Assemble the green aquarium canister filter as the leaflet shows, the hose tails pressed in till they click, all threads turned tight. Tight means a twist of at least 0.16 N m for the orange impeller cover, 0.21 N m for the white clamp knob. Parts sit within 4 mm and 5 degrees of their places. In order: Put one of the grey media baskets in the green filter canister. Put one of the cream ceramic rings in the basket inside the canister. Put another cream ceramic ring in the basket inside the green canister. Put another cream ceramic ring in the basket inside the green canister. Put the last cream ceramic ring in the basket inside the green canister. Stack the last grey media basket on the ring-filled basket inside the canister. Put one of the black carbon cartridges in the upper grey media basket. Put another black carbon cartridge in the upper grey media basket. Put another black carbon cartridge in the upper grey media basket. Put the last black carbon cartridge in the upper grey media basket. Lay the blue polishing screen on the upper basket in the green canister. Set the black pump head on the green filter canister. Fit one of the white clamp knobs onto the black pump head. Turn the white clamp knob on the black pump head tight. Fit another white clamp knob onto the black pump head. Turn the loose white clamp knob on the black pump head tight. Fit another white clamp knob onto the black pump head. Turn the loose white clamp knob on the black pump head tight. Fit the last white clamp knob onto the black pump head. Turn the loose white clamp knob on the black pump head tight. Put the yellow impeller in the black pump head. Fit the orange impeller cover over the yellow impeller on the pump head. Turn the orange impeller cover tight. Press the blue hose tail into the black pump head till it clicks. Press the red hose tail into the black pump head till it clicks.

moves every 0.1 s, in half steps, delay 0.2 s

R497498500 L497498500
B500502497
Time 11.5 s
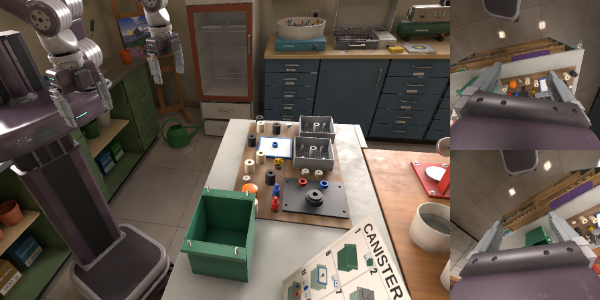C537 R408577402500600500556500583094e348486402 L449580466500600500556500583094e391484477

B502509488
B504518475
B506526463
B507534452
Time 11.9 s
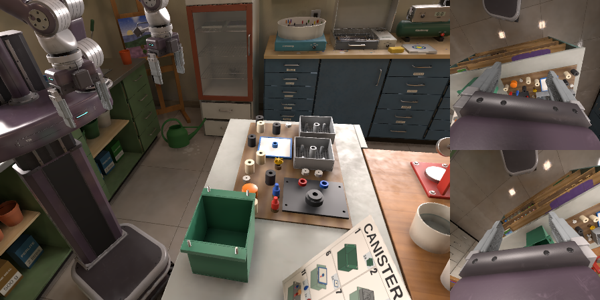C537 R408577401500600500559500580094e349486404 L451579463501600500559500581094e395484477

B509541443
B511547435
B512550429
B513553425
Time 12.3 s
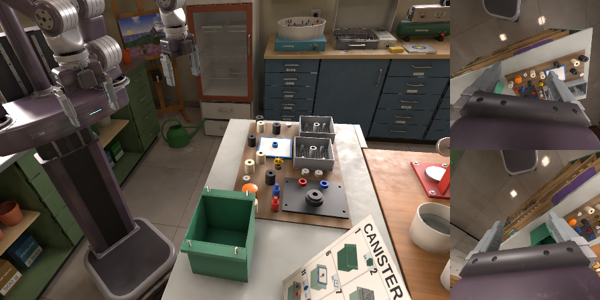C537 R413577402500600500572500569094e354486414 L466579456500600500572500570094e412484478

B514554424
B514554424
B513552426
B512550430
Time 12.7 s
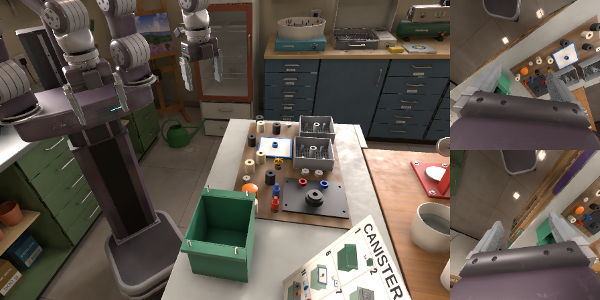C537 R419577400500600500586500551094e364486425 L483580441500600500586500552094e435484475

B511545436
B509539445
B507532455
B505524466
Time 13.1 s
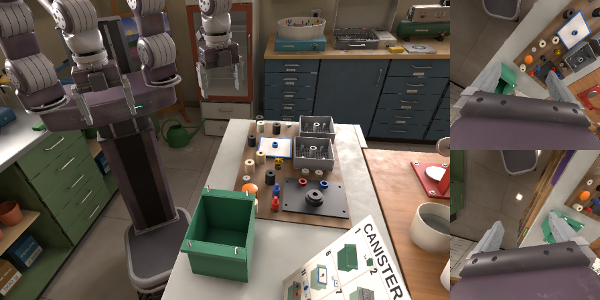C537 R424577398499600500594500534094e374486433 L495580426500600500594500534094e453484468

B503516478
B501507490
hold
hold
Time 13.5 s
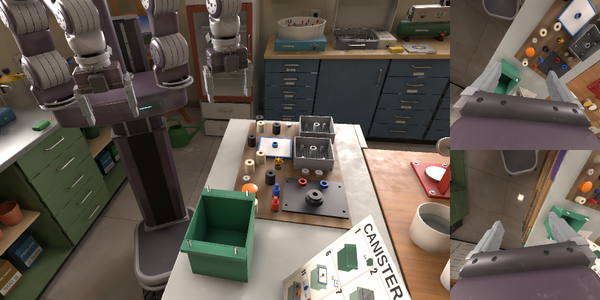C537 R425577397499600500596500527094e378486436 L498580419500600500596500527094e460484465

hold
hold
hold
hold
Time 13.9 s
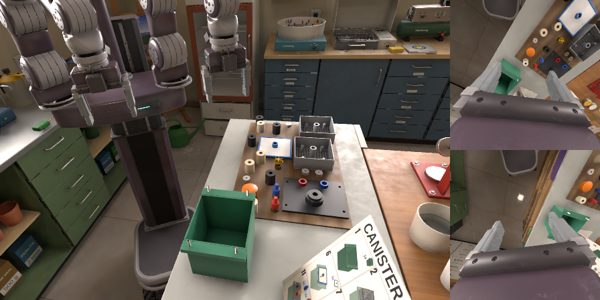C537 R424577397500600500596500527094e378486435 L497579419500600500596500527094e460484465

hold
hold
L530520530499490499460
L565544559497478500460
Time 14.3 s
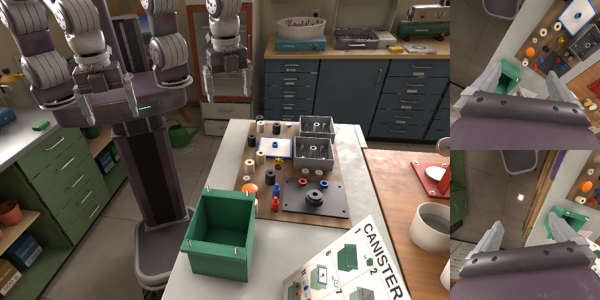C537 R425577397500600500596500527094e379486435 L497580419500600500596500527094e460484465

L581554572496474499463
L584554575497470497500
L579552573496468496500
L578552572497464494500
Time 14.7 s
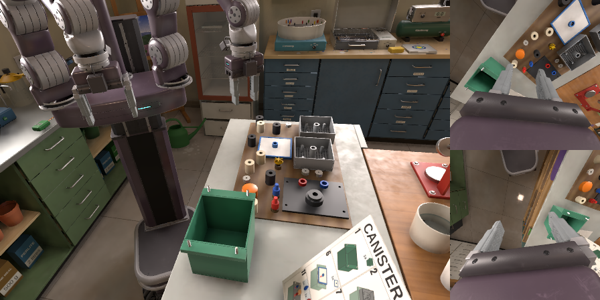C537 R425577397500600500596500527094e378486435 L514590433500600497589501545046e470487464

L578552572497460494500
L581552572497456494500
L582552573497454492500
L582552573497452492500
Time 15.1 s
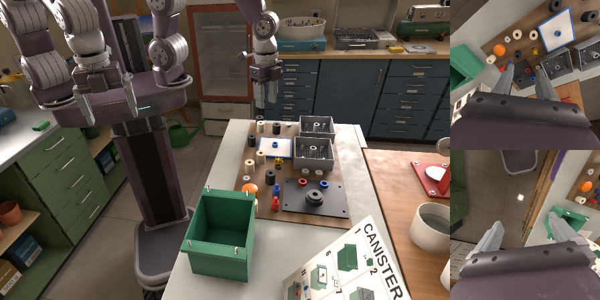C537 R425577397500600500596500527094e378486435 L531602448503600494573502568046e484493467

L581552575497450492500
L581552575500450492500
L581550575500450492500
L582550573500452492500
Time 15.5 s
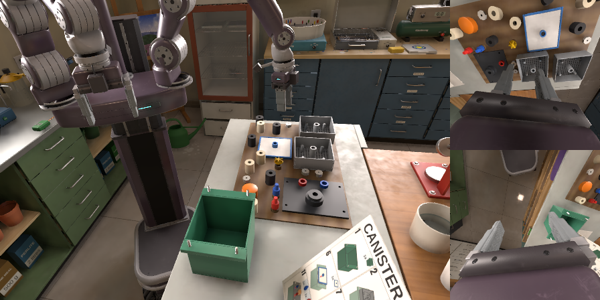C537 R425577397500600500596500527094e378486436 L550614463510599494544501590046e499503472

L582552573500456492500
L582554576500458492500
L581552575500462492500
L578554575501466493500
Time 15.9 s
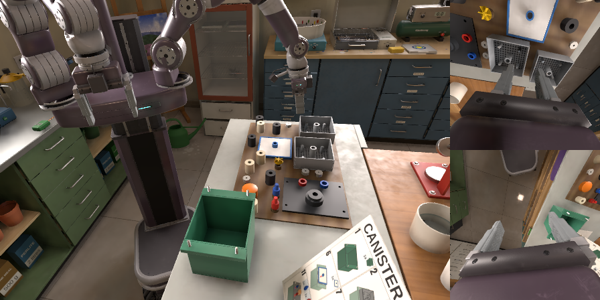C537 R425577397500600500596500527094e378486436 L568626479515599497512501599046e512516480

L572554569501470493500
L564552561501474493500
L551546548503480494500
L538540535503486494500
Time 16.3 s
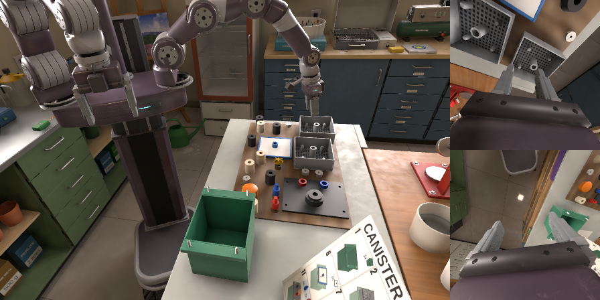C537 R425577397500600500596500527094e378486436 L584638493518598501490501599046e521533487

L520532520501492496500
L506524508
L500512503501498499500
hold
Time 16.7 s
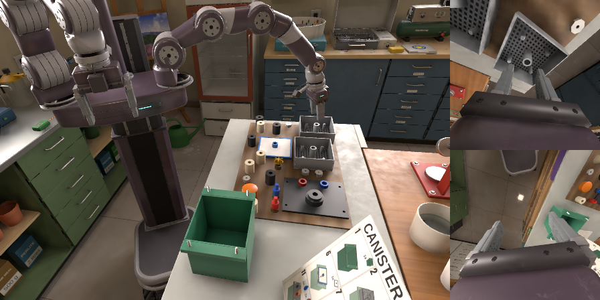C537 R425577397500600500596500527094e378486436 L589646498520598503483500599046e524543489

hold
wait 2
L497496500
hold
L497496500
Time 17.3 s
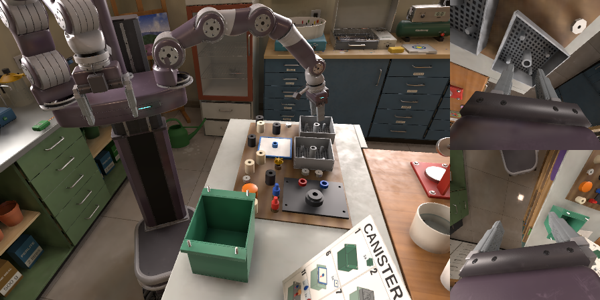C537 R425577397500600500596500527094e378486436 L589646498520598504482500598046e525544489

hold
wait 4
L500514503
L503532506499498499500
L503542506
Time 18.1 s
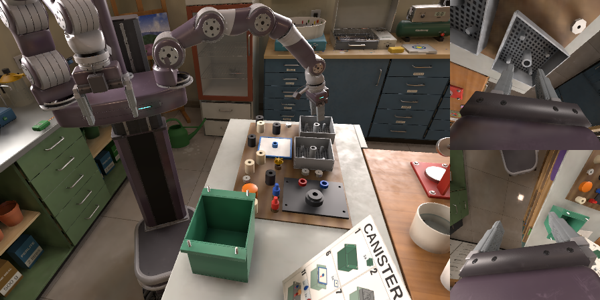C537 R425577397500600500596500527094e378486436 L589646498520598504482500598046e525545489

L503542506
L501538504501500499500
L499534501
L497526500
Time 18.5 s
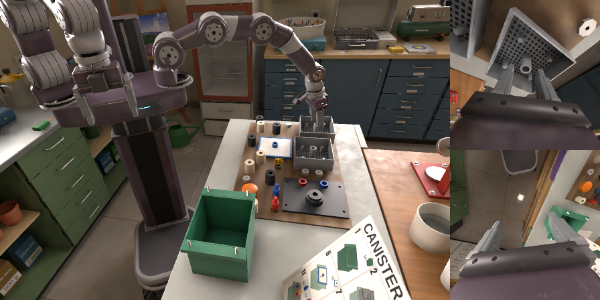C537 R425577397500600500596500527094e378486436 L590655499520598503481501598046e526554490

L497516500
L497508500
hold
hold
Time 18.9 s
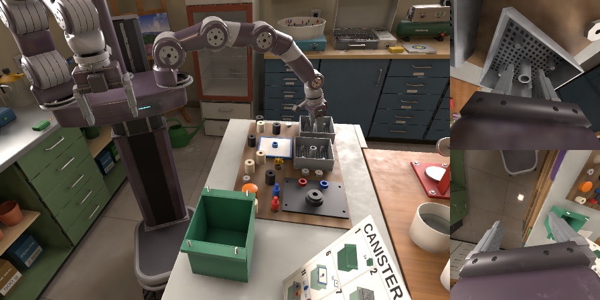C537 R425577397500600500596500527094e378486436 L590661499520598504481500598046e526558490

hold
L497498500500500500467
hold
hold
hold
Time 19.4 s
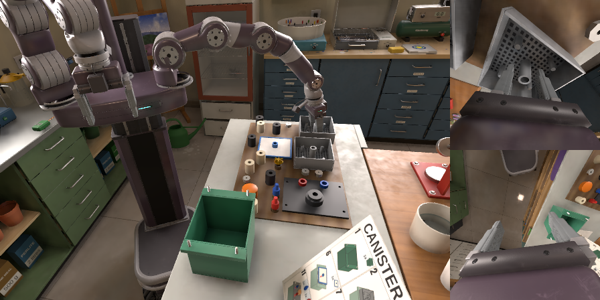C537 R425577397500600500596500527094e378486436 L590661499521598504481500598025e526558490

hold
hold
L497478500
L497454500
L493426496
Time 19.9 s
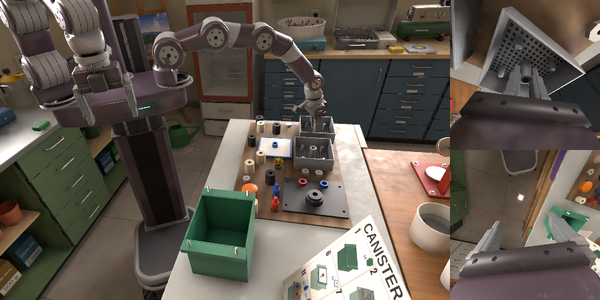C537 R425577397500600500596500527094e378486436 L590660499521598504481500598022e526557490

L484408487
L470398470
L455400452
L439414434
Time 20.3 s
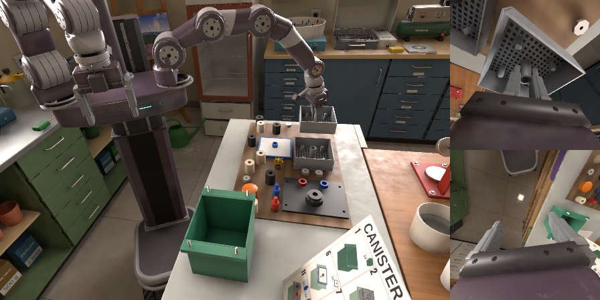C537 R425577397499600500596500527094e378486435 L587642496521598504481500598022e523539488

L428432422
L422452414
L419464408
L416474406
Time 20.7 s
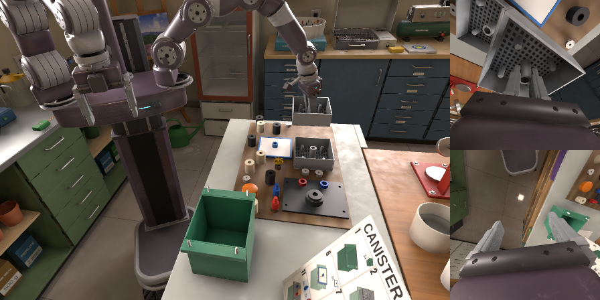C537 R425577397499600500596500527094e378486435 L573627480521598504481500598022e513519478

L415480407499500501500
L415484407
L415484407
L413482406500500500500
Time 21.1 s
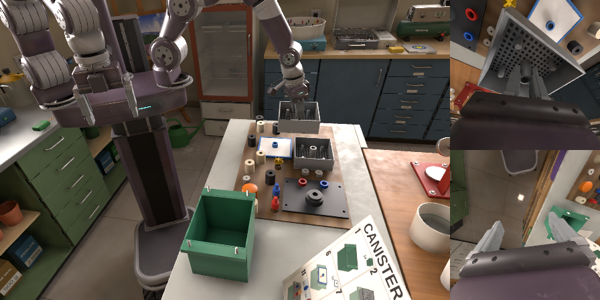C537 R425577397499600500596500527094e378486435 L555623460521598504481500598022e503509467

L413482406
L413484406499500501500
L415484407
L415482404
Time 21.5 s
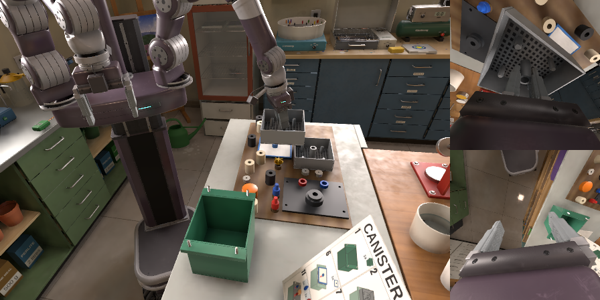C537 R425577397499600500596500527094e378486435 L537620440522598505481500598022e491505456

L415484407
L415484407
L413484406
L413482406
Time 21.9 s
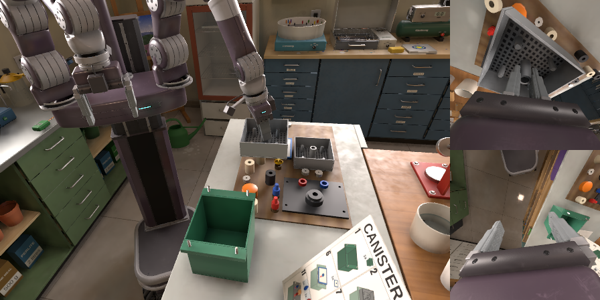C537 R425577397499600500596500527094e379486435 L519616420521598505480500598022e479503447

L413482406
L413482406499500501500
L413484406
L413484406
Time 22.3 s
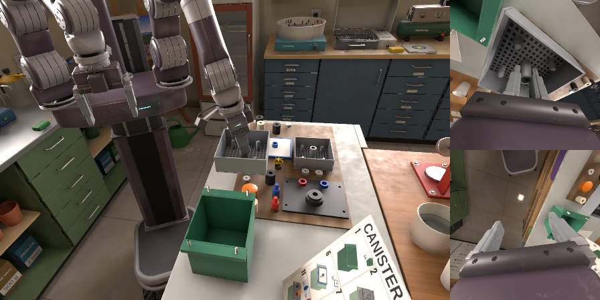C537 R425577397499600500596500527094e379486435 L501613400521598505480500598022e469503438

L416486406
L419492411
L426498418
L443512438
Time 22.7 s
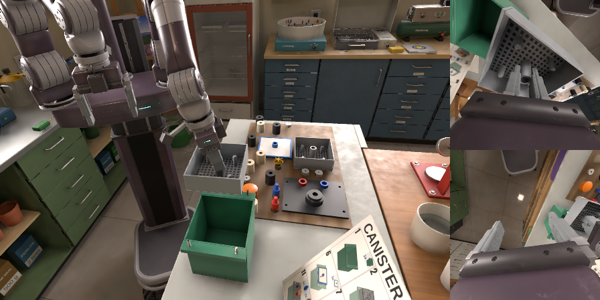C537 R425577397500600500596500527094e378486436 L484611380521598505480499598022e460507428

L462524459
L480526480
L493522496
L499512501
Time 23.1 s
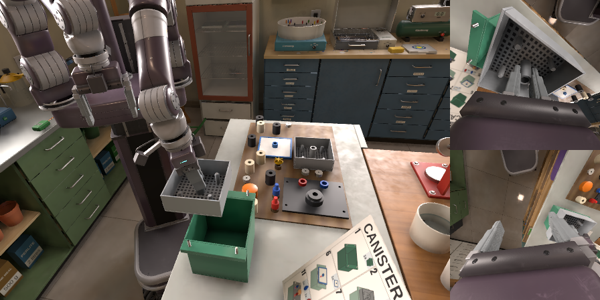C537 R425577396500600500596500527094e378486436 L475615370521598505480499598022e456513421

hold
hold
hold
hold
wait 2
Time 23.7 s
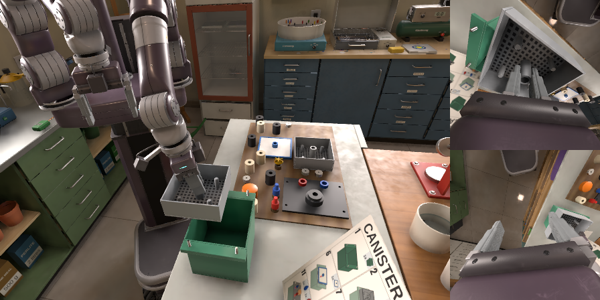C537 R425577397500600500596500527094e378486436 L475617370521598504481500598022e456514420

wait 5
L513498493
L528498480
L541498470499500499500
L548500463499502499500
L548504463
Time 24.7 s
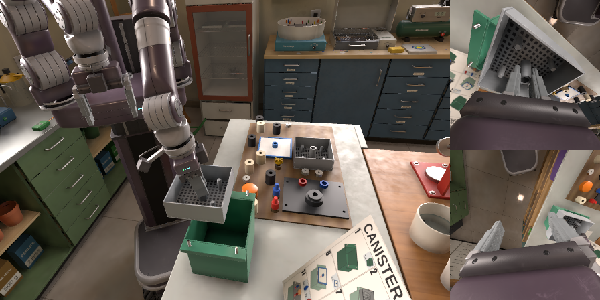C537 R425577397500600500596500527094e378486436 L479617367520598504480500598022e459517418

L541508470
L524516482
L510524493
L500524500
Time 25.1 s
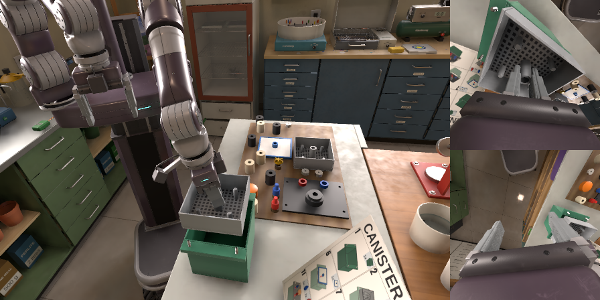C537 R425577396500600500596500527094e378486436 L489619360521598504481500598022e464523413

L499516501
hold
L499500501
hold
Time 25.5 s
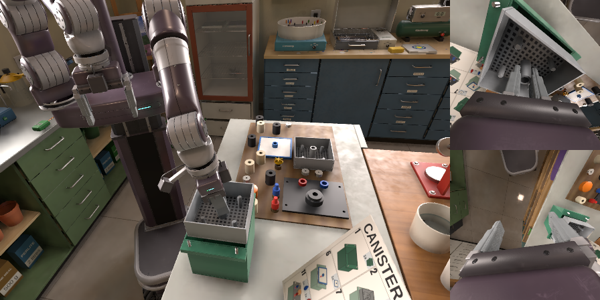C537 R425577397500600500596500527094e378486436 L489624359521598504481500598022e464526412

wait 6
L493498504
L490498504
L492498503
L496498501499502501500
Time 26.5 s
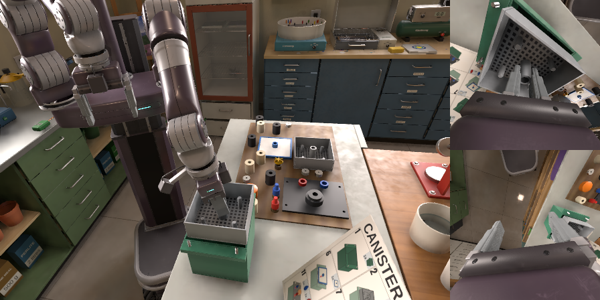C537 R425577397500600500596500527094e378486436 L489624359521598504481500598022e464526412

L499502501
L499506501500500500500
L499508501
L499506501
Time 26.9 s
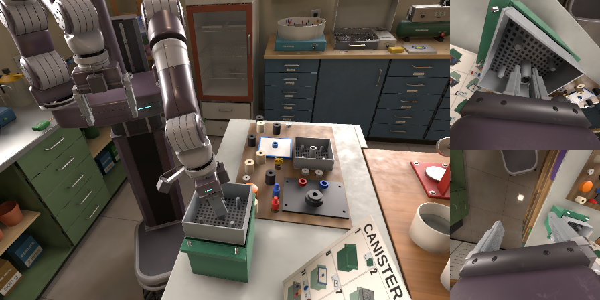C537 R425577397500600500596500527094e378486436 L488625359520598503482501598022e464526412

L499502501
hold
hold
L499518501
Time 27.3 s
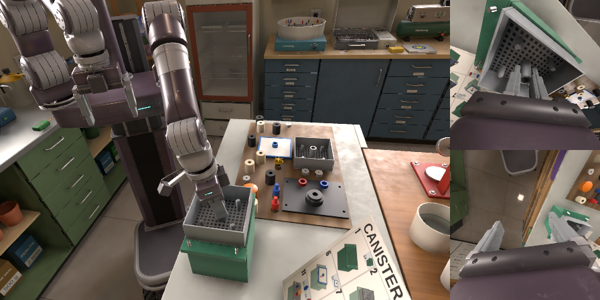C537 R425577397500600500596500527094e378486436 L488626359521598503482500598022e464527412

L499540501
L499554501
L499558501
L499560501
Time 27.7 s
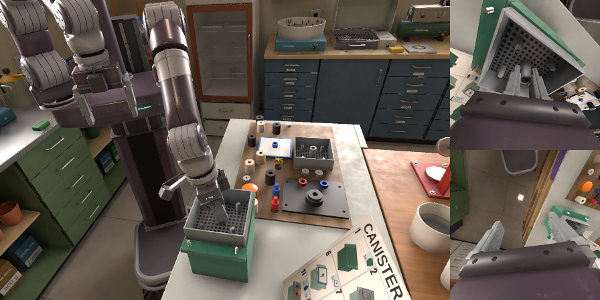C537 R425577397500600500596500527094e378486436 L488632359521598504482500598022e464533410

L499560501
L499560501
L499560501
L499560501
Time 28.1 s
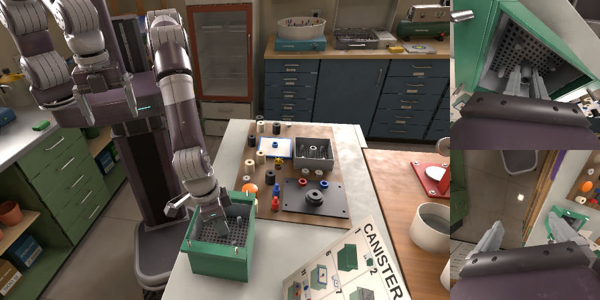C537 R425577397500600500596500527094e378486436 L488646359521598504482500598022e465543407

L499554501
L499542501
L499528501
L499512501
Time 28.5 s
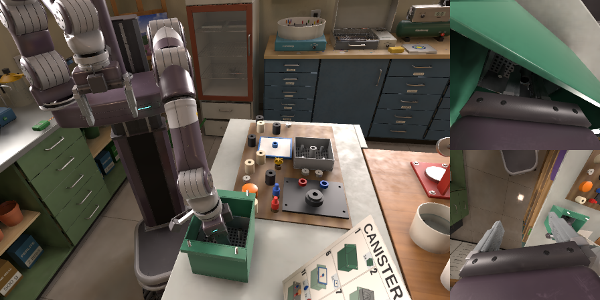C537 R425577397500600500596500527094e378486436 L488659359521598504482500598022e465553405

hold
hold
L499500501499500499516
hold
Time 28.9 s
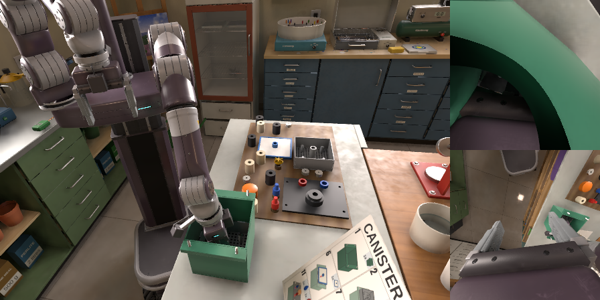C537 R425577397500600500596500527094e378486436 L488661359521598503482500598022e466555405

hold
hold
hold
hold
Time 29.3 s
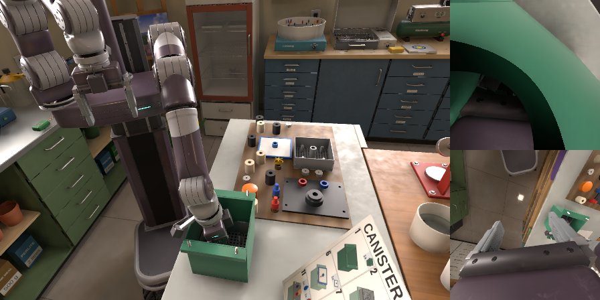C537 R425577397500600500596500527094e378486436 L488662359521598503482501598038e465555405

L499478501
L499458501
L497442503
L499430504
L499414504
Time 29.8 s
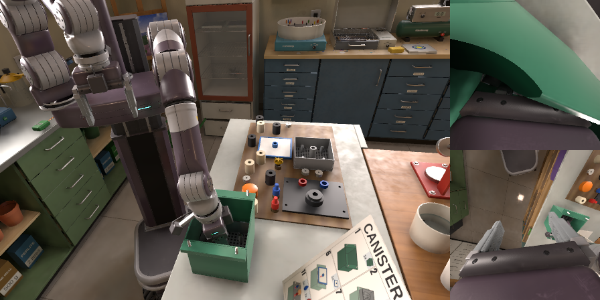C537 R425577397500600500596500527094e378486436 L488656359521598503482501598038e465548406

L500404506501500501500
L504400513501500504500
L514402525500498508500
L534414554500498514500
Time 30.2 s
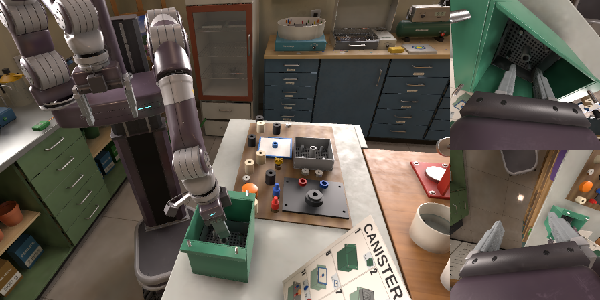C537 R425577397500600501596500527094e378486436 L489638360521598502482502598038e465532410

L553430578499498518512
L563442590497498525500
L564454595496498530500
L561486592494498531500
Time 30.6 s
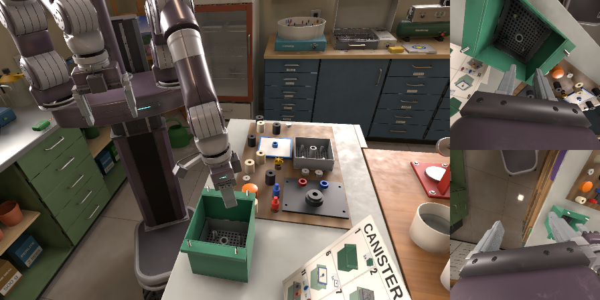C537 R425577397500600501596500527094e378486436 L497621372510600500481502598050e473516423

L557520585496498533500
L541558563496498530500
L526584540494498525500
L511598523496498521500
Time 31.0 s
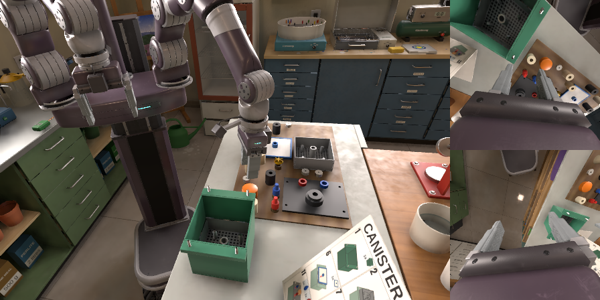C537 R425577397500600500596500527094e378486436 L511621390487599496480501598050e488517432

L503600511496498518500
L497588506497498514500
L496574501496498510500
L497552500
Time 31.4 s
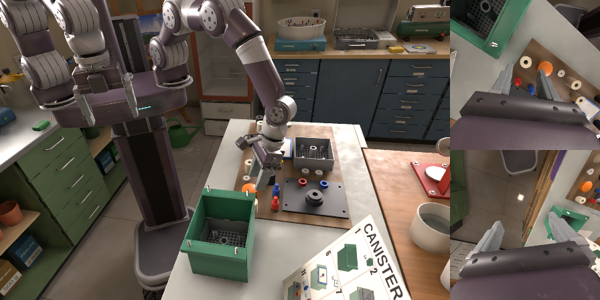C537 R425577396500600500596500527094e378486436 L513642394470595494478500598050e499535429

L497534500499500501500
L497516500
hold
hold
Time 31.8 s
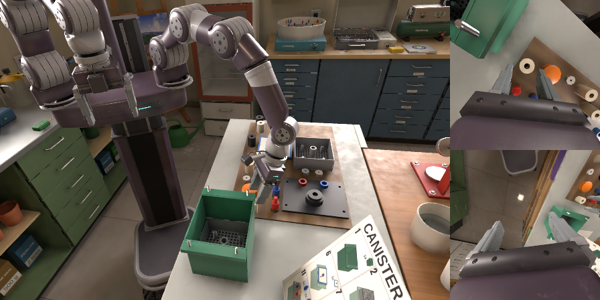C537 R425577397500600500596500527094e378486436 L513652394466594493478500598050e501543428

hold
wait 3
L493512504
L490528507
L492534506
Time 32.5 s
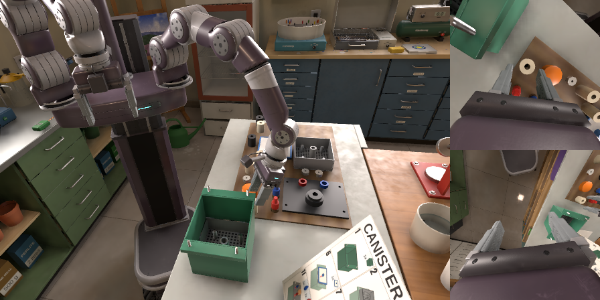C537 R425577397500600500596500527094e378486436 L513653394467594492478500598050e501544428

L496530504
L497524503
L499516501
L496508501
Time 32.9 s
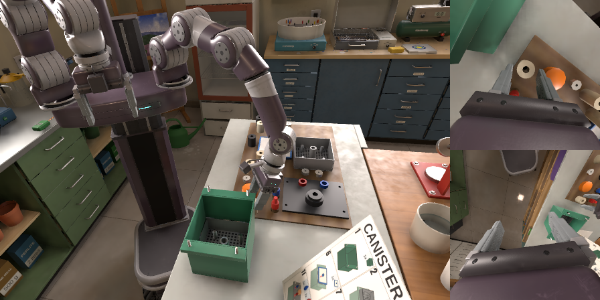C537 R425577397500600500596500527094e378486436 L512660395467594492478500598050e502549428

hold
hold
hold
L499498501500500500479
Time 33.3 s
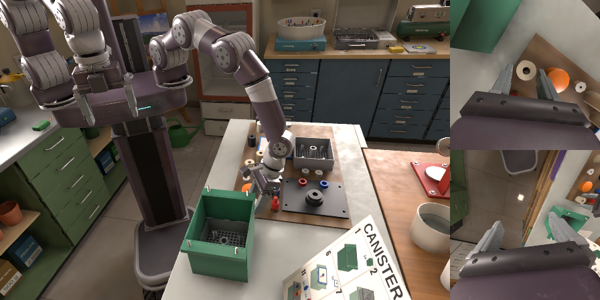C537 R425577397500600500596500527094e378486436 L512662395467594492478500598050e502550427

hold
hold
hold
hold
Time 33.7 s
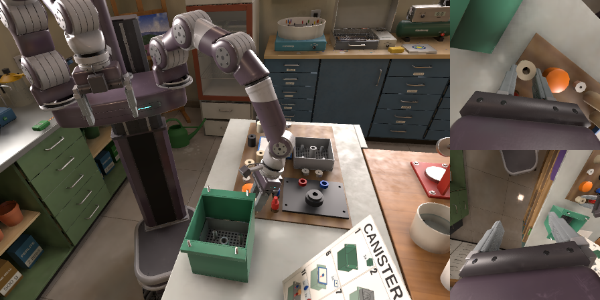C537 R425577397500600500596500527094e378486436 L512662395467594492478500598034e502550427

L499496501500500500494
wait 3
L497478503500504500500
L494454503500512500500
L490426504500534500500
L482408507500560500500
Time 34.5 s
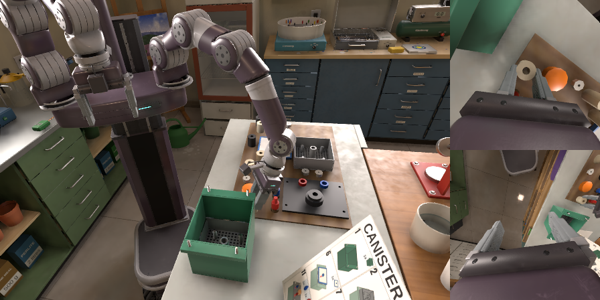C537 R425577397500600500596500527094e378486436 L512657395466594493482500598034e501546428

L465398510500580500500
Re501502499 L448400510503590500500e452420478
L435416509503594500500
L429434509503596500500
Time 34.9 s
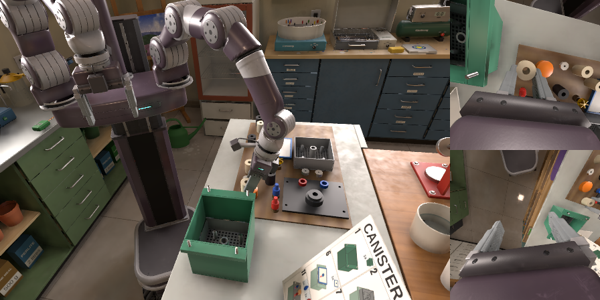C537 R425577397499600500596500527094e378486436 L505637397469594511535501594034e493530425

L428450507501598501500
L428462507501598501500
L431472507503598500500
L435478503503596500500
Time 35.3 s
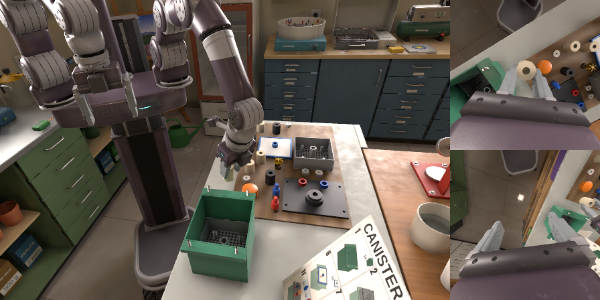C537 R425577397499600500596500527094e378486436 L490626398484594529588500547034e478519422

L436480496501596501500
L438480492501596501500
L443476483500594500500
L453472470500594500500
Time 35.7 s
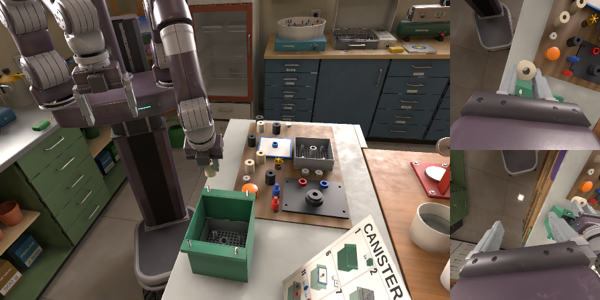C537 R425577397499600500596500527094e378486436 L477622397508594533597500476034e462513421

L472470455500594500500
L491470438500594500500
L512472431500594500500
L531476429500596500500
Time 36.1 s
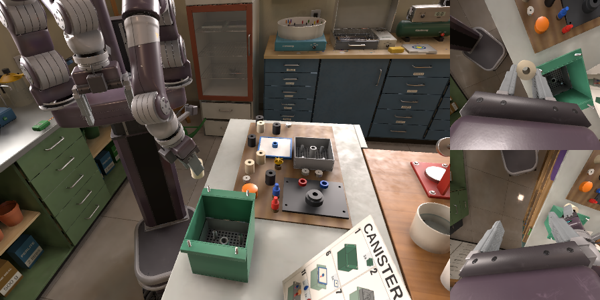C537 R424577397500600500596500527094e378486436 L470616388528594519557500418034e452509423

L545478429500596500500
L552478428499596499500
L558482422497594500500
L563486416497594500500
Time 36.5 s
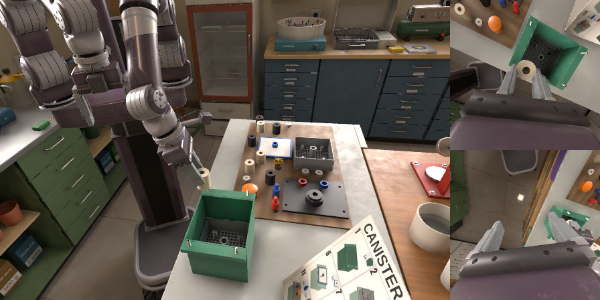C537 R425577397500600500596500527094e378486436 L478612372534594497488501401034e454508423

L565500415497588500500
L562518421497580500500
L544538445497562500500
L523548472497544500500
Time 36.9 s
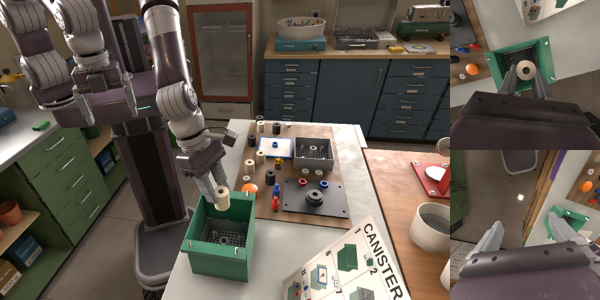C537 R425577397500600500596500527094e378486436 L491612353524594477429501429034e464513419

L508542491497524500500
L501528501
L499514504
hold
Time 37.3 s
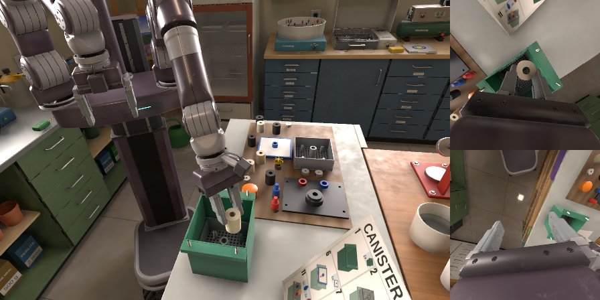C537 R425577397500600500596500527094e378486436 L495621349519594471416500446034e468519415

hold
hold
hold
hold
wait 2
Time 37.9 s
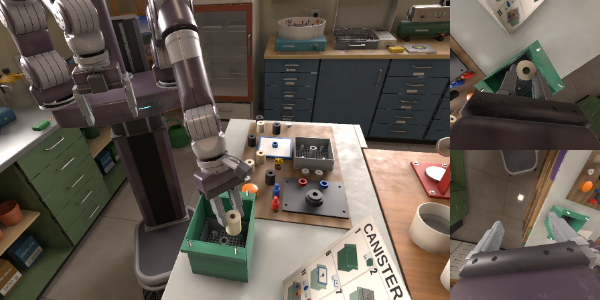C537 R425577397500600500596500527094e378486436 L495622349519594471416500445034e468520415

hold
L499516499
L497538497
L497556497
L497564500
L499568501
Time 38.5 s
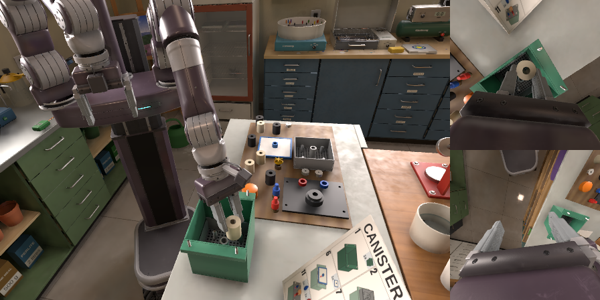C537 R425577397500600500596500527094e378486436 L494630349518594472416500445034e469525412

L499568501
L499564501
L499558501
L499546501
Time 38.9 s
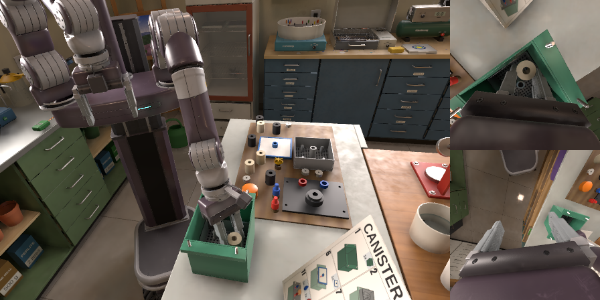C537 R425577397500600500596500527094e378486436 L494645349518594472416500445034e470536408

L499534501
L499526501
L499524501
L499526501
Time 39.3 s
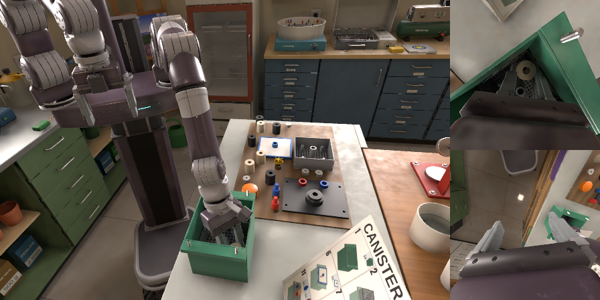C537 R425577397500600500596500527094e378486436 L494654349518594472416500445034e471544406

L499528501499500499500
L499524501
L499518501
L500508500
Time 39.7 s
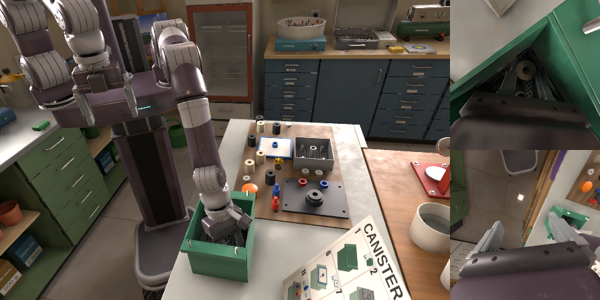C537 R425577397500600500596500527094e378486436 L494660349519594471416500445034e471549406

hold
hold
L500500500500500500510
L500500500500500500507
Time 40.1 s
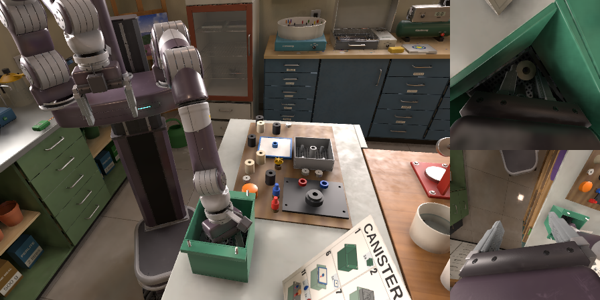C537 R425577397500600500596500527094e378486436 L494661349519594471416500445034e471551406

L499500501
hold
hold
hold
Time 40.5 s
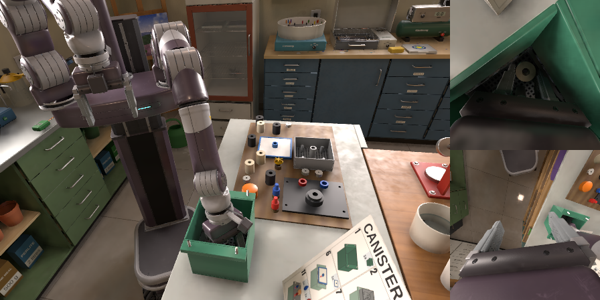C537 R425577396500600500596500527094e378486436 L494661348519594471416500445041e471551405

L499478501
L499458501
L497442503
L497432503
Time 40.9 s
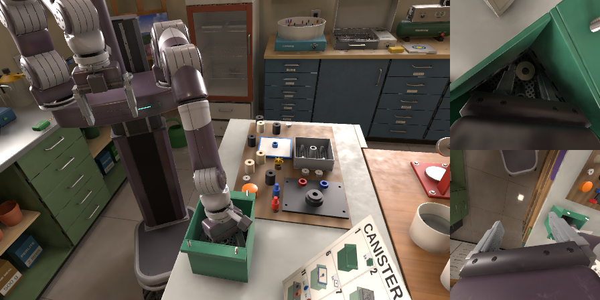C537 R425577397500600500596500527094e378486436 L494657348519594471416500445041e471547406

L497416503
L499404504
L499394507500492500500
L500394514501480501500
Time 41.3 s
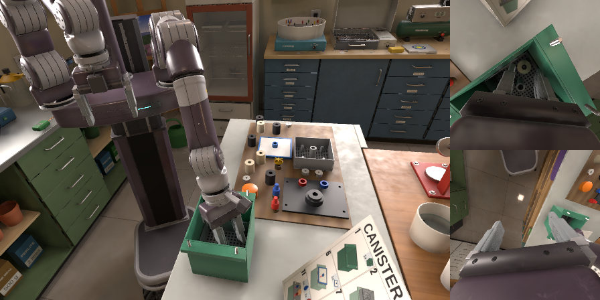C537 R425577397500600501596500527094e378486436 L494640349519594471416500445041e470532409

L507398544501466501500
L514416576500452500509
L520456605501442499500
L524494623503434500500
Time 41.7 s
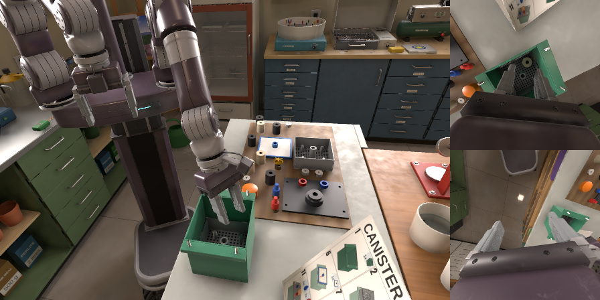C537 R425577396500600501596500527094e378486436 L496619357525594475431499427041e467515419

L523522627503428500500
L523538627501420499500
L523546627501414499500
L520546624500412500500
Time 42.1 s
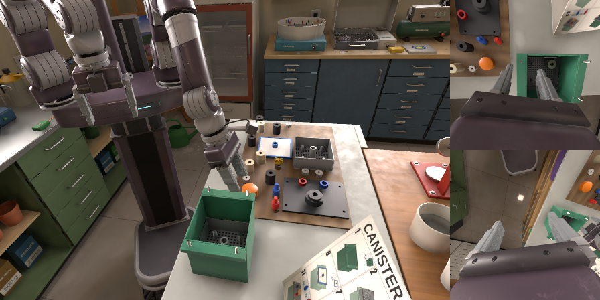C537 R425577397500600501596500527094e378486436 L502622384533594492478499403050e468511427

L517548627501412499500
L516548626501416499500
L516548623501424499500
L516550623501430501500
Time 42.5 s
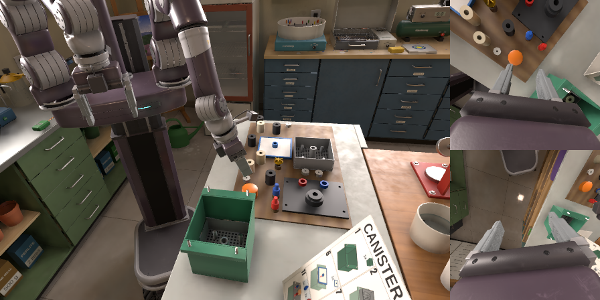C537 R425577397500600501596500527094e378486436 L506633410531594513540499408050e473516431

L515550616501440501500
L512550605501450499500
L509546582501464499500
L506540559501474499500
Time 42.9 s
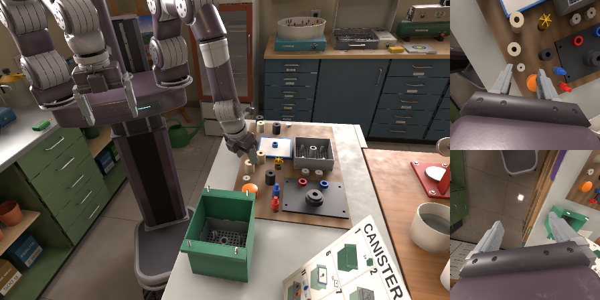C537 R425577397500600500596500527094e378486436 L510644434522594525576500435050e483523437

L502534535501484499500
L499526516501492499500
L497512506
L497502503499498499500
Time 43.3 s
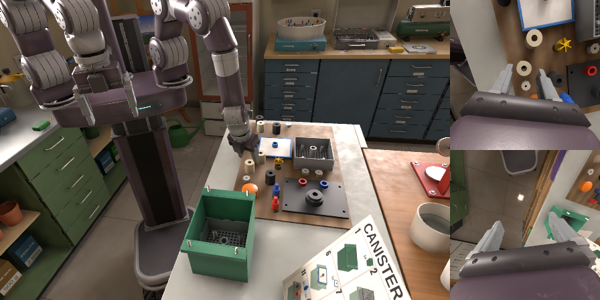C537 R425577397500600500596500527094e378486436 L511652443518594529584500446050e487530439

hold
hold
hold
hold
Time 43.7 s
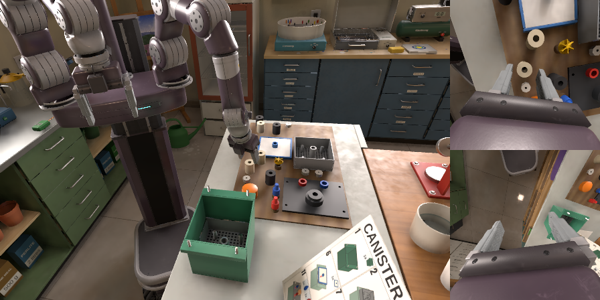C537 R425577397500600500596500527094e378486436 L511652443518594529585500447050e487531439

hold
L496514499
L496528496
L497532497
L499530499500500500500
L497524500
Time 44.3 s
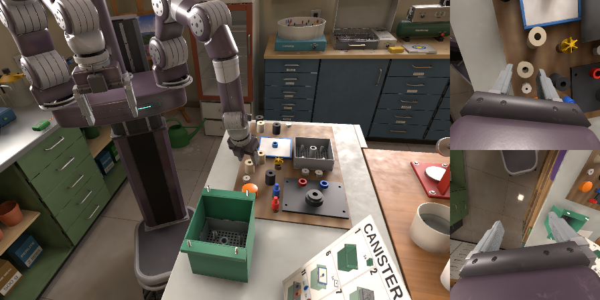C537 R425577397500600500596500527094e378486436 L511657442518594529585500447050e488535438

L497516500
L497506500
hold
L499498501
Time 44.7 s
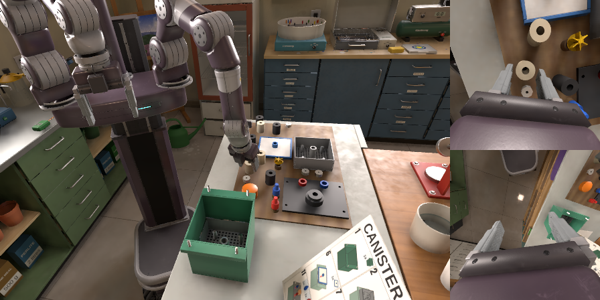C537 R425577397500600500596500527094e378486436 L511662442518594529585500447050e489539437

hold
L499498501500500500479
hold
hold
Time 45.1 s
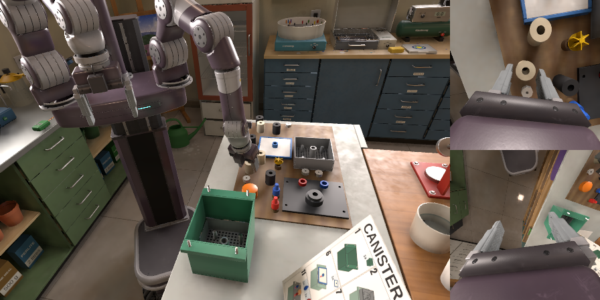C537 R425577397500600500596500527094e378486436 L511662442518594529585500447033e489539437

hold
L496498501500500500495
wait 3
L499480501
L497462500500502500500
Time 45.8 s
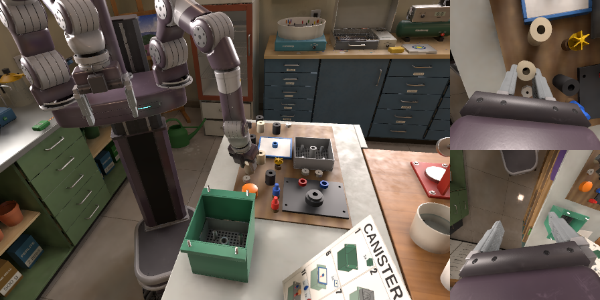C537 R425577397500600500596500527094e378486436 L511662442518594529585500447033e489539437

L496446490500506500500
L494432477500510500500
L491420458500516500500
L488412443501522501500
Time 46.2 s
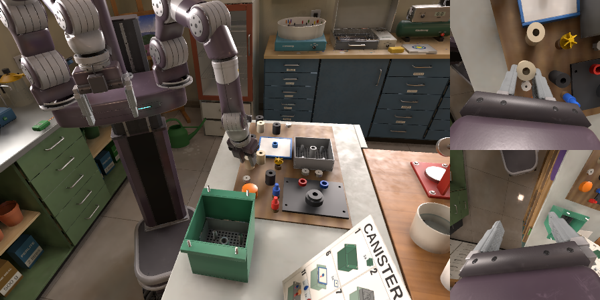C537 R425577397500600500596500527094e378486436 L510651439520594528582500443033e486529437

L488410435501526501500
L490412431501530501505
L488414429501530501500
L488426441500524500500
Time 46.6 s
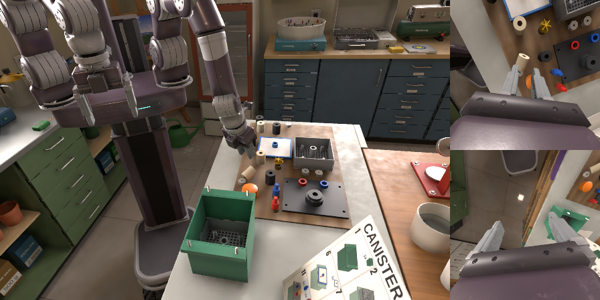C537 R425577397499600500596500527094e378486435 L509632426525594524570500428029e478514436

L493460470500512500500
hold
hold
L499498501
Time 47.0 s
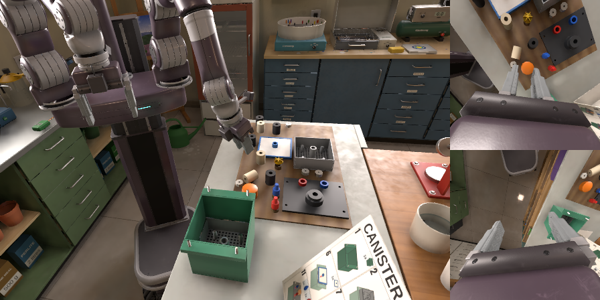C537 R425577397500600500596500527094e378486436 L507623418527594521561500421029e473508436

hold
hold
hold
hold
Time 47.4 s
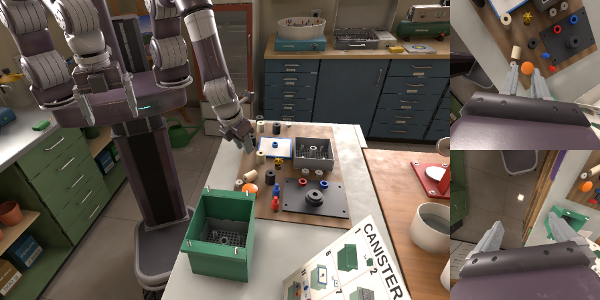C537 R425577397500600500596500527094e378486436 L508623418527594521561500421029e473508436

L509546523508504489517
L519592544517506477500
L520604551521508470500
L519596547521508467500
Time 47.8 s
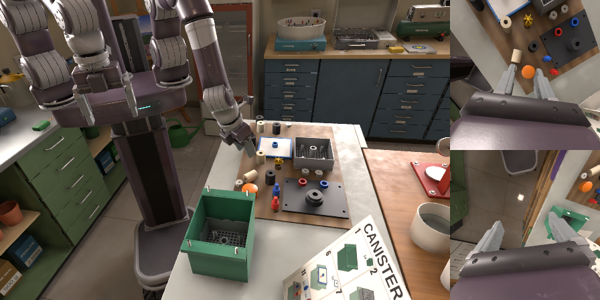C537 R425577397500600500596500527094e378486436 L510633422534590526560501420046e475517432

L514580537515508473500
L510564530510506482500
L504544518506504489500
L500528511
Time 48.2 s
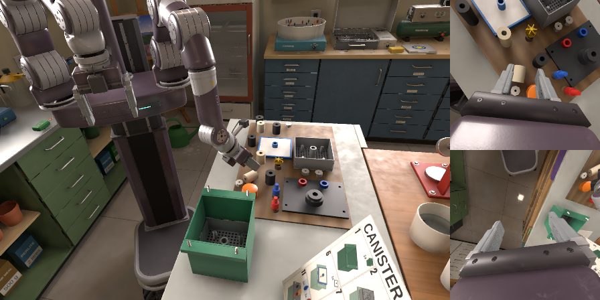C537 R425577397500600500596500527094e378486436 L513651431551578536556501417046e475538426

L499514504
L499504501499502499500
hold
hold
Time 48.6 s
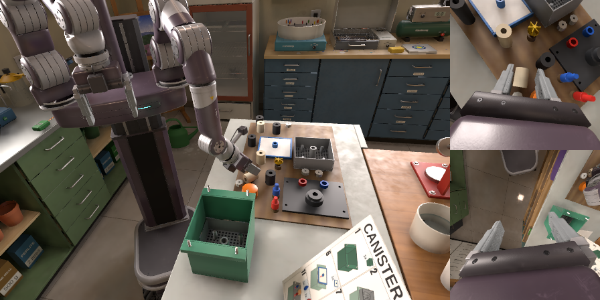C537 R425577397500600500596500527094e378486436 L513655432553577536555500417046e475543425

hold
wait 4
L496510507
L494522511500498500500
L496528507
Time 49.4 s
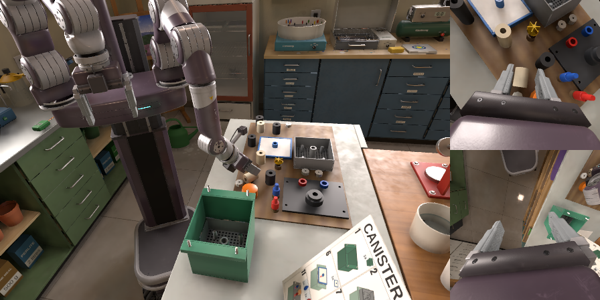C537 R425577397500600500596500527094e378486436 L513655432554577535555500416046e475543425

L497528503
L497528500
L497528500
L499522501
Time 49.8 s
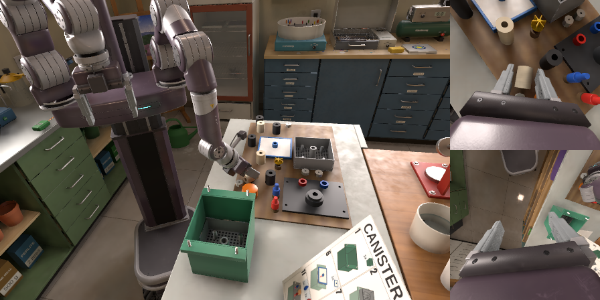C537 R425577397500600500596500527094e378486436 L513662433553577536556500417046e476550424

L499514501
hold
hold
L497498500500500500480
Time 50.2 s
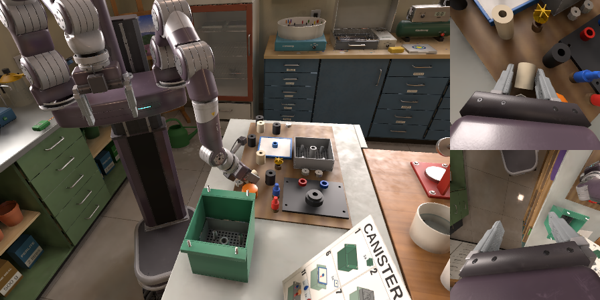C537 R425577397500600500596500527094e378486436 L513666433553577536556500417046e476553423

hold
hold
hold
hold
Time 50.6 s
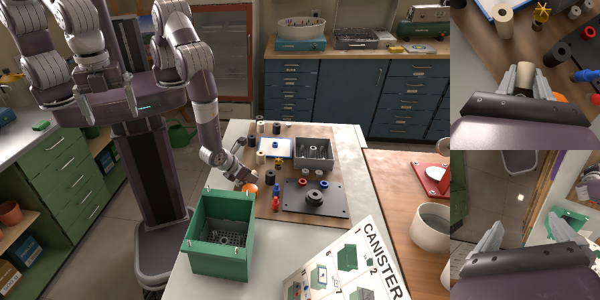C537 R425577397500600500596500527094e378486436 L513666433553577536556500417037e476553423

hold
L499490501
L499480501
L499470501
L499466504
L497468506497498503500
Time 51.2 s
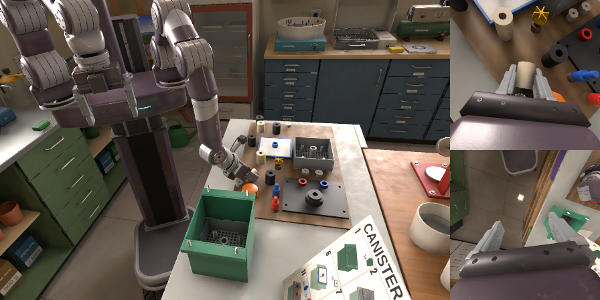C537 R425577397500600500596500527094e378486436 L513663433553577536556500417037e476550424

L497474506494494506500
L496482507492490509500
L494486509489488511500
L493490510484484516500
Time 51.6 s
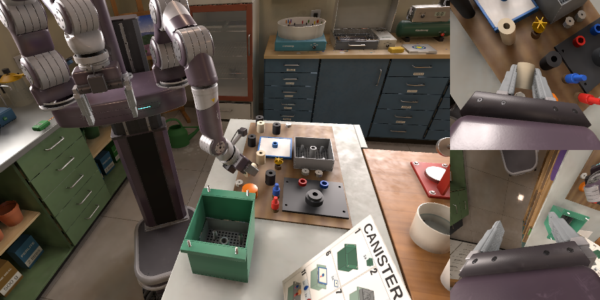C537 R425577397500600500596500527094e378486436 L512658434549580534559499419034e477543426

L492490511479482518500
L490492513475478520500
L489496517470474524500
L489498517463472528500
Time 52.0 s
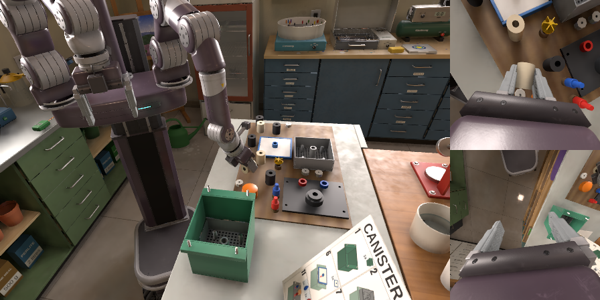C537 R425577397500600501596500527094e378486436 L511656436533590527570496428034e482535433

L487498516456468530500
L487498516452466528500
L490498516448466527500
L490500516444464526500
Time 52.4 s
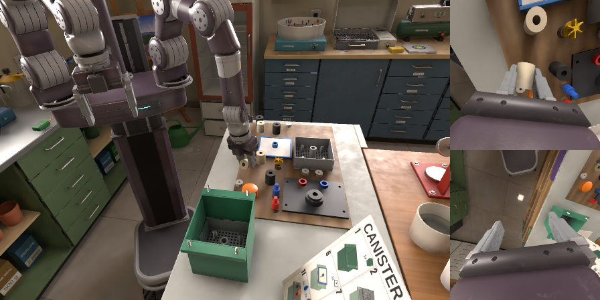C537 R425577397500600501596500527094e378486435 L509656439509600502585493448034e492530446

L489500514445464524500
L492502514446466520500
L494502514448468516500
L496504513453470513500
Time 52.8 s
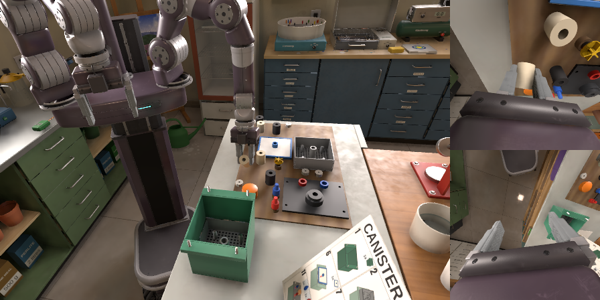C537 R425577397500600500596500527094e378486435 L507656441496593463597494476034e503533465

L497504511459472510500
L497506508466476506500
L497510508472480503500
L499512507476484501500
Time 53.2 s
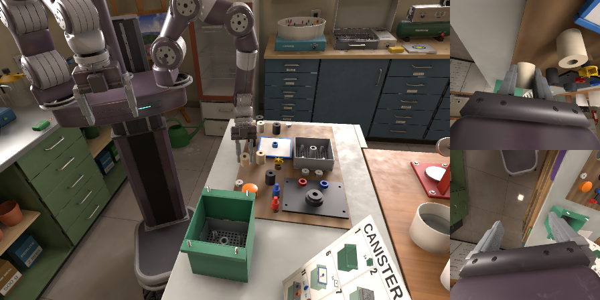C537 R425577397500600500596500527094e378486436 L507657443500577436600498498034e508543481

L500514506482486501500
L500518506486490500500
L499520504490492499500
hold
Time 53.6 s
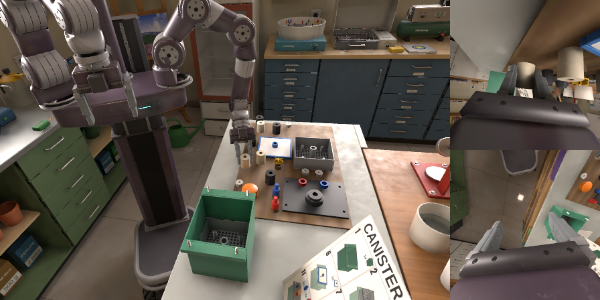C537 R425577397500600500596500527094e378486436 L508660445506566425600500508034e509553490

L497502500499498501500
hold
hold
hold
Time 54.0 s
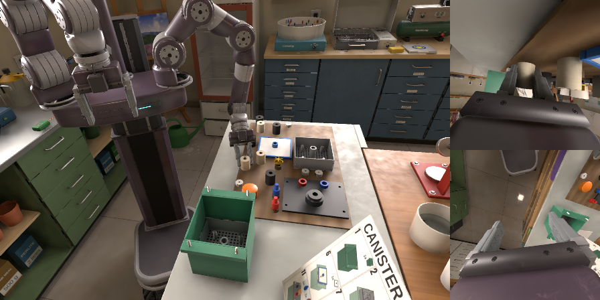C537 R425577397500600500596500527094e378486436 L508662445508564424599500510034e509556491

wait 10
L497508500504500499500
L499518501508500500500
L499518501
L499514501
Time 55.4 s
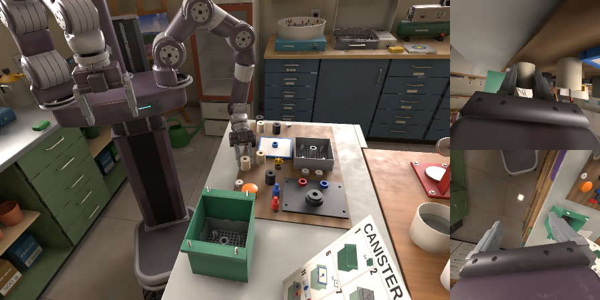C537 R425577397500600500596500527094e378486436 L508663445508566425599500510034e509556490

hold
hold
hold
hold
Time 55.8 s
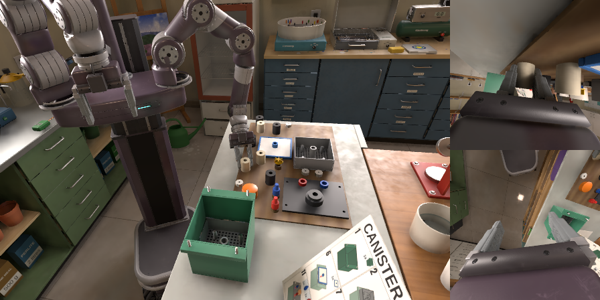C537 R424577397500600500596500527094e379486435 L508664445508565424599500511034e509558491

L497512497506500500512
hold
hold
L499504499
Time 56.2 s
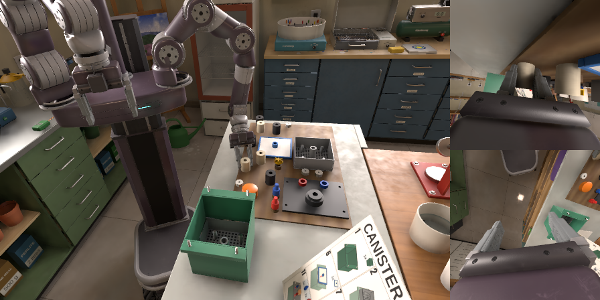C537 R425577397500600500596500527094e378486436 L508665445508566425599500511046e509558490

hold
hold
hold
L499490499
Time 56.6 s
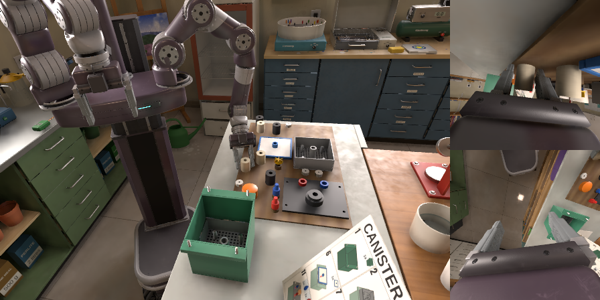C537 R425577397500600500596500527094e378486436 L508665445508567426599501511046e509557490

L499476499
L499456499
L497446500501502499500
L497454500504504499500
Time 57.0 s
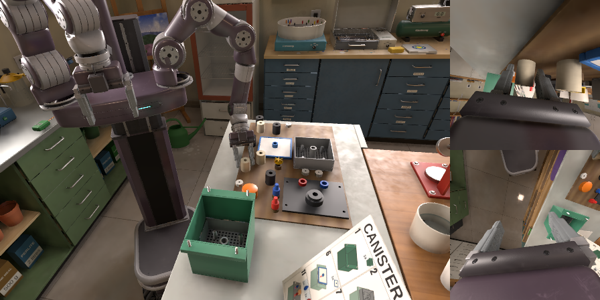C537 R425577397499600500596500527094e378486436 L508661445508567426599500511046e508552489

L497472500510506499500
L496482499518510499500
L494486497525514497504
L494490497534518497500
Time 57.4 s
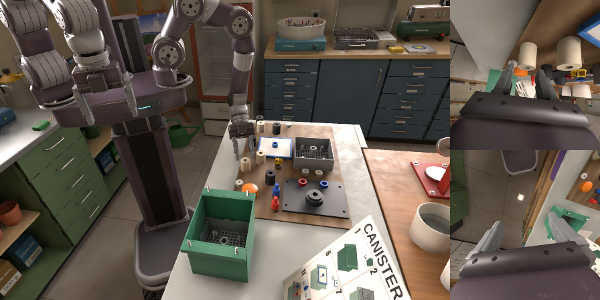C537 R425577397500600500596500527094e378486436 L507654445506573432600498506046e507542485

L494492497542520494500
L494492497554524491500
L496494499561526490500
L497496500564526487500
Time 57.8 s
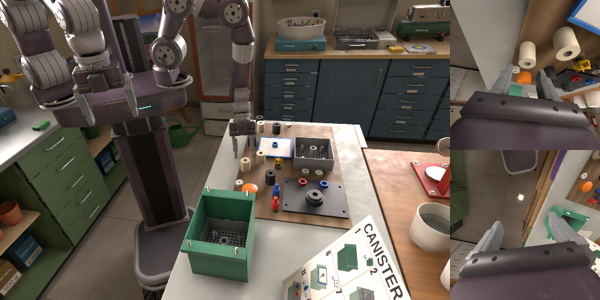C537 R425577397499600500596500527094e378486436 L507652444501591458599494490050e502530470

L497496500565526486500
L499494501561524487500
L500494500554522488500
L500496500544518490500
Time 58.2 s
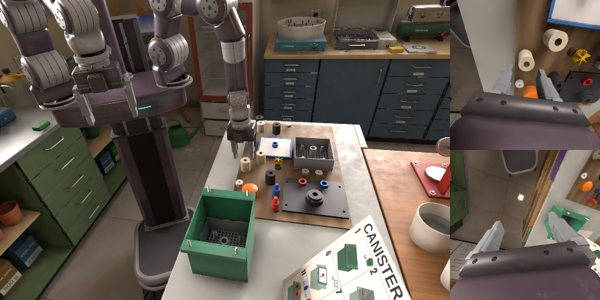C537 R425577397499600500596500527094e378486436 L506652445507600502595495468050e491526451

L500498500533514493500
L499500501523512494500
L499502501517508494500
Re499500501 L499502501e501510479
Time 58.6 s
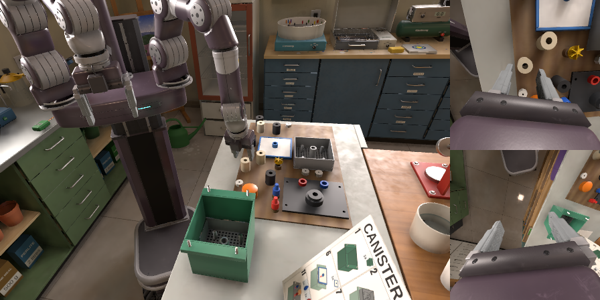C537 R425577397500600500596500527094e378486436 L507652444514595527590499456050e487528440

hold
L499500501500500500500
hold
hold
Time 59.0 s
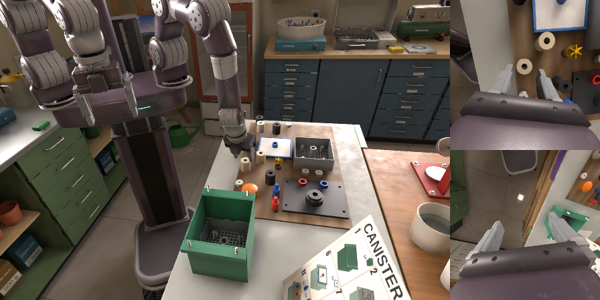C537 R425577397500600500596500527094e378486436 L507652445516594530589500455050e488530437

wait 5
L497498503
hold
L497498503
hold
hold
L497514503
L499530504500502500500
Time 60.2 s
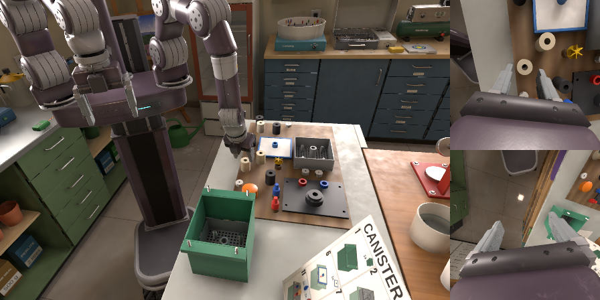C537 R425577397500600500596500527094e378486436 L507652445516594530589500455050e488530438

L499534504
L500530503
L499522501
L496514501
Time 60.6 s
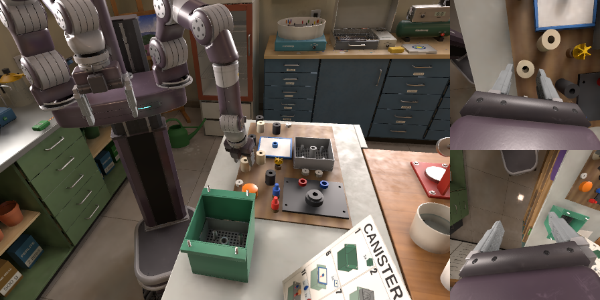C537 R425577397500600500596500527094e378486436 L507660445516594531589500454050e489536437

L496506501
hold
L499498501
hold
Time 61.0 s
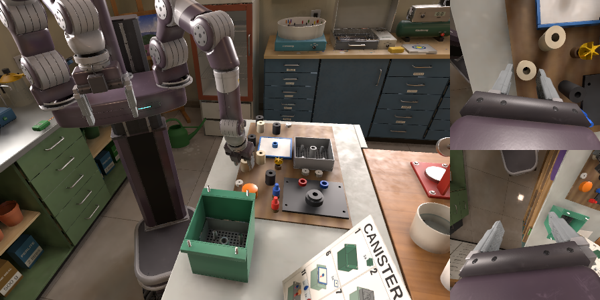C537 R425577397500600500596500527094e378486436 L507662446516594530589500454050e489539436

L499498501500500500479
hold
hold
hold
hold
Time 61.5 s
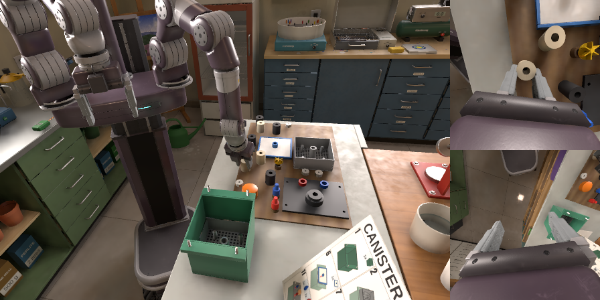C537 R425577397500600500596500527094e378486436 L507662445516594530589500454034e489539436

L499498501500500500494
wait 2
L497480500
L497462500
L497444489500506500500
L496430473500512500500
L494420452501520501500
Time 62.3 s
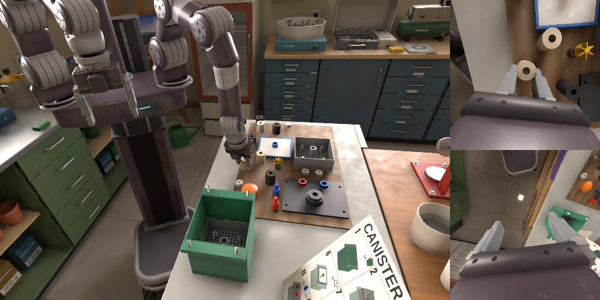C537 R425577397500600500596500527094e378486436 L507657445516594530588500453034e488532437

L496412436501528501500
L497412429501532501500
L497412424500536500500
L495414422500536500500
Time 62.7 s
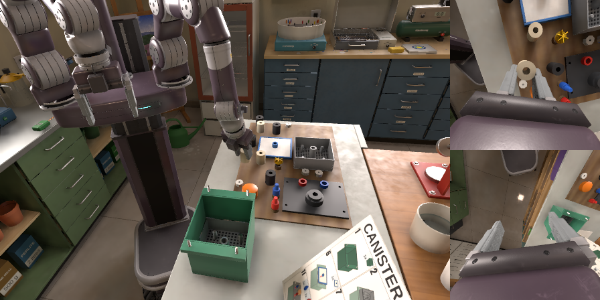C537 R425577397499600500596500527094e378486436 L507639433521594527579500439034e480516435

L495414422501534501500
L494412421501528501500
L494420426500522500500
L497450455499514501500
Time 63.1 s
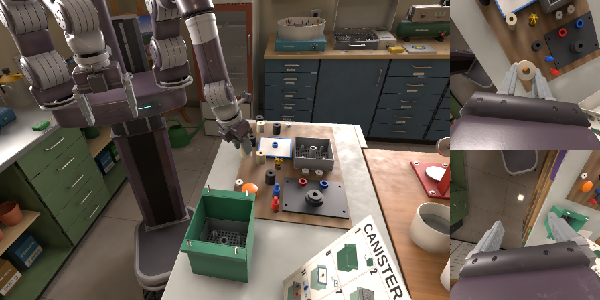C537 R425577397500600500596500527094e378486436 L506621416527594521561500421034e472505435

L497480483
L499496499
hold
B501500500
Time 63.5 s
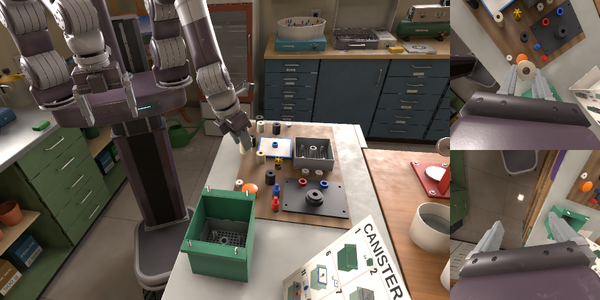C537 R425577397500600500596500527094e378486436 L506612408528594518554500416034e470502436

B507496500
B519490500
L496498496501500499500 B532484500
B542479500
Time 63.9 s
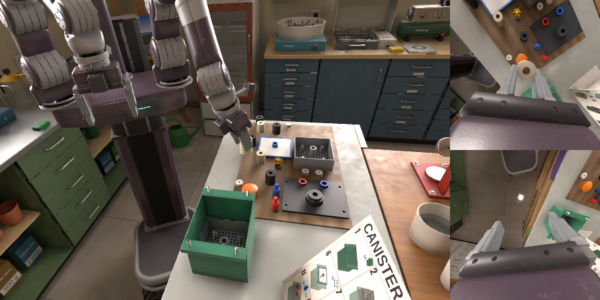C537 R425577396499600500596501527094e377486431 L506612407528594518554500416034e469502432

B548475500
B551473500
B550474500
B545477501
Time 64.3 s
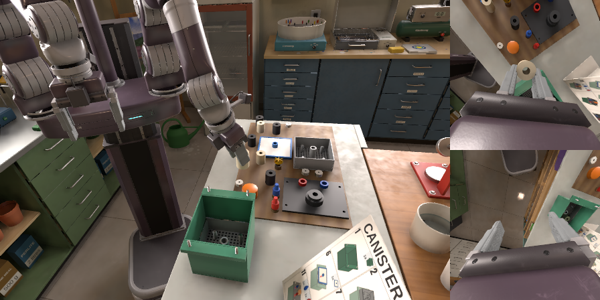C537 R420578373500600501596500527094e373486410 L501612385529594519554500416034e464502410

B535482501
B523488500
B510495499
hold
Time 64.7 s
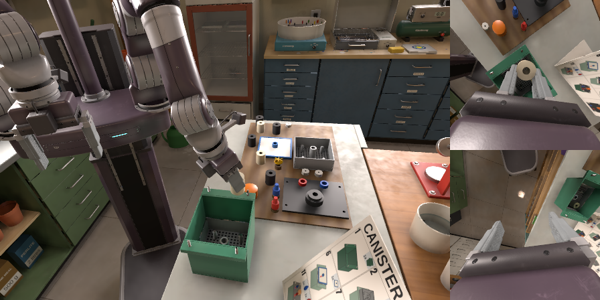C537 R416578353500600501596500527094e369486393 L497612365529594519554500416034e461502393

hold
L501500501
hold
hold
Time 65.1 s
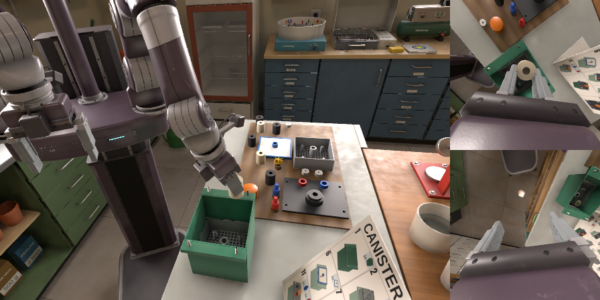C537 R416577354500600500596500527094e369486392 L497612366529594518554500416034e461502392

hold
hold
hold
hold
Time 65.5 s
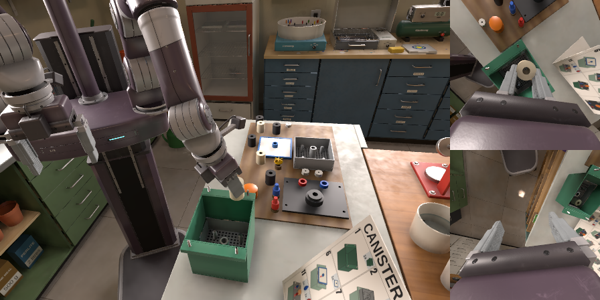C537 R416578353500600501596500527094e369486392 L497612364529594519554500416034e461502392

L500514503
L501530504
L500536506
L501534504
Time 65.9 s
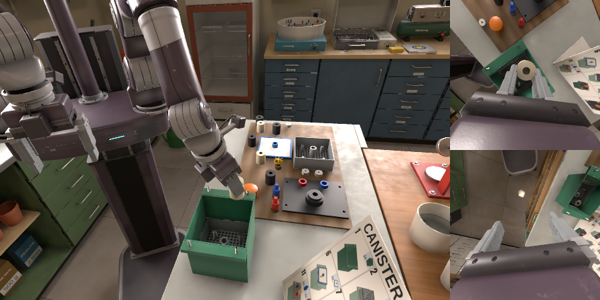C537 R416577353500600500596500527094e370486392 L497614365529594519554500416034e462504390

L499526504
L497514503
L497506503
hold
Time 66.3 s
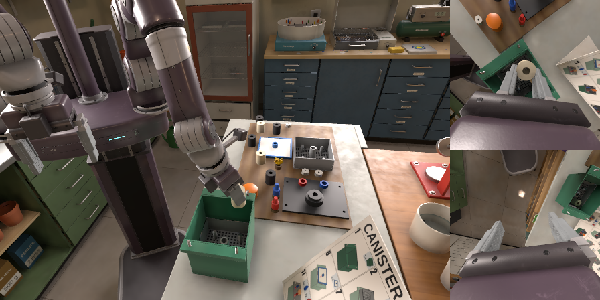C537 R416577353500600500596500527094e369486392 L498621366529594519554500416034e464508388

hold
hold
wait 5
L499516499
L499538496
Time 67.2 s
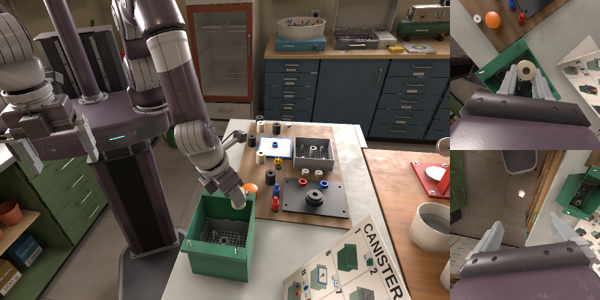C537 R416577353500600500596500527094e369486392 L498622366529594519554500416034e464508388

L499556496
L499564499
L497568500
L497566500
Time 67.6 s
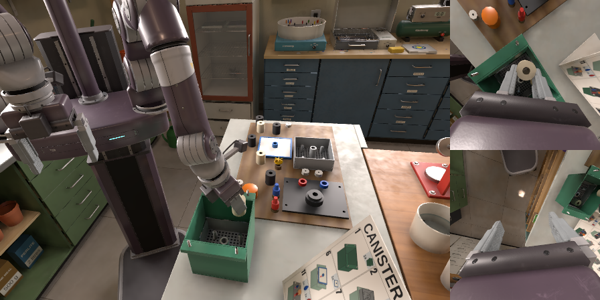C537 R416577353500600500596500527094e370486392 L498632365528594519555501416034e467517382

L499564501
L497558503
L497544500
L497534500
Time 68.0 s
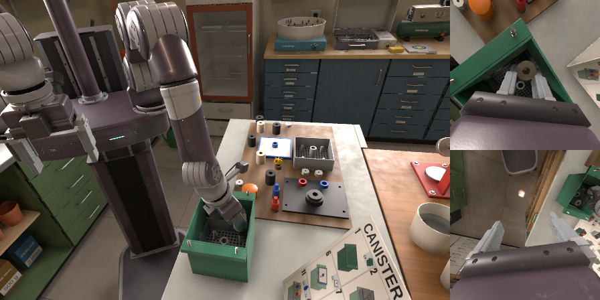C537 R416577353500600500596500527094e369486392 L498647365528594519554501416034e469529377

L499526501
L499524501
L497526500
L499530499
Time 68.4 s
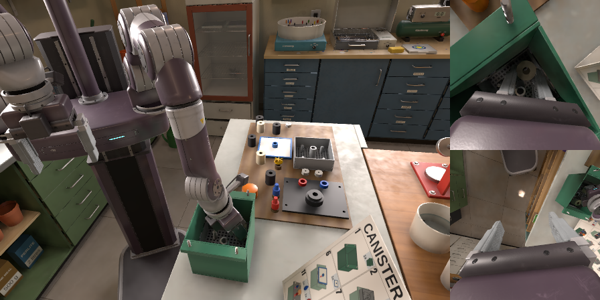C537 R416577353500600500596500527094e369486392 L498654365528594519554501416034e470535376

L499524499
L499518499
hold
hold
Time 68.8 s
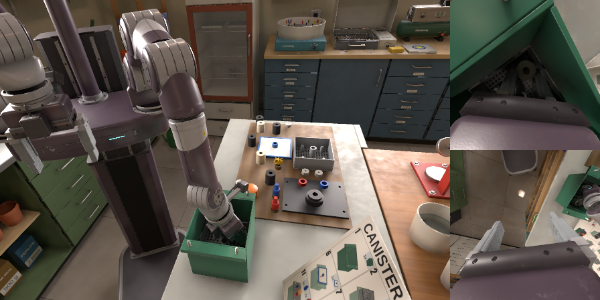C537 R416577353500600500596500527094e369486392 L498660365528594519555501416034e471540374

L499498499
hold
L499498499499500499510
L499498499499500499507
hold
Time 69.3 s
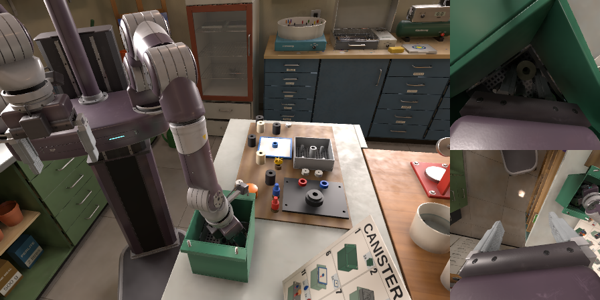C537 R416577353500600500596500527094e370486392 L498661365529594519555501416034e470541374

hold
hold
hold
hold
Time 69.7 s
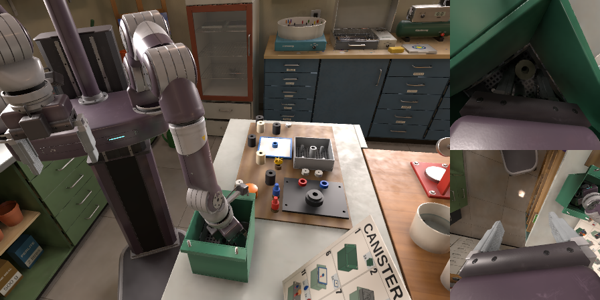C537 R416577353500600500596500527094e369486392 L498661365529594519555500416041e470541374

L499478501
L499458501
L497442503
L496430504
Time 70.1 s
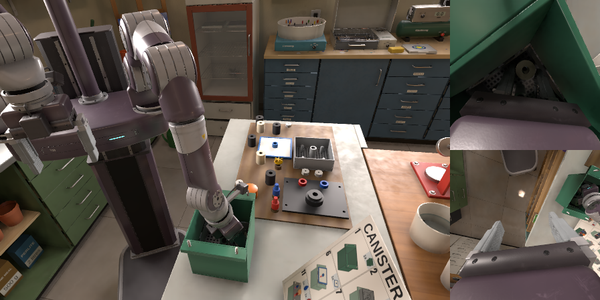C537 R416577353500600500596500527094e369486392 L498658365529594518554500416041e470537375

L496414504
L499402504
L499394507501492501500
L500392517501482501500
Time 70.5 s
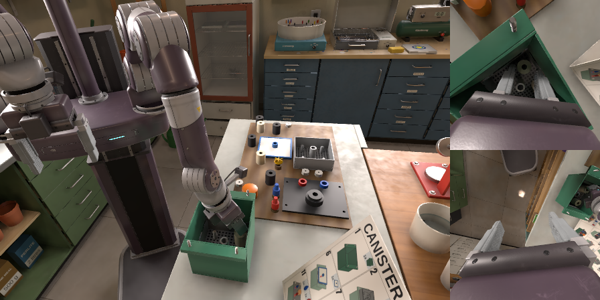C537 R416577353500600501596500527094e369486392 L498642365529594518554499416041e467521381

L510402547501474501500
L519422581501466501509
L527460606501458501500
L533498623501450501500
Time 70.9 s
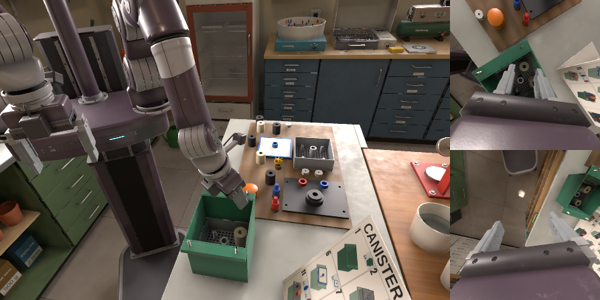C537 R416577353500600501596500527094e369486392 L500621371526594521565499424041e466505393

L533524623503444500500
L530538620503440500500
L530544620503438500500
L529546619501436499500
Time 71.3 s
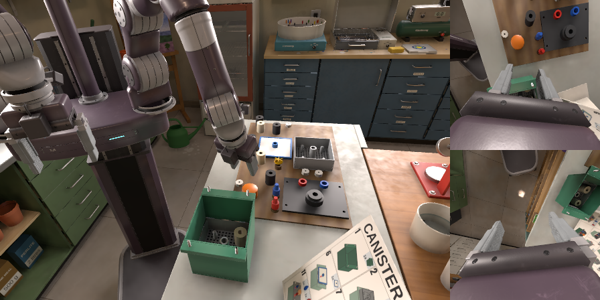C537 R416577353500600500596500527094e370486392 L507621396515594529589500454050e476506403

L527546617501436499500
L529546619501438499500
L530548617501444499500
L529548613501450499500
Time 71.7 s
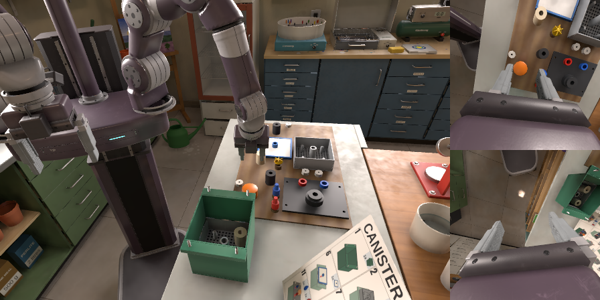C537 R416577353500600500596500527094e369486392 L514632421499594533600501500050e491514415

L526548607503458497500
L526550599504464499500
L520546579501474499500
L516542561501480499500
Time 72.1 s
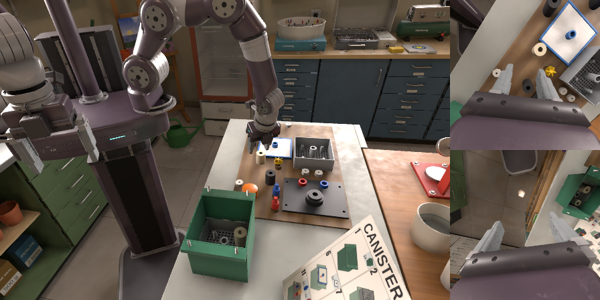C537 R416577353500600500596500527094e369486392 L521643444488594531594501534050e503525430

L509534537503488497500
L501526516503494497500
L497514503501498499500
hold
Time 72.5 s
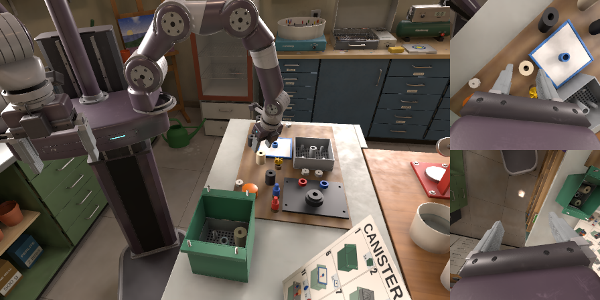C537 R416577353500600500596500527094e369486392 L524651455484594530589501546050e507533437

hold
hold
hold
hold
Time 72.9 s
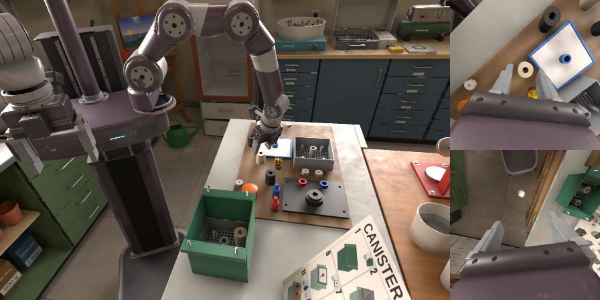C537 R416577353500600500596500527094e369486392 L524653455484594530588500547050e507533437

L500498500
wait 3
L497498500
hold
hold
L500512497
L501528496
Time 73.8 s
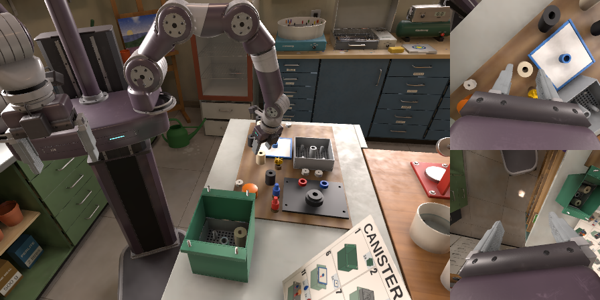C537 R416577353500600500596500527094e369486392 L524653455484594530589500547050e507533437

L501534499
L500532500
L500524500
L499514499
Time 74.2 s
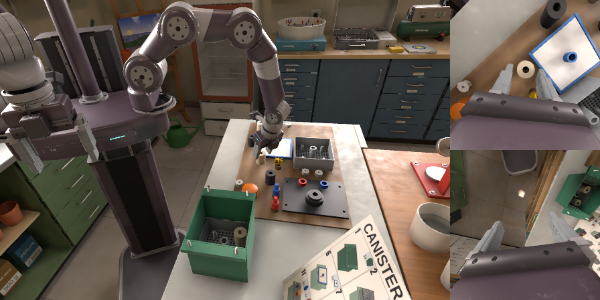C537 R416577353500600500596500527094e369486392 L525659455484594530588501547050e509540436

L497506500
hold
hold
hold
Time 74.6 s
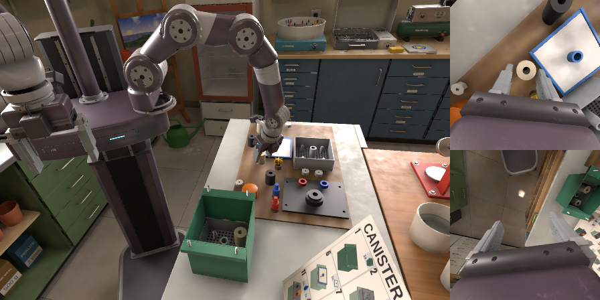C537 R416577353500600500596500527094e369486392 L525662455484594530588500547050e509542436

L499498499500500500480
hold
hold
hold
hold
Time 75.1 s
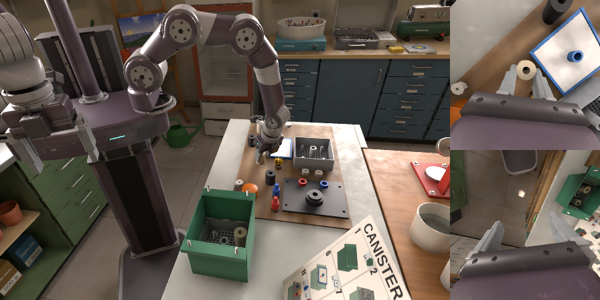C537 R416577353500600500596500527094e369486392 L525662454484594530588500547035e510542436

L499498501500500500493
L499498501500500500504
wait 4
L497478500500498500500
L494458494500496500500
L483444472500488500500
L469436444500478500500
L457436418500470500500
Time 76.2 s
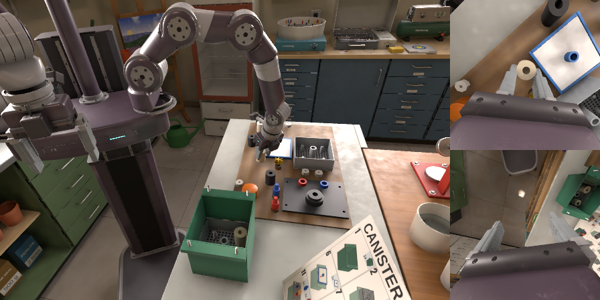C537 R416577353499600500596500527094e369486392 L524656453483594530587500549035e507535435

L450438403499464501500
L446440396497458503500
L446444393497452503500
L446446390497444503500
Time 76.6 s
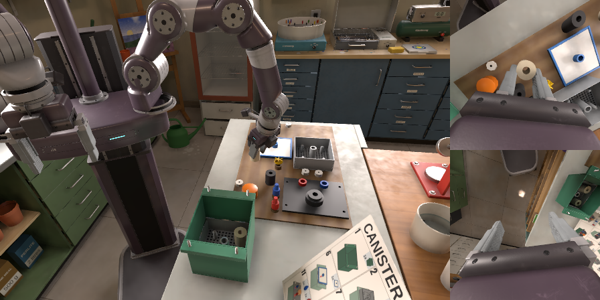C537 R416577353499600500596500527094e369486392 L515643435478594526574499567035e500522423

L444446388497440503500
L444446388497438503500
L444446388497434503500
L446446387496434501500
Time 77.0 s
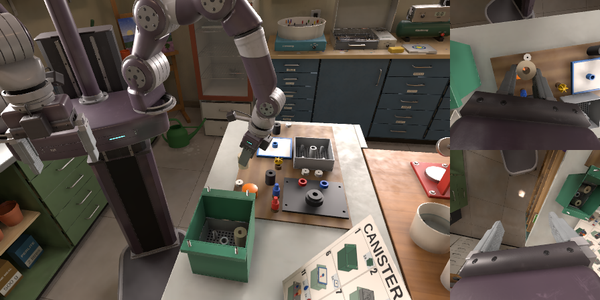C537 R416577353499600500596500527094e370486392 L504631412470594515541499591035e491513414

L447446388496436501500
L449446390497440503500
L449448390497444503500
L449454390497450503500
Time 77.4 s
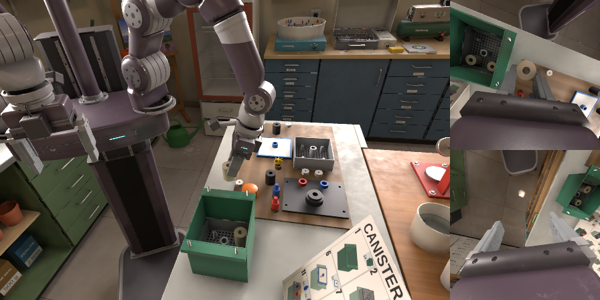C537 R416577353499600500596500527094e370486392 L493620388467594499494499600035e480505408

L450460388499456501500
L452480393499462501500
L456506405496468501500
L470532439496476501500
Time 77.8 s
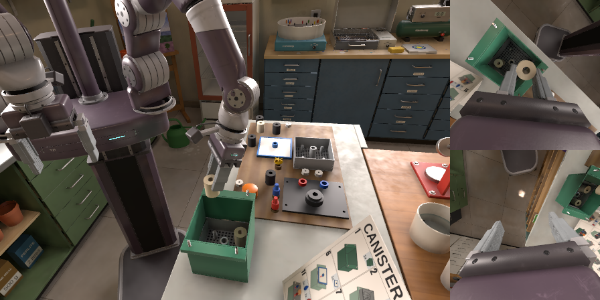C537 R416577353499600500596500527094e370486392 L483611364469594488460499592035e471501401

L486548469497484500500
L496542490497490500500
L497528500
L497514503
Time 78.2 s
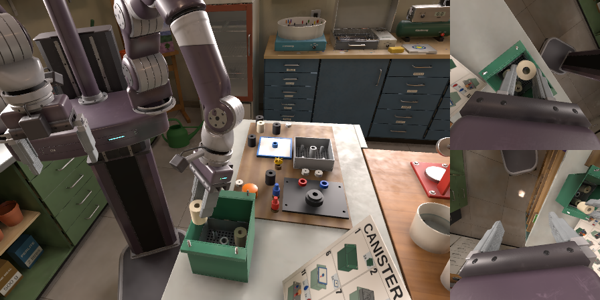C537 R416577353500600500596500527094e369486392 L478619352471594482446500584035e471507394

hold
hold
hold
hold
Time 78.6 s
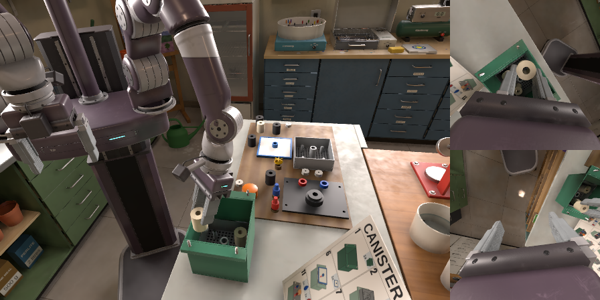C537 R416577353500600500596500527094e369486392 L478622352471594481445500584035e472508393

hold
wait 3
L501516501
L507536501
L506554503
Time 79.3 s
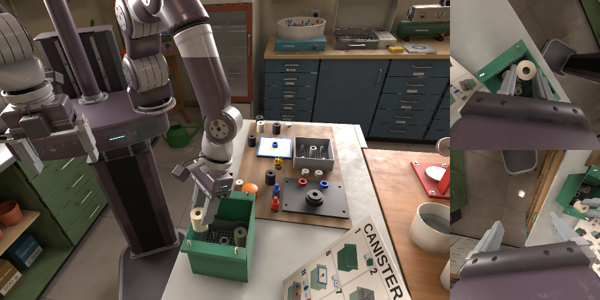C537 R416577353500600500596500527094e369486392 L478623352471594481445500584035e472509393

L501564501
L500568500
L497568500
L497566500
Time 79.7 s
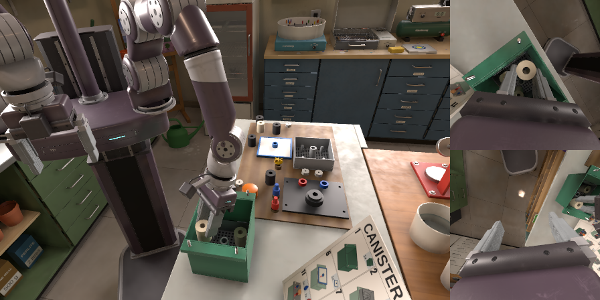C537 R416577353500600500596500527094e369486392 L479637352471594482446499584035e477520388

L499560501
L499546501
L499534501
L499526501
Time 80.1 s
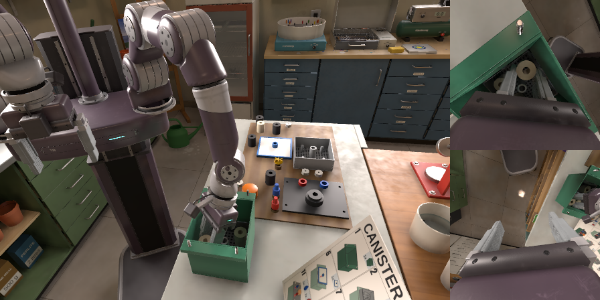C537 R416577353500600500596500527094e369486392 L479650352471594482445500584035e480531384

L499524501
L499528499
L500530497
L500524497
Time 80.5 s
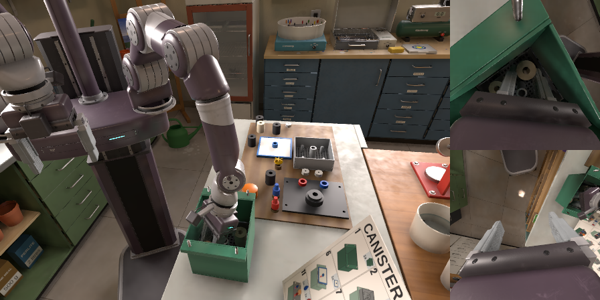C537 R416577353500600500596500527094e369486392 L478657353471594482445500584035e481537383

L500518497
hold
hold
hold
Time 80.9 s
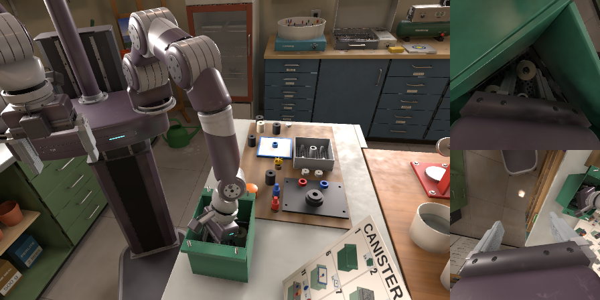C537 R416577353500600500596500527094e370486392 L478661353471594482446499584035e481541382

L501500499499500499510
L501500499499500499506
L497500500
hold
hold
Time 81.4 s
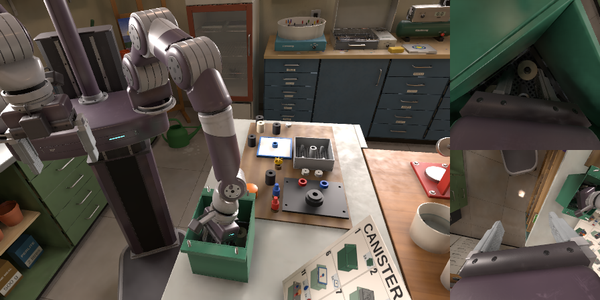C537 R416577353500600500596500527094e370486392 L479661352471594481446500584041e481541382

hold
hold
L499478501
L499458501
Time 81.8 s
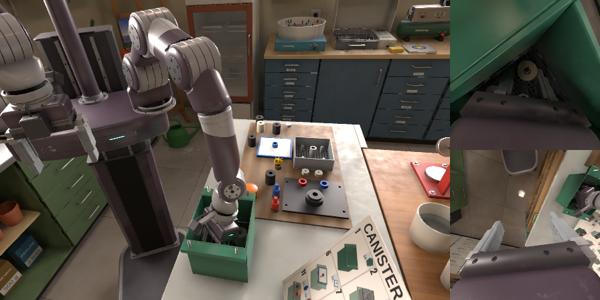C537 R416577353500600500596500527094e369486392 L479661352471594481446500584041e481541382

L497444503
L496434504
L497420503
L497406503
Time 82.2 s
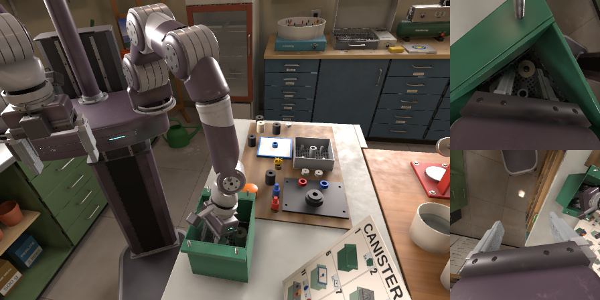C537 R416577353500600500596500527094e369486392 L479652353472594481445501584041e479531384

L497400508501504501500
L501402521501510501500
L513422555501516501500
L526446590501520501509
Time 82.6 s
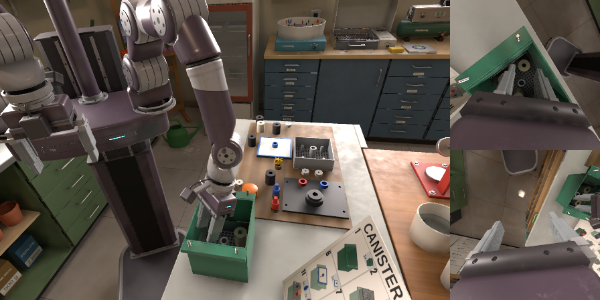C537 R416577353500600501596500527094e370486392 L479632354471594481447501585041e475514391

L534472613501524501500
L534494622503526500500
L534510622503528500500
L534518622503532500500
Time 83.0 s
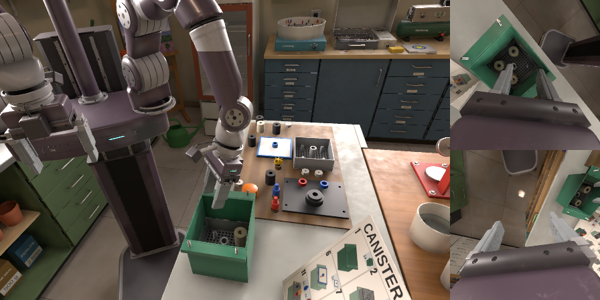C537 R416577353500600501596500527094e369486392 L485623373469594485461501592050e479507405

L534520622504534499500
L534520624504536499500
L534520624503538500500
L536520623503540500500
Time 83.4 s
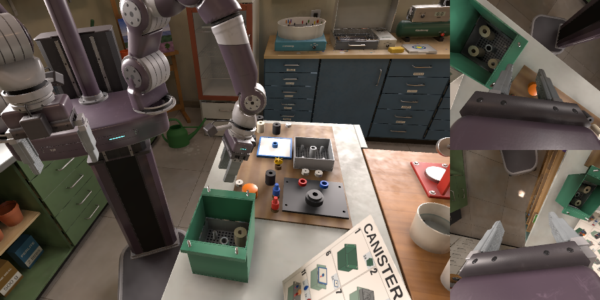C537 R416577353500600501596500527094e370486392 L494626398466594493483501599050e487509416

L536520626503544497500
L537520624503544497500
L536520623504544499500
L536518623504546499500
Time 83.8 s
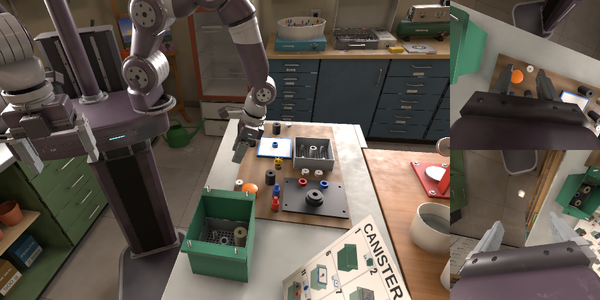C537 R416577353500600500596500527094e369486392 L502631425466594502513502599050e494513429

L539518623504544499500
L540520624504542499500
L539520623503540497500
L539518623503538497500
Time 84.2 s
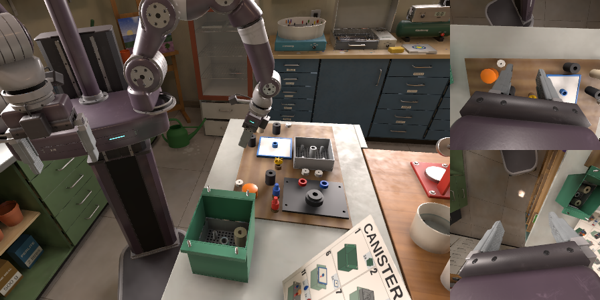C537 R416577353500600500596500527094e369486392 L511635450468594513543502590050e499519442

L537518621504536499500
L539520620504534499500
L539520620504530499500
L537520619503528497500
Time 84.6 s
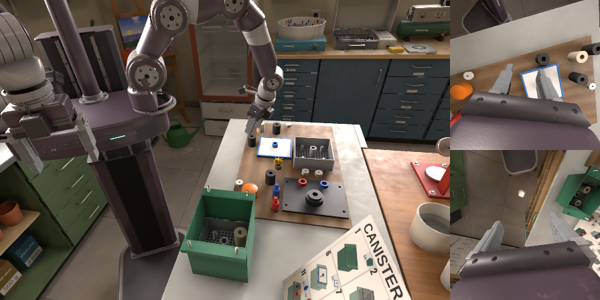C537 R416577353500600500596500527094e369486392 L519640476474594521566502575050e502526456

L534524613501524499500
L531526602503522500500
L526526582504518499500
L520528562503514497500
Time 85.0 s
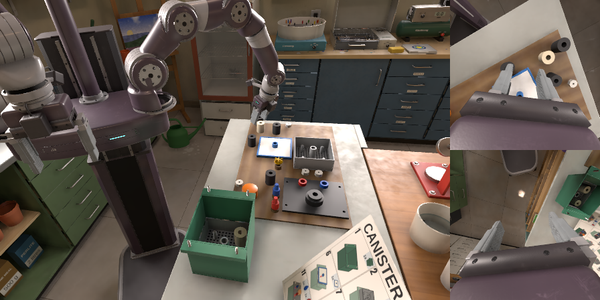C537 R416577353500600500596500527094e369486392 L528645501478594525579502561050e503536468

L510526535
L504522516501504499500
L501512504
hold
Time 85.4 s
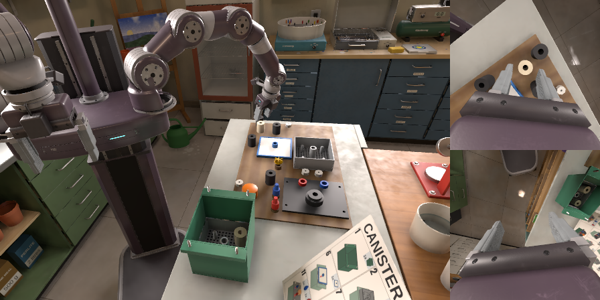C537 R416577354500600500596500527094e369486392 L531651512481594528584501555050e504543473

hold
hold
hold
hold
L497498497
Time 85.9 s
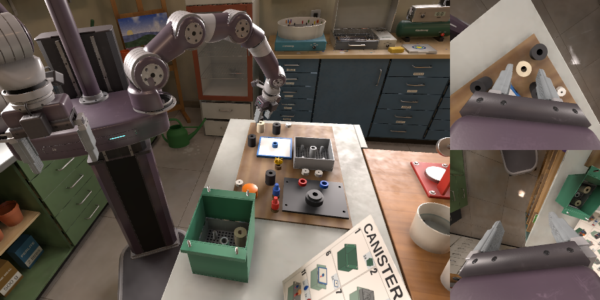C537 R416577353500600500596500527094e369486392 L532652512481594528584501554050e504544473

hold
hold
L499498499
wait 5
L497514497
L499530496
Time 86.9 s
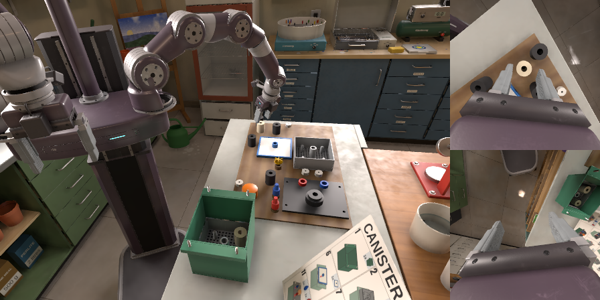C537 R416577353500600500596500527094e369486392 L532652512481594528584501554050e504544473

L499534496501500499500
L500530497
L499524499
L499516499
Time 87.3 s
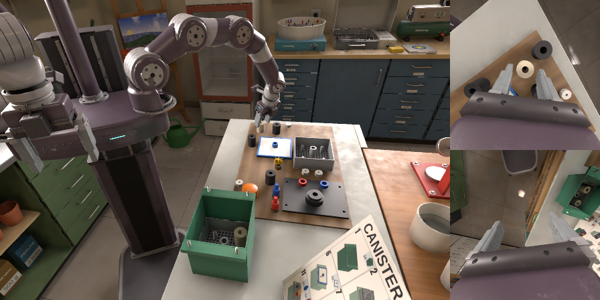C537 R416577353500600500596500527094e369486392 L532659511481594529584500554050e505550473

L496508499
L499500499
hold
hold
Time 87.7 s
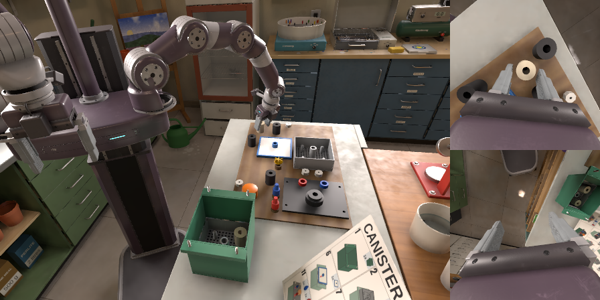C537 R416577353500600500596500527094e369486392 L531662511482594529584500554050e505552473

L497498500500500500479
hold
hold
L499498499
L499498499500500500492
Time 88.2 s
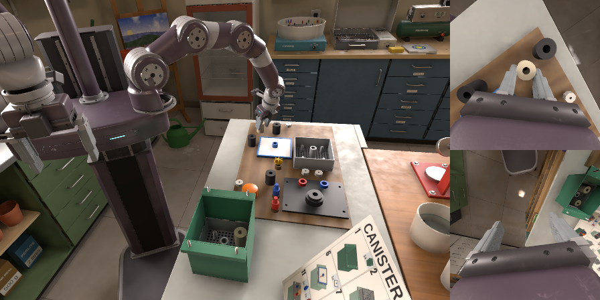C537 R416577353500600500596500527094e369486392 L531662511481594529584500554035e505552473

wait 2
L497478497
L496458493
L489446469
L477444441
L469446415
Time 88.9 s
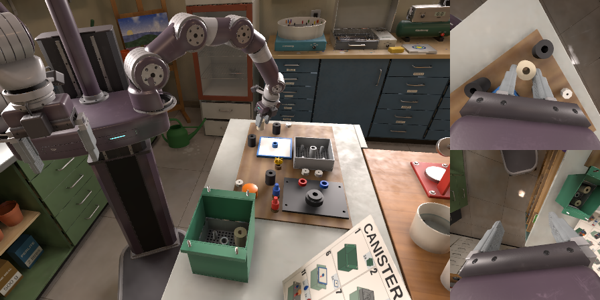C537 R416577354500600500596500527094e369486392 L531655509482594529584499554035e504544471

L463450395
L461456388
L459458386
L459460386
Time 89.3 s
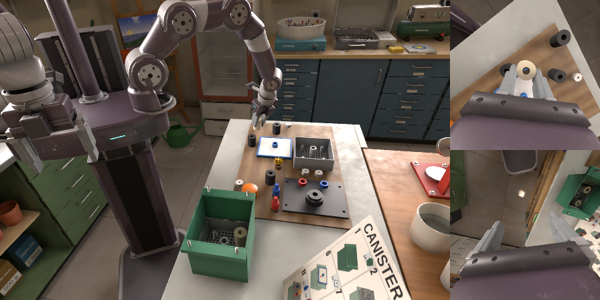C537 R416577353499600500596500527094e369486392 L524644488482594529584499554035e502529459

L459462386
L459464386
L457464387
L457464387
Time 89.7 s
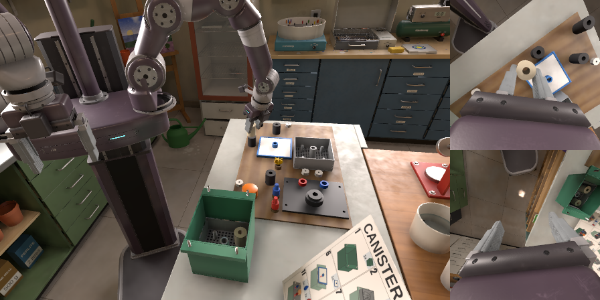C537 R416577353499600500596500527094e369486392 L515636464482594530584499554035e497518443

L457464387
L459462386
L459462386
L459464388
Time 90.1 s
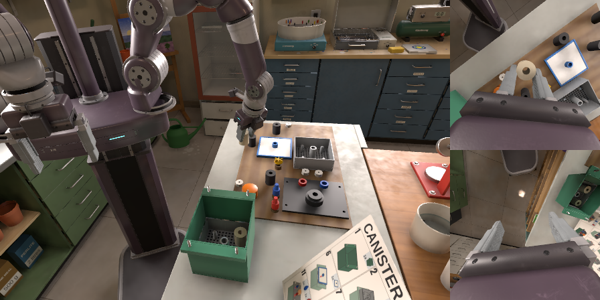C537 R416577353499600500596500527094e369486392 L506628439482594530584499554035e489510426

L457464387
L459462386
L459462386
L459462386
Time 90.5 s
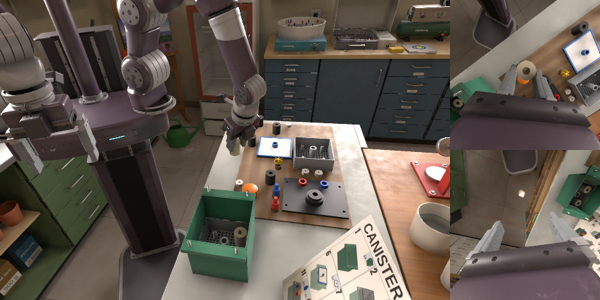C537 R416577353499600500596500527094e370486392 L498620415482594530584499554035e480504413

L457464387
L457468384
L457476384
L460492393499498501500
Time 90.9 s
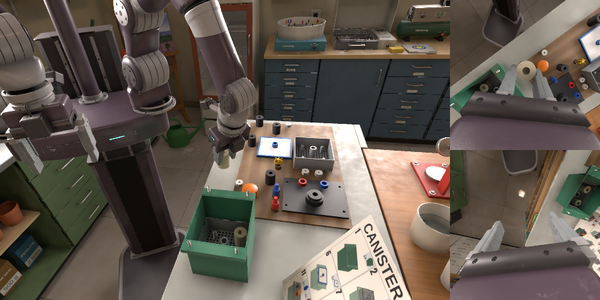C537 R416577353499600500596500527094e370486392 L489613390482594530584499554035e471502402

L466510407
L477532435
L486546466
L494542489
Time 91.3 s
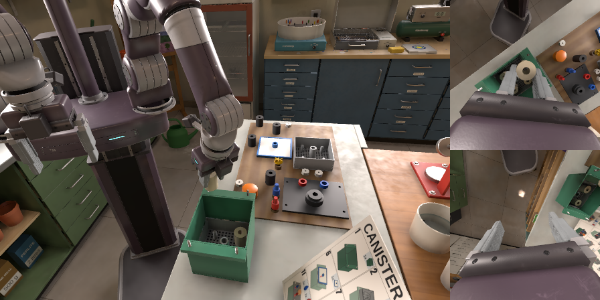C537 R416577353500600500596500527094e370486392 L482615371482594530584499555035e469507391

L499528499
L499512501
hold
hold
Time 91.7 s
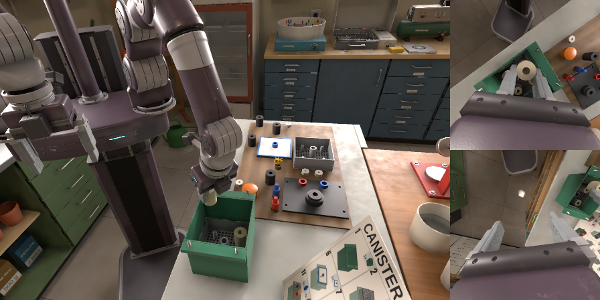C537 R416577353500600500596500527094e369486392 L482622369481594529584500555035e470512388

hold
hold
hold
hold
L497498503
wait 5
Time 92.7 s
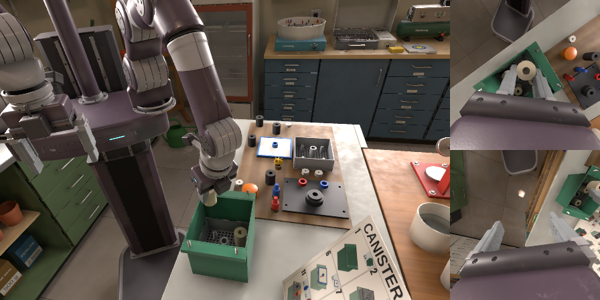C537 R416577353500600500596500527094e369486392 L482622370481594529584500555035e470511388

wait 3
L499516499
L499538496
L499556496
L500564497
L499568501
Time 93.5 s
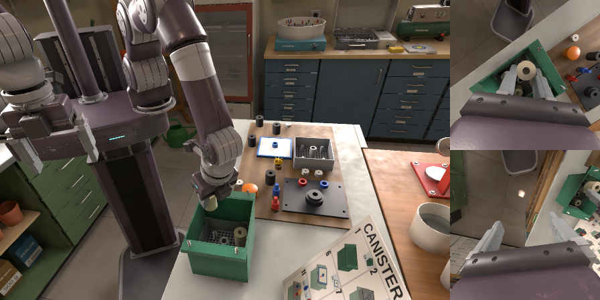C537 R416577353500600500596500527094e369486392 L482630369481594530584500555035e472517384

L499568501
L499564501
L499558501
L497546500
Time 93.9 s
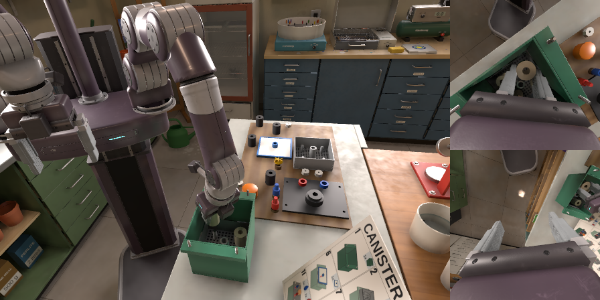C537 R416577353500600500596500527094e369486392 L482645369481594530584500555035e475529379

L497532500
L499526501
L497526503
L499526501
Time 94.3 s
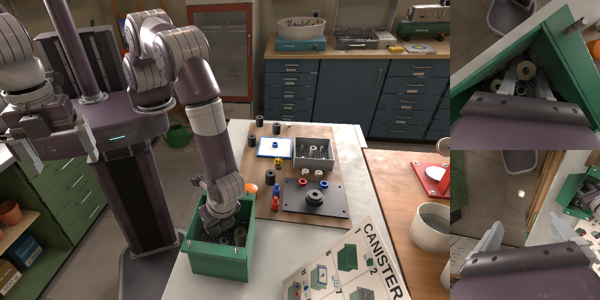C537 R416577353500600500596500527094e369486392 L482654369481594529584500555035e477536377

L499528499
L499524501
L499518501
L499508501
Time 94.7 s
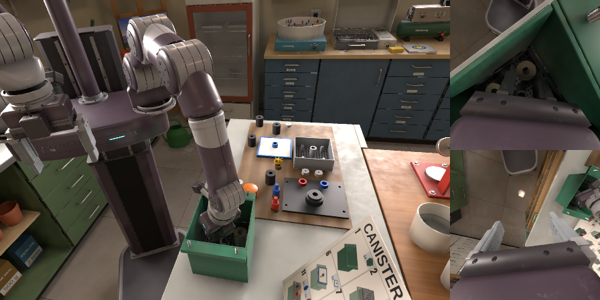C537 R416577353500600500596500527094e369486392 L482660369481594529584500555035e478541375

hold
hold
L497500500500500500510
L497500500500500500506
hold
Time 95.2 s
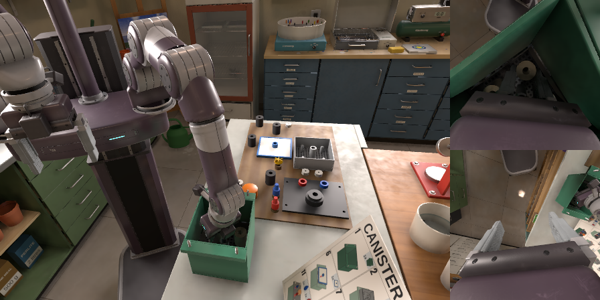C537 R416577353500600500596500527094e369486392 L482661369481594529584500555040e478543375

hold
hold
hold
L499478501
L499458501
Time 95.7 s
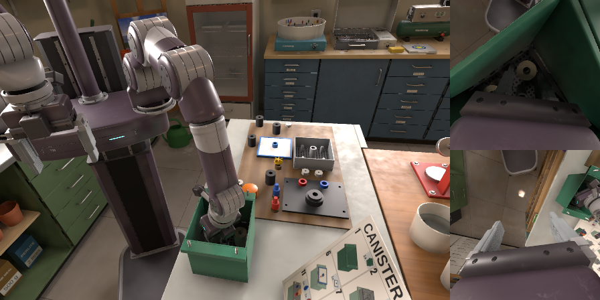C537 R416577353500600500596500527094e369486392 L482661369481594529584500555041e478543375

L497440503
L497430503
L499414501
L499402504500498500500
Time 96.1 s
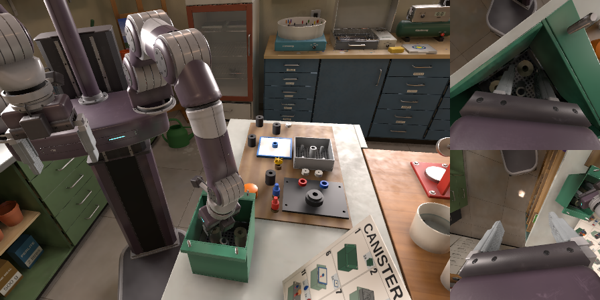C537 R416577353500600500596500527094e369486392 L482650369481594529584500555041e476532378

L504396510499494499500
L516400521499490499500
L545422548497484497500
L571452573496480496505
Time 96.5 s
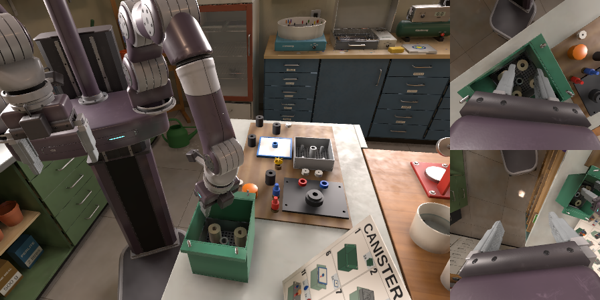C537 R416577353500600501596500527094e369486392 L484629371481595526581500558041e473515387

L587478586494476494500
L589498589494472494500
L589510592494470492500
L591514590494466489500
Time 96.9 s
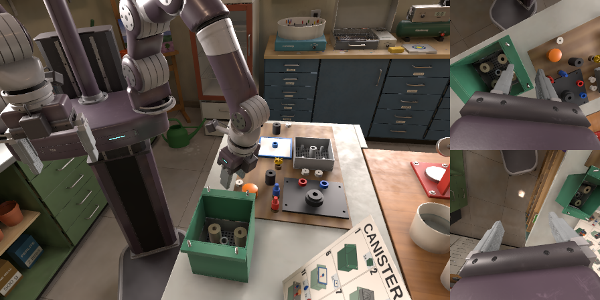C537 R416577353500600500596500527094e369486392 L501623387480596518570501572046e481509402

L589516589494464486500
L591518590493462484500
L592518592494460483500
L592516592494458483500
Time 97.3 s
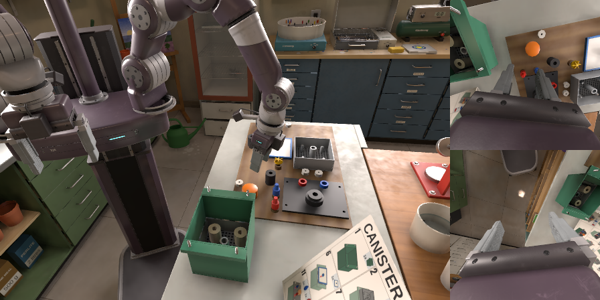C537 R416577353500600501596500527094e369486392 L521626406485599507549501587046e492512416

L592516592497458483500
L594518593500460483500
L592518592500464483500
L592518592499466484500
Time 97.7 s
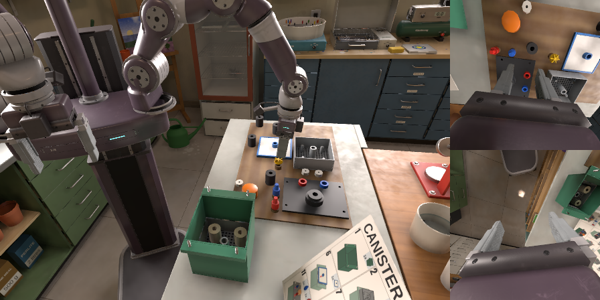C537 R416577353500600500596500527094e369486392 L542630425494600501520501598046e501518429

L591522593500468486500
L591528593503470486500
L584536586501474487500
L574544576503478489500
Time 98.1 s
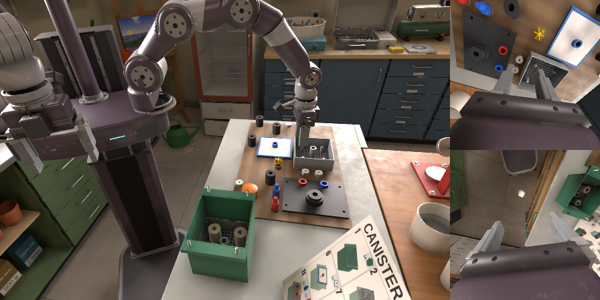C537 R416577353500600500596500527094e369486392 L562636444503600500496501600046e509530440

L555550558503484492500
L535552538503488492500
L517544520501492493500
L506530506501496496500
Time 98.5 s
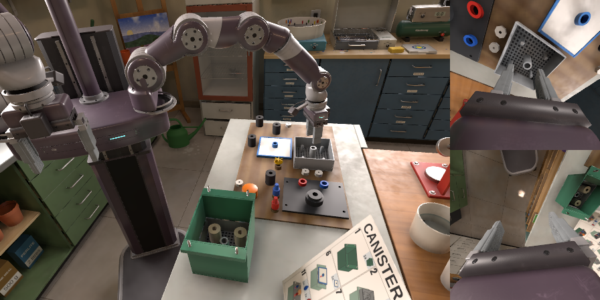C537 R416577353500600500596500527094e369486392 L574646456508600501484500599046e515546447

L499516501
hold
hold
hold
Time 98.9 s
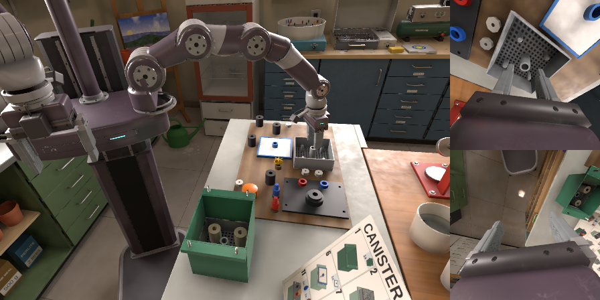C537 R416577353500600500596500527094e369486392 L575651457510600502482500598046e515549447

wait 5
L499498499
hold
hold
L497496500
hold
L497500500
L497514500500498500500
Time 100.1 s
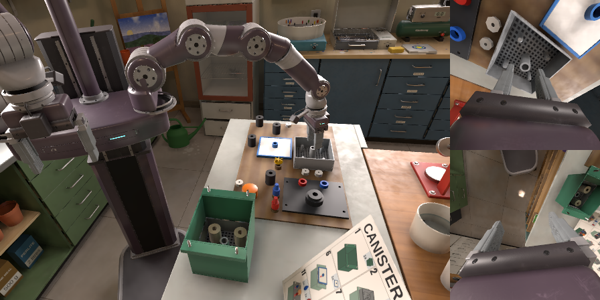C537 R416577353500600500596500527094e369486392 L575651457510599502482500598046e515549447

L499530499
L500536500
L497534500
L497526500
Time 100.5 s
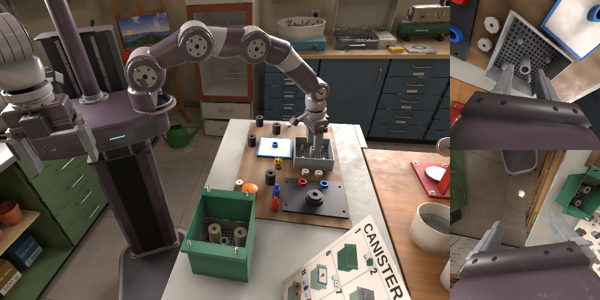C537 R416577353500600500596500527094e369486392 L575655457510600502481500598046e516555447

L497518500
L500506500
L497502500
hold
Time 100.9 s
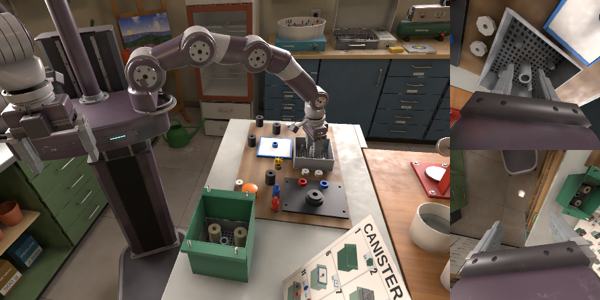C537 R416577353500600500596500527094e369486392 L575661457510600502481500598046e516559447

hold
L499496501501500499466
hold
hold
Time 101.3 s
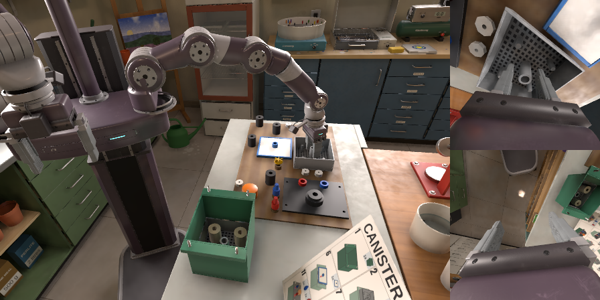C537 R416577353500600500596500527094e369486392 L575661457510599502481500598046e516559447

hold
hold
hold
L497480500
L494458497
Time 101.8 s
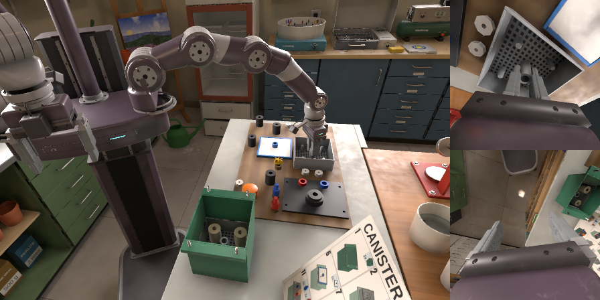C537 R416577353500600500596500527094e369486392 L575661457510599502481500598022e516558447

L486436489
L473424479
L450420462499500501500
L429424447
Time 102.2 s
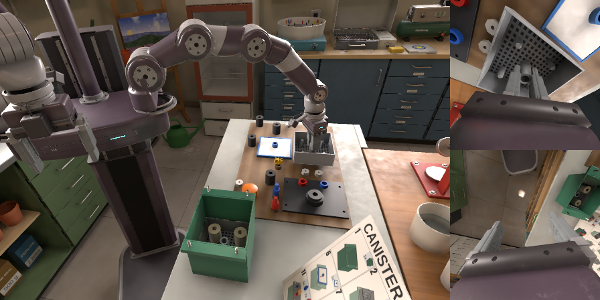C537 R416577353499600500596500527094e369486392 L573649455511599503481500598022e514545446

L416436434
L412448430
L409456427
L409462427
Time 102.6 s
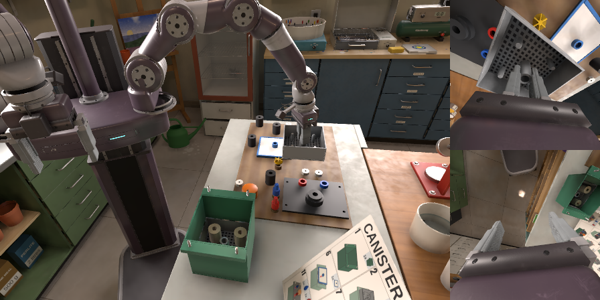C537 R416577353499600500596500527094e369486392 L556636442511599502481500598022e505524438

L406464427
L405464425
Re500502500 L405464425e448448456
L406466427
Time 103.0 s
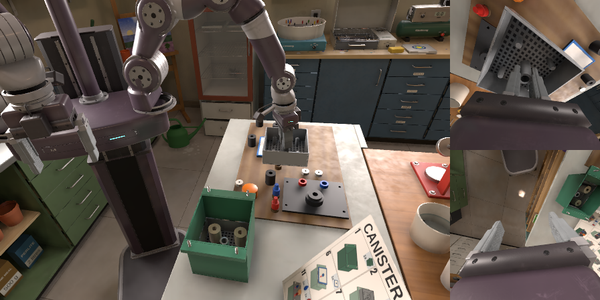C537 R416577353499600500596500527094e369486392 L537628426511599502481500598022e493511429

L408466425
L408466425
L405466425
L405466425
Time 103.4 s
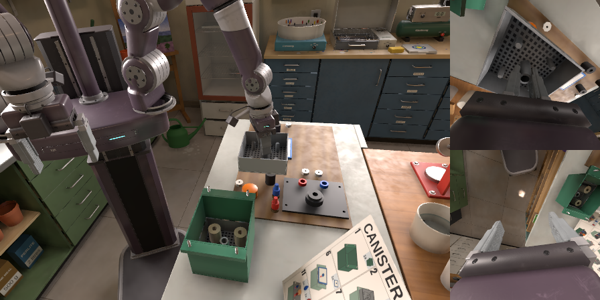C537 R416577353499600500596500527094e369486392 L517621410511599502481500598022e479502420

L406466427
L406466427499500501500
L406470427
L406474427
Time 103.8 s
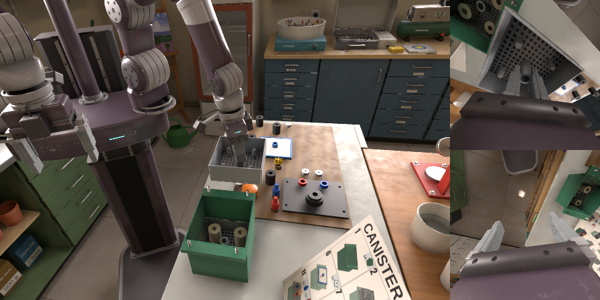C537 R416577353499600500596500527094e370486392 L498614394511599503481500598022e463496415

Re500502500 L412482430e463486475
L423492438
L443514455
L465530473
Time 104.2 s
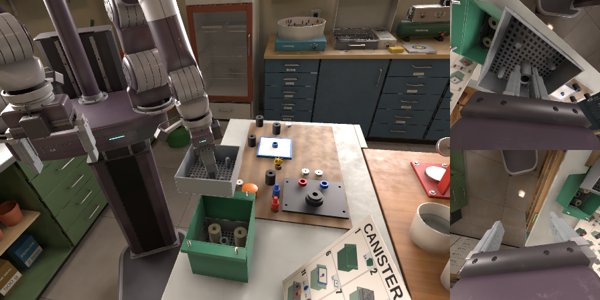C537 R416577353499600500596500527094e369487392 L479610379511599503481500598022e454494411

L483530489
L494522497
L497512500
hold
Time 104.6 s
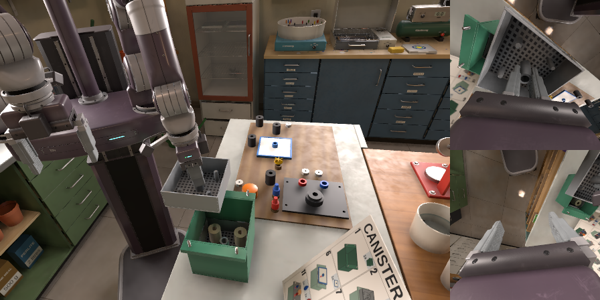C537 R416577353500600500596500527094e369487392 L475616376510599502481500598022e454497405

hold
hold
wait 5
L511498486
L525498469
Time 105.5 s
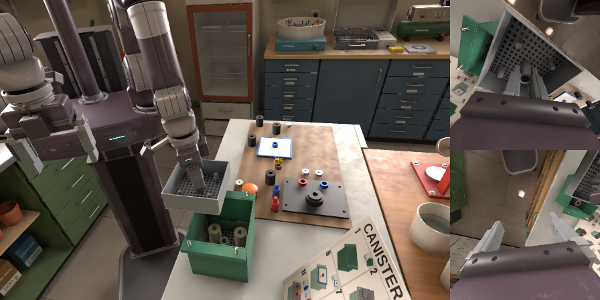C537 R416577353500600500596500527094e369487392 L475617375510599502481500598022e454497404

L537498457
L544500448
L545500446499498501500
L539504452
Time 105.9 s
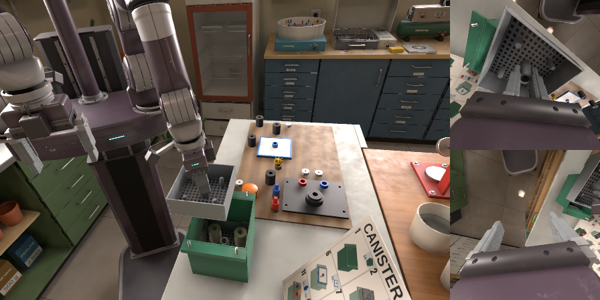C537 R416577353500600500596500527094e369487392 L481617368510599502481500598022e459501399

L525516469
L511526486
L503526497
L499518501
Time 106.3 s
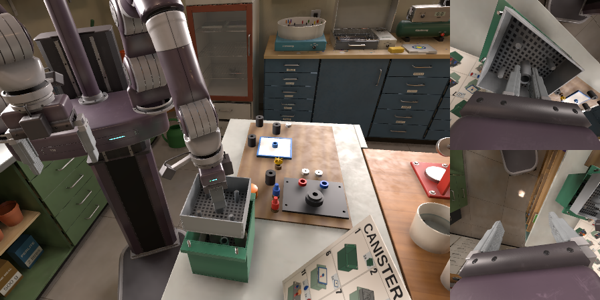C537 R416577353500600500596500527094e369487392 L489620359509600502480500598022e464506393

hold
hold
hold
hold
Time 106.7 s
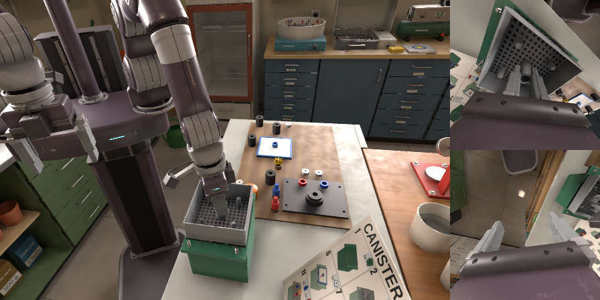C537 R416577353500600500596500527094e369487392 L489623359509600502480500598022e464507391

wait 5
L497500503
L496500504500502497500
L496504504
L494506503
L496508501
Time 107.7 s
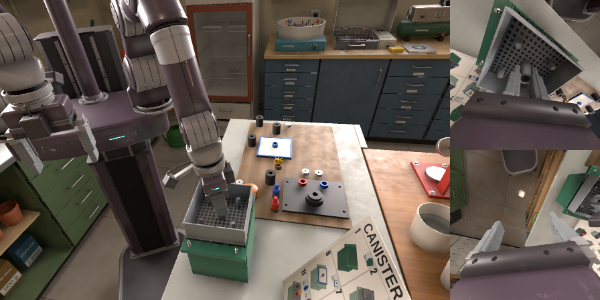C537 R416577353500600500596500527094e369487392 L489624359510599502481500598022e464508391

L499506501
hold
hold
hold
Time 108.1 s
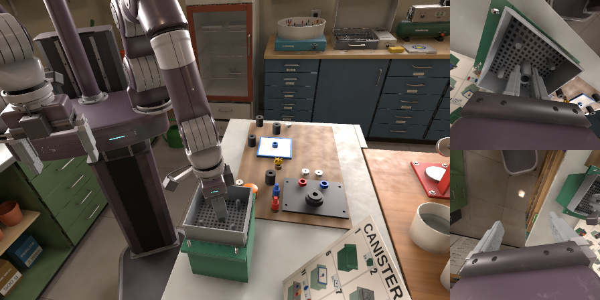C537 R416577353500600500596500527094e369487392 L488626359510599502481500598022e464509390

hold
L497512500
L497528500
L499540501
L499546501
L499548501
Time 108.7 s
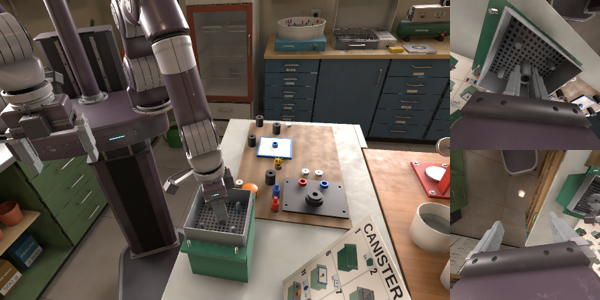C537 R416577353500600500596500527094e369487392 L488630359510599502481500598022e466513388

L499548501
L499544501
L499538501
L497528503
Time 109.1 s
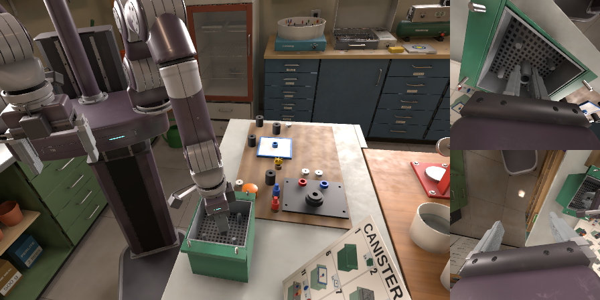C537 R416577353500600500596500527094e369487392 L488641359510599502481500598022e468521383

L499518501
L499508501
hold
hold
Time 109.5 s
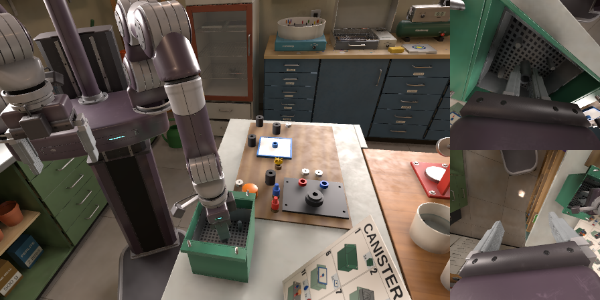C537 R416577353500600500596500527094e369487392 L488647359510599502481500598022e469525382

L499500501500500500516
hold
hold
hold
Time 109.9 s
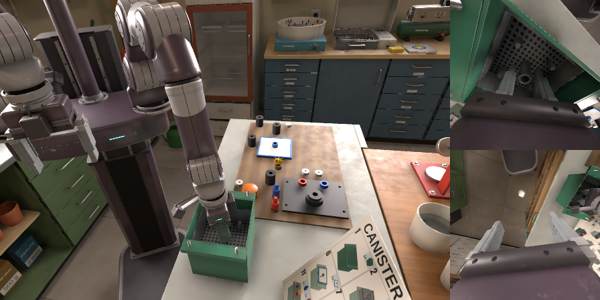C537 R416577353500600500596500527094e369487392 L488648359510599502481500598038e469525382

hold
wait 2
L497480500
L496462501
L497448503
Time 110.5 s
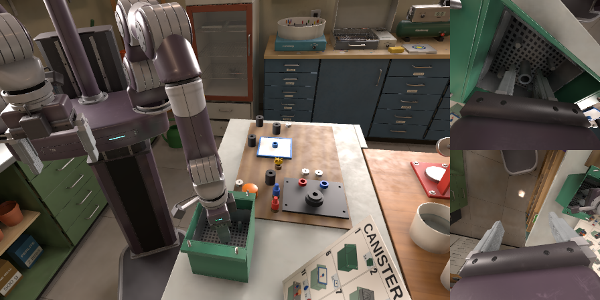C537 R416577353500600500596500527094e369487392 L488646359510599502481500598038e469524382

L497438503
L499420504500512500500
L503406511501528501500
L517408537500544503500
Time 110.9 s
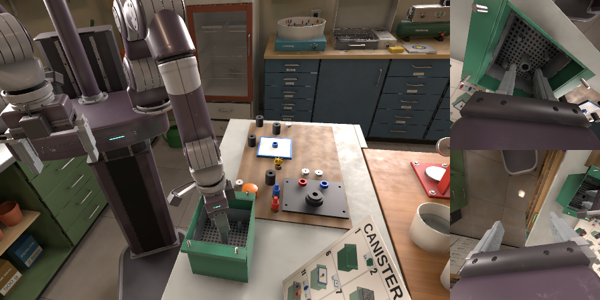C537 R416577353500600501596500527094e369487392 L488633359511599501484501599038e466513388

L533424564501560504512
L546464582501572504500
L553502592503582503500
L553526592504586504500
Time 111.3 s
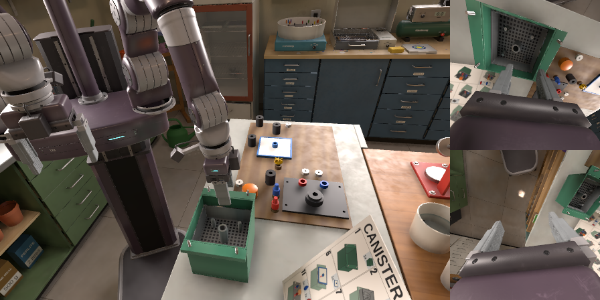C537 R416577353500600501596500527094e369487392 L495618371508600496526501596050e467501402

L548536585504590504500
L544540580504590501500
L541542580506590500500
L543542579504590499500
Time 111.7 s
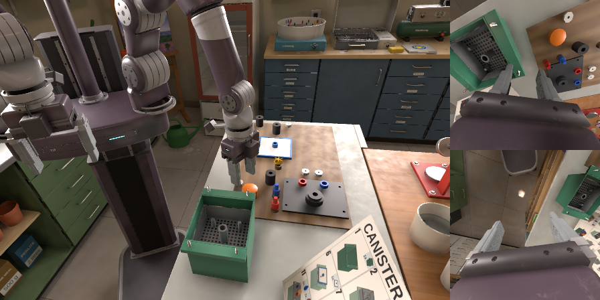C537 R416577353500600501596500527094e369487392 L506625389502600495580501560050e479504409

L546546585504590499500
L550550589504588499500
L550552592506584497500
L547552586506570497500
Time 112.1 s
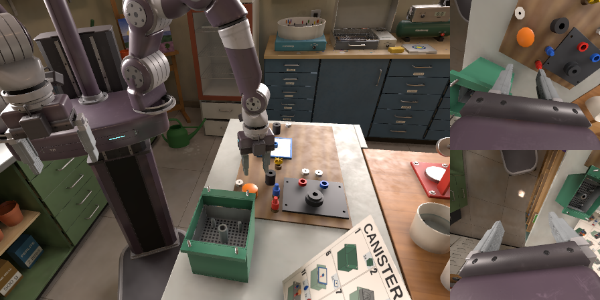C537 R416577353500600500596500527094e369487392 L517635406499600496600501498050e491513417

L541550578504558496500
L534546562503544497500
L524542547503532497500
L513534527503520497500
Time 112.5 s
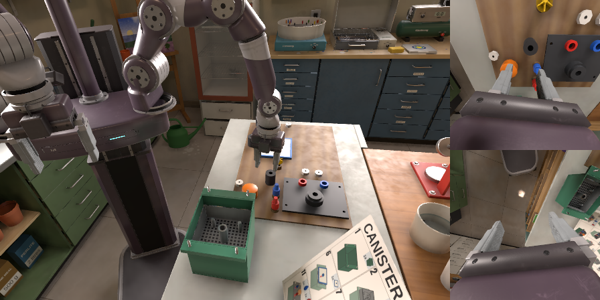C537 R416577353500600500596500527094e369487392 L526646422499600499589500455050e500523426

L503524511
L499512504501504499500
hold
hold
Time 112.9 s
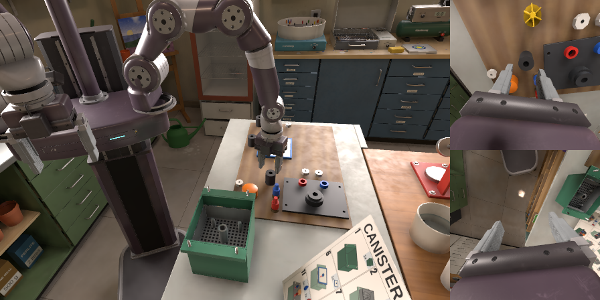C537 R416577353500600500596500527094e369487392 L528652425500600500585500447050e503528428

hold
hold
hold
L500514500
L500528500
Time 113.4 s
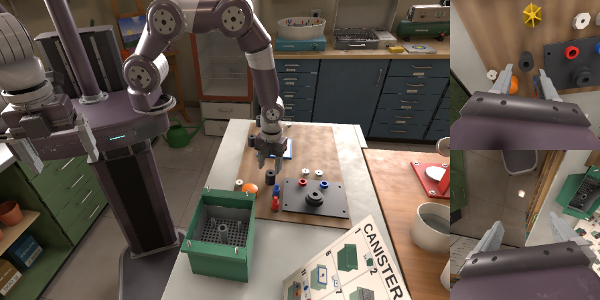C537 R416577353500600500596500527094e369487392 L528652425500600500584500446050e503528428

L500534500
L500530500
L497524500
L497514500
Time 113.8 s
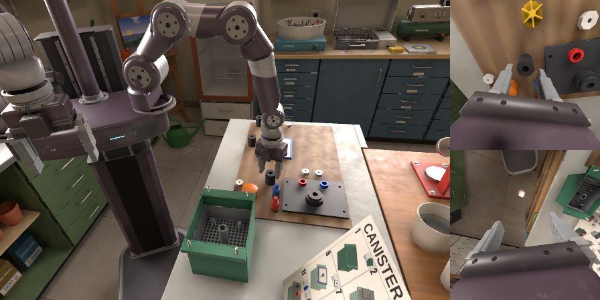C537 R416577353500600500596500527094e369487392 L528659425500600500584500446050e506535428

L497506500
hold
hold
hold
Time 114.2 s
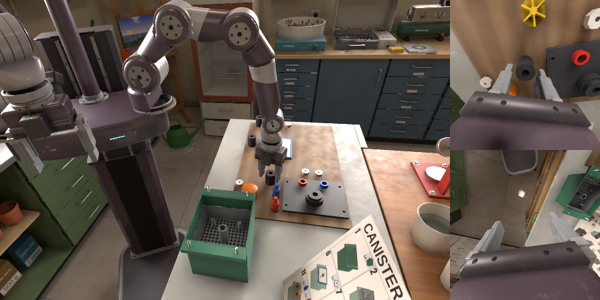C537 R416577353500600500596500527094e369487392 L528661425500600500584500446050e506537428

L499498501500498500479
hold
hold
hold
L499498501499500499494
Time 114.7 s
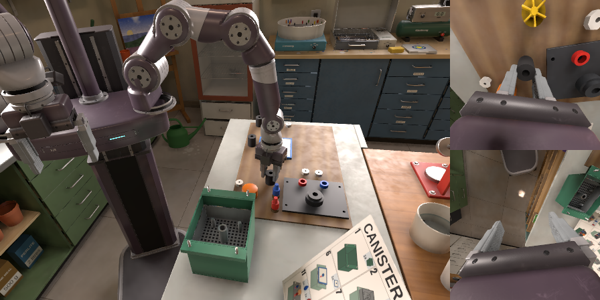C537 R416577353500600500596500527094e369487392 L528661425500600500585500447034e506537428

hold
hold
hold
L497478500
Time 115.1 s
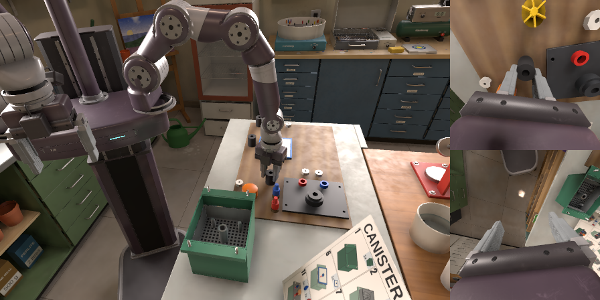C537 R416577353500600500596500527094e369487392 L528661425500600499585500447034e506537428

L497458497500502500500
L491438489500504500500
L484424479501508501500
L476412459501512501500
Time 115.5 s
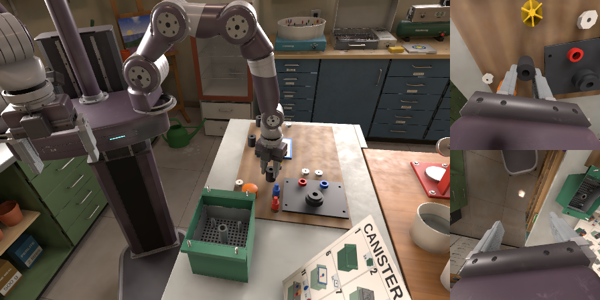C537 R416577353499600500596500527094e369487392 L528653424501600500584499446034e504530427

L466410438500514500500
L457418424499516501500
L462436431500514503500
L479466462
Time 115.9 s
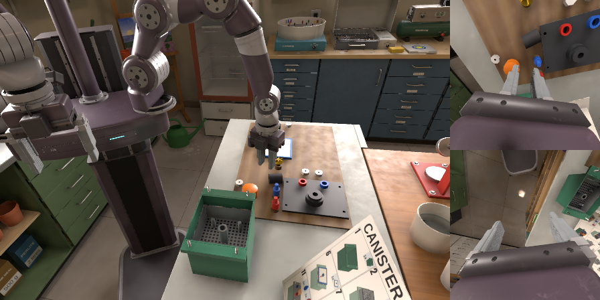C537 R416577353499600500596500527094e369487392 L522635412501600500578499438028e492514420

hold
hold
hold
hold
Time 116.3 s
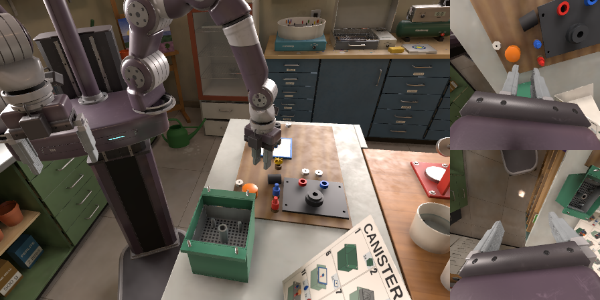C537 R416577353500600500596500527094e369487392 L519631407500600500576500435028e489511418

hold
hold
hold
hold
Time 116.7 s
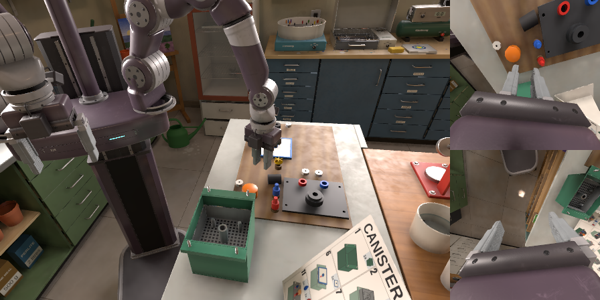C537 R416577353500600500596500527094e369487392 L519631407500600500576500435028e489511418

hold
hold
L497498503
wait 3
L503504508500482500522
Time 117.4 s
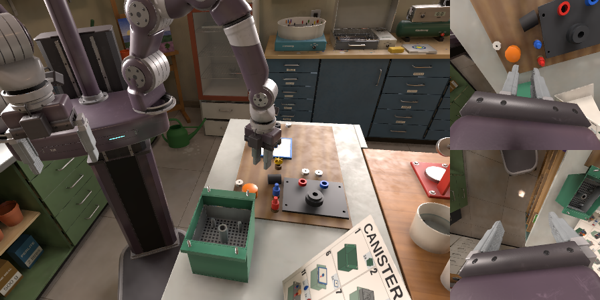C537 R416577353500600500596500527094e369487392 L519631407500600500576500435028e489511418

L509510520500464500500
L513514527500444500500
L516518530500430500500
L513518530501420499500
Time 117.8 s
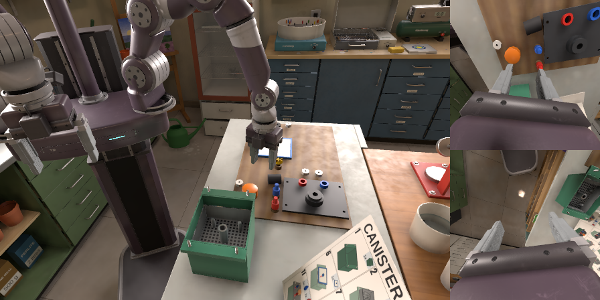C537 R416577353500600500596500527094e369487392 L521633411500600500590500457050e492513420

L511516528501416499500
L511512525500416500500
L510512524500414500500
L511512523501414499500
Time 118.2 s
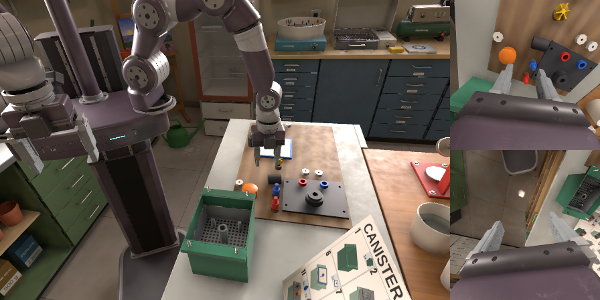C537 R416577353500600500596500527094e369487392 L525637417499600500599501517050e495516423

L511514523501416499500
L511516523500416500500
L511518523499416499500
L511520523501420499500
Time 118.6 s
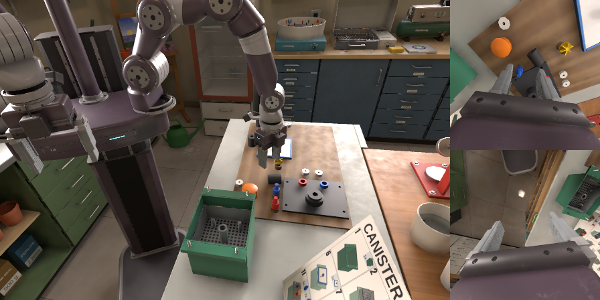C537 R416577353500600500596500527094e369487392 L528641422499600500568500573050e498520426

L510522521501428499500
L506524517500440500500
L504524513500452500500
L501520507501470499500
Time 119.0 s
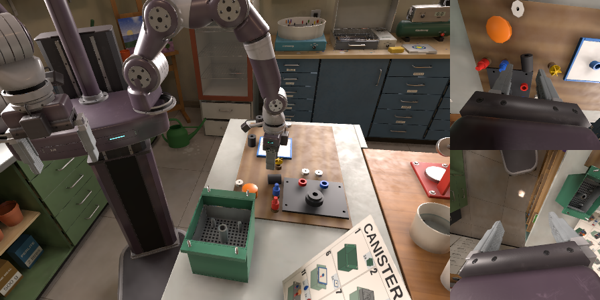C537 R416577353500600500596500527094e369487392 L530646426500600500521500598050e502524429

L500516503500486497500
L497508500
L497500500500498500500
hold
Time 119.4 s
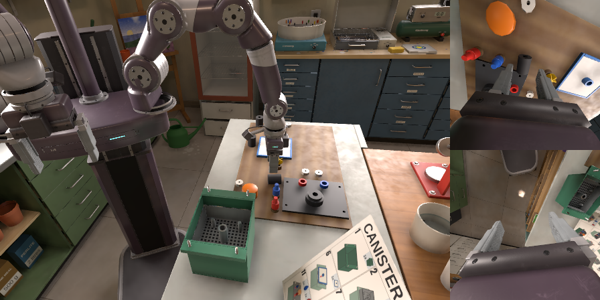C537 R416577353500600500596500527094e369487392 L531650427500600500506500600050e503528429

hold
hold
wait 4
L500504500499500484500
L501510501500500469500
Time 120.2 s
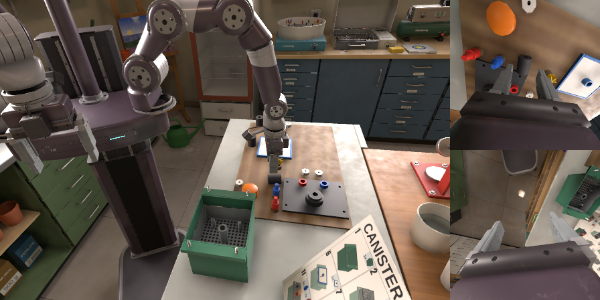C537 R416577353500600500596500527094e369487392 L531650427500600500505500600050e503528429

Re500498500 L501510501498500467500e455514503
Re501496499 L503506497498500470500e422528505
L503502500500500472500
L501502496497502475500
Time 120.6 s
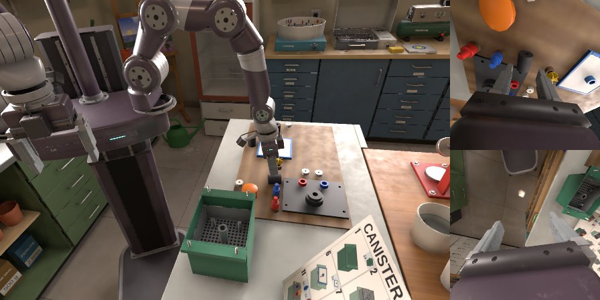C537 R416577353500600500596500527094e369486392 L532653426521598499505500600050e494531430

L499504493494502480500e451526504
L499504501499500482500e482512501
L501502507503498483500
L500500506503500483500e499502499
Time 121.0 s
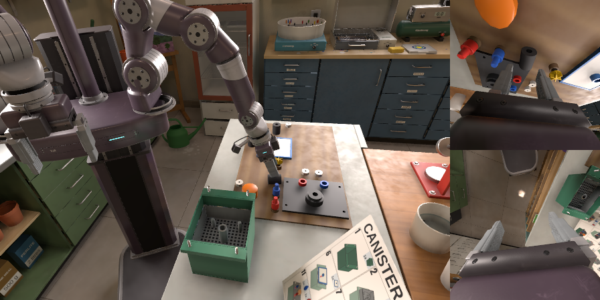C537 R416577353500600500596500527094e369487392 L532653426537593496506502600050e481536431

L499500499500500483500
L501500499499500476500e501510499
Re500502500 L503504500497500463500e514522497
L503506500497500455500e524538496
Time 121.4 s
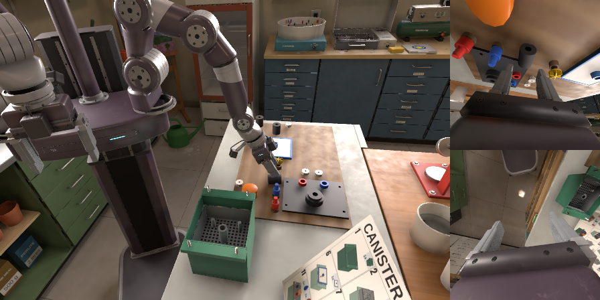C537 R416577353500600500596500527094e370486392 L533654426550587497506500600050e481537430

Re499502501 L503508500497500452500e523554494
Re500496500 L501512499497500463500e521558496
Re501496499 L499522499499500479500e523550494
L497528500e527542496
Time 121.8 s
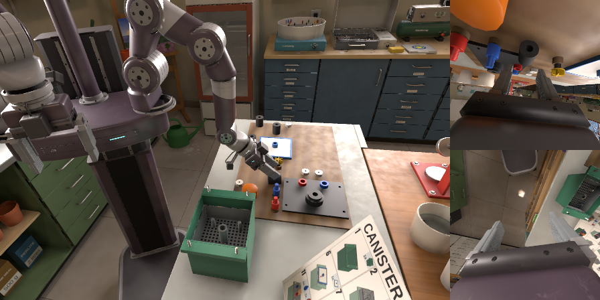C537 R416577353500600500596500527094e369486392 L534656426574567496506500600050e486547429

Re499502501 L496532499500500497500e524538496
Re500498500 L497528500e520532497
L497522500e518526499
L497514500
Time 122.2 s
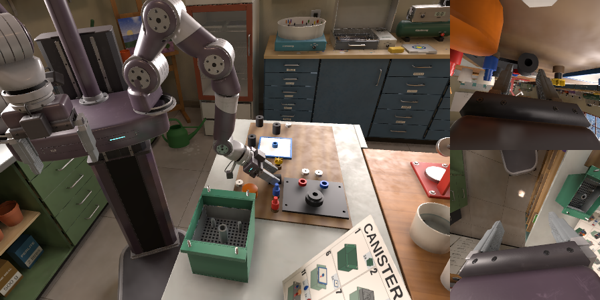C537 R416577353500600500596500527094e369486392 L534662426576564496506500600050e491555428

L497504500
hold
hold
L499498501500500500477
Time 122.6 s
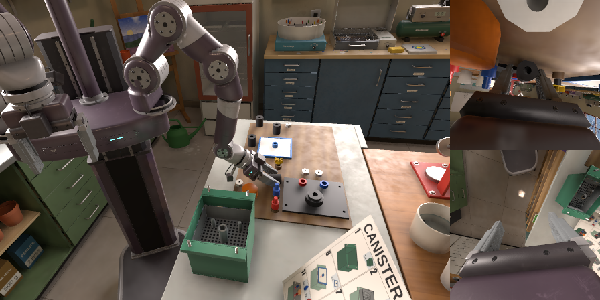C537 R416577353500600500596500527094e369486392 L534664426576564496506500600050e492558428

hold
hold
hold
hold
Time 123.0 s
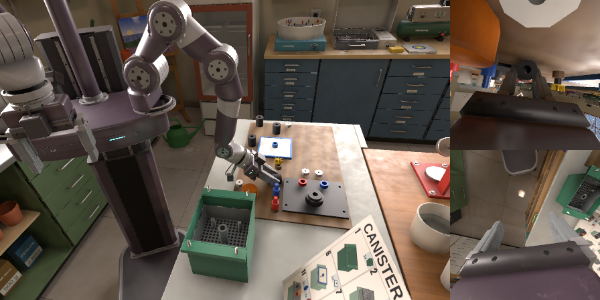C537 R416577353500600500596500527094e369486392 L534664426576564496506500600033e492557428

L497502500500500500492
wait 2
L497482500
L497462500500500503500
Re500498500 L494442500500500520500e508414503
L490430501502500538500
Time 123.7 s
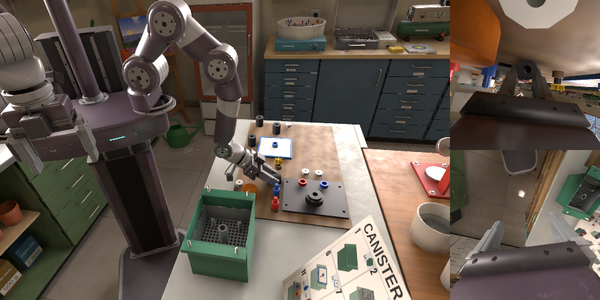C537 R416577353499600500596500527094e369486392 L534662426576565496506500600033e492553428

L484428501503500557500
L482432501504500564500
L484448501503500551500
L490470501500500531500
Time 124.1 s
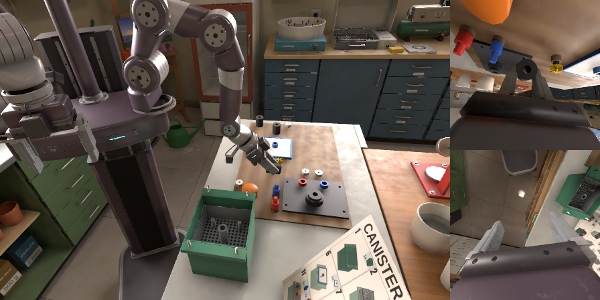C537 R416577353500600500596500527094e370486392 L532648426553585497506500600033e491527429

L493480501501500521500
L494480500501500518500
Re501500501 L493480499500500517500e521474499
Re500502500 L493480499499500518500e538470498
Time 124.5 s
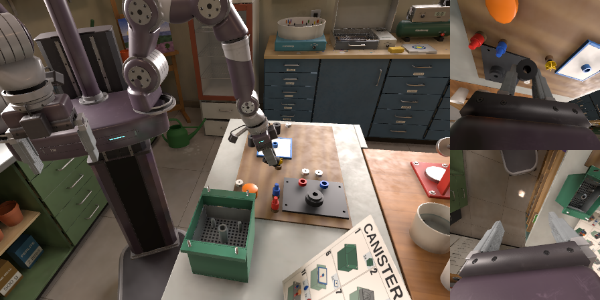C537 R416577353500600500596500527094e370486392 L530642426532595499506500600033e490519430

Re500504500 L494480500500500520500e551468497
L493480499501500518500
L487478493500500517500
L483474492501500518500
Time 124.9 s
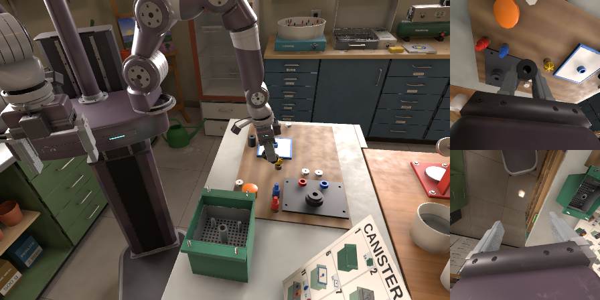C537 R416577353500600500596500527094e369487392 L529637426518598498506501600033e498513429

L480470492503500520500
L484468490503500520500
L486468489500500520500
L479464476500496520500
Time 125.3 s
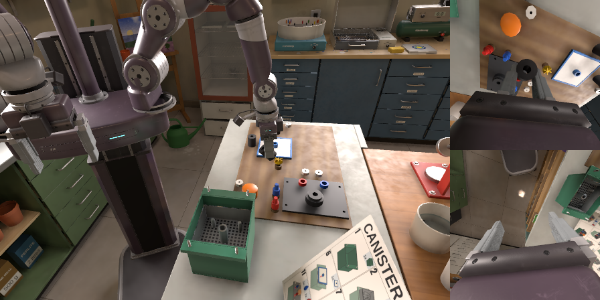C537 R416577353500600500596500527094e369487392 L526632424504600500506500600033e496509428

L459456445500490520500
L437454415499482521500
L426466398497478525500
L422476391496474530500
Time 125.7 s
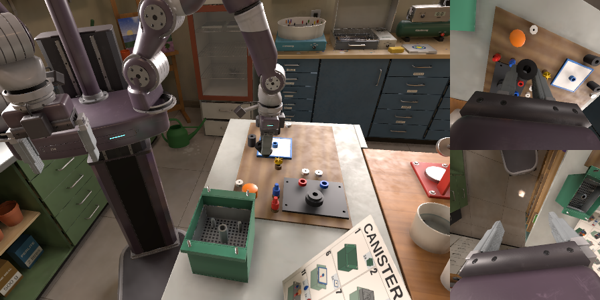C537 R416577353499600500596500527094e369487392 L520624416490600500500500600033e491504422

L423478390493468533500
L426478390489466534500
L425478389487464535500
L422478389486466534500
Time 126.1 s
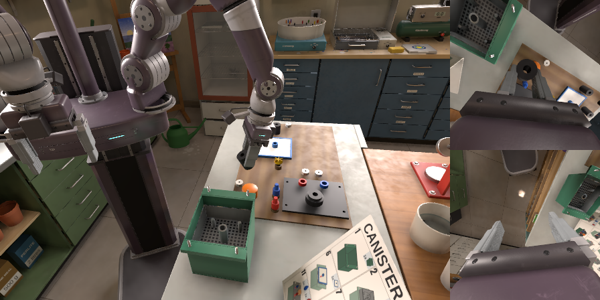C537 R416577353500600500596500527094e369487392 L504618393470595495479499598033e488504411

L425482389483468531500
L427490391485470527500
L435500398486476523500
L446514415487482516500
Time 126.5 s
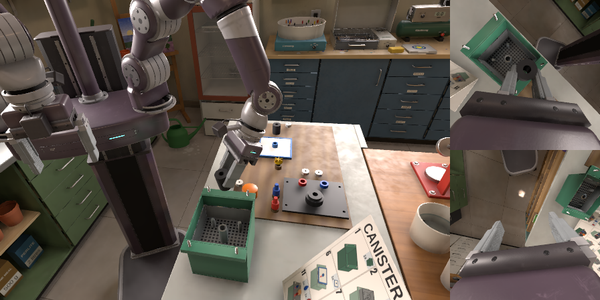C537 R416577353500600500596500527094e369487392 L488615369452585478457499590033e485507402

L464534445490486510500
L483542472493490507500
L491534492
L497522500
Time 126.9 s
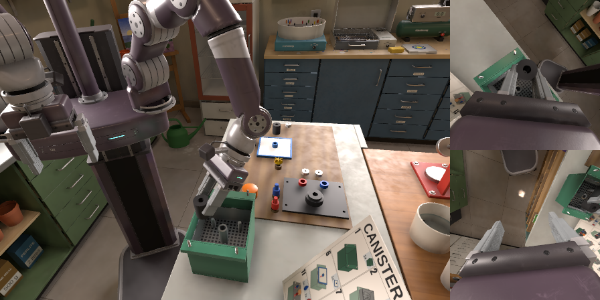C537 R416577353500600500596500527094e369487392 L478620353446577467447499585033e486514394

L497510503499498499500
hold
hold
hold
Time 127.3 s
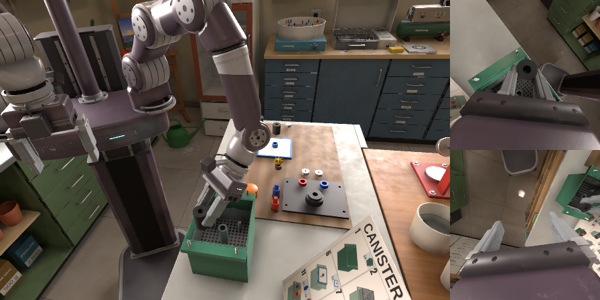C537 R416577353500600500596500527094e369487392 L477624353446576464445500584033e487516393

hold
hold
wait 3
L497518500
L496540499
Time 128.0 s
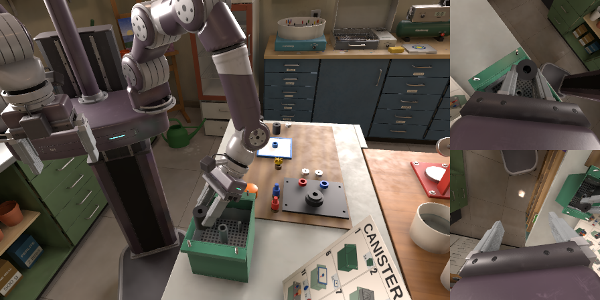C537 R416577353500600500596500527094e369487392 L477624353446577464445500583033e487516393

L499554499
L500558500
L499548501
L497536503
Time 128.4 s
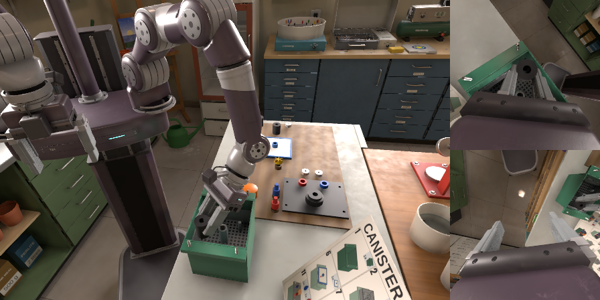C537 R416577353500600500596500527094e369487392 L477635352446576465445500584033e491526390

L497526503
L497522500
L497518500
L499518501
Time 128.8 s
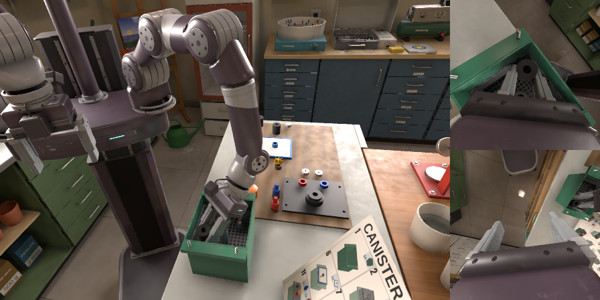C537 R416577353500600500596500527094e369487392 L477642352446576465445500584033e492532388

L499522501
L499524501
L499522501
L499518501
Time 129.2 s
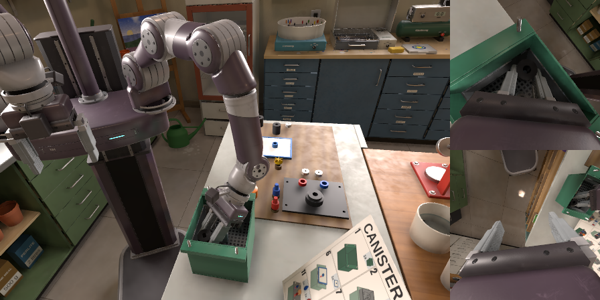C537 R416577353500600500596500527094e369487392 L477648352446576465445500584033e493536387

L499508501
hold
hold
L497498500500500500510
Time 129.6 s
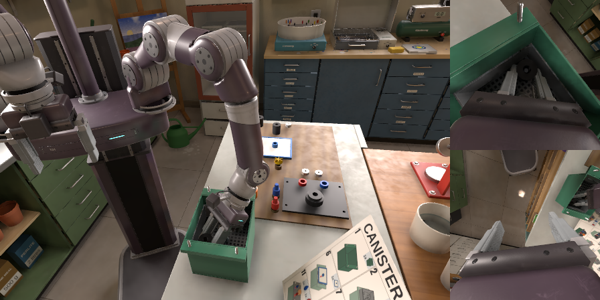C537 R416577353500600500596500527094e369487392 L477650352446577465445500584033e494539387

L497498500500500500506
hold
L497498503
hold
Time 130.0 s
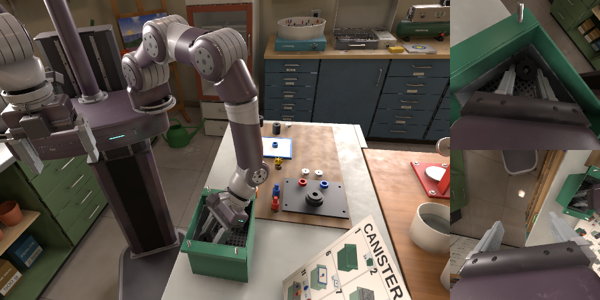C537 R416577353500600500596500527094e369487392 L477650352446577465445500584039e494539387

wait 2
L499480501
L497460500
L496446501
L496438504
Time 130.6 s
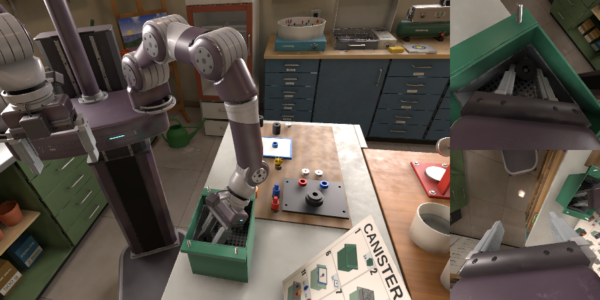C537 R416577353500600500596500527094e369487392 L477648352446577464445500583039e493535387

L497420508501506499500
L501408518503516497500
L509422554503528494500
L519446595506540491511
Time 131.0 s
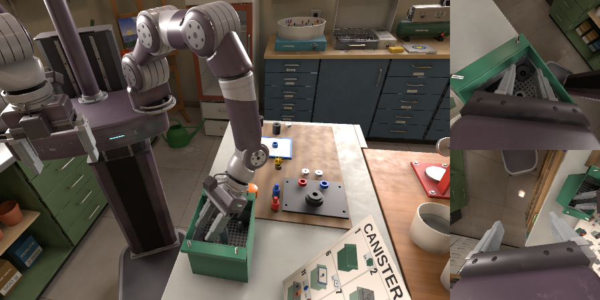C537 R416577353499600500596500527094e369487392 L477633353446577466447501585039e489521391

L526474619506548489500
L530496626506552486500
L532514627507558484500
L534520627506564483500
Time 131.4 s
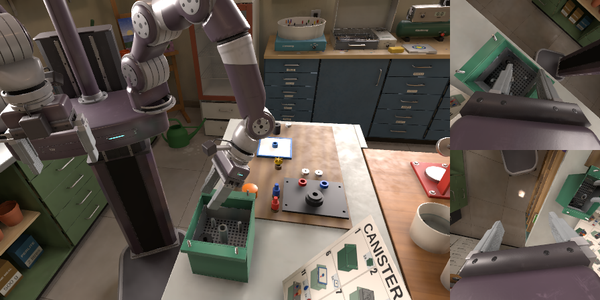C537 R416577353500600501596500527094e369487392 L482623373445582484474502597050e490512402

L534524627503570480500
L534524627499576479500
L537524627496580479500
L540524624494584477500
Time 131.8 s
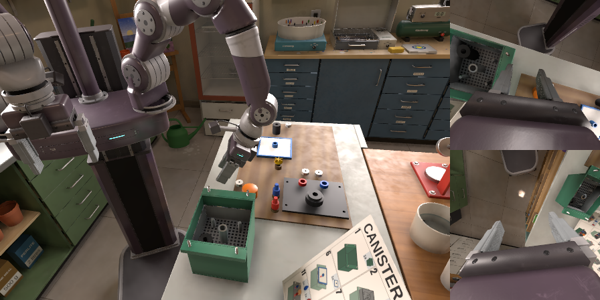C537 R416577353500600501596500527094e369487392 L490628400455589509522502597050e493512409

L541524623490586479500
L540524621487586482500
L539522617486582483500
L536522614484578487500
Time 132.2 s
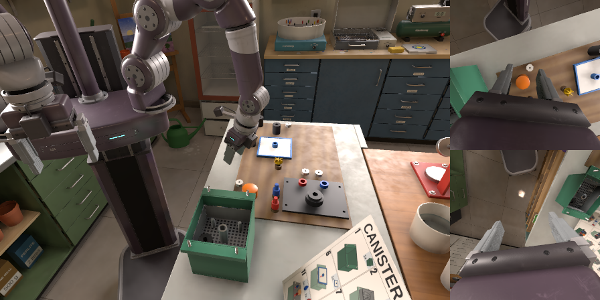C537 R416577353500600501596500527094e369487392 L500633427479595521574502567050e494511422

L534520613484572490500
L534520610484566493500
L531520605487558496500
L529518596490550499500
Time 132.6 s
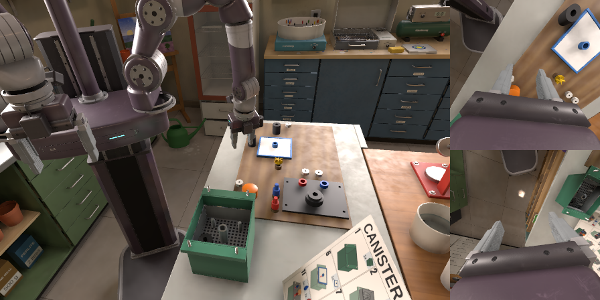C537 R416577353500600501596500527094e369487392 L508639451497599513599501517050e496513445

L523516582492538500500
L517514562496526501500
L513512547497518500500
L511508540497516500500
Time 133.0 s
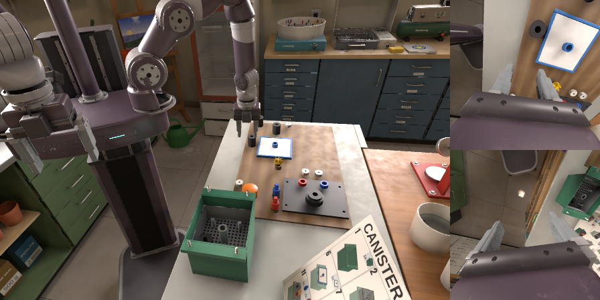C537 R416577353500600500596500527094e369487392 L513643469500600505599501484050e501517463

Re504498499 L511508540494516500500e496518533
L517516545493518501500
L517522548492522500500
L513520535496518499500
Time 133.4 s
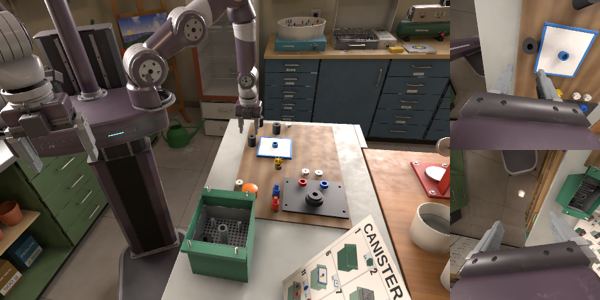C537 R416578353500600501596500527094e369486392 L515647478500600503596501473050e501522470

L501524516499510501500
L499514501500504500500
L499504499
hold
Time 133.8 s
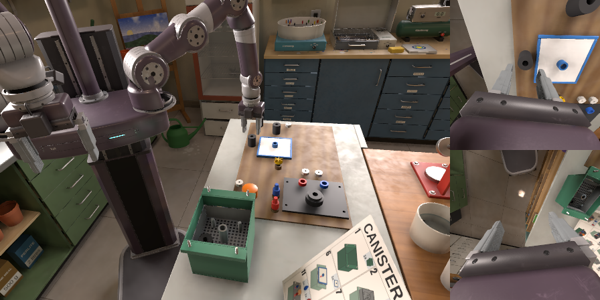C537 R416577354500600500596500527094e369486392 L518652485499600500593500462050e501526474

hold
hold
hold
hold
hold
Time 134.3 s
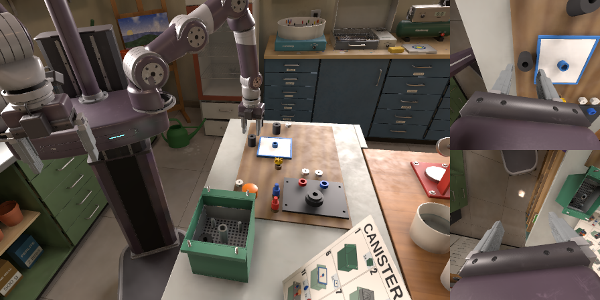C537 R416577353500600500596500527094e369486392 L518652485500600500593500462050e501527474

hold
hold
L499498496
hold
L499498499
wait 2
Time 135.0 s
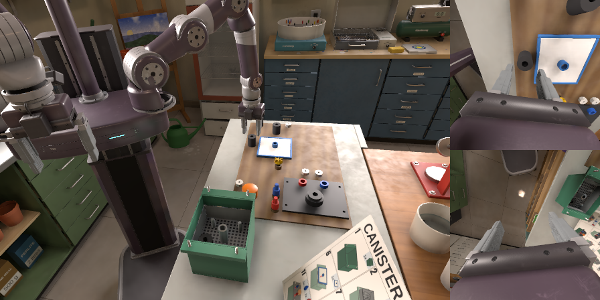C537 R416577353500600500596500527094e369486392 L518652484500600500593500462050e502526474

L497512500
L497528500
L499534501
L499530501
L497522500
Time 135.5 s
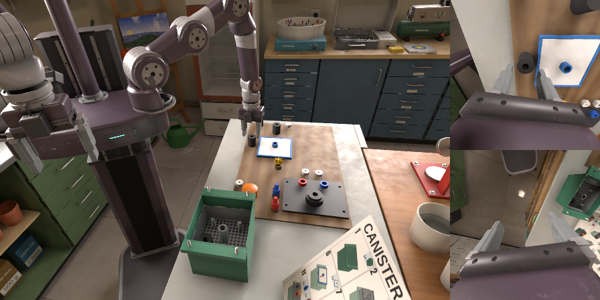C537 R416577353500600500596500527094e369486392 L518657484500600500593500462050e503531475

L496516499
hold
L500500500
hold
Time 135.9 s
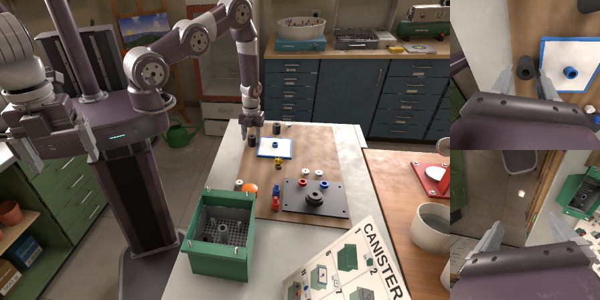C537 R416577353500600500596500527094e369486392 L517661485500600500593500462050e504535476

L499498499
L499498499500500500477
hold
hold
hold
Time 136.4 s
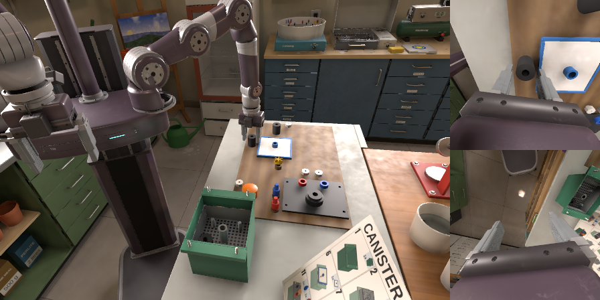C537 R416577353500600500596500527094e369486392 L518661485500600500593500462037e504535476

hold
hold
L499478499500500500490
L497458497500502500500
L494438483500504500500
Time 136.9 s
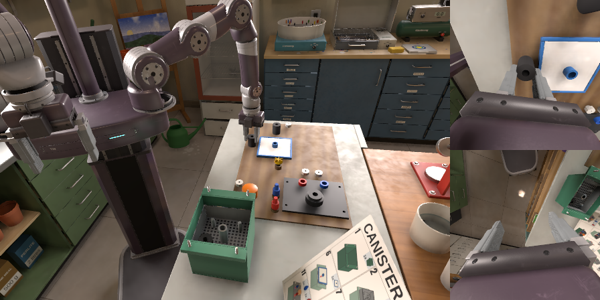C537 R416577353500600500596500527094e369486392 L518659485500600500593500462035e504533476

L491426463500506500500
L487422434500510500500
L483430410499512501500
L481442394499514501500
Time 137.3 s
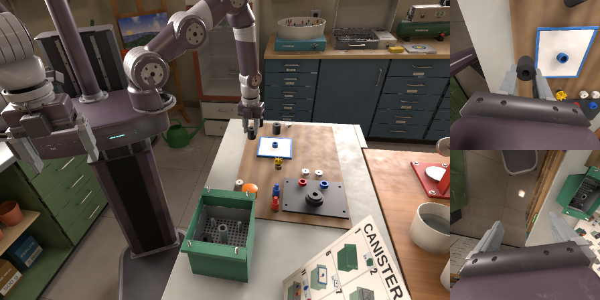C537 R416577354500600500596500527094e369486392 L516645477501600501591500458035e500519468

L480452387499514501500
L480460384499516501500
L480464381499518501500
Re500498500 L476466380499520501500e477470404
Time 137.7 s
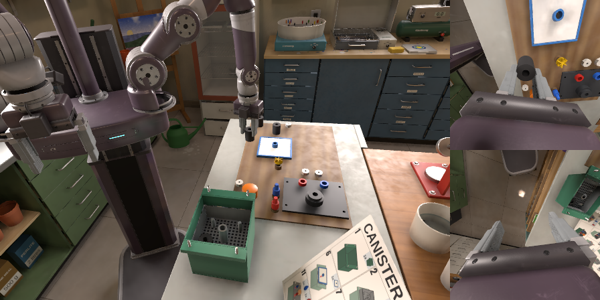C537 R416577353499600500596500527094e369486392 L513634454501600501586500448035e499507450

L476466380499522501500
L477468381499522501500
L478468380499520501500
L478468380499520501500
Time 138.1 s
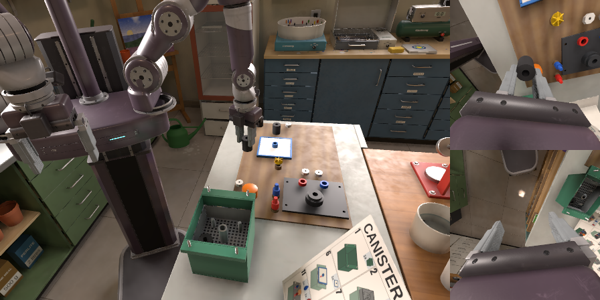C537 R416577353500600500596500527094e369486392 L508627428500600501577500436035e493500429

L478466383497520500500
L478468383496518501500
L477468381496516501500
L478470380499516501500
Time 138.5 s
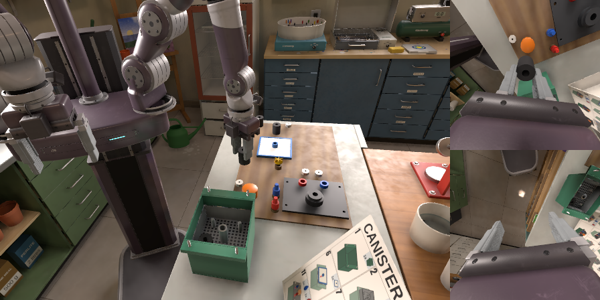C537 R416577353499600500596500527094e370486392 L504620403501600501567500425035e482496413

L478472383499514501500
L480480387496512501500
L480492398496510501500
L486514427499506501500
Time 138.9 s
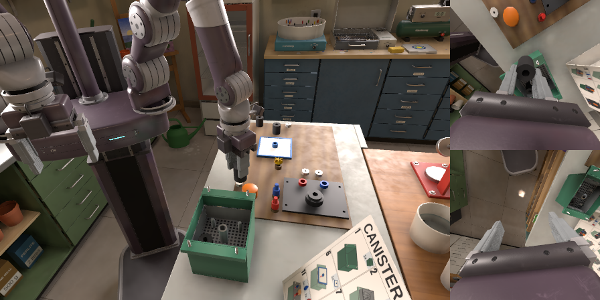C537 R416577353500600500596500527094e370486392 L500615377500600501558500419035e474496401

L491530455499504501500
L496530479497504500500
L497524497
L499512501
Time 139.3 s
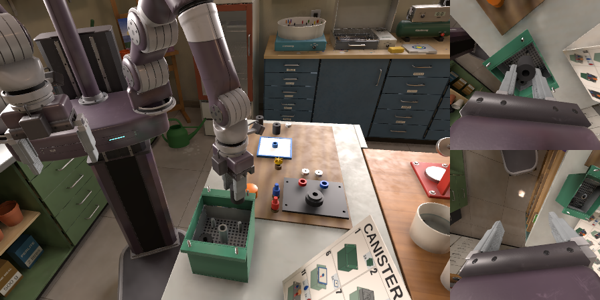C537 R416577353500600500596500527094e369486392 L498620366500600500555501417035e475501393

hold
L497498500
hold
hold
hold
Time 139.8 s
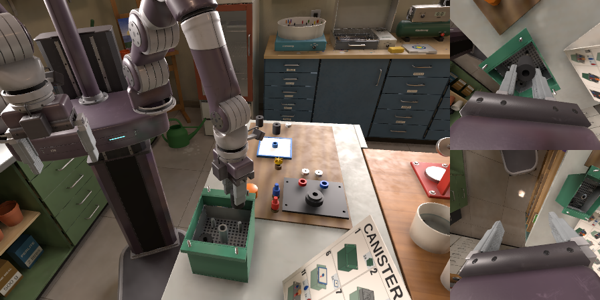C537 R416577353500600500596500527094e369486392 L497621366500600500555500416035e475502392

L497498503
hold
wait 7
L501514496
L504534490
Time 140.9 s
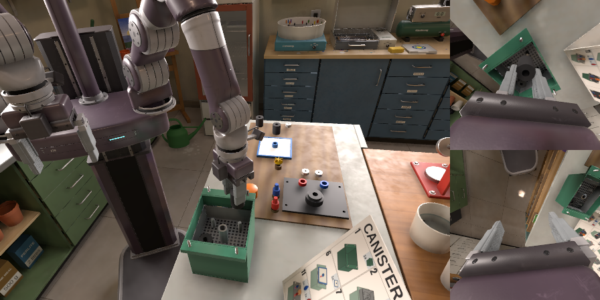C537 R416577353500600500596500527094e369486392 L497622366500600500555500416035e475502393

L503552492
L500560497
L496552501
L496540501
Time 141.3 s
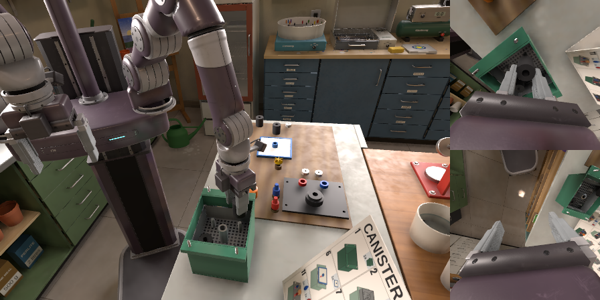C537 R416577353500600500596500527094e370486392 L498632364499600500555501416035e480510387

L497530503
L497526503
L499528501
L497532500
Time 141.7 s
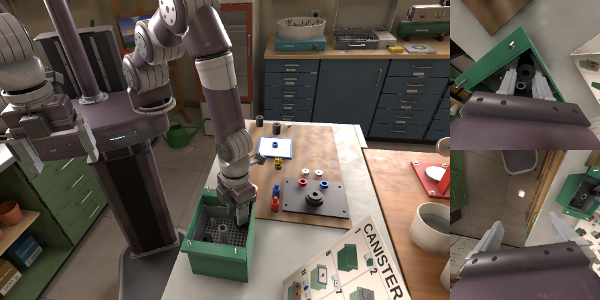C537 R416577353500600500596500527094e369486392 L498640365500600500555500416035e483516384

L497528500
L499518501
L499508501
hold
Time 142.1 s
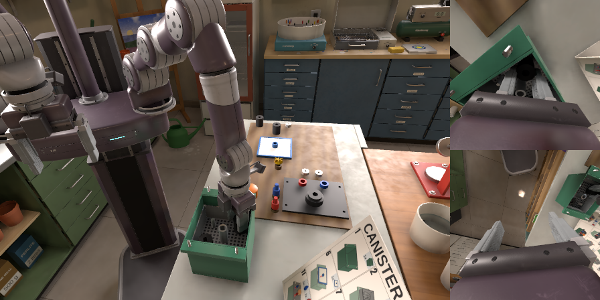C537 R416577353500600500596500527094e369486392 L498647365500600500555500416035e485522381

hold
hold
L497500500500500500510
L497500500500500500507
hold
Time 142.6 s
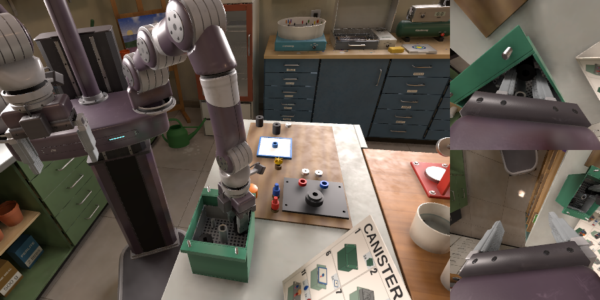C537 R416577353500600500596500527094e370486392 L498647365500600500555500416035e485522381

hold
hold
hold
L497480503
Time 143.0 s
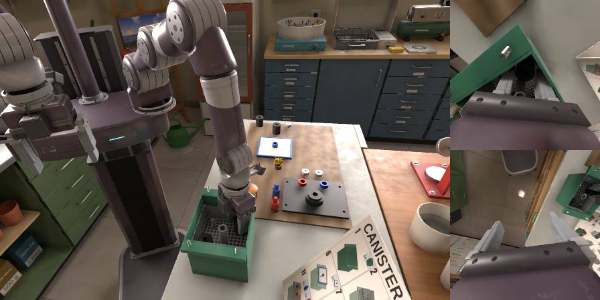C537 R416577353500600500596500527094e369486392 L498647365500600500555500416042e485522381

L499460501
L497446503
L499436504500498500500
L503422517500492500500
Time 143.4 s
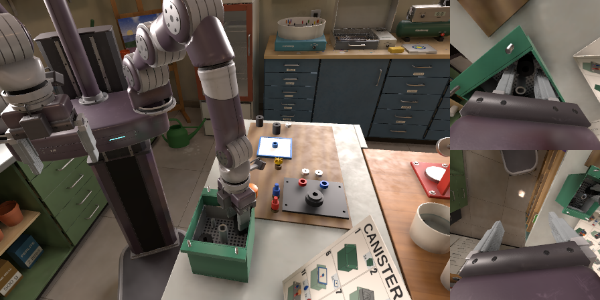C537 R416577353500600500596500527094e369486392 L498640365500600500555500416042e482516384

L507414535500486500500
L519434569501482501500
L529462599501478501509
L536488614503474500500
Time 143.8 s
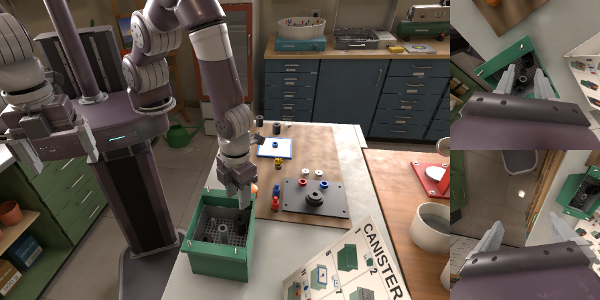C537 R416577353500600501596500527094e370486392 L501624372500600499562499422042e479503395

L536504617503472500500
L534516619501468499500
L534518619501464499500
L534520619503462500500
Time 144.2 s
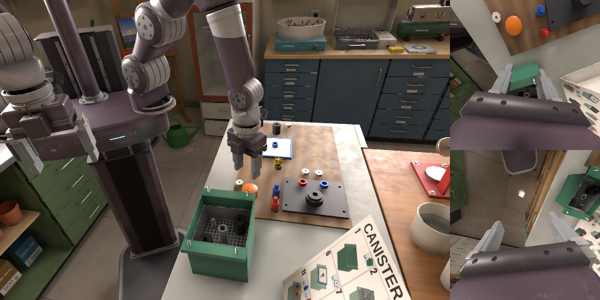C537 R416577353500600501596500527094e370486392 L509624397500600499577499437051e487501410

L534520619503460500500
L533520617501458499500
L534522619501456499500
L537522619503454500500
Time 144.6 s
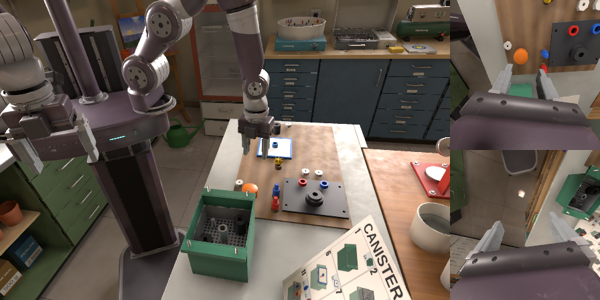C537 R416577353500600501596500527094e369486392 L517629422500600499592500462051e496504426

L536522620503454500500
L534520619504454499500
L536520617504456499500
L536520617503458500500
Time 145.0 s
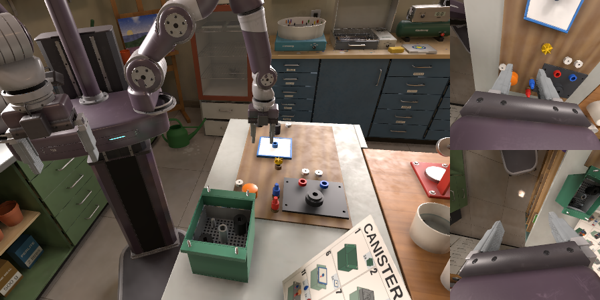C537 R416577353500600500596500527094e369486392 L526633447500600499600500495051e501510444

L534520619501460499500
L534522616501462499500
L536522617503464500500
L536522617503468500500
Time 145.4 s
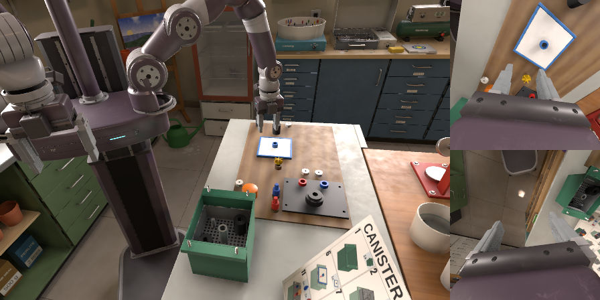C537 R416577353500600500596500527094e369486392 L534638471500600499597501524051e503518460

L534524616504472499500
L533526609503476497500
L529528599501478499500
L523530579503482500500
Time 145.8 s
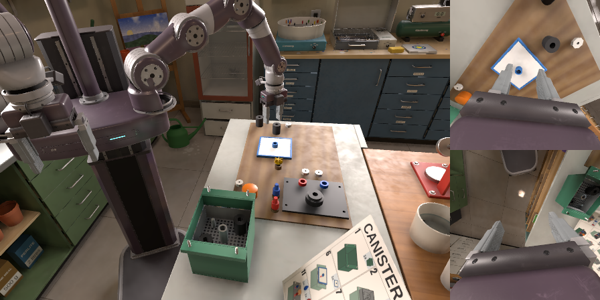C537 R416577353500600500596500527094e369486392 L542643496500600499590501545051e504531473

L517530559504486499500
L509528534503492497500
L504522513501496499500
L500512503
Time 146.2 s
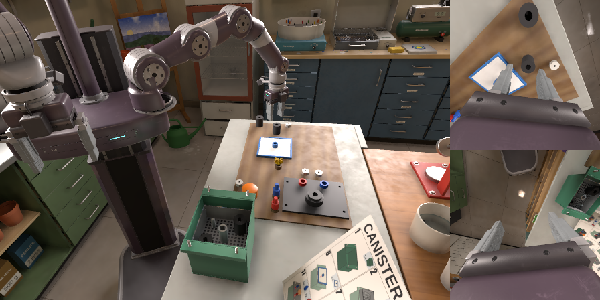C537 R416577354500600500596500527094e369486392 L546650509500600499584501553051e504544480

hold
hold
hold
hold
hold
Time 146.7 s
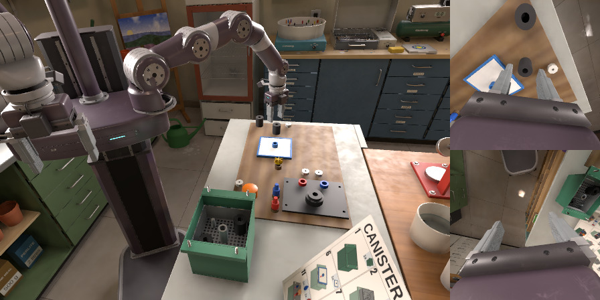C537 R416577353500600500596500527094e369486392 L546652509500600500584500554051e504546480

hold
L500498497
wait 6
L500514497
L501530499
L501534499
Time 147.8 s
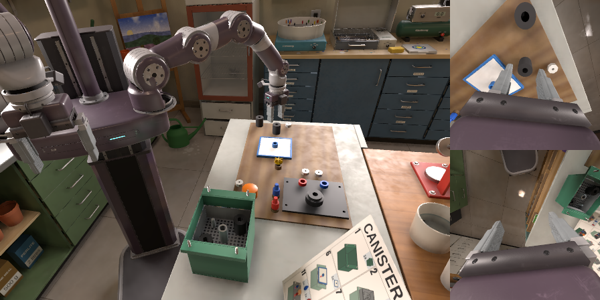C537 R416577353500600500596500527094e369486392 L547652509500600500584500554051e505547480

L501530499
L499524499
L499518499
L499508499
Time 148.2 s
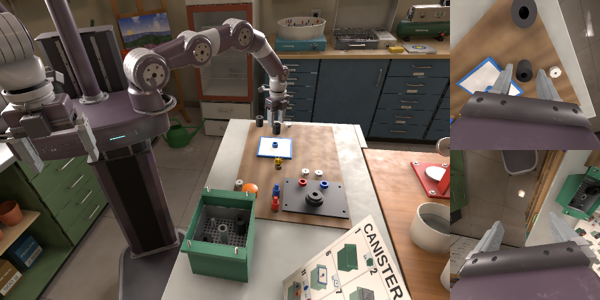C537 R416577353500600500596500527094e369486392 L547659509500600500584501554051e505554480

hold
hold
L499498499500500500476
hold
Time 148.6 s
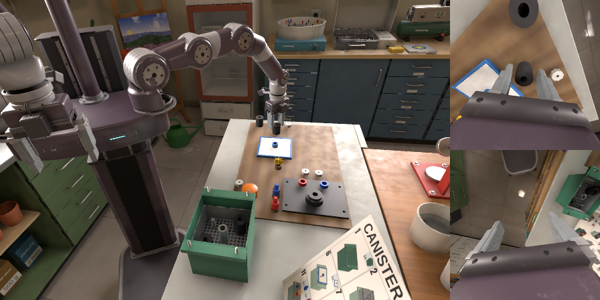C537 R416577353500600500596500527094e369486392 L547661509500600500584500554051e506555480

hold
hold
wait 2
L497478497
L494458492
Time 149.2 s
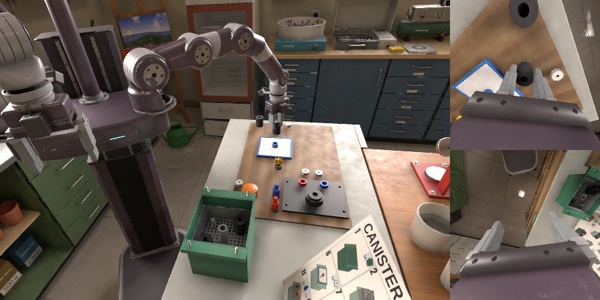C537 R416577353500600500596500527094e369486392 L547661509500600500584500554035e506555480

L489446466
L477446435500500500500
L470448408
L463452390
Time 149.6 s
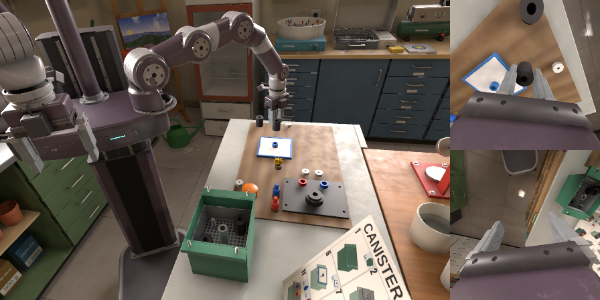C537 R416577354500600500596500527094e369486392 L545652502501600501584499554035e505541477

L460458384
L460462381
L460464381
L459464380
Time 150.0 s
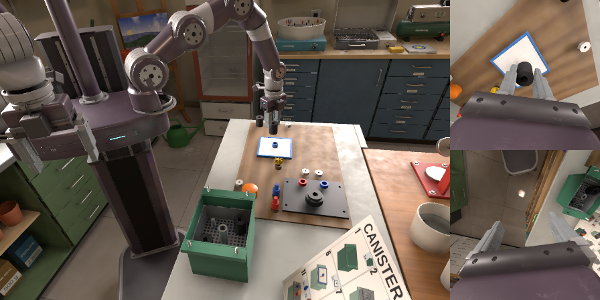C537 R416577353499600500596500527094e369486392 L537643478501600501584499554035e504524464

L459464380
L460466381
Re500502500 L460466381e490456422
L460466381
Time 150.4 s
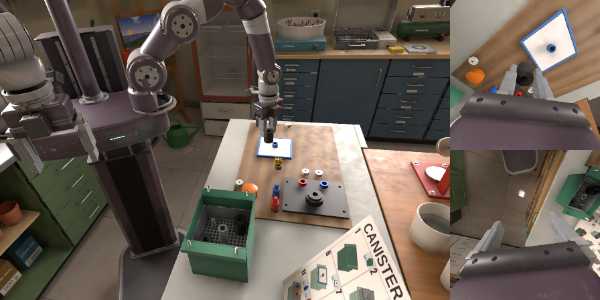C537 R416577353499600500596500527094e369486392 L529635453501600501584499554035e502512447

L460466381
L459466383
L459466383
L459466383
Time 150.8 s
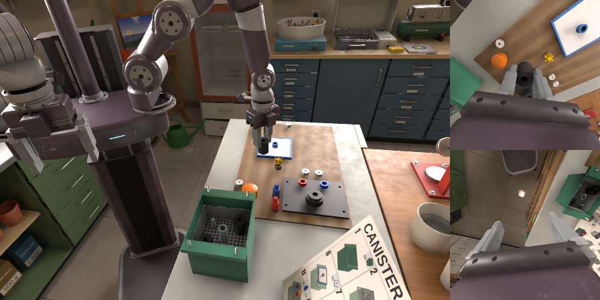C537 R416577353499600500596500527094e369486392 L521628427501600501584499554035e496504429

L460466381
L460466381
L461464383
L460464384
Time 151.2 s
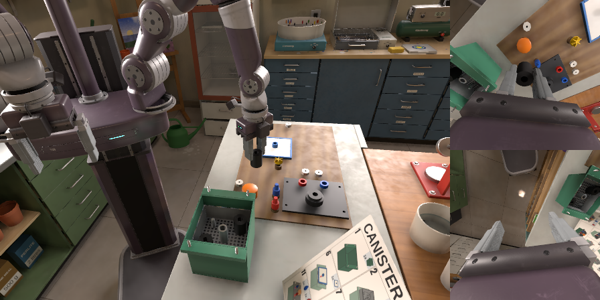C537 R416577353499600500596500527094e369486392 L512621402501600501584499554035e486498413

L460466384
L460466381
L461470380499498501500
L460478381
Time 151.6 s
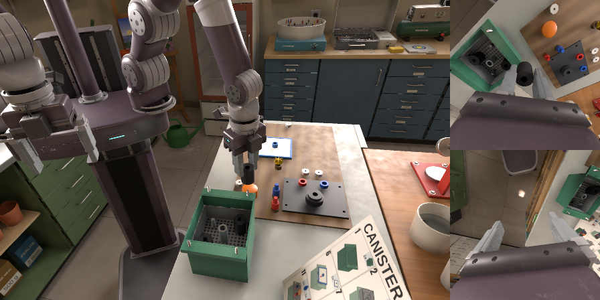C537 R416577353499600500596500527094e369486392 L504613377501600501584499554035e476496402

L461494388
L466510401
L477532432
L487546465
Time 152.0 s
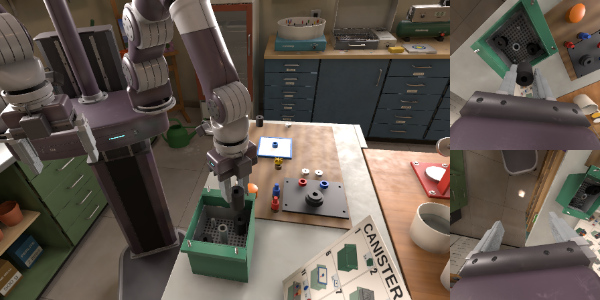C537 R416577353500600500596500527094e369486392 L496612353500600501583499555035e470501390

L493542487
L497528497
L499512501
L499502501
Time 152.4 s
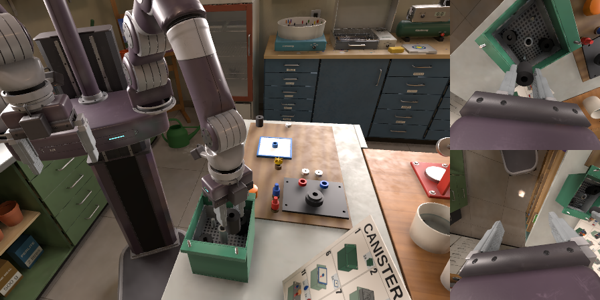C537 R416577353500600500596500527094e369486392 L494621349500600500583500555035e472507384

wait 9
L497498503
hold
hold
hold
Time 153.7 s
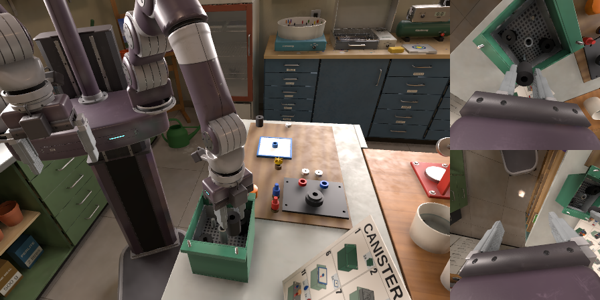C537 R416577353500600500596500527094e369486392 L495622349500600500583500555035e472507384

L497518503
L499540501
L500554500
L500558500
L499550501
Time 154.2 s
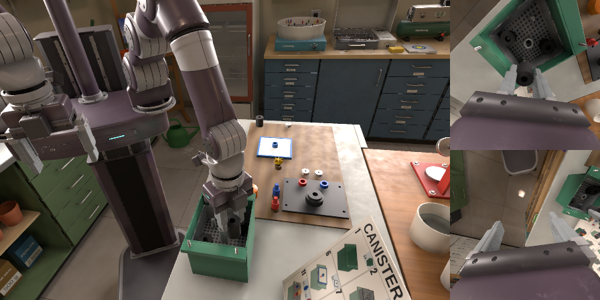C537 R416577353500600500596500527094e369486392 L495628349500600501583500555035e474512381

L496536501
L496528501
L497526503
L499528501
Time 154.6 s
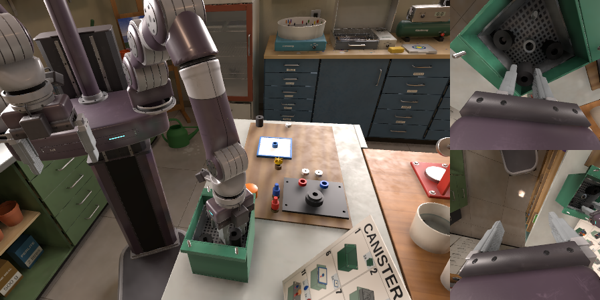C537 R416577353500600500596500527094e369486392 L495638349500600500583500555035e477519377

L499530501
L499526501
L497518500
hold
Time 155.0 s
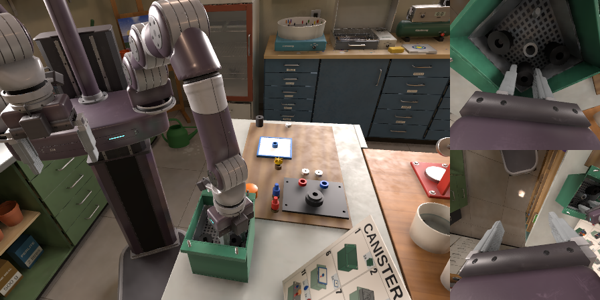C537 R416577353500600500596500527094e369486392 L495645349500600500583500555035e478525375

L497500503
hold
L499500501
L499500501500500500510
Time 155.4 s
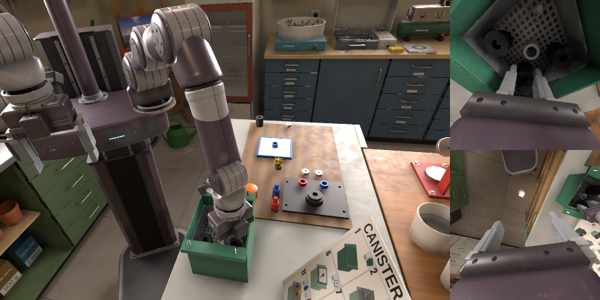C537 R416577353500600500596500527094e369486392 L494647349500600500583500555035e478525374

L499500501500500500506
hold
hold
hold
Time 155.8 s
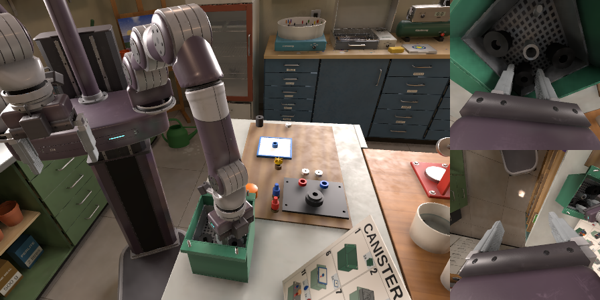C537 R416577353500600500596500527094e369486392 L495647349500600500583500555041e478526374

hold
L497478503
L497460503
L499446501
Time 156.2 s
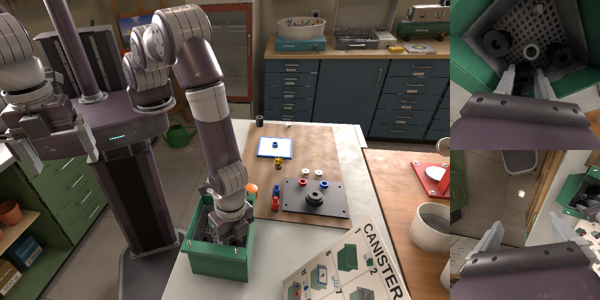C537 R416577353500600500596500527094e369486392 L495645349500600500583500555041e478524375

L497436503
L500420517
L503412537
L510432572
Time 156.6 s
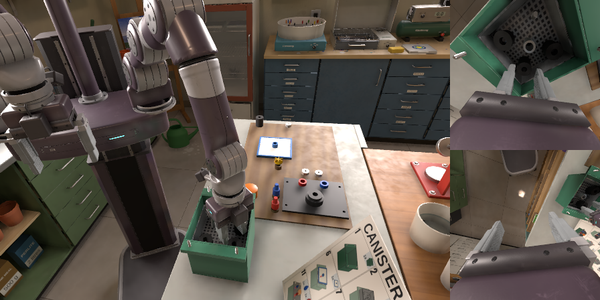C537 R416577353500600501596500527094e369486392 L495632350500600500584500555041e475513381

L519460603500500500509
L523484619
L523502622503500500500
L522512623
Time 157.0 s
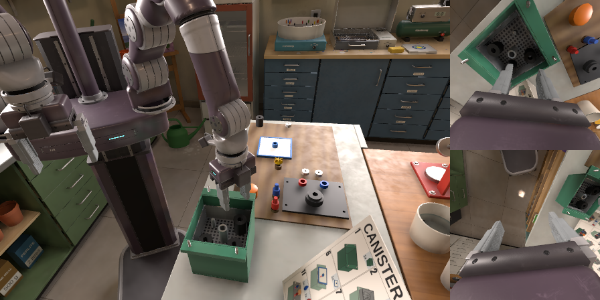C537 R416577353500600501596500527094e369486392 L499622369500600498584501555050e476502395

L520516622
L520516622
L520518622
L522518623
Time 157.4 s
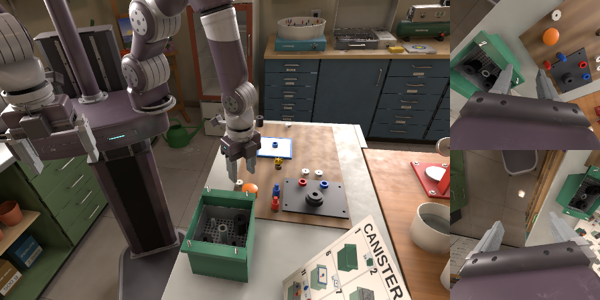C537 R416577353500600501596500527094e369486392 L504625395500600499584501555050e485501408

L522518623
L522516623
L522516623
L520518622
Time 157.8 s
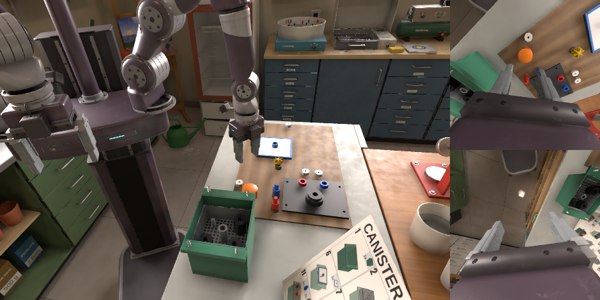C537 R416577353500600501596500527094e369486392 L510629421500600499584501555050e493503424

L520518622501502499500
L522518623
L522518623
L522518623
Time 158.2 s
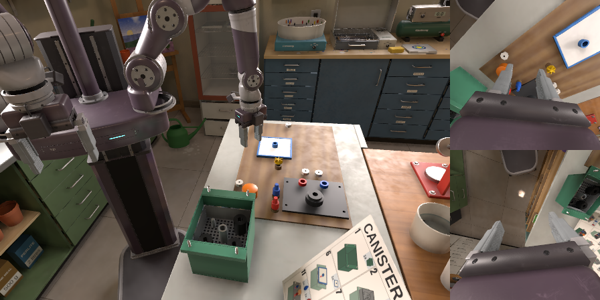C537 R416577353500600500596500527094e369486392 L515633446500600499584501554050e497507444

L522516623
L522518623
L522518623
L523518622
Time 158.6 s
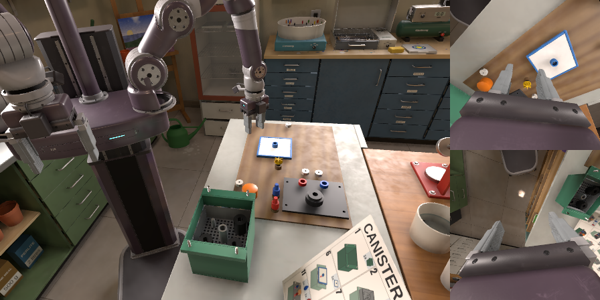C537 R416577353500600500596500527094e369486392 L521637472500600499584501554050e498514462

L522518623
L523520622
L522522620
L519522612
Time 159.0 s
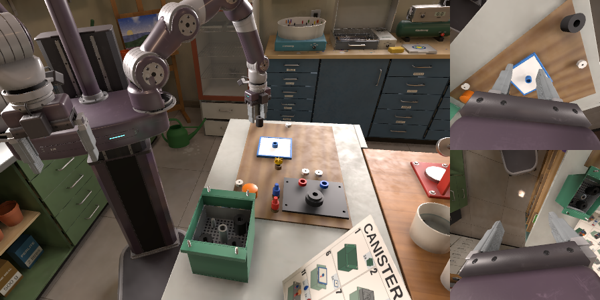C537 R416577353500600500596500527094e369486392 L526641498500600499584501554050e496524477

L519524603
L516526583
L510528561
L504526535
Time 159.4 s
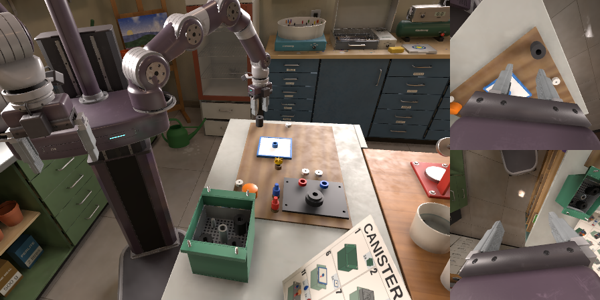C537 R416577354500600500596500527094e369486392 L531647519500600499584501554050e496538487

L500522514
L500514503
L499504499
hold
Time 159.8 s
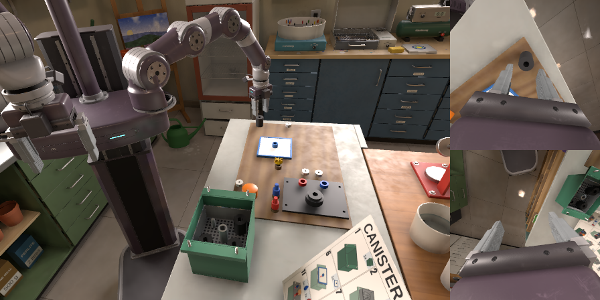C537 R416577354500600500596500527094e369486392 L532652524500600500584500554050e496545490

hold
hold
hold
L500498497
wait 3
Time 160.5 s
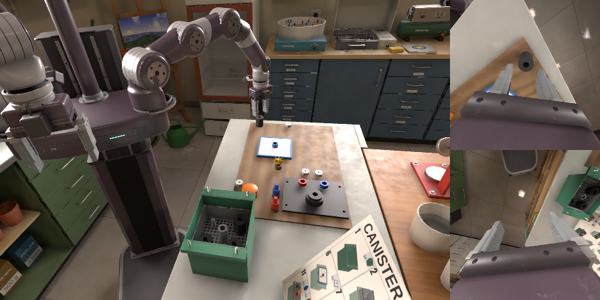C537 R416577354500600500596500527094e369486392 L532652524500600500584500554050e496544490

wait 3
L499514499
L499528499
L500532500
L500530500
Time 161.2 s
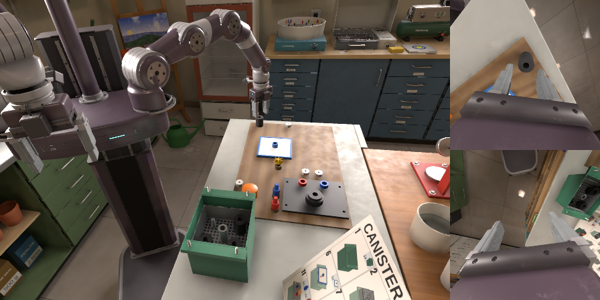C537 R416577353500600500596500527094e369486392 L532655524500600500584500554050e496547490

L499524499
L499516499
L499506499
hold
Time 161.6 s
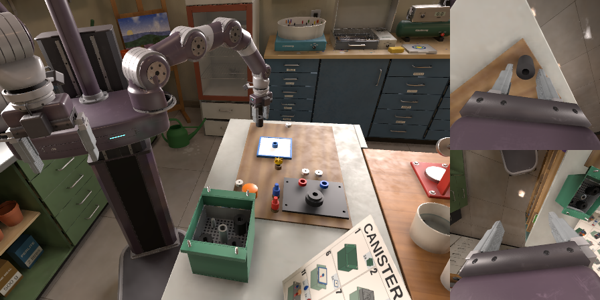C537 R416577354500600500596500527094e369486392 L532661524500600500584500554050e497553491

hold
L499498499500500500477
hold
hold
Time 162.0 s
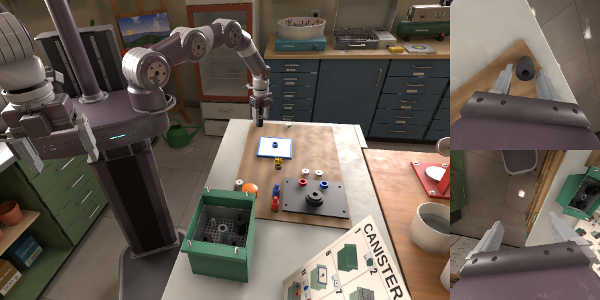C537 R416577354500600500596500527094e369486392 L532661524500600500584500554036e497553491

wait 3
L497478497
L497460492
L490450468
L479448439
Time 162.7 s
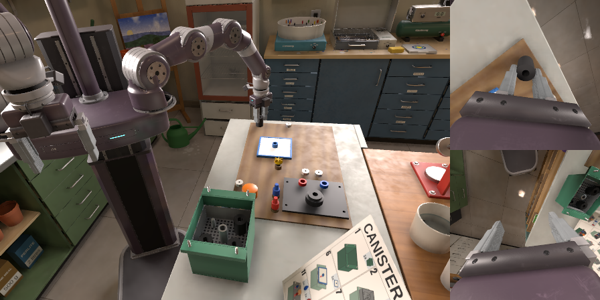C537 R416577354500600500596500527094e369486392 L532659524501600500584499554035e496549490

L471450412
L467456394
L463462387
L461464386
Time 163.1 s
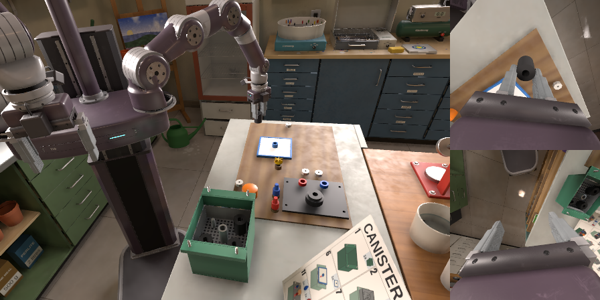C537 R416577354500600500596500527094e369486392 L527648510501600501584499554035e496531482

Re501502499 L461466383e507438442
L461470383
L463470384
L461470383
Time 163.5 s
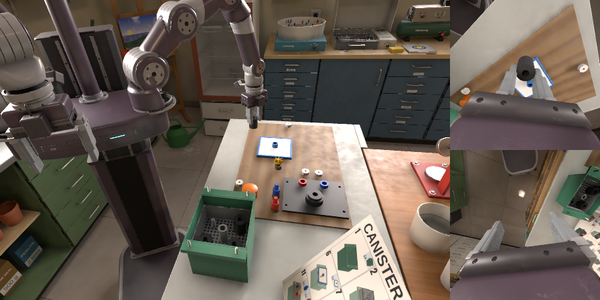C537 R416577353499600500596500527094e369486392 L520641486501600501584499554035e497517470

L461470383
L460470384
L460470384
L461470386
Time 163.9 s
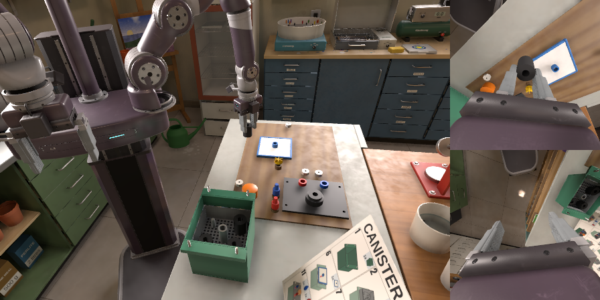C537 R416577353500600500596500527094e369487392 L512635461501600501584499554035e495507453

L464468386e474470410
Re501498499 L464466386500500503500e454472407
L464466386e447474411
L461466386e449472415
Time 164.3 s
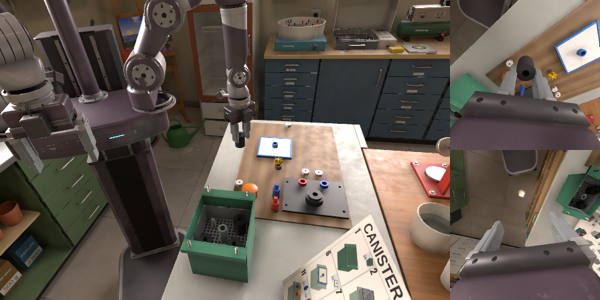C537 R416577353500600500596500527094e369487392 L504628437501600500584499554035e490501434

L461470386e452478424
L461470386
L463470384
L461470386
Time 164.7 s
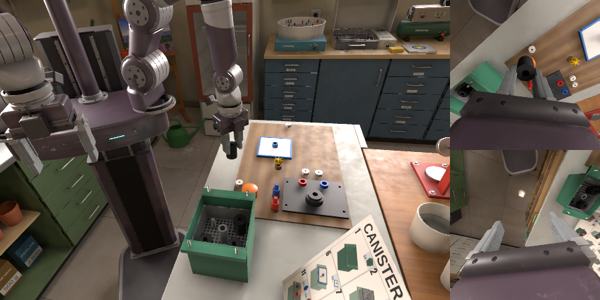C537 R416577353499600500596500527094e370486392 L496622412501600501584499554035e478495417

L463472384
L460474384
L463484393
L467494403
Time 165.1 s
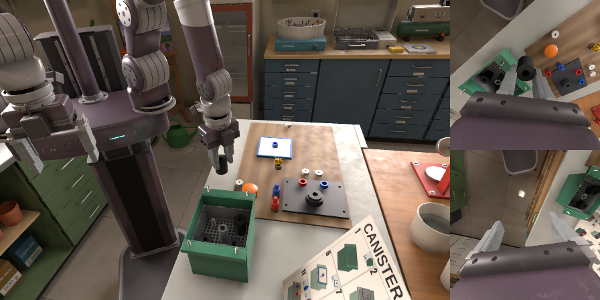C537 R416577353499600500596500527094e370486392 L488616388501600501584499554035e467493405

L476514431
L486530458497498500500
L491532480
L497524494497500500490
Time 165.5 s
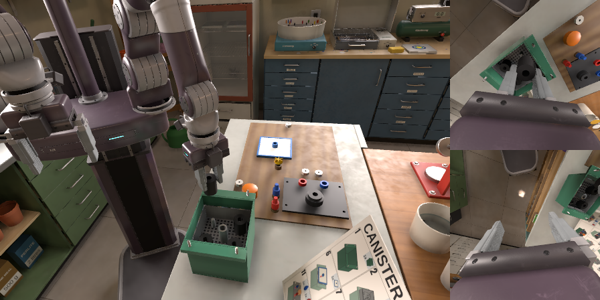C537 R416577353500600500596500527094e369486392 L482617370500600501584500554035e465497396

hold
L497502503500500500500
hold
L497498500
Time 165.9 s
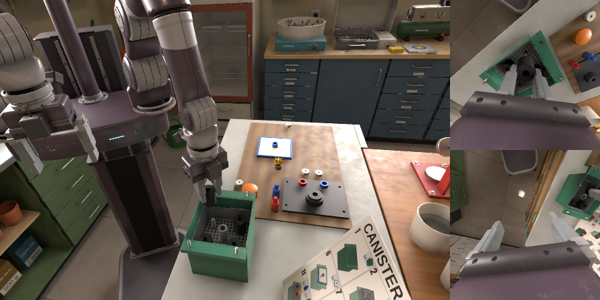C537 R416577353500600500596500527094e369486392 L482621368500600499584500555034e466500393

hold
hold
hold
hold
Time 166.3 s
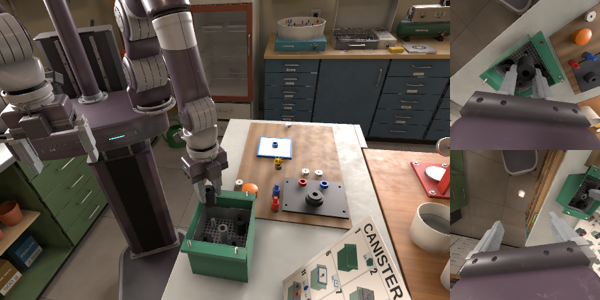C537 R416577353500600500596500527094e369486392 L482621368500600500584500555034e466500393

L497498503
L496498504
hold
hold
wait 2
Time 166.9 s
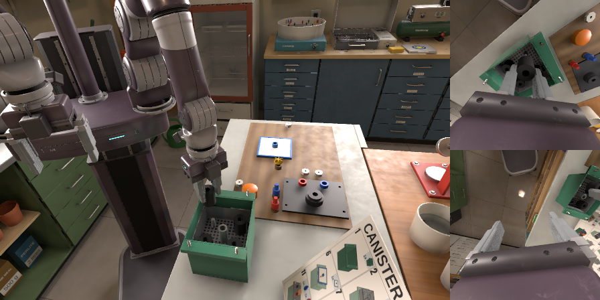C537 R416577353500600500596500527094e369486392 L481621369500600500584500555034e466500393

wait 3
L499498501
hold
hold
L501518501
L504540501
L503556500
L501560499
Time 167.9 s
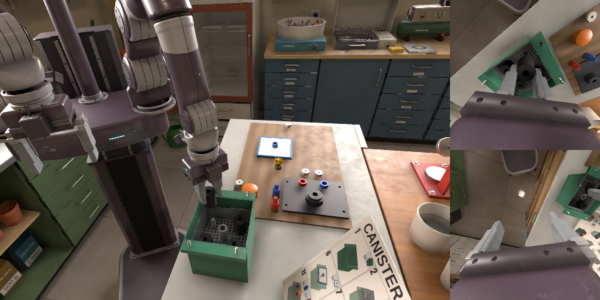C537 R416577353500600500596500527094e369486392 L482626369500600500584500555034e468503390

L500550500
L497538503
L497528503
L496526501
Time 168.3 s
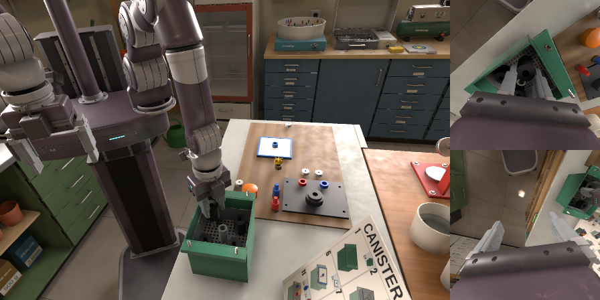C537 R416577353500600500596500527094e369486392 L482637368500600500584500555034e472512384

L497528500
L500530500
L499526501
L499520501
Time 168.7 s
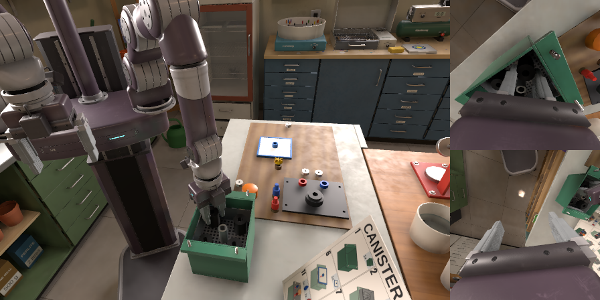C537 R416577353500600500596500527094e369486392 L482644369500600500584500555034e474518381

L499510501
hold
hold
hold
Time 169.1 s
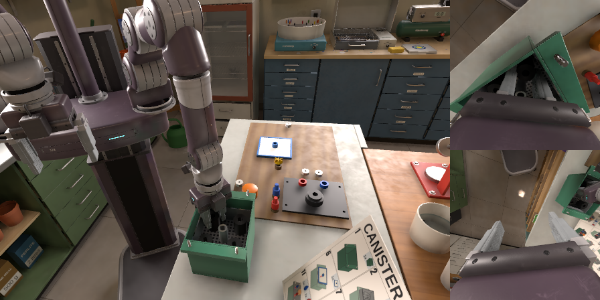C537 R416577353500600500596500527094e369486392 L482647369500600500584500555034e475520380

L499502501500500500510
L499502501500500500507
hold
hold
hold
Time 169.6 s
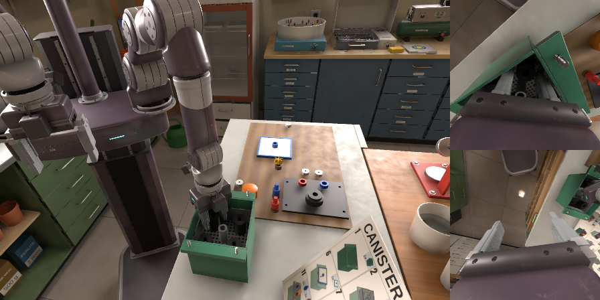C537 R416577353500600500596500527094e369486392 L482647368500600500584500555041e475520380

hold
L499480501
L499460501
L497446503
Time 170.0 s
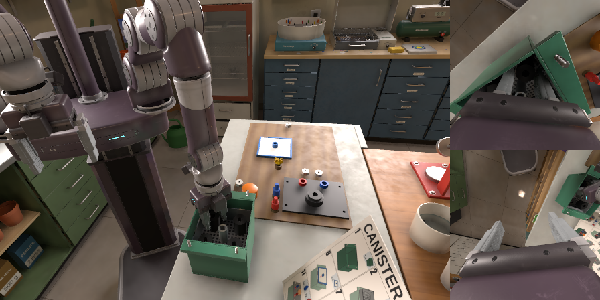C537 R416577353500600500596500527094e369486392 L482647369500600500584500555041e475519381

L497436506
L504422516500498500500
L516416532500496500500
L531438565501494501500
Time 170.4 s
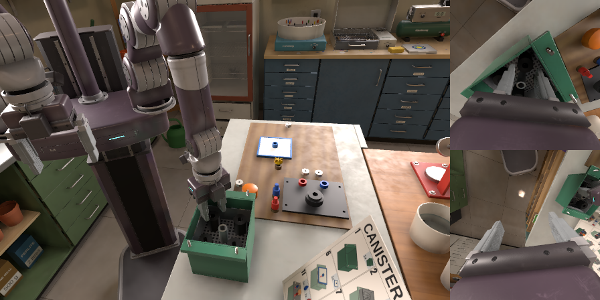C537 R416577353500600501596500527094e369486392 L483634369500600500584500555041e471507388

L546468593501492501505
L556496606501492499500
L558512609501490499500
L556522609503490500500
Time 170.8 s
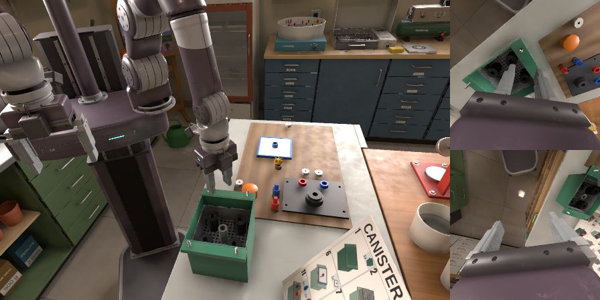C537 R416577353500600501596500527094e369486392 L491623384500600499581501559046e476500403

L554526607503488500500
L554526607501488499500
L554526610501488499500
L554528610503486497500
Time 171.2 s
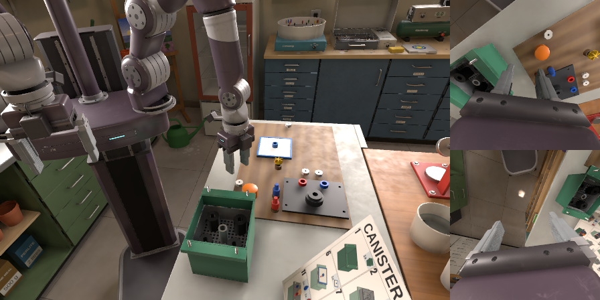C537 R416577353500600501596500527094e369486392 L504628406499600499576501565046e488504417

L554528607503486497500
L554528607501486499500
L554528610503486500500
L556528609504486499500
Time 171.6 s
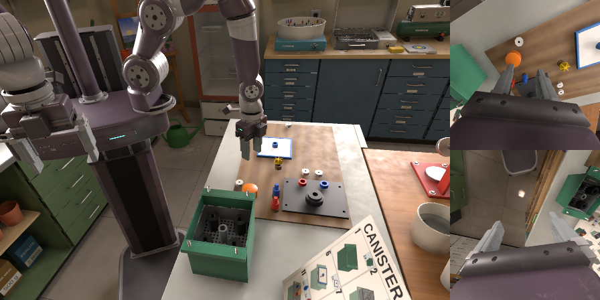C537 R416577353500600500596500527094e369486392 L516635429499600499569501572046e498510434

L556528609503488497500
L556528609503490497500
L554530607501490499500
L550532600501492499500
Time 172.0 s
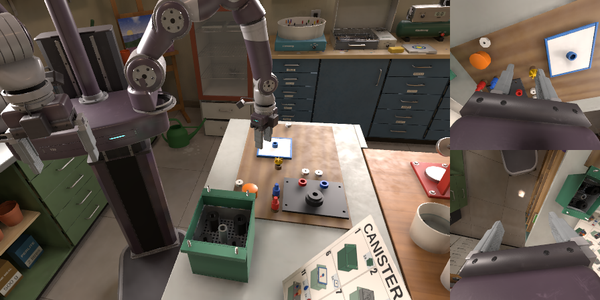C537 R416577353500600500596500527094e369486392 L528641452500600499562501578046e504519450

L544534589503494500500
L536532572504494499500
L527532555
L514528531501498499500
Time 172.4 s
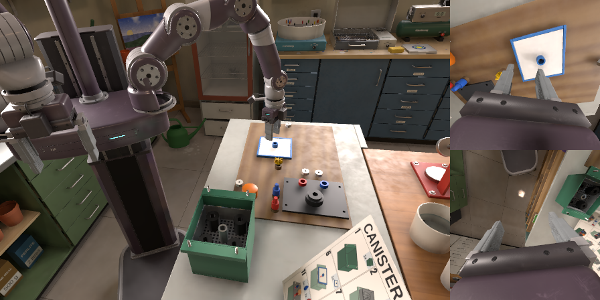C537 R416577353500600500596500527094e369486392 L539648472499600499558502581046e507530461

L506522511501498499500
L500512503
hold
hold
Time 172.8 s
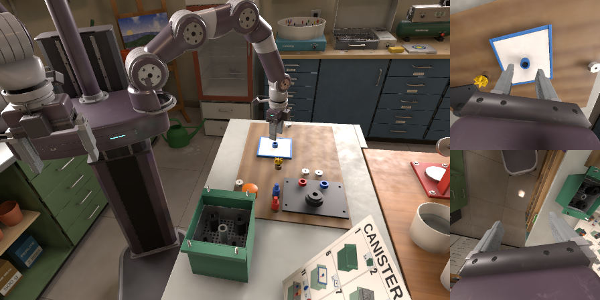C537 R416577353500600500596500527094e369486392 L542654478499600500557501582046e508536464

hold
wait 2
L500500497
hold
hold
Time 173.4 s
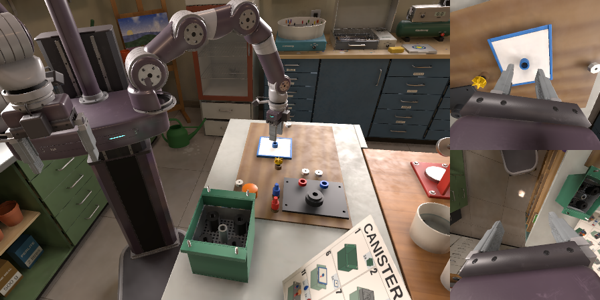C537 R416577353500600500596500527094e369486392 L542654477500600500556500583046e509536464

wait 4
L497516500
L496536501
L497542500
L497538500
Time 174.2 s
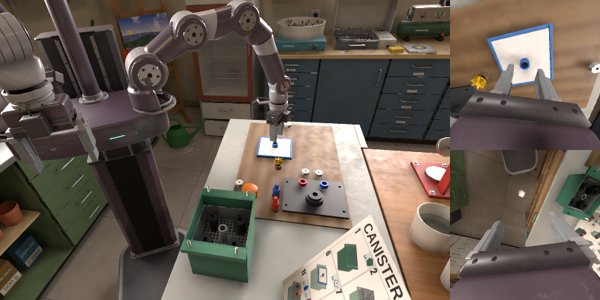C537 R416577353500600500596500527094e369486392 L542657477500600500557500582046e509540464

L497530500
L497522500
L499510499
hold
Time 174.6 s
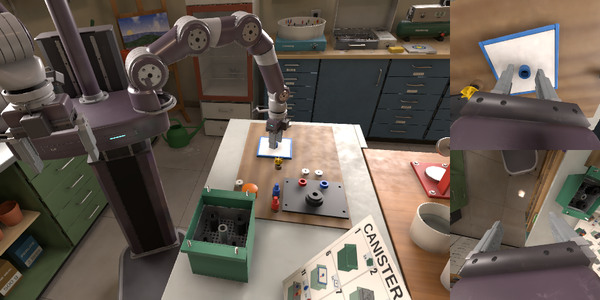C537 R416577353500600500596500527094e369486392 L542665478500600500557500582046e511546465

hold
L497498500500500500466
hold
hold
hold
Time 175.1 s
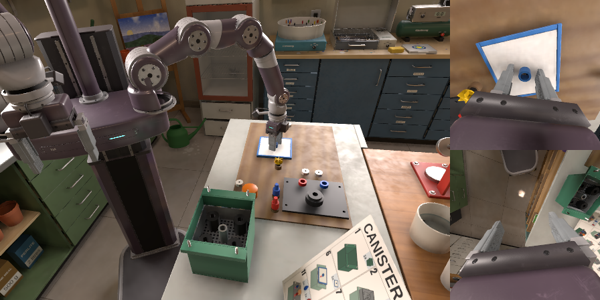C537 R416577353500600500596500527094e369486392 L542666477500600500556500583046e511547465

hold
hold
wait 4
L499478499
L497456497
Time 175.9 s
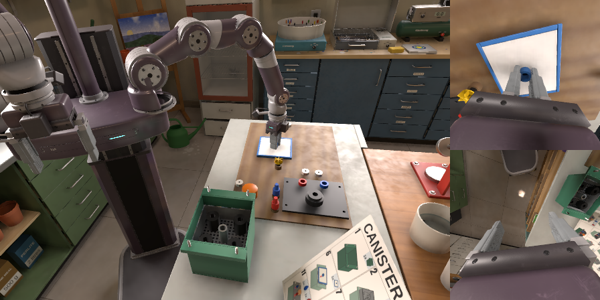C537 R416577353500600500596500527094e369486392 L542666477500600500557500583022e511547465

L491436486
L483424466
L472420441
L463424418
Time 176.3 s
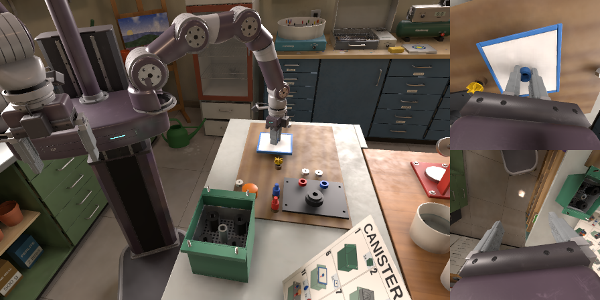C537 R416577353499600500596500527094e369486392 L541656475500600500556500583022e508534462

L456436403499500501500
L453446397
L452454393
L449458390
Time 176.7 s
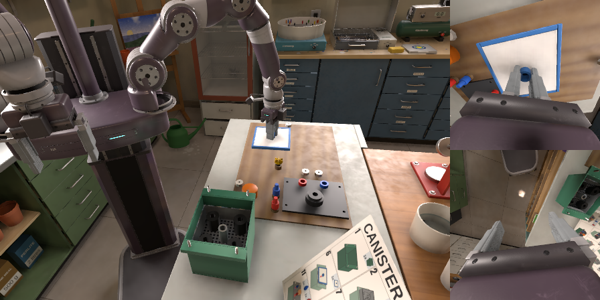C537 R416577353499600500596500527094e369486392 L533641458501600501556499583022e503518449

L449462390
Re500502500 L449462390e474458427
L449462390
L449462390
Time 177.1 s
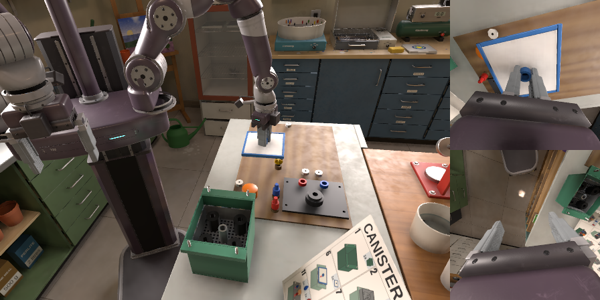C537 R416577353499600500596500527094e369487392 L523632434501600501556499583022e496508432

L447462391
L449462393499500501500
L449462393
L450462391
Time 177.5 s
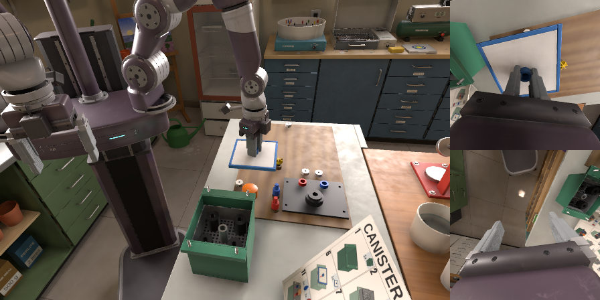C537 R416577353499600500596500527094e369487392 L512624411501600501556499583022e486500417

L449462390
L449462390
L449468390
L449474390
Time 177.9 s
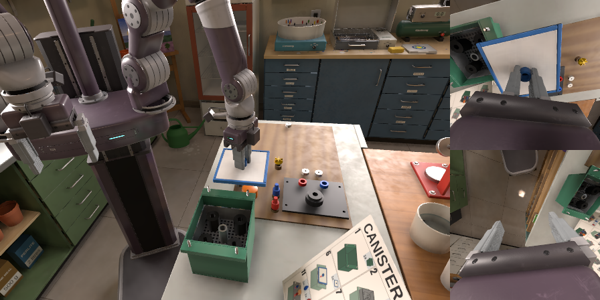C537 R416577353499600500596500527094e369487392 L502616388501600501556499583022e474496406

L452492398
L459508408
L473530439
L484546470
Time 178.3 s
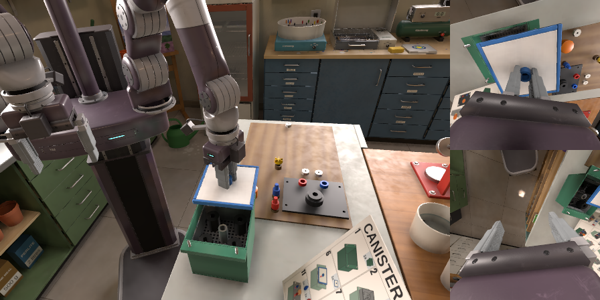C537 R416577353500600500596500527094e369487392 L491613365500600501556499583022e467498395

L493542490
L497526497
L496512501
hold
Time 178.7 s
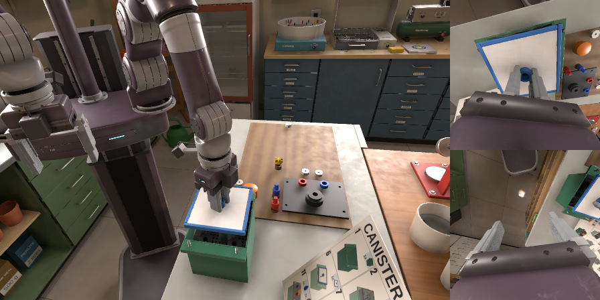C537 R416577353500600500596500527094e369487392 L489621359500600500556500583022e469504389

hold
hold
L499498501
hold
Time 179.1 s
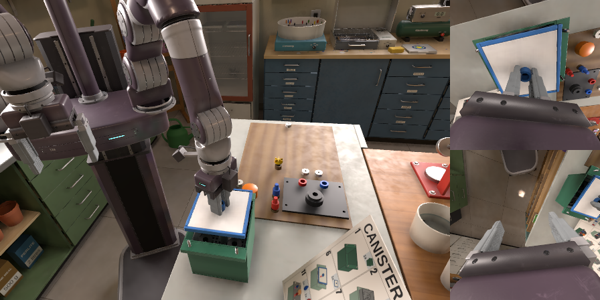C537 R416577353500600500596500527094e369487392 L488623359500600500556500583022e469504389

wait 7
L497512503
L496524504499500501500
L496524504
L499518501
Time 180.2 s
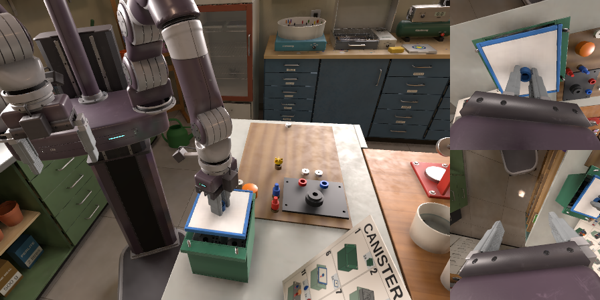C537 R416577353500600500596500527094e369487392 L488625359500600500556500583022e470506387

L499514501
L497512500
L497510500
L497510503
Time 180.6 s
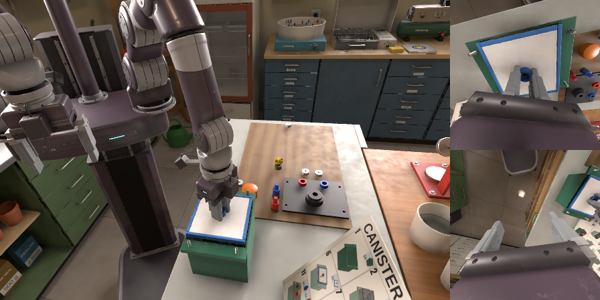C537 R416577353500600500596500527094e369487392 L488629359499600500556501583022e472509386

hold
hold
hold
L497508500
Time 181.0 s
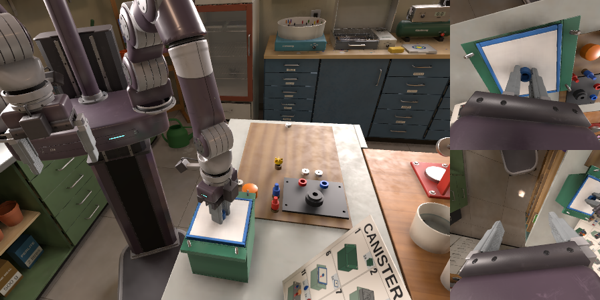C537 R416577353500600500596500527094e369487392 L488631359499600500556501583022e472510385

L497520500
L499528501
L500526500
L499520501
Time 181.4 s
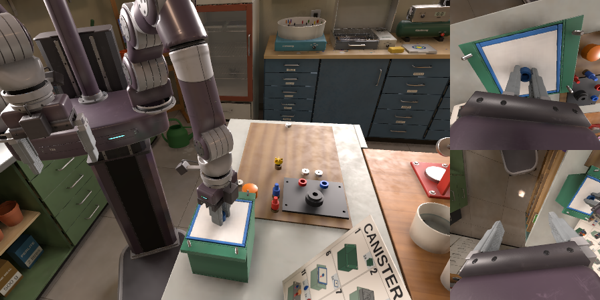C537 R416577353500600500596500527094e369487392 L488634359499600500556501583022e473513383

L497514503
hold
hold
hold
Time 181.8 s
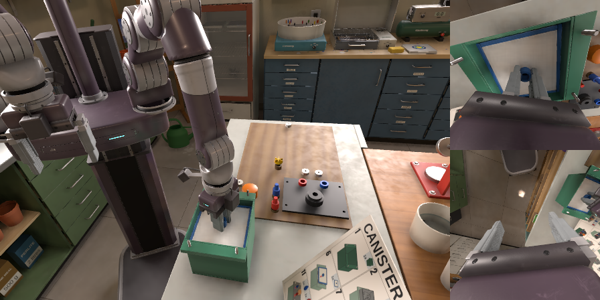C537 R416577353500600500596500527094e369487392 L488639359499600500556501583022e474516382

hold
L497500500500500500517
hold
hold
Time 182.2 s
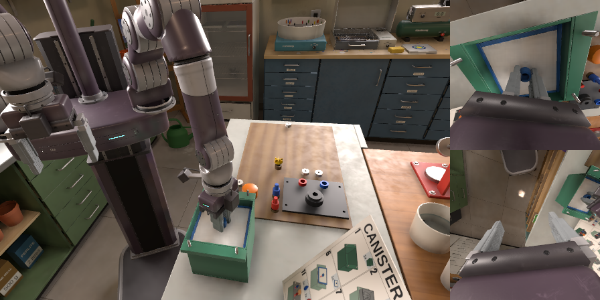C537 R416577353500600500596500527094e369487392 L488639359499600500556501583036e474516381

hold
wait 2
L499480501
L500458503499502501500
L514432506500510500500
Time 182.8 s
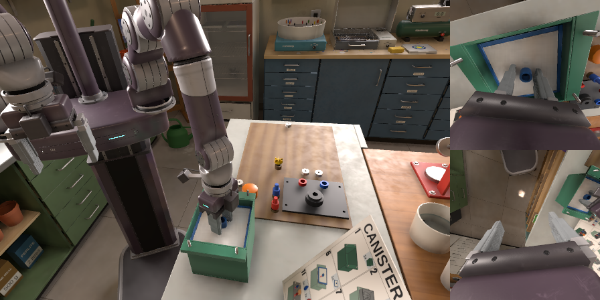C537 R416577353500600500596500527094e369487392 L488637359499600500556501583039e474515382

L537420508500518500500
L575444512500526500500
L606484518500534500538
L622514519501542499500
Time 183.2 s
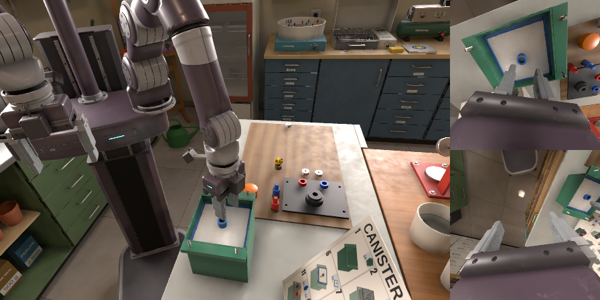C537 R416577353500600500596500527094e369487392 L497624360499600499566501575039e475506390

L623532524501548499500
L618540535501552499500
L613540548500556497500
L605540562499556496500
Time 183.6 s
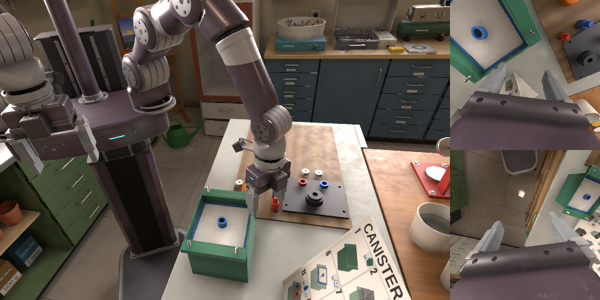C537 R416577353500600500596500527094e369487392 L523630365498600500588502548077e490517393

L596542576500554497500
L589542586500552497500
L581540592500548497500
L572542592500540497500
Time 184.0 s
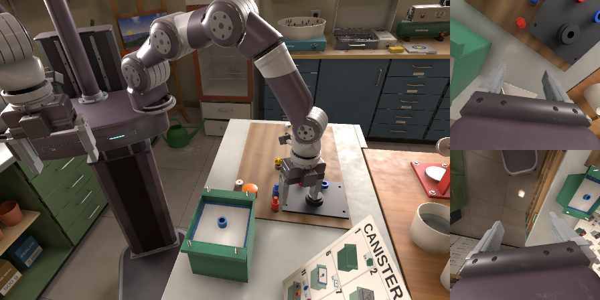C537 R416577353500600500596500527094e369487392 L545639380498600500600502510077e504529402

L563542585501532496500
L548540571501524496500
L536538552500518497500
L520534531500512497500
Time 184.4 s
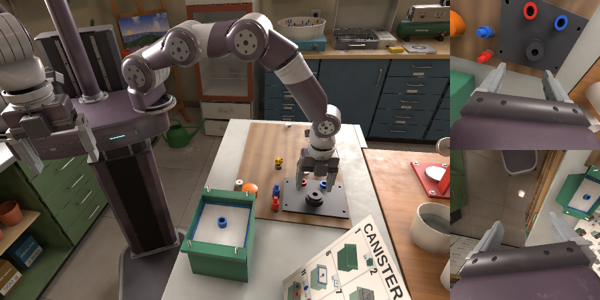C537 R416577353500600500596500527094e369487392 L559648397499600500599501484077e513540412

L507528513
L501514504
L497504503
hold
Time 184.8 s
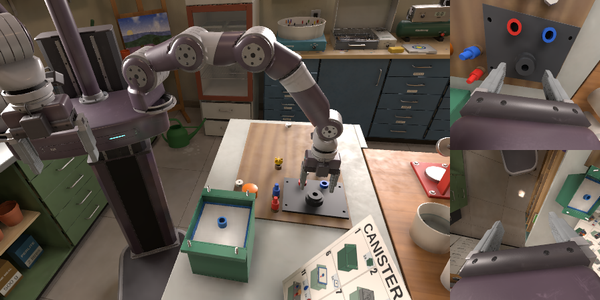C537 R416577353500600500596500527094e369487392 L562654401500600500598500479077e515546414

hold
hold
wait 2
L499512499
L499526496
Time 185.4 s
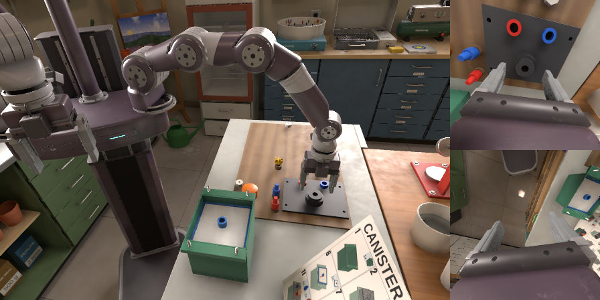C537 R416577353500600500596500527094e369487392 L561654401500600500598500479077e515546414

L497530497
L497528500
L499528501
L499526501499502499500
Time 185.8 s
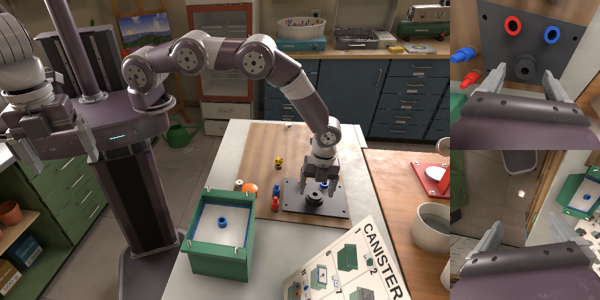C537 R416577353500600500596500527094e369487392 L561660400500600500598500479077e515552414

L497520500
L499512501
L499504501
hold
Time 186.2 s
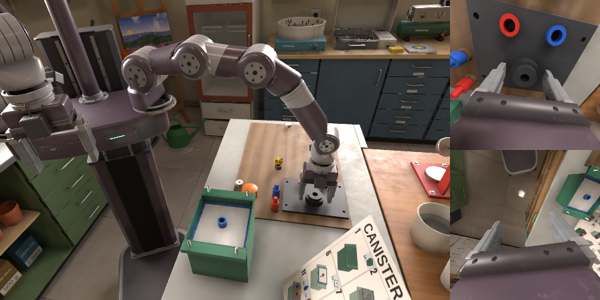C537 R416577353500600500596500527094e369487392 L561666400500600500598500478077e516556414

hold
L497496500500500500470
hold
hold
L499498501
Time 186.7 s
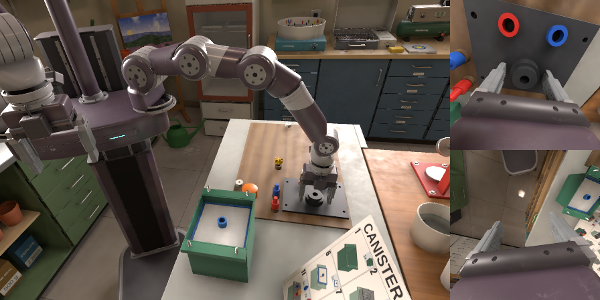C537 R416577353500600500596500527094e369487392 L561666400500600500598500478056e516556413

hold
hold
L499478501500498500500
L496454501500494500500
L492424500501486499500
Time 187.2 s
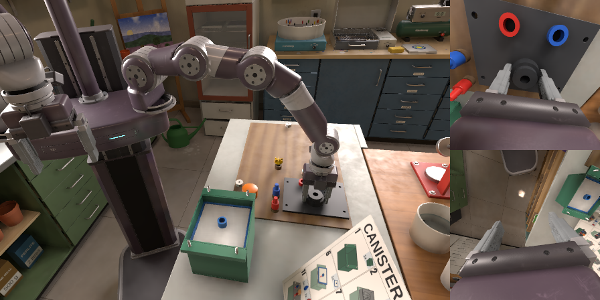C537 R416577353500600500596500527094e369487392 L561665400500600500598500479056e516555414

L482400499501478499500
L463386494500468500500
L443384489500460500500
L425394485501454501500
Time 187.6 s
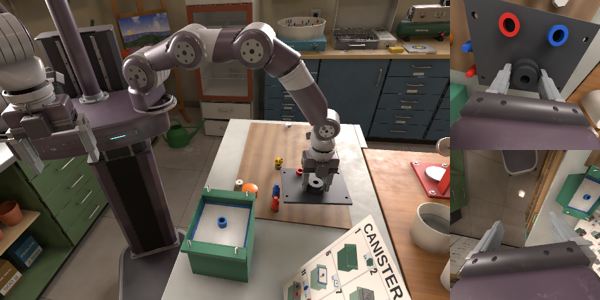C537 R416577353499600500596500527094e369486392 L558646400501600500600499496056e512536414

L411406482500448503500
L397422479500442503500
L387432478500436503500
L383440476500434503500
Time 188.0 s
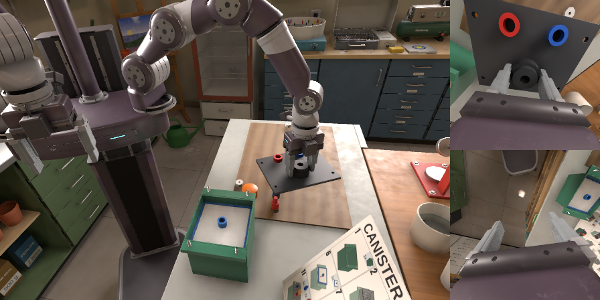C537 R416577353499600500596500527094e369487392 L540627396501600499594499535056e499514412

L383444476501434501500
Re500502500 L378448478501436501500e425438490
L378450478500440503500
L380456476500446503500
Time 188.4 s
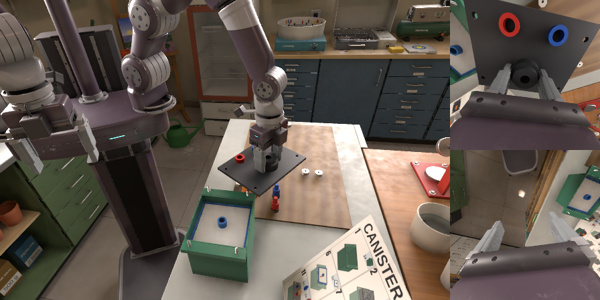C537 R416577353499600501596501527094e369487392 L515616391502600500565499576056e481499410

L380466476500452503500
L384486478500460503500
L398510481500468503500
L433532488500476503500
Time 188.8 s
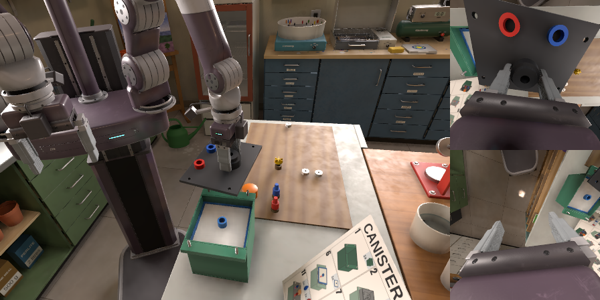C537 R416577353499600500596500527094e369487392 L490610385501600500533500594056e465491409

L467546496500484503500
L487540499500492503500
L496526501
L497510503
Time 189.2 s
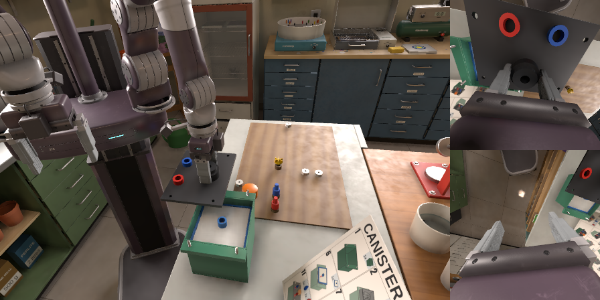C537 R416577353500600500596500527094e369487392 L481619383500600500520500598056e466495402

hold
hold
hold
hold
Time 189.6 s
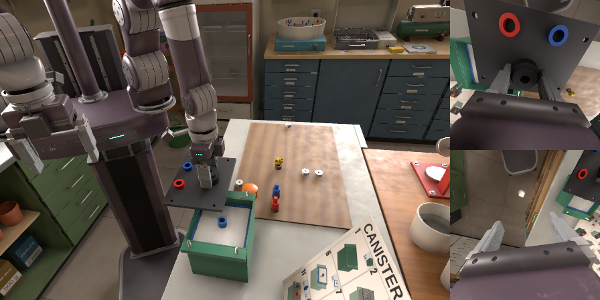C537 R416577353500600500596500527094e369487392 L481620384500600500520500598056e467496401

hold
hold
hold
hold
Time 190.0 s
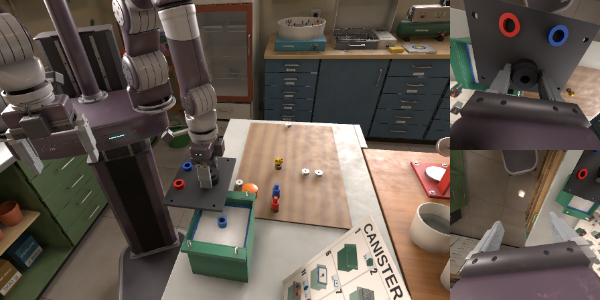C537 R416577353500600500596500527094e369487392 L481621384500600500521500598056e467496401

L507496482
L517496460
L527494442
L534494432497500500500
L535496428
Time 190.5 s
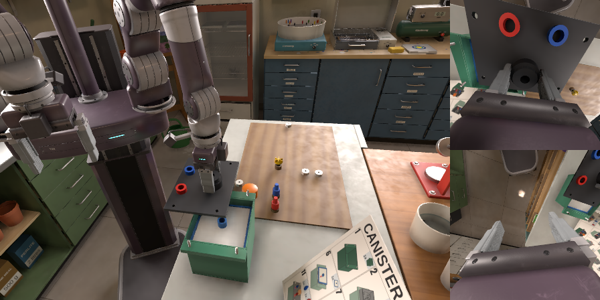C537 R416577353500600500596500527094e369487392 L485621376500600500520500598056e468498398

L532496433
L527498445
L518500459
L510506476
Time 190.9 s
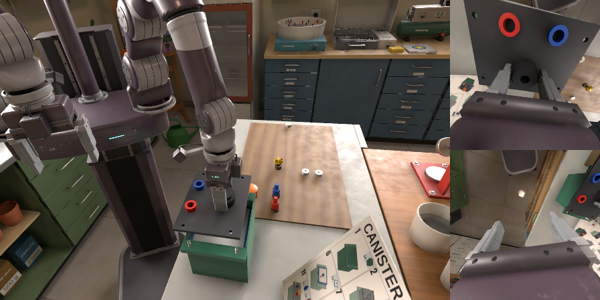C537 R416577353500600500596500527094e369487392 L492621361500600500520500598056e471503391

L501510493
L497512500
L497510503
L497504503
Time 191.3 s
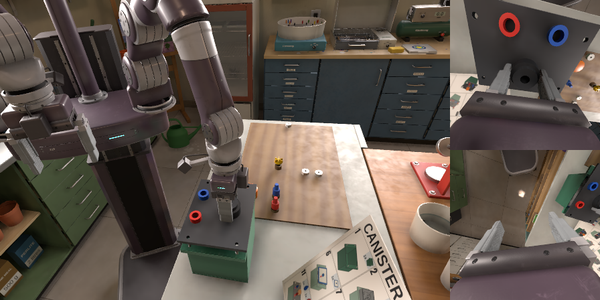C537 R416577353500600500596500527094e369487392 L494624358500600499520501598056e472506388

hold
hold
hold
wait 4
L497504503
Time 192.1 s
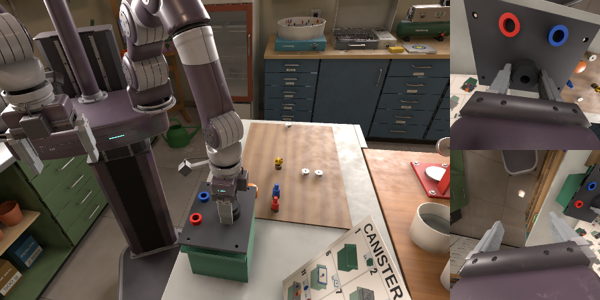C537 R416577353500600500596500527094e369487392 L494625358500600499521501598056e473507388

L497514503
L497516503
L497512503
hold
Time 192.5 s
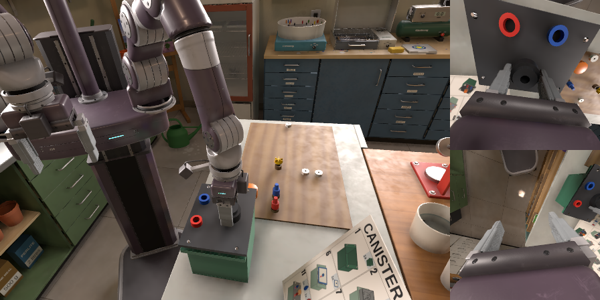C537 R416577353500600500596500527094e369487392 L494629358500600499521501598056e474509387

hold
hold
L497498503500500500514
hold
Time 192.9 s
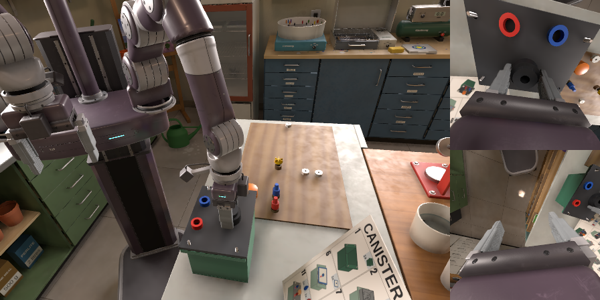C537 R416577353500600500596500527094e369487392 L494630358500600499521501598056e474510386

hold
hold
hold
hold
hold
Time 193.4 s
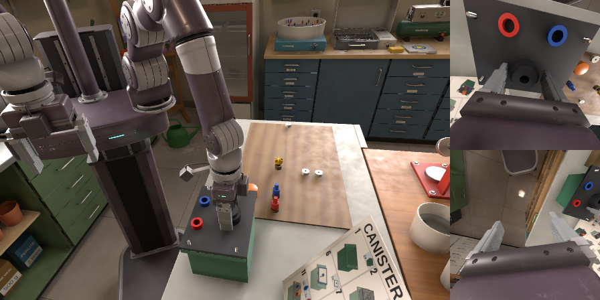C537 R416577353500600500596500527094e369487392 L494630358500600499521501598070e474510386

L497480503
L497460503
L497448503
L503444508500498500500
L527448530500496500500
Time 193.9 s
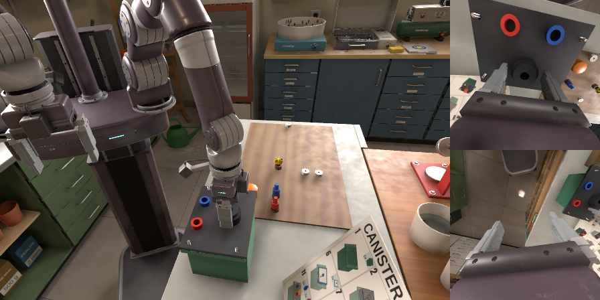C537 R416577353500600500596500527094e369487392 L494624358500600499521501598070e472505389

L554460554500494500472
L574486570500492500500
L581512577503490500500
L582532579503488500500
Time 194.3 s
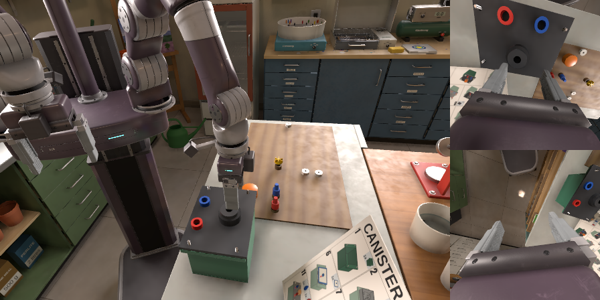C537 R416577353500600501596500527094e369487392 L502615366500600498517502598044e475500398

L581540577501486499500
L579544579501486499500
L578544578501484499500
L578544578500484497500
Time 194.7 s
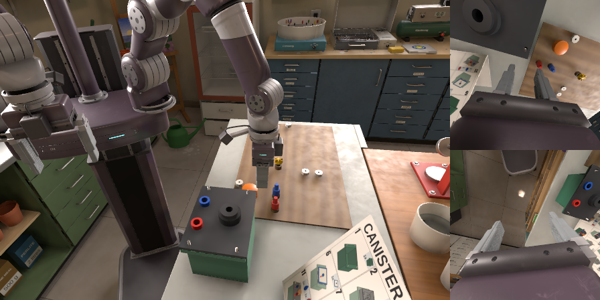C537 R416577353500600500596500527094e369487392 L520622382499600499508501600042e489507405

L581544577501484496500
L581546577503484497500
L581546577501484499500
L578546578501484499500
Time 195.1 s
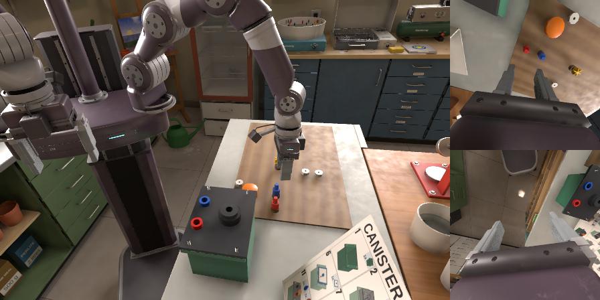C537 R416577353500600500596500527094e369487392 L538632398500600499496501600042e502518414

L579546579501484499500
L581546577501486496500
L578548575501488496500
L572548569500492497500
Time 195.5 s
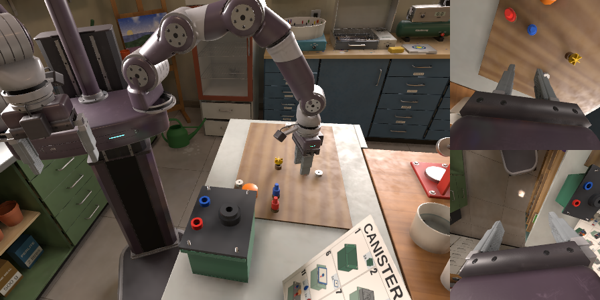C537 R416577353500600500596500527094e369487392 L556642415499600499485501599042e513532424

L562546562501492499500
L550542549
L535540535501496496500
L518534521
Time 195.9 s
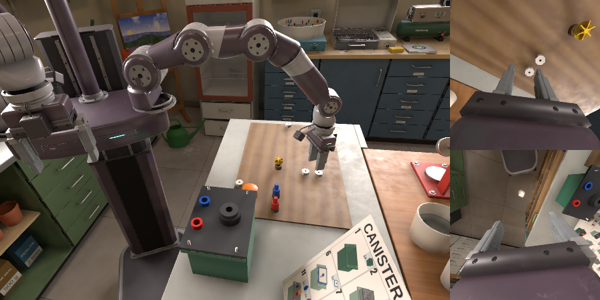C537 R416577353500600500596500527094e369487392 L570652429498600500478500598042e519551432

L506524508500498497500
L500512503
hold
hold
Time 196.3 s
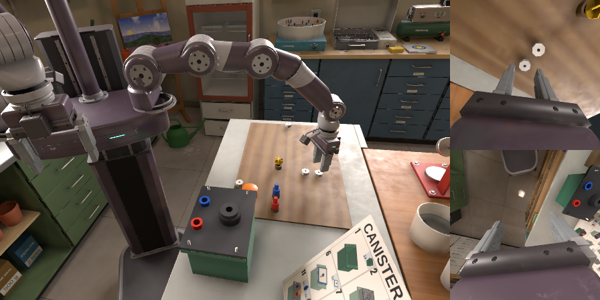C537 R416577353500600500596500527094e369487392 L574659432500600500477500597042e519558434

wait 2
L499498499
hold
L499498499
hold
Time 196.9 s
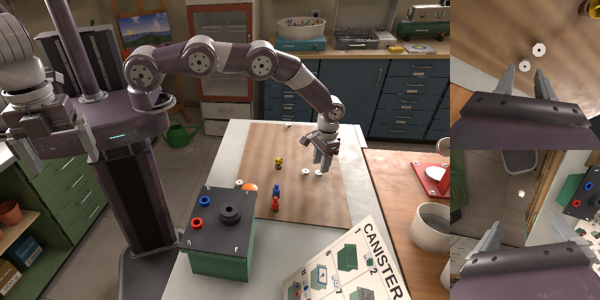C537 R416577353500600500596500527094e369487392 L575659432500600500477500597042e519558433

hold
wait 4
L496512501
L496526501
L496532501
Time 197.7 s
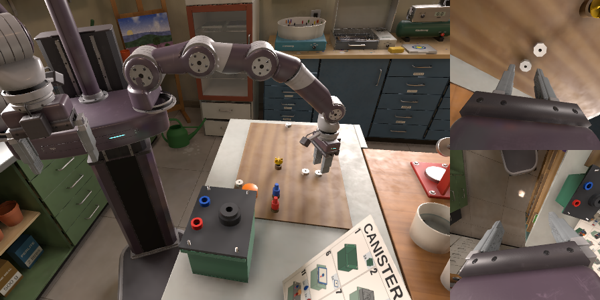C537 R416577353500600500596500527094e369487392 L575660432500600500477500597042e519560433

L497530500500500500500
L497522500
L497514500
L497506500
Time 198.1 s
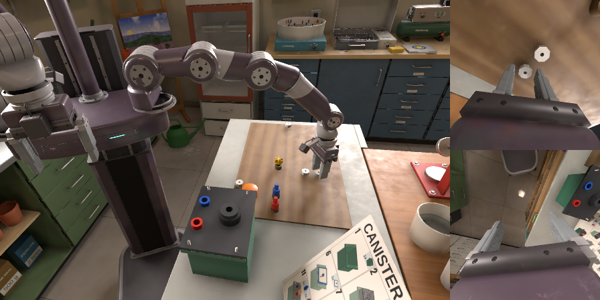C537 R416577353500600500596500527094e369487392 L574667432500600500477500597042e519567433

hold
hold
L497498503500500500473
hold
L497496500
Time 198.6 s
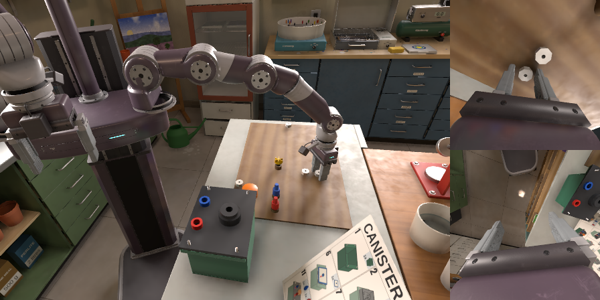C537 R416577353500600500596500527094e369487392 L574668432500600500477500597042e519568433

hold
hold
hold
L497480500
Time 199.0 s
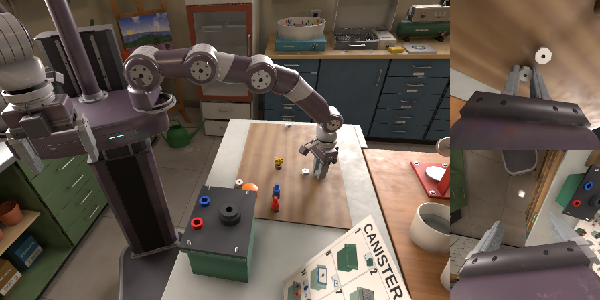C537 R416577353500600500596500527094e369487392 L574668432500600500477500597025e519568433

L494458500500498500500
L486436492500492500500
L473424479500488500500
L450420459500482500500
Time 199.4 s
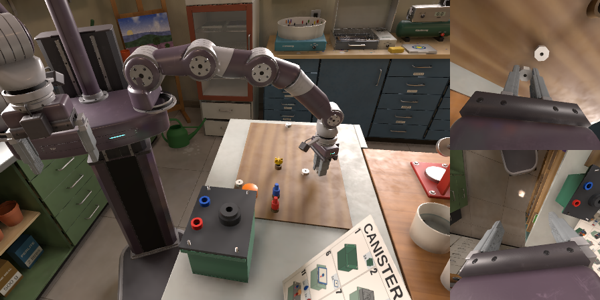C537 R416577353499600500596500527094e369487392 L574661431501600500474500597025e519558433

L431422442500478503500
L421432432500476503500
L416444428500474503500
L412454427500472503500
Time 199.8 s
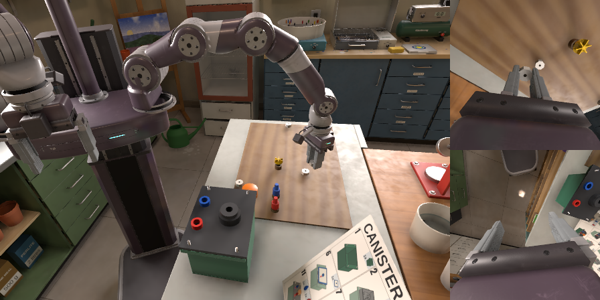C537 R416577353499600500596500527094e369487392 L561645420501600500460500591025e513535426

L411458423499468501500
Re500502500 L411460423499466501500e459440451
L408460423499464501500
L411462423499462501500
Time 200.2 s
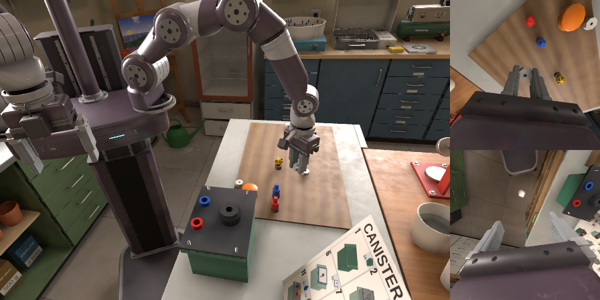C537 R416577353499600500596501527094e369487392 L542636404501600500440500580025e504520415

L411462423499460504500
L408462423499460504500
L409462424499460501500
L411462423499460501500
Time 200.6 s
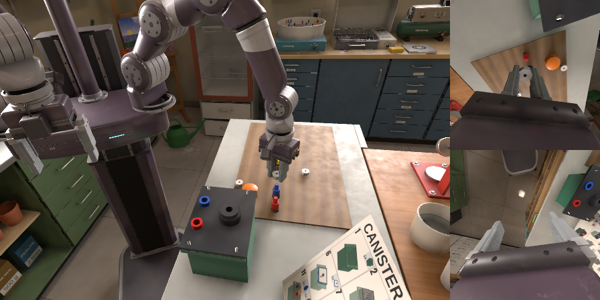C537 R416577353499600500596500527094e369487392 L523628387500600500419500559025e492510405

L411462423499460501500
L409462421499462501500
L408462423499464501500
L411462423499468501500
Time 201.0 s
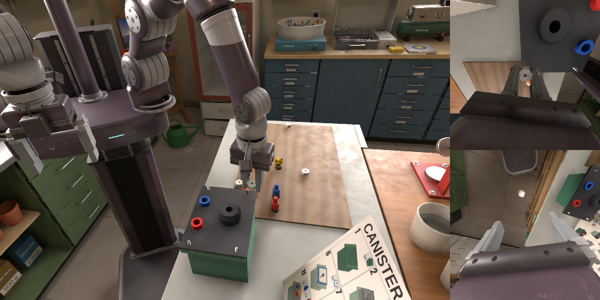C537 R416577353499600500596500527094e369487392 L504620370501600500406501533025e477503397

L409464421499470501500
L408472420499472501500
L409482421499476501500
L418504430499480501500
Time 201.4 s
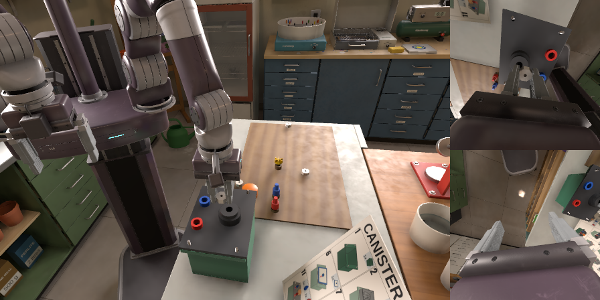C537 R416577353499600500596500527094e369487392 L485613354501600500401501511025e464499391

L432524441499482501500
L456542462499486501500
L479550482499490501500
L491542494
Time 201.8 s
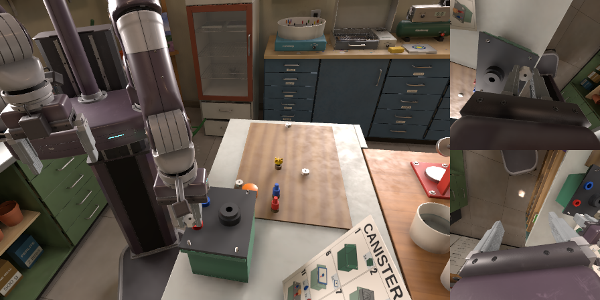C537 R416577353500600500596500527094e369487392 L471618341501600501400501498025e457504382

L497526500
L499512501
L499502501
hold
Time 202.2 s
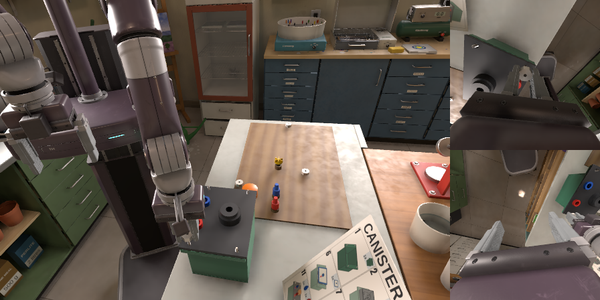C537 R416577353500600500596500527094e369487392 L470624340500600500400500495025e458509379

hold
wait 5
L496506504
L496514507
L497516506
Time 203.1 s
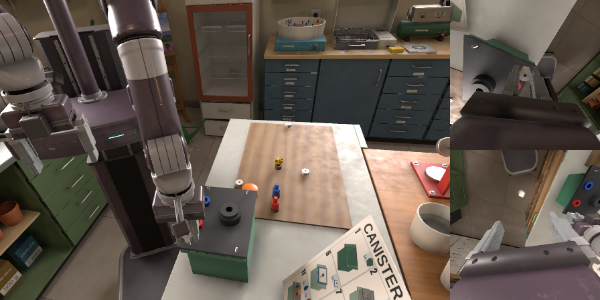C537 R416577353500600500596500527094e369487392 L470624340500600500400500496025e458509378

L499512501
L499506501
hold
hold
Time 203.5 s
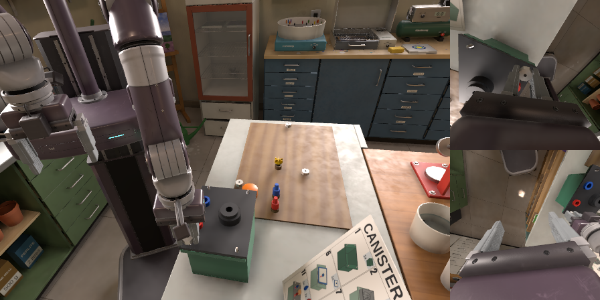C537 R416577353500600500596500527094e369487392 L470628341500600500400500496025e458511377

hold
hold
L499498504
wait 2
L499504504
L499508504500508500500
L499506504500546500500
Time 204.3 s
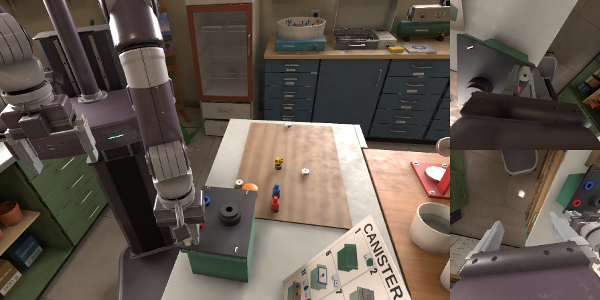C537 R416577353500600500596500527094e369487392 L470628341500600500400500496025e458511377

L499502504500586500500
L499502504501608501500
L499502504501612501500
L499502504500612500500
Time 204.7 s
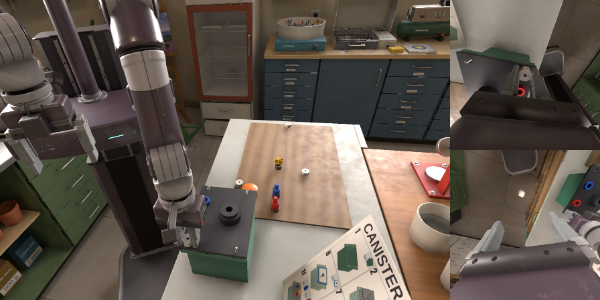C537 R416577353500600500596500527094e369487392 L470629341500600499407500538025e459512377

L499502504501610499500
L499502504501612499500
L499502504500612500500
L497502506501612499500
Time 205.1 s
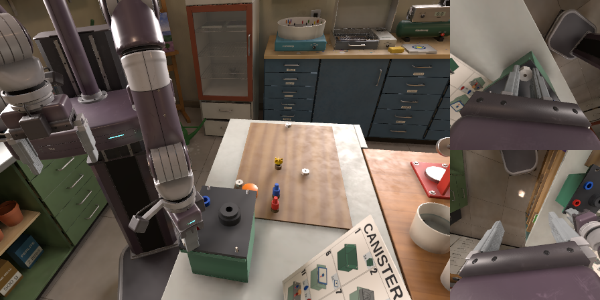C537 R416577353500600500596500527094e369487392 L470629341500600499466501594025e459512377

L497502506501612499500
L497502506500612500500
L497502506500612500500
L499502507501610499500
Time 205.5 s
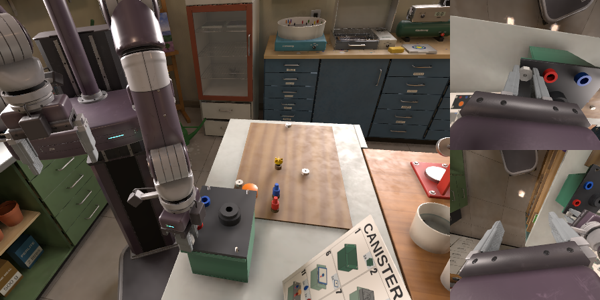C537 R416577353500600500596500527094e369487392 L470629340500600499547501589025e459512377

L499502507501612499500
L499502507500612500500
L499502507500612500500
L499502507501610499500
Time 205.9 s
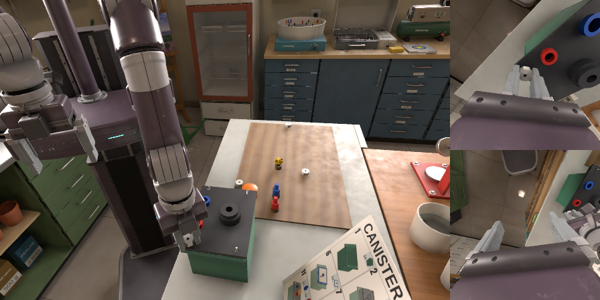C537 R416577353500600500596500527094e369487392 L470629340500600499597500525025e459512377

L499502507501612499500
L500502508500612500500
L500502508500612500500
L500502508501610499500
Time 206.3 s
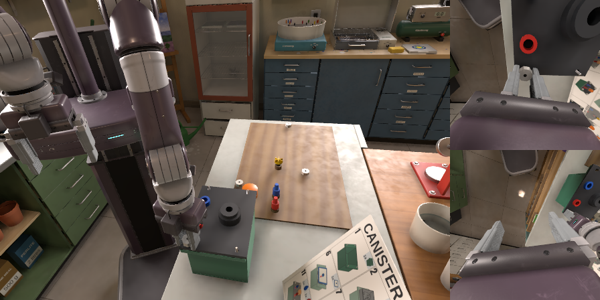C537 R416577353500600500596500527094e369487392 L470629340500600499584500446025e458512377

L501502507501610499500
L501502507500612500500
L501502507500612500500
L501502507500612500500
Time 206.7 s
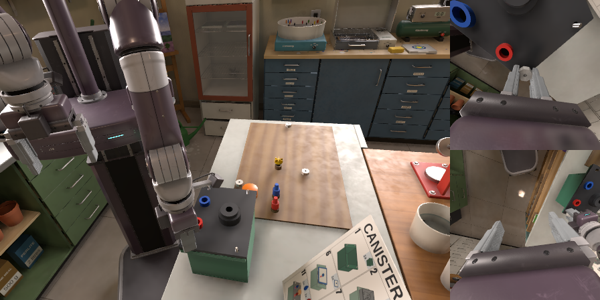C537 R416577353500600500596500527094e369487392 L469629340500600500517500401025e458512377

L501502507500612500500
L500502506500612500500
L501502504500602500500
L501502504500566500500
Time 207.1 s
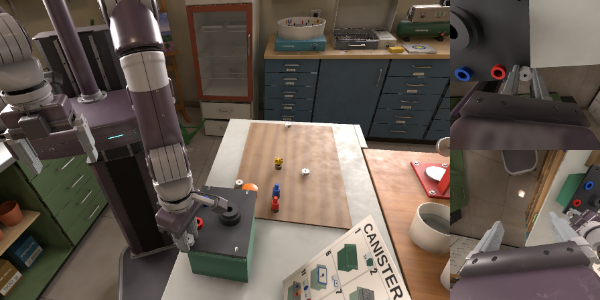C537 R416577353500600500596500527094e369487392 L470629341500600500439500421025e458512377

hold
hold
hold
L501502504500502500510
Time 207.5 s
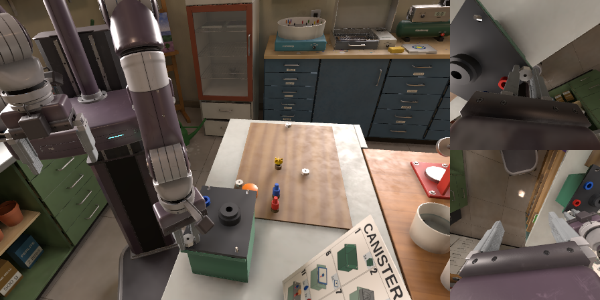C537 R416577353500600500596500527094e369487392 L470629341500600500413500450025e458512377

L501502504500502500508
L500500503
hold
L497498500500474500500
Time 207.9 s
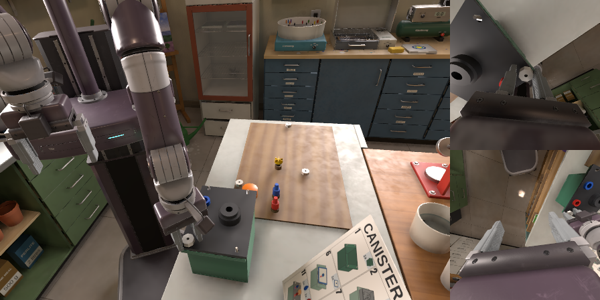C537 R416577353500600500596500527094e369487392 L470630341500600500413500451033e459512377

L497498500500430500500
L499498501500398500500
L499498501500388497500
L499498501501388499500
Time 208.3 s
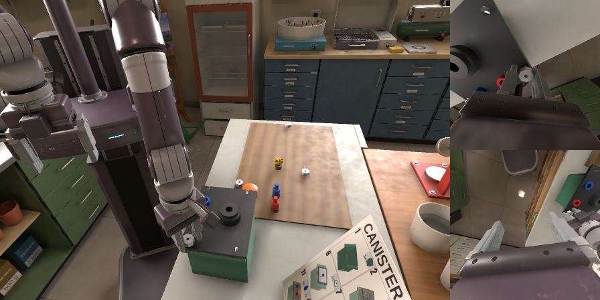C537 R416577353500600500596500527094e369487392 L470630341499600500434500425033e459513377

L497498500500390500500
L499498501500388500500
L497498503500386500500
L497498503500386500500
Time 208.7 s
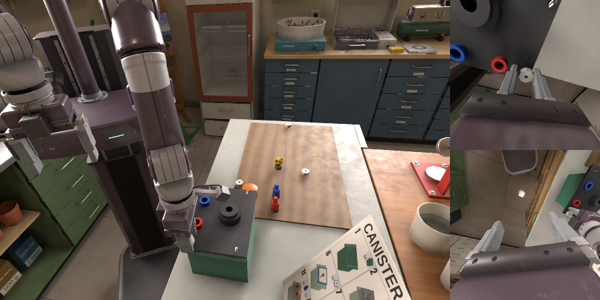C537 R416577353500600500596500527094e369487392 L470630341500600500513500401033e458513377

L499498501500388500500
L499498501501388499500
L499498501501388499500
L497498500500388500500
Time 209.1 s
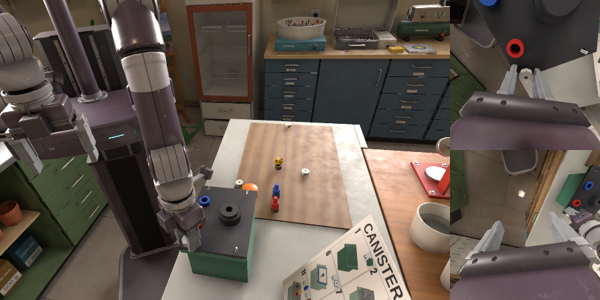C537 R416577353500600500596500527094e369487392 L470630341500600500583500444033e458513377

L499498501500388500500
L499498501500388500500
Re501502499 L499498501499388499500e501496493
L499498501499388499500
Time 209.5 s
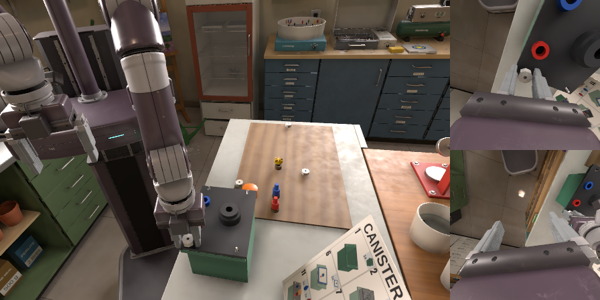C537 R416577353500600500596500527094e369487392 L470630341500600500597500525033e458513377

L497500503500388500500
L499500501500386500500
L499498501500388500500
L497498503500390500500
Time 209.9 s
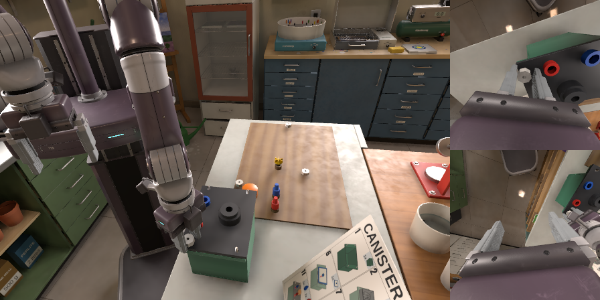C537 R416577353500600500596500527094e369487392 L470630341500600500545500589033e458512376

L497498503500388500500
L499498501500386500500
L499498501500388500500
L499498501499388499500
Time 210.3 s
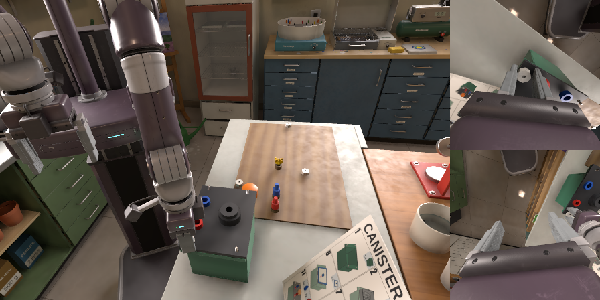C537 R416577353500600500596500527094e369487392 L470630341500600500464500593033e459512376

L499498501499388499500
L499498501500412500500
L499498501500458500500
L499498501500490500482
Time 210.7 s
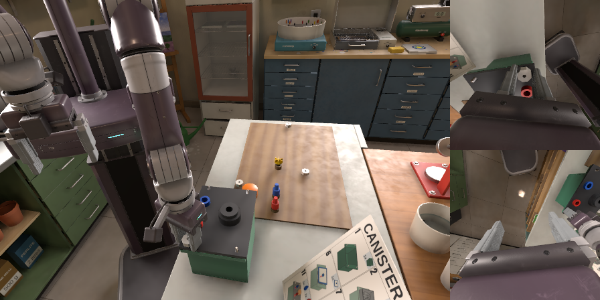C537 R416577353500600500596500527094e369487392 L470630341500600500407500536033e459512376

hold
hold
hold
L499498501499526499500
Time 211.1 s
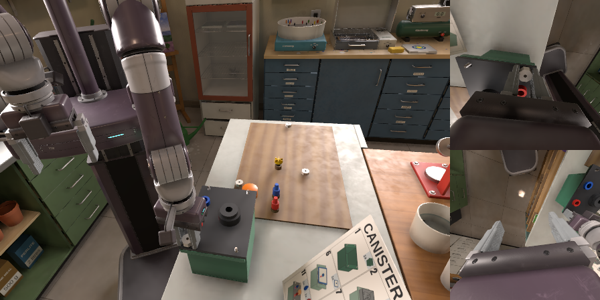C537 R416577353500600500596500527094e369487392 L470630341499600500403499526025e459512376

L499498501500570500500
L499498501500602500500
L497498503500612500500
L497498503500612500500
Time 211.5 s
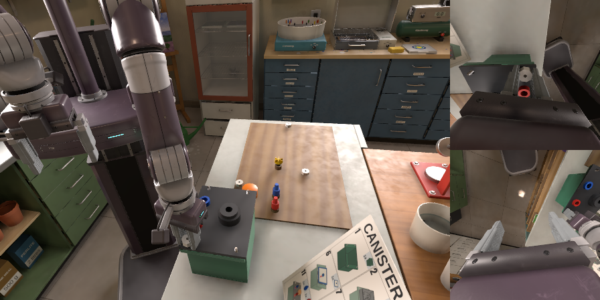C537 R416577353500600500596500527094e369487392 L470630341500600500418500557025e459512376

L497496503500612500500
L496496504500612500500
L496496504500612500500
L496496504500612500500
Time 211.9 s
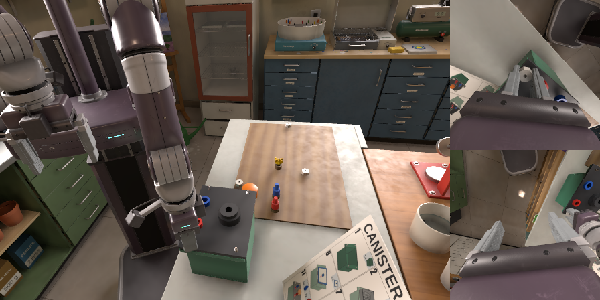C537 R416577353500600500596500527094e369487392 L470630341500600500489500599025e458512376

L497496506500612500500
L497496506500614500500
L499498504500612500500
L499498504501612501500
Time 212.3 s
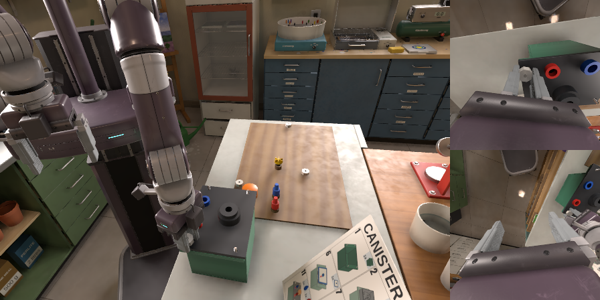C537 R416577353500600500596500527094e369487393 L470630341500600500567500574025e458512377

L500498506501612501500
L500496506500612500500
L501496504500612500500
L501496504501612501500
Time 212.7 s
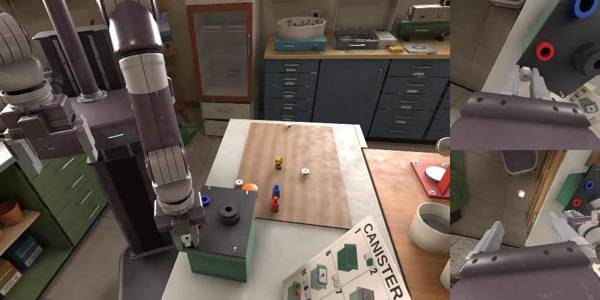C537 R415577353500600500596500527094e369487392 L469630341500600500600500499025e458512377

L503498506501612501500
L503498506500614500500
L503498506500612500500
L503498506501612499500
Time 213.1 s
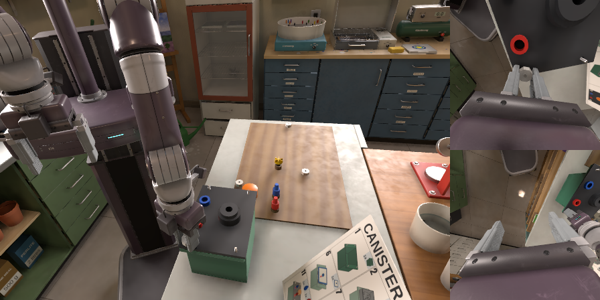C537 R416577353500600500596500527094e369487392 L469630341500600500566500424025e458513377

L503496506501612499500
L503496506500612500500
L503496506500612500500
L501496507501612499500
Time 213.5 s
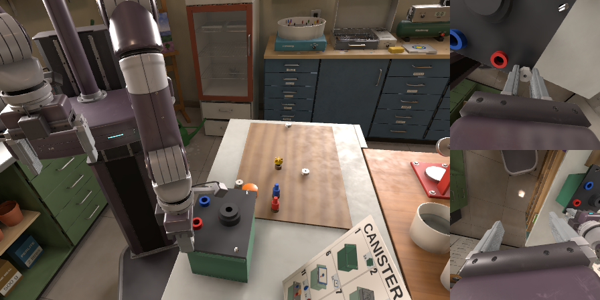C537 R416577353500600501596500527094e369487392 L469630341500600499487499401025e458513377

L500496506501612499500
L501496504500588500500
L501496504500542500500
L499496504501510499500
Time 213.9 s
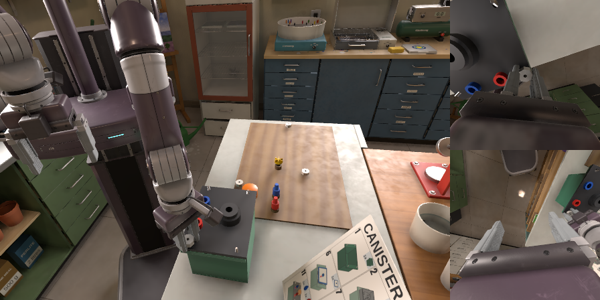C537 R416577353500600500596500527094e369487392 L470630341500600499418500442025e458513377

hold
hold
hold
L499496504500498500510
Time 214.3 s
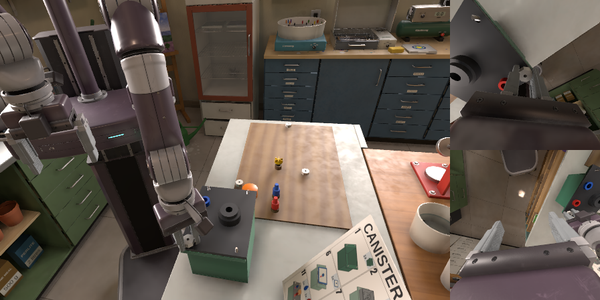C537 R416577353500600500596500527094e369487392 L470630341500600500413500451025e458513377

L499496504500498500508
hold
L500498503501500499500
L500498500501476499500
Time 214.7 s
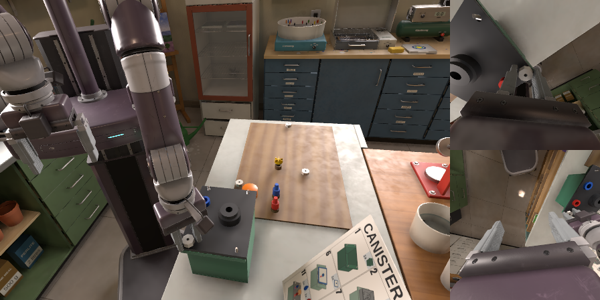C537 R416577353500600500596500527094e369487392 L470630341500600499413499451033e458512377

L499498501500430500500
L499498501500398500500
L499498501500388500500
L499500501500388500500
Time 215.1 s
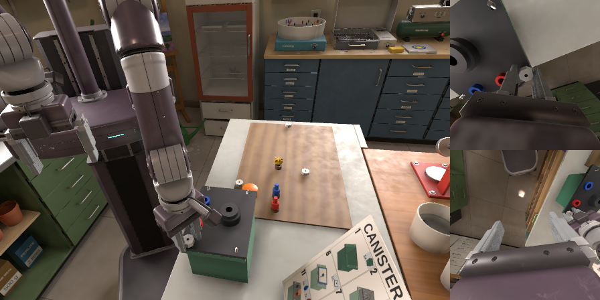C537 R416577353500600500596500527094e369487392 L470630341500600500443500418033e458513377

L499500501500388500500
L499498501501388499500
L499498501501388499500
L499498501500388500500
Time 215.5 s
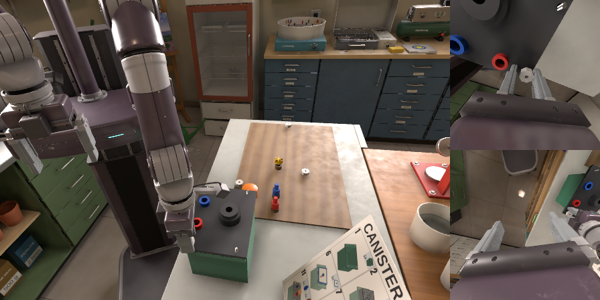C537 R416577353500600500596500527094e369487392 L470630341500600500523500403033e458513377

L499498501499388499500
L499498501500386500500
L499498501500388500500
Re501502499 L499498501500388500500e501496493
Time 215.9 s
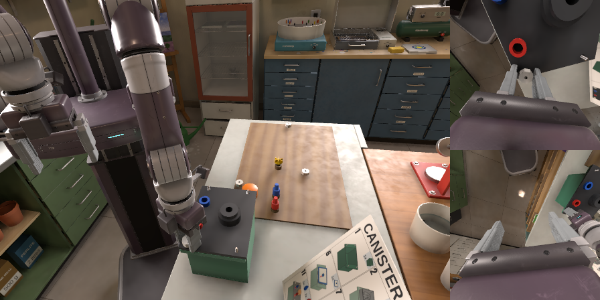C537 R416577353500600500596500527094e369487392 L470630341500600500588500453033e458513377

L499498501500388500500
L497498503500388500500
L497498503500388500500
L497498503500388500500
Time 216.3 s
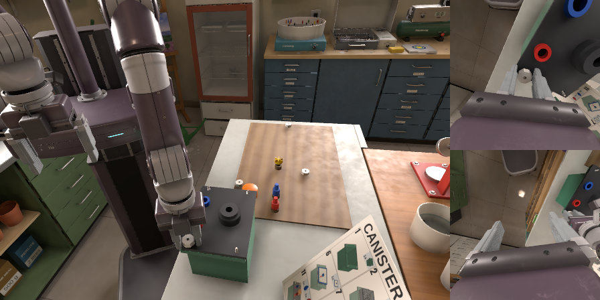C537 R416577353500600500596500527094e369487392 L470630341500600500594500535033e459512376

L499498501500388500500
L499498501500388500500
L499498501500388500500
L499498501500388500500
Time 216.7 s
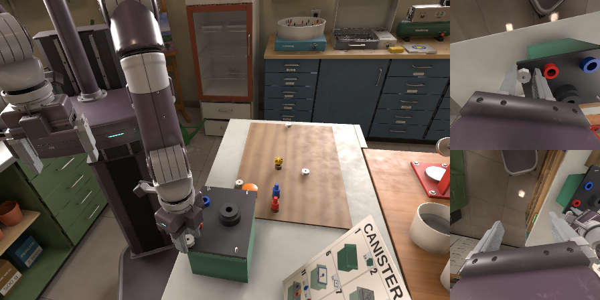C537 R416577353500600500596500527094e369487392 L470630341500600500536500593033e458512376

L499498501500388500500
L499498501500388500500
L499498501500388500500
L499498501499388499500
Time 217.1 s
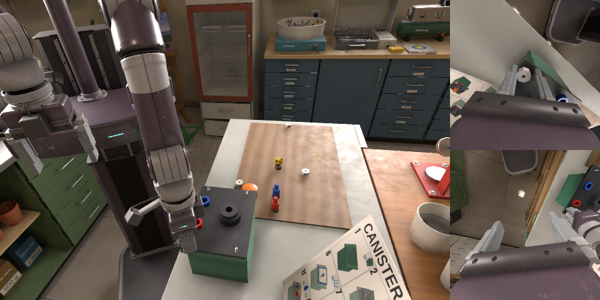C537 R416577353500600500596500527094e369487392 L470630341500600500454500589033e459513376

L499498501500390497500
L497498503500414500500
L497498503500458500500
L500498503500490500482
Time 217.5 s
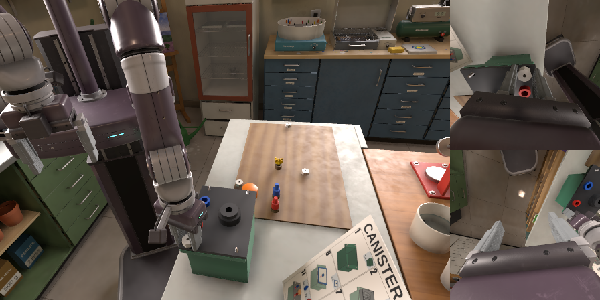C537 R416577353500600500596500527094e369487392 L470630341500600500405500531033e458512376

L499498501
hold
hold
L499498501500526500500
L499498501500570500500
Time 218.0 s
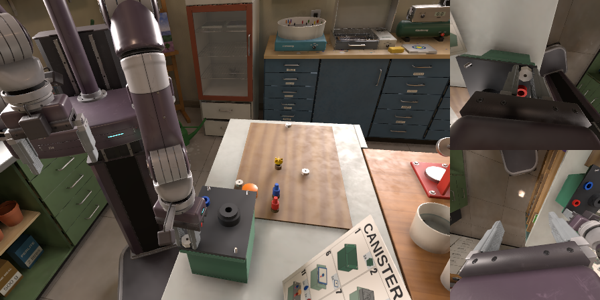C537 R416577353500600500596500527094e369487392 L470630341500600500404500527027e458512376

L499498501500602500500
L497498503500612500500
L497498503500610500500
L496498504500612500500
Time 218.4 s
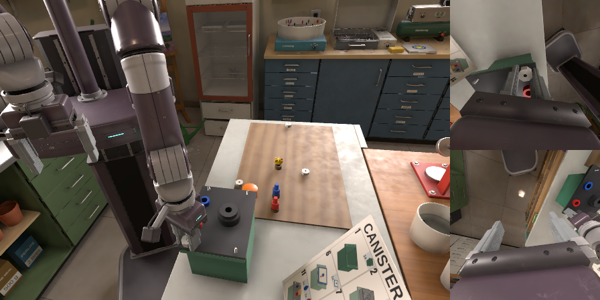C537 R416577353500600500596500527094e369487392 L470630341500600500432500574027e458512376

L496498504500614500500
L497498506500612500500
L497498506500612500500
L496498507501612501500
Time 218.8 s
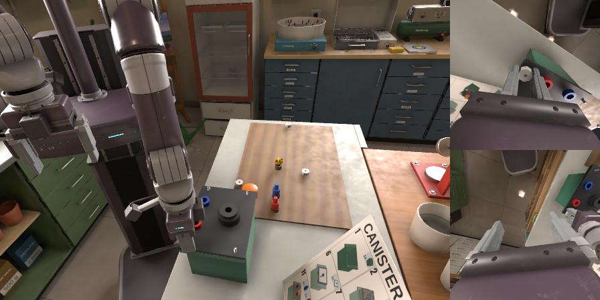C537 R416577353500600500596500527094e369487393 L470630340500600500510500599027e458512376

L497498506501612501500
L499498507500612500500
L500498506500612500500
L501498507501610501500
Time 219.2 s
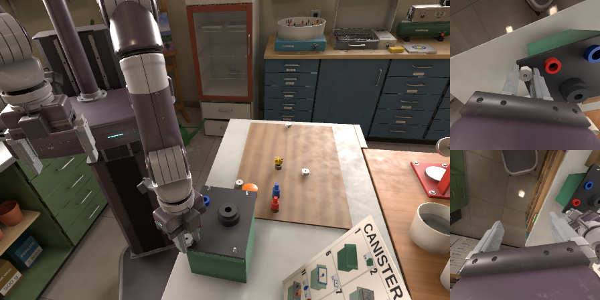C537 R416577353500600500596500527094e369487393 L469630340500600500581500558027e458513376

L501498507501612501500
L503498506500614500500
L503498506500614500500
L504498507501612499500
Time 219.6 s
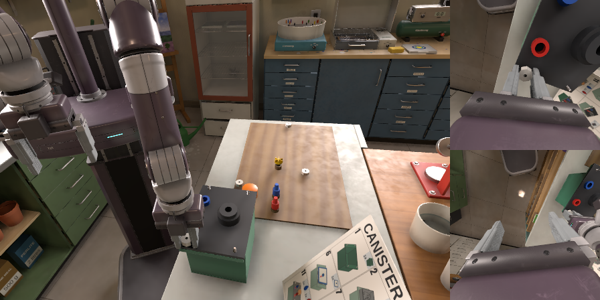C537 R415577353500600501596500527094e369487392 L469630340500600499598500478027e458512377

L504498507501612499500
L504498507503612500500
L506498506503612500500
L506498506501612499500
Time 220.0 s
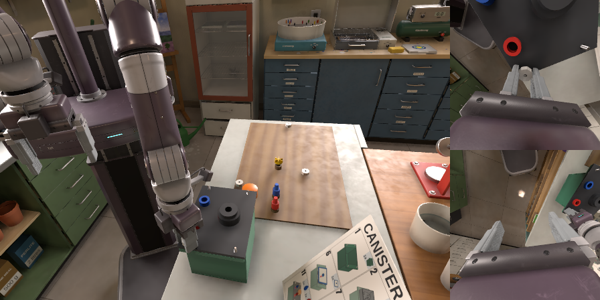C537 R415577353500600501596500527094e369487392 L469630341500600499548499412027e458513377

L506498506500614500500
L504498507501612499500
L503498506501612499500
L503498506500612500500
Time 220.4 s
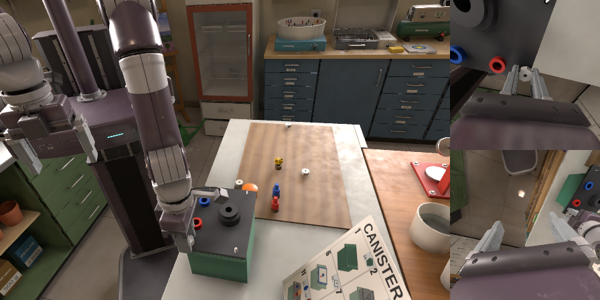C537 R415577353500600501596500527094e369487392 L469630341500600499466499406027e458513377

L503496506500588500500
L501496504500542500500
hold
L501496504
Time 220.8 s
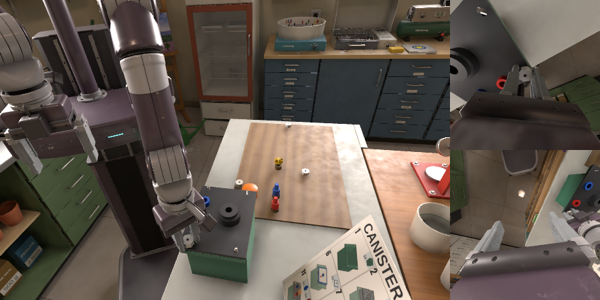C537 R416577353500600500596500527094e369487392 L469630341500600500414500450027e458513377

hold
L501496504500498500510
L501496504500498500506
hold
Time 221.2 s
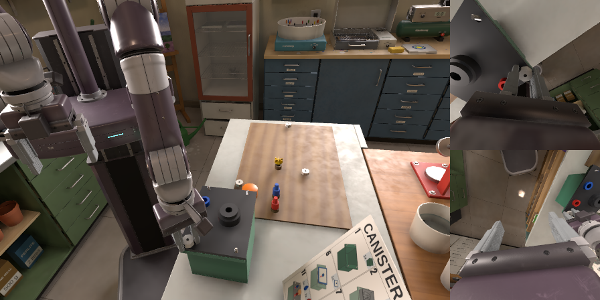C537 R416577353500600500596500527094e369487392 L469630341500600500413500451037e458513377

hold
L499500499500474500500
L499500499500428500500
L499498501500398500500
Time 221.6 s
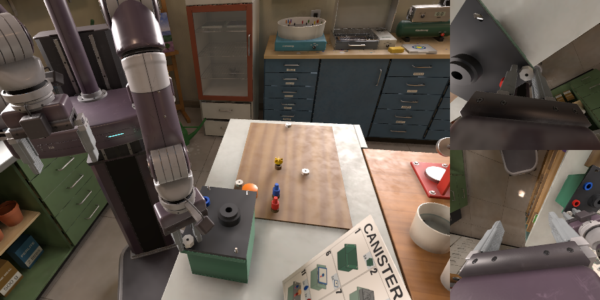C537 R416577353500600500596500527094e369487392 L470630341500600500417500445033e459513377

L499498504501388499500
L499498504501386499500
L499498501499386499500
L500498503500386500500
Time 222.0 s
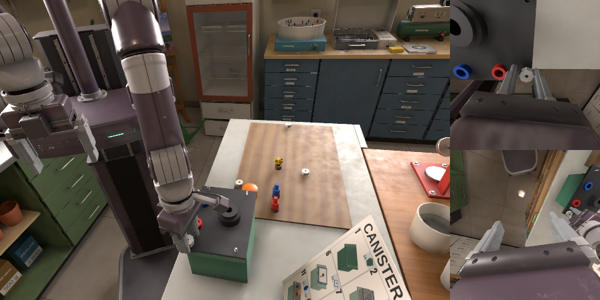C537 R416577353500600500596500527094e369487392 L470630341500600500483500402033e458513377

L500500503500384500500
L500500503501386499500
L497498503501388499500
L496498501500386500500
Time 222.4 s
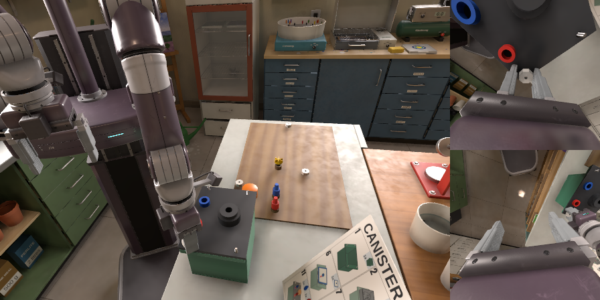C537 R416577353500600500596500527094e369487392 L470630341500600500563500422033e458513377

L499498501500386500500
L499498501500386500500
L499498501500386500500
L499498501500386500500
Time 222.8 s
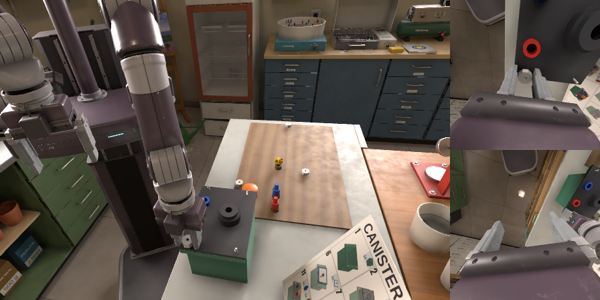C537 R416577353500600500596500527094e369487392 L470630341500600500600500497033e458513377

L499498501500388500500
L499498501500386500500
L499498501499388499500
L499498501499386499500
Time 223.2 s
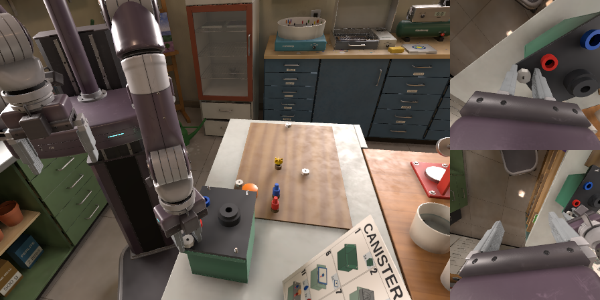C537 R416577353500600500596500527094e369487392 L470630341500600500568500574033e458513377

L499498501500386500500
L500498503500386500500
L500498503500386500500
L500498503500412500500
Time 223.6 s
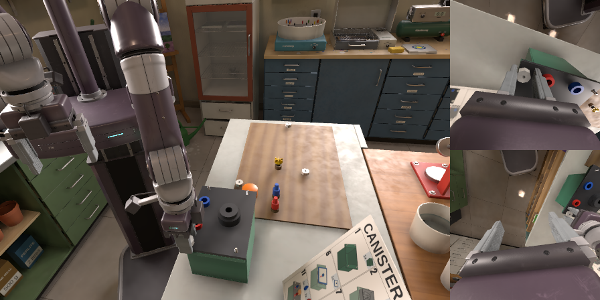C537 R416577353500600500596500527094e369487392 L470630341500600500488500599033e458513377

L500498503500458500500
L499498501500490500482
hold
hold
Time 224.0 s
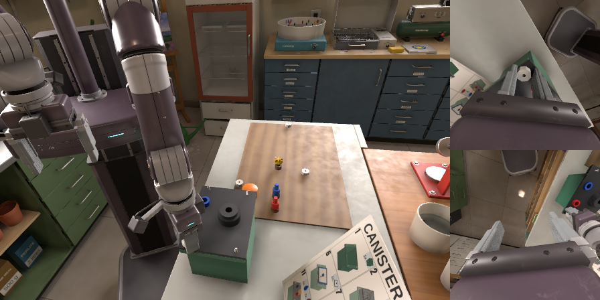C537 R416577353500600500596500527094e369487392 L470630341500600500450500587029e458513377

hold
L497498503500526500500
L497498503500572500500
L497498503500604500500
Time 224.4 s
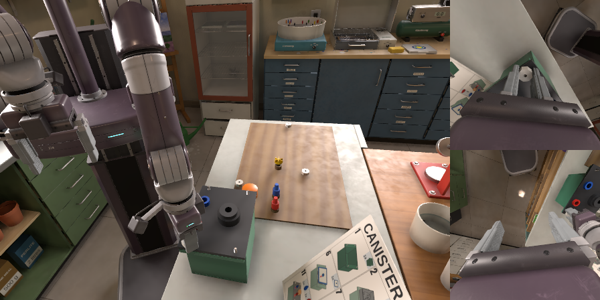C537 R416577353500600500596500527094e369487392 L470630341500600500457500590027e458513377

L497498506500614500500
L497498506500614500500
L497498506500614500500
L497498506500614500500
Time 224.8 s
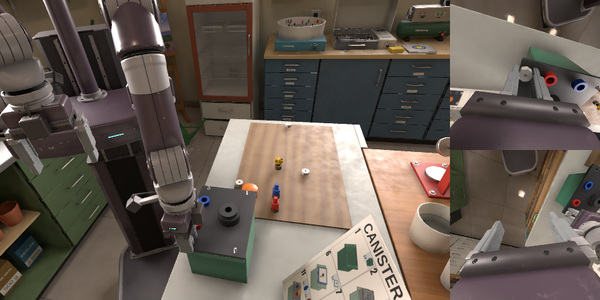C537 R416577353500600501596500527094e369487392 L470630341500600500535500593027e458513377

L499498507500616500500
L499498507500616500500
L500498506500616500500
L501500507501616501500
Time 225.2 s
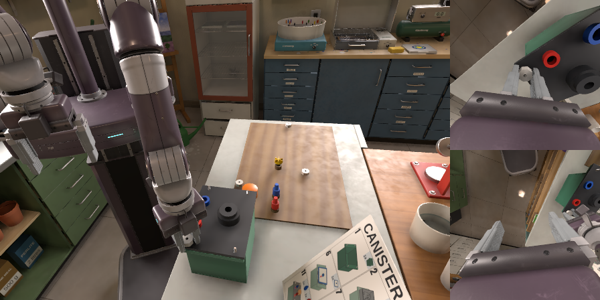C537 R416577353500600500596500527094e369487393 L469630340500600499594500535027e458513377

L501498507501614501500
L503498506501614501500
L503498506500616500500
L504498507500616500500
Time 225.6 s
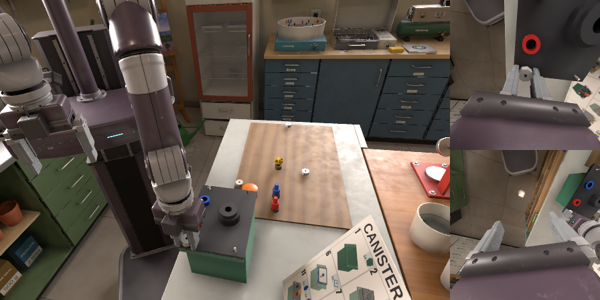C537 R415577353500600501596500527094e369487392 L469630340500600500588500452027e458513377

L504498507501616499500
L504500507501616499500
L504498507501616499500
L504498507501614499500
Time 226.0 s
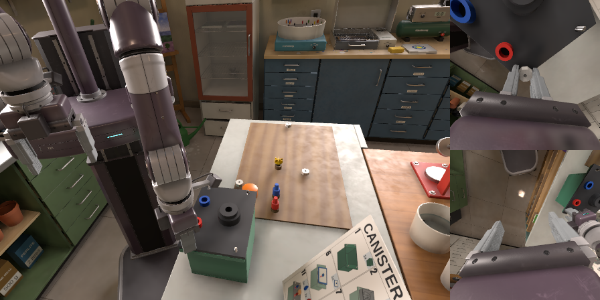C537 R415577353500600501596500527094e369487392 L469630340500600499520499402027e458513377

L504498507501614499500
L503498506501614499500
L503498506501614499500
L503496506500590500500
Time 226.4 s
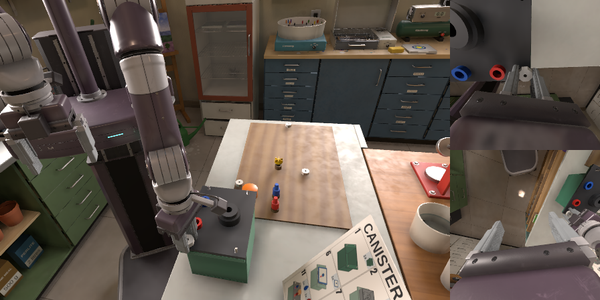C537 R416577353500600500596500527094e369487392 L469630341500600500440500420027e458513377

L503496503500544500500
hold
L501496504500502500500
hold
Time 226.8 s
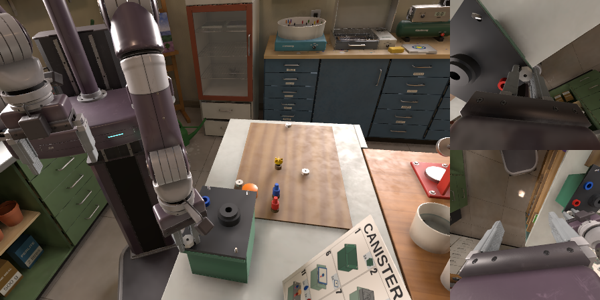C537 R416577353500600500596500527094e369487392 L469630341500600500413500450027e458513377

hold
L501496504500500500510
L501496504500500500506
hold
hold
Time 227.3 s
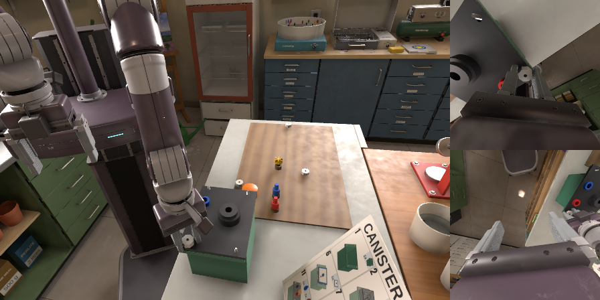C537 R416577353500600500596500527094e369487392 L470630341500600500413500451033e458513377

L499500499501474499500
L499500499501430499500
L499498501500398500500
L499498504500388500500
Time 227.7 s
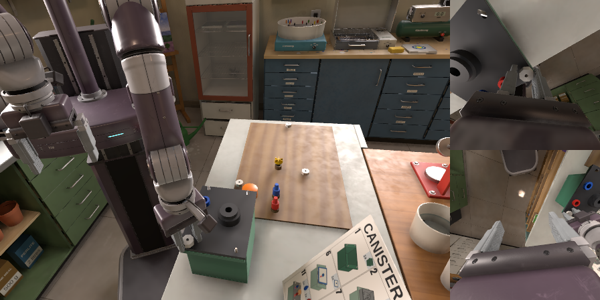C537 R416577353500600500596500527094e369487392 L470630341500600500428500431033e458513377

L499498504500386500500
L499498501499386499500
L500500503501386499500
L500500503501386499500
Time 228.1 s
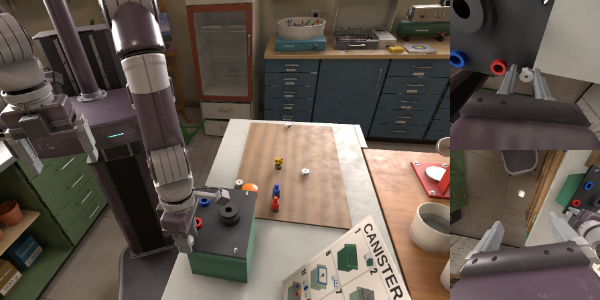C537 R416577353500600500596500527094e369487392 L470630341500600499504499400033e458513377

L499498501500386500500
L499498501500386500500
L499498501500386500500
L499498501500386500500
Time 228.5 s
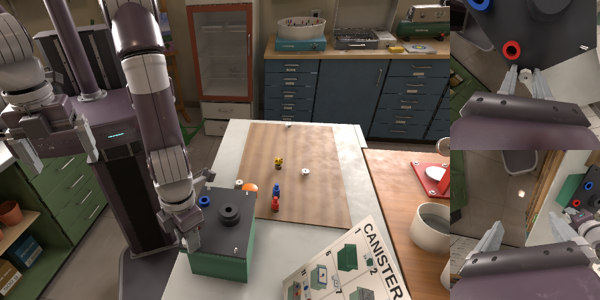C537 R416577353500600500596500527094e369487392 L470630341500600500578500438033e458513377

L499498501500386500500
L499498501500386500500
L499498501500386500500
L499498501500388500500
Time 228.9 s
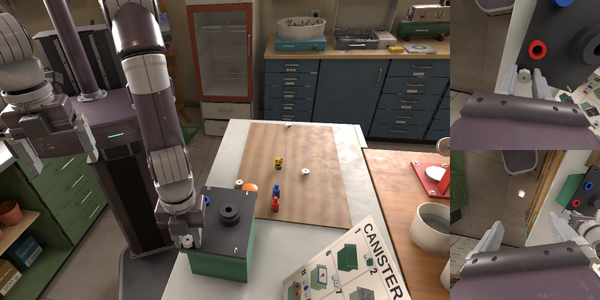C537 R416577353500600500596500527094e369487392 L470630341500600500598500519033e458513377

L497498503500386500500
L497498503500386500500
L499498501500388500500
L500498500500386500500
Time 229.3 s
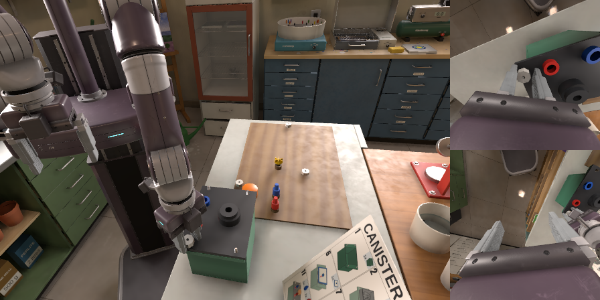C537 R416577353500600500596500527094e369487392 L470630341500600500550500586033e458513377

L500498503500386500500
L500498503500386500500
L499498501500412500500
L499498501500456500500
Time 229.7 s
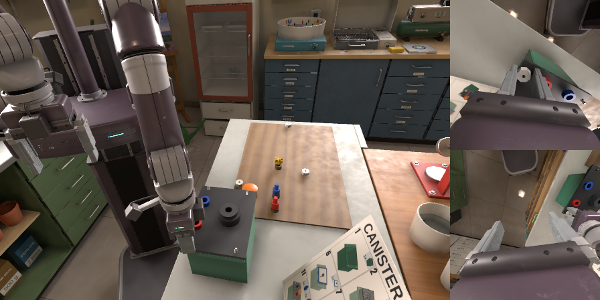C537 R416577353500600500596500527094e369487392 L470630341500600500468500595033e458513377

L499498501500488497482
hold
L497498503500502500500
hold
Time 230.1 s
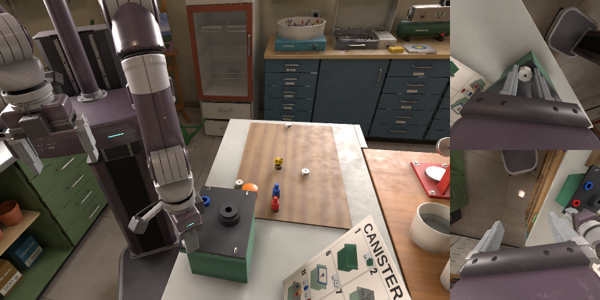C537 R416577353500600500596500527094e369487392 L470630341500600500450500587027e458514377

L497498503500526500500
L497498503500574500500
L497498503500606500500
L496498504500618500500
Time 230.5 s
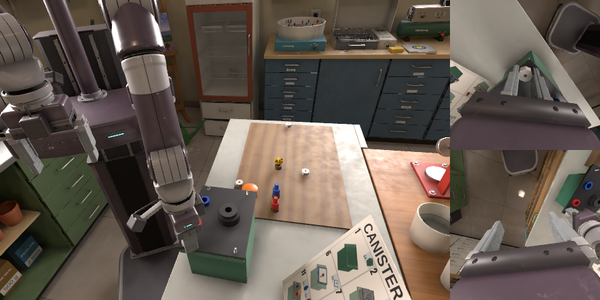C537 R416577353500600500596500527094e369487392 L470630341500600500473500596027e458513377

L497498506500618500500
L497498506501618501500
L497498506501618501500
L499498507500618500500
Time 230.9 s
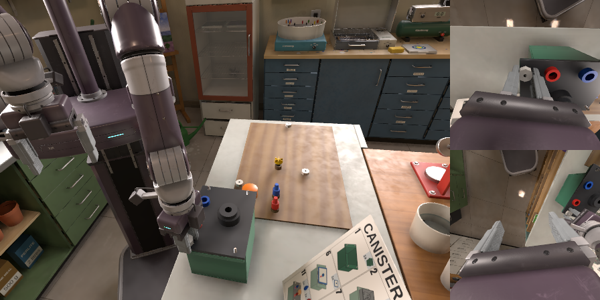C537 R416577353500600501596500527094e369487393 L470630340500600500557500582027e458514377

L499498507500618500500
L501498507500620500500
L501498507501620499500
L503498506501618499500
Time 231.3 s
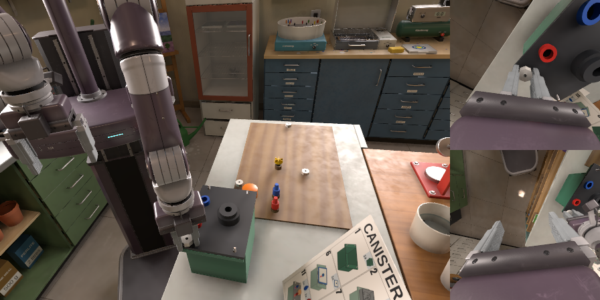C537 R415577353500600501596500527094e369487392 L469630340500600499600500509027e458513377

L504500507501618499500
L504498507501620499500
L504498507501618499500
L506498506501618499500
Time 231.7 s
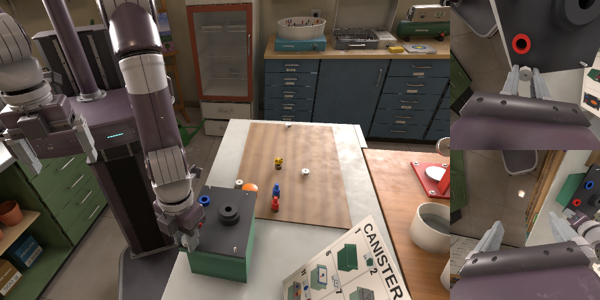C537 R415577353500600501596500527094e369487392 L469630341500600499570499429027e458513377

L506500506501618499500
L504498507503618500500
L504498507503620500500
L504498507500618500500
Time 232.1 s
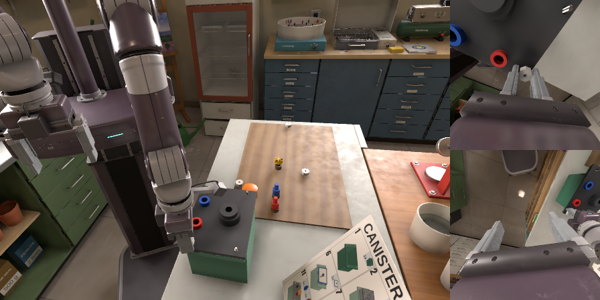C537 R415577353500600501596500527094e369487392 L469630341500600500490500401027e458514377

L503498506500590500500
L503498506500544500500
hold
L503496506500502500500
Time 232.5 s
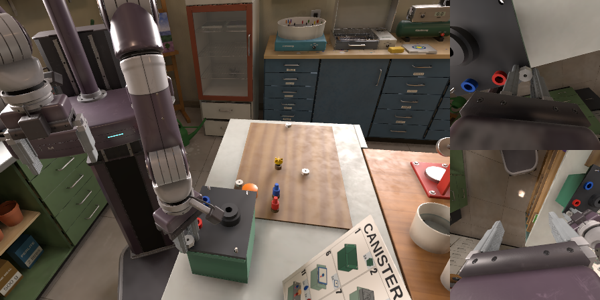C537 R416577353500600500596500527094e369487392 L469631341500600500433500426027e458514377

hold
L501498504500506500500
L501498504500518500500
L501498504500520500500
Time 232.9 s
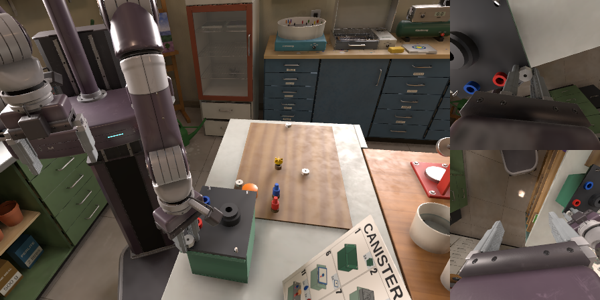C537 R416577353500600500596500527094e369487392 L469630341500600500431500427027e458514377

hold
hold
L501496504500512500500
L501496504500522500500
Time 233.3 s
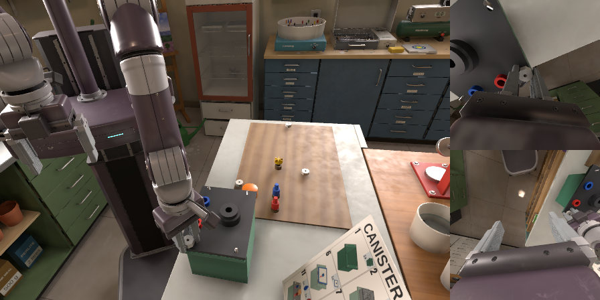C537 R416577353500600500596500527094e369487392 L469631341500600500425500433027e458514377

L501496504500516500500
L501496504500506500500
hold
hold
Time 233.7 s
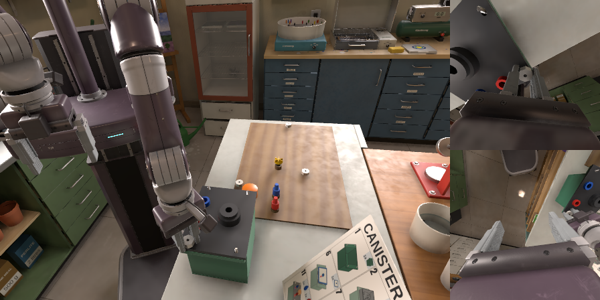C537 R416577353500600500596500527094e369487392 L469631341500600500419500442027e458514377

L501496504500500500510
L501496504500500500506
hold
hold
L499500501500476500500
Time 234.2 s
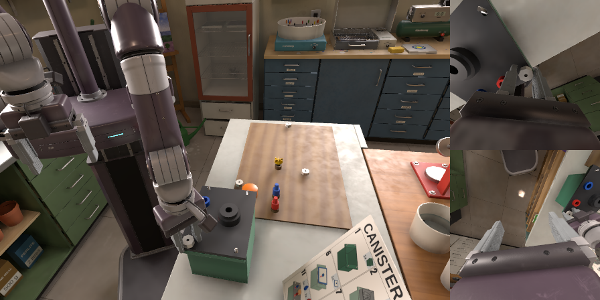C537 R416577353500600500596500527094e369487392 L470630341500600500419500442033e458513377

L499500501500434500500
L499498501500406500500
L500498500500398500500
L501498501500396500500
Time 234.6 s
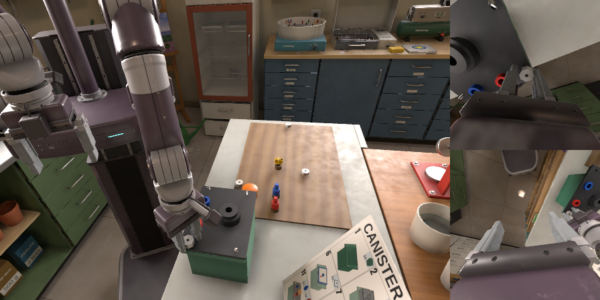C537 R416577353500600500596500527094e369487392 L469630341500600500441500419033e458514377

L500500503501394499500
L500500503501394499500
L499500504500396500500
L499498504500420500500
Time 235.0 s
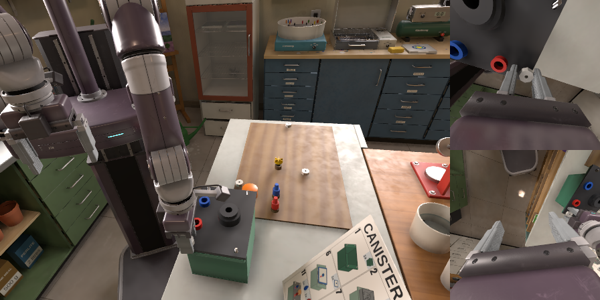C537 R416577353500600500596500527094e369487392 L470631341500600500515500401033e458514377

L499498501500460500500
L499498501501490499482
hold
hold
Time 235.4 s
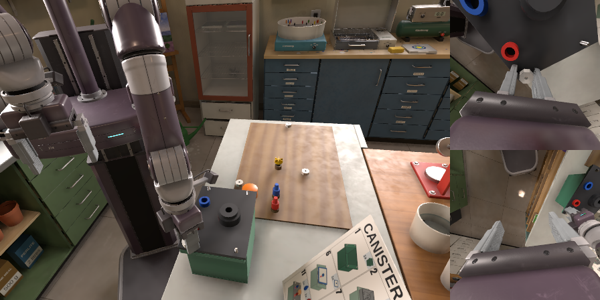C537 R416577353500600500596500527094e369487392 L470631341500600500559500419033e458514377

hold
L497498503500516500500
L497498503500544500500
L497498503500564500500
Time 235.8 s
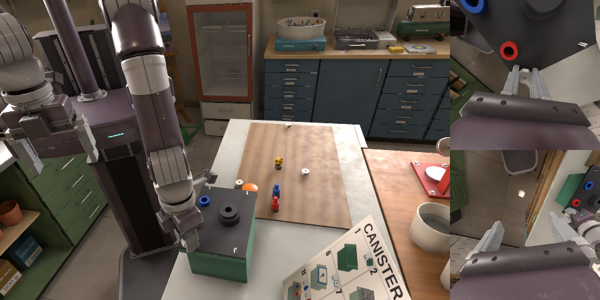C537 R416577353500600500596500527094e369487392 L470631341500600500557500418026e458514377

L497498503500570500500
L497498503500554500500
L497498506500526500500
hold
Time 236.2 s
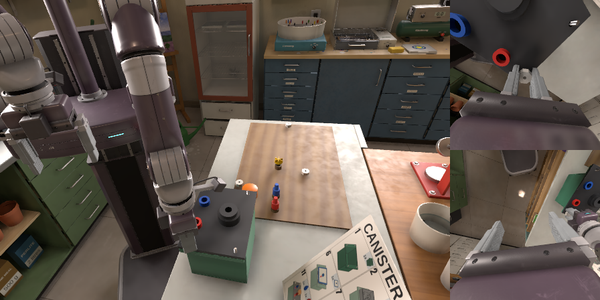C537 R416577353500600500596500527094e369487392 L470631341500600500516500401026e458514377

hold
hold
L497498506500530500500
L499498504501558501500
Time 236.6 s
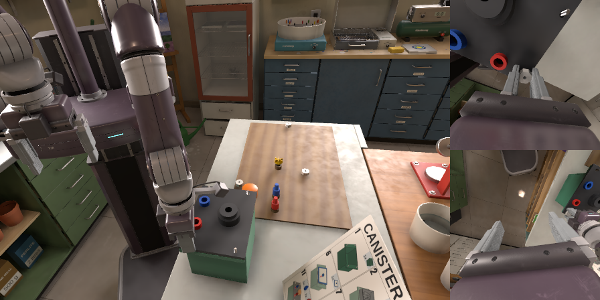C537 R416577353500600501596500527094e369487392 L470631341501600500510500401026e458514377

L499498504501568501500
L497498506500566500500
L497498506500542500500
hold
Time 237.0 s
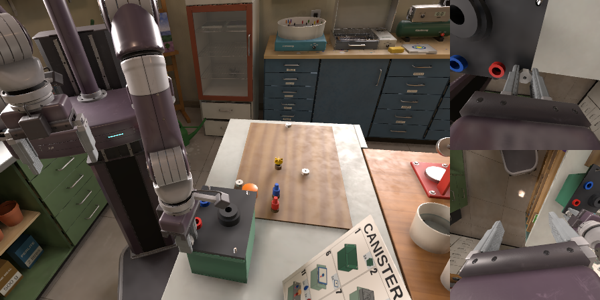C537 R416577353500600500596500527094e369487393 L470631341500600500465500406025e458514377

hold
L497498506500530500500
L500498506501558501500
L499498507501570501500
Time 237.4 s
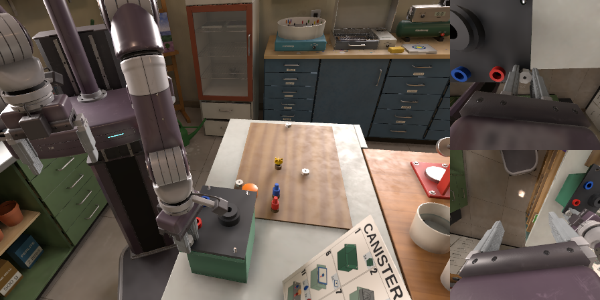C537 R416577353500600500596500527094e369487393 L470631341501600500451500413025e458514377

L500498506500566500500
L500498506500542500500
hold
hold
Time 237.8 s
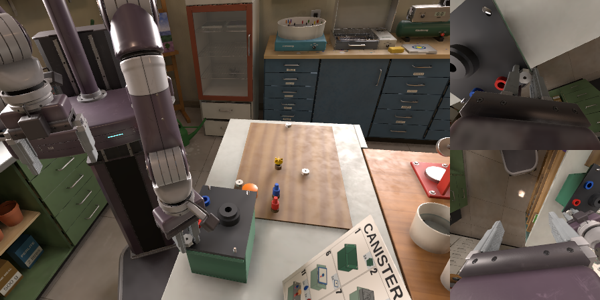C537 R416577353500600500596500527094e369487393 L469631341500600500419500441025e458514377

hold
L500498506500500500510
L500498506500500500508
hold
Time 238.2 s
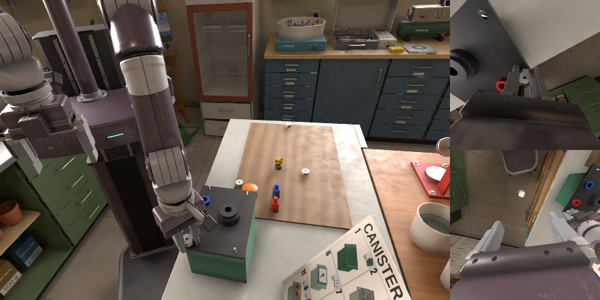C537 R416577353500600500596500527094e369487392 L469631341500600500419500442036e458514377

L500498500
L500498500500476500500
L499498501500434500500
L499498501500406500500
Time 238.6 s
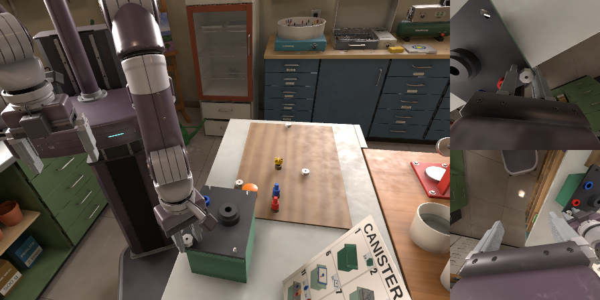C537 R416577353500600500596500527094e369487392 L470631341500600500423500436033e458514377

L499498501500398500500
L499498501500396500500
L497498503500396500500
L499498501500396500500
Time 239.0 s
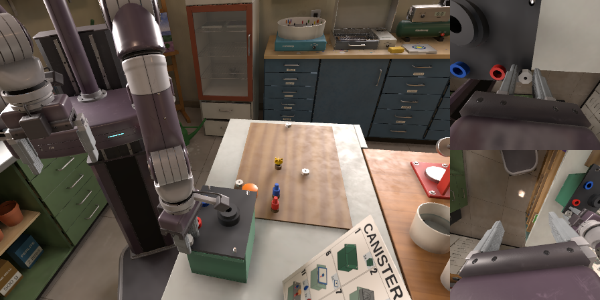C537 R416577353500600500596500527094e369487392 L470631341500600500486500401033e458514377

L499498501501396499500
L499498501501420499500
L499498501500462500500
L499498501500490500482
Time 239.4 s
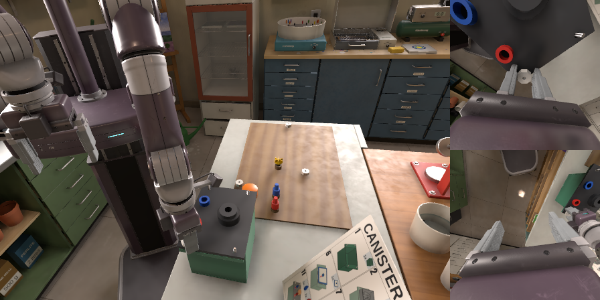C537 R416577353500600500596500527094e369487392 L470631341500600500555500416033e458514377

hold
hold
hold
L497498500499516499500
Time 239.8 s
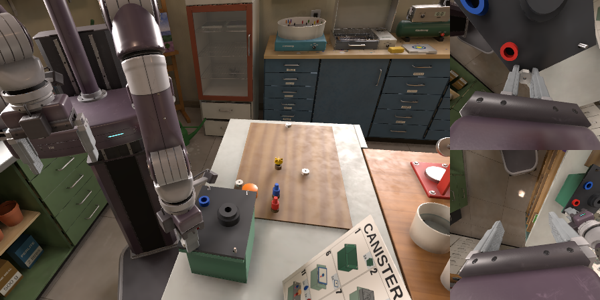C537 R416577353500600500596500527094e369487392 L470631341500600500559500419025e458514377

L497498500499544499500
L497498500499564501500
L499498501499570501500
L497498503499554501500
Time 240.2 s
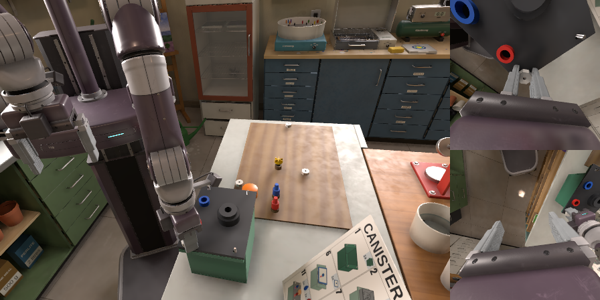C537 R416577353500600500596500527094e369487392 L470631341500600500534500406025e458514377

L497498503499526501500
hold
hold
L497498503499530501500
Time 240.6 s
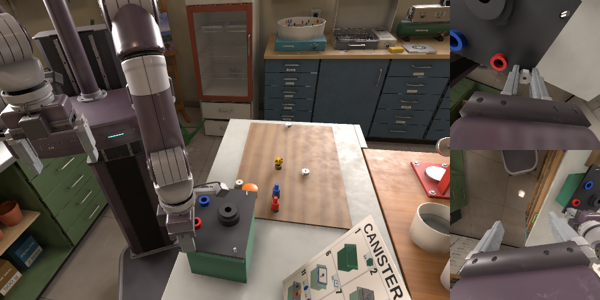C537 R416577353500600500596500527094e369487392 L470631341500600501510501400025e458514377

L497498503499558501500
L496498504499568501500
L496498504499566501500
L497498506499540501500
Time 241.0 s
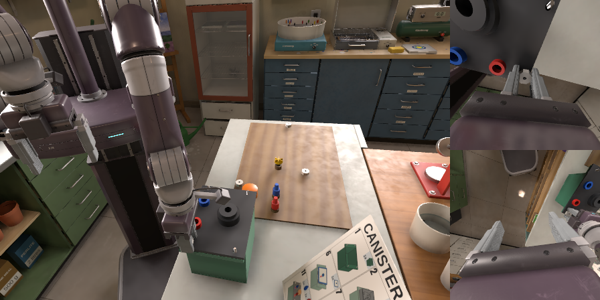C537 R416577353500600500596500527094e369487392 L470631341500600500476501403025e458514377

L497498506499514501500
hold
hold
L497498506499528501500
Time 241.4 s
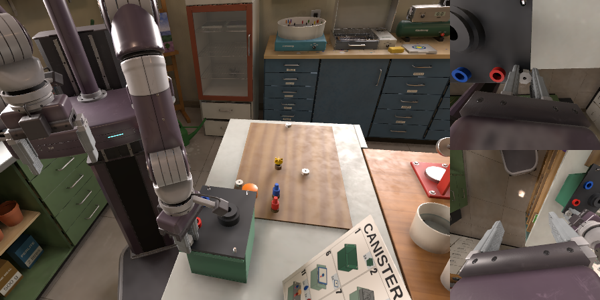C537 R416577353500600500596500527094e369487393 L470631341500600500459500409025e458514377

L497498506499558501500
L497498506499568501500
L500498506499566501500
L500498506500542500500
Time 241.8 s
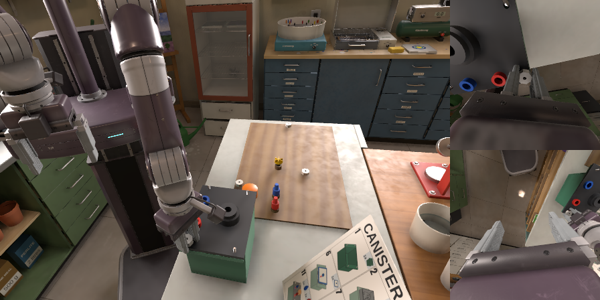C537 R416577353500600500596500527094e369487393 L469631341500600500431500428025e458514377

hold
hold
L503498503500514500500
L504498504500522500500
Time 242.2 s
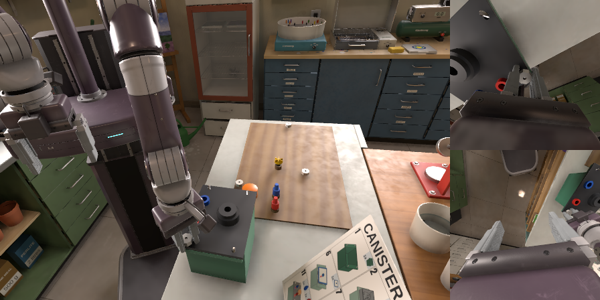C537 R416577353500600500596500527094e369487392 L469631341500600500419500441025e458514377

L504498504500516500500
hold
hold
L504498504500502500510
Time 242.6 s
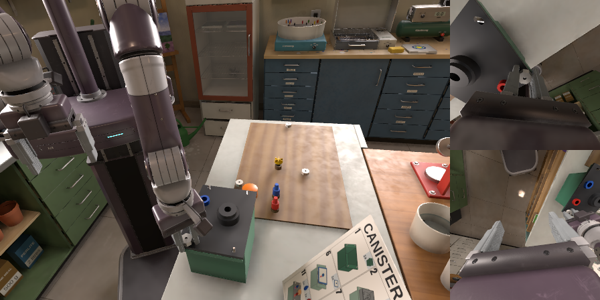C537 R415577353500600501596500527094e369487392 L469631341500600500413500450025e458514377

L503498506500502500508
hold
hold
L497498500500492500500
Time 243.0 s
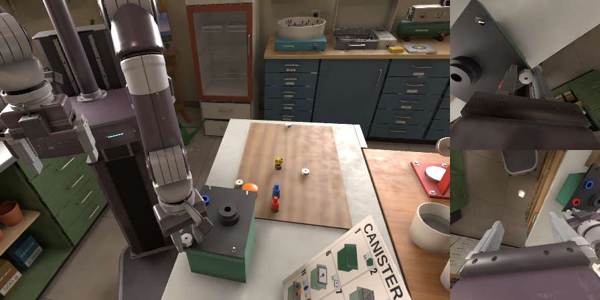C537 R416577353500600500596500527094e369487392 L470631341500600500413500451034e458514378

L499498501500456500500
L499498501500418500500
L499500501500400500500
L499500501500396500500
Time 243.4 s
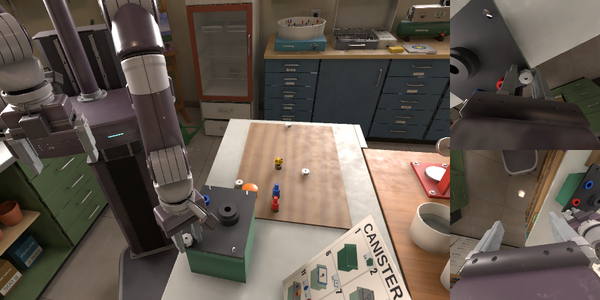C537 R416577353500600500596500527094e369487392 L470631341500600500433500426033e458514378

L499498501500396500500
L497498503500396500500
L499498501500396500500
L499498501500404500500
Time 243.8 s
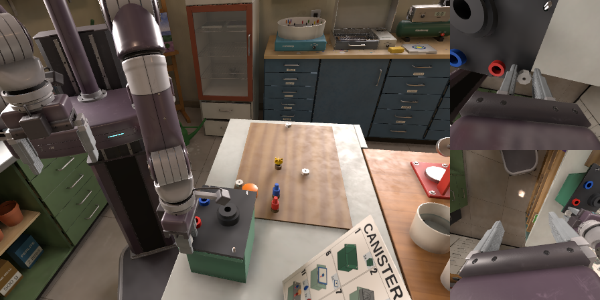C537 R416577353500600500596500527094e369487392 L470631341500600500505500400033e458514378

L499498501501440499500
L499498501501478499482
hold
hold
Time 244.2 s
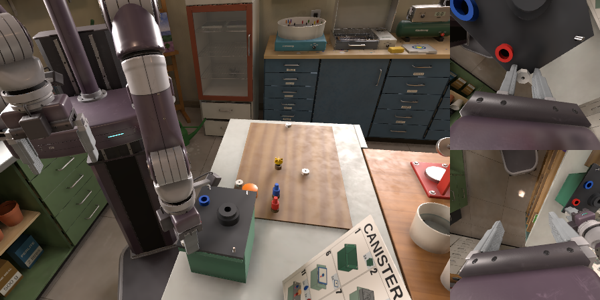C537 R416577353500600500596500527094e369487392 L470631341500600500550500413025e458514377

hold
L500500500499504501500
L500500500499514501500
L500500500499522501500
L500500500497516500500
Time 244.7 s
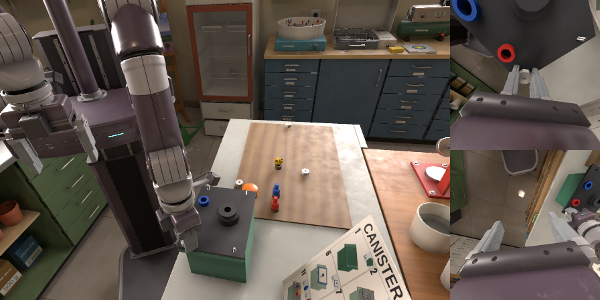C537 R416577353500600500596500527094e369487392 L470631341500600501547500412025e458514377

hold
hold
L500500500499516501500
L500500500500524500500
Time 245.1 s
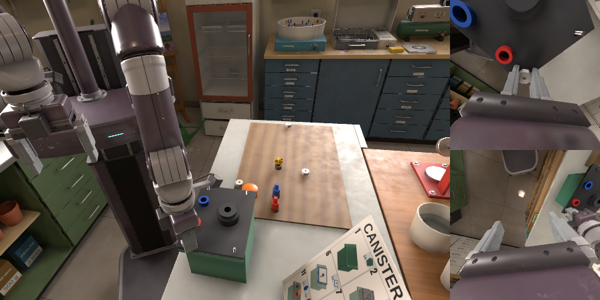C537 R416577353500600500596500527094e369487392 L470631341500600500541500409025e458514377

L499498501500518500500
hold
hold
hold
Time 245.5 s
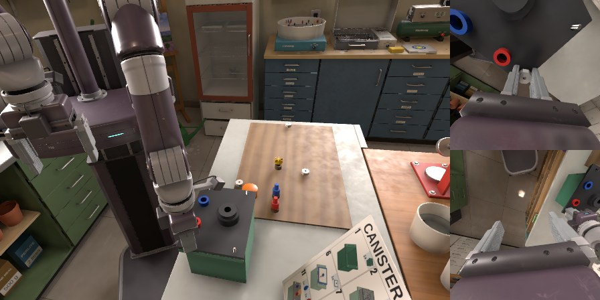C537 R416577353500600500596500527094e369487392 L470631341500600500532500405025e458514377

L499500501500504500510
L499498501500504500508
hold
L500500503
hold
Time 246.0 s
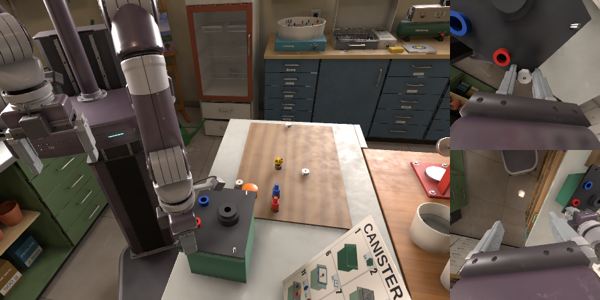C537 R416577353500600500596500527094e369487392 L470631341500600500530500405033e458514377

hold
hold
L499480501500498500500
L500458506500496500500
L511440517500486500500
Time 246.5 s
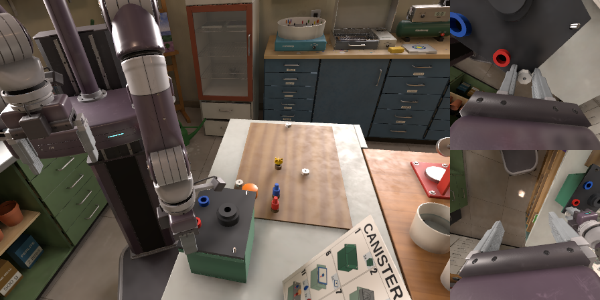C537 R416577353500600500596500527094e369487392 L470629341500600500530500405033e458513378

L527434532500476500509
L553448558500466500500
L575468580500458500500
L587490592500452500500
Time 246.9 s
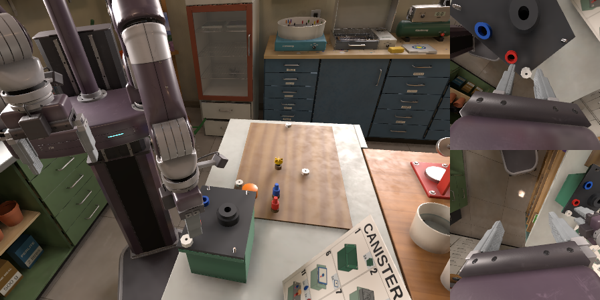C537 R416577353500600501596500527094e369487392 L476617348500600500545500411042e460504387

L588506593501448499500
L588514593503442500500
L587518592503438500500
L588520593501430499500
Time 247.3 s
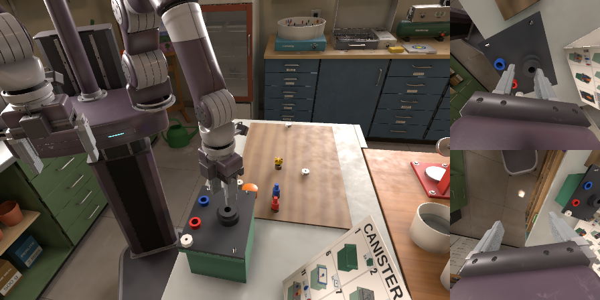C537 R416577353500600501596500527094e369487392 L495617367499600499576500435042e471502398

L587518594503426497500
L587518594503424497500
L588520593503420497500
L588520593503418497500
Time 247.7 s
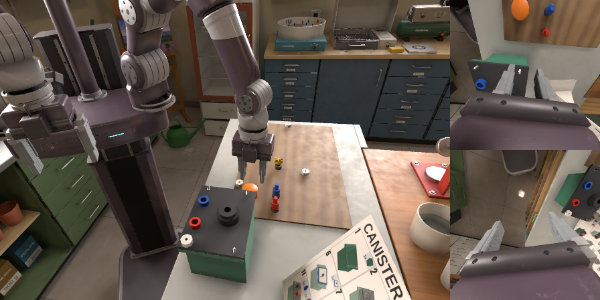C537 R416577353500600500596500527094e369487392 L515622386499600499598501483042e483505407

L587518592501420499500
L585518593501424499500
L587522594503426497500
L588526593503432497500
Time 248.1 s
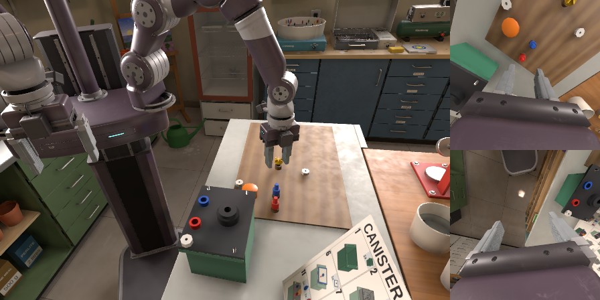C537 R416577353500600500596500527094e369487392 L534626406499600499591502541042e496511418

L585534590501436499500
L581546586501442499500
L571560576503450497500
L557574562503456497500
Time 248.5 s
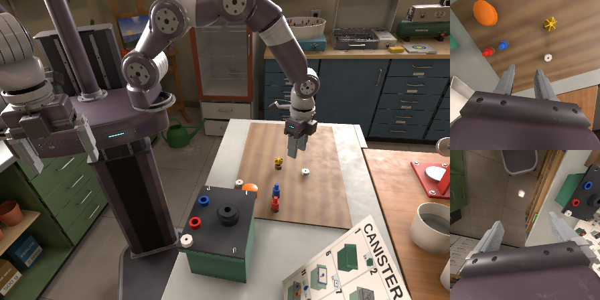C537 R416577353500600500596500527094e369487392 L553634424499600499562502578042e507524429

L541582547501462496500
L526580528501470496500
L513572516500476497500
L504552507501484499500
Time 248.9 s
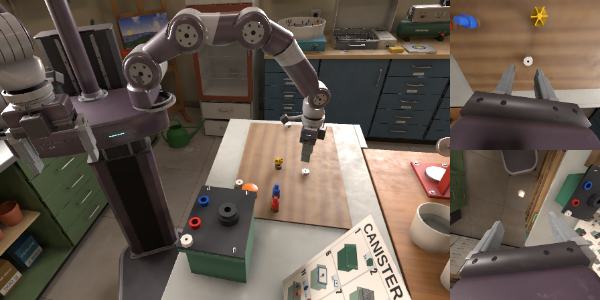C537 R416577353500600500596500527094e369487392 L562651434499600500538501592042e515542435

L500534503501492499500
L497516500
L497504500
hold
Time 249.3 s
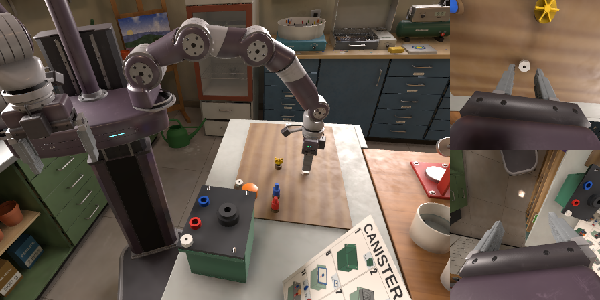C537 R416577353500600500596500527094e369487392 L563659435499600500531500595042e516550435

hold
hold
hold
L497498500
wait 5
L497512500
L497526500499502499500
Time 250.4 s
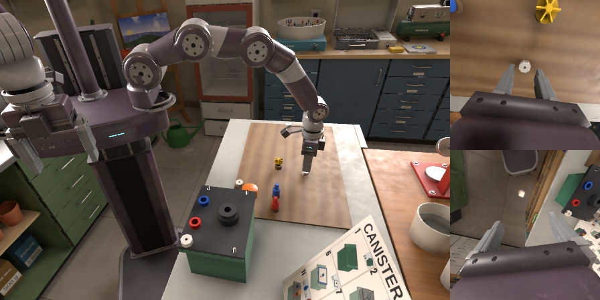C537 R416577353500600500596500527094e369487392 L563660435500600500531500595042e516550435

L497532500
L499528499
L499520499
L499514501
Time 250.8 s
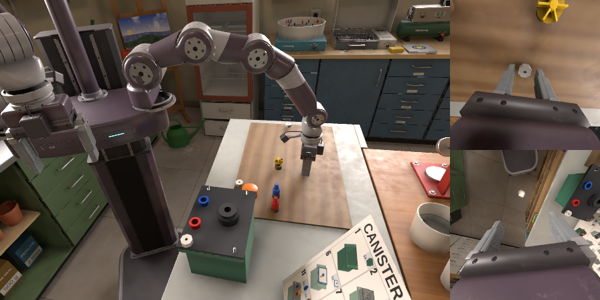C537 R416577353500600500596500527094e369487392 L563666435500600499532501595042e517556435

L499506501
hold
hold
L497496500501500499473
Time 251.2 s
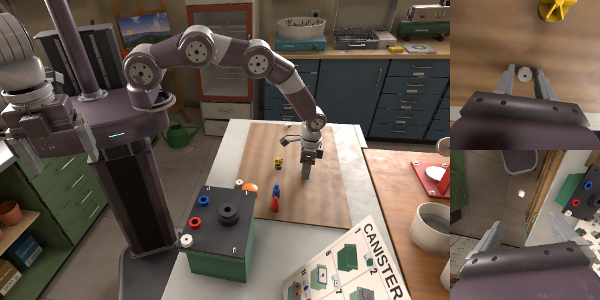C537 R416577353500600500596500527094e369487392 L563668435500600499532501595042e517558435

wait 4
L499498501
hold
hold
L497480500
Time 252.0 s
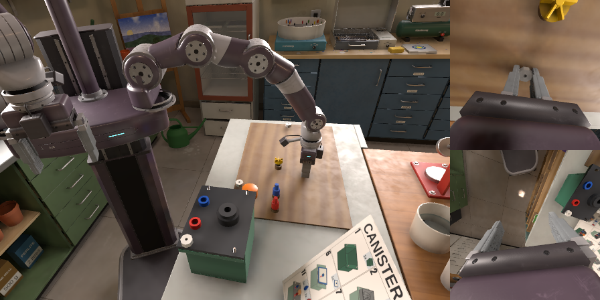C537 R416577353500600500596500527094e369487392 L563668435500600500532500595025e517557435

L493460496500496500500
L480446477499486501500
L466444455499476501500
L453442431501468501500
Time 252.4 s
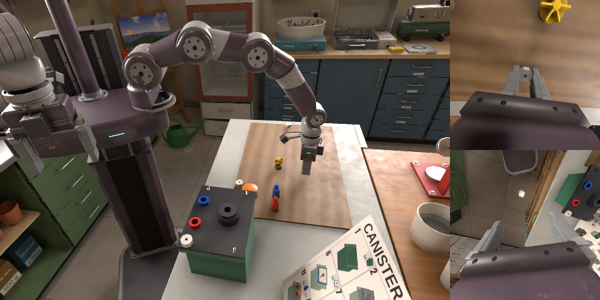C537 R416577353499600500596500527094e369487392 L561662433501600500527500596025e516550434

L442444414500460503500
L437448407499452501500
L436452405499446501500
L435454407499440501500
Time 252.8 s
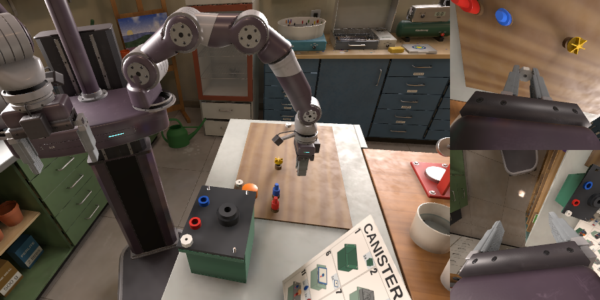C537 R416577353499600500596500527094e369487392 L550650416501600500498500600025e510534423

L435456407499436501500
L435456404499430501500
L435456404499426501500
L433456405499424501500
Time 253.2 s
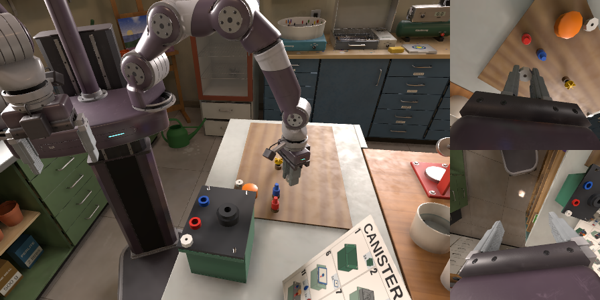C537 R416577353499600500596500527094e369487392 L537640395501600501452500588025e501524410

L433456405499424501500
L435456404499426501500
L436456405499428501500
L436456405499434501500
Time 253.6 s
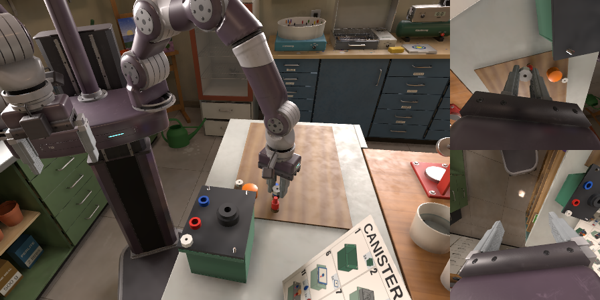C537 R416577353499600500596500527094e369487392 L523631375501600501413500549025e490516398

L436456405497440500500
L433458403497444500500
L435462404499450501500
L439472411499458501500
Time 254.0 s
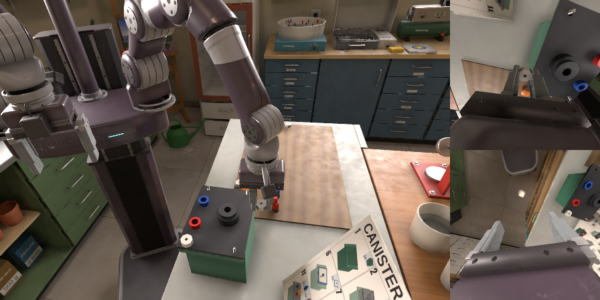C537 R416577353499600500596500527094e369487392 L510622354501600500400501505025e479512389

L445484420499466501500
L457506441499474501500
L476524465497482500500
L489530483
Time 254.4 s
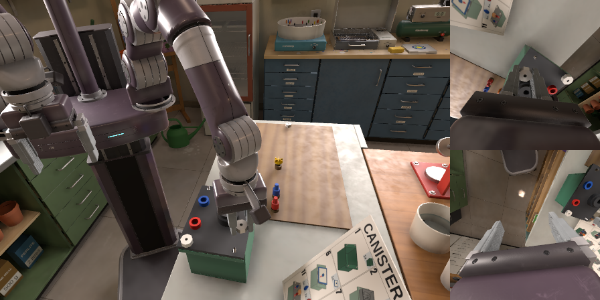C537 R416577353500600500596500527094e369487392 L498620338500600501402500479025e472514381

L496524496
L499510501500500500500
hold
hold
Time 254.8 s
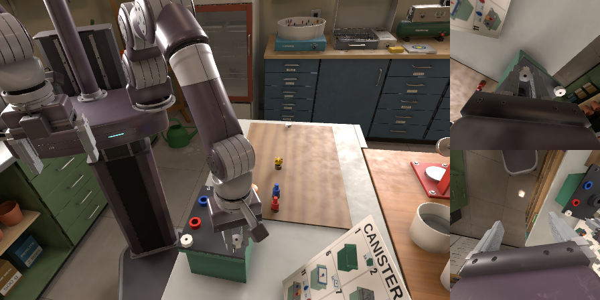C537 R416577353500600500596500527094e369487392 L497625335500600500403500475025e472518379

hold
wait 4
L490504499
L486510497
L490512499
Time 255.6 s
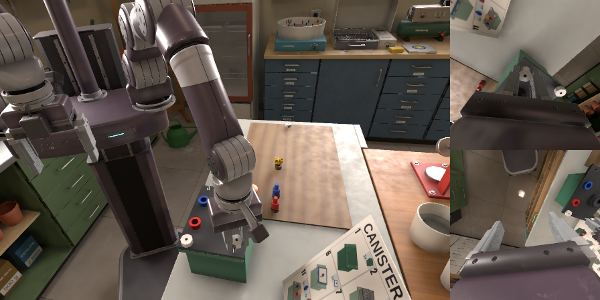C537 R416577353500600500596500527094e369487392 L496625335500600500403500475025e472518378

L496512499
hold
L499502501
hold
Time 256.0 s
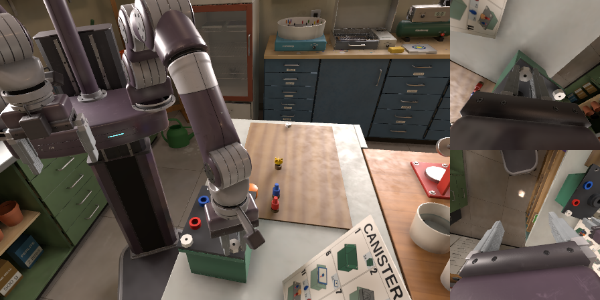C537 R416577353500600500596500527094e369487392 L495628335500600500403500475025e472520377

hold
L497502503
L499506501500506500500
L499506501500546500500
L499500501500588500500
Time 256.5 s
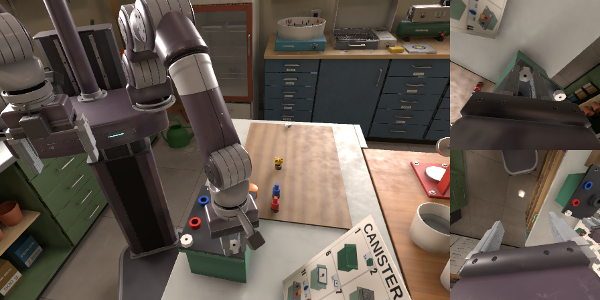C537 R416577353500600500596500527094e369487392 L496629335500600500403500475025e472521377

L497500503500608500500
L497500503500610500500
L497500503500610500500
L497500503500612500500
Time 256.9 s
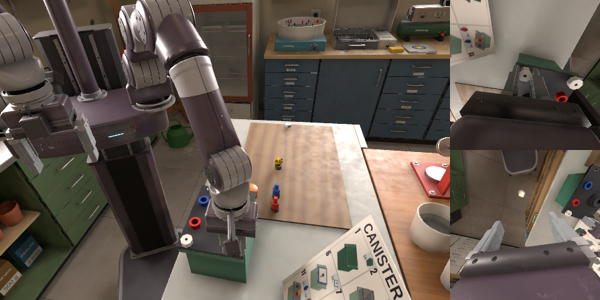C537 R416577353500600500596500527094e369487392 L496629335500600500407500538025e472521377

L497500503500610500500
L497500503500610500500
L497500503500610500500
L497500503500612500500
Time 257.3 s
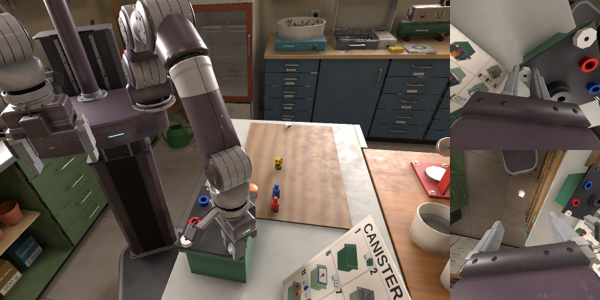C537 R416577353500600500596500527094e369487392 L496629335500600500466500594025e472521377

L497500503500610500500
L497500503501610501500
L496500504501610501500
L496500504500610500500
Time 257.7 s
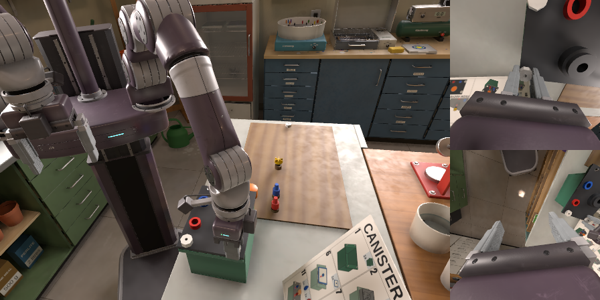C537 R416577353500600500596500527094e369487392 L496629334500600500547500588025e472521377

L496500504500610500500
L497500503501610501500
L499500504501610501500
L499500504500608500500
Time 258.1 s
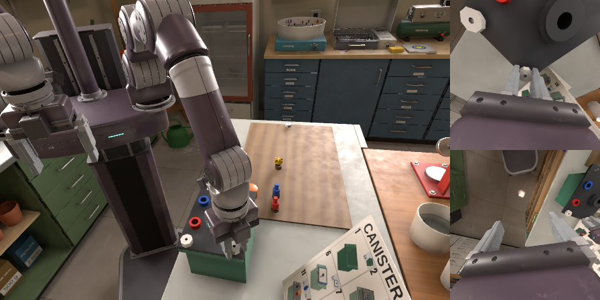C537 R416577353500600500596500527094e369487392 L496629334500600499597500525025e472521377

L499500504500610500500
L499500504500610500500
L499500504500610500500
L499500504501610499500
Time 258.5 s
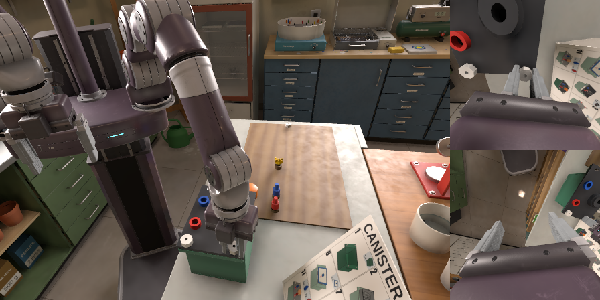C537 R416577353500600500596500527094e369487392 L495629334500600499584500446025e472521377

L499500504501610499500
L499500504500612500500
L499500504500610500500
L500500503501610499500
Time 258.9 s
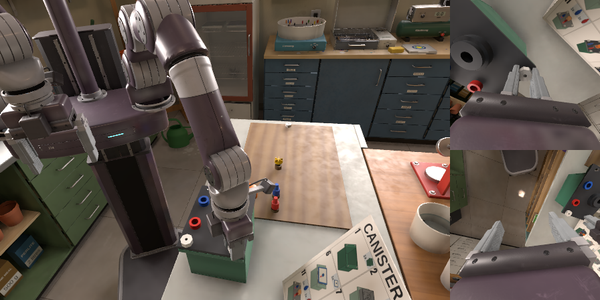C537 R416577353500600500596500527094e369487392 L495629334500600499516499401025e472521377

L499500501501610499500
L499500501500604500500
L499500501500564500500
hold
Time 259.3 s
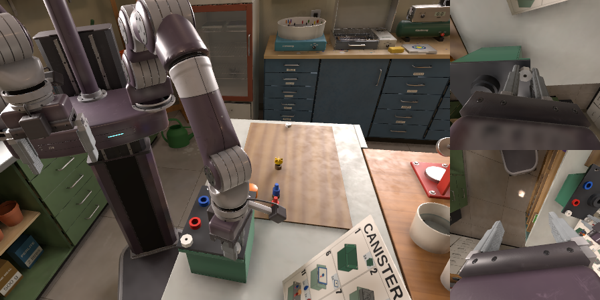C537 R416577353500600500596500527094e369487392 L495629335500600500439500421025e472521377

L499500501500504500500
hold
hold
L499500501500498500510
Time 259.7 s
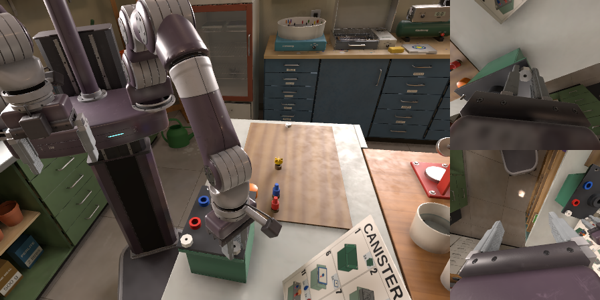C537 R416577353500600500596500527094e369487392 L495629335500600500425500434025e472521377

L499500501500498500508
hold
hold
L497498503500492500500
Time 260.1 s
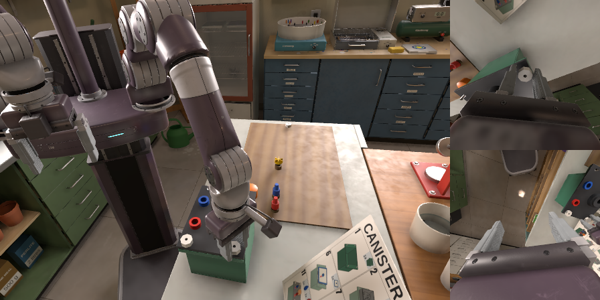C537 R416577353500600500596500527094e369487392 L496630335500600500425500434033e472521377

Re501502499 L497498503500454500500e503496494
L499498501501412499500
L499498501501390499500
L497498500499386499500
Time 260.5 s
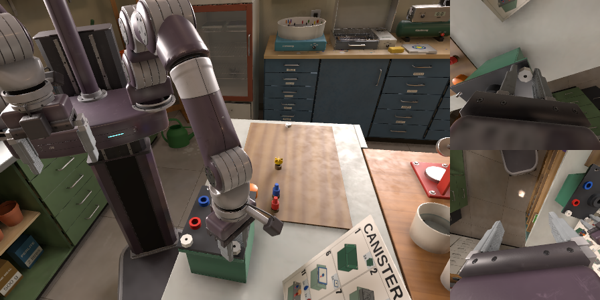C537 R416577353500600500596500527094e369487392 L495630335500600500442500418033e472521376

L497498500499386499500
L499496501500388500500
L497496503500388500500
L499498501500390500500
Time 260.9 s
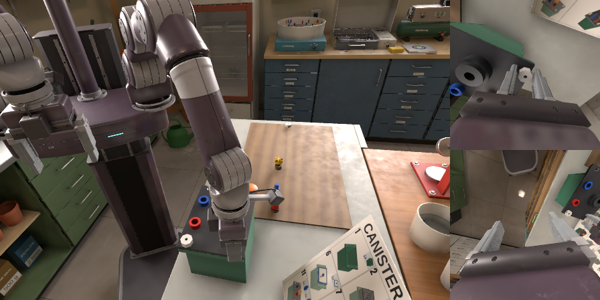C537 R416577353500600500596500527094e369487392 L495630335500600500524500403033e472521376

L497498500500388500500
L499498501501388499500
L499498501501388499500
L499498501500388500500
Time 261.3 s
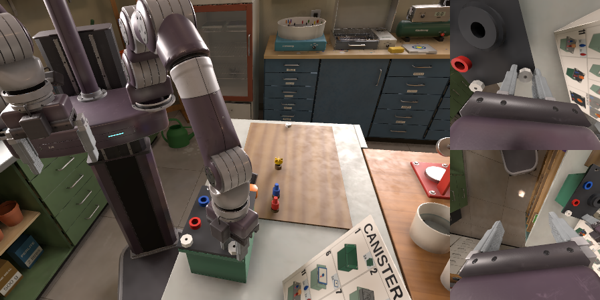C537 R416577353500600500596500527094e369487392 L495630335500600500588500453033e472521376

L496498501500388500500
L497498503500388500500
L499498501499388499500
L499498501499388499500
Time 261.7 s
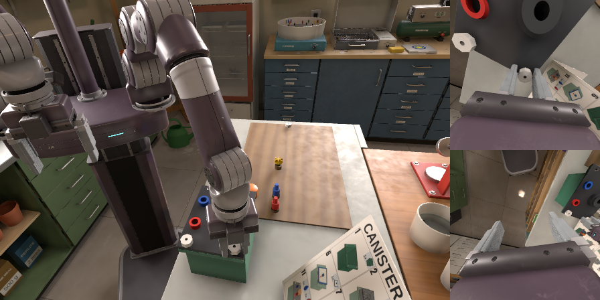C537 R416577353500600500596500527094e369487392 L495630335500600500594500535033e472521376

L497498500500388500500
L497496503500388500500
L497496503500386500500
L499498501500388500500
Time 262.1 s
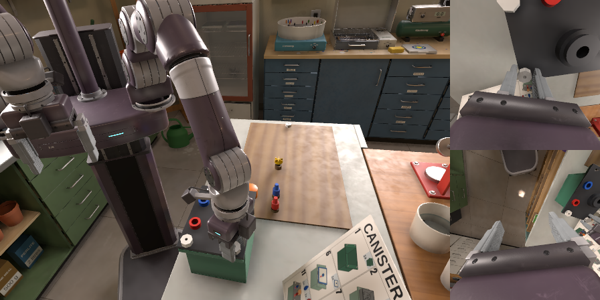C537 R416577353500600500596500527094e369487392 L496630335500600500537500593033e472521376

L499500501499390499500
L499498501499388499500
L496496501500388500500
L496498501500388500500
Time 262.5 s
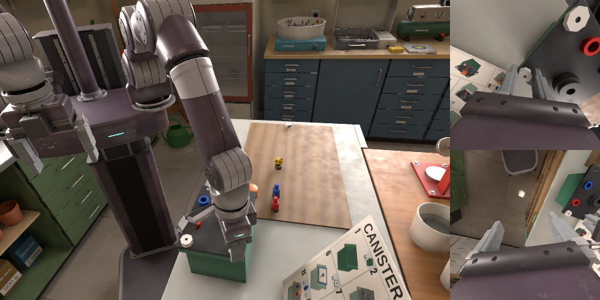C537 R416577353500600500596500527094e369487392 L496630335500600500454500589033e472521377

L499498501500388500500
L499498501500396500500
L499498501499434499500
L497498503499476499482
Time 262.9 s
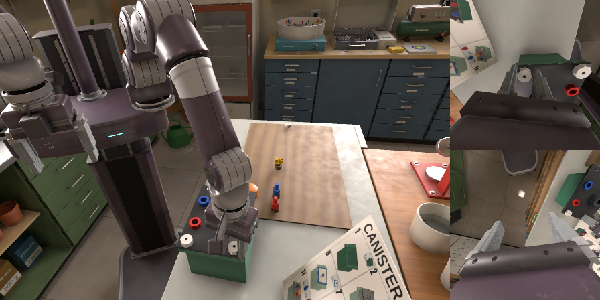C537 R416577353500600500596500527094e369487392 L496630335500600500403500526033e472521377

hold
hold
hold
L497498503501508499500
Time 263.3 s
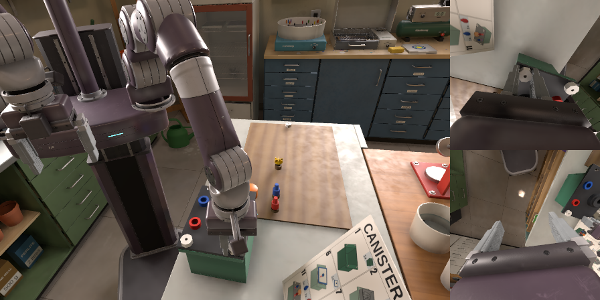C537 R416577353500600500596500527094e369487392 L496630335500600499400500506025e472521377

L497498503501548499500
L497498503500590500500
L496498501500608500500
L496498501500612500500
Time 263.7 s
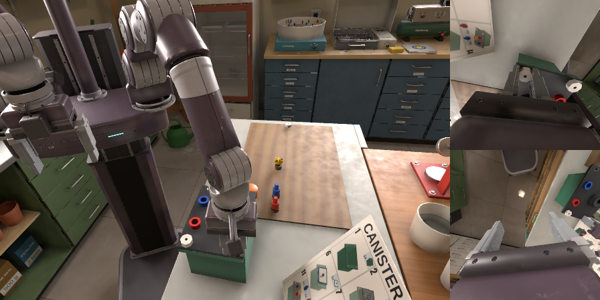C537 R416577353500600500596500527094e369487392 L496630335500600500405500530025e472521377

L496498501500612500500
L496498501500612500500
L496498501500612500500
L497498503500612500500
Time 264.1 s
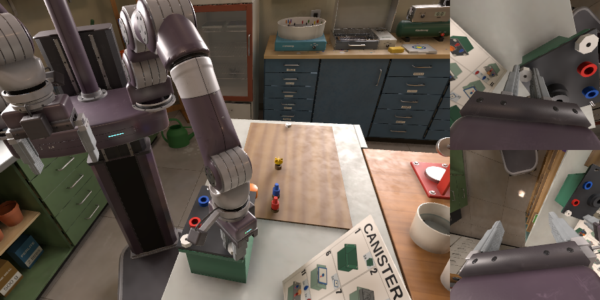C537 R416577353500600500596500527094e369487393 L496630335500600500459500591025e472521377

L496498504500612500500
L496498504500614500500
L496498504500614500500
L496498504500612500500
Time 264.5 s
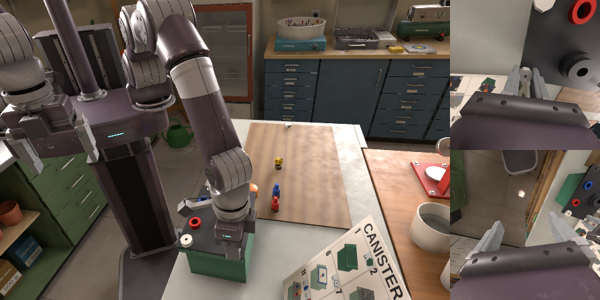C537 R416577353500600500596500527094e369487393 L496630334500600500541500591025e472521377

L496498504500612500500
L496498504500612500500
L496498504500612500500
L497498506500612500500
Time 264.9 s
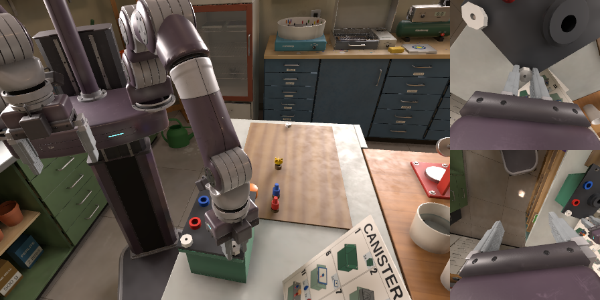C537 R416577353500600500596500527094e369487393 L496630334500600500596500529025e472521377

L497498506500612500500
L499498504500612500500
L499496504500612500500
L499496504500612500500
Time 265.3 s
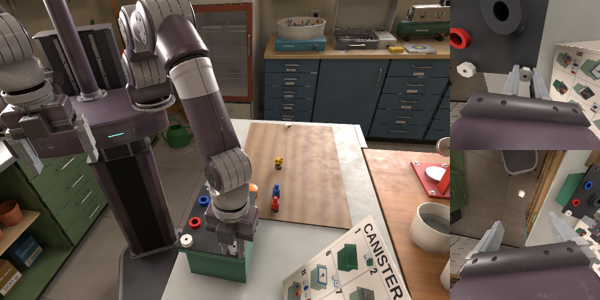C537 R416577353500600500596500527094e369487393 L495630334500600500586500449025e472521377

L499496504500612500500
L499496504500612500500
L499496504500612500500
L499496504500612500500
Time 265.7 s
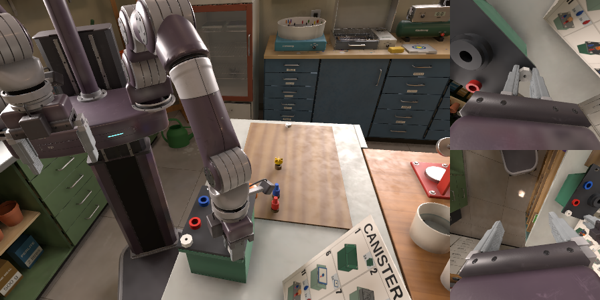C537 R416577353500600500596500527094e369487393 L495630334500600500518500402025e472521377

L500496503500612500500
L500496503501606499500
L499496501500566500500
L499496501500522500500
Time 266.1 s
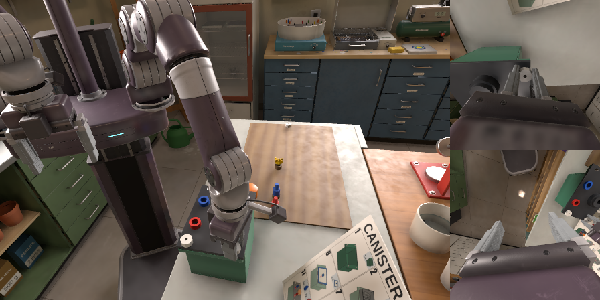C537 R416577353500600500596500527094e369487393 L495630335500600500439500421025e472521377

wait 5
L499494501
hold
hold
L499494501500500500510
L499494501500500500508
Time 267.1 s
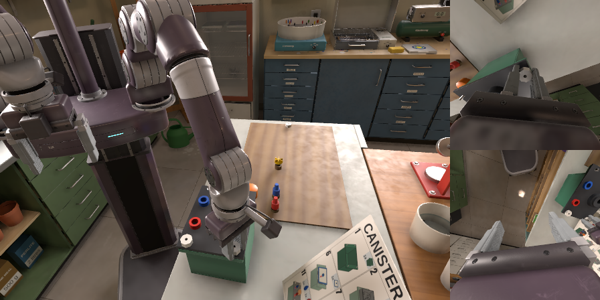C537 R416577353500600500596500527094e369487392 L495630335500600500425500434025e472521377

hold
hold
L497500503501476499500
L497500503501430499500
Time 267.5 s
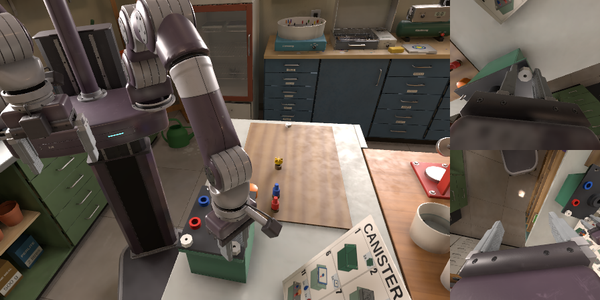C537 R416577353500600500596500527094e369487392 L496629335500600500425500434033e472521377

L497498503500398500500
L499498501500390500500
L499498501500388500500
L499498501500388500500
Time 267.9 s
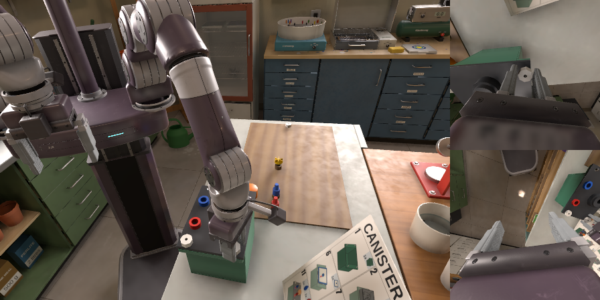C537 R416577353500600500596500527094e369487392 L496630335500600500471500404033e472521377

L497498503500388500500
L497498503501388499500
L499498501501386499500
L497498500499388499500
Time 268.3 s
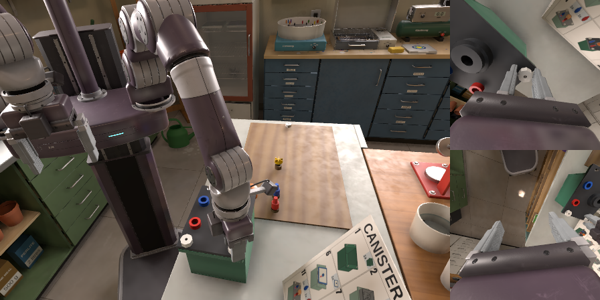C537 R416577353500600500596500527094e369487392 L496630335500600500552500415033e472521377

L497498500499388499500
L497498503500390500500
L497498503500388500500
L499498501500388500500
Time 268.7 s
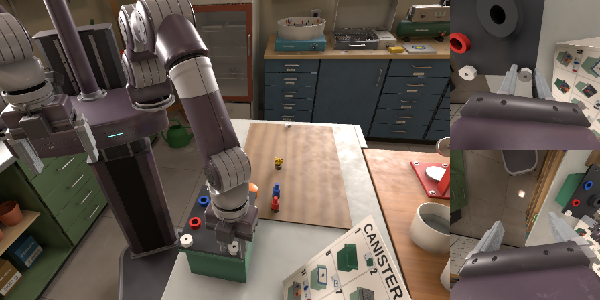C537 R416577353500600500596500527094e369487392 L496630335500600500598500483033e472521377

L499498501500388500500
L499498501500388500500
L499498501500388500500
L497496500500388500500
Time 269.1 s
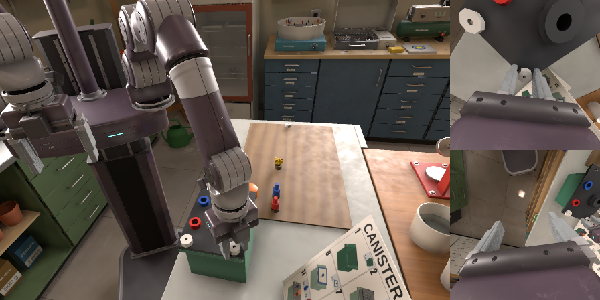C537 R416577353500600500596500527094e369487392 L496630335500600500578500562033e472521377

L496496501500388500500
L497498503499388499500
L497498503499388499500
L499498501500388500500
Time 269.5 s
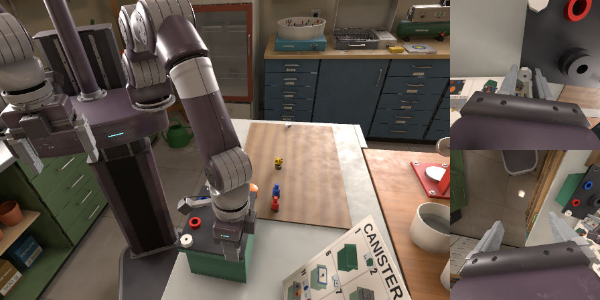C537 R416577353500600500596500527094e369487392 L495630335500600500505500600033e472521377

L499498501500388500500
L499498501500388500500
L499498501500388500500
L499498501499386499500
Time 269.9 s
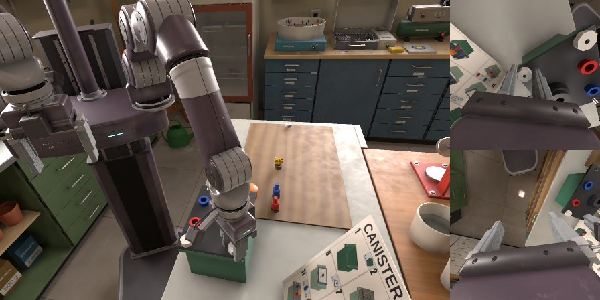C537 R416577353500600500596500527094e369487392 L496630335500600500429500571033e472521377

L496498501500414497500
L496496501500458500500
L499496501500490500482
L499498501
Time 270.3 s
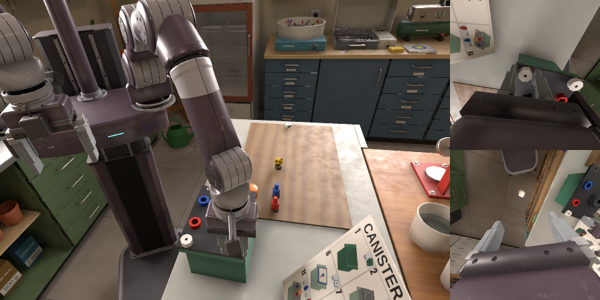C537 R416577353500600500596500527094e369487392 L495630335500600500400500508033e472521377

hold
hold
L499498501500526500500
L499498501500570500500
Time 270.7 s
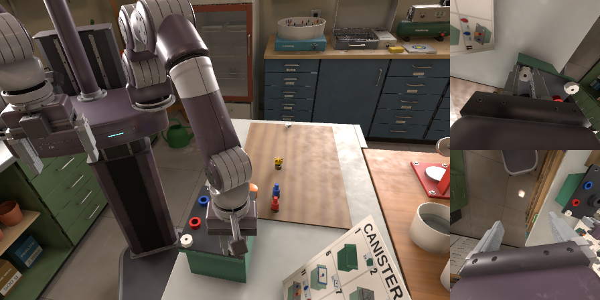C537 R416577353500600500596500527094e369487392 L496630335500600500400500506025e472521377

L499498501500602500500
L496498501500612500500
L496498501500612500500
L496498501500612500500
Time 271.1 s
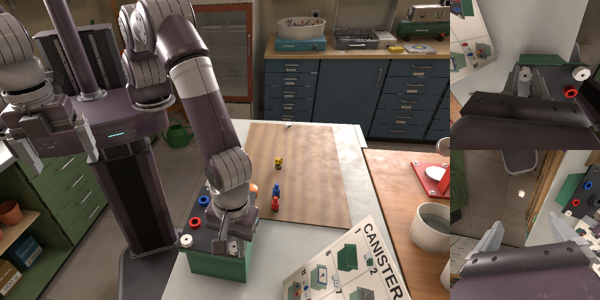C537 R416577353500600500596500527094e369487392 L496630335500600500419500558025e472521377

L496498501500612500500
L496498501500612500500
L496498504500612500500
L496498504500614500500
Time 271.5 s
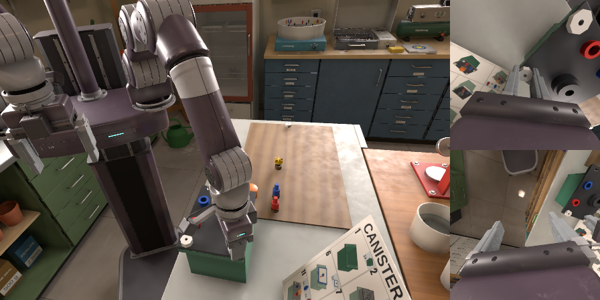C537 R416577353500600500596500527094e369487392 L496630334500600500489500599025e472521377

L496498504501612501500
L496498504501612501500
L496498504500612500500
L496498504500612500500
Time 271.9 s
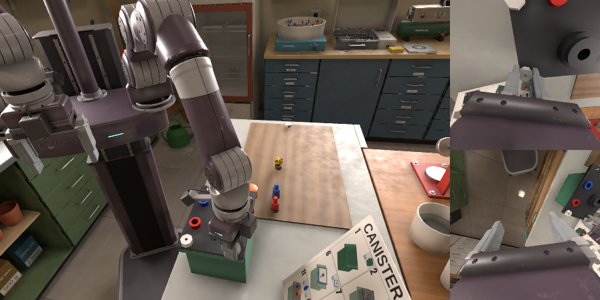C537 R416577353500600500596500527094e369487393 L496630334500600500567500574025e472521377

L496498504501612501500
L497498506501612501500
L497498506500612500500
L497498506501612499500
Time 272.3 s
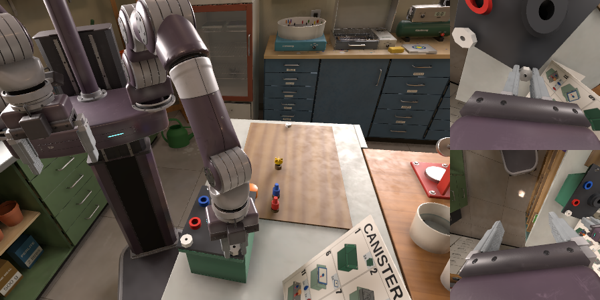C537 R416577353500600500596500527094e369487393 L496630334500600499600500498025e472521377

L497498506501612499500
L499498504500612500500
L499498504500612500500
L499498504500612500500
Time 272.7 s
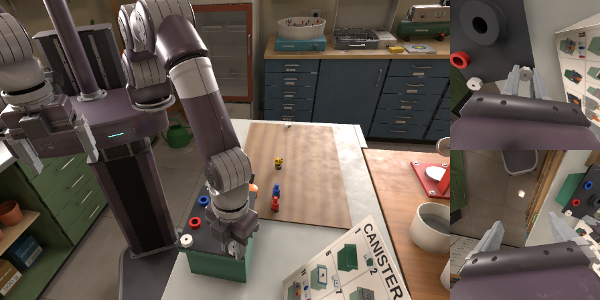C537 R416577353500600500596500527094e369487393 L495630334500600500565500424025e472521377

L499498504500612500500
L500498503500612500500
L500498503500612500500
L500498503500612500500
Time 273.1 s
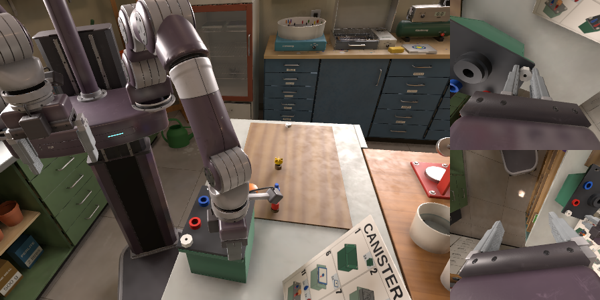C537 R416577353500600500596500527094e369487393 L495630335500600500487500401025e472521377

L500498503500588500500
L500498503500544500500
hold
hold
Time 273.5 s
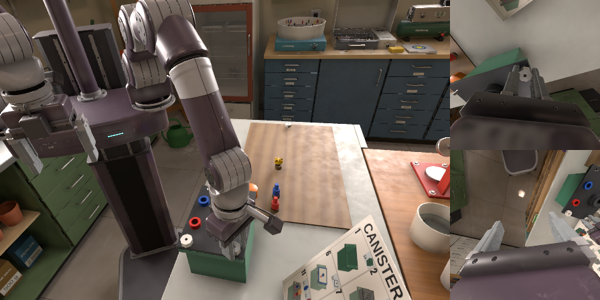C537 R416577353500600500596500527094e369487392 L495630335500600500426500433025e472521377

L499498501500498500510
L499498501500498500508
hold
hold
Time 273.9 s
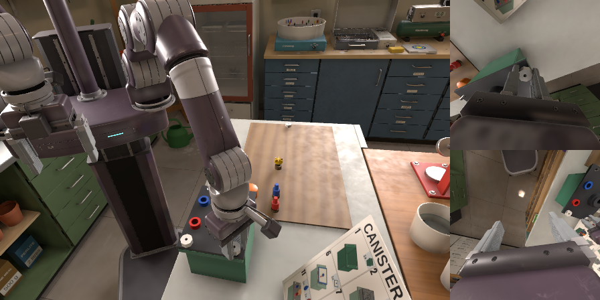C537 R416577353500600500596500527094e369487392 L495630335500600500425500434034e472521377

L499496501500492500500
L497496503500452500500
L497498503500410500500
L499500501500390500500
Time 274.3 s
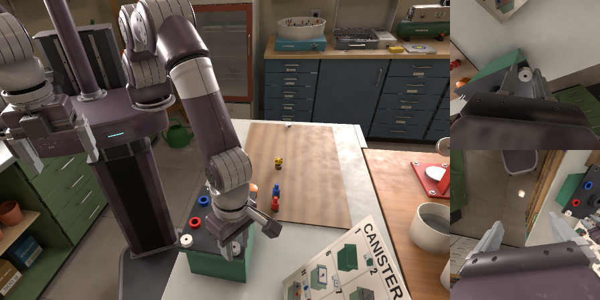C537 R416577353500600500596500527094e369487392 L496630335500600500430500429033e472521377

L499498501501386499500
L499498501501386499500
L497498500499386499500
L496498501499386499500
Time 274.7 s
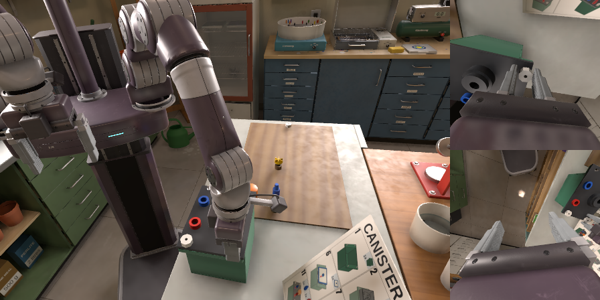C537 R416577353500600500596500527094e369487392 L496630335500600500503500400033e472521377

L497498503500386500500
L499498501500388500500
L499498501500386500500
L497498500500386500500
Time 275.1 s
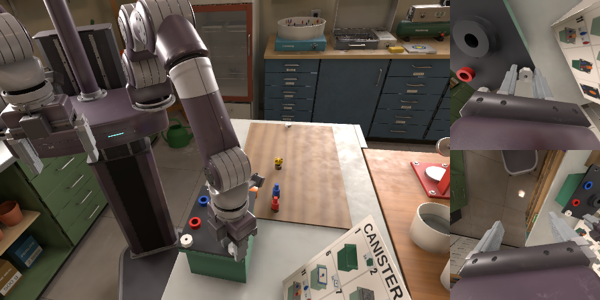C537 R416577353500600500596500527094e369487392 L495630335500600500578500437033e472521377

L499498501500388500500
L499496501500388500500
L499496501500386500500
L499498501500386500500
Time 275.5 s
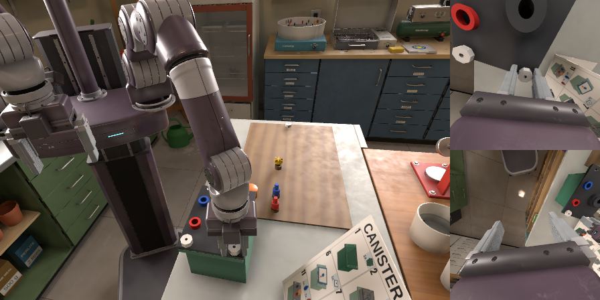C537 R416577353500600500596500527094e369487392 L496630335500600500598500517033e472521377

L497498503500386500500
L497498503500388500500
L496498501500386500500
L497498500500386500500
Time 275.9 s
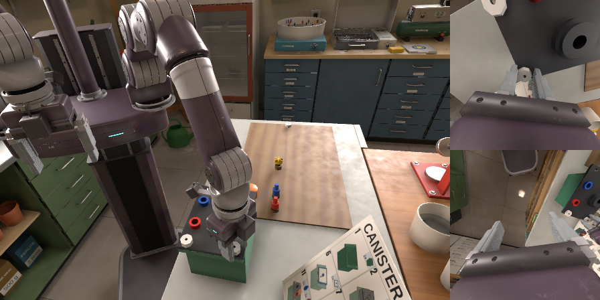C537 R416577353500600500596500527094e369487392 L496630335500600500551500586033e472521377

L499498501500386500500
L499498501499386499500
L497498503499396499500
L497498503500436500500
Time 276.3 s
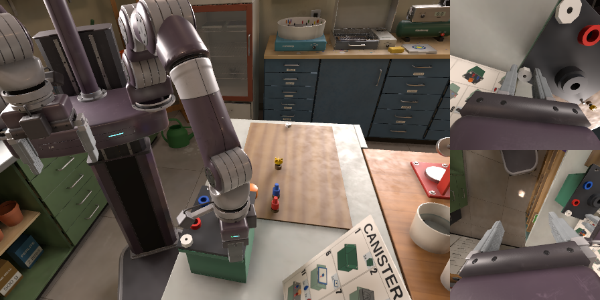C537 R416577353500600500596500527094e369487392 L496630335500600500468500595033e472521377

L499498501500476500482
hold
hold
hold
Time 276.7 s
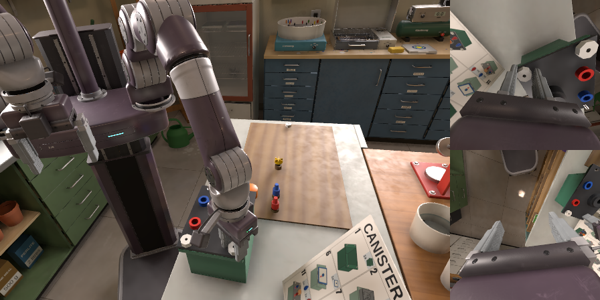C537 R416577353500600500596500527094e369487392 L496630335500600500433500575026e472521377

L497496503500508500500
L497496503500548500500
L497496503500592500500
L497496503500610500500
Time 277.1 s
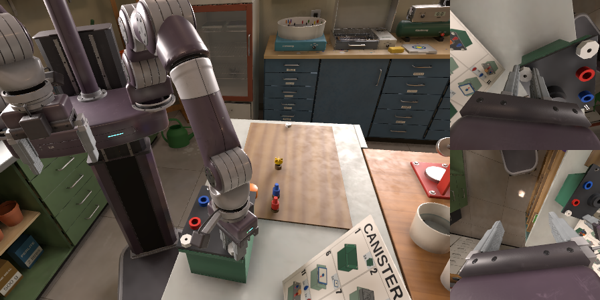C537 R416577353500600500596500527094e369487393 L496630335500600500439500579025e472521377

L497496503500614500500
L497496503500614500500
L496496504500612500500
L496496504500614500500
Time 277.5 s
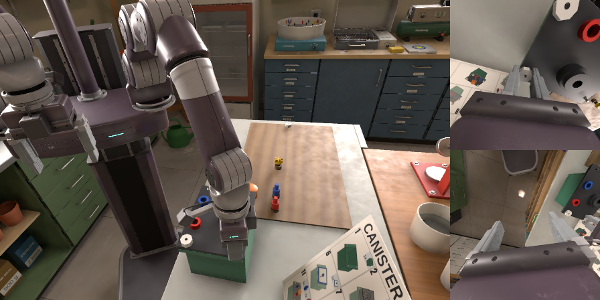C537 R416577353500600500596500527094e369487393 L496630334500600500516500599025e472521377

L496496504500616500500
L496496504500614500500
L497496506500612500500
L497496506500614500500
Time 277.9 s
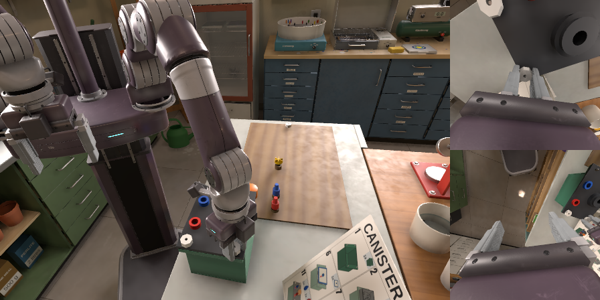C537 R416577353500600500596500527094e369487393 L496630334500600500585500553025e472521377

L497496506500614500500
Re501502499 L499498504501616499500e504498493
L499498504501614499500
L499496504500614500500
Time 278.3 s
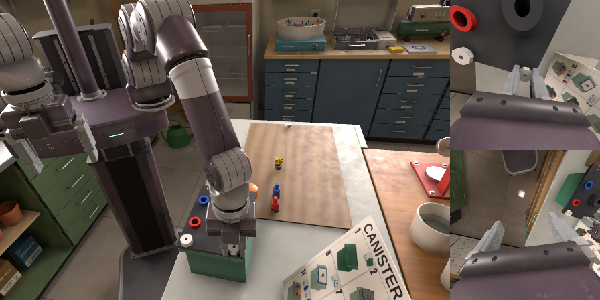C537 R416577353500600500596500527094e369487393 L495630334500600499596500470025e472521377

L499496504500614500500
L499496504500616500500
L499496504500614500500
L499496504500614500500
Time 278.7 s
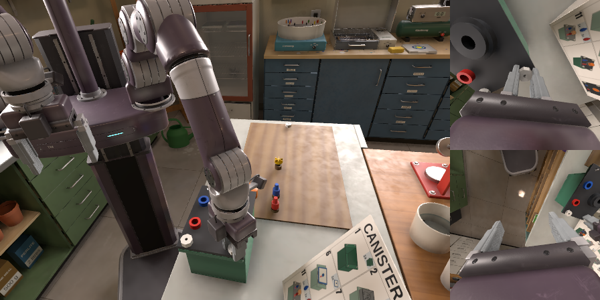C537 R416577353500600500596500527094e369487393 L495630334500600499540499408025e472521376

L499496504500614500500
L500496503501614499500
L500496503501606499500
L499496501500566500500
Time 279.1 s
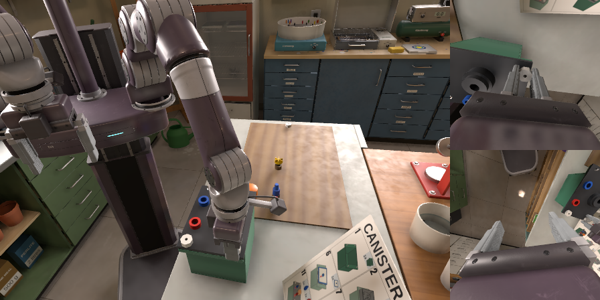C537 R416577353500600500596500527094e369487393 L495630335500600500457500410025e472521376

hold
L499496501500504500500
hold
hold
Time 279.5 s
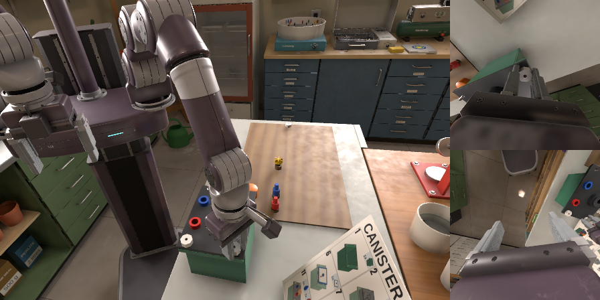C537 R416577353500600500596500527094e369487393 L495630335500600500425500434025e472521376

L499496501500500500510
L499496501500500500508
hold
hold
L497498503500492500500
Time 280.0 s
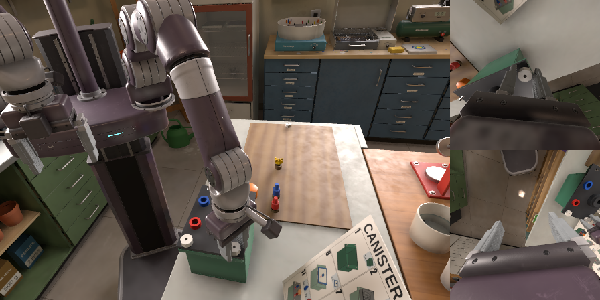C537 R416577353500600500596500527094e369487392 L496630335500600500425500434033e472521376

L497498503500452500500
L499498501501410499500
L499498501501392499500
L499498501500386500500
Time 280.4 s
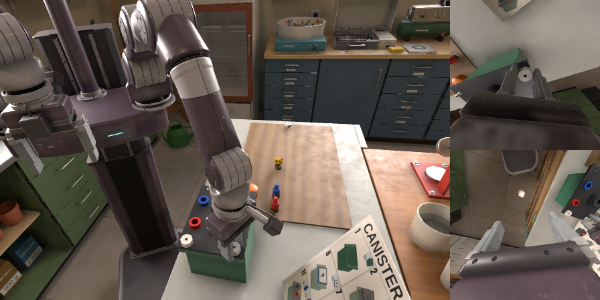C537 R416577353500600500596500527094e369487392 L496630335500600500443500418033e472521376

L497498503499386499500
L497498503500386500500
L496498501500386500500
L497498500500386500500
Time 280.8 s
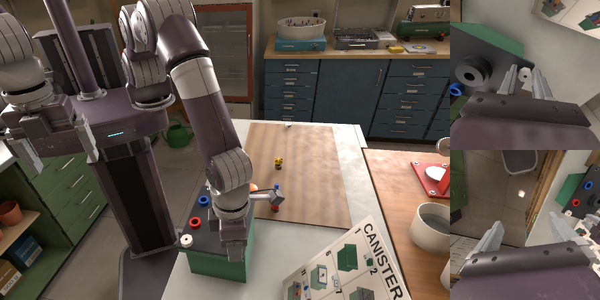C537 R416577353500600500596500527094e369487392 L496630335500600500524500403033e472521376

L499498501500386500500
L499498501500386500500
L499498501500386500500
L497498503500386500500
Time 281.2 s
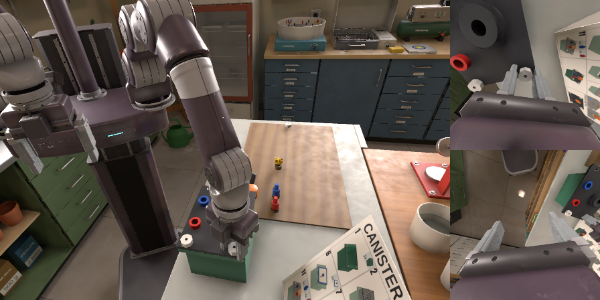C537 R416577353500600500596500527094e369487392 L496630335500600500589500455033e472521376

L497498503500388500500
L497498500500386500500
L497498500500386500500
L499498501500388500500
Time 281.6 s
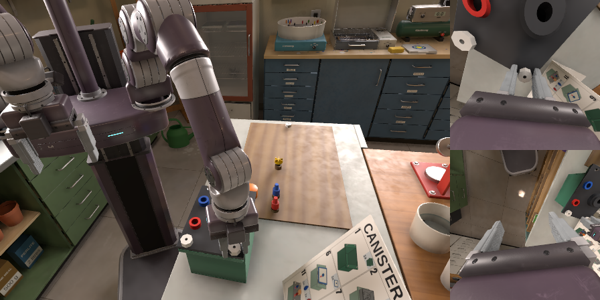C537 R416577353500600500596500527094e369487392 L496630335500600500592500538033e472521376

L499496501500386500500
L497496503500386500500
L497498503500386500500
L499498501500386500500
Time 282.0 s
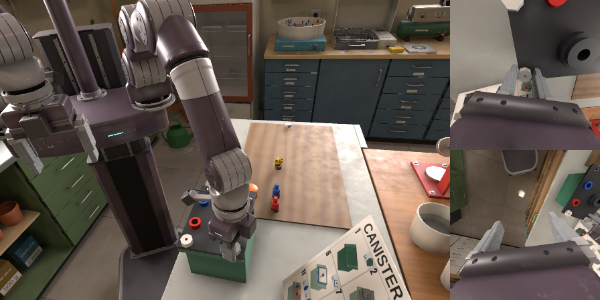C537 R416577353500600500596500527094e369487392 L496630335500600500532500595033e472521376

L499498501499386499500
L497498500499394499500
L497498500500434500500
L499498501500476500482
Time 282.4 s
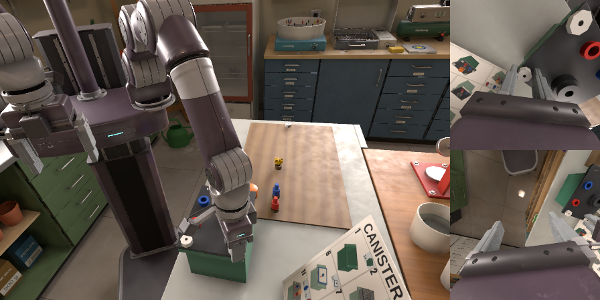C537 R416577353500600500596500527094e369487392 L496630335500600500450500586033e472521376

hold
hold
hold
L497496503500510500500
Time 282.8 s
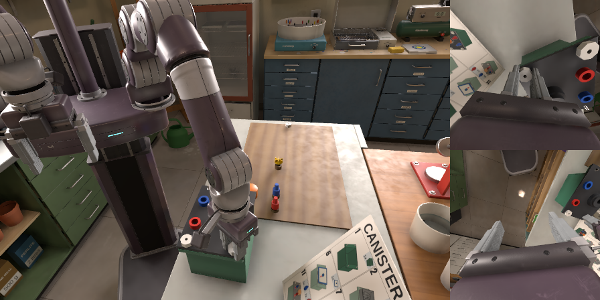C537 R416577353500600500596500527094e369487392 L496630335500600500433500575025e472521376

L497496503500550500500
L497496503500592500500
L497496503500612500500
L497496503500618500500
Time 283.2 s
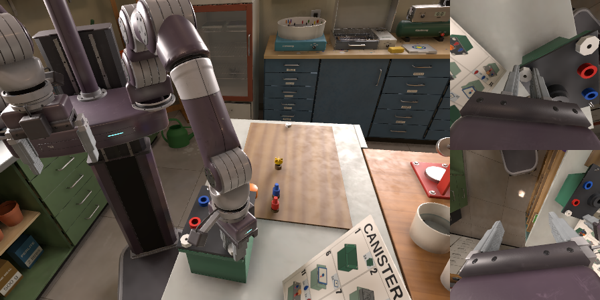C537 R416577353500600500596500527094e369487393 L496630335500600500454500589025e472521376

L497496503500618500500
L497496503500616500500
L497496503500616500500
L497496503500618500500
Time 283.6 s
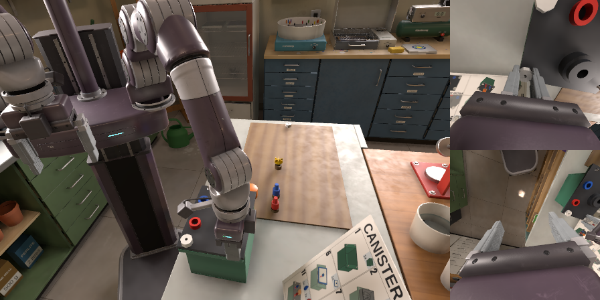C537 R416577353500600500596500527094e369487393 L496630334500600500539500592025e472521377

L497496503500618500500
L497496503500616500500
L497496503500616500500
L497496503500616500500
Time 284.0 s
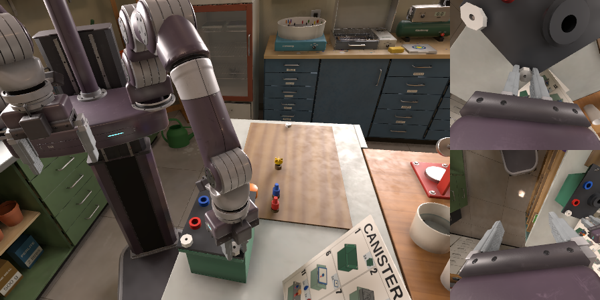C537 R416577353500600500596500527094e369487393 L496630334500600500596500528025e472521376

L499496504500616500500
L499496504500616500500
L499496504500618500500
L499496504500618500500
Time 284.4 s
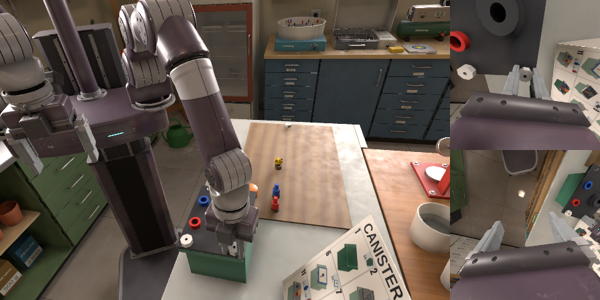C537 R416577353500600500596500527094e369487393 L496630334500600500584500445025e472521376

L499496504500616500500
L499496504500616500500
L497496503500618500500
L497496503500610500500
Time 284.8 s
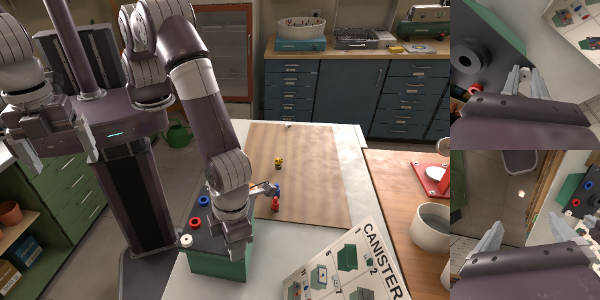C537 R416577353500600500596500527094e369487393 L495630334500600500511500401025e472521377

L497496503500570500500
hold
hold
hold
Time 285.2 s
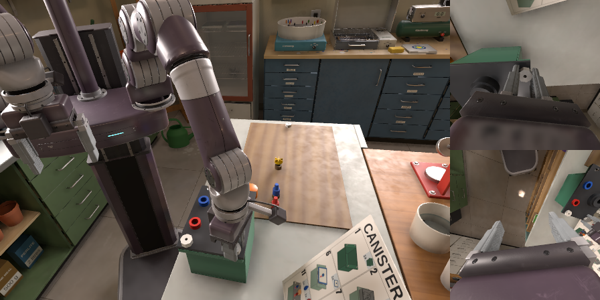C537 R416577353500600500596500527094e369487393 L495630335500600500451500413025e472521377

L497496503500504500510
L497496503500504500508
L499496501
hold
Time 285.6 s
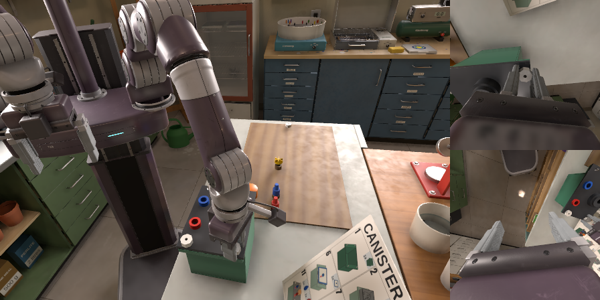C537 R416577353500600500596500527094e369487393 L495630335500600500450500413034e472521377

hold
hold
hold
hold
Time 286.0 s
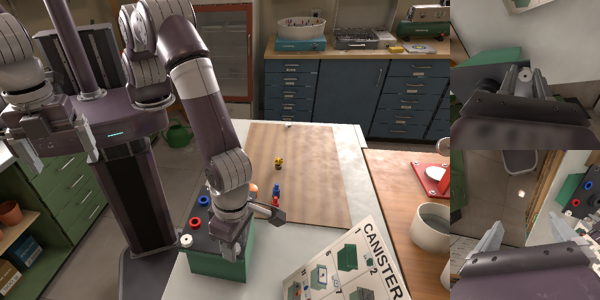C537 R416577353500600500596500527094e369487392 L496630335500600500449500414033e472521376

hold
hold
L497500503
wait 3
L499480501500498500500
L497464503500492500500
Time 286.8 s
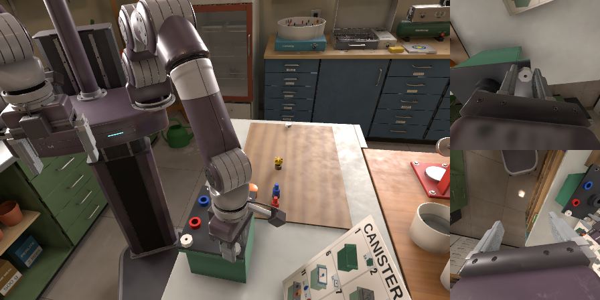C537 R416577353500600500596500527094e369487392 L495630335500600500449500414033e472521377

L496462504500468500500
L494470506500442500509
L492474509500422500500
L490478513501412499500
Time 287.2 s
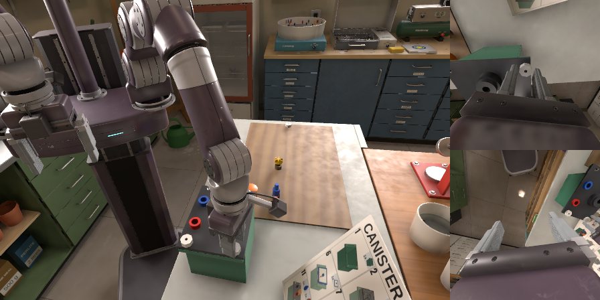C537 R416577353500600500596500527094e369487392 L495624335500600500465500406033e471516379

L489482514501408499500
L487488516500406500500
L487490518500408500500
L489492517500406500500
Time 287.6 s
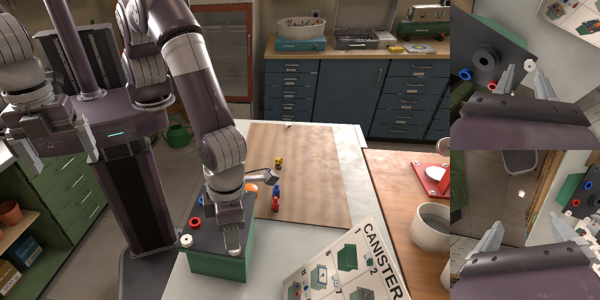C537 R416577353500600500596500527094e369487392 L494620337500600500530499405042e469512381

L489494514500408500500
L489494514500406500500
L487496516501408501500
L486496517501408501500
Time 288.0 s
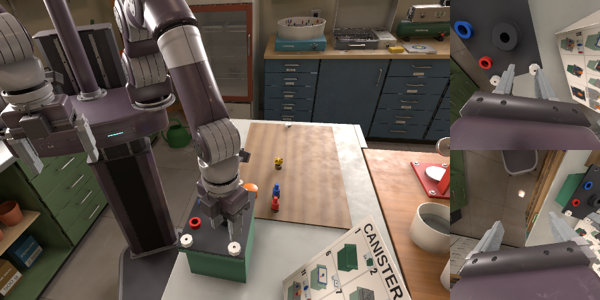C537 R416577353500600500596500527094e369487392 L492619341501600499585499447042e468510383

L487496518500406500500
L487496518500406500500
L487496518500408500500
L486496520500410500500
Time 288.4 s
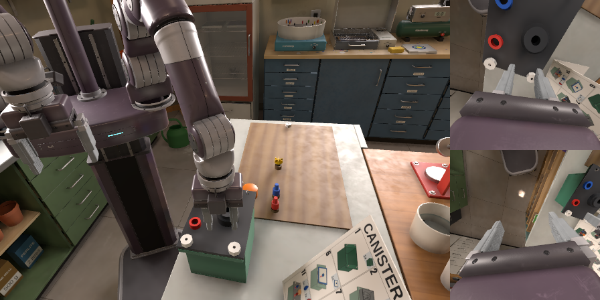C537 R416577353500600500596500527094e369487392 L489619344500600500599500515042e467508385

L485498521500418500500
L485496518500430500500
L487496516500446500500
L490498513500460500500
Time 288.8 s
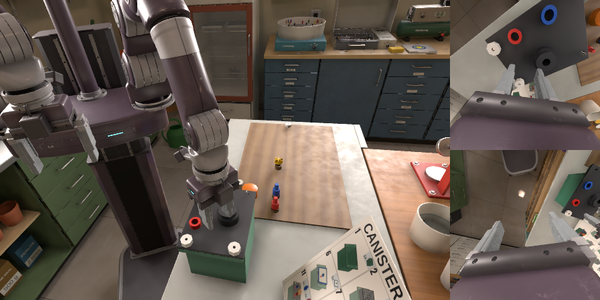C537 R416577353500600500596500527094e369487392 L487619348500600500570500571042e465506387

L494498509500478500500
hold
hold
hold
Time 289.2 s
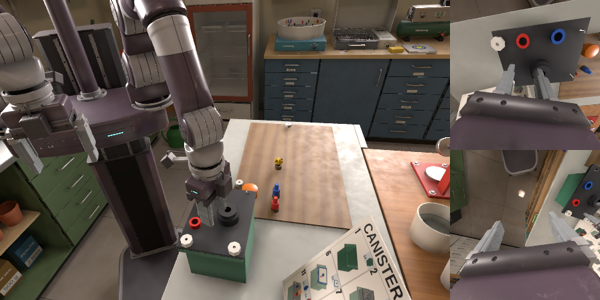C537 R416577353500600500596500527094e369487392 L485618350500600500550500586042e465505388

B498501500
B490505500
B480511500
B470517501
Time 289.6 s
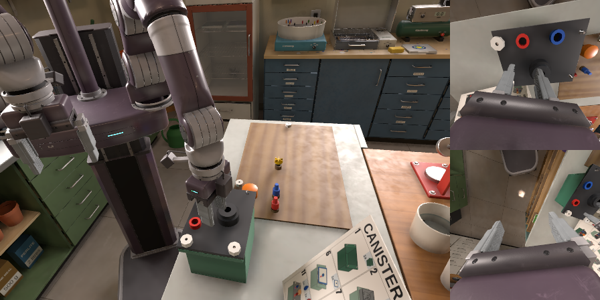C537 R416578354500600501596500527094e369487394 L485618351500600500551500586042e465505390

B461521501
B453525501
B447529501
B444531500
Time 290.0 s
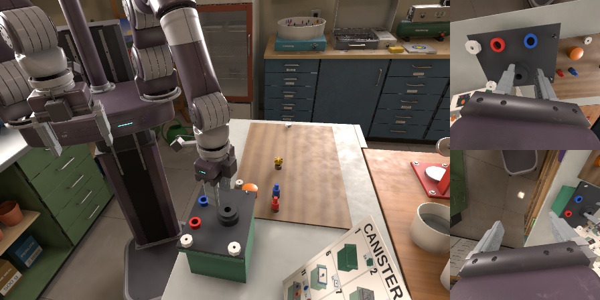C537 R420577373500600500596500527094e373487413 L490618370500600500551500586042e469504408

B443531500
B443530501
B444530501
B450527501
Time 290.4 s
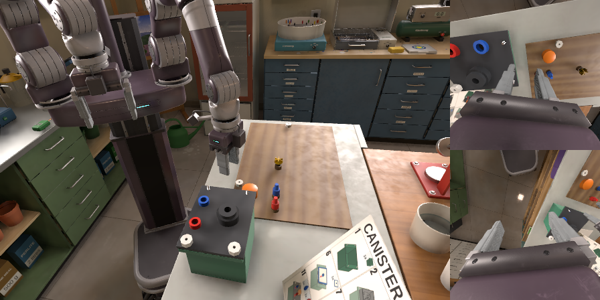C537 R427577400500600500596500527094e380487439 L496618398500600500550500586042e475505435

B456524501
B464520501
B473515500
B483509500
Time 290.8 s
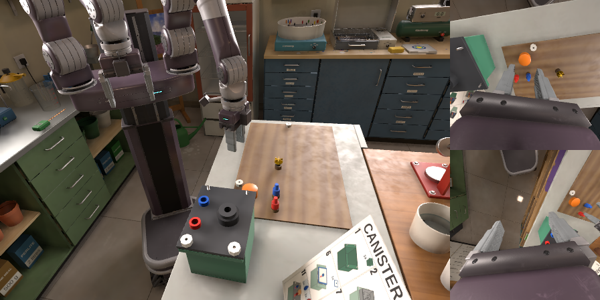C537 R432577423500600500596500528094e385487461 L501618420500600499550500586042e480505457

hold
hold
hold
hold
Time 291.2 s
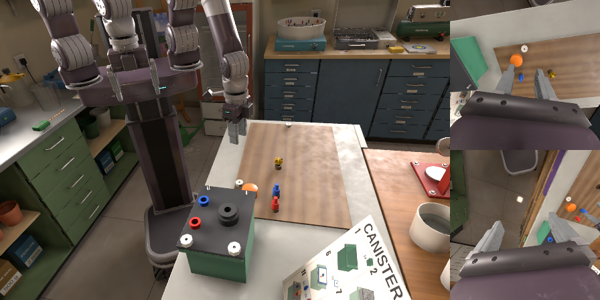C537 R433577427500600500596500528094e386487466 L502618424500600500550500586042e481505462

hold
hold
hold
hold
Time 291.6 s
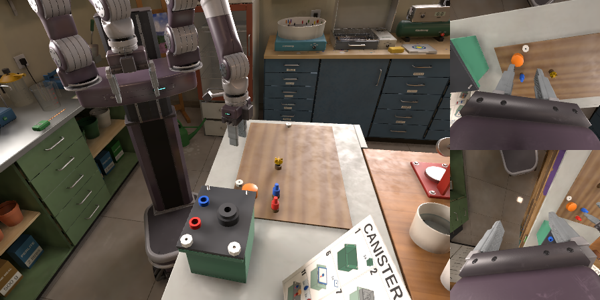C537 R433577427500600500596500528094e386487466 L502618424500600500550500586042e481505462

hold
hold
L497516503
L497538503
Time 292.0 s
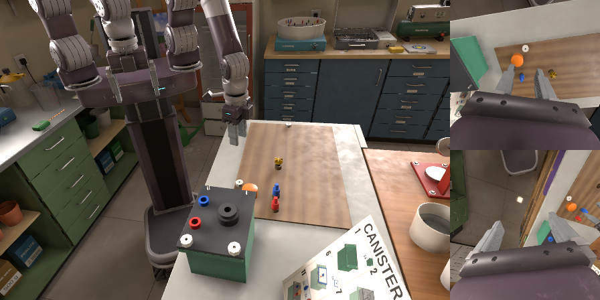C537 R433577426500600501596500528094e386487465 L502618424500600500550500586042e481505462

L499558501
L499570501
L499576501
L497576500
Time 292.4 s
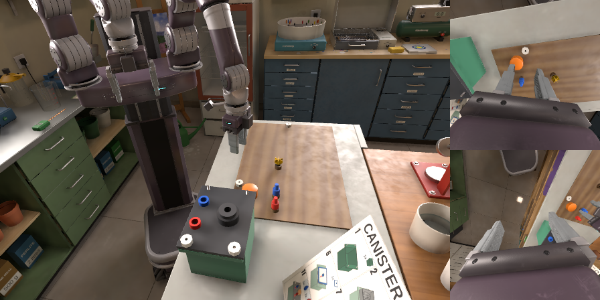C537 R433577426500600500596500528094e386487465 L502630424500600500550500586042e484513456

L496576501499502499500
L497576503
L497572503
L496564501
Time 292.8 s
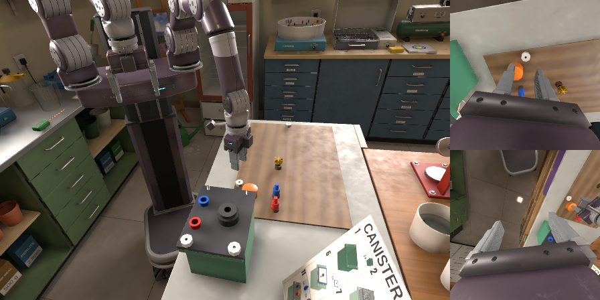C537 R433577426500600500596500528094e386487466 L502647424500600500551499586042e487526450

L497548500
L499530501
L499514501
L499502501499500501500
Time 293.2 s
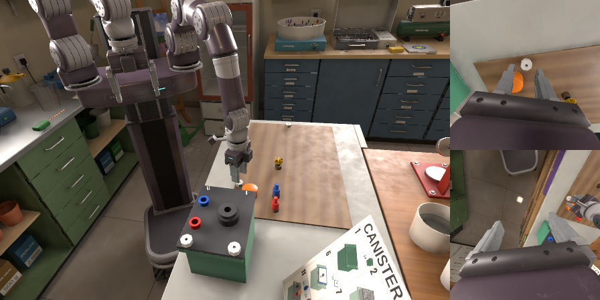C537 R433577426500600500596500528094e386487466 L502659424500600500551500586042e489536447

L499498501
hold
hold
hold
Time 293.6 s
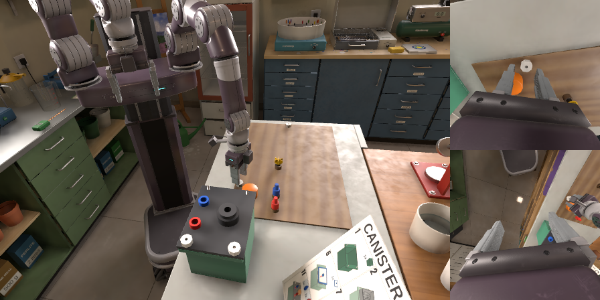C537 R433577426500600500596500528094e386487466 L502659424500600500551500586042e489536447

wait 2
L497512503501496499500
L497526506500494497500
L499530504499494499500
L499528504
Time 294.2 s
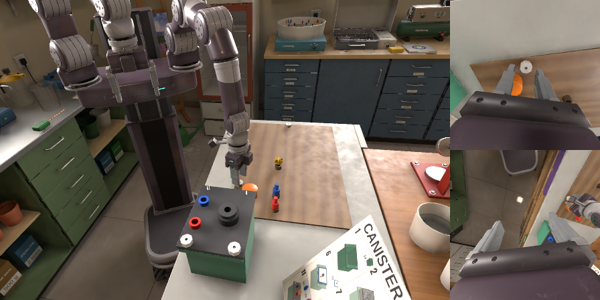C537 R433577426500600500596500528094e386487466 L501662425500600500549500587042e489539446

L499522501
L499514501
L499506501
hold
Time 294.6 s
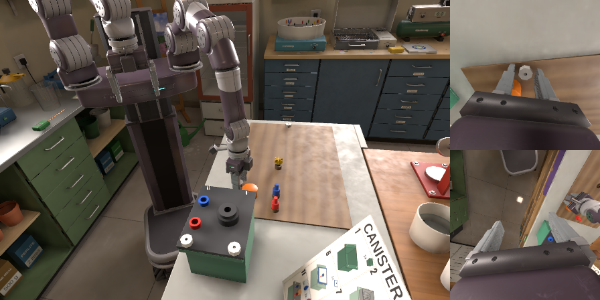C537 R433577426500600500596500528094e386487466 L501668425500600500548500588042e490544446

hold
L499498501500500500473
hold
hold
hold
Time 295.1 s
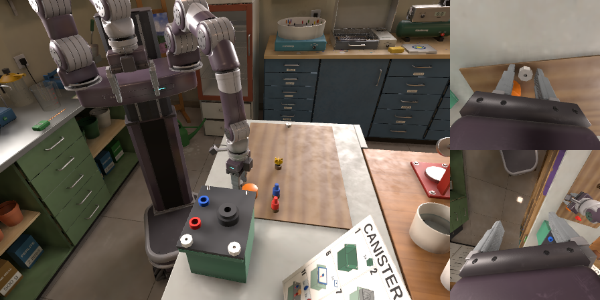C537 R433577426500600500596500528094e386487466 L502668425500600500548500588025e490544446

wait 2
L499480501500496500500
L499460501500490500500
L501444499500466500500
L507434493500442500500
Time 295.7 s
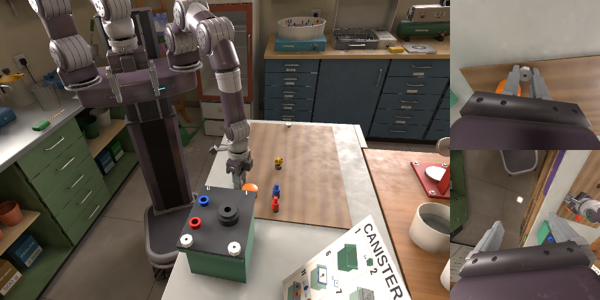C537 R433577426500600500596500528094e386487465 L502665425500600500546500589025e490540446

L511432489500424500500
L513436487500414500500
L513442487500410500500
L511448489501410501500
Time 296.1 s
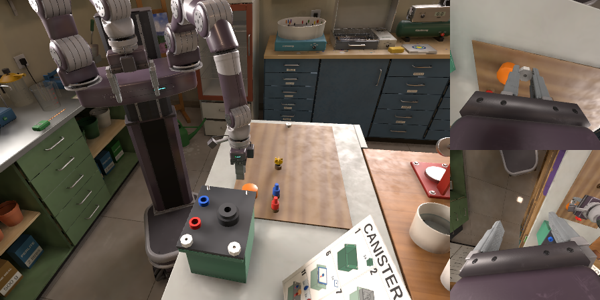C537 R433577426500600500596500528094e386487465 L504652423501600499501501600025e489529449

L511452489501410501500
L511452489500410500500
L513452487499410499500
L513450487501408499500
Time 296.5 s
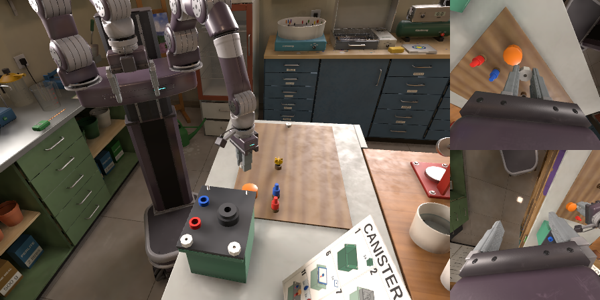C537 R433577426500600500596500528094e386487465 L507641420500600500438500578025e489522452

L514448486500410500500
L514446486500414500500
L514444486500424500500
L514446486500434500500
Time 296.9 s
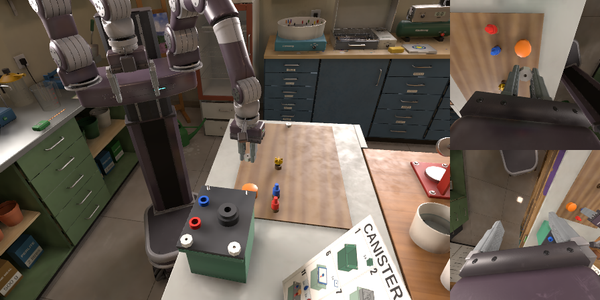C537 R433577426500600500596500528094e386487465 L510630417500600500402500522025e488516454

L510456490500450500500
L508464491501464499500
L504478496501482499500
hold
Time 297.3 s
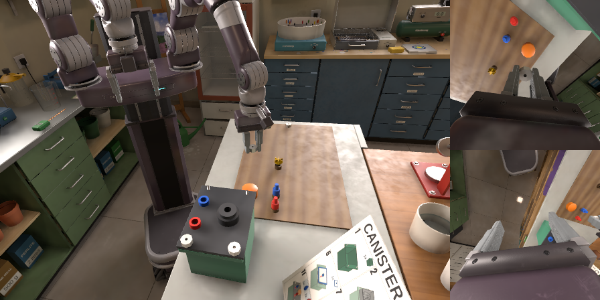C537 R433577426500600500596500528094e386487465 L513620414500600500403500477025e487512456

L497498500500500500500
hold
B501500500
L497498503 B508496500
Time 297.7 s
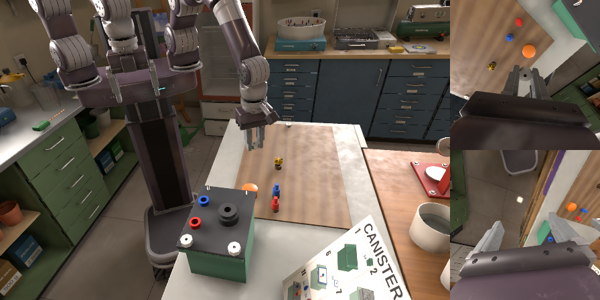C537 R433577426500600500596500528094e386487465 L514618413500600500404500472025e487512456

B520490500
B534483500
B543478499
B549476499
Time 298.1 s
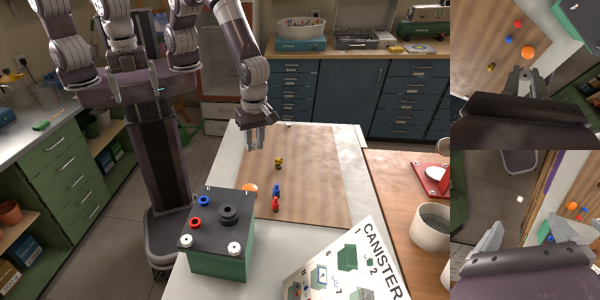C537 R432577422499600500596501528094e384487457 L513618408500600499404500473025e486512447

B549476499
B543479500
B533484500
B518491500
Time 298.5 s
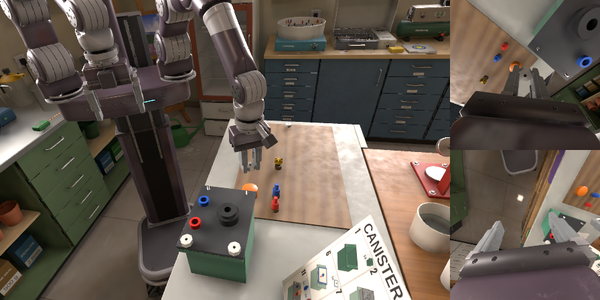C537 R427578396500600501596500527094e380487434 L508619382500600501404501473025e482512425

hold
hold
hold
hold
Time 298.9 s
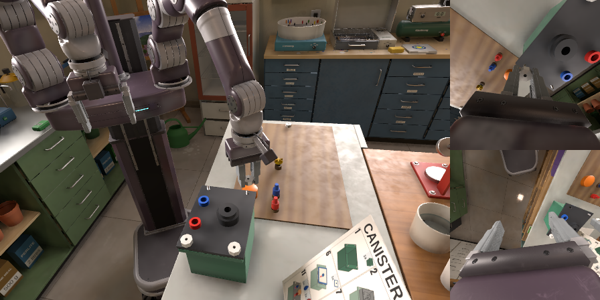C537 R426577390500600501596500528094e378487430 L506618376501600500404501473025e480511420

hold
hold
hold
hold
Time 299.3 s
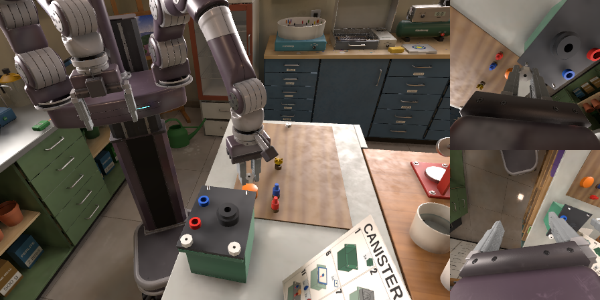C537 R426578390500600501596500527094e379487429 L507618376500600500404500473025e481512420

hold
hold
L494516503
L492530506
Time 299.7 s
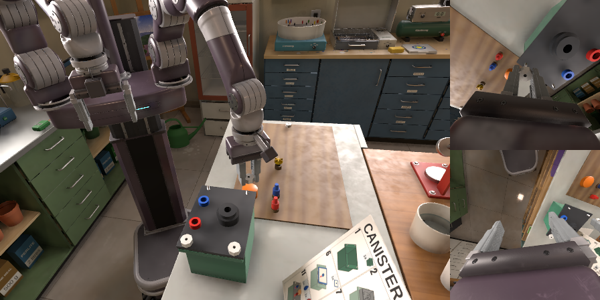C537 R426577391500600500596500528094e379487429 L507618377500600500404500473025e481512420

L492530506
L496520504499498501500
hold
L499500501
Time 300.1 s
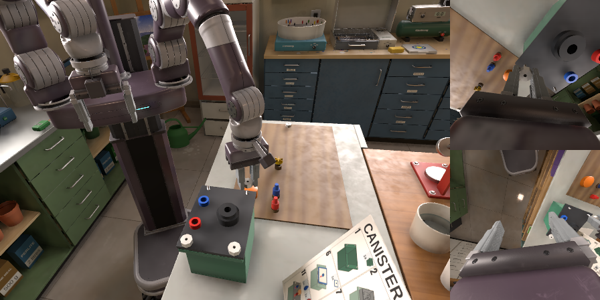C537 R426577390500600500596500527094e379487429 L506624377500600500404500473025e482515418

hold
hold
hold
hold
L497498503
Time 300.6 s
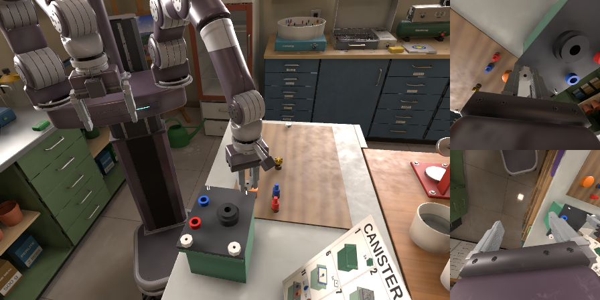C537 R426577390500600500596500527094e379487429 L506625377500600500404500472025e482515418

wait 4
L497504503
L496512504
L496514501
L497510500
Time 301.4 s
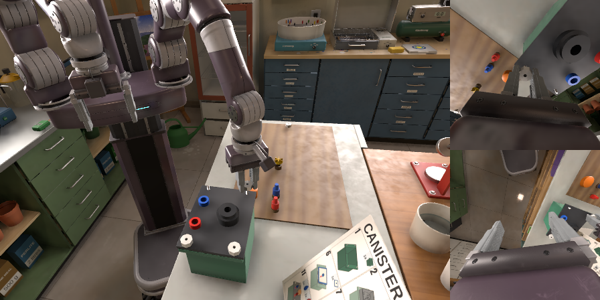C537 R426577390500600500596500527094e379487429 L506626378500600500404500472025e482516418

hold
L499500501
hold
hold
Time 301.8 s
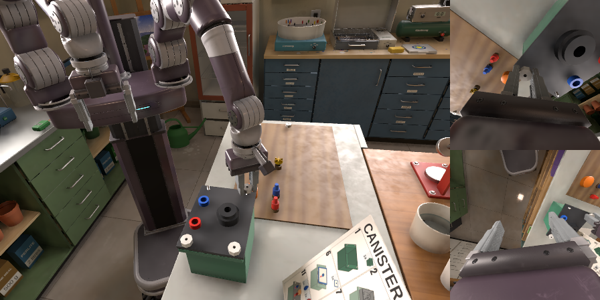C537 R426577390500600500596500527094e379487429 L506628378500600500404500472025e482517417

L499502501
L499508501500508500500
L499506501500546500500
L499500501499588499500
L499500501499608499500
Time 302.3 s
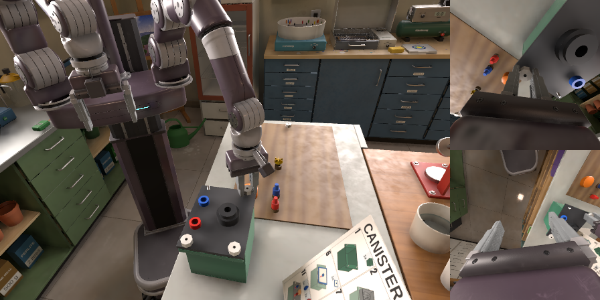C537 R426577390500600500596500527094e379487429 L506629378500600500401500486025e483518417

L499500501500610500500
L499500501500610500500
L499500501500610500500
L497500503500610500500
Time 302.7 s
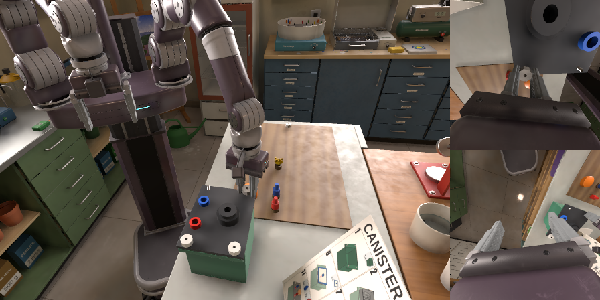C537 R426577390500600500596500527094e379487429 L506629378500600500422500563025e482518417

L497500503500610500500
L497500503500610500500
L497500503500610500500
L497500503501612501500
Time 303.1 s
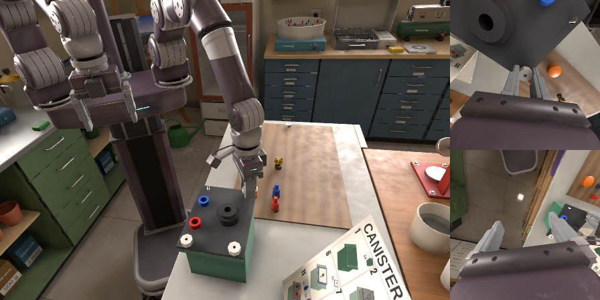C537 R426577390500600500596500527094e379487429 L506629377500600500493500600025e482518417

L497500503501610501500
L497500503500610500500
L497500503500610500500
L497500503501612501500
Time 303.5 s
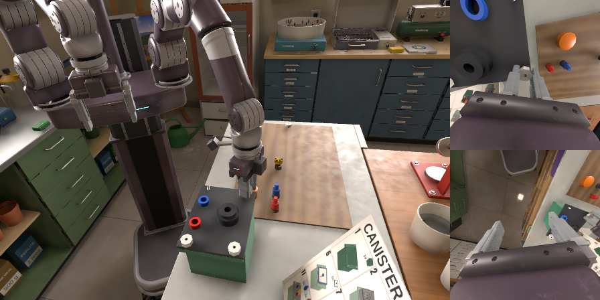C537 R426577390500600500596500527094e379487429 L506629377500600499569500572025e482518417

L499500504500610500500
L499500504500610500500
L499500504500610500500
L499500504500610500500
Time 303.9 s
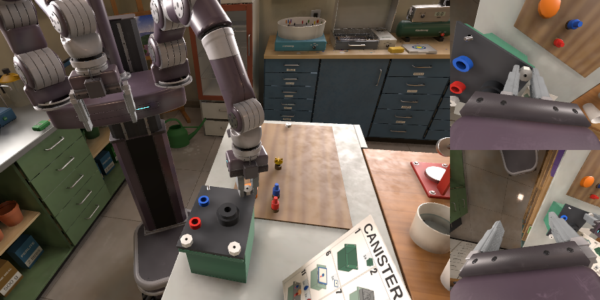C537 R426577390500600500596500527094e379487429 L506629377500600499600500497025e483518417

L499500504500610500500
L499500504500610500500
L499500504500610500500
L499500504500610500500
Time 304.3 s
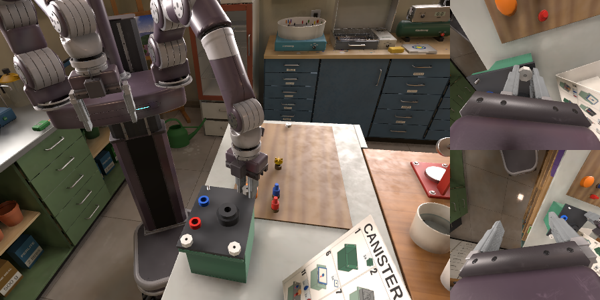C537 R426577390500600500596500527094e379487429 L506629377500600500565500424025e482518417

L500500503500610500500
L500500503500610500500
L500500503500610500500
L500500503500610500500
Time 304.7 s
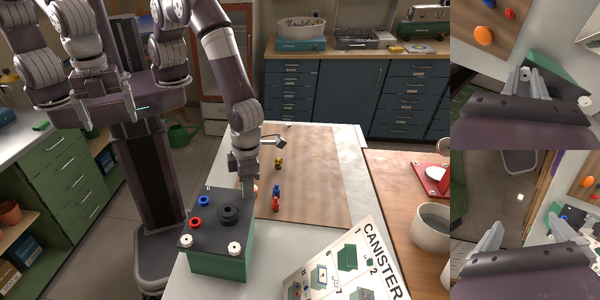C537 R426577390500600500596500528094e379487429 L505629377500600500488500401025e482518417

L500500503500602500500
L499500501500564500500
L499500501500524500500
hold
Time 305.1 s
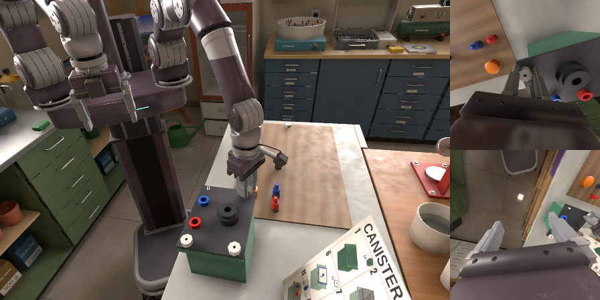C537 R426577390500600500596500528094e379487429 L506629378500600500428500430025e482518417

hold
L499500501500500500510
L499500501500500500508
hold
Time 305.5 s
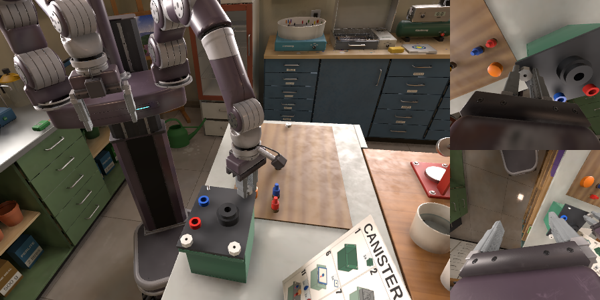C537 R426577390500600500596500528094e379487429 L506629378500600500426500432027e482518417

hold
L499498501500492500500
L499498501500452500500
L499496501500410497500
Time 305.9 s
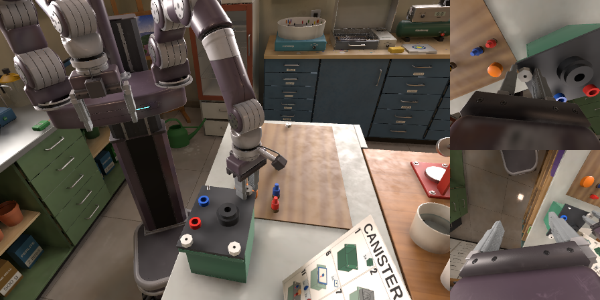C537 R426577390500600500596500527094e379487429 L506630378499600500428500431033e483519417

L497496503500390497500
L496498501500388500500
L497498500500388500500
L499498501500388500500
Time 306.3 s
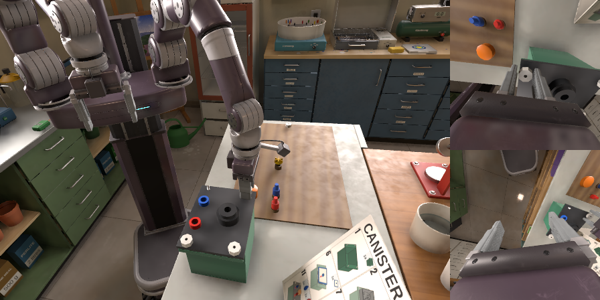C537 R426577390500600500596500527094e379487429 L506630378500600500494500400033e482518417

L499498501500388500500
L499498501500388500500
L497498500500388500500
L496498501500388500500
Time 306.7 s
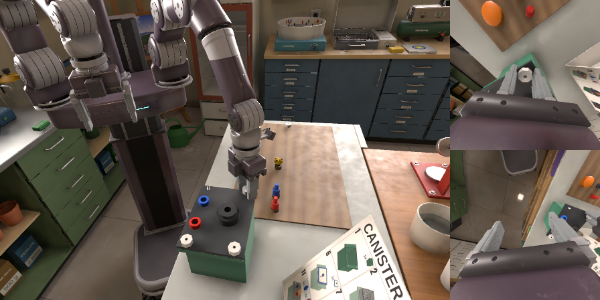C537 R426577390500600500596500527094e379487429 L506630377500600500571500430033e482519417

L497498503500388500500
L499498501500388500500
L499498501500386500500
L499498501500388500500
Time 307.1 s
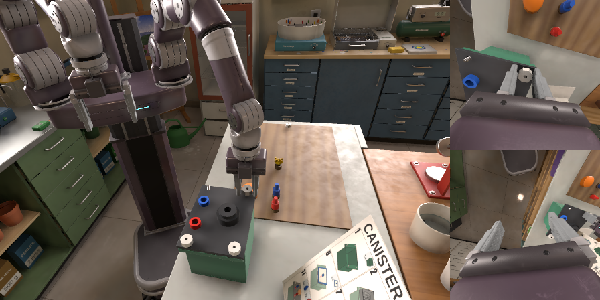C537 R426577390500600500596500527094e379487429 L506630377500600500600500506033e482519417

L497498503500388500500
L497498503500388500500
L497498500500388500500
L497498500500388500500
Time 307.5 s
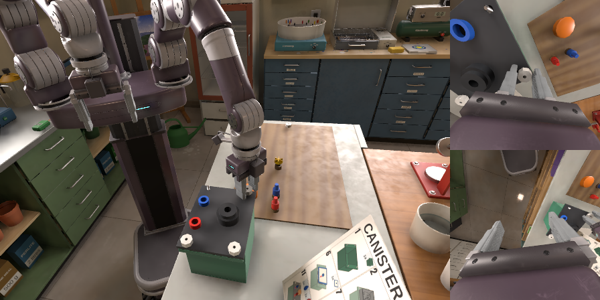C537 R426577390500600500596500527094e379487429 L506630378500600500561500579033e482519417

L499498501500388500500
L497498503500388500500
L499496501500388500500
L499496501500388500500
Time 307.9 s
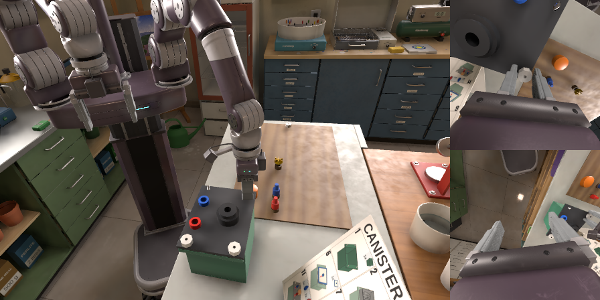C537 R426577390500600500596500527094e379487429 L506630377500600500482500598033e482519417

L499498501500388500500
L496498501499388499500
L497498500500388497500
L499498501501396499500
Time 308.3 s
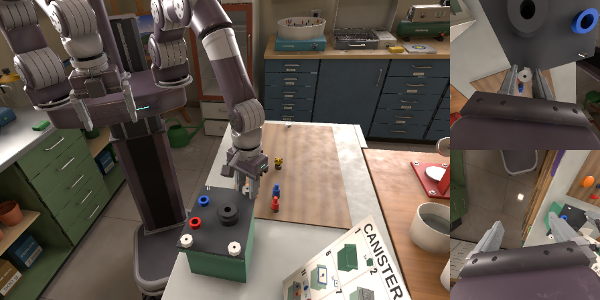C537 R426577390500600500596500527094e379487429 L506630377500600500414500552033e482519417

L499498501500434500500
L497498503500476500482
hold
hold
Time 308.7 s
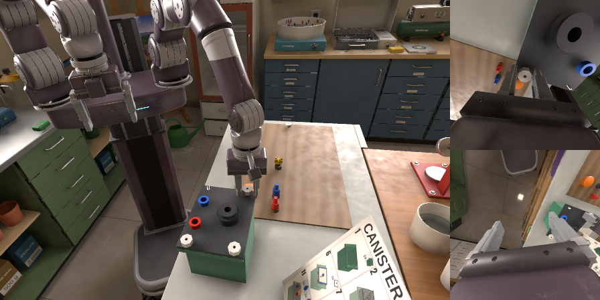C537 R426577390500600500596500527094e379487429 L506630377500600500400500503033e482519417

hold
L497498500499508499500
L497498500500548500500
L497498500500590500500
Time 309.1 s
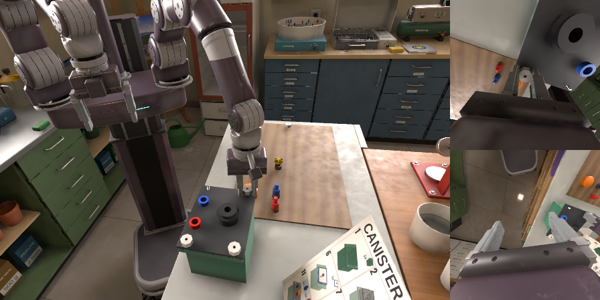C537 R426577390500600500596500528094e379487429 L506630378500600500400500505025e482519417

L497498500500608500500
L497498500500612500500
L496498501499612501500
L496498501499612501500
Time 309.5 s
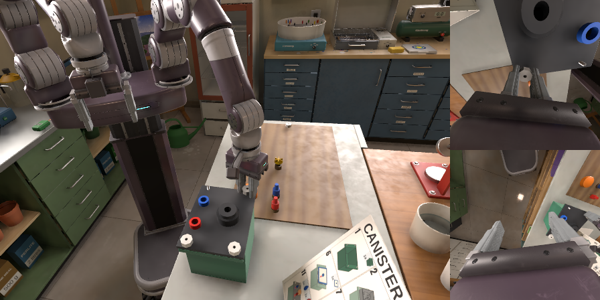C537 R426577390500600500596500528094e379487429 L506630377500600500431500572025e482519417

L496498501500612500500
L496496501500612500500
L496496501501612501500
L496496501501612501500
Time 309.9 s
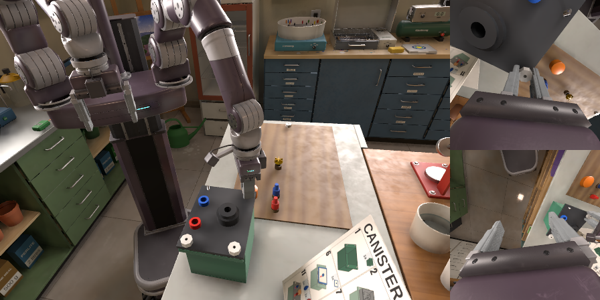C537 R426577390500600500596500527094e379487429 L506630377500600500508500600025e482519417

L496496501500612500500
L497496503500612500500
L497496503501612501500
L497496503500612500500
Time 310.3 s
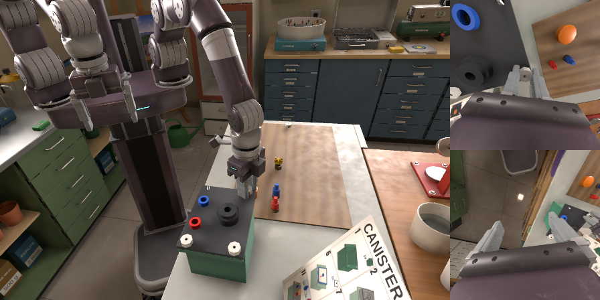C537 R426577390500600500596500527094e379487430 L506630377500600499580500560025e482519417

L497496503500612500500
L497496503500610500500
L497496503500612500500
L497496503500614500500
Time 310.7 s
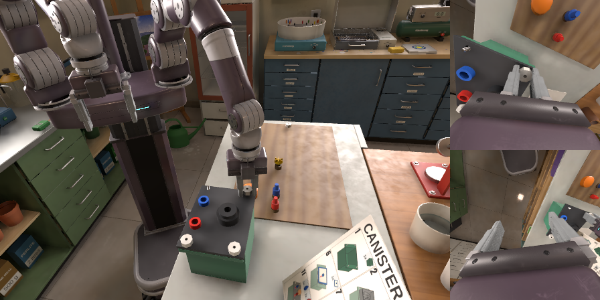C537 R426577390500600500596500527094e379487430 L506630377500600500598500481025e482519417

L497496503500612500500
L497496503500612500500
L497496503500612500500
L499496501500614500500
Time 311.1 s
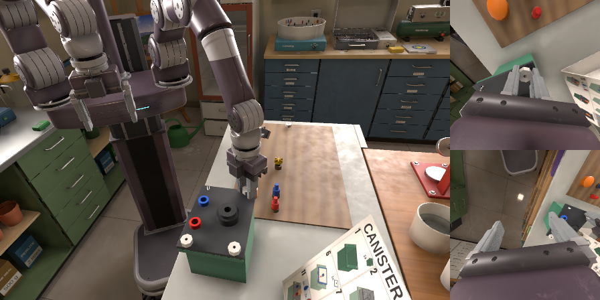C537 R426577390500600500596500527094e379487430 L506630377500600500551500414025e482519417

L499496501500612500500
L499496501500612500500
L499496501500612500500
L499496501500604500500
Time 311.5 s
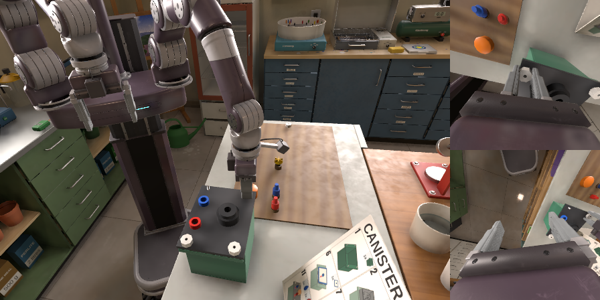C537 R426577390500600500596500528094e379487430 L506630377500600500469500405025e482519417

L499496501500564500500
L499496501500524500500
hold
hold
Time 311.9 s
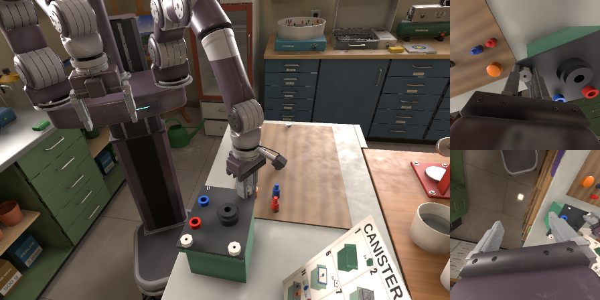C537 R426577390500600500596500527094e379487429 L506630378500600500427500432025e482519417

L499496501500500500510
L499496501500500500508
hold
hold
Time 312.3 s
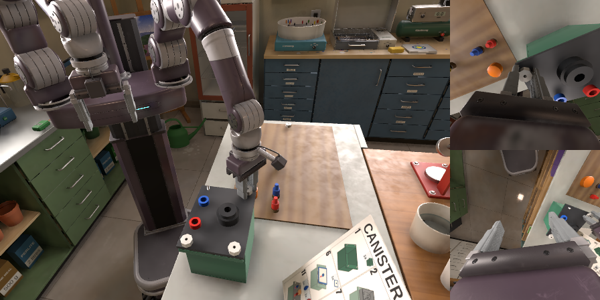C537 R426577390500600500596500527094e379487429 L506630377500600500427500432033e482519417

L497498503500492500500
L497498503500452500500
L497498500500410500500
L497498500501392499500
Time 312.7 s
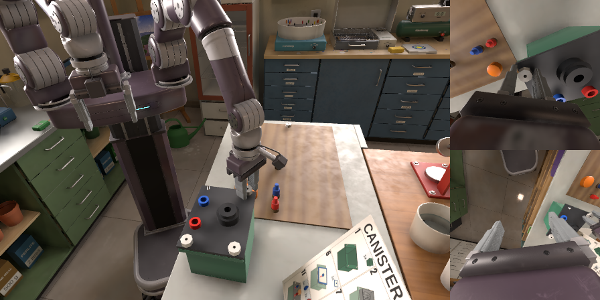C537 R426577390500600500596500527094e379487429 L506630378500600500437500422033e482519417

L497498503501390499500
L497498503500388500500
L499498501500386500500
L499498501500388500500
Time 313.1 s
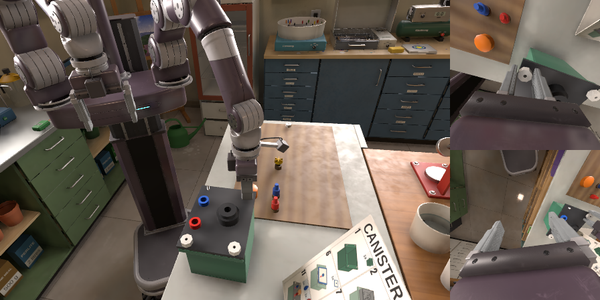C537 R426577390500600500596500527094e379487429 L506630377500600500516500401033e482519417

L499498501500388500500
L497498503500388500500
L496498501501388499500
L497498500501388499500
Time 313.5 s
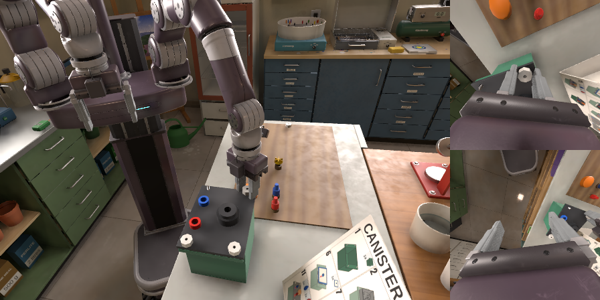C537 R426577390500600500596500527094e379487429 L506630378500600500584500446033e483519417

L499498501500388500500
L499498501500388500500
L499498501500386500500
L499498501500388500500
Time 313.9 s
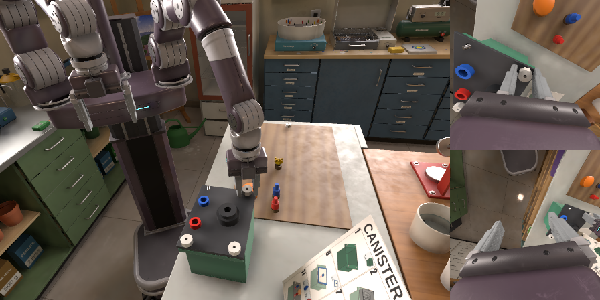C537 R426577390500600500596500527094e379487429 L506630377500600500596500527033e482519417

L497498503500388500500
L496498501499388499500
L497498500499388499500
L499498501500388500500
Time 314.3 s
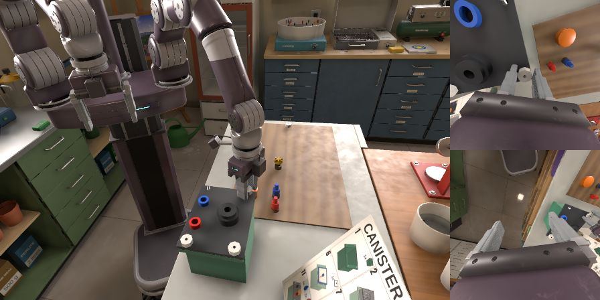C537 R426577390500600500596500527094e379487429 L506630377500600500543500590033e482519417

L499498501500388500500
L497498503500388500500
L497498503500388500500
L499496501500386500500
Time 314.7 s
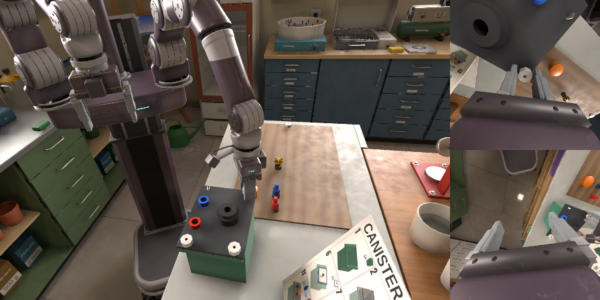C537 R426577390500600500596500527094e379487429 L506630377500600500462500592033e482519417

L499496501500388500500
L497498500500388500500
L497498500500396497500
L499498501500436497500
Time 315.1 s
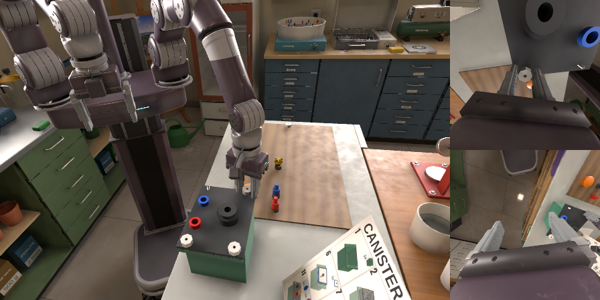C537 R426577390500600500596500527094e379487429 L506630377499600500405499532033e483519417

L497498503500476500482
hold
hold
hold
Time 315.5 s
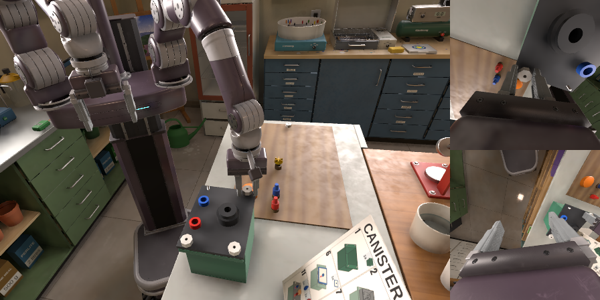C537 R426577390500600500596500527094e379487429 L506630377500600500400500503026e482519417

L499498501500508500500
L499498501500548500500
L499498501500590500500
L499498501500608500500
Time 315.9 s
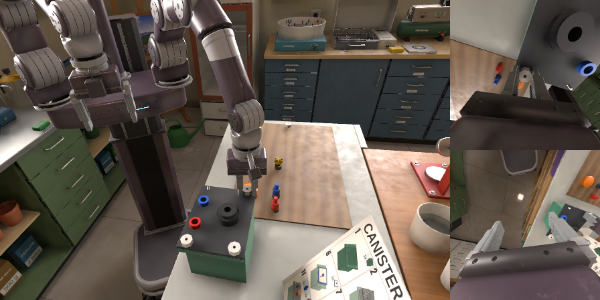C537 R426577390500600500596500527094e379487429 L506630377500600500402500518025e483519417

L497498500500612500500
L497498500500612500500
L497498500500612500500
L497498503499614501500
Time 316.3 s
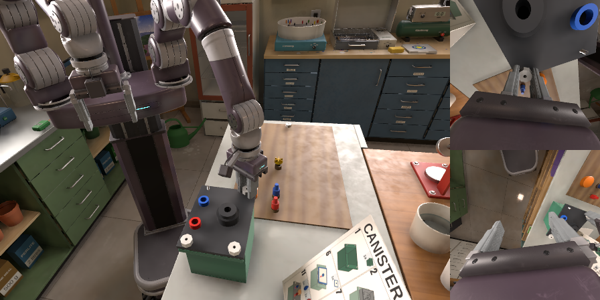C537 R426577390500600500596500528094e379487429 L506630377500600500447500585025e482519417

L497498503499612501500
L497498503500612500500
L497498503500612500500
L497498503500612500500
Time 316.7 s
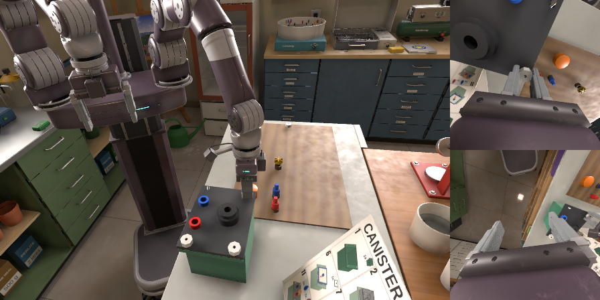C537 R426577390500600500596500527094e379487429 L506630377500600500529500596025e482519417

L497496503500612500500
L497496503500612500500
L497496503500614500500
L497496503500612500500
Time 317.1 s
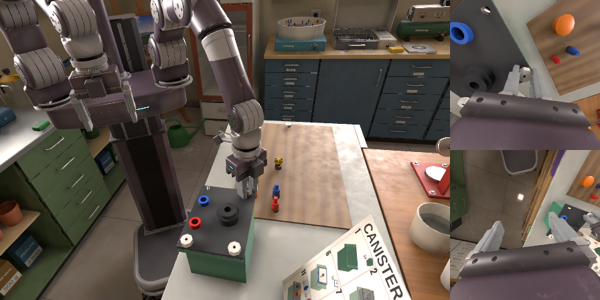C537 R426577390500600500596500527094e379487430 L506630377500600500590500543025e482519417

L497496503500612500500
L497496503500612500500
L497496503500612500500
L497496503500612500500
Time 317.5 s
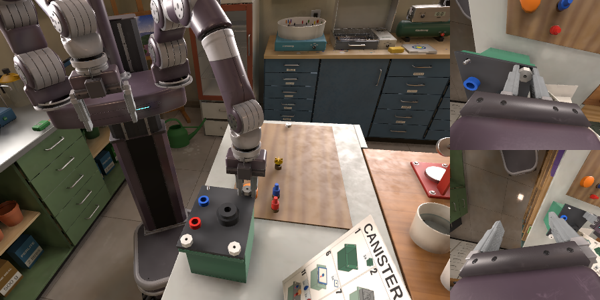C537 R426577390500600500596500527094e379487430 L506630377500600500592500460025e482519417

L497496503500612500500
L499496501500612500500
L499496501500612500500
L499496501500612500500
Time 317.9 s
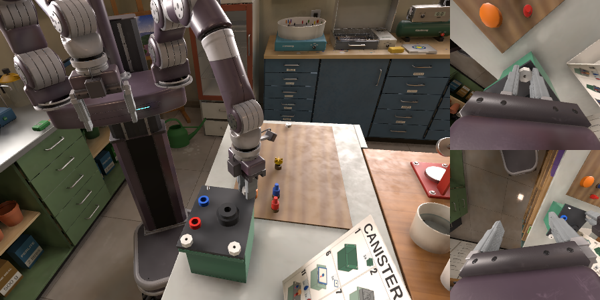C537 R426577390500600500596500527094e379487430 L506630377500600500531500405025e482519417

L499496501500612500500
L499496501500614500500
L499496501500606500500
L499496501500566500500
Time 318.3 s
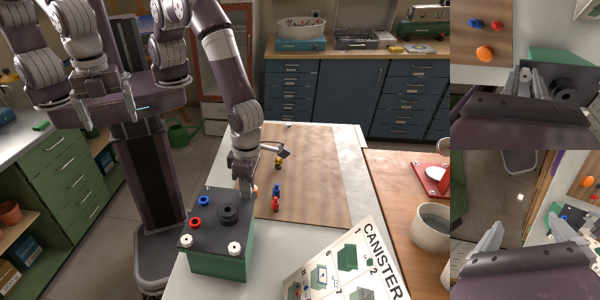C537 R426577390500600500596500528094e379487429 L506630377500600499450499414025e482519417

hold
hold
hold
L499496501501500499500
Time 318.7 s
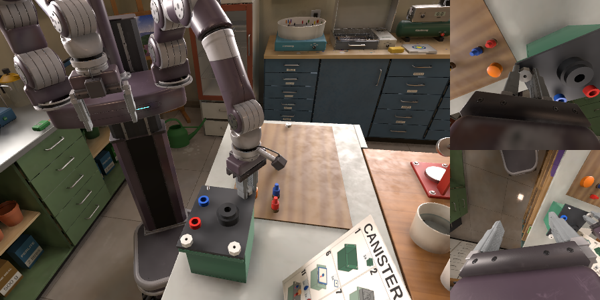C537 R426577390500600500596500527094e379487429 L506630377500600499427499432025e482519417

L499496501501500499510
L499496501501500499508
L497498503501492499500
L497498503500452500500
L497498503500410500500
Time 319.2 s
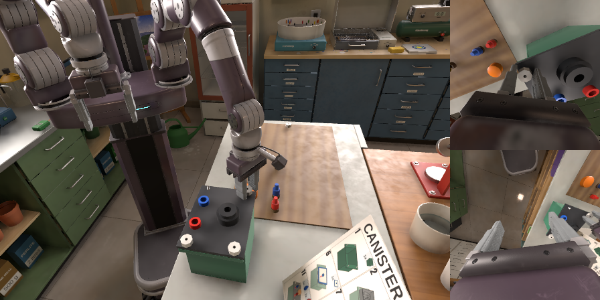C537 R426577390500600500596500527094e379487429 L506630377500600500428500430033e482519417

L497498503500392500500
L496500501500388500500
L499498501500386500500
L499498501501386499500
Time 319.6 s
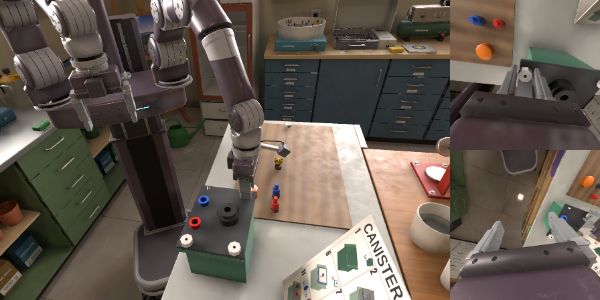C537 R426577390500600500596500527094e379487429 L506630377500600500495500400033e482519417

L499498501501386499500
L497498500500386500500
L499498501500386500500
L497498503500386500500
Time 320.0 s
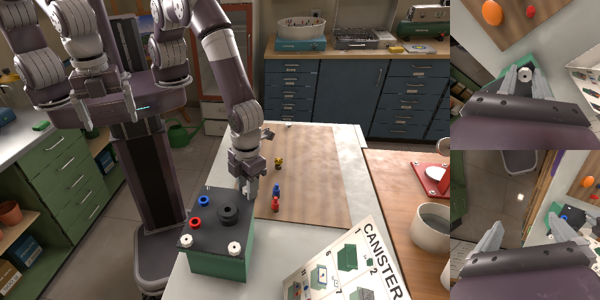C537 R426577390500600500596500527094e379487429 L506630377500600500572500431033e482519417

L497498503500386500500
L499498501500388500500
L499498501500386500500
L497498500500386500500
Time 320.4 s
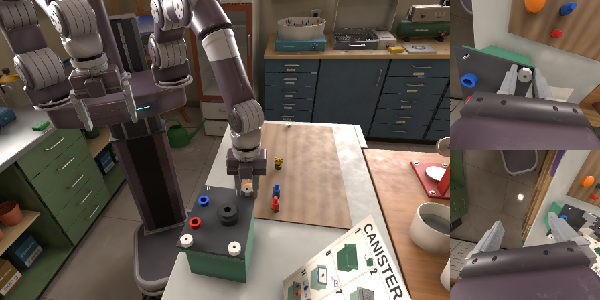C537 R426577390500600500596500527094e379487429 L506630377500600500600500509033e482519417

L496498501500386500500
L497498503500386500500
L499498501500386500500
L499498501500388500500
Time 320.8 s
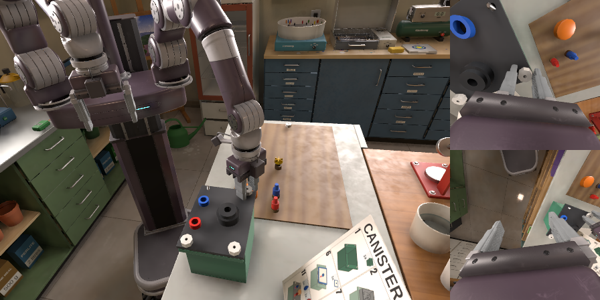C537 R426577390500600500596500527094e379487429 L506630378500600500558500582033e482519417

L499498501500386500500
L497496503500386500500
L496496501501388499500
L497498500501394499500
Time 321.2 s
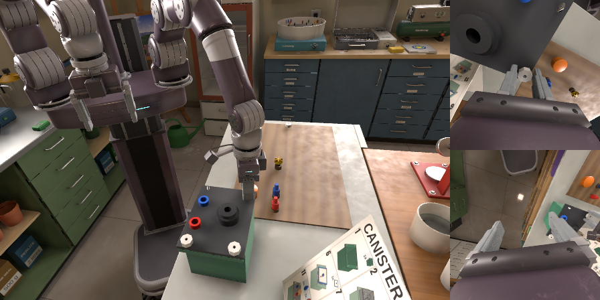C537 R426577390500600500596500527094e379487429 L506630378499600500476500597033e483519417

L497498500499434499500
L499498501499476499482
hold
hold
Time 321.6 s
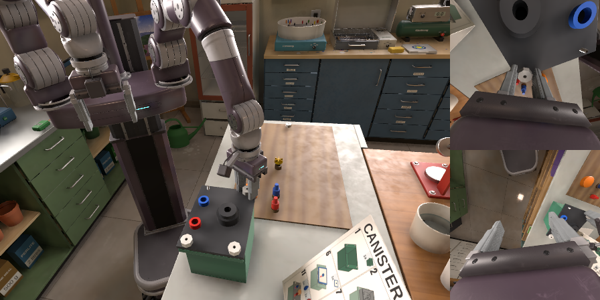C537 R426577390500600500596500527094e379487429 L506630377500600500431500573026e482519417

L499498501500502500500
L499498501500510500500
L499498501500548500500
L499498501500590500500
L499498501500610500500
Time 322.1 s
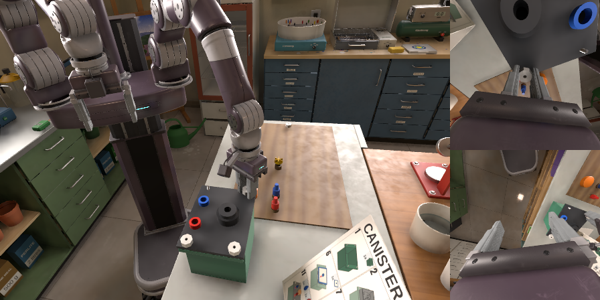C537 R426577390500600500596500527094e379487429 L506630377500600500437500578025e482519417

L499498501500614500500
L499498501500614500500
L499498501500614500500
L499498501500614500500
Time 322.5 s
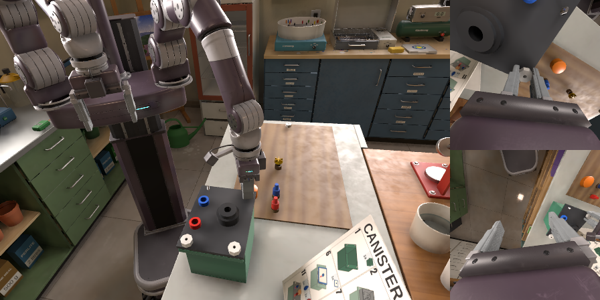C537 R426577390500600500596500527094e379487429 L506630377500600500514500599025e482519417

L499498501500614500500
L499498501500614500500
L499498501500612500500
L499498501500612500500
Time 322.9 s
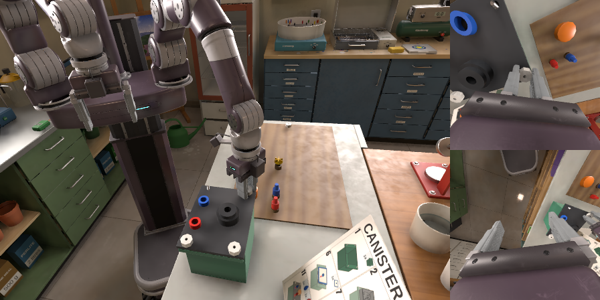C537 R426577390500600500596500527094e379487429 L506630377500600500584500554025e482519417

L499498501500614500500
L499498501500614500500
L497498500500614500500
L497498500500612500500
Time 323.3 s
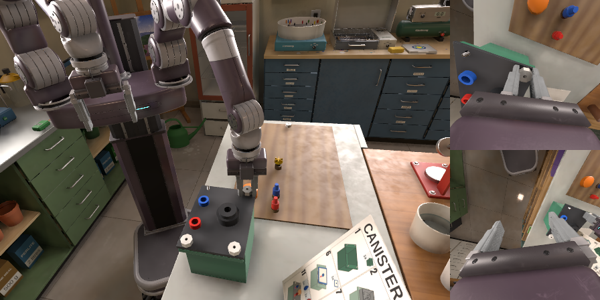C537 R426577390500600500596500527094e379487429 L506630378500600500596500472025e482519417

L497496500500614500500
L496496501500614500500
L496496501500614500500
L497496503500612500500
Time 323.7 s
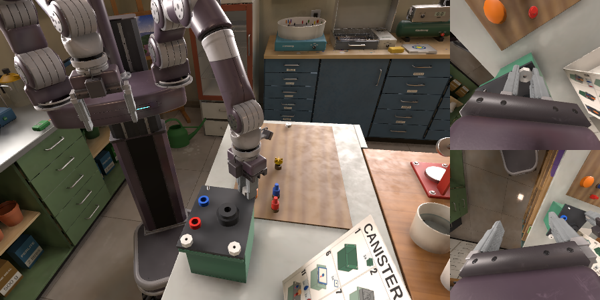C537 R426577390500600500596500528094e379487429 L506630377500600500542500409025e482519417

L497496503500614500500
L497496503501614501500
L497496503501606501500
L497496503500566500500
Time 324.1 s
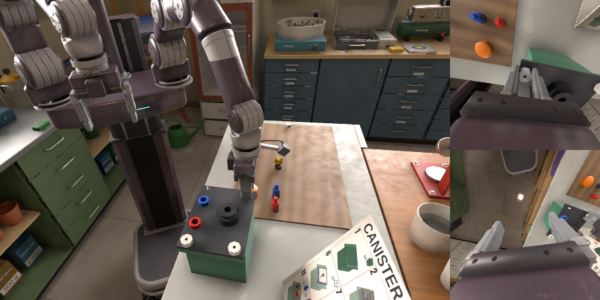C537 R426577390500600500596500527094e379487429 L506630377500600500459500409025e482519417

L497496503500524500500
hold
hold
L497496503500500500510
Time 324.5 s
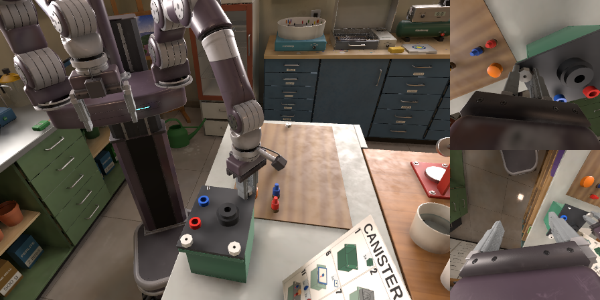C537 R426577390500600500596500527094e379487430 L506630377500600500427500432025e482519417

L497496503500500500508
hold
hold
L497498500500492500500
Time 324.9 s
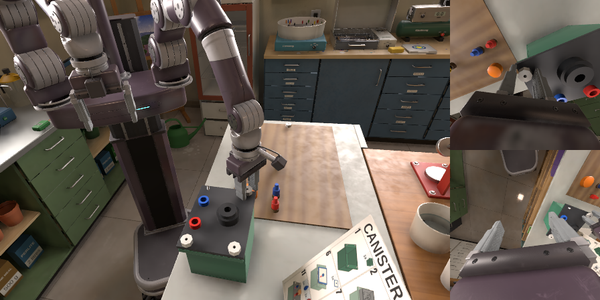C537 R426577390500600500596500528094e379487430 L506630378500600500426500432033e482519417

L497498500500452500500
L499500501500410500500
L499500501500390500500
L499498501500386500500
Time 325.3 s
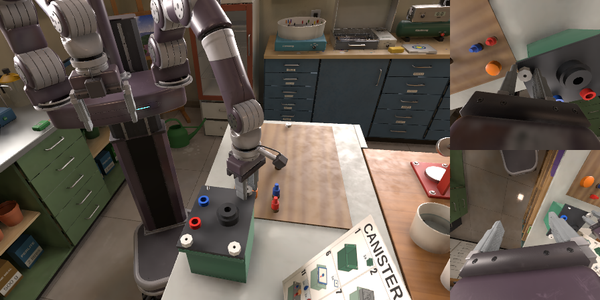C537 R426577390500600500596500527094e379487429 L506630377500600500445500416033e482519417

L497498503501386499500
L497498503501386499500
L497498500500386500500
L497498500500386500500
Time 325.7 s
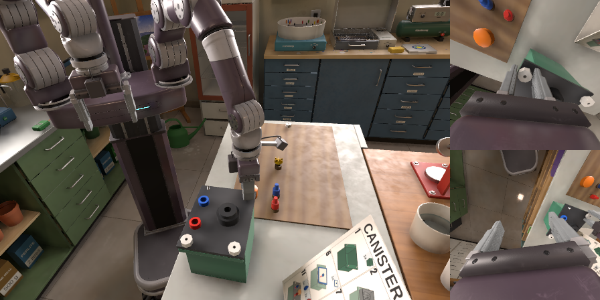C537 R426577390500600500596500527094e379487429 L506630378500600500527500404033e482519417

L499498501500388500500
L497498503500386500500
L497498503500386500500
L499498501500386500500
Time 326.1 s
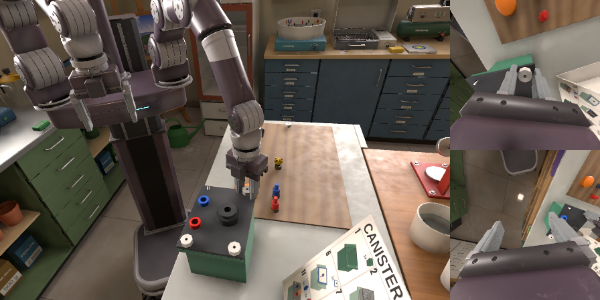C537 R426577390500600500596500527094e379487429 L506630377500600500590500457033e483519417

L499498501500386500500
L499498501500386500500
L496498501500388500500
L496496501500386500500
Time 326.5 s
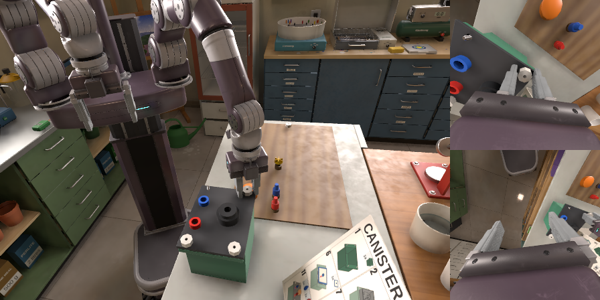C537 R426577390500600500596500527094e379487429 L506630377500600500591500541033e483519417

L499496501500388500500
L499498501500386500500
L499498501500386500500
L499498501500386500500
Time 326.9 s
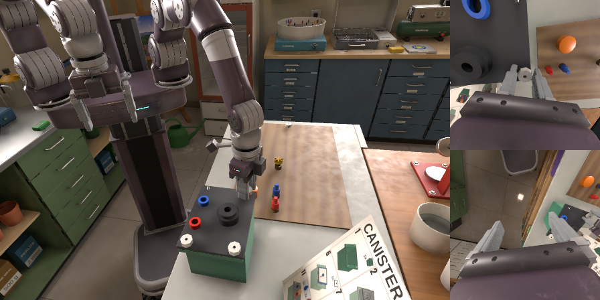C537 R426577390500600500596500527094e379487429 L506630377500600500530500595033e483519417

L499498501500386500500
L496498501501394499500
L496498501501434499500
L499498501499476499482
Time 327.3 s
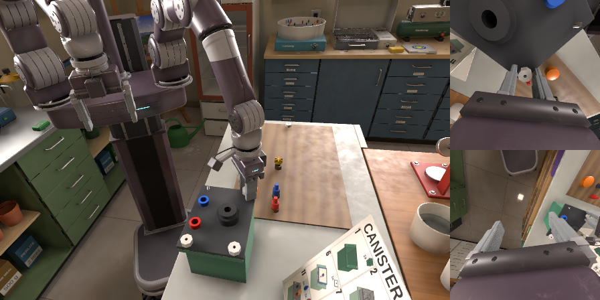C537 R426577390500600500596500527094e379487429 L506630377500600500447500585033e483519417

hold
hold
L499498501500502500500
L499498501500510500500
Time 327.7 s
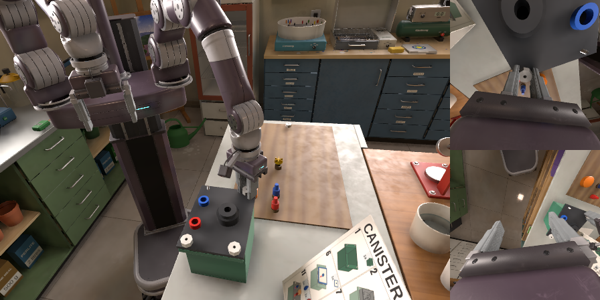C537 R426577390500600500596500527094e379487429 L506630377500600500431500573025e482519417

L499498501500550500500
L499498501500592500500
L499498501500612500500
L499498501500616500500
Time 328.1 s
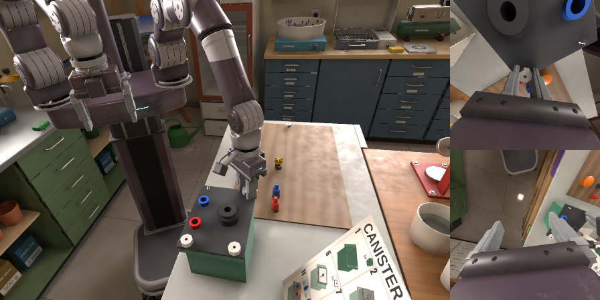C537 R426577390500600500596500527094e379487429 L506630377500600500462500592025e482519417

L499498501500616500500
L499496501500616500500
L499496501500618500500
L499496501500618500500
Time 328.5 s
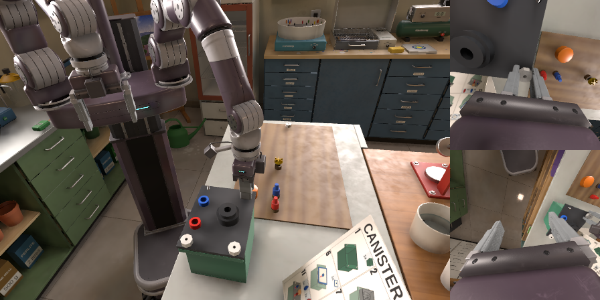C537 R426577390500600500596500527094e379487429 L506630377500600500546500589025e482519417

L499496501500616500500
L499496501500616500500
L499496501500618500500
L499496501500618500500
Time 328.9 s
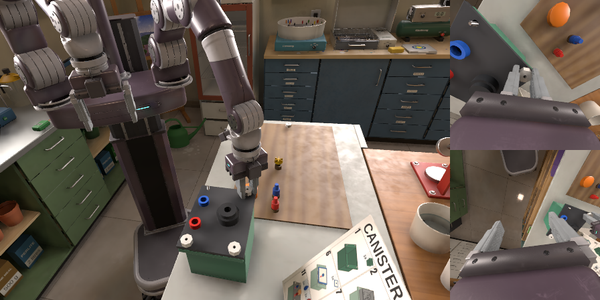C537 R426577390500600500596500527094e379487429 L506630377500600500598500521025e482519417

L499496501500618500500
L499496501500616500500
L499496501500616500500
L499496501500616500500
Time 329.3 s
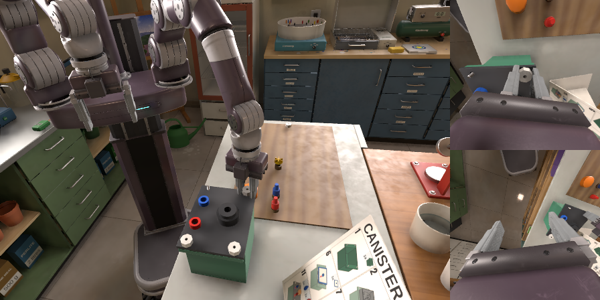C537 R426577390500600500596500527094e379487429 L506630377500600500578500438025e483519417

L497496503500616500500
L497496503500616500500
L497496503500618500500
L497496503500610500500
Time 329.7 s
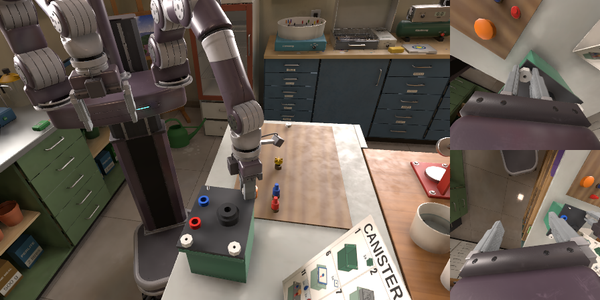C537 R426577390500600500596500527094e379487429 L506630377500600500503500400025e482519417

L497496503500570500500
L497496503500528500500
hold
hold
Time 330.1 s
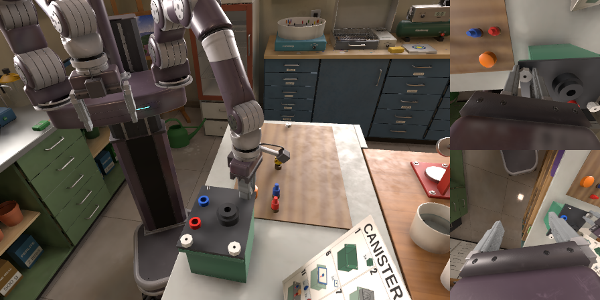C537 R426577390500600500596500527094e379487430 L506630377500600500453500412025e482519417

L497496503500504500510
L497496503500504500508
hold
hold
hold
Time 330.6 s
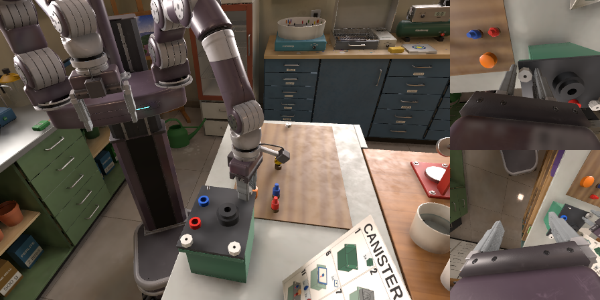C537 R426577390500600500596500527094e379487430 L506630378500600500452500412033e482519417

hold
hold
L497480500
L499462507500496500500
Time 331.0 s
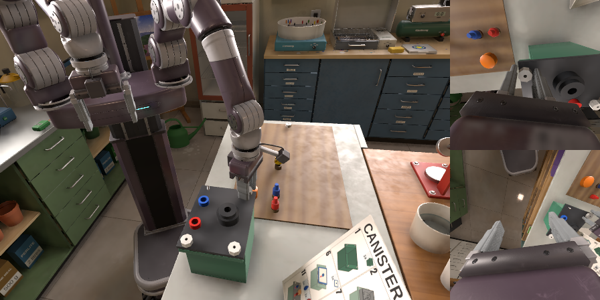C537 R426577390500600500596500527094e379487429 L506630377500600500452500413033e482519417

L509458528500488500500
L519466555500478500509
L530486583500466500500
L541502603500458500500
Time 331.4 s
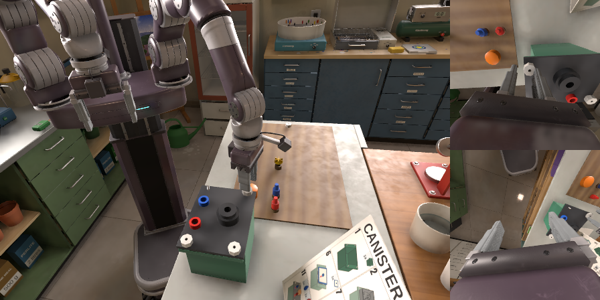C537 R426577390500600501596500528094e379487429 L508623383500600500459500409035e483512422

L544514612500454500500
L544520612501450499500
L543524610503442500500
L543524610503438500500
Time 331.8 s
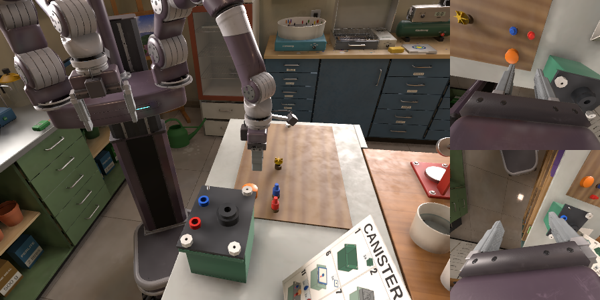C537 R426577390500600501596500527094e379487429 L518625406500600499492499400042e490509434

L544524612501432499500
L543526613501428499500
L543526613501424499500
L543526613501420499500
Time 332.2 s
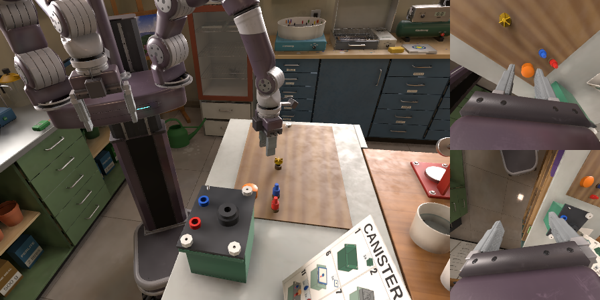C537 R426577390500600501596500527094e379487429 L528631429500600499541499409042e499511446

L543524613503416497500
L543524613503416500500
L546526613503418500500
L544526612503420500500
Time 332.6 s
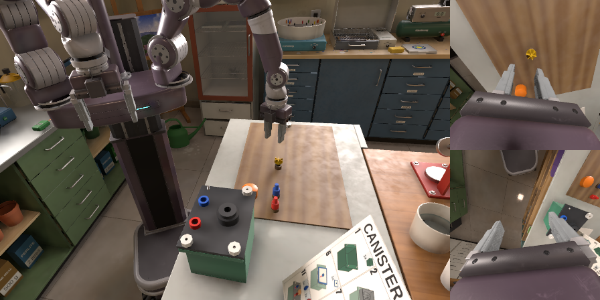C537 R426577390500600500596500527094e379487429 L537637453500600499586500449042e508516460

L544524612503424497500
L544524612503428497500
L544524612503432500500
L543526613503438500500
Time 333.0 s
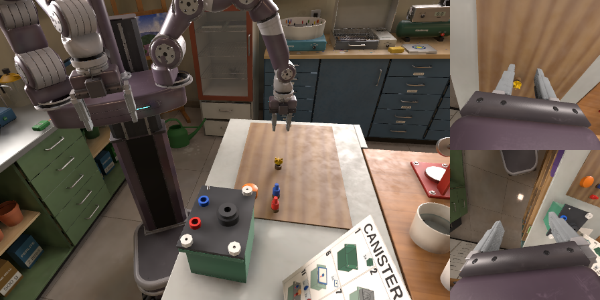C537 R426577390500600500596500527094e379487429 L548643477500600499600500504042e514523476

L544528614501442499500
L544528612501448499500
L541530603503454497500
L536530592504460499500
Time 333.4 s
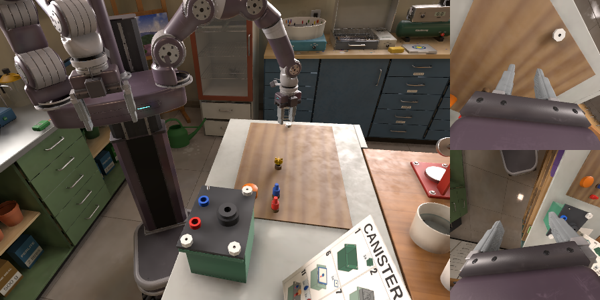C537 R426577391500600500596500527094e379487429 L557649501499600499589501546042e518534491

L530530575503470500500
L521530555501478499500
L511528531503486497500
L504522513503492497500
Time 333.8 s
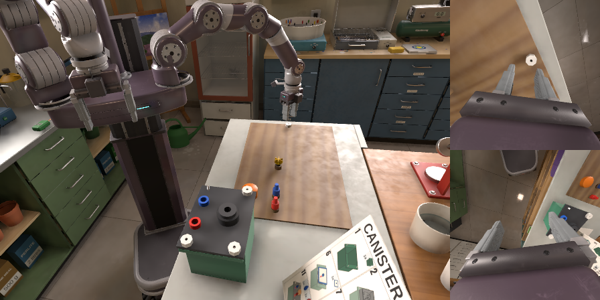C537 R426577391500600500596500528094e379487429 L564656517499600499576501565042e520547500

L501512501
L500504500
hold
hold
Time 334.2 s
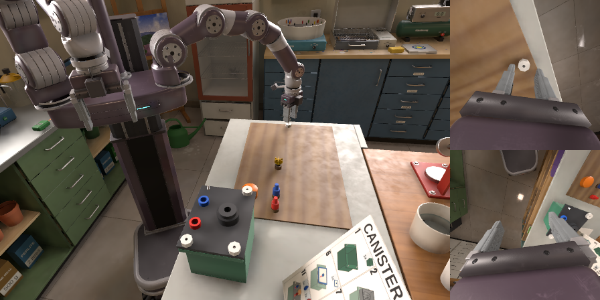C537 R426577391500600500596500527094e379487429 L565659519500600500573500568042e520550501

hold
hold
L497498497
L499498496
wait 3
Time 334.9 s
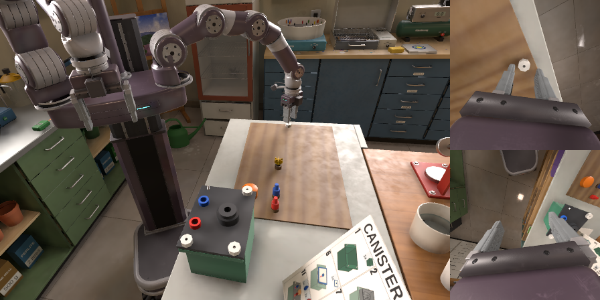C537 R426577391500600500596500527094e379487429 L565659518500600500573500568042e520550501

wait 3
L494512500
L493526501499502501500
L493532501
L496528501
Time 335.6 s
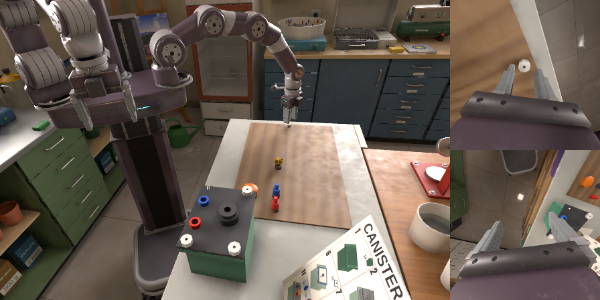C537 R426577391500600500596500527094e379487429 L564662518500600500574500568042e520553501

L497522500
L499514499501500499500
L499506499
hold
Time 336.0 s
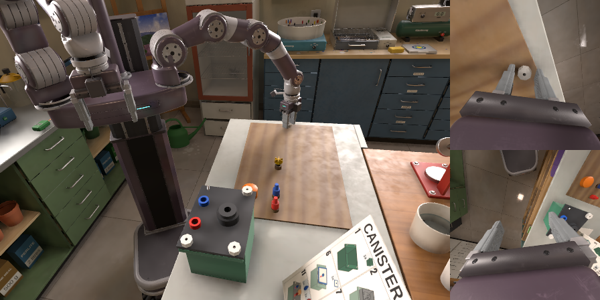C537 R426577391500600500596500527094e379487429 L564668519500600500574500567042e521558501

hold
L497498500500500500473
hold
hold
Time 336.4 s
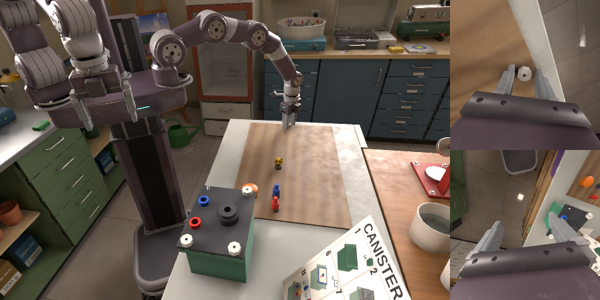C537 R426577391500600500596500527094e379487429 L564668518500600500574500567025e521558501

hold
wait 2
L497478497500498500500
L494458492500496500500
L480446469500486500500
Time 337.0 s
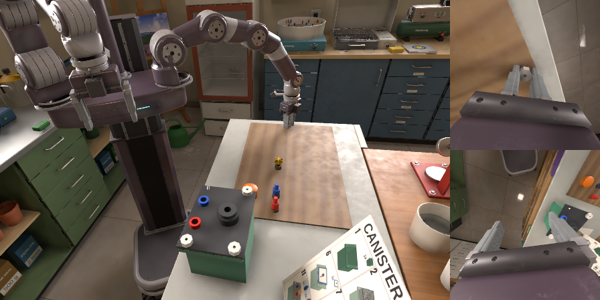C537 R426577391500600500596500527094e379487429 L564667518500600500574500568025e521556501

L462446442500476500500
L446448418499470501500
L439454403499464501500
L435460396499458501500
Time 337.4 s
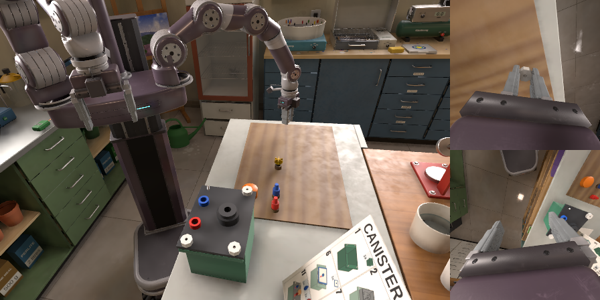C537 R426577391499600500596500527094e379487429 L557655507501600500562499578025e519540495

L433464394497454503500
L430464394497448503500
L430466394499444501500
L432466396499440501500
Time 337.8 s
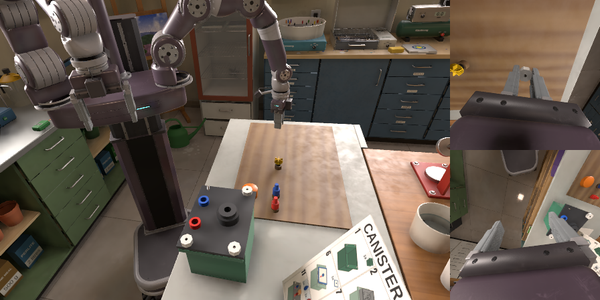C537 R426577390499600500596500527094e379487429 L543647485501600500532499595025e514525481

L432466393499436501500
L430466391499432501500
L432466393497430503500
L430468394497428503500
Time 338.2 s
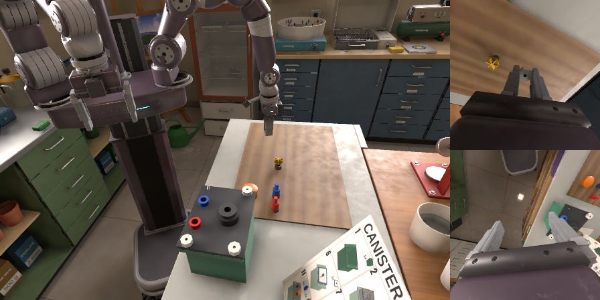C537 R426577390499600500596500527094e379487429 L529640463501600501485499599025e506516465

L430468394497428500500
L432466393497428500500
L432466396499430501500
L430466394499434501500
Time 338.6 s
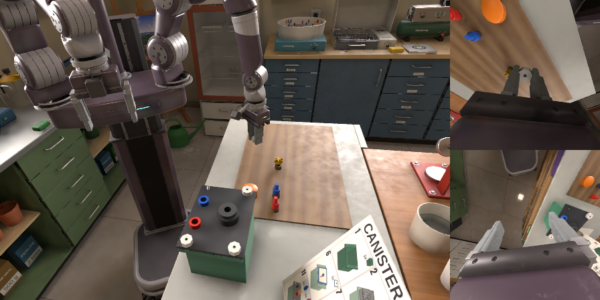C537 R426577390499600500596500527094e379487429 L515633440501600501437500578025e495508449

L432466393497438500500
L430466394497442503500
L432464396497448503500
L432466396497452503500
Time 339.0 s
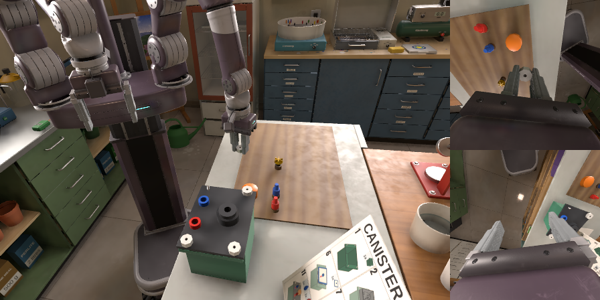C537 R426577390499600500596500527094e379487429 L500626417501600501409500541025e481504437

L433470394499456501500
L435474398497462500500
L440482407497466500500
L453500428499474501500
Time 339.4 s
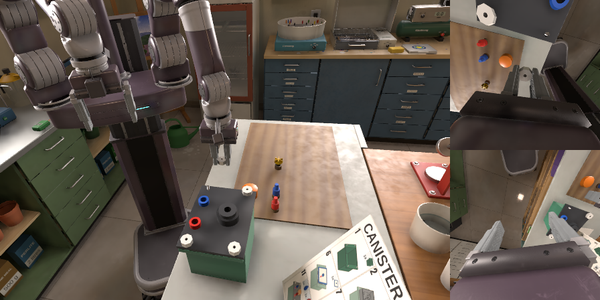C537 R426577390499600500596500527094e379487429 L486620395501600501400501509025e470502428

L469516452499482501500
L483524475
L494522492
L499512501
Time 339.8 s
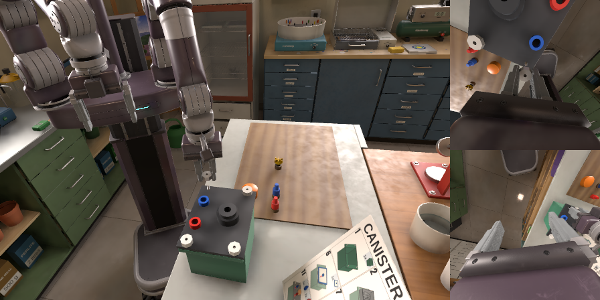C537 R426577390500600500596500528094e379487429 L479623384500600501400500495025e466507421

hold
hold
hold
hold
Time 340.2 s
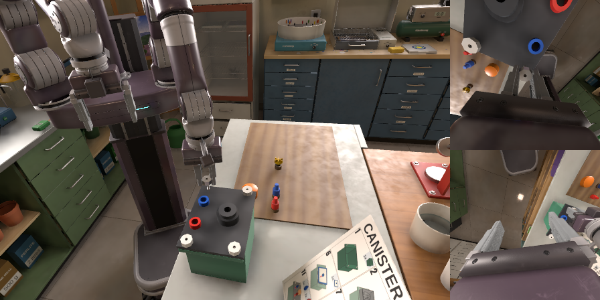C537 R426577390500600500596500527094e379487429 L479624384500600500400500495025e467508420

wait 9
L499506504
L499514504
L500516503
L499512501
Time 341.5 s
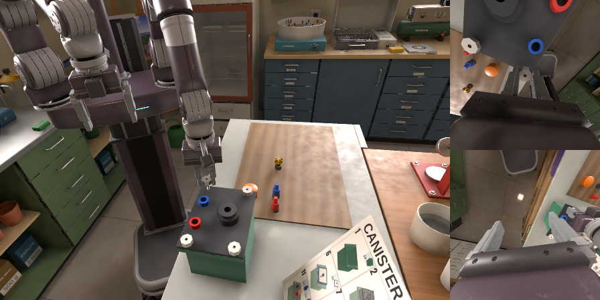C537 R426577390500600500596500527094e379487429 L479625384500600500400500495025e467509420

L499508501
hold
hold
hold
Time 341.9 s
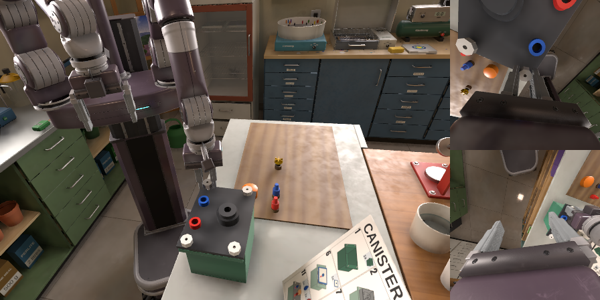C537 R426577390500600500596500527094e379487429 L479628384500600500400500495025e467510419

hold
L499502501
L499508501500506500500
L499506501500544500500
L497502503500588500500
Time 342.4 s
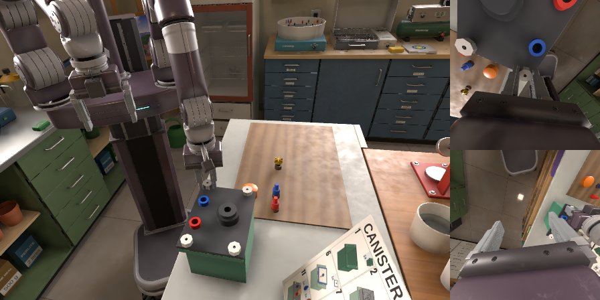C537 R426577390500600500596500527094e379487429 L479629384500600500400500496025e467511418

L497502503501608501500
L497502503501610501500
L497502503501612501500
L497502503501612501500
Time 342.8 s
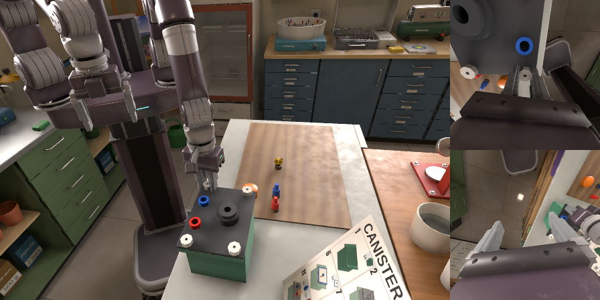C537 R426577390500600500596500528094e379487429 L479629384500600500417501556025e467511418

L497502503501612501500
L497502506501610501500
L497502506501610501500
L497502506501612501500
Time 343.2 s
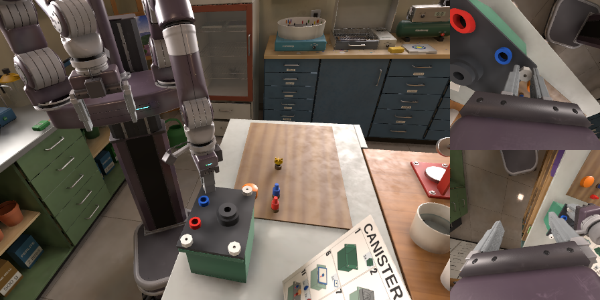C537 R426577390500600500596500527094e379487429 L479629384500600500485501599025e467511418

L497502506501612501500
L497502506501612501500
L497502506501612501500
L497502506503610500500
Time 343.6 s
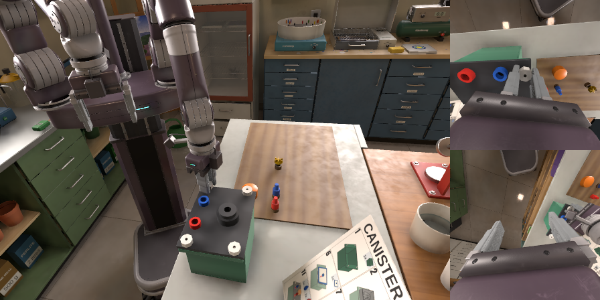C537 R426577390500600500596500527094e379487429 L479629384500600499563501578025e468511418

L497502506501610499500
L497502506500610500500
L499502504503612500500
L500502506501612499500
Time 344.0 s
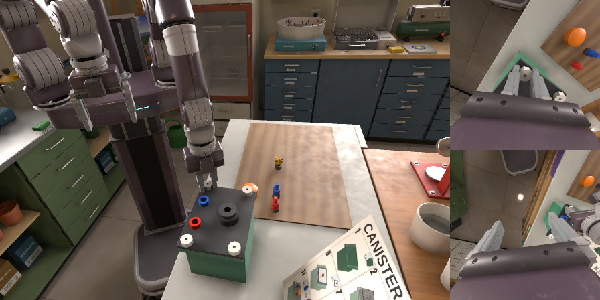C537 R426577390500600500596500527094e379487429 L479629384500600499600500506025e468511418

L500502506500612500500
L500502506501610499500
L500502506500610500500
L499502504500612500500
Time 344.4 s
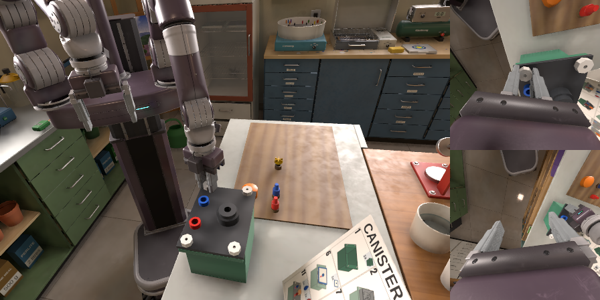C537 R426577390500600500596500527094e379487429 L479629384500600500572500430025e468511418

L499502504500612500500
L499502504500610500500
L499502504500610500500
L500502503500612500500
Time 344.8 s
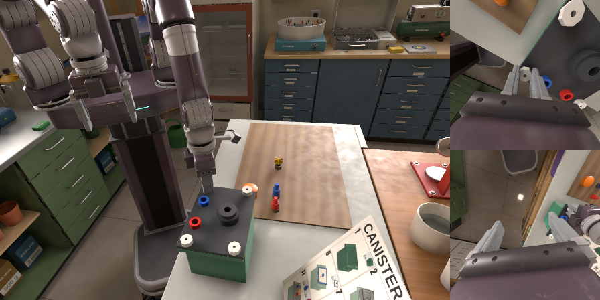C537 R426577390500600500596500527094e379487429 L479629384500600500497500400025e468511418

L500502503500612500500
L500502503500604500500
L500502503500566500500
hold
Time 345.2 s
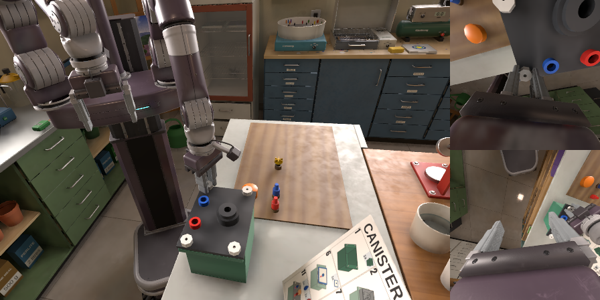C537 R426577390500600500596500528094e379487429 L479629384500600500425500434025e468511418

L500502503500504500500
hold
hold
L500502503500500500510
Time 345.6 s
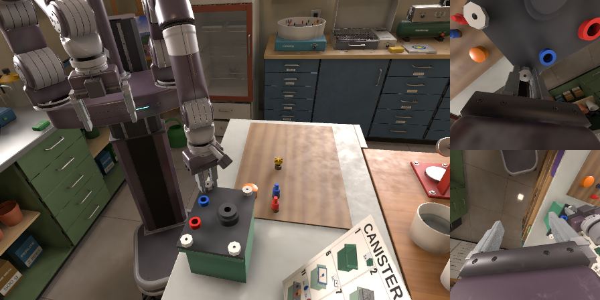C537 R426577390500600500596500527094e379487429 L479629384500600500414500450025e468511418

L499502501500500500508
hold
L499498501
L499498501500492500500
L499498501500454500500
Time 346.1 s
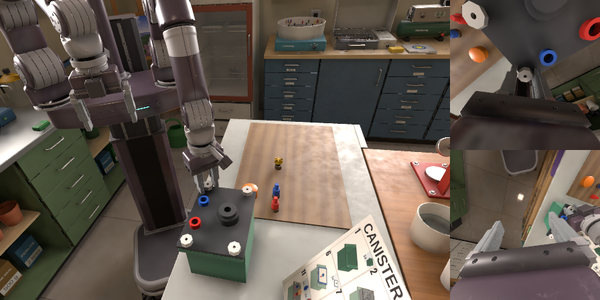C537 R426577390500600500596500527094e379487429 L479630384500600500414500450033e468511418

L499498501499412499500
L499498501499390499500
L499498501500388500500
L499498501500388500500
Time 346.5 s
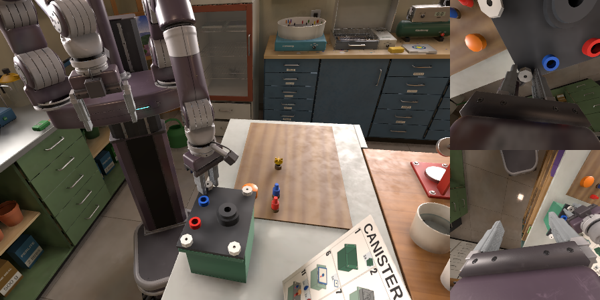C537 R426577390500600500596500528094e379487429 L479630384500600500443500418033e468511418

L499498501500388500500
L499498501500388500500
L499498501501388499500
L499498501501386499500
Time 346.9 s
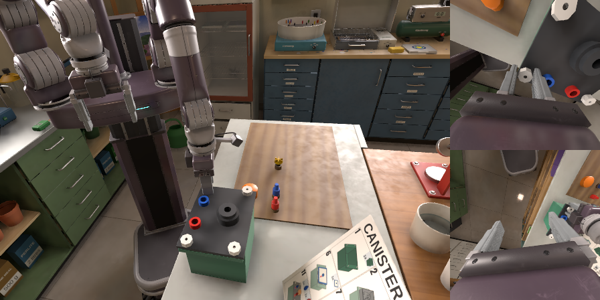C537 R426577390500600500596500527094e379487429 L479630384500600499524500403033e468511418

L499498501500386500500
L499498501500388500500
L499498501500390500500
L499498501500388500500
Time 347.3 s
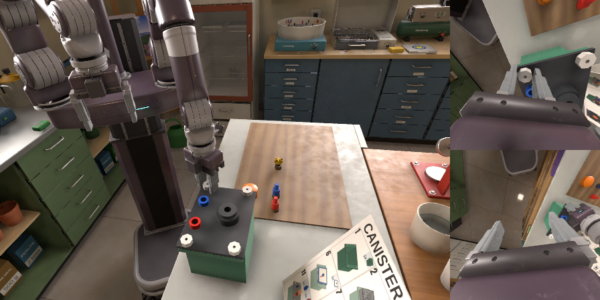C537 R426577390500600500596500527094e379487429 L479630384500600500589500454033e468511418

L497498503500388500500
L497498503500388500500
L499498501500388500500
L499498501500386500500
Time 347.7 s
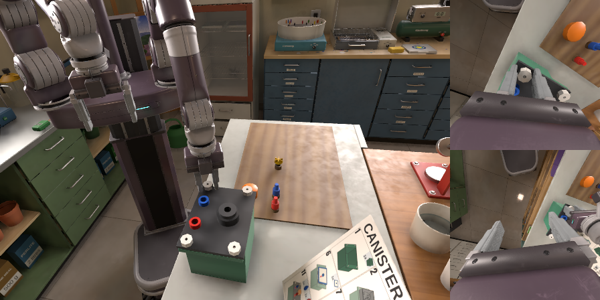C537 R426577390500600500596500527094e379487429 L479630384500600500593500536033e468511418

L499498501499388499500
L499498501499390499500
L499498501500388500500
L499498501500388500500
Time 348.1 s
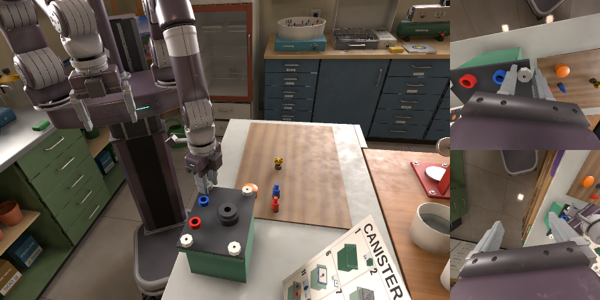C537 R426577390500600500596500527094e379487429 L479630384500600500535500594033e468511418

L499498501500388500500
L499498501500388500500
L499498501500388500500
L499498501500390500500
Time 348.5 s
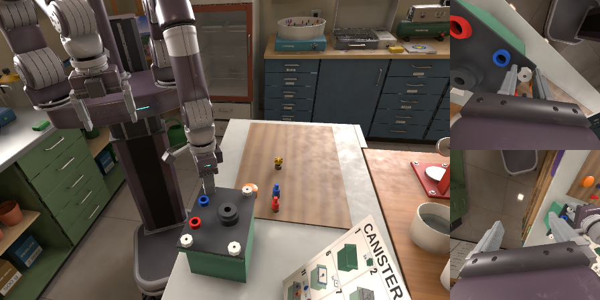C537 R426577390500600500596500527094e379487429 L479630384500600500453500588033e468511418

L499500501500394497500
L499500501500434497500
L497498503500476500482
hold
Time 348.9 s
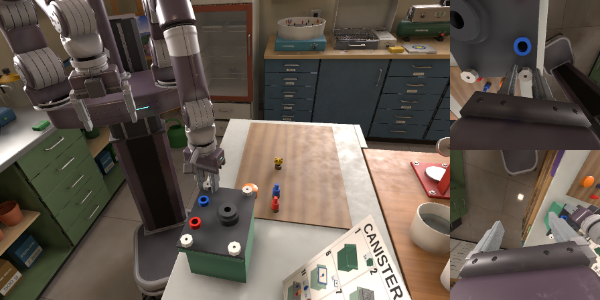C537 R426577390500600500596500527094e379487429 L479630384500600500404500529033e468512418

hold
hold
L499498501500510500500
L499498501500548500500
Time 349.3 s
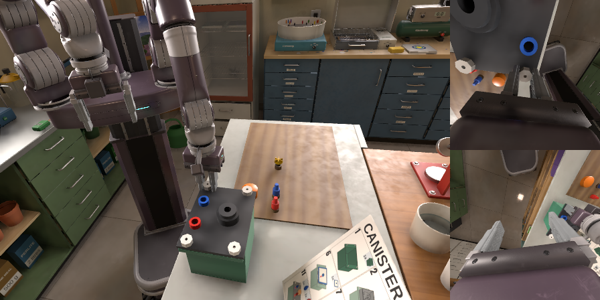C537 R426577390500600500596500527094e379487429 L479630384500600500403500525025e468512418

L499498501500588500500
L499498501500608500500
L499498501499612501500
L499498501499614501500
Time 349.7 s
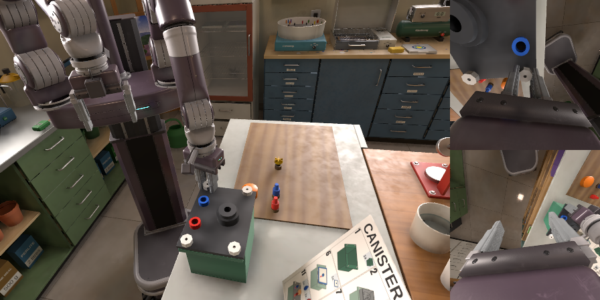C537 R426577390500600500596500527094e379487429 L479630384500600500424500565025e468512418

L497498503500612500500
L497498503500612500500
L497498503501612501500
L497498503501612501500
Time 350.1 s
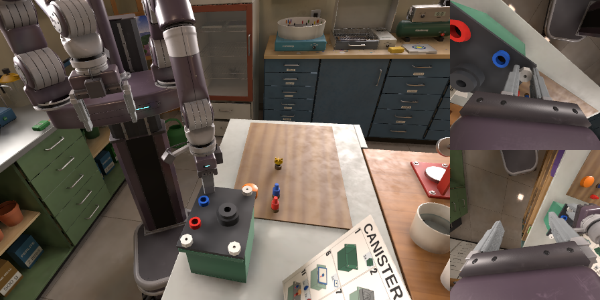C537 R426577390500600500596500527094e379487429 L479630384500600500499500600025e468511418

L497498503501612501500
L497498503501612501500
L497496506501612501500
L499496504501612501500
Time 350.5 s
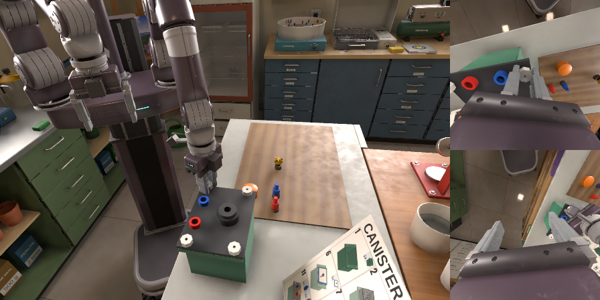C537 R426577390500600500596500527094e379487429 L479630384500600500574500567025e468512418

L499496504501614501500
L499496504500612500500
L499496504500612500500
L499496504500612500500
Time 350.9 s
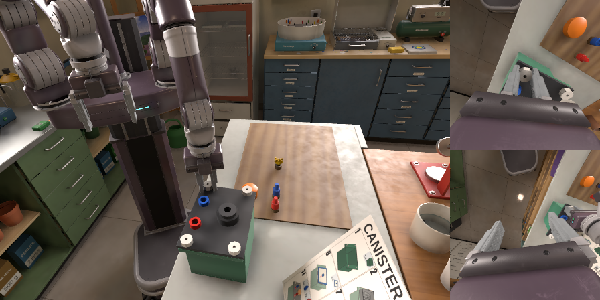C537 R426577390500600500596500527094e379487430 L479630384500600499599500489025e468511418

L500496506500612500500
L500496506500610500500
L500496503500612500500
L500496503500614500500
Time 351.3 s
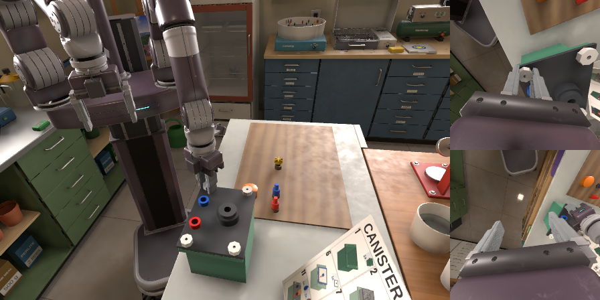C537 R426577390500600500596500527094e379487430 L479630384500600500559500419025e468511418

L500496503500612500500
L500496503500612500500
L500496503500612500500
L500496503500612500500
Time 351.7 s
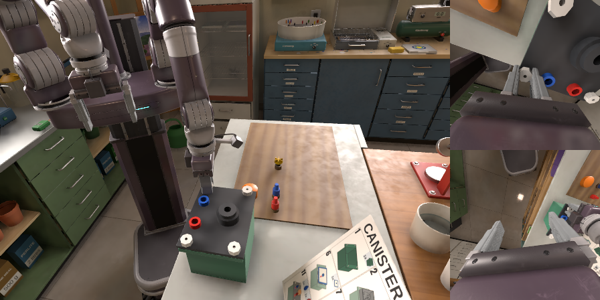C537 R426577390500600500596500528094e379487429 L479630384500600500478500402025e468512418

L501496501500604500500
L500496500500566500500
hold
hold
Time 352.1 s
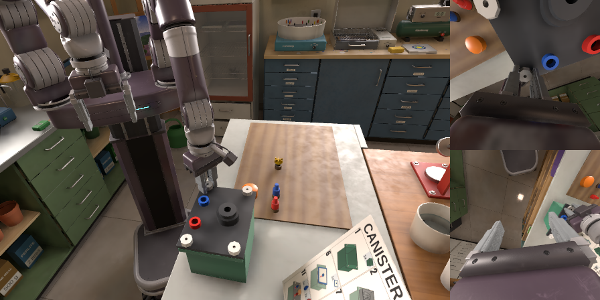C537 R426577390500600500596500528094e379487429 L479630384500600500416500446025e468512418

hold
L499496501500500500510
L499496501500500500508
hold
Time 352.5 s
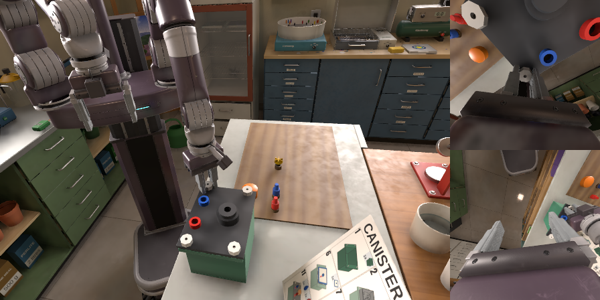C537 R426577390500600500596500528094e379487429 L479630384500600500413500450033e468512418

hold
L499498501500474500500
L499498501500430500500
L499498501500398500500
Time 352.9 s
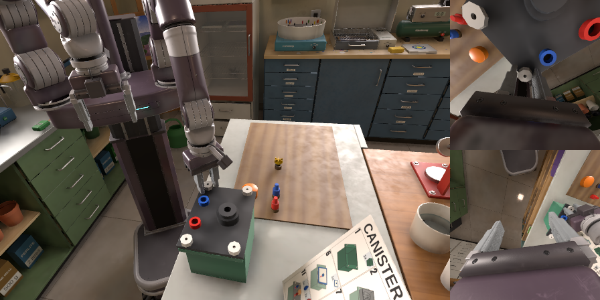C537 R426577390500600500596500527094e379487429 L479630384500600500417500444033e468511418

L499500501500388500500
L499500501501388499500
L499498501501388499500
L499498501500388500500
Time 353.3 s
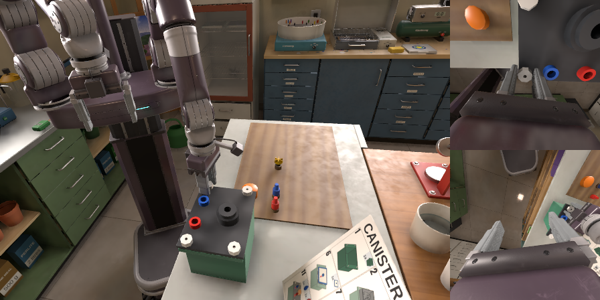C537 R426577390500600500596500527094e379487429 L479630384500600500483500401033e468512418

L499498501500388500500
L499498501501388499500
L499498501501388499500
L497498503499388499500
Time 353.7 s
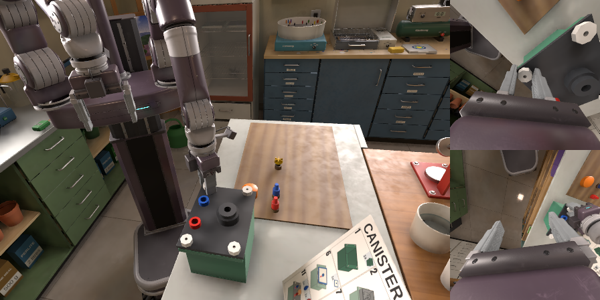C537 R426577390500600500596500527094e379487429 L479630384500600500562500422033e468512418

L497498503499388499500
L499498501500388500500
L499498501500388500500
L499498501500388500500
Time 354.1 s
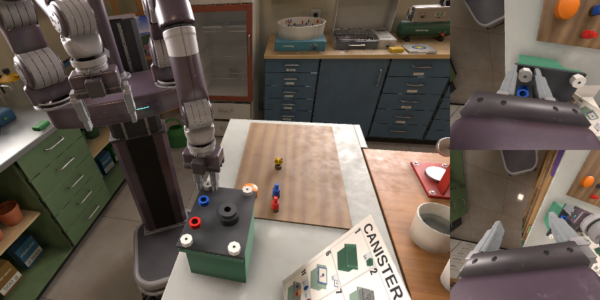C537 R426577390500600500596500527094e379487429 L479630384500600500600500495033e468512418

L499498501500388500500
L499498501500386500500
L499498501500388500500
L499498501500388500500
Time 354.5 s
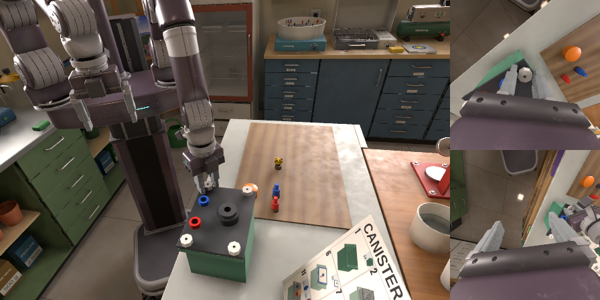C537 R426577390500600500596500527094e379487429 L479630384500600500570500571033e468512418

L499498501500386500500
L499498501499388499500
L499498501499388499500
L497498503500388500500
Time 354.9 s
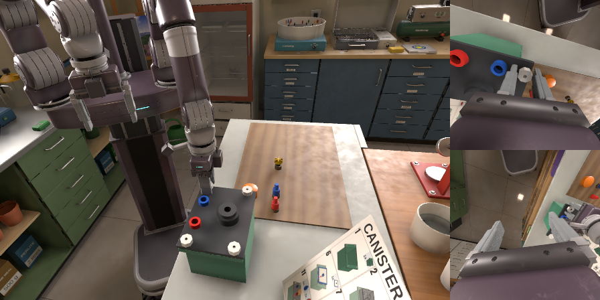C537 R426577390500600500596500527094e379487429 L479630384500600500493500600033e468512418

L497498503500388500500
L499498501500390500500
L499498501500388500500
L499498501500412500500
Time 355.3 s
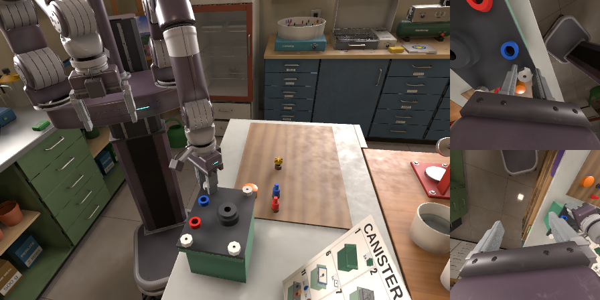C537 R426577390500600500596500527094e379487429 L479630384500600500421500562033e468512418

L499498501500456497500
L499498501500490497482
L499498501500500500500
hold
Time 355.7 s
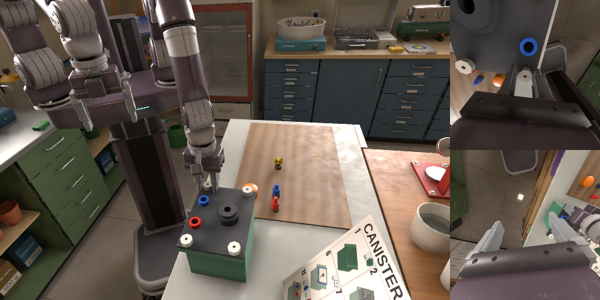C537 R426577390500600500596500527094e379487429 L479630384500600500403500525026e468512418

hold
L499498501500526500500
L499498501500570500500
L499498501500602500500
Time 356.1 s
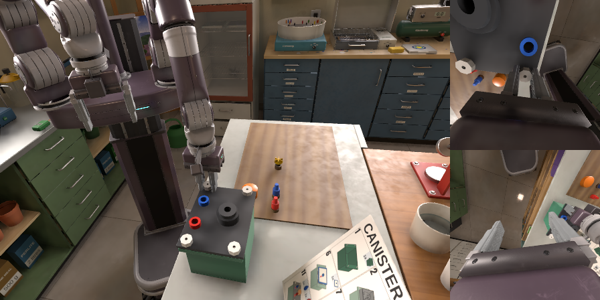C537 R426577390500600500596500527094e379487429 L479630384500600500405500532025e468512418

L499498501500612500500
L499498501501612501500
L499498501501612501500
L499498501501612501500
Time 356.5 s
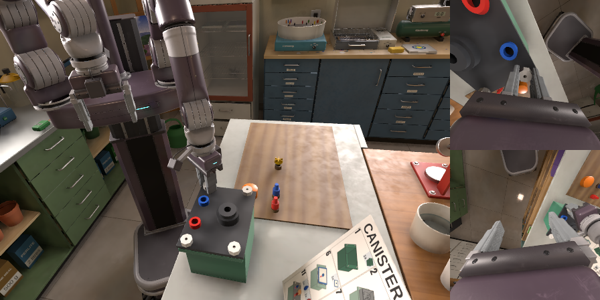C537 R426577390500600500596500527094e379487429 L479630384501600500457500590025e468512418

L497498503501612501500
L497498503501612501500
L497498503501612501500
L497498503501612501500
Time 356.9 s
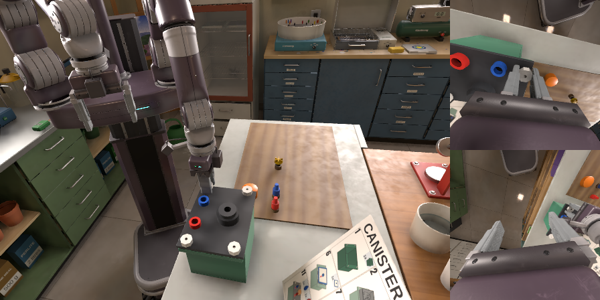C537 R426577390500600500596500527094e379487429 L479630384500600499539500592025e468511418

L497498503501612501500
L497498503501612501500
L497498503503614500500
L499498504501612499500
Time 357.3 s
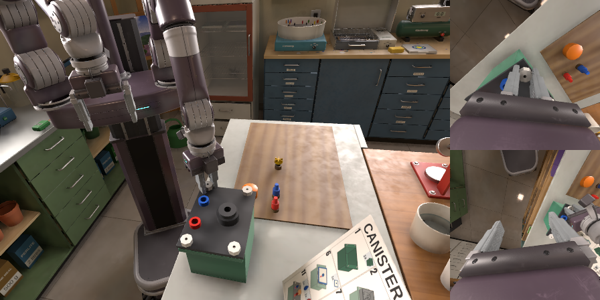C537 R426577390500600500596500527094e379487429 L479630384500600499595500531025e468511418

L499498504500612500500
L500498503500612500500
L500498503501612499500
L500498503500612500500
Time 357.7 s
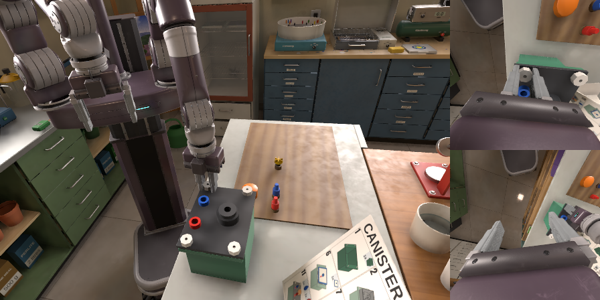C537 R426577390500600500596500527094e379487429 L479630384500600500587500450025e468512418

L500498503500614500500
L500498503500612500500
L500498503500614500500
L499498501500614500500
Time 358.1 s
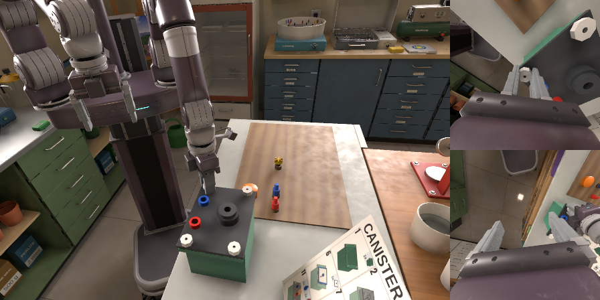C537 R426577390500600500596500527094e379487429 L479630384500600500520500402025e468512418

L499498501500614500500
L499498501500612500500
L499498501500612500500
L499498501500588500500
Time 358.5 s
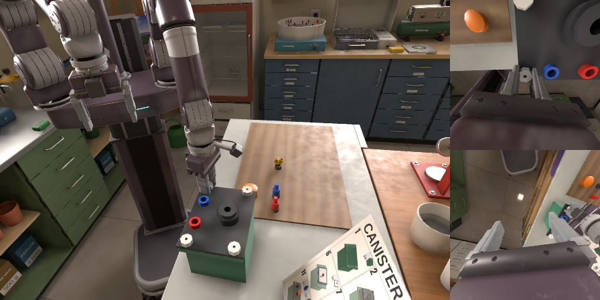C537 R426577390500600500596500528094e379487429 L479630384500600500440500420025e468512418

L499496501500542500500
hold
hold
hold
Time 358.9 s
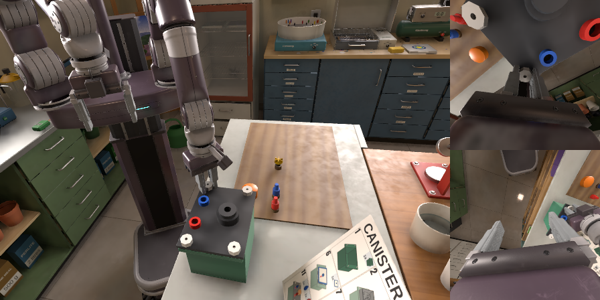C537 R426577390500600500596500527094e379487429 L479630384500600500413500450025e468512418

hold
hold
L499494501
hold
hold
L499494501500500500510
L499494501500500500508
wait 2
L499500501500474500500
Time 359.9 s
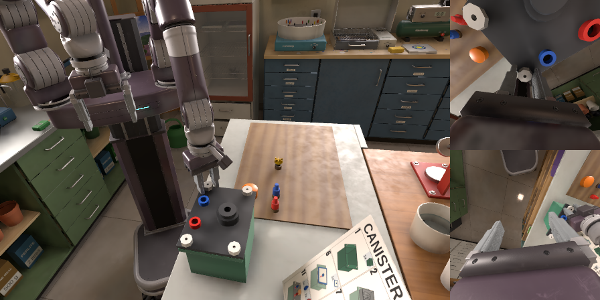C537 R426577390500600500596500527094e379487429 L479629384500600500413500450033e468511418

L499500501500428500500
L497500503500398500500
L497498503500388500500
L499498501500386500500
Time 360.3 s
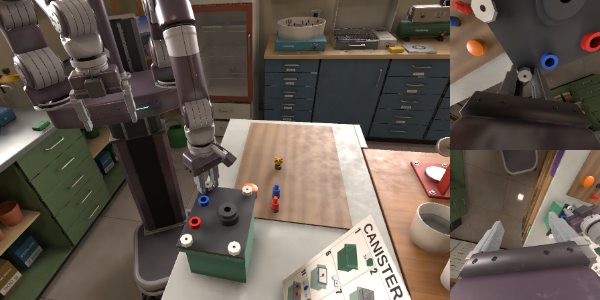C537 R426577390500600500596500527094e379487429 L479630384500600500436500423033e468511418

L499498501501386499500
L499498501501386499500
L499498501499386499500
L499500501499386499500
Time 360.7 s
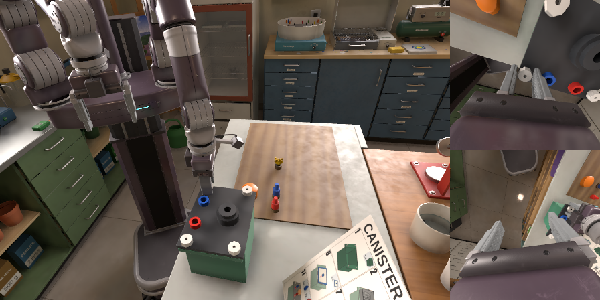C537 R426577390500600500596500527094e379487429 L479630384500600500516500401033e468512418

L497498503500386500500
L497498503500386500500
L499498501500386500500
L499498501500386500500
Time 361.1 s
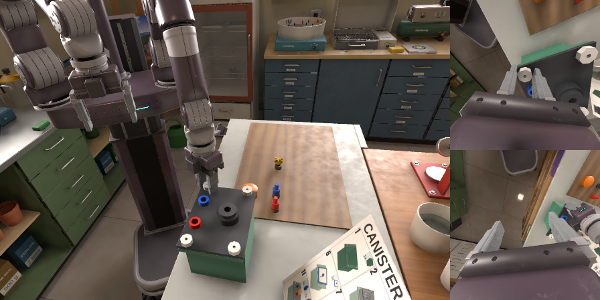C537 R426577390500600500596500527094e379487429 L479630384500600500585500447033e468511418

L499498501500386500500
L499498501500386500500
L499498501500388500500
L499498501500388500500
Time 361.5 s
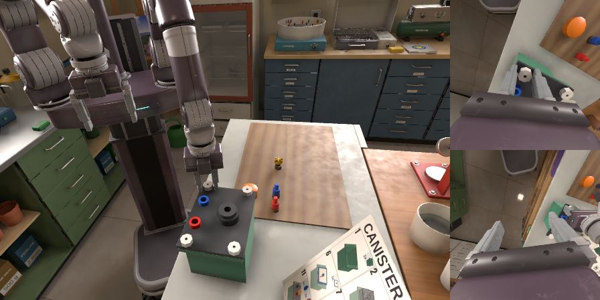C537 R426577390500600500596500527094e379487429 L479630384500600500595500530033e468511418

L499498501500386500500
L499498501500386500500
L499498501500386500500
L499498501500386500500
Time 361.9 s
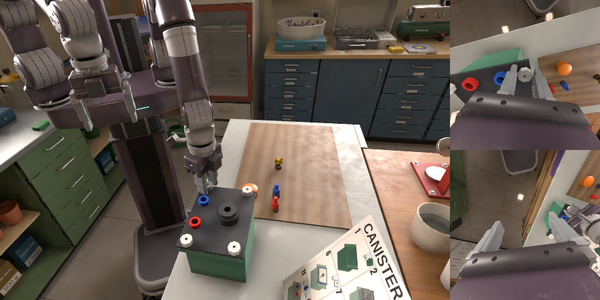C537 R426577390500600500596500527094e379487429 L479630384500600500540500592033e468512418

L499498501499388499500
L497498503499412499500
L497498503500456500500
L499498501500490500482
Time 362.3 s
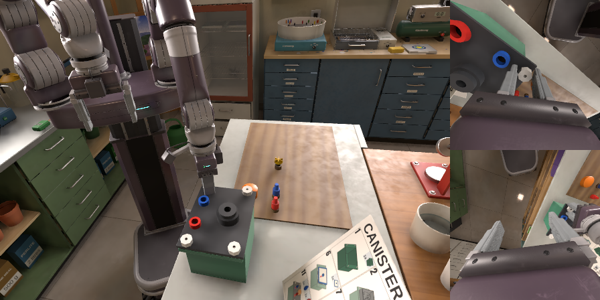C537 R426577390500600500596500527094e379487429 L479630384500600500459500591033e468511418

hold
hold
hold
L499498501500526500500
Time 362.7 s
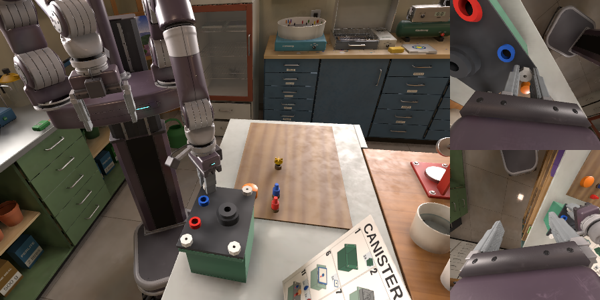C537 R426577390500600500596500527094e379487429 L479630384500600500450500586025e468511418

L499498501500572500500
L499498501500604500500
L499498501500612500500
L499498501500612500500
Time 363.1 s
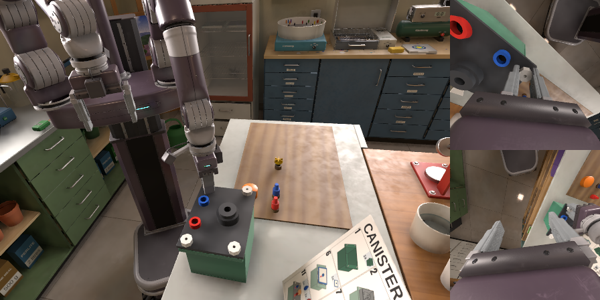C537 R426577390500600500596500527094e379487429 L479630384500600500493500600025e468511418

L499498501500614500500
L499498501500614500500
L499498501500616500500
L499498501500614500500
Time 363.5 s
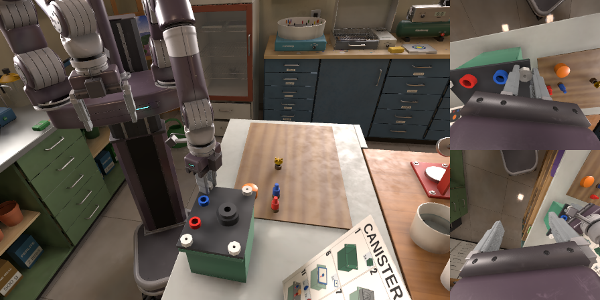C537 R426577390500600500596500527094e379487429 L479630384500600500571500571025e468511418

L499498501500614500500
L499498501500614500500
L499498501500612500500
L499498501500614500500
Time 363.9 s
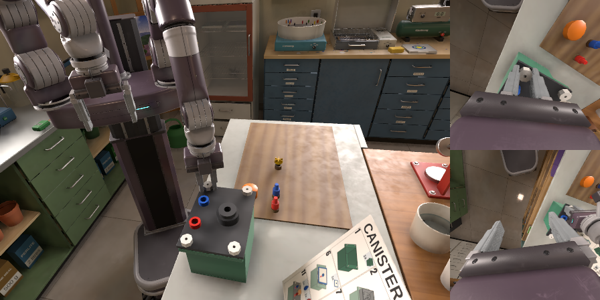C537 R426577390500600500596500527094e379487429 L479630384500600500600500493025e468511418

L499498501500614500500
L499498501500614500500
L499498501501614501500
L499498501501614501500
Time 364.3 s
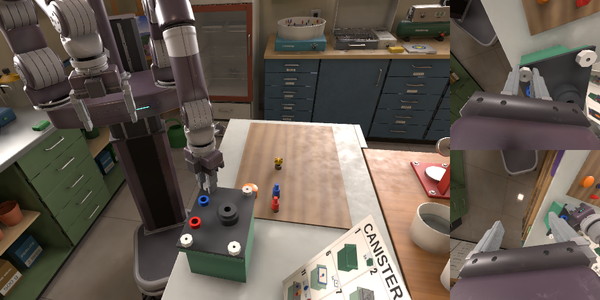C537 R426577390500600500596500527094e379487429 L479630384500600500560500420025e468511418

L499498501500614500500
L499498501500614500500
L499498501500614500500
L499498501501614501500
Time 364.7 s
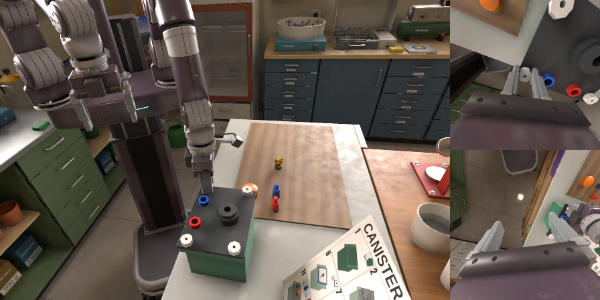C537 R426577390500600500596500527094e379487429 L479630384500600500479500402025e468511418

L499498501500614500500
L499498501500588500500
L499498501500544500500
hold
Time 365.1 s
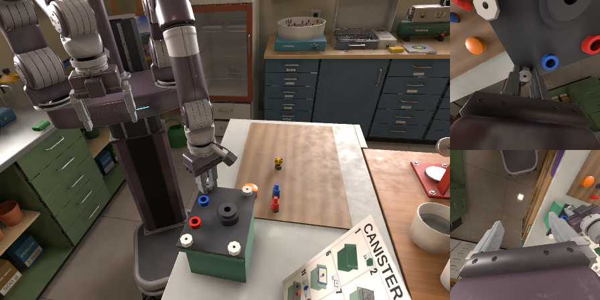C537 R426577390500600500596500527094e379487429 L479630384500600500416500445025e468512418

hold
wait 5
L499500501500500500510
L499500501500500500508
hold
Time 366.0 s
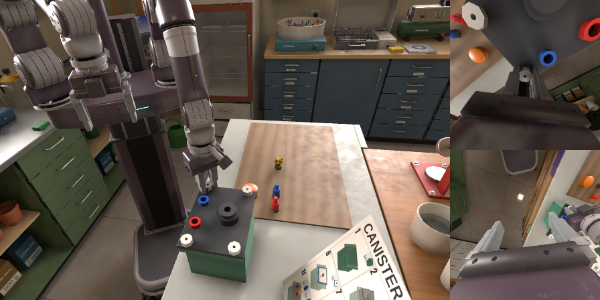C537 R426577390500600500596500527094e379487429 L479630384500600500413500450025e468512418

hold
L497498503500474500500
L497498503500428500500
L499498501501396499500
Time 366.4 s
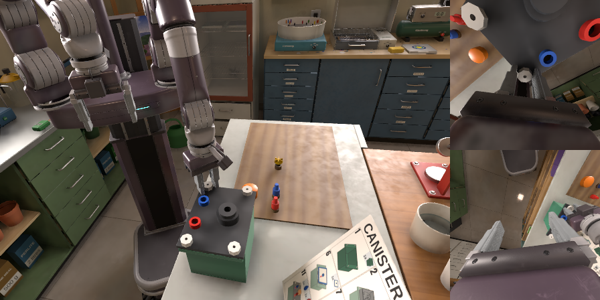C537 R426577390500600500596500527094e379487429 L479630384500600500415500448033e468512418

L499498501501388499500
L499498501500386500500
L499498501500386500500
L499498501500386500500
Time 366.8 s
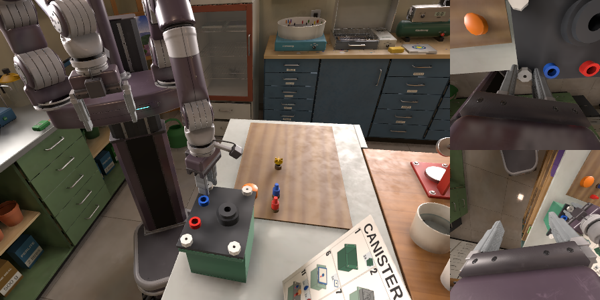C537 R426577390500600500596500527094e379487429 L479630384500600500473500404033e468512418

L499500501500386500500
L499500501501386499500
L499498501501386499500
L499498501500386500500
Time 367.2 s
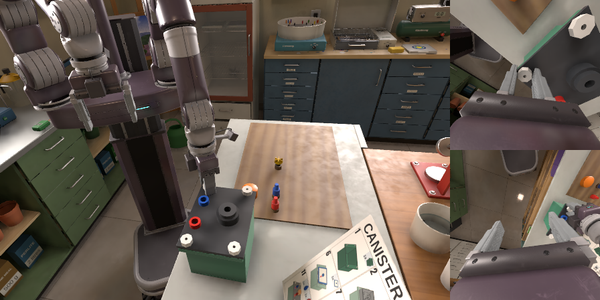C537 R426577390500600500596500527094e379487429 L479630384500600500555500417033e468512417

L497498503500386500500
L497498503500386500500
L499498501500386500500
L499498501500386500500
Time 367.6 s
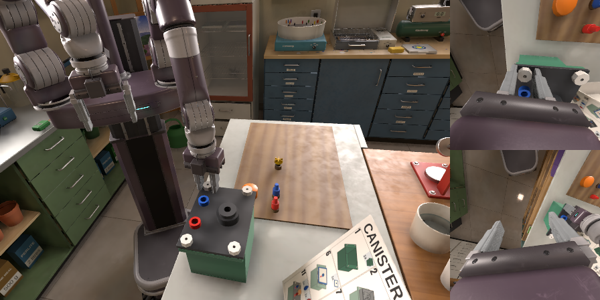C537 R426577390500600500596500527094e379487429 L479630384500600500599500487033e468512417

L499498501501388499500
L499498501501388499500
L499498501499386499500
L499498501499386499500
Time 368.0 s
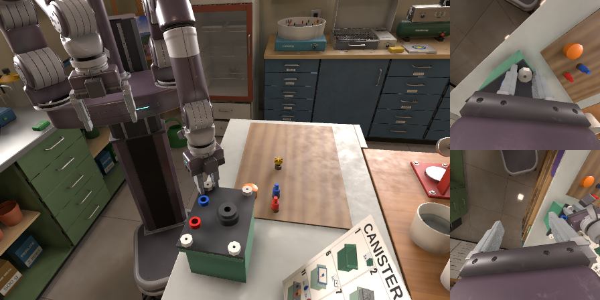C537 R426577390500600500596500527094e379487429 L479630384500600501575500566033e468512417

L499498501500386500500
L499498501500386500500
L499498501500386500500
L497498503499412499500
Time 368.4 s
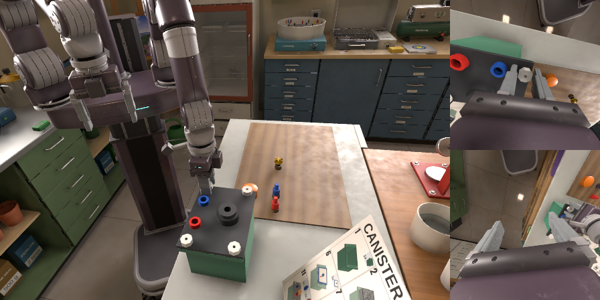C537 R426577390500600500596500527094e379487429 L479630384500600500498500600033e468512417

L499498501499458499500
L499498501500490500482
hold
hold
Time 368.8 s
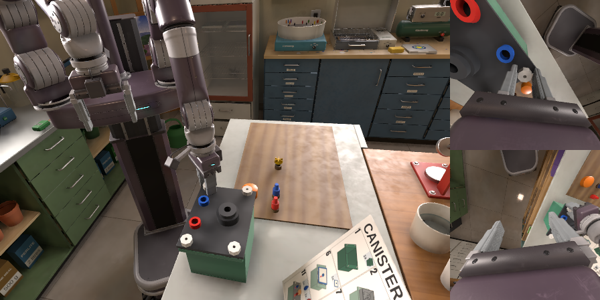C537 R426577390500600500596500527094e379487429 L479630384500600500450500586033e468512417

hold
L499498501500526500500
L499498501500574500500
L499498501500606500500
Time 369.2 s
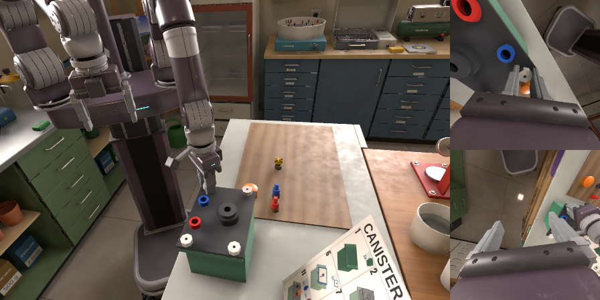C537 R426577390500600500596500527094e379487429 L479630384500600500452500588025e468512417

L499498501500616500500
L499498501500616500500
L499498501500616500500
L499498501500616500500
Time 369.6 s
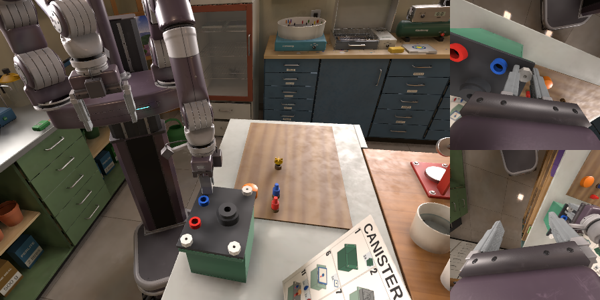C537 R426577390500600500596500527094e379487429 L479630384500600500527500596025e468512417

L499498501501618501500
L499498501501618501500
L499498501501618501500
L499498501500616500500
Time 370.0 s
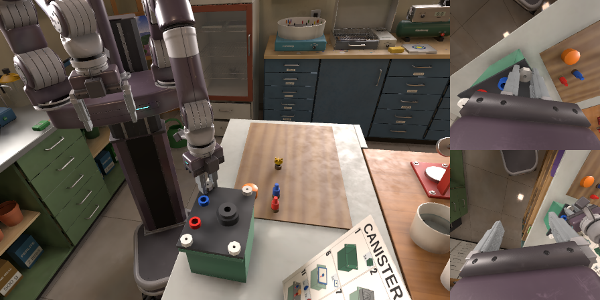C537 R426577390500600500596500527094e379487429 L479630384500600500591500541025e468512417

L499498501500616500500
L499498501501618501500
L499498501501618501500
L499498501500616500500
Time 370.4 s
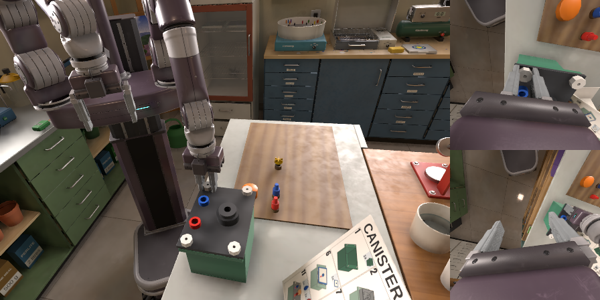C537 R426577390500600500596500527094e379487429 L479630384500600500590500455025e468512417

L499498501500616500500
L499498501501618501500
L499498501501618501500
L499498501501616501500
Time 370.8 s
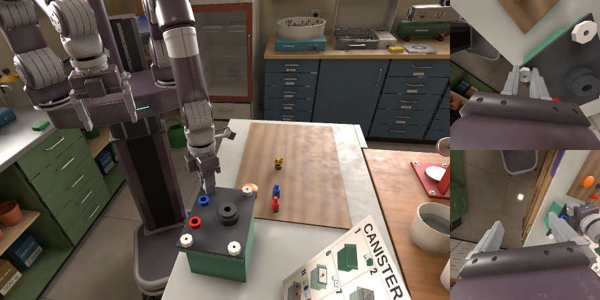C537 R426577390500600500596500527094e379487429 L479630384500600500523500403025e468512417

L499498501500618500500
L499498501500592500500
L499498501500546500500
L499498501500514500500
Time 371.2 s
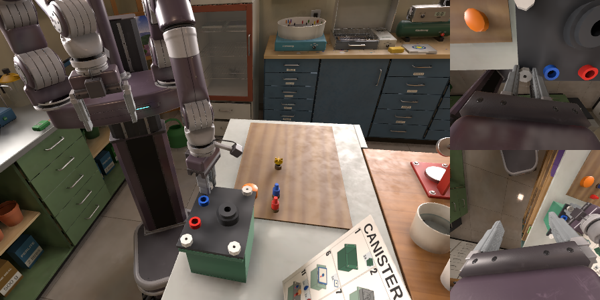C537 R426577390500600500596500528094e379487429 L479630384500600500442500418025e468512417

hold
hold
L499498501500504500510
L499498501500504500508
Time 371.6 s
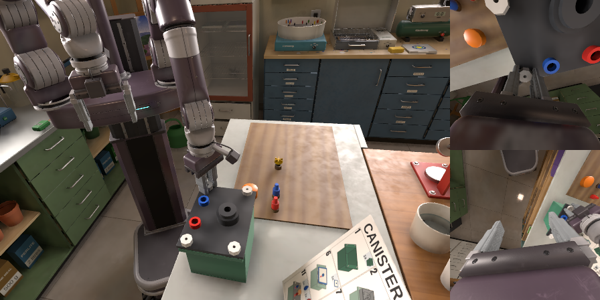C537 R426577390500600500596500527094e379487429 L479630384500600500434500425025e468512417

hold
hold
hold
hold
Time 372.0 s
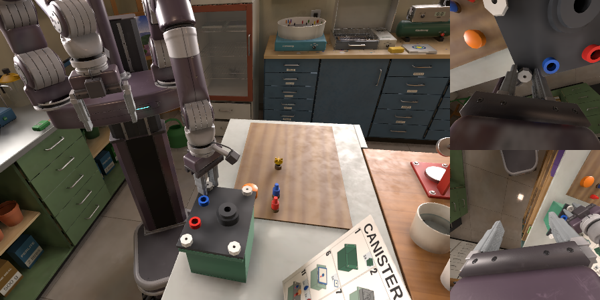C537 R426577390500600500596500527094e379487429 L479630384500600500433500426033e468512417

L497478503500498500500
L501460507500496500500
L520460525500484500500
L543470551500468500513
L565488573500450500500
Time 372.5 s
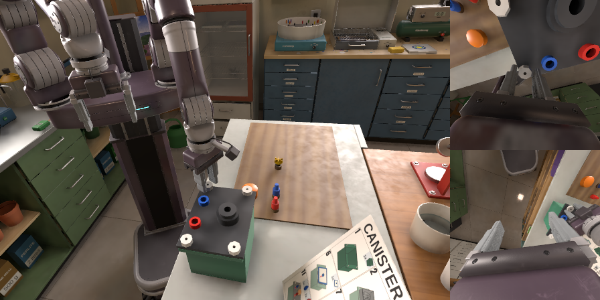C537 R426577390500600501596500527094e379487429 L480625385500600500435500424033e468507421

L580508587501438499500
L584520592501424499500
L584524592501414499500
L581526589501410499500
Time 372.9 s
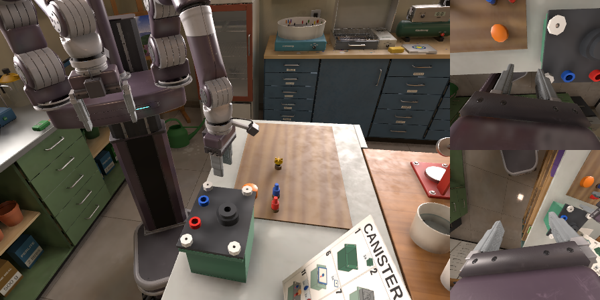C537 R426577390500600500596500527094e379487429 L495624400500600499469499405046e479505430

L578526586501406499500
L577526585501406499500
L577528587501404499500
L578534589503408497500
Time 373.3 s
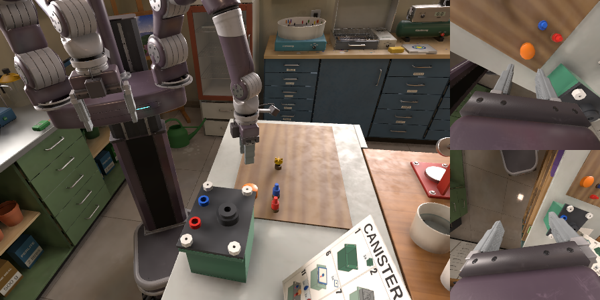C537 R426577390500600501596500527094e379487429 L513630418499600499536499407046e492509439

L580540587504414499500
L575546580501426499500
L564552572501440499500
L545556554503454497500
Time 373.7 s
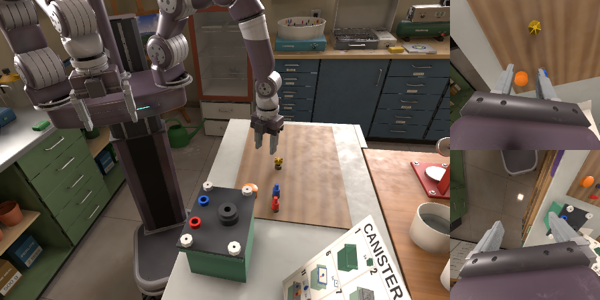C537 R426577390500600500596500527094e379487429 L530638436499600499585501448046e506518450

L528554534503468497500
L513544516501480499500
L503530506500490497500
L497516503500496497500
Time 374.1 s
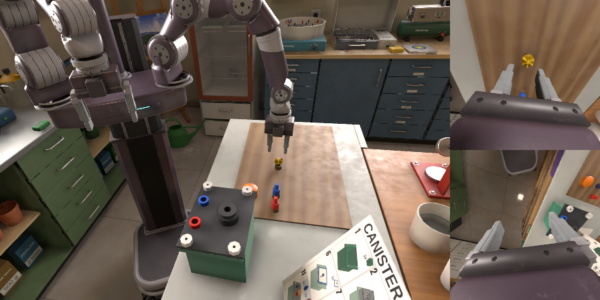C537 R426577390500600500596500527094e379487429 L539650446499600500597501477046e514528454

hold
hold
hold
hold
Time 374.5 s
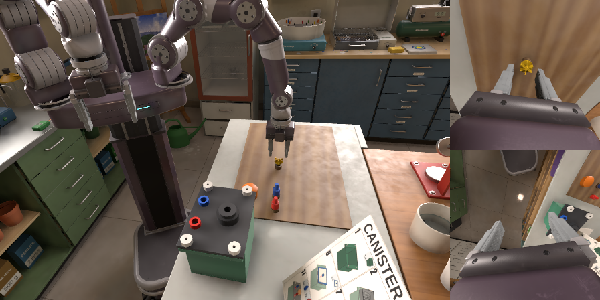C537 R426577390500600500596500527094e379487429 L539653447500600500598500479046e514530454

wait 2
L501510499
L503522497500498500500
L503528497
L501526499
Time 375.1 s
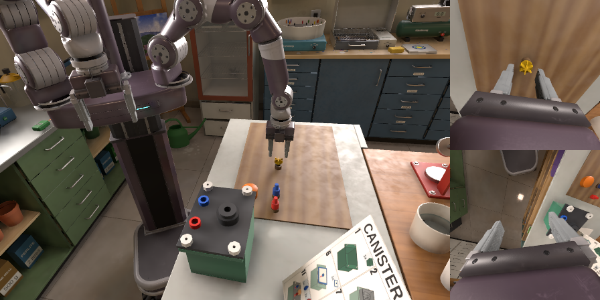C537 R426577390500600500596500527094e379487429 L539655446500600500598500480046e515533453

L497518500
L497512500
hold
hold
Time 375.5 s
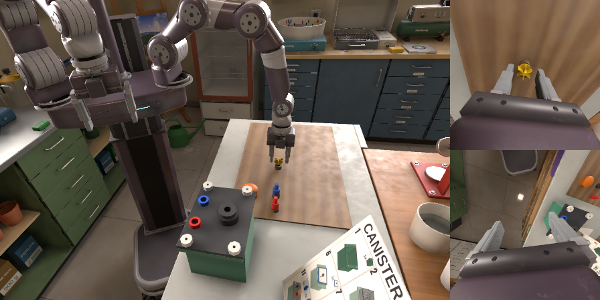C537 R426577390500600500596500528094e379487429 L540660446500600500598500480046e516537453

hold
L499498501501500499474
hold
L497498503500500500500
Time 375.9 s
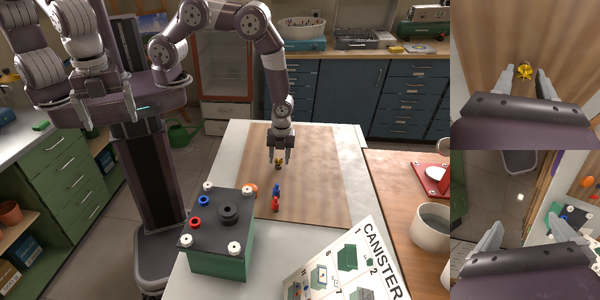C537 R426577390500600500596500527094e379487429 L540661446500600500598500480046e516537453

hold
hold
hold
L497478500
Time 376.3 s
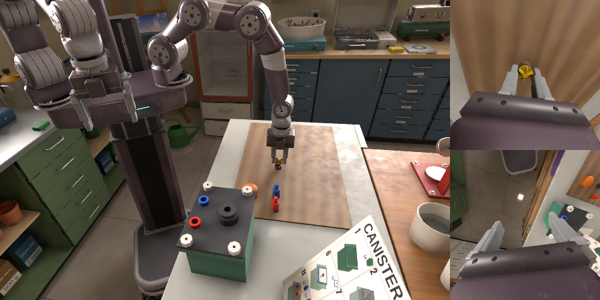C537 R426577390500600500596500527094e379487429 L540661446500600500598500480031e516537453

L496460499
L494448494500498500500
L487442484500494500500
L474436458500488500500
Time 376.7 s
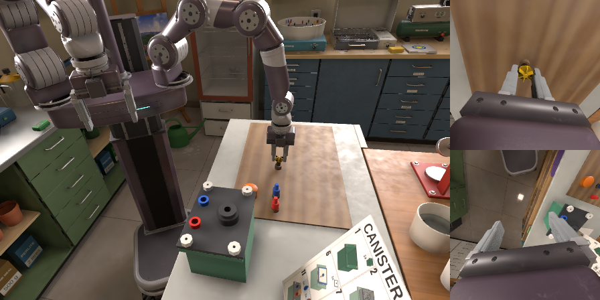C537 R426577390499600500596500527094e379487429 L540656446500600500598500480031e514531453

L462434431500482500500
L452436412500476503500
L447440405500472503500
L446444404499468501500
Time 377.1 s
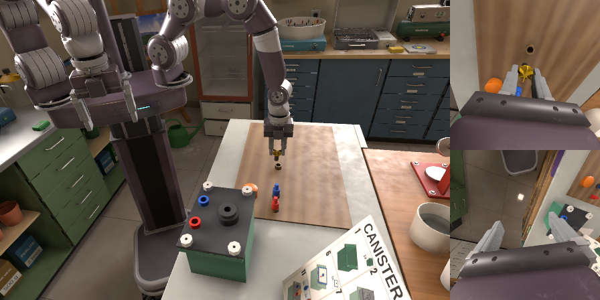C537 R426577390499600500596500527094e379487429 L534642435501600501600499491031e505519445

L445446403499464501500
L443446401499460501500
L444446400499458501500
L444446400499458501500
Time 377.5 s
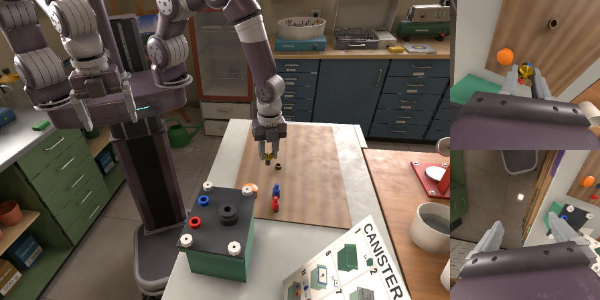C537 R426577390499600500596500527094e379487429 L522630414501600501599499516031e493511435

L446446398499458501500
L446446398497460500500
L444448400497462500500
L444450400499466501500
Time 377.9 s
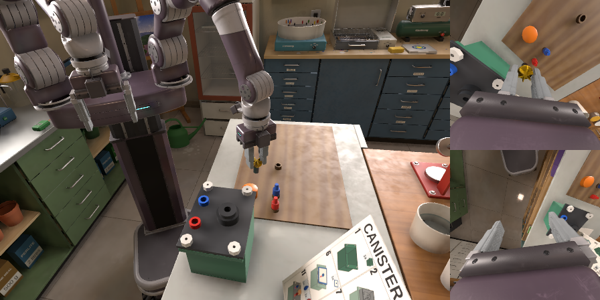C537 R426577390499600500596500527094e379487429 L511619392501600501589499546031e482507427

L444454400499470501500
L446462404499474501500
L453474414499480501500
L464498434497486500500
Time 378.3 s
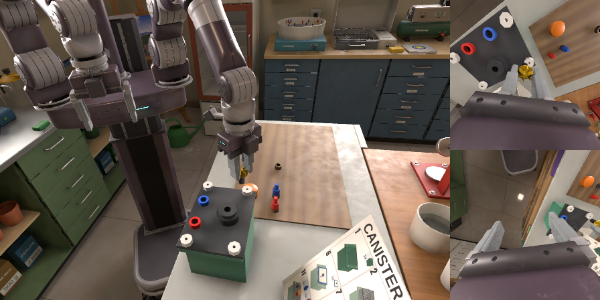C537 R426577390500600500596500527094e379487429 L500609371501600501575499566031e474508419

L476522459497490500500
L487528482
L496522496
L499512501
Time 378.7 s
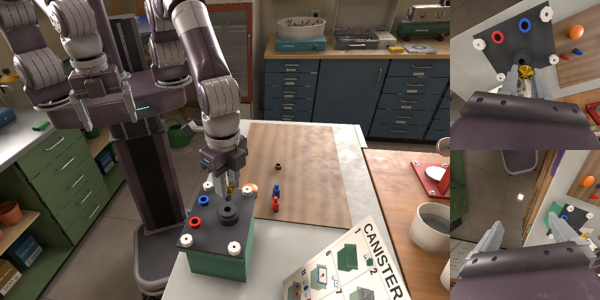C537 R426577390500600500596500527094e379487430 L493611358500600501568499573031e472514412

hold
L499498501
hold
hold
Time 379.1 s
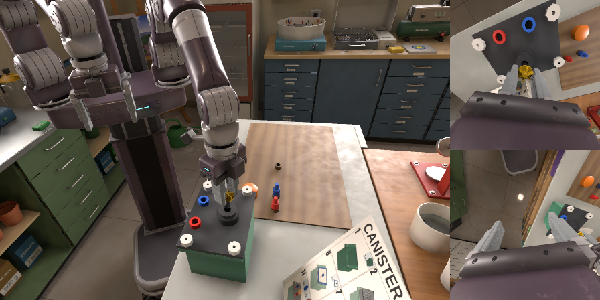C537 R426577390500600500596500527094e379487430 L493613358500600500568500573031e472515412

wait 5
L499500501500490500500
L496504501500482500500
L496508501500486500500
L496510501500492500500
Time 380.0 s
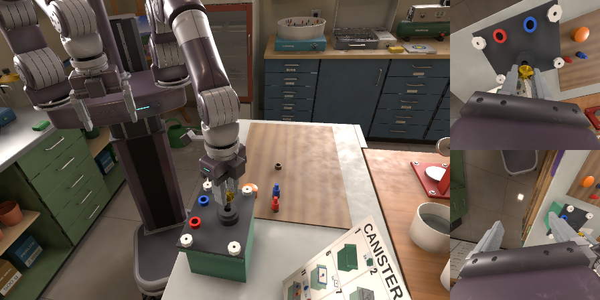C537 R426577390500600500596500527094e379487429 L493614358500600500563500577031e472516412

L499512501
L499512501
hold
hold
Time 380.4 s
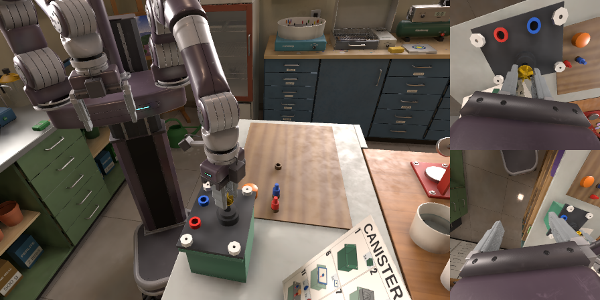C537 R426577390500600500596500527094e379487430 L493617358500600501561500580031e473517411

hold
L499514501
L499528501
L499530501
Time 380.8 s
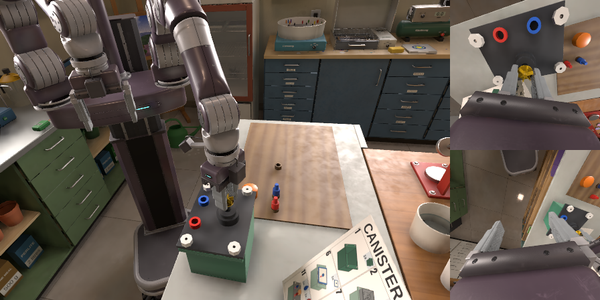C537 R426577390500600500596500527094e379487430 L493618358500600501561500580031e473518410

L499522501
L497510503
hold
hold
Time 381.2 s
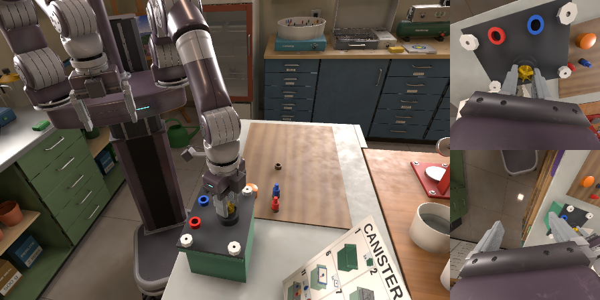C537 R426577390500600500596500527094e379487429 L493623358500600500561500580031e473521409

L499500501
L499502501500500500512
hold
L499500501
hold
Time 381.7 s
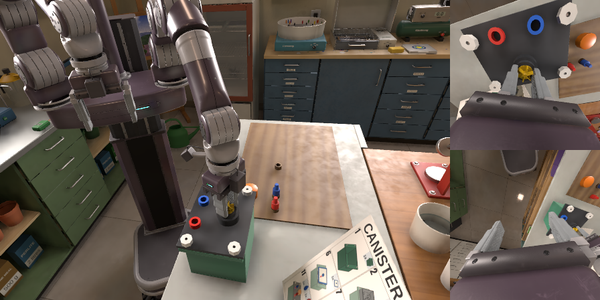C537 R426577390500600500596500527094e379487429 L492623358500600500561500580043e473521409

hold
hold
L499478501
L499458504500498500500
L504444524500494500500
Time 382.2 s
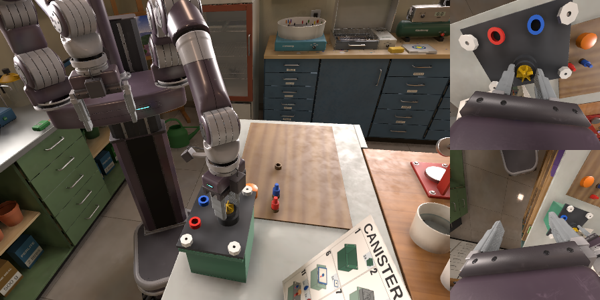C537 R426577390500600500596500527094e379487430 L492623358500600500561500580043e473520409

L511442548500492500530
L524468581500488500500
L530502606500486500500
L533528614500482500500
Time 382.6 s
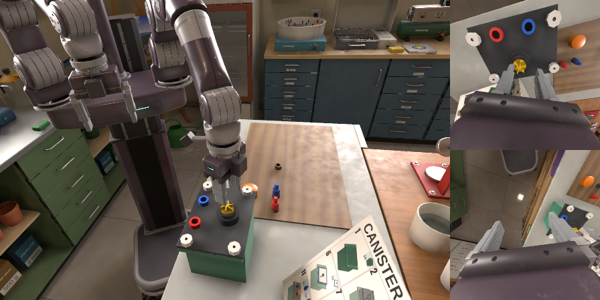C537 R426577390500600501596500527094e379487430 L495612365500600499557500582071e474510417

L534542613503478500500
L533554609503478500500
L530562600501478499500
L526572590501478499500
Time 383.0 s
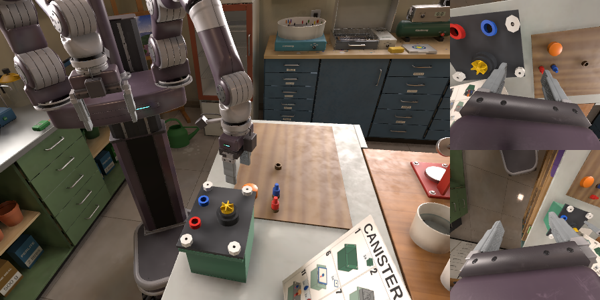C537 R426577390500600501596500527094e379487429 L503619389500600500544500590073e480507427

L523582579500480500500
L519590561500484500500
L513590544501488499500
L506580528501490499500
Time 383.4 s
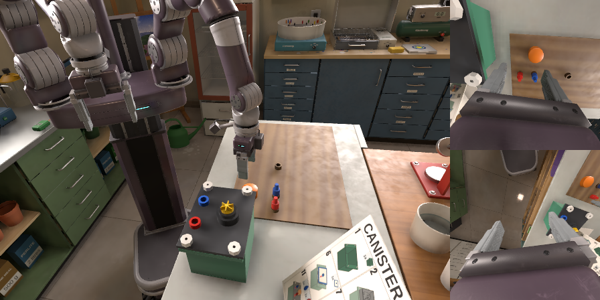C537 R426577390500600500596500527094e379487429 L509636407499600499530501595073e490516429

L501568516500492497500
L500550506
L497532503499498499500
L496514501
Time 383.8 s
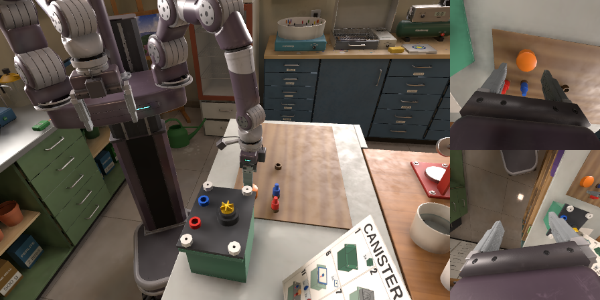C537 R426577390500600500596500527094e379487429 L510652412499600500524500597073e496528426

L499504501
hold
hold
hold
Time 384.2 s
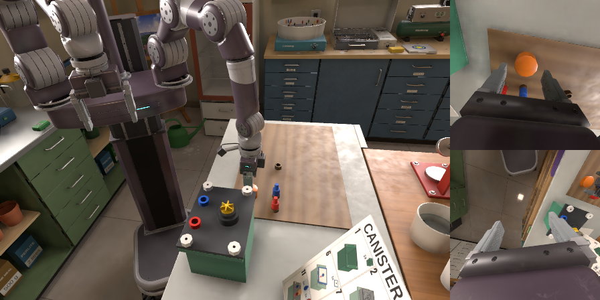C537 R426577390500600500596500528094e379487429 L510656412500600500523500597073e496530426

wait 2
L497514503500492500500
L496532504501484499500
L496540504
L499536501
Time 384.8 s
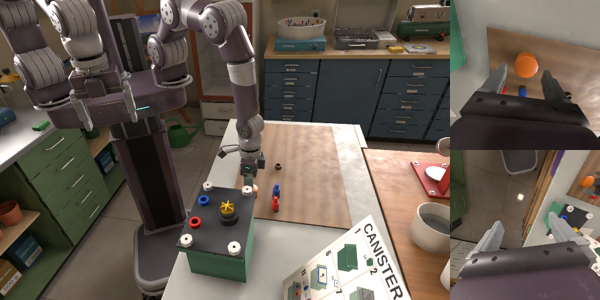C537 R426577390500600500596500527094e379487429 L510659412500600500517500598073e497534425

L499528501
L499518501
L497508500
L496502501
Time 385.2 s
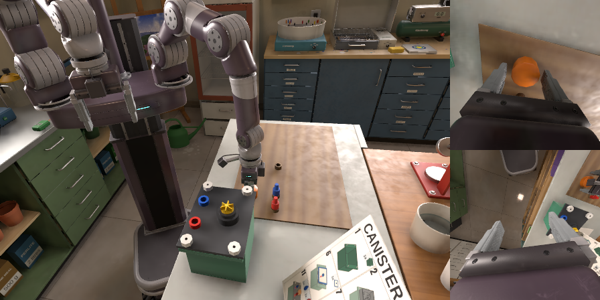C537 R426577390500600500596500527094e379487429 L510666412500600500516500599073e498540424

hold
hold
L499498501500498500468
hold
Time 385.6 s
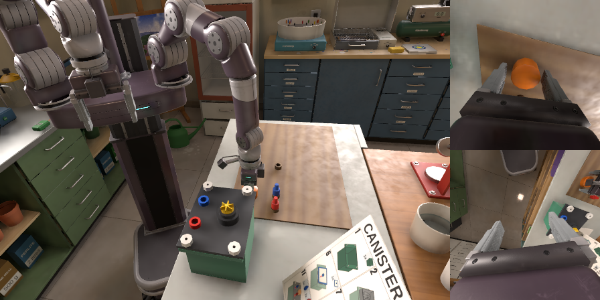C537 R426577390500600500596500527094e379487429 L510667412500600500516500599073e498540424

hold
hold
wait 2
L499478501
L497456500500496500500
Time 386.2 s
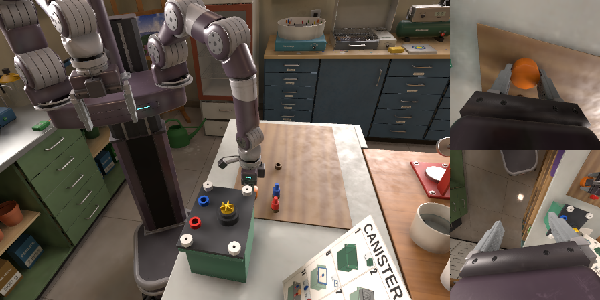C537 R426577390500600500596500527094e379487429 L510667412500600500515500599053e498541424

L496434499500484500500
L493418493500470500500
L490402479500454500500
L486392466500442500500
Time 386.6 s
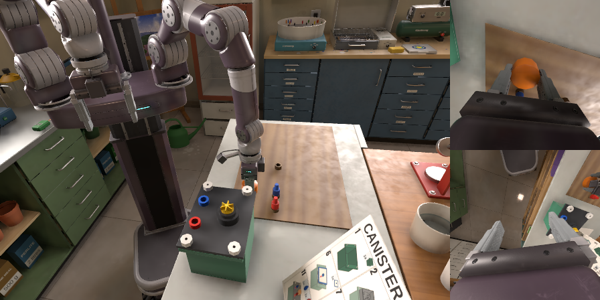C537 R426577390499600500596500527094e379487429 L510656412501600500507500600053e495529426

L481394451501432501500
L477398438500422503500
L474410427499416501500
L473420419500412500500
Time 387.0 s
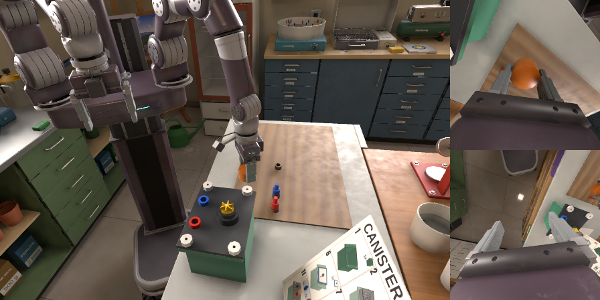C537 R426577390499600500596500527094e379487429 L507634403501600500462500593053e485512427

L471426412500410500500
L469432407499414501500
L466436401499420501500
L467444400500428500500
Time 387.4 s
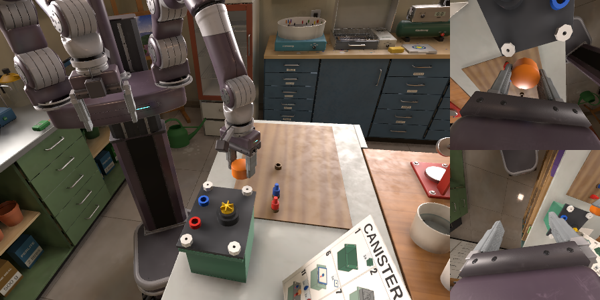C537 R426577390499600500596500527094e379487429 L501617385501600500414500551053e477507424

L469464404500444500500
L470486414497456500500
L480516444497468500500
L490538473499478499500
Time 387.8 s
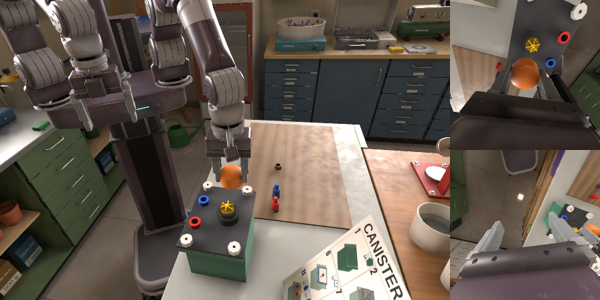C537 R426577390500600500596500527094e379487429 L494608364500600501400500504053e472511415

L497538492
L499526499
L497512503
L497502503
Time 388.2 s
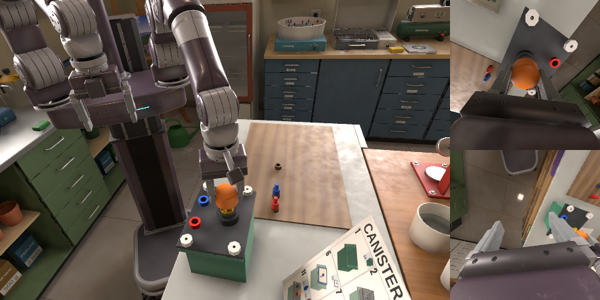C537 R426577390500600500596500528094e379487430 L493615358500600501400500490053e472517411

hold
hold
hold
hold
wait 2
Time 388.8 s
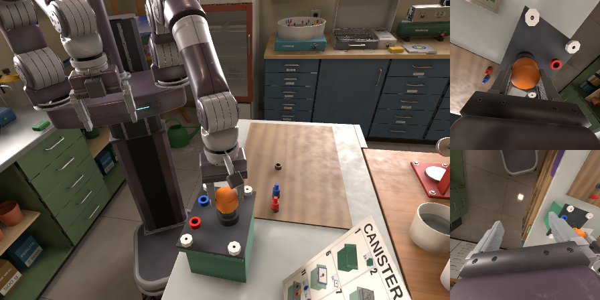C537 R426577390500600500596500527094e379487429 L493616358500600500400500491053e472517411

hold
L499510504
L497522506
L497526506
L497522503
L499518501
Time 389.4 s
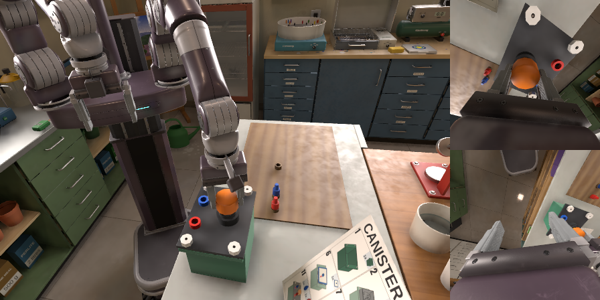C537 R426577390500600500596500527094e379487429 L492620358500600500400500491053e473519410

L499512501
L499506501
hold
hold
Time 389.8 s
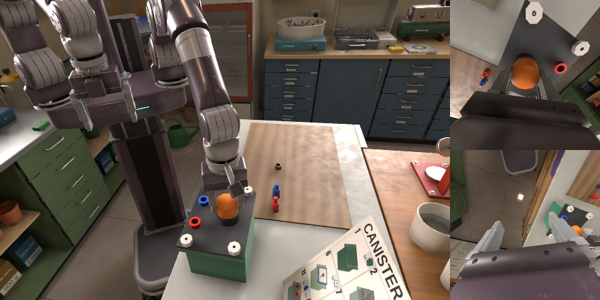C537 R426577390500600500596500528094e379487429 L492622359500600500400500491053e473521409

hold
L499502501500506500500
L499502501500546500500
L499502501500588500500
L499502501499608501500
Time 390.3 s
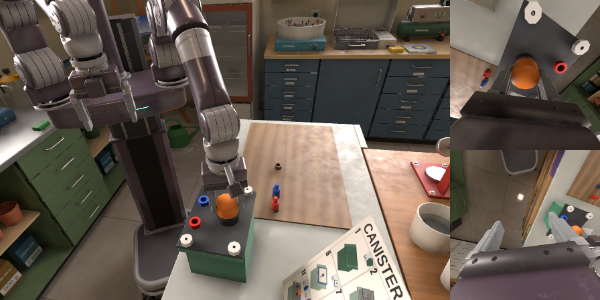C537 R426577390500600500596500527094e379487429 L492622359500600500400500505053e473521409

L499502501499610501500
L499502501500610500500
L499502501500610500500
L497502503501612501500
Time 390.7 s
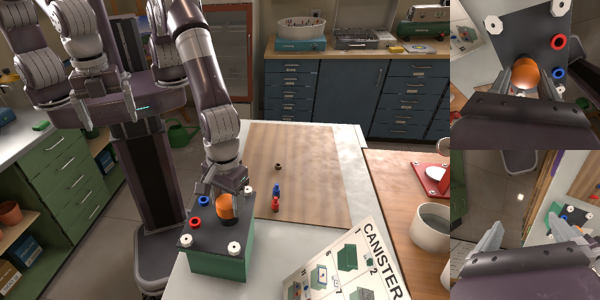C537 R426577390500600500596500527094e379487429 L493622358501600500434500575053e473521409

L497502503501612501500
L497502503501612501500
L497502503501612501500
L497502503501612501500
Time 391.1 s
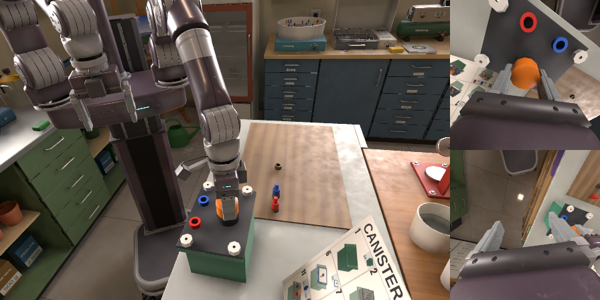C537 R426577390500600500596500527094e379487429 L493623358500600500511500599053e473521409

L496502504501612501500
L496502504501612501500
L496502504501610501500
L497502506501610501500
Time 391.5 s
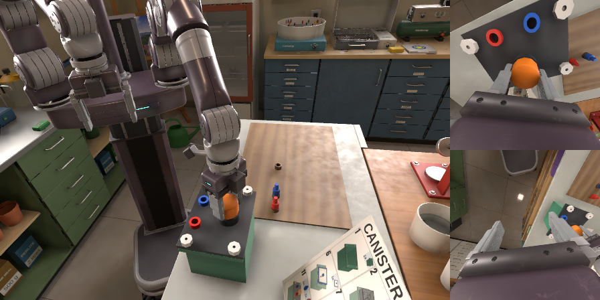C537 R426577390500600500596500527094e379487429 L493623358500600499581500558053e473521409

L497502506501610499500
L497502506501612499500
L497502506503612500500
L497502506501612499500
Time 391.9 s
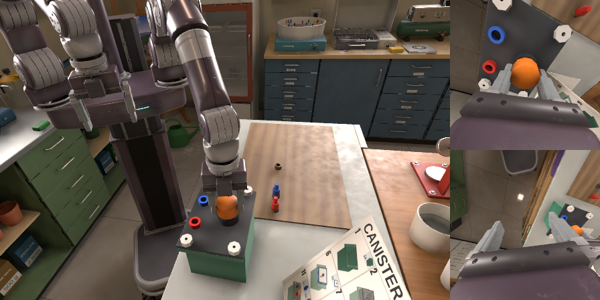C537 R426577390500600500596500527094e379487430 L492623358500600499598500480053e473521409

L499502504501612499500
L500502506501612499500
L500502506500612500500
L500502506501612499500
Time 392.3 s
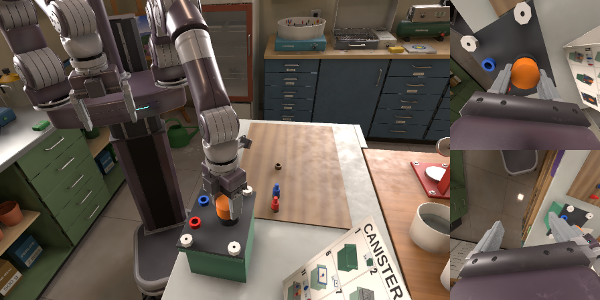C537 R426577390500600500596500527094e379487430 L492623358500600499551500414053e473521409

L500502506501610499500
L501502504500610500500
L501502504500610500500
L500502503501610499500
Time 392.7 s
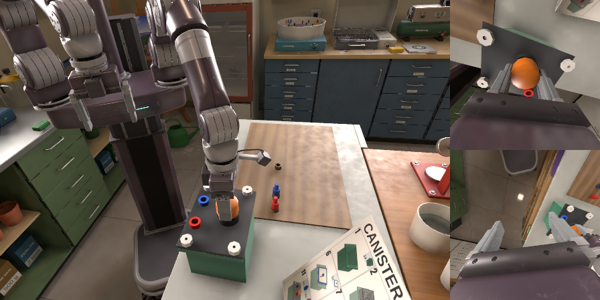C537 R426577390500600500596500527094e379487429 L492623358500600500471500404053e473521409

L500502503500604500500
L500502503500566500500
L500502503501524499500
hold
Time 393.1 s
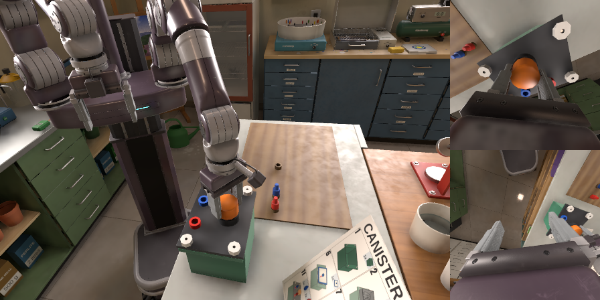C537 R426577390500600500596500528094e379487429 L492623359500600500417500444053e473521409

hold
L499502501500500500510
hold
hold
hold
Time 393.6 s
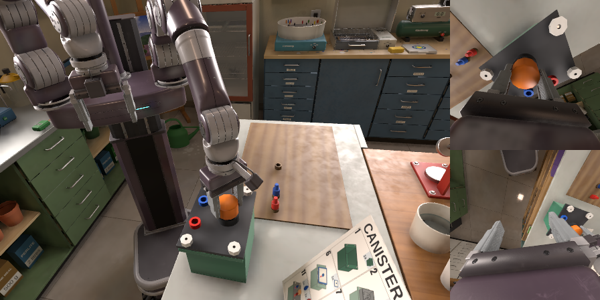C537 R426577390500600500596500528094e379487429 L492623359500600500416500446063e473521409

L497496503500492500500
L499498504500452500500
L500498503501408499500
L500498500501388499500
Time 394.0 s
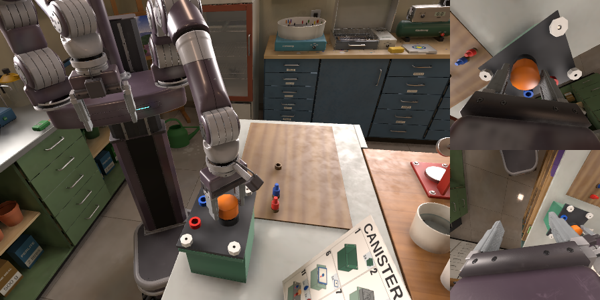C537 R426577390500600500596500527094e379487430 L492624359500600500420500440063e473521409

L497498500499382499500
L499498501499382499500
L499498501500384500500
L499498501500382500500
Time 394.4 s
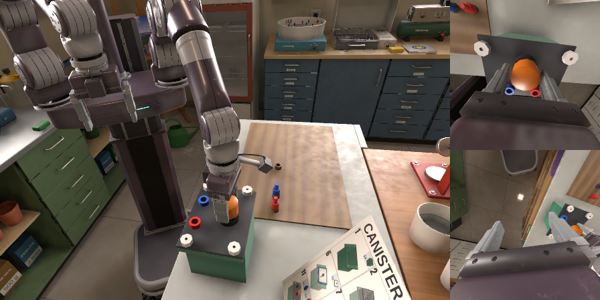C537 R426577390500600500596500527094e379487429 L492624358500600500491500400063e473521409

L499498501500382500500
L499498501500382500500
L499498501500384500500
L499498501500382500500
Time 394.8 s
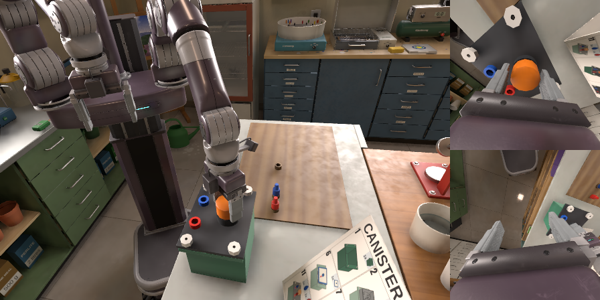C537 R426577390500600500596500527094e379487430 L492624358500600500571500430063e473521409

L497498503500382500500
L497498503500382500500
L499498501500382500500
L499498501500382500500
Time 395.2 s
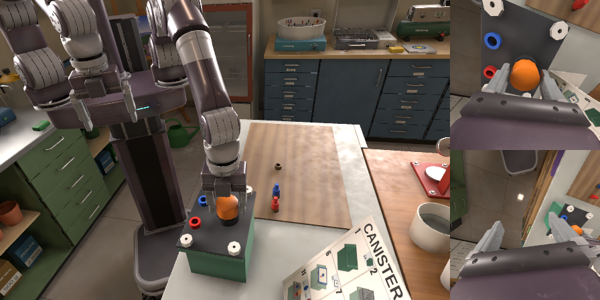C537 R426577390500600500596500527094e379487430 L492624358500600500599500511063e473521409

L499498501500382500500
L499498501500384500500
L499498501500384500500
L497498503500382500500
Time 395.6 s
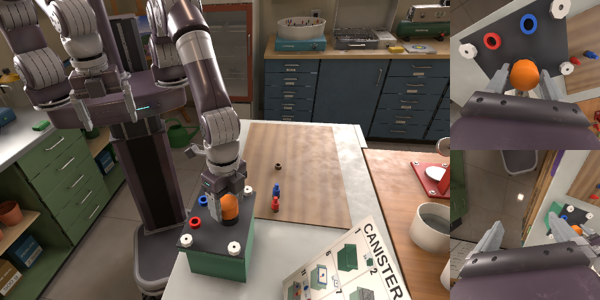C537 R426577390500600500596500527094e379487430 L493624358500600500554500584063e473521409

L497496503500382500500
L499496501500382497500
L499498501500382497500
L497498500500384500500
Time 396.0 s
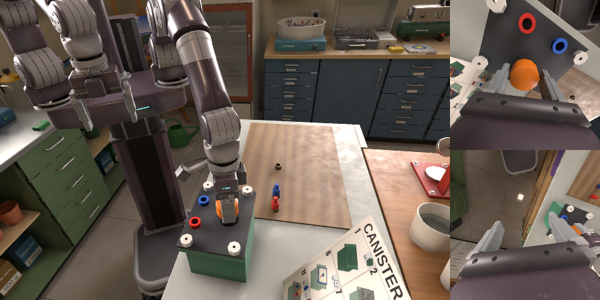C537 R426577390500600500596500527094e379487430 L492623359500600500469500595063e473521409

L499498501500384500500
L499498501499382499500
L497498503499390499500
L497498503500434500500
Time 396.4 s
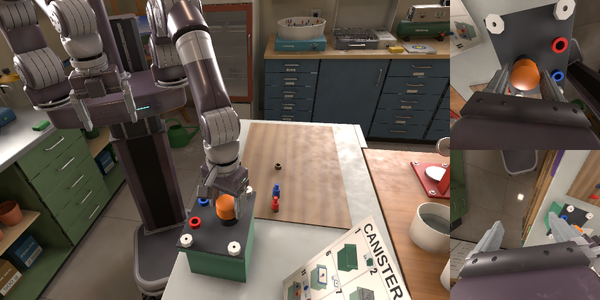C537 R426577390500600500596500527094e379487429 L493624358500600500407500536063e473521409

L499498501500476500477
hold
hold
hold
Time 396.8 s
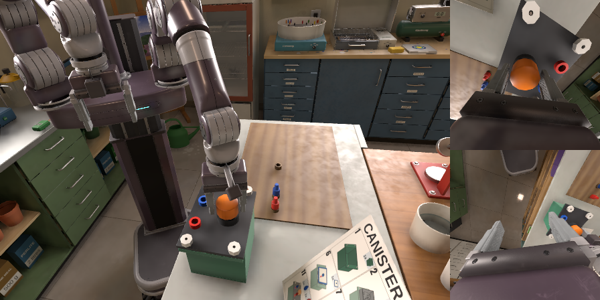C537 R426577390500600500596500527094e379487430 L492624358500600500400500495053e473521409

L499498501500508500500
L499498501500548500500
L499498501500594500500
L499498501500614500500
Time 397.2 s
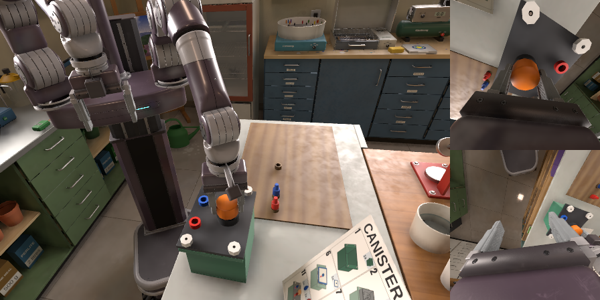C537 R426577390500600500596500527094e379487429 L492624358500600500400500502053e473521409

L499498501500616500500
L497498503500618500500
L497498503500618500500
L497498503500616500500
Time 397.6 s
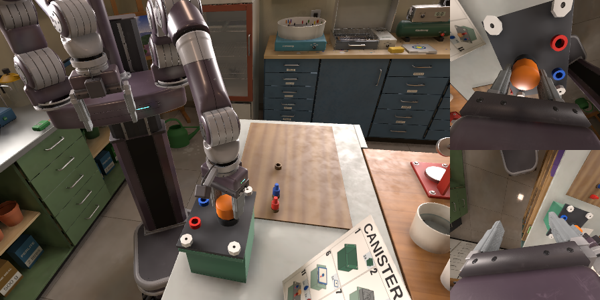C537 R426577390500600500596500527094e379487429 L493624358500600500435500576053e473521409

L497498503501616501500
L497498503501618501500
L496498504501618501500
L496498504501616501500
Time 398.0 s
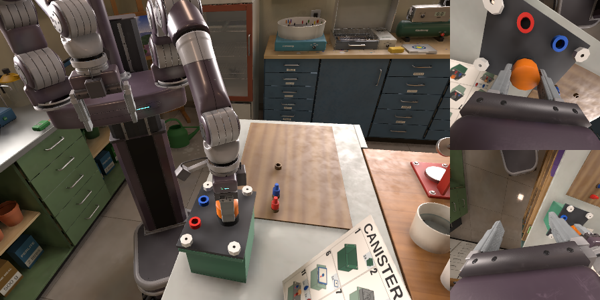C537 R426577390500600500596500527094e379487430 L493624358500600500518500598053e473521409

L496498504501616501500
L496498504501618501500
L496498504501618501500
L497498506501618501500
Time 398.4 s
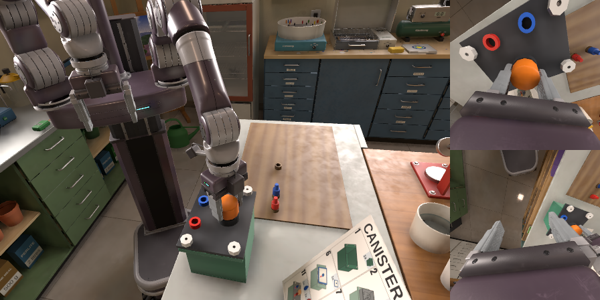C537 R426577390500600500596500527094e379487430 L493624358500600499587500548053e473521409

L497498506500618500500
L499498504501618499500
L499498504503616500500
L499498504500618500500
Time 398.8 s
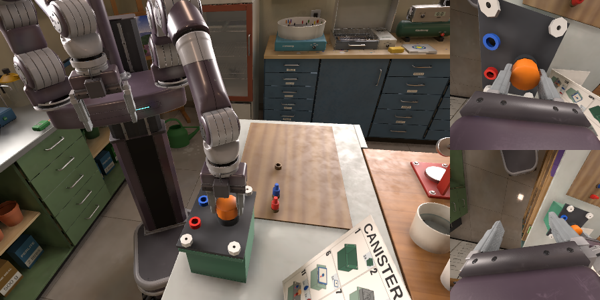C537 R426577390500600500596500527094e379487430 L492624358500600499593500462053e473521409

L499498504501618499500
L499498504501618499500
L499498504500616500500
L500498503500616500500
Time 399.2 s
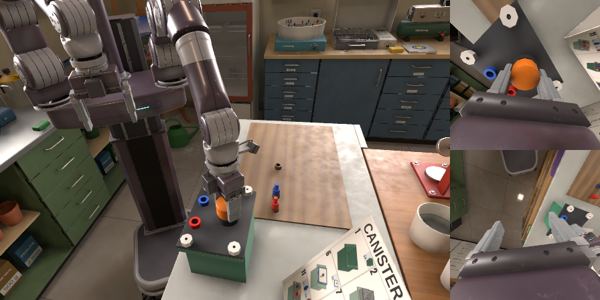C537 R426577390500600500596500527094e379487430 L492624358500600500529500404053e473521409

L500498503501618499500
L500498503500618500500
L500498503500610500500
L500498503500568500500
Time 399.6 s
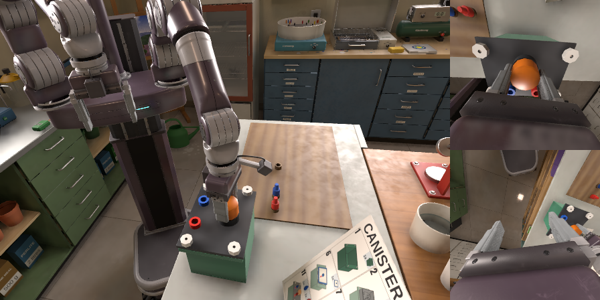C537 R426577390500600500596500528094e379487430 L492624358500600500444500417053e473522409

L499498501500524500500
hold
hold
L499498501500500500510
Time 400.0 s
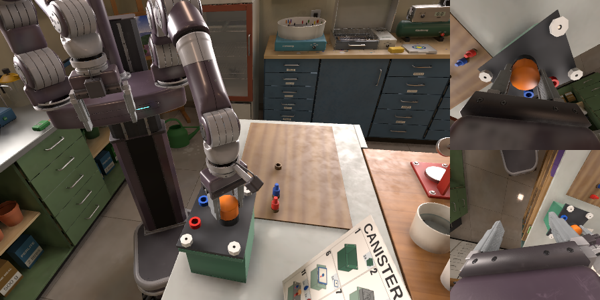C537 R426577390500600500596500528094e379487430 L492624358500600500416500446053e473522409

hold
hold
hold
L499498501500476500500
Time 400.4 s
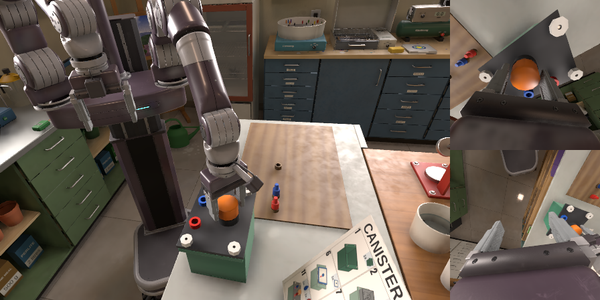C537 R426577390500600500596500528094e379487429 L492624358500600500416500446063e473522409

L499498501501434499500
L497498503501406499500
L497496503499398499500
L499496501499396499500
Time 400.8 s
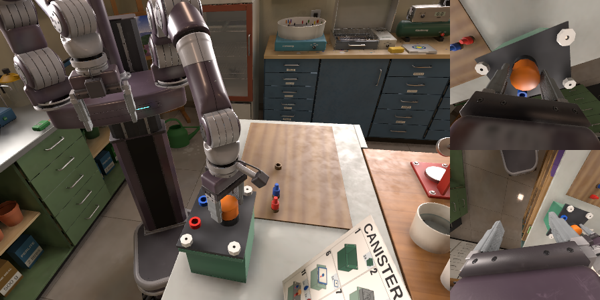C537 R426577390500600500596500527094e379487430 L492624358500600500445500416063e473522409

L499498501500396500500
L499498501500396500500
L499498501500396500500
L499498501500420500500
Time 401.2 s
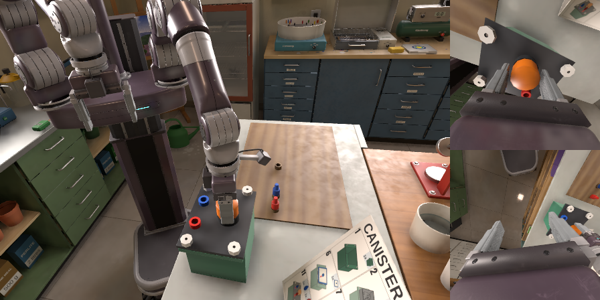C537 R426577390500600500596500527094e379487430 L492624358500600500520500402063e473522409

L497498503500462500500
L497498503500490500477
hold
hold
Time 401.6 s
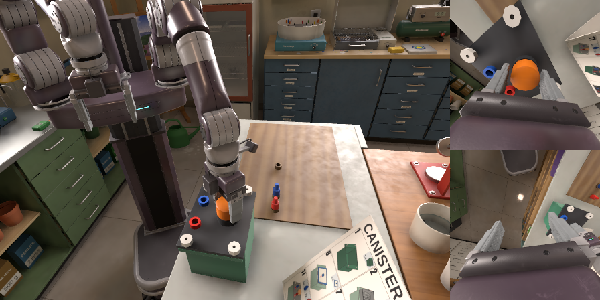C537 R426577390500600500596500527094e379487430 L492624358500600500554500416062e473522409

hold
L497498503500522500500
L497498503500558500500
L497498503500586500500
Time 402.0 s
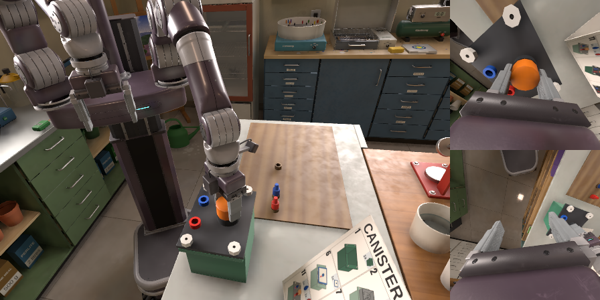C537 R426577390500600500596500527094e379487430 L492624358500600500549500413053e473522409

L497498503500594500500
L497498503500594500500
L497498503500594500500
L497498503500574500500
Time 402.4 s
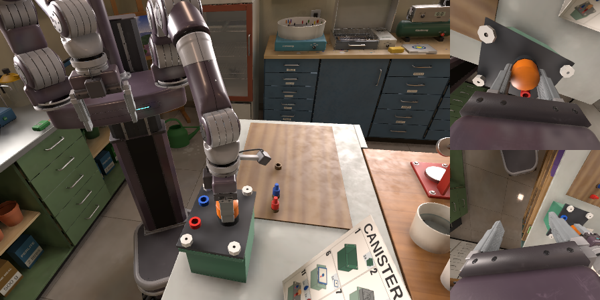C537 R426577390500600500596500527094e379487430 L492624358500600500484500401053e473522409

L497498503500538500500
hold
hold
L500498503500504500510
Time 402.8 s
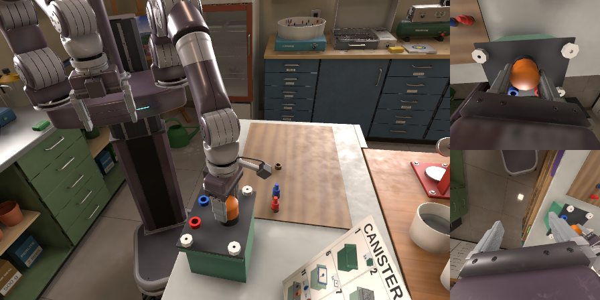C537 R426577390500600500596500527094e379487430 L492624358500600500454500411053e473522409

hold
hold
L499498501
hold
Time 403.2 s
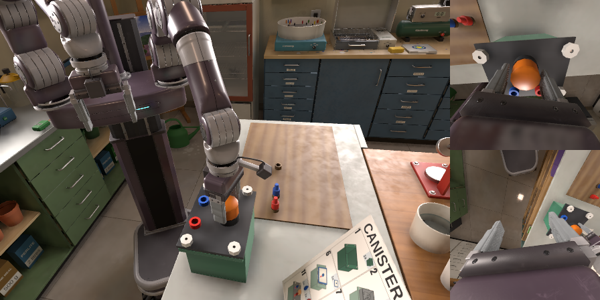C537 R426577390500600500596500527094e379487430 L492624359500600500453500412063e474522409

hold
L499480501
L497462503
L499448504500498500500
L503444511500492500500
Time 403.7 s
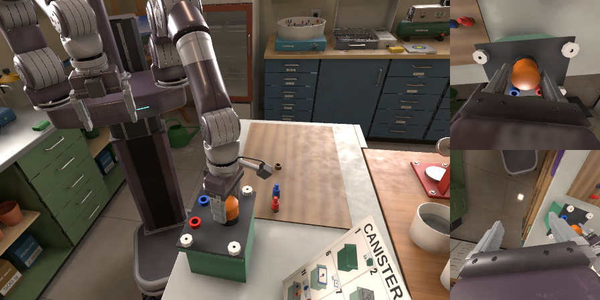C537 R426577390500600500596500527094e379487430 L493622358500600500453500412063e473519410

L523456537501484499500
L547472563501476499479
L561500580500468500500
L564526586501462501500
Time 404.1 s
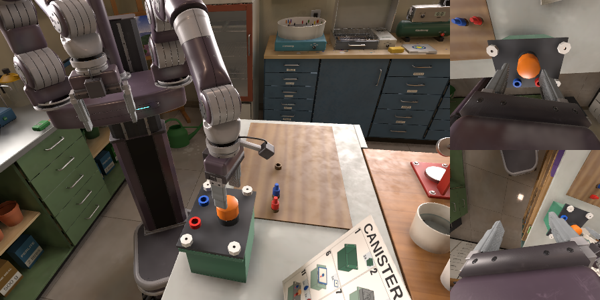C537 R426577390500600501596500528094e379487429 L496612363500600500460500408063e475511417

L563544587501456501500
L561550586501452499500
L561554583501450499500
L560558582501448499500
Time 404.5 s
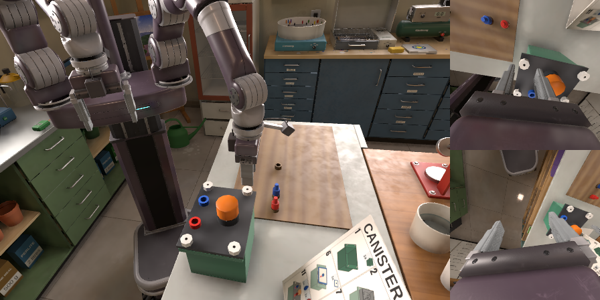C537 R426577390500600500596500527094e379487429 L510618381499600499489499401042e484512423

L558564580501452499500
L555566575500456497500
L547568566500464497500
L538568555501472499500
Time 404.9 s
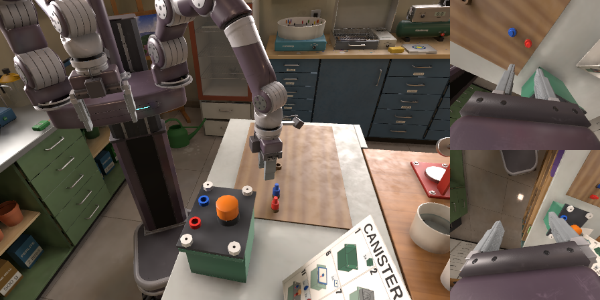C537 R426577390500600500596500527094e379487429 L524632398499600500526500403042e496519429

L526562537501480499500
L514554523500486497500
L506540511500490497500
L500526506
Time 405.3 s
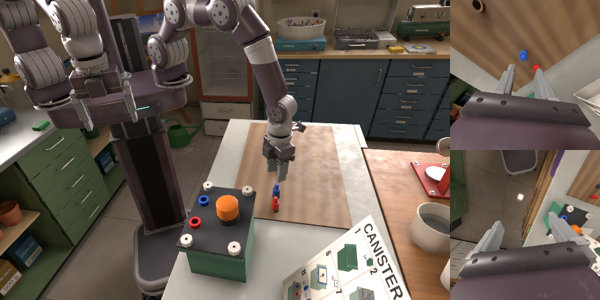C537 R426577390500600500596500527094e379487429 L531646408499600500544500410042e503529431

L499512501
hold
hold
hold
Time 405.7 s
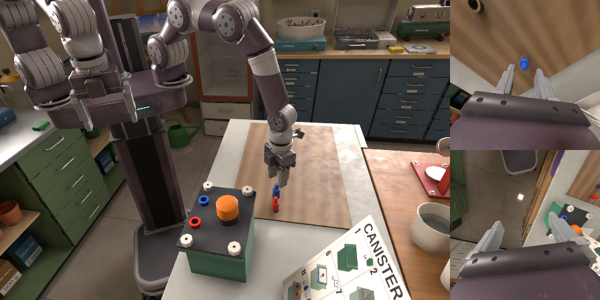C537 R426577390500600500596500527094e379487429 L532651409500600500547500412042e504532430

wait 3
L496514501
L493528501
L494534503
L497534503
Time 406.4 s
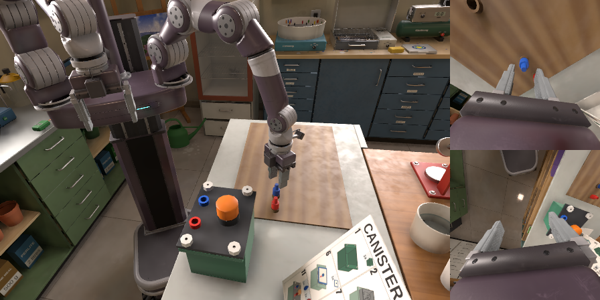C537 R426577390500600500596500527094e379487429 L532653409500600500546500411042e505535430

L499534501
L497530500
L497522500
L499516501
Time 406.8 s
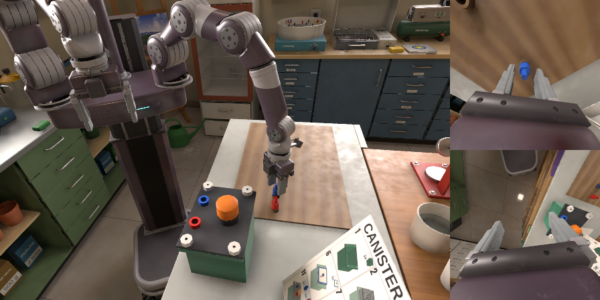C537 R426577390500600500596500527094e379487429 L531661409500600500546500411042e506542428

L499506501
hold
hold
hold
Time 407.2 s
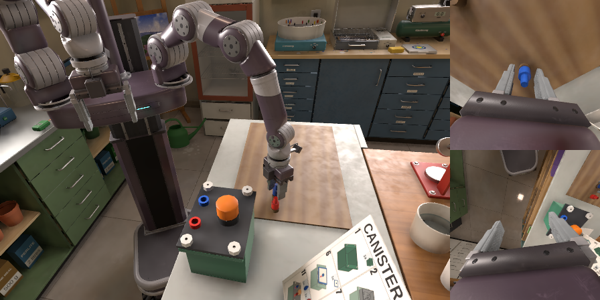C537 R426577390500600500596500527094e379487429 L531664409500600500546500411042e507544428

L497498500500500500471
hold
L499498501
hold
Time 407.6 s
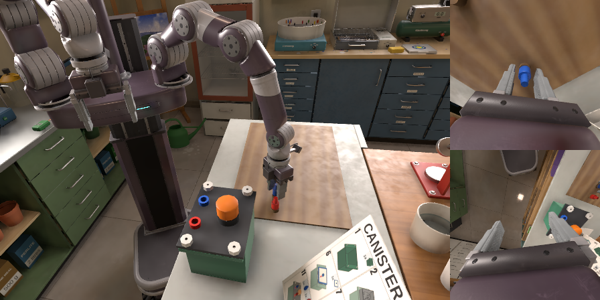C537 R426577390500600500596500527094e379487429 L531664409500600500546500411023e507544428

hold
hold
L497480500
L496460501500498500500
L496444501500490500500
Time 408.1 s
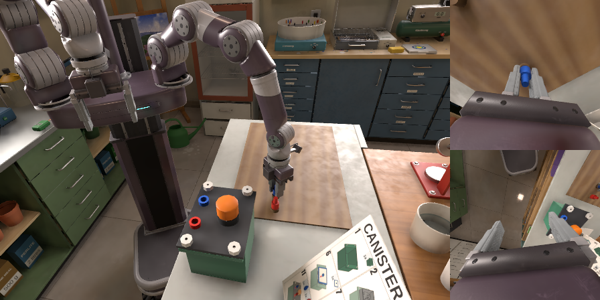C537 R426577390500600500596500527094e379487429 L531663409500600500546500411023e507542428

L492434497500480500500
L473420485500460500500
L455412472500438500500
L439414462501420501500
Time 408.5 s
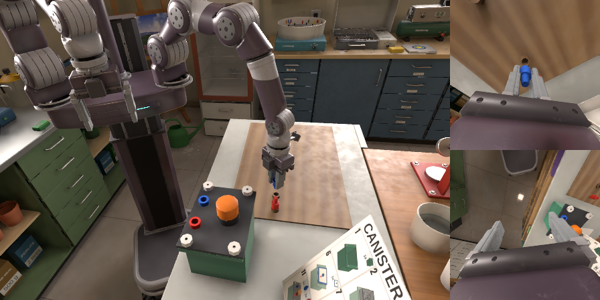C537 R426577390499600500596500527094e379487429 L529649408501600500561499420023e502530429

L431426456500412503500
L431440454500408503500
L432450455500406503500
L435456458499406501500
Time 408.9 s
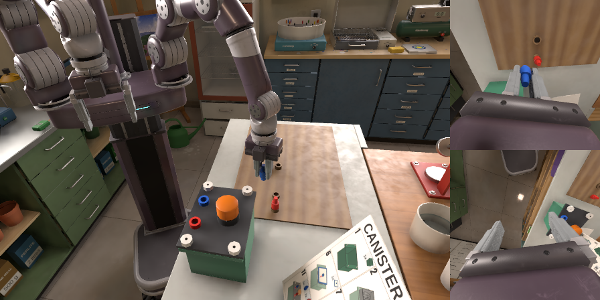C537 R426577390499600500596500527094e379487429 L516634399501600500596499472023e490517427

L436458459499408501500
L433458456500408503500
L431460454501408501500
L425458448500406500500
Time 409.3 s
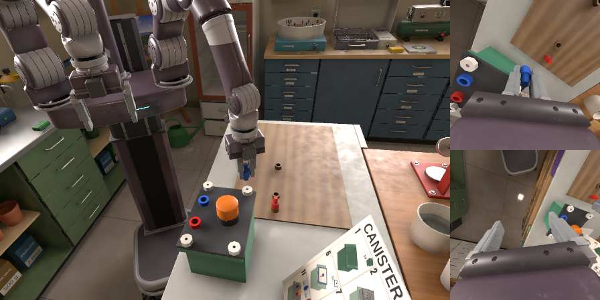C537 R426577390499600500596500527094e379487429 L502625389500600500592500540023e480510424

L419458445499408501500
L415462444499418501500
L419472448499432501500
L438498461499450501500
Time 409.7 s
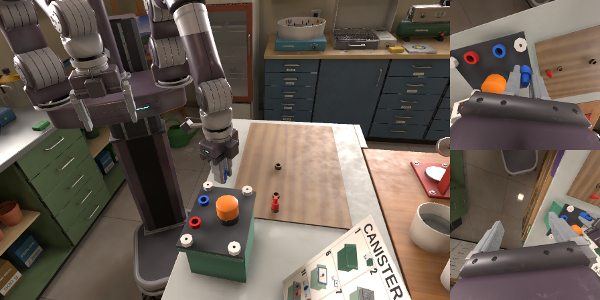C537 R426577390499600500596500527094e379487429 L486616378501600500548499588023e469506421

L460520472499466501500
L480528486499484501500
L494522497
L499512501
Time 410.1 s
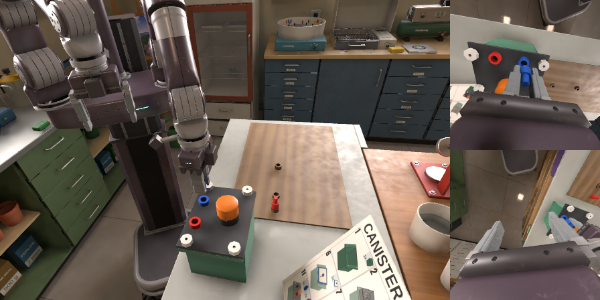C537 R426577390500600500596500528094e379487429 L476619371500600500523500597023e464509417

hold
hold
hold
hold
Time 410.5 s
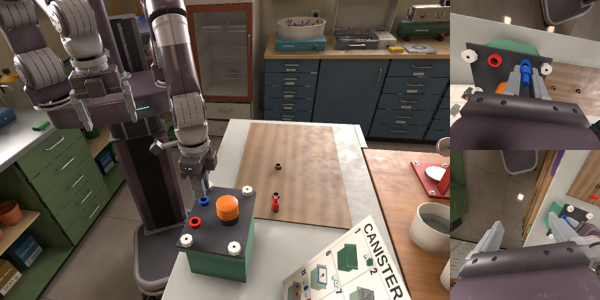C537 R426577390500600500596500527094e379487429 L476620371500600500523500597023e464510416

hold
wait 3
L500504503
L503510503
L503512500
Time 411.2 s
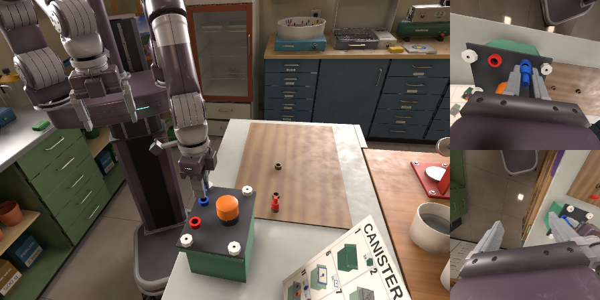C537 R426577390500600500596500527094e379487429 L476621371500600500523500597023e465510416

L501512501500498500500
L499510501
L497508503
hold
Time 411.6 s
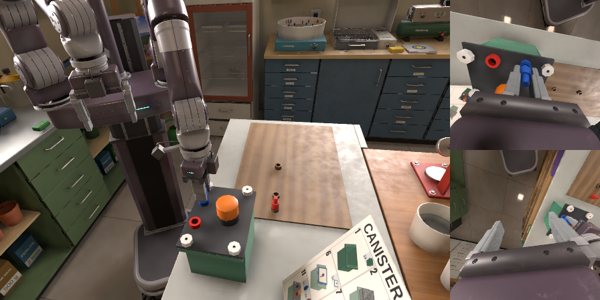C537 R426577390500600500596500527094e379487429 L477624371500600500522500597023e465512415

hold
hold
hold
hold
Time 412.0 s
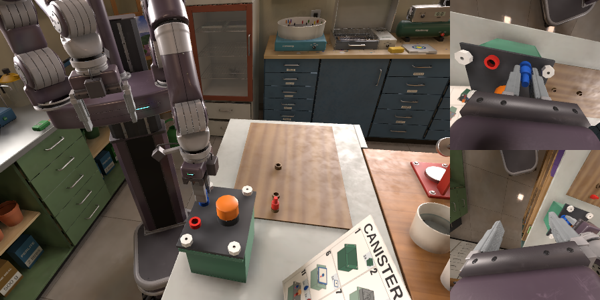C537 R426577390500600501596500527094e379487429 L477625371500600500522500597023e465513414

hold
L499504501
L500512500
L499516501
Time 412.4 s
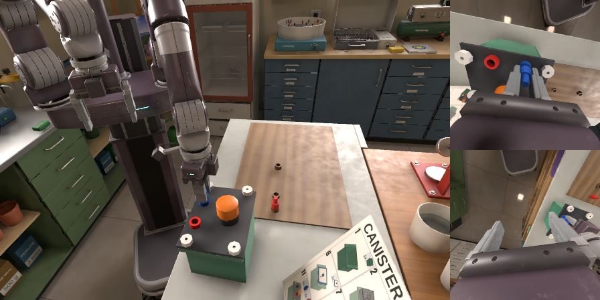C537 R426577390500600500596500528094e379487429 L477625371500600500522500597023e465513414

L499514501
L499518501
L499522501
hold
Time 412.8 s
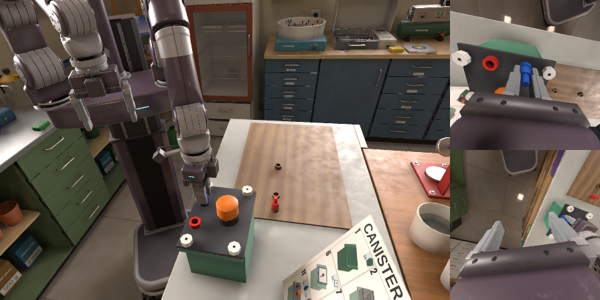C537 R426577391500600500596500528094e379487429 L477626371500600500522500597023e466514413

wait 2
L499512501
L499504501
L499498501
L497494503
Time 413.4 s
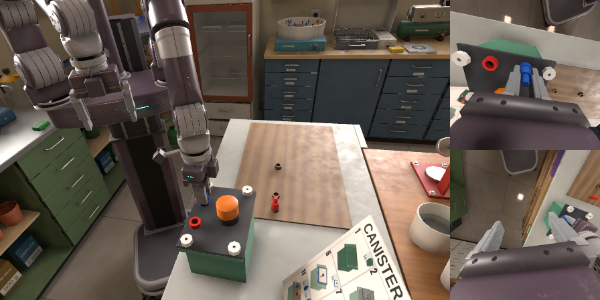C537 R426577391500600500596500527094e379488429 L477627371500600500522500597023e465514414

L497492503
hold
hold
L497492503500500500514
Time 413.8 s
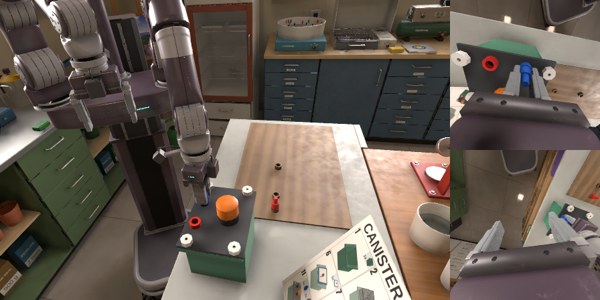C537 R426577390500600501596500527094e379487429 L477627371500600500522500597023e465514414

hold
hold
hold
hold
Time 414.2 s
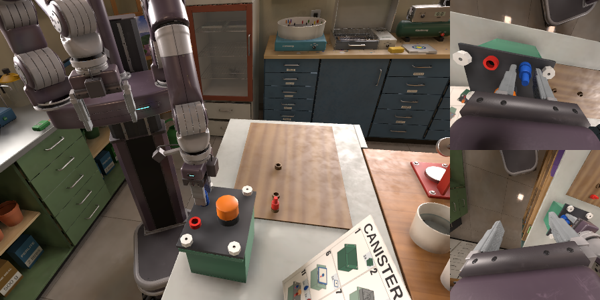C537 R426577390500600500596500528094e379487430 L477626372500600500522500597037e465513414

hold
hold
hold
hold
hold
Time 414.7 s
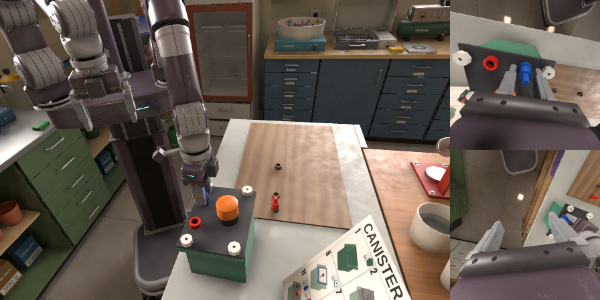C537 R426577390500600500596500527094e379487429 L477626371500600500522500597037e465513414

L499482501
L499464501
L499450501
L504446507
L531452517501502499500
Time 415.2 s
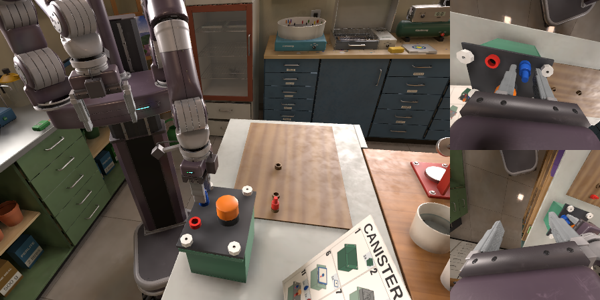C537 R426577390500600501596500527094e379487429 L477621371500600500522500597037e465509417

L562466531
L588490542500502497500
L599512548499502496506
L601526549499504496500
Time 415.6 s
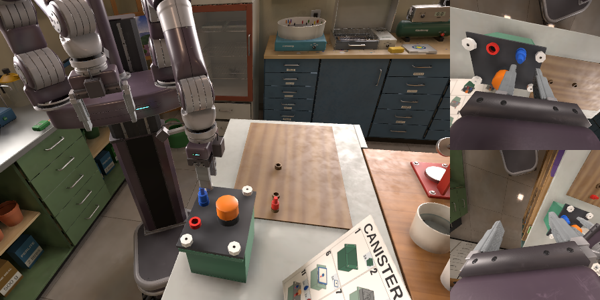C537 R426577390500600500596500528094e379487429 L486612376501600500523500597037e470505423

L602534548500504494500
L598544546500504494500
L592554544499504493500
L581564538499504493500
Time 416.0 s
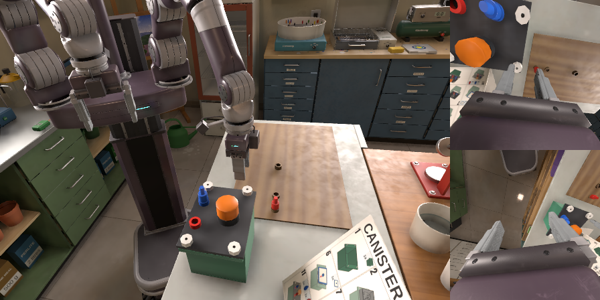C537 R426577390500600500596500527094e379487429 L508618385503600499526500597043e482509425

L568574534500502494500
L550580524500502494500
L534582517
L518574510499502496500
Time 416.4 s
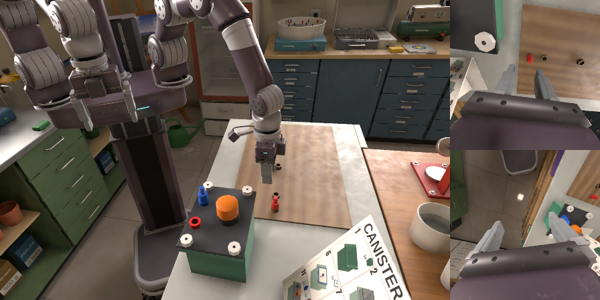C537 R426577390500600500596500527094e379487429 L525633393505600498528500596043e494521425

L509560506499502496500
L500544503
L497528503
L497512500
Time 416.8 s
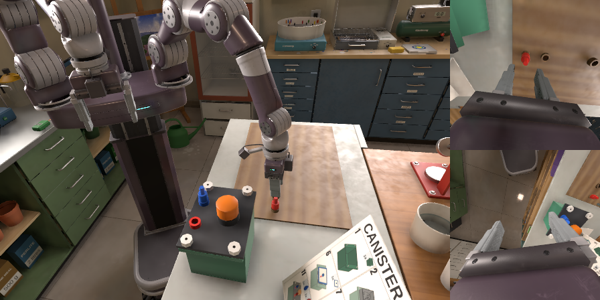C537 R426577390500600500596500527094e379487430 L529648395507600498529500596043e498532423

hold
hold
hold
hold
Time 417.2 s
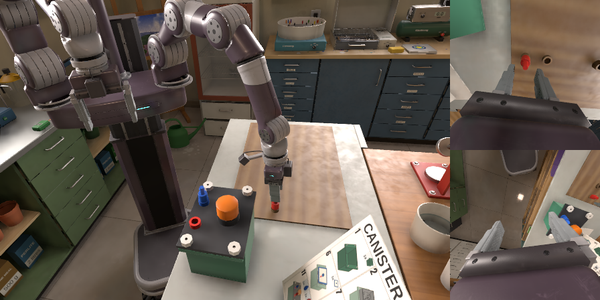C537 R426577390500600500596500527094e379487429 L529651394508600498529500596043e499534422

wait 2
L497514503
L497528503499500499500
L499534501
L499534501
L497534500
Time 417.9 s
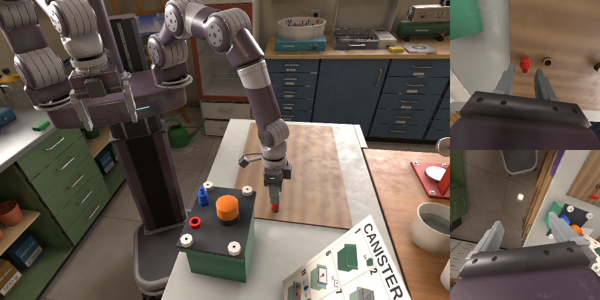C537 R426577390500600500596500527094e379487429 L529655395508600497529500596043e499538421

L497530500
L497524500
L499514501
L499506501
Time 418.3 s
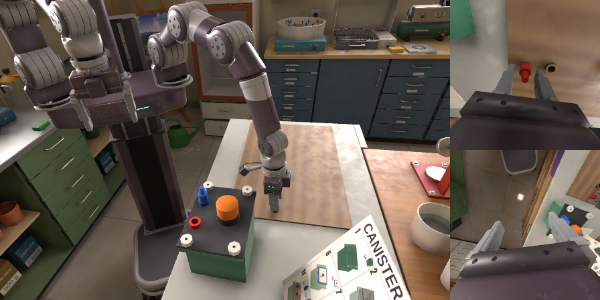C537 R426577390500600500596500527094e379487429 L529663395508600497529500596043e500544420

hold
hold
hold
L497496503500500500471
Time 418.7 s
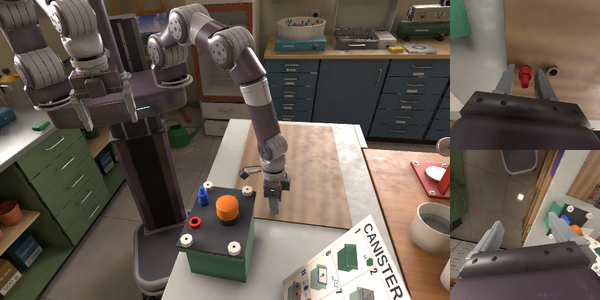C537 R426577390500600500596500527094e379487429 L529665395508600497529500596043e501545420

hold
hold
L497498500
hold
hold
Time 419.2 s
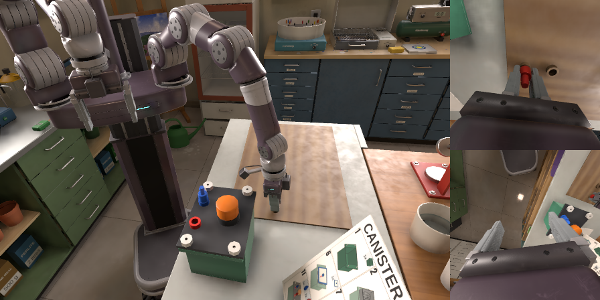C537 R426577390500600500596500527094e379487429 L529664395508600497529500596023e501545420

hold
L499480501
L499460501
L497446503
L497434503
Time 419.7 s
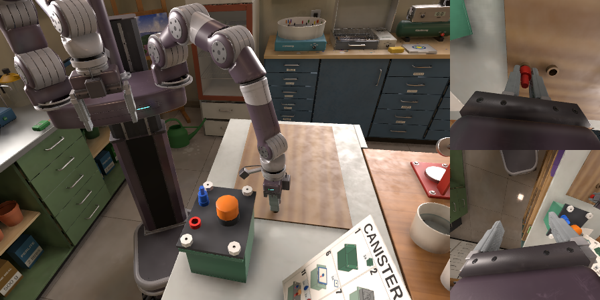C537 R426577390500600500596500527094e379487429 L529662395508600497529501596023e500542421

L496414501
L494394500
L489386497503498500500
L480382492
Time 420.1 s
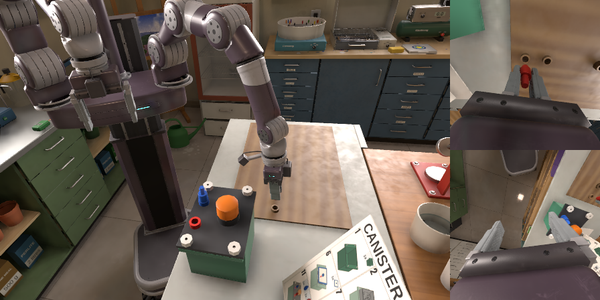C537 R426577390499600501596500527094e379487429 L529646395509600497529501596023e496527424

L466386477501498501500
L452394466501496501500
L435412455501496501500
L419428445
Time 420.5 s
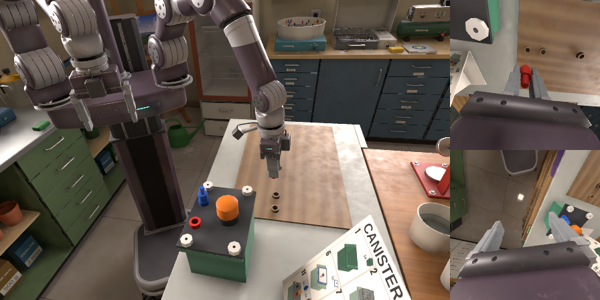C537 R426577390499600500596500527094e379487429 L524622391509600497528500596023e486510428

L411448437499498501500
L406466432499496501500
L401480430
L399490428501498501500
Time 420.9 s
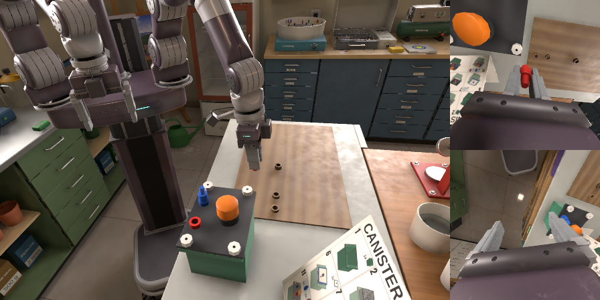C537 R426577390499600500596500527094e379487429 L507608379509600497525500597023e474504425

L399500428
L404510430499498501500
L414524437
L428536448
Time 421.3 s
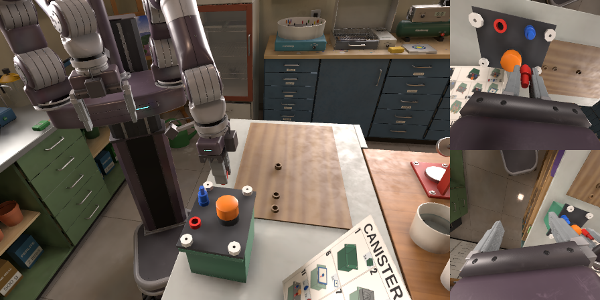C537 R426577390500600500596500528094e379487429 L486607363509600499524499597023e464508416

L453546468
L476550485
L490540496497498500500
L497526500
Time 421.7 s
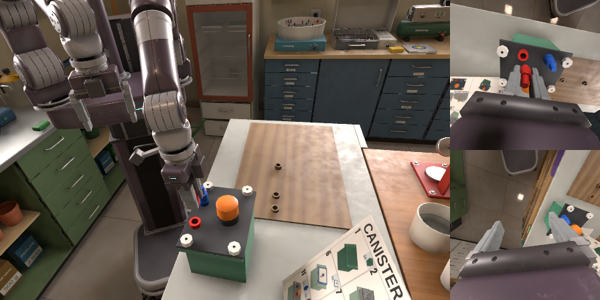C537 R426577390500600500596500528094e379487430 L473615354509600499523499597023e459516409

L499512501
hold
hold
hold
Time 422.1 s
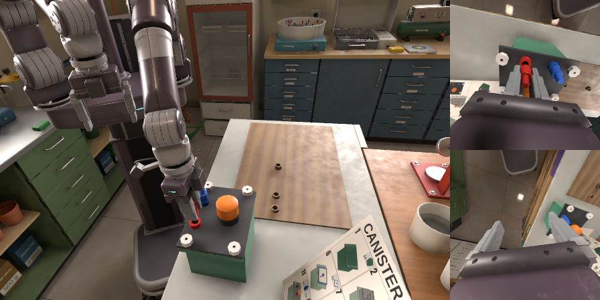C537 R426577390500600500596500527094e379487430 L473620354509600498522500597023e459518408

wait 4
L497508503
L497516503
L499518501
L499514501
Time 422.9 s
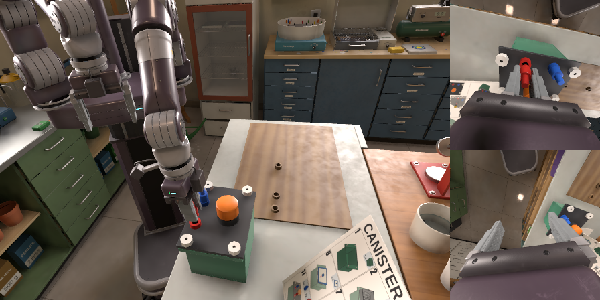C537 R426577390500600500596500527094e379487429 L473622354509600498522500597023e459519407

hold
hold
hold
hold
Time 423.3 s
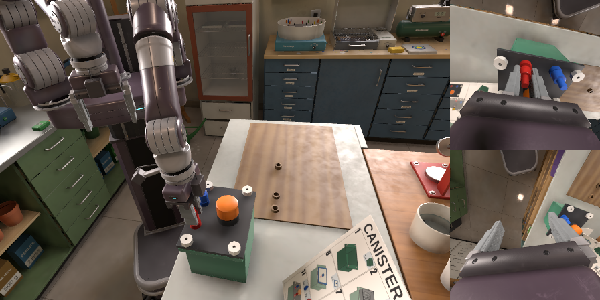C537 R426577390500600500596500527094e379487429 L473624354509600498522500597023e459520407

L499506501
L499514501
L499516501
L499514501
L497516503
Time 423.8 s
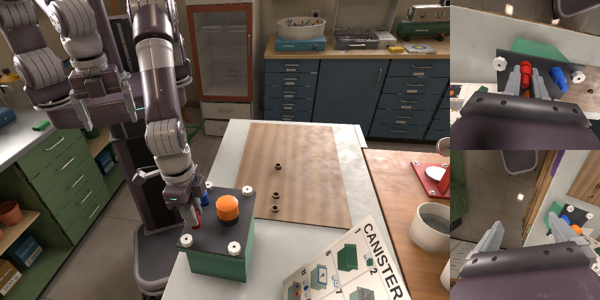C537 R426577390500600500596500527094e379487429 L473626354509600498522500597023e459522406

L497520503
L497522503
hold
L497520503501500501500
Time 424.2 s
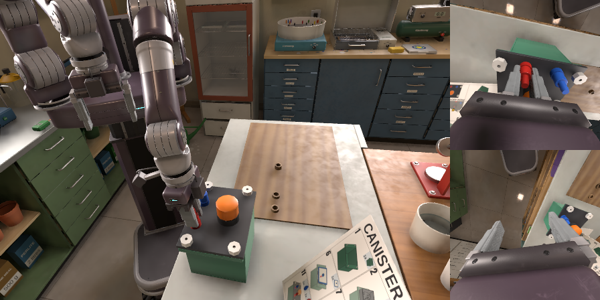C537 R426577391500600500596500528094e379487429 L473627354510600497522500597023e460522406

hold
hold
L497510503
L497502503
L497498503
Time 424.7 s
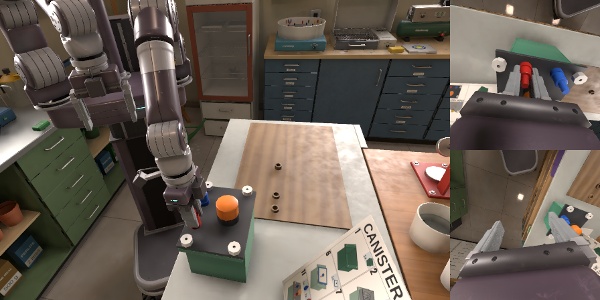C537 R426577391500600500596500527094e379487429 L473627354509600498522500597023e460522406

L497494503
L497492503
hold
hold
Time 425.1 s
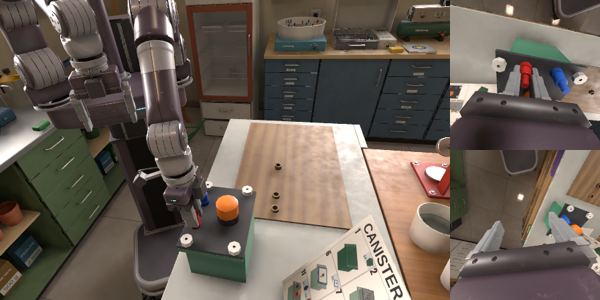C537 R426577390500600501596500527094e379487429 L473627354509600498522500597023e460522406

L497492503500500500514
hold
hold
hold
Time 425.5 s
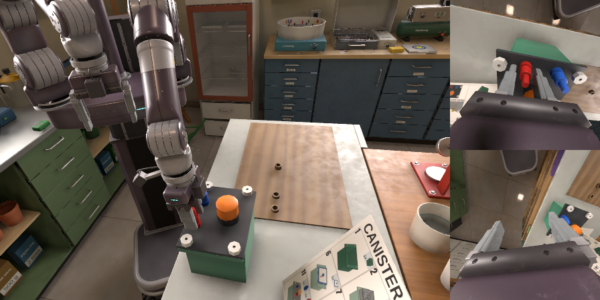C537 R426577390500600500596500527094e379487430 L472626354509600497522501597037e459521407

L500490500
L499468501
L499450504
L499440504
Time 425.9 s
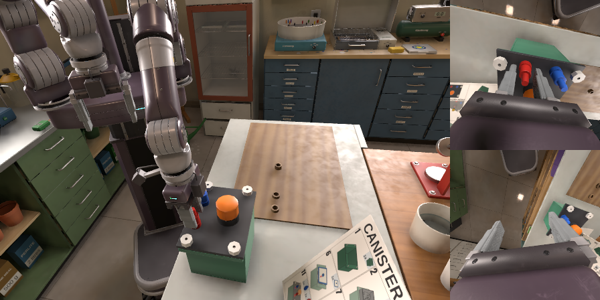C537 R426577390500600501596500527094e379487429 L473623354509600498522500597037e459519407

L492430506
L479418507
L456426513
L427450520
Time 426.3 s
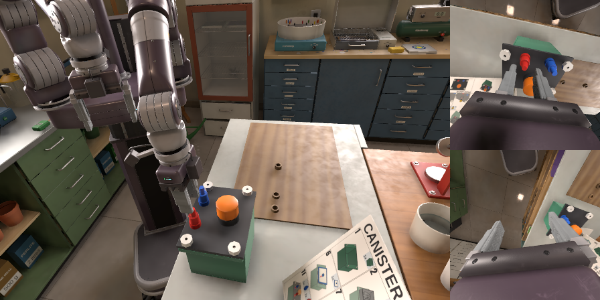C537 R426577390500600500596500527094e379487429 L471608354509600497523501597037e458510413

L412474523
L415490523
L429498520
L452500514
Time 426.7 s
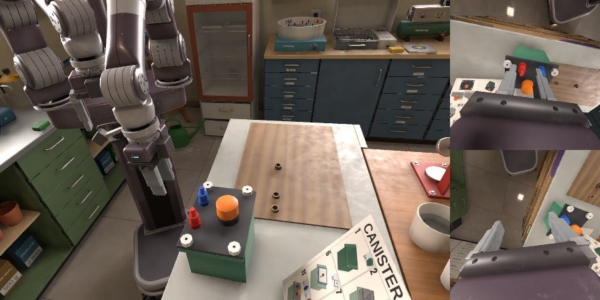C537 R426577390500600500596500527094e379487429 L454601359509600497522501597037e449504418

L476500507
hold
L497500503
hold
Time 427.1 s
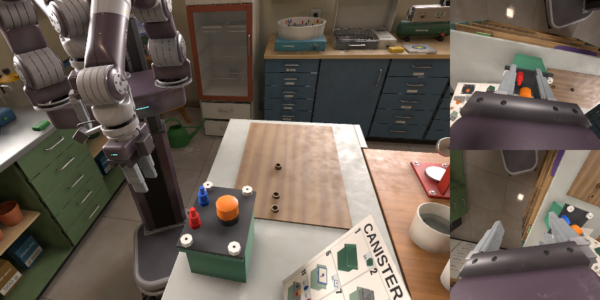C537 R426577390500600500596500528094e379487429 L448601360509600498522500597037e446503419

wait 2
L500498503500500500540
L500498503500500500540
L499498501500500500540
L499498501500500500519
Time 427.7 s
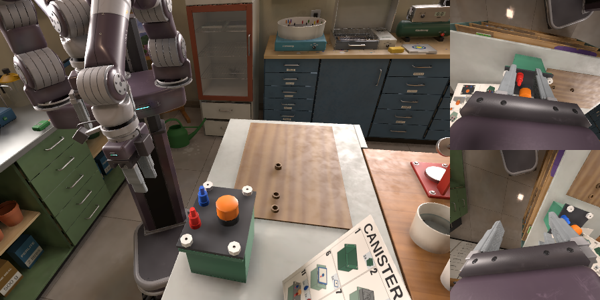C537 R426577390500600500596500527094e379487429 L448601360509600498522500597060e446503419

hold
hold
hold
hold
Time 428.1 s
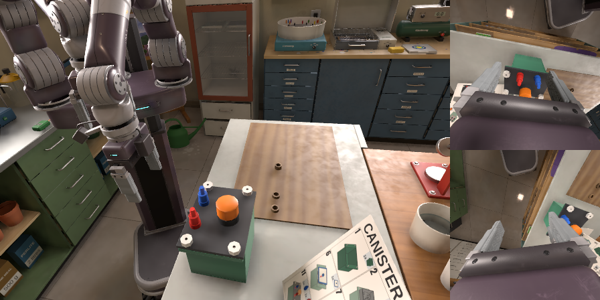C537 R426577390500600500596500527094e379487429 L448601360509600498522500597094e446503419

hold
hold
hold
hold
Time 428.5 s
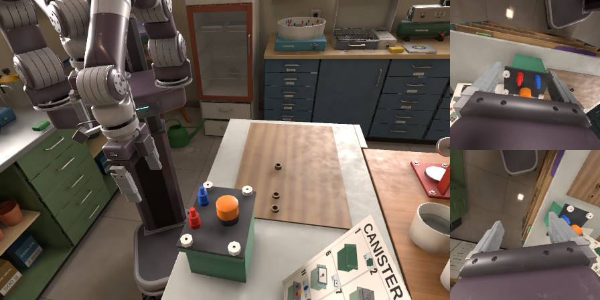C537 R426577390500600500596500527094e379487429 L448601360509600498522500597094e446503419

hold
hold
hold
hold
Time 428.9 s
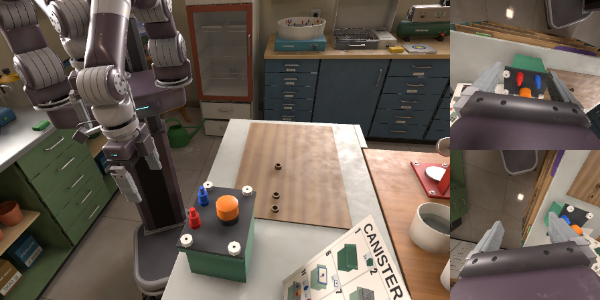C537 R426577390500600500596500527094e379487429 L448601360509600498522500597094e446503419

done
